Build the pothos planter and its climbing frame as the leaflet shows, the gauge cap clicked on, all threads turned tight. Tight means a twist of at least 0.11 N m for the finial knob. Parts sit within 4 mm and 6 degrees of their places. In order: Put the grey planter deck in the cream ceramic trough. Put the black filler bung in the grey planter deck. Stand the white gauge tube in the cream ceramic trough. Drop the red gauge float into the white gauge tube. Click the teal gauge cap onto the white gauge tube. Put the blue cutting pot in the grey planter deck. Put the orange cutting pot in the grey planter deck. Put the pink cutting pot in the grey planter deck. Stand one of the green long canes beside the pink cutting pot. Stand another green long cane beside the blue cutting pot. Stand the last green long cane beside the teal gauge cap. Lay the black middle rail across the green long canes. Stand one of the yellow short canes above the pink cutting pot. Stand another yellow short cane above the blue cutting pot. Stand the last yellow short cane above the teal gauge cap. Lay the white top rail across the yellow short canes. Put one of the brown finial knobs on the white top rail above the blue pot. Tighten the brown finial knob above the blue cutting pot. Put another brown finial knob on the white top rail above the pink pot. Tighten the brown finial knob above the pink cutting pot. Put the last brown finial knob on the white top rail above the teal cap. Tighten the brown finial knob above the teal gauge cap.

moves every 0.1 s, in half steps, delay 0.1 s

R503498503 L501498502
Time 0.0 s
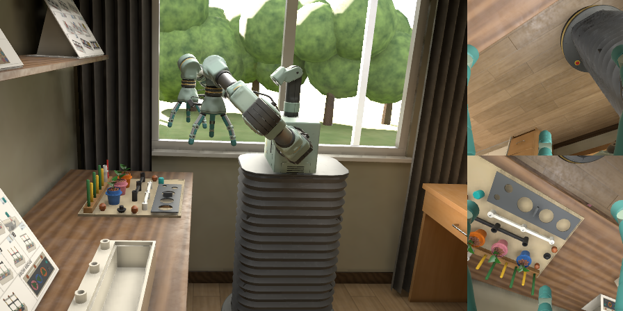C515 R459582697500600500507500400142t500418647i571541647m429541647e481542761 L489579616500600500493500600142t500582647i571459647m429459647e528548564

B502504506
B507514520
B512528538
B517539552
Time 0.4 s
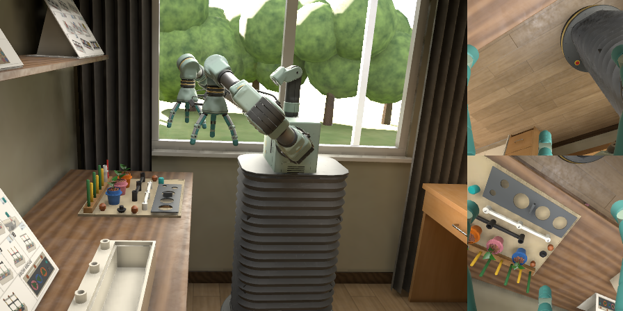C515 R458582687500600499513499401142t500418647i571541647m429541647e475542750 L492578608500600499487501599142t500582647i571459647m429459647e533548556

B519544559
R502498488 L504500489 B518542557
B515535548
B510524533
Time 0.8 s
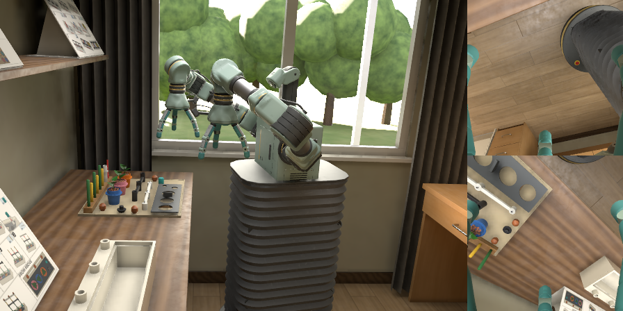C515 R454582648500600501528501404142t500418647i571541647m429541647e463542721 L499580575500600501472499596142t500582647i571459647m429459647e547549537

B505511516
B506507512
B513515525
B522527544
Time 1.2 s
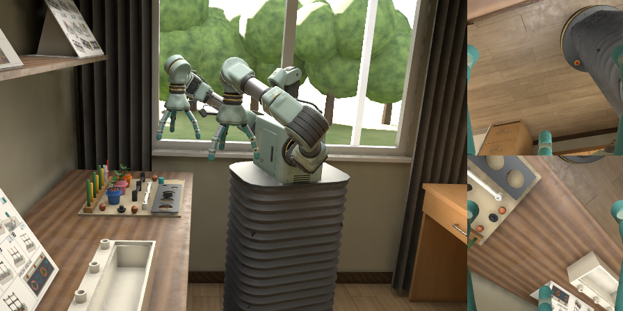C515 R455581639500600499534499406142t500418647i571541647m429541647e459542708 L505578569500600499466501594142t500582647i571459647m429459647e554548529

B527536556
B529540559
B527537554
B522528543
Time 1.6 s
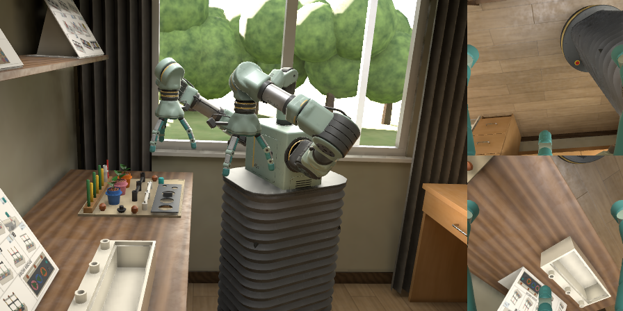C515 R455583593500600501550501414142t500418647i571541647m429541647e447542663 L517580533500600501449499586142t500582647i571459647m429459647e575549507

B512515526
B506506512
B510507516
B522516533
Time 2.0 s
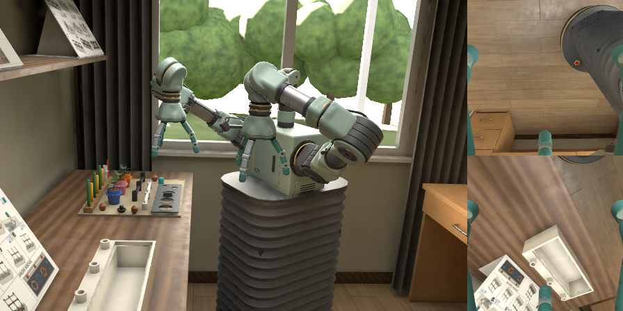C515 R457581586500600500555500416142t500418647i571541647m429541647e444542654 L523579529500600500445500583142t500582647i571459647m429459647e580548503

B533525550
B539530558
B539531558
B533526550
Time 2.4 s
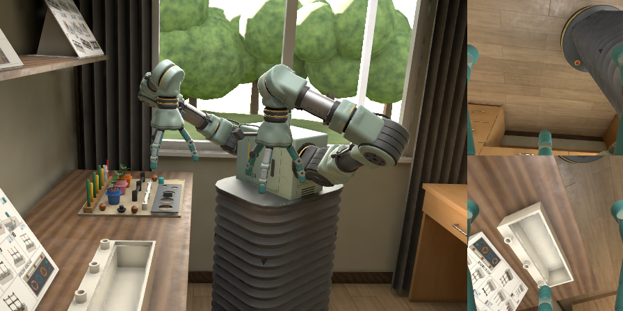C515 R460583552500600501567500426142t500418647i571541647m429541647e439542622 L533580505500600501433500574142t500582647i571459647m429459647e593549492

B523517535
B510507516
hold
hold
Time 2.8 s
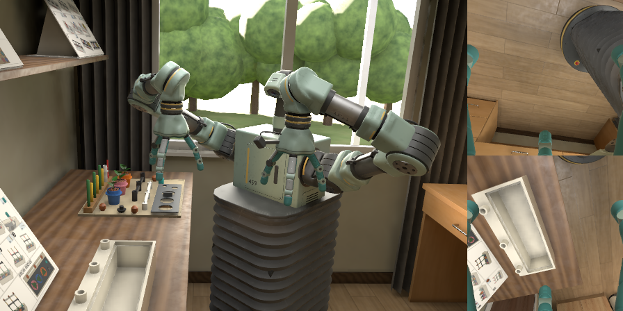C515 R465582536500600500573500432142t500418647i571541647m429541647e436541598 L542579496500600500427500568142t500582647i571459647m429459647e604548484

hold
hold
hold
hold
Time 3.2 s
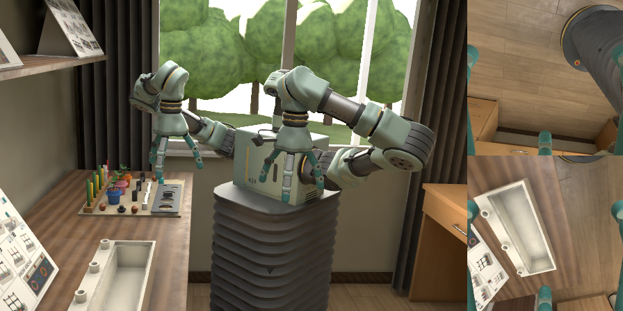C515 R464582535500600500573500432142t500418647i571541647m429541647e437542597 L541579495500600500427500568142t500582647i571459647m429459647e604549485

hold
hold
hold
hold
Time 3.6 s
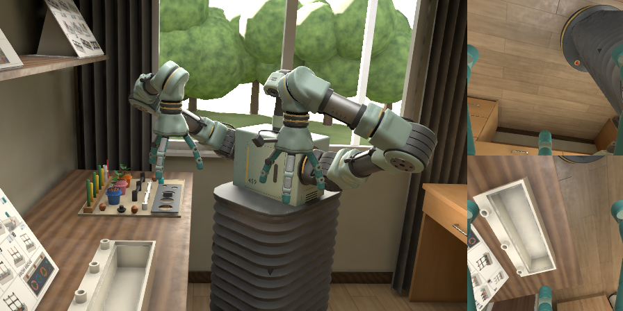C515 R464582536500600500573500432142t500418647i571541647m429541647e437542598 L541579496500600500427500568142t500582647i571459647m429459647e604548484

hold
R493506519500492500500t500503500i497498500m503498500
R483516540500482500500t500512500i490494500m510494500
R470530567500470500500t500512500i490494500m510494500
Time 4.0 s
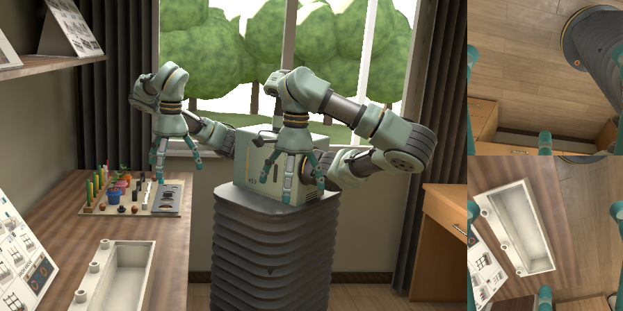C515 R463583538500600500576500435137t500423647i566538647m434538647e435542600 L541579495500600500427500568142t500582647i571459647m429459647e604548484

R462544584500462500500t500510499i491495499m509495499
R458552594500456500500t500506500i491495500m509495500
R458556596500456500500t500505500i490494500m510494500
R456556595500454500500t500505500i490494500m510494500
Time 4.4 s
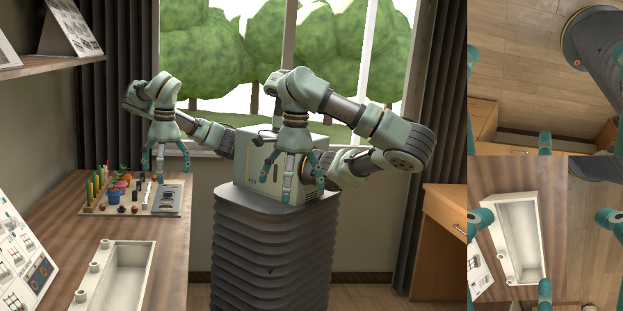C515 R457591551500600500588500453113t500434647i555532647m445532647e427547610 L541579496500600500427500568142t500582647i571459647m429459647e604548484

R458558596500454500500t500507500i490494500m510494500
R458556596500454500500t500508500i490494500m510494500
R458556596502456499500t500508500i490494500m510494500
R458556596502456499500t500508500i490494500m510494500
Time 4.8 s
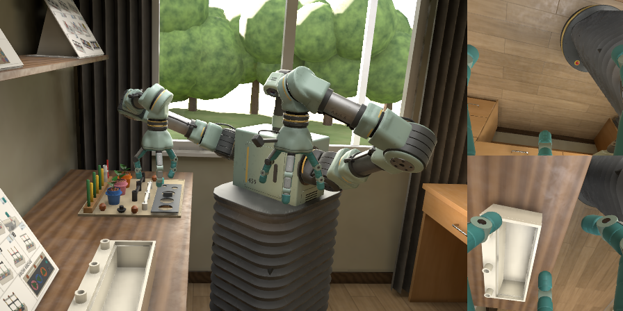C515 R448603570500600500599500483085t500444647i541524647m459524647e418557633 L541579496500600500427500568142t500582647i571459647m429459647e604548484

R459556595500456500500t500509500i489494500m511494500
R462554596500454500500t500509500i489494500m511494500
R464552599500454500500t500511500i489494500m511494500
R468552602501454502500t500512500i489494500m511494500
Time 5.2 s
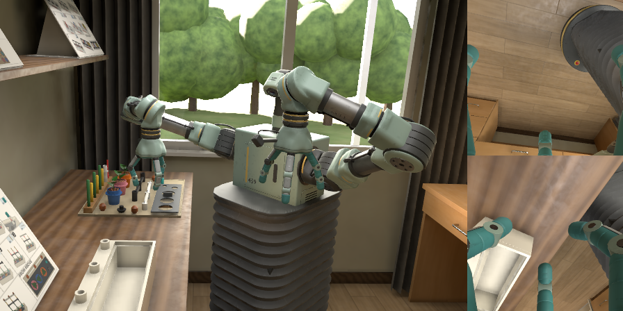C515 R441613587500600500599500511057t500456647i529516647m471516647e417565653 L541579496500600500427500568142t500582647i571459647m429459647e604548484

R472550604501454502500t500512500i495497500m505497500
R475548604501454502500t500513500i495497500m505497500
R477546605500454500500t500513500
R481546607500456500500t500503499i493496498m507496498
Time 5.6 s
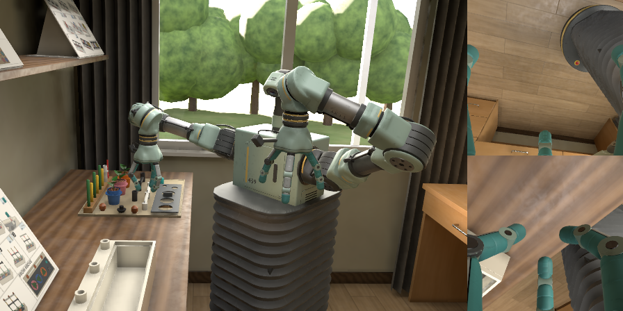C515 R436621603500600500594500535038t500470647i522513647m478513647e419571668 L541579496500600500427500568142t500582647i571459647m429459647e604548484

R485544610500456500500t500512495i482490491m518490491
R491542611501454502500t500505499i495497498m505497498
R492540610501454502500t500511496i491495495m509494495
R498538611503454501500t500497503i510506505m490505505
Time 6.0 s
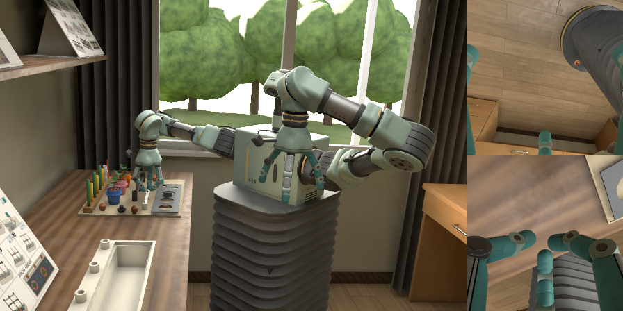C515 R433629623500600499580500560014t500480644i511506643m489506643e429582690 L541579496500600500427500568142t500582647i571459647m429459647e604548484

R501534612502454499500i509505504
R504532614500454500500m491506504
R507530614500454500500e609550584
R513528616501452502500e616538577
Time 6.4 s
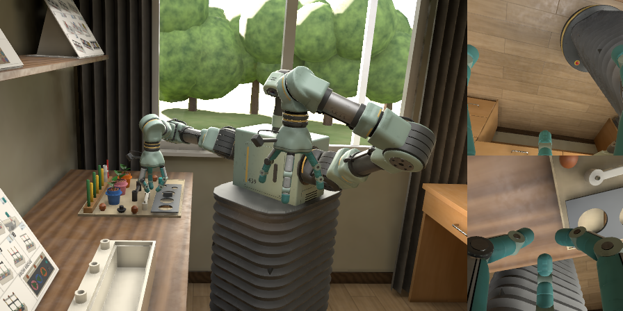C515 R433637646500600499558500581029t500477647i519511646m481511647e450596712 L541579496500600500427500568142t500582647i571459647m429459647e604548484

R516526613501452502500e622522571
R517526615501454502500e627508563
R517524615503454501500e627496556 L503498501
R517524615503454501500e621488543
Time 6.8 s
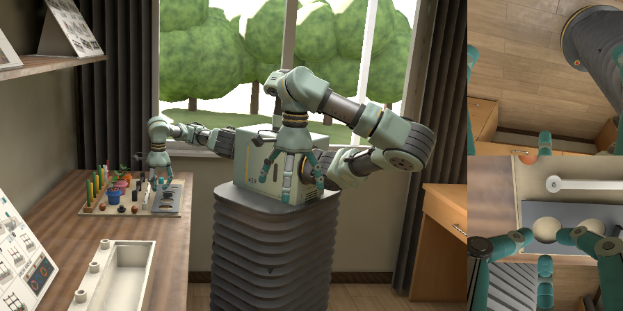C515 R436642666500600500533500594029t500477647i519511646m480512647e473599724 L541579496500600500427500568142t500582647i571459647m429459647e604549484

R516524613500454500500e617482534
R518524612500454500500e612480525
R517524608500456500500e596478516
R515520590501462502500
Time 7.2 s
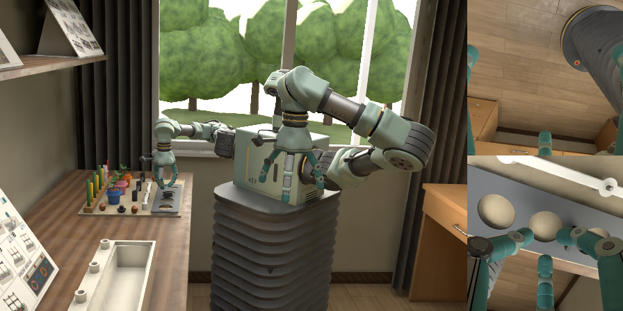C515 R438646684500600500509500600029t500477647i519511646m480512647e489597728 L541579496500600500427500568142t500582647i571459647m429459647e604548484

R510516567501472502500
R506508539501484502500
hold
hold
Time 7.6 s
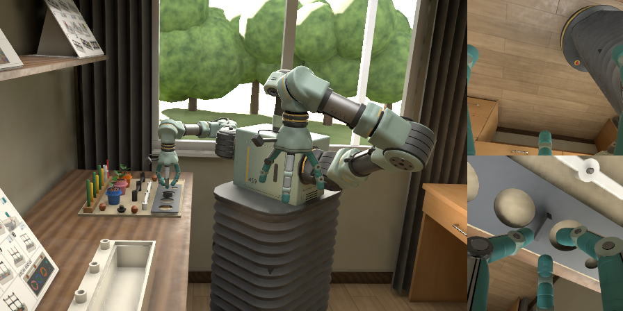C515 R439649695500600500493500600029t500477647i519511646m480512647e501594730 L541579496500600500427500568142t500582647i571459647m429459647e604548484

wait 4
R503496501
hold
hold
R503496501
hold
hold
R503518501500498500500t500503499i498499500m502498500
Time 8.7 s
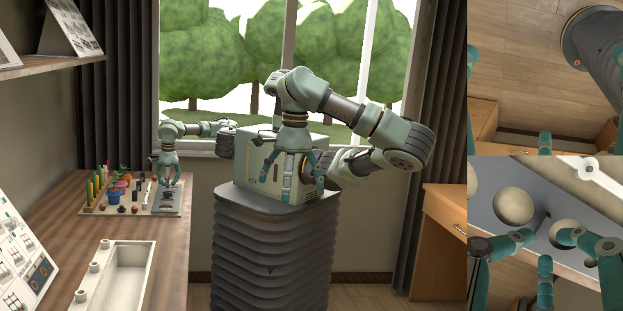C515 R440649695500600500493500600029t500477647i519511646m480512647e501594730 L541579496500600500427500568142t500582647i571459647m429459647e604548484

R503538501t500507497i493496497m507496497
R503550501t500502500i498499500m502499500e503532498
R503548501t500506498i493496497m507496497e503530498
R503532501t500498501i502501501m498501501e501522497
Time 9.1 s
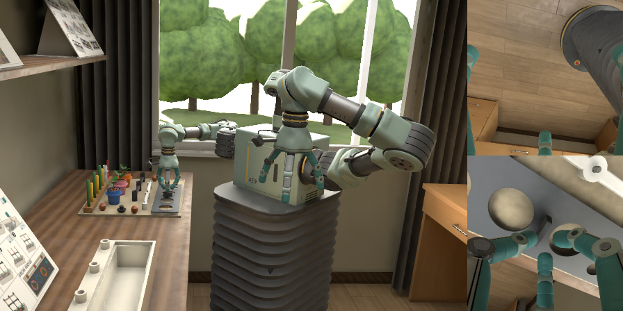C515 R440656695500600500492500600021t500481646i516509645m484509646e501598729 L541579496500600500427500568142t500582647i571459647m429459647e604548484

Rt500498501m498501501e499510498
Ri504502502
hold
hold
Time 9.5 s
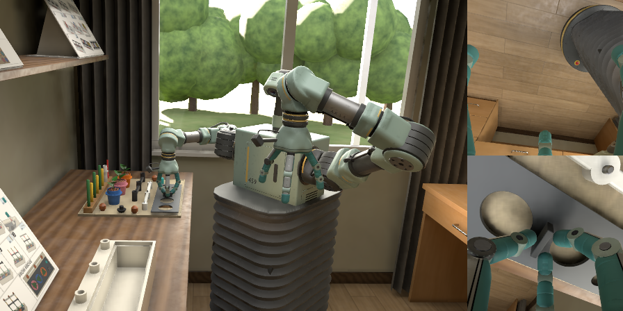C515 R440659695500600500492500600023t500480647i517510646m483510646e501599729 L541579496500600500427500568142t500582647i571459647m429459647e604549484

R500500500t500505500i496498500m503498500
hold
Rt500505500i496498500m504498500
R503500501i496498500m504498500
R503502501t500499500i496498500m504498500
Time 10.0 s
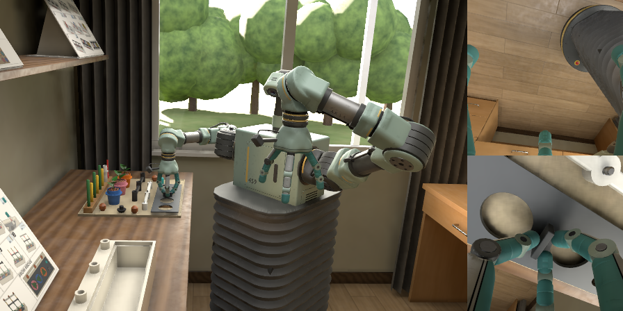C515 R440659695500600500492500600015t500485647i514508646m486508646e501600729 L541579496500600500427500568142t500582647i571459647m429459647e604549484

Ri496497500m504497500
Ri496497500m499500500
R501496502i496497500
Ri495497500
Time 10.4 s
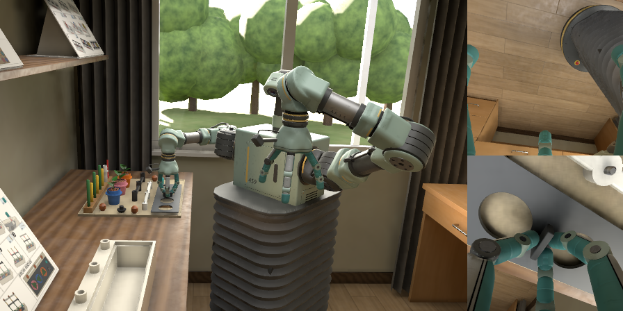C515 R440660695500600500492500600011t500484647i510506647m489506647e501600729 L541579496500600500427500568142t500582647i571459647m429459647e604549484

R503490501i495496499
R501472494t500504498i495497497m505497498
R501450483t500509496i490494493m511494495
R495442448t500514493i487491489m516491490e456482498
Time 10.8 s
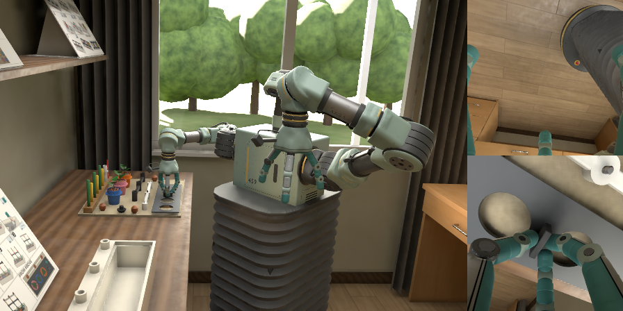C515 R440658695500600500492500600009t500483647i506504647m488507646e501599729 L541579496500600500427500568142t500582647i571459647m429459647e604549484

R491444413i487491490m514492491e427492495
R486454386t500508496e396500486
R484462379t500499503i500501502m500502503e381502477
R490474414
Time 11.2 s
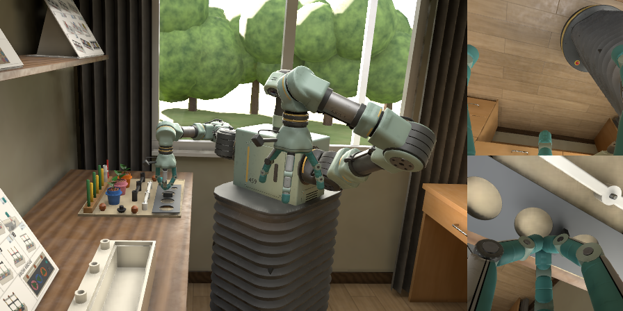C515 R438648679500600501492499600000t500490644i504501644m492502644e485596727 L541579496500600500427500568142t500582647i571459647m429459647e604548484

Rt500501502m502501502
Rt500504500m505498500
Rt500505500i498499500
Rt500506499
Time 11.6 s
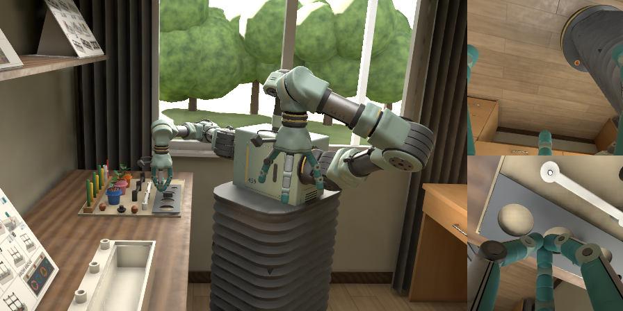C515 R436646671500600501492499600001t500490647i505503647m492504647e479596726 L541579496500600500427500568142t500582647i571459647m429459647e604548484

Rt500504498i495497497m506497497
Rt500505497i493496496m508496496
R505500518t500502498i496498497m505498497
R508502542t500494499i505503498m496503498
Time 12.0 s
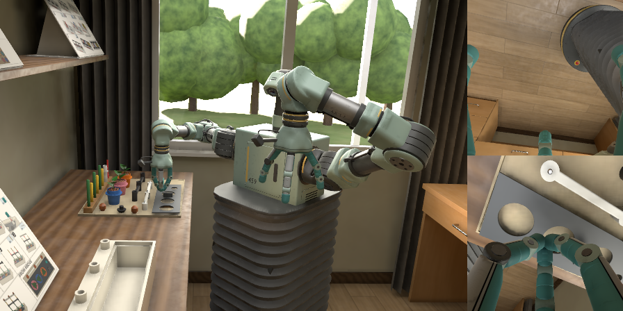C515 R436646671500600500492500600000t500492647i505503648m493504648e480596726 L541579496500600500427500568142t500582647i571459647m429459647e604548484

R514508577500498500500t500487500i512507499m489507499
R517512601t500487500i514508500m488507500e596490519
R518514602500498500500e590492513
R515512586500498500500m495503500e569494508
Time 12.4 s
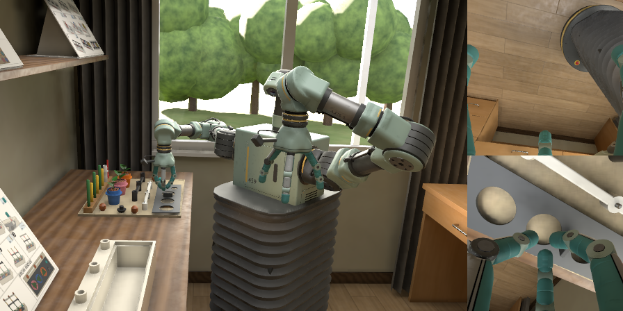C515 R438647682500600500491500600020t500481647i515509646m485509646e491595729 L541579496500600500427500568142t500582647i571459647m429459647e604548484

R510508556i502501500e543498503
hold
hold
hold
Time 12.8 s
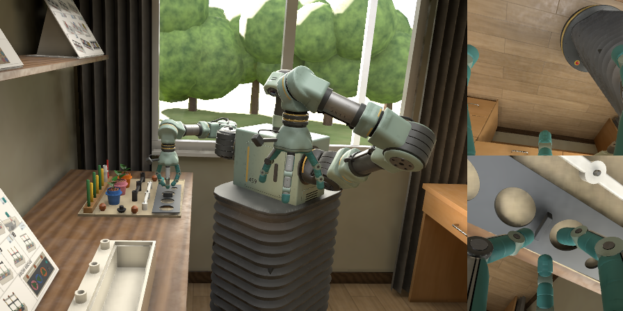C515 R440649694500600500490500599029t500477646i520512647m480511647e500595729 L541579496500600500427500568142t500582647i571459647m429459647e604548484

hold
R503518501t500501500i499499500m501499500
R503536501t500502499i497498499m503498499
R503550501t500506498i492495497m508495497
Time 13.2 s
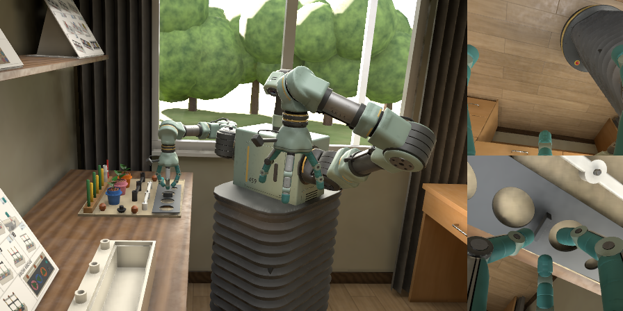C515 R440651694500600500490500600028t500478646i519511647m481511646e500595729 L541579496500600500427500568142t500582647i571459647m429459647e604548484

R502548499t500501499i498499499m502499499
R503532501t500505498i494497497m506497497
R503514501t500499501i500500501m500500501
Rt500504499i494497498m505497498
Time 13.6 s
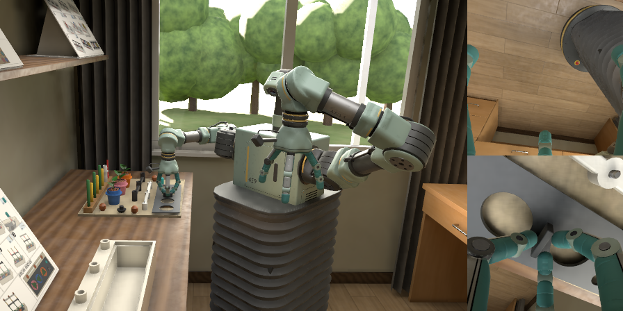C515 R440659694500600500490500600016t500483645i513508644m487508644e501599729 L541579496500600500427500568142t500582647i571459647m429459647e604548484

Rt500508497i490494495m510494495
Rt500498501i504502502m496502502
Rt500495503i506503504m497502504
R500498500t500495502m498501504
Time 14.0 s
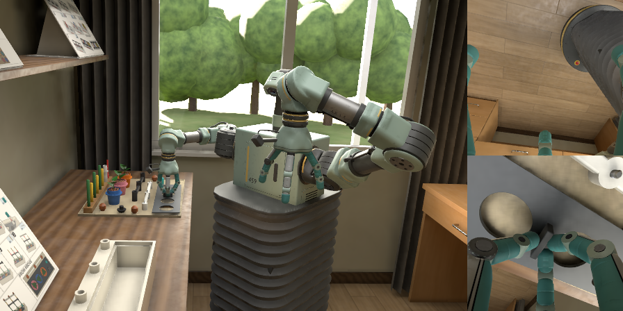C515 R440659694500600500490500600016t500482646i513508645m487508645e501599729 L541579496500600500427500568142t500582647i571459647m429459647e604548484

Rm502499501
R500500500m504497500e500510500
R503502501m504497500
Rm504497500
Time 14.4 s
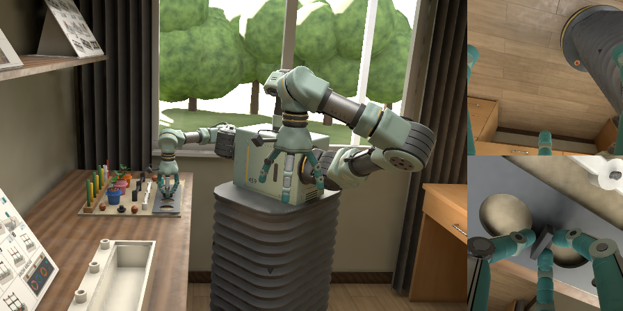C515 R440659694500600500490500600018t500479647i515509647m489506647e501599729 L541579496500600500427500568142t500582647i571459647m429459647e604548484

R503500501m505497500
Rm505497500
Rt500503499i495497498m504497497
R501496502t500510496i487492493m512493491
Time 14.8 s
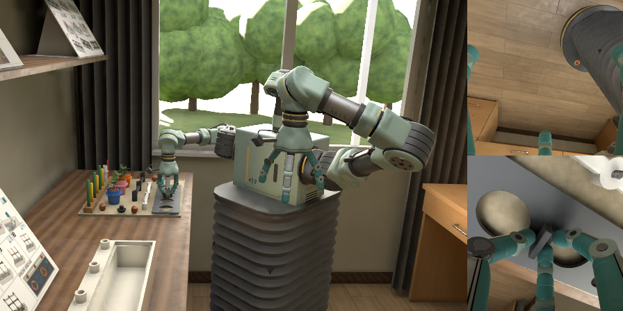C515 R440660694500600500490500600012t500480646i514508647m495503647e501600729 L541579496500600500427500568142t500582647i571459647m429459647e604548484

R502490499t500517492i479488487m518489485
R501470494t500517491i481489487m518489486
R499450484i483491489
R495440451t500515493m517489487
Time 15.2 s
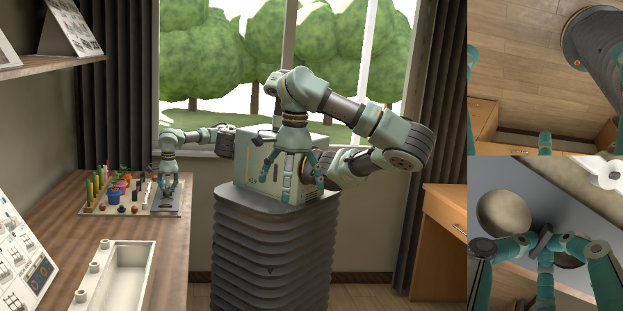C515 R440657693500600500490500600003t500484645i508504643m498502644e501599729 L541579496500600500427500568142t500582647i571459647m429459647e604548484

R490442414e425488494
R486450386e392502484
R483458378e377508475
R484462375e364504462
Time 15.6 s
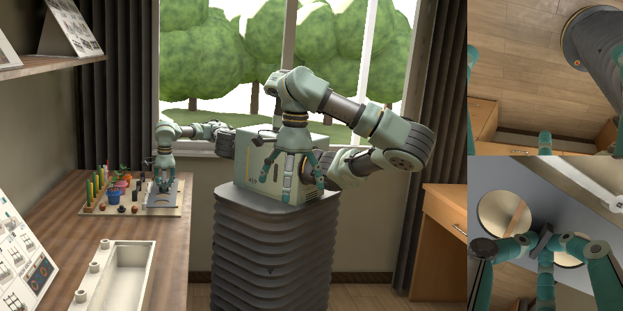C515 R437647675500600500490500599003t500484645i508504644m497502644e483597727 L541579496500600500427500568142t500582647i571459647m429459647e604548484

R484462375
R485462374
R485462374
R486464371
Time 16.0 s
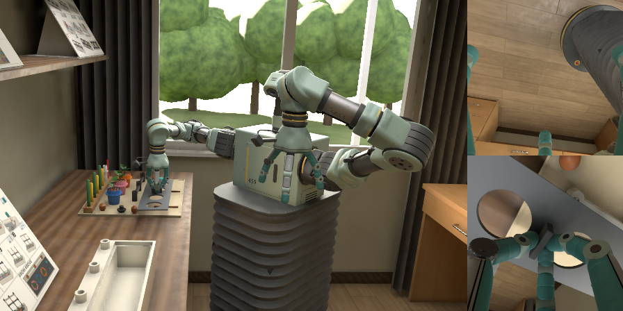C515 R434642655500600500490500599003t500484645i508504644m497502644e464596720 L541579496500600500427500568142t500582647i571459647m429459647e604549484

R487466373
R489466372498502501500
R490468371
R493470371
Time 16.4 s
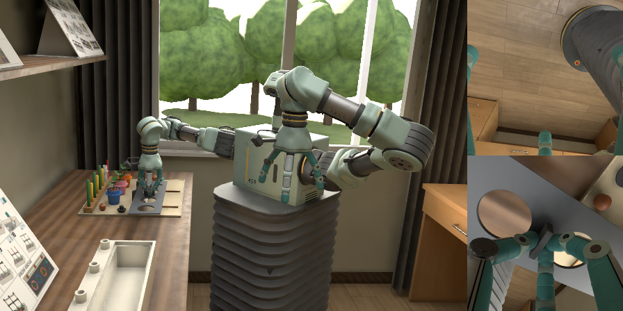C515 R431636632500600500491500600003t500484645i508504644m497502644e440590703 L541579496500600500427500568142t500582647i571459647m429459647e604549484

R496472369e414444370
R499476370e426446367
R499476370e438452359
R502480370
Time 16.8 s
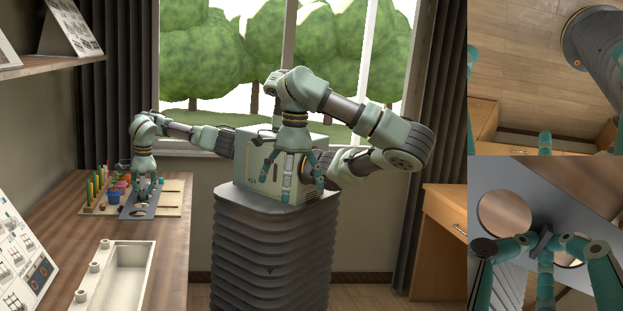C515 R430631606500600500491500600003t500484645i508504644m497502644e421579675 L541579496500600500427500568142t500582647i571459647m429459647e604548484

R504482369
R506484370
R508486369t500515492m516489488
R512490368500502500500
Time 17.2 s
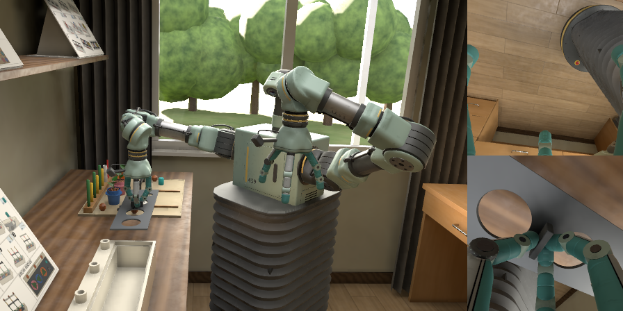C515 R431629585500600500491500600003t500484645i508504644m497502644e415575656 L541579496500600500427500568142t500582647i571459647m429459647e604548484

R512492368
R515494369
R516494370
R518496369
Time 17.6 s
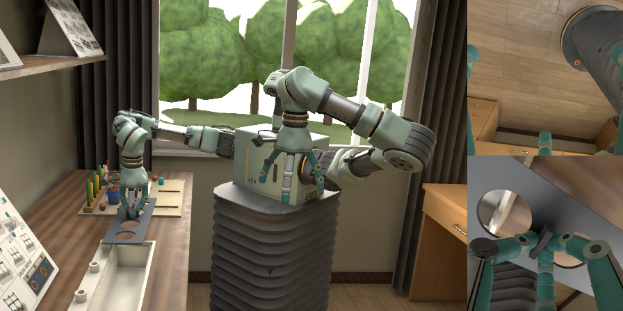C515 R433628558500600501492499600003t500484645i508504644m497502644e415572625 L541579496500600500427500568142t500582647i571459647m429459647e604548484

R519498371
R519498371
R517498372
R517496372
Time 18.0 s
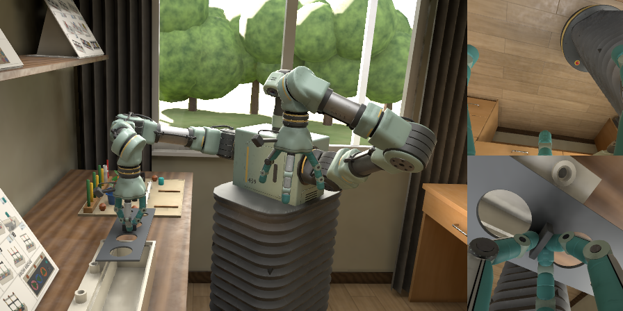C515 R436629537500600501492499600003t500484645i508504644m497502645e419572608 L541579496500600500427500568142t500582647i571459647m429459647e604548484

R517498372
R518502374
R518510384
R512528419498502501500
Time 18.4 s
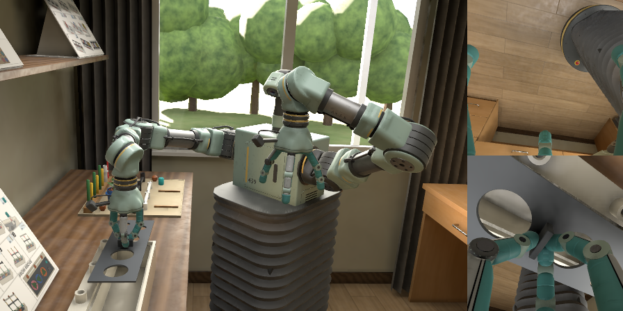C515 R439629513500600501492499600003t500484645i508504644m497502645e431571586 L541579496500600500427500568142t500582647i571459647m429459647e604548484

R507540455
R500532486
hold
hold
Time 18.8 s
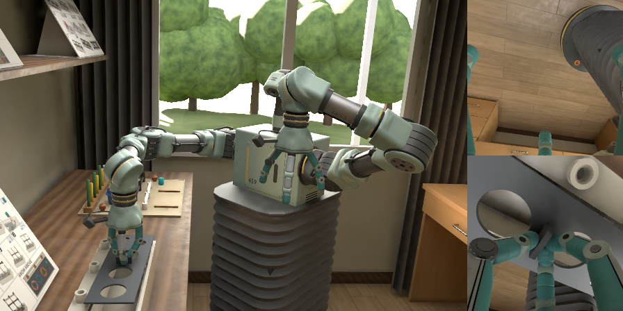C515 R440636504500600501493499600003t500484645i508504644m497502645e439576575 L541579496500600500427500568142t500582647i571459647m429459647e604548484

hold
hold
hold
hold
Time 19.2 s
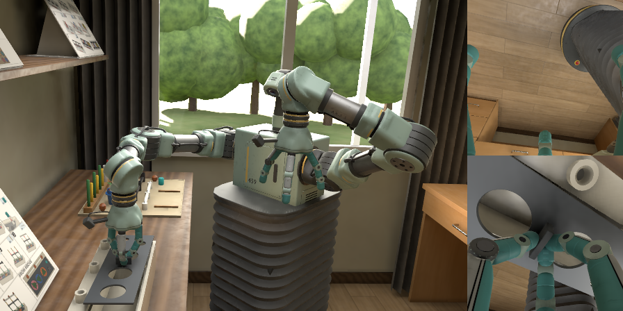C515 R440635504500600501493499600003t500484645i508504644m497502645e439576575 L541579496500600500427500568142t500582647i571459647m429459647e604548484

R499496506t500516491m516490488
R498496508
hold
hold
hold
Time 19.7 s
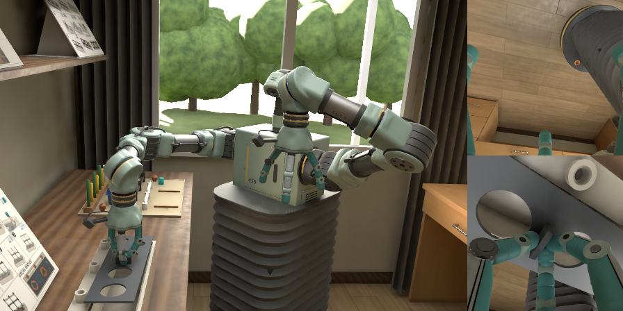C515 R440635505500600501493499600003t500484645i508504644m497503645e438576576 L541579496500600500427500568142t500582647i571459647m429459647e604548484

hold
R502502503499498498500
R502506503
R502510503500496496500
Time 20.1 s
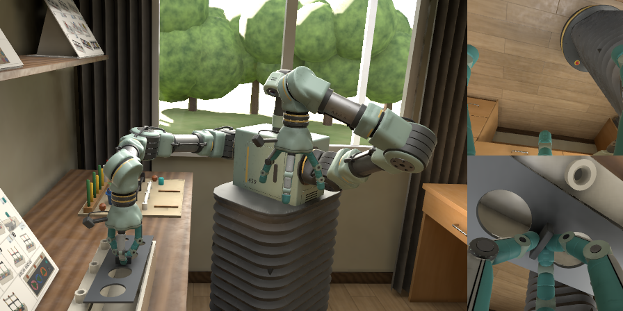C515 R440636505500600500492500600003t500484645i508504644m497503645e438576576 L541579496500600500427500568142t500582647i571459647m429459647e604548484

R504510502
R504510502500498496500
R502510503
R500510504
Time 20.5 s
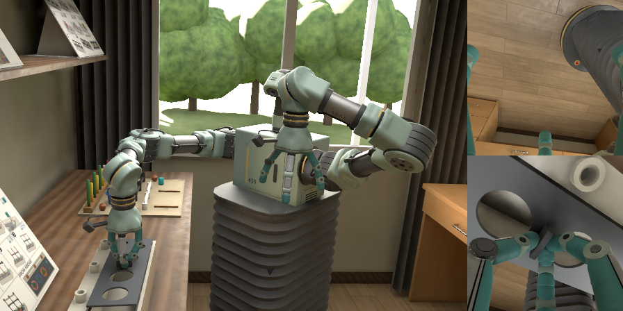C515 R440638505502600500491500600003t500484645i508504644m497503645e438578576 L541579496500600500427500568142t500582647i571459647m429459647e604548484

R500506507
R501502509
R500500507501500502500
R500500504503498501500
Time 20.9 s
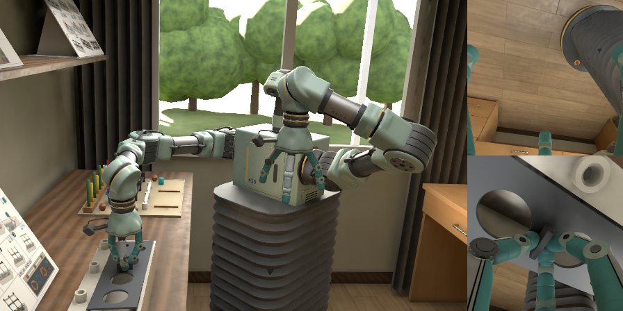C515 R440640505503600500491500600003t500484645i508504644m497503645e437579576 L541579496500600500427500568142t500582647i571459647m429459647e604548484

R499500503
R497498502503500501500
R496502505500500504500
R500504504500500507500
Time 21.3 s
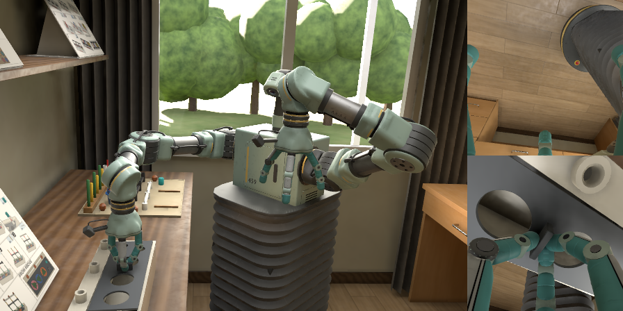C515 R440641505502600502490498599003t500484645i508504644m497503645e438579575 L541579496500600500427500568142t500582647i571459647m429459647e604548484

R502508503498500508500
R502508503
R502510503500500504500
R500506504
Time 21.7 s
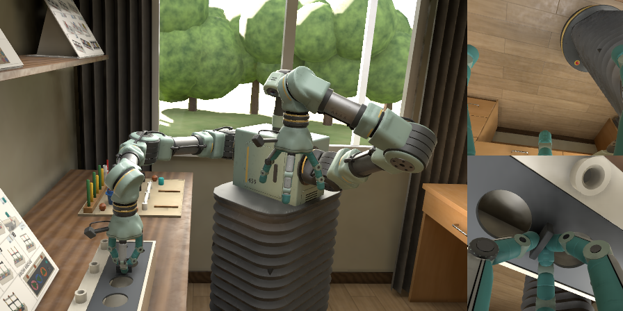C515 R440642505498600501490498599003t500484645i508504644m497503645e438580575 L541579496500600500427500568142t500582647i571459647m429459647e604548484

Rm515490489
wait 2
R500500504t500510495i490494494m509494494
R499502503t500502499i498499499m502499499
Rt500499500i501500500m499500500
R500496504t500498500i502501500m498501500
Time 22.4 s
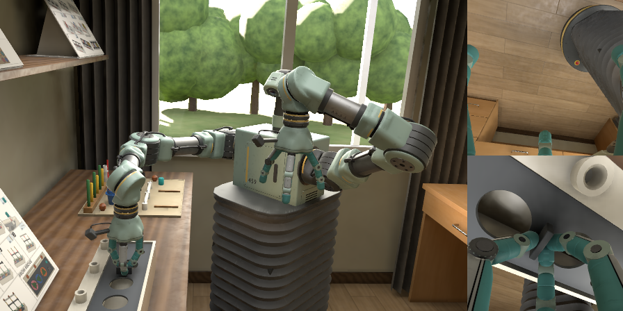C515 R440643505497600502490498599005t500483645i509505644m497503645e438580575 L541579496500600500427500568142t500582647i571459647m429459647e604548484

R502476506t500497500i502501500m497501500
R499452513t500494500i505503500m492504500
R490438540t500493501i507504501m486507501
R482440569t500495501i507504502
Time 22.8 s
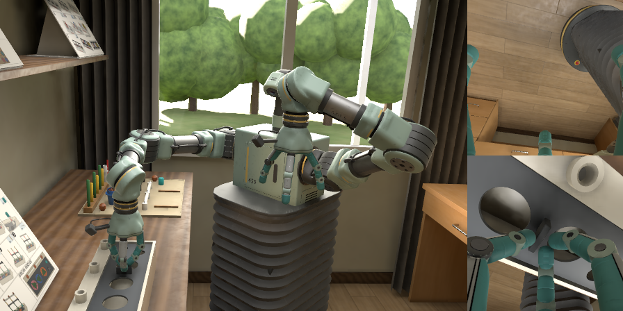C515 R440639506497600502490498599015t500478645i513507644m491506645e438578576 L541579496500600500427500568142t500582647i571459647m429459647e604548484

R479460582t500500501i505503502
R482480571t500503500
R489494545
Rt500501500i501501500
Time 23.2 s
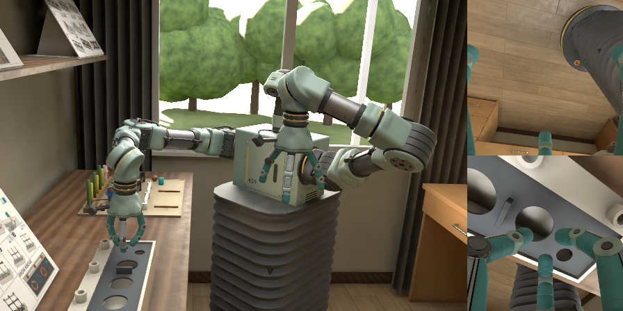C515 R436632519497600502490498599028t500477646i519510646m481511646e430572587 L541579496500600500427500568142t500582647i571459647m429459647e604548484

R502498506500500500500
hold
hold
B499499501
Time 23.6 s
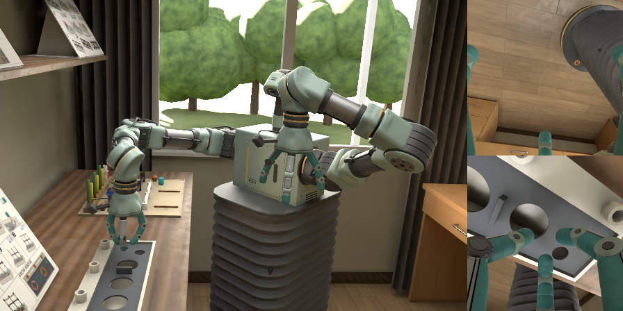C515 R436633520497600502490498599028t500478646i519511646m481511646e428572589 L541579496500600500427500568142t500582647i571459647m429459647e604548484

B494493508
B484481519
B475470531
B470464536
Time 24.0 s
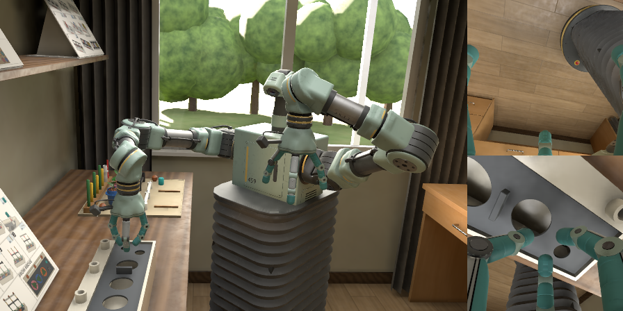C515 R439633521497600502486497599028t500478646i519511646m481511646e428572591 L545580500500600501424499565142t500582647i571459647m429459647e607548491

B471465535
B477473527
B488486514
R501506484
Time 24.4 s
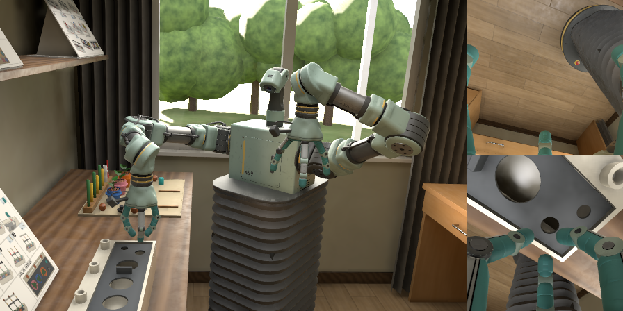C515 R444632532497600500477499597028t500478646i519511646m481511646e428572597 L552578523500600499419501558142t500582647i571459647m429459647e616548517

hold
hold
hold
hold
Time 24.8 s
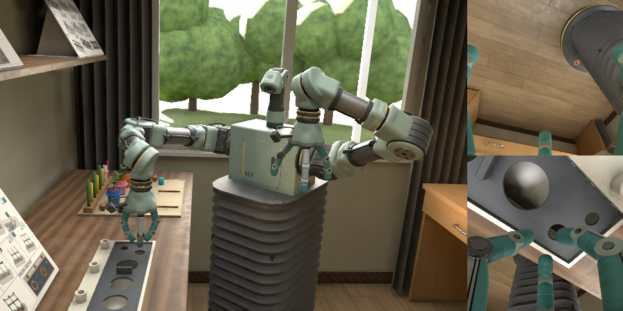C515 R445633528497600502477498597028t500478646i519511646m481511646e428572597 L552580518500600501419500558142t500582647i571459647m429459647e616548516

hold
hold
hold
hold
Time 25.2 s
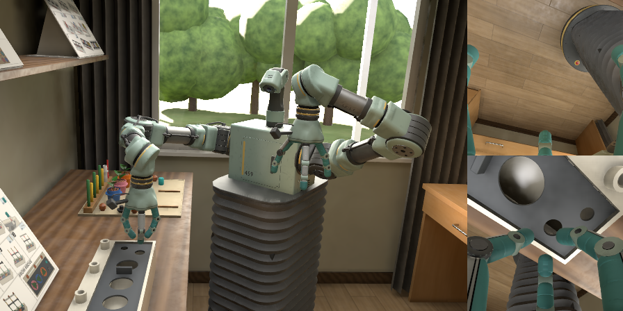C515 R445632530497600501477498597028t500478646i519511646m481511646e428572597 L552579520500600500419500558142t500582647i571459647m429459647e616548517

hold
L501496506
hold
R500494504 L500492504
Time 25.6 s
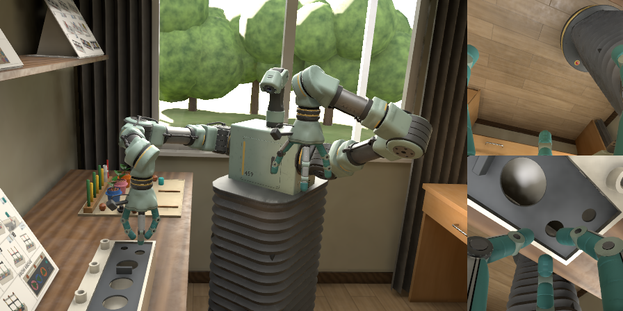C515 R445632529497600501477498597028t500478646i519511646m481511646e428572597 L552579519500600500419500558142t500582647i571459647m429459647e616548516

R499484503e505488496 L499484503e495486498
R501468502e505472496 L498468501e495470498
R501450502e505458496 L499452503e495456498
R500440504e505450496 L500440504e494446501
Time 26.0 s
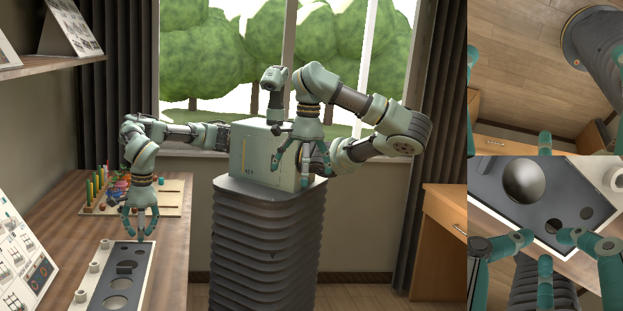C515 R445629529497600501477498597028t500478646i519511646m481511646e428570597 L552576519500600500419500558142t500582647i571459647m429459647e616546517

R500442504e505450496 L500442504e496446500
R500446504e503452496 L499446503e495448498
R499448503e504452494 L499446503e495450498
R499450503e504454494 L499450503e496452497
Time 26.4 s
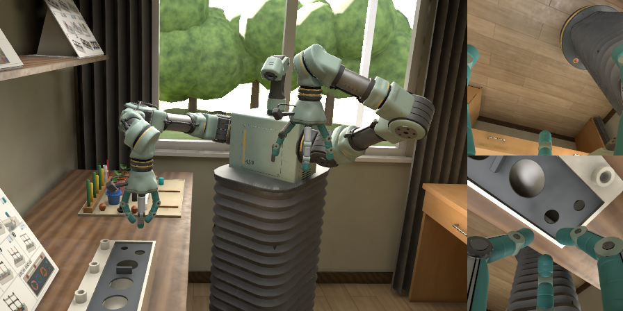C515 R445618529497600501477498597028t500478646i519511646m481511646e428558597 L552565519500600500419500558142t500582647i571459647m429459647e616534517

R499448503e505452496 L500448504e495450498
R500448504e503454496 L500448504e496450497
R500446504e503452496 L500446504e496450497
R500448504e502452495 L500448504e496450497
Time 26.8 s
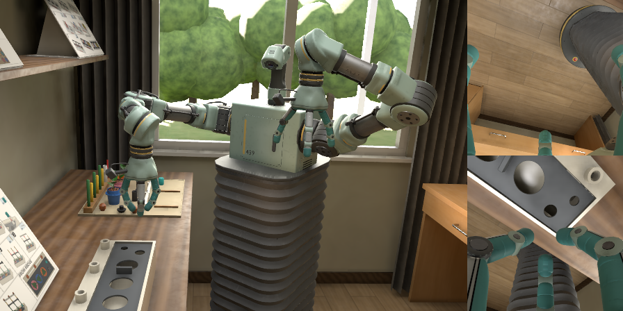C515 R445610529497600501477498597028t500478646i519511646m481511646e428551597 L552557519500600500419500558142t500582647i571459647m429459647e616527517

R499446503e504450494 L499446503e496448497
R501448502e504452494 L499446503e496448497
R501454502e502456495 L499452503e496454495
R502468504e502468495 L500466504e497466493
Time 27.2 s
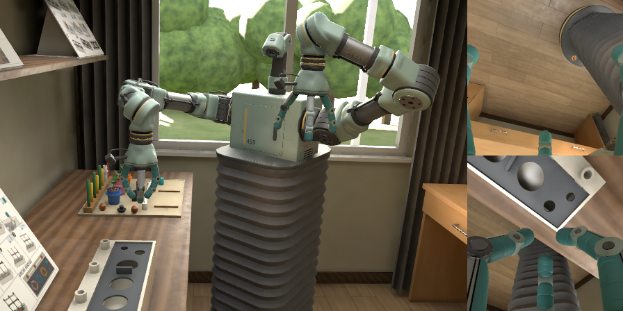C515 R445601529497600501477498597028t500478646i519511646m481511646e428542597 L552547519500600500419500558142t500582647i571459647m429459647e616518517

R500482504
hold
hold
hold
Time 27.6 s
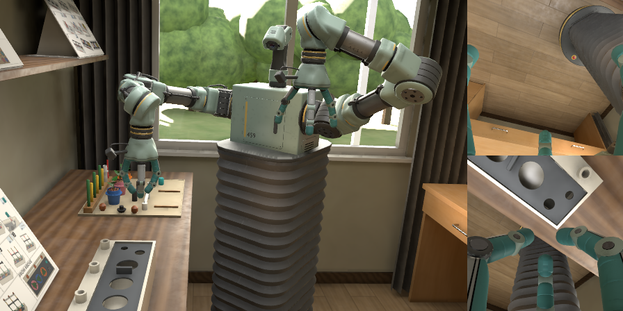C515 R445598529497600501477498597028t500478646i519511646m481511646e428538597 L552545519500600500419500558142t500582647i571459647m429459647e616514516

hold
hold
R492502526500502500500
R484512550500504500500
R471526580500506500500
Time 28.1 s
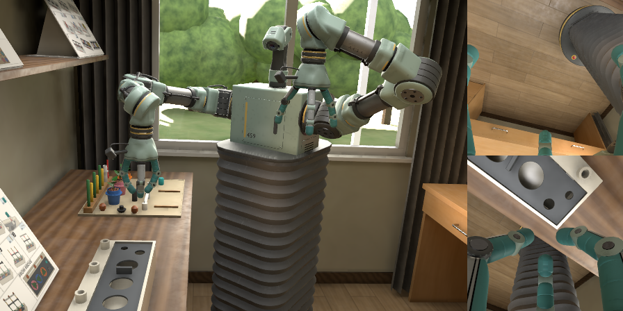C515 R444598531497600501478498597028t500478646i519511646m481511646e426538600 L552545519500600500419500558142t500582647i571459647m429459647e616514516

R464536601499508498500
R459542615499508498500
R459546619499510498500
R459546619500510500500
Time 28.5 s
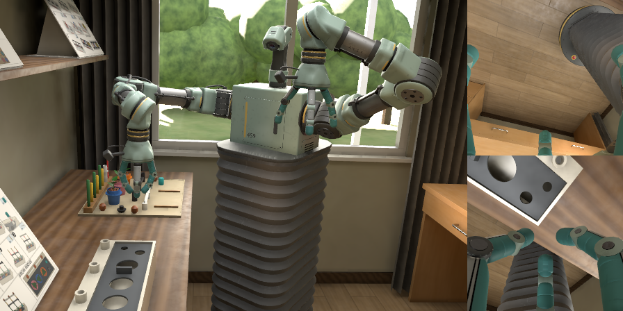C515 R439604546497600501482499598028t500478646i519511646m481511646e417541612 L552544519500600500419500558142t500582647i571459647m429459647e616514516

R459546619500510500500
R459546619502508499500
R459546619501508497500
R460546616499508498500
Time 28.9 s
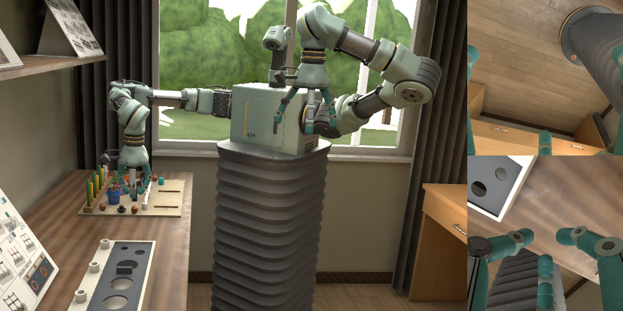C515 R430614569498600501488499599028t500478646i519511646m481511646e407548638 L552544519500600500419500558142t500582647i571459647m429459647e616514516

R458546617500510500500
R458546617500510500500
R459546619500510500500
R460546616500508500500
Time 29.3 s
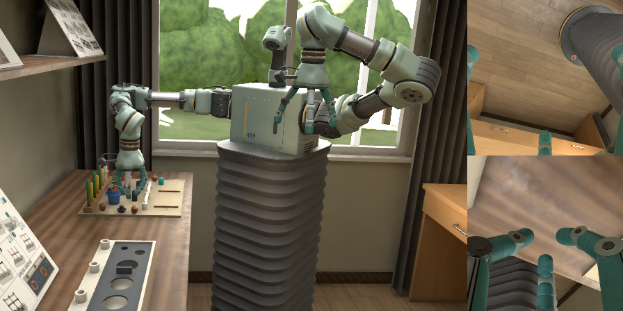C515 R424622588498600501493499600028t500478646i519511646m481511646e405552654 L552544520500600500419500558142t500582647i571459647m429459647e616514516

R461546618500508500500
R460546616500508500500
R460544616499510498500
R460544616499510498500
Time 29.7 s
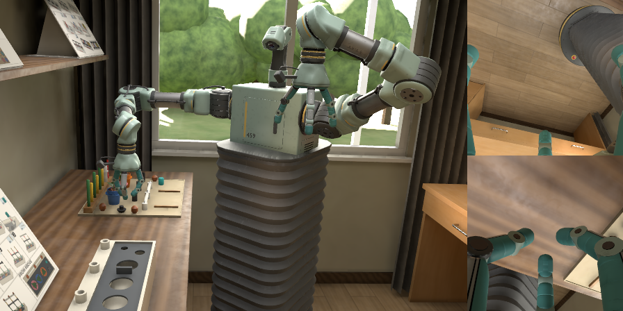C515 R415632611499600500499500600028t500478646i519511646m481511646e409557682 L552544520500600500419500558142t500582647i571459647m429459647e616514516

R461544618500510500500
R461546618500508500500
R460546616500508500500
R459544615500508500500
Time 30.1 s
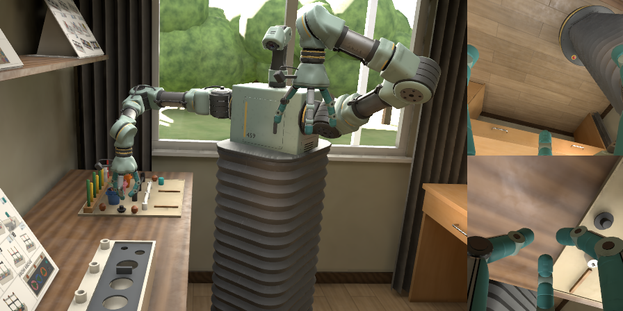C515 R408640632500600500505500600028t500478646i519511646m481511646e417557700 L552544520500600500419500558142t500582647i571459647m429459647e616514516

R463542608500510500500
R468534592500508500500
R478526570500506500500
R488514541
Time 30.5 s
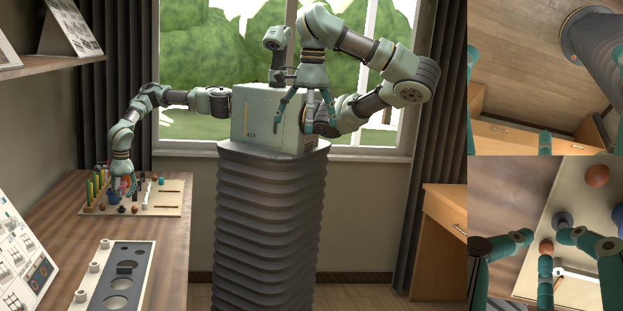C515 R401648650500600500510500599028t500478646i519511646m481511646e423555709 L552544520500600500419500558142t500582647i571459647m429459647e616514516

hold
R500498504
hold
hold
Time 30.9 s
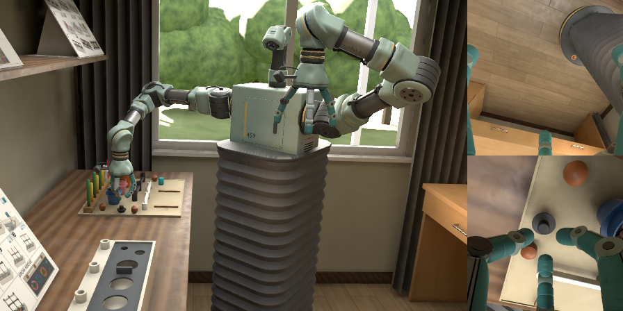C515 R400650654500600500511500599028t500478646i519511646m481511646e423555710 L552544520500600500419500558142t500582647i571459647m429459647e616514516

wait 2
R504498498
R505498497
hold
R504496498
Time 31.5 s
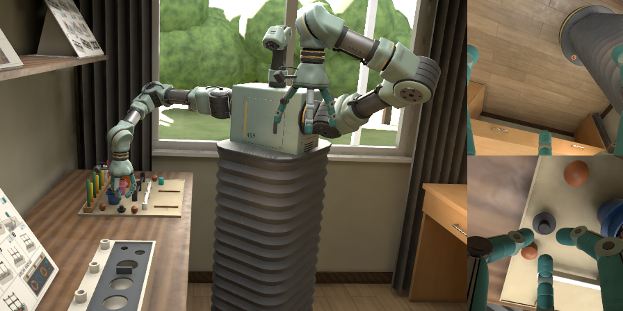C515 R400650653500600500511500599028t500478646i519511646m481511646e423555710 L552544520500600500419500558142t500582647i571459647m429459647e616514516

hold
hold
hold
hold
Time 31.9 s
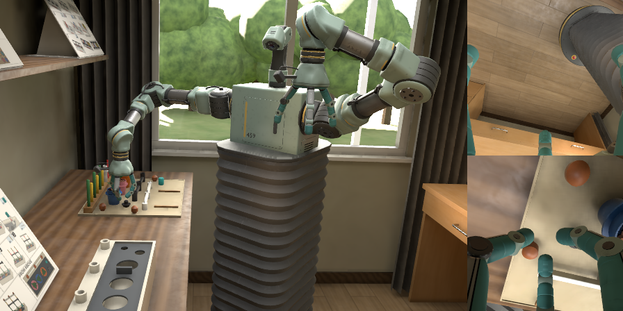C515 R400650653500600500511500599028t500478646i519511646m481511646e423555710 L552544520500600500419500558142t500582647i571459647m429459647e616514516

hold
R503496501500502500500
R507484506501508502500
R514474511500518504500
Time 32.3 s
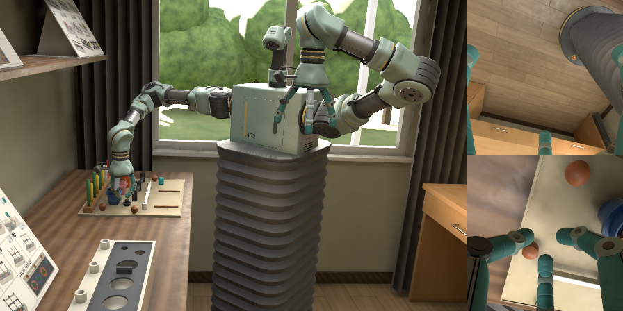C515 R400649653500600500512500599028t500478646i519511646m481511646e423555710 L552544520500600500419500558142t500582647i571459647m429459647e616514516

R527470525501530506500e529494533
R539474537501538506500e535494541
R539486550501544506500e539494546
R527498558501544506500e537494540
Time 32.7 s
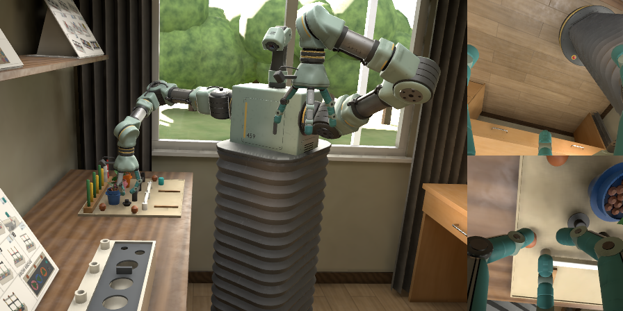C515 R404645658497600501530500596028t500478646i519511646m481511646e427554715 L552544520500600500419500558142t500582647i571459647m429459647e616514516

R501512559503544505500e526498527 Le496500497
R479520550503542505500e510500513
R470520539503536505500e499502503
R475518527503528505500e496504495
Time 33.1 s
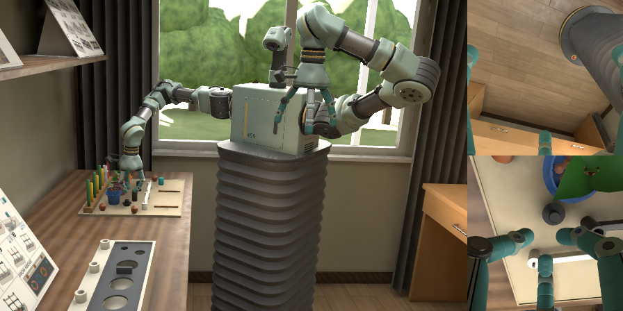C515 R403648668494600503556501583028t500478646i519511646m481511646e433553721 L552544520500600500419500558142t500582647i571459647m429459647e616514516

R485510516502516504500e496504495
Re496502495
hold
R503496501500500500500
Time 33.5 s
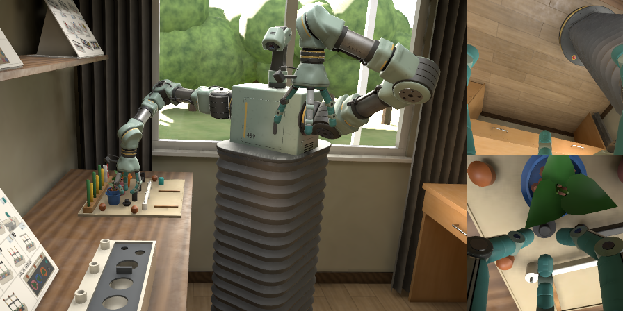C515 R401650671492600505562501578028t500478646i519511646m481511646e433553721 L552544520500600500419500558142t500582647i571459647m429459647e616514516

hold
R502500499t500503500i497499500m502498500
R502516499t500504499i495497498m504497499
R503536501t500502500i498499500m501499500
R504548503t500504499i494497498m505497498
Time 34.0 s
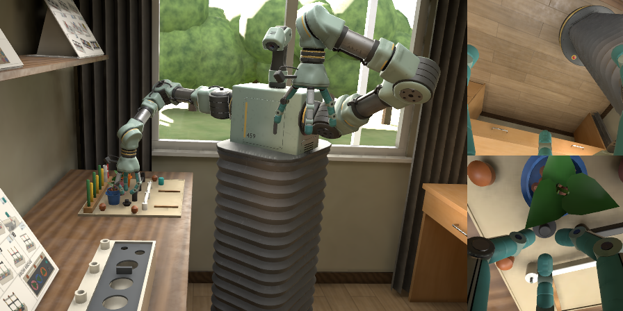C515 R401651670493600505562501578024t500480646i517510646m483510646e432554721 L552544520500600500419500558142t500582647i571459647m429459647e616514516

R504548503t500511496i487493494m513493494
R503532501t500502499i497498499m503498499
Rt500495502i506503503m495503503
Ri509505504m492505504
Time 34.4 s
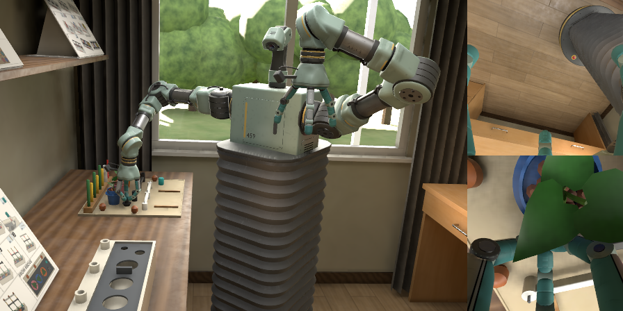C515 R401659670493600505562501578007t500487644i509506643m491505643e429555717 L552544520500600500419500558142t500582647i571459647m429459647e616514516

Rt500494502i507504503m494504503
Rt500499501i502501501m498501501
Rt500504500i497498500m503498500
Rt500506500i495497500m505497500
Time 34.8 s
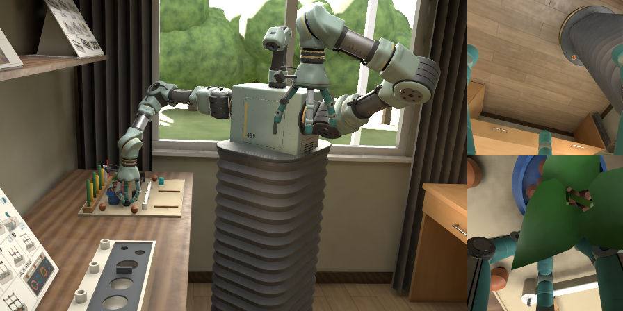C515 R401660671493600505562501578024t500480647i517510647m483510647e428555717 L552544520500600500419500558142t500582647i571459647m429459647e616514516

R503498501t500506500i495497500
R503500501t500505500i495497500m505497500
Rt500502499i498499499m502499499
R503502501t500505497i493496496m507496496
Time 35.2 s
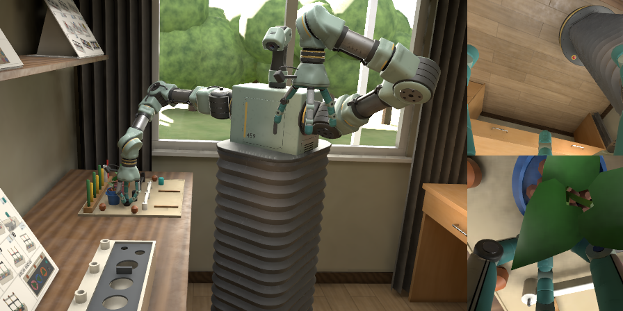C515 R401660670493600505562501578014t500485647i514508648m487508647e428555716 L552544520500600500419500558142t500582647i571459647m429459647e616514516

Rt500509495i488493493m512493493
Rt500511494i485492491m514492491
R503498501i486492492m513492492
R503496501
R502492499
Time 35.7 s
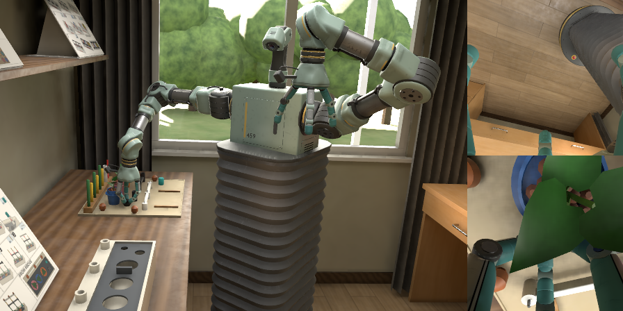C515 R401660671493600505562501578012t500486646i513507646m488507646e428555716 L552544520500600500419500558142t500582647i571459647m429459647e616514516

R504472494
R508452483t500509496i489493494m511494494
R516442450500502500500t500507497i491494495m508495496
R524446416500504500500
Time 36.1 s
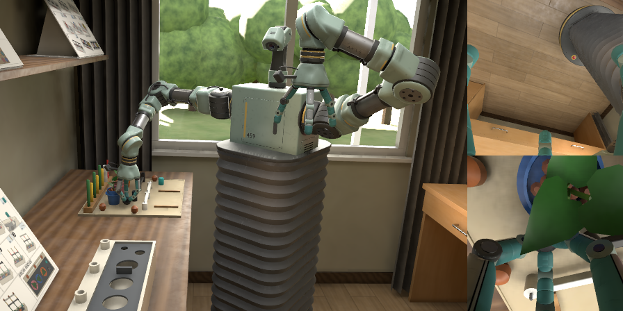C515 R402655669493600505562501578012t500486646i513507646m488507646e429554718 L552544520500600500419500558142t500582647i571459647m429459647e616514516

R531454388500504500500
R534460380500504500500
R535462377500504500500
R538462378500506500500
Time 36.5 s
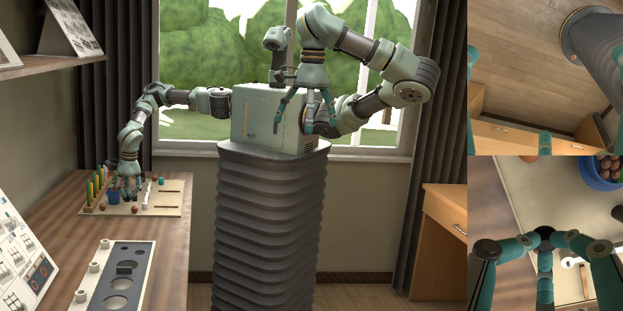C515 R407647649493600505564501577013t500486646i513507646m488507646e421557706 L552544520500600500419500558142t500582647i571459647m429459647e616514516

R538462378500506500500e441506393
R538464378e444500387
R538464378500504500500e450496375
R538468378500506500500e457498372
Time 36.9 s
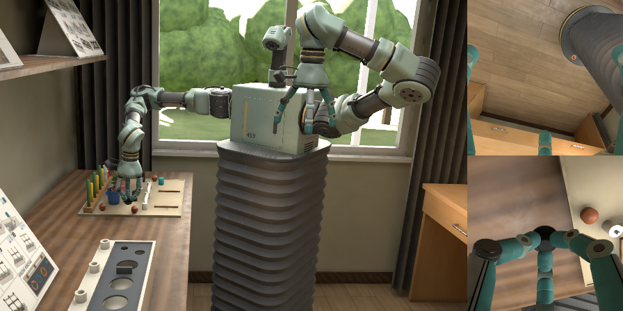C515 R413641627493600505566501575013t500486646i513507646m488507646e411557687 L552544520500600500419500558142t500582647i571459647m429459647e616514516

R537468376
R537470376500504500500
R539472377500504500500
R541476377500504500500
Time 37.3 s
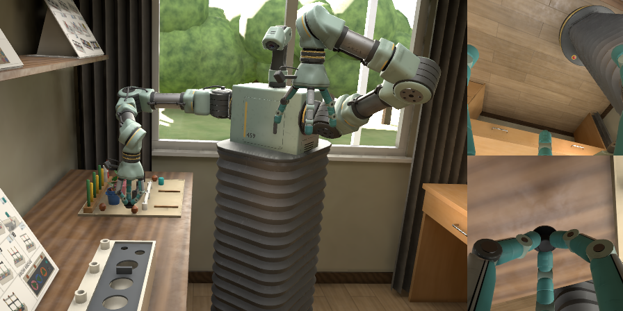C515 R419636605493600506569500573013t500486646i513507646m488507646e406557664 L552544519500600500419500558142t500582647i571459647m429459647e616514516

R541480377497506499500
R541482377
R542486378498506501500
R544490377500504500500
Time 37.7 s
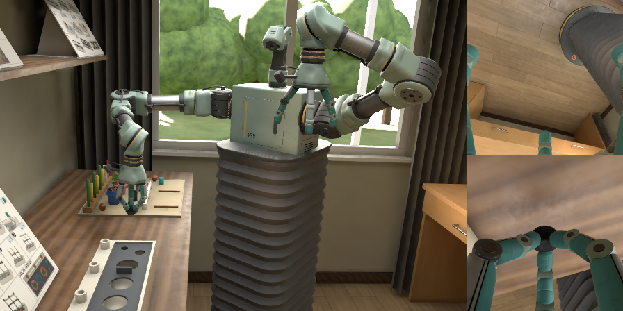C515 R426633583494600506571501570013t500486646i513507646m488507646e407557641 L552544519500600500419500558142t500582647i571459647m429459647e616514516

R544496377500504500500
R544498377500504500500
R546502377498504501500
R545502379498506501500
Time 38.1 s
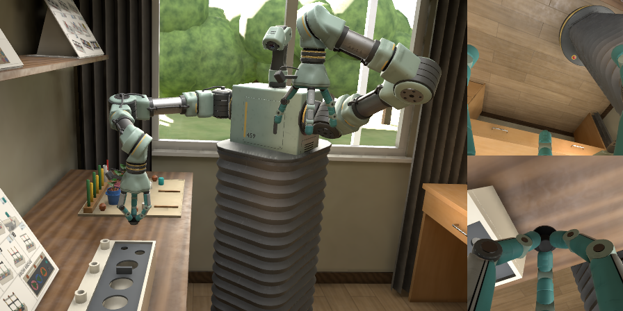C515 R434632560494600507573500568013t500486646i513507646m488507646e414559618 L552544519500600500419500558142t500582647i571459647m429459647e616514516

R546504381
R543504389498504501500t500509496i489494494m510494494
R532514414498504501500t500510495i488493493m511493493
R520520444i487492493m512493493
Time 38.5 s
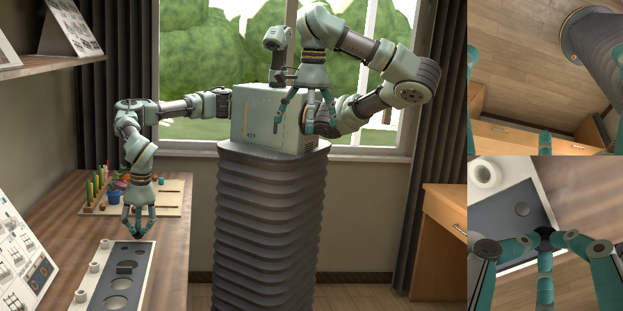C515 R442634539494600507575500566012t500486646i513507646m488507646e425561599 L552544519500600500419500558142t500582647i571459647m429459647e616514516

R510518473t500511495i487492492m512492493
Rt500507497i491494495m508495496
hold
hold
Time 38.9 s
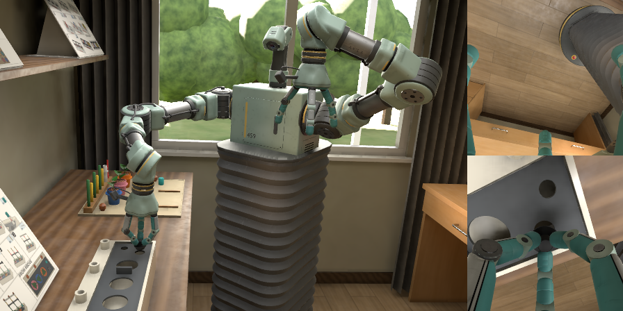C515 R444637533494600506576501565013t500486646i513507646m488507646e428562596 L552544519500600500419500558142t500582647i571459647m429459647e616514516

hold
hold
hold
R498498505
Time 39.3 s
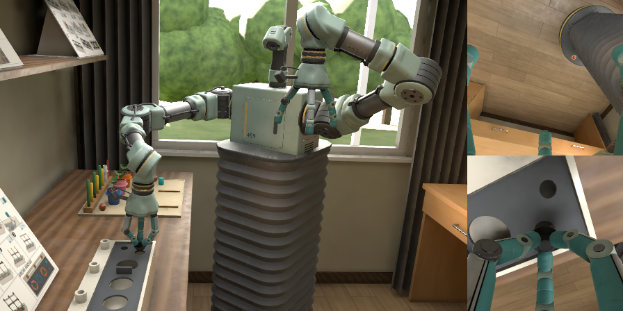C515 R444637533493600506575501566013t500486646i513507646m488507646e428563596 L552544519500600500419500558142t500582647i571459647m429459647e616514516

hold
hold
R498498505
hold
hold
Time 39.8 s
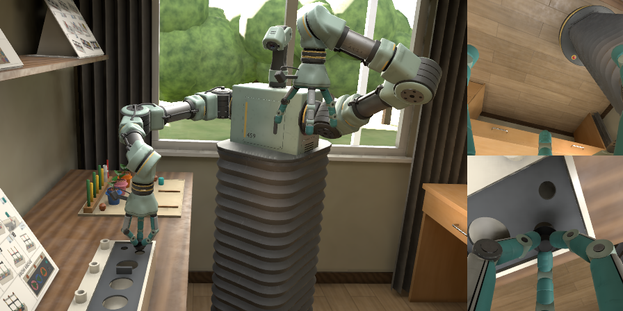C515 R443637534493600506575501566013t500486646i513507646m488507646e428563596 L552544519500600500419500558142t500582647i571459647m429459647e616514516

hold
R501500502
R499504503501500497500
R499508503
R499510503501500497500
R502510504
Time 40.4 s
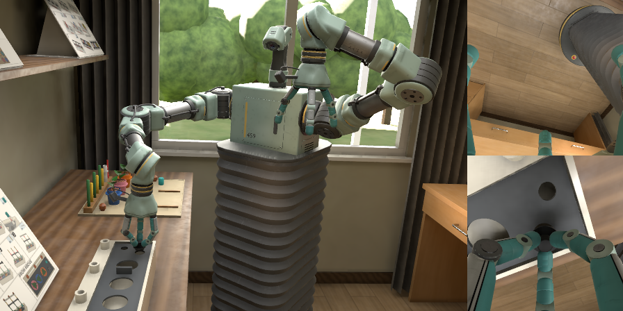C515 R443638533495600507576500566013t500486646i513507646m488507646e428564596 L552544519500600500419500558142t500582647i571459647m429459647e616514516

R502510504499500498500
R502510504
R499510503
R499512503
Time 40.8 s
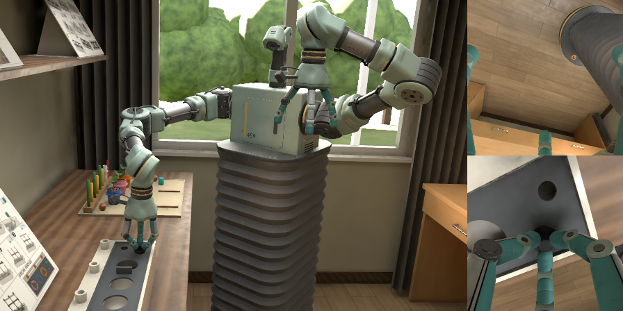C515 R444640533495600506576499566013t500486646i513507646m488507646e428565596 L552544519500600500419500558142t500582647i571459647m429459647e616514516

R499512503
hold
hold
R500498504t500509496i490493495m510494495
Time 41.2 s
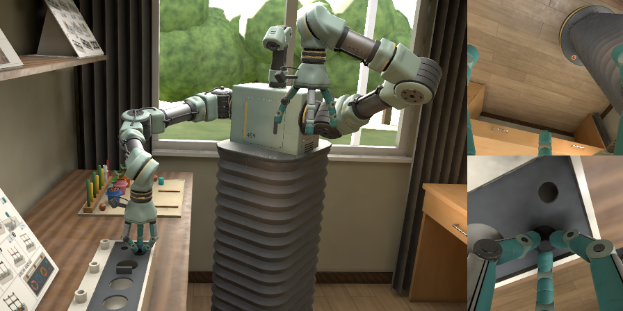C515 R443642533495600506576499566013t500486646i513507646m488507646e428566596 L552544519500600500419500558142t500582647i571459647m429459647e616514516

Rt500510495i489493494m511493494
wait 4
Rt500506497i492495496m507495496
R501500502t500502499i498498499m502499499
Rt500499500i501500500m499500500
R499494503t500498500i502501500m498501500
R499474507t500497500i503502500m497502500
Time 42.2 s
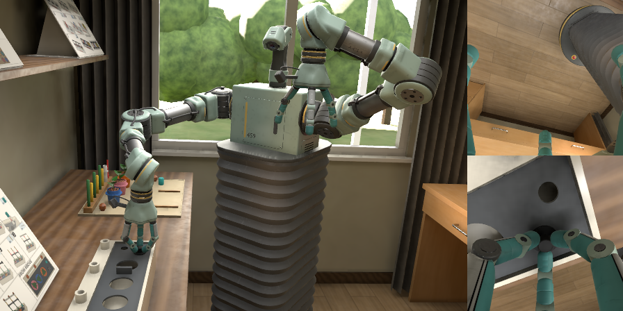C515 R444642533495600506576499566015t500484646i514508647m487508647e428566596 L552544519500600500419500558142t500582647i571459647m429459647e616514516

R494452516500502500500t500496500i504502500m496502500
R482446546500508500500t500493500i506504500m493504500
R468454582498516501500t500494500
R456468609498520501500
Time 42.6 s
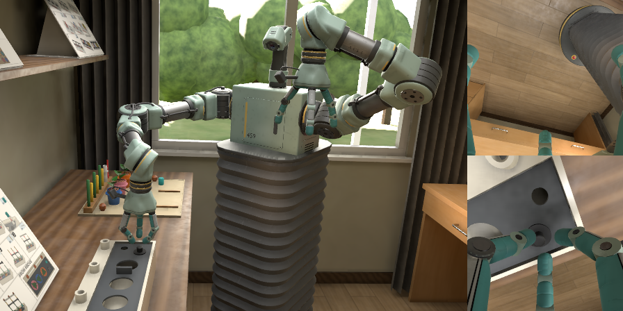C515 R442635538495600507577499563027t500478646i519511647m481511646e426562599 L552545519500600500419500558142t500582647i571459647m429459647e616514516

R451476621497520499500
R449480621497520499500
R451482621498522501500
R453482620500522500500
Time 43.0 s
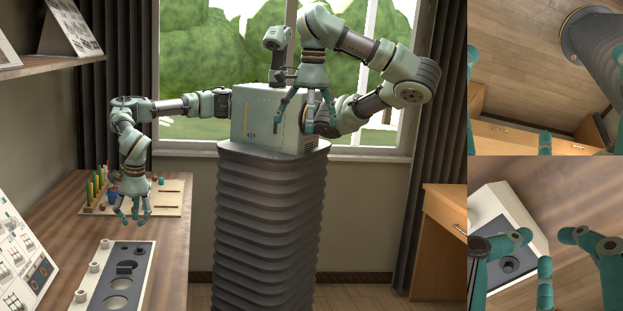C515 R433631558496600505585501553032t500476646i521512647m479512646e413559618 L552544520500600500419500558142t500582647i571459647m429459647e616514516

R453482620500522500500
R451482621500520500500
R451482621498520501500
R452484622498520501500
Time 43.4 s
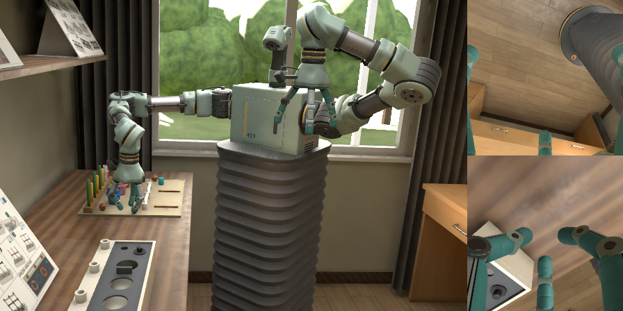C515 R424628580496600505591502541033t500476646i521512647m479512646e407558641 L552544519500600500419500558142t500582647i571459647m429459647e616514516

R452484622498522501500
R453484620498522501500
R453484620500522500500
R453486620501520502500
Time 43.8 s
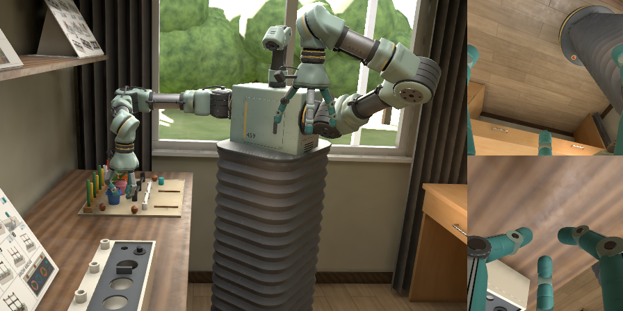C515 R415626601496600503596503529033t500476646i521512647m479512646e406556665 L552544520500600500419500558142t500582647i571459647m429459647e616514516

R453488620501520502500
R453490620499520503500
R451492621498522501500
R452492622498522501500
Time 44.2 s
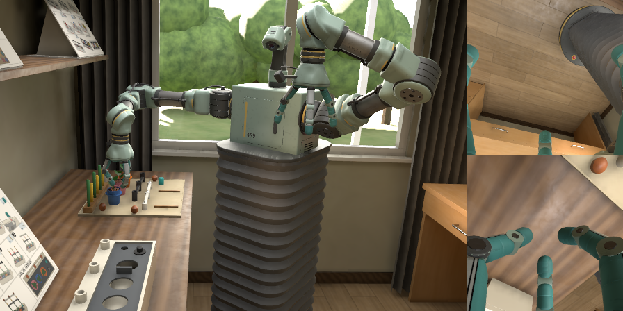C515 R405624625496600503599503515033t500476646i521512647m479512646e413555693 L552544520500600500419500558142t500582647i571459647m429459647e616514516

R454494622499522503500
R453494620499520503500
R453496620499520503500
R453498620501520502500e556500571
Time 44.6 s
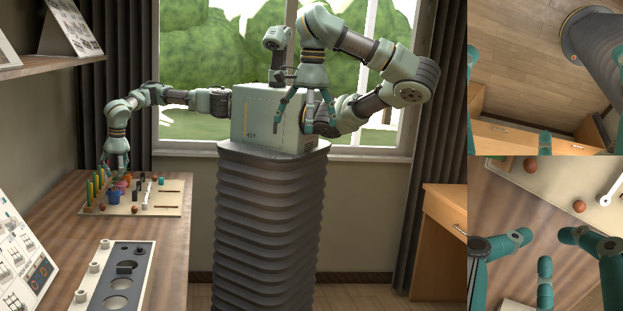C515 R396624647495600503600504501033t500476646i521512647m479512646e423554711 L552544520500600500419500558142t500582647i571459647m429459647e616514516

R453500620501522502500e552502564
R453500620499522503500e551504556 Le496502500
R453500620499522503500e549500548
R454502619499520503500e541498540
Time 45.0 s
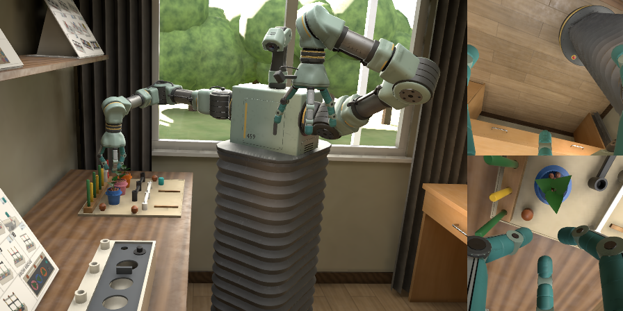C515 R387624668495600503599505488033t500476646i521512647m479512646e433554722 L552544520500600500419500558142t500582647i571459647m429459647e616514516

R454504619499520503500e535502532 Le496500497
R454506619499520503500e529504524
R453508620499522503500e522504518
R453508620501522502500e517504512
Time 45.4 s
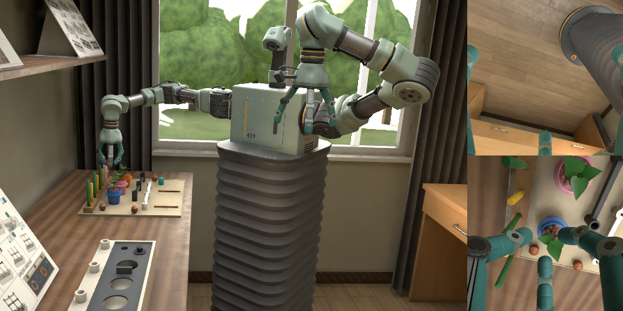C515 R379625687495600502597506477033t500476646i521512647m479512646e438554726 L552544520500600500419500558142t500582647i571459647m429459647e616514516

R453508620502520504500
R453506620502520504500
R454506619500520504500
R455506616499522503500
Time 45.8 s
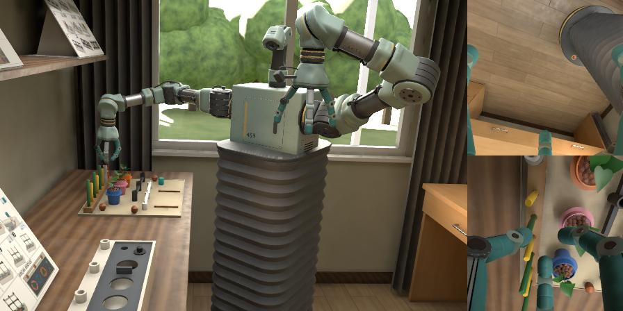C515 R370627709494600503593507465033t500476646i521512647m479512646e440555728 L552544520500600500419500558142t500582647i571459647m429459647e616514516

R457508611499520503500
R467518584501516502500
R479528554502512504500e477518480
R492522526e489518490
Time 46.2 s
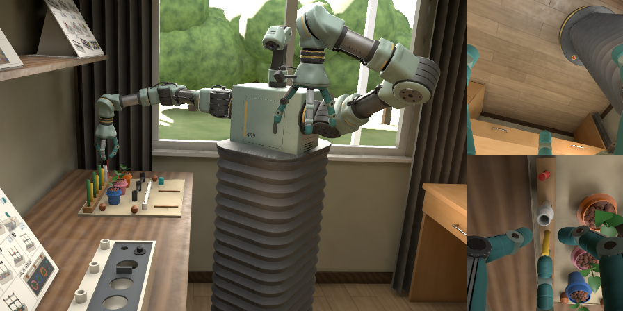C515 R362631727493600503588508454033t500476646i521512647m479512646e435557724 L552544520500600500419500558142t500582647i571459647m429459647e616514516

R499510512501504502500
hold
hold
hold
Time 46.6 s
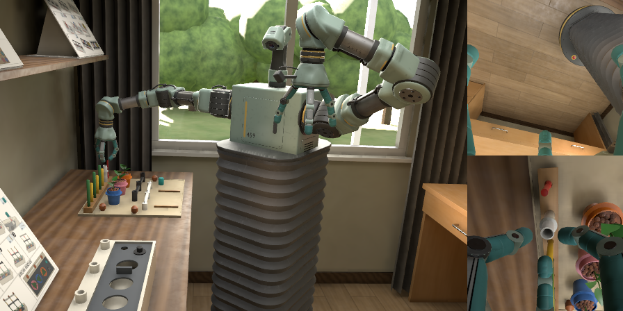C515 R362633729493600504587508452033t500476646i521512647m479512646e435558723 L552544520500600500419500558142t500582647i571459647m429459647e616514516

hold
hold
R504496498
R505496497
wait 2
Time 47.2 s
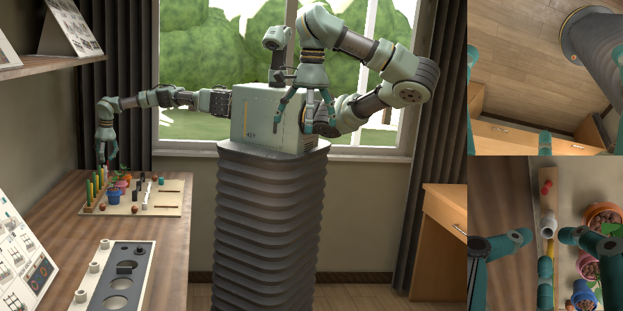C515 R362633728493600504587508452033t500476646i521512647m479512646e435558723 L552544520500600500419500558142t500582647i571459647m429459647e616514516

hold
R502516499t500503500i498498500m503499500
R502534499t500503499i496497498m504498498
R502548499t500502500i498499500m502499500
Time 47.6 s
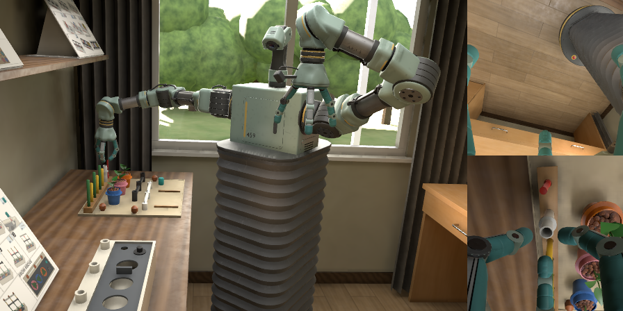C515 R362634728493600504587508452031t500477646i521512647m479512646e435558723 L552544520500600500419500558142t500582647i571459647m429459647e616514516

R502546499t500503499i496498499m504498499
R503530501t500500501i500500501m500500501
Rt500503499i496498499m503498499
Rt500499501i501501501m499501501
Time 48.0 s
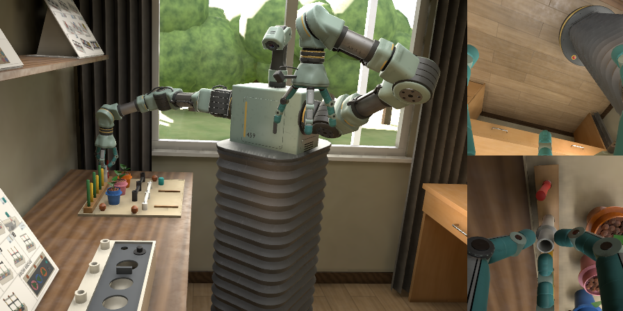C515 R362643728493600504587508452024t500479646i517510646m483510646e433561721 L552544520500600500419500558142t500582647i571459647m429459647e616514516

hold
Rm498501501
Rt500504500i497498500m503498500
R502498499t500506500i496497500m504497500
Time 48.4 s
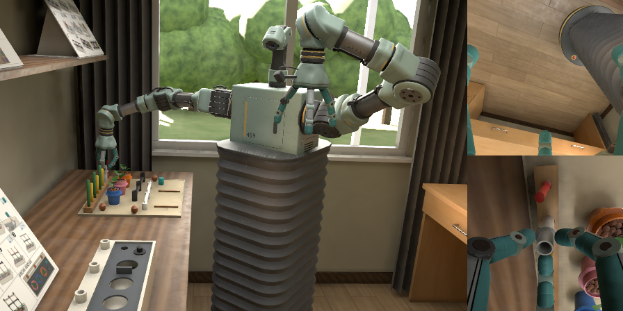C515 R362643728493600504587508452025t500479647i518510647m482511647e433561721 L552544520500600500419500558142t500582647i571459647m429459647e616514516

R502500499i495497500m504497500
Rt500505500i495497500m504497500
Rt500501500i499500500m502499500
R503500501t500504498i495497497m505497497
Rt500508496i489494494m511494494
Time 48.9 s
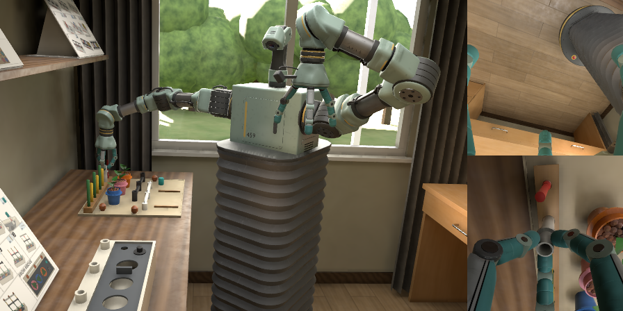C515 R362643728493600504587508452016t500485647i514508647m486508647e433561721 L552544520500600500419500558142t500582647i571459647m429459647e616514516

Rt500511494i486492491m514492492
R503496501m513493493
hold
R504490500i487493493
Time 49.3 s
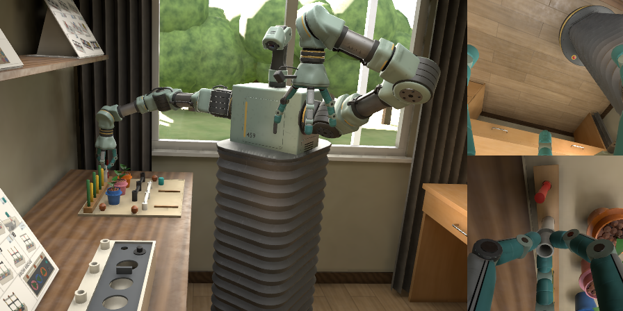C515 R362643728493600504587508452013t500486646i513507646m486507646e433561721 L552544520500600500419500558142t500582647i571459647m429459647e616514516

R504472500
R504448500
R505422496
R507404492e520474519
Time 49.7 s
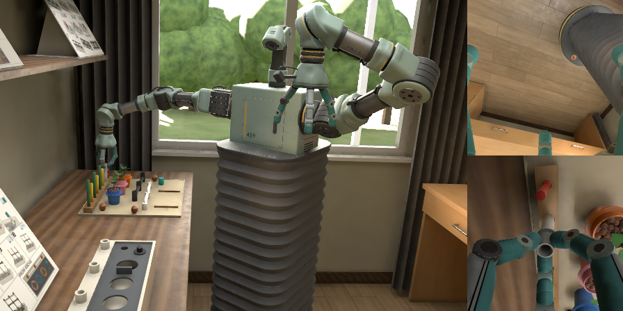C515 R362639728493600504587508452013t500486646i513507646m487507646e434559722 L552544520500600500419500558142t500582647i571459647m429459647e616514516

R513392476e522470523
R521388461e527470525
R532398436
R541412419
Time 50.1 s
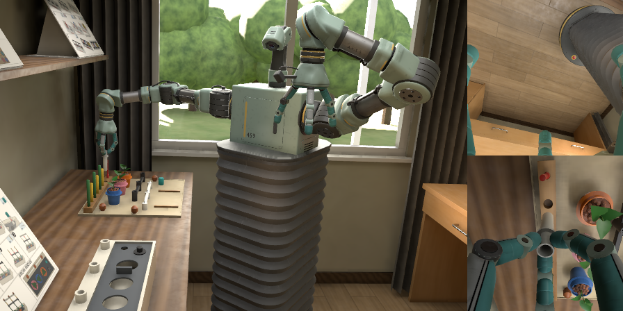C515 R364622724492600504587509452013t500486646i513507646m487507646e438554726 L552544520500600500419500558142t500582647i571459647m429459647e616514516

R549434402m514494493
R552450394500498500500
R556466389
R557478387e496500497
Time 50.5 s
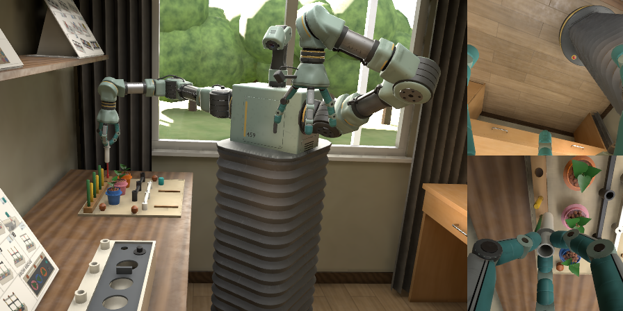C515 R373608706492600504588509453013t500487646i513507646m487508646e443549730 L552544520500600500419500558142t500582647i571459647m429459647e616514516

R558488384e487510491
R557494382
R557498382499498498500
R558504384
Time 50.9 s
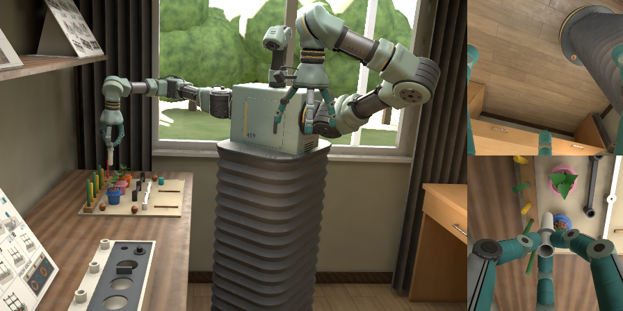C515 R382606685492600504588509453013t500487646i513507646m487508646e440550728 L552544520500600500419500558142t500582647i571459647m429459647e616514516

R556506385
R556508385
R555508383
R554508381
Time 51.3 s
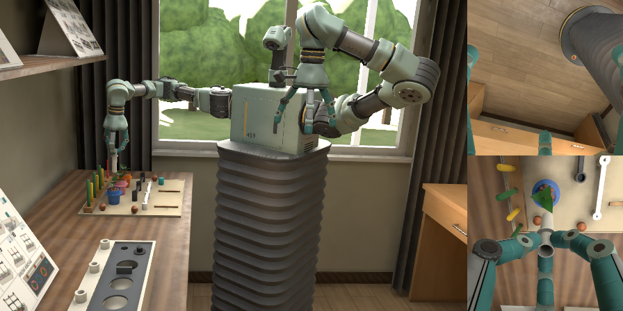C515 R392608664492600505588509454013t500487646i513507646m487508646e432551720 L552544520500600500419500558142t500582647i571459647m429459647e616514516

R553508382500498500500
R551508383
R550506381t500508496i486494492m514493492
R549506379
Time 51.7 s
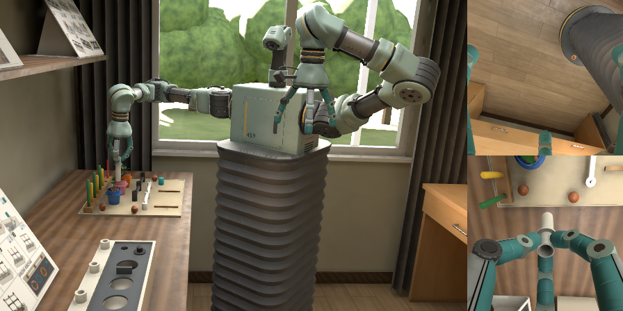C515 R401610642492600505588509454013t500487646i513507646m487508646e420552706 L552544520500600500419500558142t500582647i571459647m429459647e616514516

R549506379
R547506380e446508382 Le497500499
R545506379497498499500e453504376
R543506380
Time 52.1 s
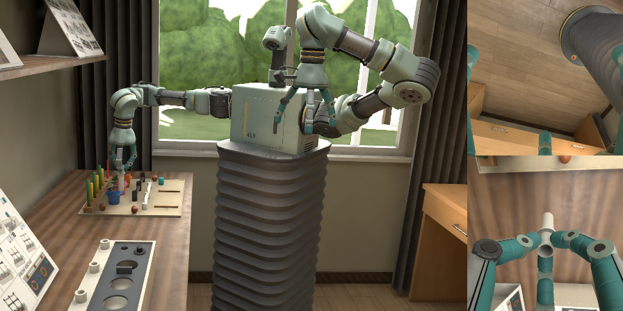C515 R409612621492600505589509454013t500487646i513507646m487508646e410554685 L552544520500600500419500558142t500582647i571459647m429459647e616514516

R540506379
R540506379
R539504377500498500500
R538504378
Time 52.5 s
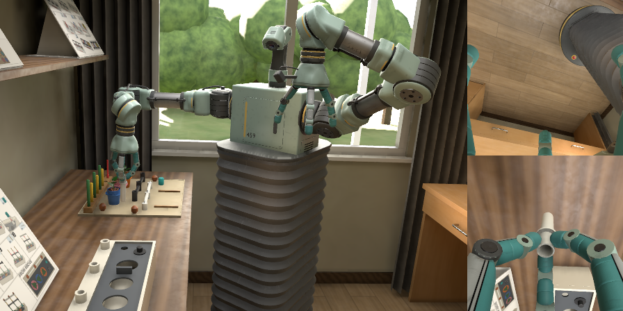C515 R415613601493600504589508455013t500487646i513507646m487508646e406555668 L552544520500600500419500558142t500582647i571459647m429459647e616514516

R535504377
R532504376
R532504376
R532504376
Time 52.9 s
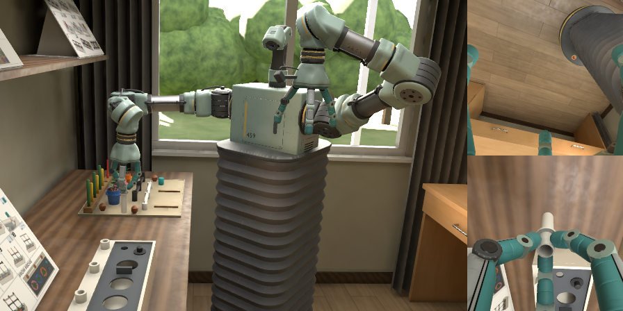C515 R421614579493600505589509456013t500487646i513507646m487508646e406557644 L552544519500600500419500558142t500582647i571459647m429459647e616514516

R533504378498498501500
R533504378
R531504379
R528506387
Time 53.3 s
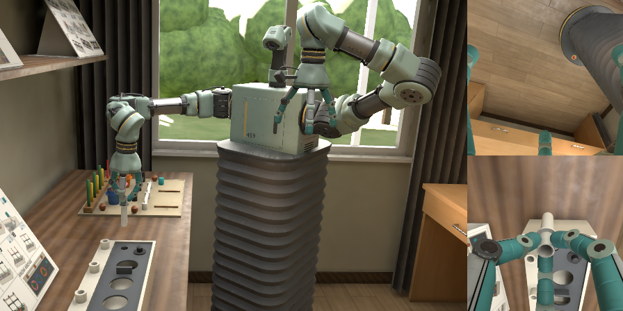C515 R427616556493600505590509456013t500487646i513507646m487508646e412558622 L552544519500600500419500558142t500582647i571459647m429459647e616514516

R522518416
R514530451
R507526481
R500512496
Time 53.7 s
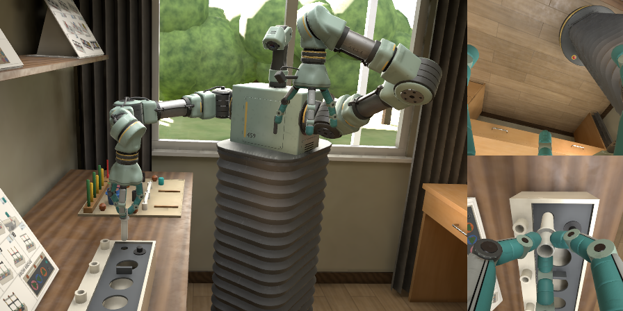C515 R431620539493600505590509456013t500487646i513507646m487508646e421560605 L552545519500600500419500558142t500582647i571459647m429459647e616514516

R499502503
hold
hold
hold
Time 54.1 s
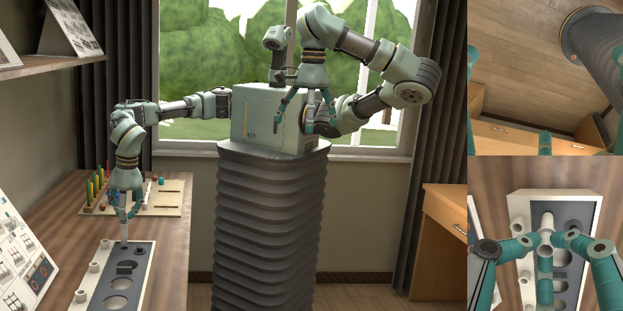C515 R431621539492600504590509456013t500487646i513507646m487508646e421561605 L552544520500600500419500558142t500582647i571459647m429459647e616514516

hold
R498498505
hold
hold
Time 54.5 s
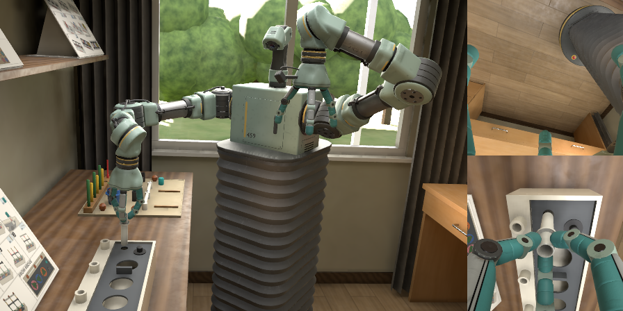C515 R431621539492600504590509456013t500487646i513507646m487508646e421561606 L552544519500600500419500558142t500582647i571459647m429459647e616514516

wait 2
R500498504
R498502505496500497500
R498506505496500495500
R498508505494500496500
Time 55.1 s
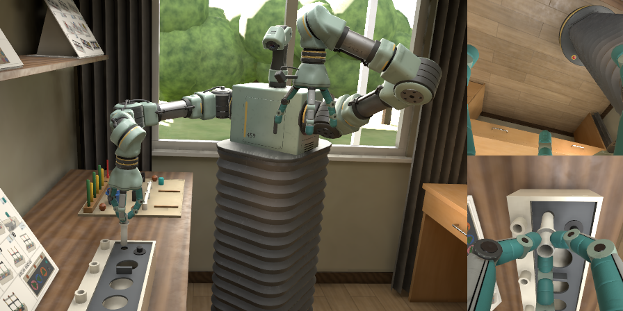C515 R431621539493600504590508456013t500487646i513507646m487508646e420561606 L552544519500600500419500558142t500582647i571459647m429459647e616514516

R499508503496500495500
R500508504496500497500
R499510503
R501508502
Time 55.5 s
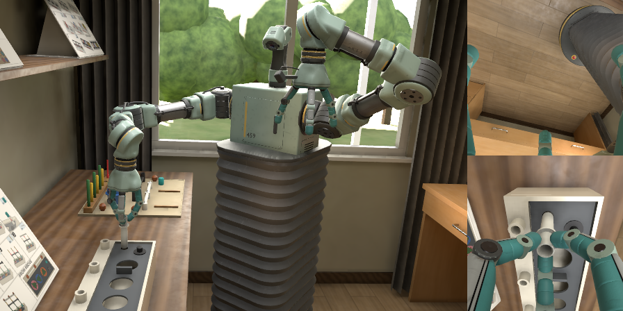C515 R431623539495600501590504456013t500487646i513507646m487508646e419563608 L552544519500600500419500558142t500582647i571459647m429459647e616514516

R501508502
R502508504
R500506504
hold
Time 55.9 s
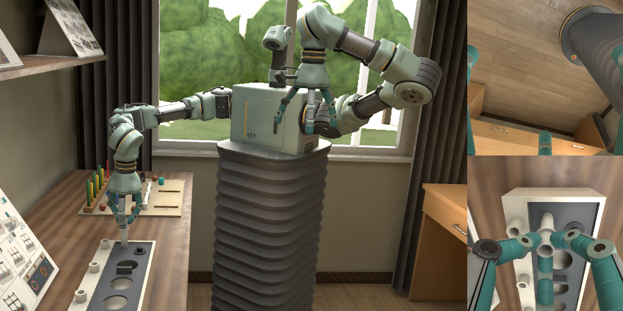C515 R431625539495600500590504456013t500487646i513507646m487508646e419565608 L552544519500600500419500558142t500582647i571459647m429459647e616514516

hold
Ri485495493
hold
R501498502
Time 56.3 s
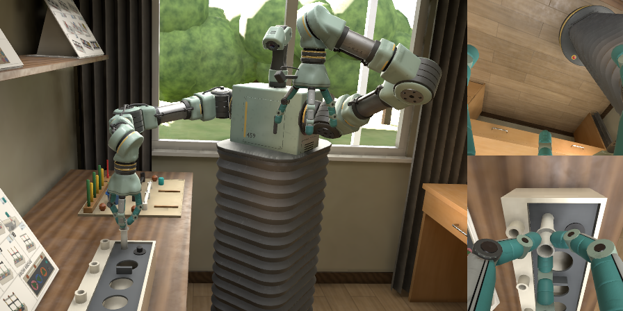C515 R431626539495600500590504456013t500487646i513508646m487508646e419565608 L552544519500600500419500558142t500582647i571459647m429459647e616514516

R501508502
R501528502t500506498i487495494m513494493
R502546504t500504499i489496495m511496495
R502556504m511496494
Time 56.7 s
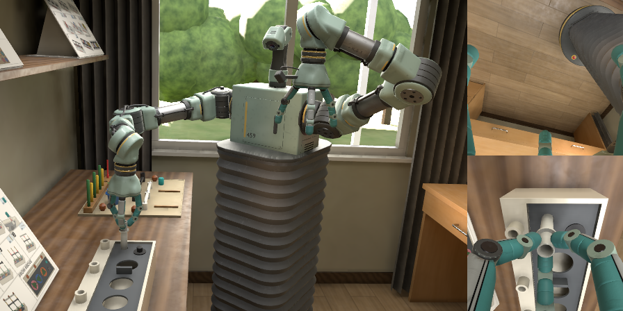C515 R431629539495600501590504456013t500486646i513508646m487508646e420568608 L552544519500600500419500558142t500582647i571459647m429459647e616514516

R500556504t500505498
R499550503
R501536502
R501518502
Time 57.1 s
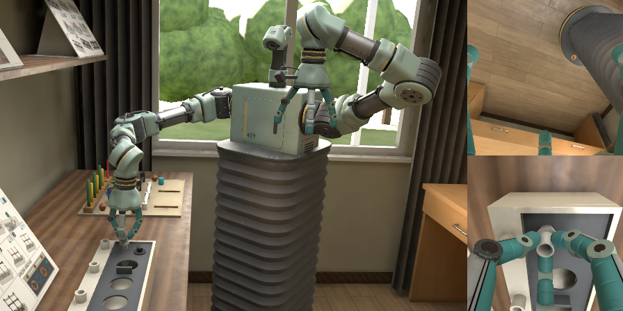C515 R431639539496600501590504456014t500486647i513508646m487508646e421574608 L552544519500600500419500558142t500582647i571459647m429459647e616514516

hold
hold
hold
R499500503t500503499i495498498m505498498
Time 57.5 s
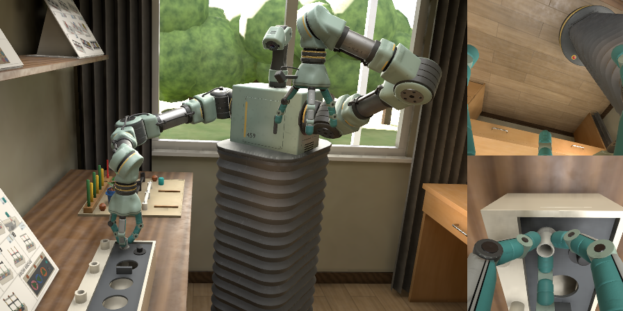C515 R431641539495600501590504456014t500486647i513508646m487508646e421574608 L552544519500600500419500558142t500582647i571459647m429459647e616514516

Rt500500499i499500500m501500500
Rt500498500i501501500m499501500
R502494504t500497500i502501500m498501500
R501474506t500496500i503502499m497502499
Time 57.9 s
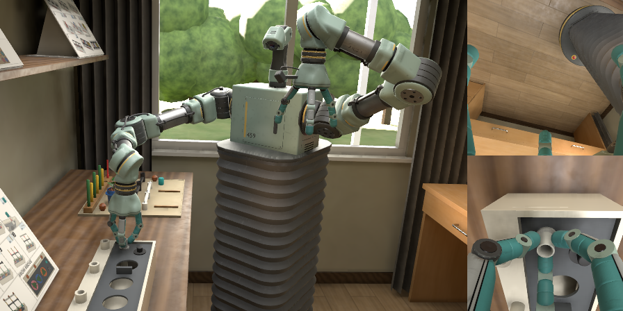C515 R431641539495600500590504456017t500484646i514509647m485509646e421574608 L552544519500600500419500558142t500582647i571459647m429459647e616514516

R496454515t500494500i505503500m495503500
R483450548501500502500i504502500m497502500
R471462584
R463476613
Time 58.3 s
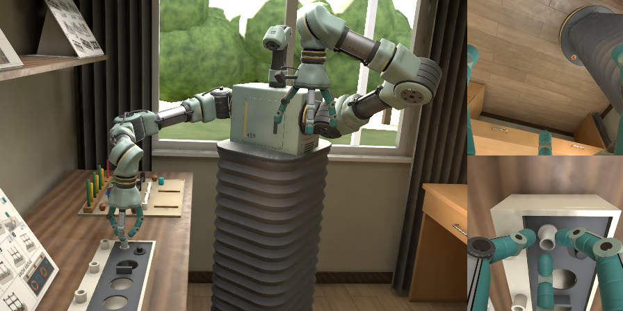C515 R429634543495600501590505456027t500478647i519511647m481511646e417570615 L552545519500600500419500558142t500582647i571459647m429459647e616514516

R459484623503502501500
R458490626
R457492624503500501500
R459492623
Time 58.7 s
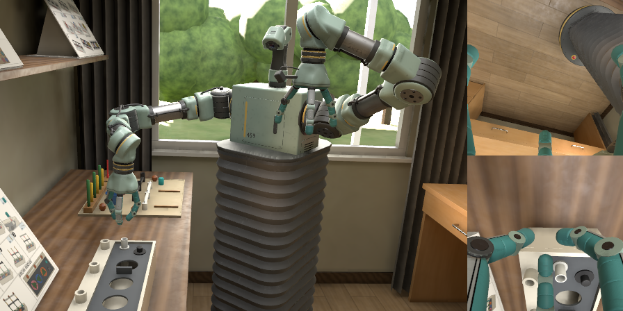C515 R423632562494600501589506456028t500478647i519511647m481511646e410568630 L552544520500600500419500558142t500582647i571459647m429459647e616514516

R459490623501500502500
R459490623
R459490623504500503500
R461492623
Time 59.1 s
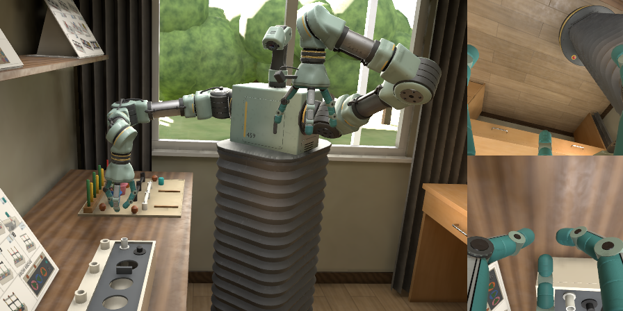C515 R414631587493600502589507456028t500478647i519511647m481511646e406565658 L552544520500600500419500558142t500582647i571459647m429459647e616514516

R461492623
R459492623503502501500
R459492623
R461492623502500504500
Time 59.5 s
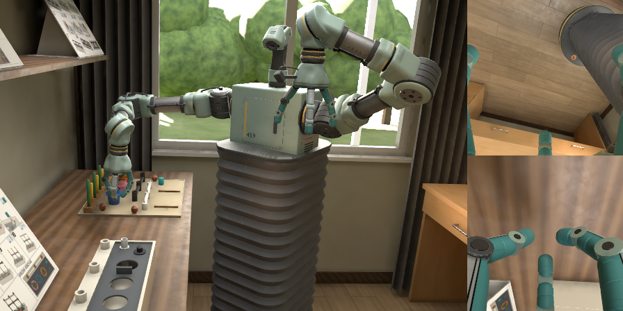C515 R406630609492600503589509456028t500478647i519511647m481511646e409561680 L552544520500600500419500558142t500582647i571459647m429459647e616514516

R462494624
R461494623
R459494623503502501500
R461494623503502501500
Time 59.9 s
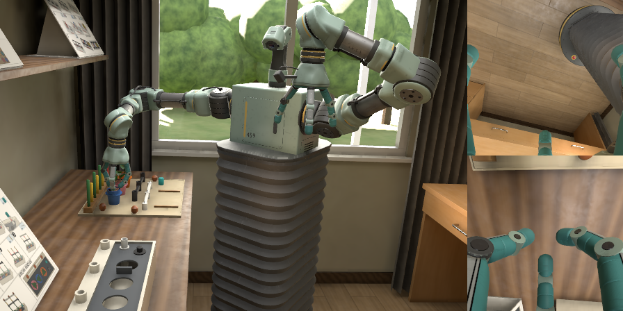C515 R400629628491600504589510456028t500478647i519511647m481511646e414557695 L552544520500600500419500558142t500582647i571459647m429459647e616514516

R461494623
R461494623502500504500
R461494623e553478570
R461496623502500504500
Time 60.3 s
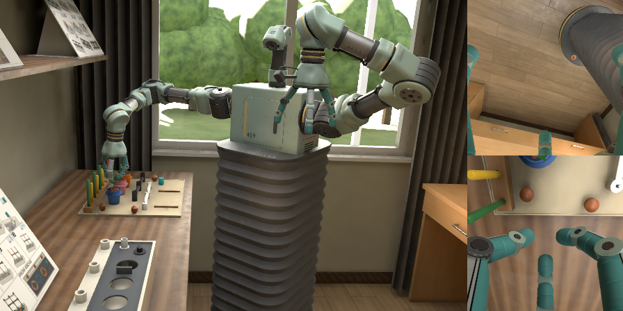C515 R391628653490599505589511455028t500478647i519511647m481511646e426550714 L552544520500600500419500558142t500582647i571459647m429459647e616514516

R462496624
R462496624503500501500
R462496624504500503500
R461498623
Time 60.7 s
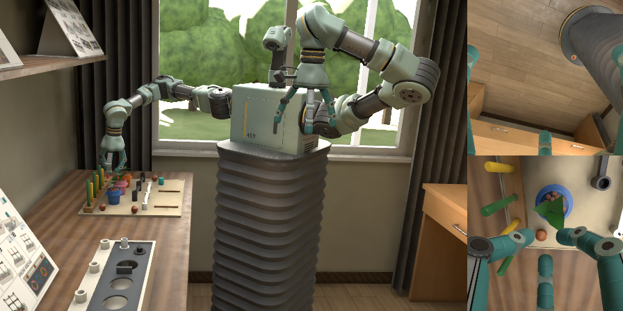C515 R384628675489599506589512455028t500478647i519511647m481511646e435547723 L552544520500600500419500558142t500582647i571459647m429459647e616514516

R461498623e533494528
R461498623502502504500
R462498622
R463498624
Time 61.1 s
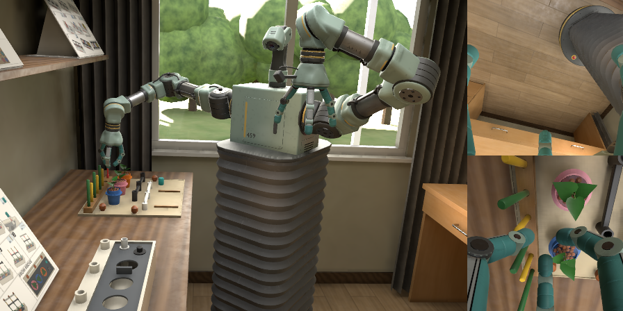C515 R376629697488599507588514455028t500478647i519511647m481511646e441545728 L552544520500600500419500558142t500582647i571459647m429459647e616514516

R462498622504500503500
R461496623
R461496623e494518496
R462498620502500504500
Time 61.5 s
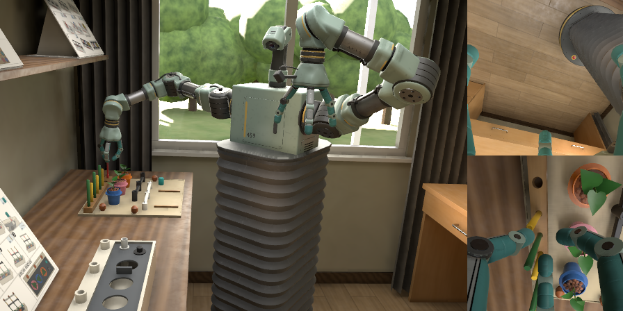C515 R370629716487599508588515455028t500478647i519511647m481511646e441545728 L552544520500600500419500558142t500582647i571459647m429459647e616514516

R465498614
R470498596
R478498575
R489498543
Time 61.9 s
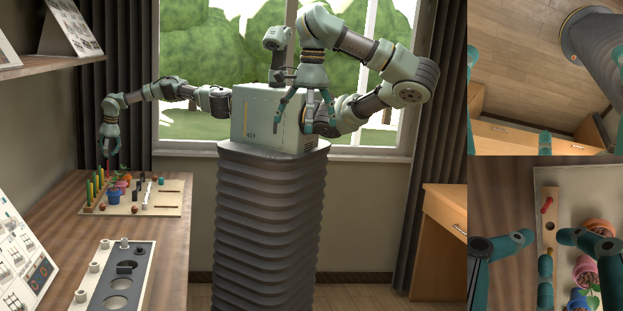C515 R363629737486599508588516455028t500478647i519511647m481511646e438549726 L552544520500600500419500558142t500582647i571459647m429459647e616514516

R498496519
R502496504503500501500
hold
hold
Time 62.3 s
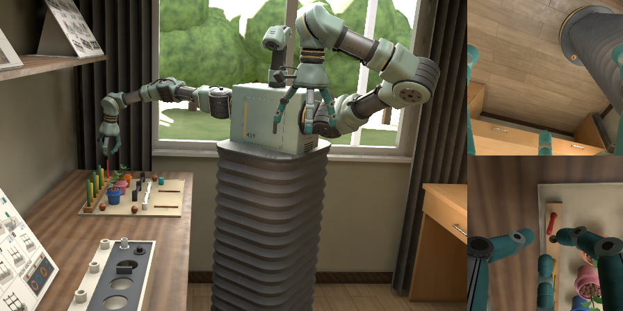C515 R361629742486599509588517455028t500478647i519511647m481511646e436551724 L552544520500600500419500558142t500582647i571459647m429459647e616514516

R503508501m499500500
R503518501t500504499i496497498m503497499
R502524499t500501500i499499500m501499500
R502524499t500503499i496497499m504498499
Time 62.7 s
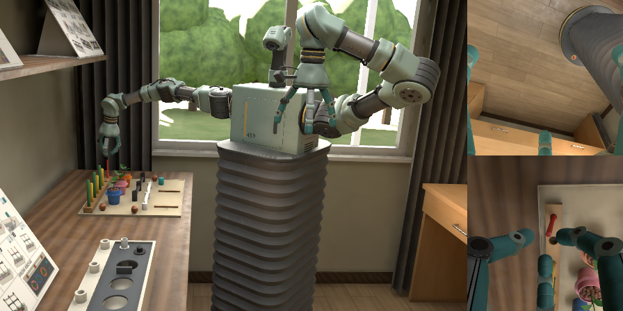C515 R361631742486598510588517455026t500479646i518511646m481511646e436551724 L552544520500600500419500558142t500582647i571459647m429459647e616514516

R503524501t500499501i501501501m499501501
R503522501i501501501m499500501
R502522499
R502520499
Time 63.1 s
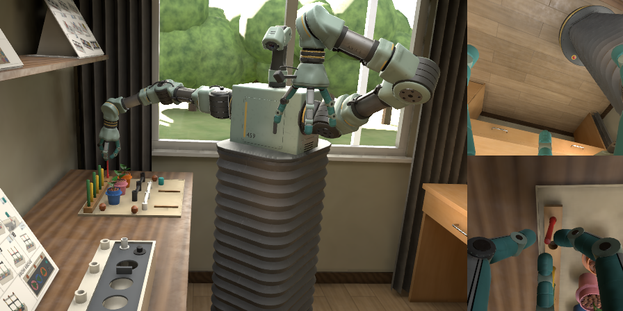C515 R361636742486598510588517455024t500480647i517510646m483510646e435553723 L552544520500600500419500558142t500582647i571459647m429459647e616514516

R503512501
hold
hold
hold
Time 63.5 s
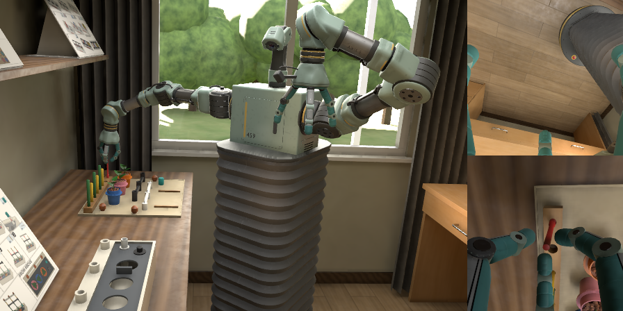C515 R361639742486598510588517455025t500479647i518510647m482510647e434555722 L552544520500600500419500558142t500582647i571459647m429459647e616514516

hold
hold
R504498498
R505498497
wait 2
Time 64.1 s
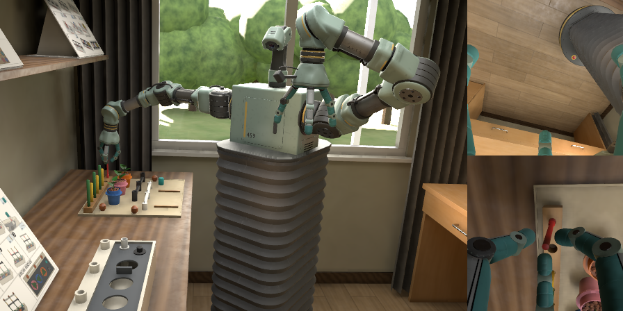C515 R361639742486598510588517455025t500479647i518510647m482510647e434555722 L552544520500600500419500558142t500582647i571459647m429459647e616514516

hold
Rt500505500i496498500m504498500
R504498500t500506500i495497500m505498500
Rt500506500m505498500
R503500501t500506500i495497500m505498500
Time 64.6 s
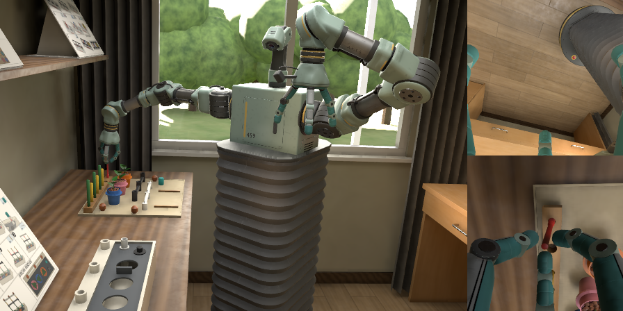C515 R361639742486598510588517455017t500484647i514509647m485508647e434555722 L552544520500600500419500558142t500582647i571459647m429459647e616514516

R503500501t500506500i495497500m505497500
Rt500506500i495497500m505497500
Rt500506500i495497500m505497500
Rt500502499i498498499m502499499
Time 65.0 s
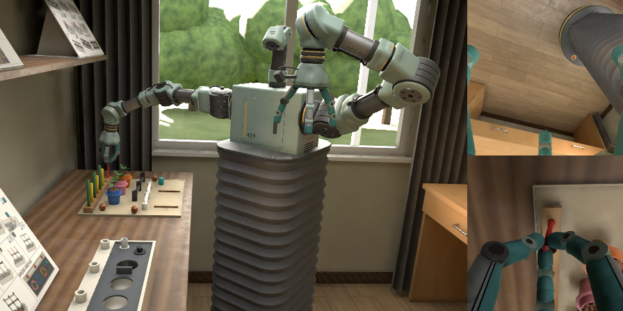C515 R361640742486598510588517455005t500491648i510506647m490506647e434555722 L552544520500600500419500558142t500582647i571459647m429459647e616514516

R503494501t500505497i494496496m506496496
R503490501t500508495i490494493m510494493
R503472501t500509495i488493493m512493493
R504448498i489494493m511494493
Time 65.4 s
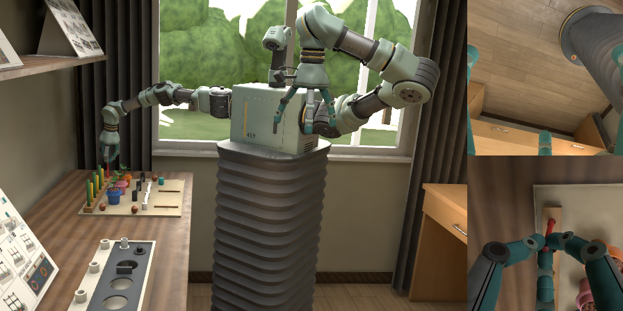C515 R361639742486598510588517455003t500492647i509505647m491505647e434555722 L552544520500600500419500558142t500582647i571459647m429459647e616514516

R506420493e520472519
R508402483
R516394464500498500500
R525396440500496500500
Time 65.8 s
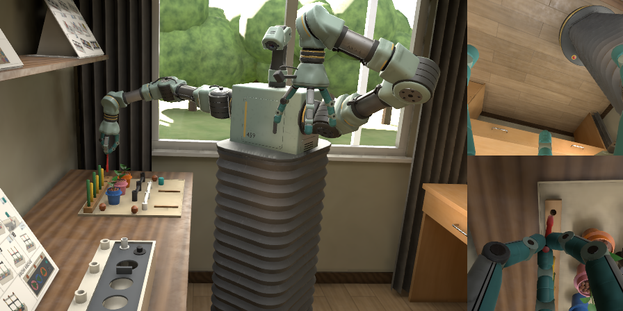C515 R362625740485598510588517455003t500492646i509505646m491505646e438550725 L552544520500600500419500558142t500582647i571459647m429459647e616514516

R531412412500494500500
R537428396
R543448385500496500500e523470511
R546462381500496500500
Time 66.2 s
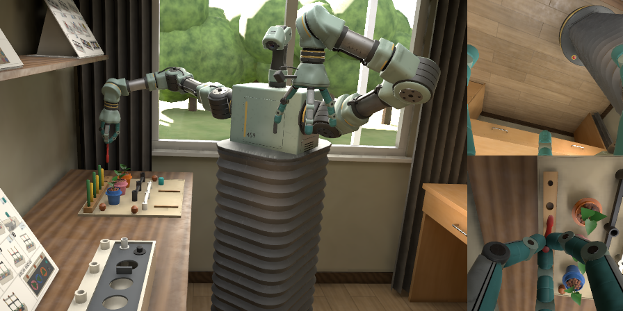C515 R368609722485598510589518458003t500492646i509505646m491505646e445538730 L552544520500600500419500558142t500582647i571459647m429459647e616514516

R546472377498494501500
R546480377i488495494
R547486374499496498500
R547490374499496498500
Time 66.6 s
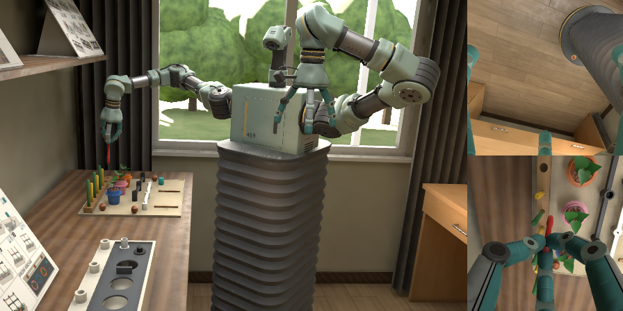C515 R376606700484598509590518460003t500492646i509505647m491505646e445536729 L552544520500600500419500558142t500582647i571459647m429459647e616514516

R547492374499494498500e467508478
R547492374e461518474
R547492374500494500500e453522467
R545492375e445526458
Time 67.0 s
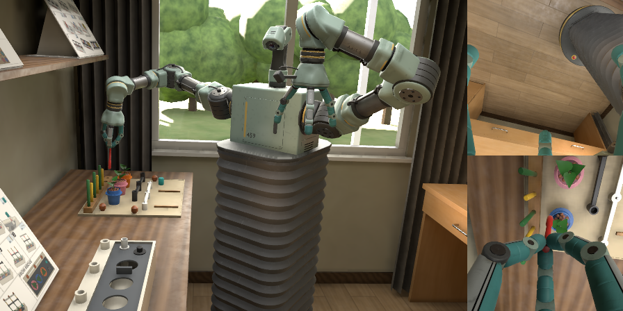C515 R383605679485598509591518463003t500492646i508505647m491505646e441537726 L552544520500600500419500558142t500582647i571459647m429459647e616514516

R546492377500494500500e438532448
R545492375
R547494374500494500500
R547494374
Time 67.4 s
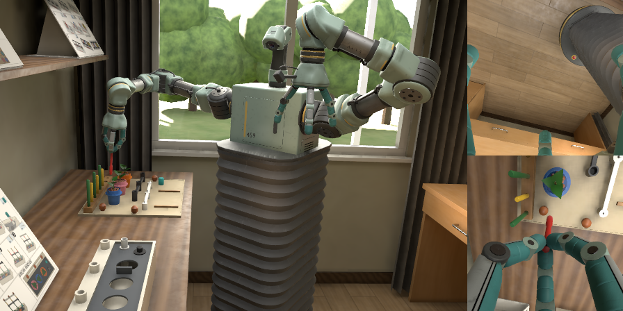C515 R390604657484598509592518466003t500492646i508505647m491505646e430542718 L552544520500600500419500558142t500582647i571459647m429459647e616514516

R547494374499496498500
R547496376499496498500
R547496376500494500500
R547496374498494501500e444556372
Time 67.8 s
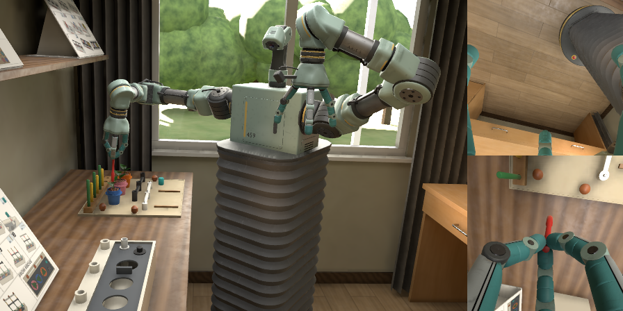C515 R398604634484598508593517468003t500492646i508505647m491505646e417553701 L552544520500600500419500558142t500582647i571459647m429459647e616514516

R547496374e453534367
R547496374500496500500e460508364
R547498376500496500500e469490364
R547498376500494500500e478482364
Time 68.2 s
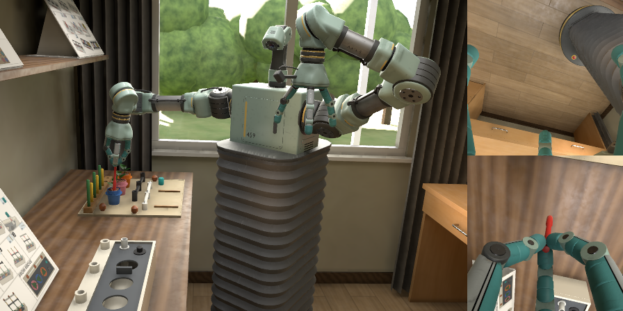C515 R406603611484598508594518471003t500492646i508505647m491505646e408560678 L552544520500600500419500558142t500582647i571459647m429459647e616514516

R547498376e487472365
R546500377500494500500i488495493e495468367
R546502377e504472368
R545502375500496500500
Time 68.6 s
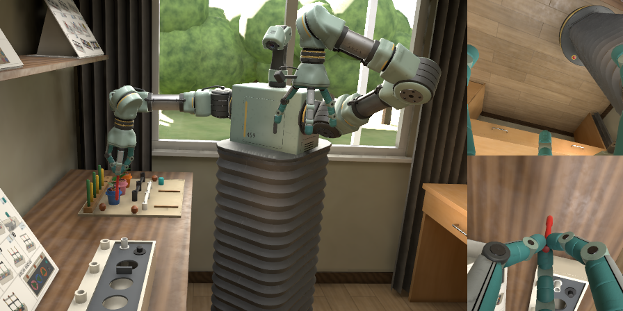C515 R414604589484598508595518474003t500492646i508505647m491505646e405556654 L552544520500600500419500558142t500582647i571459647m429459647e616514516

R545504375498496501500
R546506377498494501500
R546506377498494501500e538494374
R545506379500494500500e546490377
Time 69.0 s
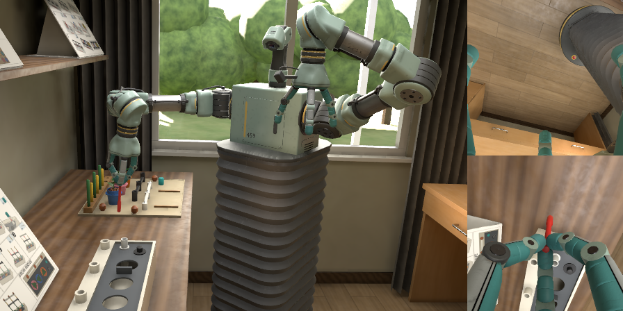C515 R422605566483598507596518477003t500492646i508505647m491505646e409554631 L552544519500600500419500558142t500582647i571459647m429459647e616514516

R545504379e554492379
R541506385497496499500e558502389
R533514411497496499500
R522522443
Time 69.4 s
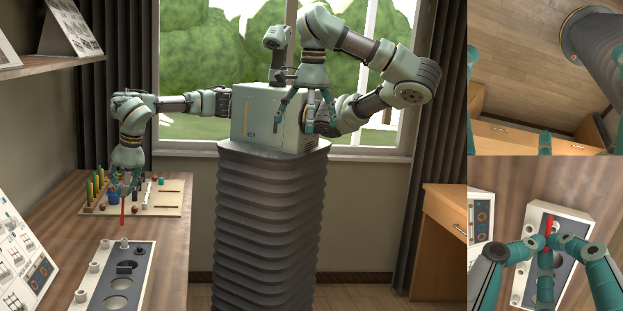C515 R430607542484598507596517480003t500492646i508505647m491505646e420553606 L552545519500600500419500558142t500582647i571459647m429459647e616514516

R511518473
hold
hold
hold
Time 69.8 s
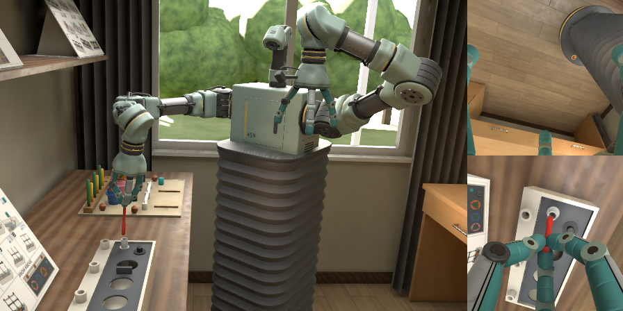C515 R432610538484598507596517480003t500492646i508505647m491505646e422554603 L552544519500600500419500558142t500582647i571459647m429459647e616514516

hold
hold
hold
R498498505
R496498506
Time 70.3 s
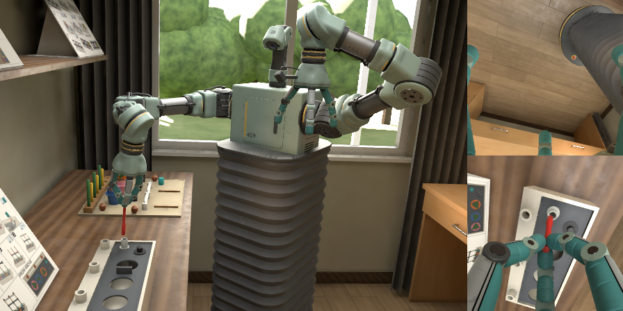C515 R432610538484598506596517480003t500492646i508505647m491505646e422555603 L552544519500600500419500558142t500582647i571459647m429459647e616514516

R496498506
hold
hold
hold
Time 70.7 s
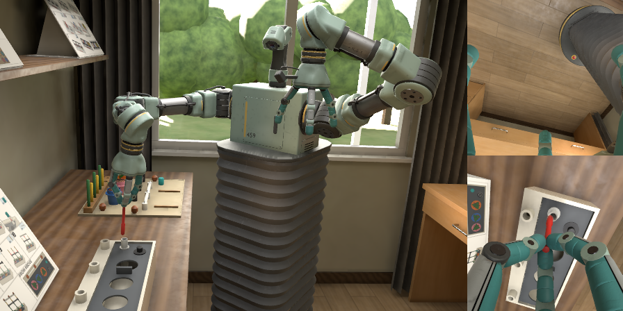C515 R431610539484598506596517480003t500492646i508505647m491505646e422555603 L552544519500600500419500558142t500582647i571459647m429459647e616514516

R500500504
R498504505498500496500
R496508506497500493500
R496510506495500489500
R496510506496500491500
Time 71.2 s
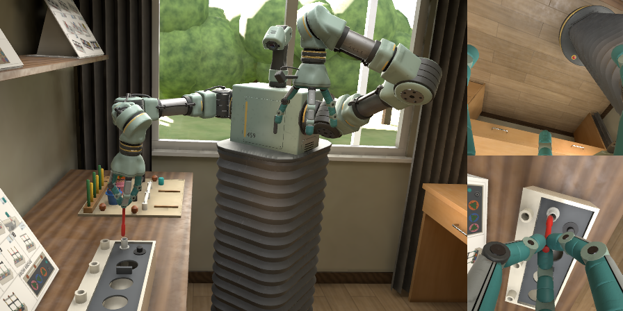C515 R431611539487599505597514480003t500492646i508505647m491505646e421557605 L552544519500600500419500558142t500582647i571459647m429459647e616514516

R498510505t500507496i487496493m512495494
R500510504
R502508504
R501508502
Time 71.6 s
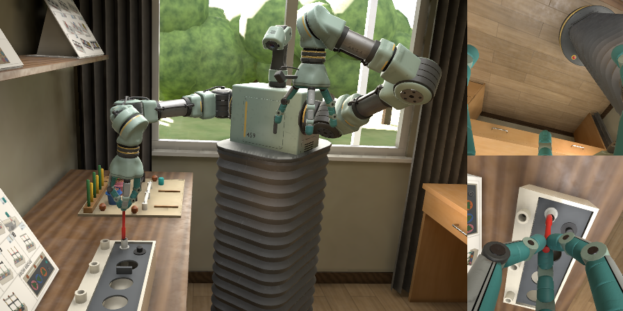C515 R431613539489599504597511480003t500492646i508506647m491506647e420558606 L552544519500600500419500558142t500582647i571459647m429459647e616514516

R501508502
R499508503
hold
hold
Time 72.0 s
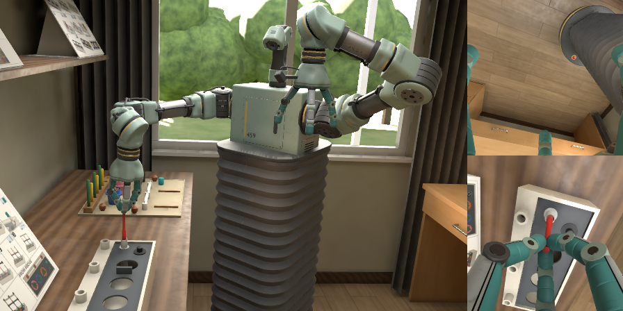C515 R431615539489599504597511480003t500492646i508506647m491506647e420560606 L552544519500600500419500558142t500582647i571459647m429459647e616514516

hold
hold
R502518504
R502538504
R502556504
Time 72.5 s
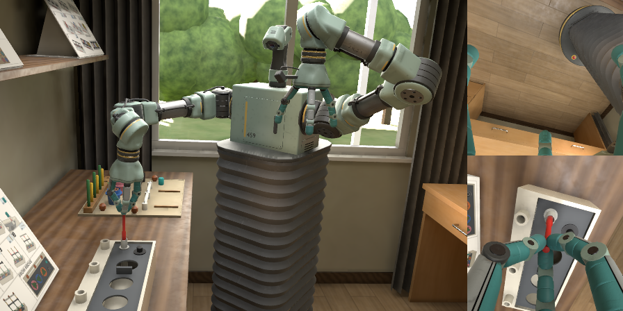C515 R431617539489599504597511480003t500492646i508506647m491506647e420560606 L552544519500600500419500558142t500582647i571459647m429459647e616514516

R499560503
R499564503
R500562504
R502556504
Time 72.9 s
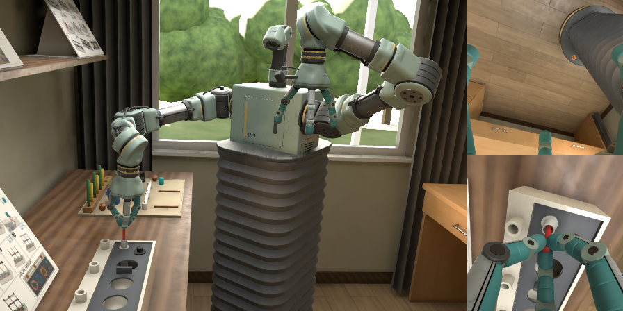C515 R431628539489599504597511480003t500492646i508506647m491506647e421567606 L552544519500600500419500558142t500582647i571459647m429459647e616514516

R502546504
R501530502
hold
hold
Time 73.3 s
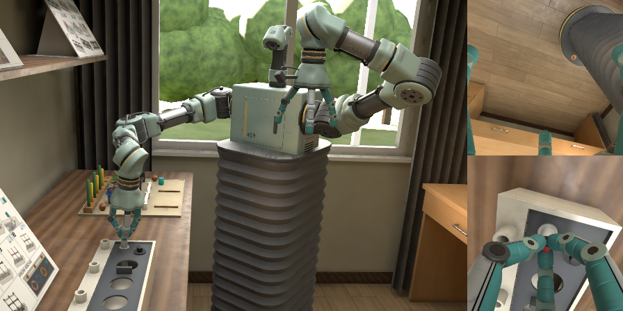C515 R431636539489599504597511480003t500492646i508506646m491506647e422573606 L552544519500600500419500558142t500582647i571459647m429459647e616514516

hold
hold
hold
Rt500504498i493497496m507497496
R502498504t500501500i499500500m501500500
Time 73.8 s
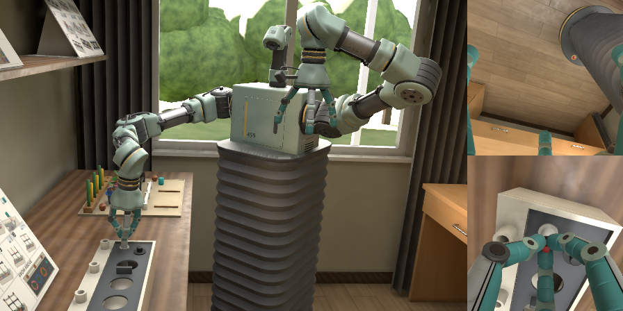C515 R431636539489599504597511480003t500492646i508506646m491506647e422573606 L552544519500600500419500558142t500582647i571459647m429459647e616514516

R502496504t500499500i501501500m499501500
R500492504t500498500i502502500m498501500
R500474504t500496500i502502500m497502500
R500452513t500492500i506503500m494504500
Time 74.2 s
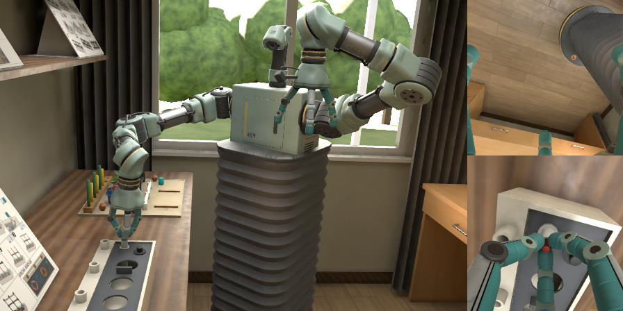C515 R431636539489599504597511480007t500490647i510507647m489507647e422573606 L552544519500600500419500558142t500582647i571459647m429459647e616514516

R500438542t500485500i513506500m487507500
R498440572t500486500i512506500m489506500
R497460583
R497480572
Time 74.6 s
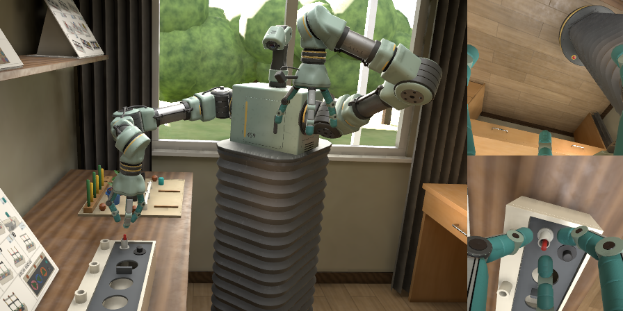C515 R431625549489599504597511480036t500474647i522513647m477513647e416567615 L552544519500600500419500558142t500582647i571459647m429459647e616514516

R497494546
hold
R503498505
hold
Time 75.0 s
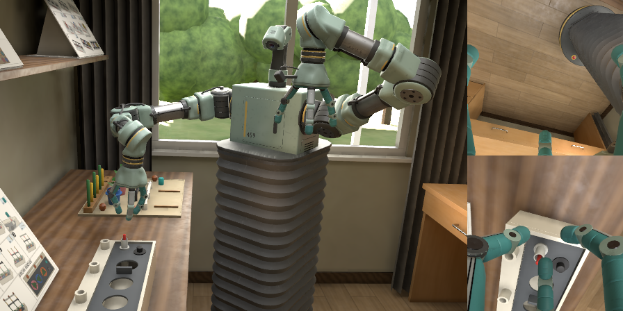C515 R430625554489599504597511480039t500473647i524514647m476514647e414567619 L552544520500600500419500558142t500582647i571459647m429459647e616514516

hold
hold
hold
hold
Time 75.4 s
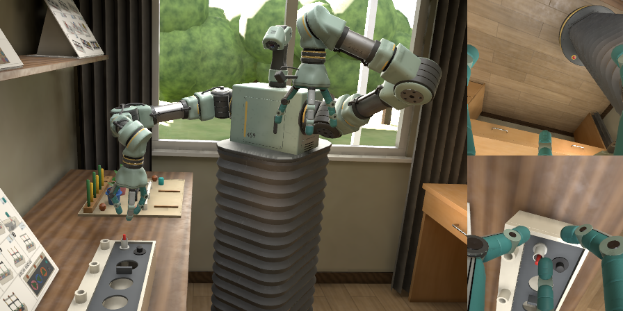C515 R431625554489599504597511480039t500473647i524514647m476514647e414567619 L552544519500600500419500558142t500582647i571459647m429459647e616514516

B503503500
B512511500
B524522499
B532530499
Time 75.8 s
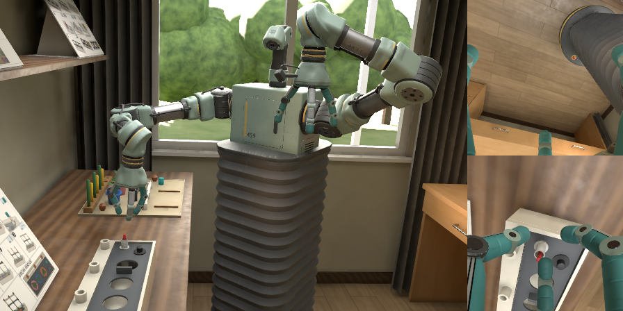C515 R431624550490599503597511480039t500473647i524514647m476514647e415567612 L552543516500600499419501558142t500582647i571459647m429459647e617514509

B535532500
B532529500
B523522500
B510510499
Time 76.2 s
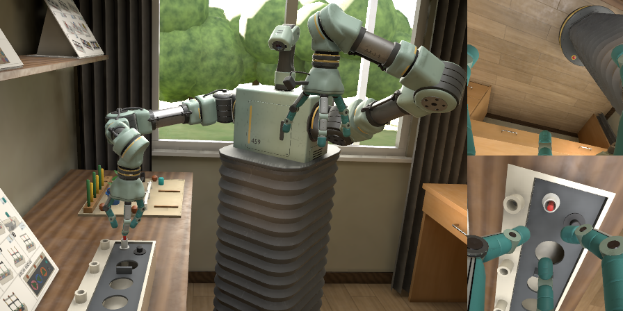C515 R433626529489599505597511480039t500473647i524514647m476514647e417567597 L555546493500600501419499558142t500582647i571459647m429459647e618514494

hold
hold
hold
hold
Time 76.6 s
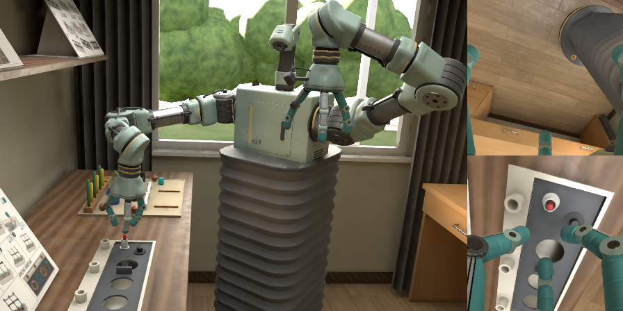C515 R433624532489599503597511479039t500473647i524514647m476514647e417566596 L555543497500600499419501559142t500582647i571459647m429459647e619514491

R503502483502500499500
hold
hold
hold
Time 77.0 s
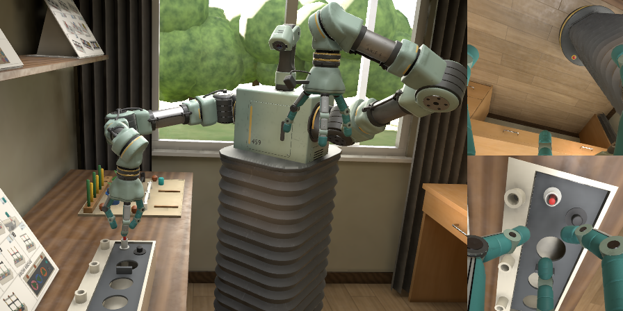C515 R433625528490599504597511479039t500473647i524514647m476514647e417567594 L555545493500600501419500558142t500582647i571459647m429459647e619514490

hold
hold
hold
R496498524
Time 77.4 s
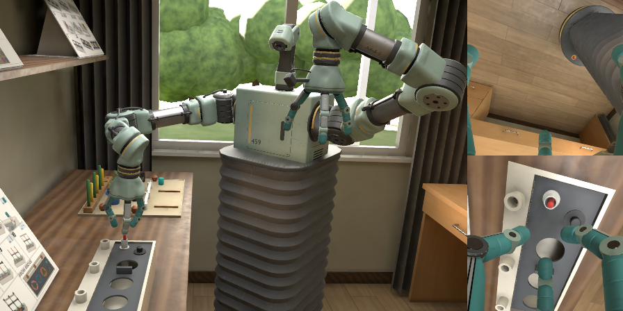C515 R433625530490599504597511479039t500473647i524514647m476514647e417566595 L555544495500600500419500558142t500582647i571459647m429459647e619514491

R492500553
R483504590499500498500
R480508616
R478512630
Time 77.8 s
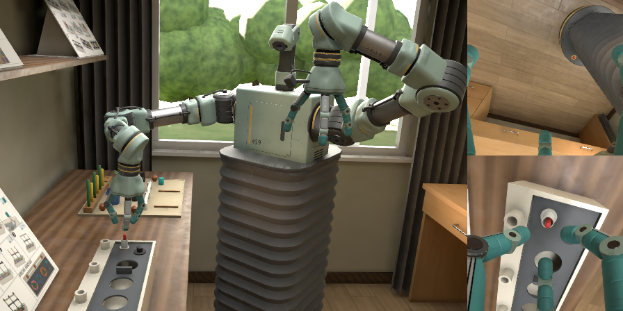C515 R431626540490599504597510479039t500473647i524514647m476514647e414567602 L555545494500600500419500558142t500582647i571459647m429459647e619514491

R477514633499500498500
R477514633
R477514633501502497500
R479514632
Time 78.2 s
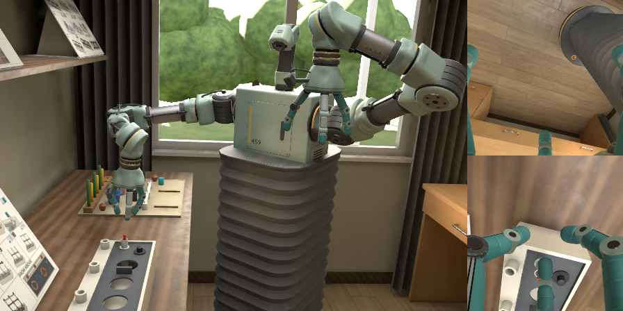C515 R427629566491600503597509479039t500473647i524514647m476514647e410568631 L555544495500600500419500558142t500582647i571459647m429459647e619514491

R479514632
R477514633499500498500
R477514633
R479514632499500498500
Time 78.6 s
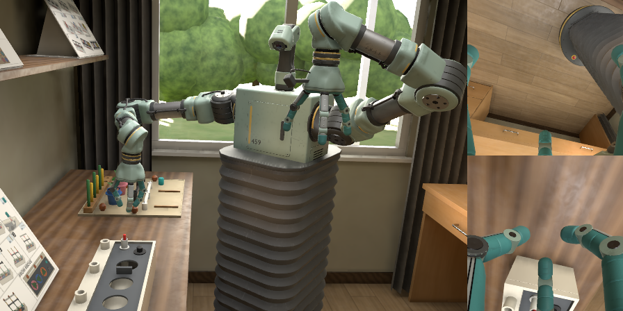C515 R422632590492600503597508479039t500473647i524514647m476514647e413564657 L555544495500600500419500558142t500582647i571459647m429459647e619514491

R481514631499500498500
R483514632 L503498501
R484512634501502497500
R486512633
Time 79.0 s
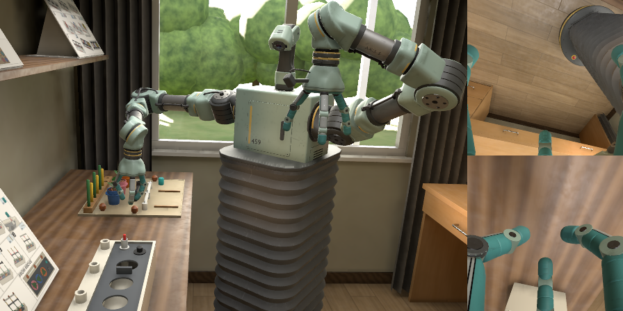C515 R419635613493600502597507478039t500473647i524514647m476514647e423555679 L555544495500600500419500558142t500582647i571459647m429459647e619514491

R489512634
R490514633499500498500e572442581
R491514635
R493514634499500498500
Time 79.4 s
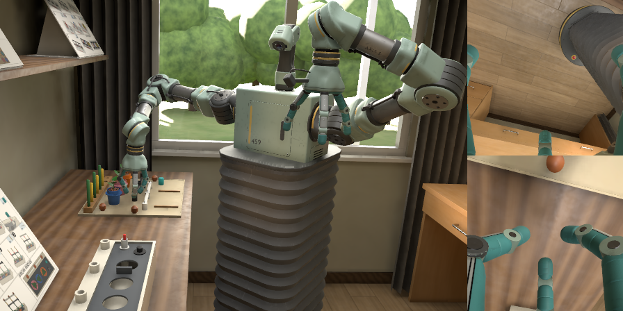C515 R416638637495600502597505478039t500473647i524514647m476514647e436543695 L555544495500600500419500558142t500582647i571459647m429459647e619514491

R498512634499500498500
R499512633
R502512634499502498500
R504512633
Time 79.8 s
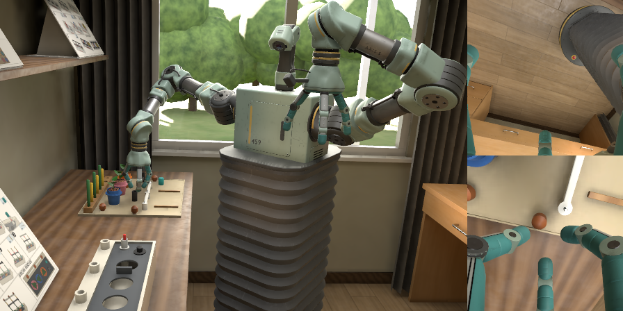C515 R416640661496600501597504478039t500473647i524514647m476514647e448535704 L555544495500600500419500558142t500582647i571459647m429459647e619514491

R506512634499502498500e558478532
R510510633
R513510634499500498500
R515512634
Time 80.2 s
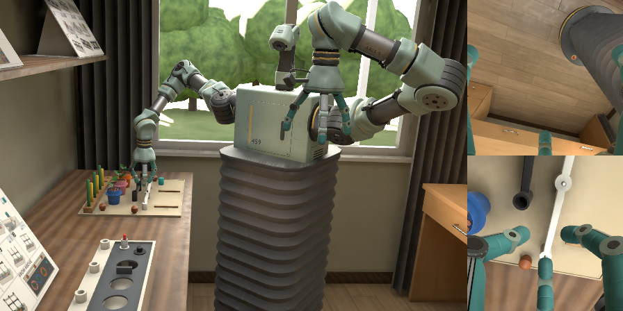C515 R417643685497600501597503477039t500473647i524514647m476514647e458531709 L555544495500600500419500558142t500582647i571459647m429459647e619514490

R517512634e548510526
R519510633
R521510632499500498500
R522510634
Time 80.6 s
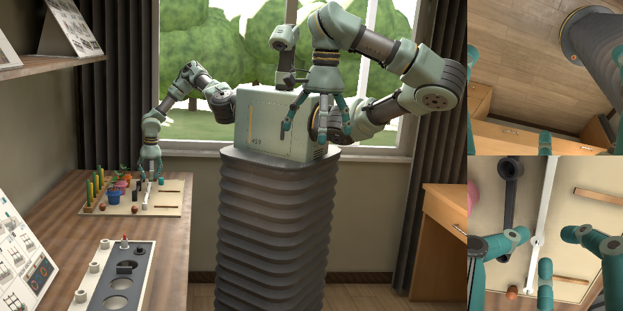C515 R419645706498600500597502477039t500473647i524514647m476514647e465532713 L555544495500600500419500558142t500582647i571459647m429459647e619514490

R521512632
R520512630501500497500e534548519
R519510624
R517508605
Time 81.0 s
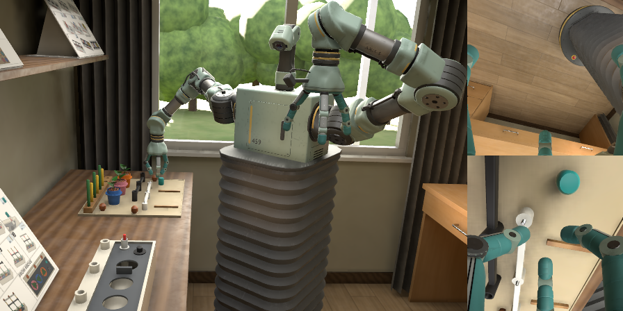C515 R423648732500600500597500476039t500473647i524514647m476514647e473542717 L555544495500600500419500558142t500582647i571459647m429459647e619514490

R514506580
R508504545
hold
R503498505500500500500
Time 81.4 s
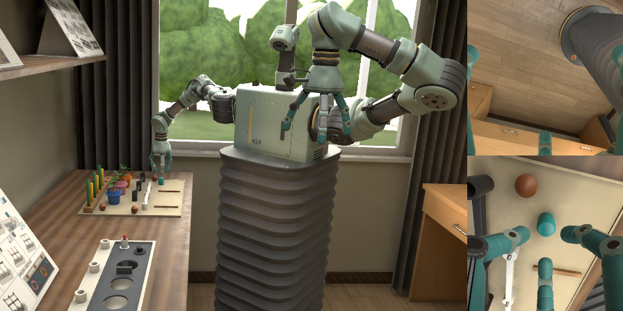C515 R425649743500600500597500476039t500473647i524514647m476514647e474546718 L555544495500600500419500558142t500582647i571459647m429459647e618514490

hold
hold
R502498499
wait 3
R504496498
hold
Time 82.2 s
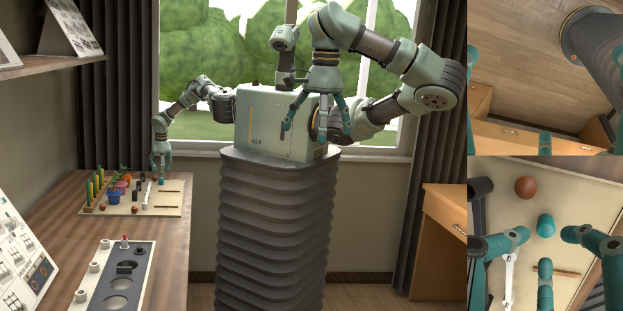C515 R424649743500600500597500476039t500473647i524514647m476514647e474547718 L555544495500600500419500558142t500582647i571459647m429459647e618514490

hold
hold
R503518501t500502499i497498499m502498499
R504538498t500506498i493496497m507496497
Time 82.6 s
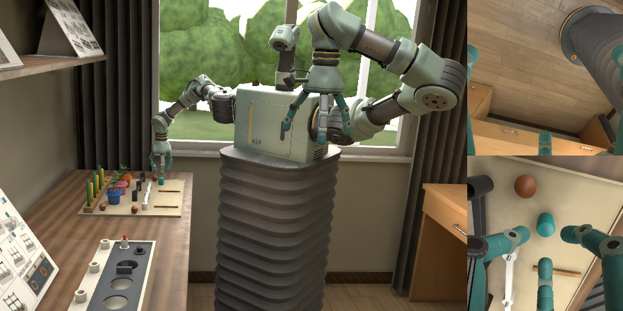C515 R425649742500600500597500476039t500473647i524514647m476514647e474546718 L555544495500600500419500558142t500582647i571459647m429459647e618514490

R502552499t500501500i498499500m501499500
R502550499t500503499i496497499m504498499
R503534501t500499501i502501501m499501501
Rt500502500i498499500m502499500
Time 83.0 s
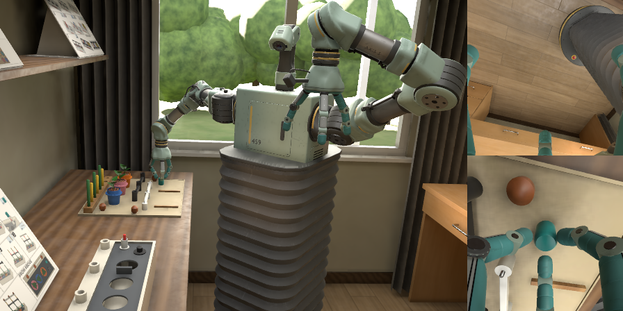C515 R425659742500600500597500476029t500477646i519511646m481511645e472554718 L555544495500600500419500558142t500582647i571459647m429459647e618514490

Rt500499501i502501501m498501501
hold
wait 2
Rt500504500i497498500m503498500
R503500501t500505500i496498500m508495500
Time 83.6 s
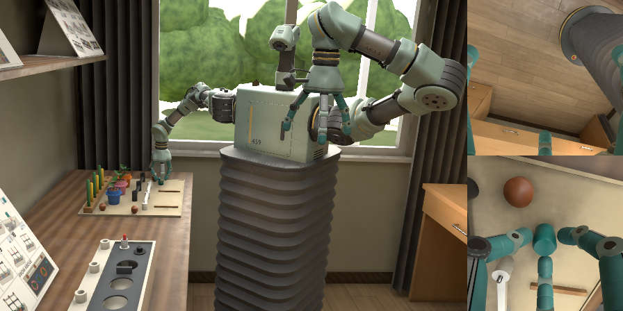C515 R425659742500600500597500476032t500476647i521512646m479512646e472554718 L555544495500600500419500558142t500582647i571459647m429459647e618514490

Rt500505500i496498500m504498500
R503500501t500505500i496498500m504498500
R503500501t500503498i496497498m503498498
R502502499t500508496i489493494m511493494
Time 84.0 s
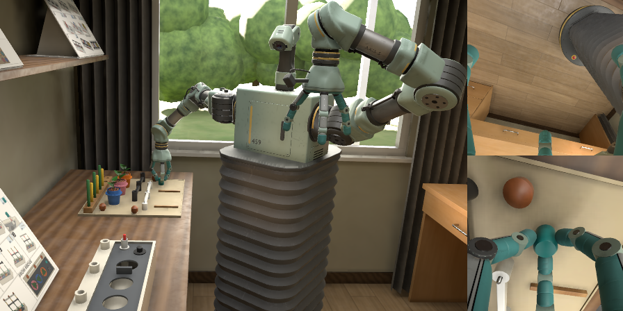C515 R425660742500600500597500476023t500481647i518511647m484510647e472555718 L555544495500600500419500558142t500582647i571459647m429459647e618514490

Rt500514493i482489489m518489489
R500498500t500516493i481488489m519489489
R501496502
R502492499m518490490
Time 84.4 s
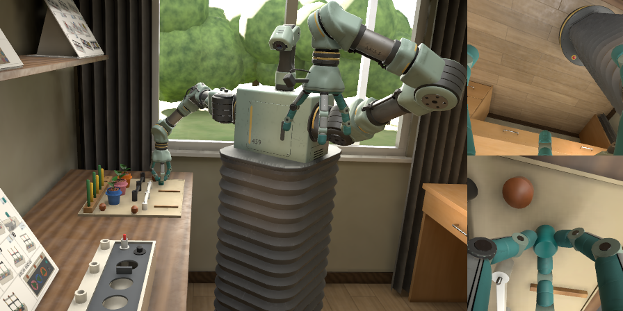C515 R425660742500600500597500476020t500482646i516510646m485508645e472555718 L555544495500600500419500558142t500582647i571459647m429459647e618514490

R502472495500498500500
R501452484500496500500
R498442450500492500500
R496446413500490500500e502426495
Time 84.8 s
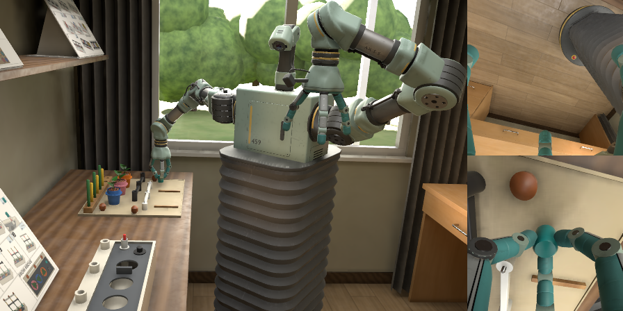C515 R424655741500600500598500478020t500482646i516510646m486508645e472551718 L554544495500600500419500558142t500582647i571459647m429459647e618514490

R494456385500488500500e493430490
R493466375500486500500
R493474368500486500500
R493476368498486501500
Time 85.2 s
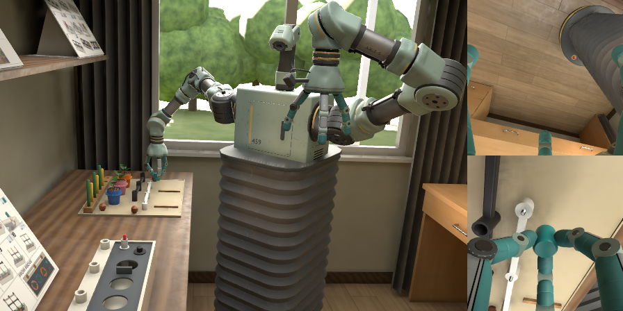C515 R423647718500600501599500487020t500482646i516510646m486508645e469536715 L555544495500600500419500558142t500582647i571459647m429459647e618514490

R493476368498486501500e459464475
R492474371498486501500e459472475
R493474370498486501500e457480474
R493476370500486500500e454486473
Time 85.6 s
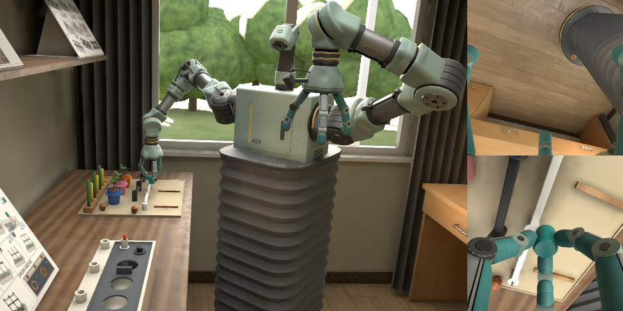C515 R421644697500600501600500495020t500482646i516510646m486508645e464530712 L555544495500600500419500558142t500582647i571459647m429459647e619514490

R493476370499486498500
R493476370499486498500
R495476369498486501500
R497476368498486501500
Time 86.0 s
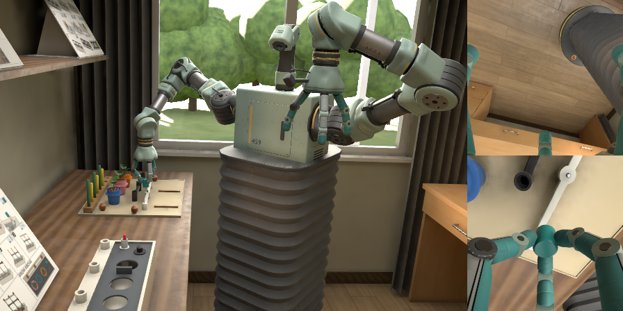C515 R419639670500600500600500505020t500482646i516510646m486508645e452529705 L555544495500600500419500558142t500582647i571459647m429459647e619514490

R500478369498486501500
R500478369500486500500
R502478370500486500500e434550459
R502478370500486500500
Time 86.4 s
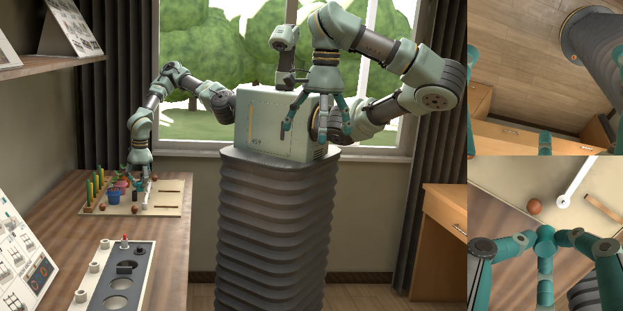C515 R419636650500600500599500512020t500482646i516510646m486508645e444533700 L555544495500600500419500558142t500582647i571459647m429459647e619514490

R504478369498486501500t500515492i482487489m517490490
R507480370498486501500
R510480369500486500500
R510480369500486500500
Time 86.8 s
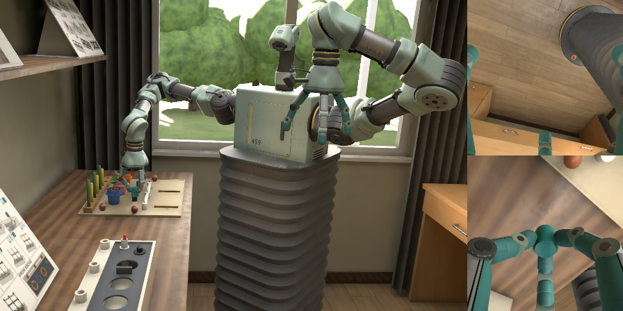C515 R419633626500600500598500521020t500482646i517510646m486509645e432543691 L555544495500600500419500558142t500582647i571459647m429459647e619514491

R512480368500486500500
R515482369500486500500
R518482370500486500500
R520482371500486500500e451560370
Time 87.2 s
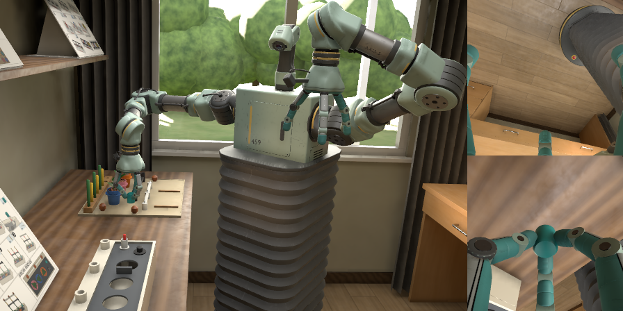C515 R421630599500600501595500531020t500482646i517510646m486509645e417562669 L555544495500600500419500558142t500582647i571459647m429459647e619514491

R522482370498486501500
R522484370498486501500
R523486372498486501500
R523484372500486500500
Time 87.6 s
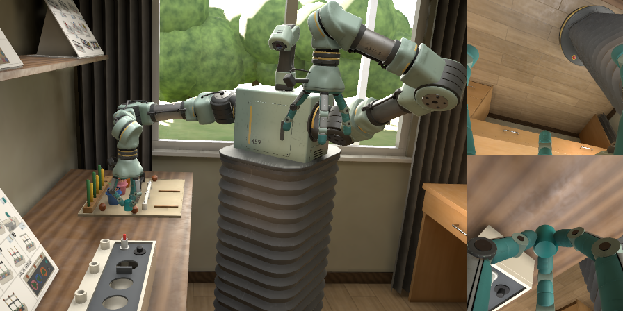C515 R424627579500600500593500538020t500482646i517510646m486509645e412568651 L555544494500600500419500558142t500582647i571459647m429459647e619514491

R525484371500486500500
R525484371500486500500
R524484373498486501500
R521486381498486501500
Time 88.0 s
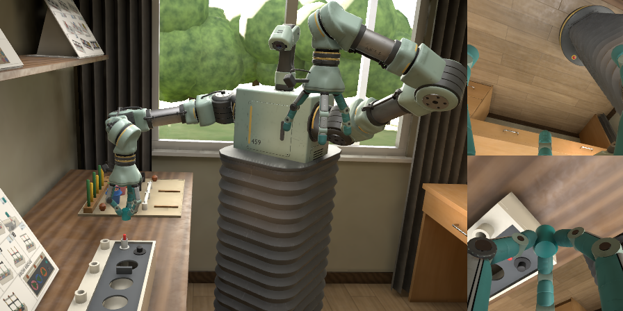C515 R428625555500600501589499546020t500482646i517510646m486509645e410571626 L555544494500600500419500558142t500582647i571459647m429459647e619514491

R516500408498488501500
R513512439498492501500
R506514471
hold
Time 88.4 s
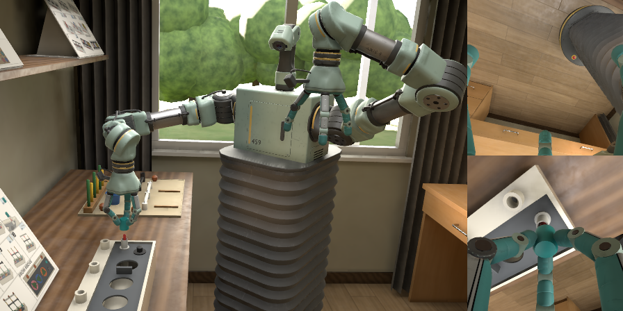C515 R431626539500600500586500552020t500482646i517510646m486509645e413571608 L555544494500600500419500558142t500582647i571459647m429459647e619514491

R500500500
hold
Rm516490491
hold
hold
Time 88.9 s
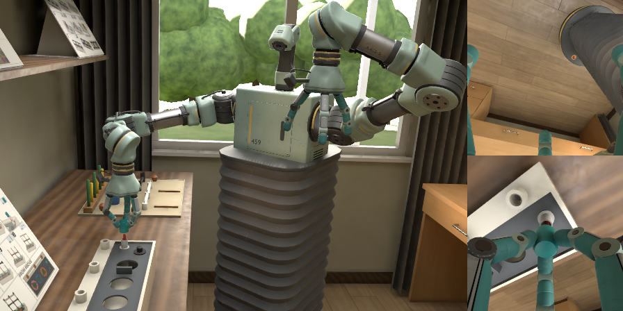C515 R431626538500600500586500552020t500482646i517510646m486509645e414572607 L555544494500600500419500558142t500582647i571459647m429459647e619514491

hold
R500498504
hold
hold
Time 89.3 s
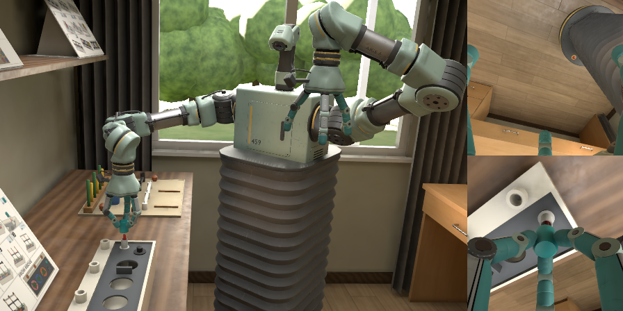C515 R431626539500600500586500552020t500482646i517510646m486509645e414572607 L555544494500600500419500558142t500582647i571459647m429459647e619514491

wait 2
R501502502
R504506503
R504510503501500502500
R503510501
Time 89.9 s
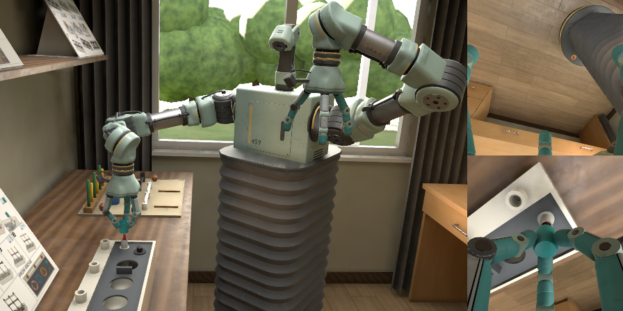C515 R431627539500600500586500552020t500482646i517510646m486509645e414572607 L555544494500600500419500558142t500582647i571459647m429459647e619514491

R501512502
R501512502
R501512502
R501510502
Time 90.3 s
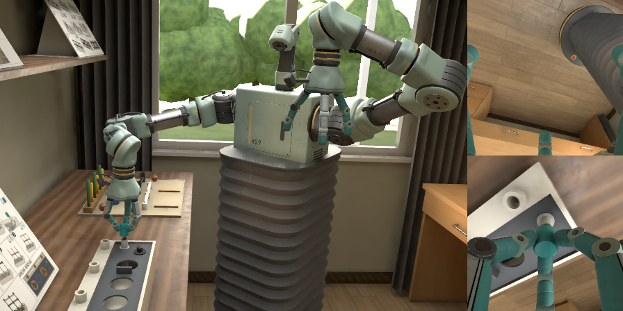C515 R431630539499600500586501552020t500482646i517510646m486509645e414574607 L555544494500600500419500558142t500582647i571459647m429459647e619514491

R501510502
R502512504
R502512504
R501512502
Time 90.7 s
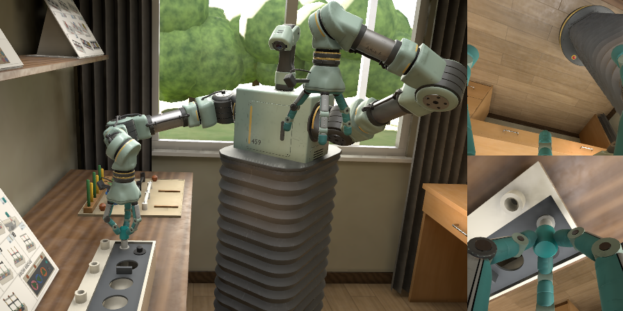C515 R431632539499600500586501552020t500482646i517510646m486509645e415575607 L555544494500600500419500558142t500582647i571459647m429459647e619514491

R501510502
R501510502
hold
hold
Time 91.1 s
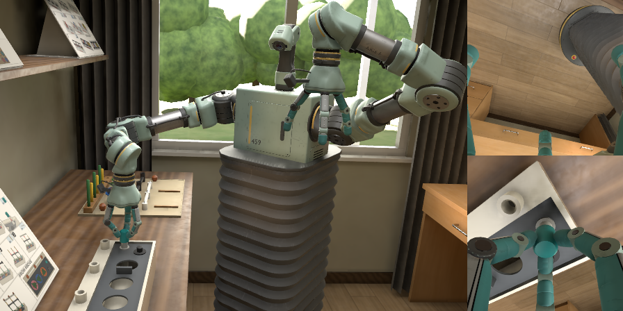C515 R431635539499600500586501552020t500482646i517510646m486509645e415576607 L555544494500600500419500558142t500582647i571459647m429459647e619514491

R501498502
hold
hold
Rt501515492i481487488m515489491
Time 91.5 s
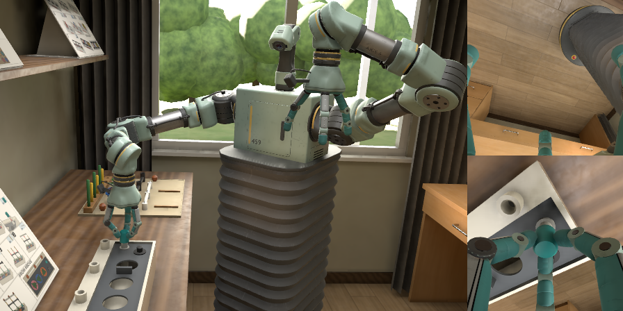C515 R431634539499600500586501552020t500482646i517510646m486509645e415576607 L555544494500600500419500558142t500582647i571459647m429459647e619514491

hold
hold
Rt501520489i476484483m521486486
R501504502t501528482i468479473m530482476
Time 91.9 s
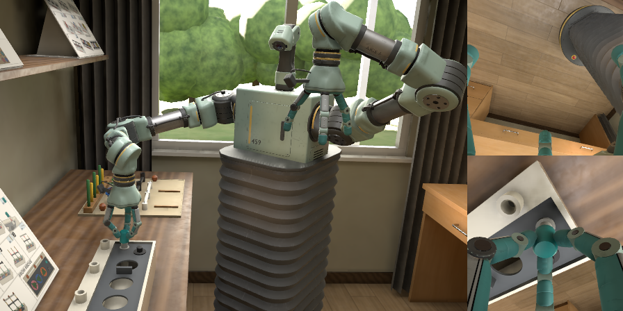C515 R431634538499600500586501552020t500482646i516509646m485508645e415576607 L555544494500600500419500558142t500582647i571459647m429459647e619514491

R501508502t501528482i467479473m531482476
R501512502t501528482
R501516502t501528483
R502520504
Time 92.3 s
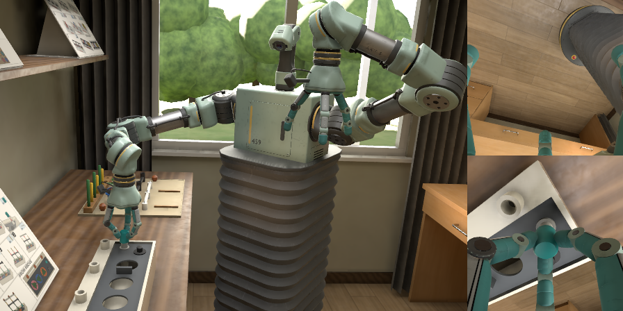C515 R431635538499600500586501552019t500483645i516510645m486508645e415577607 L555544495500600500419500558142t500582647i571459647m429459647e619514491

R502524504
R500530504t500527484i467480474m532481474
R500532504
R502532504
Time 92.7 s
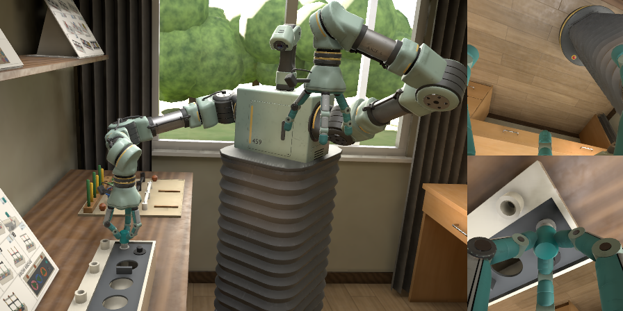C515 R431636538499600499586502551018t500483645i516510645m487508644e415577607 L555544495500600500419500558142t500582647i571459647m429459647e619514490

R498498501
R499498503
hold
hold
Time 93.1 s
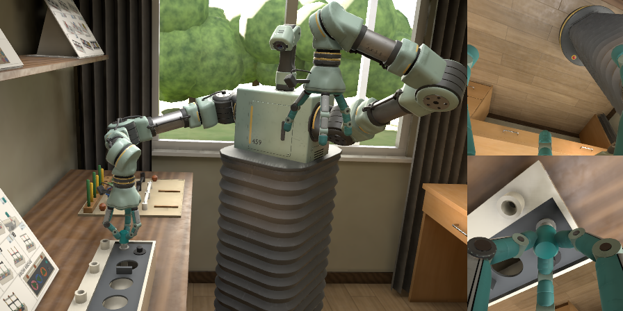C515 R431635538499600500586501552018t500482645i516511645m487508644e415577607 L555545494500600500419500558142t500582647i571459647m429459647e619514490

hold
hold
hold
R502500504t500517491i478486486m520488487
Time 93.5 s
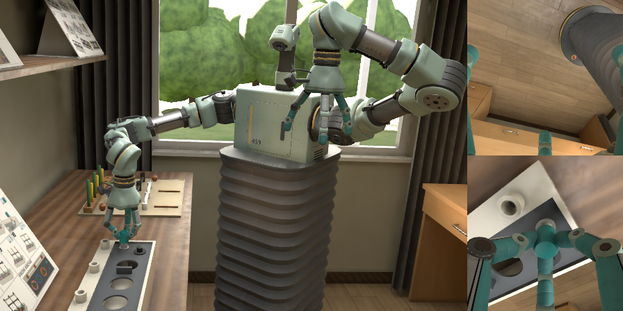C515 R431635538499600500586501552018t500482645i516510645m487508644e415577607 L555544494500600500419500558142t500582647i571459647m429459647e619514491

R502498504t500503499i496497499m504498499
Rt500499500i501501500m499500500
R502498504t500498500i502501500m498501500
R502496504t500497499i502502499m498502499
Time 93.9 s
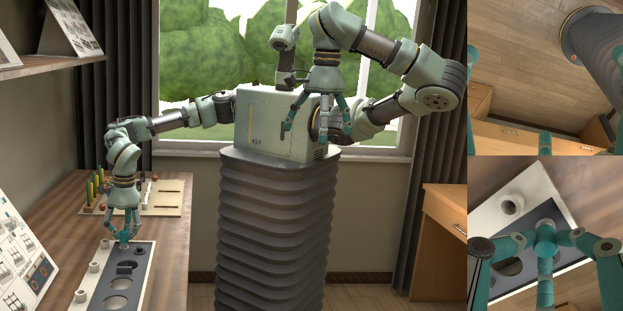C515 R431635538499600500586501552023t500479646i518511646m485509645e415577607 L555544494500600500419500558142t500582647i571459647m429459647e619514491

R500492504t500494500i505503500m494504500
R500472504t500484501i513507501m485509502
R497454512t500482501i516508501m481510502
R488452544500498500500
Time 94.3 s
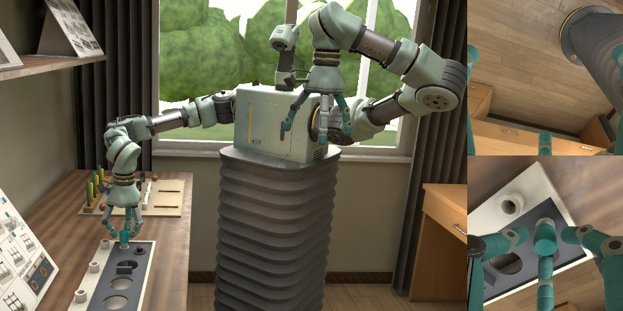C515 R431632539499600500586501552051t500465646i529517647m472516646e414574607 L555544494500600500419500558142t500582647i571459647m429459647e619514491

R476462580t500494500m492505501
R468478609500498500500
R462488620499498498500t500499500i502501500m498501500
R461494623499496498500
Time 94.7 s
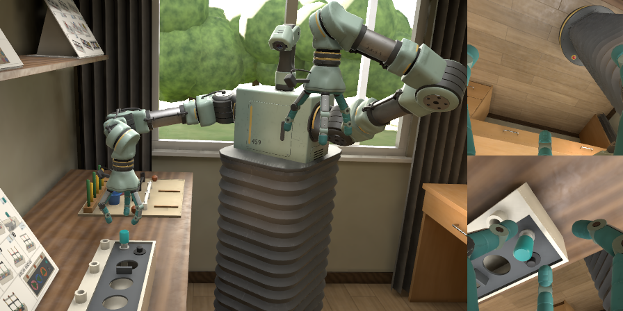C515 R426627555499600500585501553066t500459646i536521647m464521647e410570624 L555544494500600500419500558142t500582647i571459647m429459647e619514491

R461494623
R463494622
R463494622502498499500
R462494620
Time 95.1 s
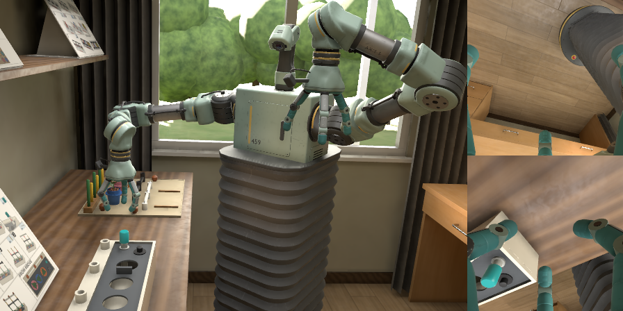C515 R420626574500600499584501554068t500458646i536521647m464521646e410568642 L555544495500600500419500558142t500582647i571459647m429459647e619514491

R462494620500496500500
R463496622
R463498622501496502500
R463498622
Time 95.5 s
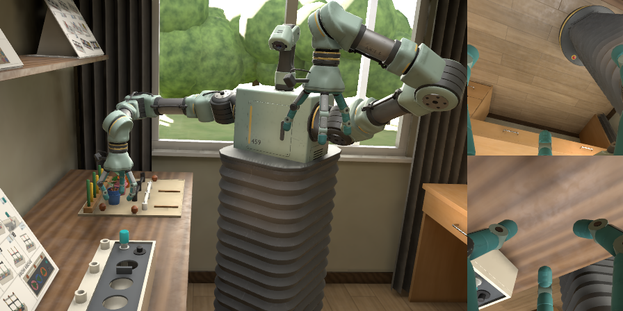C515 R413626596500600499583501556068t500458646i536521647m464521646e415561664 L555544495500600500419500558142t500582647i571459647m429459647e619514491

R462498620
R462498620500498500500
R465500621
R463500622500496500500
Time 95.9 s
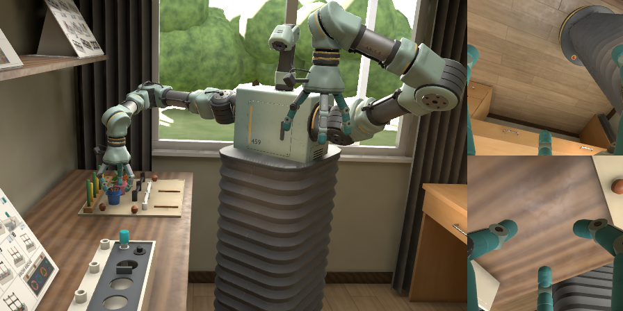C515 R405626620500600500582500557068t500458646i536521647m464521646e427550685 L555544495500600500419500558142t500582647i571459647m429459647e619514491

R462502620
R462502620e547466548
R462502620500498500500e545474543
R462502620500496500500
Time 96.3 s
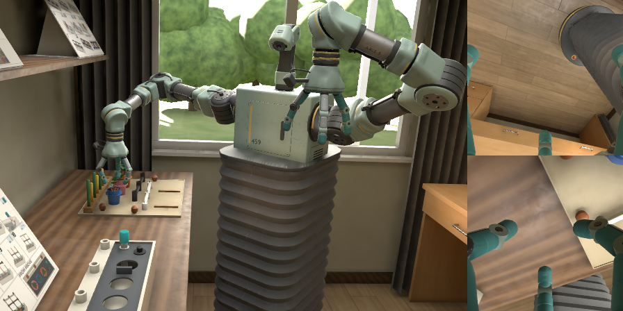C515 R397627642500600500581500558068t500458646i536521647m464521646e436542695 L555544495500600500419500558142t500582647i571459647m429459647e619514491

R462504620
R462506620
R464510619503498501500
R469530606
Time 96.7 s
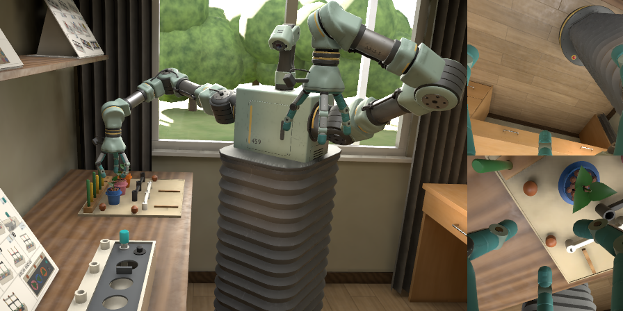C515 R390629663500600500580500560068t500458646i536521647m464521646e442539700 L555544495500600500419500558142t500582647i571459647m429459647e619514490

R473552588500496500500
R483562557
R491558528e485530492
R498536510
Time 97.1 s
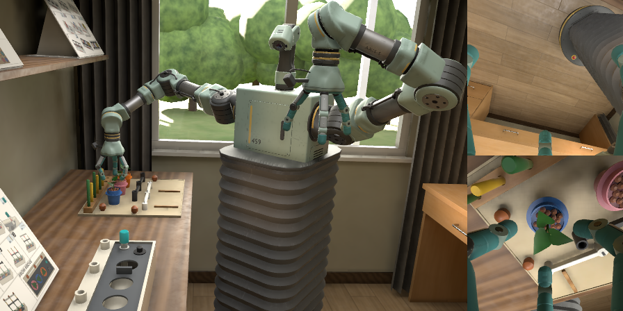C515 R386638675501600499579500561068t500458646i536521647m464521646e441541700 L555544495500600500419500558142t500582647i571459647m429459647e619514490

hold
hold
R504496500501500502500
hold
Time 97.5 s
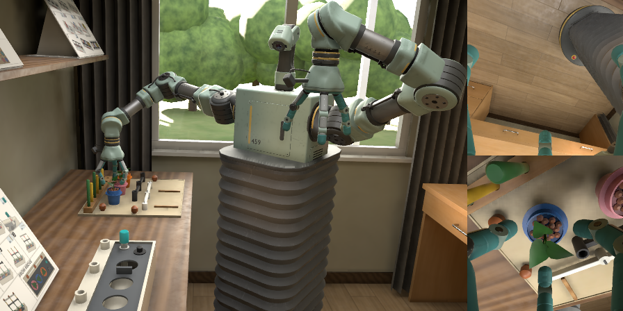C515 R386641675500600500579500561068t500458646i536521647m464521646e440543699 L555544495500600500419500558142t500582647i571459647m429459647e619514491

hold
R503518501i499499500m501500500
R502536499t500505499i494496499m506497499
R502550499t500501500i499500500m501500500
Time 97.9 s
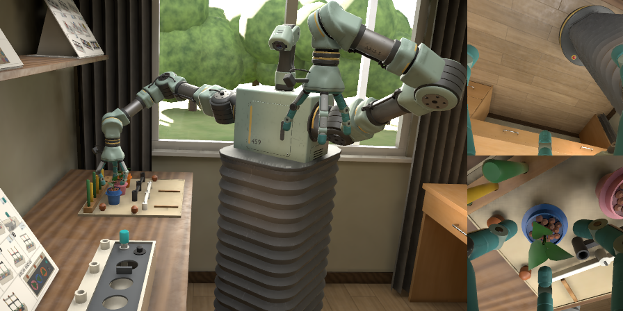C515 R386644675500600500579500561065t500459646i535520646m465520646e439544698 L555544495500600500419500558142t500582647i571459647m429459647e619514491

R502546499t500506499i493496499m507496499
R503532501t500499501i502501501m498501501
hold
hold
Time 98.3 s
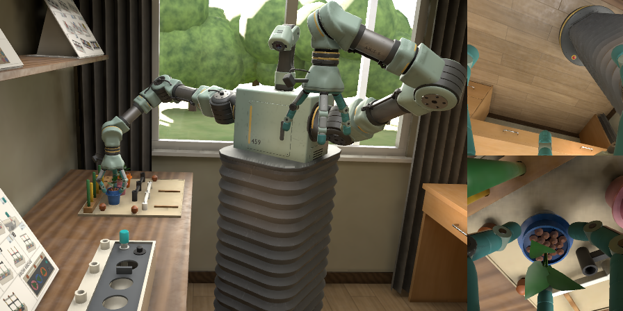C515 R386651675500600500579500561062t500461647i534519647m466520647e436547696 L554544495500600500419500558142t500582647i571459647m429459647e619514491

hold
hold
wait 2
R504496498
hold
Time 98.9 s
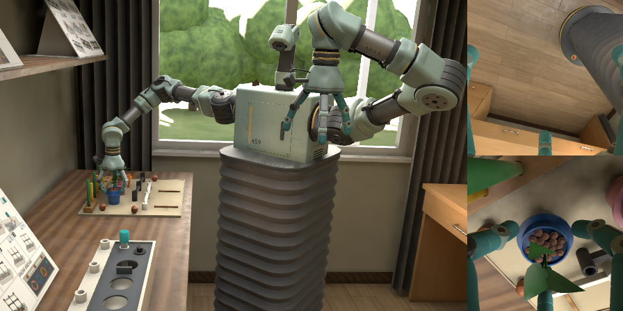C515 R386651675500600500579500561064t500460647i535520647m465520647e436547696 L555544495500600500419500558142t500582647i571459647m429459647e619514491

hold
hold
R503498501t500505500i496497500m504497500
Rt500508500i493496500m507496500
R503500501t500505499i494497499m506497499
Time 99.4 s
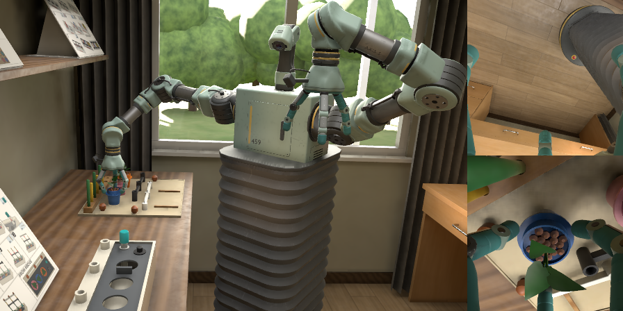C515 R386651675500600500579500561062t500461647i534520647m466520647e436547696 L555544495500600500419500558142t500582647i571459647m429459647e619514491

R502500499t500503500m503499500
R502500499m501499500
R502500499t500506499i493496498m507496498
R503498501t500510497i488493496m512493496
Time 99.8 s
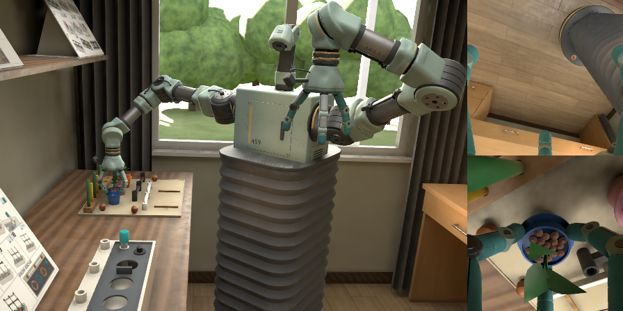C515 R386652675500600500579500561049t500468647i529517646m471517646e436547696 L555544495500600500419500558142t500582647i571459647m429459647e619514491

Rt500512496i485491495m515491495
R503496501m514492495
R503490501
R503470496i486492495
R502448486500498500500
R505434455500494500500
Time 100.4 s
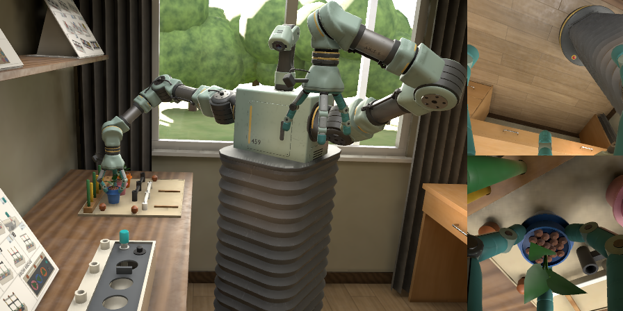C515 R386648674500600500579500561048t500469646i528516646m472516646e437545697 L554544495500600500419500558142t500582647i571459647m429459647e619514491

R508430423500490500500
R506436397500488500500
R506446382500488500500e476510478
R505454376500486500500e468522471
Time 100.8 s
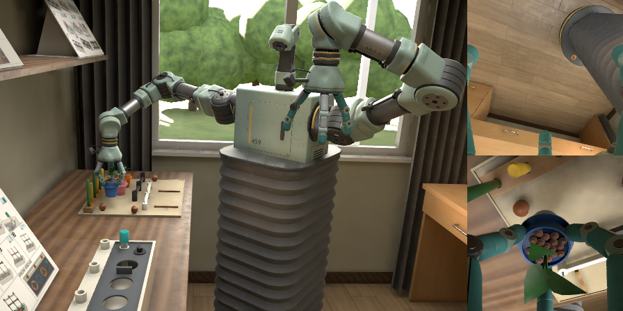C515 R387637658500600500575500567048t500469646i528516646m472516646e436544696 L555544495500600500419500558142t500582647i571459647m429459647e619514491

R507456375500486500500
R508456377500488500500
R508456377500488500500
R509456376500488500500
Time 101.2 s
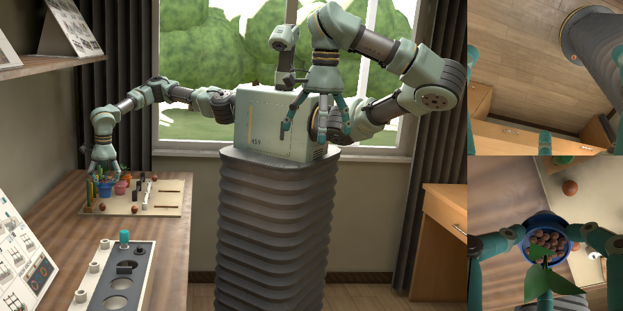C515 R388630636500600500569500572048t500469646i528516646m472516646e429548688 L554544495500600500419500558142t500582647i571459647m429459647e619514491

R511458375500488500500
R516462375498488501500
R520466375498488501500
R525468375500486500500
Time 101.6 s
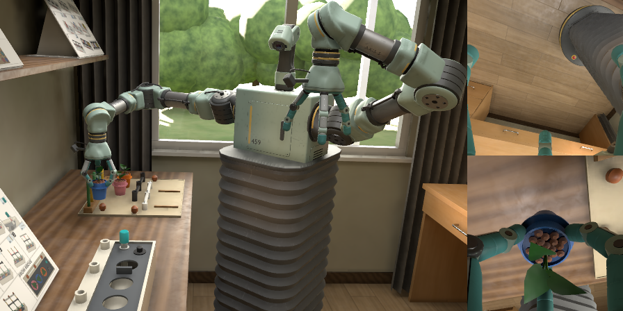C515 R390623613500600500563500577048t500469646i528516646m472516646e421555676 L555544495500600500419500558142t500582647i571459647m429459647e619514491

R529470375500486500500
R531472374500486500500
R535476375500488500500e463520389
R538480375500488500500
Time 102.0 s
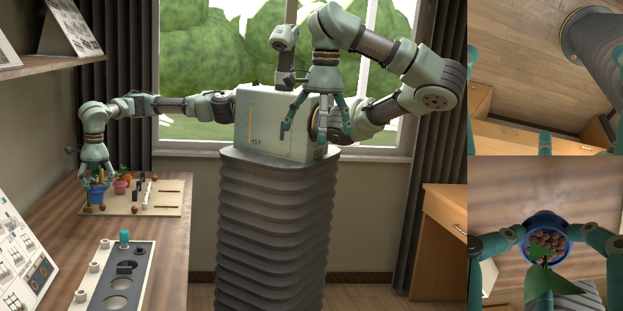C515 R394619593500600500557500582048t500469646i528516646m472516646e415560663 L555544495500600500419500558142t500582647i571459647m429459647e619514491

R543482377498488501500
R547486380498488501500
R550488381500488500500i486493495m514493495
R551490380500488500500
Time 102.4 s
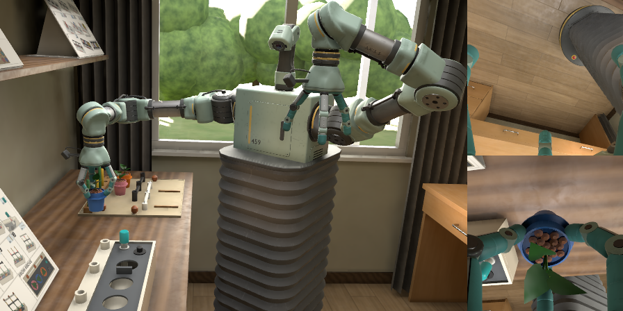C515 R402617568500600500550500586048t500469646i528516646m472516646e409563639 L555544495500600500419500558142t500582647i571459647m429459647e619514491

R554492381500486500500
R557496382498486501500
R559498383498488501500
R563500386498488501500
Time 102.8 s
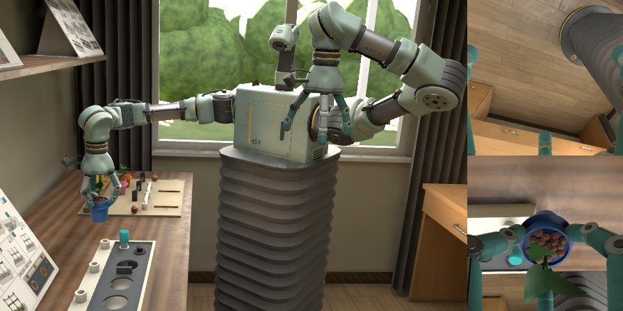C515 R411616549500600500544500590048t500469646i528516646m472516646e410563622 L555544494500600500419500558142t500582647i571459647m429459647e619514491

R563500386498488501500
R564502388500488500500
R563502386500488500500
R563500386498486501500
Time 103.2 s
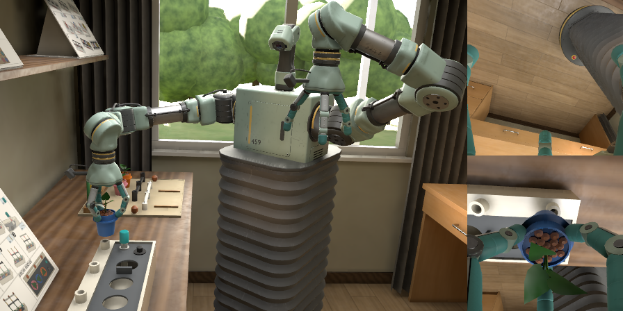C515 R422617529500600501537500593048t500469646i528516646m472516646e414564601 L555544494500600500419500558142t500582647i571459647m429459647e619514491

R564500388498486501500
R562502388498488501500
R560504389498488501500
R557520397498488501500m515494495e588512392
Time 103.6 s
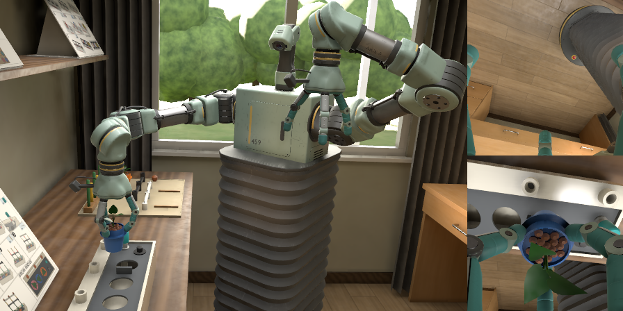C515 R434618505500600500529500596048t500469646i528516646m472516646e428562575 L555544494500600500419500558142t500582647i571459647m429459647e619514491

R551540411500488500500
R535554443500490500500
R516554473498492501500
R504538494
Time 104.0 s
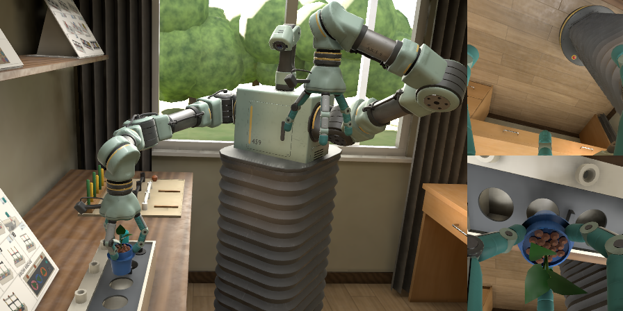C515 R441625493500600501523499597048t500469646i528516646m472517646e439565564 L555544494500600500419500558142t500582647i571459647m429459647e619514491

hold
hold
hold
hold
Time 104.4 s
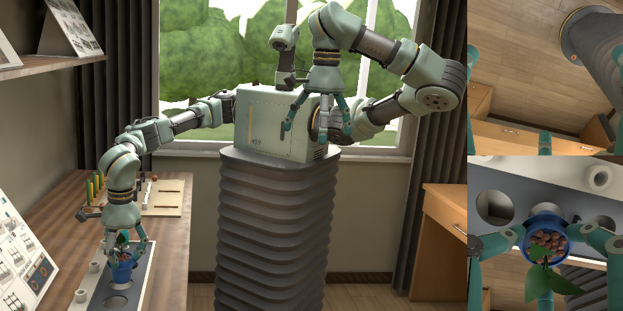C515 R441629492500600500522500598048t500469646i528516646m472517646e440568563 L555544494500600500419500558142t500582647i571459647m429459647e619514491

hold
hold
R499496507
R497496508
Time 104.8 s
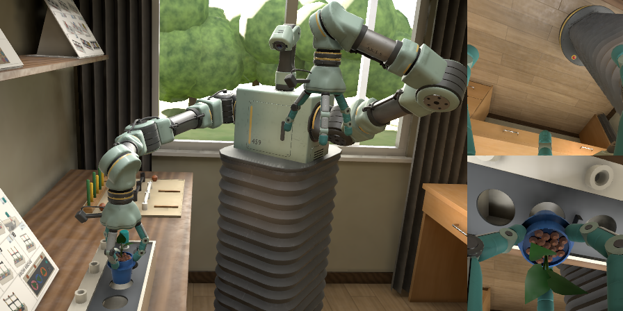C515 R441629492499600500522500598048t500469646i528516646m472517646e440568563 L555544494500600500419500558142t500582647i571459647m429459647e619514491

hold
hold
hold
R500504504502500499500
R499508503
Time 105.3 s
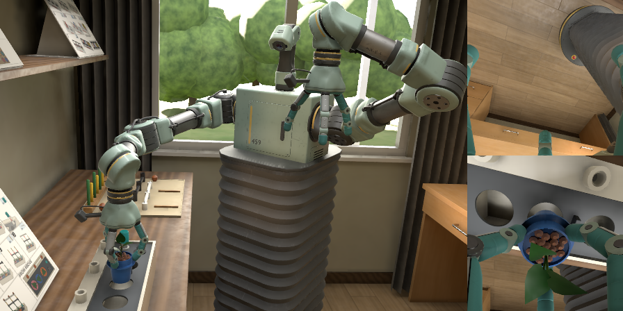C515 R441629492499600500522500598048t500469646i528516646m472517646e440568564 L555544494500600500419500558142t500582647i571459647m429459647e619514491

R499514503
R499514503
R500518504
R500522504
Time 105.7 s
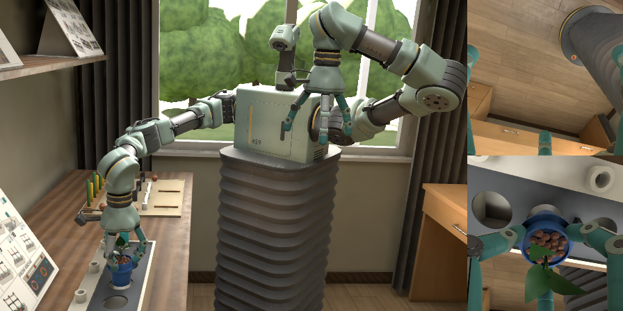C515 R440632492500600501522499598048t500469646i528516646m472517646e441570563 L555544494500600500419500558142t500582647i571459647m429459647e619514491

R500534504i485494496
R500544504
R500546504
R502538504
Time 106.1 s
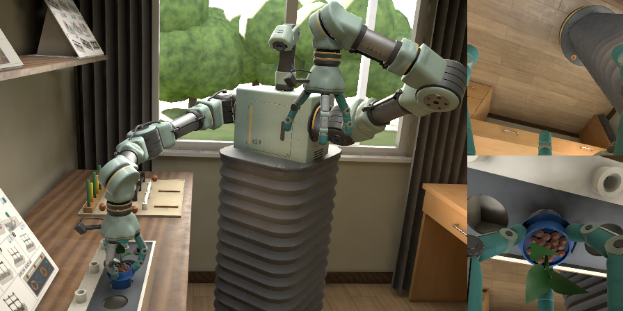C515 R440637492500600501522499598048t500469646i528517647m472517646e442573563 L555544494500600500419500558142t500582647i571459647m429459647e619514491

R502524504
hold
hold
hold
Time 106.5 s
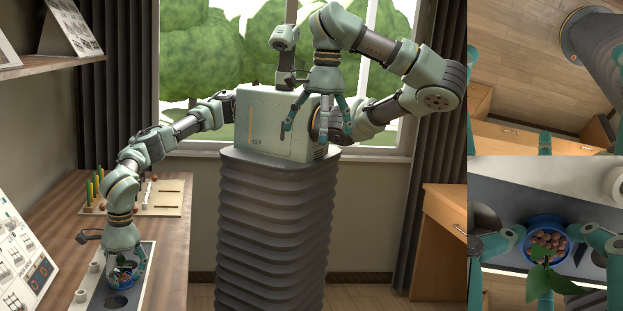C515 R441643492500600501522499598048t500469646i528517647m472517646e444576562 L555544494500600500419500558142t500582647i571459647m429459647e619514491

hold
Rt500505499i492496498m507496498
R500500504t500501500i499500500m501500500
R500500504499500498500t500499500i501501500m499501500
R500494504t500497500i502501500m498501500
R500476504t500496500i503502500m497502500
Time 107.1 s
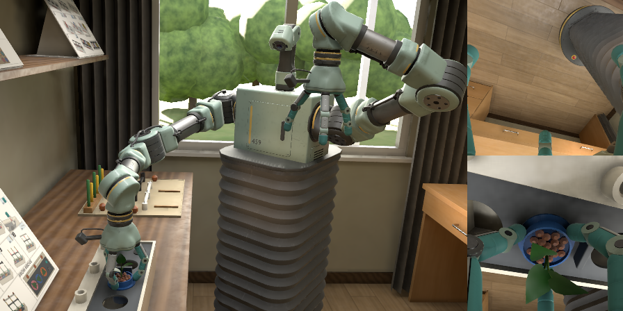C515 R441643492500600501521499598051t500468647i529518647m471518647e444576562 L555544494500600500419500558142t500582647i571459647m429459647e619514491

R500452504t500492500i507504500m493504500
R499428503t500493500i506503500m494503500
R498418510t500495500
R493412532500502500500
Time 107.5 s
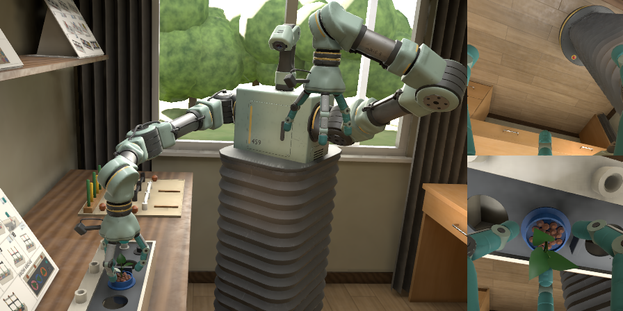C515 R440633492500600501521499598066t500459647i536521647m464521646e441570563 L555544494500600500419500558142t500582647i571459647m429459647e619514491

R485418562500504500500t500499500i501500500m499500500
R477436595500506500500t500499500e423482579
R470460618500508500500e419500599
R466482629502510499500
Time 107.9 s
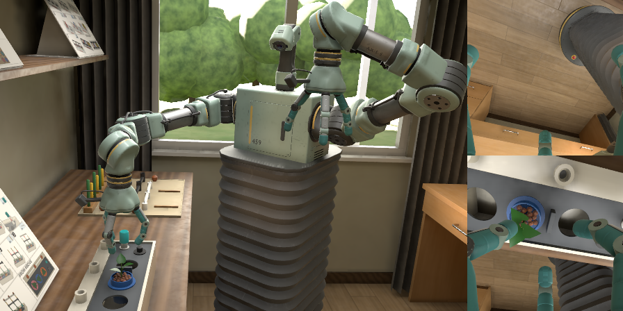C515 R437621506500600500525500597068t500458647i536521647m464521646e427566576 L555544494500600500419500558142t500582647i571459647m429459647e619514491

R465492632502510499500
R467498631501508497500
R470500632501508497500
R470498632500508500500
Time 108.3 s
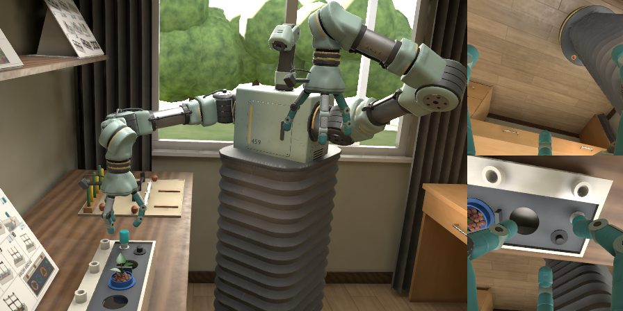C515 R431620526500600500530500596068t500458647i536521647m464521646e418567593 L555544494500600500419500558142t500582647i571459647m429459647e619514491

R467496631500510500500
R467498631502510499500
R467498631502508499500
R469500630502508499500
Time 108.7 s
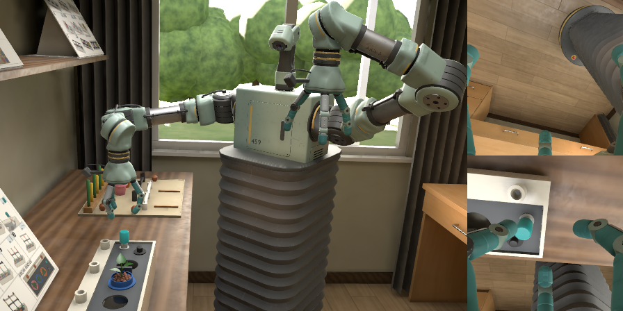C515 R426620550500600500535500594068t500458647i536521647m464521646e411567616 L555544494500600500419500558142t500582647i571459647m429459647e619514491

R469498630500508500500
R470500632500508500500
R470500632500510500500
R471500629502510499500
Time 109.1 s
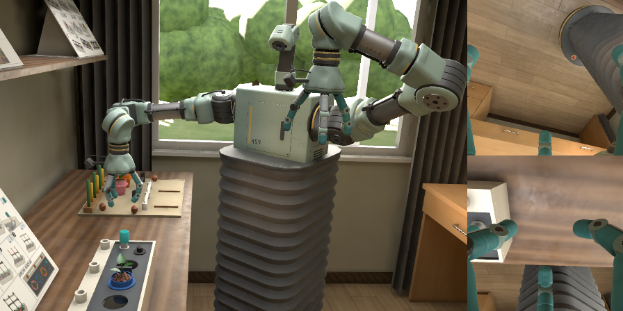C515 R420621573500600500540500592068t500458647i536521647m464521646e410565640 L555544494500600500419500558142t500582647i571459647m429459647e619514491

R471500629502510499500
R471500629500508500500
R472500631500508500500
R472500631500508500500
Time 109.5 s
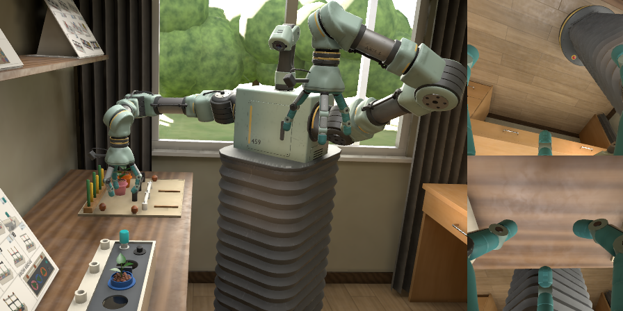C515 R414621596500600500545500589068t500458647i536521647m464521646e415560664 L555544495500600500419500558142t500582647i571459647m429459647e619514491

R472500631500508500500
R471502629501508502500
R471502629501510502500
R473502628500510500500
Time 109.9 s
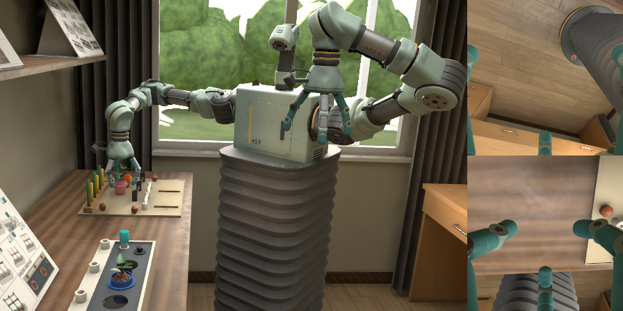C515 R408622619500600500550500587068t500458647i536521647m464521646e426550684 L555544495500600500419500558142t500582647i571459647m429459647e619514491

R473502630500510500500
R473502630500508500500
R473502630500508500500
R473502630500508500500e555472540
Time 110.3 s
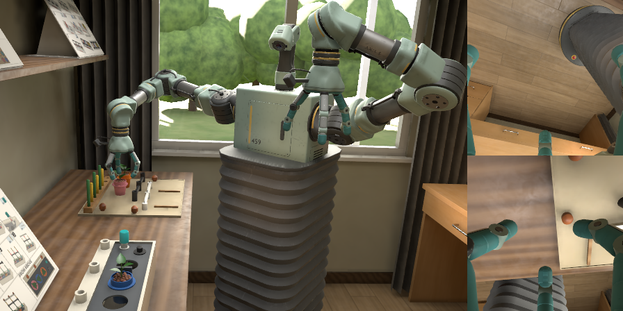C515 R403623646501600500555500583068t500458647i536521647m464521646e441539699 L555544495500600500419500558142t500582647i571459647m429459647e619514490

R473502630501510502500e550484536
R473502630501510502500
R473504630501510502500
R473504630500508500500
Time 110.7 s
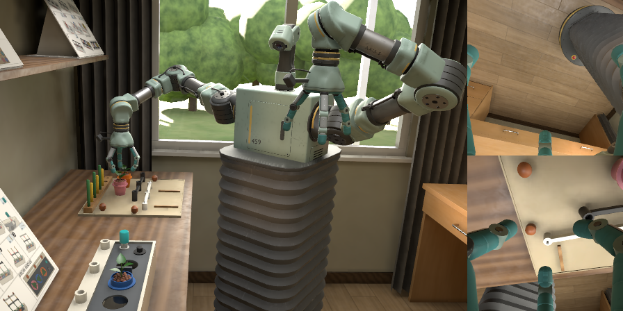C515 R398624666500600500559500580068t500458647i536521647m464521646e448536704 L555544495500600500419500558142t500582647i571459647m429459647e619514490

R473504630500508500500
R475502629500508500500e517506512
R475502629501508502500e511512510
R475502629501510502500e503520507
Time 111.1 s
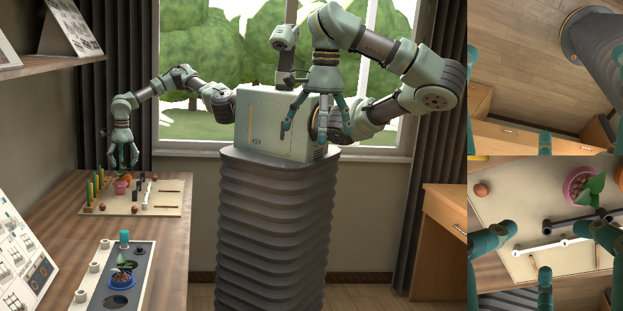C515 R392625692501600499564500577068t500458647i536521647m464521646e454536708 L555544495500600500419500558142t500582647i571459647m429459647e619514490

R474504632503510501500e491522500
R473508630502508499500e481532493
R475514625502508499500
R477538611501508502500
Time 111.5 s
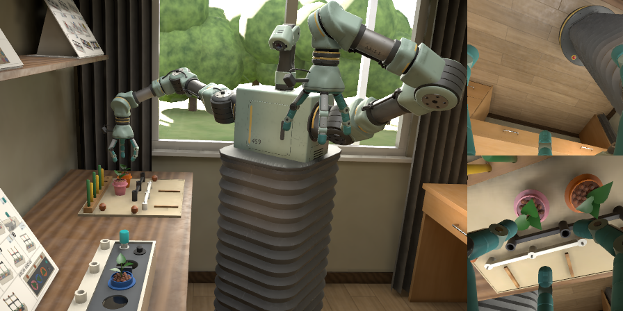C515 R388627713501600500568500574068t500458647i536521647m464521646e452539708 L555544495500600500419500558142t500582647i571459647m429459647e619514490

R482560593501508502500
R489568561501506502500
R494560534503506501500
R500538513
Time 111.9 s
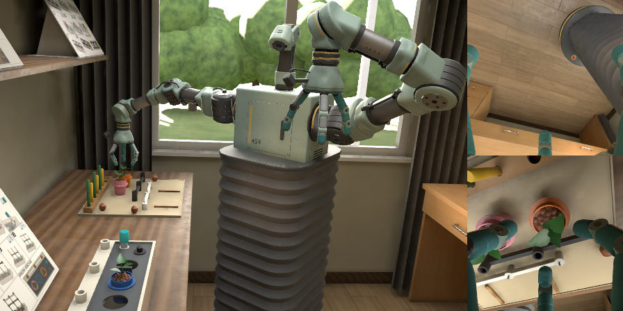C515 R384639728501600499571500570068t500458647i536521647m464521646e444553703 L554544495500600500419500558142t500582647i571459647m429459647e619514490

hold
hold
hold
hold
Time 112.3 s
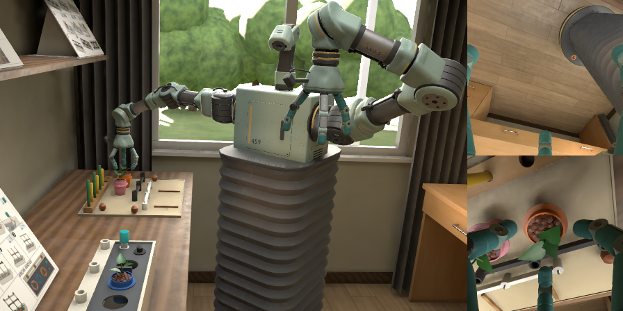C515 R384641728501600500572500569068t500458647i536521647m464521646e443554703 L555544495500600500419500558142t500582647i571459647m429459647e619514490

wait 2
R502496499
R503496496
R505496497
hold
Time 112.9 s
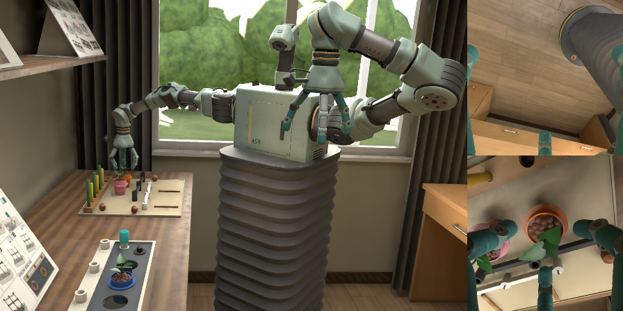C515 R384641728501600500572500569068t500458647i536521647m464521646e444554703 L555544495500600500419500558142t500582647i571459647m429459647e619514490

hold
hold
R503508501t500501500i499499500m501499500
R503518501t500504499i495497499m505497499
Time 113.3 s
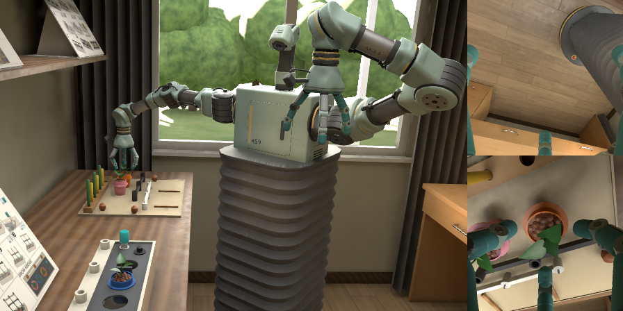C515 R385641728501600500572500569068t500458647i536521647m464521646e444554703 L555544495500600500419500558142t500582647i571459647m429459647e619514490

R503524501t500501500i499500500m500499500
R502524499m500500501
R503524501i501501501m499501501
R503524501i501500500
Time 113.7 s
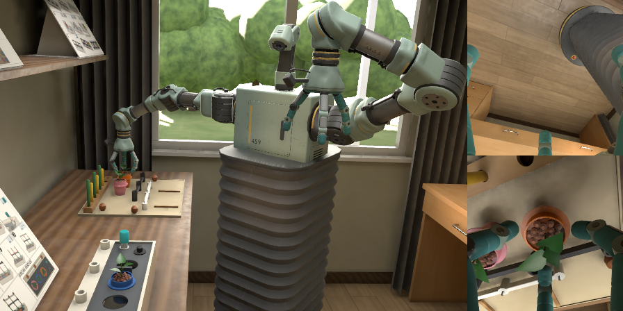C515 R384646728501600500572499569065t500460646i535520647m465520647e443557702 L555544495500600500419500558142t500582647i571459647m429459647e619514490

R503522501
R502520499
R503512501
hold
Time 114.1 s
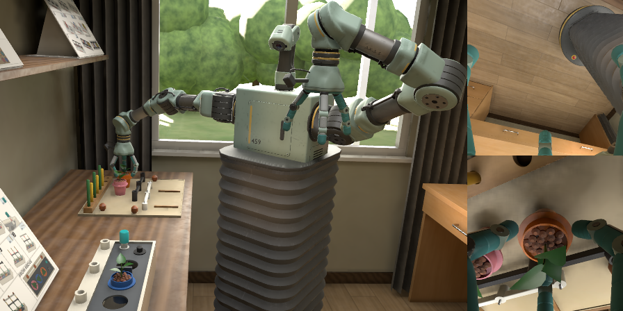C515 R384650728501600500572500569065t500460646i535520646m465521647e441560701 L555544495500600500419500558142t500582647i571459647m429459647e619514490

hold
hold
R504498500t500504500i497498500m504497500
Rt500511500i490494500m510494500
R503500501t500503499i495497499m505497498
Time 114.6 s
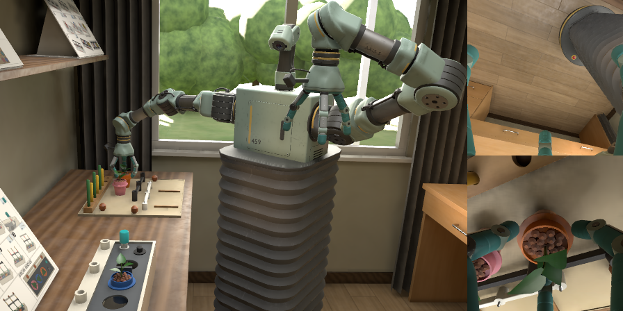C515 R385651728501600500572500569061t500462647i534519647m467519647e441561700 L555544495500600500419500558142t500582647i571459647m429459647e619514490

R502500499t500502500i498499500m502499500
R502500499t500502500i498499500m503498500
Rt500507499i492496498m509495498
Rt500511497i487493496m514492495
Rt500511496i486492495m515491494
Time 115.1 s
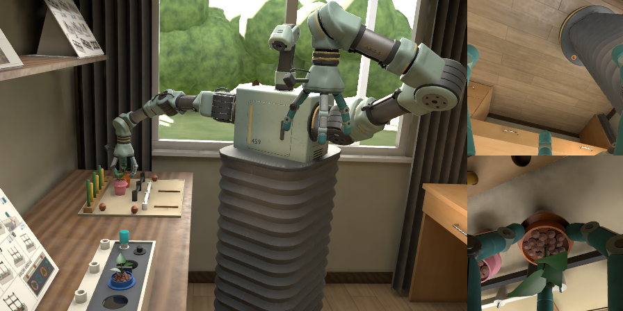C515 R385651728501600500572499569049t500467646i529516646m472516647e441561700 L555544495500600500419500558142t500582647i571459647m429459647e619514490

R503496501t500511497
R503490501
R504468500
R505442497
R507412492e528436526
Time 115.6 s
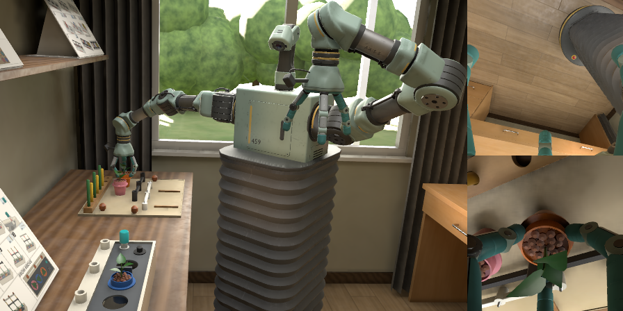C515 R384649728501600500572500569048t500468646i528516646m473516646e442558702 L554544495500600500419500558142t500582647i571459647m429459647e619514490

R510390484
R516378473
R520376459498498501500
R527380441
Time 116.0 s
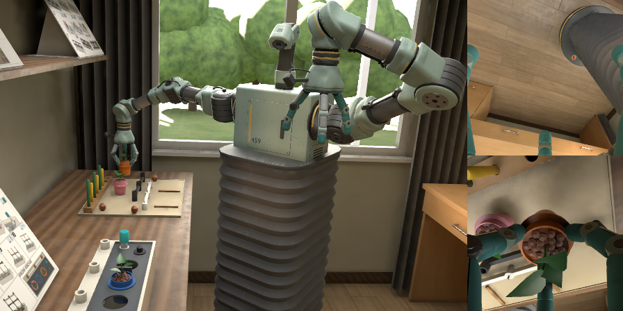C515 R386630725501600500572499569048t500468646i528516646m473516646e450542707 L555544495500600500419500558142t500582647i571459647m429459647e619514490

R534388428
R541404414e556424511
R546416405500500500500e553436508
R550432396
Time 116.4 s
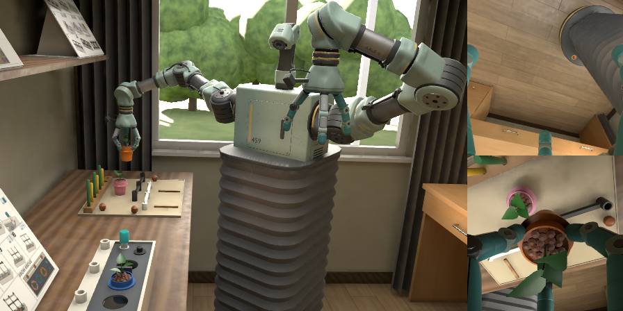C515 R391613714500600500571500570048t500468646i528516646m473516646e457530709 L555544495500600500419500558142t500582647i571459647m429459647e619514490

R555440392
R558454388
R558462386
R557470382
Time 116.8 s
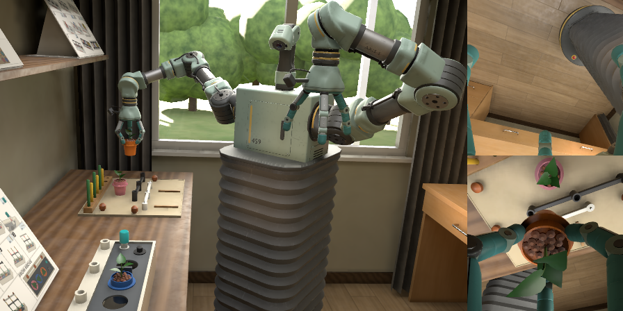C515 R400603695500600501571500570048t500468646i528516646m473516646e465521709 L555544495500600500419500558142t500582647i571459647m429459647e619514490

R556474380e504486494
R553480379
R551484378
R550488377497498499500
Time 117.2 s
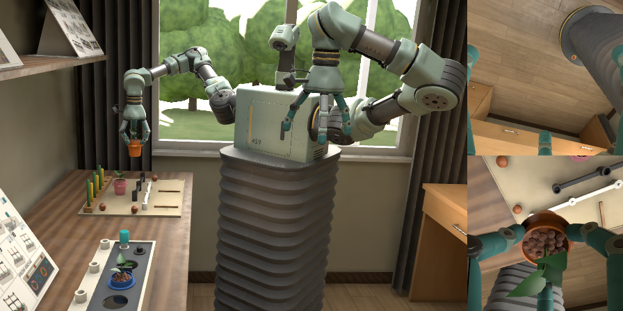C515 R410598673500600501571500570048t500468646i528516646m473516646e467517708 L555544495500600500419500558142t500582647i571459647m429459647e619514490

R547490376
R544494373e432520473
R542496374500500500500e417530464
R537500374
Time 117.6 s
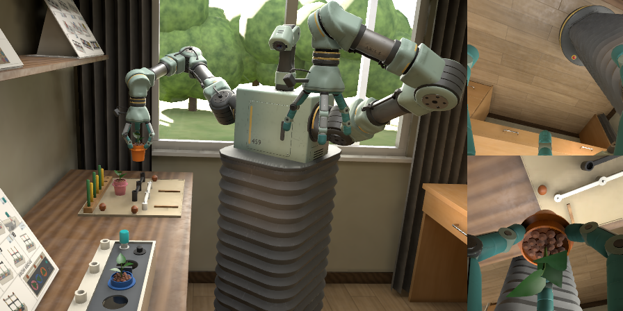C515 R419597648500600500571500571048t500468646i528516646m473516646e455519703 L555544495500600500419500558142t500582647i571459647m429459647e619514490

R535502375
R532504372
R530506373
R525508390
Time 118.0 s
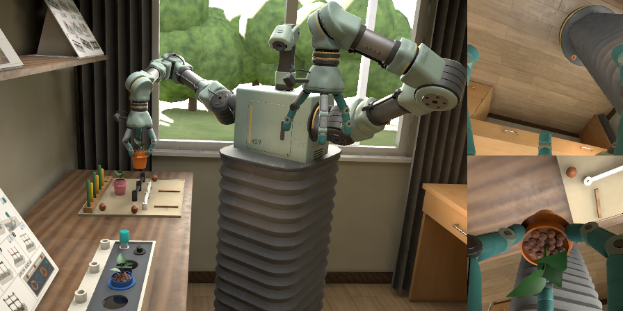C515 R424597625500600501571500571048t500468646i528516646m473516646e435530690 L555544495500600500419500558142t500582647i571459647m429459647e619514490

R520506413498498501500
R516504432m513491495e425662416
R516506437497500499500e439662405
R518508421
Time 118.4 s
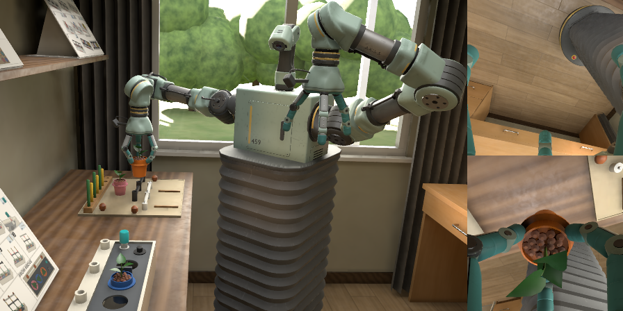C515 R427599610499600501570500572048t500468646i528516646m473516646e423548680 L555544494500600500419500558142t500582647i571459647m429459647e619514490

R520512402e449594360
R521512381e453554352
R521514372e463520354
R520518371e473504360
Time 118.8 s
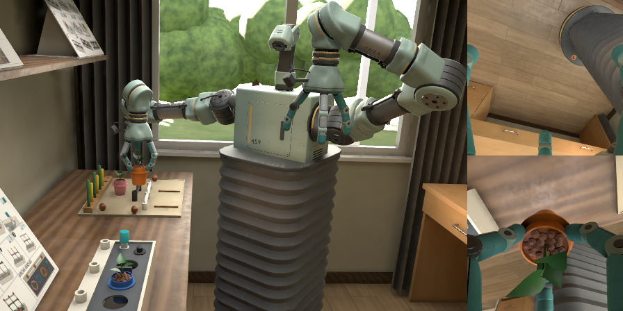C515 R430602591501600500570500571048t500468646i528516646m472516646e412568650 L555544495500600500419500558142t500582647i571459647m429459647e619514491

R518520372e482494369
R518520374e491490374
R518520374e497482377
R515520373498498501500e506488378
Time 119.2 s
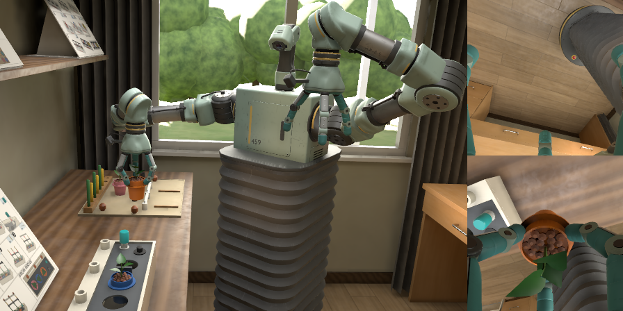C515 R433605570500600500570499571048t500468646i528516646m472516646e410568633 L555544494500600500419500558142t500582647i571459647m429459647e619514491

R515522373e515496378
R516522371e524506378
R517522372
R517522372e537500383
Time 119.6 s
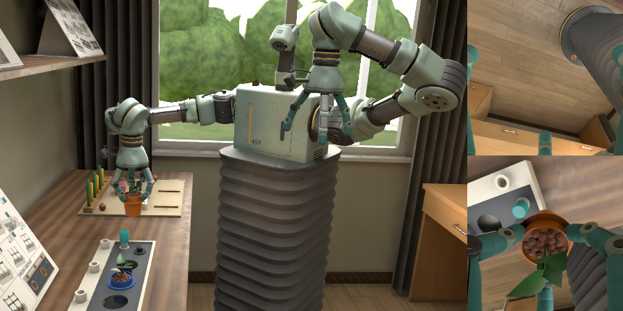C515 R435610547500600500570500572048t500468646i528516646m472516646e412566611 L555544494500600500419500558142t500582647i571459647m429459647e619514491

R515524373e543496386
R515540387e548512397
R512562405
R507576437
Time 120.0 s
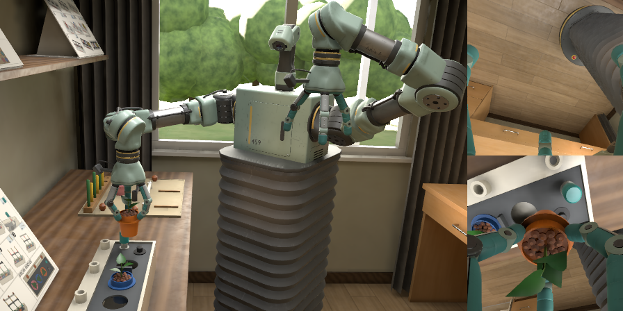C515 R438616521500600500570500572048t500468646i528516646m472516646e421568587 L555544494500600500419500558142t500582647i571459647m429459647e619514491

R504574467
R500550491
R501524502
hold
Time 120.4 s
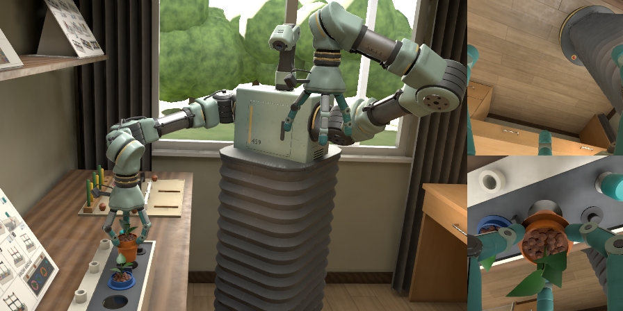C515 R439628515500600500570500572048t500468646i528516646m472516646e424573584 L555544494500600500419500558142t500582647i571459647m429459647e619514491

hold
hold
hold
hold
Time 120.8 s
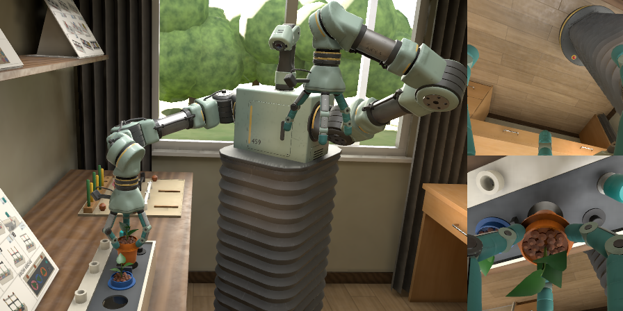C515 R439628515500600500570500572048t500468646i528516646m472516646e424574584 L555544494500600500419500558142t500582647i571459647m429459647e619514491

hold
R498498505
hold
hold
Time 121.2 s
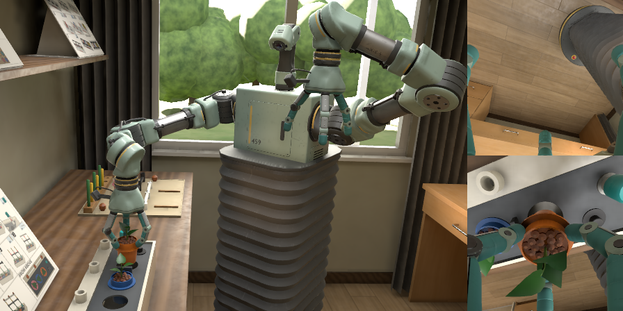C515 R439629515500600500570500572048t500468646i528516646m472516646e424574584 L555544494500600500419500558142t500582647i571459647m429459647e619514491

hold
R499502503
R499508503
R501514502e503502496
R501514502498500501500e501498497
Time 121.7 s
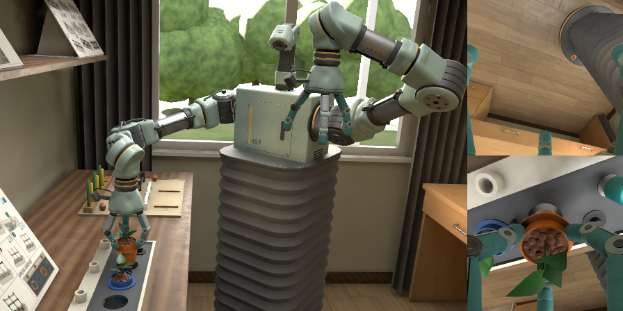C515 R439630515500600500570500572048t500468646i528516646m472516646e424575584 L555544494500600500419500558142t500582647i571459647m429459647e619514491

R501516502
R500522504
R502536504
R501544502
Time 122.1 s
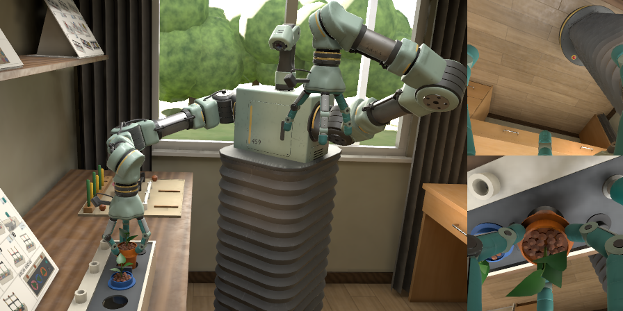C515 R439635515500600499570501572048t500468646i528516646m472516646e425576585 L555544494500600500419500558142t500582647i571459647m429459647e619514491

R501546502
R499538503
R500522504
hold
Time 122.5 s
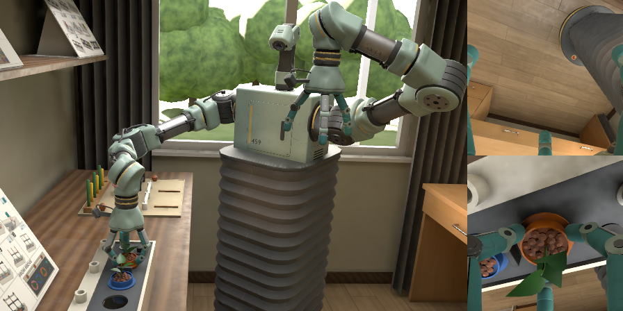C515 R439642515500600499570501572048t500468646i528516646m472516646e426580585 L555544494500600500419500558142t500582647i571459647m429459647e619514491

hold
R499498503
hold
Rt500509497i490494497m510494497
R501498502t500503499i497498499m503498499
Rt500499500i501500500m499500500
Rt500498500i502501500m498501500
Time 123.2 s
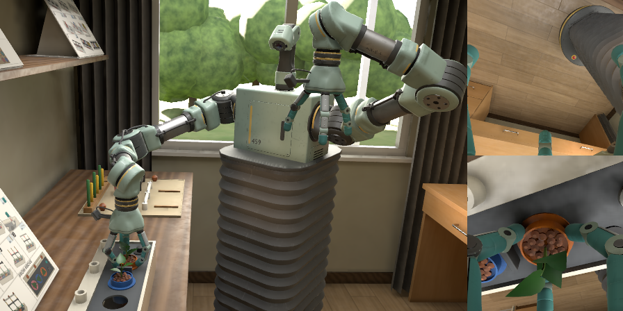C515 R439643515500600499570501572050t500467646i529516646m471516646e426581585 L555544494500600500419500558142t500582647i571459647m429459647e619514491

R499494503t500497500i503502500m497501500
R499476503t500496500i503502500m497502500
R500456504t500493500i506503500m494504500
R502438504i505503500
R501430506
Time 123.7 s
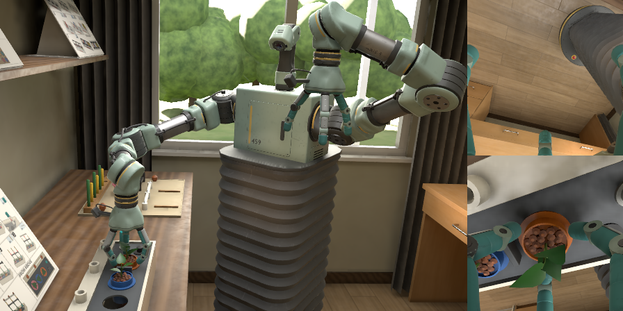C515 R439638515500600499570501572062t500460646i534519646m466519647e425577585 L555544494500600500419500558142t500582647i571459647m429459647e619514491

R497422517
R491420537
R484434568
R476452593
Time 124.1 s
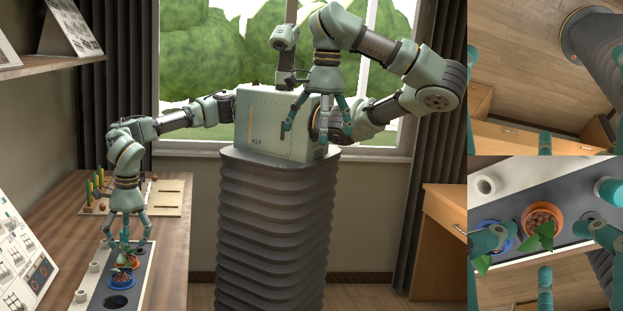C515 R438627517499600499570501572067t500458646i536521646m464521647e422571587 L555544494500600500419500558142t500582647i571459647m429459647e619514491

R473472610
R471484616
R469494617
R468500615e475506610
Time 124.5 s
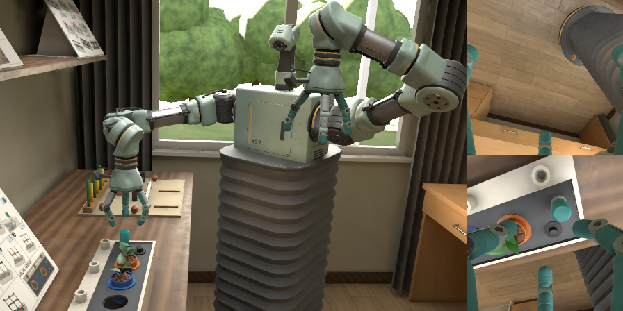C515 R434620535499600499570501572067t500458646i536521646m464521647e414567603 L555544494500600500419500558142t500582647i571459647m429459647e619514491

R467506613
R469512606
R474512585
R482510564
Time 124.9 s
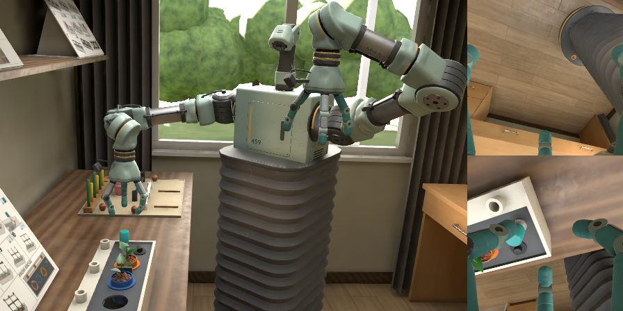C515 R428621555499600499570501572067t500458646i536521646m464521647e410568624 L555544494500600500419500558142t500582647i571459647m429459647e619514491

R491506537
hold
R500498504
hold
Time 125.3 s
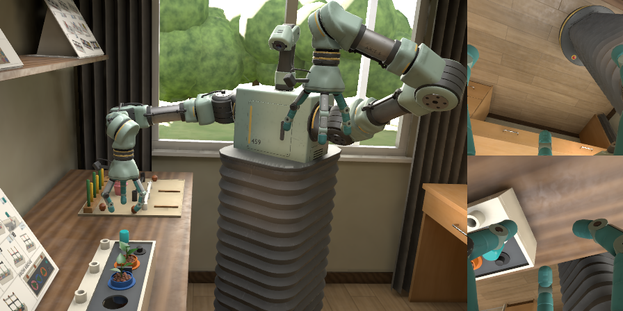C515 R425623563500600499570501572067t500458646i536521646m464521647e410568632 L555544495500600500419500558142t500582647i571459647m429459647e619514491

hold
B501501501
B508506510
B518515525
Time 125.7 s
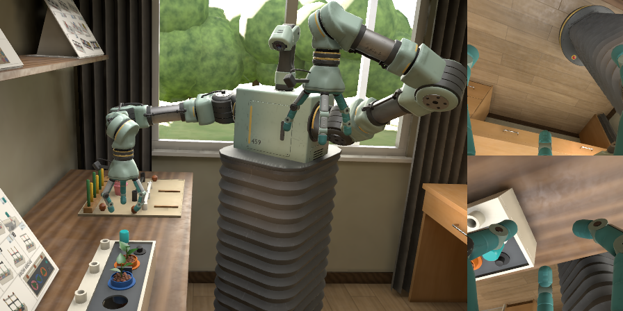C515 R425623563500600499570501572067t500458646i536521646m464521647e410568629 L555544494500600500419500558142t500582647i571459647m429459647e620514490

B526522537
B527523536
B519516525
hold
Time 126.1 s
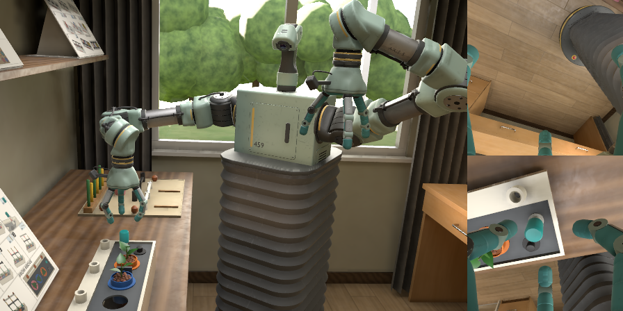C515 R432623535500600500562500578067t500458646i536521646m464521647e410568602 L568545479500600501413500550142t500582647i571459647m429459647e633514484

hold
hold
hold
hold
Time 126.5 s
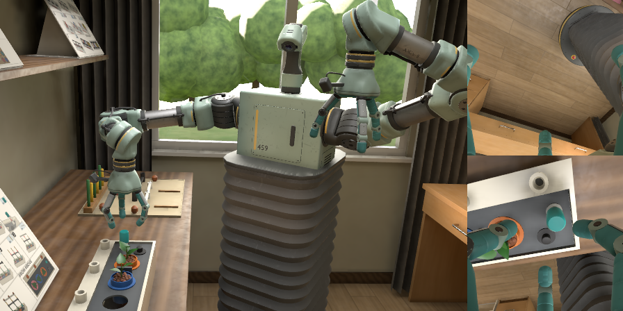C515 R432623538500600498562502579067t500458646i536521646m464521647e409568604 L568543484500600499413501549142t500582647i571459647m429459647e633514484

hold
hold
hold
hold
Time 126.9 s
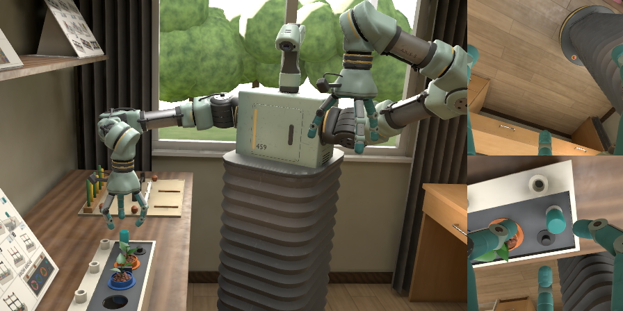C515 R432623534500600499561500579067t500458646i536521646m464521647e410568602 L568545480500600501413500549142t500582647i571459647m429459647e633514484

hold
hold
hold
E494500
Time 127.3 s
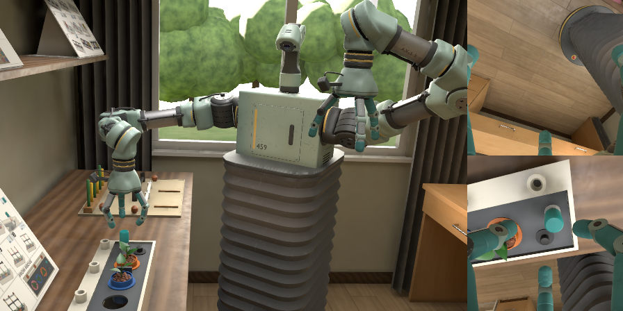C515 R432623536500600499562501579067t500458646i536521646m464521647e409568603 L569544482500600500413500549142t500582647i571459647m429459647e633514484

E472500
E440500
E407500
E383500
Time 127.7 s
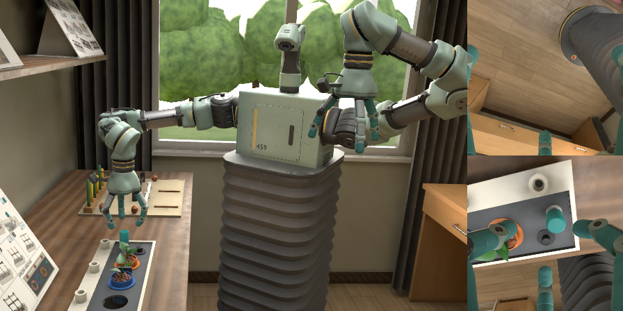C515 R432623535500600499562501579067t500458646i536521646m464521647e409568602 L569544481500600500413500549142t500582647i571459647m429459647e633514484

E372500
E377500
E399500
E433500
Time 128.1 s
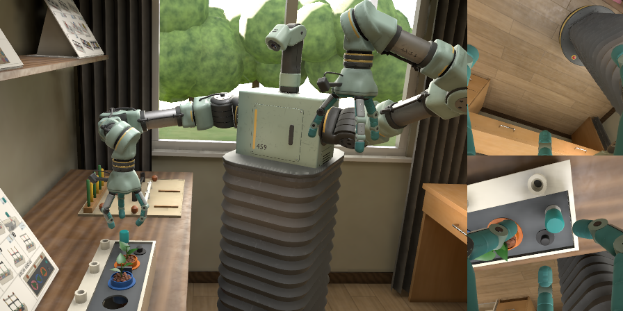C515 R432623535500600499562501579067t500458646i536521646m464521647e409568603 L569544481500600500413500549142t500582647i571459647m429459647e633514484

hold
hold
hold
hold
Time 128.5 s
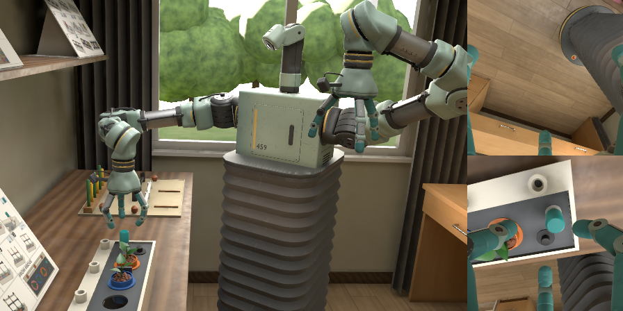C515 R432623535500600499562501579067t500458646i536521646m464521647e409568603 L569544481500600500413500549142t500582647i571459647m429459647e633514484

hold
hold
R495496524
R489494549
R480496582
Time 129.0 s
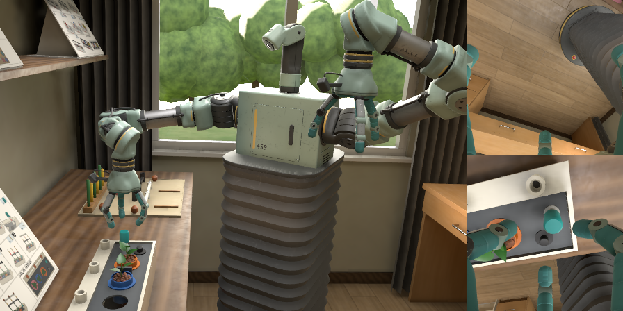C515 R431623538500600499562501579067t500458646i536521646m464521647e409567606 L569544481500600500413500549142t500582647i571459647m429459647e633514484

R473500605
R468502621
R467502625
R467502625
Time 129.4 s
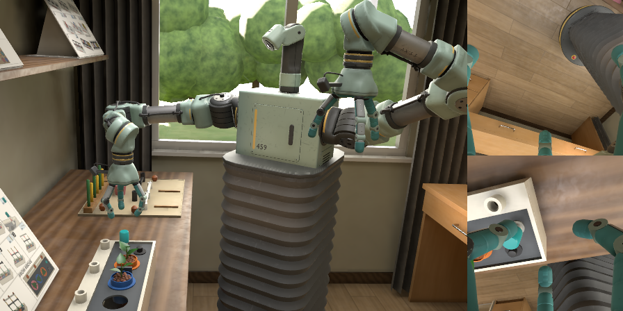C515 R426623556500600499562501579067t500458646i536521646m464521647e409565622 L569544481500600500413500549142t500582647i571459647m429459647e633514484

R468504623
R468504623
R468502623
R469502625
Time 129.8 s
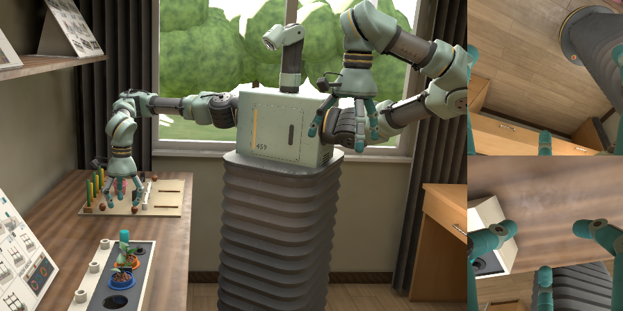C515 R419625580500600499562501579067t500458646i536521646m464521647e417553650 L568544481500600500413500549142t500582647i571459647m429459647e633514484

R469502625
R467502625
R468502623502502501500e564448577
R468502623e566456572
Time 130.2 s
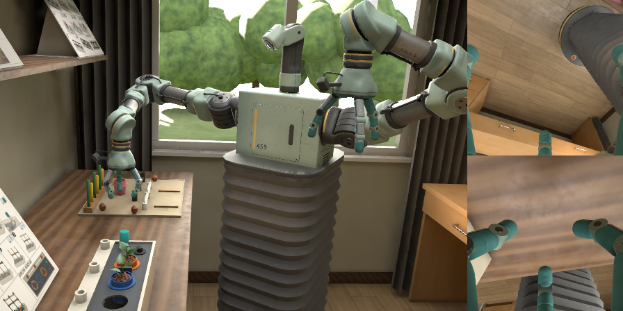C515 R414625600500600499562501579067t500458646i536521646m464521647e425544664 L568544481500600500413500549142t500582647i571459647m429459647e633514484

R469502624
R469502625
R469500625
R469500625
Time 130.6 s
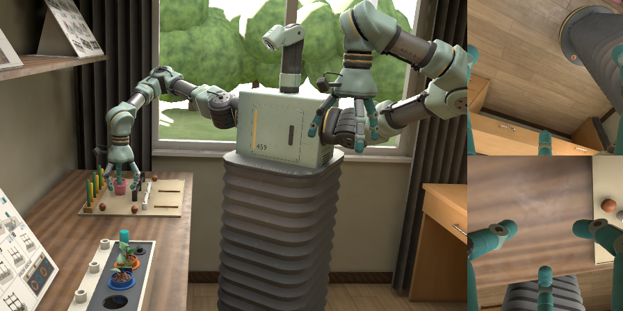C515 R407626625500600499562501578067t500458646i536521646m464521647e440534678 L568544481500600500413500549142t500582647i571459647m429459647e632514484

R468500623e549482535
R468502623e544490531
R468502623e537494526
R469502625e532498522
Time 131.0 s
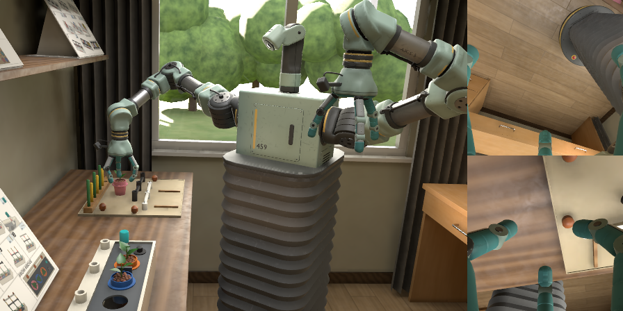C515 R402627644500600499562501578067t500458646i536521646m464521647e447532683 L568544481500600500413500549142t500582647i571459647m429459647e632514484

R469500624e526500517
R469500624e518508514
R469498624e513514512
R469500624e505520509
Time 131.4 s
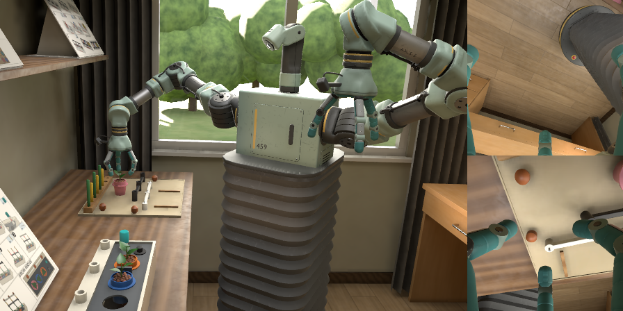C515 R395628669500600499562501578067t500458646i536521646m464521647e453533687 L568544481500600500413500549142t500582647i571459647m429459647e632514484

R469500624e498526506 L504498501
R469502624
R470506622
R473528610502502501500
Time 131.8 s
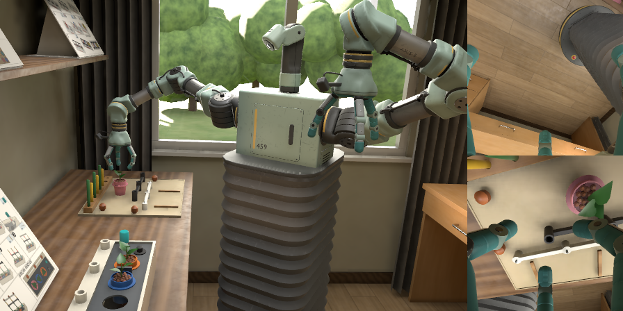C515 R390628688500600499562501578067t500458646i536521646m464521647e453536688 L568544481500600500413500549142t500582647i571459647m429459647e632514484

R478550592
R485560559502500501500
R492556531
R497536512
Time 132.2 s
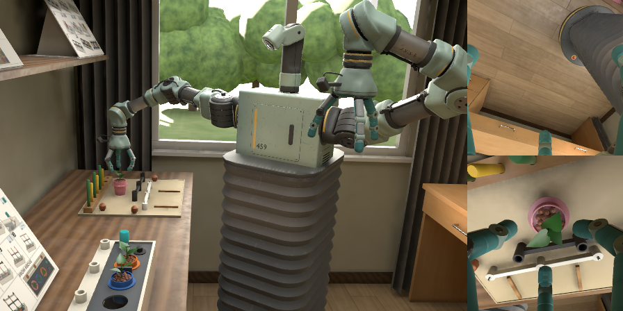C515 R386637703500600499563500578067t500458646i536521646m464521647e447547686 L568544481500600500413500549142t500582647i571459647m429459647e632514484

R502514505
hold
hold
hold
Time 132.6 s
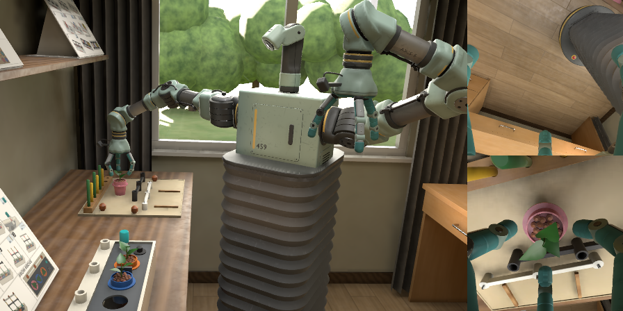C515 R385641704500600500563500578067t500458646i536521646m464521647e446550685 L569544481500600500413500549142t500582647i571459647m429459647e633514484

hold
hold
R503498499
R505498498
hold
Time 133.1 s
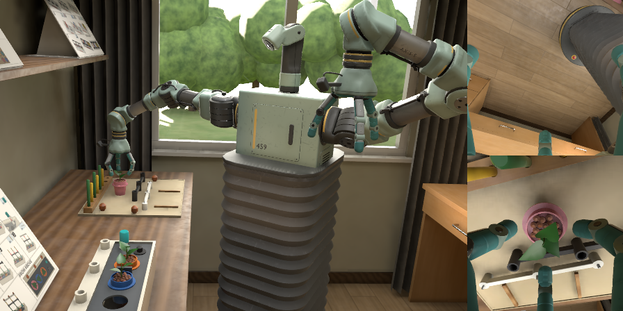C515 R385641704500600500563500578067t500458646i536521646m464521647e446551685 L568544481500600500413500549142t500582647i571459647m429459647e632514484

hold
hold
hold
R502508501t500502500i497498500m503498500
R502518501t500506499i492496499m508495499
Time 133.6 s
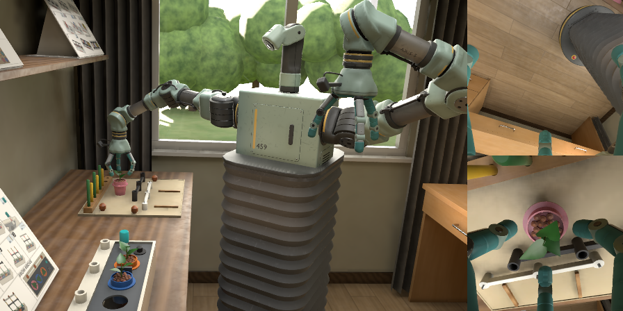C515 R386641704500600500563500578067t500458646i536521646m464521647e446551685 L568544481500600500413500549142t500582647i571459647m429459647e633514484

R502524501t500502500i497499500m503498500
R502524501t500499500i502501500m498501500
R502524501i504502501
R502524501
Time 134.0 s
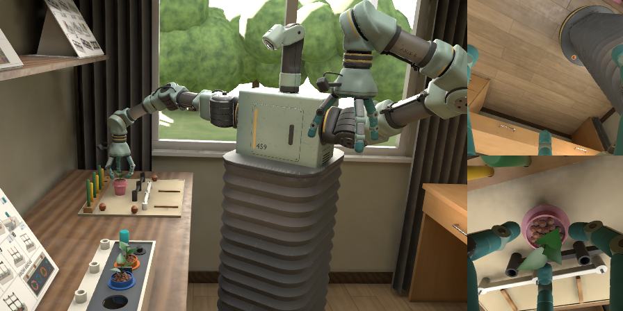C515 R386645704500600500563500578059t500461646i532519646m468519646e445553684 L568544481500600500413500549142t500582647i571459647m429459647e633514484

R502522501
R502520501
R503514499
hold
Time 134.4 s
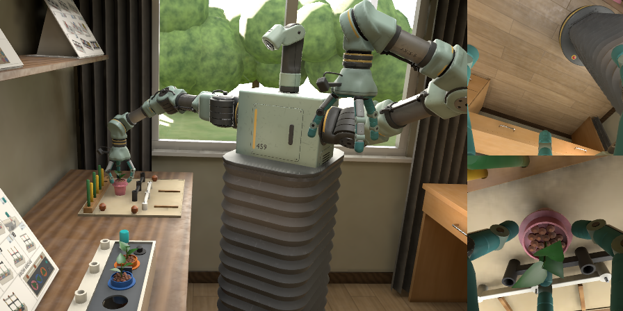C515 R386650704500600500563500578064t500460646i535520647m465520646e444557684 L568544481500600500413500549142t500582647i571459647m429459647e633514484

hold
R504496501
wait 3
R502498501t500508500i493496500m507496500
R502500501t500501500i498499499m501499500
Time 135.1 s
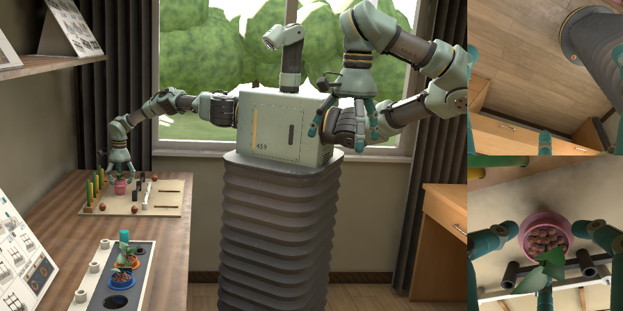C515 R386651704500600500563500578064t500460646i535520647m465520646e444557683 L568544481500600500413500549142t500582647i571459647m429459647e633514484

Rt500504500i493496499m506496499
R502500501t500504500i496497500m504498500
Rt500504500
R502500501t500501500i501501500m499501500
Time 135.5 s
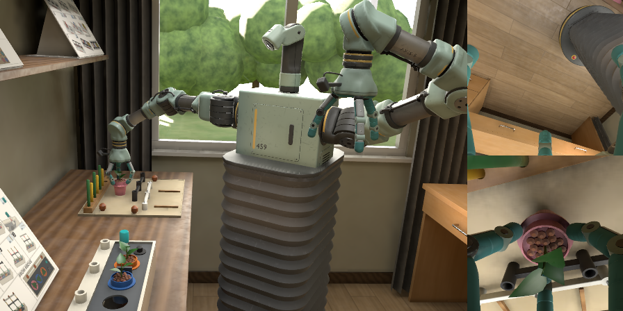C515 R386651704500600500563500578051t500466646i529516646m471517646e444558683 L568544481500600500413500549142t500582647i571459647m429459647e633514484

Rt500503499i495497498m505497498
R504498501t500507498i489494497m510494497
R504496501t500510497i486492495m514492495
R504490500t500510497
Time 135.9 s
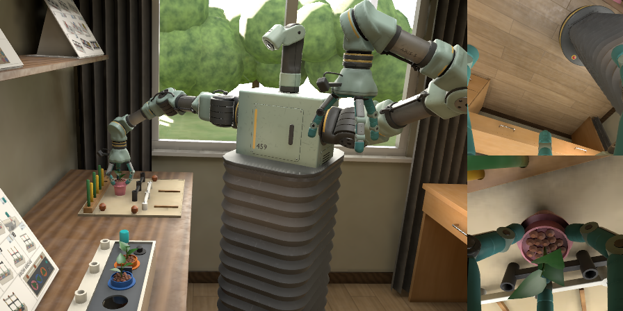C515 R385651704500600500563500578049t500467646i528516646m472516646e444558683 L568544481500600500413500549142t500582647i571459647m429459647e632514484

R505470493m513493496
R508450480e516460513 Le496500499
R515446446500498500500
R524452408500496500500
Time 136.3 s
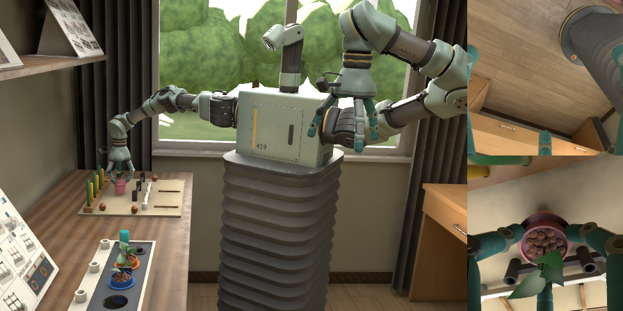C515 R386646701500600500563500578048t500467646i527515646m472516646e447552685 L568544481500600500413500549142t500582647i571459647m429459647e632514484

R530460383500494500500
R532466373498494499500e514446503
R533472371498494499500e507458499
R533474371e499464493
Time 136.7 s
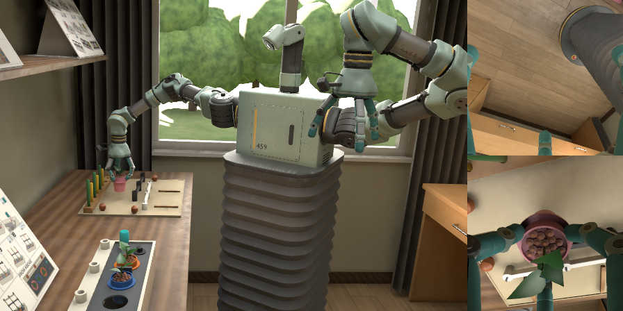C515 R390640684500600501560500580048t500467646i527515646m472516646e449543686 L569544481500600500413500549142t500582647i571459647m429459647e632514484

R533474371498496499500e490468487
R533472371498494499500e484478485
R533472371e481486484
R535472372500494500500
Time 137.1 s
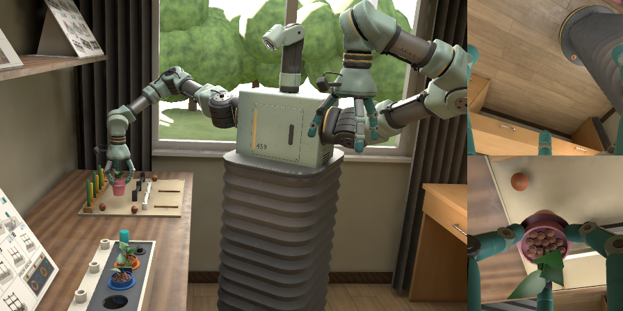C515 R396636658500600500557500582048t500467646i527515646m472516646e447536684 L568544481500600500413500549142t500582647i571459647m429459647e632514484

R534472373
R532474373500494500500
R532474373498494499500
R533474371498494499500e452522463
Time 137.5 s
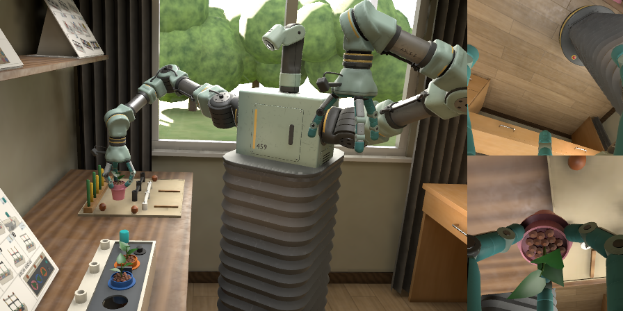C515 R402631635500600501555500584048t500467646i527515646m472516646e441536679 L568544481500600500413500549142t500582647i571459647m429459647e632514484

R534472373498496499500
R532472373500496500500
R534472373500494500500
R535472372
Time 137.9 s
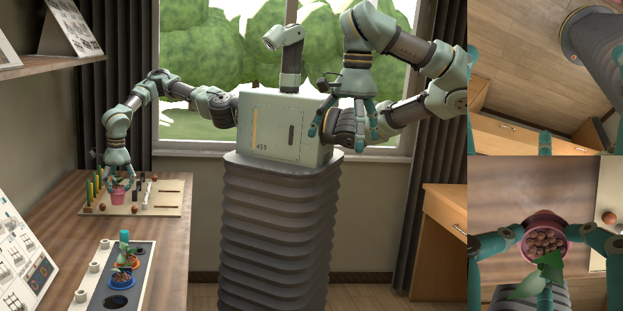C515 R407627612500600500552500585048t500467646i527515646m472516646e431541670 L568544481500600500413500549142t500582647i571459647m429459647e632514484

R535472372498494499500
R533470371
R534470373500494500500
R534470373500494500500
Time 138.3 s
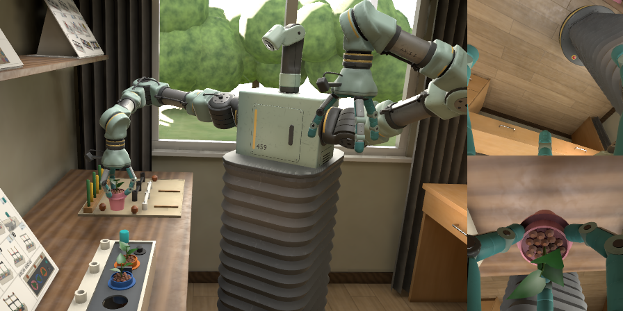C515 R413622588500600500549500587048t500467646i527515646m472516646e419550655 L568544481500600500413500549142t500582647i571459647m429459647e632514484

R534470373
R534470373500496500500e454550367
R534470373499494502500
R534468373499494502500
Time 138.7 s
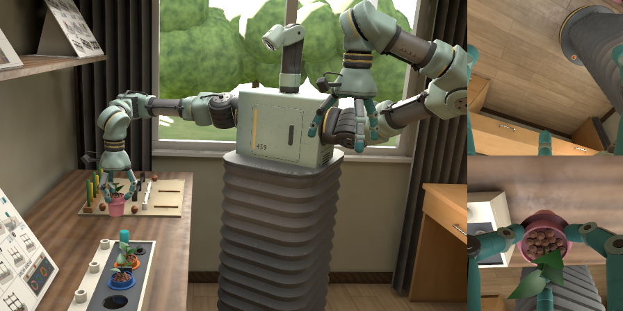C515 R418617565501600500546499589048t500467646i527515646m472516646e411560632 L568544481500600500413500549142t500582647i571459647m429459647e633514484

R534470373499494502500
R536468372498494499500
R536468374498494499500
R536468374
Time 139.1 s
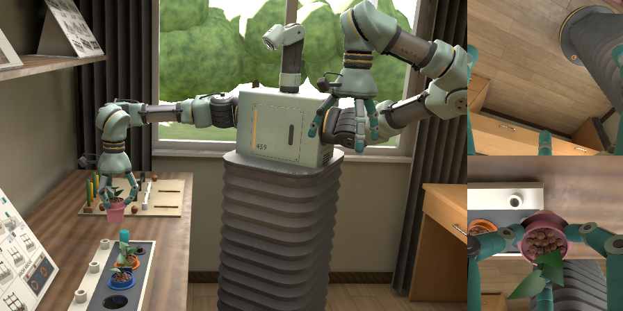C515 R424612542500600500543500590048t500467646i527515646m472516646e408563607 L569544481500600500413500549142t500582647i571459647m429459647e633514484

R533466375499496502500
R535466376499494502500
R535466376499494502500
R535466376500494500500
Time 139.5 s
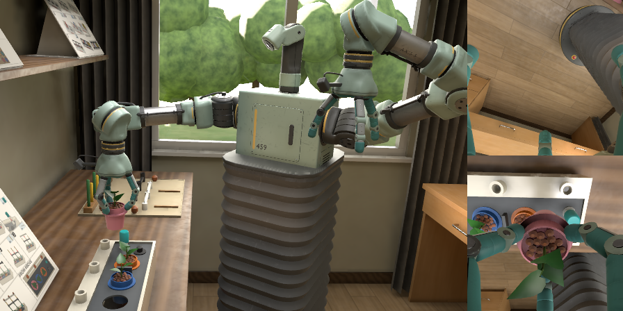C515 R429608522500600500541500591048t500467646i527515646m472516646e411561589 L569544481500600500413500549142t500582647i571459647m429459647e633514484

R536468374498494499500i487494496m512492496
R536472374498494499500
R535486376
R534506378499496502500
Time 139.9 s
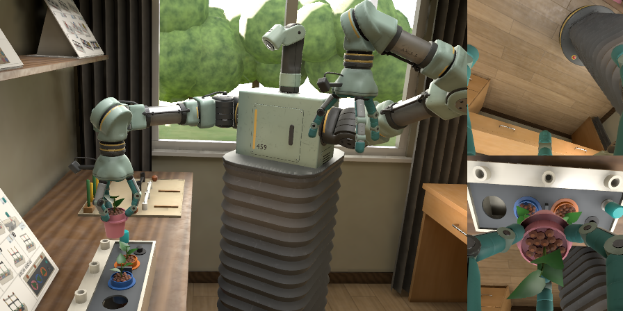C515 R436602496501600500537499593048t500467646i527516646m472515646e422555562 L569544481500600500413500549142t500582647i571459647m429459647e633514484

R532540390499494502500
R527568405497494501500
R521596433497494501500
R513610458
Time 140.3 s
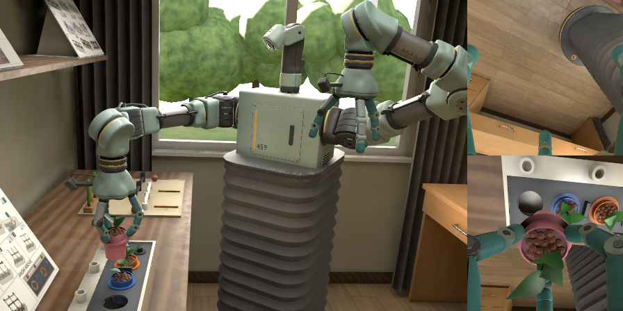C515 R442610476500600500534499594048t500467646i527516646m471515646e435559546 L569544481500600500413500549142t500582647i571459647m429459647e633514484

R506602481498496499500e538572476
R500580496e525558486
R499546502
hold
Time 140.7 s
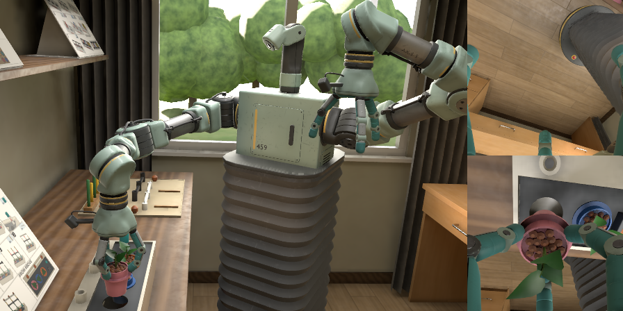C515 R443626472501600500532499595048t500467646i527516646m471515646e439568543 L569544481500600500413500549142t500582647i571459647m429459647e633514484

hold
Ri489493496m514493495
hold
hold
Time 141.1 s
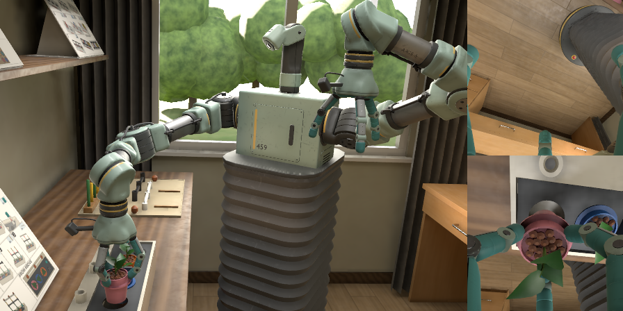C515 R443628472500600500532500595048t500467646i527516646m472515646e440569543 L569544481500600500413500549142t500582647i571459647m429459647e633514484

hold
R498496506
hold
R498496506
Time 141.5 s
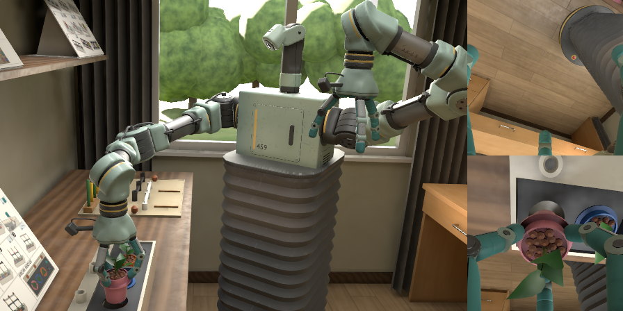C515 R442628472500600500532500595048t500467646i527515646m472516646e439569543 L569544481500600500413500549142t500582647i571459647m429459647e633514484

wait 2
R498502506
R498508506
R498514506
R498514506
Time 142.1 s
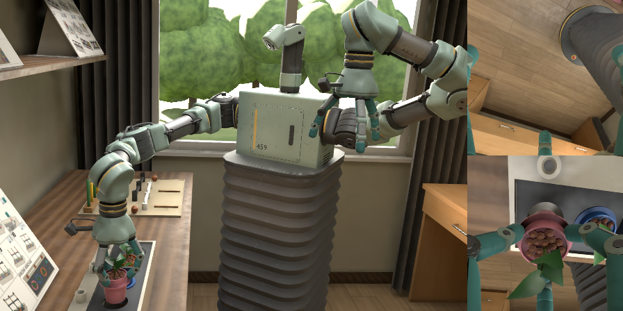C515 R442629472500600500532500595048t500467646i527515646m472516646e439570544 L569544481500600500413500549142t500582647i571459647m429459647e633514484

R500518504
R500524504
R500534504
R500544504
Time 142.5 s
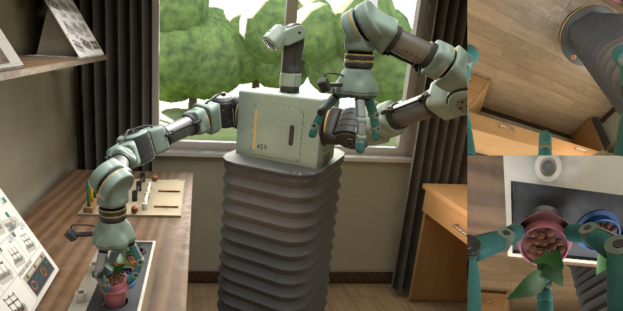C515 R442634473501600500532500595048t500467646i527515646m472516646e440573544 L569544481500600500413500549142t500582647i571459647m429459647e633514484

R500546504
R501538503
R501522503
hold
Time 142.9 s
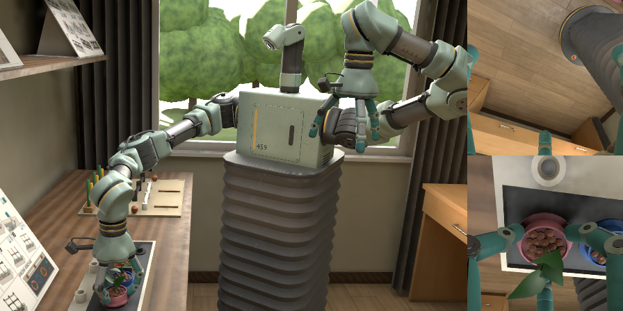C515 R442641473501600500532500595048t500467646i527515646m472516646e442576544 L569544481500600500413500549142t500582647i571459647m429459647e633514484

hold
hold
R499498504t500507498i491495497m510495497
Rt500502499i497498499m503498499
Rt500499500i501500500m499500500
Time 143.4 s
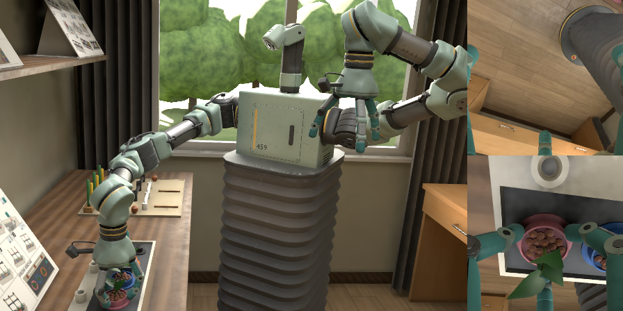C515 R442642473500600500532500595048t500467646i527515646m472516646e442577544 L569544481500600500413500549142t500582647i571459647m429459647e633514484

R500492504t500498500i502501500m498501500
R500472504t500497500i503502500m497502500
R500450504t500496500i503502500m497502500
R500428504t500496500i505503500m496503500
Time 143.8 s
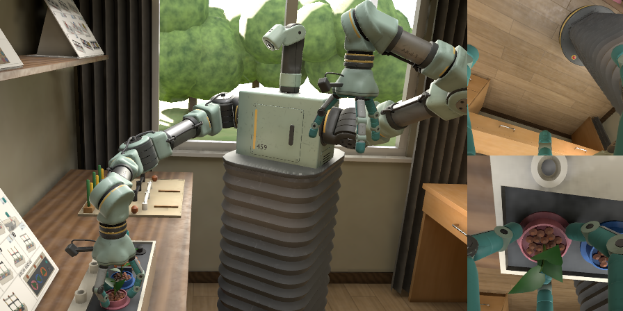C515 R442639473500600500532500595056t500463646i531517646m469518646e441575544 L569544481500600500413500549142t500582647i571459647m429459647e633514484

R499418508
R488412530497506501500
R477414557497512501500
R463436591497518501500e425484578
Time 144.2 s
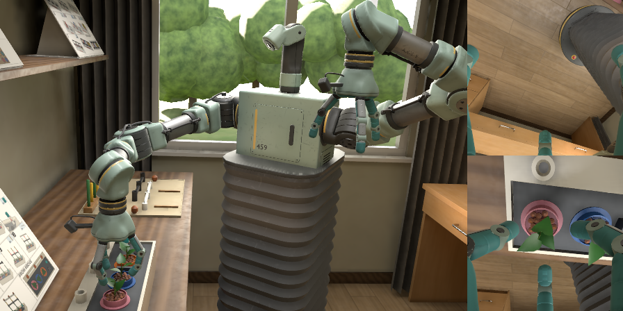C515 R441626475500600499534501594063t500460646i534519646m466520646e437569545 L569544481500600500413500549142t500582647i571459647m429459647e633514484

R455458611497520501500t500500501e423498594
R450484624498522499500e426512608
R449496626498522499500e435514614
R449504626497522501500e444518618
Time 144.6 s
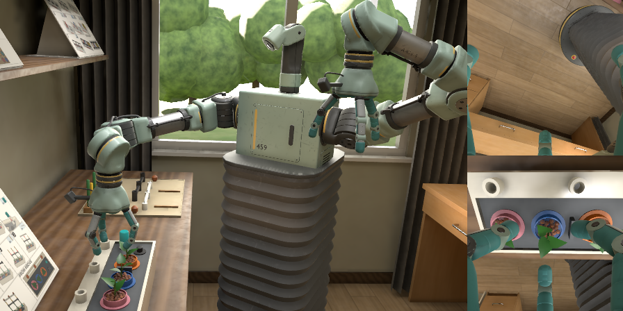C515 R433619494499600497545503589063t500460647i534519646m466520646e423567563 L569544481500600500413500549142t500582647i571459647m429459647e633514484

R451504627499522502500
R451504627499522502500
R449504626497522501500
R449504626497522501500
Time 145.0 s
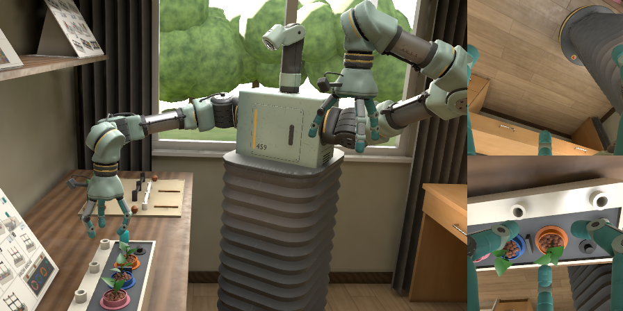C515 R422621519497600495558506581063t500460647i534519646m466520646e412570591 L569544481500600500413500549142t500582647i571459647m429459647e633514484

R449504626499524502500
R452504625499524502500
R452504625499522502500
R452502625497522501500
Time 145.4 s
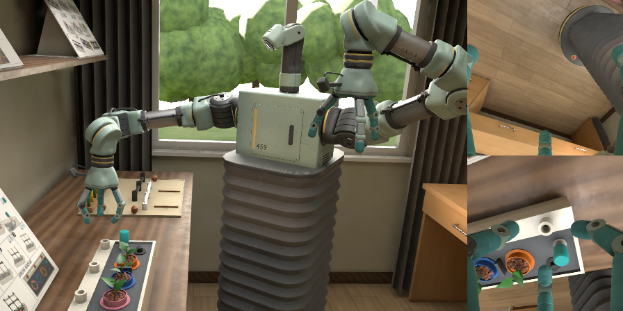C515 R413622542495600495569507572063t500460647i534519646m466520646e409568615 L569544481500600500413500549142t500582647i571459647m429459647e633514484

R452502625497522503500
R452502625499522504500
R452502625499522504500
R452502625499522502500
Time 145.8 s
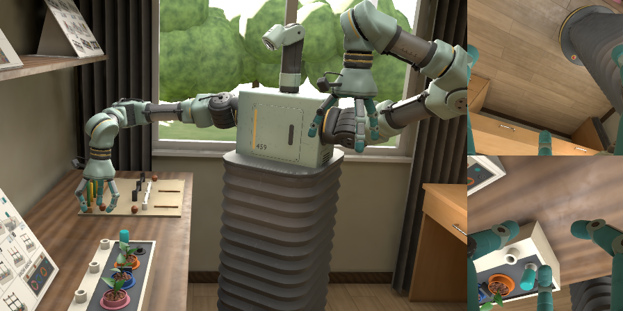C515 R405623561493600494577509563063t500460647i534519646m466520646e411564633 L569544481500600500413500549142t500582647i571459647m429459647e633514484

R452502625499522502500
R452502625499522504500
R452502625499522504500
R452500625499522504500
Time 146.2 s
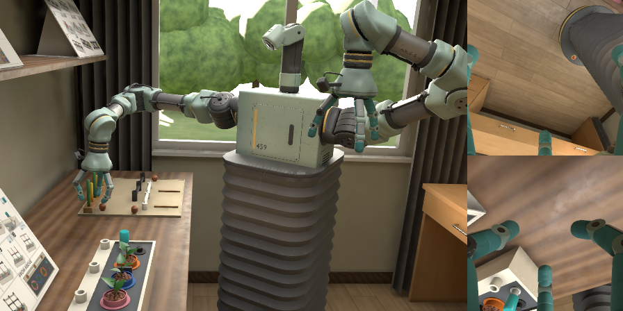C515 R395624586490599494586512550063t500460647i534519646m466520646e420548656 L568544481500600500413500549142t500582647i571459647m429459647e633514484

R452500625499524504500
R454500624499522504500
R454502624499522504500
R452500623499522504500e539472542
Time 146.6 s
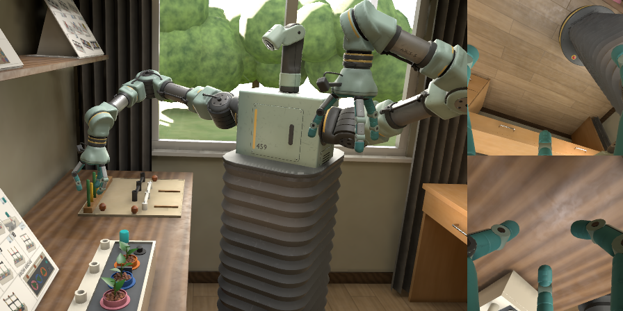C515 R387624605488599494591513539063t500460647i534519646m466520646e426540664 L568544481500600500413500549142t500582647i571459647m429459647e633514484

R452500625499522504500
R452500625499522504500
R454502626500522504500
R455500622501522503500
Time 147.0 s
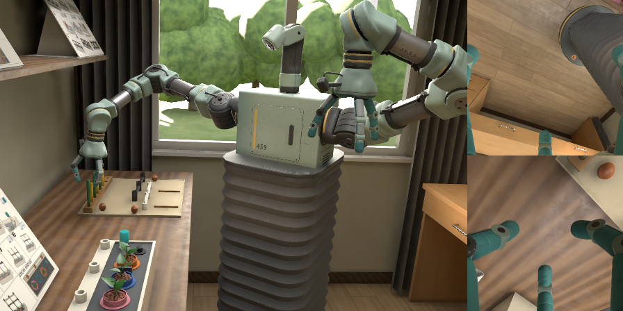C515 R377625631485599495596516524063t500460647i534519646m466520646e434534672 L568544481500600500413500549142t500582647i571459647m429459647e632514484

R457500618501522503500
R463500597499518502500
R472500575500514504500e506514511
R485500543e505512509
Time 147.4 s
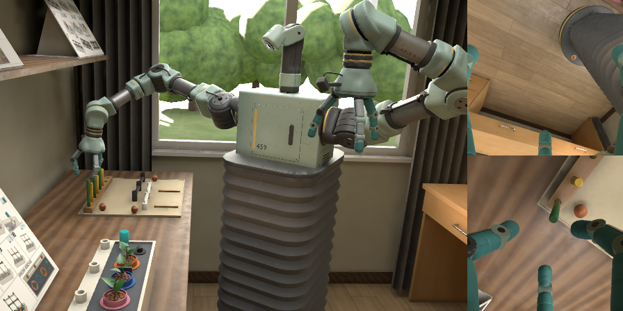C515 R370626647484599497598517514063t500460647i534519646m466520646e436534674 L568544481500600500413500549142t500582647i571459647m429459647e632514484

R496498520e501504503
Re498502499
R504496501
hold
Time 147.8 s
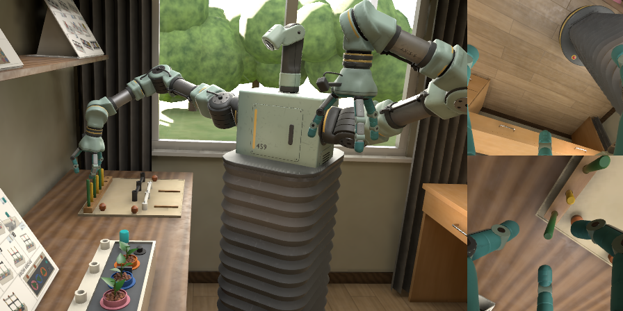C515 R368626651482598498598518512063t500460647i534519646m466520646e437535675 L568544481500600500413500549142t500582647i571459647m429459647e633514484

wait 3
R504496500
R505496498
hold
hold
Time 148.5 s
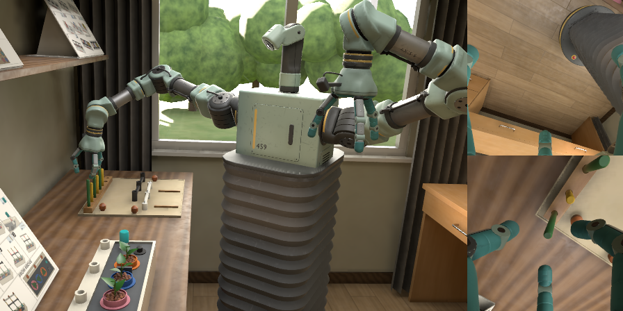C515 R368626651482598498598518512063t500460647i534519646m466520646e437535676 L568544481500600500413500549142t500582647i571459647m429459647e632514484

hold
R503502499t500504500i497499501m502499501
R503506499t500513500i490495501m510495501
R503510499m510494500
R502510501500502500500t500513500i489494500m511494500
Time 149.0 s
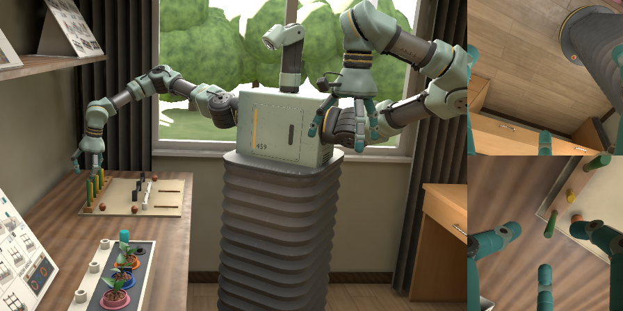C515 R369627651482598498598518512050t500469647i529517647m471517647e437536675 L568544481500600500413500549142t500582647i571459647m429459647e632514484

R502510501t500506500m510494500
R502510501t500506500i495497500m505497500
R502514501t500502499i498499499m501499499
R502520501t500506498i494496498m505497498
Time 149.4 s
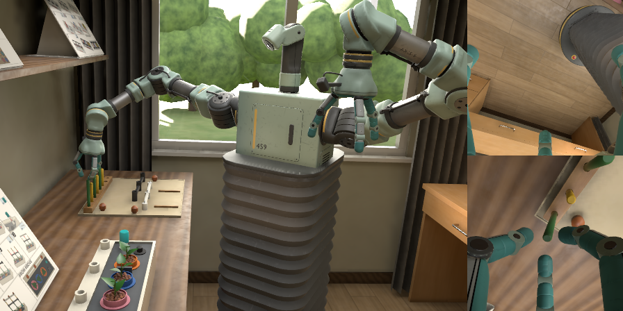C515 R368630651482598498598518511029t500478647i521512647m480511647e436537675 L568544481500600500413500549142t500582647i571459647m429459647e632514484

R502528501t500501500i497498500m502499500
R502532501t500503499i496497498m504497498
R504524501t500498501i500500501m499500501
hold
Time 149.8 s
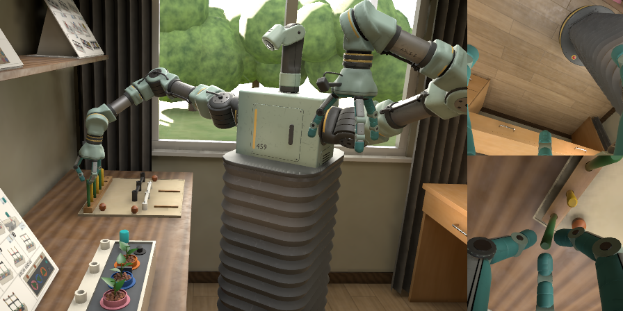C515 R368635651482598498598518511021t500481646i516509646m484509645e434539673 L568544481500600500413500549142t500582647i571459647m429459647e632514484

Rm499501501
hold
hold
Rt500505500i495497500m504498500
R502498501
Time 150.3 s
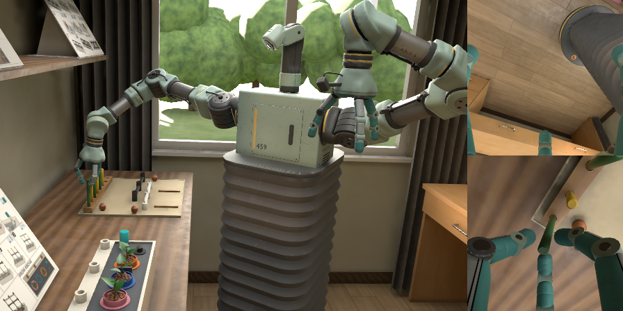C515 R369636651482598498598518511024t500480647i517510647m482510646e434539673 L568544481500600500413500549142t500582647i571459647m429459647e633514484

R502500501t500506500i495497500m504498500
Rt500505500i494497500m504498500
R502500501t500505500i495497500m504498500
Rt500506500i494497499m504497500
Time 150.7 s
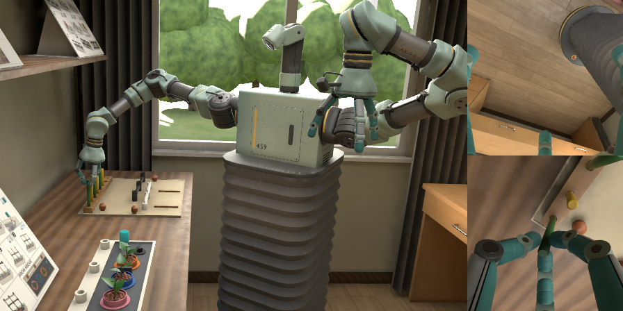C515 R368637651482598498598518511010t500487647i511506648m487507647e434539673 L568544481500600500413500549142t500582647i571459647m429459647e633514484

Rt500502499i496498498m502499499
Rt500506496i492495494m508496495
R502496501t500509494i487492491m513493492
R502490501t500511494i486492491m514492491
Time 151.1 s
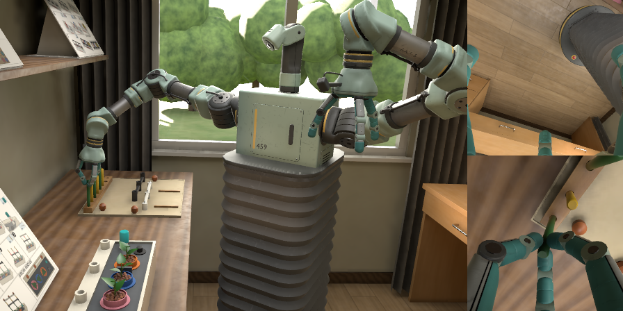C515 R368637651483598498598518511007t500489646i509505646m489507646e434540673 L568544481500600500413500549142t500582647i571459647m429459647e632514484

R502470501
R505448498m513492492
R510430480500498500500
R515426457500496500500
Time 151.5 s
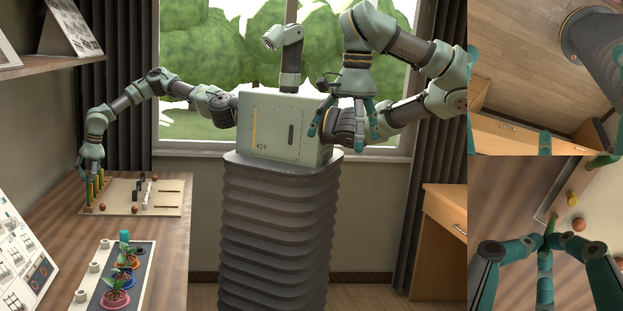C515 R368631650482598498598518511006t500489646i509505646m489506646e435538674 L568544481500600500413500549142t500582647i571459647m429459647e633514484

R524440424498492499500
R531458396498488499500e490490487
R536470379500486500500e479502478
R536476372500486500500e472510474
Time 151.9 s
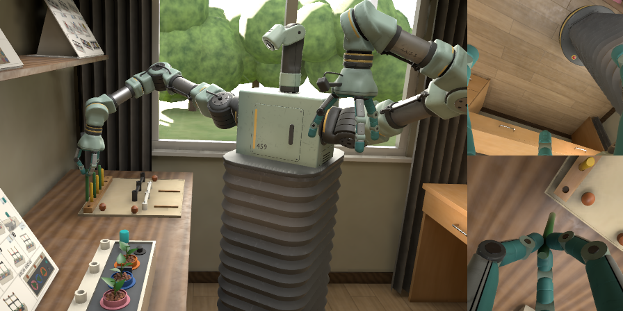C515 R373622636483598497597517516006t500489646i509505646m489506646e436533674 L569544481500600500413500549142t500582647i571459647m429459647e633514484

R537476371500488500500
R539476371498488499500
R538476373498488499500
R538476373500486500500i487494493
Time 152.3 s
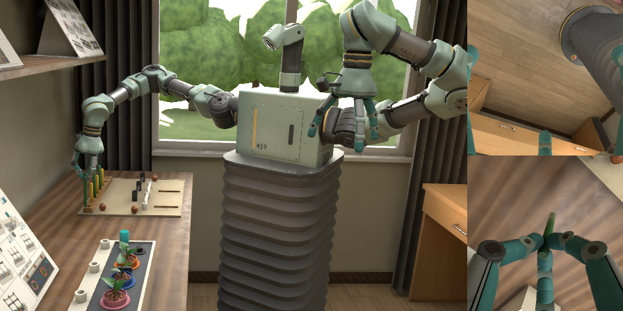C515 R379618613483598495596517524006t500489646i509505646m489506646e431535668 L568544481500600500413500549142t500582647i571459647m429459647e632514484

R538476373500486500500
R538478373500486500500
R538478373498488499500
R540478374498488499500
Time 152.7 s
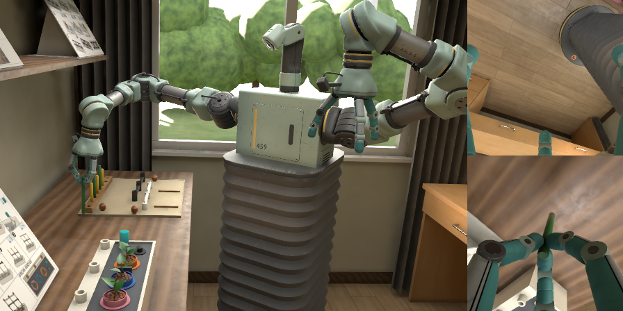C515 R386614587484599494593517533006t500489646i509505646m489506646e420546656 L568544481500600500413500549142t500582647i571459647m429459647e633514484

R540478374500488500500
R540480374500486500500
R541480372500486500500
R541480372500488500500e470558371
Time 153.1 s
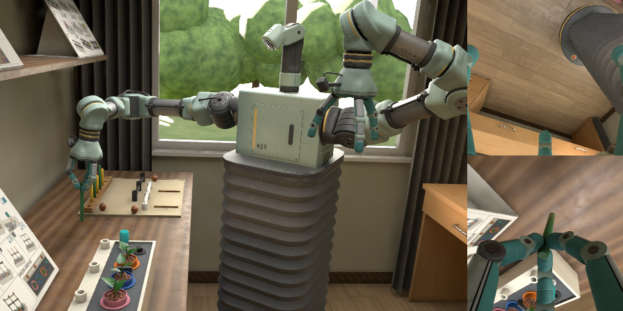C515 R393611564485599493590517540006t500489646i509505646m489506646e412562638 L568544481500600500413500549142t500582647i571459647m429459647e633514484

R543482373500488500500
R543482373499488502500
R545484374499486502500e490506369
R543484373500486500500e497492369
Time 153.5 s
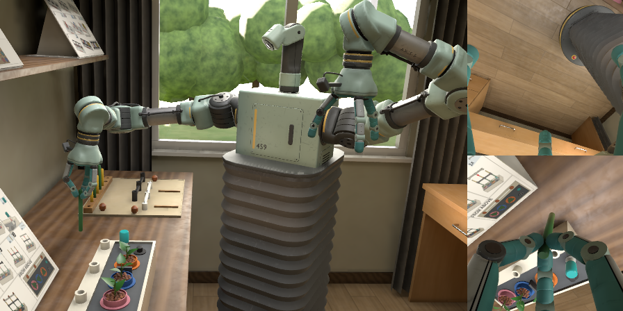C515 R399608544485599492587517546006t500489646i509505646m489506646e409567620 L568544481500600500413500549142t500582647i571459647m429459647e633514484

R542486375500486500500e503480376
R544486375498486499500e510472375
R544488375497488501500e518472376
R545488374497488501500e525470379
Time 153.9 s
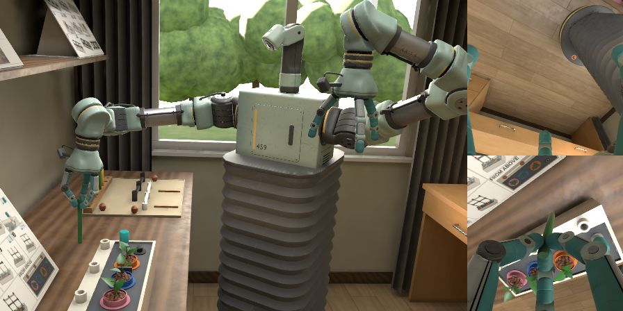C515 R407606518486599490582517554006t500489646i509505646m489506646e410562592 L569544481500600500413500549142t500582647i571459647m429459647e633514484

R546490374497488501500e535480376
R546492376500486500500
R546492376500486500500
R546492376500486500500e564476375
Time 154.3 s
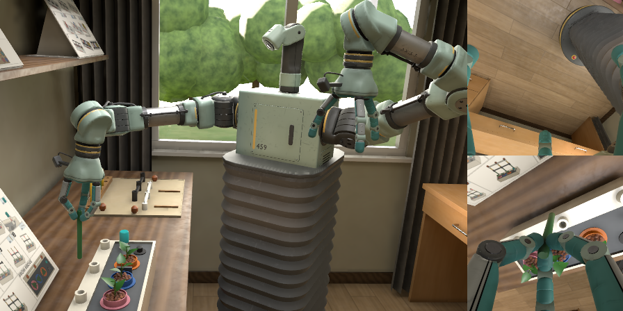C515 R414605498487599490578517560006t500489646i509505646m489506646e415559576 L569544481500600500413500549142t500582647i571459647m429459647e633514484

R545492378497488501500e571474378
R542492385497488501500
R534504410497490501500
R522514440497492501500
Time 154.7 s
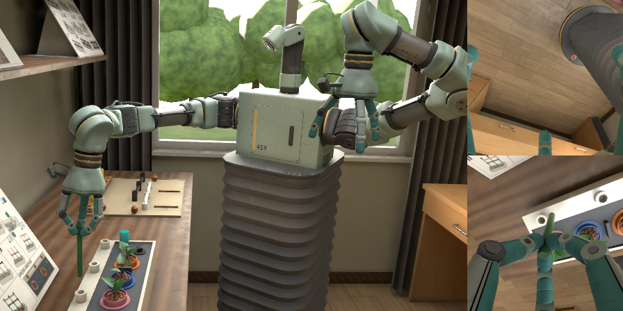C515 R423605474488599488573517566006t500489646i509505646m489506646e430555551 L569544481500600500413500549142t500582647i571459647m429459647e633515484

R511516472
hold
hold
hold
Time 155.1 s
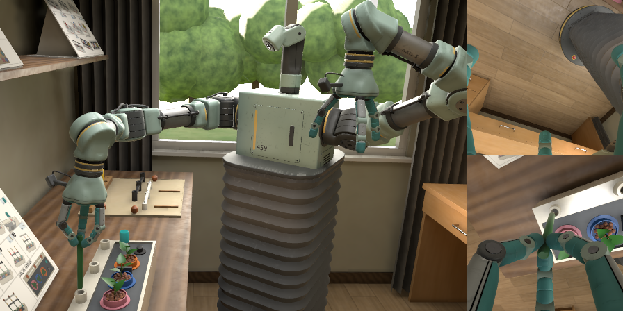C515 R424607470488599488572517568006t500489646i509505646m489506646e433556548 L569544481500600500413500549142t500582647i571459647m429459647e633515484

hold
hold
hold
R499496504
R498496506
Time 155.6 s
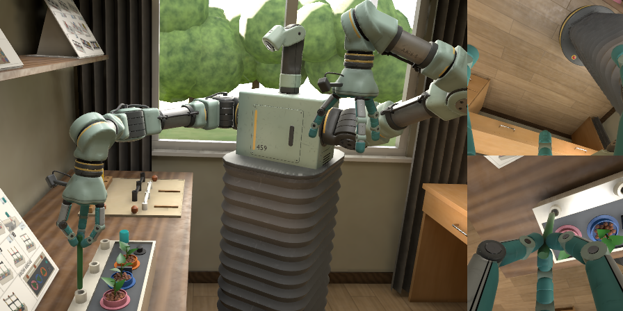C515 R424607470488598487572517567006t500489646i509505646m489506646e433556548 L569544481500600500413500549142t500582647i571459647m429459647e633515484

hold
hold
R500498504
hold
hold
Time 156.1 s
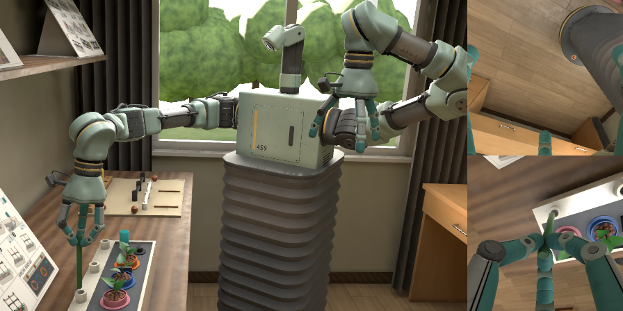C515 R424607470488598487572517567006t500489646i509505646m489506646e433556548 L569544481500600500413500549142t500582647i571459647m429459647e633515484

R500500504501500498500
R499504504501500496500
R497506503502500494500
R497508503502500494500
R499510504502500494500
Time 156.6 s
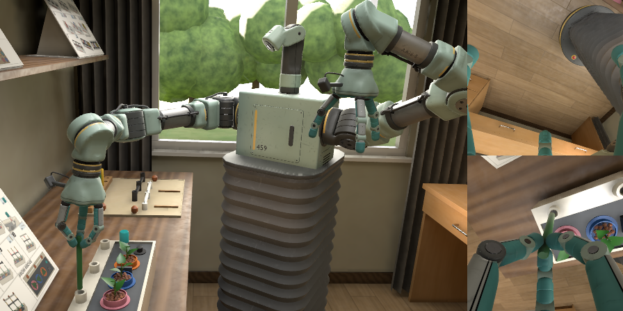C515 R423608470490599488572515568006t500489646i509505646m489506646e433556547 L569544481500600500413500549142t500582647i571459647m429459647e633515484

R499510504
R500512504i487495493
R500512504
R500512504
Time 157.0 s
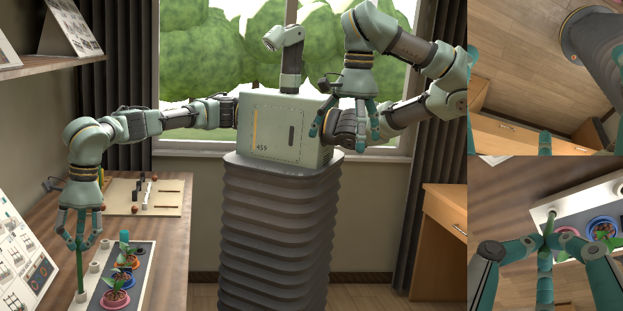C515 R423610470492599489572513568006t500489646i509505646m489506646e434557547 L569544481500600500413500549142t500582647i571459647m429459647e633515484

R500510504
R500510504
R500510504
R500510504
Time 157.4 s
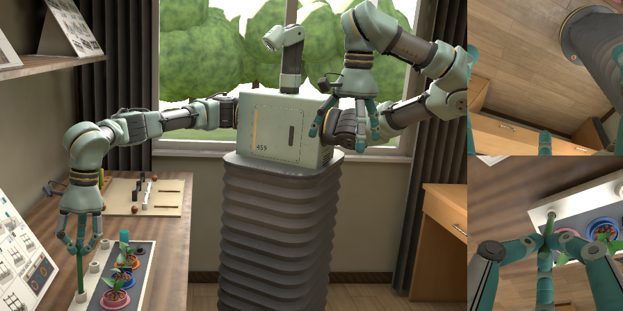C515 R423613470492599489572513568006t500489646i509505646m489506646e434559547 L569544481500600500413500549142t500582647i571459647m429459647e633515484

R500512504
R500512504
R500510504
hold
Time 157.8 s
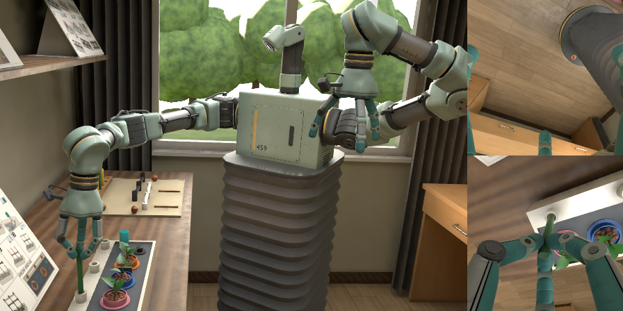C515 R423615470492599489572513568006t500489646i509505646m489506646e434561547 L569544481500600500413500549142t500582647i571459647m429459647e633515484

R500498504
R501498503
hold
hold
hold
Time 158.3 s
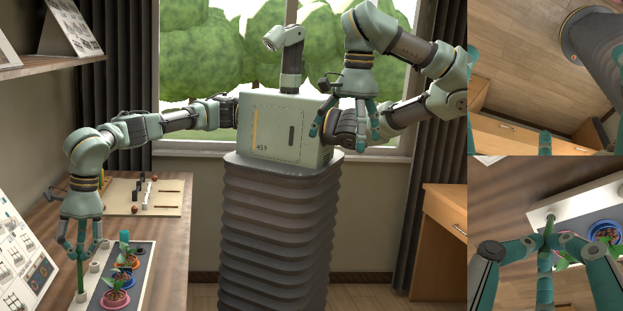C515 R423616470492599489572513568006t500489646i509505646m489506646e434560547 L569544481500600500413500549142t500582647i571459647m429459647e633515484

R500498504
Rt499509495i489495494m512493493
Rt500504499i495498498m505497498
R501500503t500499500i501500500m499500500
Rt500498500i502501500m499501500
R501498503t500497500i503502500m498501500
R500478506t500496500i503502500m497502500
R498454510t500492500i508505500m493504500
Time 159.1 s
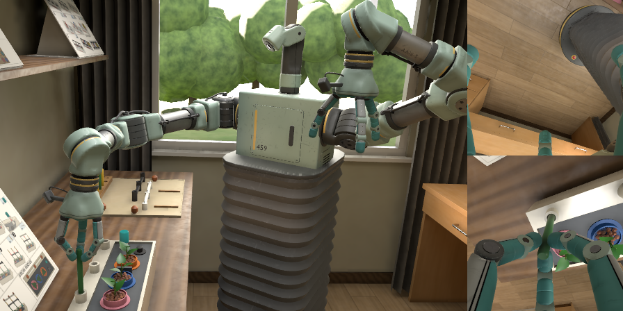C515 R423616470492599490572513568012t500486646i511507647m486508646e434560547 L569544481500600500413500549142t500582647i571459647m429459647e633515484

R491444539500500500500t500493500m495503500
R482452577
R471470609503502499500t500498500
R467488625
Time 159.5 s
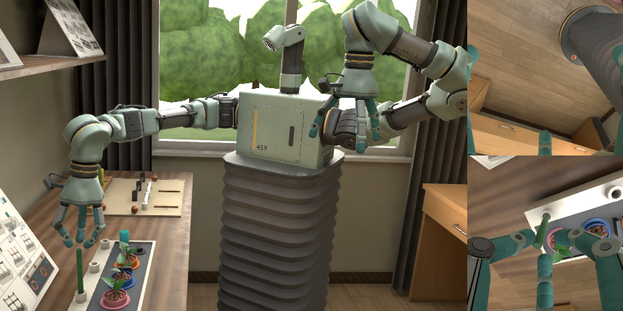C515 R422608475492599489572513568026t500479646i518511647m481511646e429556553 L569544481500600500413500549142t500582647i571459647m429459647e633515484

R465500628
R467504629503500497500
R468504627
R468502627503502497500
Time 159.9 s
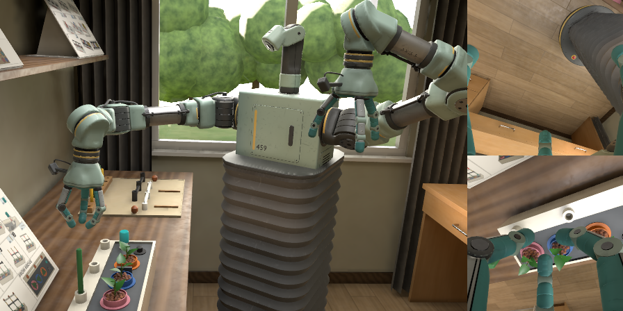C515 R415607498492599491573512567028t500478646i519511647m481511646e416557573 L569544481500600500413500549142t500582647i571459647m429459647e633515484

R468502627
R468504627
R468504627503500499500
R468504627503500497500
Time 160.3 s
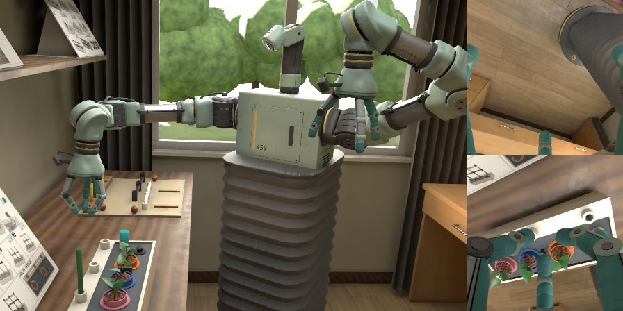C515 R410608520493599492574511567028t500478646i519511647m481511646e409558595 L569544481500600500413500549142t500582647i571459647m429459647e633515484

R468504627503502497500
R468506627
R469506625503502499500
R469506625
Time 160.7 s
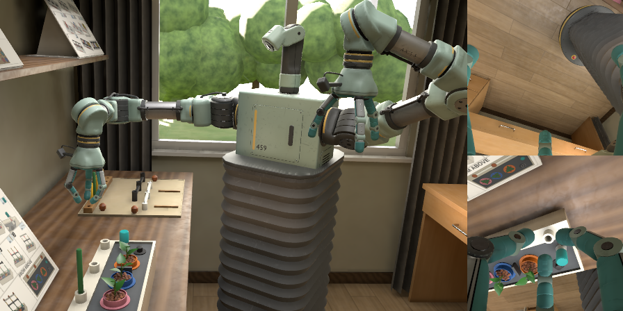C515 R403610543494600493574509566028t500478646i519511647m481511646e408557617 L569544481500600500413500549142t500582647i571459647m429459647e633515484

R469506625503500499500
R468506627503502499500
R469508625503502497500
R469508625
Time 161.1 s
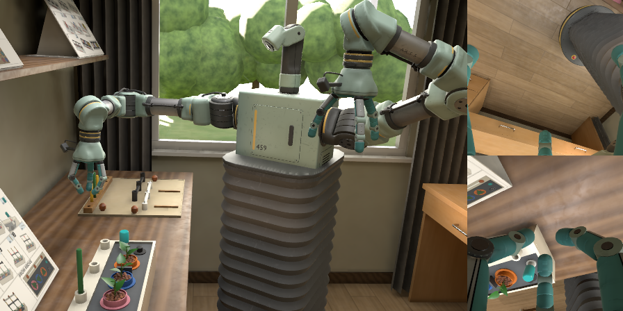C515 R397611568495600494575507566028t500478646i519511647m481511646e414555643 L568544481500600500413500549142t500582647i571459647m429459647e633515484

R467510625
R467510625503500499500
R469510625
R469510625503502499500
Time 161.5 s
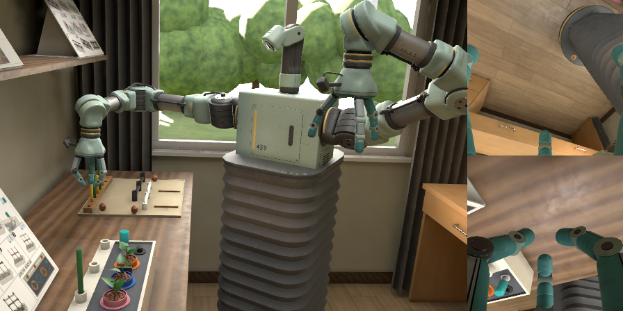C515 R390614590496600496575506566028t500478646i519511647m481511646e422550659 L568544481500600500413500549142t500582647i571459647m429459647e632515484

R469512625
R467512625503502499500
R467512625
R467514625503500499500e536494540
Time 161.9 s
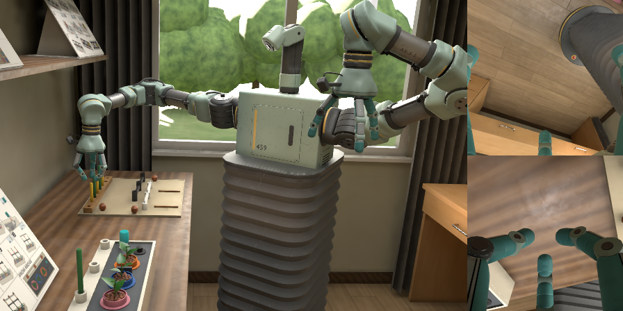C515 R384616613497600497576504565028t500478646i519511647m481511646e430546670 L568544481500600500413500549142t500582647i571459647m429459647e632515484

R467516625503502499500
R468516623
R469514624503502499500
R469514625
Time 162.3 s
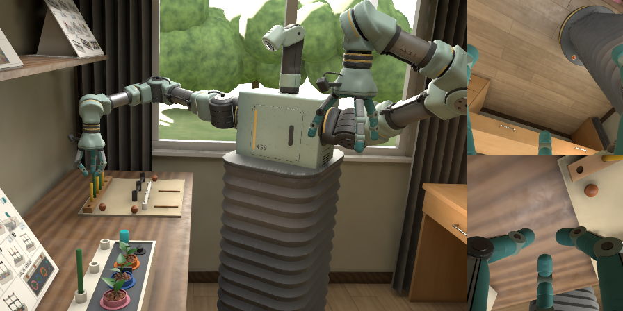C515 R378619632498600498576503564028t500478646i519511647m481511646e435546675 L568544481500600500413500549142t500582647i571459647m429459647e632515484

R468514623503500499500
R467516625
R468516623503502499500e495512496
R469514619e488522493
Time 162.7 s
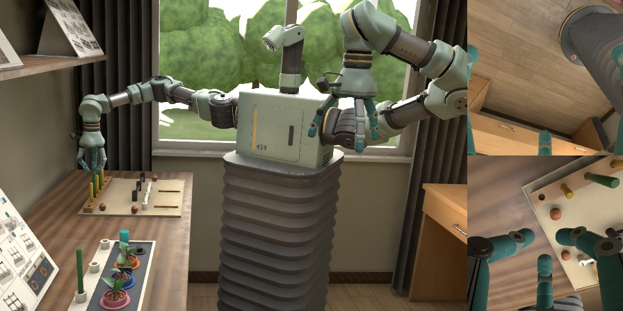C515 R371623657499600499577501564028t500478646i519511647m481511646e437545677 L568544481500600500413500549142t500582647i571459647m429459647e632515484

R475512600
R479508578502500501500
R489506548
hold
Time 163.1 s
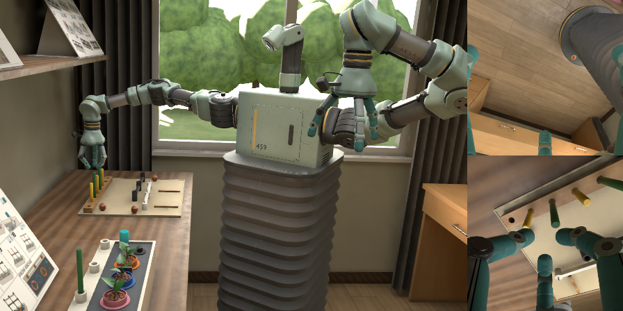C515 R367626673500600499577500563028t500478646i519511647m481511646e435548676 L568544481500600500413500549142t500582647i571459647m429459647e632514484

hold
R502496501
hold
hold
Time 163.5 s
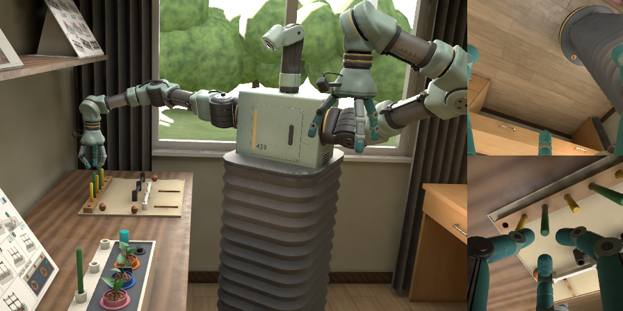C515 R366626676500600500577500564028t500478646i519511647m481511646e434549675 L568544481500600500413500549142t500582647i571459647m429459647e633515484

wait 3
R504498500
hold
hold
R503496499
hold
hold
R502516501t500501500i499499500m501500500
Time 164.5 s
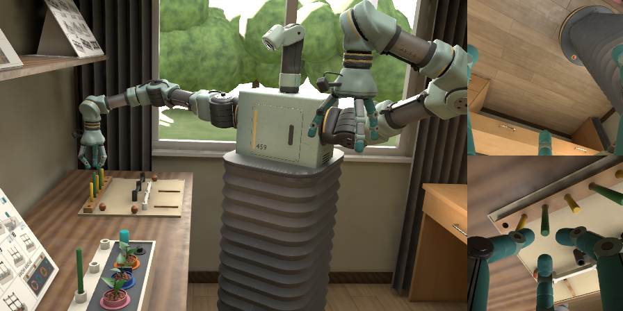C515 R366626676500600500577500564028t500478646i519511647m481511646e434549675 L568544481500600500413500549142t500582647i571459647m429459647e632515484

R502536501t500504499i494496498m505497498
R502550501t500503500i498499500m503499500
R502546501t500503499i496498498m504498498
R502530501500500500500t500500501i501501501m500500501
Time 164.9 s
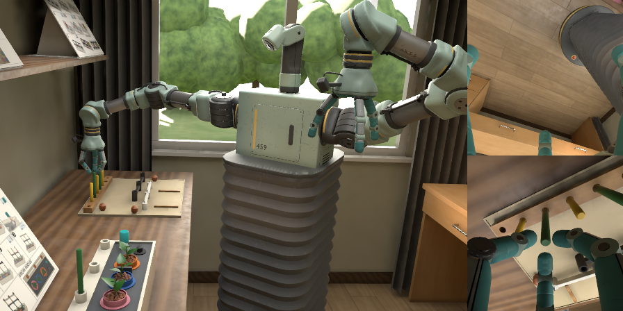C515 R366633676500600500577500564021t500481646i516509646m484509646e433551674 L568544481500600500413500549142t500582647i571459647m429459647e632515484

hold
hold
hold
hold
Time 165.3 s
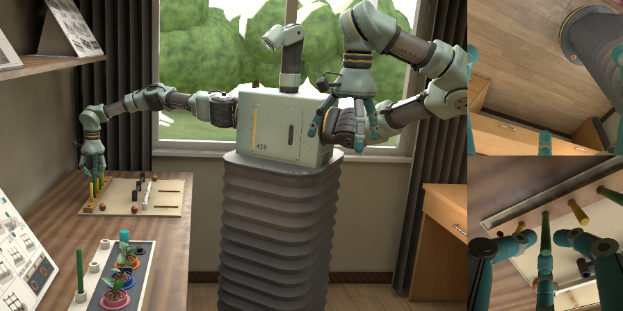C515 R366636676500600500577500564022t500481647i516510647m484510647e432553673 L568544481500600500413500549142t500582647i571459647m429459647e633515484

R502498501t500505500i496498500m503498500
R502500501t500506500i496497500m504497500
R502500501t500506500i495497500m504497500
R504500501t500506500i495497500m505497500
R504500501t500506500i495497500m505498500
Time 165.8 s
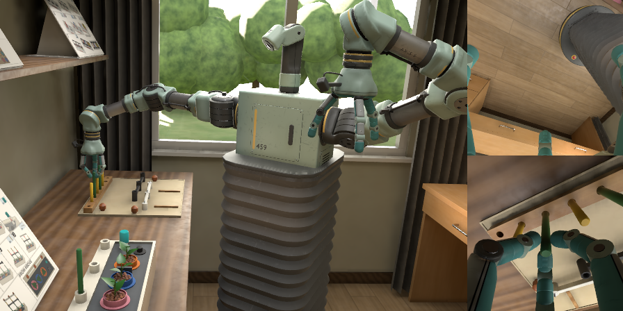C515 R366636676500600500577500564011t500487647i512507647m487507647e432553673 L568544481500600500413500549142t500582647i571459647m429459647e632515484

Rt500502499i498499499m502499499
Rt500505497i493496496m506496496
R502498501t500508494i488493492m511493492
Rt500511494i485492491m514492491
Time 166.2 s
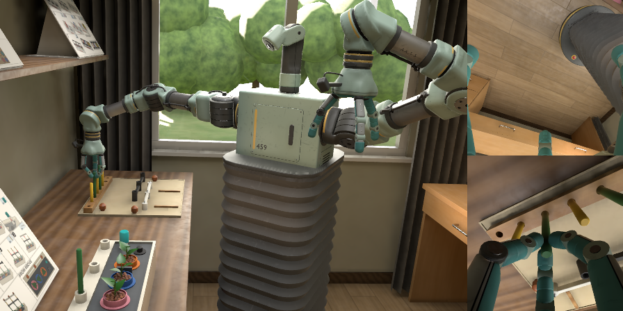C515 R366637676500600500577500564008t500489647i511506647m489506647e432553673 L569544481500600500413500549142t500582647i571459647m429459647e632515484

R502490501i486492491
R503470499t500510495
R505448498
R517434485
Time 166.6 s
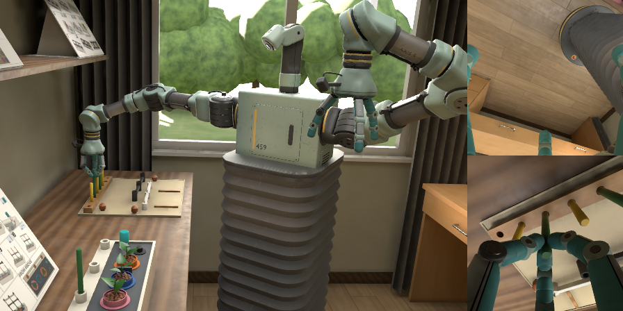C515 R366634676500600500577500564006t500490646i510506646m489505646e433551674 L568544481500600500413500549142t500582647i571459647m429459647e633515484

R532432468e535466531
R554444442e544468540
R572460419500498500500
R581470406
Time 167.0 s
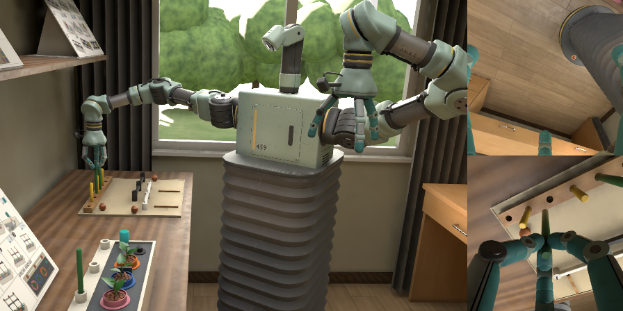C515 R372624669500600500577500564006t500490646i510506646m489505646e440545680 L568544481500600500413500549142t500582647i571459647m429459647e632515484

R585476401
R586478399e529488520
R586478399499498497500
R584478398
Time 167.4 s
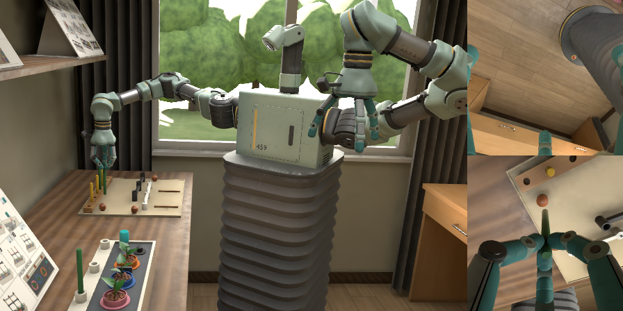C515 R387620651500600501577500564006t500490646i510506646m489505646e446541684 L568544481500600500413500549142t500582647i571459647m429459647e632515484

R584478398m514494493
R582478397498498499500e493498495
R579478394e481508488
R574478392498498499500e464514472
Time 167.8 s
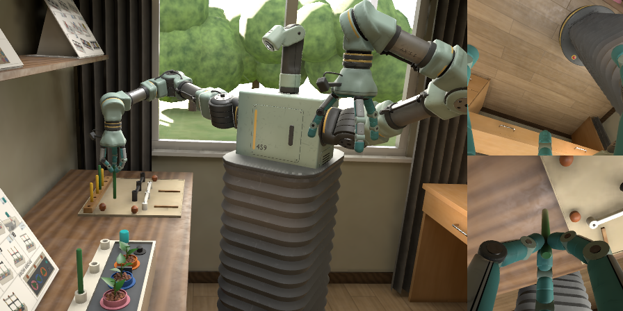C515 R399617635500600500576500565006t500490646i510506646m489506646e446540684 L568544481500600500413500549142t500582647i571459647m429459647e632515484

R566476389500498500500e450516463
R561476387
R554476382500498500500
R549478379
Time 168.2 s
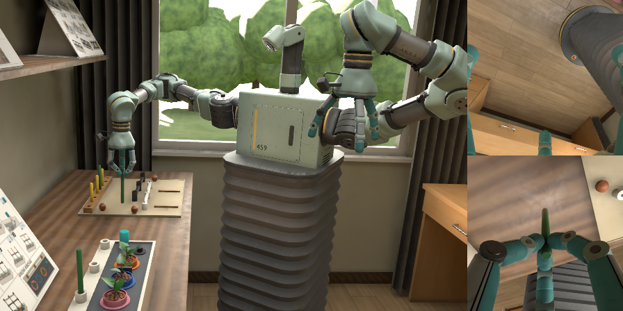C515 R413612612500600500575500566006t500490646i510506646m489506646e436544676 L568544481500600500413500549142t500582647i571459647m429459647e632515484

R543478377499498497500
R537478377
R531476375498498499500
R525476374
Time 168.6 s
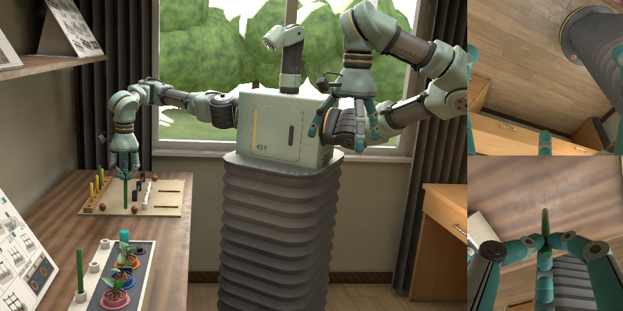C515 R419609593500600500574499567006t500490646i510506646m489506646e424548663 L568544481500600500413500549142t500582647i571459647m429459647e632515484

R521476373500498500500
R515476372500498500500e444532355
R511476371
R505476370
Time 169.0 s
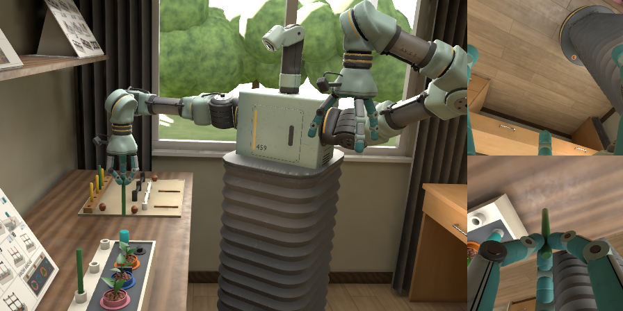C515 R423605567501600500574499568006t500490646i510506646m489506646e410556632 L568544481500600500413500549142t500582647i571459647m429459647e632515484

R502478372500498500500
R498478372
R498478372
R498478372497498501500
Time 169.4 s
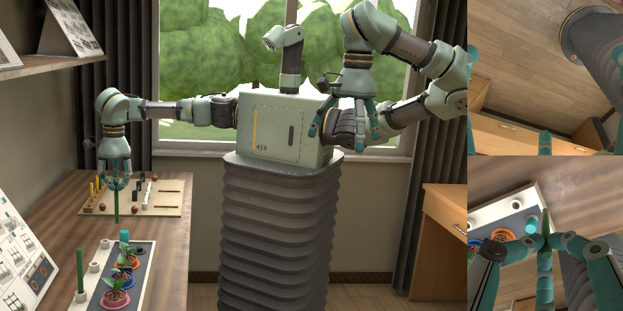C515 R422602543501600501573499568006t500490646i510506646m489506646e408557607 L569544481500600500413500549142t500582647i571459647m429459647e633515484

R498478372497498501500
R497478374
R497482374499498502500m515494492
R496502382
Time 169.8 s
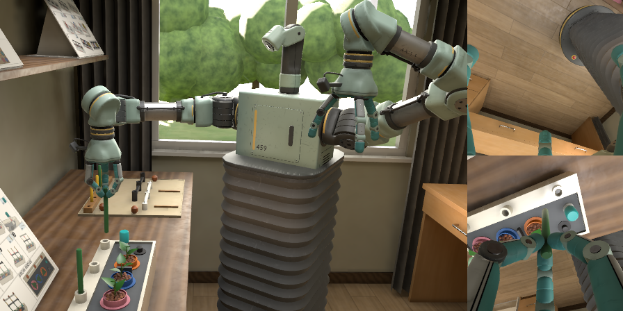C515 R422598520501600501572499569006t500490646i510506646m489506646e411554585 L569544481500600500413500549142t500582647i571459647m429459647e633515484

R497524395
R498546430498498499500
R501552466
R499538493
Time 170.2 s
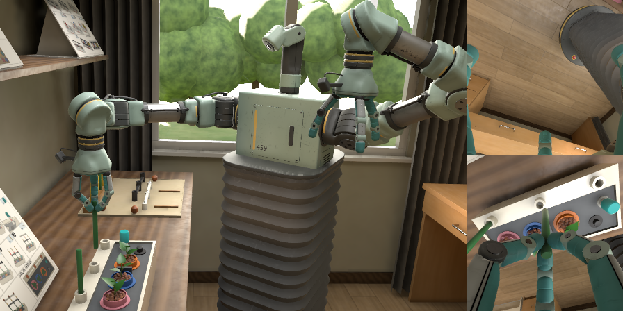C515 R421603502501600501571499570006t500490646i510506646m490506646e417556572 L569544481500600500413500549142t500582647i571459647m429459647e633515484

R499516502
hold
hold
R501498503499500502500
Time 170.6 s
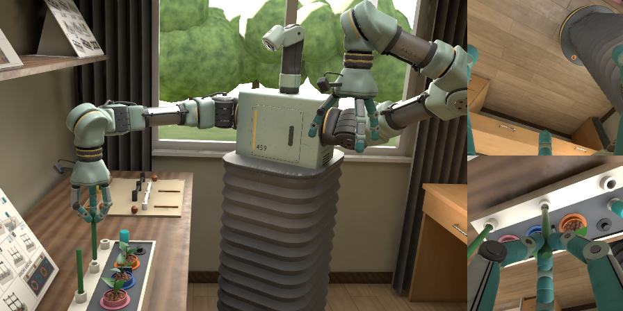C515 R421607502501600500571499570006t500490646i510506646m490506646e417558572 L569544481500600500413500549142t500582647i571459647m429459647e633515484

hold
hold
hold
R499502502
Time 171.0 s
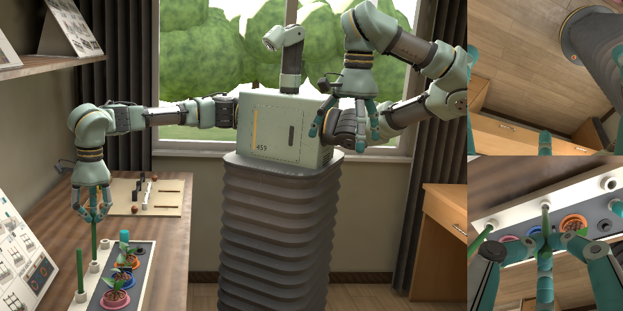C515 R421607502500600500571500570006t500490646i510506646m490506646e416558572 L569544481500600500413500549142t500582647i571459647m429459647e633515484

R499506502501500498500
R500508500
R500510500
R500510500
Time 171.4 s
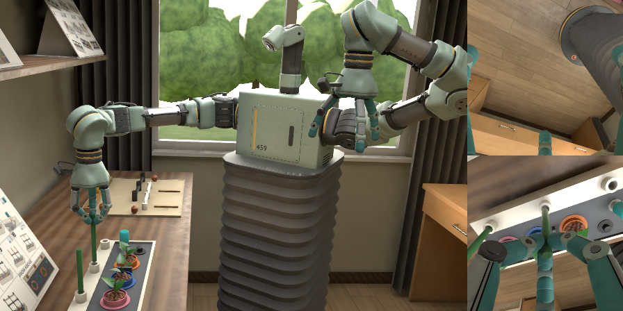C515 R421609502501600500571499570006t500490646i510506646m490506646e417559572 L569544481500600500413500549142t500582647i571459647m429459647e633515484

R501510503
R501510503
R501510503t500509496
R501512503
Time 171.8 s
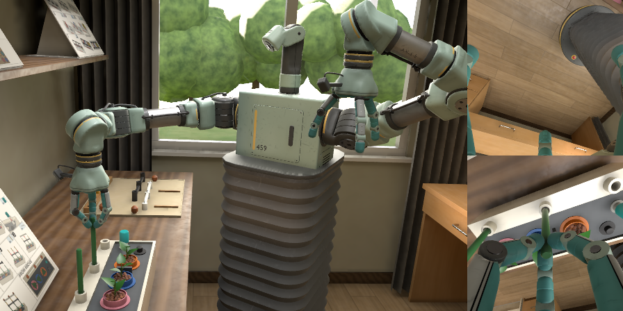C515 R421611502501600500571499570006t500490646i510506646m490506646e417560572 L569544481500600500413500549142t500582647i571459647m429459647e633515484

R501512503
R501512503
R501510503
R501510503
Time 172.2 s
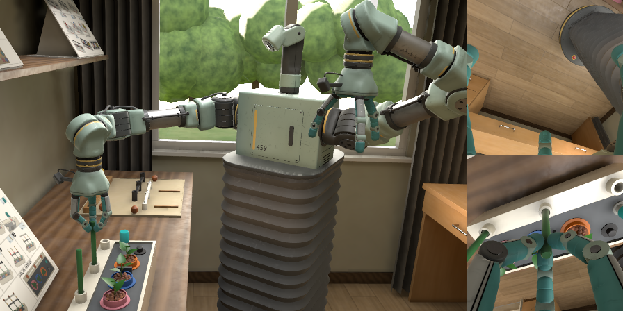C515 R421613502501600500571499570006t500490646i510506646m490506646e417561572 L569544481500600500413500549142t500582647i571459647m429459647e633515484

R501510503
R501510503
R501506503
hold
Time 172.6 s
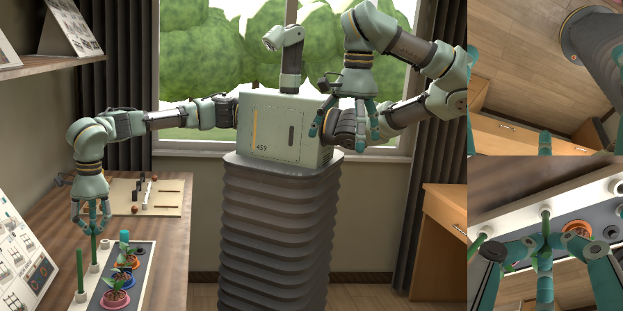C515 R420616502501600500571499570006t500490646i510506646m490506646e417563572 L569544481500600500413500549142t500582647i571459647m429459647e633515484

R501502503
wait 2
R501500503t500504498i493496496m508497496
Rt500499500i499500500m501500500
R501498503t500498500i501501500m499501500
R501494503t500497500i502501500m498501500
R500474506t500497500i503502500m497502500
R498452514500502500500t500492500i507504500m493504500
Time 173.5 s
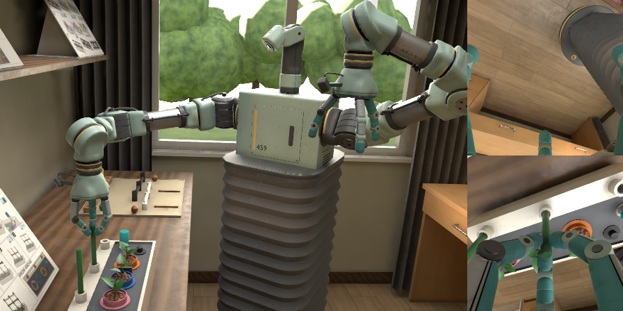C515 R421615502501600500571499570011t500488647i512507647m488507647e417563572 L569544481500600500413500549142t500582647i571459647m429459647e633515484

R489446549501506503500t500492500e483480536
R478458586501508503500t500494500e471486572
R471480615501510503500e465502602
R466496627499512502500e467502614
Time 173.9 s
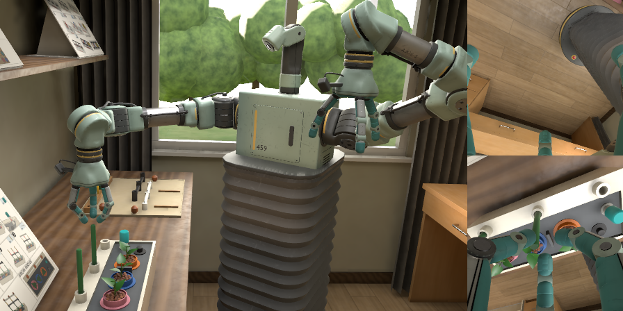C515 R419608508500600501573500568026t500479647i518511647m482510647e414559578 L569544481500600500413500549142t500582647i571459647m429459647e633515484

R465506630501512503500e474508623
R465510630501512503500
R467508629501512503500
R468510627501512503500
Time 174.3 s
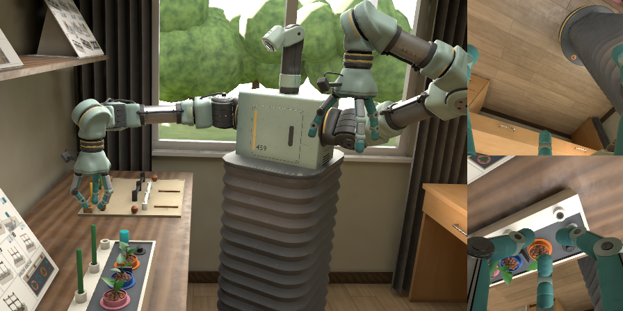C515 R411609534498600500578501562027t500478647i519511647m481511647e408560606 L568544481500600500413500549142t500582647i571459647m429459647e633514484

R467510629501512503500
R467508629500510504500
R467508629500510504500
R467508629501512503500
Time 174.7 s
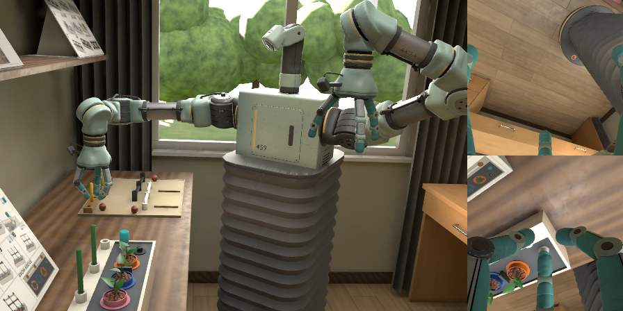C515 R405611557496600501583503556027t500478647i519511647m481511647e410558630 L569544481500600500413500549142t500582647i571459647m429459647e633515484

R468508627501512503500
R468508627501512503500
R468508627500512504500
R468510627500512504500
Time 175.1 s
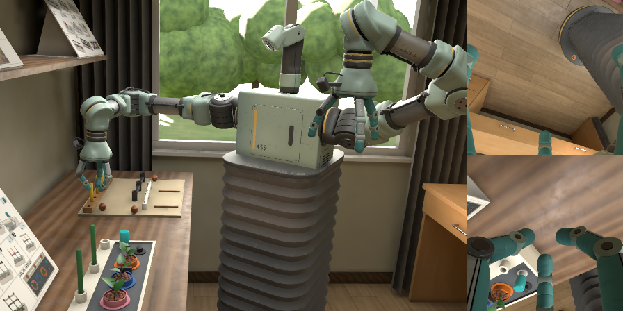C515 R399613577495600501586504551027t500478647i519511647m481511647e415554646 L568544481500600500413500549142t500582647i571459647m429459647e633515484

R467508629500512504500
R467510629503512503500e554468580
R465508628503512503500e553476571
R468510627501510503500
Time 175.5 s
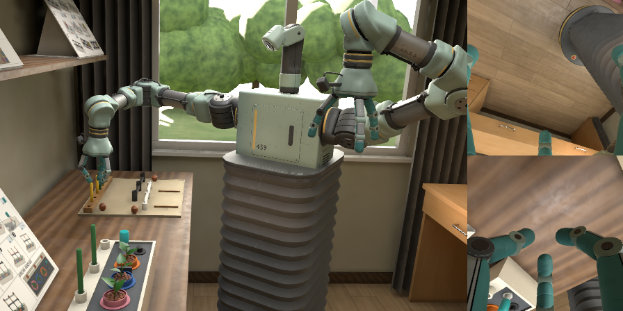C515 R392615603492600503590506544027t500478647i519511647m481511647e427546667 L568544481500600500413500549142t500582647i571459647m429459647e632515484

R466510627500510504500
R468512627500512504500
R468510627502512505500
R468510627503512503500
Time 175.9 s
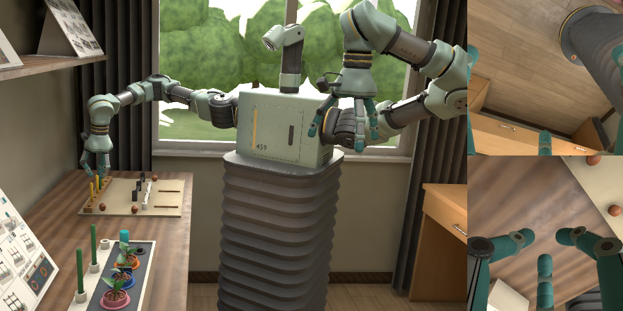C515 R386618626490599503592508537027t500478647i519511647m481511647e437542677 L568544481500600500413500549142t500582647i571459647m429459647e632515484

R468510627503512503500
R468510627501512503500e534504529
R466510627500512504500
R466510627500512504500
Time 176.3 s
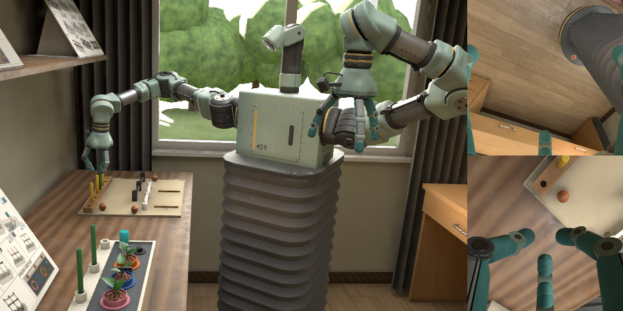C515 R380620646489599505595508531027t500478647i519511647m481511647e442541681 L568544481500600500413500549142t500582647i571459647m429459647e632515484

R468510627502512505500
R468510627503512503500
R468510627503512503500
R466512627503512503500e491526496
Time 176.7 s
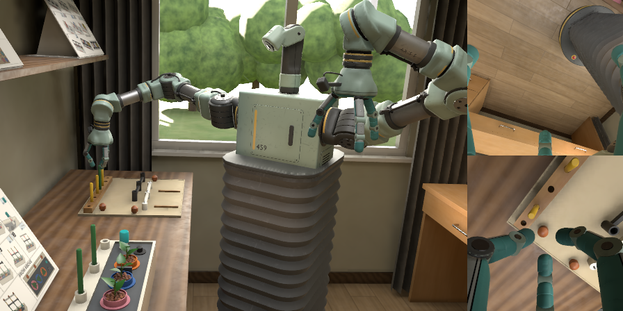C515 R373623671488599507597510523027t500478647i519511647m481511647e445543684 L568544481500600500413500549142t500582647i571459647m429459647e632515484

R467512625502510505500e488530493
R469512619502510505500e477534487
R475508600503508503500e473530481
R482504577503508503500
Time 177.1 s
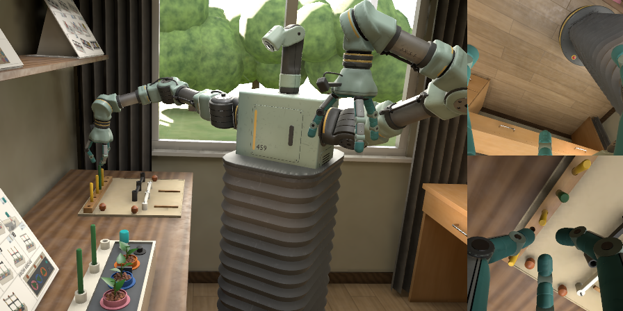C515 R367625693486599508598512517027t500478647i519511647m481511647e442549682 L568544481500600500413500549142t500582647i571459647m429459647e632515484

R491502544
hold
hold
hold
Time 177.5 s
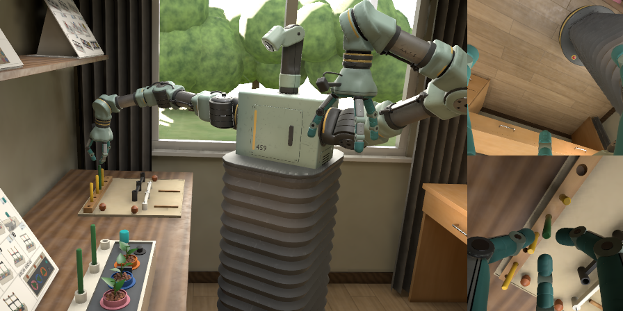C515 R365626701485598509598513515027t500478647i519511647m481511647e440551680 L568544481500600500413500549142t500582647i571459647m429459647e632515484

R502506501t500501500i499499500m501500500
R501518503m501499500
R500526500
R502526501
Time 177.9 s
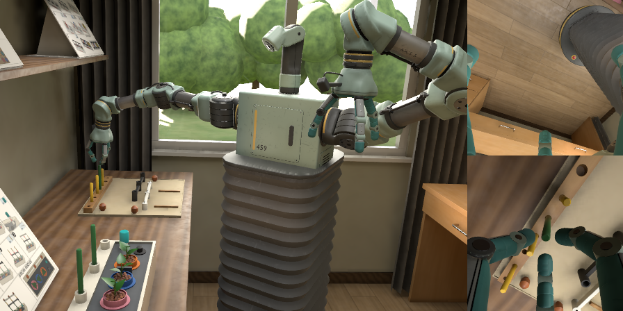C515 R364628701485598510598513515026t500479647i518510647m482511647e440552680 L568544481500600500413500549142t500582647i571459647m429459647e632515484

R502524501
R502522501
R502522501
R503520499
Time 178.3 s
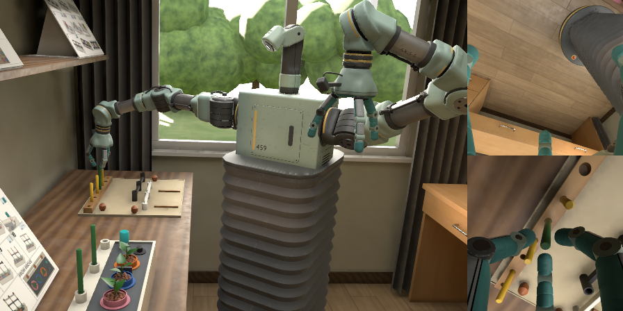C515 R364634701485598510598513515025t500479647i518510647m482510647e438555679 L568544481500600500413500549142t500582647i571459647m429459647e632515484

R504514501
hold
hold
hold
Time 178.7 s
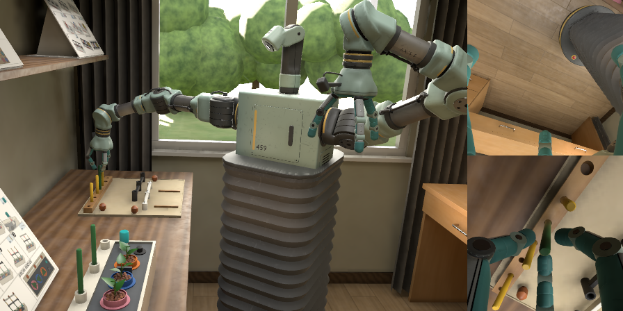C515 R364636701485598510598513515025t500479647i518510647m482510647e438557679 L568544481500600500413500549142t500582647i571459647m429459647e632515484

Rt500504500i496498500m504498500
R503498499t500505500i495497500
R503500499t500505500i495497500m505498500
Rt500505500i495497500m505498500
R504500501t500505500i495497500m505497500
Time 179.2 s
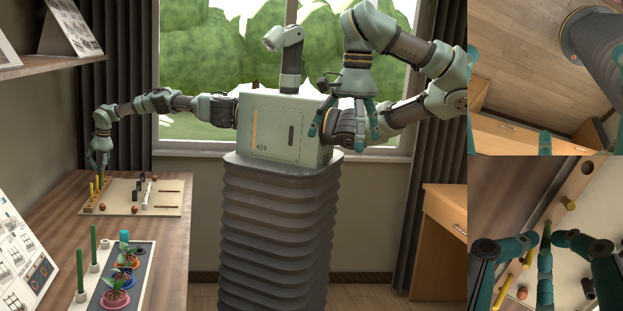C515 R364637701485598510598513515013t500486647i513507647m487508647e438557678 L568544481500600500413500549142t500582647i571459647m429459647e632515484

R504500501t500505500i495497500m505497500
R504498501t500501499i498499499m501499499
Rt500504497i493497496m506497496
R502496501t500508495i488494492m511494493
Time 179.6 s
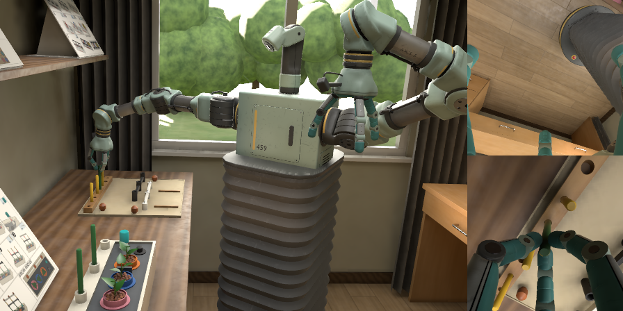C515 R364637701485598510598513515009t500488646i510506647m489506647e438557679 L569544481500600500413500549142t500582647i571459647m429459647e632515484

R502490501t500511494i486492491m514492491
R502470501t500510495
R505450498m513493492
R516432487m513493493
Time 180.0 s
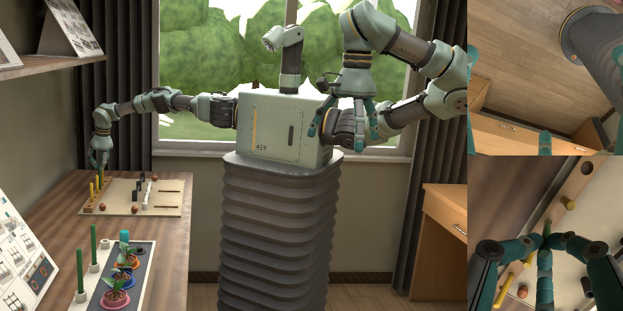C515 R364634701485598510598513515007t500489646i509505646m490506646e438556679 L568544481500600500413500549142t500582647i571459647m429459647e632515484

R529428471e539448531
R550438445e559444541
R568454422e563450543
R581468407498498499500e567452538
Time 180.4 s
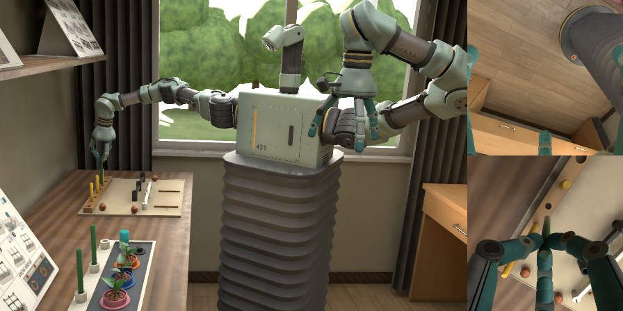C515 R370623694485598510598513515007t500489646i509506646m489506646e445547684 L568544481500600500413500549142t500582647i571459647m429459647e632515484

R583472402e557460530
R584476400e549464522
R584476400e541468516
R584478400499498497500e530472510
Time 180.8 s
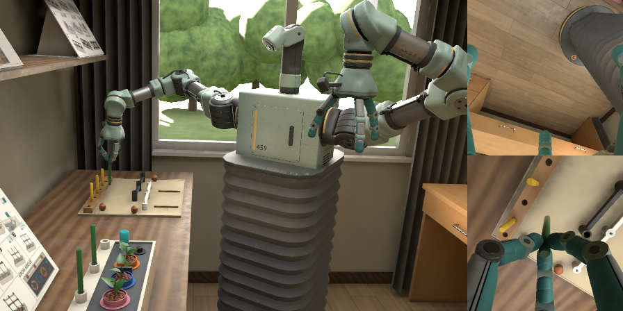C515 R384619677485598510598513515007t500489646i509506646m489506646e456539690 L568544481500600500413500549142t500582647i571459647m429459647e632515484

R581476397i488491492m514494492e521478506
R573478394e508484501
R568478391500498500500e495490496
R561480387e477492487
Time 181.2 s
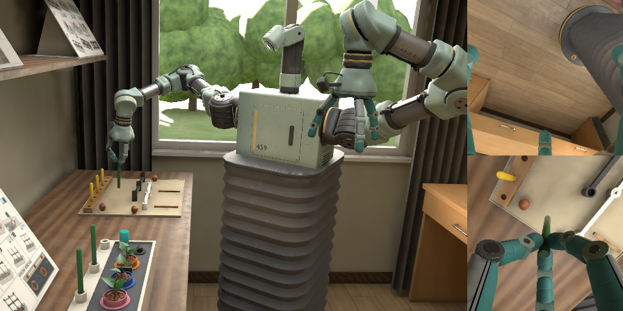C515 R399614656486598510598513516006t500489646i509505646m490506646e460534691 L568544481500600500413500549142t500582647i571459647m429459647e632515484

R556482382e463496481
R550482382498498499500e447500470
R544482380e433510462
R539484378
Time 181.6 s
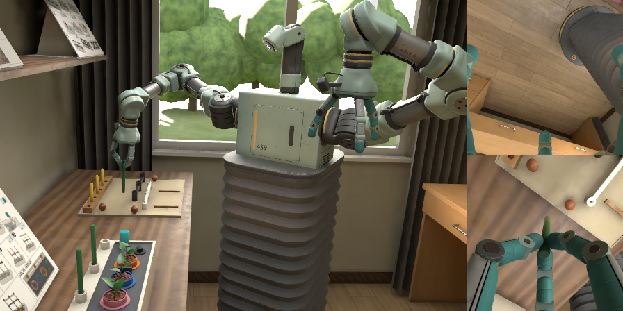C515 R407612637485598510598513517006t500489646i509505646m490506646e455533688 L568544481500600500413500549142t500582647i571459647m429459647e632515484

R535486376
R531486376
R525486374498498499500
R521486373
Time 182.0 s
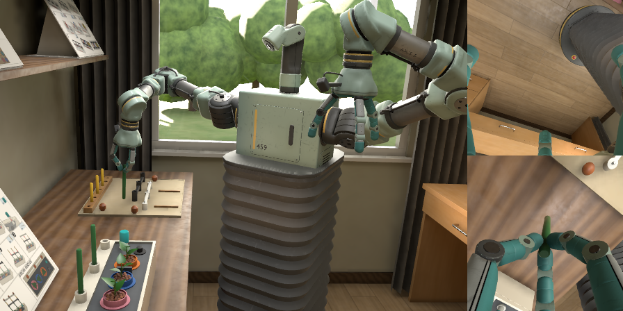C515 R413609612485598509598513518006t500489646i509505646m490506646e435538674 L568544481500600500413500549142t500582647i571459647m429459647e632515484

R517488373
R515488372500498500500
R512490373
R512490373
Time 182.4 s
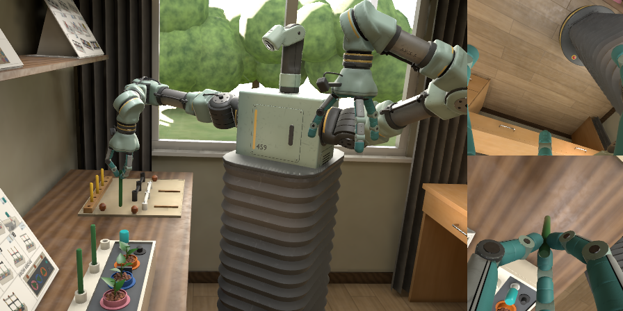C515 R416607589485599509597513519006t500489646i509505646m490506646e419550653 L568544481500600500413500549142t500582647i571459647m429459647e632514484

R510490373
R510488373498498499500e456552353
R511488371e467526357
R509488372500498500500e476500361
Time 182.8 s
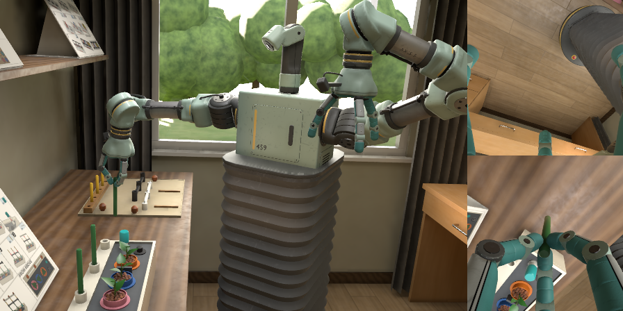C515 R417606568486599508597512519006t500489646i509505646m490506646e411560634 L568544481500600500413500549142t500582647i571459647m429459647e632515484

R509488372e485482360
R507488376e493474372
R509490383499498502500e501468380
R506500410e506480412
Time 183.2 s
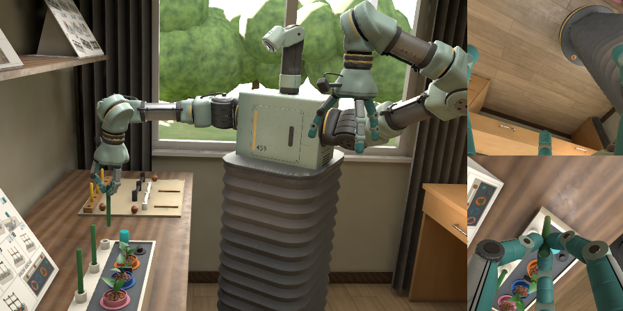C515 R418605545486599509597512520006t500489646i509505646m490506646e408558610 L569544481500600500413500549142t500582647i571459647m429459647e633515484

R504514441e506496442
R502514473e505504467
hold
R502502501
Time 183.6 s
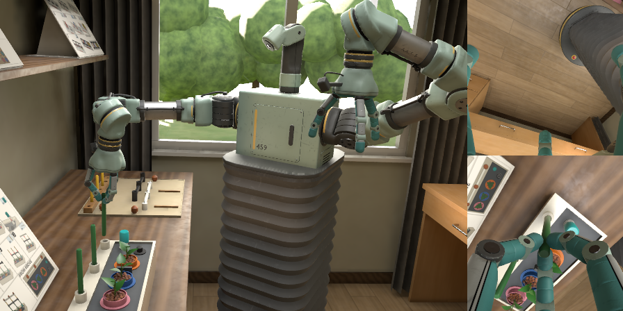C515 R418607534485599509597513521006t500489646i509505646m490506646e409555598 L569544481500600500413500549142t500582647i571459647m429459647e633514484

hold
hold
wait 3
R500498504
hold
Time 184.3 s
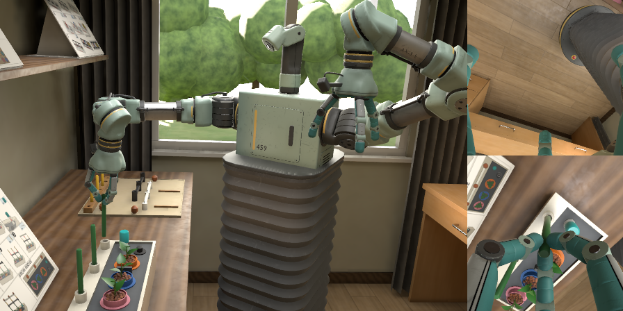C515 R418607534485599508597513521006t500489646i509505646m490506646e409556597 L569544481500600500413500549142t500582647i571459647m429459647e633515484

hold
hold
hold
R502500501499500497500
R501506503497500497500
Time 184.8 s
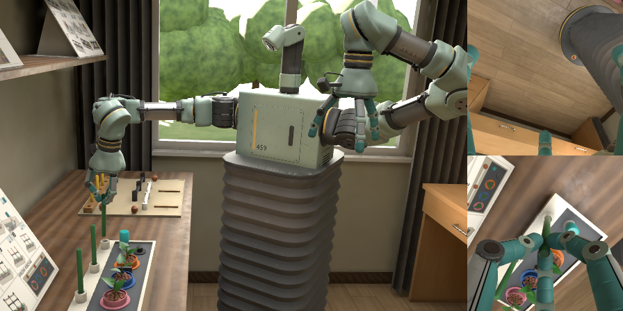C515 R418607535485599508597513521006t500489646i509505646m490506646e409556598 L569544481500600500413500549142t500582647i571459647m429459647e633515484

R501510503495500496500
R501510503495500496500
R501510503
R501510503
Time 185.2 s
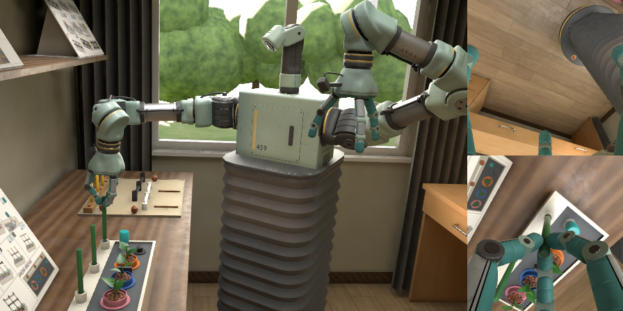C515 R418609535488599506597510521006t500489646i509505646m490506646e409558599 L569544481500600500413500549142t500582647i571459647m429459647e633515484

R501510503
R502512501
R502512501
R502512501
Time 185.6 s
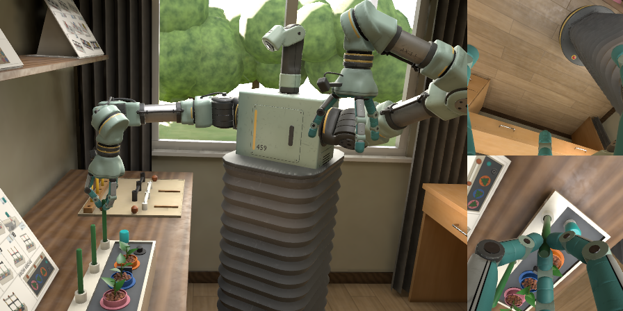C515 R418612535488599506597510521006t500489646i509505646m490506646e409559600 L569544481500600500413500549142t500582647i571459647m429459647e633515484

R501510503
R501510503
R501510503
R502512501
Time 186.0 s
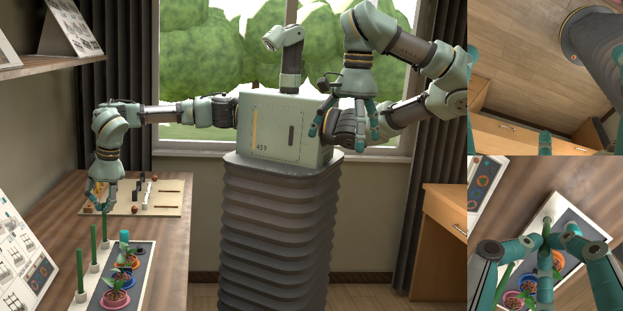C515 R418614535488599506597510521006t500489646i509505646m490506646e409561600 L569544481500600500413500549142t500582647i571459647m429459647e633515484

R502510501
R502506501
hold
hold
Rt500505498i494495497m507497497
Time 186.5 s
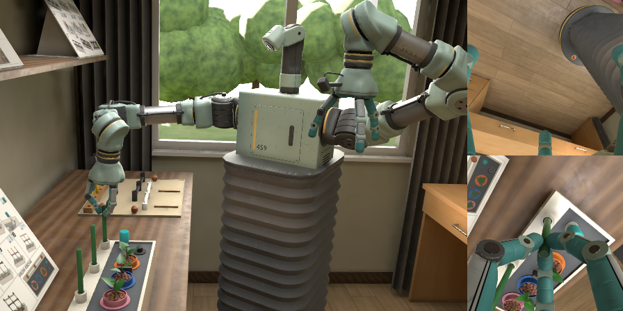C515 R418616535488599506597510521008t500488646i510505647m489506646e409562600 L569544481500600500413500549142t500582647i571459647m429459647e633515484

R501498503t500501500i499500500m501500500
Rt500499500i501501500m499501500
R501494503t500497500i502501500m498501500
R500474504t500496499i503501499m497502499
R501448509t500492500i508505500m493504500
R501430535498502499500t500489500i511507500m490506500
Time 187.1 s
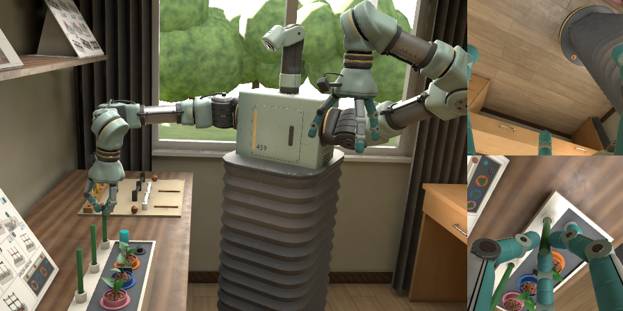C515 R418612535488599506597510521017t500483646i514507646m486508646e409559600 L568544481500600500413500549142t500582647i571459647m429459647e633515484

R498430568t500491501
R496454602499502497500
R493482620499502497500
R493510629
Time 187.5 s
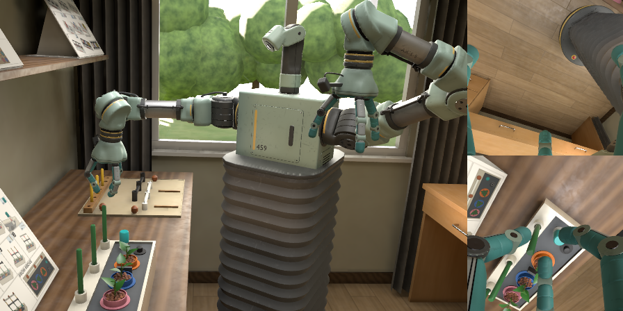C515 R417603550489599505598509519036t500474647i523513646m478513646e408555615 L569544481500600500413500549142t500582647i571459647m429459647e633515484

R493524629499502497500
R495532625499502497500
R495534625499504497500
R495534625
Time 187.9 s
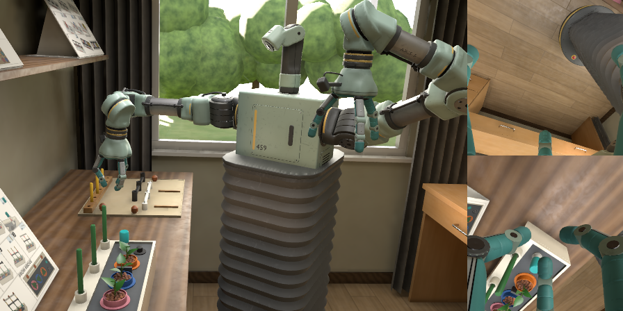C515 R416609573491600504598508518036t500474647i523513646m478513646e413555640 L568544481500600500413500549142t500582647i571459647m429459647e633515484

R495532625499504497500
R495532625
R494532627499502497500
R494532627499502497500e579472608
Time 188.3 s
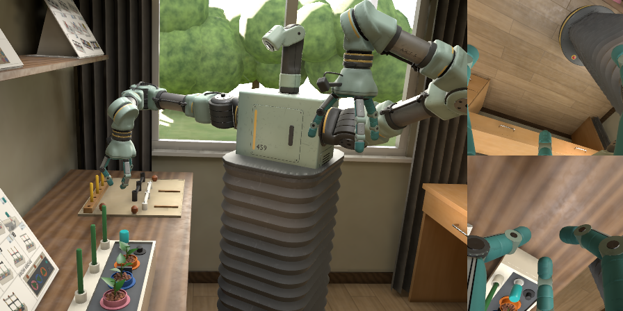C515 R415615592492600504598507516036t500474647i523513646m478513646e421551658 L569544481500600500413500549142t500582647i571459647m429459647e632515484

R494532627499502497500e584476596
R493532624499502497500e584480586
R492532626501502498500e586480580
R492528626501504498500
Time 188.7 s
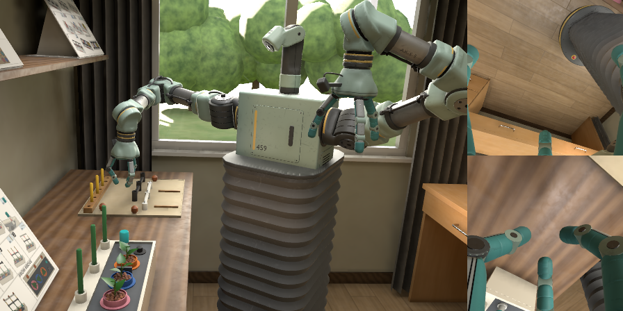C515 R413621615494600503599505515036t500474647i523513646m478513646e436546676 L569544481500600500413500549142t500582647i571459647m429459647e632515484

R491530628
R491530628499502497500
R490528627498502499500e576492546
R490528625498502499500e569500538
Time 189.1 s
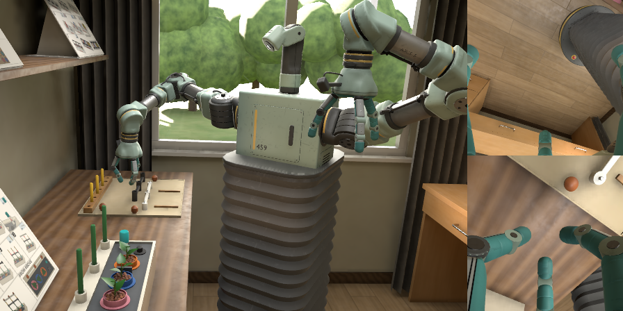C515 R411628640496600502599504513036t500474647i523513646m478513646e454542690 L569544481500600500413500549142t500582647i571459647m429459647e632515484

R490526625498502499500e561502531
R491526628499502497500e552504525
R490526627501504498500
R490526627501504498500
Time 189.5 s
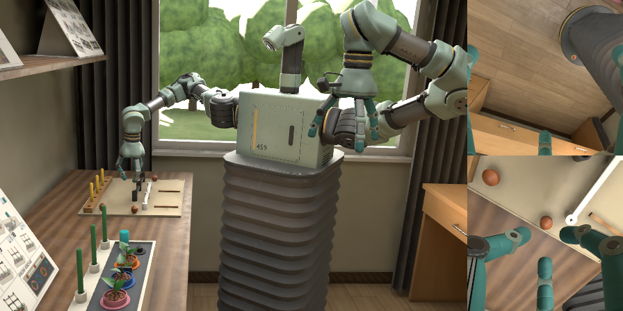C515 R409632660497600501599503512036t500474647i523513646m478513646e463543694 L569544481500600500413500549142t500582647i571459647m429459647e632515484

R490526627
R490526627498502499500
R490526627498502499500e512528507
R490526627499502497500e505536504
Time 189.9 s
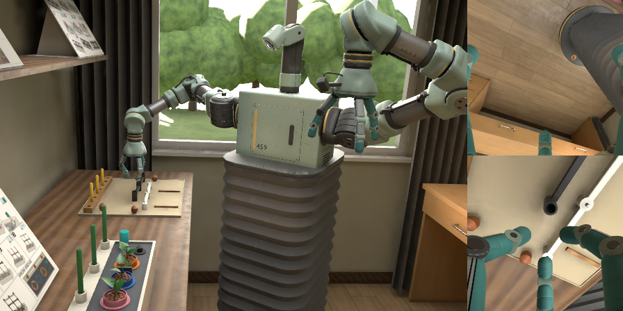C515 R406638686498600501600502510036t500474647i523513646m478513646e468546696 L568544481500600500413500549142t500582647i571459647m429459647e632515484

R490524627
R488524625501502498500
R489524618500502500500
R492520600500502500500
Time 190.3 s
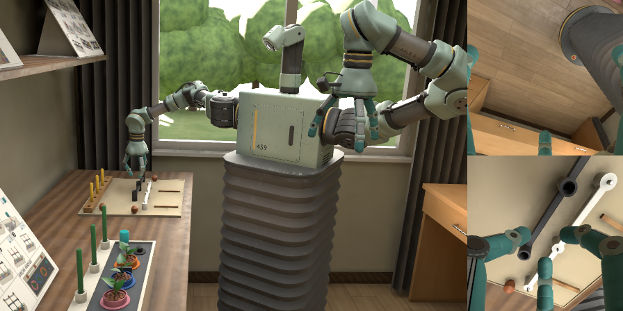C515 R404643708500600500600500508036t500474647i523513646m478513646e466553696 L568544481500600500413500549142t500582647i571459647m429459647e632515484

R495514576
R497506544
hold
R502498505
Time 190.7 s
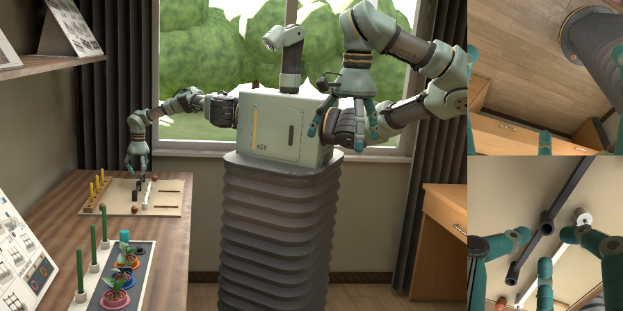C515 R403645718500600500600500508036t500474647i523513646m478513646e463557694 L568544481500600500413500549142t500582647i571459647m429459647e632515484

hold
hold
R504518501t500503500i497498500m502499500
R504538501500502500500t500504499i497498499m503498499
R502550501t500502500i498499500m502499500
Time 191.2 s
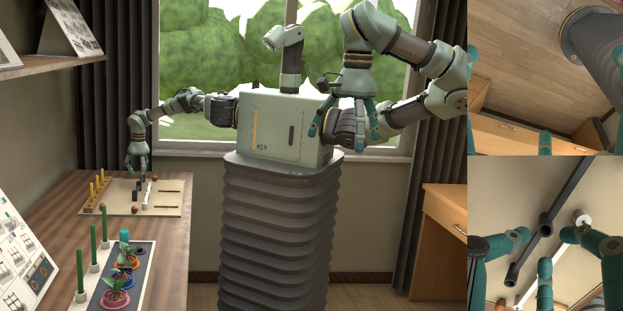C515 R403646718500600500600500508035t500475647i522513646m478513646e463558694 L568544481500600500413500549142t500582647i571459647m429459647e632515484

R503548499t500503499i497498499m503498499
R503532499t500507498i492495497m507496497
Rt500499500i500500501m500500501
hold
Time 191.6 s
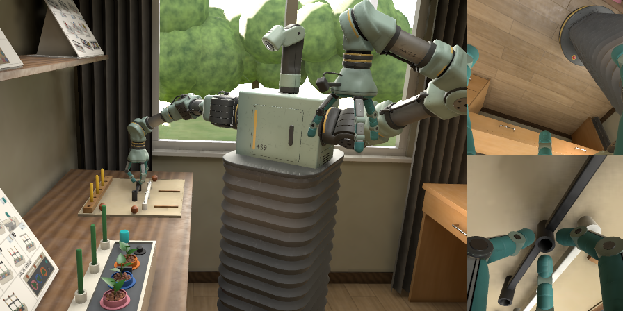C515 R403655718500600500600500507025t500480646i518510645m482510645e461564693 L568544481500600500413500549142t500582647i571459647m429459647e632515484

Rm496502502
Rm498501501
Rt500503500i496498500m503498500
R502498501t500510500m509495500
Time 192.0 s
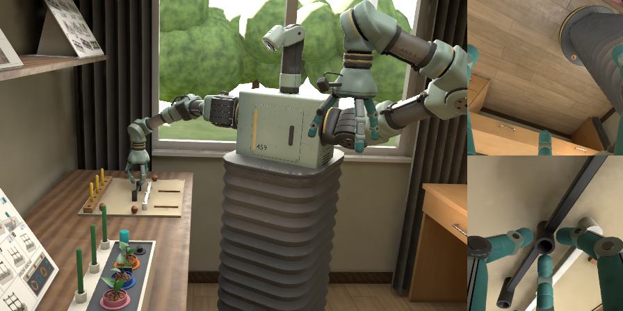C515 R403655718500600500600500507029t500477646i519511647m480511647e461564693 L568544481500600500413500549142t500582647i571459647m429459647e632515484

R502500501i495497500m505498500
Rt500504500i495497500m505497500
R504500501t500502499i495497498m505497498
R504502501t500508496i488493493m513492493
Rt500514493i481490488m519489488
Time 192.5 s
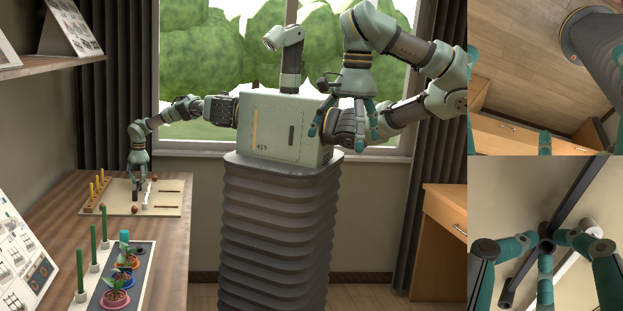C515 R403656718500600500600500507018t500484647i516509647m485509647e461565693 L568544481500600500413500549142t500582647i571459647m429459647e632515484

R502500501i483491490
Rt500514493i481490489m520489488
R502496501t500515492i480490488m520489487
R502492501
R502472494t500512494i483492490m518490490
R502452484t500509495i486493492m515492492e517464511
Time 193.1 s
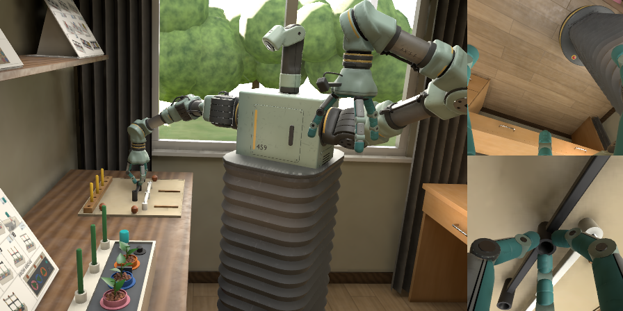C515 R403656718500600500600500507016t500485646i515508646m486508646e461565693 L568544481500600500413500549142t500582647i571459647m429459647e632515484

R502438451e522446515
R503438419e524438514
R500442392t500511495i485493492e514440508
R500448382t500512494i483492490m518490489e506444502
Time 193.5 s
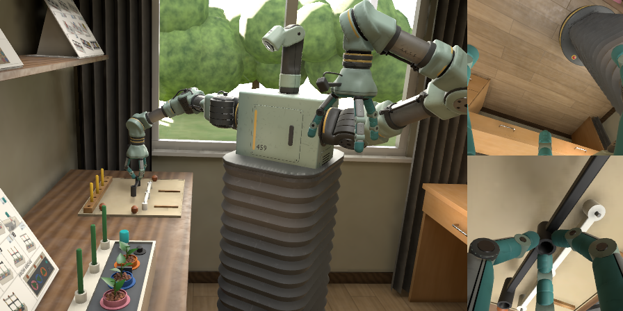C515 R403646708500600500600500507017t500484646i515508646m486508646e465553696 L569544481500600500413500549142t500582647i571459647m429459647e632515484

R499450379t500514493i481491489m520489488e501450498
R500452377i480491488m521489487e491460494
R500452377e486468492
R502452378t500514493
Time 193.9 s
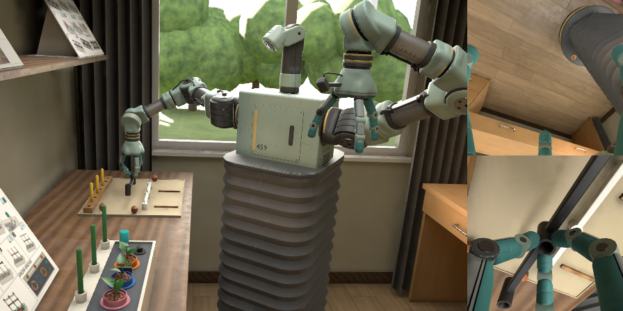C515 R403637686500600501600500507016t500485646i515508646m486508646e464545695 L568544481500600500413500549142t500582647i571459647m429459647e632515484

R501452380
R501452380
R500452377e461484478
R502452378e460492477
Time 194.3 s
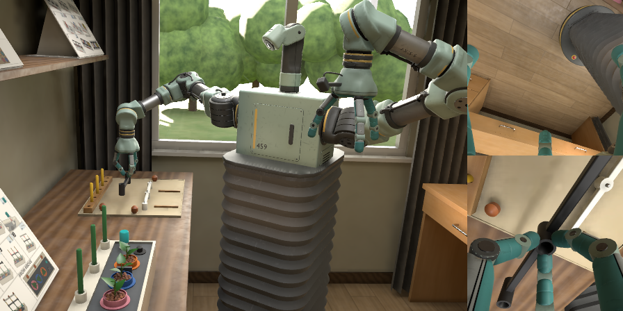C515 R402630667500600500600500507016t500485646i515508646m486508646e461541693 L568544481500600500413500549142t500582647i571459647m429459647e632514484

R502454378
R501452380
R502454378
R504454379
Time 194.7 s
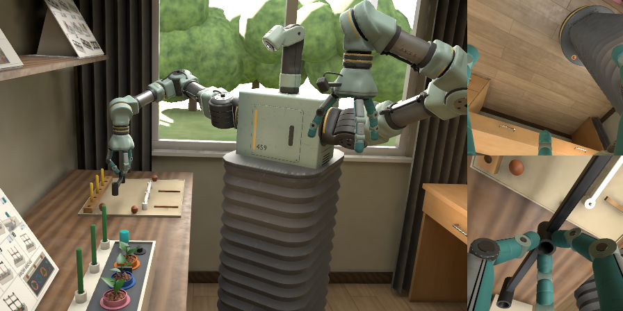C515 R402622645500600500600500507016t500485646i515508646m486508646e452539688 L568544481500600500413500549142t500582647i571459647m429459647e632515484

R505456377e431512451
R506458377
R507458376
R509460376
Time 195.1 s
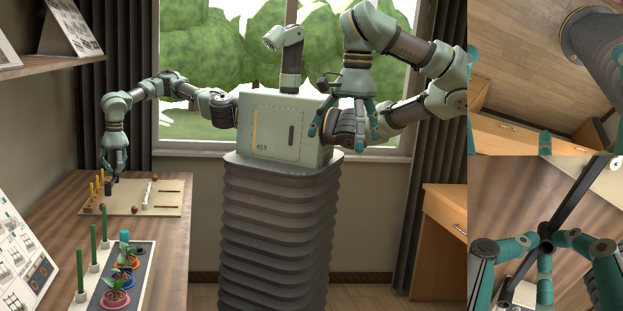C515 R402614620500600500600500507016t500485646i515508646m486508646e437541677 L568544481500600500413500549142t500582647i571459647m429459647e632515484

R509460376
R510462375
R512464375
R514466374
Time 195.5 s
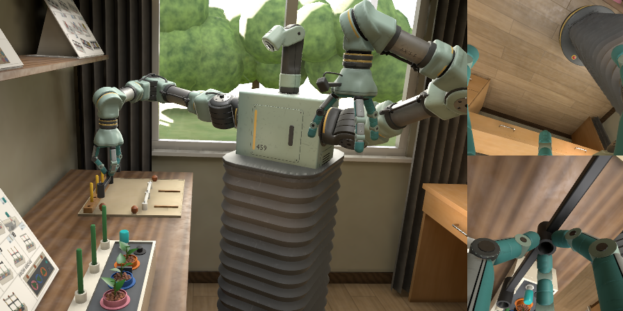C515 R403608600500600500600500507016t500485646i515508646m486508646e427545666 L568544481500600500413500549142t500582647i571459647m429459647e632515484

R516468375
R519468374
R520470375e447542369
R520472375
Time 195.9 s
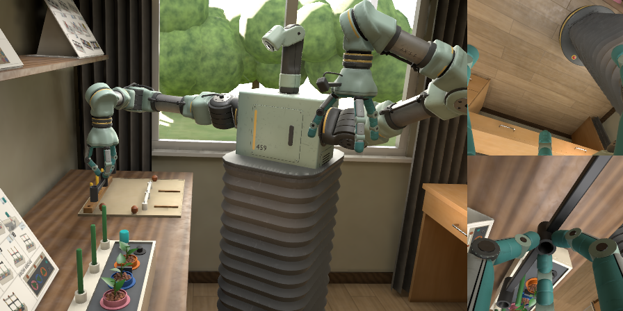C515 R406602574500600500600500507016t500485646i515508646m486508646e413556640 L568544481500600500413500549142t500582647i571459647m429459647e632515484

R523474373
R527478375
R529482374t500509496i485495493m516493492
R531484375e495494369
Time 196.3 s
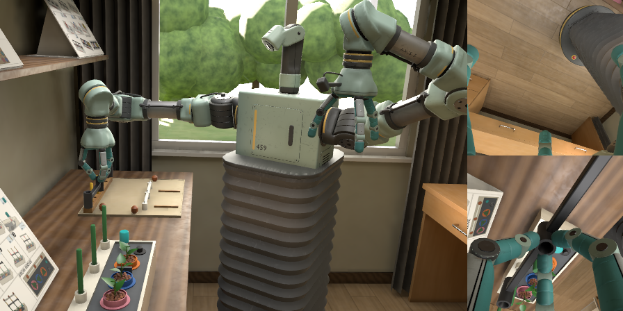C515 R409598554500600500600500507016t500485646i515508646m486508646e409558622 L568544481500600500413500549142t500582647i571459647m429459647e632515484

R531484375m516493491e502482372
R531484376e510474373
R531484376e519476374
R531484375
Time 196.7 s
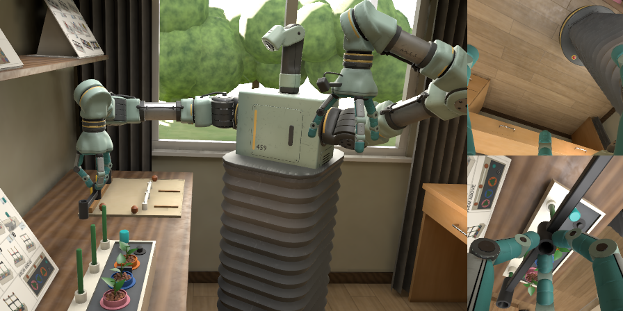C515 R414596531500600501600500507017t500485646i515509646m485508647e409556599 L569544481500600500413500549142t500582647i571459647m429459647e633515484

R531486376
R529494385
R521510416t500510496i484493492m517492491
R514526450t500511495i482492490m519491489
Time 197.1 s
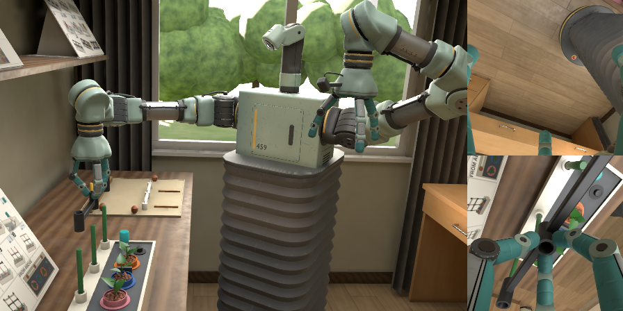C515 R420594507500600501600500507017t500485646i515509646m485508646e416552573 L569544481500600500413500549142t500582647i571459647m429459647e633514484

R506524481t500513493i481491488m521490487
R501512496498498499500t500509496i485494492m516493491
hold
hold
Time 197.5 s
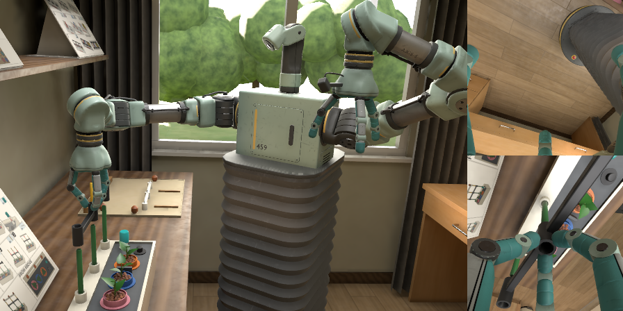C515 R421598502500600500600500508016t500485646i515509646m486508646e417554571 L569544481500600500413500549142t500582647i571459647m429459647e633514484

hold
R501498503
R501502503499500502500
R501506503
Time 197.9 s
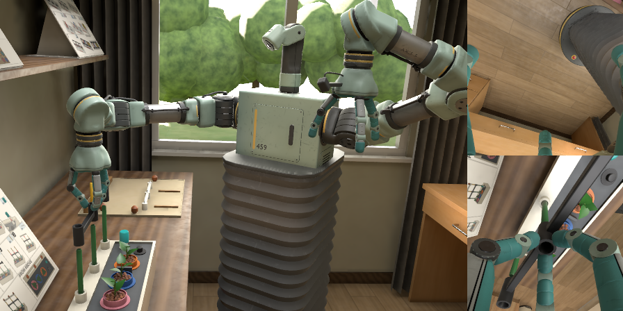C515 R421598502500600500600500508017t500485646i515509646m485508646e417554571 L569544481500600500413500549142t500582647i571459647m429459647e633514484

R501510503497498503500
R501510503
R500512504
R501510503
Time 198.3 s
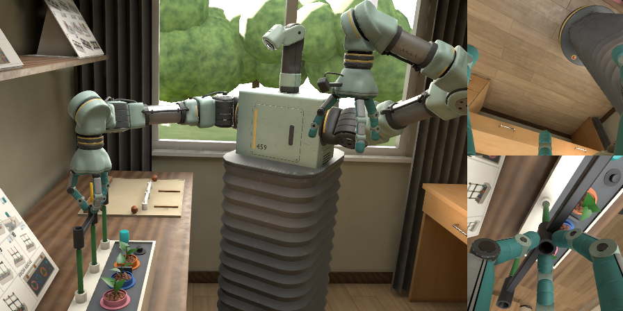C515 R421600502499600499600501509017t500485646i515509646m485508646e417556572 L569544481500600500413500549142t500582647i571459647m429459647e633514484

R499510502
R501510503
R501512503
R501512503
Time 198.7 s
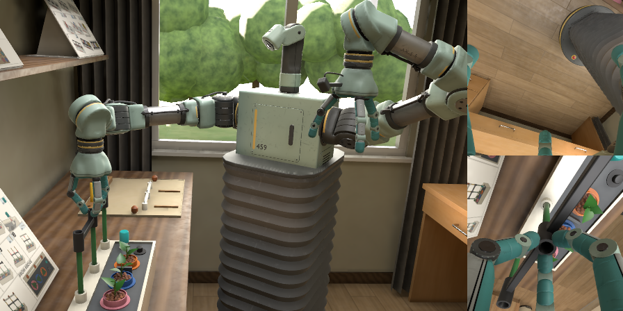C515 R421602502499600499600501509017t500485646i515509646m485508646e416557572 L569544481500600500413500549142t500582647i571459647m429459647e633514484

R501512503
R501510503
R501510503
R501510503
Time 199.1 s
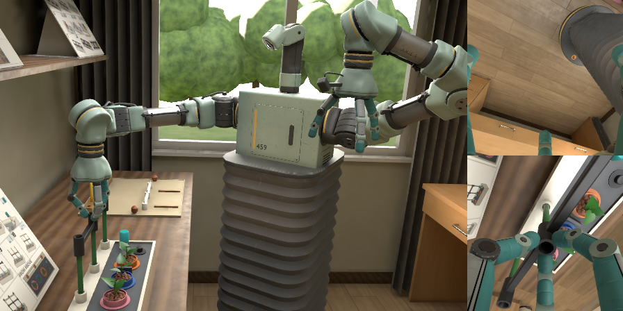C515 R421605502499600499600501509017t500485646i515509646m485508646e416559572 L569544481500600500413500549142t500582647i571459647m429459647e633514484

R501508503
hold
Rt499510495i484493492m518492490
Rt499511494i482492490m519491489
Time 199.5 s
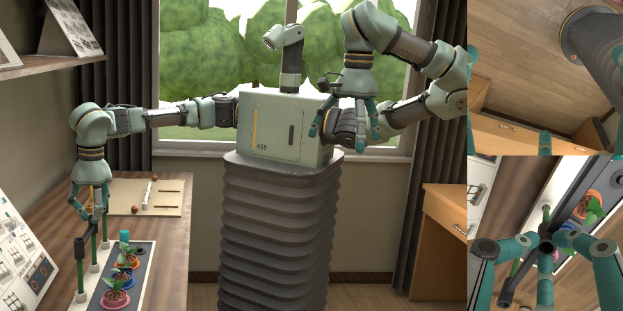C515 R421607502499600498600501509017t500485646i515509646m486508646e416560573 L569544481500600500413500549142t500582647i571459647m429459647e633514484

Rt499510495i484493492m518492490
Rt499509496i486494493m516493492
Rt500504498i494497497m507497497
R501498503t500499500i501500500m499500500
R501496503t500498500i501501500m498501500
R501494503t500497500i502501500m498501500
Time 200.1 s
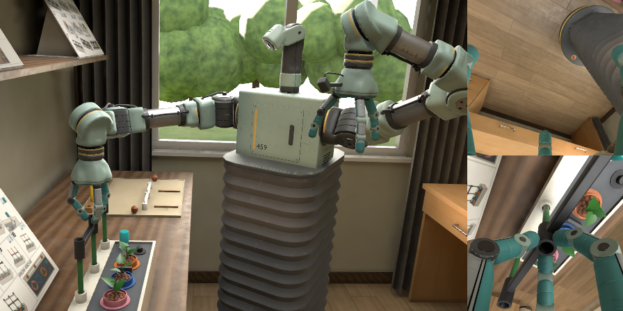C515 R421607502499600499600501509019t500484646i516509646m484509647e416560573 L569544481500600500413500549142t500582647i571459647m429459647e633514484

R500476504t500496500i503502500m497502500
R497456507499500502500t500495500i504502500m496502500
R484448534
R468458569497502501500t500497501
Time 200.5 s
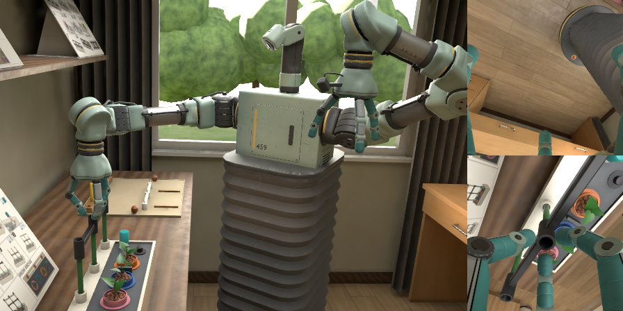C515 R420602503498600498600502509028t500479646i519511646m481511647e416558573 L569544481500600500413500549142t500582647i571459647m429459647e633514484

R453480600497504501500
R444498611496506500500
R442510617497506501500
R443514615497506501500
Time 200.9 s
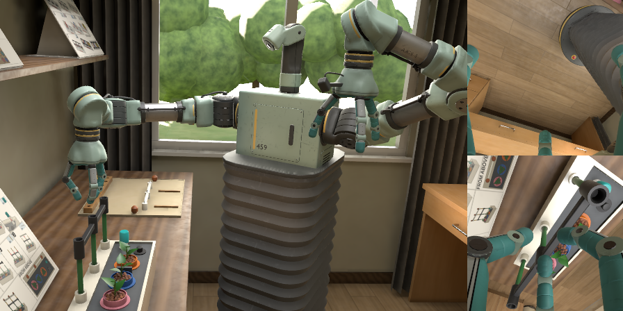C515 R410600522497600496600503506031t500476647i521512646m479512647e410556593 L569544481500600500413500549142t500582647i571459647m429459647e633514484

R443514615497506501500
R444514613
R445514614497504501500
R445514614497506501500
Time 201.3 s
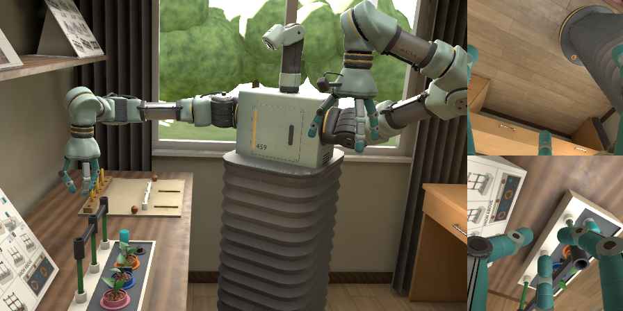C515 R400603542497600495600503503031t500476647i521512646m479512647e408557614 L569544481500600500413500549142t500582647i571459647m429459647e633514484

R446514616497506501500
R446514616497506501500
R449514615497504501500
R451516616497504501500
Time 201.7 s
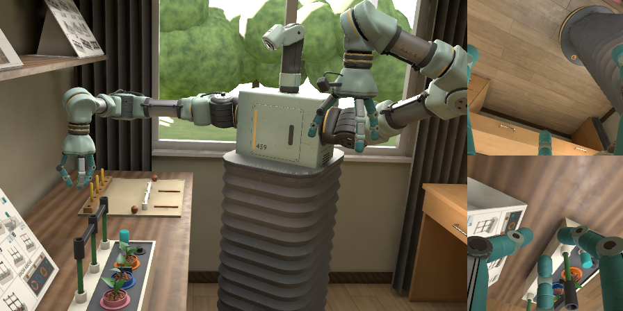C515 R391605560496600493600504499031t500476647i521512646m479512647e410557630 L568544481500600500413500549142t500582647i571459647m429459647e633514484

R453518617497506501500
R455518618497506503500
R458520619497506503500
R460522620
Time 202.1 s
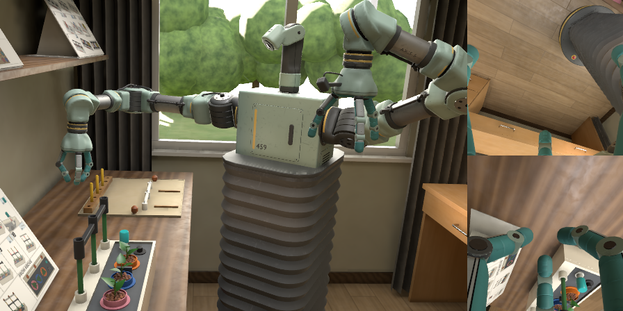C515 R381610583495599491600505496031t500476647i521512646m479512647e417552651 L568544481500600500413500549142t500582647i571459647m429459647e633514484

R465524619499506502500
R467524618497506501500
R471526620497506503500e540480557
R475528621e539486553
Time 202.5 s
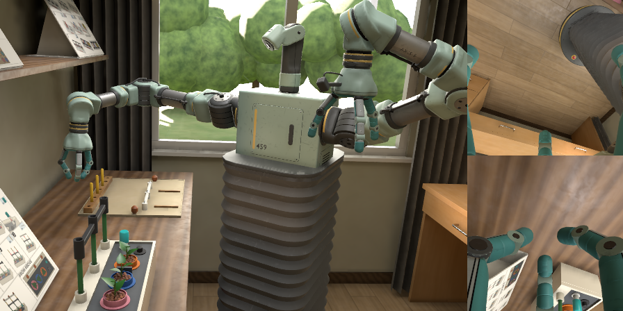C515 R375614602494599490600505493031t500476647i521512646m479512647e423548661 L568544481500600500413500549142t500582647i571459647m429459647e633514484

R478530623497504503500
R483532623497506501500
R487534622497506501500
R490536621499506502500
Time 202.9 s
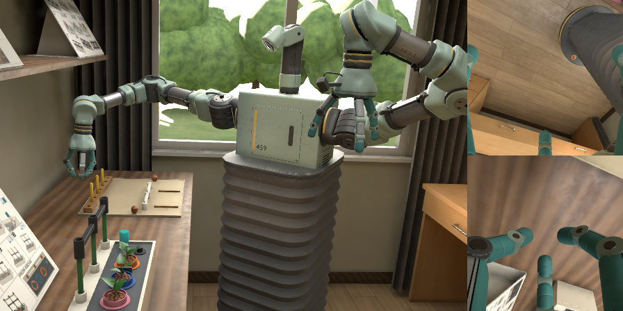C515 R371621627493599488599506489031t500476647i521512646m479512647e432544672 L568544481500600500413500549142t500582647i571459647m429459647e632515484

R492536622499506504500e528502531
R492536622499506504500e526510528
R494536621497504503500e521516523
R494536616497504501500e517522518
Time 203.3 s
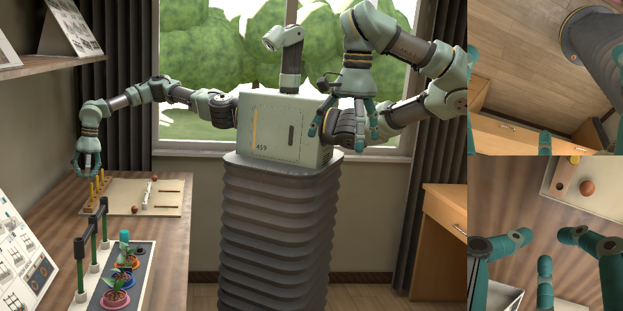C515 R369628648491599487599507486031t500476647i521512646m479512647e437545677 L568544481500600500413500549142t500582647i571459647m429459647e632515484

R496530600499504502500
R497522576499504502500
R499514545
R500504522
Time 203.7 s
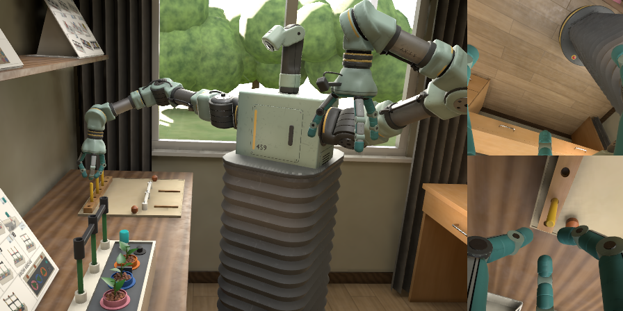C515 R367633663490598486598508484031t500476647i521512646m479512647e438548679 L568544481500600500413500549142t500582647i571459647m429459647e632515484

hold
hold
hold
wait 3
R503496499
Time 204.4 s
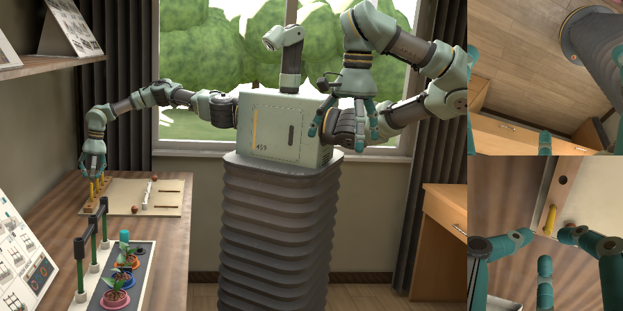C515 R367634664490599486598508484031t500476647i521512646m479512647e438549679 L568544481500600500413500549142t500582647i571459647m429459647e632515484

hold
hold
R504496500
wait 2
R502516501t500502500i498499500m502499500
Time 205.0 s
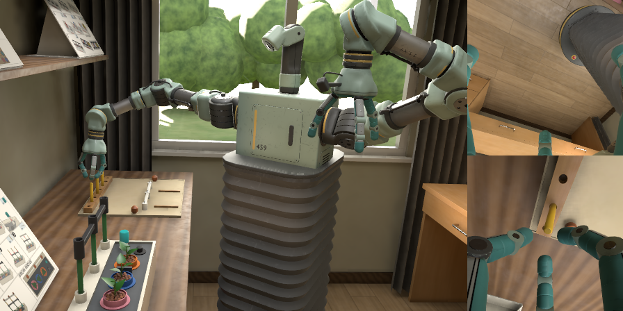C515 R368634663490599486598508484031t500476647i521512646m479512647e438548679 L568544481500600500413500549142t500582647i571459647m429459647e632515484

R502536501t500505498i494497498m506497498
R500550500t500504500i497499500m503498500
R502548501t500504498i496498498m505497498
R502530501t500509497i490494495m511494495
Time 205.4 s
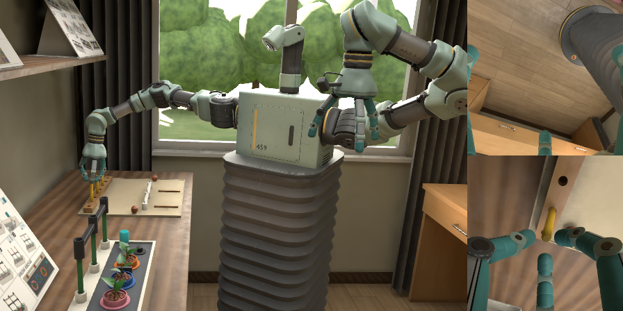C515 R367640663490599486598508484023t500481646i517510646m483510646e436552677 L568544481500600500413500549142t500582647i571459647m429459647e632515484

R504512501t500501500i499499500m502499500
Rt500504499i494496498m506497498
Rt500495502i505503503m494503503
Rt500496502
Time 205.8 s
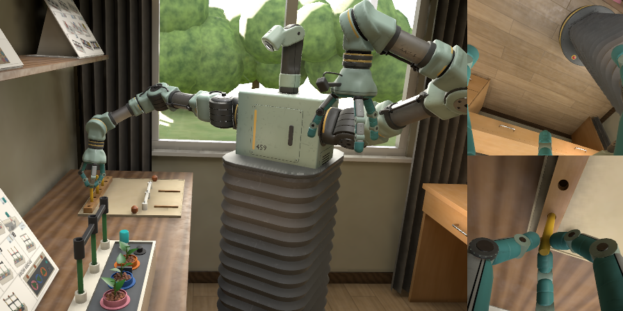C515 R367643664490599486598508484011t500485645i511507644m489506644e436553677 L568544481500600500413500549142t500582647i571459647m429459647e632515484

Ri505503503
R502498501
hold
hold
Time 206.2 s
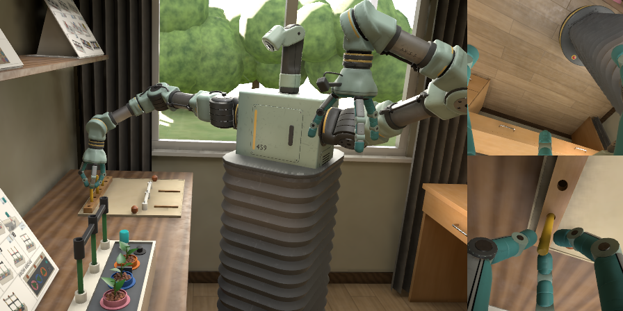C515 R367643664490599486598508484022t500481647i517510647m484509646e436553677 L568544481500600500413500549142t500582647i571459647m429459647e632515484

hold
Rt500505500i496498500m503498500
R502498501i495497500m504498500
R502500501t500505500i495497500m504498500
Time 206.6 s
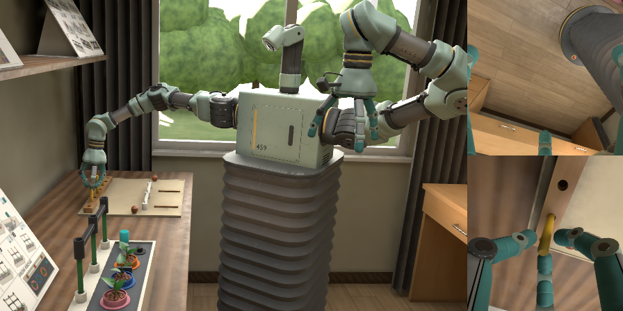C515 R367643664490599486598508484021t500482647i516509647m484509647e436553677 L568544481500600500413500549142t500582647i571459647m429459647e632515484

Rt500505500i495497500m504498500
R502500501t500505500i495497500m504498500
Rt500505500i495497500m505498500
Rt500503498i496497497m504498498
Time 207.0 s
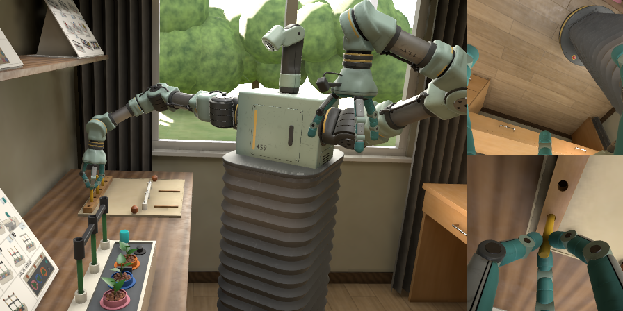C515 R367644664490599486598508484008t500489648i510506648m488507647e436553676 L568544481500600500413500549142t500582647i571459647m429459647e632515484

Rt500507496i491494494m509495495
R502496501t500511493i486492490m514492491
R502490501
R504470501
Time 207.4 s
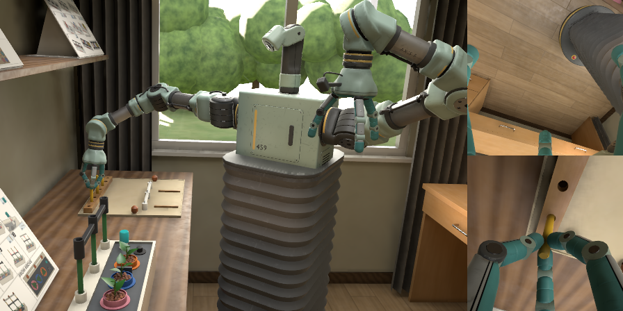C515 R367644664490599486598508484006t500490646i510506647m489506647e436553676 L568544481500600500413500549142t500582647i571459647m429459647e632515484

R505448498
R507428481t500510495
R508420458e513466510
R513428425e509472506
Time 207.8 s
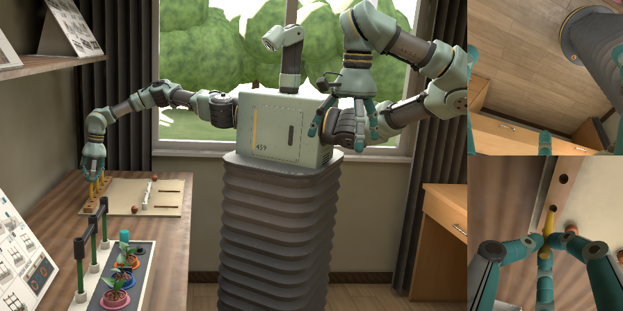C515 R368635662490599486598508484006t500490646i510506646m489506646e437549678 L568544481500600500413500549142t500582647i571459647m429459647e632515484

R515442398500498500500
R517452382
R518458376
R520458376498498499500
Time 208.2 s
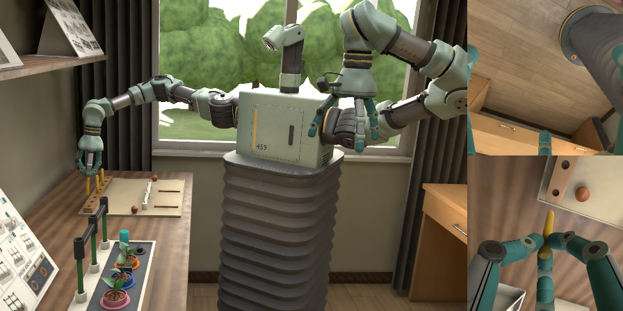C515 R370625644490599487598508484006t500490646i510506646m489506646e438544678 L568544481500600500413500549142t500582647i571459647m429459647e632515484

R520458376
R522458377497496501500e468504468
R524460376e465512464
R526460377e461518458
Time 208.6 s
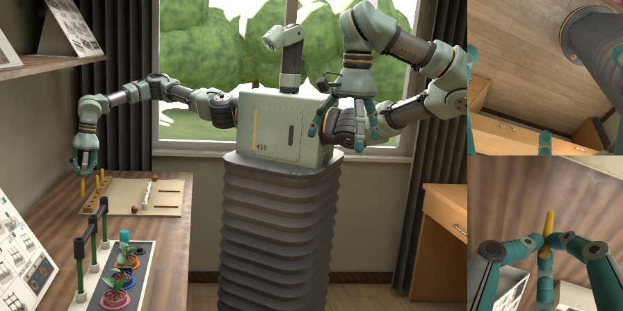C515 R374617619490598486599508486006t500490646i510506646m489506646e432543672 L568544481500600500413500549142t500582647i571459647m429459647e632515484

R526460377500498500500
R531460376
R532462377500498500500
R534462378
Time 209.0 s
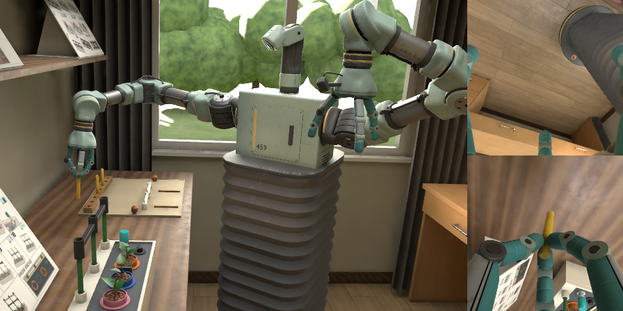C515 R378611596490598486599508487006t500490646i510506646m489506646e424547663 L568544481500600500413500549142t500582647i571459647m429459647e632515484

R536462379498498499500
R538462379498498499500
R541464378500496500500
R542464379
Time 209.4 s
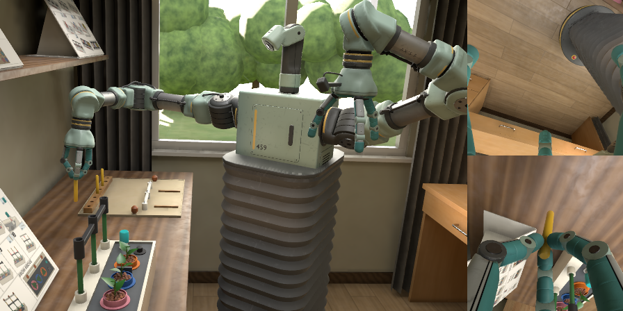C515 R384605575490598485599508488006t500490646i510506646m489506646e416553649 L568544481500600500413500549142t500582647i571459647m429459647e632515484

R542466379500498500500
R544464380498498499500
R544466380
R546466381
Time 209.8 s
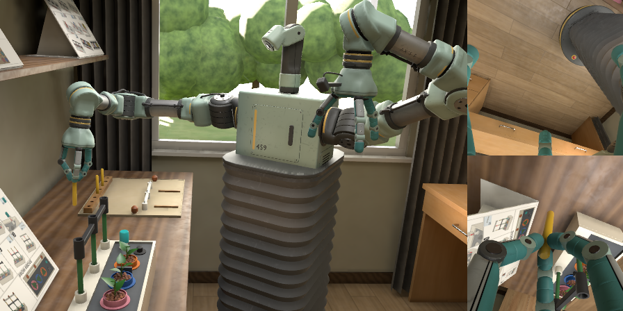C515 R392599553491598485599507490006t500490646i510506646m489506646e410558629 L568544481500600500413500549142t500582647i571459647m429459647e632515484

R548466381499498502500m513492491
R548466381499496502500
R550466382
R550468382
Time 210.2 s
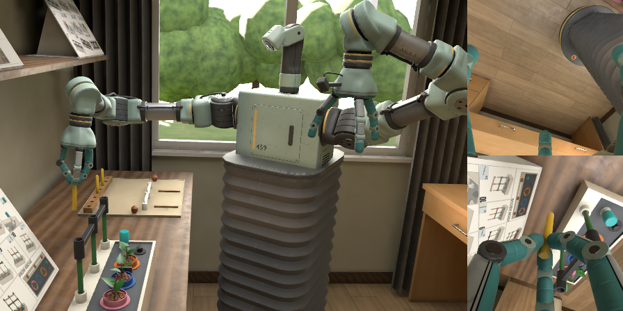C515 R399594534491598485599508491006t500490646i510506646m489506646e408558612 L568544481500600500413500549142t500582647i571459647m429459647e633515484

R549468384500498500500
R549468384
R549468384e530462378 Le498500499
R550468382498498499500e538456379
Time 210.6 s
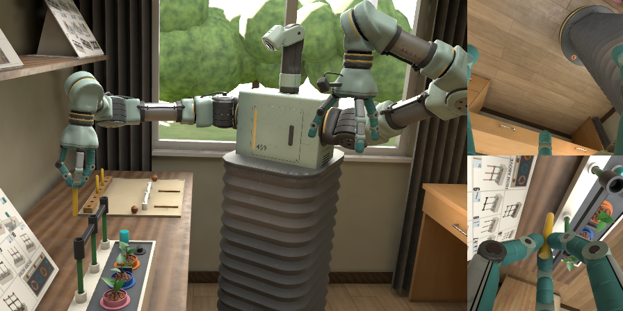C515 R407589512491598485599508492006t500490646i510506646m489506646e410555590 L569544481500600500413500549142t500582647i571459647m429459647e633515484

R547466383
R547466383497496501500
R549470384
R548470386
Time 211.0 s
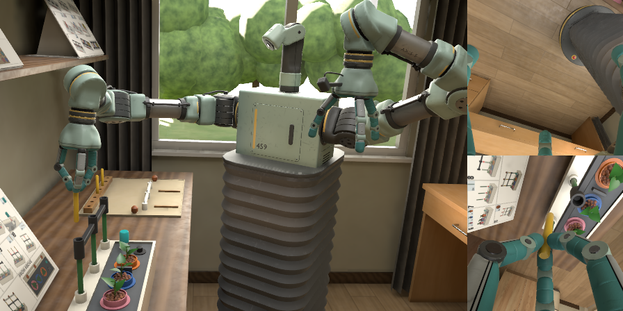C515 R417583488492598484600508494006t500490646i510506646m489506646e421546565 L569544481500600500413500549142t500582647i571459647m429459647e633514484

R546472391500498500500
R536486415e577468410
R524502445e556486441
R510508476497500501500
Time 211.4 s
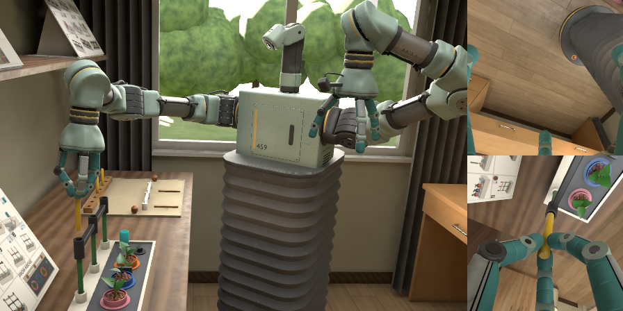C515 R423580472492599485600507495006t500490646i510506646m489506646e431541551 L569544481500600500413500549142t500582647i571459647m429459647e633514484

hold
R501500503
hold
hold
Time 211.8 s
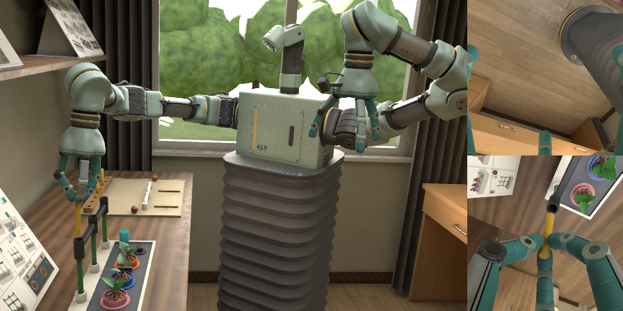C515 R424581470492598484600508495006t500490646i510506646m489506646e434541548 L569544481500600500413500549142t500582647i571459647m429459647e633514484

R501498503
hold
R499500504502500501500
R499504504504500500500
R499506504507500499500
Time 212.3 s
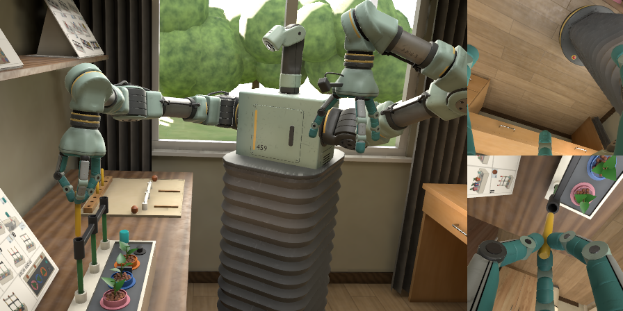C515 R424582470491598484600508495006t500490646i510506646m489506646e434541547 L569544481500600500413500549142t500582647i571459647m429459647e633514484

R499508504510500497500
R499510504
R500510504504500500500
R500512504
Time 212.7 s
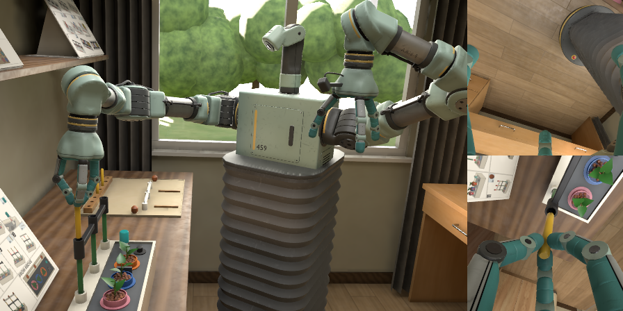C515 R424583469493599489600507495006t500490646i510506646m489506646e437540545 L569544481500600500413500549142t500582647i571459647m429459647e633514484

R500512504
R500512504
R500512504
R500512504
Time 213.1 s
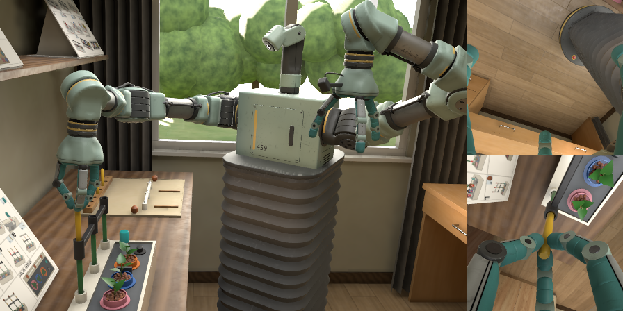C515 R423586470492599490600507496006t500490646i510506646m489506646e437542544 L569544481500600500413500549142t500582647i571459647m429459647e633514484

R500512504
R500512504
R500512504
R500510504
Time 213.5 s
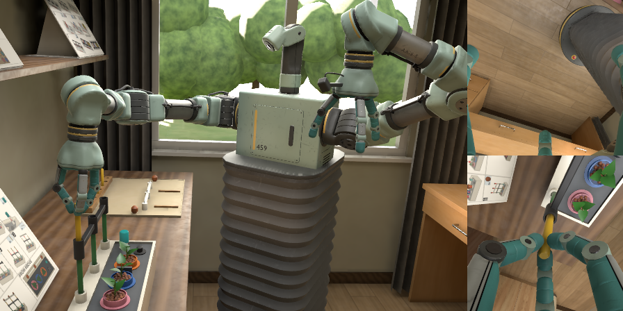C515 R423588470492599490600507495006t500490646i510506646m489506646e437544545 L569544481500600500413500549142t500582647i571459647m429459647e633514484

hold
hold
R500500504t500509496i489493494m511493494
Rt500504499i495497498m505497498
R500498504t500499500i501500500m499500500
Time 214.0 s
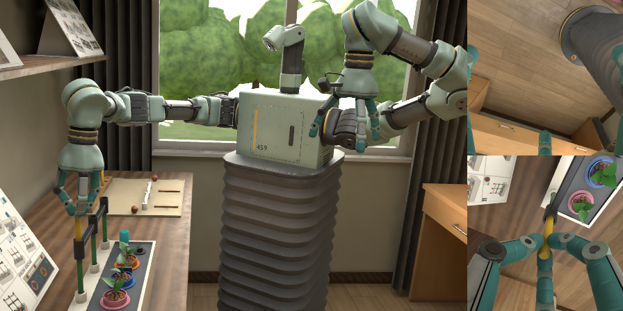C515 R424589470492599490600507496007t500489647i510506647m489506646e436544545 L569544481500600500413500549142t500582647i571459647m429459647e633514484

R500494504t500498500i501501500m499501500
R500472506t500497499i502502499m498501499
R497450514t500496499i503502499m497502499
R489440548502502501500t500492500i508504500m493505500
R480450587m495504501
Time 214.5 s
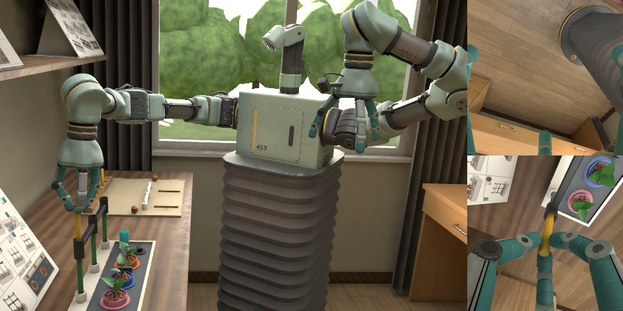C515 R423586470492599490600507496013t500486646i512507646m487507645e437542545 L569544481500600500413500549142t500582647i571459647m429459647e633514484

R471474615504504500500m496502501
R467496629t500498500
R466512633504502500500
R466518631504502500500
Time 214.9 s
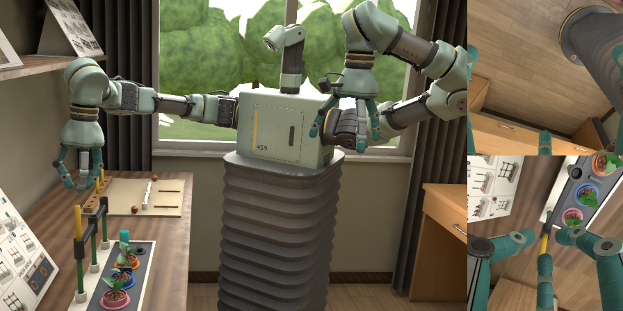C515 R418580490492599492599508494027t500479646i519511647m481510646e420540566 L569544481500600500413500549142t500582647i571459647m429459647e633514484

R469518630504504500500m500501500
R469518630504504500500
R469518630504504500500
R469518630504502500500
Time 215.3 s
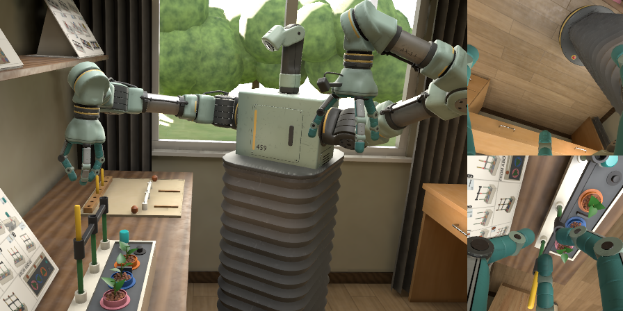C515 R413584510491599494599508492027t500478646i519511647m481511646e413543582 L569544481500600500413500549142t500582647i571459647m429459647e633514484

R469518630504502500500
R469518630504502500500
R467520629506504500500
R467520629
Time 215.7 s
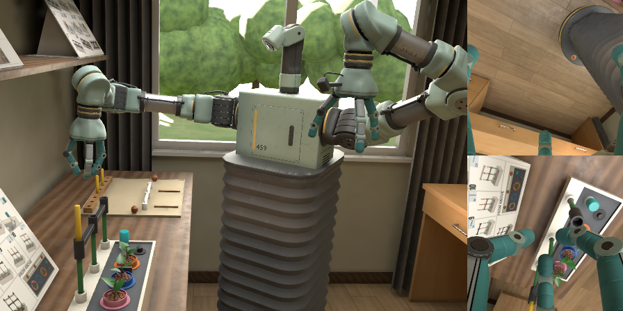C515 R407587533491600496599509491028t500478646i519511647m481511646e408546604 L569544481500600500413500549142t500582647i571459647m429459647e633514484

R469520630504504500500
R470522628504502500500
R470522628504502500500
R468524627504502501500
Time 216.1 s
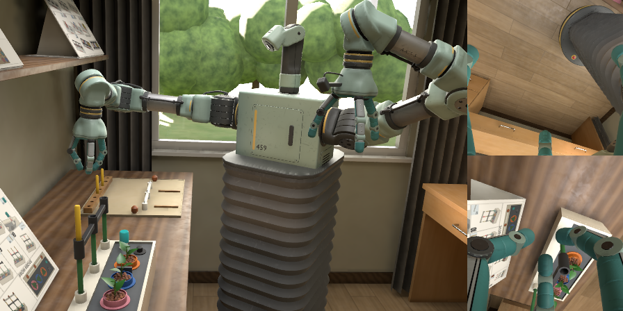C515 R400592559491600499599509489028t500478646i519511647m481511646e410549631 L569544481500600500413500549142t500582647i571459647m429459647e633514484

R468524627504504501500
R468526627506504502500
R471528626
R471528626504502500500
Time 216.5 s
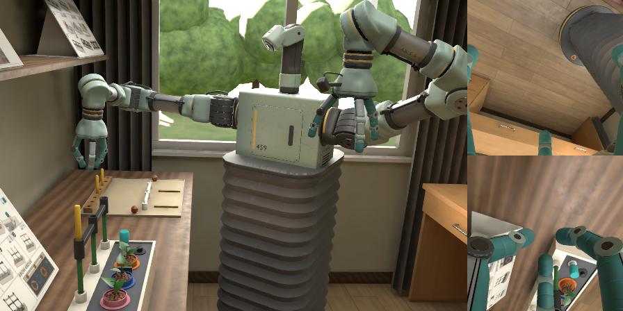C515 R394597579490600502599510487028t500478646i519511647m481511646e415551646 L568544481500600500413500549142t500582647i571459647m429459647e633514484

R471530626504502500500
R469532625504504501500
R469534625504504501500
R469534624504504501500
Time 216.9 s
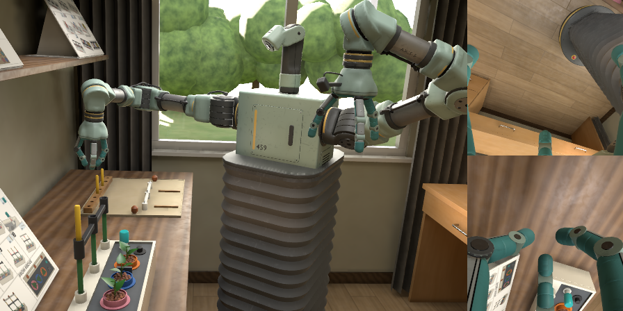C515 R388603605490599504598510486028t500478646i519511647m481511646e427553666 L568544481500600500413500549142t500582647i571459647m429459647e633514484

R469534624504502501500e548504558
R471536624506502502500e545506553
R472538622504504501500e542506545
R472540622504504500500e539506537
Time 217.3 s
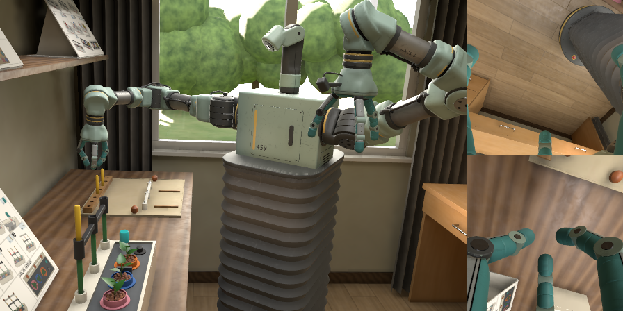C515 R382610627490599507598511484028t500478646i519511647m481511646e436554677 L568544481500600500413500549142t500582647i571459647m429459647e632515484

R470542622504504500500e533508531 Le498500499
R469542624506502502500e531512525
R468542621504502501500
R470542622504502501500
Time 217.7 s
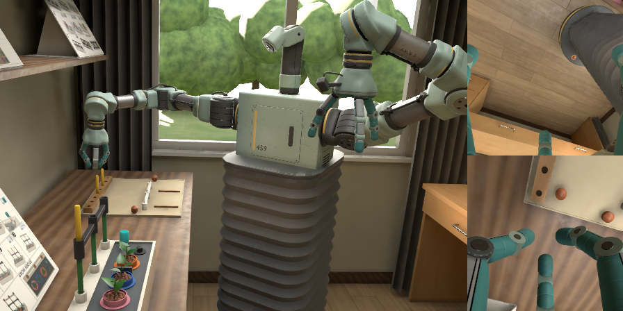C515 R377617646491599509598511483028t500478646i519511647m481511646e440555681 L568544481500600500413500549142t500582647i571459647m429459647e632515484

R470544622504504501500
R470542622506504502500
R471542620e497522497
R473540614504502501500e489526491
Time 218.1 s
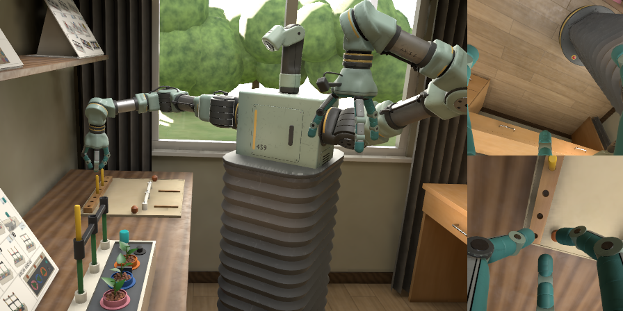C515 R371626668491599511598512481028t500478646i519511647m481511646e443557683 L568544481500600500413500549142t500582647i571459647m429459647e632515484

R479534595504502501500e486524488
R484524571504502501500
R492510542
hold
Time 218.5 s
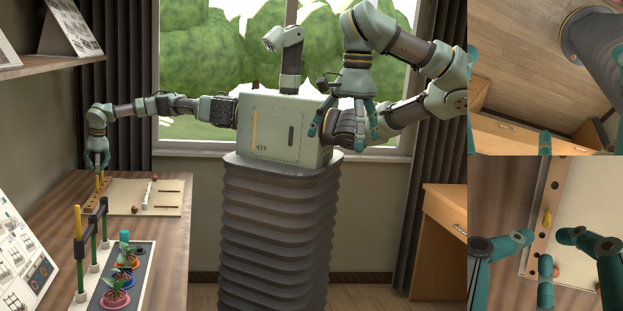C515 R366633687490599514597512480028t500478646i519511647m481511646e441561680 L568544481500600500413500549142t500582647i571459647m429459647e632514484

hold
hold
R502518501t500503500i497499500m502498500
R500538500t500503499i495498498m504497499
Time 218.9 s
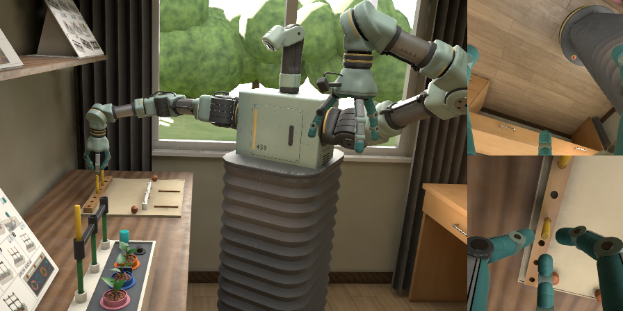C515 R366634688490599514597513480026t500479646i519511647m482511646e440561680 L569544481500600500413500549142t500582647i571459647m429459647e632515484

R500550500t500502500i498499500m502499500
R500546500t500503499i496498498m504498498
R502530501t500499501i501501501m499500501
Rt500503499i496497498m504497498
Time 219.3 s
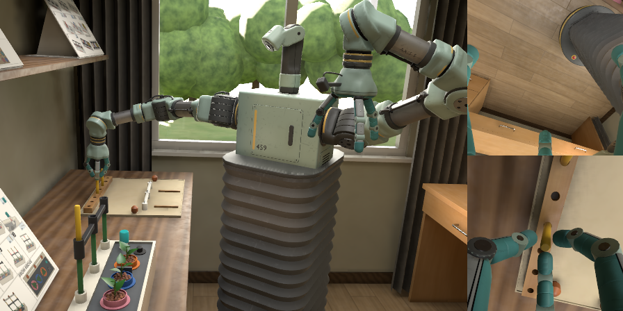C515 R365642688490599514597513480019t500482646i515509645m485509645e439565679 L568544481500600500413500549142t500582647i571459647m429459647e632515484

Rt500499501i501501501m499501501
hold
hold
R502498501t500504500i498498501m502499501
R502500501t500505500i497498501m503498501
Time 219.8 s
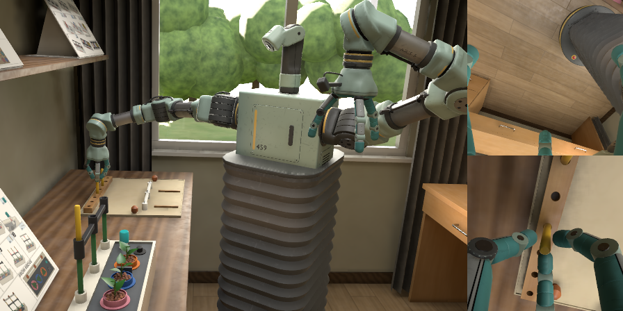C515 R365643688490598514597513480021t500481647i515509646m484509646e439565678 L569544481500600500413500549142t500582647i571459647m429459647e633515484

Rt500506500i496497500m504497500
R504500501t500505500i495497500m505497500
Rt500505500i495497500m505497500
R504500501i497498500m503498500
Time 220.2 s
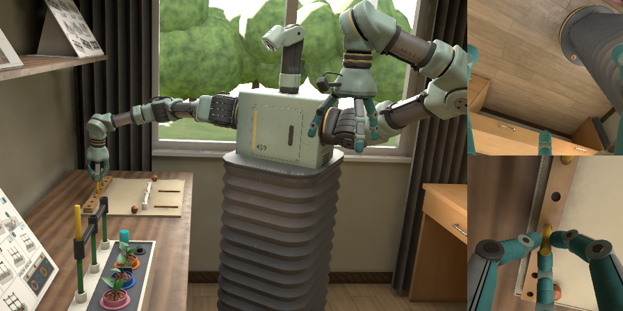C515 R365644688490598514597513480010t500488647i512507647m488507647e439566678 L568544481500600500413500549142t500582647i571459647m429459647e632515484

Rt500504497i494497496m506497496
R502498501t500508495i489494493m511494493
R502496501t500511493i485492490m514492490
R503490499i486492491m513492491
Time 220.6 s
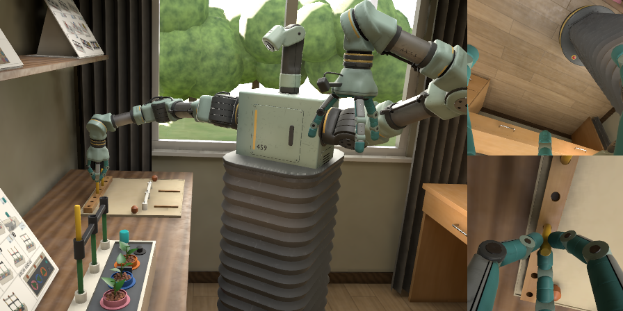C515 R365644688490599514597513480007t500489646i510506647m490506647e439566678 L568544481500600500413500549142t500582647i571459647m429459647e632515484

R504470500t500510495m513493492
R505448498e509480510
R507426481e514470514
R511418457e509464515
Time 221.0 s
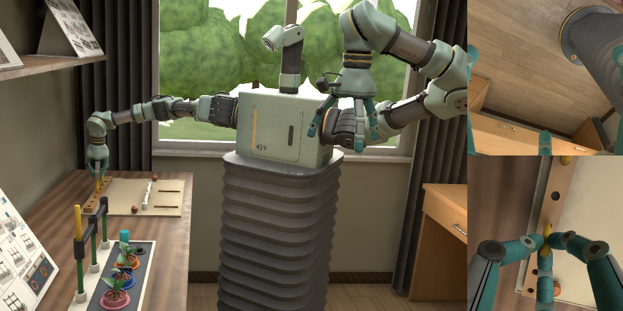C515 R365639688490599514597513480006t500489646i510506646m490506646e440563680 L568544481500600500413500549142t500582647i571459647m429459647e633514484

R516426422e506464511
R520442396e500472504
R523450380e498476499
R524454376e486482488
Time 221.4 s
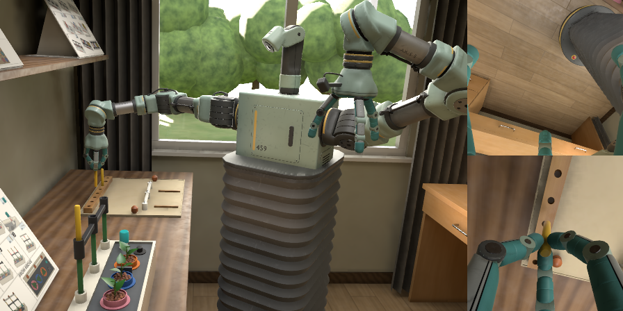C515 R367627676490598514597513480006t500489646i510506646m490506646e442558682 L569544481500600500413500549142t500582647i571459647m429459647e632515484

R527456375e479486483
R527454375
R527458375
R528458378500498500500
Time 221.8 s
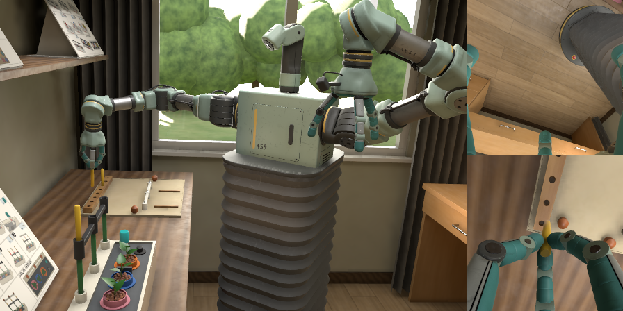C515 R372619651490598514597513480006t500489646i510506646m490506646e438554678 L568544481500600500413500549142t500582647i571459647m429459647e632514484

R529458376
R532458377e456498454
R535458376
R535460376498500499500
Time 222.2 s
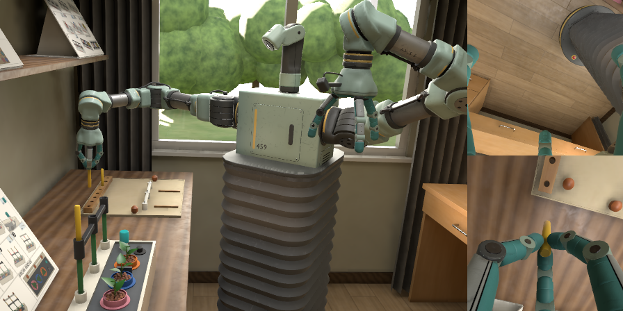C515 R377612629489598515597513481006t500489646i510506646m490506646e430553671 L568544481500600500413500549142t500582647i571459647m429459647e632515484

R537460377
R539460378
R541462376
R541462376
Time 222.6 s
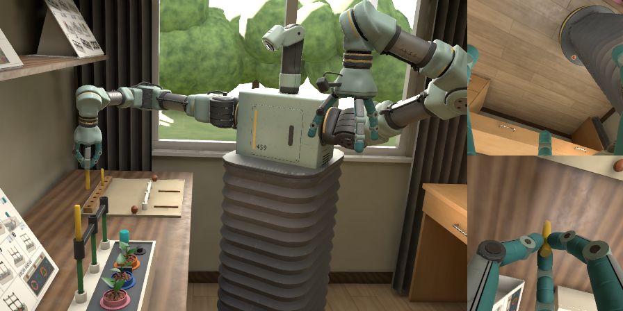C515 R383605606490598514597513481006t500489646i510506646m490506646e421552658 L568544481500600500413500549142t500582647i571459647m429459647e632514484

R543464377
R543464377500498500500
R545464378
R545464378
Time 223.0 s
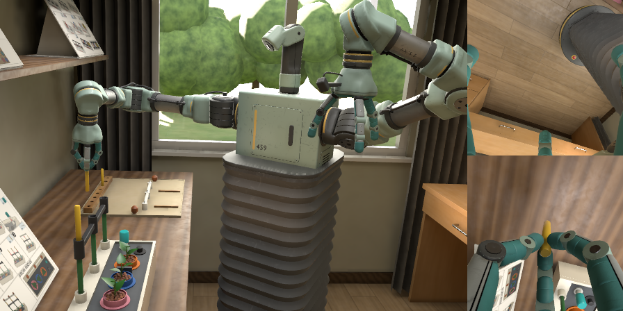C515 R390599584490598514597513481006t500489646i510506646m490506646e413552641 L568544481500600500413500549142t500582647i571459647m429459647e632514484

R547464379e472482383
R549466379498500499500e479468381
R549464379e486456384
R549466379e494452381
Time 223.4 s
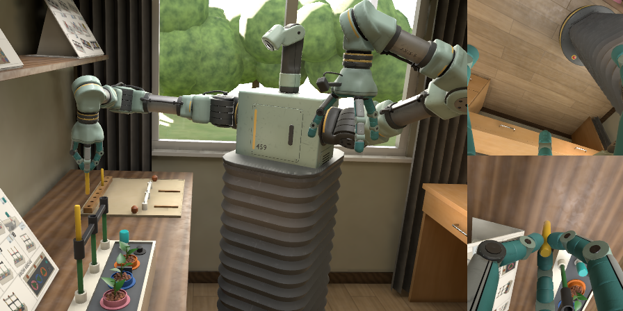C515 R397594564490599514597513482006t500489646i510506646m490506646e409550625 L568544481500600500413500549142t500582647i571459647m429459647e633514484

R549464379
R551466380500498500500
R551466380e518464371
R549466379
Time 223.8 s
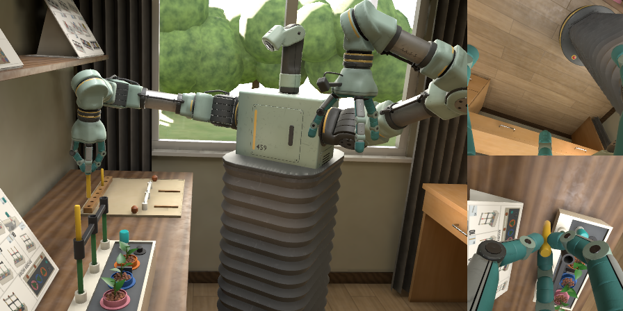C515 R407588540490599514598513482006t500489646i510506646m490506646e410540598 L569544481500600500413500549142t500582647i571459647m429459647e633514484

R549466379
R548468381
R549468384
R547470389
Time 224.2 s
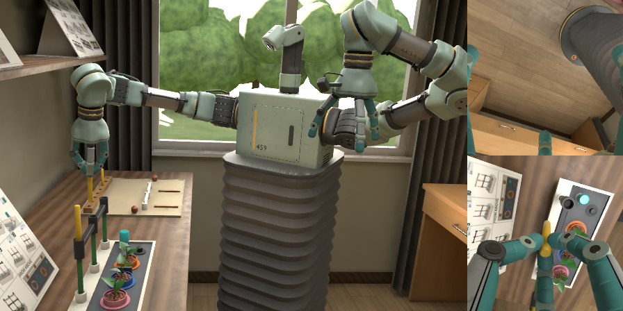C515 R414583520490598514598513482006t500489646i510506646m490506646e414536582 L569544481500600500413500549142t500582647i571459647m429459647e633514484

R538486412
R526502441
R511510472498498499500
hold
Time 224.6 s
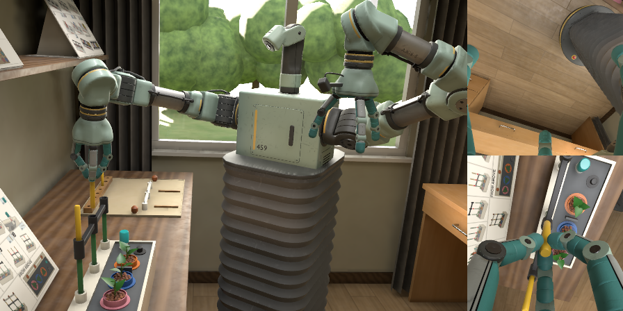C515 R421580503490598514598513482006t500489646i510506646m490506646e422533565 L569544481500600500413500549142t500582647i571459647m429459647e633514484

hold
hold
hold
hold
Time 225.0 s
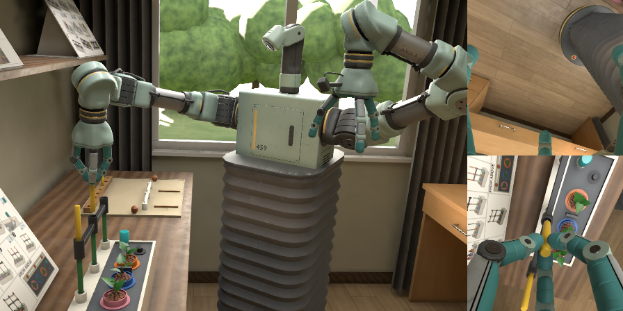C515 R421581502490599513598512483006t500489646i510506646m490506646e423534564 L569544481500600500413500549142t500582647i571459647m429459647e633514484

hold
hold
R500498504
hold
hold
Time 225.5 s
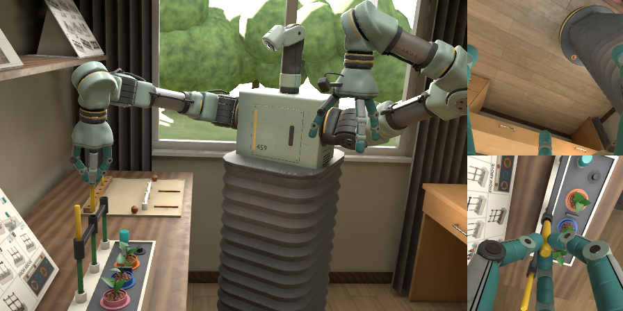C515 R421581502490599513598512483006t500489646i510506646m490506646e423534564 L569544481500600500413500549142t500582647i571459647m429459647e633514484

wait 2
R499502504498500499500
R499506504
R498510506496500499500
R499510504497500497500
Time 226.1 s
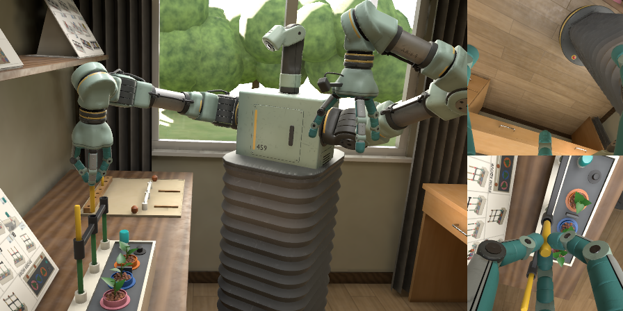C515 R421582502491599513598512483006t500489646i510506646m490506646e422535565 L569544481500600500413500549142t500582647i571459647m429459647e633514484

R499510504
R501512503
R501512503
R501512503
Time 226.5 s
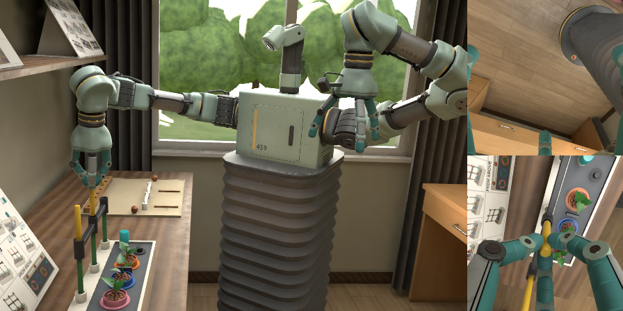C515 R421584502492599512598510483006t500489646i510506646m490506646e422537565 L569544481500600500413500549142t500582647i571459647m429459647e633514484

R501510503
R501512503
R501512503
R500512504
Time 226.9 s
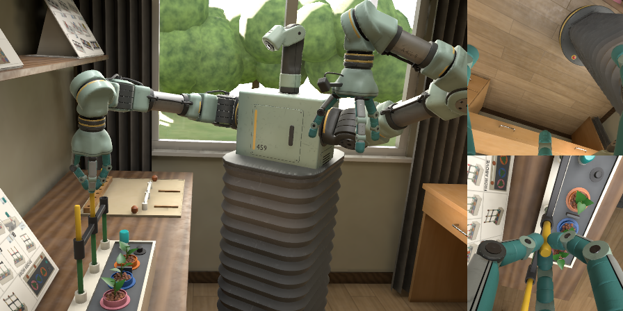C515 R421587502492599512598510483006t500489646i510506646m490506646e421539565 L569544481500600500413500549142t500582647i571459647m429459647e633514484

R501510503
R501510503
R501508503
hold
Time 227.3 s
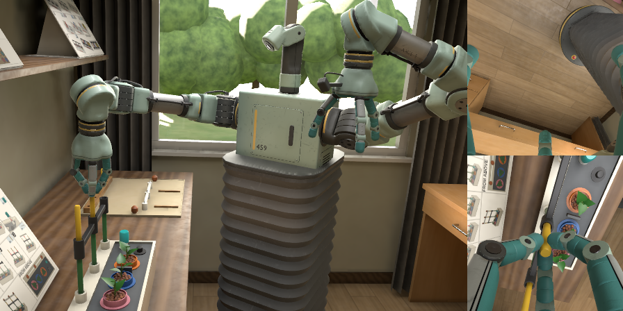C515 R421589502492599512598510483006t500489646i510506646m490506646e421540566 L569544481500600500413500549142t500582647i571459647m429459647e633514484

R501498503
hold
R499498502
hold
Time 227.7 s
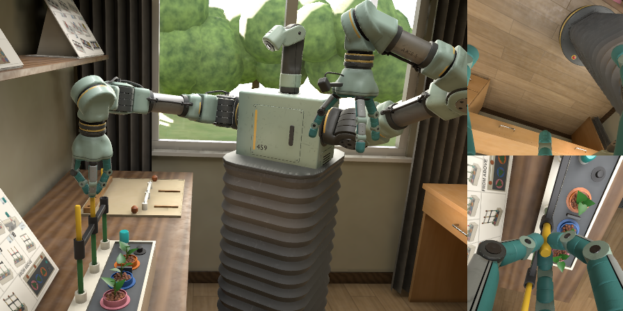C515 R421590502492599512598510483006t500489646i510506646m490506646e421540565 L569544481500600500413500549142t500582647i571459647m429459647e633514484

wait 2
Rt500507496i491494494m509495495
R500500504t500502499i497498499m503498499
Rt500499500i501500500m499500500
R501494503t500498500i502501500m498501500
R501478503t500497500i503502500m497502500
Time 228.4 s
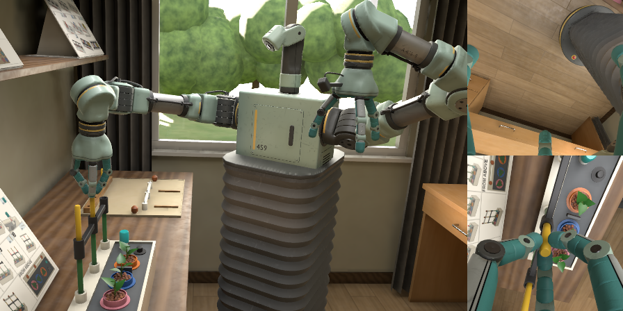C515 R421589502492599512598510483009t500488646i511506647m489506647e421540566 L569544481500600500413500549142t500582647i571459647m429459647e633514484

R500456506t500496500i504502500m496502500
R491438527t500492500i506504500m494504500
R485432552
R478452582
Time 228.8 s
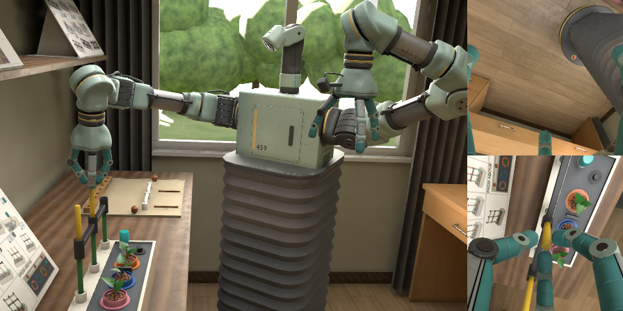C515 R419581506492599512598510483023t500480646i517510646m483510646e420534569 L569544481500600500413500549142t500582647i571459647m429459647e633514484

R473482599i502501500m498501500
R472510607500500500500
R474524602
R482526583
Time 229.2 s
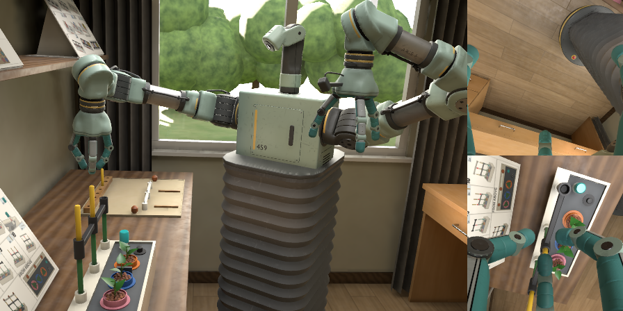C515 R415579521492599511598510483027t500479646i519511647m481511646e415534582 L569544481500600500413500549142t500582647i571459647m429459647e633514484

R488522562
R495512535
R500504515
hold
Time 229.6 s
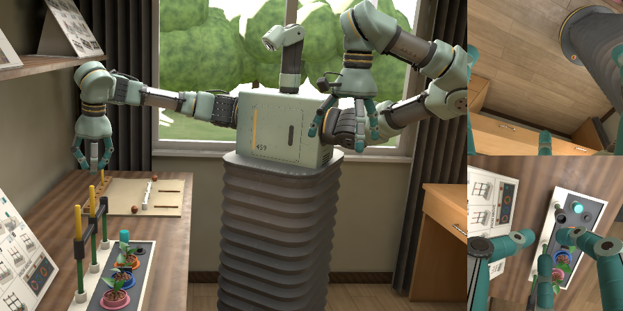C515 R413583531492599511598510483027t500479646i519511647m481511646e411537594 L569544481500600500413500549142t500582647i571459647m429459647e633514484

hold
hold
B499499499
B495495489
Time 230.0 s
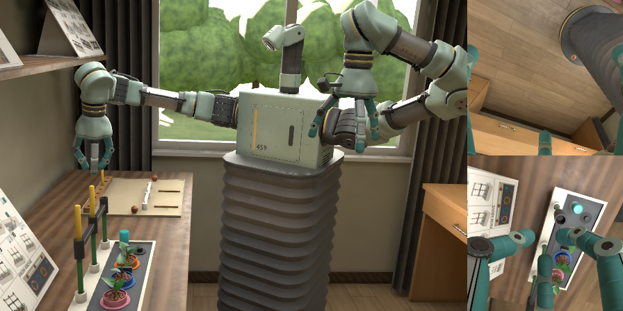C515 R413584531492599511598510483027t500479646i519511647m481511646e411537594 L569544481500600500413500549142t500582647i571459647m429459647e633514484

B488489473
B483484461
B484484463
B490490477
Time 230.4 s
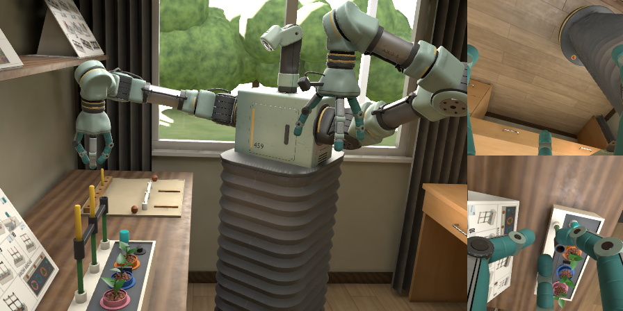C515 R407583550493599512596510475027t500479646i519511647m481511646e410537610 L558545486500600500417500556142t500582647i571459647m429459647e624514485

hold
hold
hold
hold
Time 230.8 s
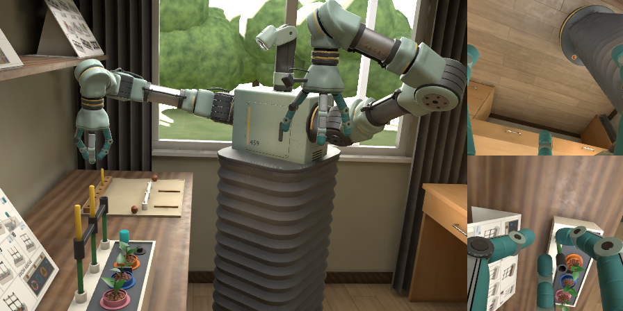C515 R405584555493599513596510473027t500479646i519511647m481511646e410537617 L555545488500600501419500558142t500582647i571459647m429459647e619515485

hold
hold
R496498513
hold
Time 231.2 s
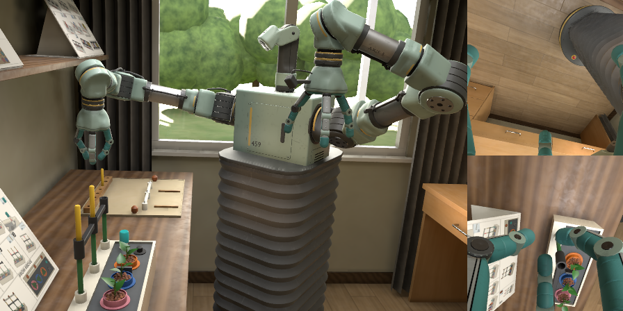C515 R405583556493599512596510472027t500479646i519511647m481511646e410537619 L554544489500600500419500558142t500582647i571459647m429459647e618514485

hold
hold
hold
R502498507
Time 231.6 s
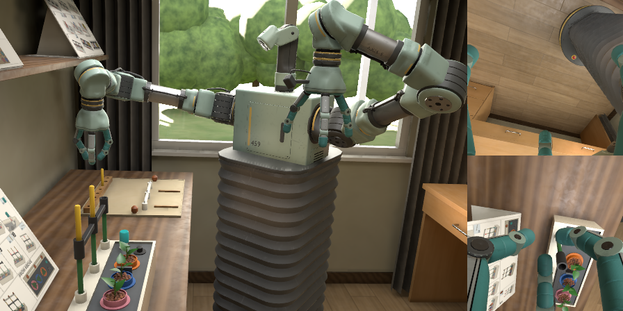C515 R405584555493599512596510472027t500479646i519511647m481511646e410537618 L554545489500600500419500558142t500582647i571459647m429459647e618514485

R497500526
R490506549
R480518578
R474528599499500502500
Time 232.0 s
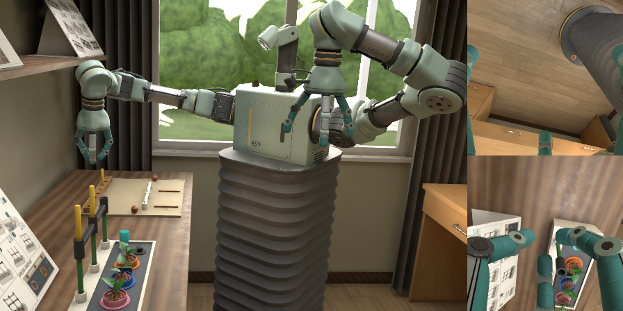C515 R404585561493599512596510472027t500479646i519511647m481511646e409538622 L554544489500600500419500558142t500582647i571459647m429459647e618514485

R472534613
R473534619499502502500
R473536619499502502500
R471536619
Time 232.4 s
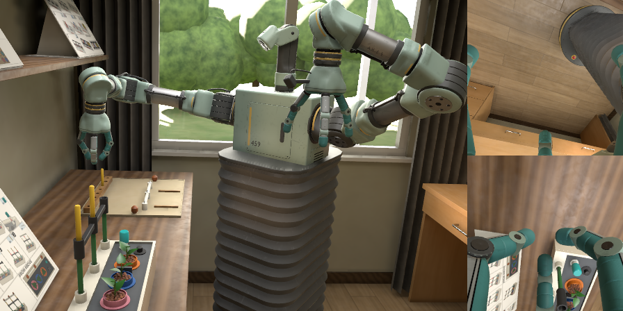C515 R398591580492599512595511472027t500479646i519511647m481511646e410543640 L554544489500600500419500558142t500582647i571459647m429459647e618514485

R473536619499500502500
R473536619
R473536617499502502500
R471534617
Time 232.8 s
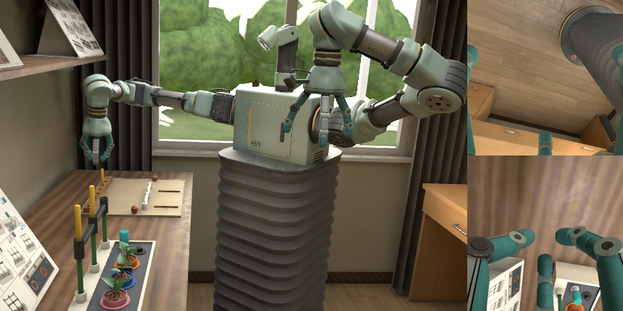C515 R393598602491599511595512471027t500479646i519511647m481511646e415549660 L554544489500600500419500558142t500582647i571459647m429459647e618514485

R473534617499502502500
R473534619
R473534619501500504500
R473534619
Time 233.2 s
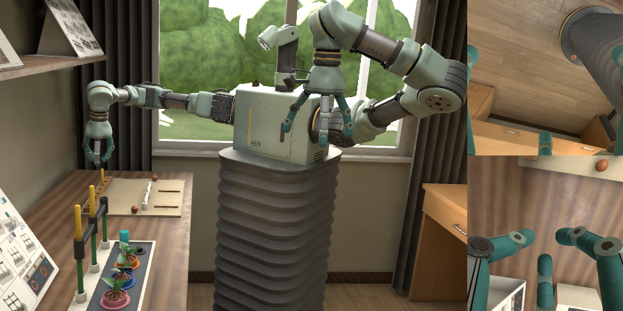C515 R387605623491599511595512470027t500479646i519511647m481511646e424553677 L554544489500600500419500558142t500582647i571459647m429459647e618514485

R473534617e555520563
R473534617499502502500e553522556
R471534617e550522550
R473534619499502502500
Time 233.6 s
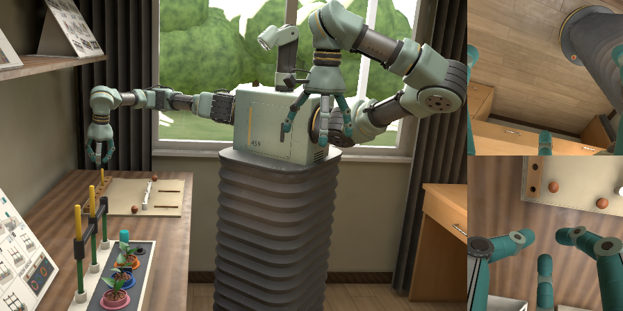C515 R381612646489599510594514470027t500479646i519511647m481511646e436558691 L554544489500600500419500558142t500582647i571459647m429459647e618514485

R473534619
R473534619499500504500
R473532617
R473532617e528514520
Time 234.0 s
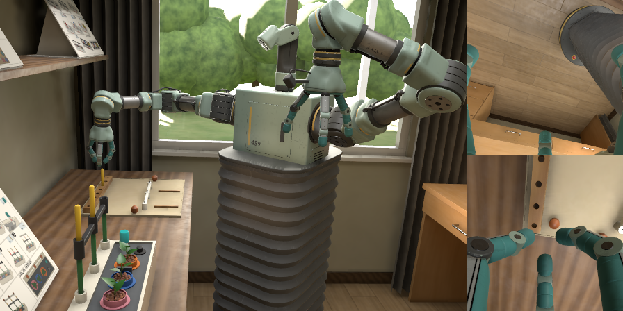C515 R376618665488599510594514470027t500479646i519511647m481511646e442560696 L554544489500600500419500558142t500582647i571459647m429459647e618514485

R473534617501502502500e518518511
R473534617e513522506
R471532617501502504500e504514501
R471534617e499514496
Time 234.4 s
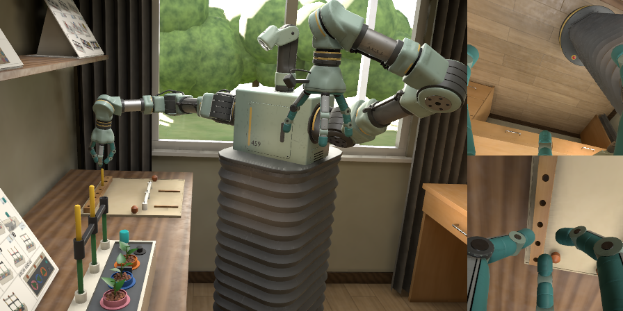C515 R371625686487599510594515469027t500479646i519511647m481511646e446562699 L554544489500600500419500558142t500582647i571459647m429459647e618514485

R473532617499500504500
R475530609
R478524592
R485518568
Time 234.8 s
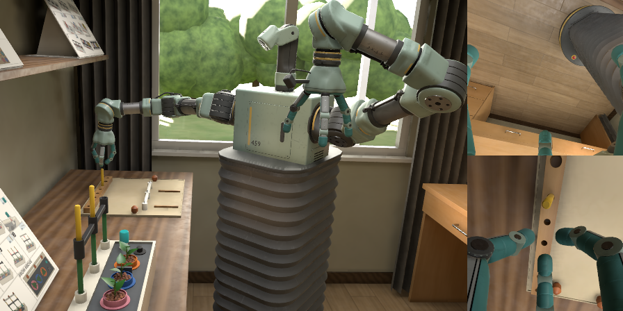C515 R365632708486599509594516469027t500479646i519511647m481511646e443565696 L554544489500600500419500558142t500582647i571459647m429459647e618515485

R493510540
R499502518
hold
hold
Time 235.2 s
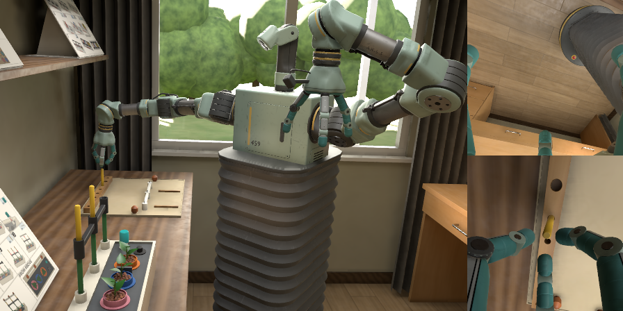C515 R364634713486599509594516469027t500479646i519511647m481511646e441565694 L554544489500600500419500558142t500582647i571459647m429459647e618515485

hold
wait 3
R504496499
hold
hold
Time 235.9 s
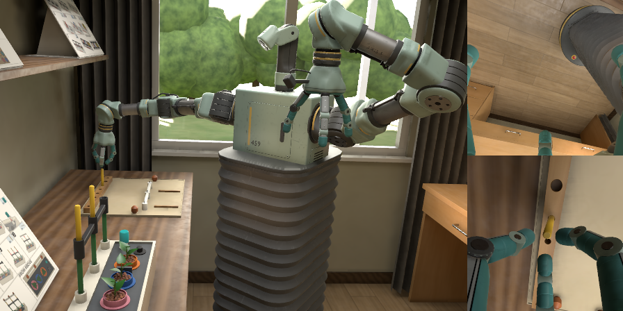C515 R364634713486599509594516469027t500479646i519511647m481511646e441565694 L554544489500600500419500558142t500582647i571459647m429459647e618514485

hold
R502506501i499500500
R502516501t500503499i495497498m505497498
R500524500t500499500i499500500m500501500
R501524498t500503499i495497498m505498498
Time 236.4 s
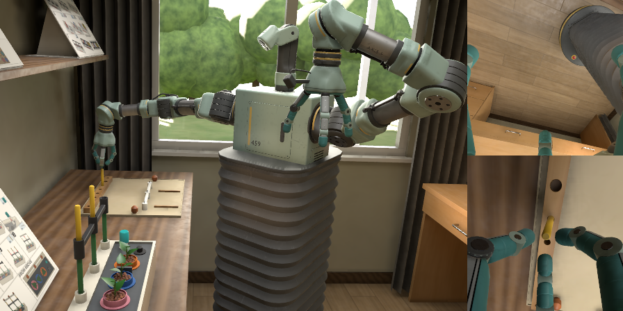C515 R364636713486599509594516469023t500480646i517509646m483509646e440566694 L554544489500600500419500558142t500582647i571459647m429459647e618514485

R502524501t500507497i492495496m508495496
R504522501t500510496i488493494m512493494
R504522501t500497502i505503503m496502503
R504520501i508505504
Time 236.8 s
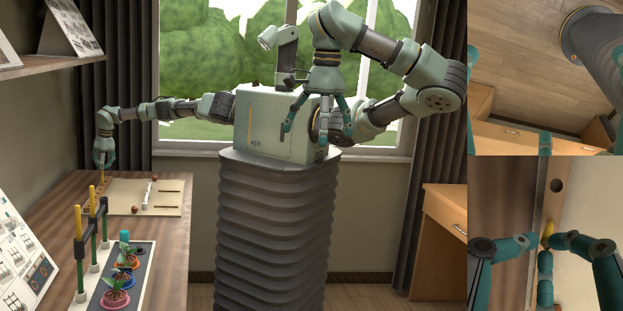C515 R364641713486599509594516469005t500487643i508504642m492505642e439568693 L554544489500600500419500558142t500582647i571459647m429459647e618514485

R504514499t500493504i510506505m490506505
Rt500497501i504502501m496502501
R502498501t500499500
hold
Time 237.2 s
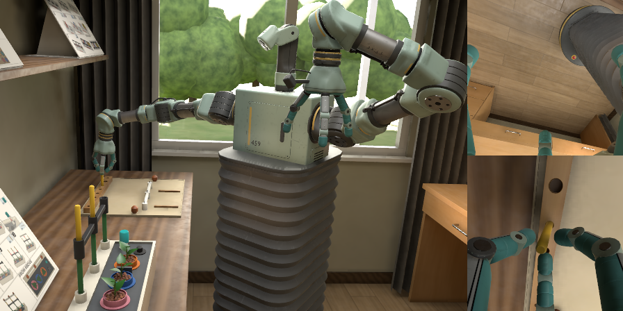C515 R364643713486599509594516469025t500479647i518510647m482510647e439569692 L554544489500600500419500558142t500582647i571459647m429459647e618514485

Rt500501500
hold
hold
hold
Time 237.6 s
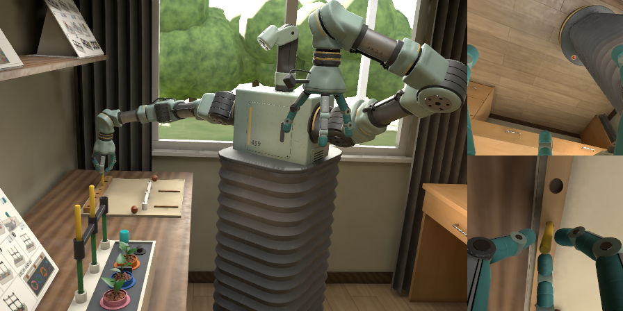C515 R364643713486599509594516469025t500480647i518510646m482510647e439569692 L554544489500600500419500558142t500582647i571459647m429459647e618514485

hold
hold
hold
hold
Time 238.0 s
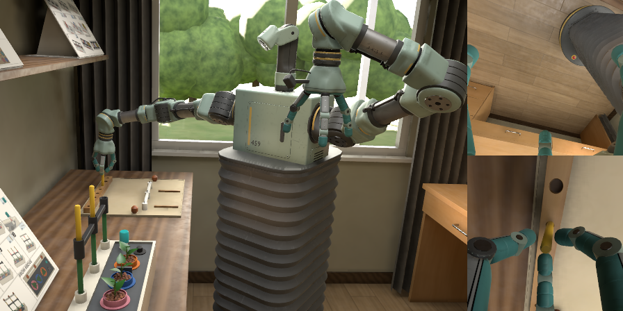C515 R363643713486599509594516469025t500480647i518510646m482510647e439569692 L554544489500600500419500558142t500582647i571459647m429459647e618514485

hold
hold
hold
hold
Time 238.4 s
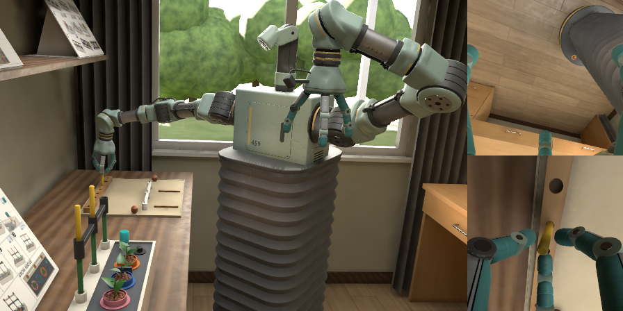C515 R363643713486599509594516469025t500480647i518510646m482510647e439569692 L554544489500600500419500558142t500582647i571459647m429459647e618514485

hold
hold
R504498499t500505500i497498500m504498500
Rt500506500i496498500
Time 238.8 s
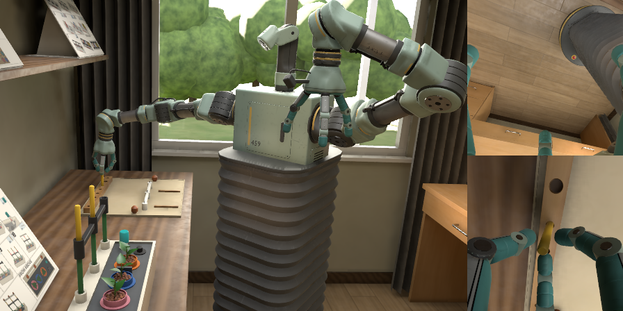C515 R363643713486599509594516469025t500480647i518510646m482510647e439569692 L554544489500600500419500558142t500582647i571459647m429459647e618514485

R504500501t500506500i496498500m504498500
Rt500506500i496498500m505497500
R502500501t500506500i496498500
Rt500506500i496498500m505497500
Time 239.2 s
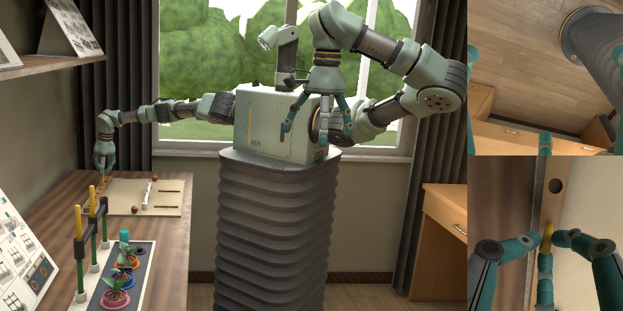C515 R364644713486599509594516469013t500487647i514508647m487508647e439570692 L554544489500600500419500558142t500582647i571459647m429459647e618514485

Ri498499500m503498500
R504496501t500504497i495497497m506497497
R504496501t500508494i489494493m511494493
R504492501t500511493i485491491m514492490e504506501
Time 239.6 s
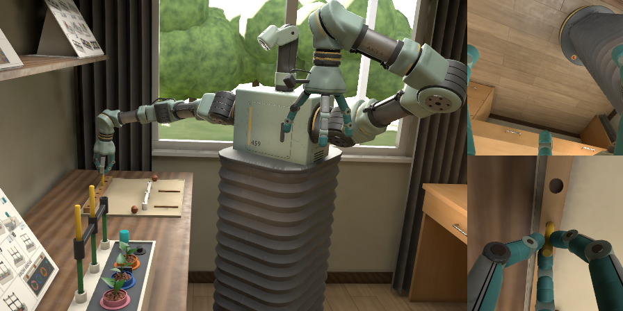C515 R364644713486599509594516469007t500491647i512507647m489506647e439570692 L554544489500600500419500558142t500582647i571459647m429459647e618514485

R502472499i486492492
R503450497t500510495m513493492
R507428483
R514420466
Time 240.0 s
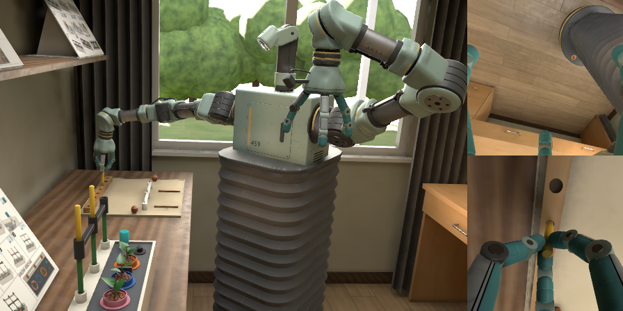C515 R364640713486599509594516469006t500492646i512506646m490506646e440569693 L554544489500600500419500558142t500582647i571459647m429459647e618515485

R525428434499498502500
R534440408e541486532
R539450391500496500500
R539454384500496500500
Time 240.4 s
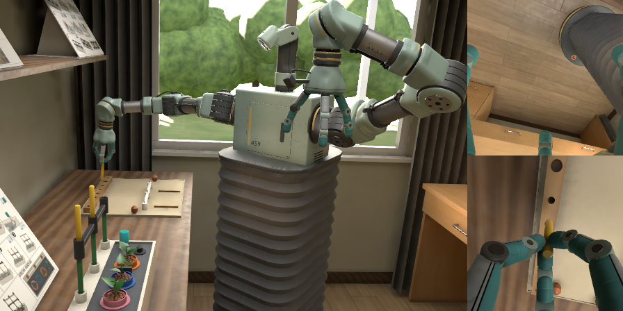C515 R367628703485598509594517470006t500492646i512506646m490506646e446563699 L554544489500600500419500558142t500582647i571459647m429459647e618515485

R539458382
R540458380498496499500
R542458381498496499500e491490495
R541458383498496499500e482492489
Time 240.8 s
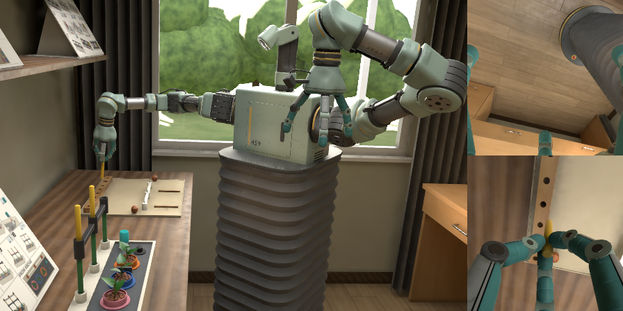C515 R374620679484598509594518472006t500492646i512506646m490506646e448560701 L554544489500600500419500558142t500582647i571459647m429459647e618514485

R541458383498496499500e474492482
R539456382498496499500e465486476
R539460382501496498500e459488470
R540460380501496498500t500509495i486493492m513494493
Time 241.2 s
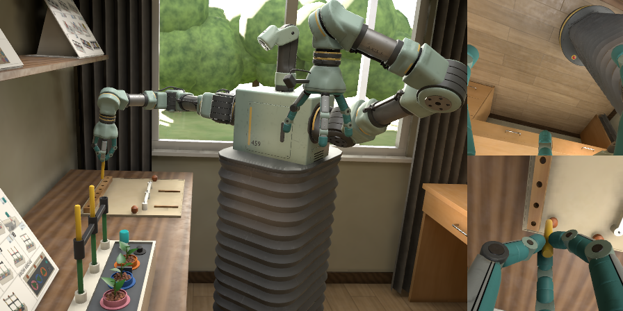C515 R381612658484598508595517474006t500492646i512506646m490506646e443558698 L554544489500600500419500558142t500582647i571459647m429459647e618515485

R540460380500496500500
R540460380498496499500
R541462383498496499500
R542462381498496499500
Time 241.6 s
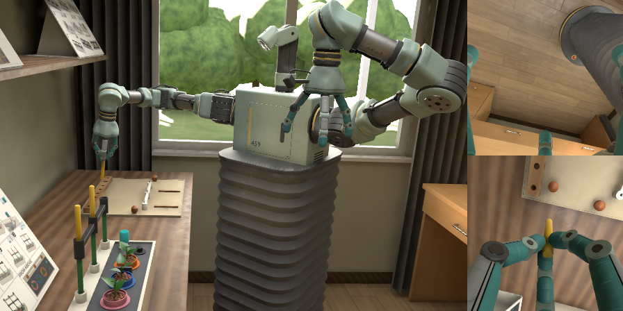C515 R387607639484598508596518476006t500492646i512507646m490506646e437556692 L554544489500600500419500558142t500582647i571459647m429459647e618515485

R540462380500496500500
R540464380500496500500
R540464380501496498500
R540464380498496499500
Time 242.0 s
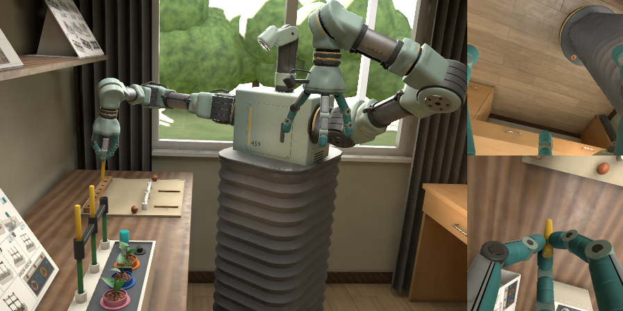C515 R394601618484598508596517478006t500492646i511507646m490506646e425553679 L554544489500600500419500558142t500582647i571459647m429459647e618514485

R540464380498496499500e446476396
R539464382498496499500e452468391
R537464382500496500500e456466384
R537464382500496500500
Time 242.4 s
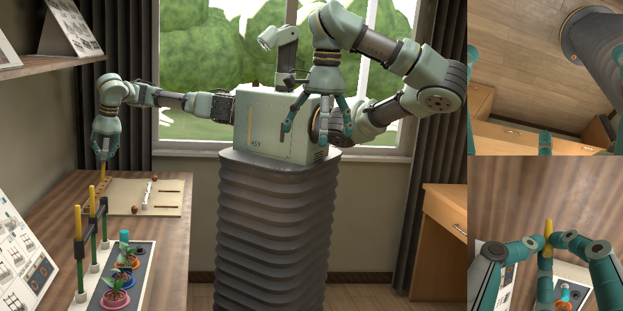C515 R400595596484598507597517481006t500492646i511507646m490506646e415549661 L554544489500600500419500558142t500582647i571459647m429459647e618514485

R538466380500496500500
R540466380498496499500
R540466380498496499500
R540464380498496499500i485493491m514495492
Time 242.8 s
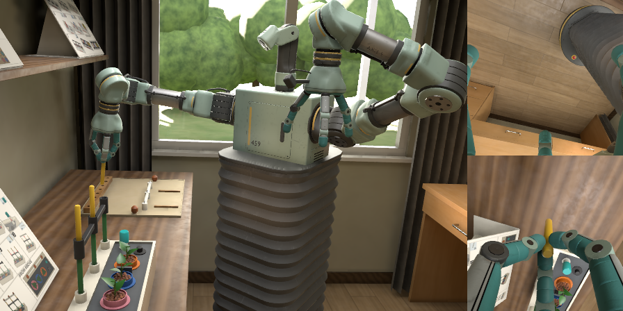C515 R407588572484599507597517483006t500492646i511507646m490506646e409542634 L554544489500600500419500558142t500582647i571459647m429459647e618514485

R540464380500496500500
R539464382500496500500
R537466384
R535470389498496501500
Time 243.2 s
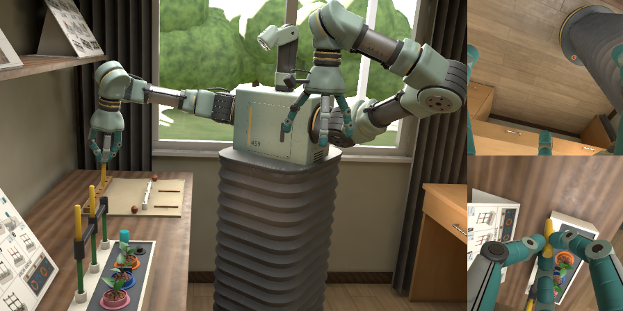C515 R414582550484599507598517486006t500492646i511507646m490506646e411537611 L554544489500600500419500558142t500582647i571459647m429459647e618514485

R528486414
R520502443
R510508474498498499500
hold
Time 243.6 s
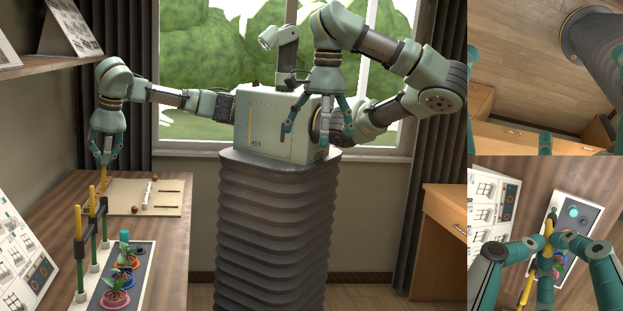C515 R419581535484598506598517487006t500492646i511507646m490506646e414536599 L555544489500600500419500558142t500582647i571459647m429459647e618514485

hold
hold
hold
hold
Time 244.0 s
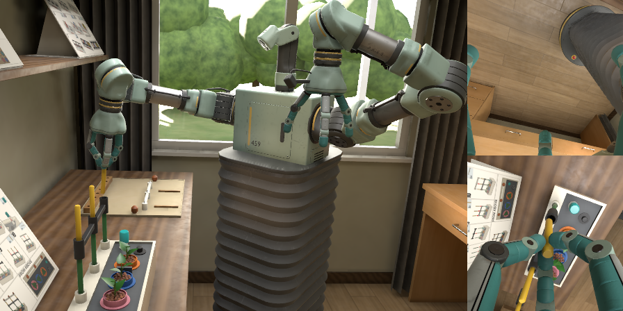C515 R419581534484599505598516488006t500492646i511507646m490506646e414536599 L554544489500600500419500558142t500582647i571459647m429459647e618514485

Rt501508496
hold
R499500504
hold
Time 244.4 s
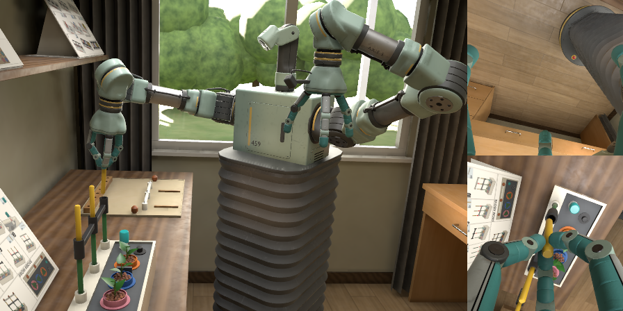C515 R419581534484599505598516488006t500492646i511507646m490506646e414536599 L554544489500600500419500558142t500582647i571459647m429459647e618514485

hold
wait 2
R499502502501500496500
R497506503500500492500
R495508503501500488500
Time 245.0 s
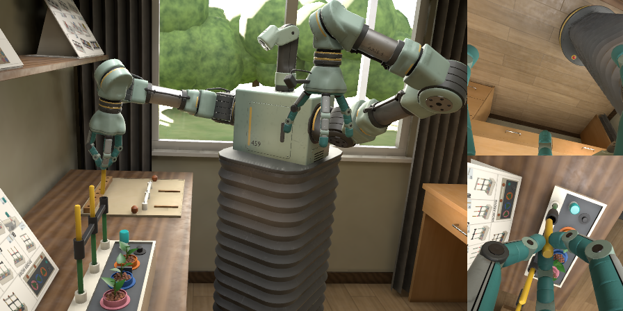C515 R419582534485599505598516488006t500492646i511507646m490506646e413537599 L554544489500600500419500558142t500582647i571459647m429459647e618514485

R495510503501500488500
R496510501
R499510502
R501510502
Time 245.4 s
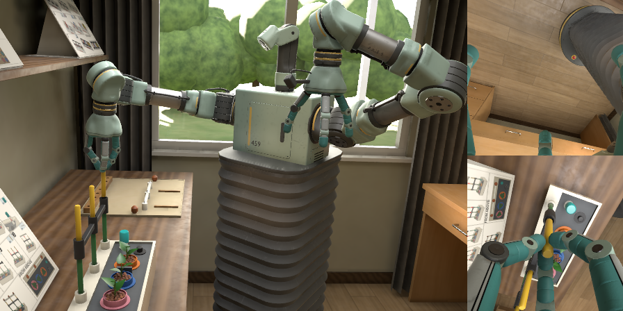C515 R418584534491599506599509488006t500492646i511507646m490506646e413539599 L554544489500600500419500558142t500582647i571459647m429459647e618514485

R501512502
R501512502
R501512502
R501510502
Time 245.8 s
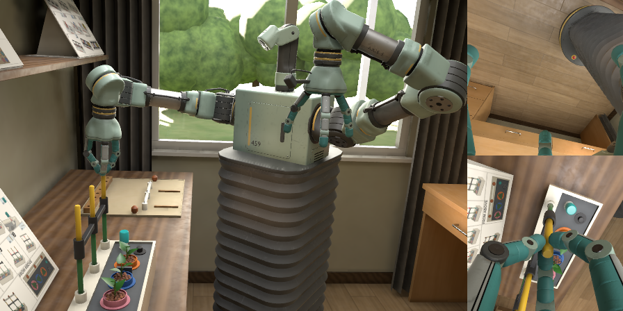C515 R418586534491599506599509488006t500492646i511507646m490506646e413540599 L554544489500600500419500558142t500582647i571459647m429459647e618514485

R501512502
R501510502
R501510502
R501506502
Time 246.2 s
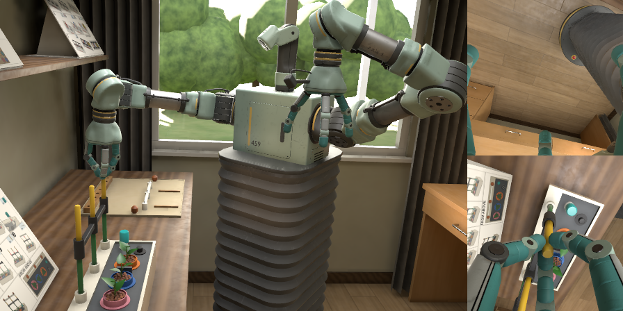C515 R418589534491599506599509488006t500492646i511507646m490506646e412542600 L554544489500600500419500558142t500582647i571459647m429459647e618514485

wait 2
Rt501505498i490496495m508497496
Rt500501499i498499499m502499499
R499498502t500499500i501501500m499501500
R501494502t500497500i502501500m498501500
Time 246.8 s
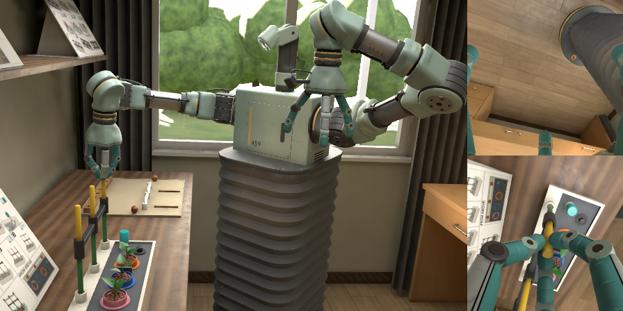C515 R418590534491599506599509488008t500491646i512507646m489506646e412542600 L554544489500600500419500558142t500582647i571459647m429459647e618514485

R501472504t500496500i503502500m497502500
R501450511t500492500i505503500m495503500
R502432536498498499500t500484500i512507500m488507500
R502436567499496498500t500485500i510506500m489506500
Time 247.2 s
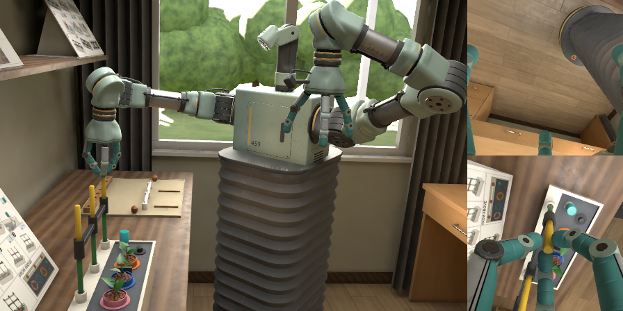C515 R418586535491599506599509488016t500486646i515509646m486508646e413540600 L554544489500600500419500558142t500582647i571459647m429459647e618514485

R501466600499496498500
R502502619499496498500
R501534623499496498500
R501548621499494498500
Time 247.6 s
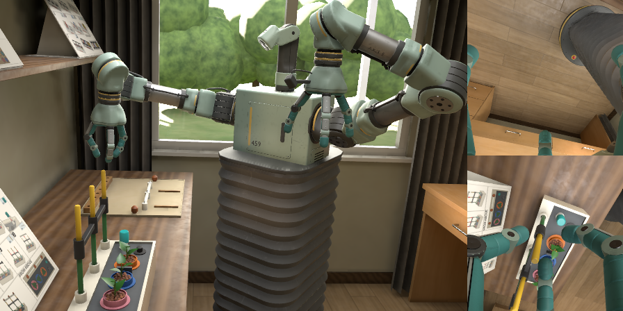C515 R418580552492600505599508490041t500471646i525515646m476514646e409539620 L555544489500600500419500558142t500582647i571459647m429459647e618514485

R500556616
R502558617501496498500
R503558615501496498500
R505558616501494498500
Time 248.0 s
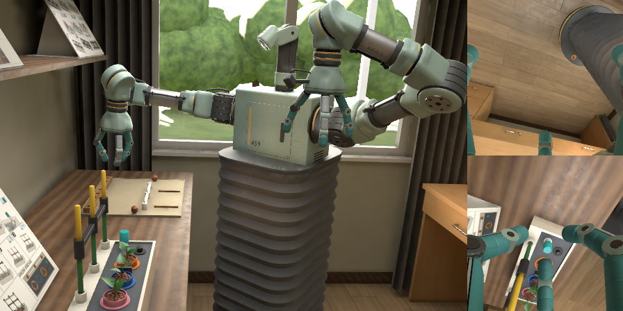C515 R418589570493600504599507493042t500471646i525515646m475514646e409545636 L554544489500600500419500558142t500582647i571459647m429459647e618514485

R504558618
R504558618499496498500
R502558617499496498500
R502558617499494498500
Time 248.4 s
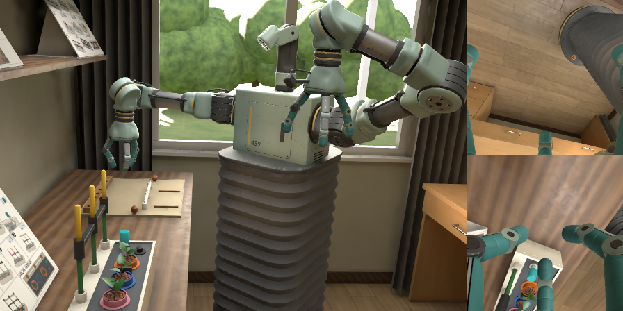C515 R418601594494600503600506496042t500471646i525515646m475514646e417552665 L554544489500600500419500558142t500582647i571459647m429459647e618514485

R502556617
R503556615501496498500
R503554615501496498500
R504554618499494498500e588500600
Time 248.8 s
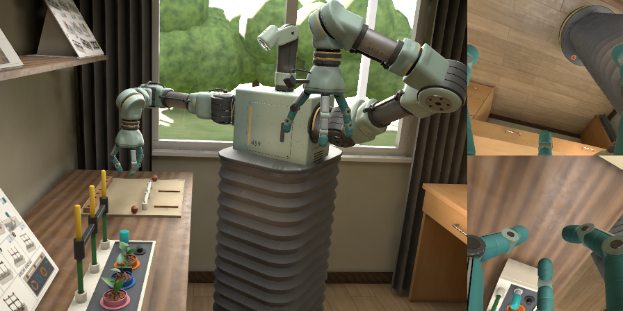C515 R418611612495600502600505498042t500471646i525515646m475514646e427552681 L554544489500600500419500558142t500582647i571459647m429459647e618514485

R504554619498494499500
R504554618498496499500
R502552617500496500500
R502552617501496498500
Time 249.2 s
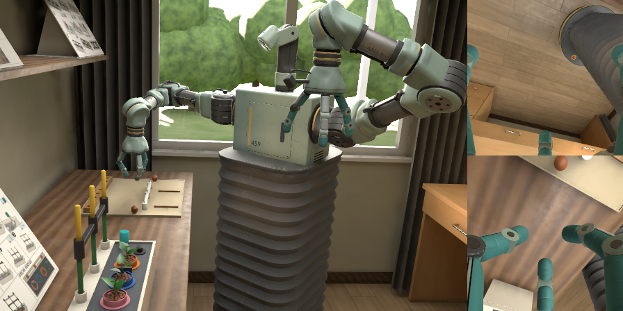C515 R418622636497600501600503502042t500471646i525515646m475514646e448551701 L554544489500600500419500558142t500582647i571459647m429459647e618514485

R502552619501494498500e587496554
R502552619
R504550619498496499500
R504550619498496499500
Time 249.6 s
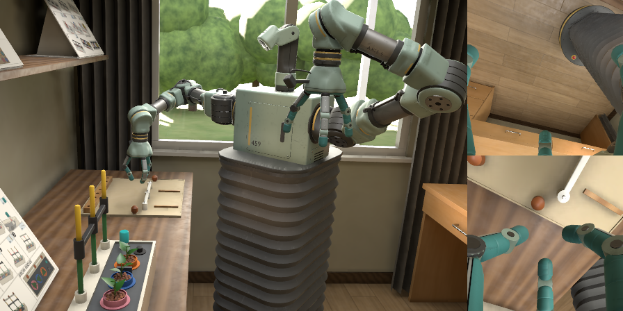C515 R418631654498600501600502505042t500471646i525515646m475514646e459551708 L554544489500600500419500558142t500582647i571459647m429459647e618514485

R504550619501494498500e561506526
R502550619501494498500
R502550617
R502548611500496500500
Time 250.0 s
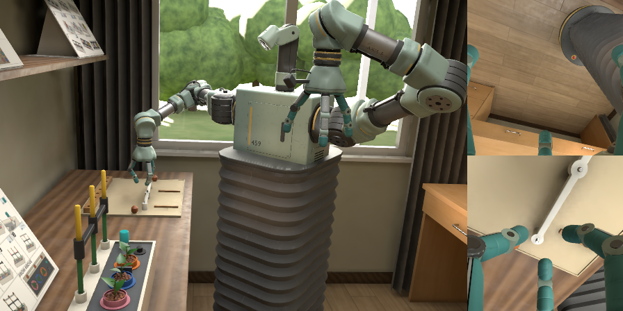C515 R418641675499600500600501508042t500471646i525515646m475514646e471551712 L554544489500600500419500558142t500582647i571459647m429459647e618514485

R503540592500496500500
R503530569
R503518540500498500500
hold
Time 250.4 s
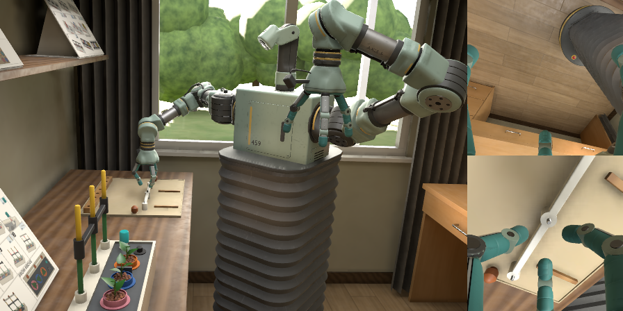C515 R419649693500600500599500510042t500471646i525515646m475514646e475553714 L554544489500600500419500558142t500582647i571459647m429459647e618514485

R501500504
R502496501
hold
hold
hold
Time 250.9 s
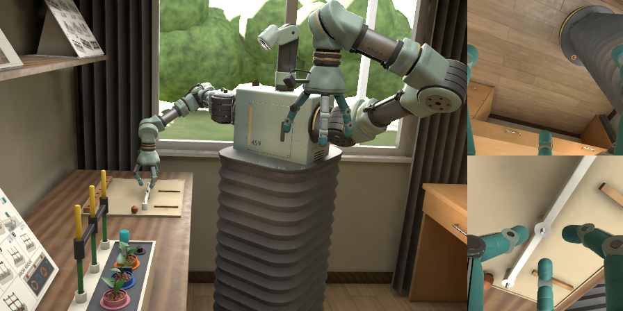C515 R419650695500600500599500511042t500471646i525515646m475514646e476554714 L554544489500600500419500558142t500582647i571459647m429459647e618514485

hold
R502496499
hold
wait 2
R502518501t500503500i497498500m502499500e496516499
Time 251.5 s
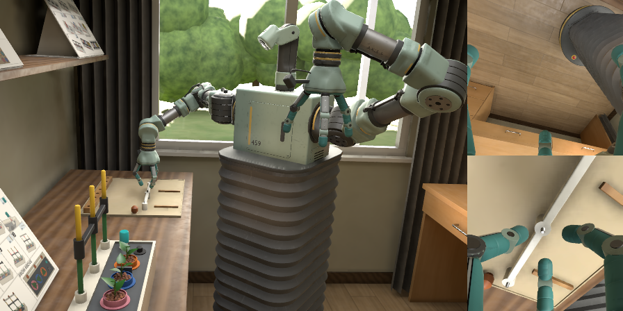C515 R419650695500600500599500511042t500471646i525515646m475514646e476554714 L554544489500600500419500558142t500582647i571459647m429459647e618514485

R502538499t500502499i497498499m503498499e492530498
R502552499t500502500i498499500m502499500e489542495
R502548501t500502500i497498499m503498499
R502530501t500506498i492496497m507496497
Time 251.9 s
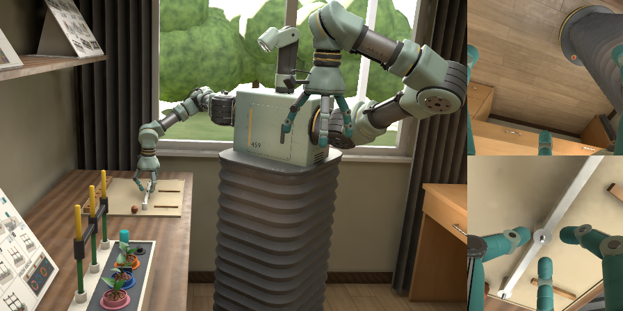C515 R419656694500600500599500511036t500474646i523513646m478513646e475558714 L554544489500600500419500558142t500582647i571459647m429459647e618515485

R502516501t500501500i499499500m501499500
Rt500503499i495497499m505497499
Rt500497502i504502502m496502502
hold
Rt500501502i500500502m500500502
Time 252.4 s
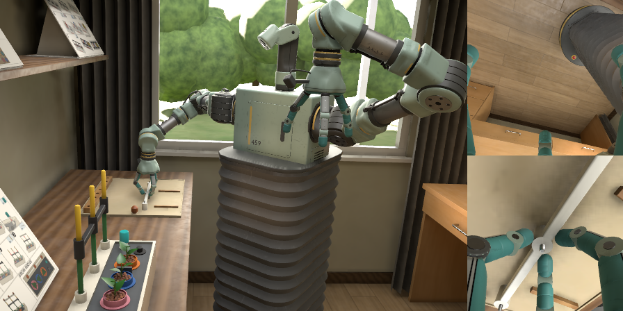C515 R419660694500600500599500511027t500477645i518511645m482510645e474561713 L554544489500600500419500558142t500582647i571459647m429459647e618514485

R502498501t500511500i491495501m509495501
R502500501t500505498i495497498m505497498
Rt500510495i488493493m512493493
R502502501t500515492i483489489m517489489
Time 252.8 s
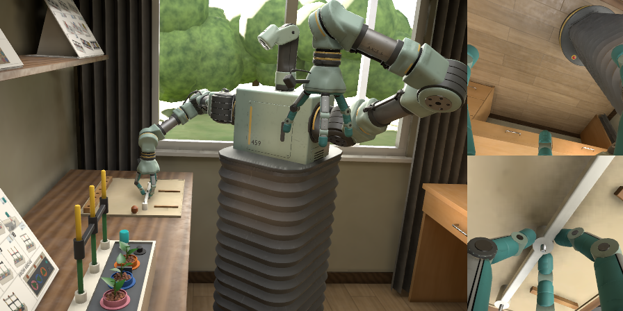C515 R418660694500600500599500511023t500480647i516510647m484510647e474561713 L554544489500600500419500558142t500582647i571459647m429459647e618514485

Rt500516492
R502500501t500516492i488490493m512490493
Ri489489493m511490493
R502498501
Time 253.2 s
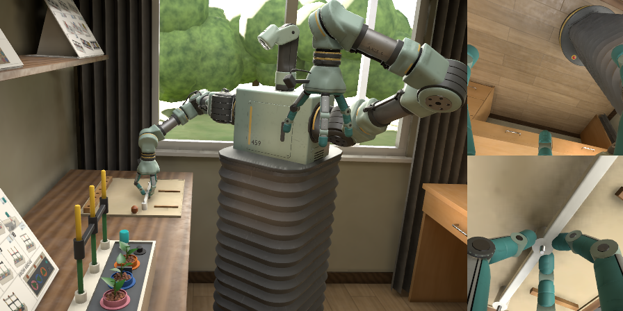C515 R418660694500600500599500511017t500481645i512509644m488509644e474561713 L554544489500600500419500558142t500582647i571459647m429459647e618514485

R502496501m511489493
R502492499
R502472494i490488493m510489493
R500450485
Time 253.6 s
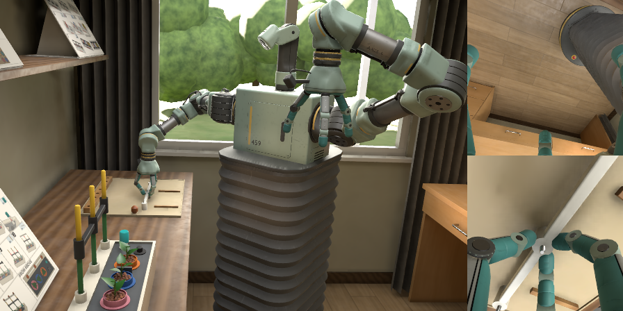C515 R418660694500600500599500511017t500481646i512509644m488508644e474560713 L554544489500600500419500558142t500582647i571459647m429459647e618514485

R494434455
R489430422t500516493i490487493m509488493e473472492
R481434397e460478489
R480438388e447486483
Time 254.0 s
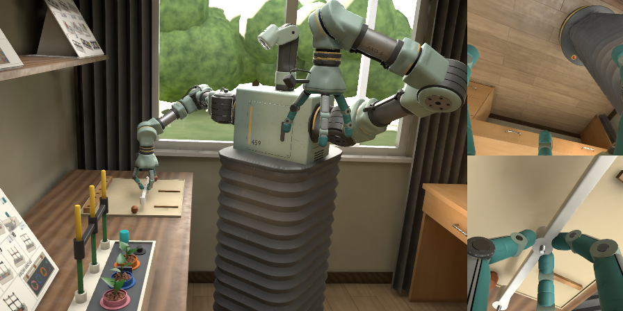C515 R417650687500600500599500511017t500480646i512509644m488508644e472555713 L554544489500600500419500558142t500582647i571459647m429459647e618514485

R481440384e438490478
R481440384t500517492i492487493
R481442384500502500500
R481442384m508488494
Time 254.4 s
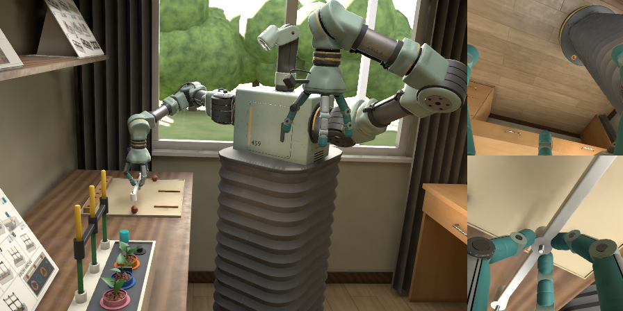C515 R413639664500600500599500511017t500480646i512508644m488508644e459552708 L554544489500600500419500558142t500582647i571459647m429459647e618514485

R481442382e421504455
R481440382
R481440384
R481440384
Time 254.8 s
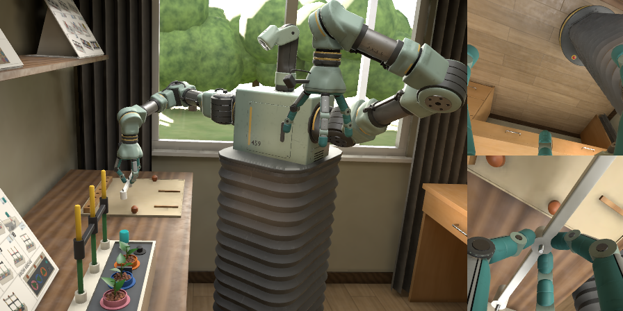C515 R409630646500600500600500510017t500480646i512508644m488507644e449552701 L554544489500600500419500558142t500582647i571459647m429459647e618514485

R481442384t500518491i493487493m507488494
R481442382
R483442383
R486442382i494486494m506488494
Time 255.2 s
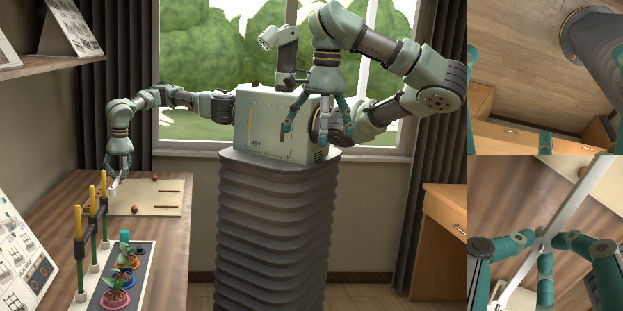C515 R405619622500600500600500510017t500480646i512508644m488507644e430552685 L554544489500600500419500558142t500582647i571459647m429459647e618514485

R489442383498502499500
R489442383
R492442381
R494442382e444490382 Le500500500
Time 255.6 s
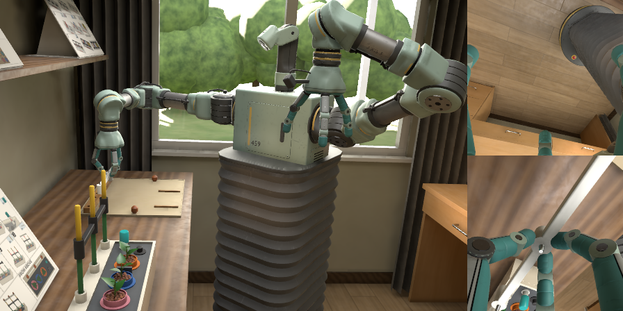C515 R402609601500600500600500509017t500480646i513508644m488507644e418553667 L554544489500600500419500558142t500582647i571459647m429459647e618514485

R498442381i495486494m505488495e453482381
R500442382
R505444381
R506446381
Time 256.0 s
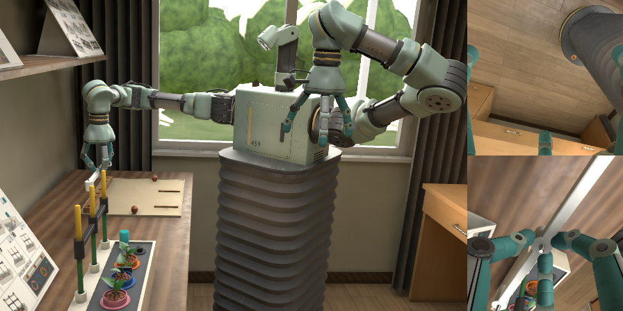C515 R401599580500600500600500509017t500479646i513507644m488507644e410549646 L554544489500600500419500558142t500582647i571459647m429459647e618514485

R511446380
R515446382
R521446381
R527448383
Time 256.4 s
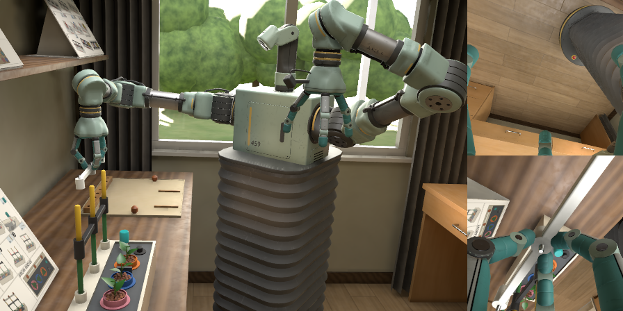C515 R403590558500600500600500509017t500479646i513507644m488507644e409544624 L554544489500600500419500558142t500582647i571459647m429459647e618514485

R533450383499502502500
R539454384
R543454383
R547456386
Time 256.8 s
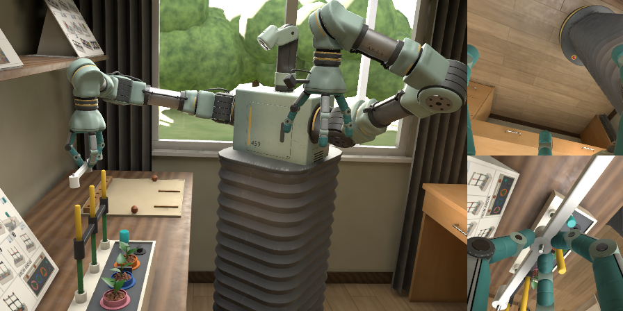C515 R407582539500600500600500508017t500479646i513507644m488507644e411539608 L554544489500600500419500558142t500582647i571459647m429459647e618514485

R548456387
R548458387
R548462389t500519490m504488495
R546470395
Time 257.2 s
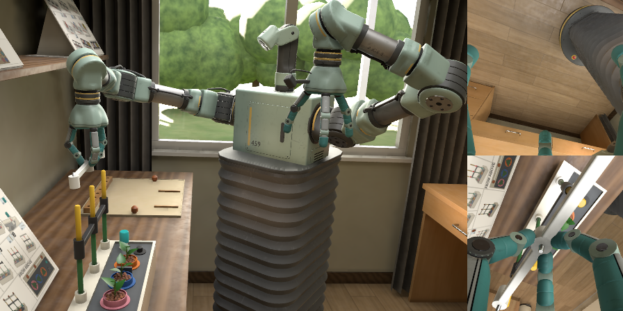C515 R416574515500600500600500508017t500479646i513507644m488507644e422531581 L554544489500600500419500558142t500582647i571459647m429459647e618514485

R534498424
R520524458
R506528487
R500516500
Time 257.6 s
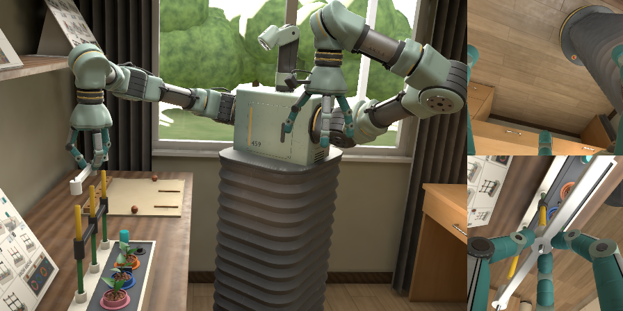C515 R422574502499600500600501508017t500479646i513507644m488507644e429531571 L555544489500600500419500558142t500582647i571459647m429459647e618514485

hold
hold
hold
hold
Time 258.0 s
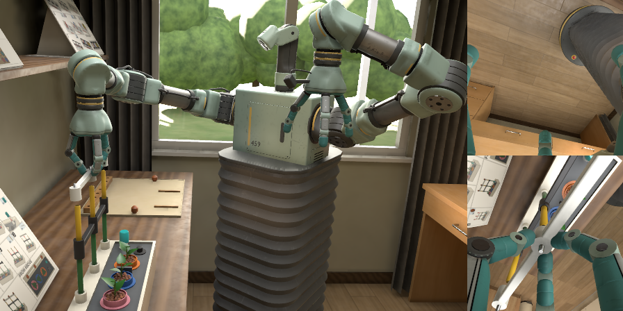C515 R422576502499600500600501508017t500479646i513507644m488507644e429532571 L554544489500600500419500558142t500582647i571459647m429459647e618514485

hold
R500498506
hold
hold
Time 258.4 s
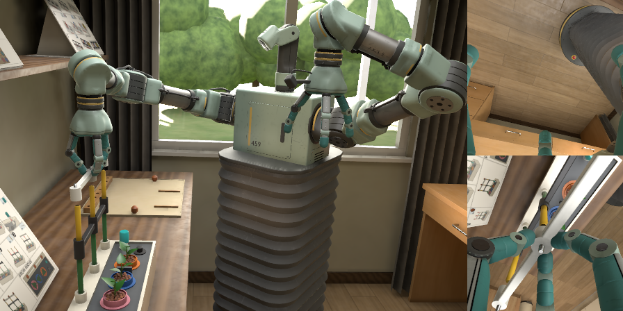C515 R422576502499600500600501508017t500479646i513507644m488507644e429532571 L555544489500600500419500558142t500582647i571459647m429459647e618514485

hold
R501498504
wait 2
R501500504
R501504504499500502500
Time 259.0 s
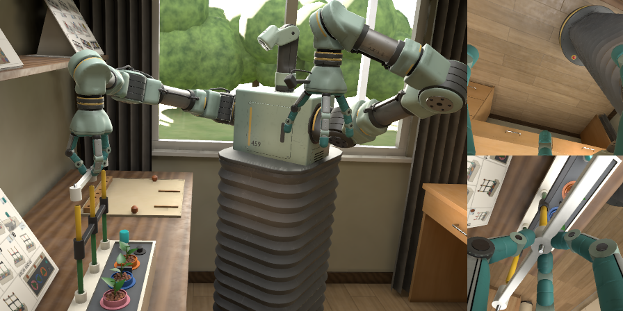C515 R422576502499600500600501508017t500479646i513507644m488507644e429532571 L555544489500600500419500558142t500582647i571459647m429459647e618514485

R503508505499498504500
R503510503498498506500
R503512503
R503512503
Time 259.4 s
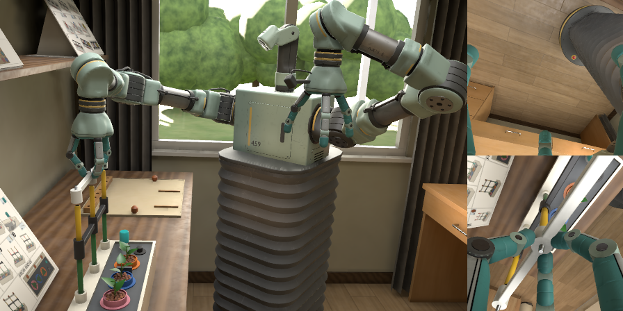C515 R422578502497600499600503509017t500479646i513507644m488507644e428533572 L554544489500600500419500558142t500582647i571459647m429459647e618514485

R501512504
R501510504
R501510504
R501510504
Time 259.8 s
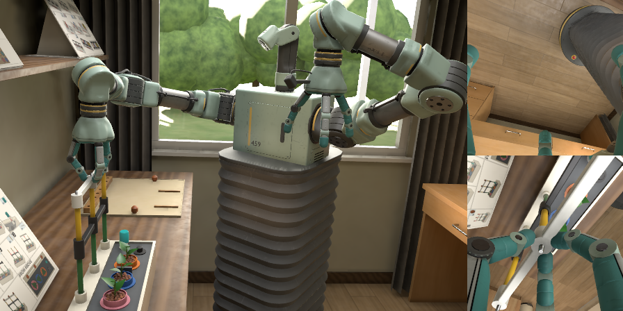C515 R422581502497600499600504509017t500479646i513507644m488507644e427536572 L554544489500600500419500558142t500582647i571459647m429459647e618514485

R501512504
R499512504
R499512504
R501510504
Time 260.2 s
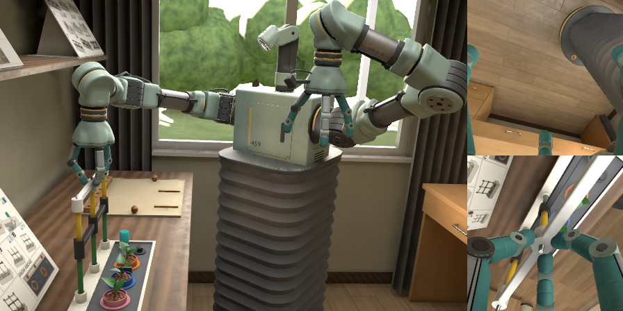C515 R422583502497600499600503509017t500479646i513507644m488507644e427537573 L555544489500600500419500558142t500582647i571459647m429459647e618514485

R501510504
hold
R501502502
hold
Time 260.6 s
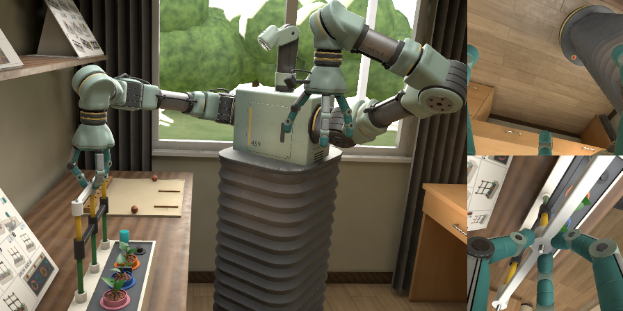C515 R422585502496600499600504509017t500480646i513507644m488507644e426538573 L555544489500600500419500558142t500582647i571459647m429459647e618514485

R501500502502500501500
hold
hold
Rt500515493i496490496m503491497
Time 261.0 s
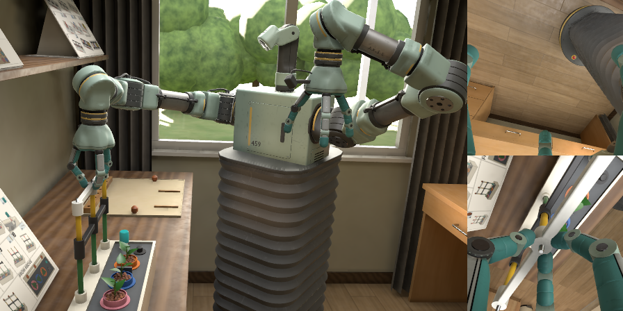C515 R422585502496600500600504509017t500480646i513507644m488507644e427538572 L555544489500600500419500558142t500582647i571459647m429459647e618514485

Rt500505498i499497499m501497499
R499498504t500499500i501500500m499500500
R499492504t500498500i502501500m498501500
R500474506t500497500i503501500m497501500
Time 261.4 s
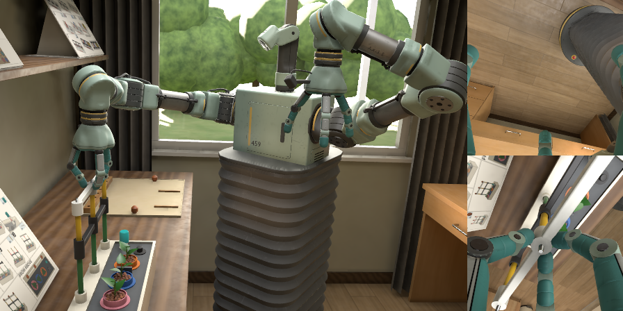C515 R422585502496600500600504509020t500477646i513508645m487508645e427538572 L555544489500600500419500558142t500582647i571459647m429459647e618514485

R501452513t500497500i504502500m496502500
R501438542t500496500i507504501m493504501
R500442573t500498500i507504502m493504502
R499460585
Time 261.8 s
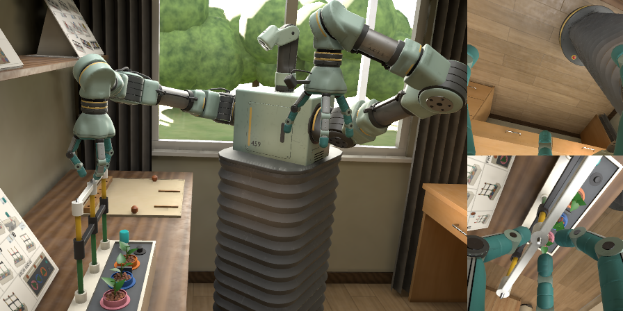C515 R422577506496600500600504509031t500473646i519511645m481511645e426534574 L555544489500600500419500558142t500582647i571459647m429459647e618514485

R497480576m497502501
R497494547500500500500i502501500
hold
R503498505
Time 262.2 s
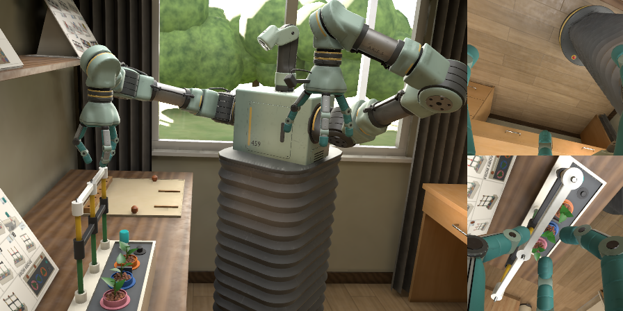C515 R421574518496600500600504509037t500473646i523513646m478513646e420531586 L554544489500600500419500558142t500582647i571459647m429459647e618514485

Rm499500500
hold
R501496504 B499499500
B493494500
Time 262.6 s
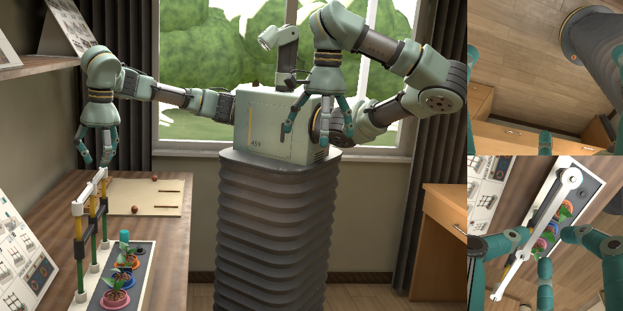C515 R422574517496600500600504509038t500473646i523514646m477513646e420531587 L555544489500600500419500558142t500582647i571459647m429459647e618514485

B483487501
B477482501
B481485501
B491493500
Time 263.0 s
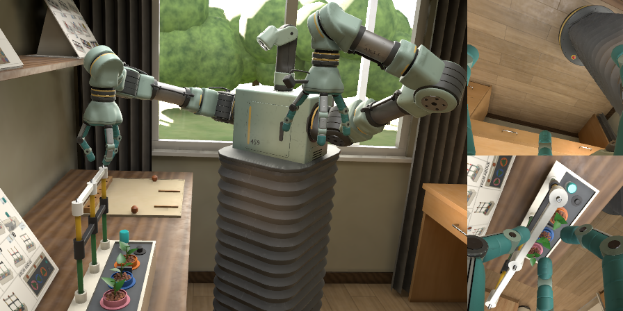C515 R421573528496600499600504509038t500473646i523514646m477513646e419531597 L554544501500600500419500558142t500582647i571459647m429459647e618514496

hold
hold
hold
hold
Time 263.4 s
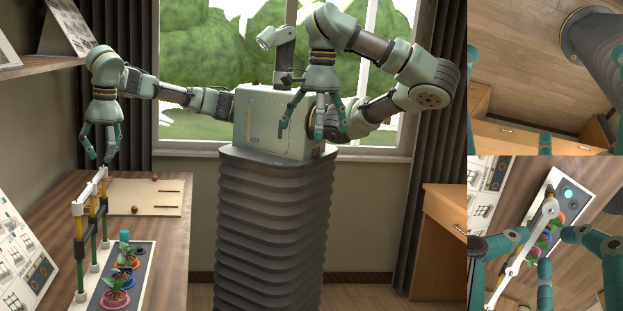C515 R421574527496600500600504509038t500473646i524514646m477513646e420531596 L554545499500600500419500558142t500582647i571459647m429459647e618514496

hold
hold
hold
hold
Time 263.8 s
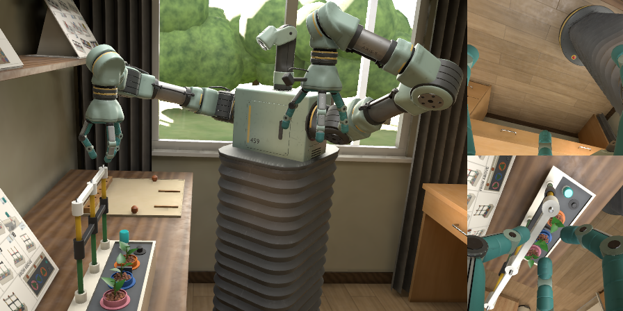C515 R421573529496600499600504509038t500473646i524514646m477513646e419531597 L554544501500600500419500558142t500582647i571459647m429459647e618514496

hold
hold
hold
R500498529500496500500
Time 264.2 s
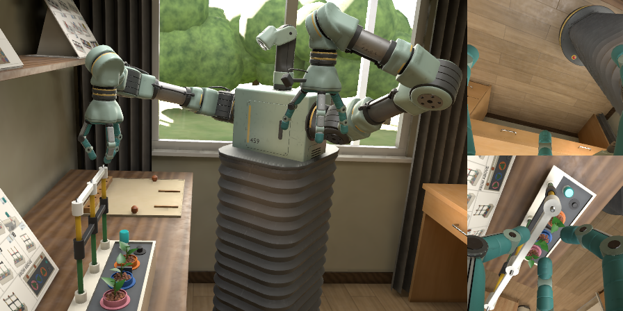C515 R421574527496600500600504509038t500473646i524514646m477513646e419531596 L554545499500600500419500558142t500582647i571459647m429459647e618514496

R498500558500490500500
R495512590498484499500
R494526610498480499500
R492536624501478498500
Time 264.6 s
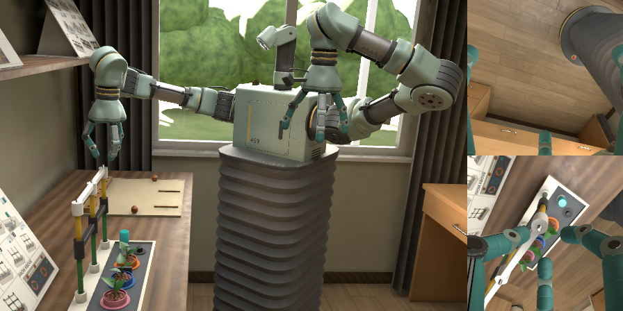C515 R421576540496600499598505517038t500473646i524514646m477513646e414534609 L554544500500600500419500558142t500582647i571459647m429459647e618514496

R493540629502476499500
R493540629502476499500
R494538629501476498500
R494538629501476498500
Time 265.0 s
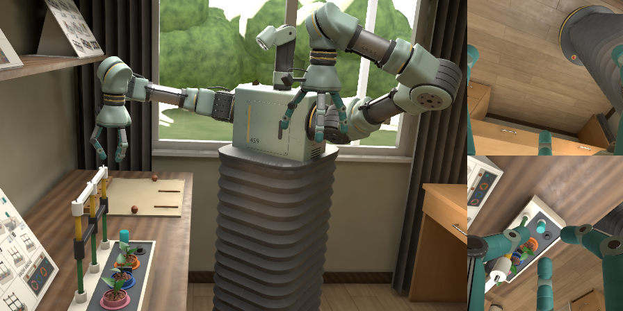C515 R419583560496600499595504530038t500473646i524514646m477513646e409538626 L554544500500600500419500558142t500582647i571459647m429459647e618514496

R494538629501476498500
R494538629500476500500
R494538629502476501500
R495538627502476501500
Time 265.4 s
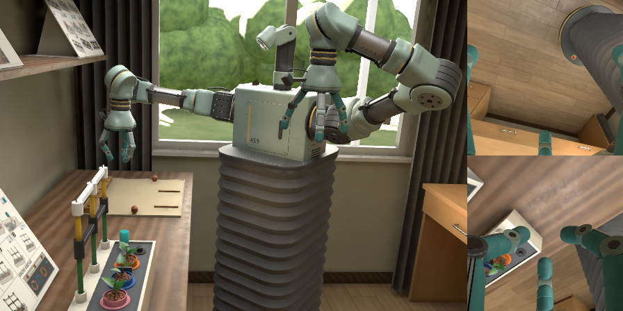C515 R418590583497600498590504544038t500473646i524514646m477513646e409544650 L554544500500600500419500558142t500582647i571459647m429459647e618514496

R495538627502476499500
R497538628501476498500
R497540628501476498500
R497540628500476500500
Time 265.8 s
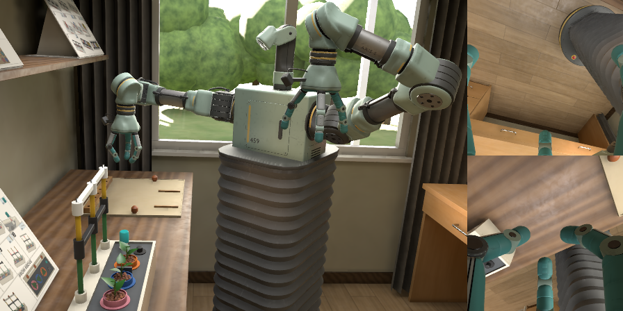C515 R417597606498600498582503557038t500473646i524514646m477513646e416549673 L554544500500600500419500558142t500582647i571459647m429459647e618514496

R497540626502478501500
R497540626502478501500
R499540627502476499500
R499540627500476500500e600514595
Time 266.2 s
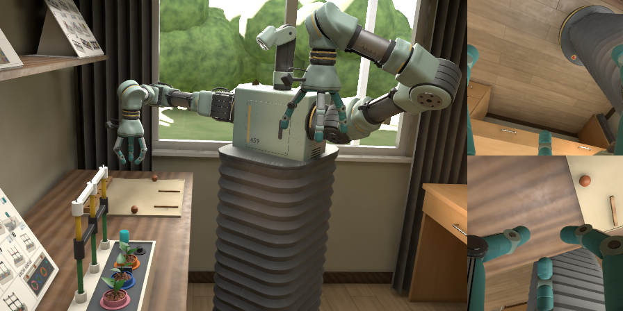C515 R416606631498600498572502569038t500473646i524514646m477513646e434555700 L554544500500600500419500558142t500582647i571459647m429459647e618514496

R499540627500476500500e601514583
R499542627500476500500e603510575
R499540627502476501500e602500566
R501542627502476501500e597492555
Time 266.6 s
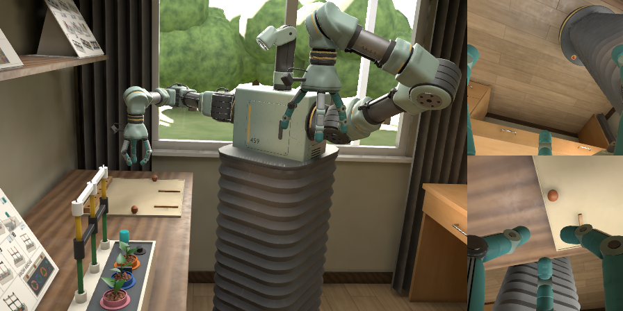C515 R415614654499600498561502579038t500473646i524514646m477513646e453556715 L554544500500600500419500558142t500582647i571459647m429459647e618514496

R501542627502476501500e591494545
R501542627502476501500e585496537
R502542625500476500500e579494531
R502542625500476500500e568492524
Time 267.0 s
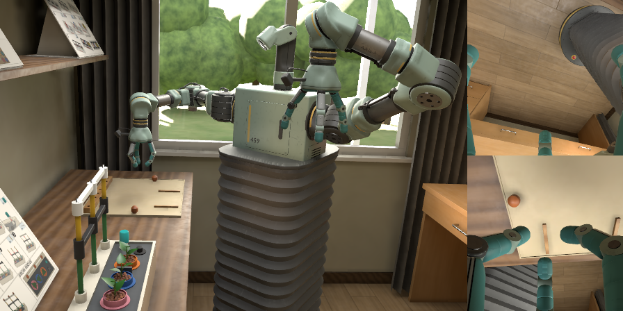C515 R415622677500600498549502587038t500473646i524514646m477513646e469555722 L554544500500600500419500558142t500582647i571459647m429459647e618514496

R502544625502476501500e559494519
R502542625502476501500e548500514 Le498502499
R501544627502476501500e539506509
R501542627502476501500e533508507
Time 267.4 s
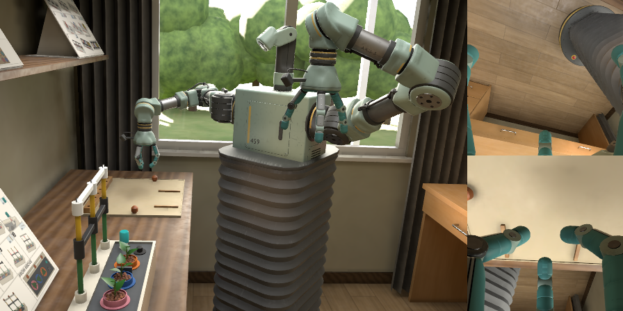C515 R415630699500600499535501594038t500473646i524514646m477513646e479555725 L554544500500600500419500558142t500582647i571459647m429459647e618515496

R504544626502476501500
R502546625502476501500
R502544625502476501500
R502542625502476501500e492524498
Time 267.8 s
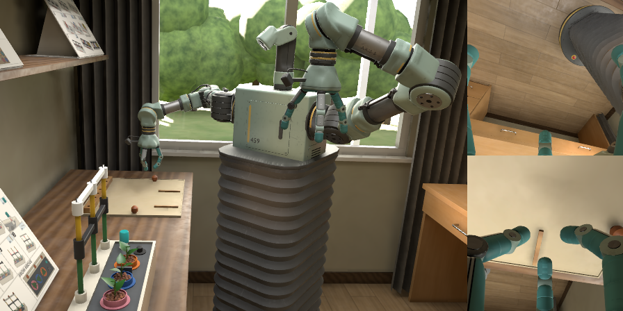C515 R415639722501600499521501598038t500473646i524514646m477513646e481557725 L554544500500600500419500558142t500582647i571459647m429459647e618515495

R502542625501474502500
R502542623499476502500
R504540619502476501500
R503534599502480501500
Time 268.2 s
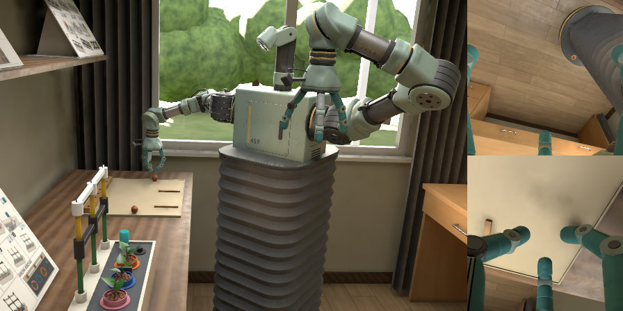C515 R415647744500600499507501600038t500473646i524514646m477513646e477563724 L554544500500600500419500558142t500582647i571459647m429459647e618515496

R503526576502484501500
R504514545
hold
hold
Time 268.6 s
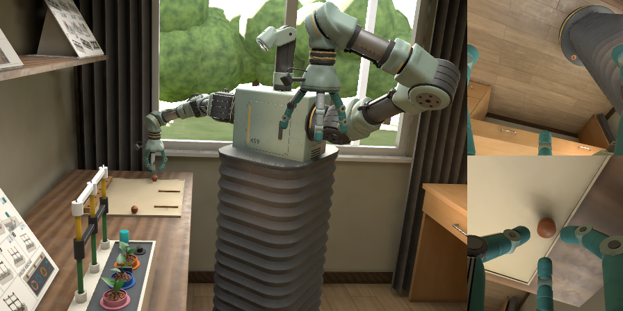C515 R415651754500600499500501600038t500473646i524514646m477513646e472566722 L554544500500600500419500558142t500582647i571459647m429459647e618515496

hold
hold
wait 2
R502498499
hold
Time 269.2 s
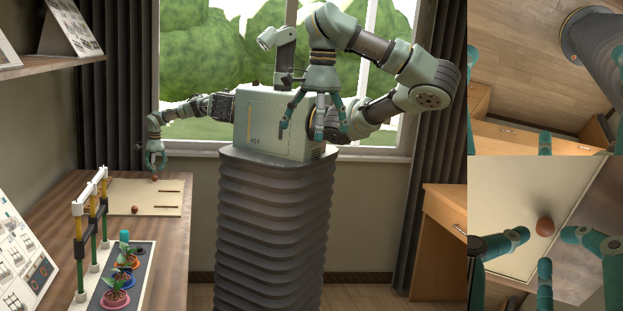C515 R415651754500600500500500600038t500473646i524514646m477513646e472566722 L554544500500600500419500558142t500582647i571459647m429459647e618515496

R502498499
hold
hold
R502508501t500502499i498499499m503499499
R502518501t500507498i491495497m509495497
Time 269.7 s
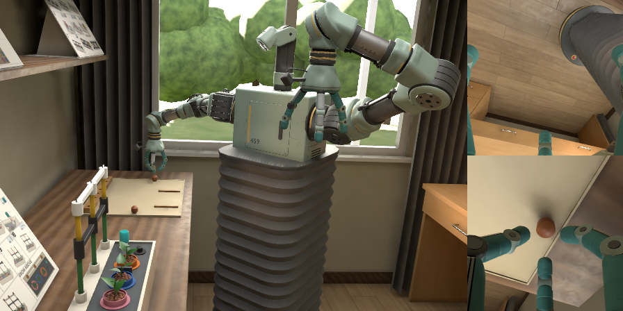C515 R415652754500600500500500600037t500473646i523514646m477513646e472567722 L554544500500600500419500558142t500582647i571459647m429459647e618515496

R502524501t500502499i497498499m503498499
R502526501t500507498i491495497m509495497
R502524501t500497502i504502502m496502502
R502524501m495503502
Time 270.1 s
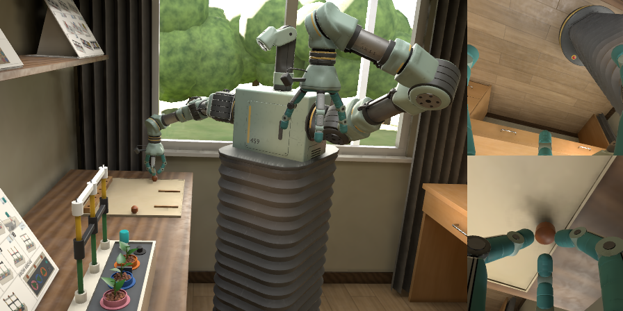C515 R415657754500600500500500600023t500479645i516510644m484509644e471570721 L554544500500600500419500558142t500582647i571459647m429459647e618515496

R502524501
R502522501
R502514501
hold
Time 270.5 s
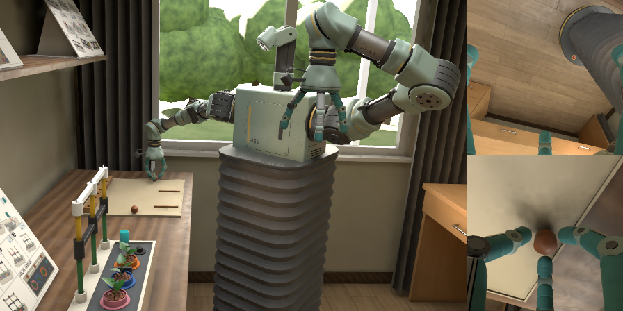C515 R415661754500600500500500600034t500475647i522513646m478512646e470573720 L554544500500600500419500558142t500582647i571459647m429459647e618515496

R504498501
hold
hold
hold
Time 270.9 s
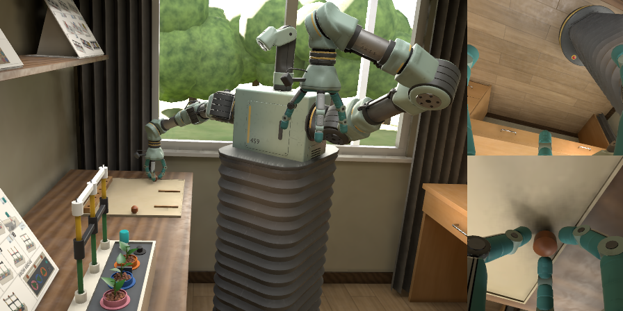C515 R415661754500600500500500600035t500475647i522513646m478513646e469574720 L554544500500600500419500558142t500582647i571459647m429459647e618515496

R502498501t500505499i497498500m503498500
R502500501t500511499i491495500m509495500
Rt500504499i496498499m504498499
R502500499t500502500i498499500m502499500
R502500499t500502499i496498498m504498498
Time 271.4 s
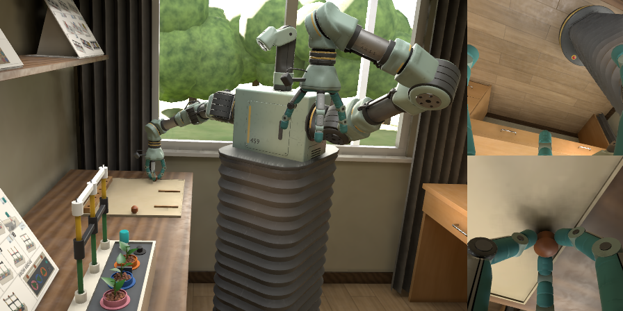C515 R415661754500600500500500600024t500481646i518510647m482510647e469574720 L554544500500600500419500558142t500582647i571459647m429459647e618515496

R504502501t500507497i490495496m509495496
R504500501t500511495i486492493m514492493
hold
R502496501
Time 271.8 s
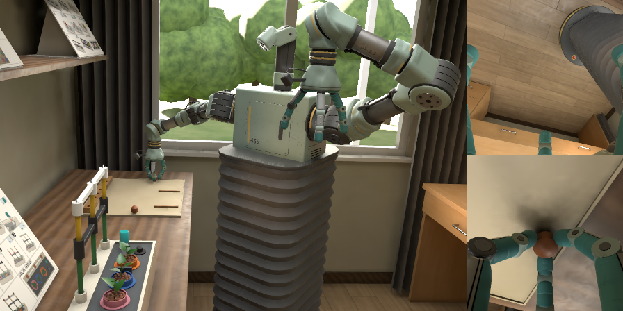C515 R415662754500600500500500600021t500482646i516509646m484509646e469574720 L554544500500600500419500558142t500582647i571459647m429459647e618515496

R502492501
R503472497e515486506
R504454487
R505444460
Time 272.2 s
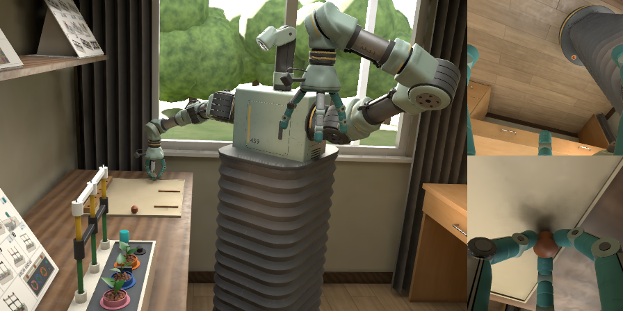C515 R415659753500600500500500600021t500482646i516509646m484509646e470573720 L554544500500600500419500558142t500582647i571459647m429459647e618515496

R503450430
R505466423
R504482435
R503494461
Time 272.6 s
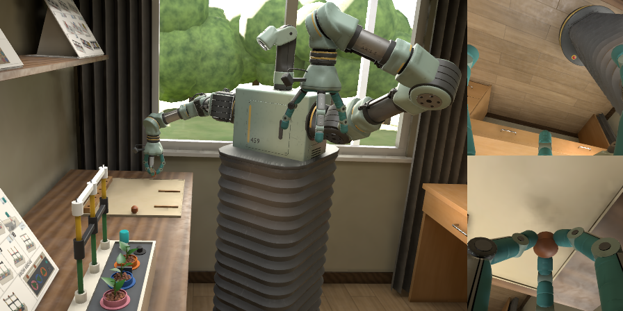C515 R415652742500600500500500600021t500482646i516509646m484509646e476565724 L554544500500600500419500558142t500582647i571459647m429459647e618515495

hold
R501498496
hold
hold
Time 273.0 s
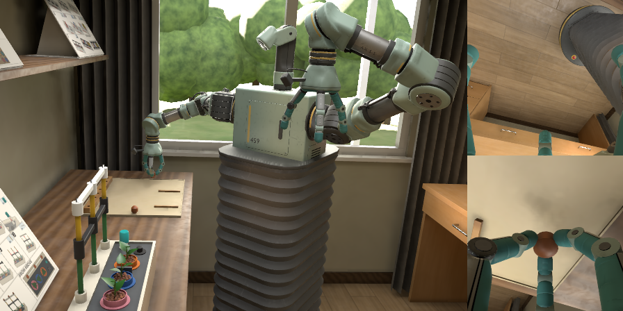C515 R415652739500600500500500600021t500482646i516509646m484509646e478564724 L554544500500600500419500558142t500582647i571459647m429459647e618515495

hold
hold
B502502500
B511509500
B522518500
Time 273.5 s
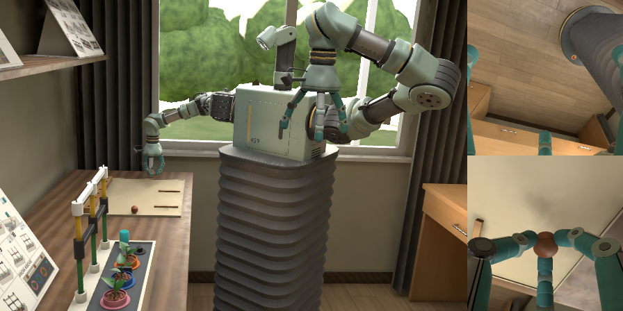C515 R415652738500600499500501600021t500482646i516509646m484509646e478564722 L554544499500600499419500558142t500582647i571459647m429459647e618515493

B533527500
B540534500
B544537500
R501496496502500501500 B544537501
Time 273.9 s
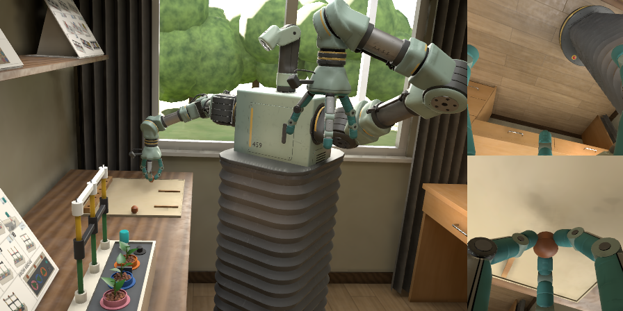C515 R417651715500600500500500600021t500482646i516509646m484509646e480564701 L556545476500600500419500558142t500582647i571459647m429459647e620515472

R501502504 B541533501
B533527500
B523519500
B512510500
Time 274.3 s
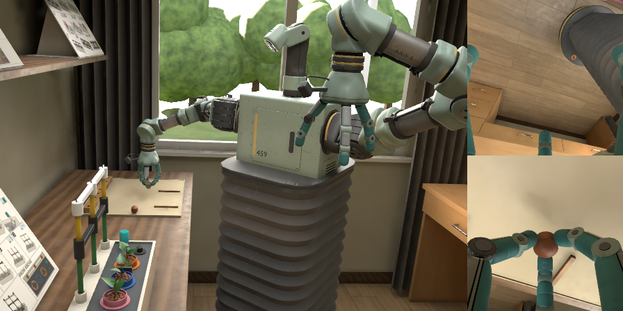C515 R418651696500600501499499600021t500482646i516509646m484509646e481564684 L557545457500600501419500558142t500582647i571459647m429459647e621515456

hold
hold
hold
hold
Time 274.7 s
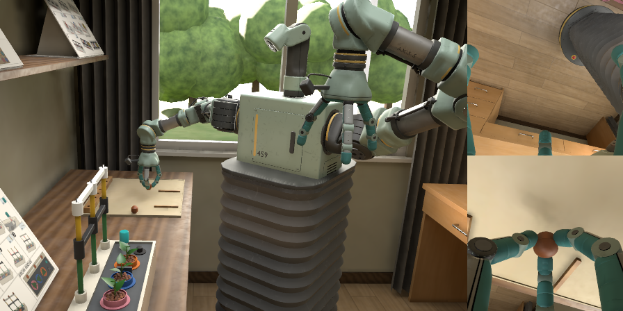C515 R419652696500600500500500600021t500482646i516509646m484509646e481564681 L558544458500600500419500558142t500582647i571459647m429459647e621515452

hold
hold
hold
hold
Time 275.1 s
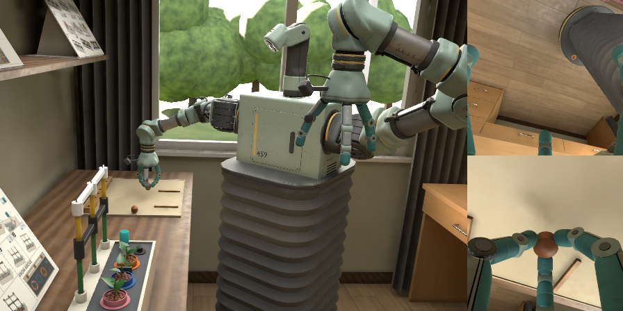C515 R418651695500600500500500600021t500482646i516509646m484509646e481564681 L557545456500600500419500558142t500582647i571459647m429459647e621515452

hold
hold
Le506488508
Le512476518
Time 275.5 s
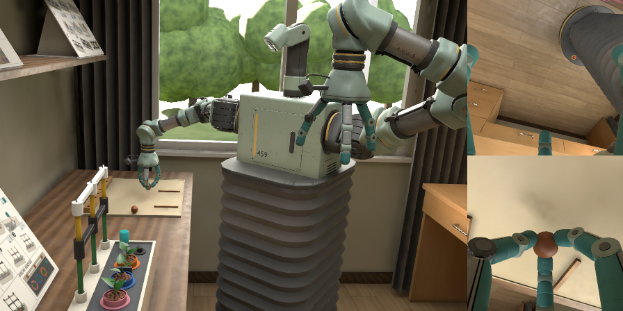C515 R418652695500600500500500600021t500482646i516509646m484509646e481564681 L557544456500600500419500558142t500582647i571459647m429459647e621515452

Le516466525
Le515464527
L504498501e515462529
Le512460530
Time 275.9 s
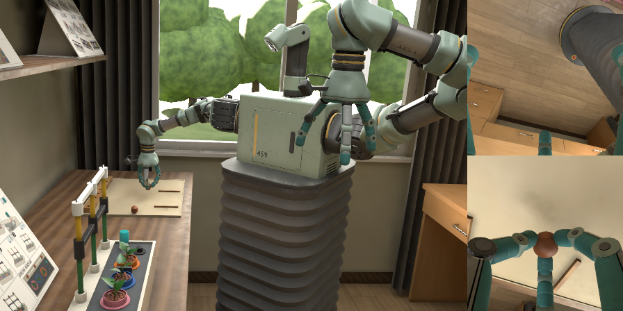C515 R418652695500600500499500600021t500482646i516509646m484509646e481564681 L557544456500600500419500558142t500582647i571459647m429459647e624508457

Le512460532
Le509458536
R501494496500498500500 L500500500499502502500t500495500i496503500m505503500e506464531
R496484478500494500500 L488508499499508504500t500488500i489506500m511506500e495484511
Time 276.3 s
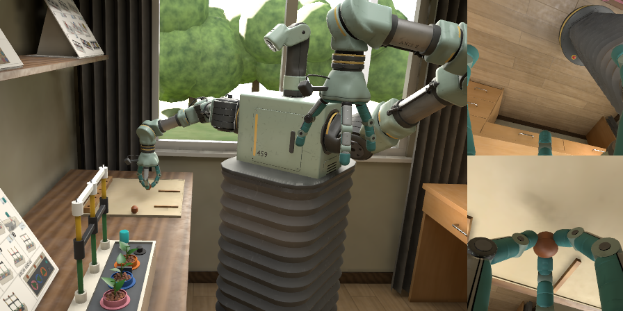C515 R418652695500600500499500600021t500482646i516509646m484509646e481564681 L557544456500600500419500558142t500581647i570460647m430460647e625501463

R488474455500486500500 L472520496500518506500t500489500i490506500m510506500e482504489
R478464423500480500500 L449534496502528509500t500491500i491505500m509505500
R472458401500474500500 L432544499504536514500t500494500i490505500m510506500
R468456387500470500500e473472494 L419550508507538519500t500495500i490505500m510506500
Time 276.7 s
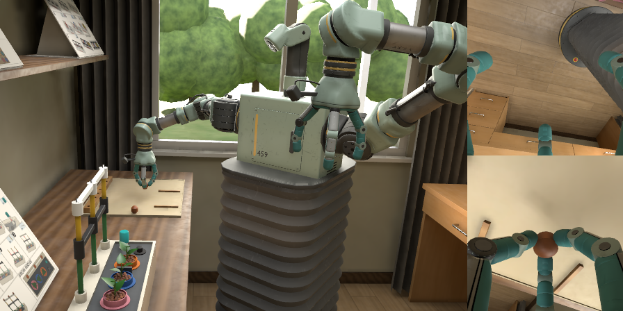C515 R415647683500600500488500599021t500482646i516509646m484509646e479559681 L549550456495600501428496570116t500567647i556467647m444468647e620502460

R469456383500468500500 L415552515509540521500t500494500i491505500m509505500
R467456382500468500500 L414550525510538524500t500493500i491506500m510506500
R469456383498470499500 L413548534513536527500t500492500i490506500m510506500
R468456385498470499500e445482482 L413544542516532530500t500492500i490506500m510506500
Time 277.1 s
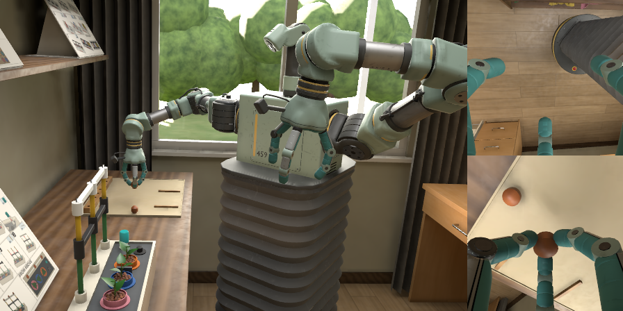C515 R408639662500600501469499595021t500482646i516509646m484509646e472554678 L532559460483598510448483584091t500558647i545474647m456475647e612508452

R468454385498470499500e444488478 L413542548518530530500t500492500i490506500m510506500
R467454382500468500500 L416538555520526531500t500492500i490506500m510506500
R467454382500468500500 L416534561524524534500t500492500i489506500m511506500
R469456383500468500500 L419530564526520534500t500489500i495503500m505503500e456556471
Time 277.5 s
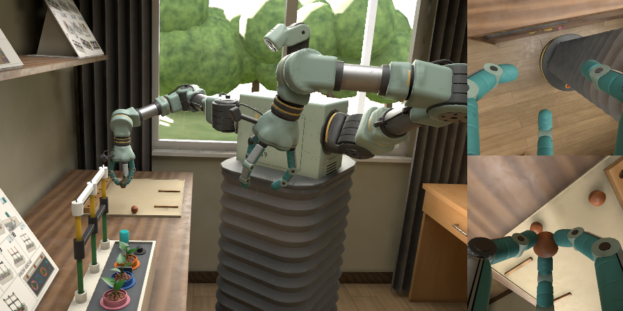C515 R402631641500600501451500587021t500482646i516509646m484509646e460551674 L515566470469592526468465588066t500548647i533481647m468482647e604517446

R473454382498470501500 L421526567527516535500t500488500i495503500m505503500
R475452383498470501500e430500455 L424518568530512534500t500488500i497502500
R480450382498468499500e431498451 L426512568530510534500t500498499i495503499m505503499
R482446382500468500500e428504446 L429506567532506534500t500495498i491505497m508505497
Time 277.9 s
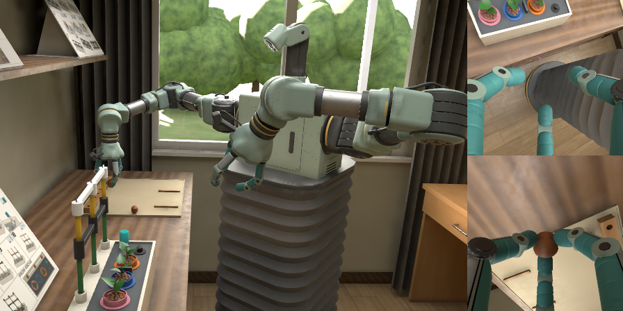C515 R397623620500600500436500576021t500482646i516509646m484509646e448550666 L500570482455578544485445582049t500535647i527484647m473485647e596528441

R488446382500468500500 L431504566532504532500t500497499i498501499m502501499
R490444383500470500500 L435498560534500533500t500493499i495503498m505503498
R494444384500470500500 L436496557535496531500t500498501i504498501m496497501
R500442384500468500500 L440492551535492531500t500499500i499500500m500500501
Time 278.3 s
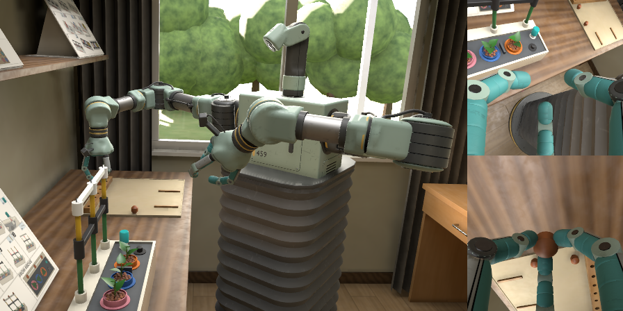C515 R394614599500600500422500562021t500482646i516509646m484509646e436550655 L487570494442557558498428569039t500530646i523487645m478487645e589540439

R504438385498468499500 L441490546535490529500t500501501i504497502m495497502
R508438386498468499500 L443490538536486527500i503498501
R512436387498470499500 L445490532537482525500
R517434388500470500500 L447490524535480523500
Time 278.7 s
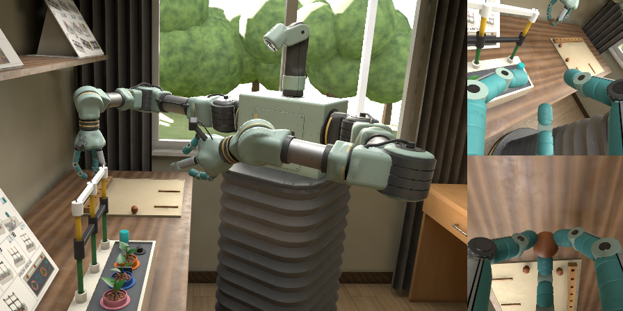C515 R394605581501600500412501548021t500482646i516509646m484509646e428551645 L477568500431536563506416554045t500531647i526485646m474485647e584550438

R521432390499468502500 L447492518533478522500
R527432391499468502500 L449494510532474519500e468506503
R531430392500468500500 L449498504532472518500e457474504
R536428396500470500500 L452500499531470515500
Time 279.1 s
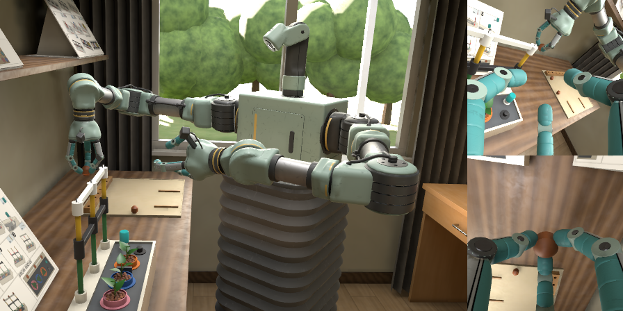C515 R398592558500600500404500528021t500482646i516509646m484509646e416551624 L465567503418512557511407535047t500531647i527484646m473484647e577555439

R540430397500470500500 L451510490530468513500
R541428399500470500500e480450396 L453514482528464510500
R544428398500468500500e487438399 L453522476527464508500
R545426401500468500500e496430399 L452528472526462503500
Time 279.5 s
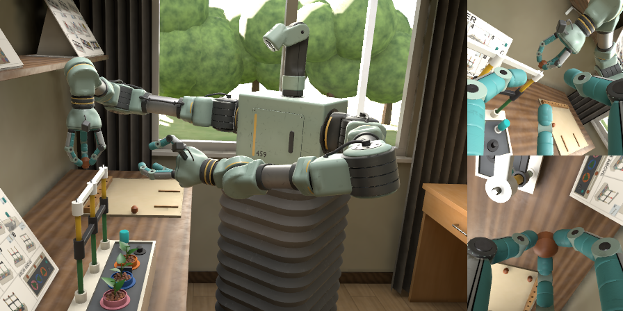C515 R404581542501600500401500511021t500482646i516509646m484509646e413547610 L457569501409499542511403521047t500531647i527484646m473484647e569550440

R547426401498468499500e502432399 L450536471525460501500
R547426401498470499500e510428399 L449546469521458498500
R547428401500470500500e517434397 L447552468520458495500
R548436397499468502500 L440558468517458492500
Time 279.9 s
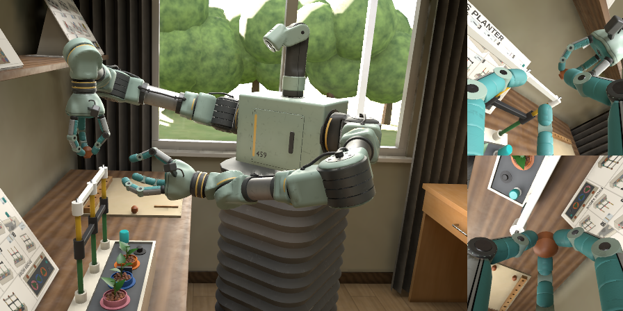C515 R413567522501600500401501489021t500482646i516509646m484509646e413531588 L446577494401494515507401507047t500531647i527484646m473484647e557558444

R548456397499468502500e528450396 L440560470515462492500
R542502410498470499500 L444552476511468491500
R532546430498472499500 L457540482507476491500
R520568460498478499500 L474520490504484495500
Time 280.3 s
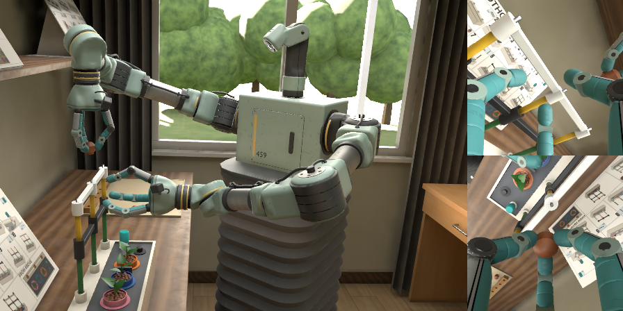C515 R420566505501600500404501471021t500482646i516509646m484509646e417527573 L435587488400499495501400501047t500531647i527484646m473484647e547566450

R511562482500484500500 L490508497
R507536496
R506514502500496500500
hold
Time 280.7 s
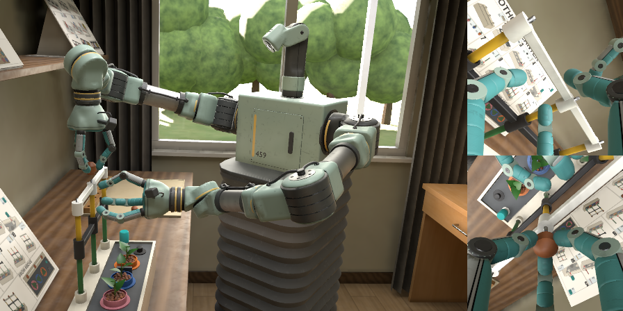C515 R421574503501600500407501464021t500482646i516509646m484509646e416532571 L433589488400500491500400500047t500531647i527484646m473484647e545568451

hold
hold
hold
hold
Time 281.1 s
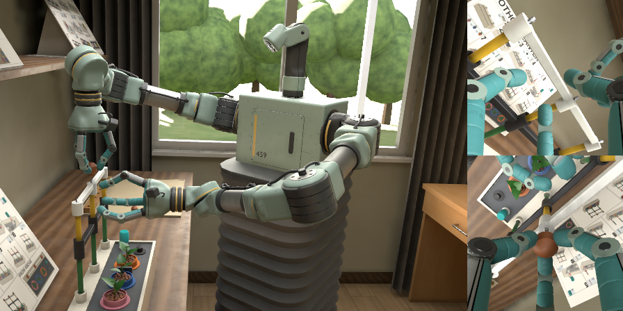C515 R421574503501600500407501463021t500482646i516509646m484509646e416532571 L434589487400500491500400500047t500531647i527484646m473484647e545568451

L503494503
hold
L506494502
hold
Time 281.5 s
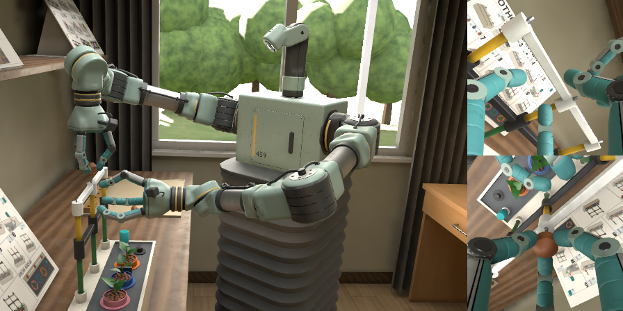C515 R421574503501600500407501464021t500482646i516509646m484509646e416532571 L434589488400500491500400500047t500531647i527484646m473484647e545567451

hold
hold
L488498497
Rt500509496i486493493m512492494 L474500495500502500500
L464500494
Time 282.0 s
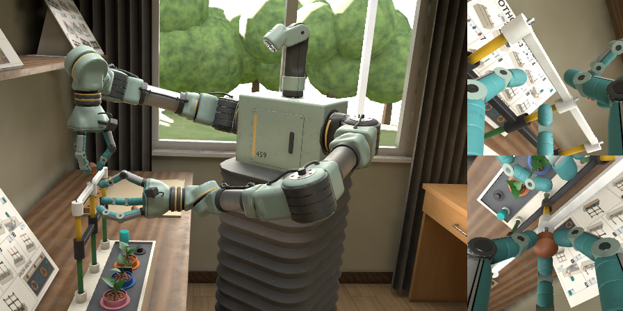C515 R421574503501600500407501464021t500482646i516509646m484509646e416532571 L432589487400500492500400500047t500531647i527484646m473484647e544567452

L462498495
L466498496
L471496498
L482496499
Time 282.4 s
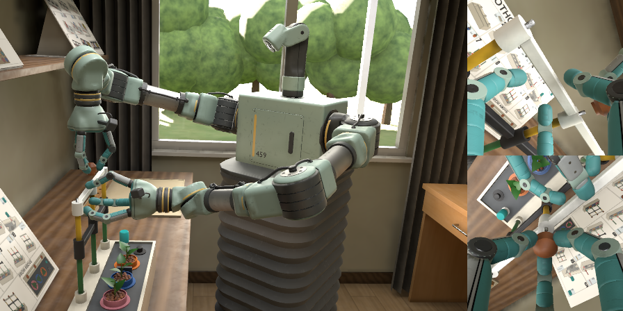C515 R421574503501600500407501464021t500482646i516509646m483509646e416532571 L425589486400500492500400500047t500531647i527484646m473484647e540567454

hold
hold
hold
Lt500496500i497502500m504502500
Lt500488500i490506500m511506500
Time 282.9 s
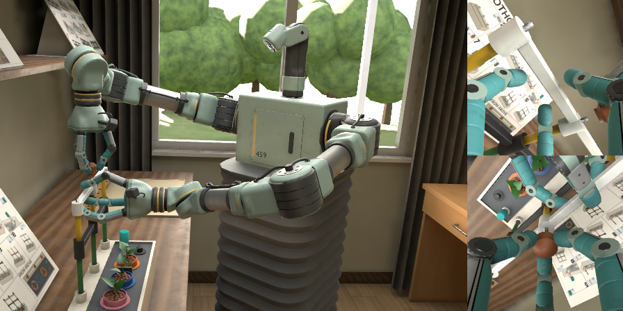C515 R421574503501600500407501463021t500482646i516509646m483509646e416532571 L423589486400500492500400500046t500531647i527484646m473484647e539567455

Lt500488500i490506500m511506500
Ri487493493m513494494 Lt500488500i490506500m511507500
Lt500498499i497502499m502501499
Lt500496497i497502497m504502497
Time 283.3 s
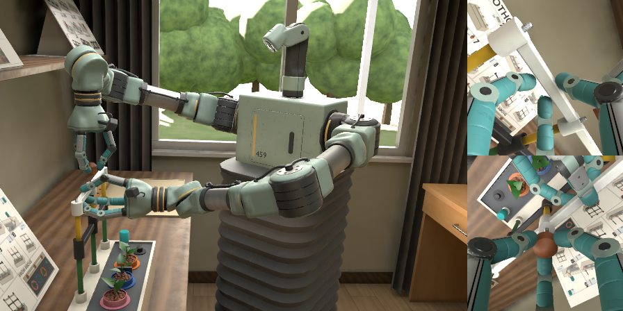C515 R421574503501600500407501463021t500482646i516509646m483509646e416532571 L423589486400500492500400500022t500521648i516491647m485491647e539567455

Lt500492495i493504495m508505494
L504500501t500487494i488507493m513508492
Lm510506494
Lt500486494m507505496
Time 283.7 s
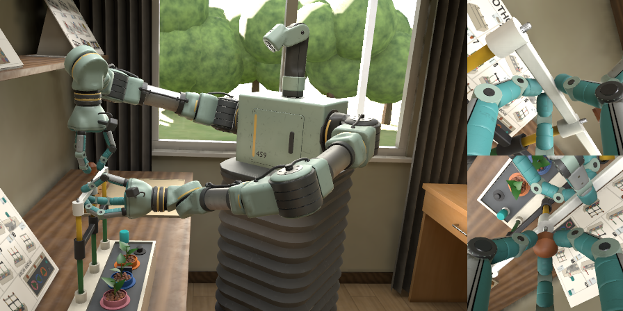C515 R421574503501600500407501464021t500482646i516509646m483509646e416532571 L423588486400500492500400500010t500520646i508494641m493494642e539567455

Li497504498m504505498
L504500501500500500500
Lm503506497
Li497505498
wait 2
R504498499499500502500 Li498506498m503507497
R506504500
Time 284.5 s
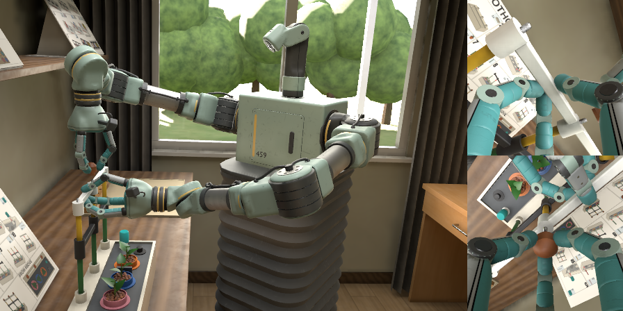C515 R421574503501600500407501464021t500482646i516509646m483509646e416532571 L423588486400500492500400500009t500519646i508494642m493494642e539567455

R506508500
R506510502502500501500 Lm502507498
R506510502
R506510502
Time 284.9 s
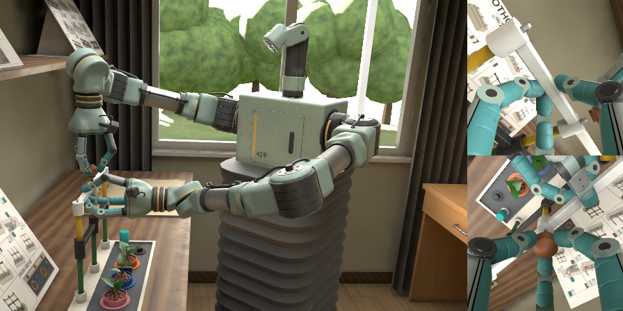C515 R421576503500600500407500464021t500482646i516509646m483509646e416533571 L423588486400500492500400500009t500520646i508495642m493495642e539567455

R504510499 Li499506498m502508497
R504510501499500502500
R504510501
hold
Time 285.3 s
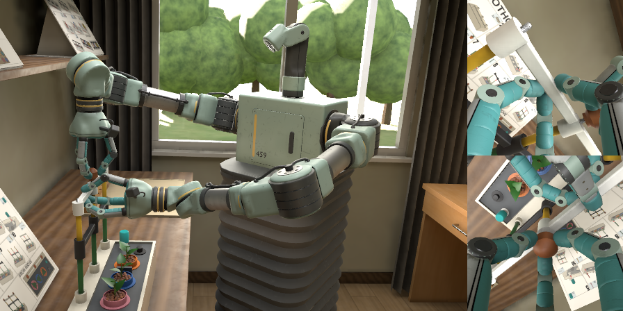C515 R421578503500600501407500463021t500482646i516510646m484509646e415534571 L423589486400500492500400500009t500520646i508495642m493495642e539567455

R504496501 L504496501
Li500506498m501508497
hold
R502498501
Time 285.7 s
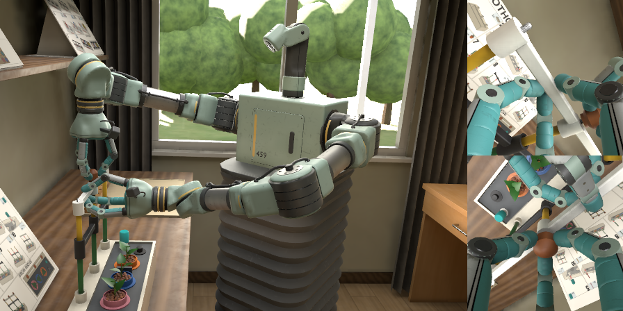C515 R421578503499600501407500463021t500482646i516510646m484509646e415534571 L423589486400500492500400500010t500520646i508495642m493495642e539567455

hold
Ri488492493 Li500506499m500508498
R504498501500502500500
R504498501500514500500 Lt500485493i501506499
R504498501500534500500
R502498499500568500500
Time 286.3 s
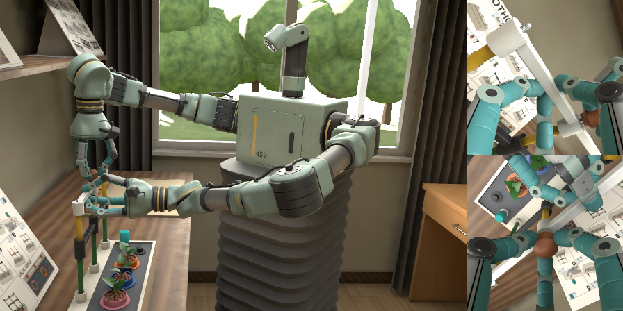C515 R421578503500600501406500466021t500482646i517509646m484510646e415534571 L424588486400500492500400500010t500520646i508495642m493495642e539567455

R502498499500600500500
R502498499500622500500
R504498499500630500500i486494494m512492494e499528483 Li501507499m499509498
R502498499500632500500
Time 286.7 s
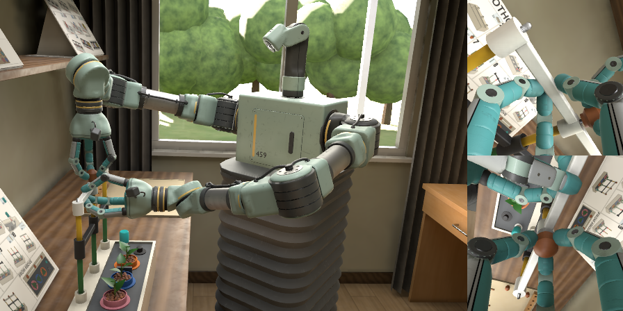C515 R421578502501600501404500528021t500482646i517509646m484510646e415537570 L423588486400500492500400500010t500520646i508495642m493495642e539567455

R502498499500632500500
R502498501502632501500
R502498501502632501500e502504494
R502498501502632501500
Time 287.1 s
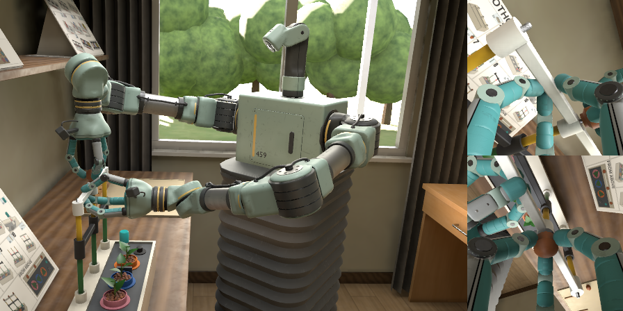C515 R421578502501600501446500584021t500482646i517509646m484510646e415541569 L423588486400500492500400500010t500520646i508495642m493495643e539567455

R502498501499632502500e501498498 Lt500487494i494504496m506504496
R502498501499632502500
R502498501499632502500e500506494
R502498501500632500500e501502498
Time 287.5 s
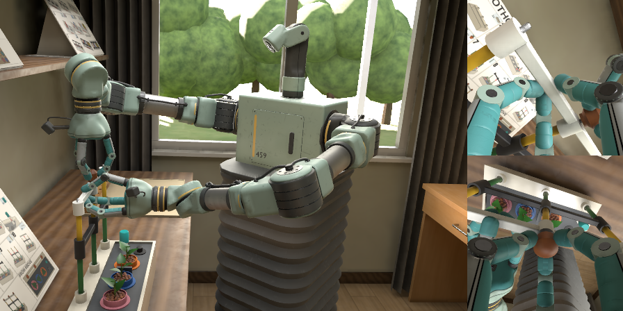C515 R421578502501600500524500597021t500482646i517509646m484510646e415541569 L423588486400500492500400500009t500519646i507494642m494494642e539567455

R502498501500632500500e501496496
R502498501500632500500 Li496506497m505507496
R504498501500632500500e501500498
R503498503500632500500
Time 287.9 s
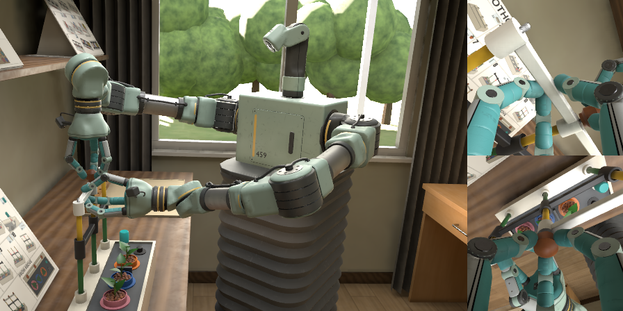C515 R421578502501600499587500550021t500482646i517509646m484510646e414541569 L423588486400500492500400500009t500519646i507494642m494494642e539567455

R503498503500632500500e501500498
R503498503500632500500
R504498501500632500500e501500496 Li495504496m505505496
R504498501500632500500
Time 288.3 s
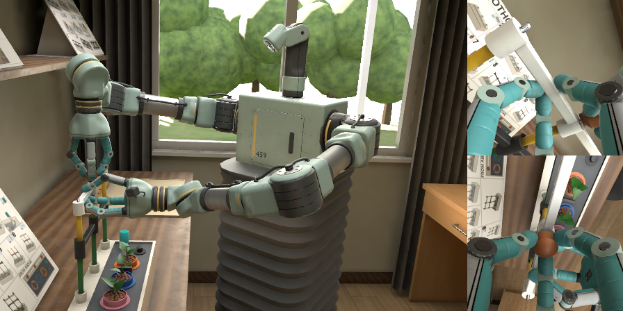C515 R421578503500600499592500462021t500482646i517509646m484510646e414542570 L423588486400500492500400500009t500519646i507494642m494494642e539567455

R504498501502632501500i486494493m512491494e502498492
R504498501502632501500e502496492
R504498501500632500500
R504498501500634500500
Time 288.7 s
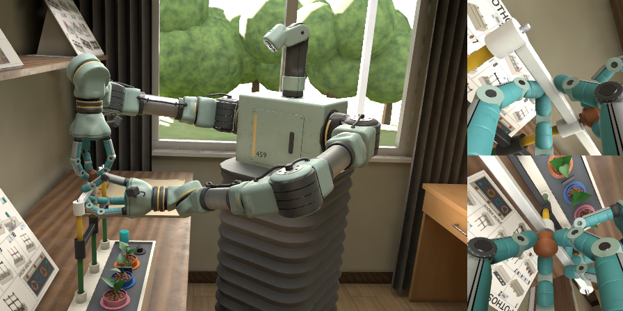C515 R421578503499600500536500407021t500482646i516509646m484509646e414541569 L423588486400500492500400500009t500519646i507494642m494494642e539567455

R506498502500628500500
R506498502500592500500
R504498501500548500500
hold
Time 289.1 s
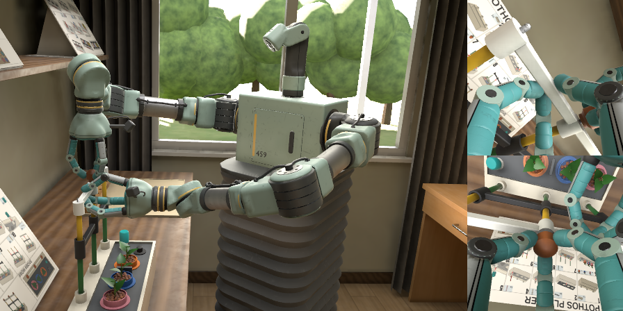C515 R421579503499600500472500404021t500482646i516509646m484509646e414544568 L423588486400500492500400500009t500519646i507494642m494494642e539567455

Li496505497
hold
Rt500507497i489495495m510493495
Rt500503499i496498498m504497498
R504498501500496500500t500499500i501500500m499500500
R504498501500488500500t500498500i502501500m498501500
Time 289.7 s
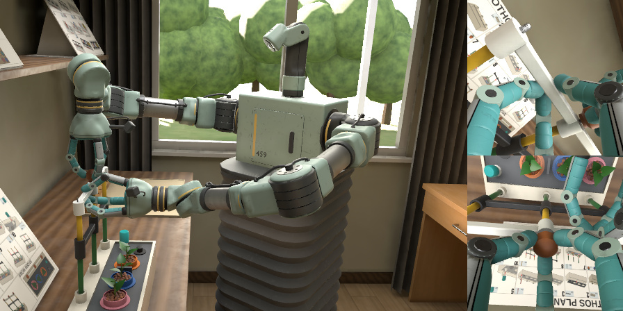C515 R421578503499600500465500406022t500482646i517510646m483509646e414544568 L423588486400500492500400500009t500519646i507494642m494494642e539567455

R504498501499476502500t500497500i502501500m497502500
R502498501499444502500t500496500i503502500m497502500
R504498501500408500500t500497500
R502496499500384500500t500498500m498501500
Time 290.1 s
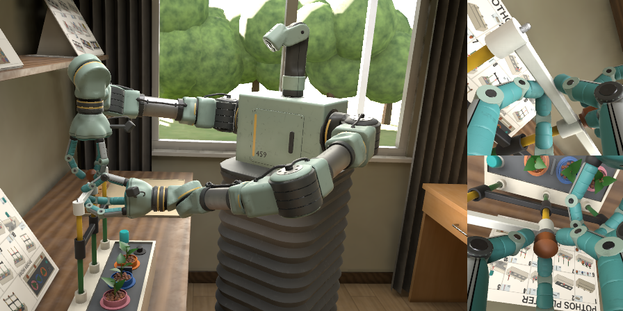C515 R421579503499600500487500401029t500478646i520511646m480511646e414543569 L423588486400500492500400500009t500519646i507494642m494494642e539567455

R502496499500374500500t500498500i501501500
R502498499500372500500i501501500m499501500
R504498501500372500500
R504498501500372500500
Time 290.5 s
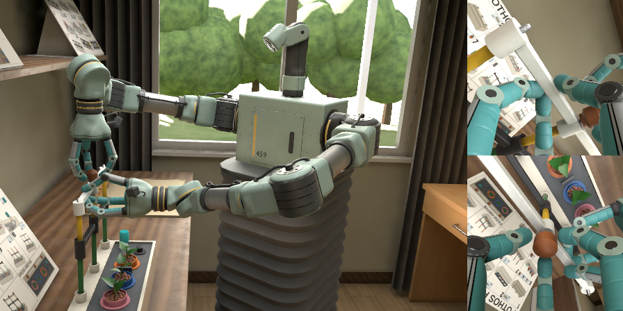C515 R421579502500600500568500426034t500475646i521513646m478512647e415538570 L423588486400500492500400500009t500519646i507494642m494494642e539567455

R504496499500372500500
R504496499500372500500
R502496499500372500500
R502498501500372500500
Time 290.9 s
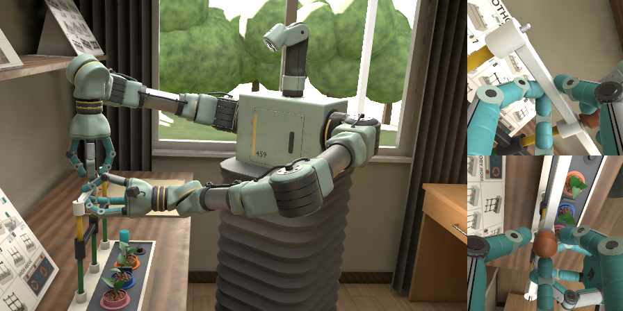C515 R421579502500600500600500496034t500475646i522513646m478513647e415534571 L423588486400500492500400500009t500519646i507494642m494494642e539567455

R502498501500372500500
R504498501500372500500
R504496501500372500500
R504496501500372500500
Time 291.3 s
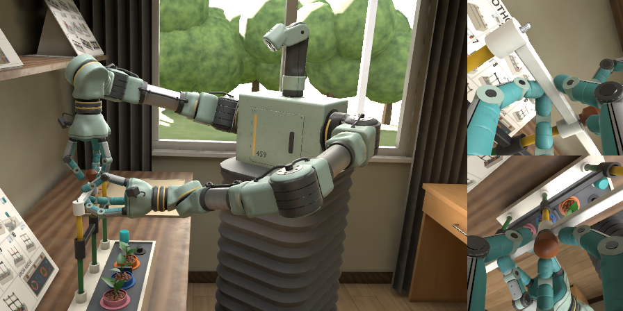C515 R421579502501600500573499568034t500475646i522513646m478513647e416530572 L423588486400500492500400500009t500519646i507494642m494494642e539567455

R504496501498372499500
R504498501498372499500
R504498501500372500500
R502498501499372502500
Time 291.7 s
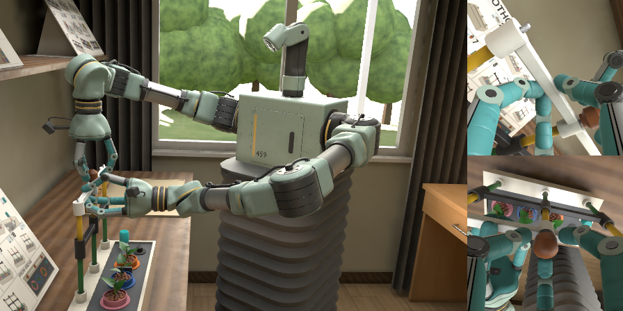C515 R421579502501600500513500599034t500475646i522513646m478513647e416528572 L423588486400500492500400500009t500519646i507494642m494494642e539567455

R502496501499372502500
R504496501498372499500
R504496501500372500500 Lt500487494i497505498m505506496
R504496501500372500500
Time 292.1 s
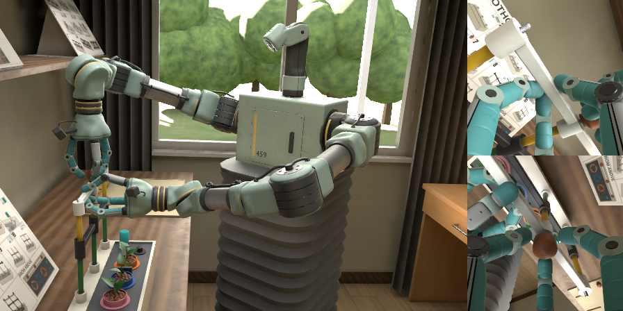C515 R421579502500600500438500579034t500475646i522513646m478513647e417525573 L423588486400500492500400500009t500519646i507494642m494494642e539567455

R504498501500372500500
R504498499500372500500
R504496499498372499500
R504496501500372500500
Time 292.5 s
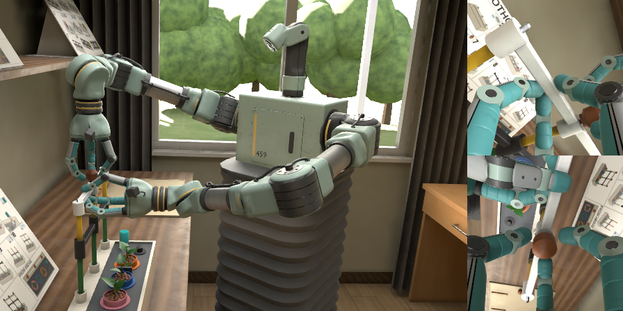C515 R421579502500600500401500512034t500475646i522513646m478513647e418523573 L423588486400500492500400500009t500519646i507494642m494494642e539567455

R502498501500376500500
R502498501500412500500
R502498501500454500500
R504496501
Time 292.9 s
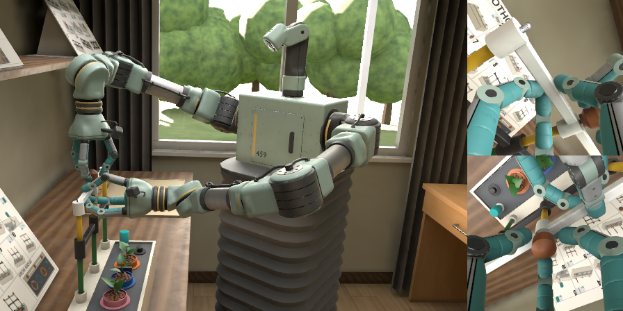C515 R421579502500600500415500447034t500475646i522513646m478513647e419521573 L423588486400500492500400500009t500519646i507494642m494494642e539567455

hold
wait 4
R504496499
hold
hold
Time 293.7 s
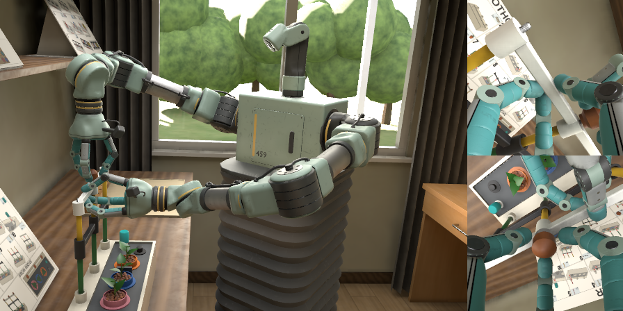C515 R421579502500600500416500446034t500475646i522513646m478513647e419520573 L423588486400500492500400500009t500519646i507494642m494494642e539567455

R504498501
R504498501
hold
Rt500506500i494497500m506496500
R504498501500504500500t500511500i491494500m510494500
R504498501500512500500t500501500i499499499m502499499
R504496501500526500500t500503498i495497497m506497496
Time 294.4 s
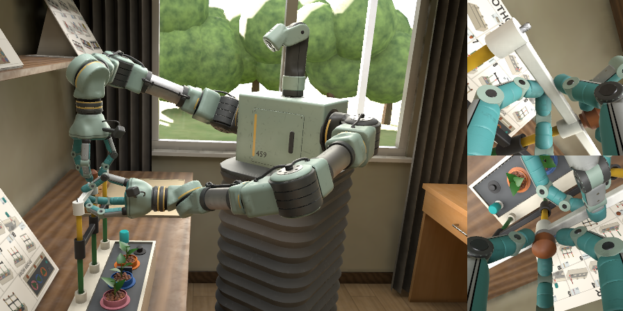C515 R421579502500600500415500447023t500481647i517510647m483510648e419521573 L423588486400500492500400500009t500519646i507494642m494494642e539567455

R502498501500552500500t500507496i491495495m510493494
R502496501500586500500t500506497i493496497m508494496
R504496501500614500500m507495497
R504496501499628502500
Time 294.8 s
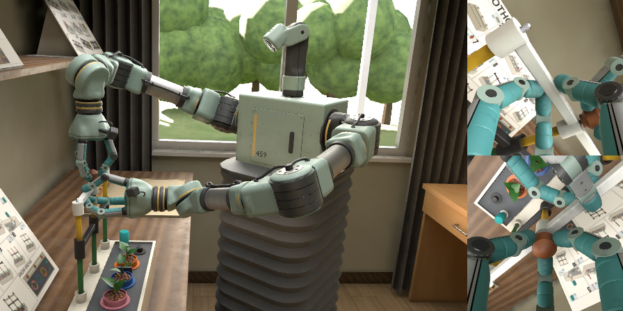C515 R421579502500600500402501481022t500480646i516509645m484510646e418522573 L423588486400500492500400500009t500519646i508494642m494494642e539567455

R504496501499632502500t500506498i493497497
R504496499500634500500t500507497i491496496m509494496
R504496499500634500500t500508497i490495495m510493495
R504496501500634500500t500509496i490494495m511492494
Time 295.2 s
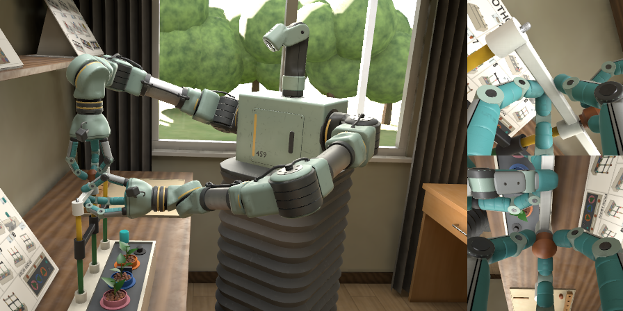C515 R421579502500600500419500559022t500480646i516509645m484510646e418524573 L423588486400500492500400500009t500519646i508494642m494494642e539567455

R504496501500634500500 Li496505497m504506497
R502496501500634500500
R502496499500634500500m510492495
R502496501499634502500
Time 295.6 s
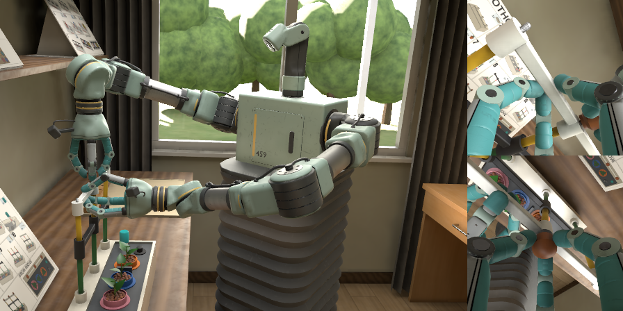C515 R421579502501600500488500599021t500481645i516509645m484510646e417526573 L423588486400500492500400500009t500519646i508494642m494494642e539567455

R504496499499634502500e496522491
R504496501500632500500
R504496499500632500500
R504496501500634500500
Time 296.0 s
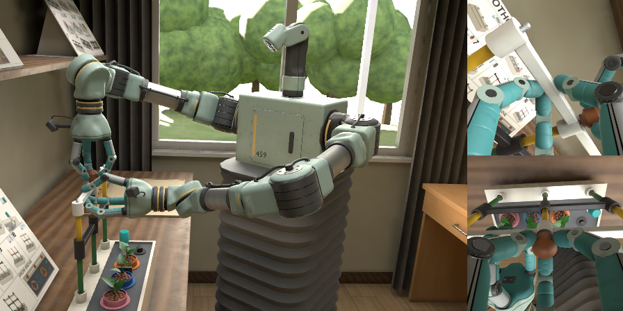C515 R421579502500600500564500577021t500481645i516509645m484510646e416530572 L423588486400500492500400500009t500519646i508494642m494494642e539567455

R504496499502634501500
R504496499500634500500
R504496499500634500500
R502496501500634500500
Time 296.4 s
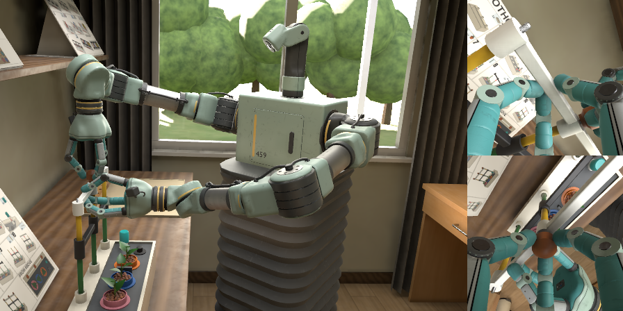C515 R421579502500600500600500505021t500480646i516508645m484509646e415533571 L423588486400500492500400500009t500519646i508494642m494494642e539567455

R502496501500632500500
R504496501502632501500
R504496501502634501500e499530483
R504496501500634500500m509492495
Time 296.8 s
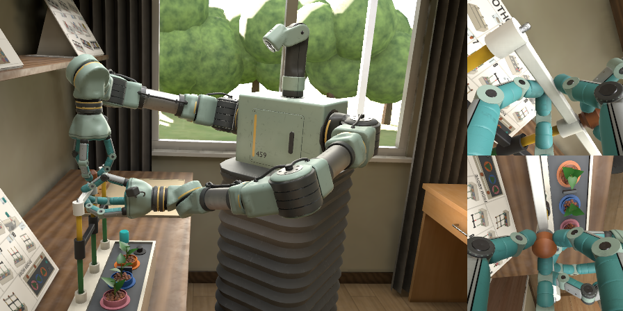C515 R421579502500600500572500430021t500480646i516508645m484509646e415537570 L423588486400500492500400500009t500519646i507494642m494494642e539567455

R504498501500634500500
R504498501500634500500
R504496501500612500500
R504496501500570500500
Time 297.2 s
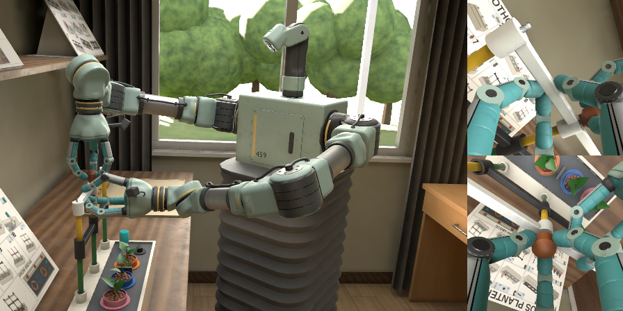C515 R421579502500600500498500400021t500480646i516508645m484509646e414542569 L423588486400500492500400500009t500519646i507494642m494494642e539567455

Rt500507497i492495496m507493496
Rt500506497i494497497m505494497
hold
hold
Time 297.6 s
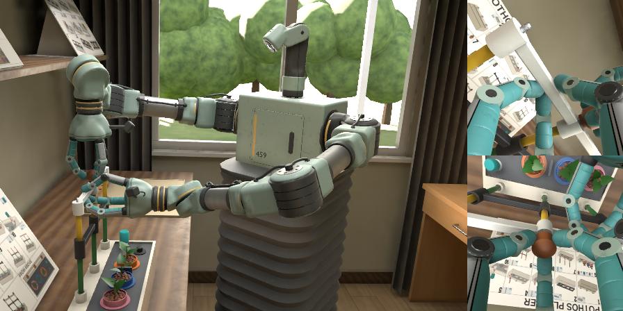C515 R421579502500600500477500403022t500480646i516509645m483509646e414543569 L423588486400500492500400500009t500519646i507494642m494494642e539567455

Rt500504499i497498499m503497499
R502496501502496501500t500501500i500499500m501500500
R502496501502488501500t500499500i501501500m499501500
R504498501500474500500t500497500i502501500m498501500
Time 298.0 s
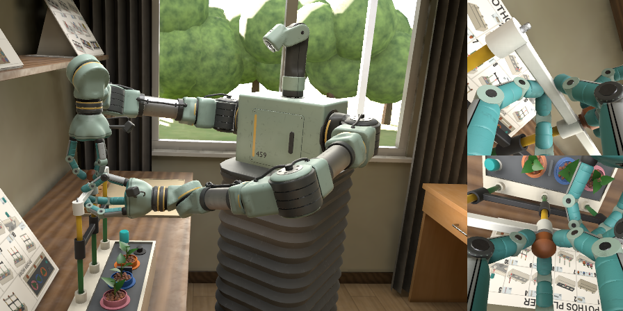C515 R421579502500600500478500403023t500479646i516509645m483509646e414543569 L423588486400500492500400500009t500519646i507494642m494494642e539567455

R504498501499440502500i502501500
R504498501499406502500m498501500
R504496501500384500500t500499500i503502500m497502500
R504496501500376500500t500499500i503502501
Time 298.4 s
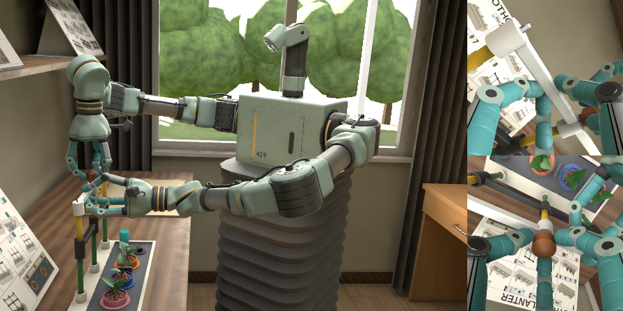C515 R421579502500600500519500402029t500476646i519510646m480510646e415540569 L423588486400500492500400500009t500519646i507494642m494494642e539567455

R502498501500374500500t500499500m498502500
R502498501500374500500
R502496501500374500500t500499500i501501500
R504496501500374500500i501501500
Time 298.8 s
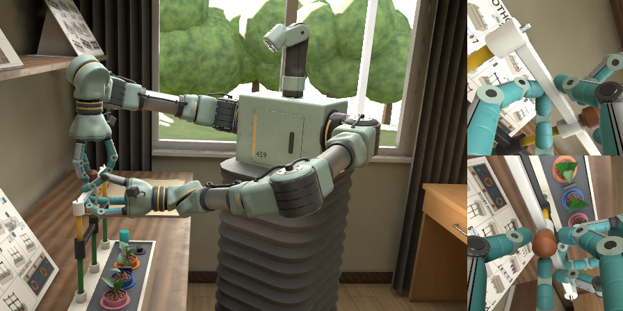C515 R421579502500600500576500435033t500476646i521512646m478512646e415536570 L423588486400500492500400500009t500519646i507494642m494494642e539567455

R504496501500374500500
R504498501500374500500
R504498501500374500500
R504496499498374499500
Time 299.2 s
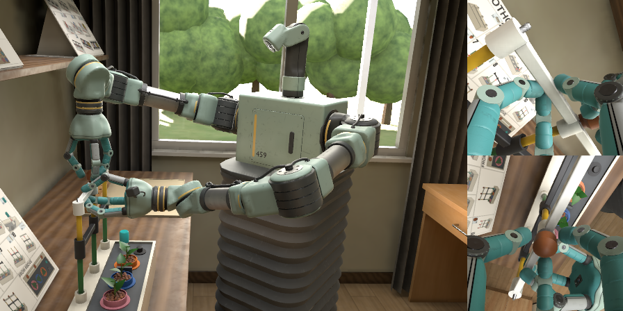C515 R421579502500600500599500517034t500475646i522513646m478513646e416532572 L423588486400500492500400500009t500519646i507494642m494494642e539567455

R504496499500372500500
R504496501500372500500
R504498501500374500500
R502498501500374500500
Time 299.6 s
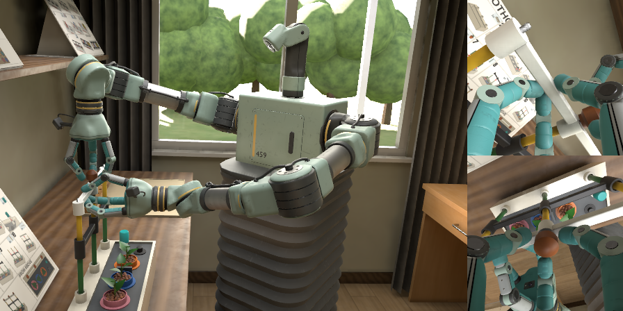C515 R421579502500600500565500576035t500475646i522513646m478513646e416529572 L423588486400500492500400500009t500519646i507494642m494494642e539567455

R502498501500374500500
R502496501500374500500
R504496501498374499500
R504496501498374499500
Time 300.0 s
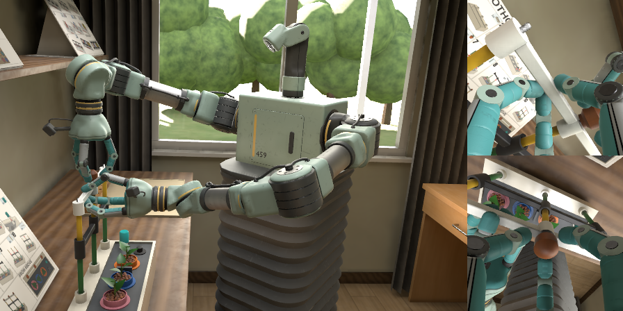C515 R421579502500600500484500599035t500475646i522513646m478513646e417526572 L423588486400500492500400500009t500519646i507494642m494494642e539567455

R504498501500374500500
R504496501500374500500
R504498501500374500500
R504496501500374500500
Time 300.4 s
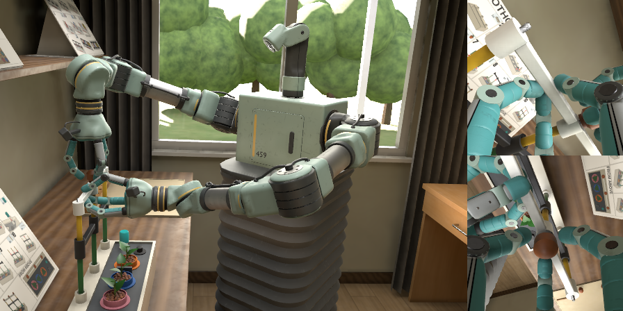C515 R421579502500600500425500567035t500475646i522513646m478513646e418524573 L423588486400500492500400500009t500519646i507494642m494494642e539567455

R504498501500372500500
R504498501500372500500
R502498501500374500500
R502496501500382500500
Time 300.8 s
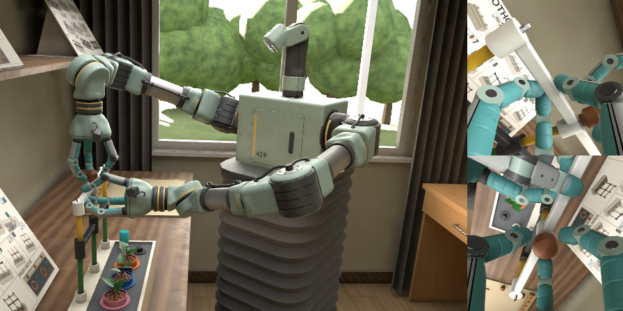C515 R421579502500600500401500485035t500475646i522513646m478513646e419521573 L423588486400500492500400500009t500519646i507494642m494494642e539567455

R502496499500418500500
R504496499500458500500
hold
hold
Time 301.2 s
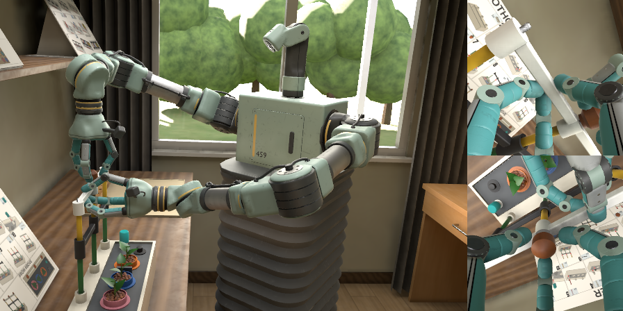C515 R421579502500600500418500443035t500475646i522513646m478513646e419520573 L423588486400500492500400500009t500519646i507494642m494494642e539567455

hold
R503498503500502500500t500503500i497498500m503498500
R504498501500506500500t500511500i490494500m510494500
R502498501500520500500t500508500i493496500m507496500
R502498501500540500500t500502499i495498498m505498498
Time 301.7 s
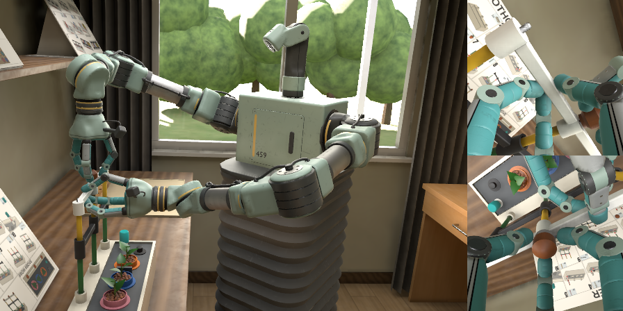C515 R421579502500600500417500444024t500481647i517510647m482510647e419520573 L423588486400500492500400500009t500519646i507494642m494494642e539567455

R502498501500570500500t500504496i493496495m509495494
R504498501499598502500t500506496i492496495
R504496501499616502500t500508497m508493496
R504496501499624502500i492497497m507494497
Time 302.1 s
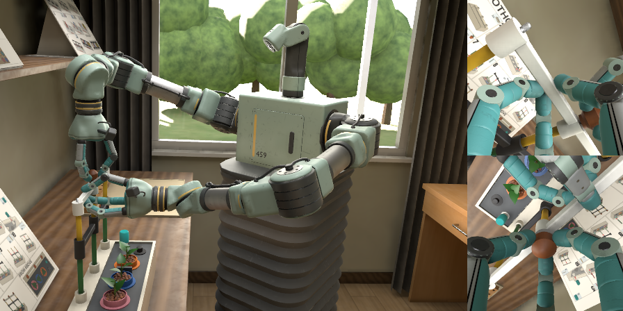C515 R421579502500600500403500477022t500480645i516508645m484510646e419521573 L423588486400500492500400500009t500519646i507494642m494494642e539567455

R504496501500626500500m507493497
R504496499500626500500i491496497m508492496
R504496499500624500500t500509497i490494496m509491495
R502496499500624500500t500508497i492495496m508492495
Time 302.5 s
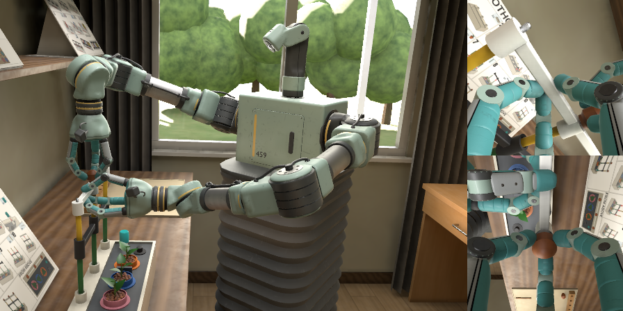C515 R421579502500600500414500551022t500481646i516509646m484510646e418523573 L423588486400500492500400500009t500519646i507494642m494494642e539567455

R502496501500624500500t500507497m508493496
R504496501499626502500e494522492
R504496501499626502500t500508496i491495495m509491495
R504496499500626500500t500509496i490494495m510491494
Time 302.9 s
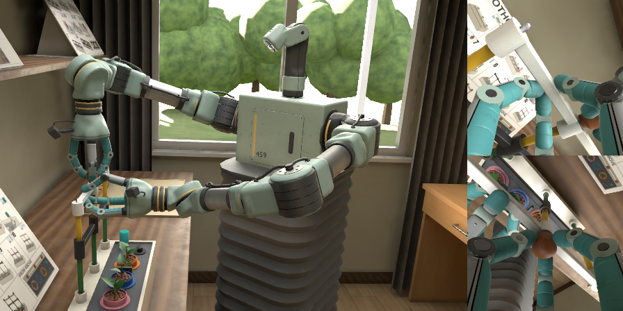C515 R421579502500600500483500599021t500481646i516509646m484510646e417527573 L423588486400500492500400500009t500519646i507494642m494494642e539567455

R504496499500624500500t500510496i489493494m511490494
R504496501500624500500
R502496501499624502500
R502496501500626500500
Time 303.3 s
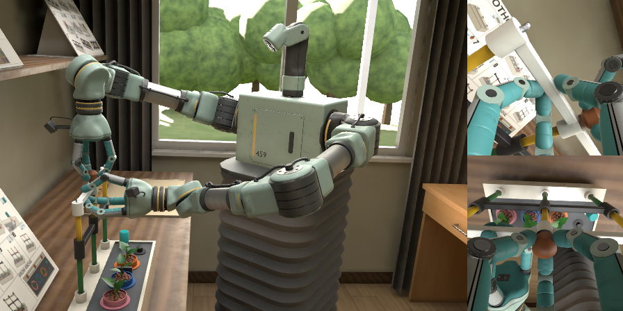C515 R421579502500600500556500583021t500481646i516508646m484510646e416530572 L423588486400500492500400500009t500519646i507494642m494494642e539567455

R504496499500626500500t500509496i490495495m508491495
R504496499500626500500t500510495i489494494m509490494
R504496499500624500500t500511495i488494494m510489494
R504496501500624500500
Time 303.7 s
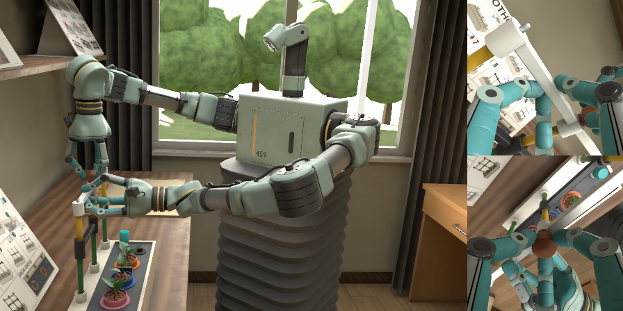C515 R421579502500600500596500529021t500481646i516508646m484509646e415532572 L423588486400500492500400500009t500519646i507494642m494494642e539567455

R504496501502624501500m510490494
R502496501502626501500
R504496499500626500500
R504498499500626500500
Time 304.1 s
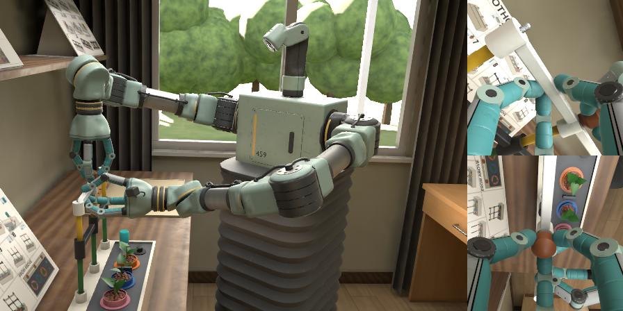C515 R421579502500600500589500455021t500480646i516508646m484509646e415535571 L423588486400500492500400500009t500519646i507494642m494494642e539567455

R504496501500624500500
R504496501502624501500
R502496501502624501500
R504496501500618500500t500508496i494496497m506492496
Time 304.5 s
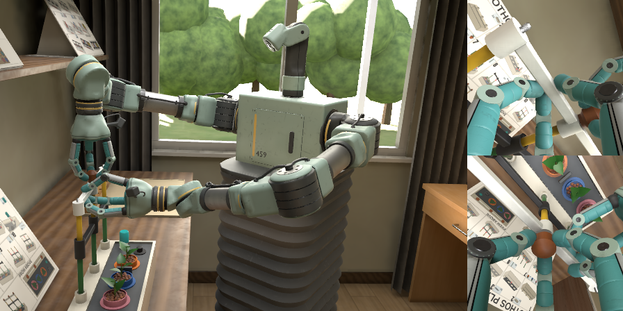C515 R421579502500600500523500403021t500481646i515508646m484509646e415540569 L423588486400500492500400500009t500519646i507494642m494494642e539567455

R504496501499582502500t500509496i493496497
R504496501499542502500i494496497
hold
R504496501500502500500
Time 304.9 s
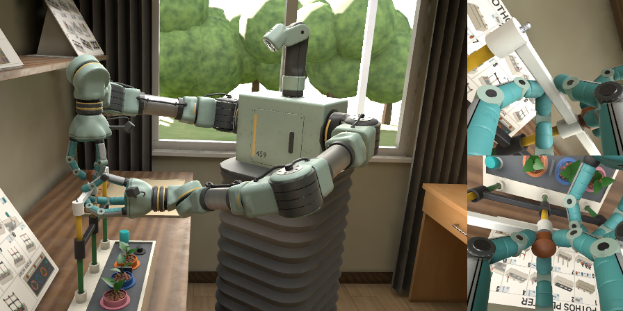C515 R421579502500600500477500403021t500480646i516508646m483508646e414542569 L423588486400500492500400500009t500519646i507494642m494494642e539567455

hold
Rt500506497i495497497m505495497
R502496501500498500500t500502499i498499499m502498499
R502496501500496500500t500499500i501500500m499500500
R504496501500488500500t500498500i502501500m498501500
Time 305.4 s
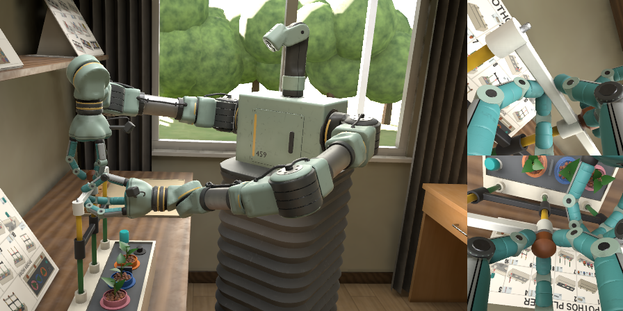C515 R421579502500600500477500403022t500480646i516509646m483508646e414542569 L423588486400500492500400500009t500519646i507494642m494494642e539567455

R504498501500474500500t500497500i503502500m497502500
R504498501500440500500t500497500i503502500m497502500
R502498501500406500500t500498500i503502500m497502500
R504496501500384500500t500499500i503502500m498502500
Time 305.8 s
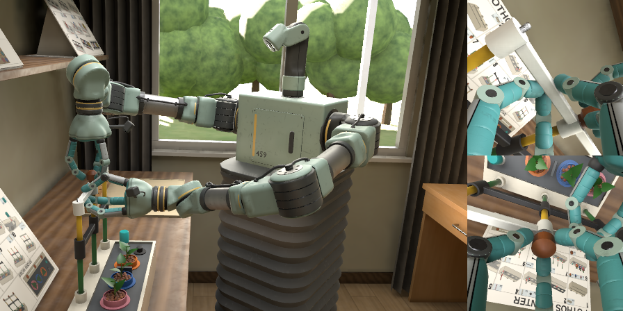C515 R421579502500600500494500400029t500476646i519510646m480510646e414541569 L423588486400500492500400500009t500519646i507494642m494494642e539567455

R504498501500376500500t500499500m499502500
R504496501500374500500
R502498501500372500500m500501500
R502496501498372499500
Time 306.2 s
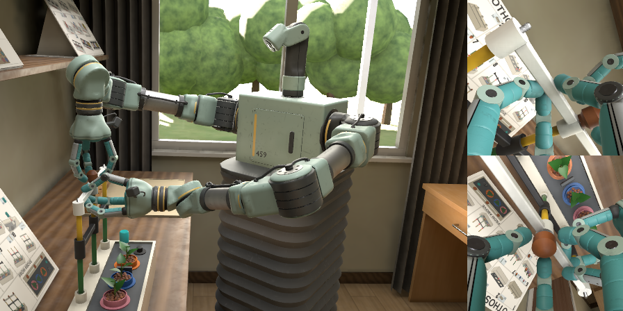C515 R421579502500600500562500422034t500475646i522512646m478512646e415537570 L423588486400500492500400500009t500519646i507494642m494494642e539567455

R504498501498372499500
R504498501500374500500e503492497
R504496501499374502500
R504496501499374502500
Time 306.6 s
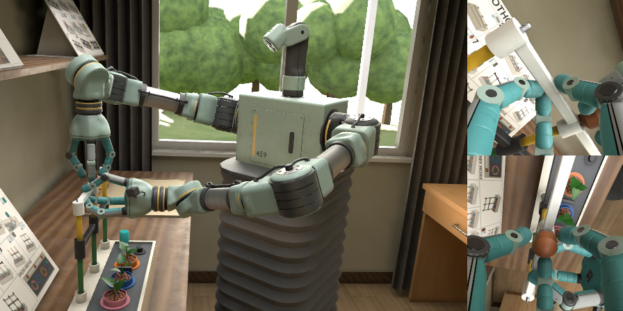C515 R421579502500600500600500499034t500475646i522512646m478512646e415533571 L423588486400500492500400500009t500519646i507494642m494494642e539567455

R504496501500372500500
R504498501500372500500
R504498501500374500500
R502496501500374500500
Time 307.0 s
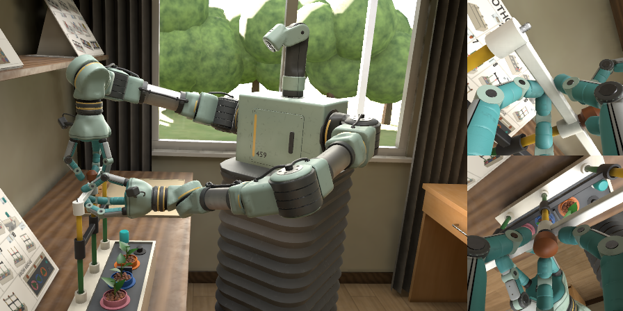C515 R421579502500600500578500563034t500475646i522512646m478512646e416530572 L423588486400500492500400500009t500519646i507494642m494494642e539567455

R504496501500374500500
R504496499500372500500
R504498501500372500500
R502498501500372500500
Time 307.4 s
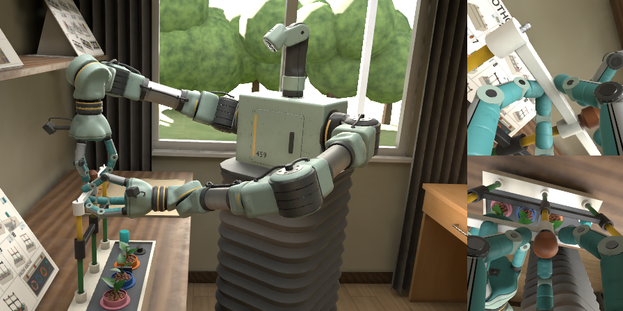C515 R421579502500600500501500600034t500475646i522512646m478512646e417527572 L423588486400500492500400500009t500519646i507494642m494494642e539567455

R502498501498374499500
R504496501498374499500
R504496501500374500500
R504496501500372500500
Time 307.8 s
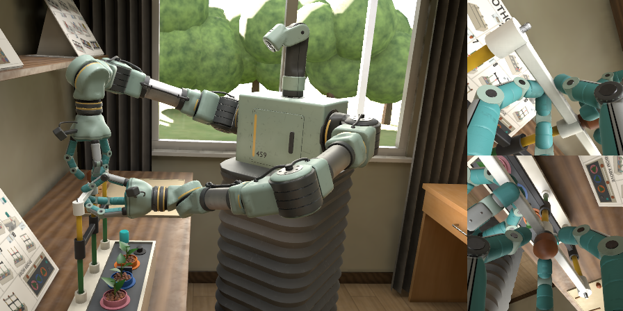C515 R421579502500600500431500572034t500475646i522512646m478512646e418524573 L423588486400500492500400500009t500519646i507494642m494494642e539567455

R504498499500372500500
R502496501500372500500
R502498501500374500500
R504498501500374500500
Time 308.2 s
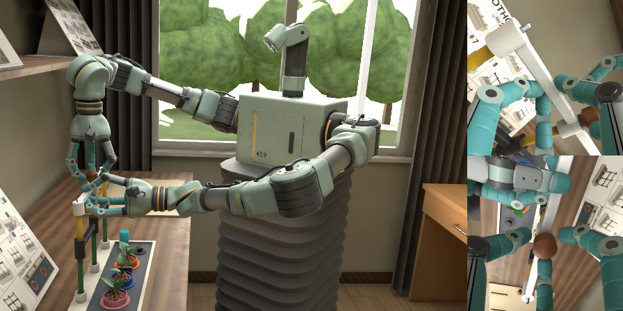C515 R421579502500600500400500502034t500475646i522512646m478512646e418522573 L423588486400500492500400500009t500519646i507494642m494494642e539567455

R504496501500380500500
R504496501500416500500
R504496501500458500500
hold
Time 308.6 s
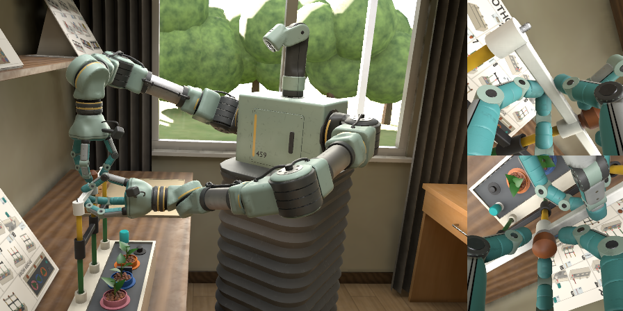C515 R421579502500600500417500444034t500475646i522512646m478512646e419521573 L423588486400500492500400500009t500519646i507494642m494494642e539567455

hold
hold
R502498501500502500500t500504500i497499500m504498500
R502498501500506500500t500511500i490495500m510495500
R504498501500520500500t500502500i499500500m502499500
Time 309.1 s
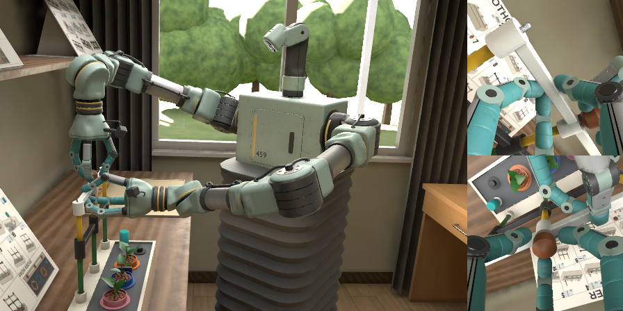C515 R421579502500600500420500440030t500477646i520512646m480511647e419521573 L423588486400500492500400500009t500519646i507494642m494494642e539567455

R504498501500540500500t500503498i495497498m505497497
R504498501500572500500t500506496i492495495m509494494
R502498499499598502500t500505498i494497497m505496497
R504496499499616502500t500505498i494497497m505496497
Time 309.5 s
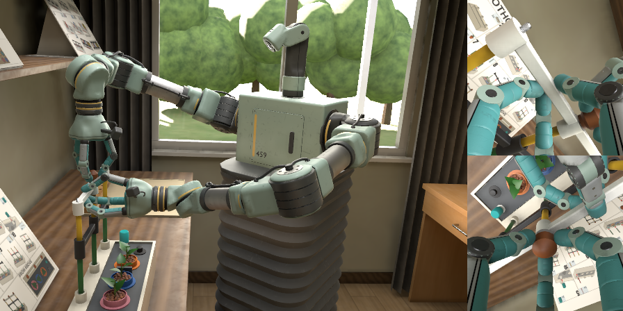C515 R421579502500600500406501467023t500480646i517509645m484510645e419522573 L423588486400500492500400500009t500519646i507494642m494494642e539567455

R504496499500624500500t500506497i494497497m506495497
R504496501500626500500
R502496501500626500500t500507497i493496496m508494496
R504496501499626502500t500508497i491495496m509494496
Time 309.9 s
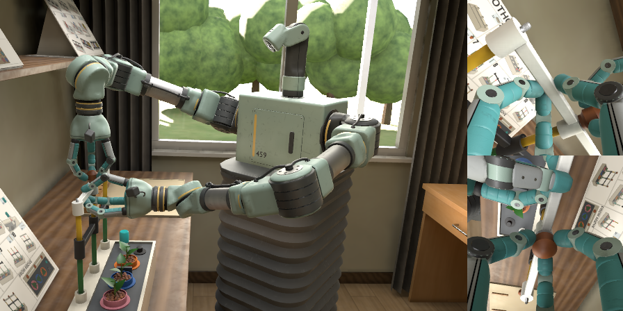C515 R421579502500600500405500531023t500480645i517510645m483510645e418523573 L423588486400500492500400500009t500519646i507494642m494494642e539567455

R504496501499626502500t500509497i490494495m510493495
R504496501500626500500t500507497i491495496m509493496
R502496501500626500500i493495497m507494497
R502496501500626500500t500505498i494496497m506495497
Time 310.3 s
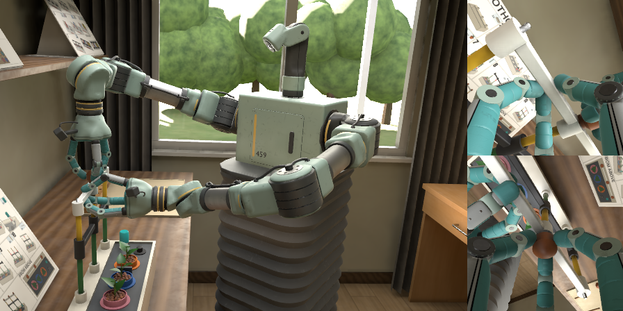C515 R421579502500600500463500593022t500481646i516510645m484510645e417526573 L423588486400500492500400500009t500519646i507494642m494494642e539567455

R504496499500624500500
R504496499500624500500m505494497
R504496499500626500500
R502496501499626502500t500507497i492495496m507494496
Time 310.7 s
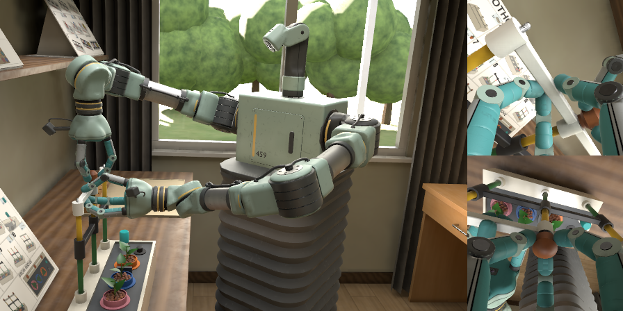C515 R421579502501600500529500596023t500480646i517510645m484510646e417528572 L423588486400500492500400500009t500519646i507494642m494494642e539567455

R504496501500626500500t500508497i491494496m508493496
R504496501502626501500t500509496i490493495m509492495
R504496501502626501500t500506498i494496497m505495498
R504496499502626501500t500507497i492496496m506494497
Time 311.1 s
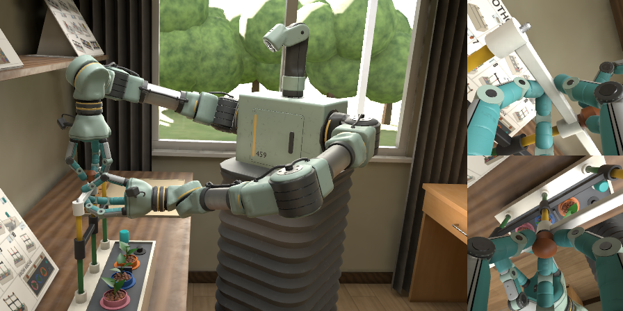C515 R421579502500600500588500548022t500480646i517509645m484509645e416530572 L423588486400500492500400500009t500519646i507494642m494494642e539567455

R504496499499626502500t500508497i491495496m507493496
R504498501500626500500t500509496i490494495m509492495e496526491
R502496501500624500500
R502496501500624500500
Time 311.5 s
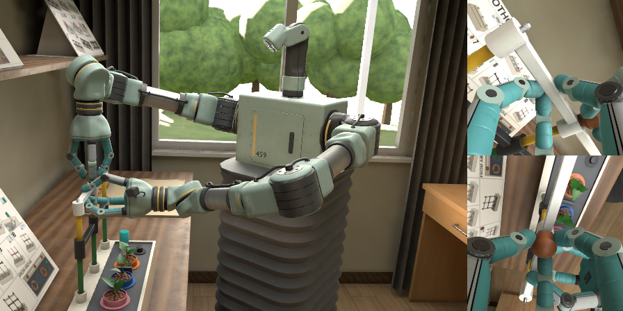C515 R421579502500600500593500464022t500480646i516509645m484509646e415535571 L423588486400500492500400500009t500519646i507494642m494494642e539567455

R502496501500626500500
R504496501500626500500t500506497i494496497m504495497
R504496501500626500500t500507497i493496497m506494497
R504496501502626501500t500508496i492495496m507493496
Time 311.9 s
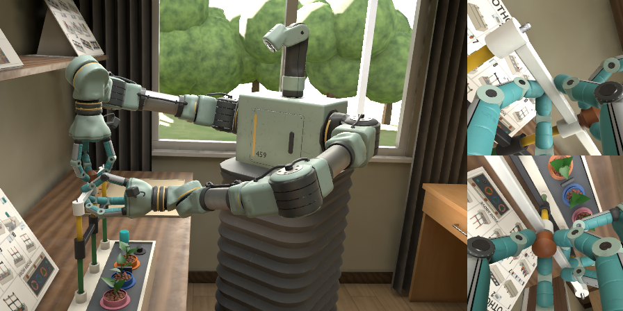C515 R421579502501600500541500409022t500480646i516509645m483509646e415539570 L423588486400500492500400500009t500519646i507494642m494494642e539567455

R504496501502618501500t500507497i493495497m506494497
R504496501500582500500t500506497i495496497m505495497
hold
R504496501500512500500
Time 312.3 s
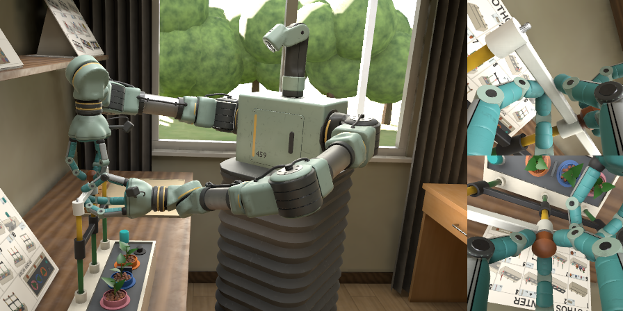C515 R421579502500600500480500402023t500480646i517509645m483509646e414541569 L423588486400500492500400500009t500519646i507494642m494494642e539567455

hold
hold
Rt500505498i496497498m504496498
R504496501499496502500t500502499i499499499m501499499
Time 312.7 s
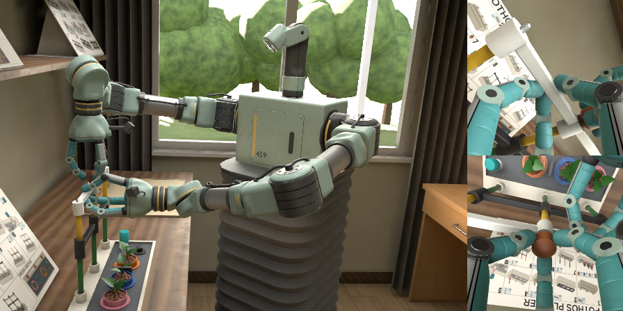C515 R421579502501600500477500403023t500480646i517509645m483509646e414541569 L423588486400500492500400500009t500519646i507494642m494494642e539567455

R504496501499488502500t500499500i501500500m499500500 Lt500486494i497505498
R504496501500474500500t500498500i502501500m498501500
R504496501500440500500t500498500i502501500m498501500
R502498501500406500500t500498500
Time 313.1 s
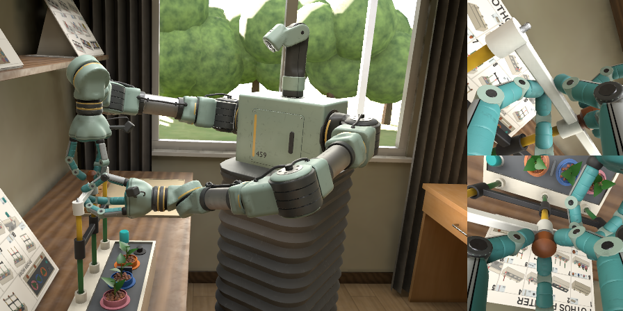C515 R421579502500600500494500400027t500477646i519510645m481510646e414540569 L423588486400500492500400500009t500519646i507494642m494494642e539567455

R502498501500384500500i502501500m498502500
R502498501500376500500i502502501
R504498501500374500500t500499500i502502501m498502500e503486497
R504496501500372500500t500499501m498501501
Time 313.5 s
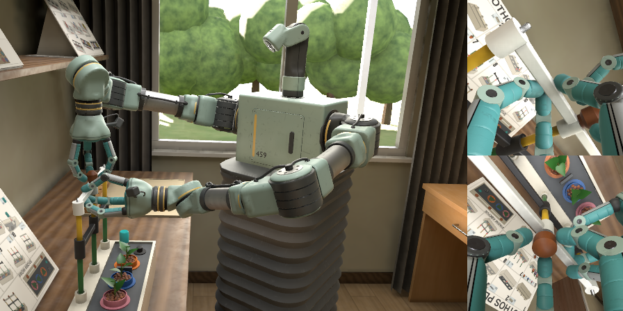C515 R421579502500600500562500422032t500476646i521511646m479512646e415537571 L423588486400500492500400500009t500519646i507494642m494494642e539567455

R504496501500372500500t500499501
R504496501498372499500
R504498499498374499500
R502496501500374500500
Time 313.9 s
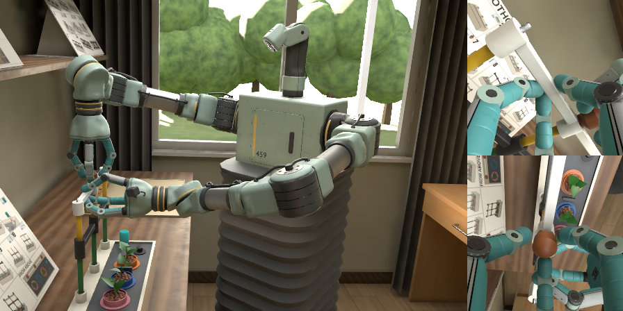C515 R421579502501600500599499489034t500475647i521512646m478512647e415533571 L423588486400500492500400500009t500519646i507494642m494494642e539567455

R502498501499372502500
R504496501499372502500
R504498501500372500500
R504496501500374500500
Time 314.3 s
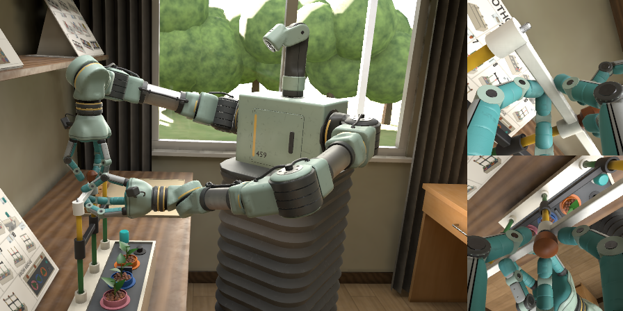C515 R421579502500600500578500563034t500475647i521512646m478512647e416530572 L423588486400500492500400500009t500519646i507494642m494494642e539567455

R504498501500374500500
R504496501500374500500
R502496501500372500500
R504496499500372500500
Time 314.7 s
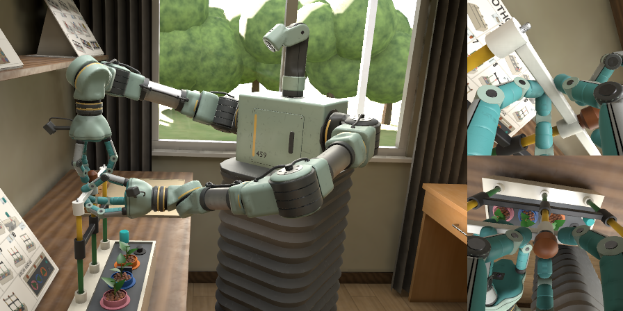C515 R421579502500600501511499599034t500475647i521512646m478512647e417527572 L423588486400500492500400500009t500519646i507494642m494494642e539567455

R502498499498372499500
R504498501500374500500
R504496501500374500500
R504496501500374500500
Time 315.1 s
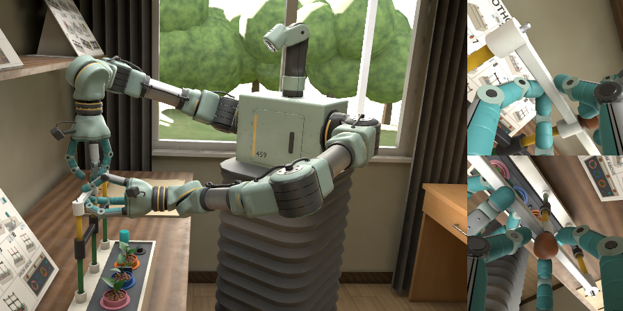C515 R421579502500600500438500578034t500475647i521512646m478512647e418524573 L423588486400500492500400500009t500519646i507494642m494494642e539567455

R504498501500372500500
R502498501500372500500
R504496501500372500500
R504496501500372500500
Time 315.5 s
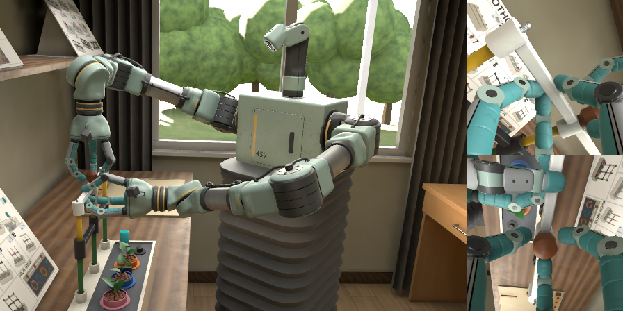C515 R421579502500600500402500521034t500475647i521512646m478512647e418523573 L423588486400500492500400500009t500519646i507494642m494494642e539567455

R504496501500374500500
R502498501500380500500
R504498501500416500500
R502498501500458500500
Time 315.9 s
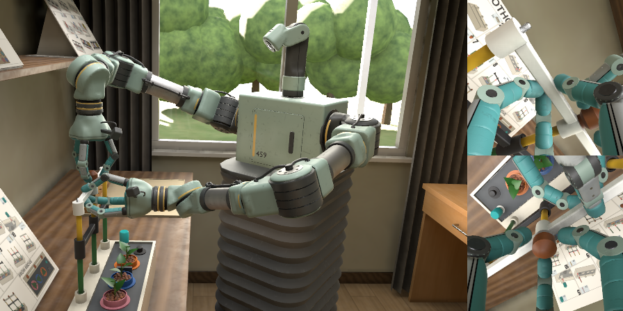C515 R421579502500600500417500444034t500475647i521512646m478512647e419520573 L423588486400500492500400500009t500519646i507494642m494494642e539567455

hold
hold
hold
R504496501500502500500t500505500i497499501m504498500
R504496501500506500500t500511500i491495501m510495500
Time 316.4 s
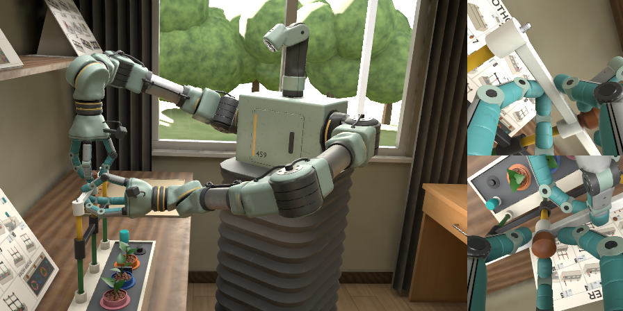C515 R421579502500600500420500439032t500476647i521512646m478512647e419520573 L423588486400500492500400500009t500519646i507494642m494494642e539567455

R504496501500520500500t500505498i495497498m507497497
R504498501500540500500t500509495i488493493m513493493
R504498501500570500500t500513493i484491490m517490490
R504496501500594500500t500510495i488494494m512492494
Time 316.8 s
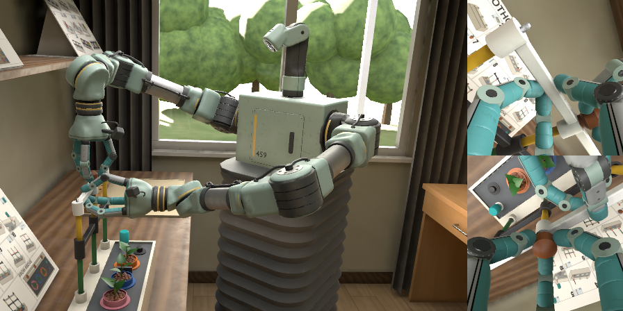C515 R421580502500600500409500458021t500481646i516508645m484510646e419521573 L423588486400500492500400500009t500519646i508494642m494494642e539567455

R504496499500610500500t500510496m511492494
R504496499499616502500
R504496499499618502500
R502496501500620500500
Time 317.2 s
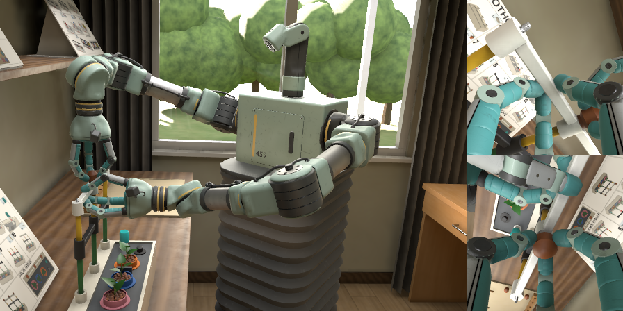C515 R421580502500600500402500517021t500481646i516509645m484510646e418522573 L423588486400500492500400500009t500519646i508494642m494494642e539567455

R502496501500620500500
R502496501500620500500i488495494m510491494
R504496501500618500500
R504496501500618500500 Lt501486493m503505497
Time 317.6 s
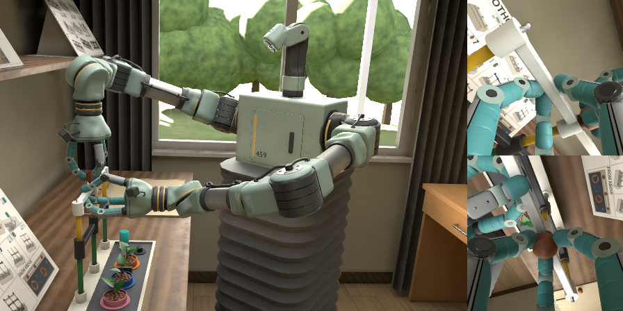C515 R421580502500600500439500579021t500481646i516509646m484510646e418524573 L423588486400500492500400500009t500519646i508494642m494494642e539567455

R504496501500618500500
R504496501499620502500
R504496499499620502500
R504496499500620500500
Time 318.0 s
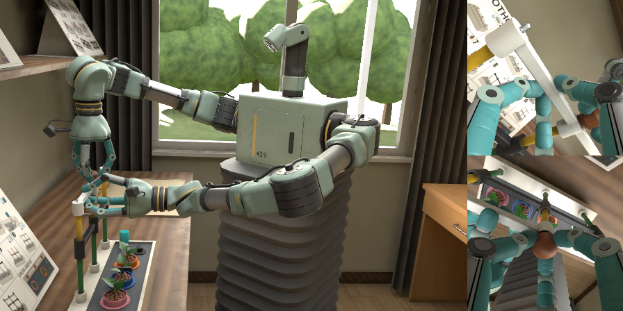C515 R421580502500600500507500600021t500481646i516509645m484510646e417526573 L423588486400500492500400500009t500519646i508494642m494494642e539567455

R504496501500618500500
R502496501500618500500t500511494i487493493m512489492
R502496501500618500500t500513494i485492492m514488492e497520489
R502496501500616500500t500510495i489495494m509490494
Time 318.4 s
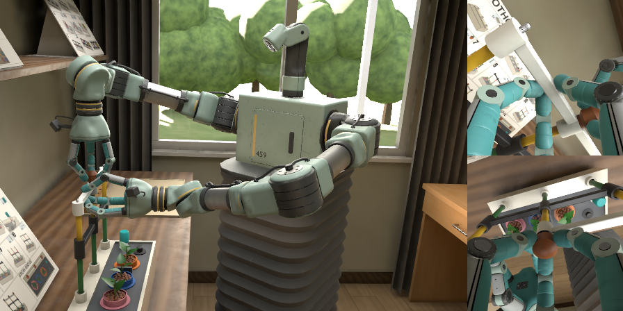C515 R421580502500600500572500569021t500481646i516509645m484510645e416529573 L423588486400500492500400500009t500519646i508494642m494494642e539567455

R504496501500596500500i487495494m510489494
R504496501502574501500t500512494i485495492m511487492
R504496501502560501500t500514493i482494491m512485491
R502496499499552502500i480495490m513483490 Lt500488494i495505496m505506496
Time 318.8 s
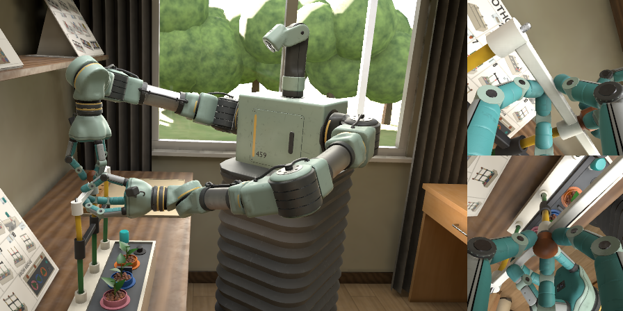C515 R421580502501600500599499516021t500482646i518507645m486511645e416532572 L423588486400500492500400500009t500519646i507494642m494494642e539567455

R504498501500486500500 L504496501
Rm512483490
hold
hold
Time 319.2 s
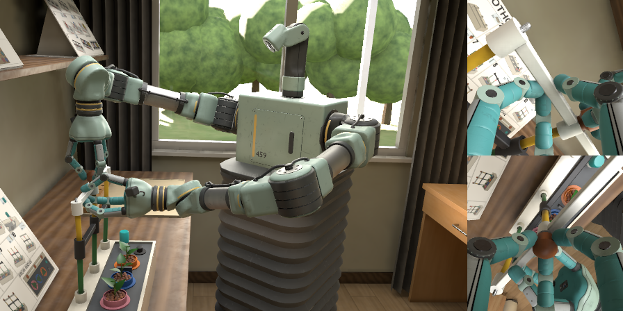C515 R421580503501600500598499522020t500482646i516508645m484509645e416532572 L423588486400500492500400500009t500519646i507494642m494494642e539567455

hold
Rt500509496i489497495m509491495
Rt500501499i498499499m502498499
Rt500499500i501500500m499500500
R504492501t500498500i502501500m498501500
R504472501t500497500i502502500m497501500
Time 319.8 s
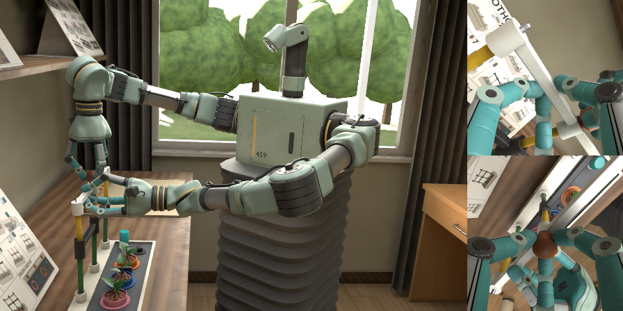C515 R421580502501600500597499522024t500480646i518508646m483510646e416531572 L423588486400500492500400500009t500519646i507494642m494494642e539567455

R503446505t500495500i504503500m495502500
R504418522500498500500t500495500i504504500
R504406545500494500500t500496501i503503501m496502501
R502432580500492500500i502502501
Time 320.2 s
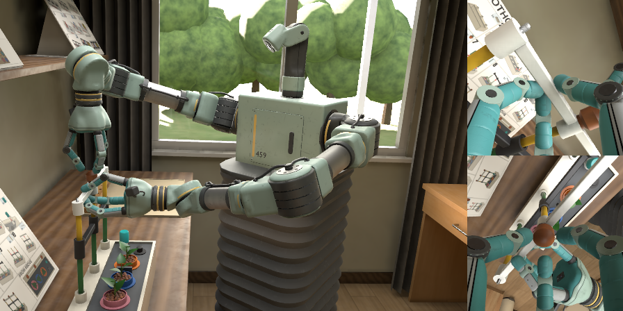C515 R421570504501600500597499523034t500475646i522512646m478512646e417524575 L423588486400500492500400500009t500519646i507494642m494494642e539567455

R501474606500492500500
R499520620500492500500i501501500m499501500
R499548620500492500500
R501564615500492500500
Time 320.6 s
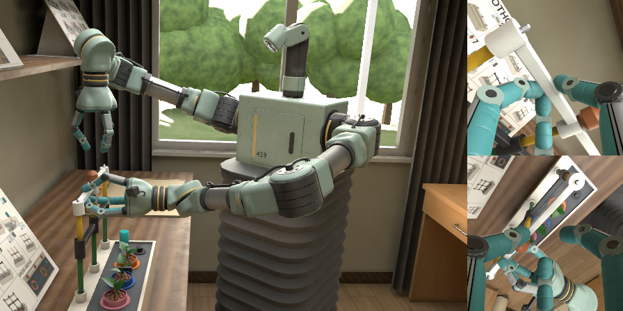C515 R421565520500600500596500527037t500473647i523513646m477513646e415524588 L423588486400500492500400500009t500519646i507494642m494494642e539567455

R502572611502492501500
R501574606502492501500
R501576606502492501500
R501576606500492500500
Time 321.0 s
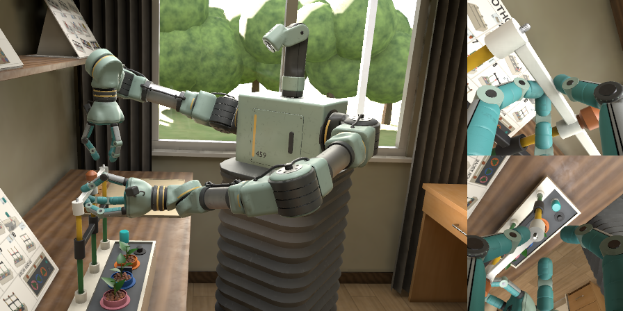C515 R420578540500600500595500532038t500473647i524513646m476514646e414535609 L423588486400500492500400500009t500519646i507494642m494494642e539567455

R500576608500492500500
R498574608500492500500
R498574608500492500500
R498572610500492500500
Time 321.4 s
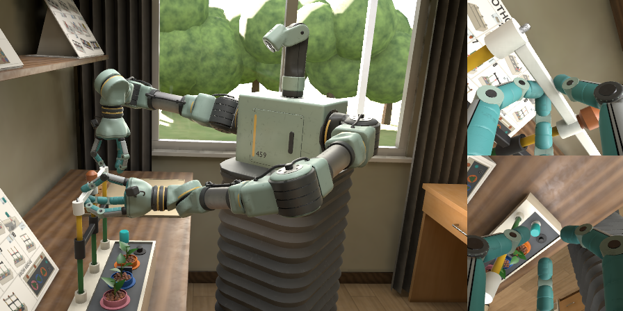C515 R419594562500600499593500537038t500473647i524513646m476514646e421549634 L423588486400500492500400500009t500519646i507494642m494494642e539567455

R498572610502492501500
R499570612502492501500
R497568612502492501500
R497566613499492502500e585546587
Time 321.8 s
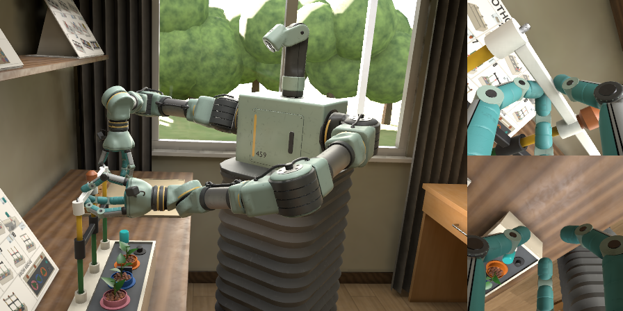C515 R419606579500600500591500541038t500473647i524513646m476514646e430556648 L423588486400500492500400500009t500519646i507494642m494494642e539567455

R497566613499492502500
R496564615500492500500
R494562615500492500500
R494560617502492501500e586518556
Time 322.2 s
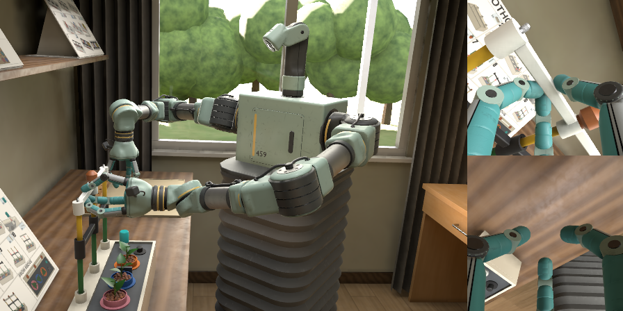C515 R417620602500600499588500547038t500473647i524513646m476514646e450564667 L423588486400500492500400500009t500519646i507494642m494494642e539567455

R494560617501492502500
R494558617501492502500
R493558619500494500500
R493558619500494500500e565512527
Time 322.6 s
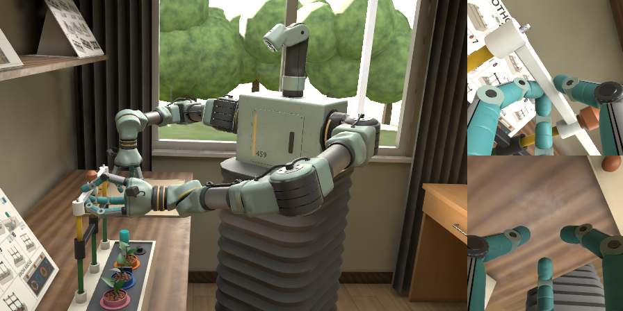C515 R416630620500600500586500551038t500473647i524514646m476514646e462566674 L423588486400500492500400500009t500519646i507494642m494494642e539567455

R493558619500492500500e557516520
R494558615499492502500e546520513
R495558607501492502500e537514510
R498556580501494502500e520522502
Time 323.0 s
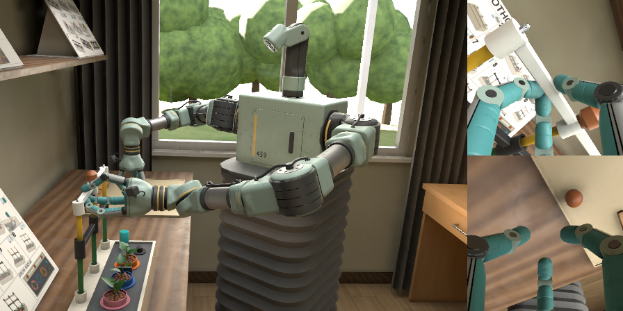C515 R414641641501600499584500554038t500473647i524514646m476514646e473569678 L423588486400500492500400500009t500519646i507494642m494494642e539567455

R500550550
R500532523
R502514509500498500500
hold
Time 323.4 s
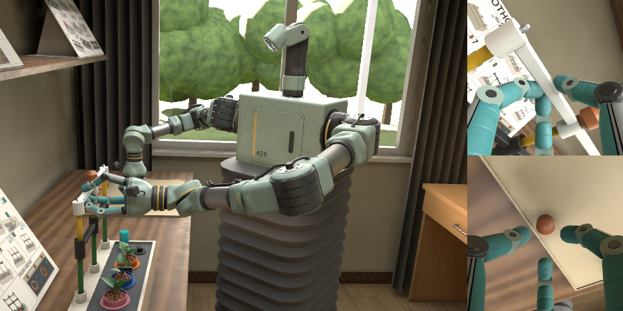C515 R413650652500600499582500557038t500473647i524514646m476514646e477572678 L423588486400500492500400500009t500519646i507494642m494494642e539567455

hold
hold
R501518498t500503500i497498500m503498500
R501538498t500504499i495498499m505497499
R501550498t500502500i498499500m502499500
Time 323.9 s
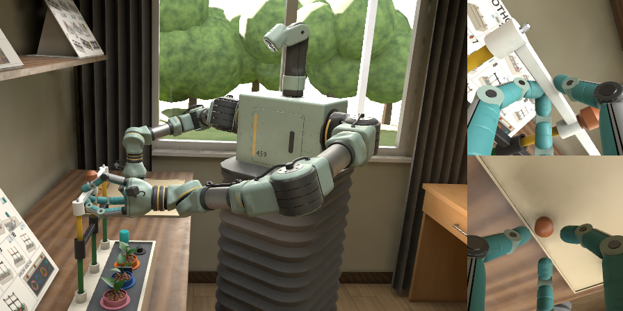C515 R413653653500600499582500557035t500475647i523513646m478513646e476574677 L423588486400500492500400500009t500519646i507494642m494494642e539567455

R502548499t500505498i495497498m505497498
R502532499t500500501i500500501m500500501
Rt500499501
Rt500498501m498501501
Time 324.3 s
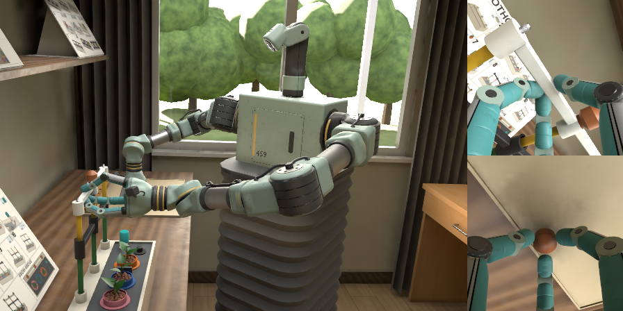C515 R413661652500600499582500557029t500477646i520511646m481511646e475577676 L423588486400500492500400500009t500519646i507494642m494494642e539567455

hold
hold
R502498501t500506500i495497500m504497500
hold
R502500501t500506500i495497500m504498500
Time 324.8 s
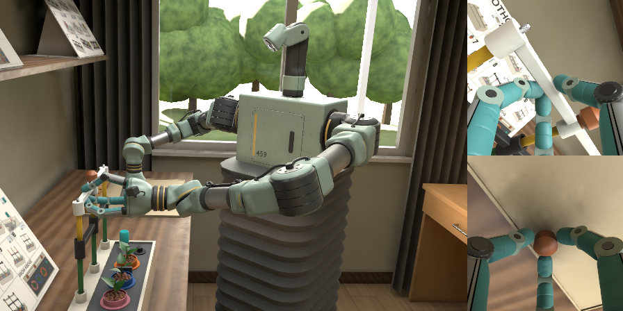C515 R413661652500600499582500557025t500480647i518510647m482510647e475577676 L423588486400500492500400500009t500519646i507494642m494494642e539567455

Rt500501499i498499499m501500499
R504500501t500505498i493496497m506497497
R504502501t500509496i488493494m511493495e499510498
R502500501t500512495i485492492m514492493e499510498
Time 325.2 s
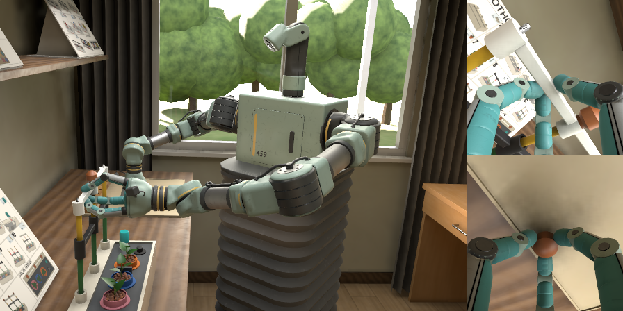C515 R413661652500600499582500557022t500482647i516509647m483510646e475578676 L423588486400500492500400500009t500519646i507494642m494494642e539567455

R502498501t500511495
R502496501
R502492501i487492493
R502472499502496501500
R502446492502490501500
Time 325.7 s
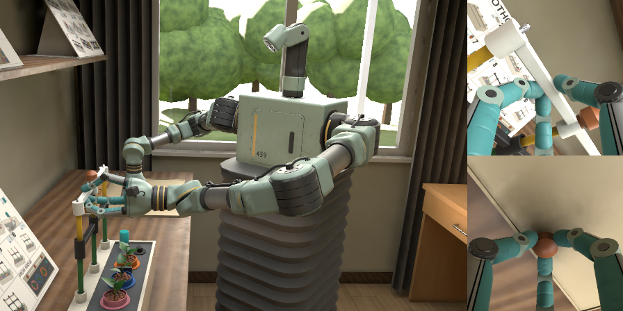C515 R413661652500600499582500557021t500482646i516509646m483510646e475578676 L423588486400500492500400500009t500519646i507494642m494494642e539567455

R498418477500478500500e489448509
R496402457500468500500e478446504
R490400433500460500500
R487406415500456500500
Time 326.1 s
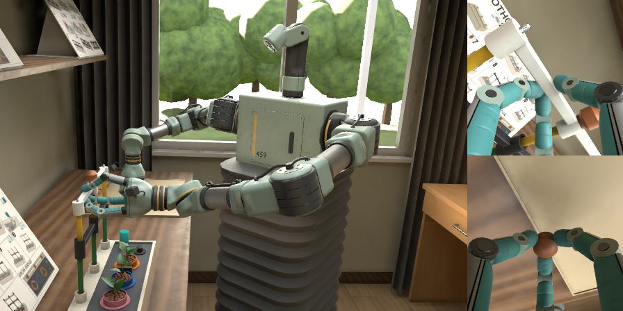C515 R412647647500600500573500568021t500482646i516509646m483510646e472568678 L423588486400500492500400500009t500519646i507494642m494494642e539567455

R484418402500454500500
R482428395498454499500e430466474
R482436389498456499500e419474462
R482442387500456500500e415482455
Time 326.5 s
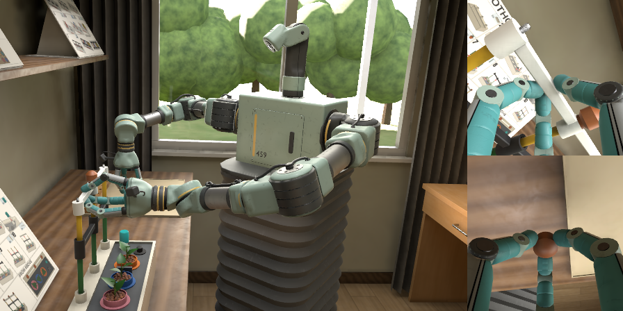C515 R409634632500600500554500584021t500482646i516509646m483510646e464561675 L423588486400500492500400500009t500519646i507494642m494494642e539567455

R483444385500456500500e411480448
R481444384500456500500e411484441
R481446384498456499500
R481446384500456500500
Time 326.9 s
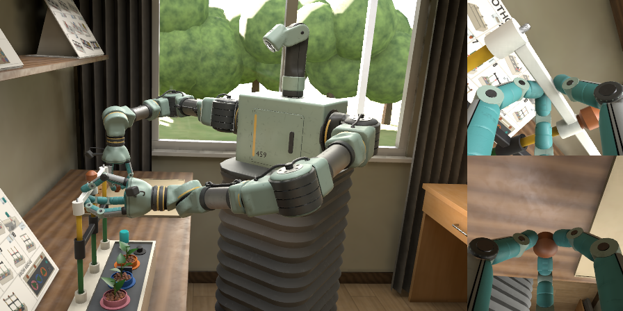C515 R405623609500600500526500597021t500482646i516509646m483510646e445557664 L423588486400500492500400500009t500519646i507494642m494494642e539567455

R483446383500454500500
R485444384500454500500
R487444384498456499500
R487444384498456499500
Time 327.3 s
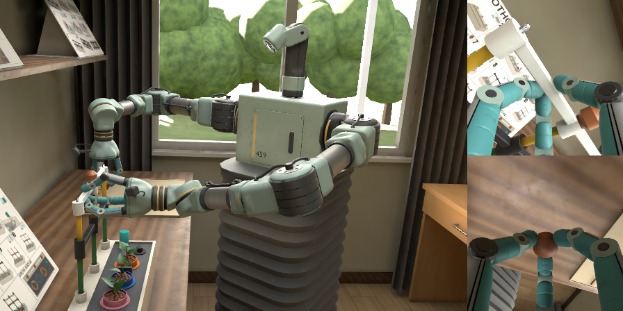C515 R401614588500600500498500600021t500482646i516509646m483510646e431554650 L423588486400500492500400500009t500519646i507494642m494494642e539567455

R490444383498456499500
R492444383499456502500
R496442384499456502500
R499442385499456502500e453476389
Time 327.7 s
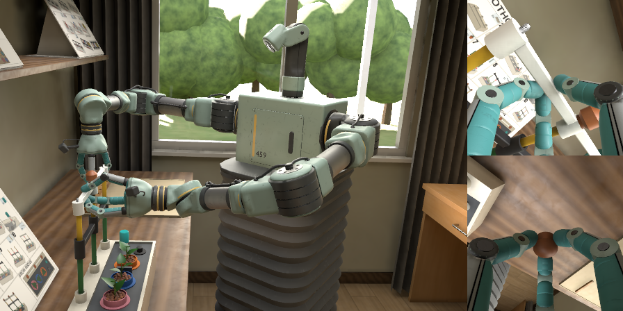C515 R399606570501600500474500597021t500482646i516509646m483510646e422553636 L423588486400500492500400500009t500519646i507494642m494494642e539567455

R504442385500456500500e459468388
R506440385500456500500
R510440384500454500500
R514440385500454500500i486493493m513491493
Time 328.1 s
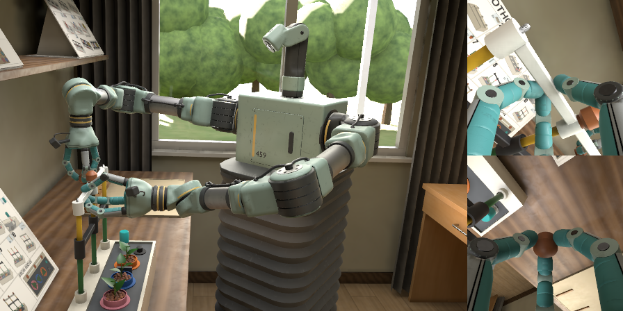C515 R399595546501600500446500584021t500482646i516509646m483510646e413546612 L423588486400500492500400500009t500519646i507494642m494494642e539567455

R518440387498456501500
R522438388498456501500
R527438389500456500500
R531438390500456500500
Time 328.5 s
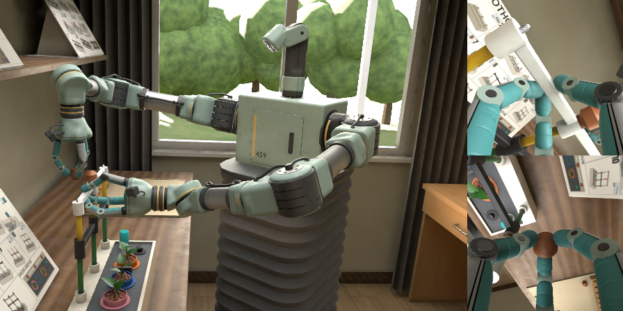C515 R401586528500600500427500568021t500482646i516510646m483509646e412540597 L423588486400500492500400500009t500519646i507494642m494494642e539567455

R537438392500456500500
R543438394498456501500
R547438395499456502500
R549438395499456502500
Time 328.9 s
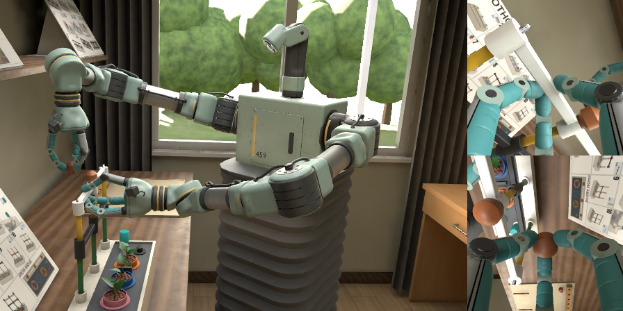C515 R407575508501600500411501545021t500482646i516510646m483509646e415531577 L423588486400500492500400500009t500519646i507494642m494494642e539567455

R551438396500454500500
R551442396498454499500
R553450394498456499500
R553468394498456501500
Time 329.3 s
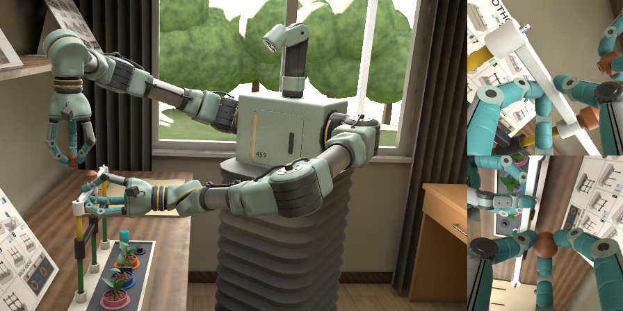C515 R416564487501600500401501515021t500482646i516510646m483509646e427520553 L423588486400500492500400500009t500519646i507494642m494494642e539567455

R547510409499456502500
R536552431499458502500
R522574460500466500500
R511566482498476499500
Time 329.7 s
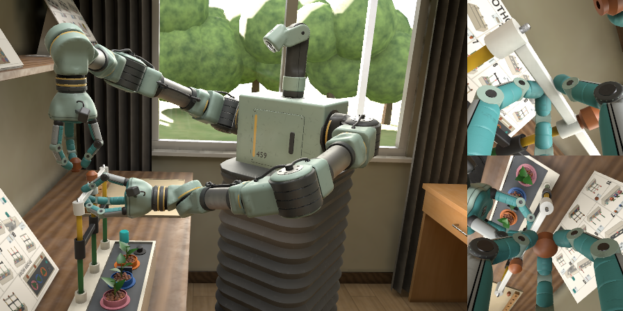C515 R423565472500600501400500492021t500482646i516510646m483509646e434520541 L424588486400500492500400500009t500519646i507494642m494494642e539567455

R505540497
R503516503
Ri487492493m513493493
hold
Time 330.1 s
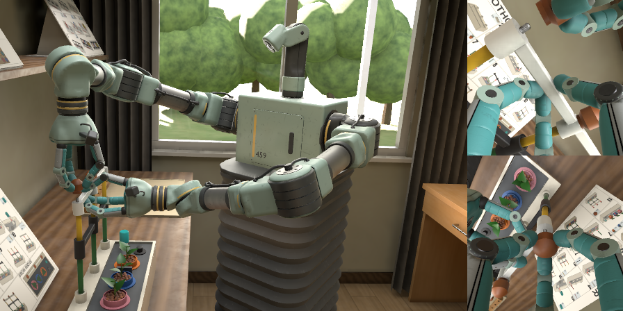C515 R424574470501600500402501481021t500482646i516510646m483509646e433526540 L423588486400500492500400500009t500519646i507494642m494494642e539567455

hold
hold
R504498501500498500500
hold
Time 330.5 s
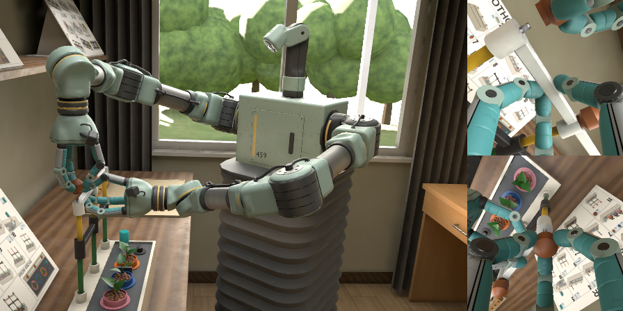C515 R424574470501600500402501481021t500482646i516509646m483509646e433526540 L423588486400500492500400500009t500519646i507494642m494494642e539567455

R503500503
R503506503
R503510503499502502500
R503512503
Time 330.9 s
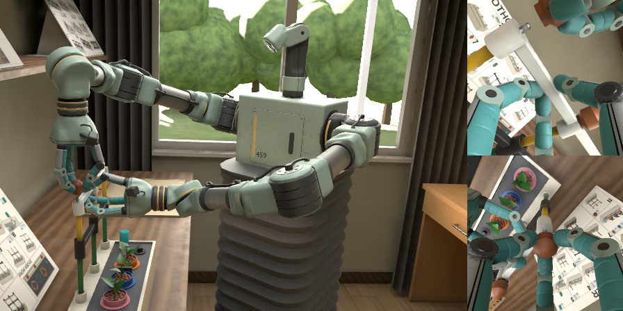C515 R424575470501600500402501480021t500482646i516509646m483509646e432527540 L423588486400500492500400500009t500519646i507494642m494494642e539567455

R503510503
R503510503
R503510503
R504510501e501518490
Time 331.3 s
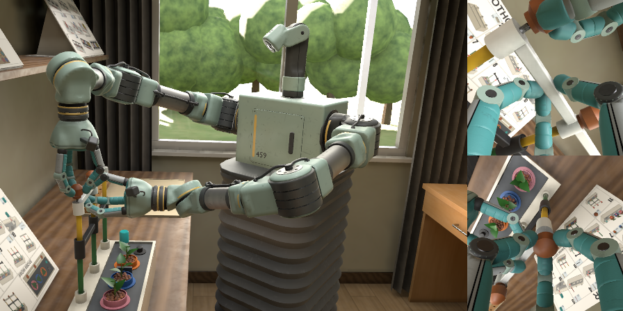C515 R424577470500600500402500481021t500482646i516509646m483509646e431528540 L423588486400500492500400500009t500519646i507494642m494494642e539567455

hold
hold
R503498503
hold
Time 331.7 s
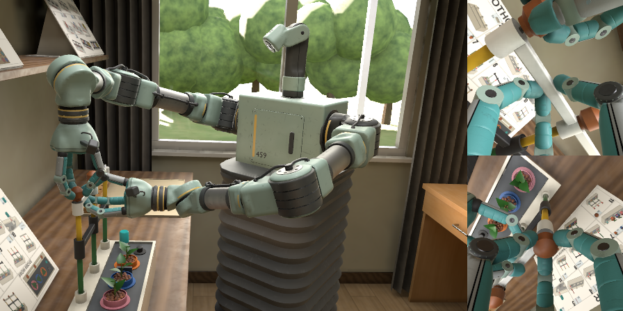C515 R424578470500600500402500481021t500483646i516509646m483509646e431529540 L423588486400500492500400500009t500519646i507493642m494494642e539567455

hold
R504498501
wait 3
R504498501500516500500
R504498501500538500500
R506498502500572500500
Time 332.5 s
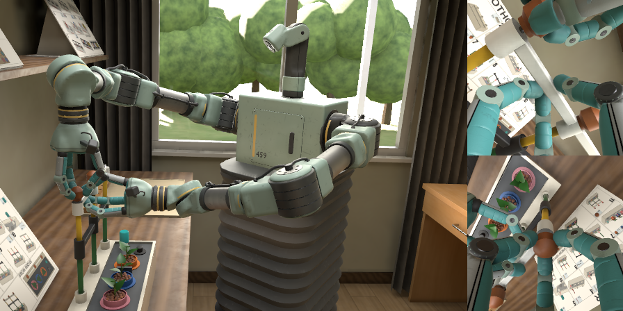C515 R424578470500600500401500484021t500483646i516509646m483510646e431529540 L423588486400500492500400500009t500519646i507493642m494494642e539567455

R506498502500602500500
R506498502500622500500
R504498501502628501500i486493493m512491494
R504498499502630501500
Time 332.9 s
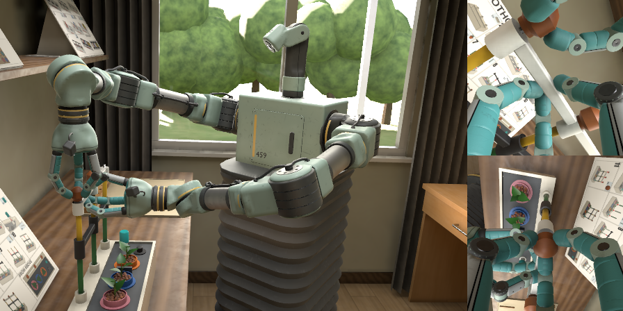C515 R424578470500600500411500547021t500483646i516509646m484510646e431531540 L423588486400500492500400500009t500519646i507493642m494493642e539567455

R504498499500630500500
R504498499500630500500
R504498501500630500500e503522490
R504498501500632500500
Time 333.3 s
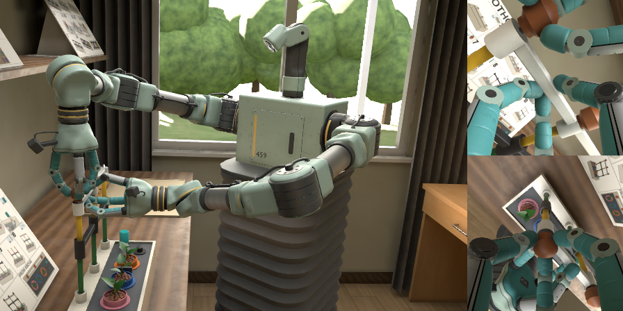C515 R424578470501600500462500593021t500483646i516509646m483510646e431532539 L423588486400500492500400500009t500518646i507493642m494493642e539567455

R504498499499632502500
R502498499502630501500
R504498499502630501500
R504498501500630500500
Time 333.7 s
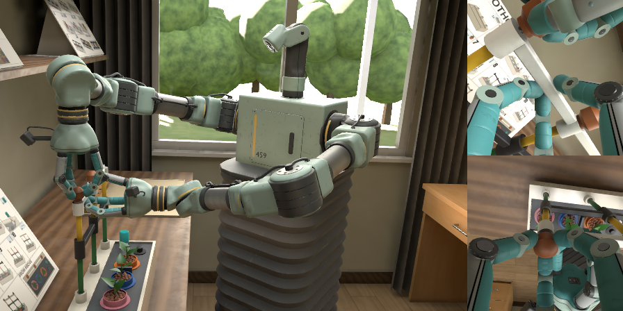C515 R424578470500600500541500591021t500483646i516510646m483510646e430535538 L423588486400500492500400500009t500518646i507493642m494493642e539567455

R504498501499630502500
R502498501499630502500e505506489
R502498501500630500500
R504498501500630500500e507500491
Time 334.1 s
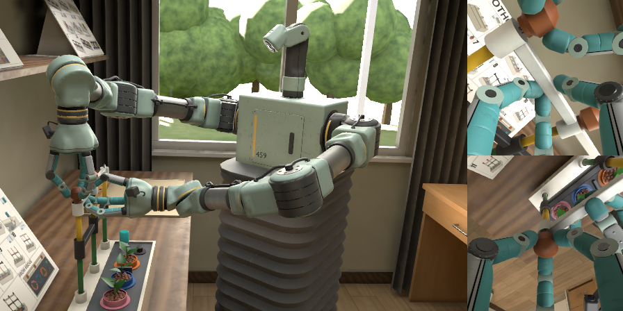C515 R423578470500600500594500534021t500483646i516509647m484510646e430538538 L423588486400500492500400500009t500518646i507493642m494493642e539567455

R504498501500630500500
R504498501500630500500e506498493
R504498501500630500500
R504498501500630500500e505498489
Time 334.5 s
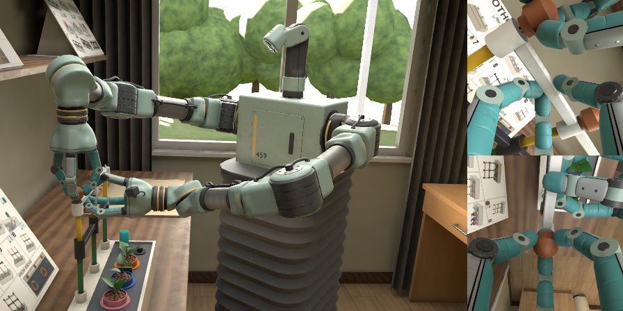C515 R423578470500600500585500447021t500482646i516509646m484509646e430537538 L423588486400500492500400500009t500518646i507493642m494493642e539567455

R504498501500630500500
R504498501500630500500e506498493
R503498503500630500500
R503498503502630501500
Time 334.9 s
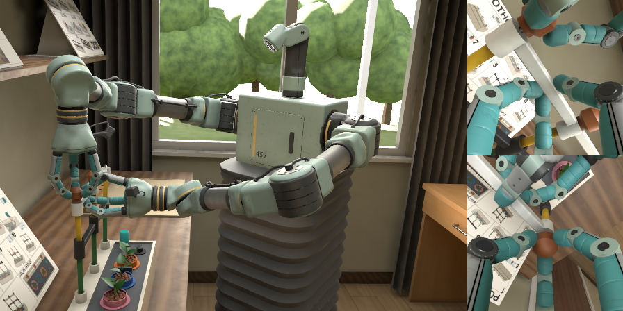C515 R423578470500600500530500405021t500482646i516509646m483509646e430538538 L423588486400500492500400500009t500518646i507493642m494493642e539567455

R506498502500624500500
R506498502500586500500
R504498501499544502500
hold
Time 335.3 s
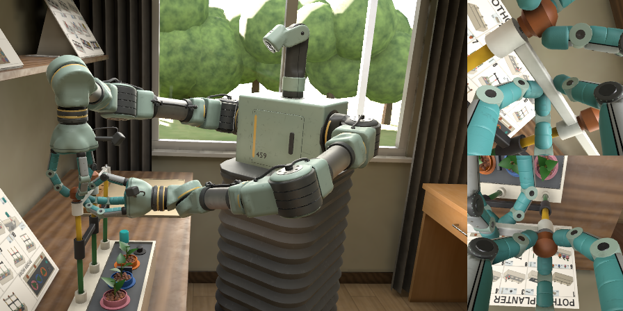C515 R423578470500600500459500409021t500482646i516509646m483509646e430539538 L423588486400500492500400500009t500518646i507493642m494493642e539567455

R504498501
hold
Rt500508497i489495495m509494496
R504498501500498500500t500503499i496498499m503498499
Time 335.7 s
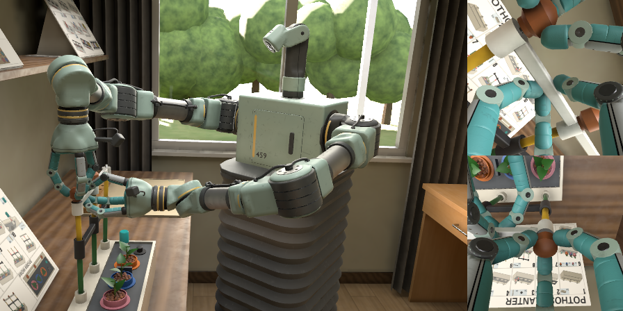C515 R423578470500600500454500411021t500482646i516509646m483509646e430539538 L423588486400500492500400500009t500518646i507493642m494493642e539567455

R504498501500496500500t500499500i501500500m499500500
R504498501500488500500t500498500i502501500m498501500
R504498501500474500500t500497500i503502500m498502500
R504498501500440500500t500496500i504502500m497502500
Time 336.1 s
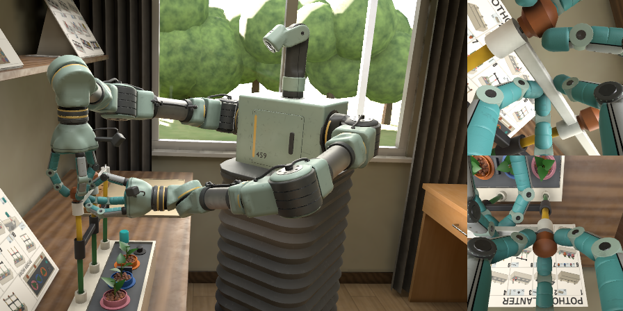C515 R423578470500600500458500409025t500480647i518510647m481510647e430539538 L423588486400500492500400500009t500518646i507493642m494493642e539567455

R504498501500406500500t500495500i504502500m497502500
R504498501500382500500
R504496501500374500500
R504496501500372500500
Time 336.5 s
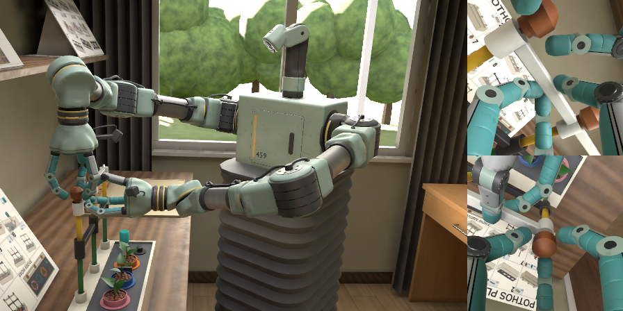C515 R423579470500600500524500403034t500474647i522512647m478512647e430536538 L423588486400500492500400500009t500518646i507493642m494493642e539567455

R504498501500372500500i500501500
R504498501498372499500
R504496501498372499500
R506496502500372500500
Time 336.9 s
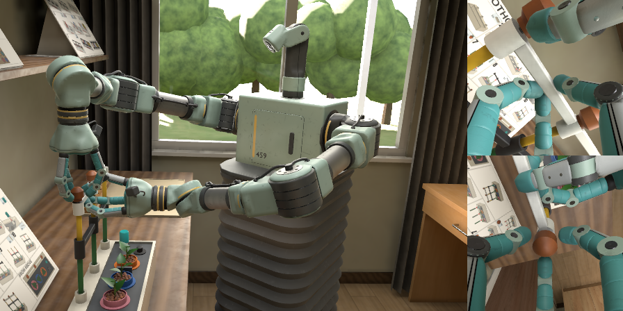C515 R423579470500600500580500440035t500474647i522513647m478512647e430534539 L423588486400500492500400500009t500518646i507493642m494493642e539567455

R506496502500372500500
R504498501500372500500
R504498501500372500500
R504498501499372502500
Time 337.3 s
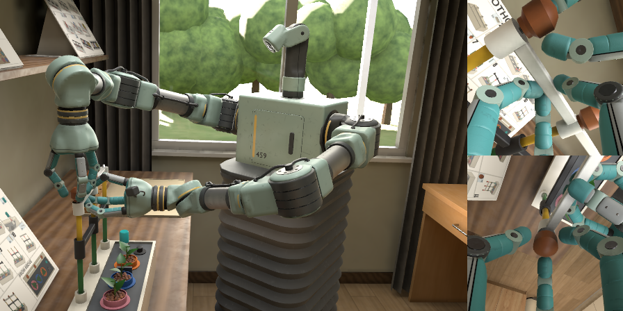C515 R423579470500600500597500525035t500474647i522513647m478512647e431530539 L423588486400500492500400500009t500518646i507493642m494493642e539567455

R504496501500372500500
R503498503500372500500
R503496503498372499500
R505498504498370499500
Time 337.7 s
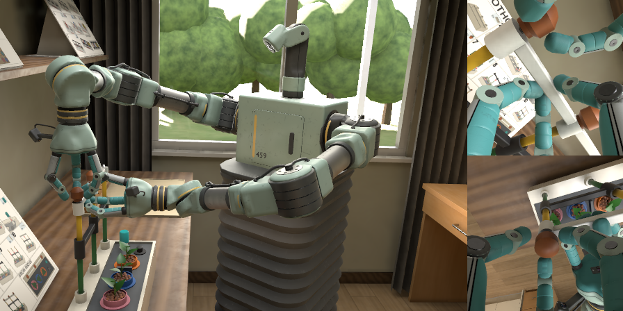C515 R423579470500600500559500581035t500474647i522513647m478512647e432528539 L423588486400500492500400500009t500518646i507493642m494493642e539567455

R504498501500370500500
R504498501500372500500
R504496501500372500500
R504496501498372499500e504502493
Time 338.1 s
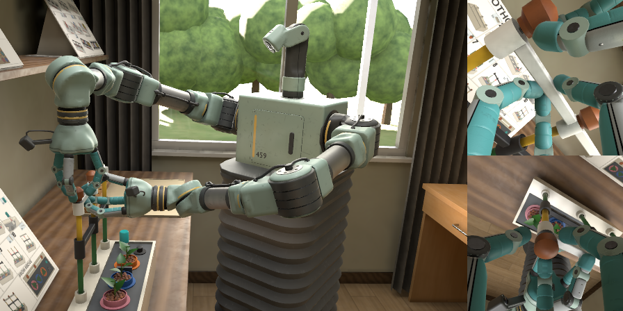C515 R423579470500600500483500599035t500474647i522513647m478512647e432526540 L423588486400500492500400500009t500518646i507493642m494493642e539567455

R503496503500372500500
R503498503500372500500
R503498503500372500500
R506498502498372499500
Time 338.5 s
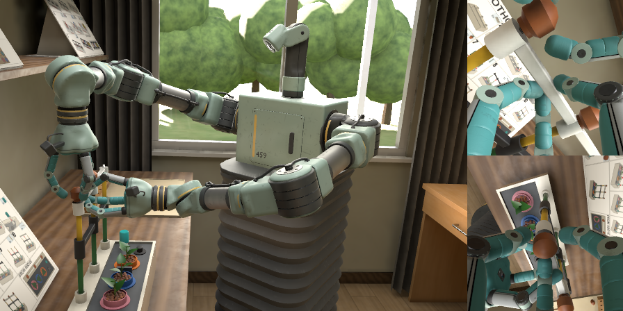C515 R423579470500600500413500549035t500474647i522513647m478512647e433525540 L423588486400500492500400500009t500518646i507493642m494493642e539567455

R504498501498372499500
R504496501500372500500
R504496501499378502500
R504496501500414500500
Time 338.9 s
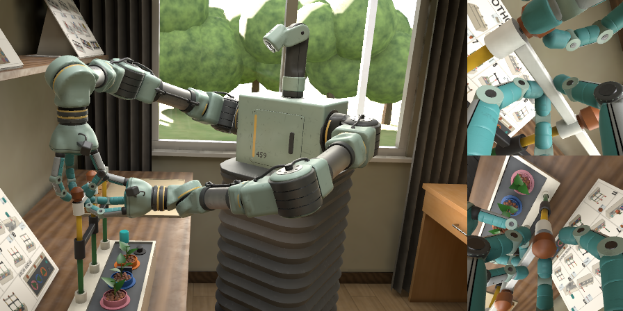C515 R423578470500600500404500473035t500474647i522513647m478512647e433523540 L423588486400500492500400500009t500518646i507493642m494493642e539567455

hold
R503498503500488500500
hold
hold
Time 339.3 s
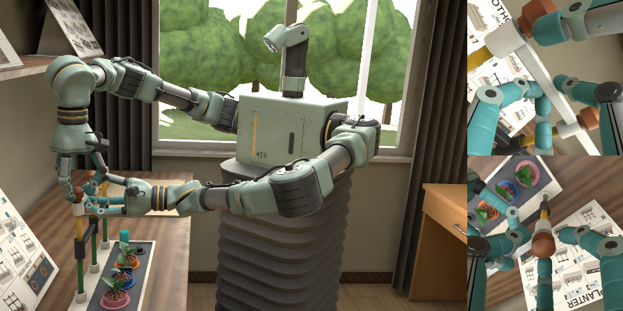C515 R423579470500600500410500456035t500474647i522513647m478512647e433523540 L423588486400500492500400500009t500518646i507493642m494493642e539567455

R504498501500502500500t500505500i496497500m504498500
R504498501500508500500t500512500i490494500m510495500
R506498502500522500500t500504498i495497498m505498498
R505498504500540500500t500506497i491495496m509495496
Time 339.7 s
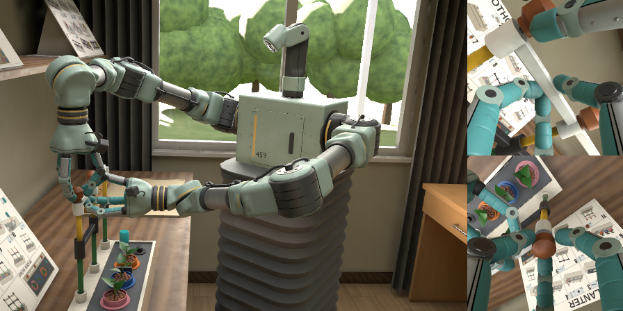C515 R423579470500600500409500458023t500481647i516510647m482511647e433523540 L423588486400500492500400500009t500518646i507493642m494493642e539567455

R503498503500570500500t500508495i491495494m511492493
R503496503500598500500t500507498i493497497m508493496
R504496501500618500500t500506498
R504496501500624500500m507493496
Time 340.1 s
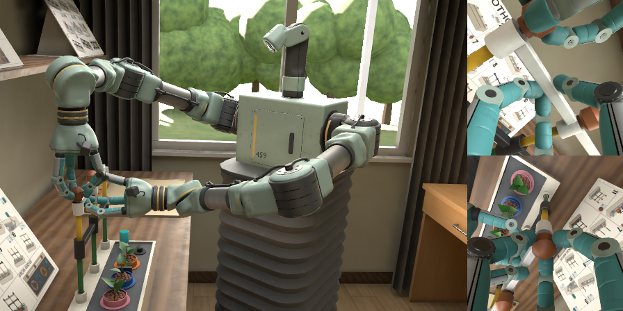C515 R423579470500600500401500512022t500481646i516509646m483511646e433524540 L423588486400500492500400500009t500518646i507493642m494493642e539567455

R504496501500626500500t500506497e501516490
R504496501499626502500
R506496502499626502500
R506496502500626500500t500507497i492496496m508492495
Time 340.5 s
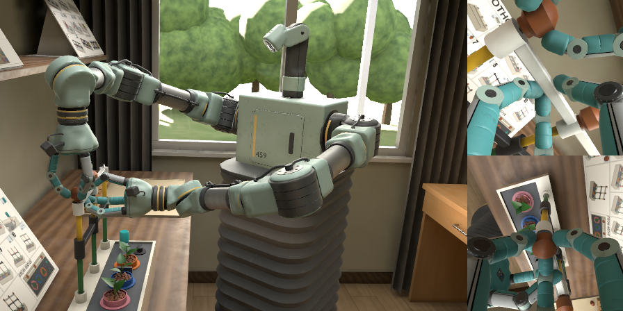C515 R423579470500600500438500578022t500481646i516509646m483511646e432526540 L423588486400500492500400500009t500519646i507493642m494493642e539567455

R506496502500626500500t500506498i494497497m507492496
R504496501500626500500i493497497
R504496501500626500500t500507497i491496496m509491495
R504496501500626500500t500509496i490495495m510490494
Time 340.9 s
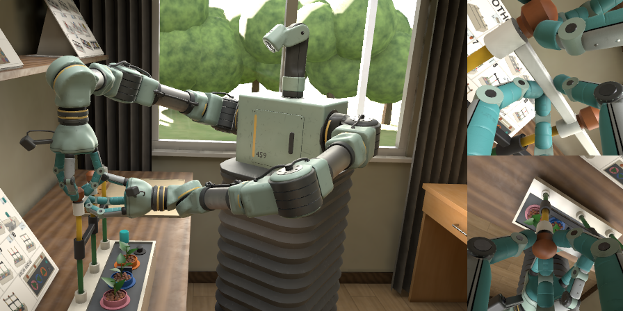C515 R424579470500600500501500600022t500481646i516509646m483510646e432527540 L423588486400500492500400500009t500518646i507493642m494493642e539567455

R504496501500626500500
R504496501500626500500e502520486
R504496501500626500500
R504496501500626500500m510490494
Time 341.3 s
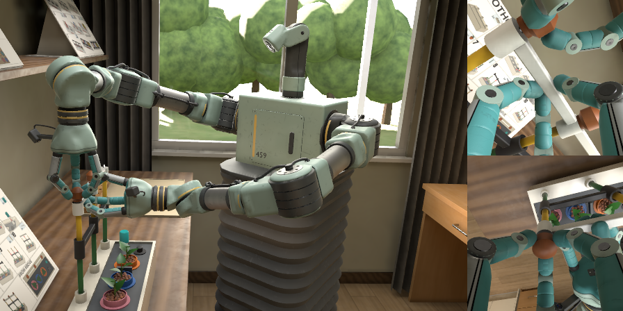C515 R423579470500600500577500564021t500481646i516509646m484510646e431529540 L423588486400500492500400500009t500519646i507493642m494493642e539567455

R504496499500626500500
R504496499502626501500
R504496501502626501500
R506496502500626500500
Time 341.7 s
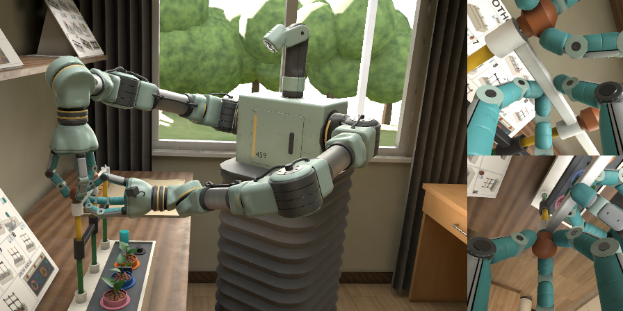C515 R423579470500600500600500491021t500481646i516508646m484510646e431531539 L423588486400500492500400500009t500519646i507493642m494494642e539567455

R504496501499626502500
R504496501499626502500
R504496501500626500500
R504496501500626500500e504522485
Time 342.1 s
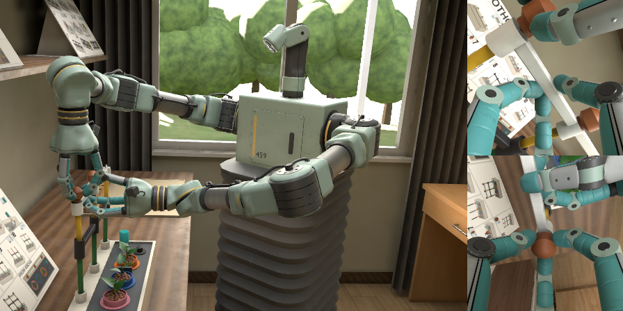C515 R423579470500600500572500431021t500480646i515508645m483509646e430533539 L423588486400500492500400500009t500519646i507493642m494494642e539567455

R504496501500626500500
R506498502500626500500
R506498502500626500500
R504498501500620500500t500508496i493497497m508491495
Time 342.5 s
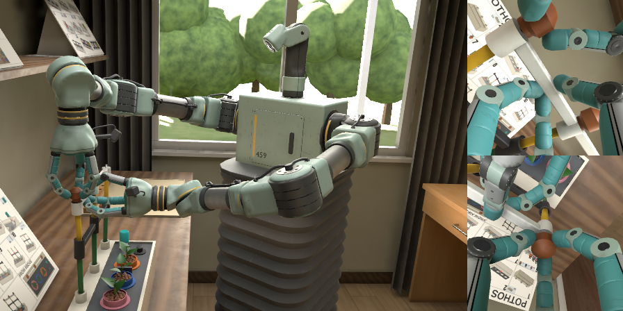C515 R424579470500600500493500400021t500480646i515508645m483509646e430537538 L423588486400500492500400500009t500519646i507493642m494494642e539567455

R504496501500584500500t500509495i492496496m509491494
Rt500508496i493497497m508491495
Rt500507497i495498498m506493496
Ri496498498
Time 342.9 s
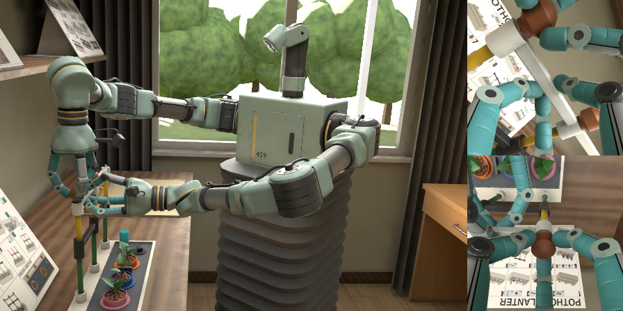C515 R423579470500600500458500409022t500480646i515509645m482508646e430538538 L423588486400500492500400500009t500519646i507493642m494494642e539567455

Rm507493496
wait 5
Rt500503499i498499499m504497498
R503496503500496500500t500499500i499500500m501500500
R503496503500488500500t500499500i501501500m499501500
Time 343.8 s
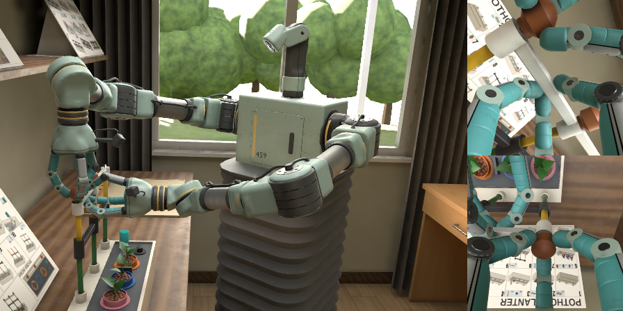C515 R424579470500600500458500409022t500480646i515509645m482509646e430538538 L423588486400500492500400500009t500519646i507493642m494494642e539567455

R503496503500474500500t500497500i502501500m497501500
R504496501499440502500i503501500
R504496501499406502500
R504496501500382500500i503501500m499501500
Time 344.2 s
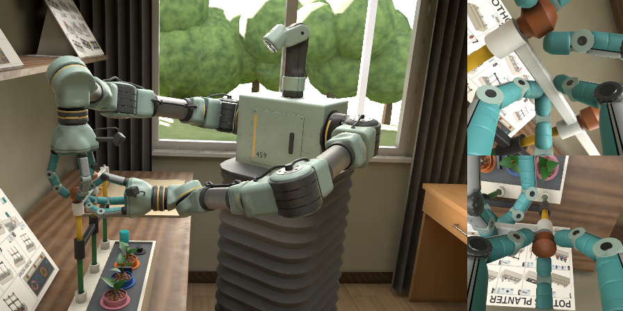C515 R424579470500600500481500402028t500477646i518511646m479510646e430537538 L423588486400500492500400500009t500519646i507493642m494494642e539567455

R503496503500374500500t500499500i503502500m499502500
R503498503500372500500
R504498501500372500500t500499501i502501501
R504498501500372500500t500499501
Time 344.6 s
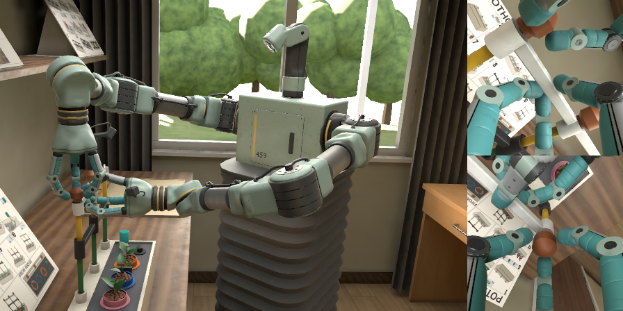C515 R424579470500600500546500411032t500476646i520512646m478512646e430534539 L423588486400500492500400500009t500519646i507493642m494494642e539567455

R506496502500372500500
R506496502500372500500m500501500
R506496502498372499500
R504498501498372499500e505496495
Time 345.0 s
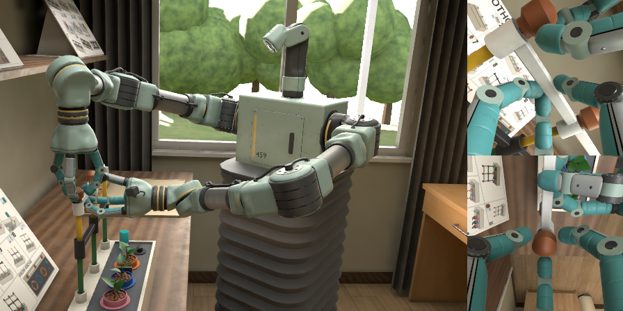C515 R424579470500600500598500480034t500475647i522513647m478512646e431531540 L423588486400500492500400500009t500519646i507493642m494494642e539567455

R503496503498372499500
R503498503499372502500
R503498503499372502500
R504498501500372500500
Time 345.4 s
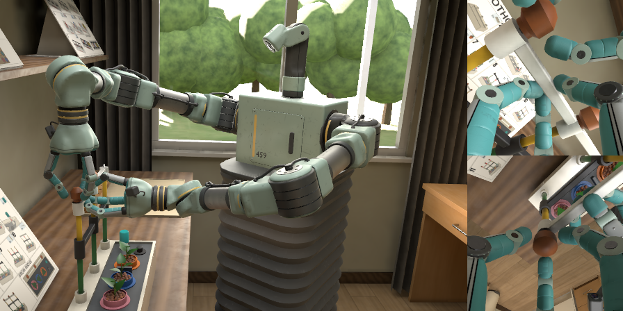C515 R424579470500600500588500547034t500475647i522513647m478513646e431529540 L423588486400500492500400500009t500519646i507493642m494494642e539567455

R504496501500372500500
R504496501500372500500
R504496501500372500500
R504498501500372500500
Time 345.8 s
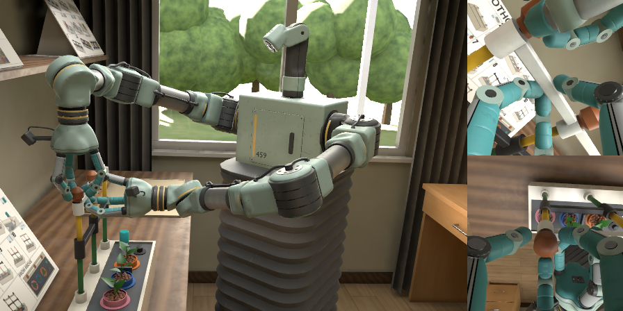C515 R424579470500600500529500596034t500475647i522513647m478513646e432527540 L423588486400500492500400500009t500519646i507493642m494494642e539567455

R504496501498372499500
R506498502498372499500
R505498504500372500500
R503498503500372500500
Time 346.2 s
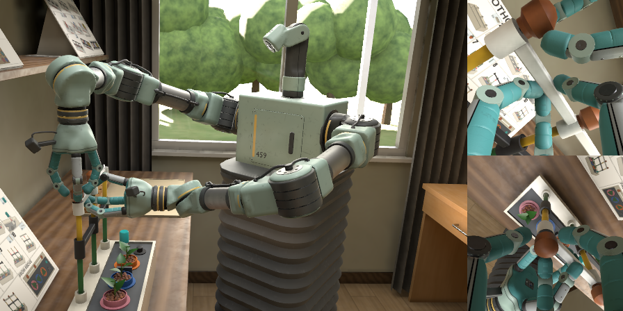C515 R424579470500600500444500583034t500475647i522513647m478513646e432525540 L423588486400500492500400500009t500519646i507493642m494494642e539567455

R504496501500372500500
R504496501500372500500
R504496501498372499500
R503498503498372499500
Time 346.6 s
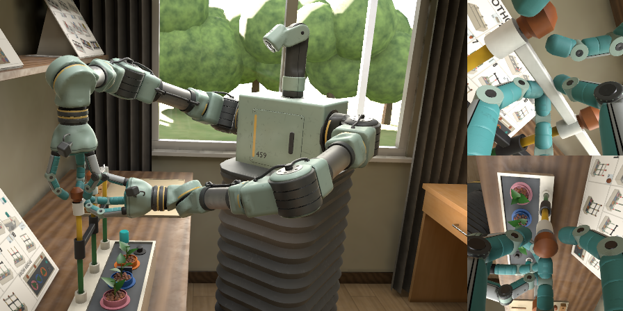C515 R424579470500600500402500518034t500475647i522513647m478513646e433523540 L423588486400500492500400500009t500519646i507493642m494494642e539567455

R503498503500380500500e505506491
R503498503500416500500
R504498501500458500500
hold
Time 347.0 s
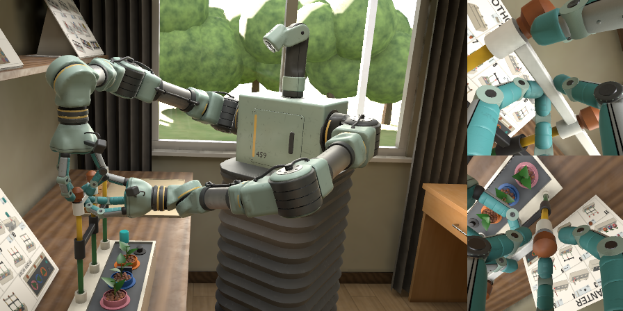C515 R424579470500600500410500456034t500475647i522513647m478513646e433523540 L423588486400500492500400500009t500519646i507493642m494494642e539567455

hold
hold
Rt500505500i496498500m503498500
R503498503500506500500t500511500i490494500m510494500
R503498503500520500500t500504498i495497498m504497498
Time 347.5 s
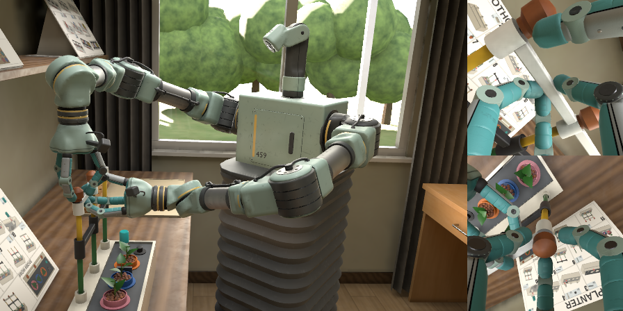C515 R424579470500600500411500454030t500478647i520511647m480512646e433523540 L423588486400500492500400500009t500519646i507493642m494494642e539567455

R503498503500540500500t500501500i498499500m499500500
R506498502499572502500t500505498i495498498m504497498
R504496501499600502500t500510497i490495496m510493496
R504498501500618500500i488494494m512493495
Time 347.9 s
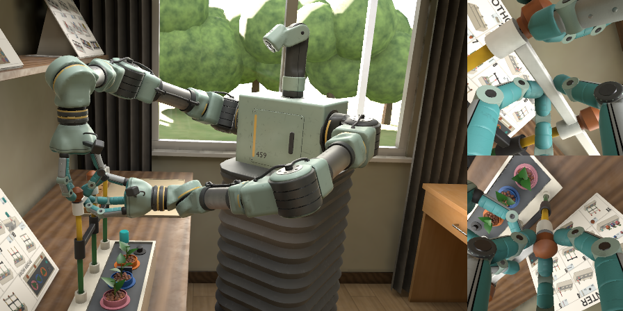C515 R424579470500600500402500482023t500482646i517509647m482511646e433524540 L423588486400500492500400500009t500519646i507493642m494494642e539567455

R504498501500624500500
R504496501500626500500t500508497
R503496503500626500500i487495494m511492495
R505496504500628500500t500510496i486494493m512492494
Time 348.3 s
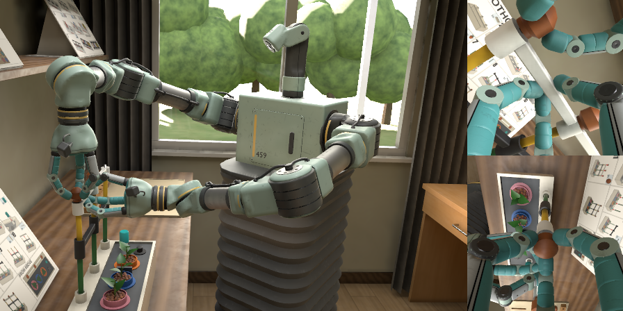C515 R423579470500600500411500546021t500483646i517508646m483511646e433525540 L423588486400500492500400500009t500519646i507493642m494494642e539567455

R505498504500628500500m512491494
R504498501500626500500t500510495i485494493
R504498501500626500500t500511495i484494492m513491493e501518488
R504496501502626501500
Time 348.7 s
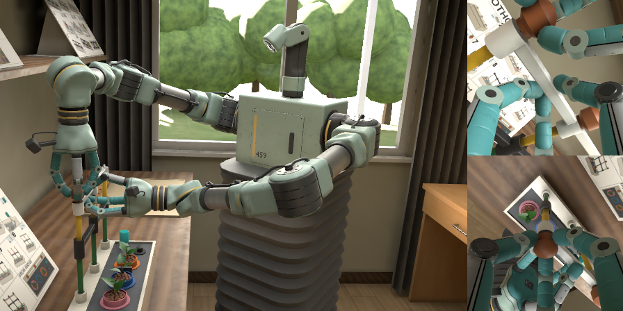C515 R424579470500600500479500598021t500483647i517508646m483511646e432526540 L423588486400500492500400500009t500519646i507493642m494493642e539567455

R505496504502628501500
R504496501500626500500
R506498502500626500500
R503498503500626500500
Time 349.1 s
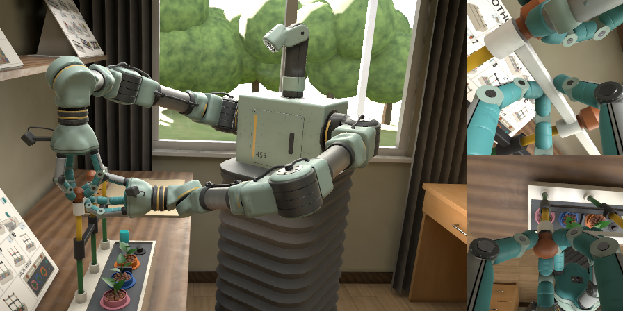C515 R424579470500600500554500584021t500483647i516508646m483511646e431528540 L423588486400500492500400500009t500519646i507493642m494493642e539567455

R503496503500628500500
R504496501500628500500
R504496501501626502500e504520487
R506498502502626501500
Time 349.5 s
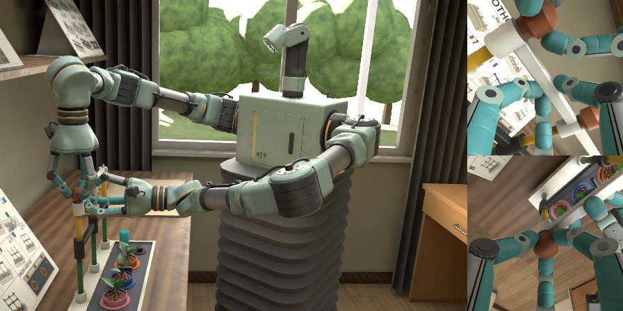C515 R423579470500600500598500522021t500483647i517508646m483511646e431530540 L423588486400500492500400500009t500519646i507493642m494493642e539567455

R506498502500626500500
R504496501500626500500
R504496501500626500500
R504496499500626500500
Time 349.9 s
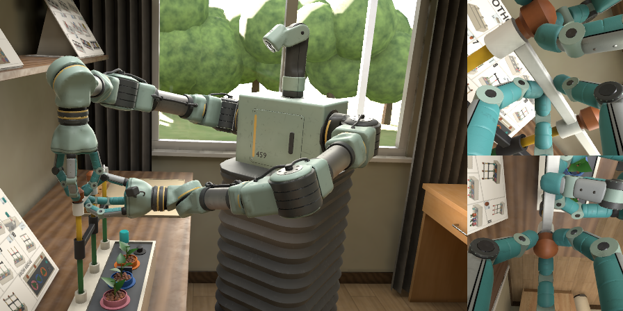C515 R424579470500600500590500455021t500483647i516508646m483511646e430533540 L423588486400500492500400500009t500519646i507493642m494493642e539567455

R506496500500628500500i484495493
R504498499502628501500
R506496502502626501500
R504496501499626502500
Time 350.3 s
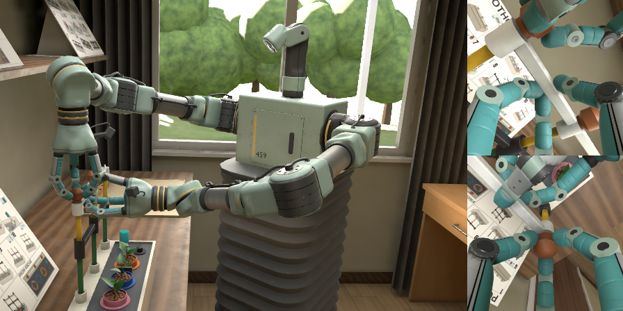C515 R424579470500600500532500405021t500483647i516508646m483510646e430535539 L423588486400500492500400500009t500519646i507493642m494493642e539567455

R504496501499620502500
R504498501500584500500
R504496501500542500500
hold
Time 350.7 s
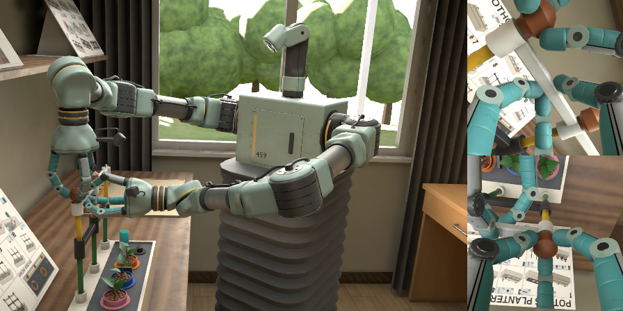C515 R424579470500600500463500407021t500483647i516508646m483510646e430537538 L423588486400500492500400500009t500519646i507493642m494493642e539567455

hold
hold
R504496501500498500500t500508496i488496495m511494495
R504496501500496500500t500503499i496499499m504498499
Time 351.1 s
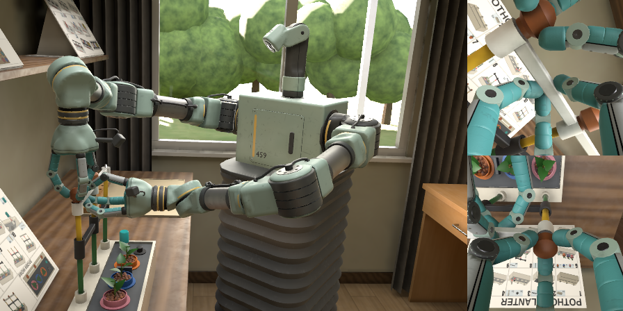C515 R424579470500600500458500409021t500483647i516509646m483510646e430538538 L423588486400500492500400500009t500519646i507493642m494493642e539567455

R504496501500488500500t500499500i501500500m499500500
R504498501500474500500t500498500i502501500m498501500
R504498501500440500500t500497499i503502499m498502499
R504498501500406500500t500497500i504502500m497502500
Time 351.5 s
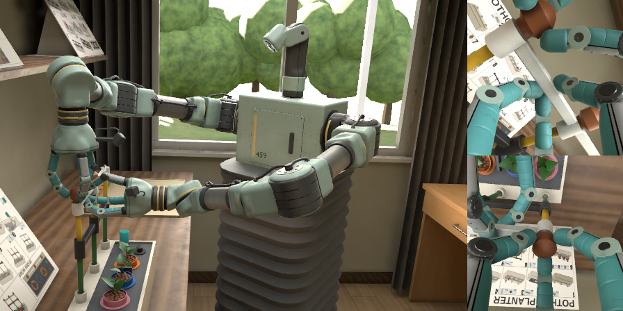C515 R424579470500600500468500405025t500480647i518509647m480511647e430537538 L423588486400500492500400500009t500519646i507493642m494494642e539567455

R504496501499382502500t500494500i504503500m496503500e506492493
R504498501500374500500m498501500
R504498501500372500500t500497500
R504498501500372500500
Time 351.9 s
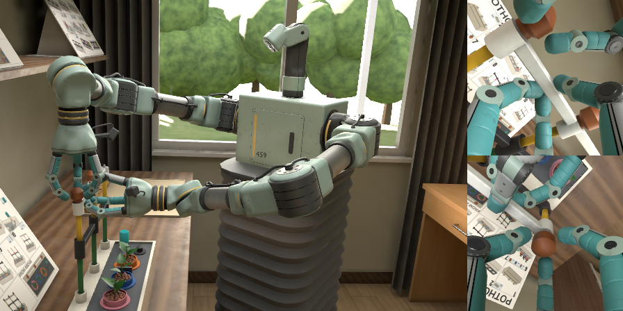C515 R424579470500600500537500407035t500474647i522512646m477513647e430535539 L423588486400500492500400500009t500519646i507493642m494494642e539566455

R504496501498370499500t500501500
R503496503498370499500
R503498503500372500500
R504498501499372502500
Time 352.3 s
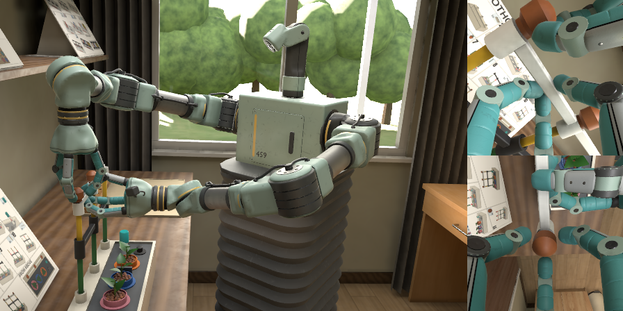C515 R423579470500600500596500471035t500475647i522512646m477513646e430532540 L423588486400500492500400500009t500519646i507493642m494494642e539567455

R504498501500372500500
R504496501500372500500
R504496501500372500500
R506498502500372500500
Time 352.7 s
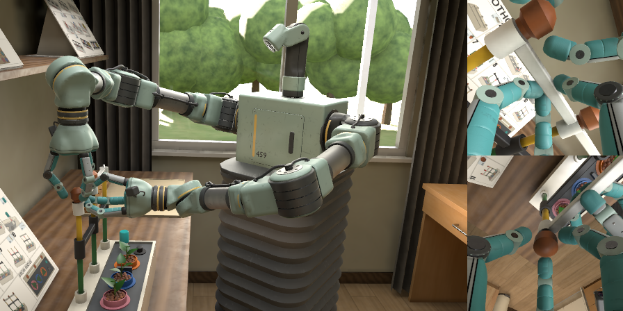C515 R423579470500600500588500548035t500475647i522512646m477513646e431529540 L423588486400500492500400500009t500519646i507493642m494494642e539567455

R506498502498372499500
R503496503498372499500
R503496503498370499500
R503498503500370500500
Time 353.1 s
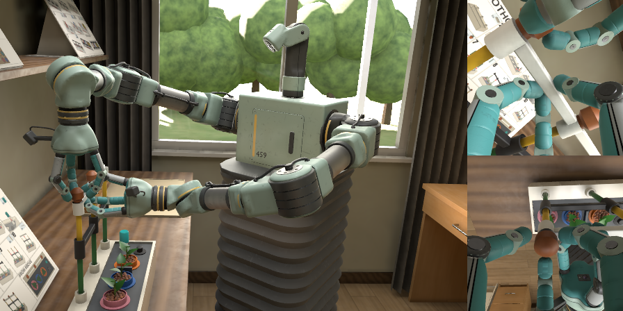C515 R424579470500600500528500596035t500475647i522512646m477513646e432527540 L423588486400500492500400500009t500519646i507493642m494494642e539567455

R504498501500372500500
R504496501499372502500
R504496501499372502500e507502491
R506498502500370500500
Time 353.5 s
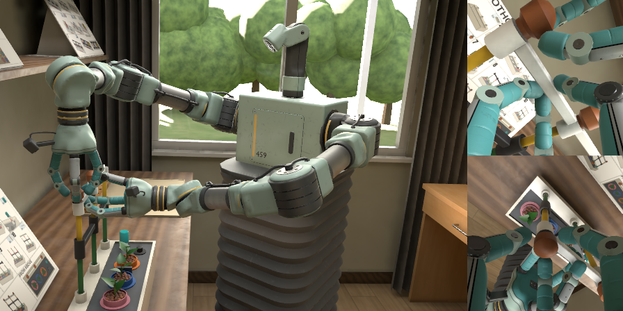C515 R424579470500600500451500587035t500475647i522512646m477513646e432525540 L423588486400500492500400500009t500519646i507493642m494494642e539567455

R504498501500372500500
R504498501500372500500
R504496501500372500500
R503498503500372500500
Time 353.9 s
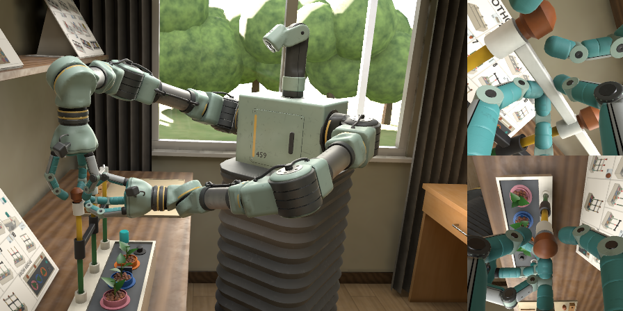C515 R424579470500600500407500536035t500475647i522512646m477513646e433525540 L423588486400500492500400500009t500519646i507493642m494494642e539567455

R503496503500372500500
R503498503500378500500
R504498501500414500500
R504498501
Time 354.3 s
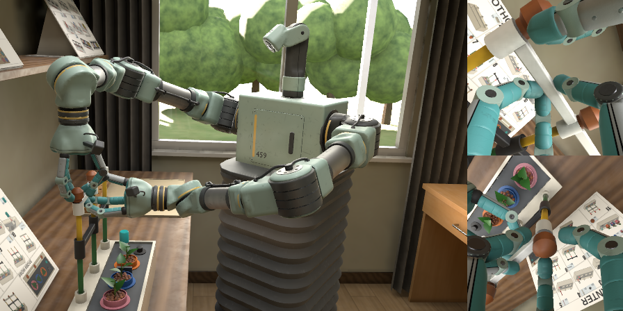C515 R424579470500600500408500461035t500475647i522512646m477513646e433523540 L423588486400500492500400500009t500519646i507493642m494494642e539567455

hold
R503496503500498500500
hold
hold
R504498501500502500500t500505500i497498500m503498500
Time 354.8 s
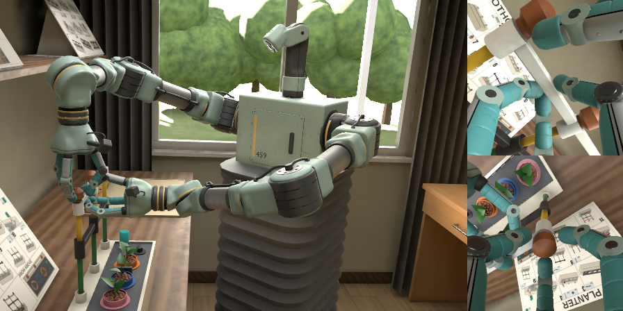C515 R424579470500600500413500451035t500475647i522512646m477513646e433523540 L423588486400500492500400500009t500519646i507493642m494494642e539567455

R504498501500508500500t500511500i490495500m510494500
R504498501500522500500t500504500i497499500m503498500
R504498501500540500500t500504498i495497498m505497498
R504498501500570500500t500506496i492496495m509494495
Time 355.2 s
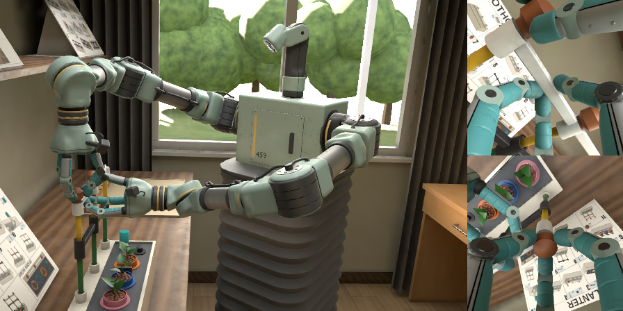C515 R423579470500600500408500462024t500480647i517510646m482511647e433523540 L423588486400500492500400500009t500519646i507493642m494494642e539567455

R505498504500600500500i493496496m508494495
R505498504500618500500
R505496504500626500500
R504496501500626500500m506495497
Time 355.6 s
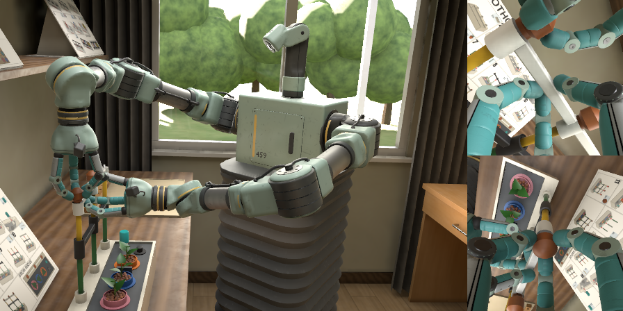C515 R424579470500600500401500517022t500481646i516509645m483510646e433524540 L423588486400500492500400500009t500519646i507493642m494493642e539567455

R504496501500626500500e501516490
R504496501499626502500t500507497i492496496m507494496
R504496501501628502500t500506497i494497497m506494497
R506496502502628501500t500507497i492496497m507493496
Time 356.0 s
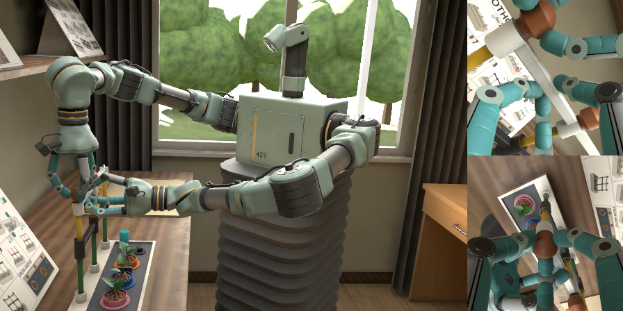C515 R423579470500600500450500587022t500481646i516509645m483510646e432526540 L423588486400500492500400500009t500519646i507493642m494494642e539567455

R506496502500628500500t500508496i491496496m509492495
R506496502500626500500t500509496i490495495m510492495
R504496501500626500500t500508497i492496496m508493496
R504496501500626500500t500506498i494497497m506494497
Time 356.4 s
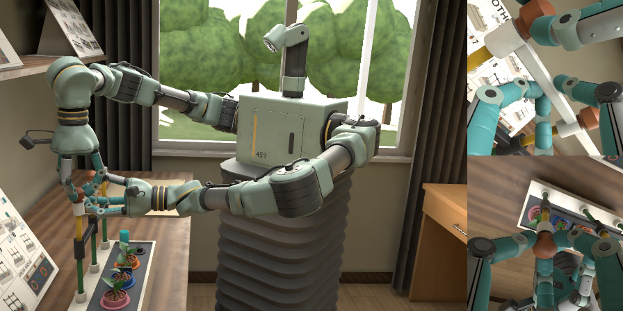C515 R424579470501600500526500597022t500481646i516509645m483510646e432527540 L423588486400500492500400500009t500519646i507493642m494493642e539567455

R504496501499628502500t500506497i493497497
R506498502499628502500t500507497i492496496m508492496e499522489
R504498501500628500500t500509496i490495495m509492495
R504498501500626500500i489494495m510491495
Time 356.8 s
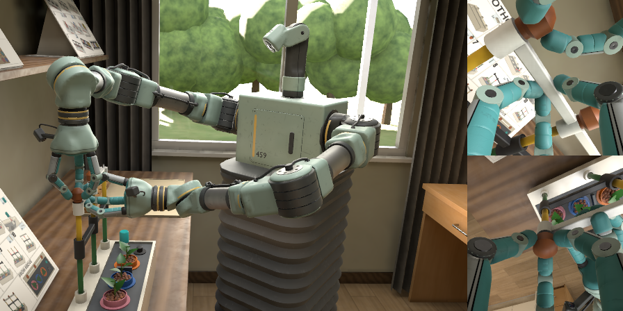C515 R424579470500600500581500558022t500481646i516509645m483510646e431528540 L423588486400500492500400500009t500519646i507493642m494493642e539567455

R504496501500626500500
R504496501500626500500m509492495
R504496501500628500500
R504496501500628500500
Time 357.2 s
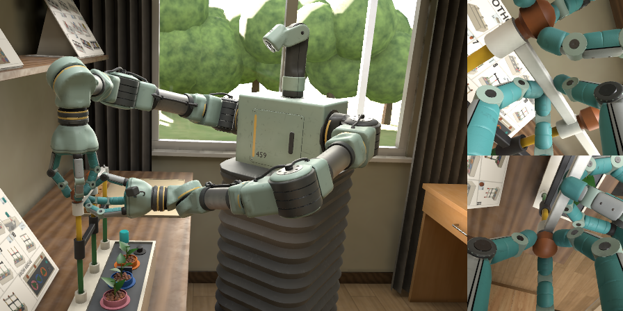C515 R424579470500600500597500475021t500481646i516509645m483509646e430532540 L423588486400500492500400500009t500519646i507493642m494493642e539567455

R504496501500628500500
R504496501502626501500
R504496501502626501500
R506496502500626500500
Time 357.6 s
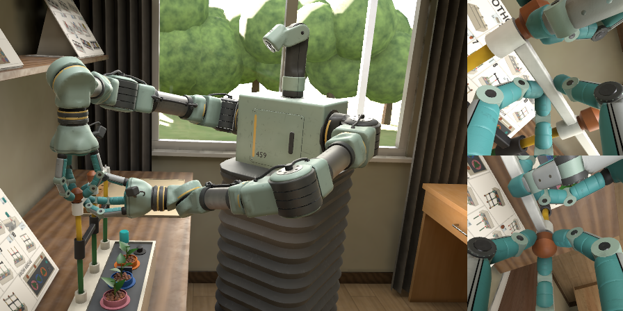C515 R423579470500600500559500419021t500481646i516508645m483509646e430533539 L423588486400500492500400500009t500519646i507493642m494494642e539567455

R504498501500628500500
R504498501500628500500t500510495i491495495
R504496501500620500500e506522487
R504496501499584502500
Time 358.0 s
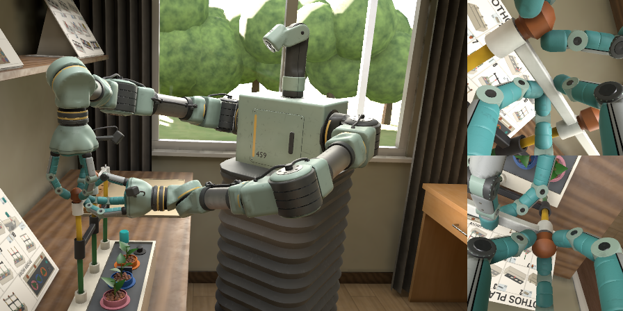C515 R423579470500600500476500403021t500481646i516508645m483509646e430537539 L423588486400500492500400500009t500519646i507493642m494494642e539567455

Rt500508497i493496497m508494496
Rt500507497i496497498m506495497
R506496502500502500500
hold
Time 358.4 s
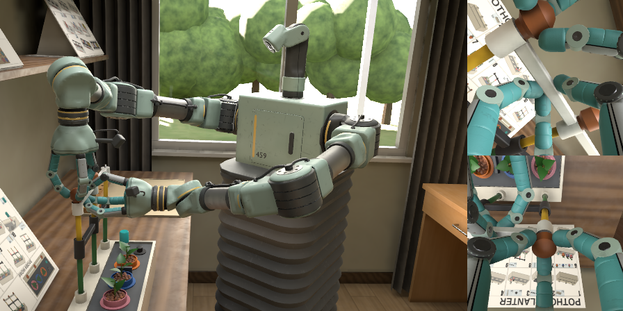C515 R423579470500600500458500409022t500481646i516509645m483509646e430538538 L423588486400500492500400500009t500519646i507493642m494493642e539567455

hold
R504496501500498500500t500505498i496498498m505495497
R504496501500496500500t500502499i498499499m502498499
R504496501500488500500t500499500i501500500m499500500
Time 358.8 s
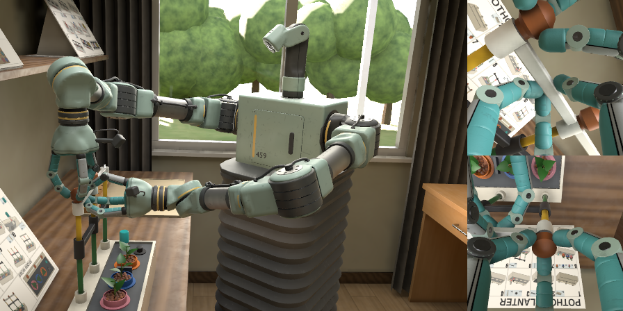C515 R424579470500600500459500409023t500480646i516509645m482509646e430538538 L423588486400500492500400500009t500519646i507493642m494494642e539567455

R504498501500474500500t500498500i502501500m498501500
R504498501500440500500t500497500i503502500m498502500
R503498503500408500500i503502500m498502500
R503496503500386500500t500498500
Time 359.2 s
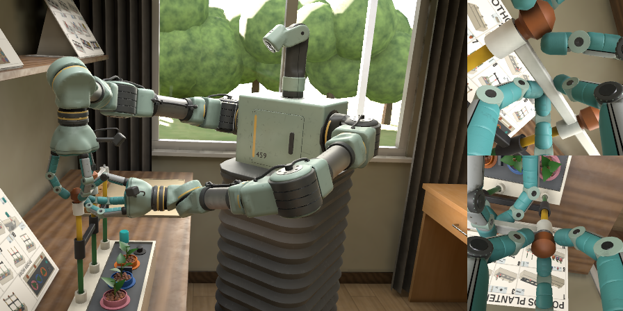C515 R424579470500600500481500402028t500477646i518510646m480510646e430537538 L423588486400500492500400500009t500519646i507493642m494494642e539567455

R503496503500378500500t500498500i502501500
R504498501500374500500i502501501m499501500
R504498501498374499500i502501501m499501500
R504498501498374499500i501501501
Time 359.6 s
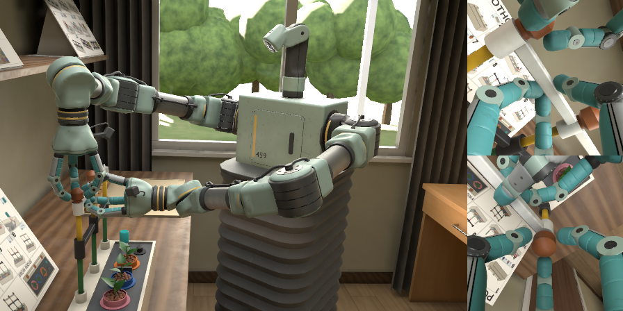C515 R424579470500600500553500416032t500475646i521511646m479512646e430534539 L423588486400500492500400500009t500519646i507493642m494494642e539567455

R503496503498376501500
R503496503499376502500m500501500
R503498503499376502500
R504498501500374500500
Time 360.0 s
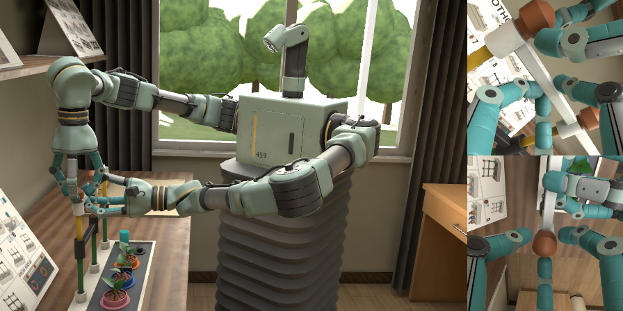C515 R424579470500600500599500486034t500475646i522512647m478513646e431531540 L423588486400500492500400500009t500519646i507493642m494494642e539567455

R504496501500374500500
R504496501500374500500
R504498501500376500500
R504498501500376500500e507500491
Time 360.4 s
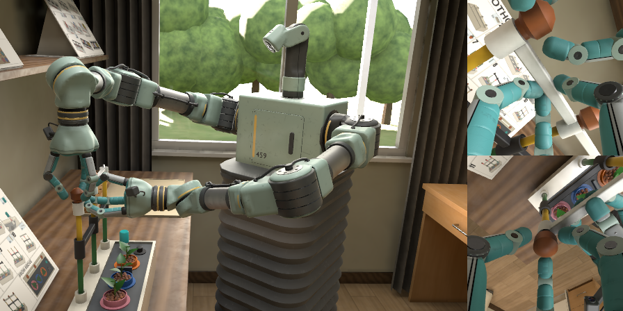C515 R424579470500600500580500559034t500475646i522512647m478513646e431528540 L423588486400500492500400500009t500519646i507493642m494494642e539567455

R504498501500376500500
R506496502500374500500
R506496502500374500500
R506496502498374499500
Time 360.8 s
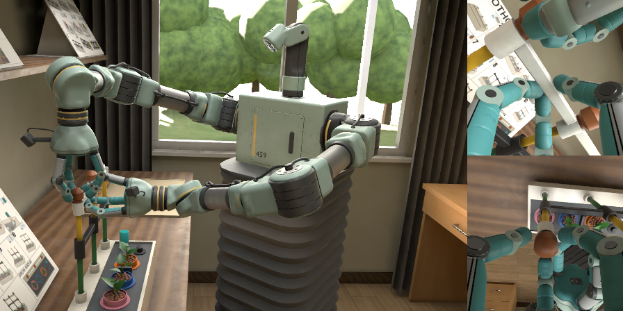C515 R424579470500600500526499597034t500475646i522512647m478513646e432528540 L423588486400500492500400500009t500519646i507493642m494494642e539566455

R504498501498374499500
R503498503498374499500
R503498503500376500500
R503498503499376502500
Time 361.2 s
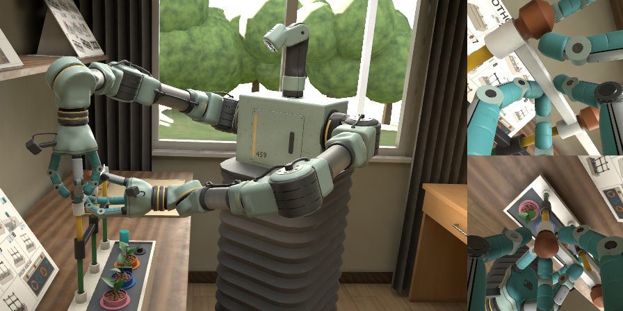C515 R424579470501600500443500582034t500475646i522512647m478513646e432525540 L423588486400500492500400500009t500519646i507493642m494494642e539567455

R504498501499376502500
R504496501500374500500
R504496501500374500500
R504496501500374500500
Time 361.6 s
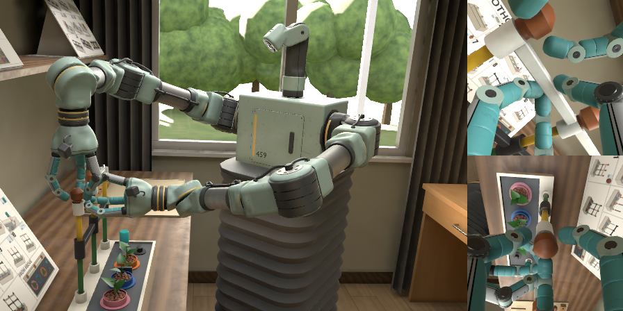C515 R424579470500600500404500528034t500475646i522512647m478513646e433524540 L423588486400500492500400500009t500519646i507493642m494494642e539567455

R503498503500382500500
R503498503500418500500
R503498503500458500500
hold
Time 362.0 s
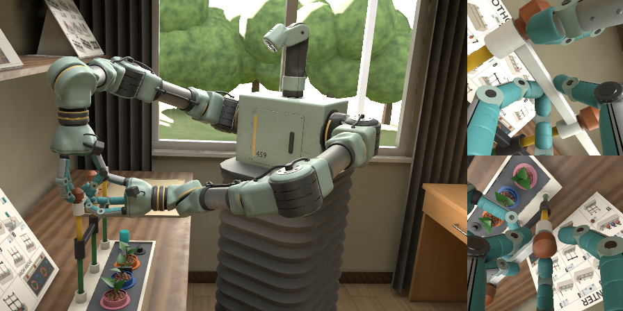C515 R424579470500600500406500466034t500475646i522512647m478513646e433523540 L423588486400500492500400500009t500519646i507493642m494494642e539567455

hold
hold
R504496501500504500500t500503500i496498500m503498500
R504496501500508500500t500511500i491495500m510494500
R504498501500522500500t500504499i494497498m505497498
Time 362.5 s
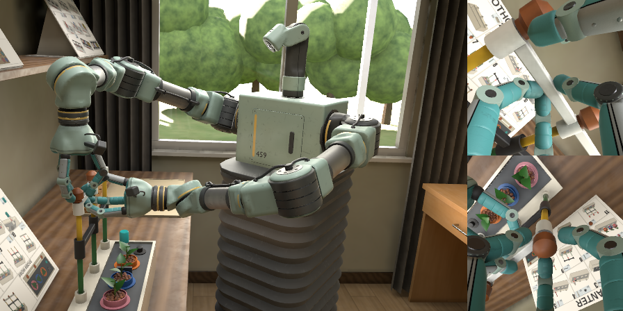C515 R424579470500600500407500464032t500476646i521512647m479512646e433523540 L423588486400500492500400500009t500519646i507493642m494494642e539567455

R504498501500538500500t500501500i497499500m500499500
R504498501500570500500t500505498i494497497m506496497
R506498502500600500500t500512496i487493494m514491494
R505498504500620500500t500517493i481489489m521487489e498518491
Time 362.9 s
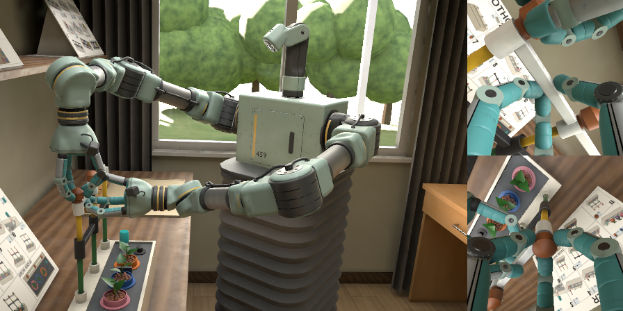C515 R424579470500600500400500493022t500481646i516509646m483511646e433523540 L423588486400500492500400500009t500519646i507493642m494494642e539567455

R505498504500626500500t500516492i480489488m520487488
R503498503500628500500
R504498501499628502500
R504498501500628500500
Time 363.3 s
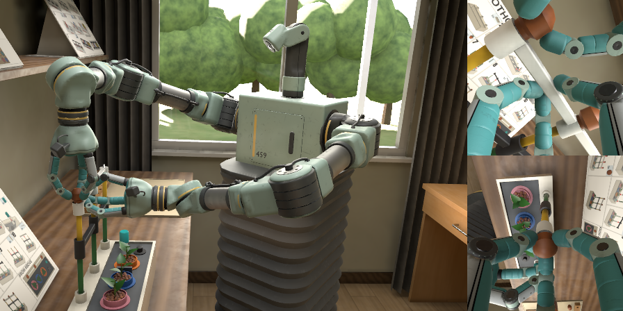C515 R424579470500600500418500557020t500482646i516508646m484510646e432525540 L423588486400500492500400500009t500519646i507493642m494493642e539567455

R504498501500626500500
R504498501500626500500
R504496501500628500500
R504496501500628500500
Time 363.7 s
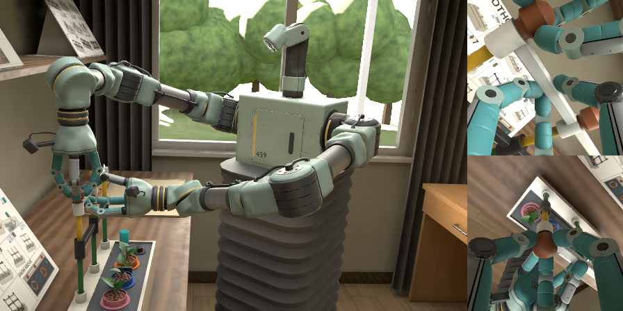C515 R424579470500600500491500600020t500482646i516508646m484510646e432527540 L423588486400500492500400500009t500518646i507493642m494493642e539567455

R504498501500628500500
R504498501502628501500m518486488
R506498502500628500500t500514493i482491490m516487490
R506496502499626502500t500515492i480490488m518486488e501518490
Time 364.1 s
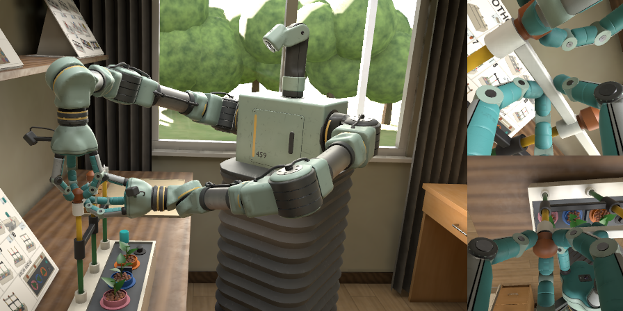C515 R423579470501600500565499576020t500482646i516508646m484510646e431528540 L423588486400500492500400500009t500518646i507493642m494493642e539567455

R504496501499622502500
R504498501500602500500
R504498501500578500500t500516492i479491489m517486489
R506496502500560500500
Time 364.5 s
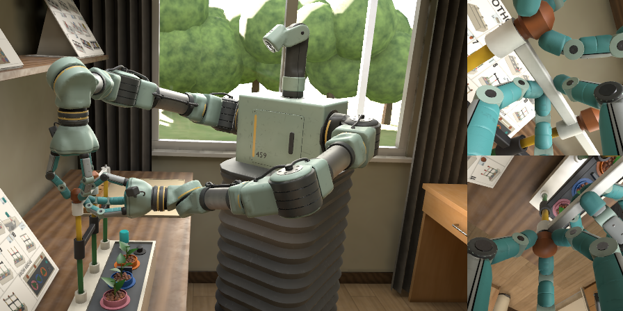C515 R423579470500600500599500517020t500481646i517507646m485510646e431530540 L423588486400500492500400500009t500518646i507493642m494493642e539567455

R506496502500552500500
R506498502500540500500i477494488m515484490
R504498501500494500500 L504496501
hold
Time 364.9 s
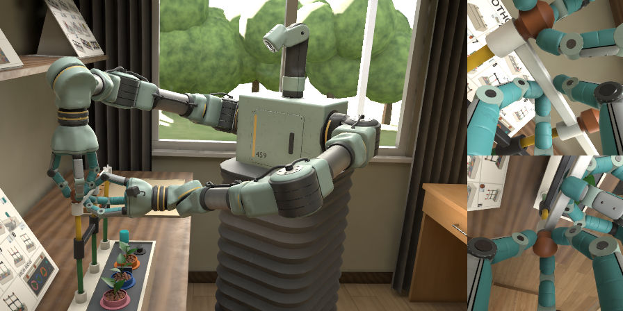C515 R423579470500600500599500488020t500481646i517506646m486511646e431531540 L424588486400500492500400500009t500518646i507493642m494493642e539567455

Ri477495488m514483490
hold
hold
Rt500513494i483494492m514489492
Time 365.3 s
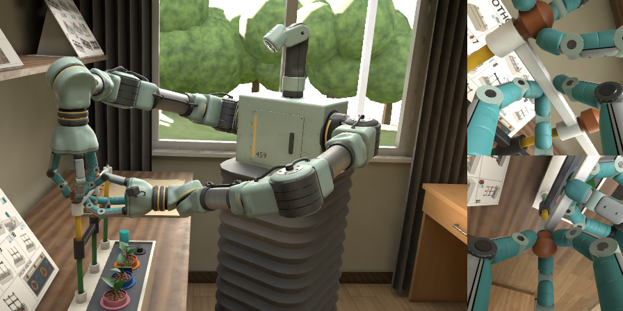C515 R423579470500600500600500498020t500481646i516508646m484510646e431531540 L424588486400500492500400500009t500518646i507493642m494493642e539567455

Rt500505498i493498497m505495497
Rt500499500i501500500m499500500
R504494501t500498500i501501500m498501500
R503472503t500497500i502502500m497501500
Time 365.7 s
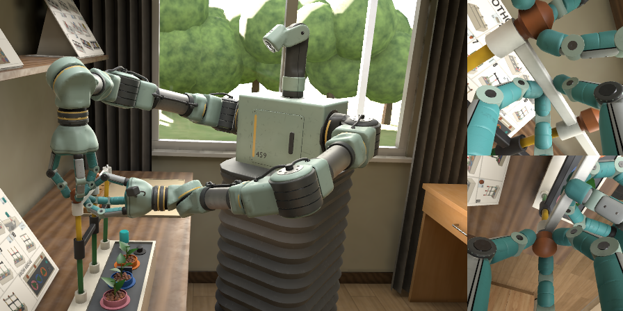C515 R423579470500600500600500498024t500479647i518508647m483511646e431531540 L424588486400500492500400500009t500518646i507493642m494493642e539567455

R502448509500498500500t500497500i502502500m497502500
R492424529500492500500t500495500i505504500m495502500
R481420553500486500500
R466448582500482500500t500497500i503503500m497501500
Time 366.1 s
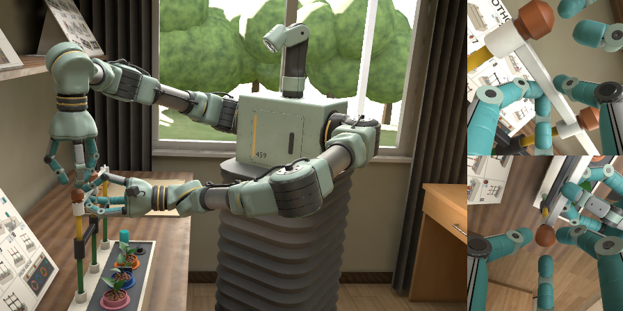C515 R422570472500600500600500501033t500475647i521511647m479512646e432526541 L424588486400500492500400500009t500518646i507493642m494493642e539566455

R456488604500482500500m498501500
R449524612500480500500
R449544612500480500500
R453556607500480500500
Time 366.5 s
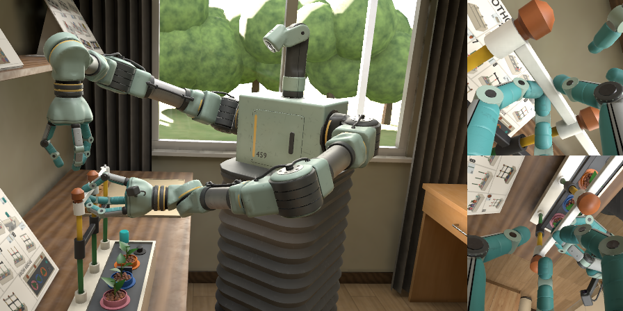C515 R414569490500600499599500513037t500473647i523513647m477514646e424523557 L424588486400500492500400500009t500518646i507493642m494493642e539567455

R456560604502480501500
R456562602502480501500
R456564602500480500500
R458566604500480500500
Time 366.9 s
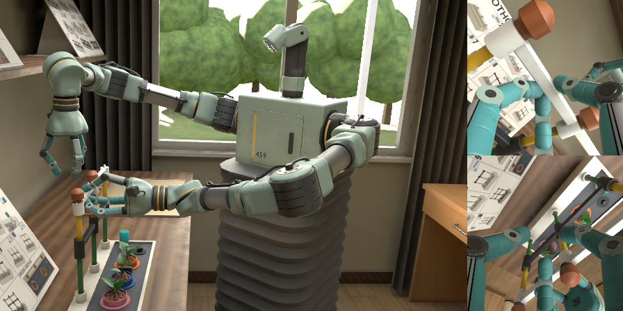C515 R405580509500600500597500525038t500473647i523513647m477514646e415530576 L424588486400500492500400500009t500518646i507493642m494493642e539566455

R458564604500480500500
R459564607500480500500
R462564606500480500500
R465562609500480500500
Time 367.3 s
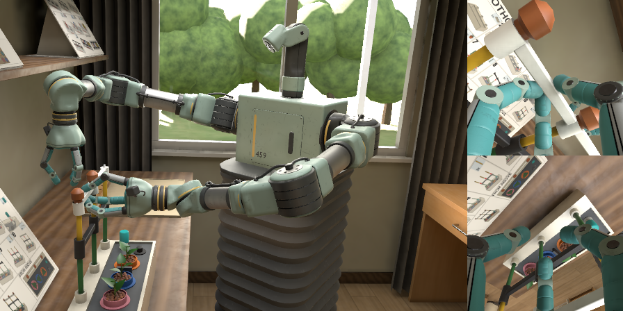C515 R397592527500600499593500537038t500473647i523513647m477514646e412538594 L423588486400500492500400500009t500518646i507493642m494493642e539567455

R467560609502480501500
R468560612502480501500
R471558610499480502500
R474556613500480500500
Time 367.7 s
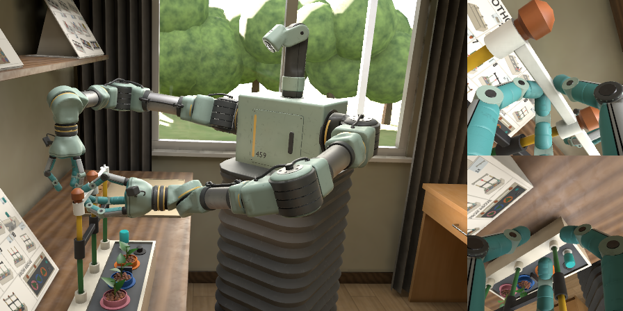C515 R390604547500600500587500548038t500473647i523513647m477514646e413545612 L424588486400500492500400500009t500518646i507493642m494493642e539567454

R478556614500480500500
R479554617500480500500
R482554615499480502500
R485552618499480502500
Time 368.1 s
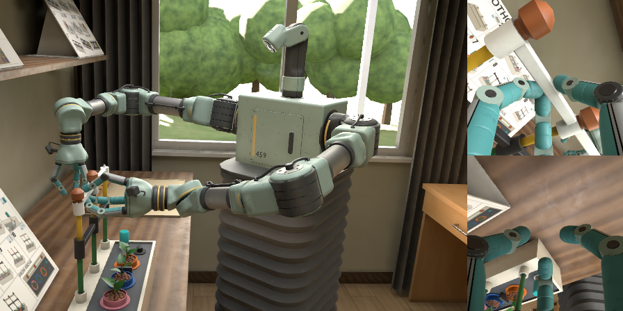C515 R385615568500600499581500559038t500473647i523513647m477514646e418551628 L424588486400500492500400500009t500518646i507493642m494493642e539567454

R487550619502480501500
R491550620502480501500
R493548621500480500500
R495546621500482500500
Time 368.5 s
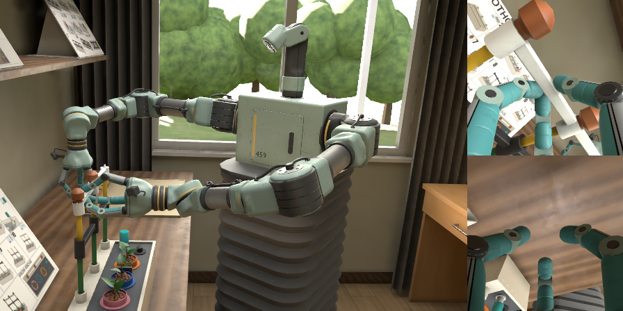C515 R382624589500600500573500569038t500473647i523513647m477514646e426555642 L424588486400500492500400500009t500518646i507493642m494493642e539567454

R496544622500482500500
R498544622500480500500e546516551
R500544623499480502500
R500544623499480502500
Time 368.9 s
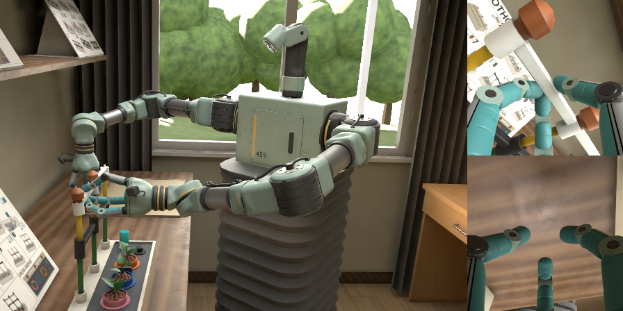C515 R381634613500600499563500578038t500473647i523513647m477514646e436558656 L424588486400500492500400500009t500518646i507493642m494493642e539567454

R500544623502480501500
R502544623502480501500
R500542623500480500500e527514522
R501542621499480502500
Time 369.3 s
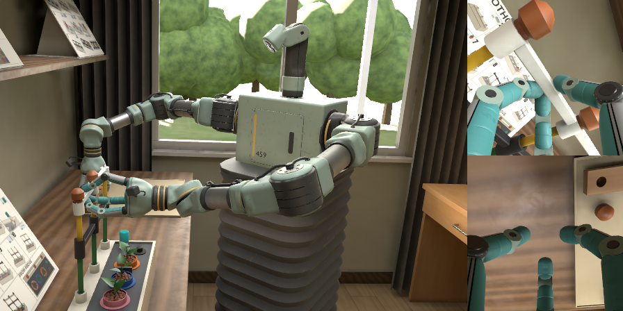C515 R381643636500600500552500585038t500473647i523513647m477514646e443560661 L424588486400500492500400500009t500518646i507493642m494493642e539567454

R501540615499480502500
R502534596500484500500
R501528571502488501500
R502516538
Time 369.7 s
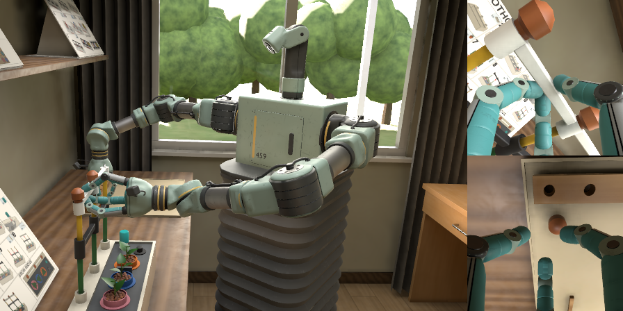C515 R380650653500600499543501590038t500473647i523513647m477514646e445562663 L424588486400500492500400500009t500518646i507493642m494493642e539567454

hold
R503498503
R504496501
hold
hold
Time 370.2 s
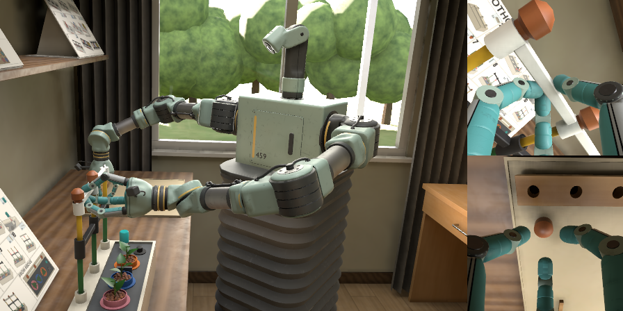C515 R380651655500600500542500591038t500473647i523513647m477514646e445562663 L424588486400500492500400500009t500518646i507493642m494493642e539567454

hold
R502496499
R503496497
hold
R502496499
hold
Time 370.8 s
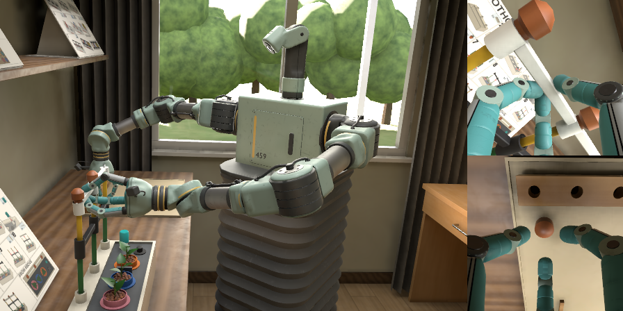C515 R380651655500600500542500591038t500473647i523513647m477514646e445562663 L424588486400500492500400500009t500518646i507493642m494493642e539567454

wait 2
R502516499t500502499i497499499m502499499
R503536497t500507498i491495497m508495497
R505548497t500502499i497499499m502498499e483526481
R504546499t500507498i492495497m508495497e485526481
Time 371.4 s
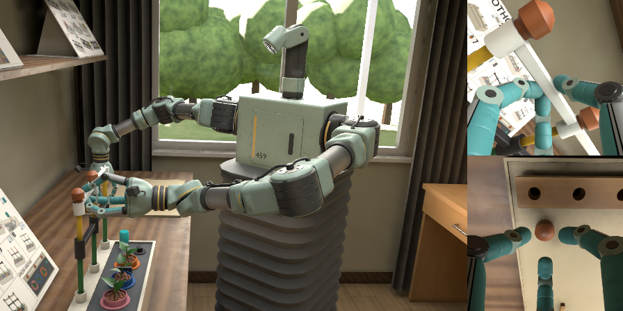C515 R380654655500600500542500591032t500476646i520512646m479512645e443563662 L424588486400500492500400500009t500518646i507493642m494493642e539567454

R504530501t500500501i499500500m500500501e487522486
Rt500506498i493496497m507496497e490512491
Rt500496502i505503503m496503503
Rt500496502i506503503m495503503
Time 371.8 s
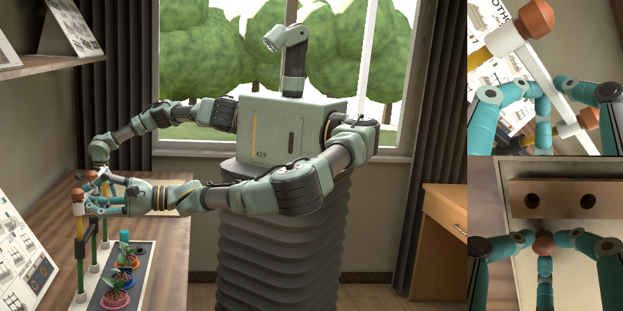C515 R380661655500600500542500591023t500479645i516509644m483510644e442567660 L424588486400500492500400500009t500518646i507493642m494493642e539567454

Rt500495502i507504503m495503503
R502496499t500503501i498499501m502499501
R502496499t500506500i495497500m505497500
R504498499t500507499i494497499m506496499
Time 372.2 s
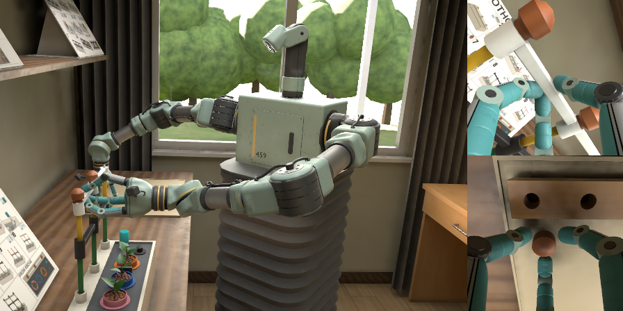C515 R380661655500600500542500591033t500476647i521512647m479512647e442567660 L423588486400500492500400500009t500518646i507493642m494493642e539567454

R504500499t500507499i494497499m506496499
Rt500504499i496497498m504497498
Rt500507497i491494495m509495495
R504500501t500510495i486491492m514492492
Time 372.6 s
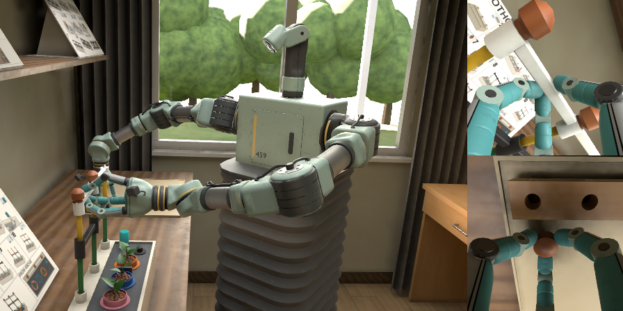C515 R380661655500600500542500591022t500482647i517510647m483510647e442567660 L424588486400500492500400500009t500518646i507493642m494493642e539567454

Rt500511494i486492492m515492492
R504496501m514492493
Rt500510495
R504490499500498500500
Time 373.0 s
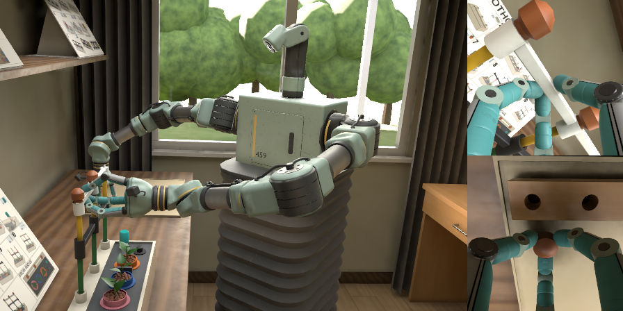C515 R380662655500600500542500591021t500482646i516509646m484510646e442567660 L424588486400500492500400500009t500518646i507493642m494493642e539567454

R505472497498494499500
R504448493498488499500
R503428474500478500500
R501420452500466500500
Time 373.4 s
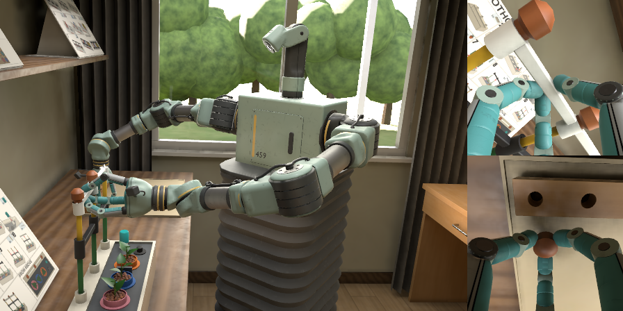C515 R380658654500600499539500592021t500482646i516509646m484509646e443565661 L423588486400500492500400500009t500518646i507493642m494493642e539567454

R499424429500458500500
R499432416500456500500
R498442406500454500500e482486484
R497448401500454500500
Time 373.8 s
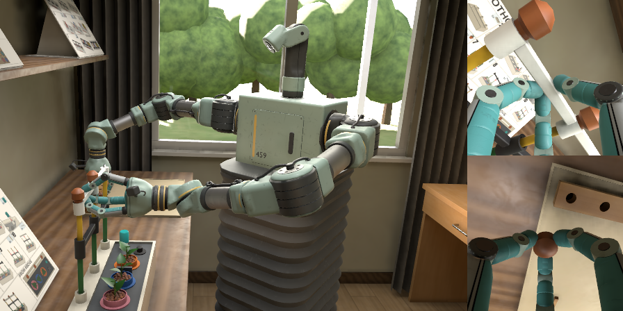C515 R380645644500600500517500599021t500482646i516509646m484509646e443559662 L424588486400500492500400500009t500518646i507493642m494493642e539567454

R496450399500454500500
R497452399500456500500
R497454399500456500500
R499454400498454499500
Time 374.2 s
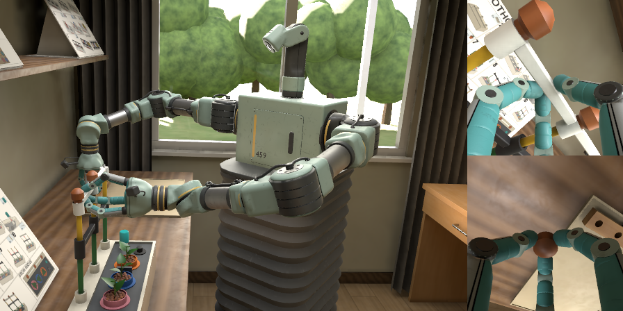C515 R378635623500600500485500599021t500482646i516509646m484509646e437556657 L423588486400500492500400500009t500518646i507493642m494493642e539567454

R499452400498454499500
R501452401500454500500
R503450401500456500500
R505450402500456500500
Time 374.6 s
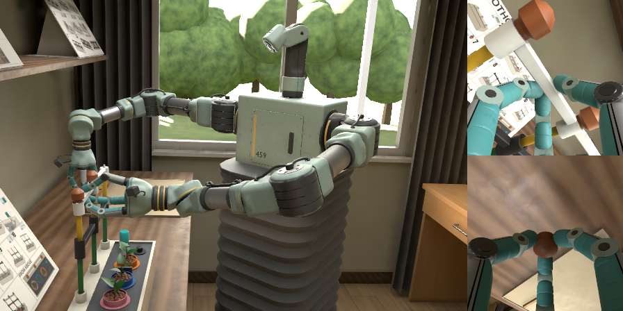C515 R378628606500600500458500591021t500482646i516509646m484509646e431555649 L424588486400500492500400500009t500518646i507493642m494493642e539567454

R509448403500454500500
R513446404500454500500
R519444405500454500500
R522442407500456500500
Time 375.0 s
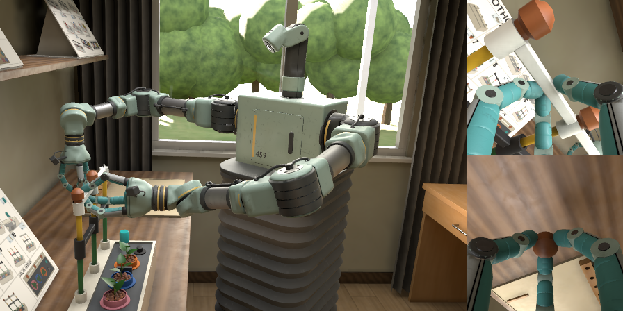C515 R379619588500600500434500575021t500482646i516509646m484509646e424554641 L423588486400500492500400500009t500518646i507493642m494493642e539567454

R528440410500454500500
R533438412498454499500
R539436415498454499500e472480444 Le495500503
R544436419500456500500
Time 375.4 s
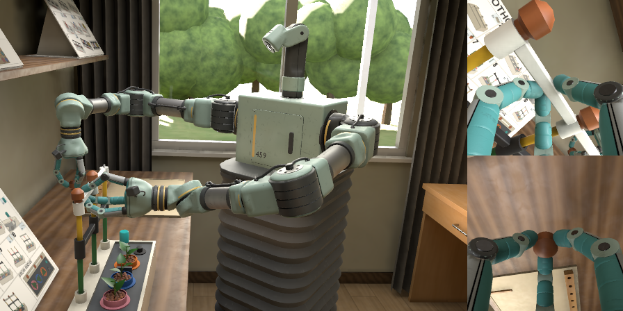C515 R383610574500600500418500557021t500482646i516509646m484509646e421553634 L423588486400500492500400500009t500518646i507493642m494493642e539567454

R549434424500456500500
R554434428500454500500
R560432434500454500500
R566432438500454500500
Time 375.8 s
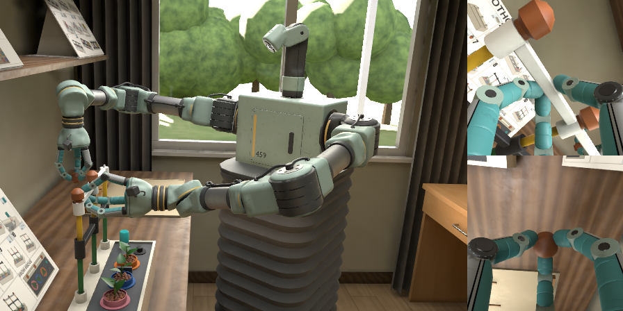C515 R391599559500600500405500532021t500482646i516509646m484509646e417549625 L424588486400500492500400500009t500518646i507493642m494493642e539566454

R569432441500456500500
R570432443500456500500
R570430443500454500500
R570430445501454498500
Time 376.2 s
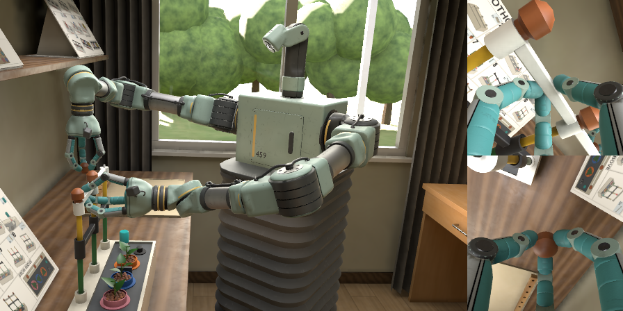C515 R404586547500600500400500500021t500482646i516509646m484509646e414542614 L424588486400500492500400500009t500518646i507493642m494493642e539566454

R570432445501456498500
R567438448500458500500
R553462459500466500500
R537486473500474500500
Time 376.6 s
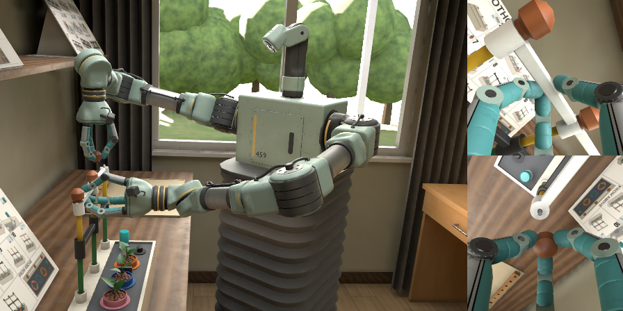C515 R415574537500600500404500473021t500482646i516509646m484509646e413535604 L424588486400500492500400500009t500518646i507493642m494493642e539566455

R520500487
R509500496498494499500
hold
hold
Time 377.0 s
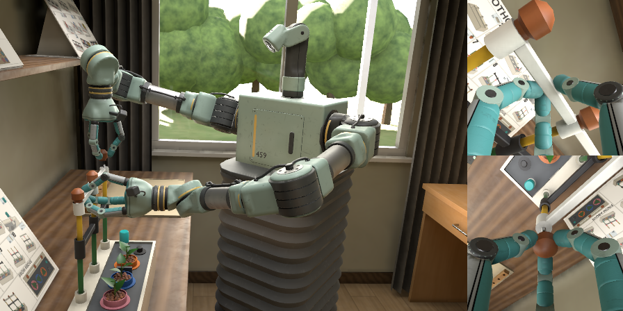C515 R418574535500600500406500465021t500482646i516509646m484509646e413535602 L423588486400500492500400500009t500518646i507493642m494493642e539566455

hold
hold
R506500500
R506504502
R506508502502500501500
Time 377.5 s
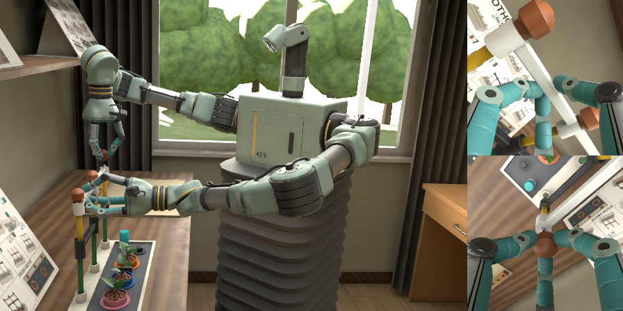C515 R419574535500600500406500465021t500482646i516509646m484509646e413535602 L424588486400500492500400500009t500518646i507493642m494493642e539566455

R506508502
R506510502
R504510501499500502500
R504510501
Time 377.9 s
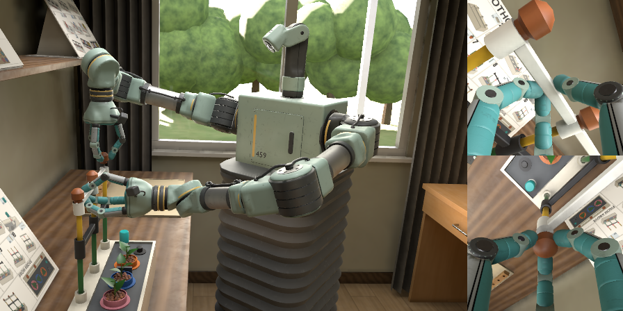C515 R419577535500600501406501465021t500482646i516509646m484509646e413536602 L424588486400500492500400500009t500518646i507493642m494493642e539566455

R504510501
R504508501
hold
R504496501
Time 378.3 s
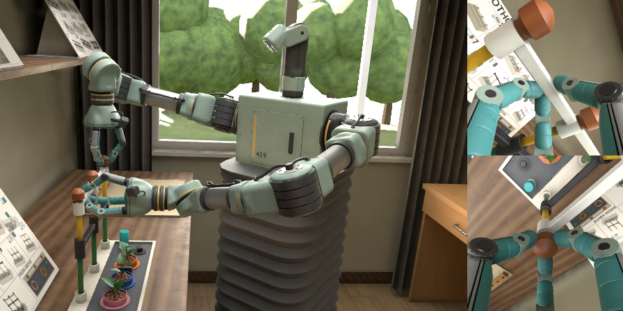C515 R419578535500600501406500465021t500482646i516509646m484509646e413537602 L424588486400500492500400500009t500518646i507493642m494493642e539566455

hold
hold
hold
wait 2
R504498501500516500500
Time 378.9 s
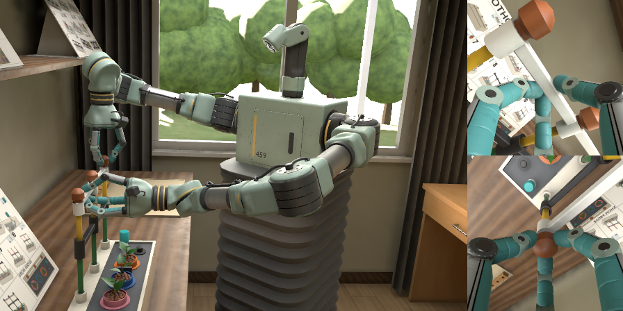C515 R419578535500600501406500465021t500482646i516509646m484509646e413537602 L423588486400500492500400500009t500518646i507493642m494493642e539567455

R502498499500538500500
R502498499500574500500
R502498499500604500500
R502498499500624500500
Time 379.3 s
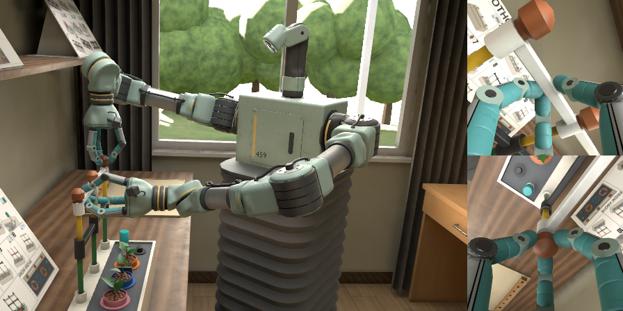C515 R419578535500600501400500503021t500482646i516509646m484510646e412538602 L424588486400500492500400500009t500518646i507493642m494493642e539566455

R504498499500630500500
R502498499502632501500
R502498501502632501500
R502498501499632502500
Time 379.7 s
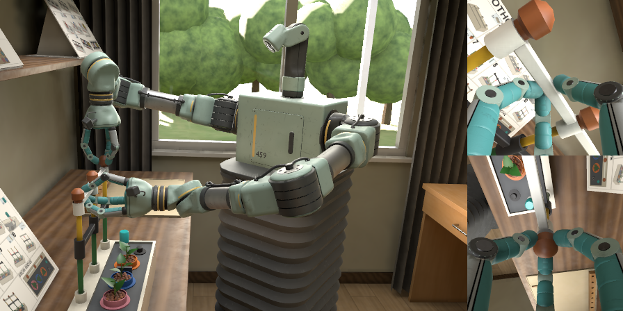C515 R419578535501600501426500567021t500482646i516509646m484510646e412540601 L424588486400500492500400500009t500518646i507493642m494493642e539566455

R502498499499632502500
R502498501500632500500
R502496501500632500500
R502498501500632500500e499506496
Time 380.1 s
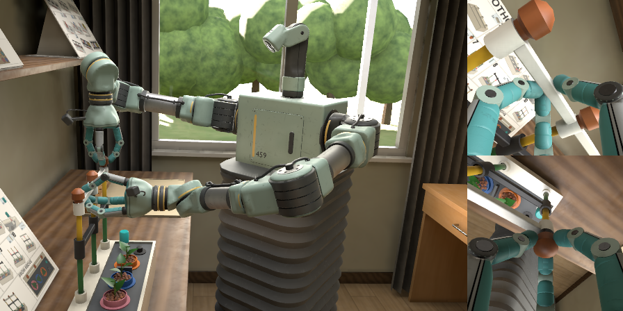C515 R419578535501600500508500600021t500482646i516509646m484510646e411544600 L424588486400500492500400500009t500518646i507493642m494493642e539566455

R504498501502634501500
R504498501500634500500e500502494
R504498501500632500500e500502494
R502498501499632502500t500510496i486493494m514491492
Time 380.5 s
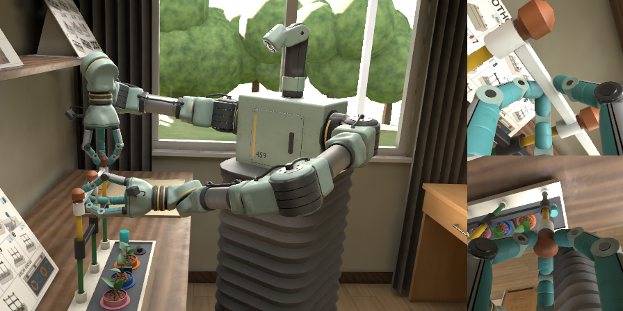C515 R419578535501600500572499570021t500482646i517509646m484510646e411545600 L424588486400500492500400500009t500518646i507493642m494493642e539566455

R502498501500632500500e500500500
R504498501500632500500
R504498501500632500500e500498500
R504498501502632501500
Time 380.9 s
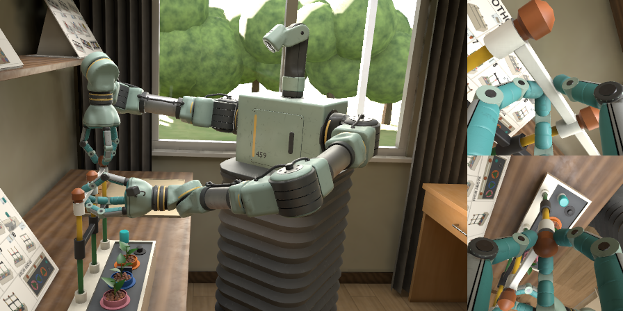C515 R418579535500600499600500496021t500482646i517509646m485510646e411545600 L424588486400500492500400500009t500518646i507493642m494493642e539567455

R504498501500634500500e500500494
R504498501500634500500e500498500
R503498503500632500500i485494493
R503498503500632500500e501496498
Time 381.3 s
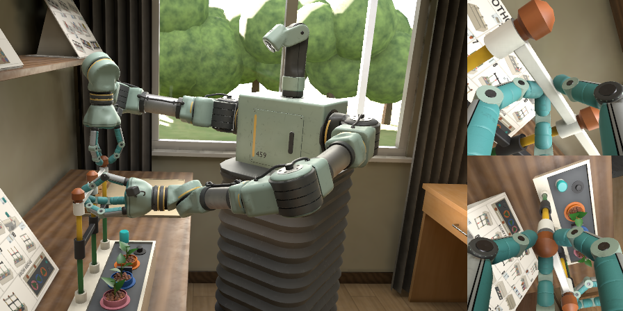C515 R418579535500600499558500418021t500482646i517509646m484510646e411545601 L424588486400500492500400500009t500518646i507493642m494493642e539567455

R506498502500632500500
R504498499500634500500
R506498500500626500500
R504498501500588500500
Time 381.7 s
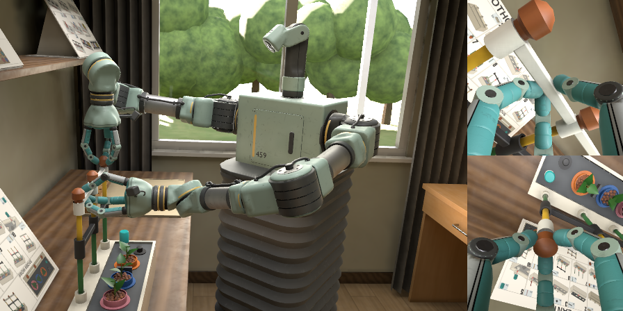C515 R419579535500600500481500402021t500482646i516509646m484509646e411546600 L424588486400500492500400500009t500518646i507493642m494493642e539567455

hold
R504498501
hold
hold
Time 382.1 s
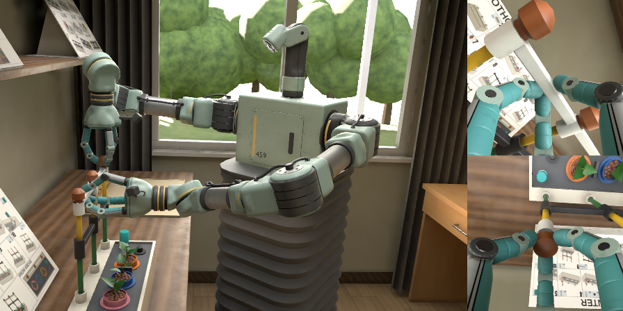C515 R419579535500600500462500407021t500482646i516509646m484510646e411547599 L424588486400500492500400500009t500518646i507493642m494493642e539567455

Rt500508497i489496495m510493495
R504498501500496500500t500503499i496498499m503498499
R504498501500488500500t500499500i501500500m499500500
R502498501500474500500t500498500i502501500m499501500
R502498501500440500500t500497500i503501500m498502500
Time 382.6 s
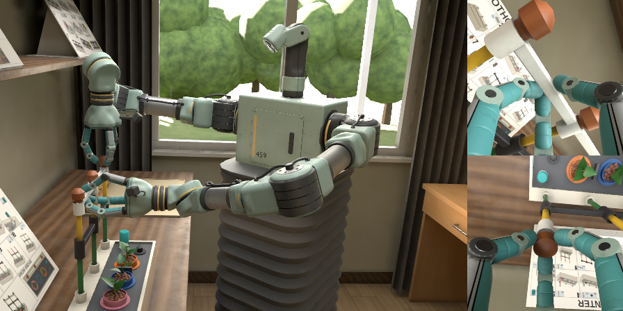C515 R419579535500600500469500405024t500480647i518510647m482510647e411547599 L424588486400500492500400500009t500518646i507493642m494493642e539567455

R502498501499406502500t500496500i504502500m497502500
R504498499499382502500t500495500i504502500m496502500
R504496499499374502500i502502500
R504496499500372500500i501501500
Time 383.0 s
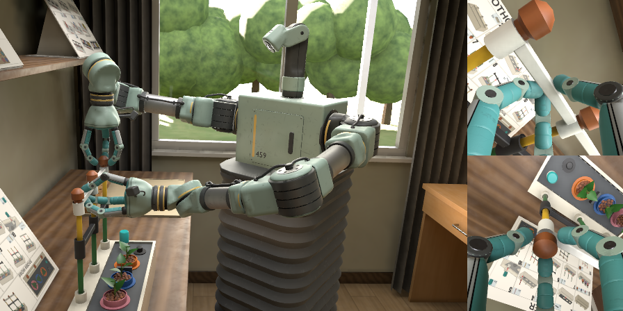C515 R419579535499600500523500403033t500476647i522512647m479512647e411545600 L423588486400500492500400500009t500518646i507493642m494493642e539566455

R502496501500372500500
R502498501500372500500
R502498501500372500500
R504498501500372500500
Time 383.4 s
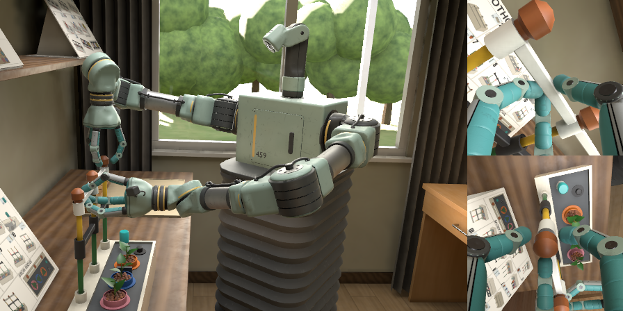C515 R419579535500600499590500457035t500475647i522513647m478513647e412541602 L424588486400500492500400500009t500518646i507493642m494493642e539566455

R504496501500372500500
R504496501500372500500
R504496499500372500500
R504498499499372502500
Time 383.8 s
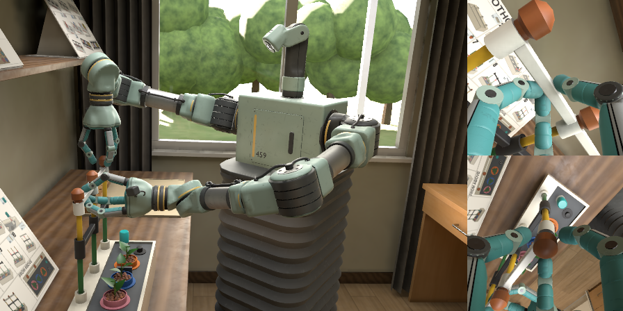C515 R419579535501600500597500524035t500475647i522513647m478513647e413538603 L424588486400500492500400500009t500518646i507493642m494493642e539566455

R504496501500372500500
R504496501500372500500
R504496501500372500500
R504498501498372499500
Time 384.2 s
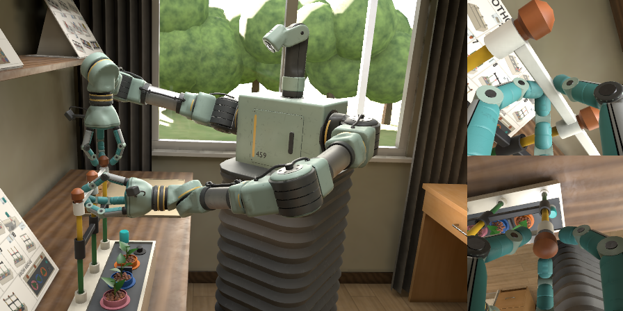C515 R419579535501600500551499586035t500475647i522513647m478513647e413536603 L424588486400500492500400500009t500518646i507493642m494493642e539566455

R504498501498372499500
R504496501498372499500e504480499
R502496501499372502500
R504496501499372502500
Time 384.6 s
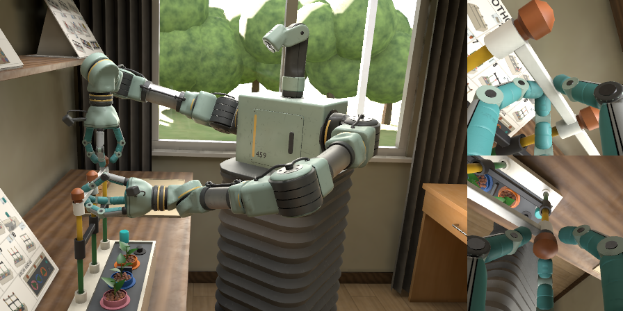C515 R419579535501600500465500594035t500475647i522513647m478513647e414532604 L423588486400500492500400500009t500518646i507493642m494493642e539566455

R504498501500372500500
R504498501500372500500
R502496501500372500500
R504496501500372500500
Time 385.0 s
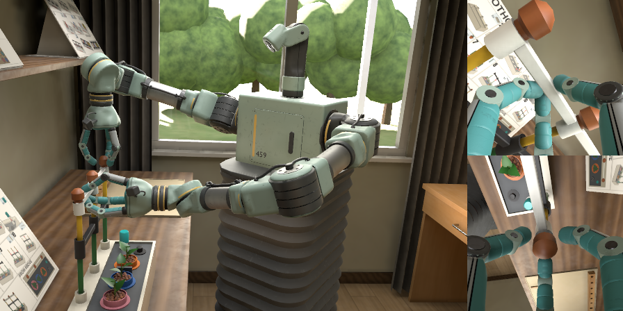C515 R419579535500600500414500550035t500475647i522513647m478513647e414530604 L424588486400500492500400500009t500518646i507493642m494493642e539566455

R504496501500372500500
R504496499498372499500
R504496499500380500500
R504498501500416500500
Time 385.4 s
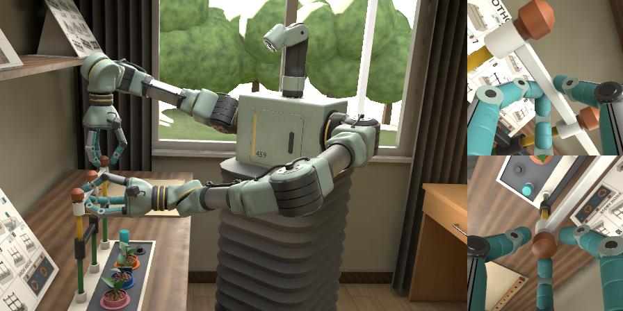C515 R419579535500600500403500474035t500475647i522513647m478513647e415528605 L424588486400500492500400500009t500518646i507493642m494493642e539566455

R502498501500458500500
hold
R504496501500498500500
hold
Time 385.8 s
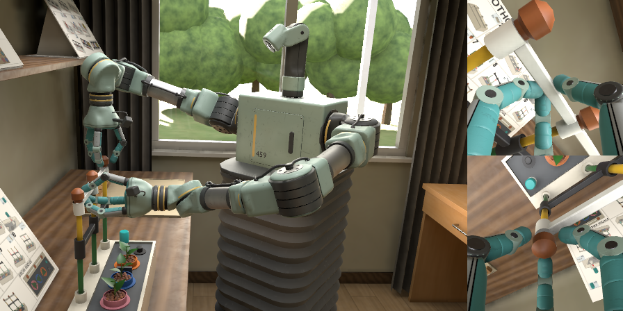C515 R419579535500600500414500449035t500475647i522513647m478513647e415528605 L423588486400500492500400500009t500518646i507493642m494493642e539566455

Rt500505500i496498500m504498500
R504496501500502500500t500509500i492495500m508496500
R504496501500506500500t500504499i495497498m506497498
R502498501500520500500t500503500i497498500m503498500
R502498501500540500500t500504498i496498498m504497498
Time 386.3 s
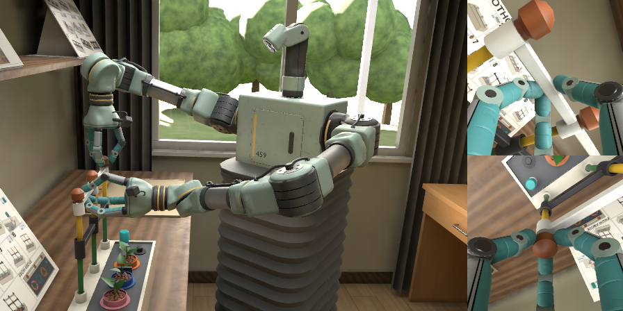C515 R419579535500600500413501451024t500480647i517510646m483510647e415528605 L424588486400500492500400500009t500518646i507493642m494493642e539566455

R502498501500570500500t500508497i491496496m509494496
R504496499499598502500t500512495i486493493m514491493
R504496499500616500500i485492493m514491493
R504496501500622500500
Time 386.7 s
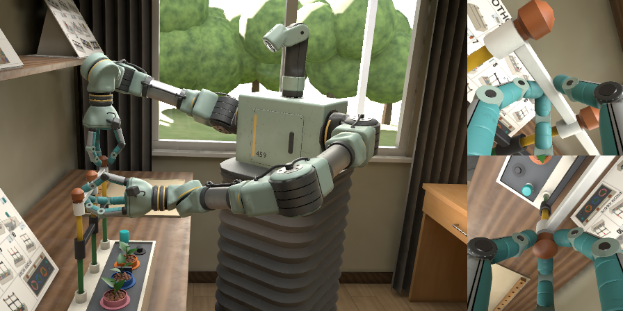C515 R419579535500600500400500494021t500482646i516509646m484510647e415529605 L423588486400500492500400500009t500518646i507493642m494493642e539566455

R504496501500624500500
R504498501500626500500i487493493
R504498501500626500500e498508493
R504498501500624500500
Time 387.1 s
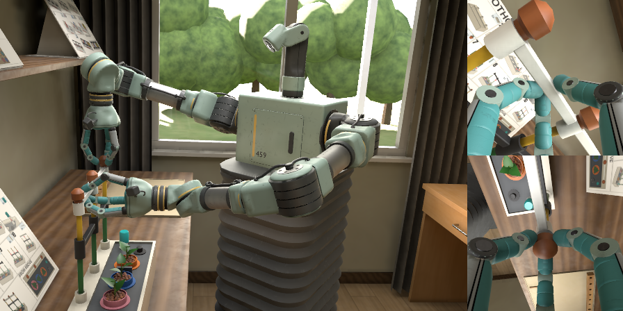C515 R419579535501600500424501565021t500482646i516509646m484510647e414531604 L424588486400500492500400500009t500518646i507493642m494493642e539566455

R504496501500624500500
R504496501500624500500
R504496501502624501500
R502498501502624501500
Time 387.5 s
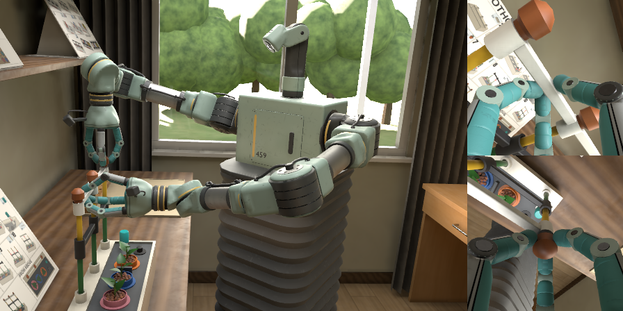C515 R419579535501600500500500600021t500481647i516509646m484510647e414533604 L424588486400500492500400500009t500518646i507493642m494493642e539566455

R504496499500626500500
R504496499499626502500
R504496501499624502500
R504498501500624500500
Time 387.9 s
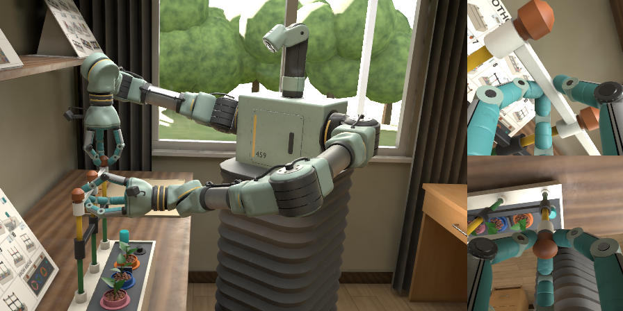C515 R419579535500600500562500578021t500482647i516509646m484510647e413535603 L423588486400500492500400500009t500518646i507493642m494493642e539566455

R504498501500624500500
R504498501500624500500
R502496499502624501500
R504496499502624501500
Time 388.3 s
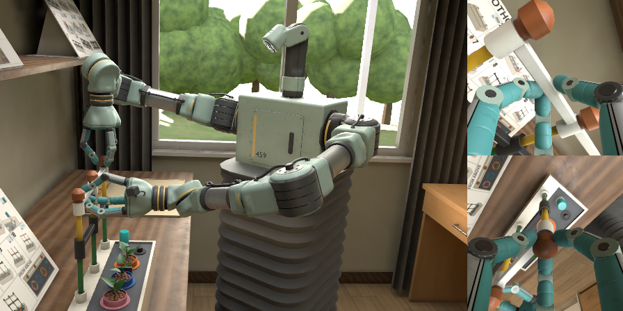C515 R419579535500600499599500513021t500481647i516509646m484510647e413538603 L424588486400500492500400500009t500518646i507493642m494493642e539567455

R504496499500626500500
R504498501499626502500
R504498501500624500500e498510493
R502498501500624500500
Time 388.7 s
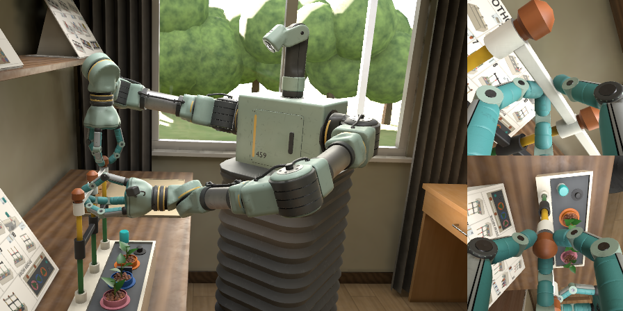C515 R419579535500600500574500433021t500481647i516509646m484510646e412541602 L424588486400500492500400500009t500518646i507493642m494493642e539567455

R504496501500624500500
R504496501502624501500
R504496499502624501500
R502498499500618500500
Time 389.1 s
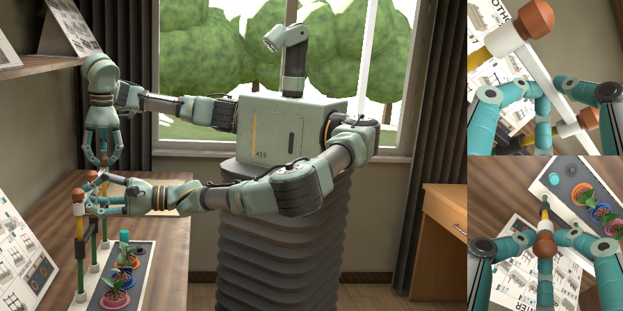C515 R419579535500600500517500401021t500481647i516509646m484509647e412543601 L424588486400500492500400500009t500518646i507493642m494493642e539566455

R502498499500582500500
R504498501500542500500
R504496501
hold
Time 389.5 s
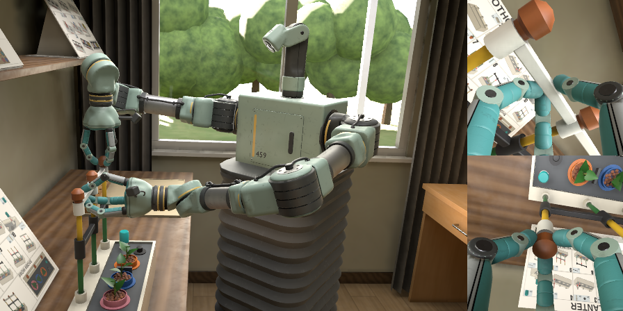C515 R419579535500600500471500404021t500481647i516509646m484509647e411545600 L423588486400500492500400500009t500518646i507493642m494493642e539566455

hold
R504496501499498502500t500506498i493497498m507495497
R504496501499496502500t500501500i499500500m501500500
R504496501500488500500t500499500i501501500m499501500
R504498501500474500500t500497499i502501499m498501499
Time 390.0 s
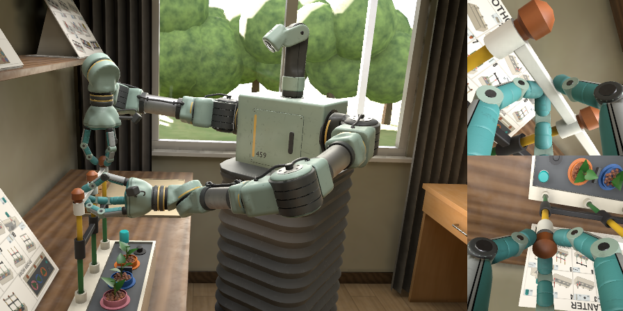C515 R419579535500600500472500404023t500480647i517510647m483510647e411545600 L424588486400500492500400500009t500518646i507493642m494493642e539566455

R504498501500440500500t500496499i503501499m497502499
R504496501500406500500t500495500i505502500m496502500
R502496501500382500500t500497500
R504496501500376500500
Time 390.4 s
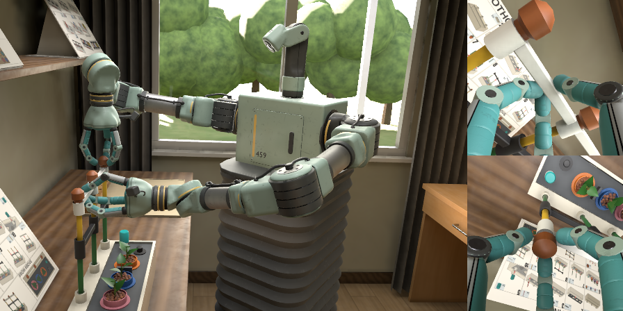C515 R419579535500600500513500401032t500475647i521511646m479512647e412544600 L424588486400500492500400500009t500518646i507493642m494493642e539566455

R504498501500374500500i501501500
R504496501500374500500
R504496501500372500500
R504496501498372499500
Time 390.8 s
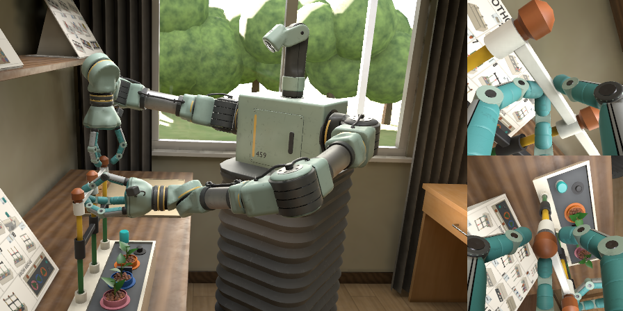C515 R419579535500600500579500438034t500475646i522512646m478512647e412541602 L424588486400500492500400500009t500518646i507493642m494493642e539566455

R504496501498374499500
R504496501500374500500
R504498499499374502500
R502498499499372502500
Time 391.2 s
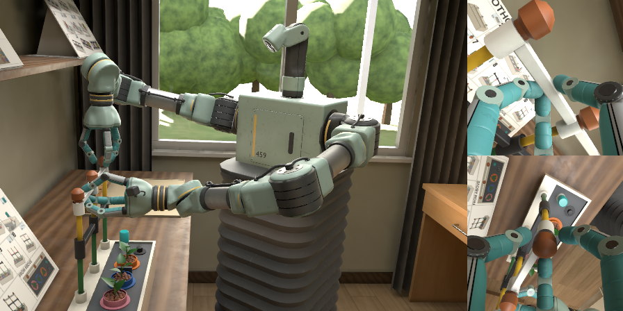C515 R419579535500600500598500521034t500475646i522512646m478512647e413537603 L423588486400500492500400500009t500518646i507493642m494493642e539566455

R504498501500372500500
R504496501500372500500
R504496501500374500500
R504496501500374500500
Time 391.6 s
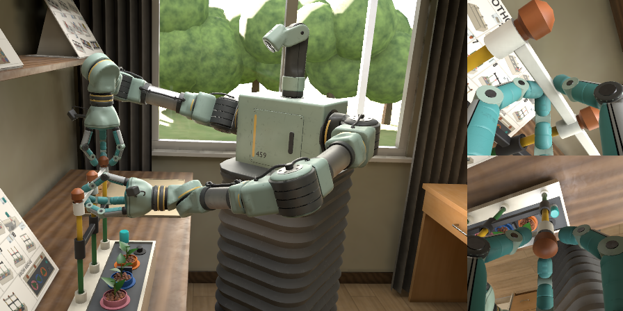C515 R419579535500600500562500579034t500475646i522512646m478512647e413536603 L424588486400500492500400500009t500518646i507493642m494493642e539566455

R502496501500374500500
R504496501500372500500
R504496501498372499500
R504498501500372500500
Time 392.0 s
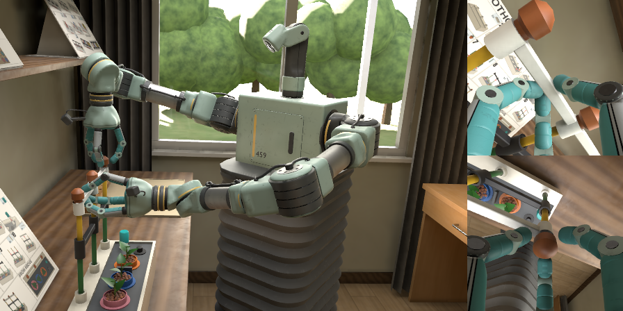C515 R419579535500600500488500599034t500475646i522512646m478512647e414533604 L424588486400500492500400500009t500518646i507493642m494493642e539566455

R504498501500374500500
R502498501500374500500
R504496501500374500500
R504496499500372500500
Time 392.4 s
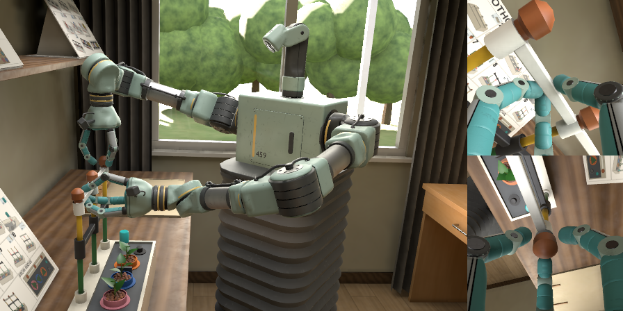C515 R419579535500600500422500562034t500475646i522512646m478512647e414531604 L424588486400500492500400500009t500518646i507493642m494493642e539566455

R504496501500372500500
R504496501500372500500
R504496501500374500500
R504496499500380500500
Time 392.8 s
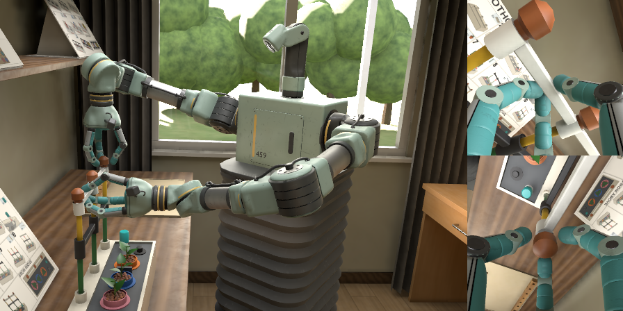C515 R419579535500600500402500479034t500475646i522512646m478512647e415529605 L424588486400500492500400500009t500518646i507493642m494493642e539566455

R504498501500416500500
hold
hold
hold
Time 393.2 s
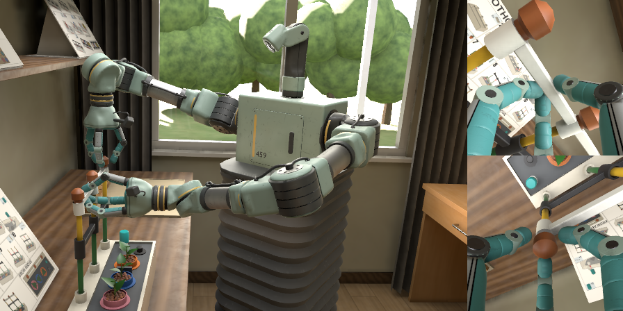C515 R419579535500600500416500445034t500475646i522512646m478512647e415528605 L424588486400500492500400500009t500518646i507493642m494493642e539566455

hold
R502496499500502500500t500508500i493496500m508496500
R504496499500506500500t500503500i499500500m502499499e501494496
R504496501500520500500t500505498i494497498m507496497
R504496501500540500500t500501500i496498500m501500500
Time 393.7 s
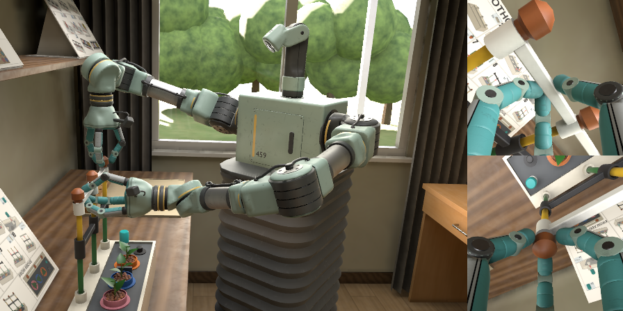C515 R419579535500600500416500446026t500479647i519511646m482510647e415528605 L424588486400500492500400500009t500518646i507493642m494493642e539566455

R504498501500572500500t500499501i497498501m499501501
R504498501500600500500t500501500i499500500m501499500
R504498501500616500500t500505498i495497497m507496497
R502496501500622500500t500509496i490495494m511493494
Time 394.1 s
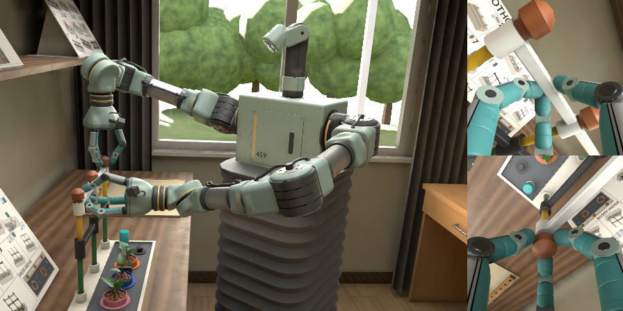C515 R419579535500600500402500481025t500479647i517509647m482511647e415528605 L424588486400500492500400500009t500518646i507493642m494493642e539566455

R504496501500624500500t500510495i489494493m512492493
R504496501499626502500t500509496i489495495
R504498501499626502500i490495495
R504496501500626500500m510492495
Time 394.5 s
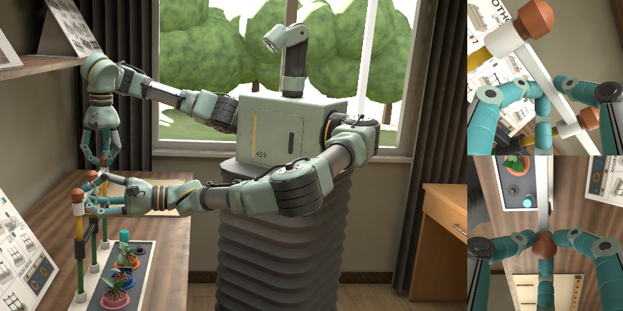C515 R419579535500600500421500562021t500481646i516508645m485510645e414531604 L423588486400500492500400500009t500518646i507493642m494493642e539566455

R502498501500626500500
R502496501500626500500
R504496499500626500500
R504496499500626500500
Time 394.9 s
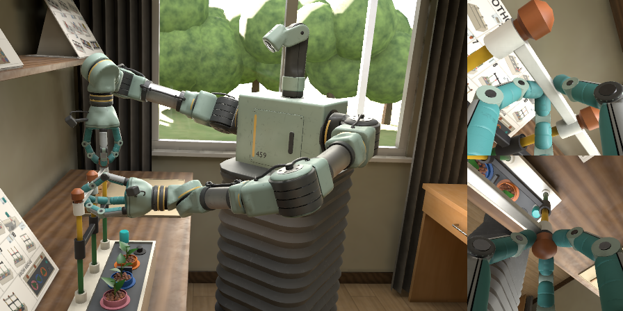C515 R419579535500600500487500599021t500481646i516508645m485510645e414534604 L423588486400500492500400500009t500518646i507493642m494493642e539566455

R504498499500626500500e498506493
R504498501500624500500
R504496501500624500500
R504496501500626500500i489496495m509491495
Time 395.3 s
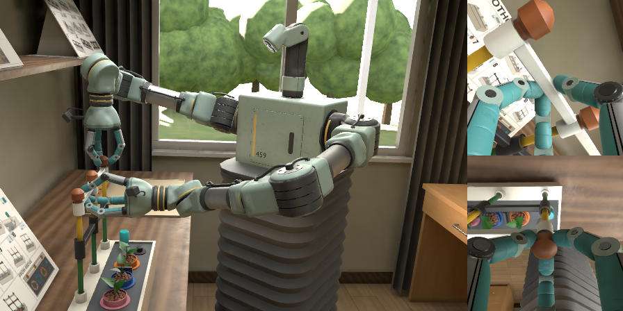C515 R419579535501600500560500580021t500481646i516508645m485510645e413535604 L424588486400500492500400500009t500518646i507493642m494493642e539566455

R504496501502626501500
R502498499502626501500
R504496499500626500500
R504496499499626502500
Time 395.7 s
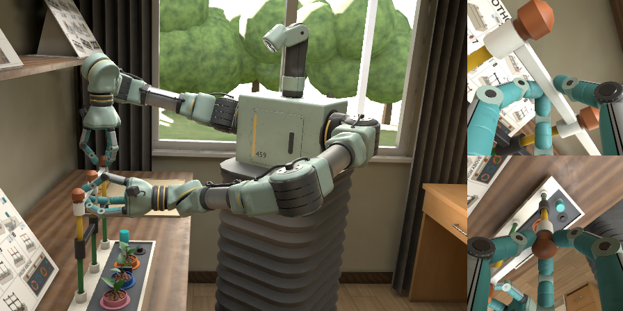C515 R419579535500600500599500515021t500480646i516508645m484510645e413538603 L423588486400500492500400500009t500518646i507493642m494493642e539566455

R504496501499624502500
R504498501500624500500
R502498501500626500500
R502498501500626500500
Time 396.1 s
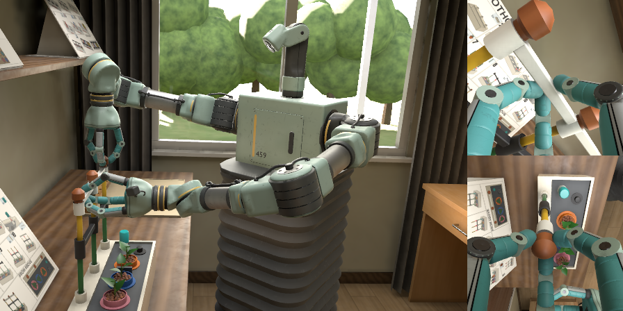C515 R419579535500600500587500450021t500480646i516508645m484510646e412540602 L424588486400500492500400500009t500518646i507493642m494493642e539566455

R504496501500626500500
R504496501500626500500
R504498501500626500500
R504498501500618500500
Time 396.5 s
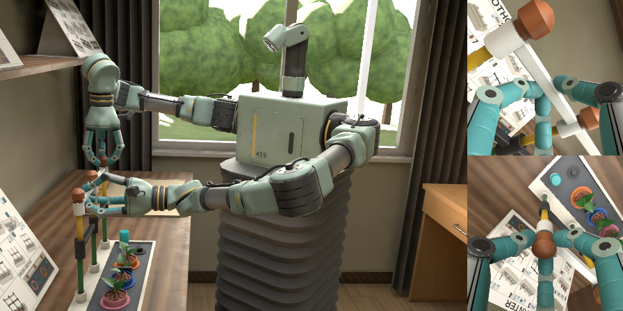C515 R419579535500600500517500401021t500481646i516509645m484510646e412544601 L423588486400500492500400500009t500518646i507493642m494493642e539566455

R504496501500582500500
R504496501i491496496m509490494
R504496501500512500500
hold
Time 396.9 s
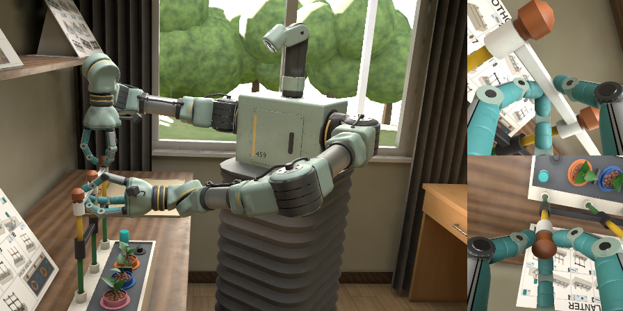C515 R419579535500600500473500404021t500481646i516509645m484510646e411546600 L423588486400500492500400500009t500518646i507493642m494493642e539566455

hold
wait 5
Rt500505498i495498498m505496497
R503496503500496500500t500499500i499500500m501500500
R503496503500488500500t500498500i501501500m499501500
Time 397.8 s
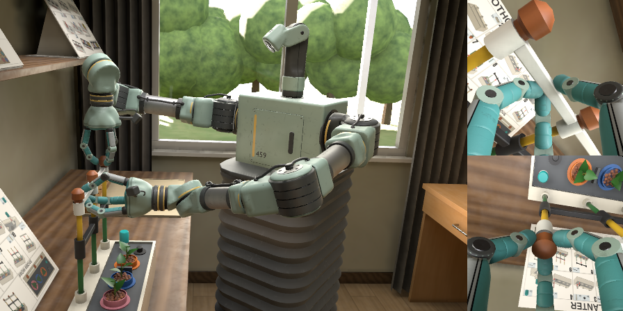C515 R419579535500600500472500404023t500480646i516509645m483510646e411546600 L424588486400500492500400500009t500518646i507493642m494493642e539566455

R503498503500474500500t500497500i502501500m498501500
R504498501500440500500t500497500i502501500m498501500
R504498501500406500500t500498500
R504496501499384502500
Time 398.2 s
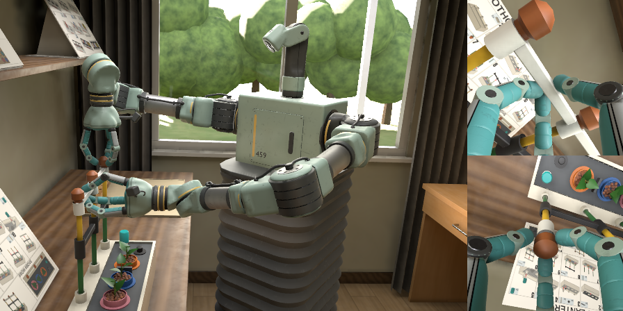C515 R419579535500600500504500400029t500477646i519511646m481511646e412544601 L424588486400500492500400500009t500518646i507493642m494493642e539566455

R504496501499376502500t500499500i502500500m498501500
R504496501500374500500i502501500
R504496499500374500500i502501500m498501500
R502496499500374500500t500499501i502501501
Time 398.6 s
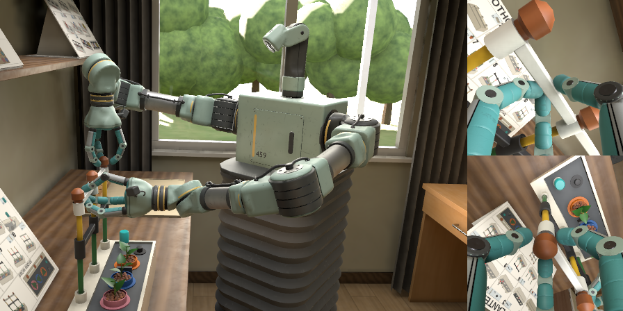C515 R419579535500600500566500424031t500476646i520511646m479512646e412542602 L424588486400500492500400500009t500518646i507493642m494493642e539566455

R504496501500372500500
R504498501500372500500
R504498501499372502500i500501500
R504496501499374502500
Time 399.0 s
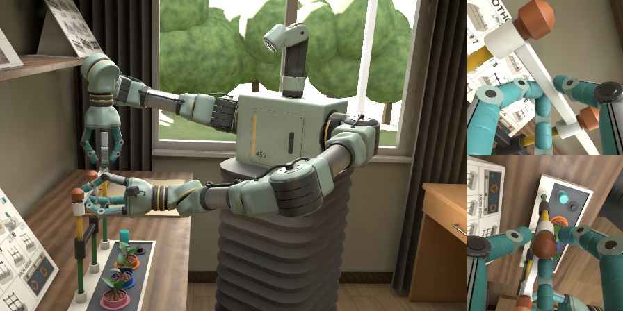C515 R419579535500600500600500493034t500475647i522512647m479512646e412539603 L424588486400500492500400500009t500518646i507493642m494493642e539566455

R504496501500374500500
R504496501500374500500
R502496499500374500500
R502498501500372500500
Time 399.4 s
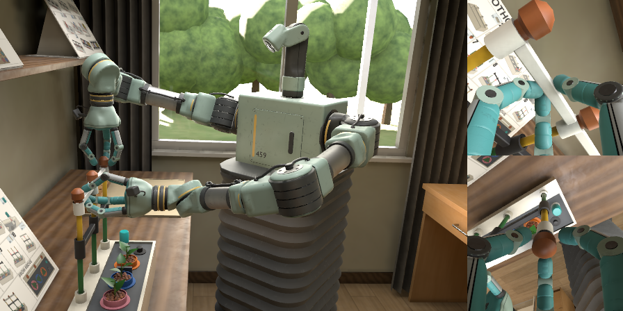C515 R419579535500600500576500565034t500475647i521513646m479513646e413536603 L424588486400500492500400500009t500518646i507493642m494493642e539566455

R504498501500372500500
R504496501498372499500
R504496501498374499500
R504496501500374500500
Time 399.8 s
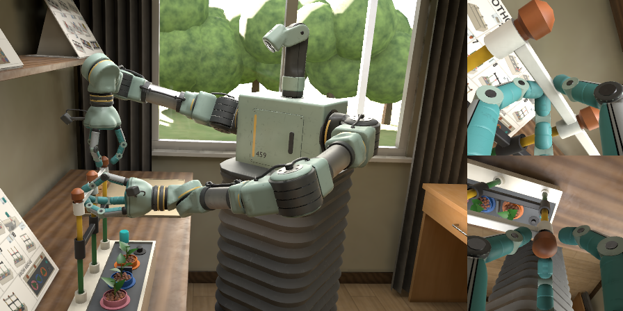C515 R419579535500600500507500600034t500475647i521513646m479513646e414534604 L424588486400500492500400500009t500518646i507493642m494493642e539566455

R504496501500374500500
R504496501500372500500
R502498501500372500500e504482499
R504498501500374500500
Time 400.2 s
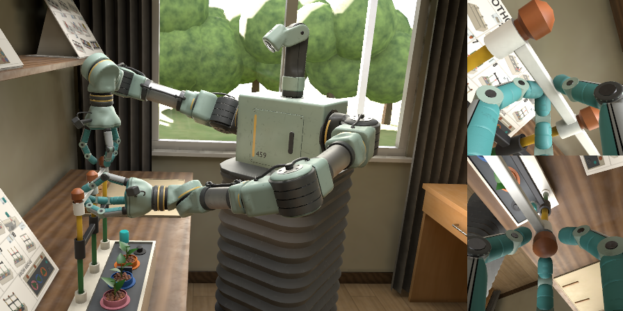C515 R419579535500600500435500576034t500475647i521513646m479513646e414532604 L424588486400500492500400500009t500518646i507493642m494493642e539566455

R504496501500374500500
R504496501500374500500
R502496499498372499500
R504498499498372499500
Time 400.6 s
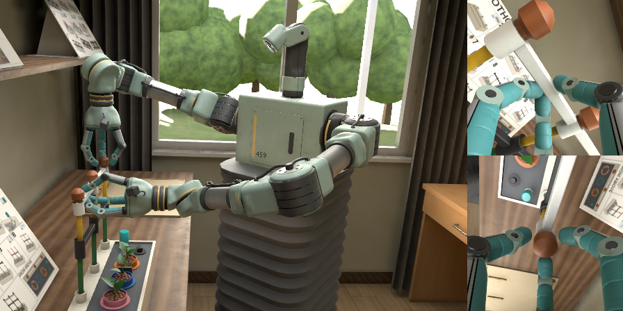C515 R419579535500600501400500508034t500475647i521513646m479513646e415529605 L424588486400500492500400500009t500518646i507493642m494493642e539566455

R504498501500380500500
R504496501500416500500
hold
R504496501500488500500
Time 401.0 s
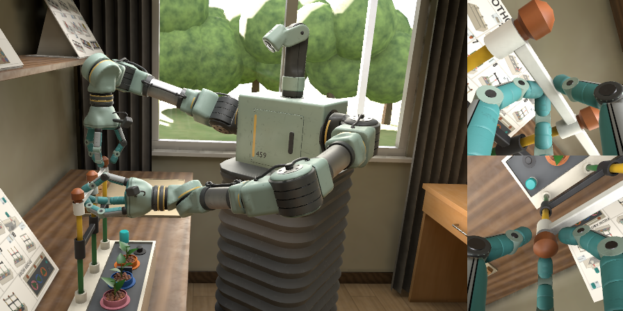C515 R419579535500600500415500447034t500475647i521513646m479513646e415528605 L424588486400500492500400500009t500518646i507493642m494493642e539566455

R504498501
hold
Rt500505499i497498500m503498500
R504496501500502500500t500511499i491494500m509494500
R504496501500506500500t500504499i496497499m504498499
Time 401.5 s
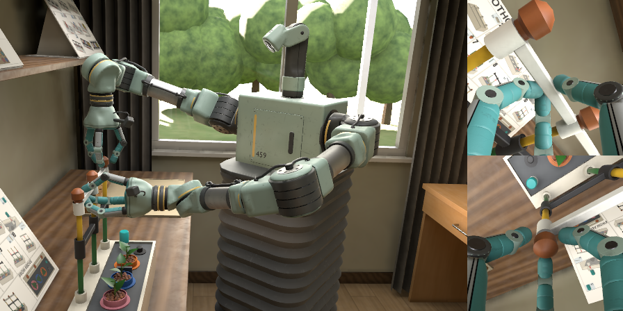C515 R419579535500600500417500445030t500478646i520512647m480512646e415527605 L424588486400500492500400500009t500518646i507493642m494493642e539566455

R504496501500520500500t500501500i498499500m501499500
R504498501500540500500t500503499i495497498m504498498
R504498501499572502500t500508497i490495495m510494496
R502498501499600502500t500509496i487494494m512493494
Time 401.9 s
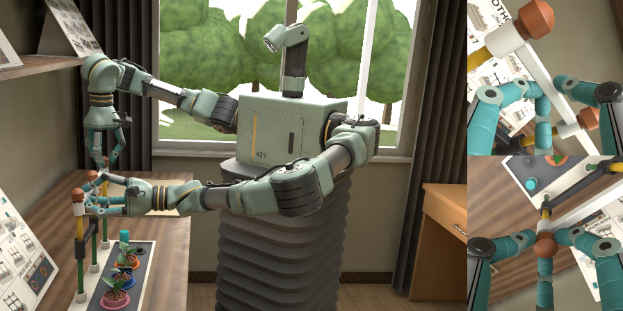C515 R419579535500600500411501454024t500481646i518510647m482510646e415528605 L424588486400500492500400500009t500518646i507493642m494493642e539566455

R502496501500616500500
R504496501500622500500
R504496501500626500500m510493495
R504496501500626500500t500509497i487494494
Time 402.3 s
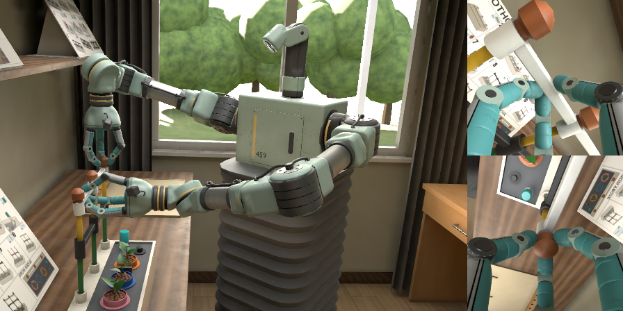C515 R419579535500600500404500528021t500482646i517509646m484510646e415530605 L423588486400500492500400500009t500518646i507493642m494493642e539566455

R504498501500626500500t500510496i486493493m512492494e497508495
R504496501500626500500
R504498501500626500500t500510495
R504496501500626500500
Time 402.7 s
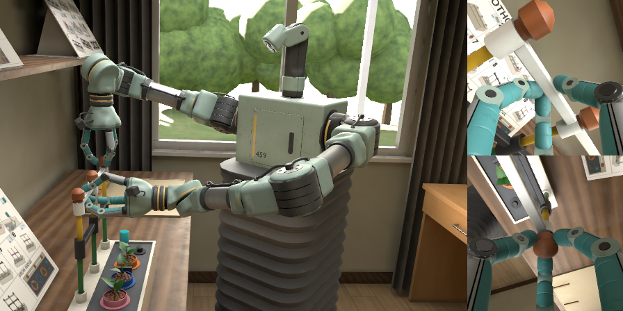C515 R419579535501600500443500582021t500482646i517509646m484509646e414531604 L423588486400500492500400500009t500518646i507493642m494493642e539566455

R504496501502626501500
R504496501502626501500
R504498501500624500500
R504498501499624502500
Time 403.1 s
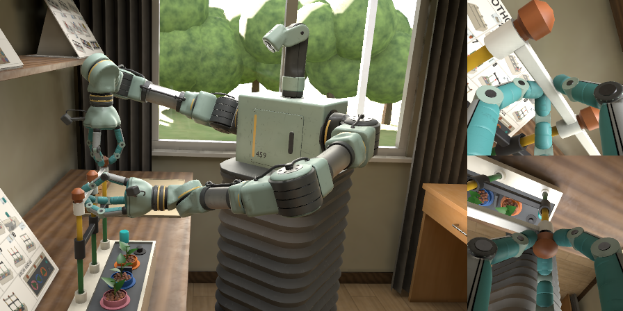C515 R419579535501600500526500597021t500482646i517509646m484509646e413535604 L423588486400500492500400500009t500518646i507493642m494493642e539566455

R504496501499626502500
R504496501500626500500
R504496501500626500500
R502498501500626500500
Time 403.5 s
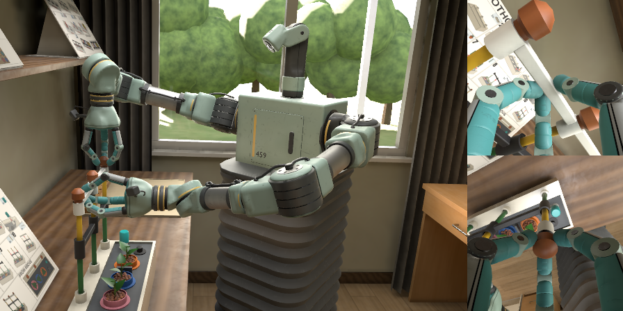C515 R419579535500600499586500551021t500482646i516509646m483509646e413537603 L424588486400500492500400500009t500518646i507493642m494493642e539566455

R502498501502626501500
R504498501502624501500
R504496501500624500500e498508491
R504496501500626500500
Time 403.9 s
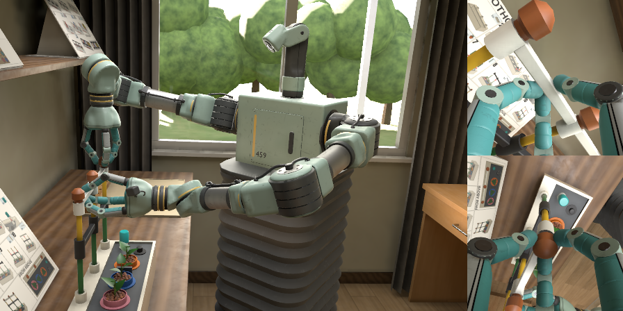C515 R419579535500600500599500486021t500482646i516509646m483509646e412539602 L423588486400500492500400500009t500518646i507493642m494493642e539566455

R504496501500626500500
R504496501500626500500
R504498501500626500500
R504498501502626501500
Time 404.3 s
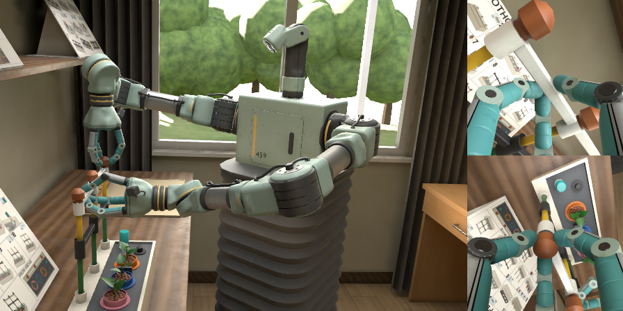C515 R419579535500600500561500421021t500482646i516509646m483509646e412541602 L424588486400500492500400500009t500518646i507493642m494493642e539567455

R504498501502624501500
R504496501500618500500
R504496501500582500500
R504496501500542500500
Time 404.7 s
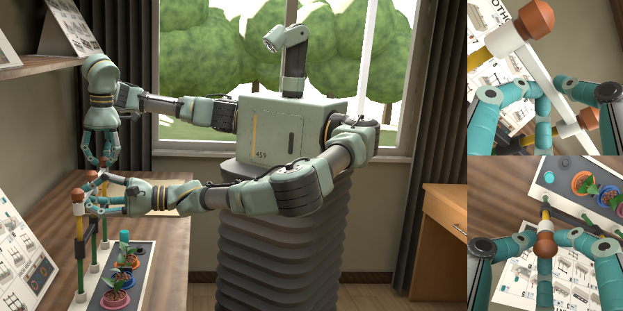C515 R419579535500600500490500401021t500482646i516509646m483509646e412545601 L423588486400500492500400500009t500518646i507493642m494493642e539567455

hold
hold
hold
Rt500508497i490495496m509494496
R502498501499496502500t500503499i497498499m503498499
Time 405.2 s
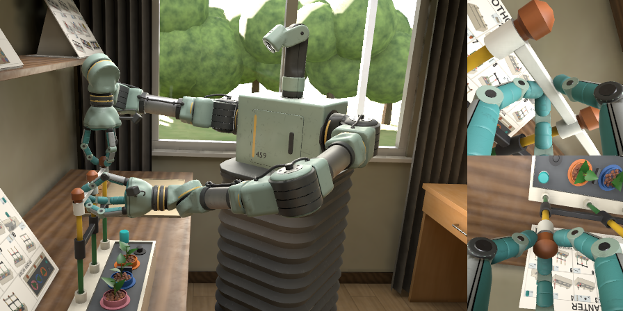C515 R419579535500600500472500404021t500482646i516509646m483509646e411545600 L424588486400500492500400500009t500518646i507493642m494493642e539566455

R502498501499488502500t500499500i501500500m499500500
R504496501500474500500t500498500i502501500m498501500
R504496501500440500500t500497500i503501500m498502500
R504496501500406500500t500496500i503502500m497502500
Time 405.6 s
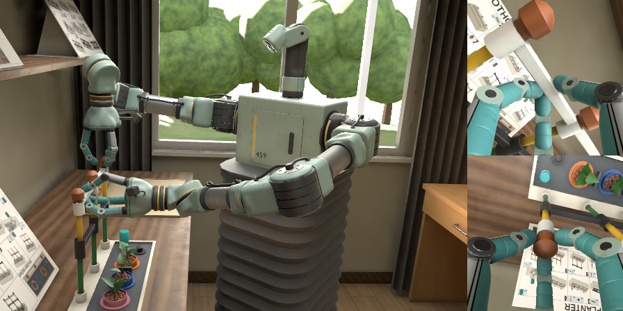C515 R419579535500600500488500401026t500479646i519511647m481510647e412545601 L424588486400500492500400500009t500518646i507493642m494493642e539566455

R504498501500382500500i503502500
R504498501500374500500t500497500m498501500
R504498501500374500500m499501500
R504496499500374500500
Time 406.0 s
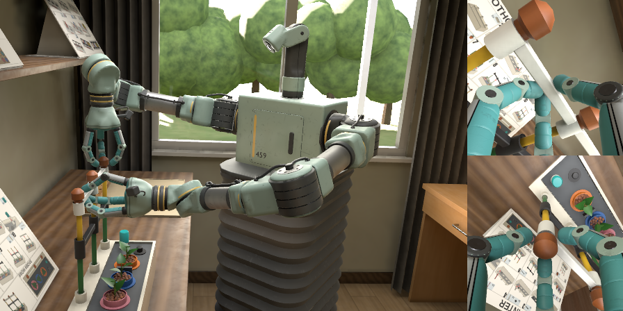C515 R419580535500600500558500419033t500475646i521512647m478512647e412542602 L424588486400500492500400500009t500518646i507493642m494493642e539566454

R504496499500374500500
R502496499499372502500
R504496501500372500500
R504496501500372500500
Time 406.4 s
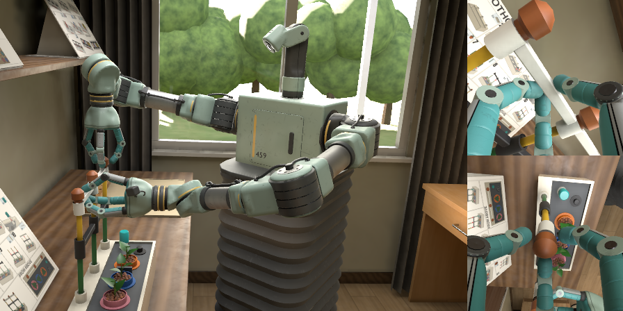C515 R419579535500600500596500474034t500475646i521512647m478512647e412539602 L424588486400500492500400500009t500518646i507493642m494493642e539566454

R504498501500372500500
R504498501498374499500
R504496501498374499500
R504496501500374500500
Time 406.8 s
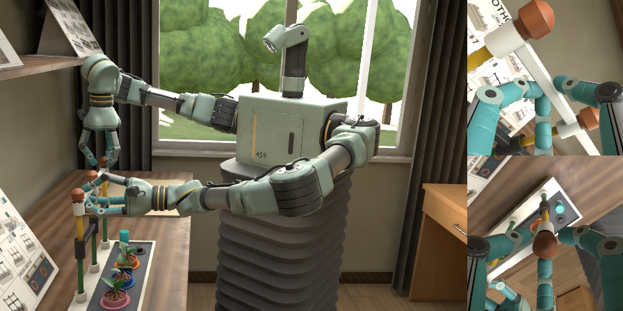C515 R419580535501600500582500558034t500475646i521512647m478512647e413536603 L424588486400500492500400500009t500518646i507493642m494493642e539566454

R502496501500372500500
R502498501500372500500
R504496501498372499500
R504496501500372500500
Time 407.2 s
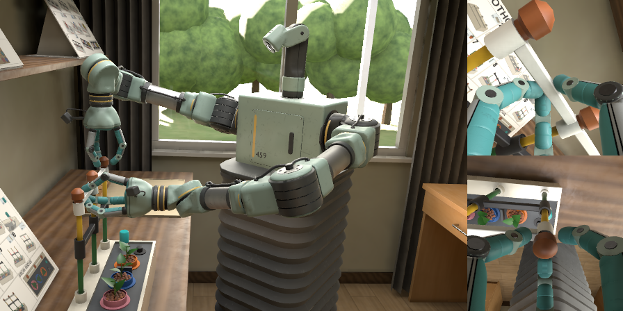C515 R419580535501600500517500599034t500475646i521512647m478512647e414534604 L424588486400500492500400500009t500518646i507493642m494493642e539566455

R504496501498372501500
R504498501500374500500
R504498501500374500500
R504496501500374500500
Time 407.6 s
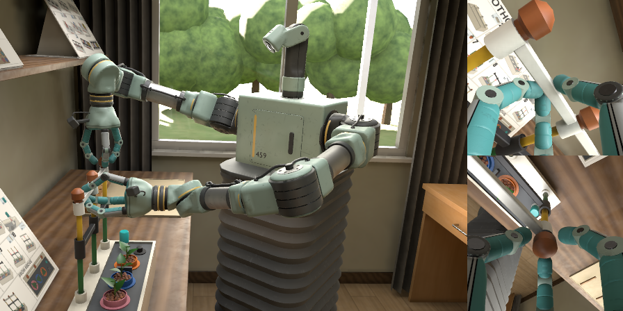C515 R419579535500600500450500587034t500475646i521512647m478512647e414532604 L424588486400500492500400500009t500518646i507493642m494493642e539566455

R504496501500372500500e504482499
R504496501500372500500
R504496501500372500500
R502498499498374499500
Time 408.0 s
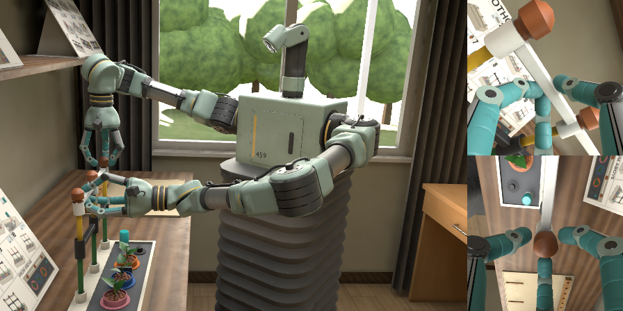C515 R419579535500600501403500526034t500475646i521512647m478512647e415530605 L424588486400500492500400500009t500518646i507493642m494493642e539566455

R504498499500374500500
R504498501500380500500
R504496501500416500500
R504496501500458500500
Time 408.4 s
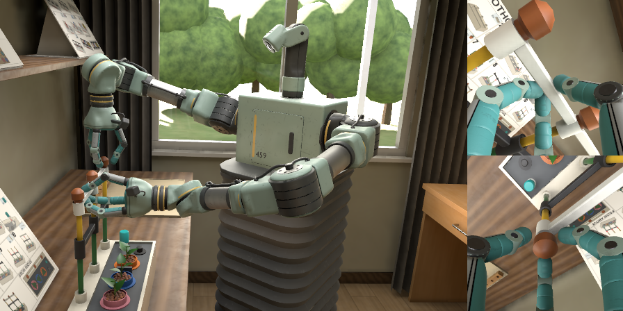C515 R419580535500600500414500449034t500475646i521512647m478512647e415528605 L424588486400500492500400500009t500518646i507493642m494493642e539566455

hold
hold
hold
R502496501500502500500t500504500i496498500m504498500
R502496501500506500500t500511500i491495500m510495500
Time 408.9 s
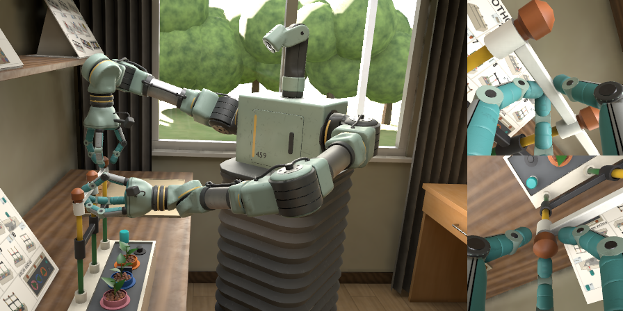C515 R419579535500600500417500444034t500475646i521512647m478512647e415527605 L424588486400500492500400500009t500518646i507493642m494493642e539566455

R504498501500520500500t500504499i494497498m506497498
R504498501500540500500t500501500i499499500m501499500
R504498501500572500500t500506497i492495496m508495496
R504498501500602500500t500513494i485491492m515491492
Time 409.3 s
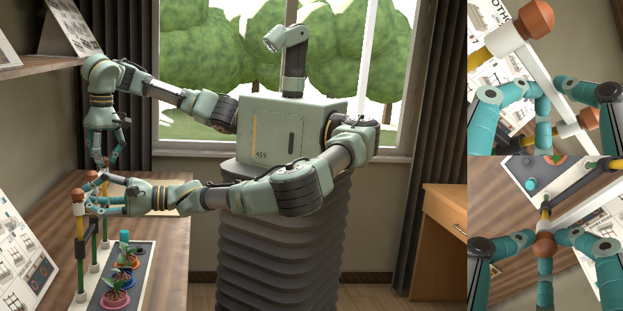C515 R419579535500600500409500458024t500480647i518510647m483510647e415528605 L424588486400500492500400500009t500518646i507493642m494493642e539566455

R504498501499622502500t500517492i479489488m520488488
R504496501499630502500
R504496501500632500500t500515493m518488489
R502496501500632500500e497506495
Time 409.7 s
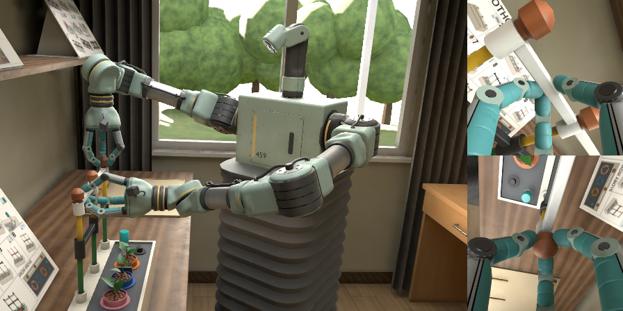C515 R419579535500600500408500539020t500482646i516509646m485510646e415530605 L423588486400500492500400500009t500518646i507493642m494493642e539566455

R502498501500632500500
R504496501500632500500
R504496501500632500500
R504496501500632500500
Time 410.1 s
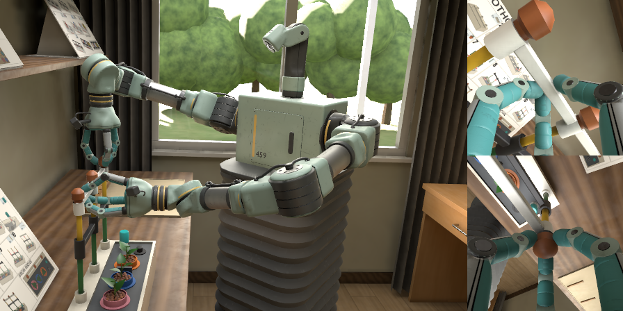C515 R419580535501600500465500594020t500482646i516509646m485509646e414532604 L424588486400500492500400500009t500518646i507493642m494493642e539566455

R504496501500632500500
R504498501500630500500
R504498501502630501500
R504498501502632501500
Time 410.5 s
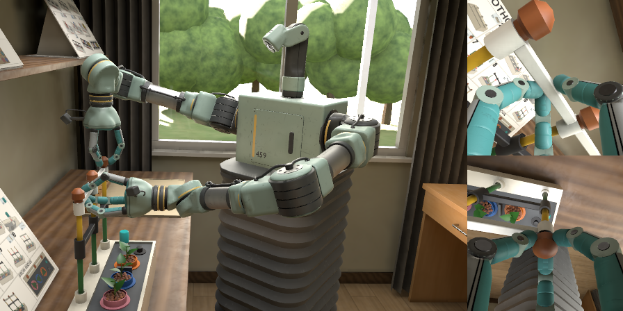C515 R419580535501600500534500594020t500482646i516508646m485509646e414534604 L423588486400500492500400500009t500518646i507493642m494493642e539566455

R504496501499632502500i480491489m517487490
R504496499499626502500
R504496501500604500500
R504496501500578500500
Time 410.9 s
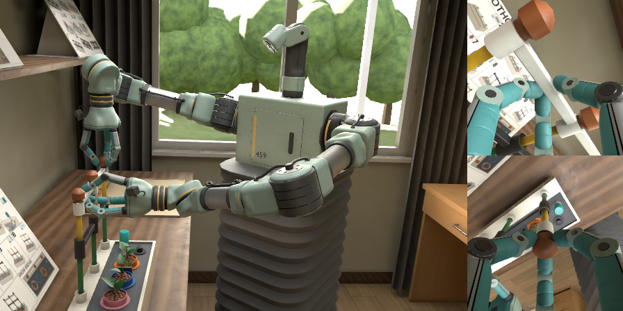C515 R419580535500600500591500542020t500482646i516509646m484509646e413537604 L423588486400500492500400500009t500518646i507493642m494493642e539566455

R502496501500560500500
R504496501500554500500
R504498501500552500500
R504496501500550500500
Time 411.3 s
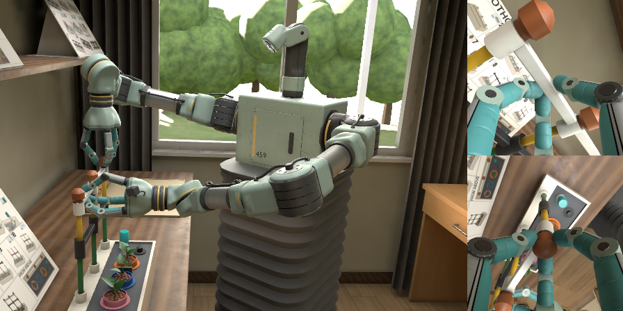C515 R419580535501600499600499500020t500482646i516508646m485510646e413539603 L423588486400500492500400500009t500518646i507493642m494493642e539567455

R504498501501540502500
R502496501501530502500
R504496501500520500500i478493488m515485489
R504496501500518500500
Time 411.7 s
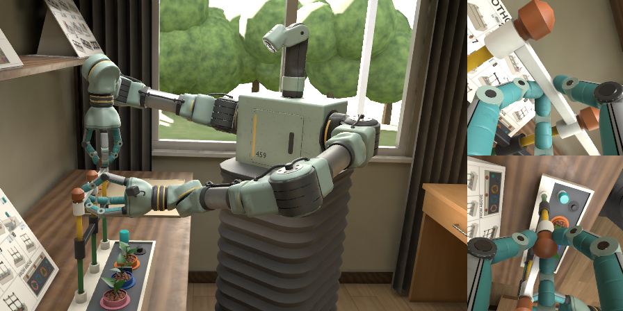C515 R419580535500600500598500480020t500482646i517507646m486511646e412539602 L423588486400500492500400500009t500518646i507493642m494493642e539566455

R504498501500496500500i478495488m514484489
hold
L504496501
hold
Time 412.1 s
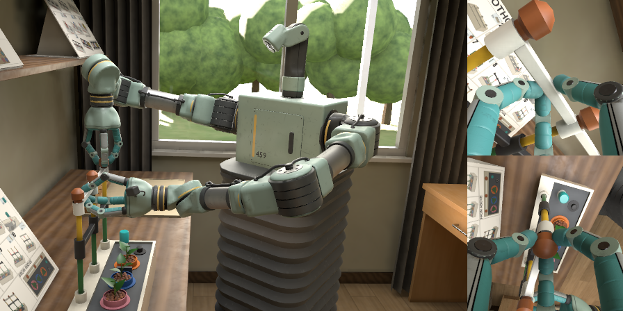C515 R419580535500600500598500482020t500482646i516508646m485510646e412539603 L423588486400500492500400500009t500518646i507493642m494493642e539566455

hold
Rt500509496i488497495m509491495
R504498501t500501500i499500500m501499500
Rt500499500i501501500m499501500
R504492501t500497500i502501500m498501500
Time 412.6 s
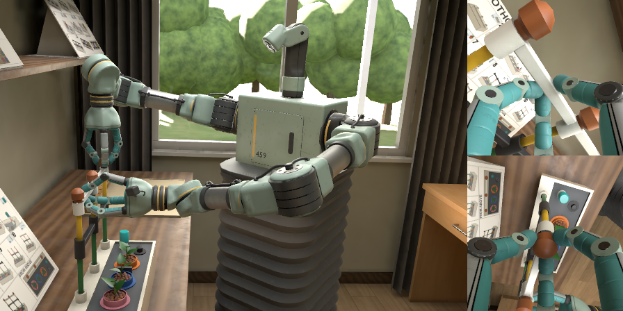C515 R419580535500600500598500482022t500481646i517508646m485510646e412539603 L423588486400500492500400500009t500518646i507493642m494493642e539566455

R504474501t500496499i502502499m497501499
R507452506t500493500i505504500m494503500
R522438531m494503500
R539434559i504503501m495502501
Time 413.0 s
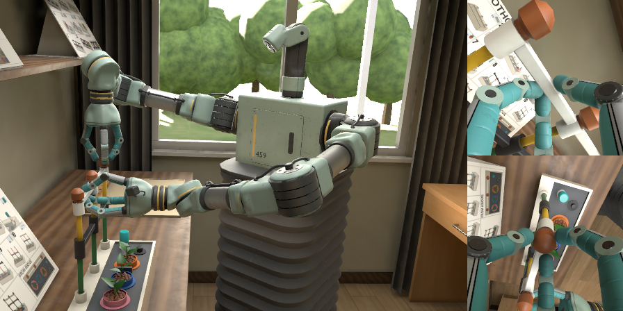C515 R419575536500600500598500481033t500475646i521511646m480513646e413536603 L423588486400500492500400500009t500518646i507493642m494493642e539566455

R554446586
R563458599
R566470604m499500500
R568474605i500501500
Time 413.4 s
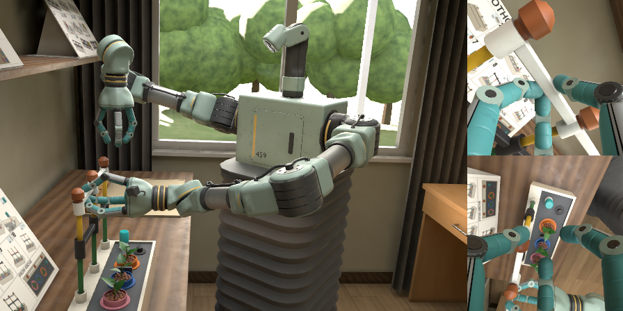C515 R428566550500600499598500481039t500473646i524513647m477514647e416535616 L424588487400500492500400500009t500518646i507493642m494493642e539566455

R568478603
R566482598
R556488580
R543492560
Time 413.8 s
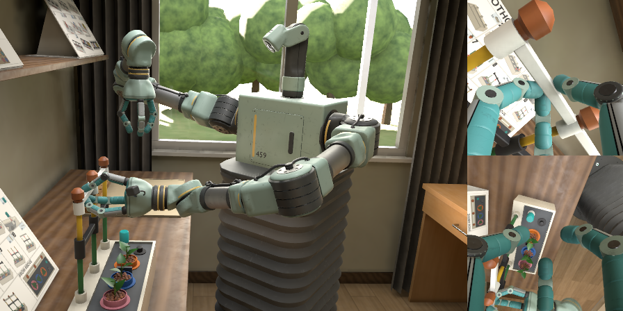C515 R439563569500600499598500481039t500473646i524514647m476514647e419537628 L423588486400500492500400500009t500518646i507493642m494493642e539566455

R526494534
hold
hold
R504498499
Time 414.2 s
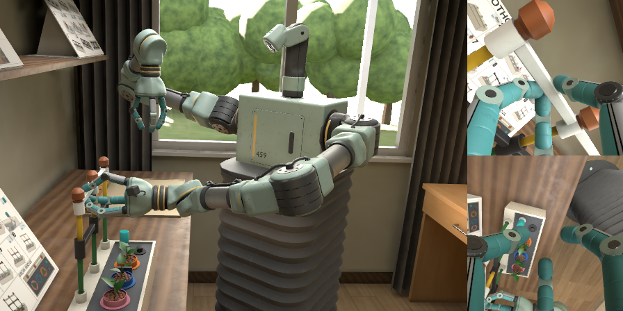C515 R443562575500600500598500481039t500473646i524514647m476514647e420538630 L424588486400500492500400500009t500518646i507493642m494493642e539566455

hold
hold
Lt500489495i496505497m505506496
Lt500494497i501502499m499503499
Lt500505500i512496503m488496503
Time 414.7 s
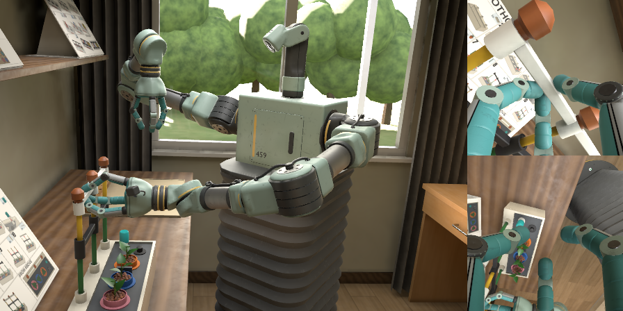C515 R443562575500600500598500481039t500473646i524514647m476514647e420538630 L423588486400500492500400500009t500518646i507493642m494493642e539566455

Lt500512501i519492505m480492505
Lt500512501i519492504m480492504
Li511494502m487494502
Li504498501m495497501
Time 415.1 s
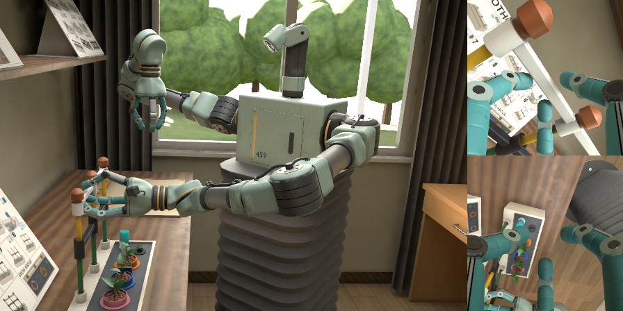C515 R443562574500600500598500481039t500473646i524514647m476514647e420538630 L423588486400500492500400500038t500529646i523487646m478487646e539566455

Lm499499500
hold
L504498501
hold
L506498502
hold
L512496501
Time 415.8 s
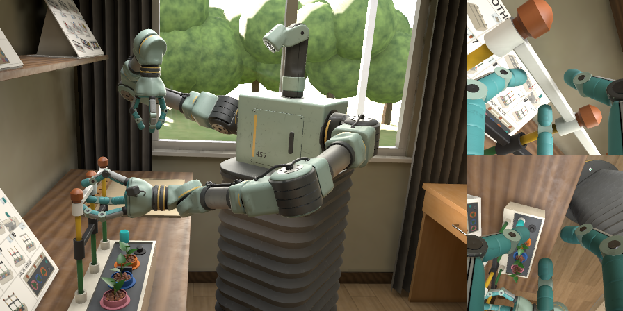C515 R443562574500600500598500481039t500473646i524514647m476514647e420538630 L424588487400500492500400500047t500531647i527485647m473484646e539567454

L518496501
L537496502
L553496503
L569498505
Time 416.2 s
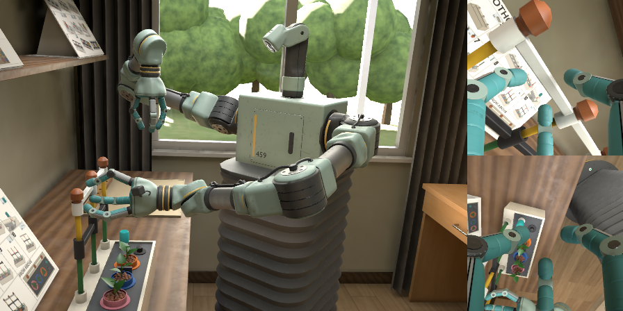C515 R443562574500600500598500481039t500473646i524514647m476514647e420538630 L429588487400500492500400500047t500531647i527485647m473484646e543567452

L577496507
L579496508
L573496506
L559498504
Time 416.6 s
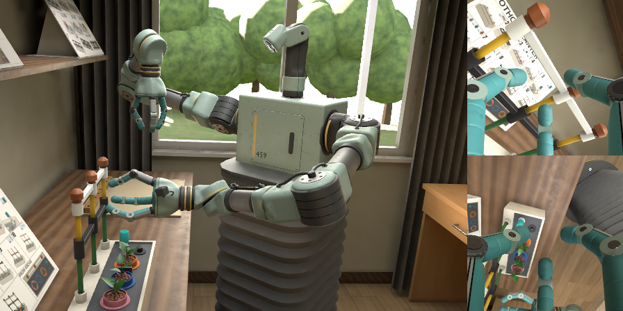C515 R443562574500600500598500481039t500473646i524514647m476514647e420538630 L441588488400500492500400500047t500531647i527485647m473484646e549568449

L543498504
L524498503
hold
hold
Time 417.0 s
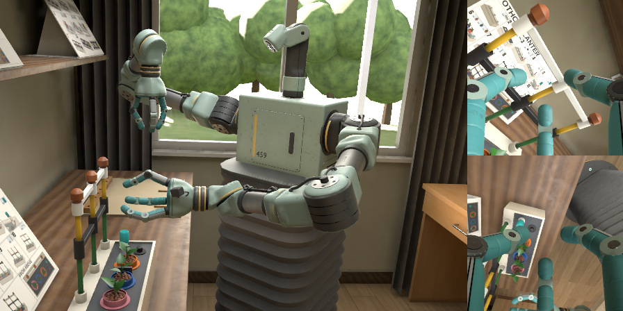C515 R443562574500600500598500481039t500473646i524514647m476514647e420538630 L447588488400500492500400500047t500531647i527485647m473484646e555569446

hold
hold
hold
hold
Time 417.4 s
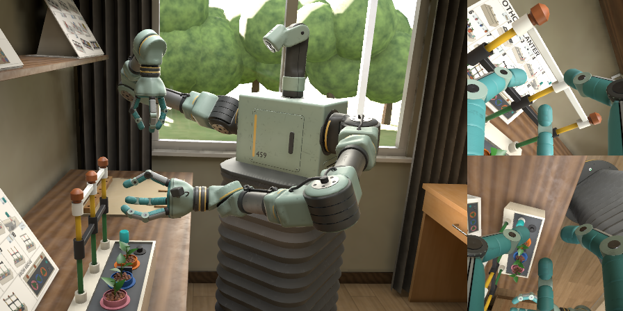C515 R443562574500600500598500481039t500473646i524514647m476514647e420538630 L447588488400500492500400500047t500531647i527485647m473484646e555569446

hold
hold
hold
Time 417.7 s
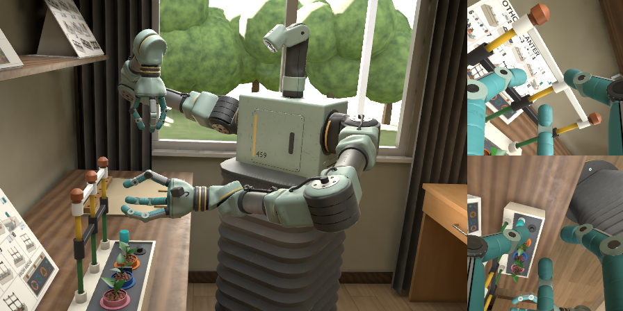C515 R443562574500600500598500481039t500473646i524514647m476514647e420538630 L447588488400500492500400500047t500531647i527485647m473484646e555569446

hold
hold
L504496501
done
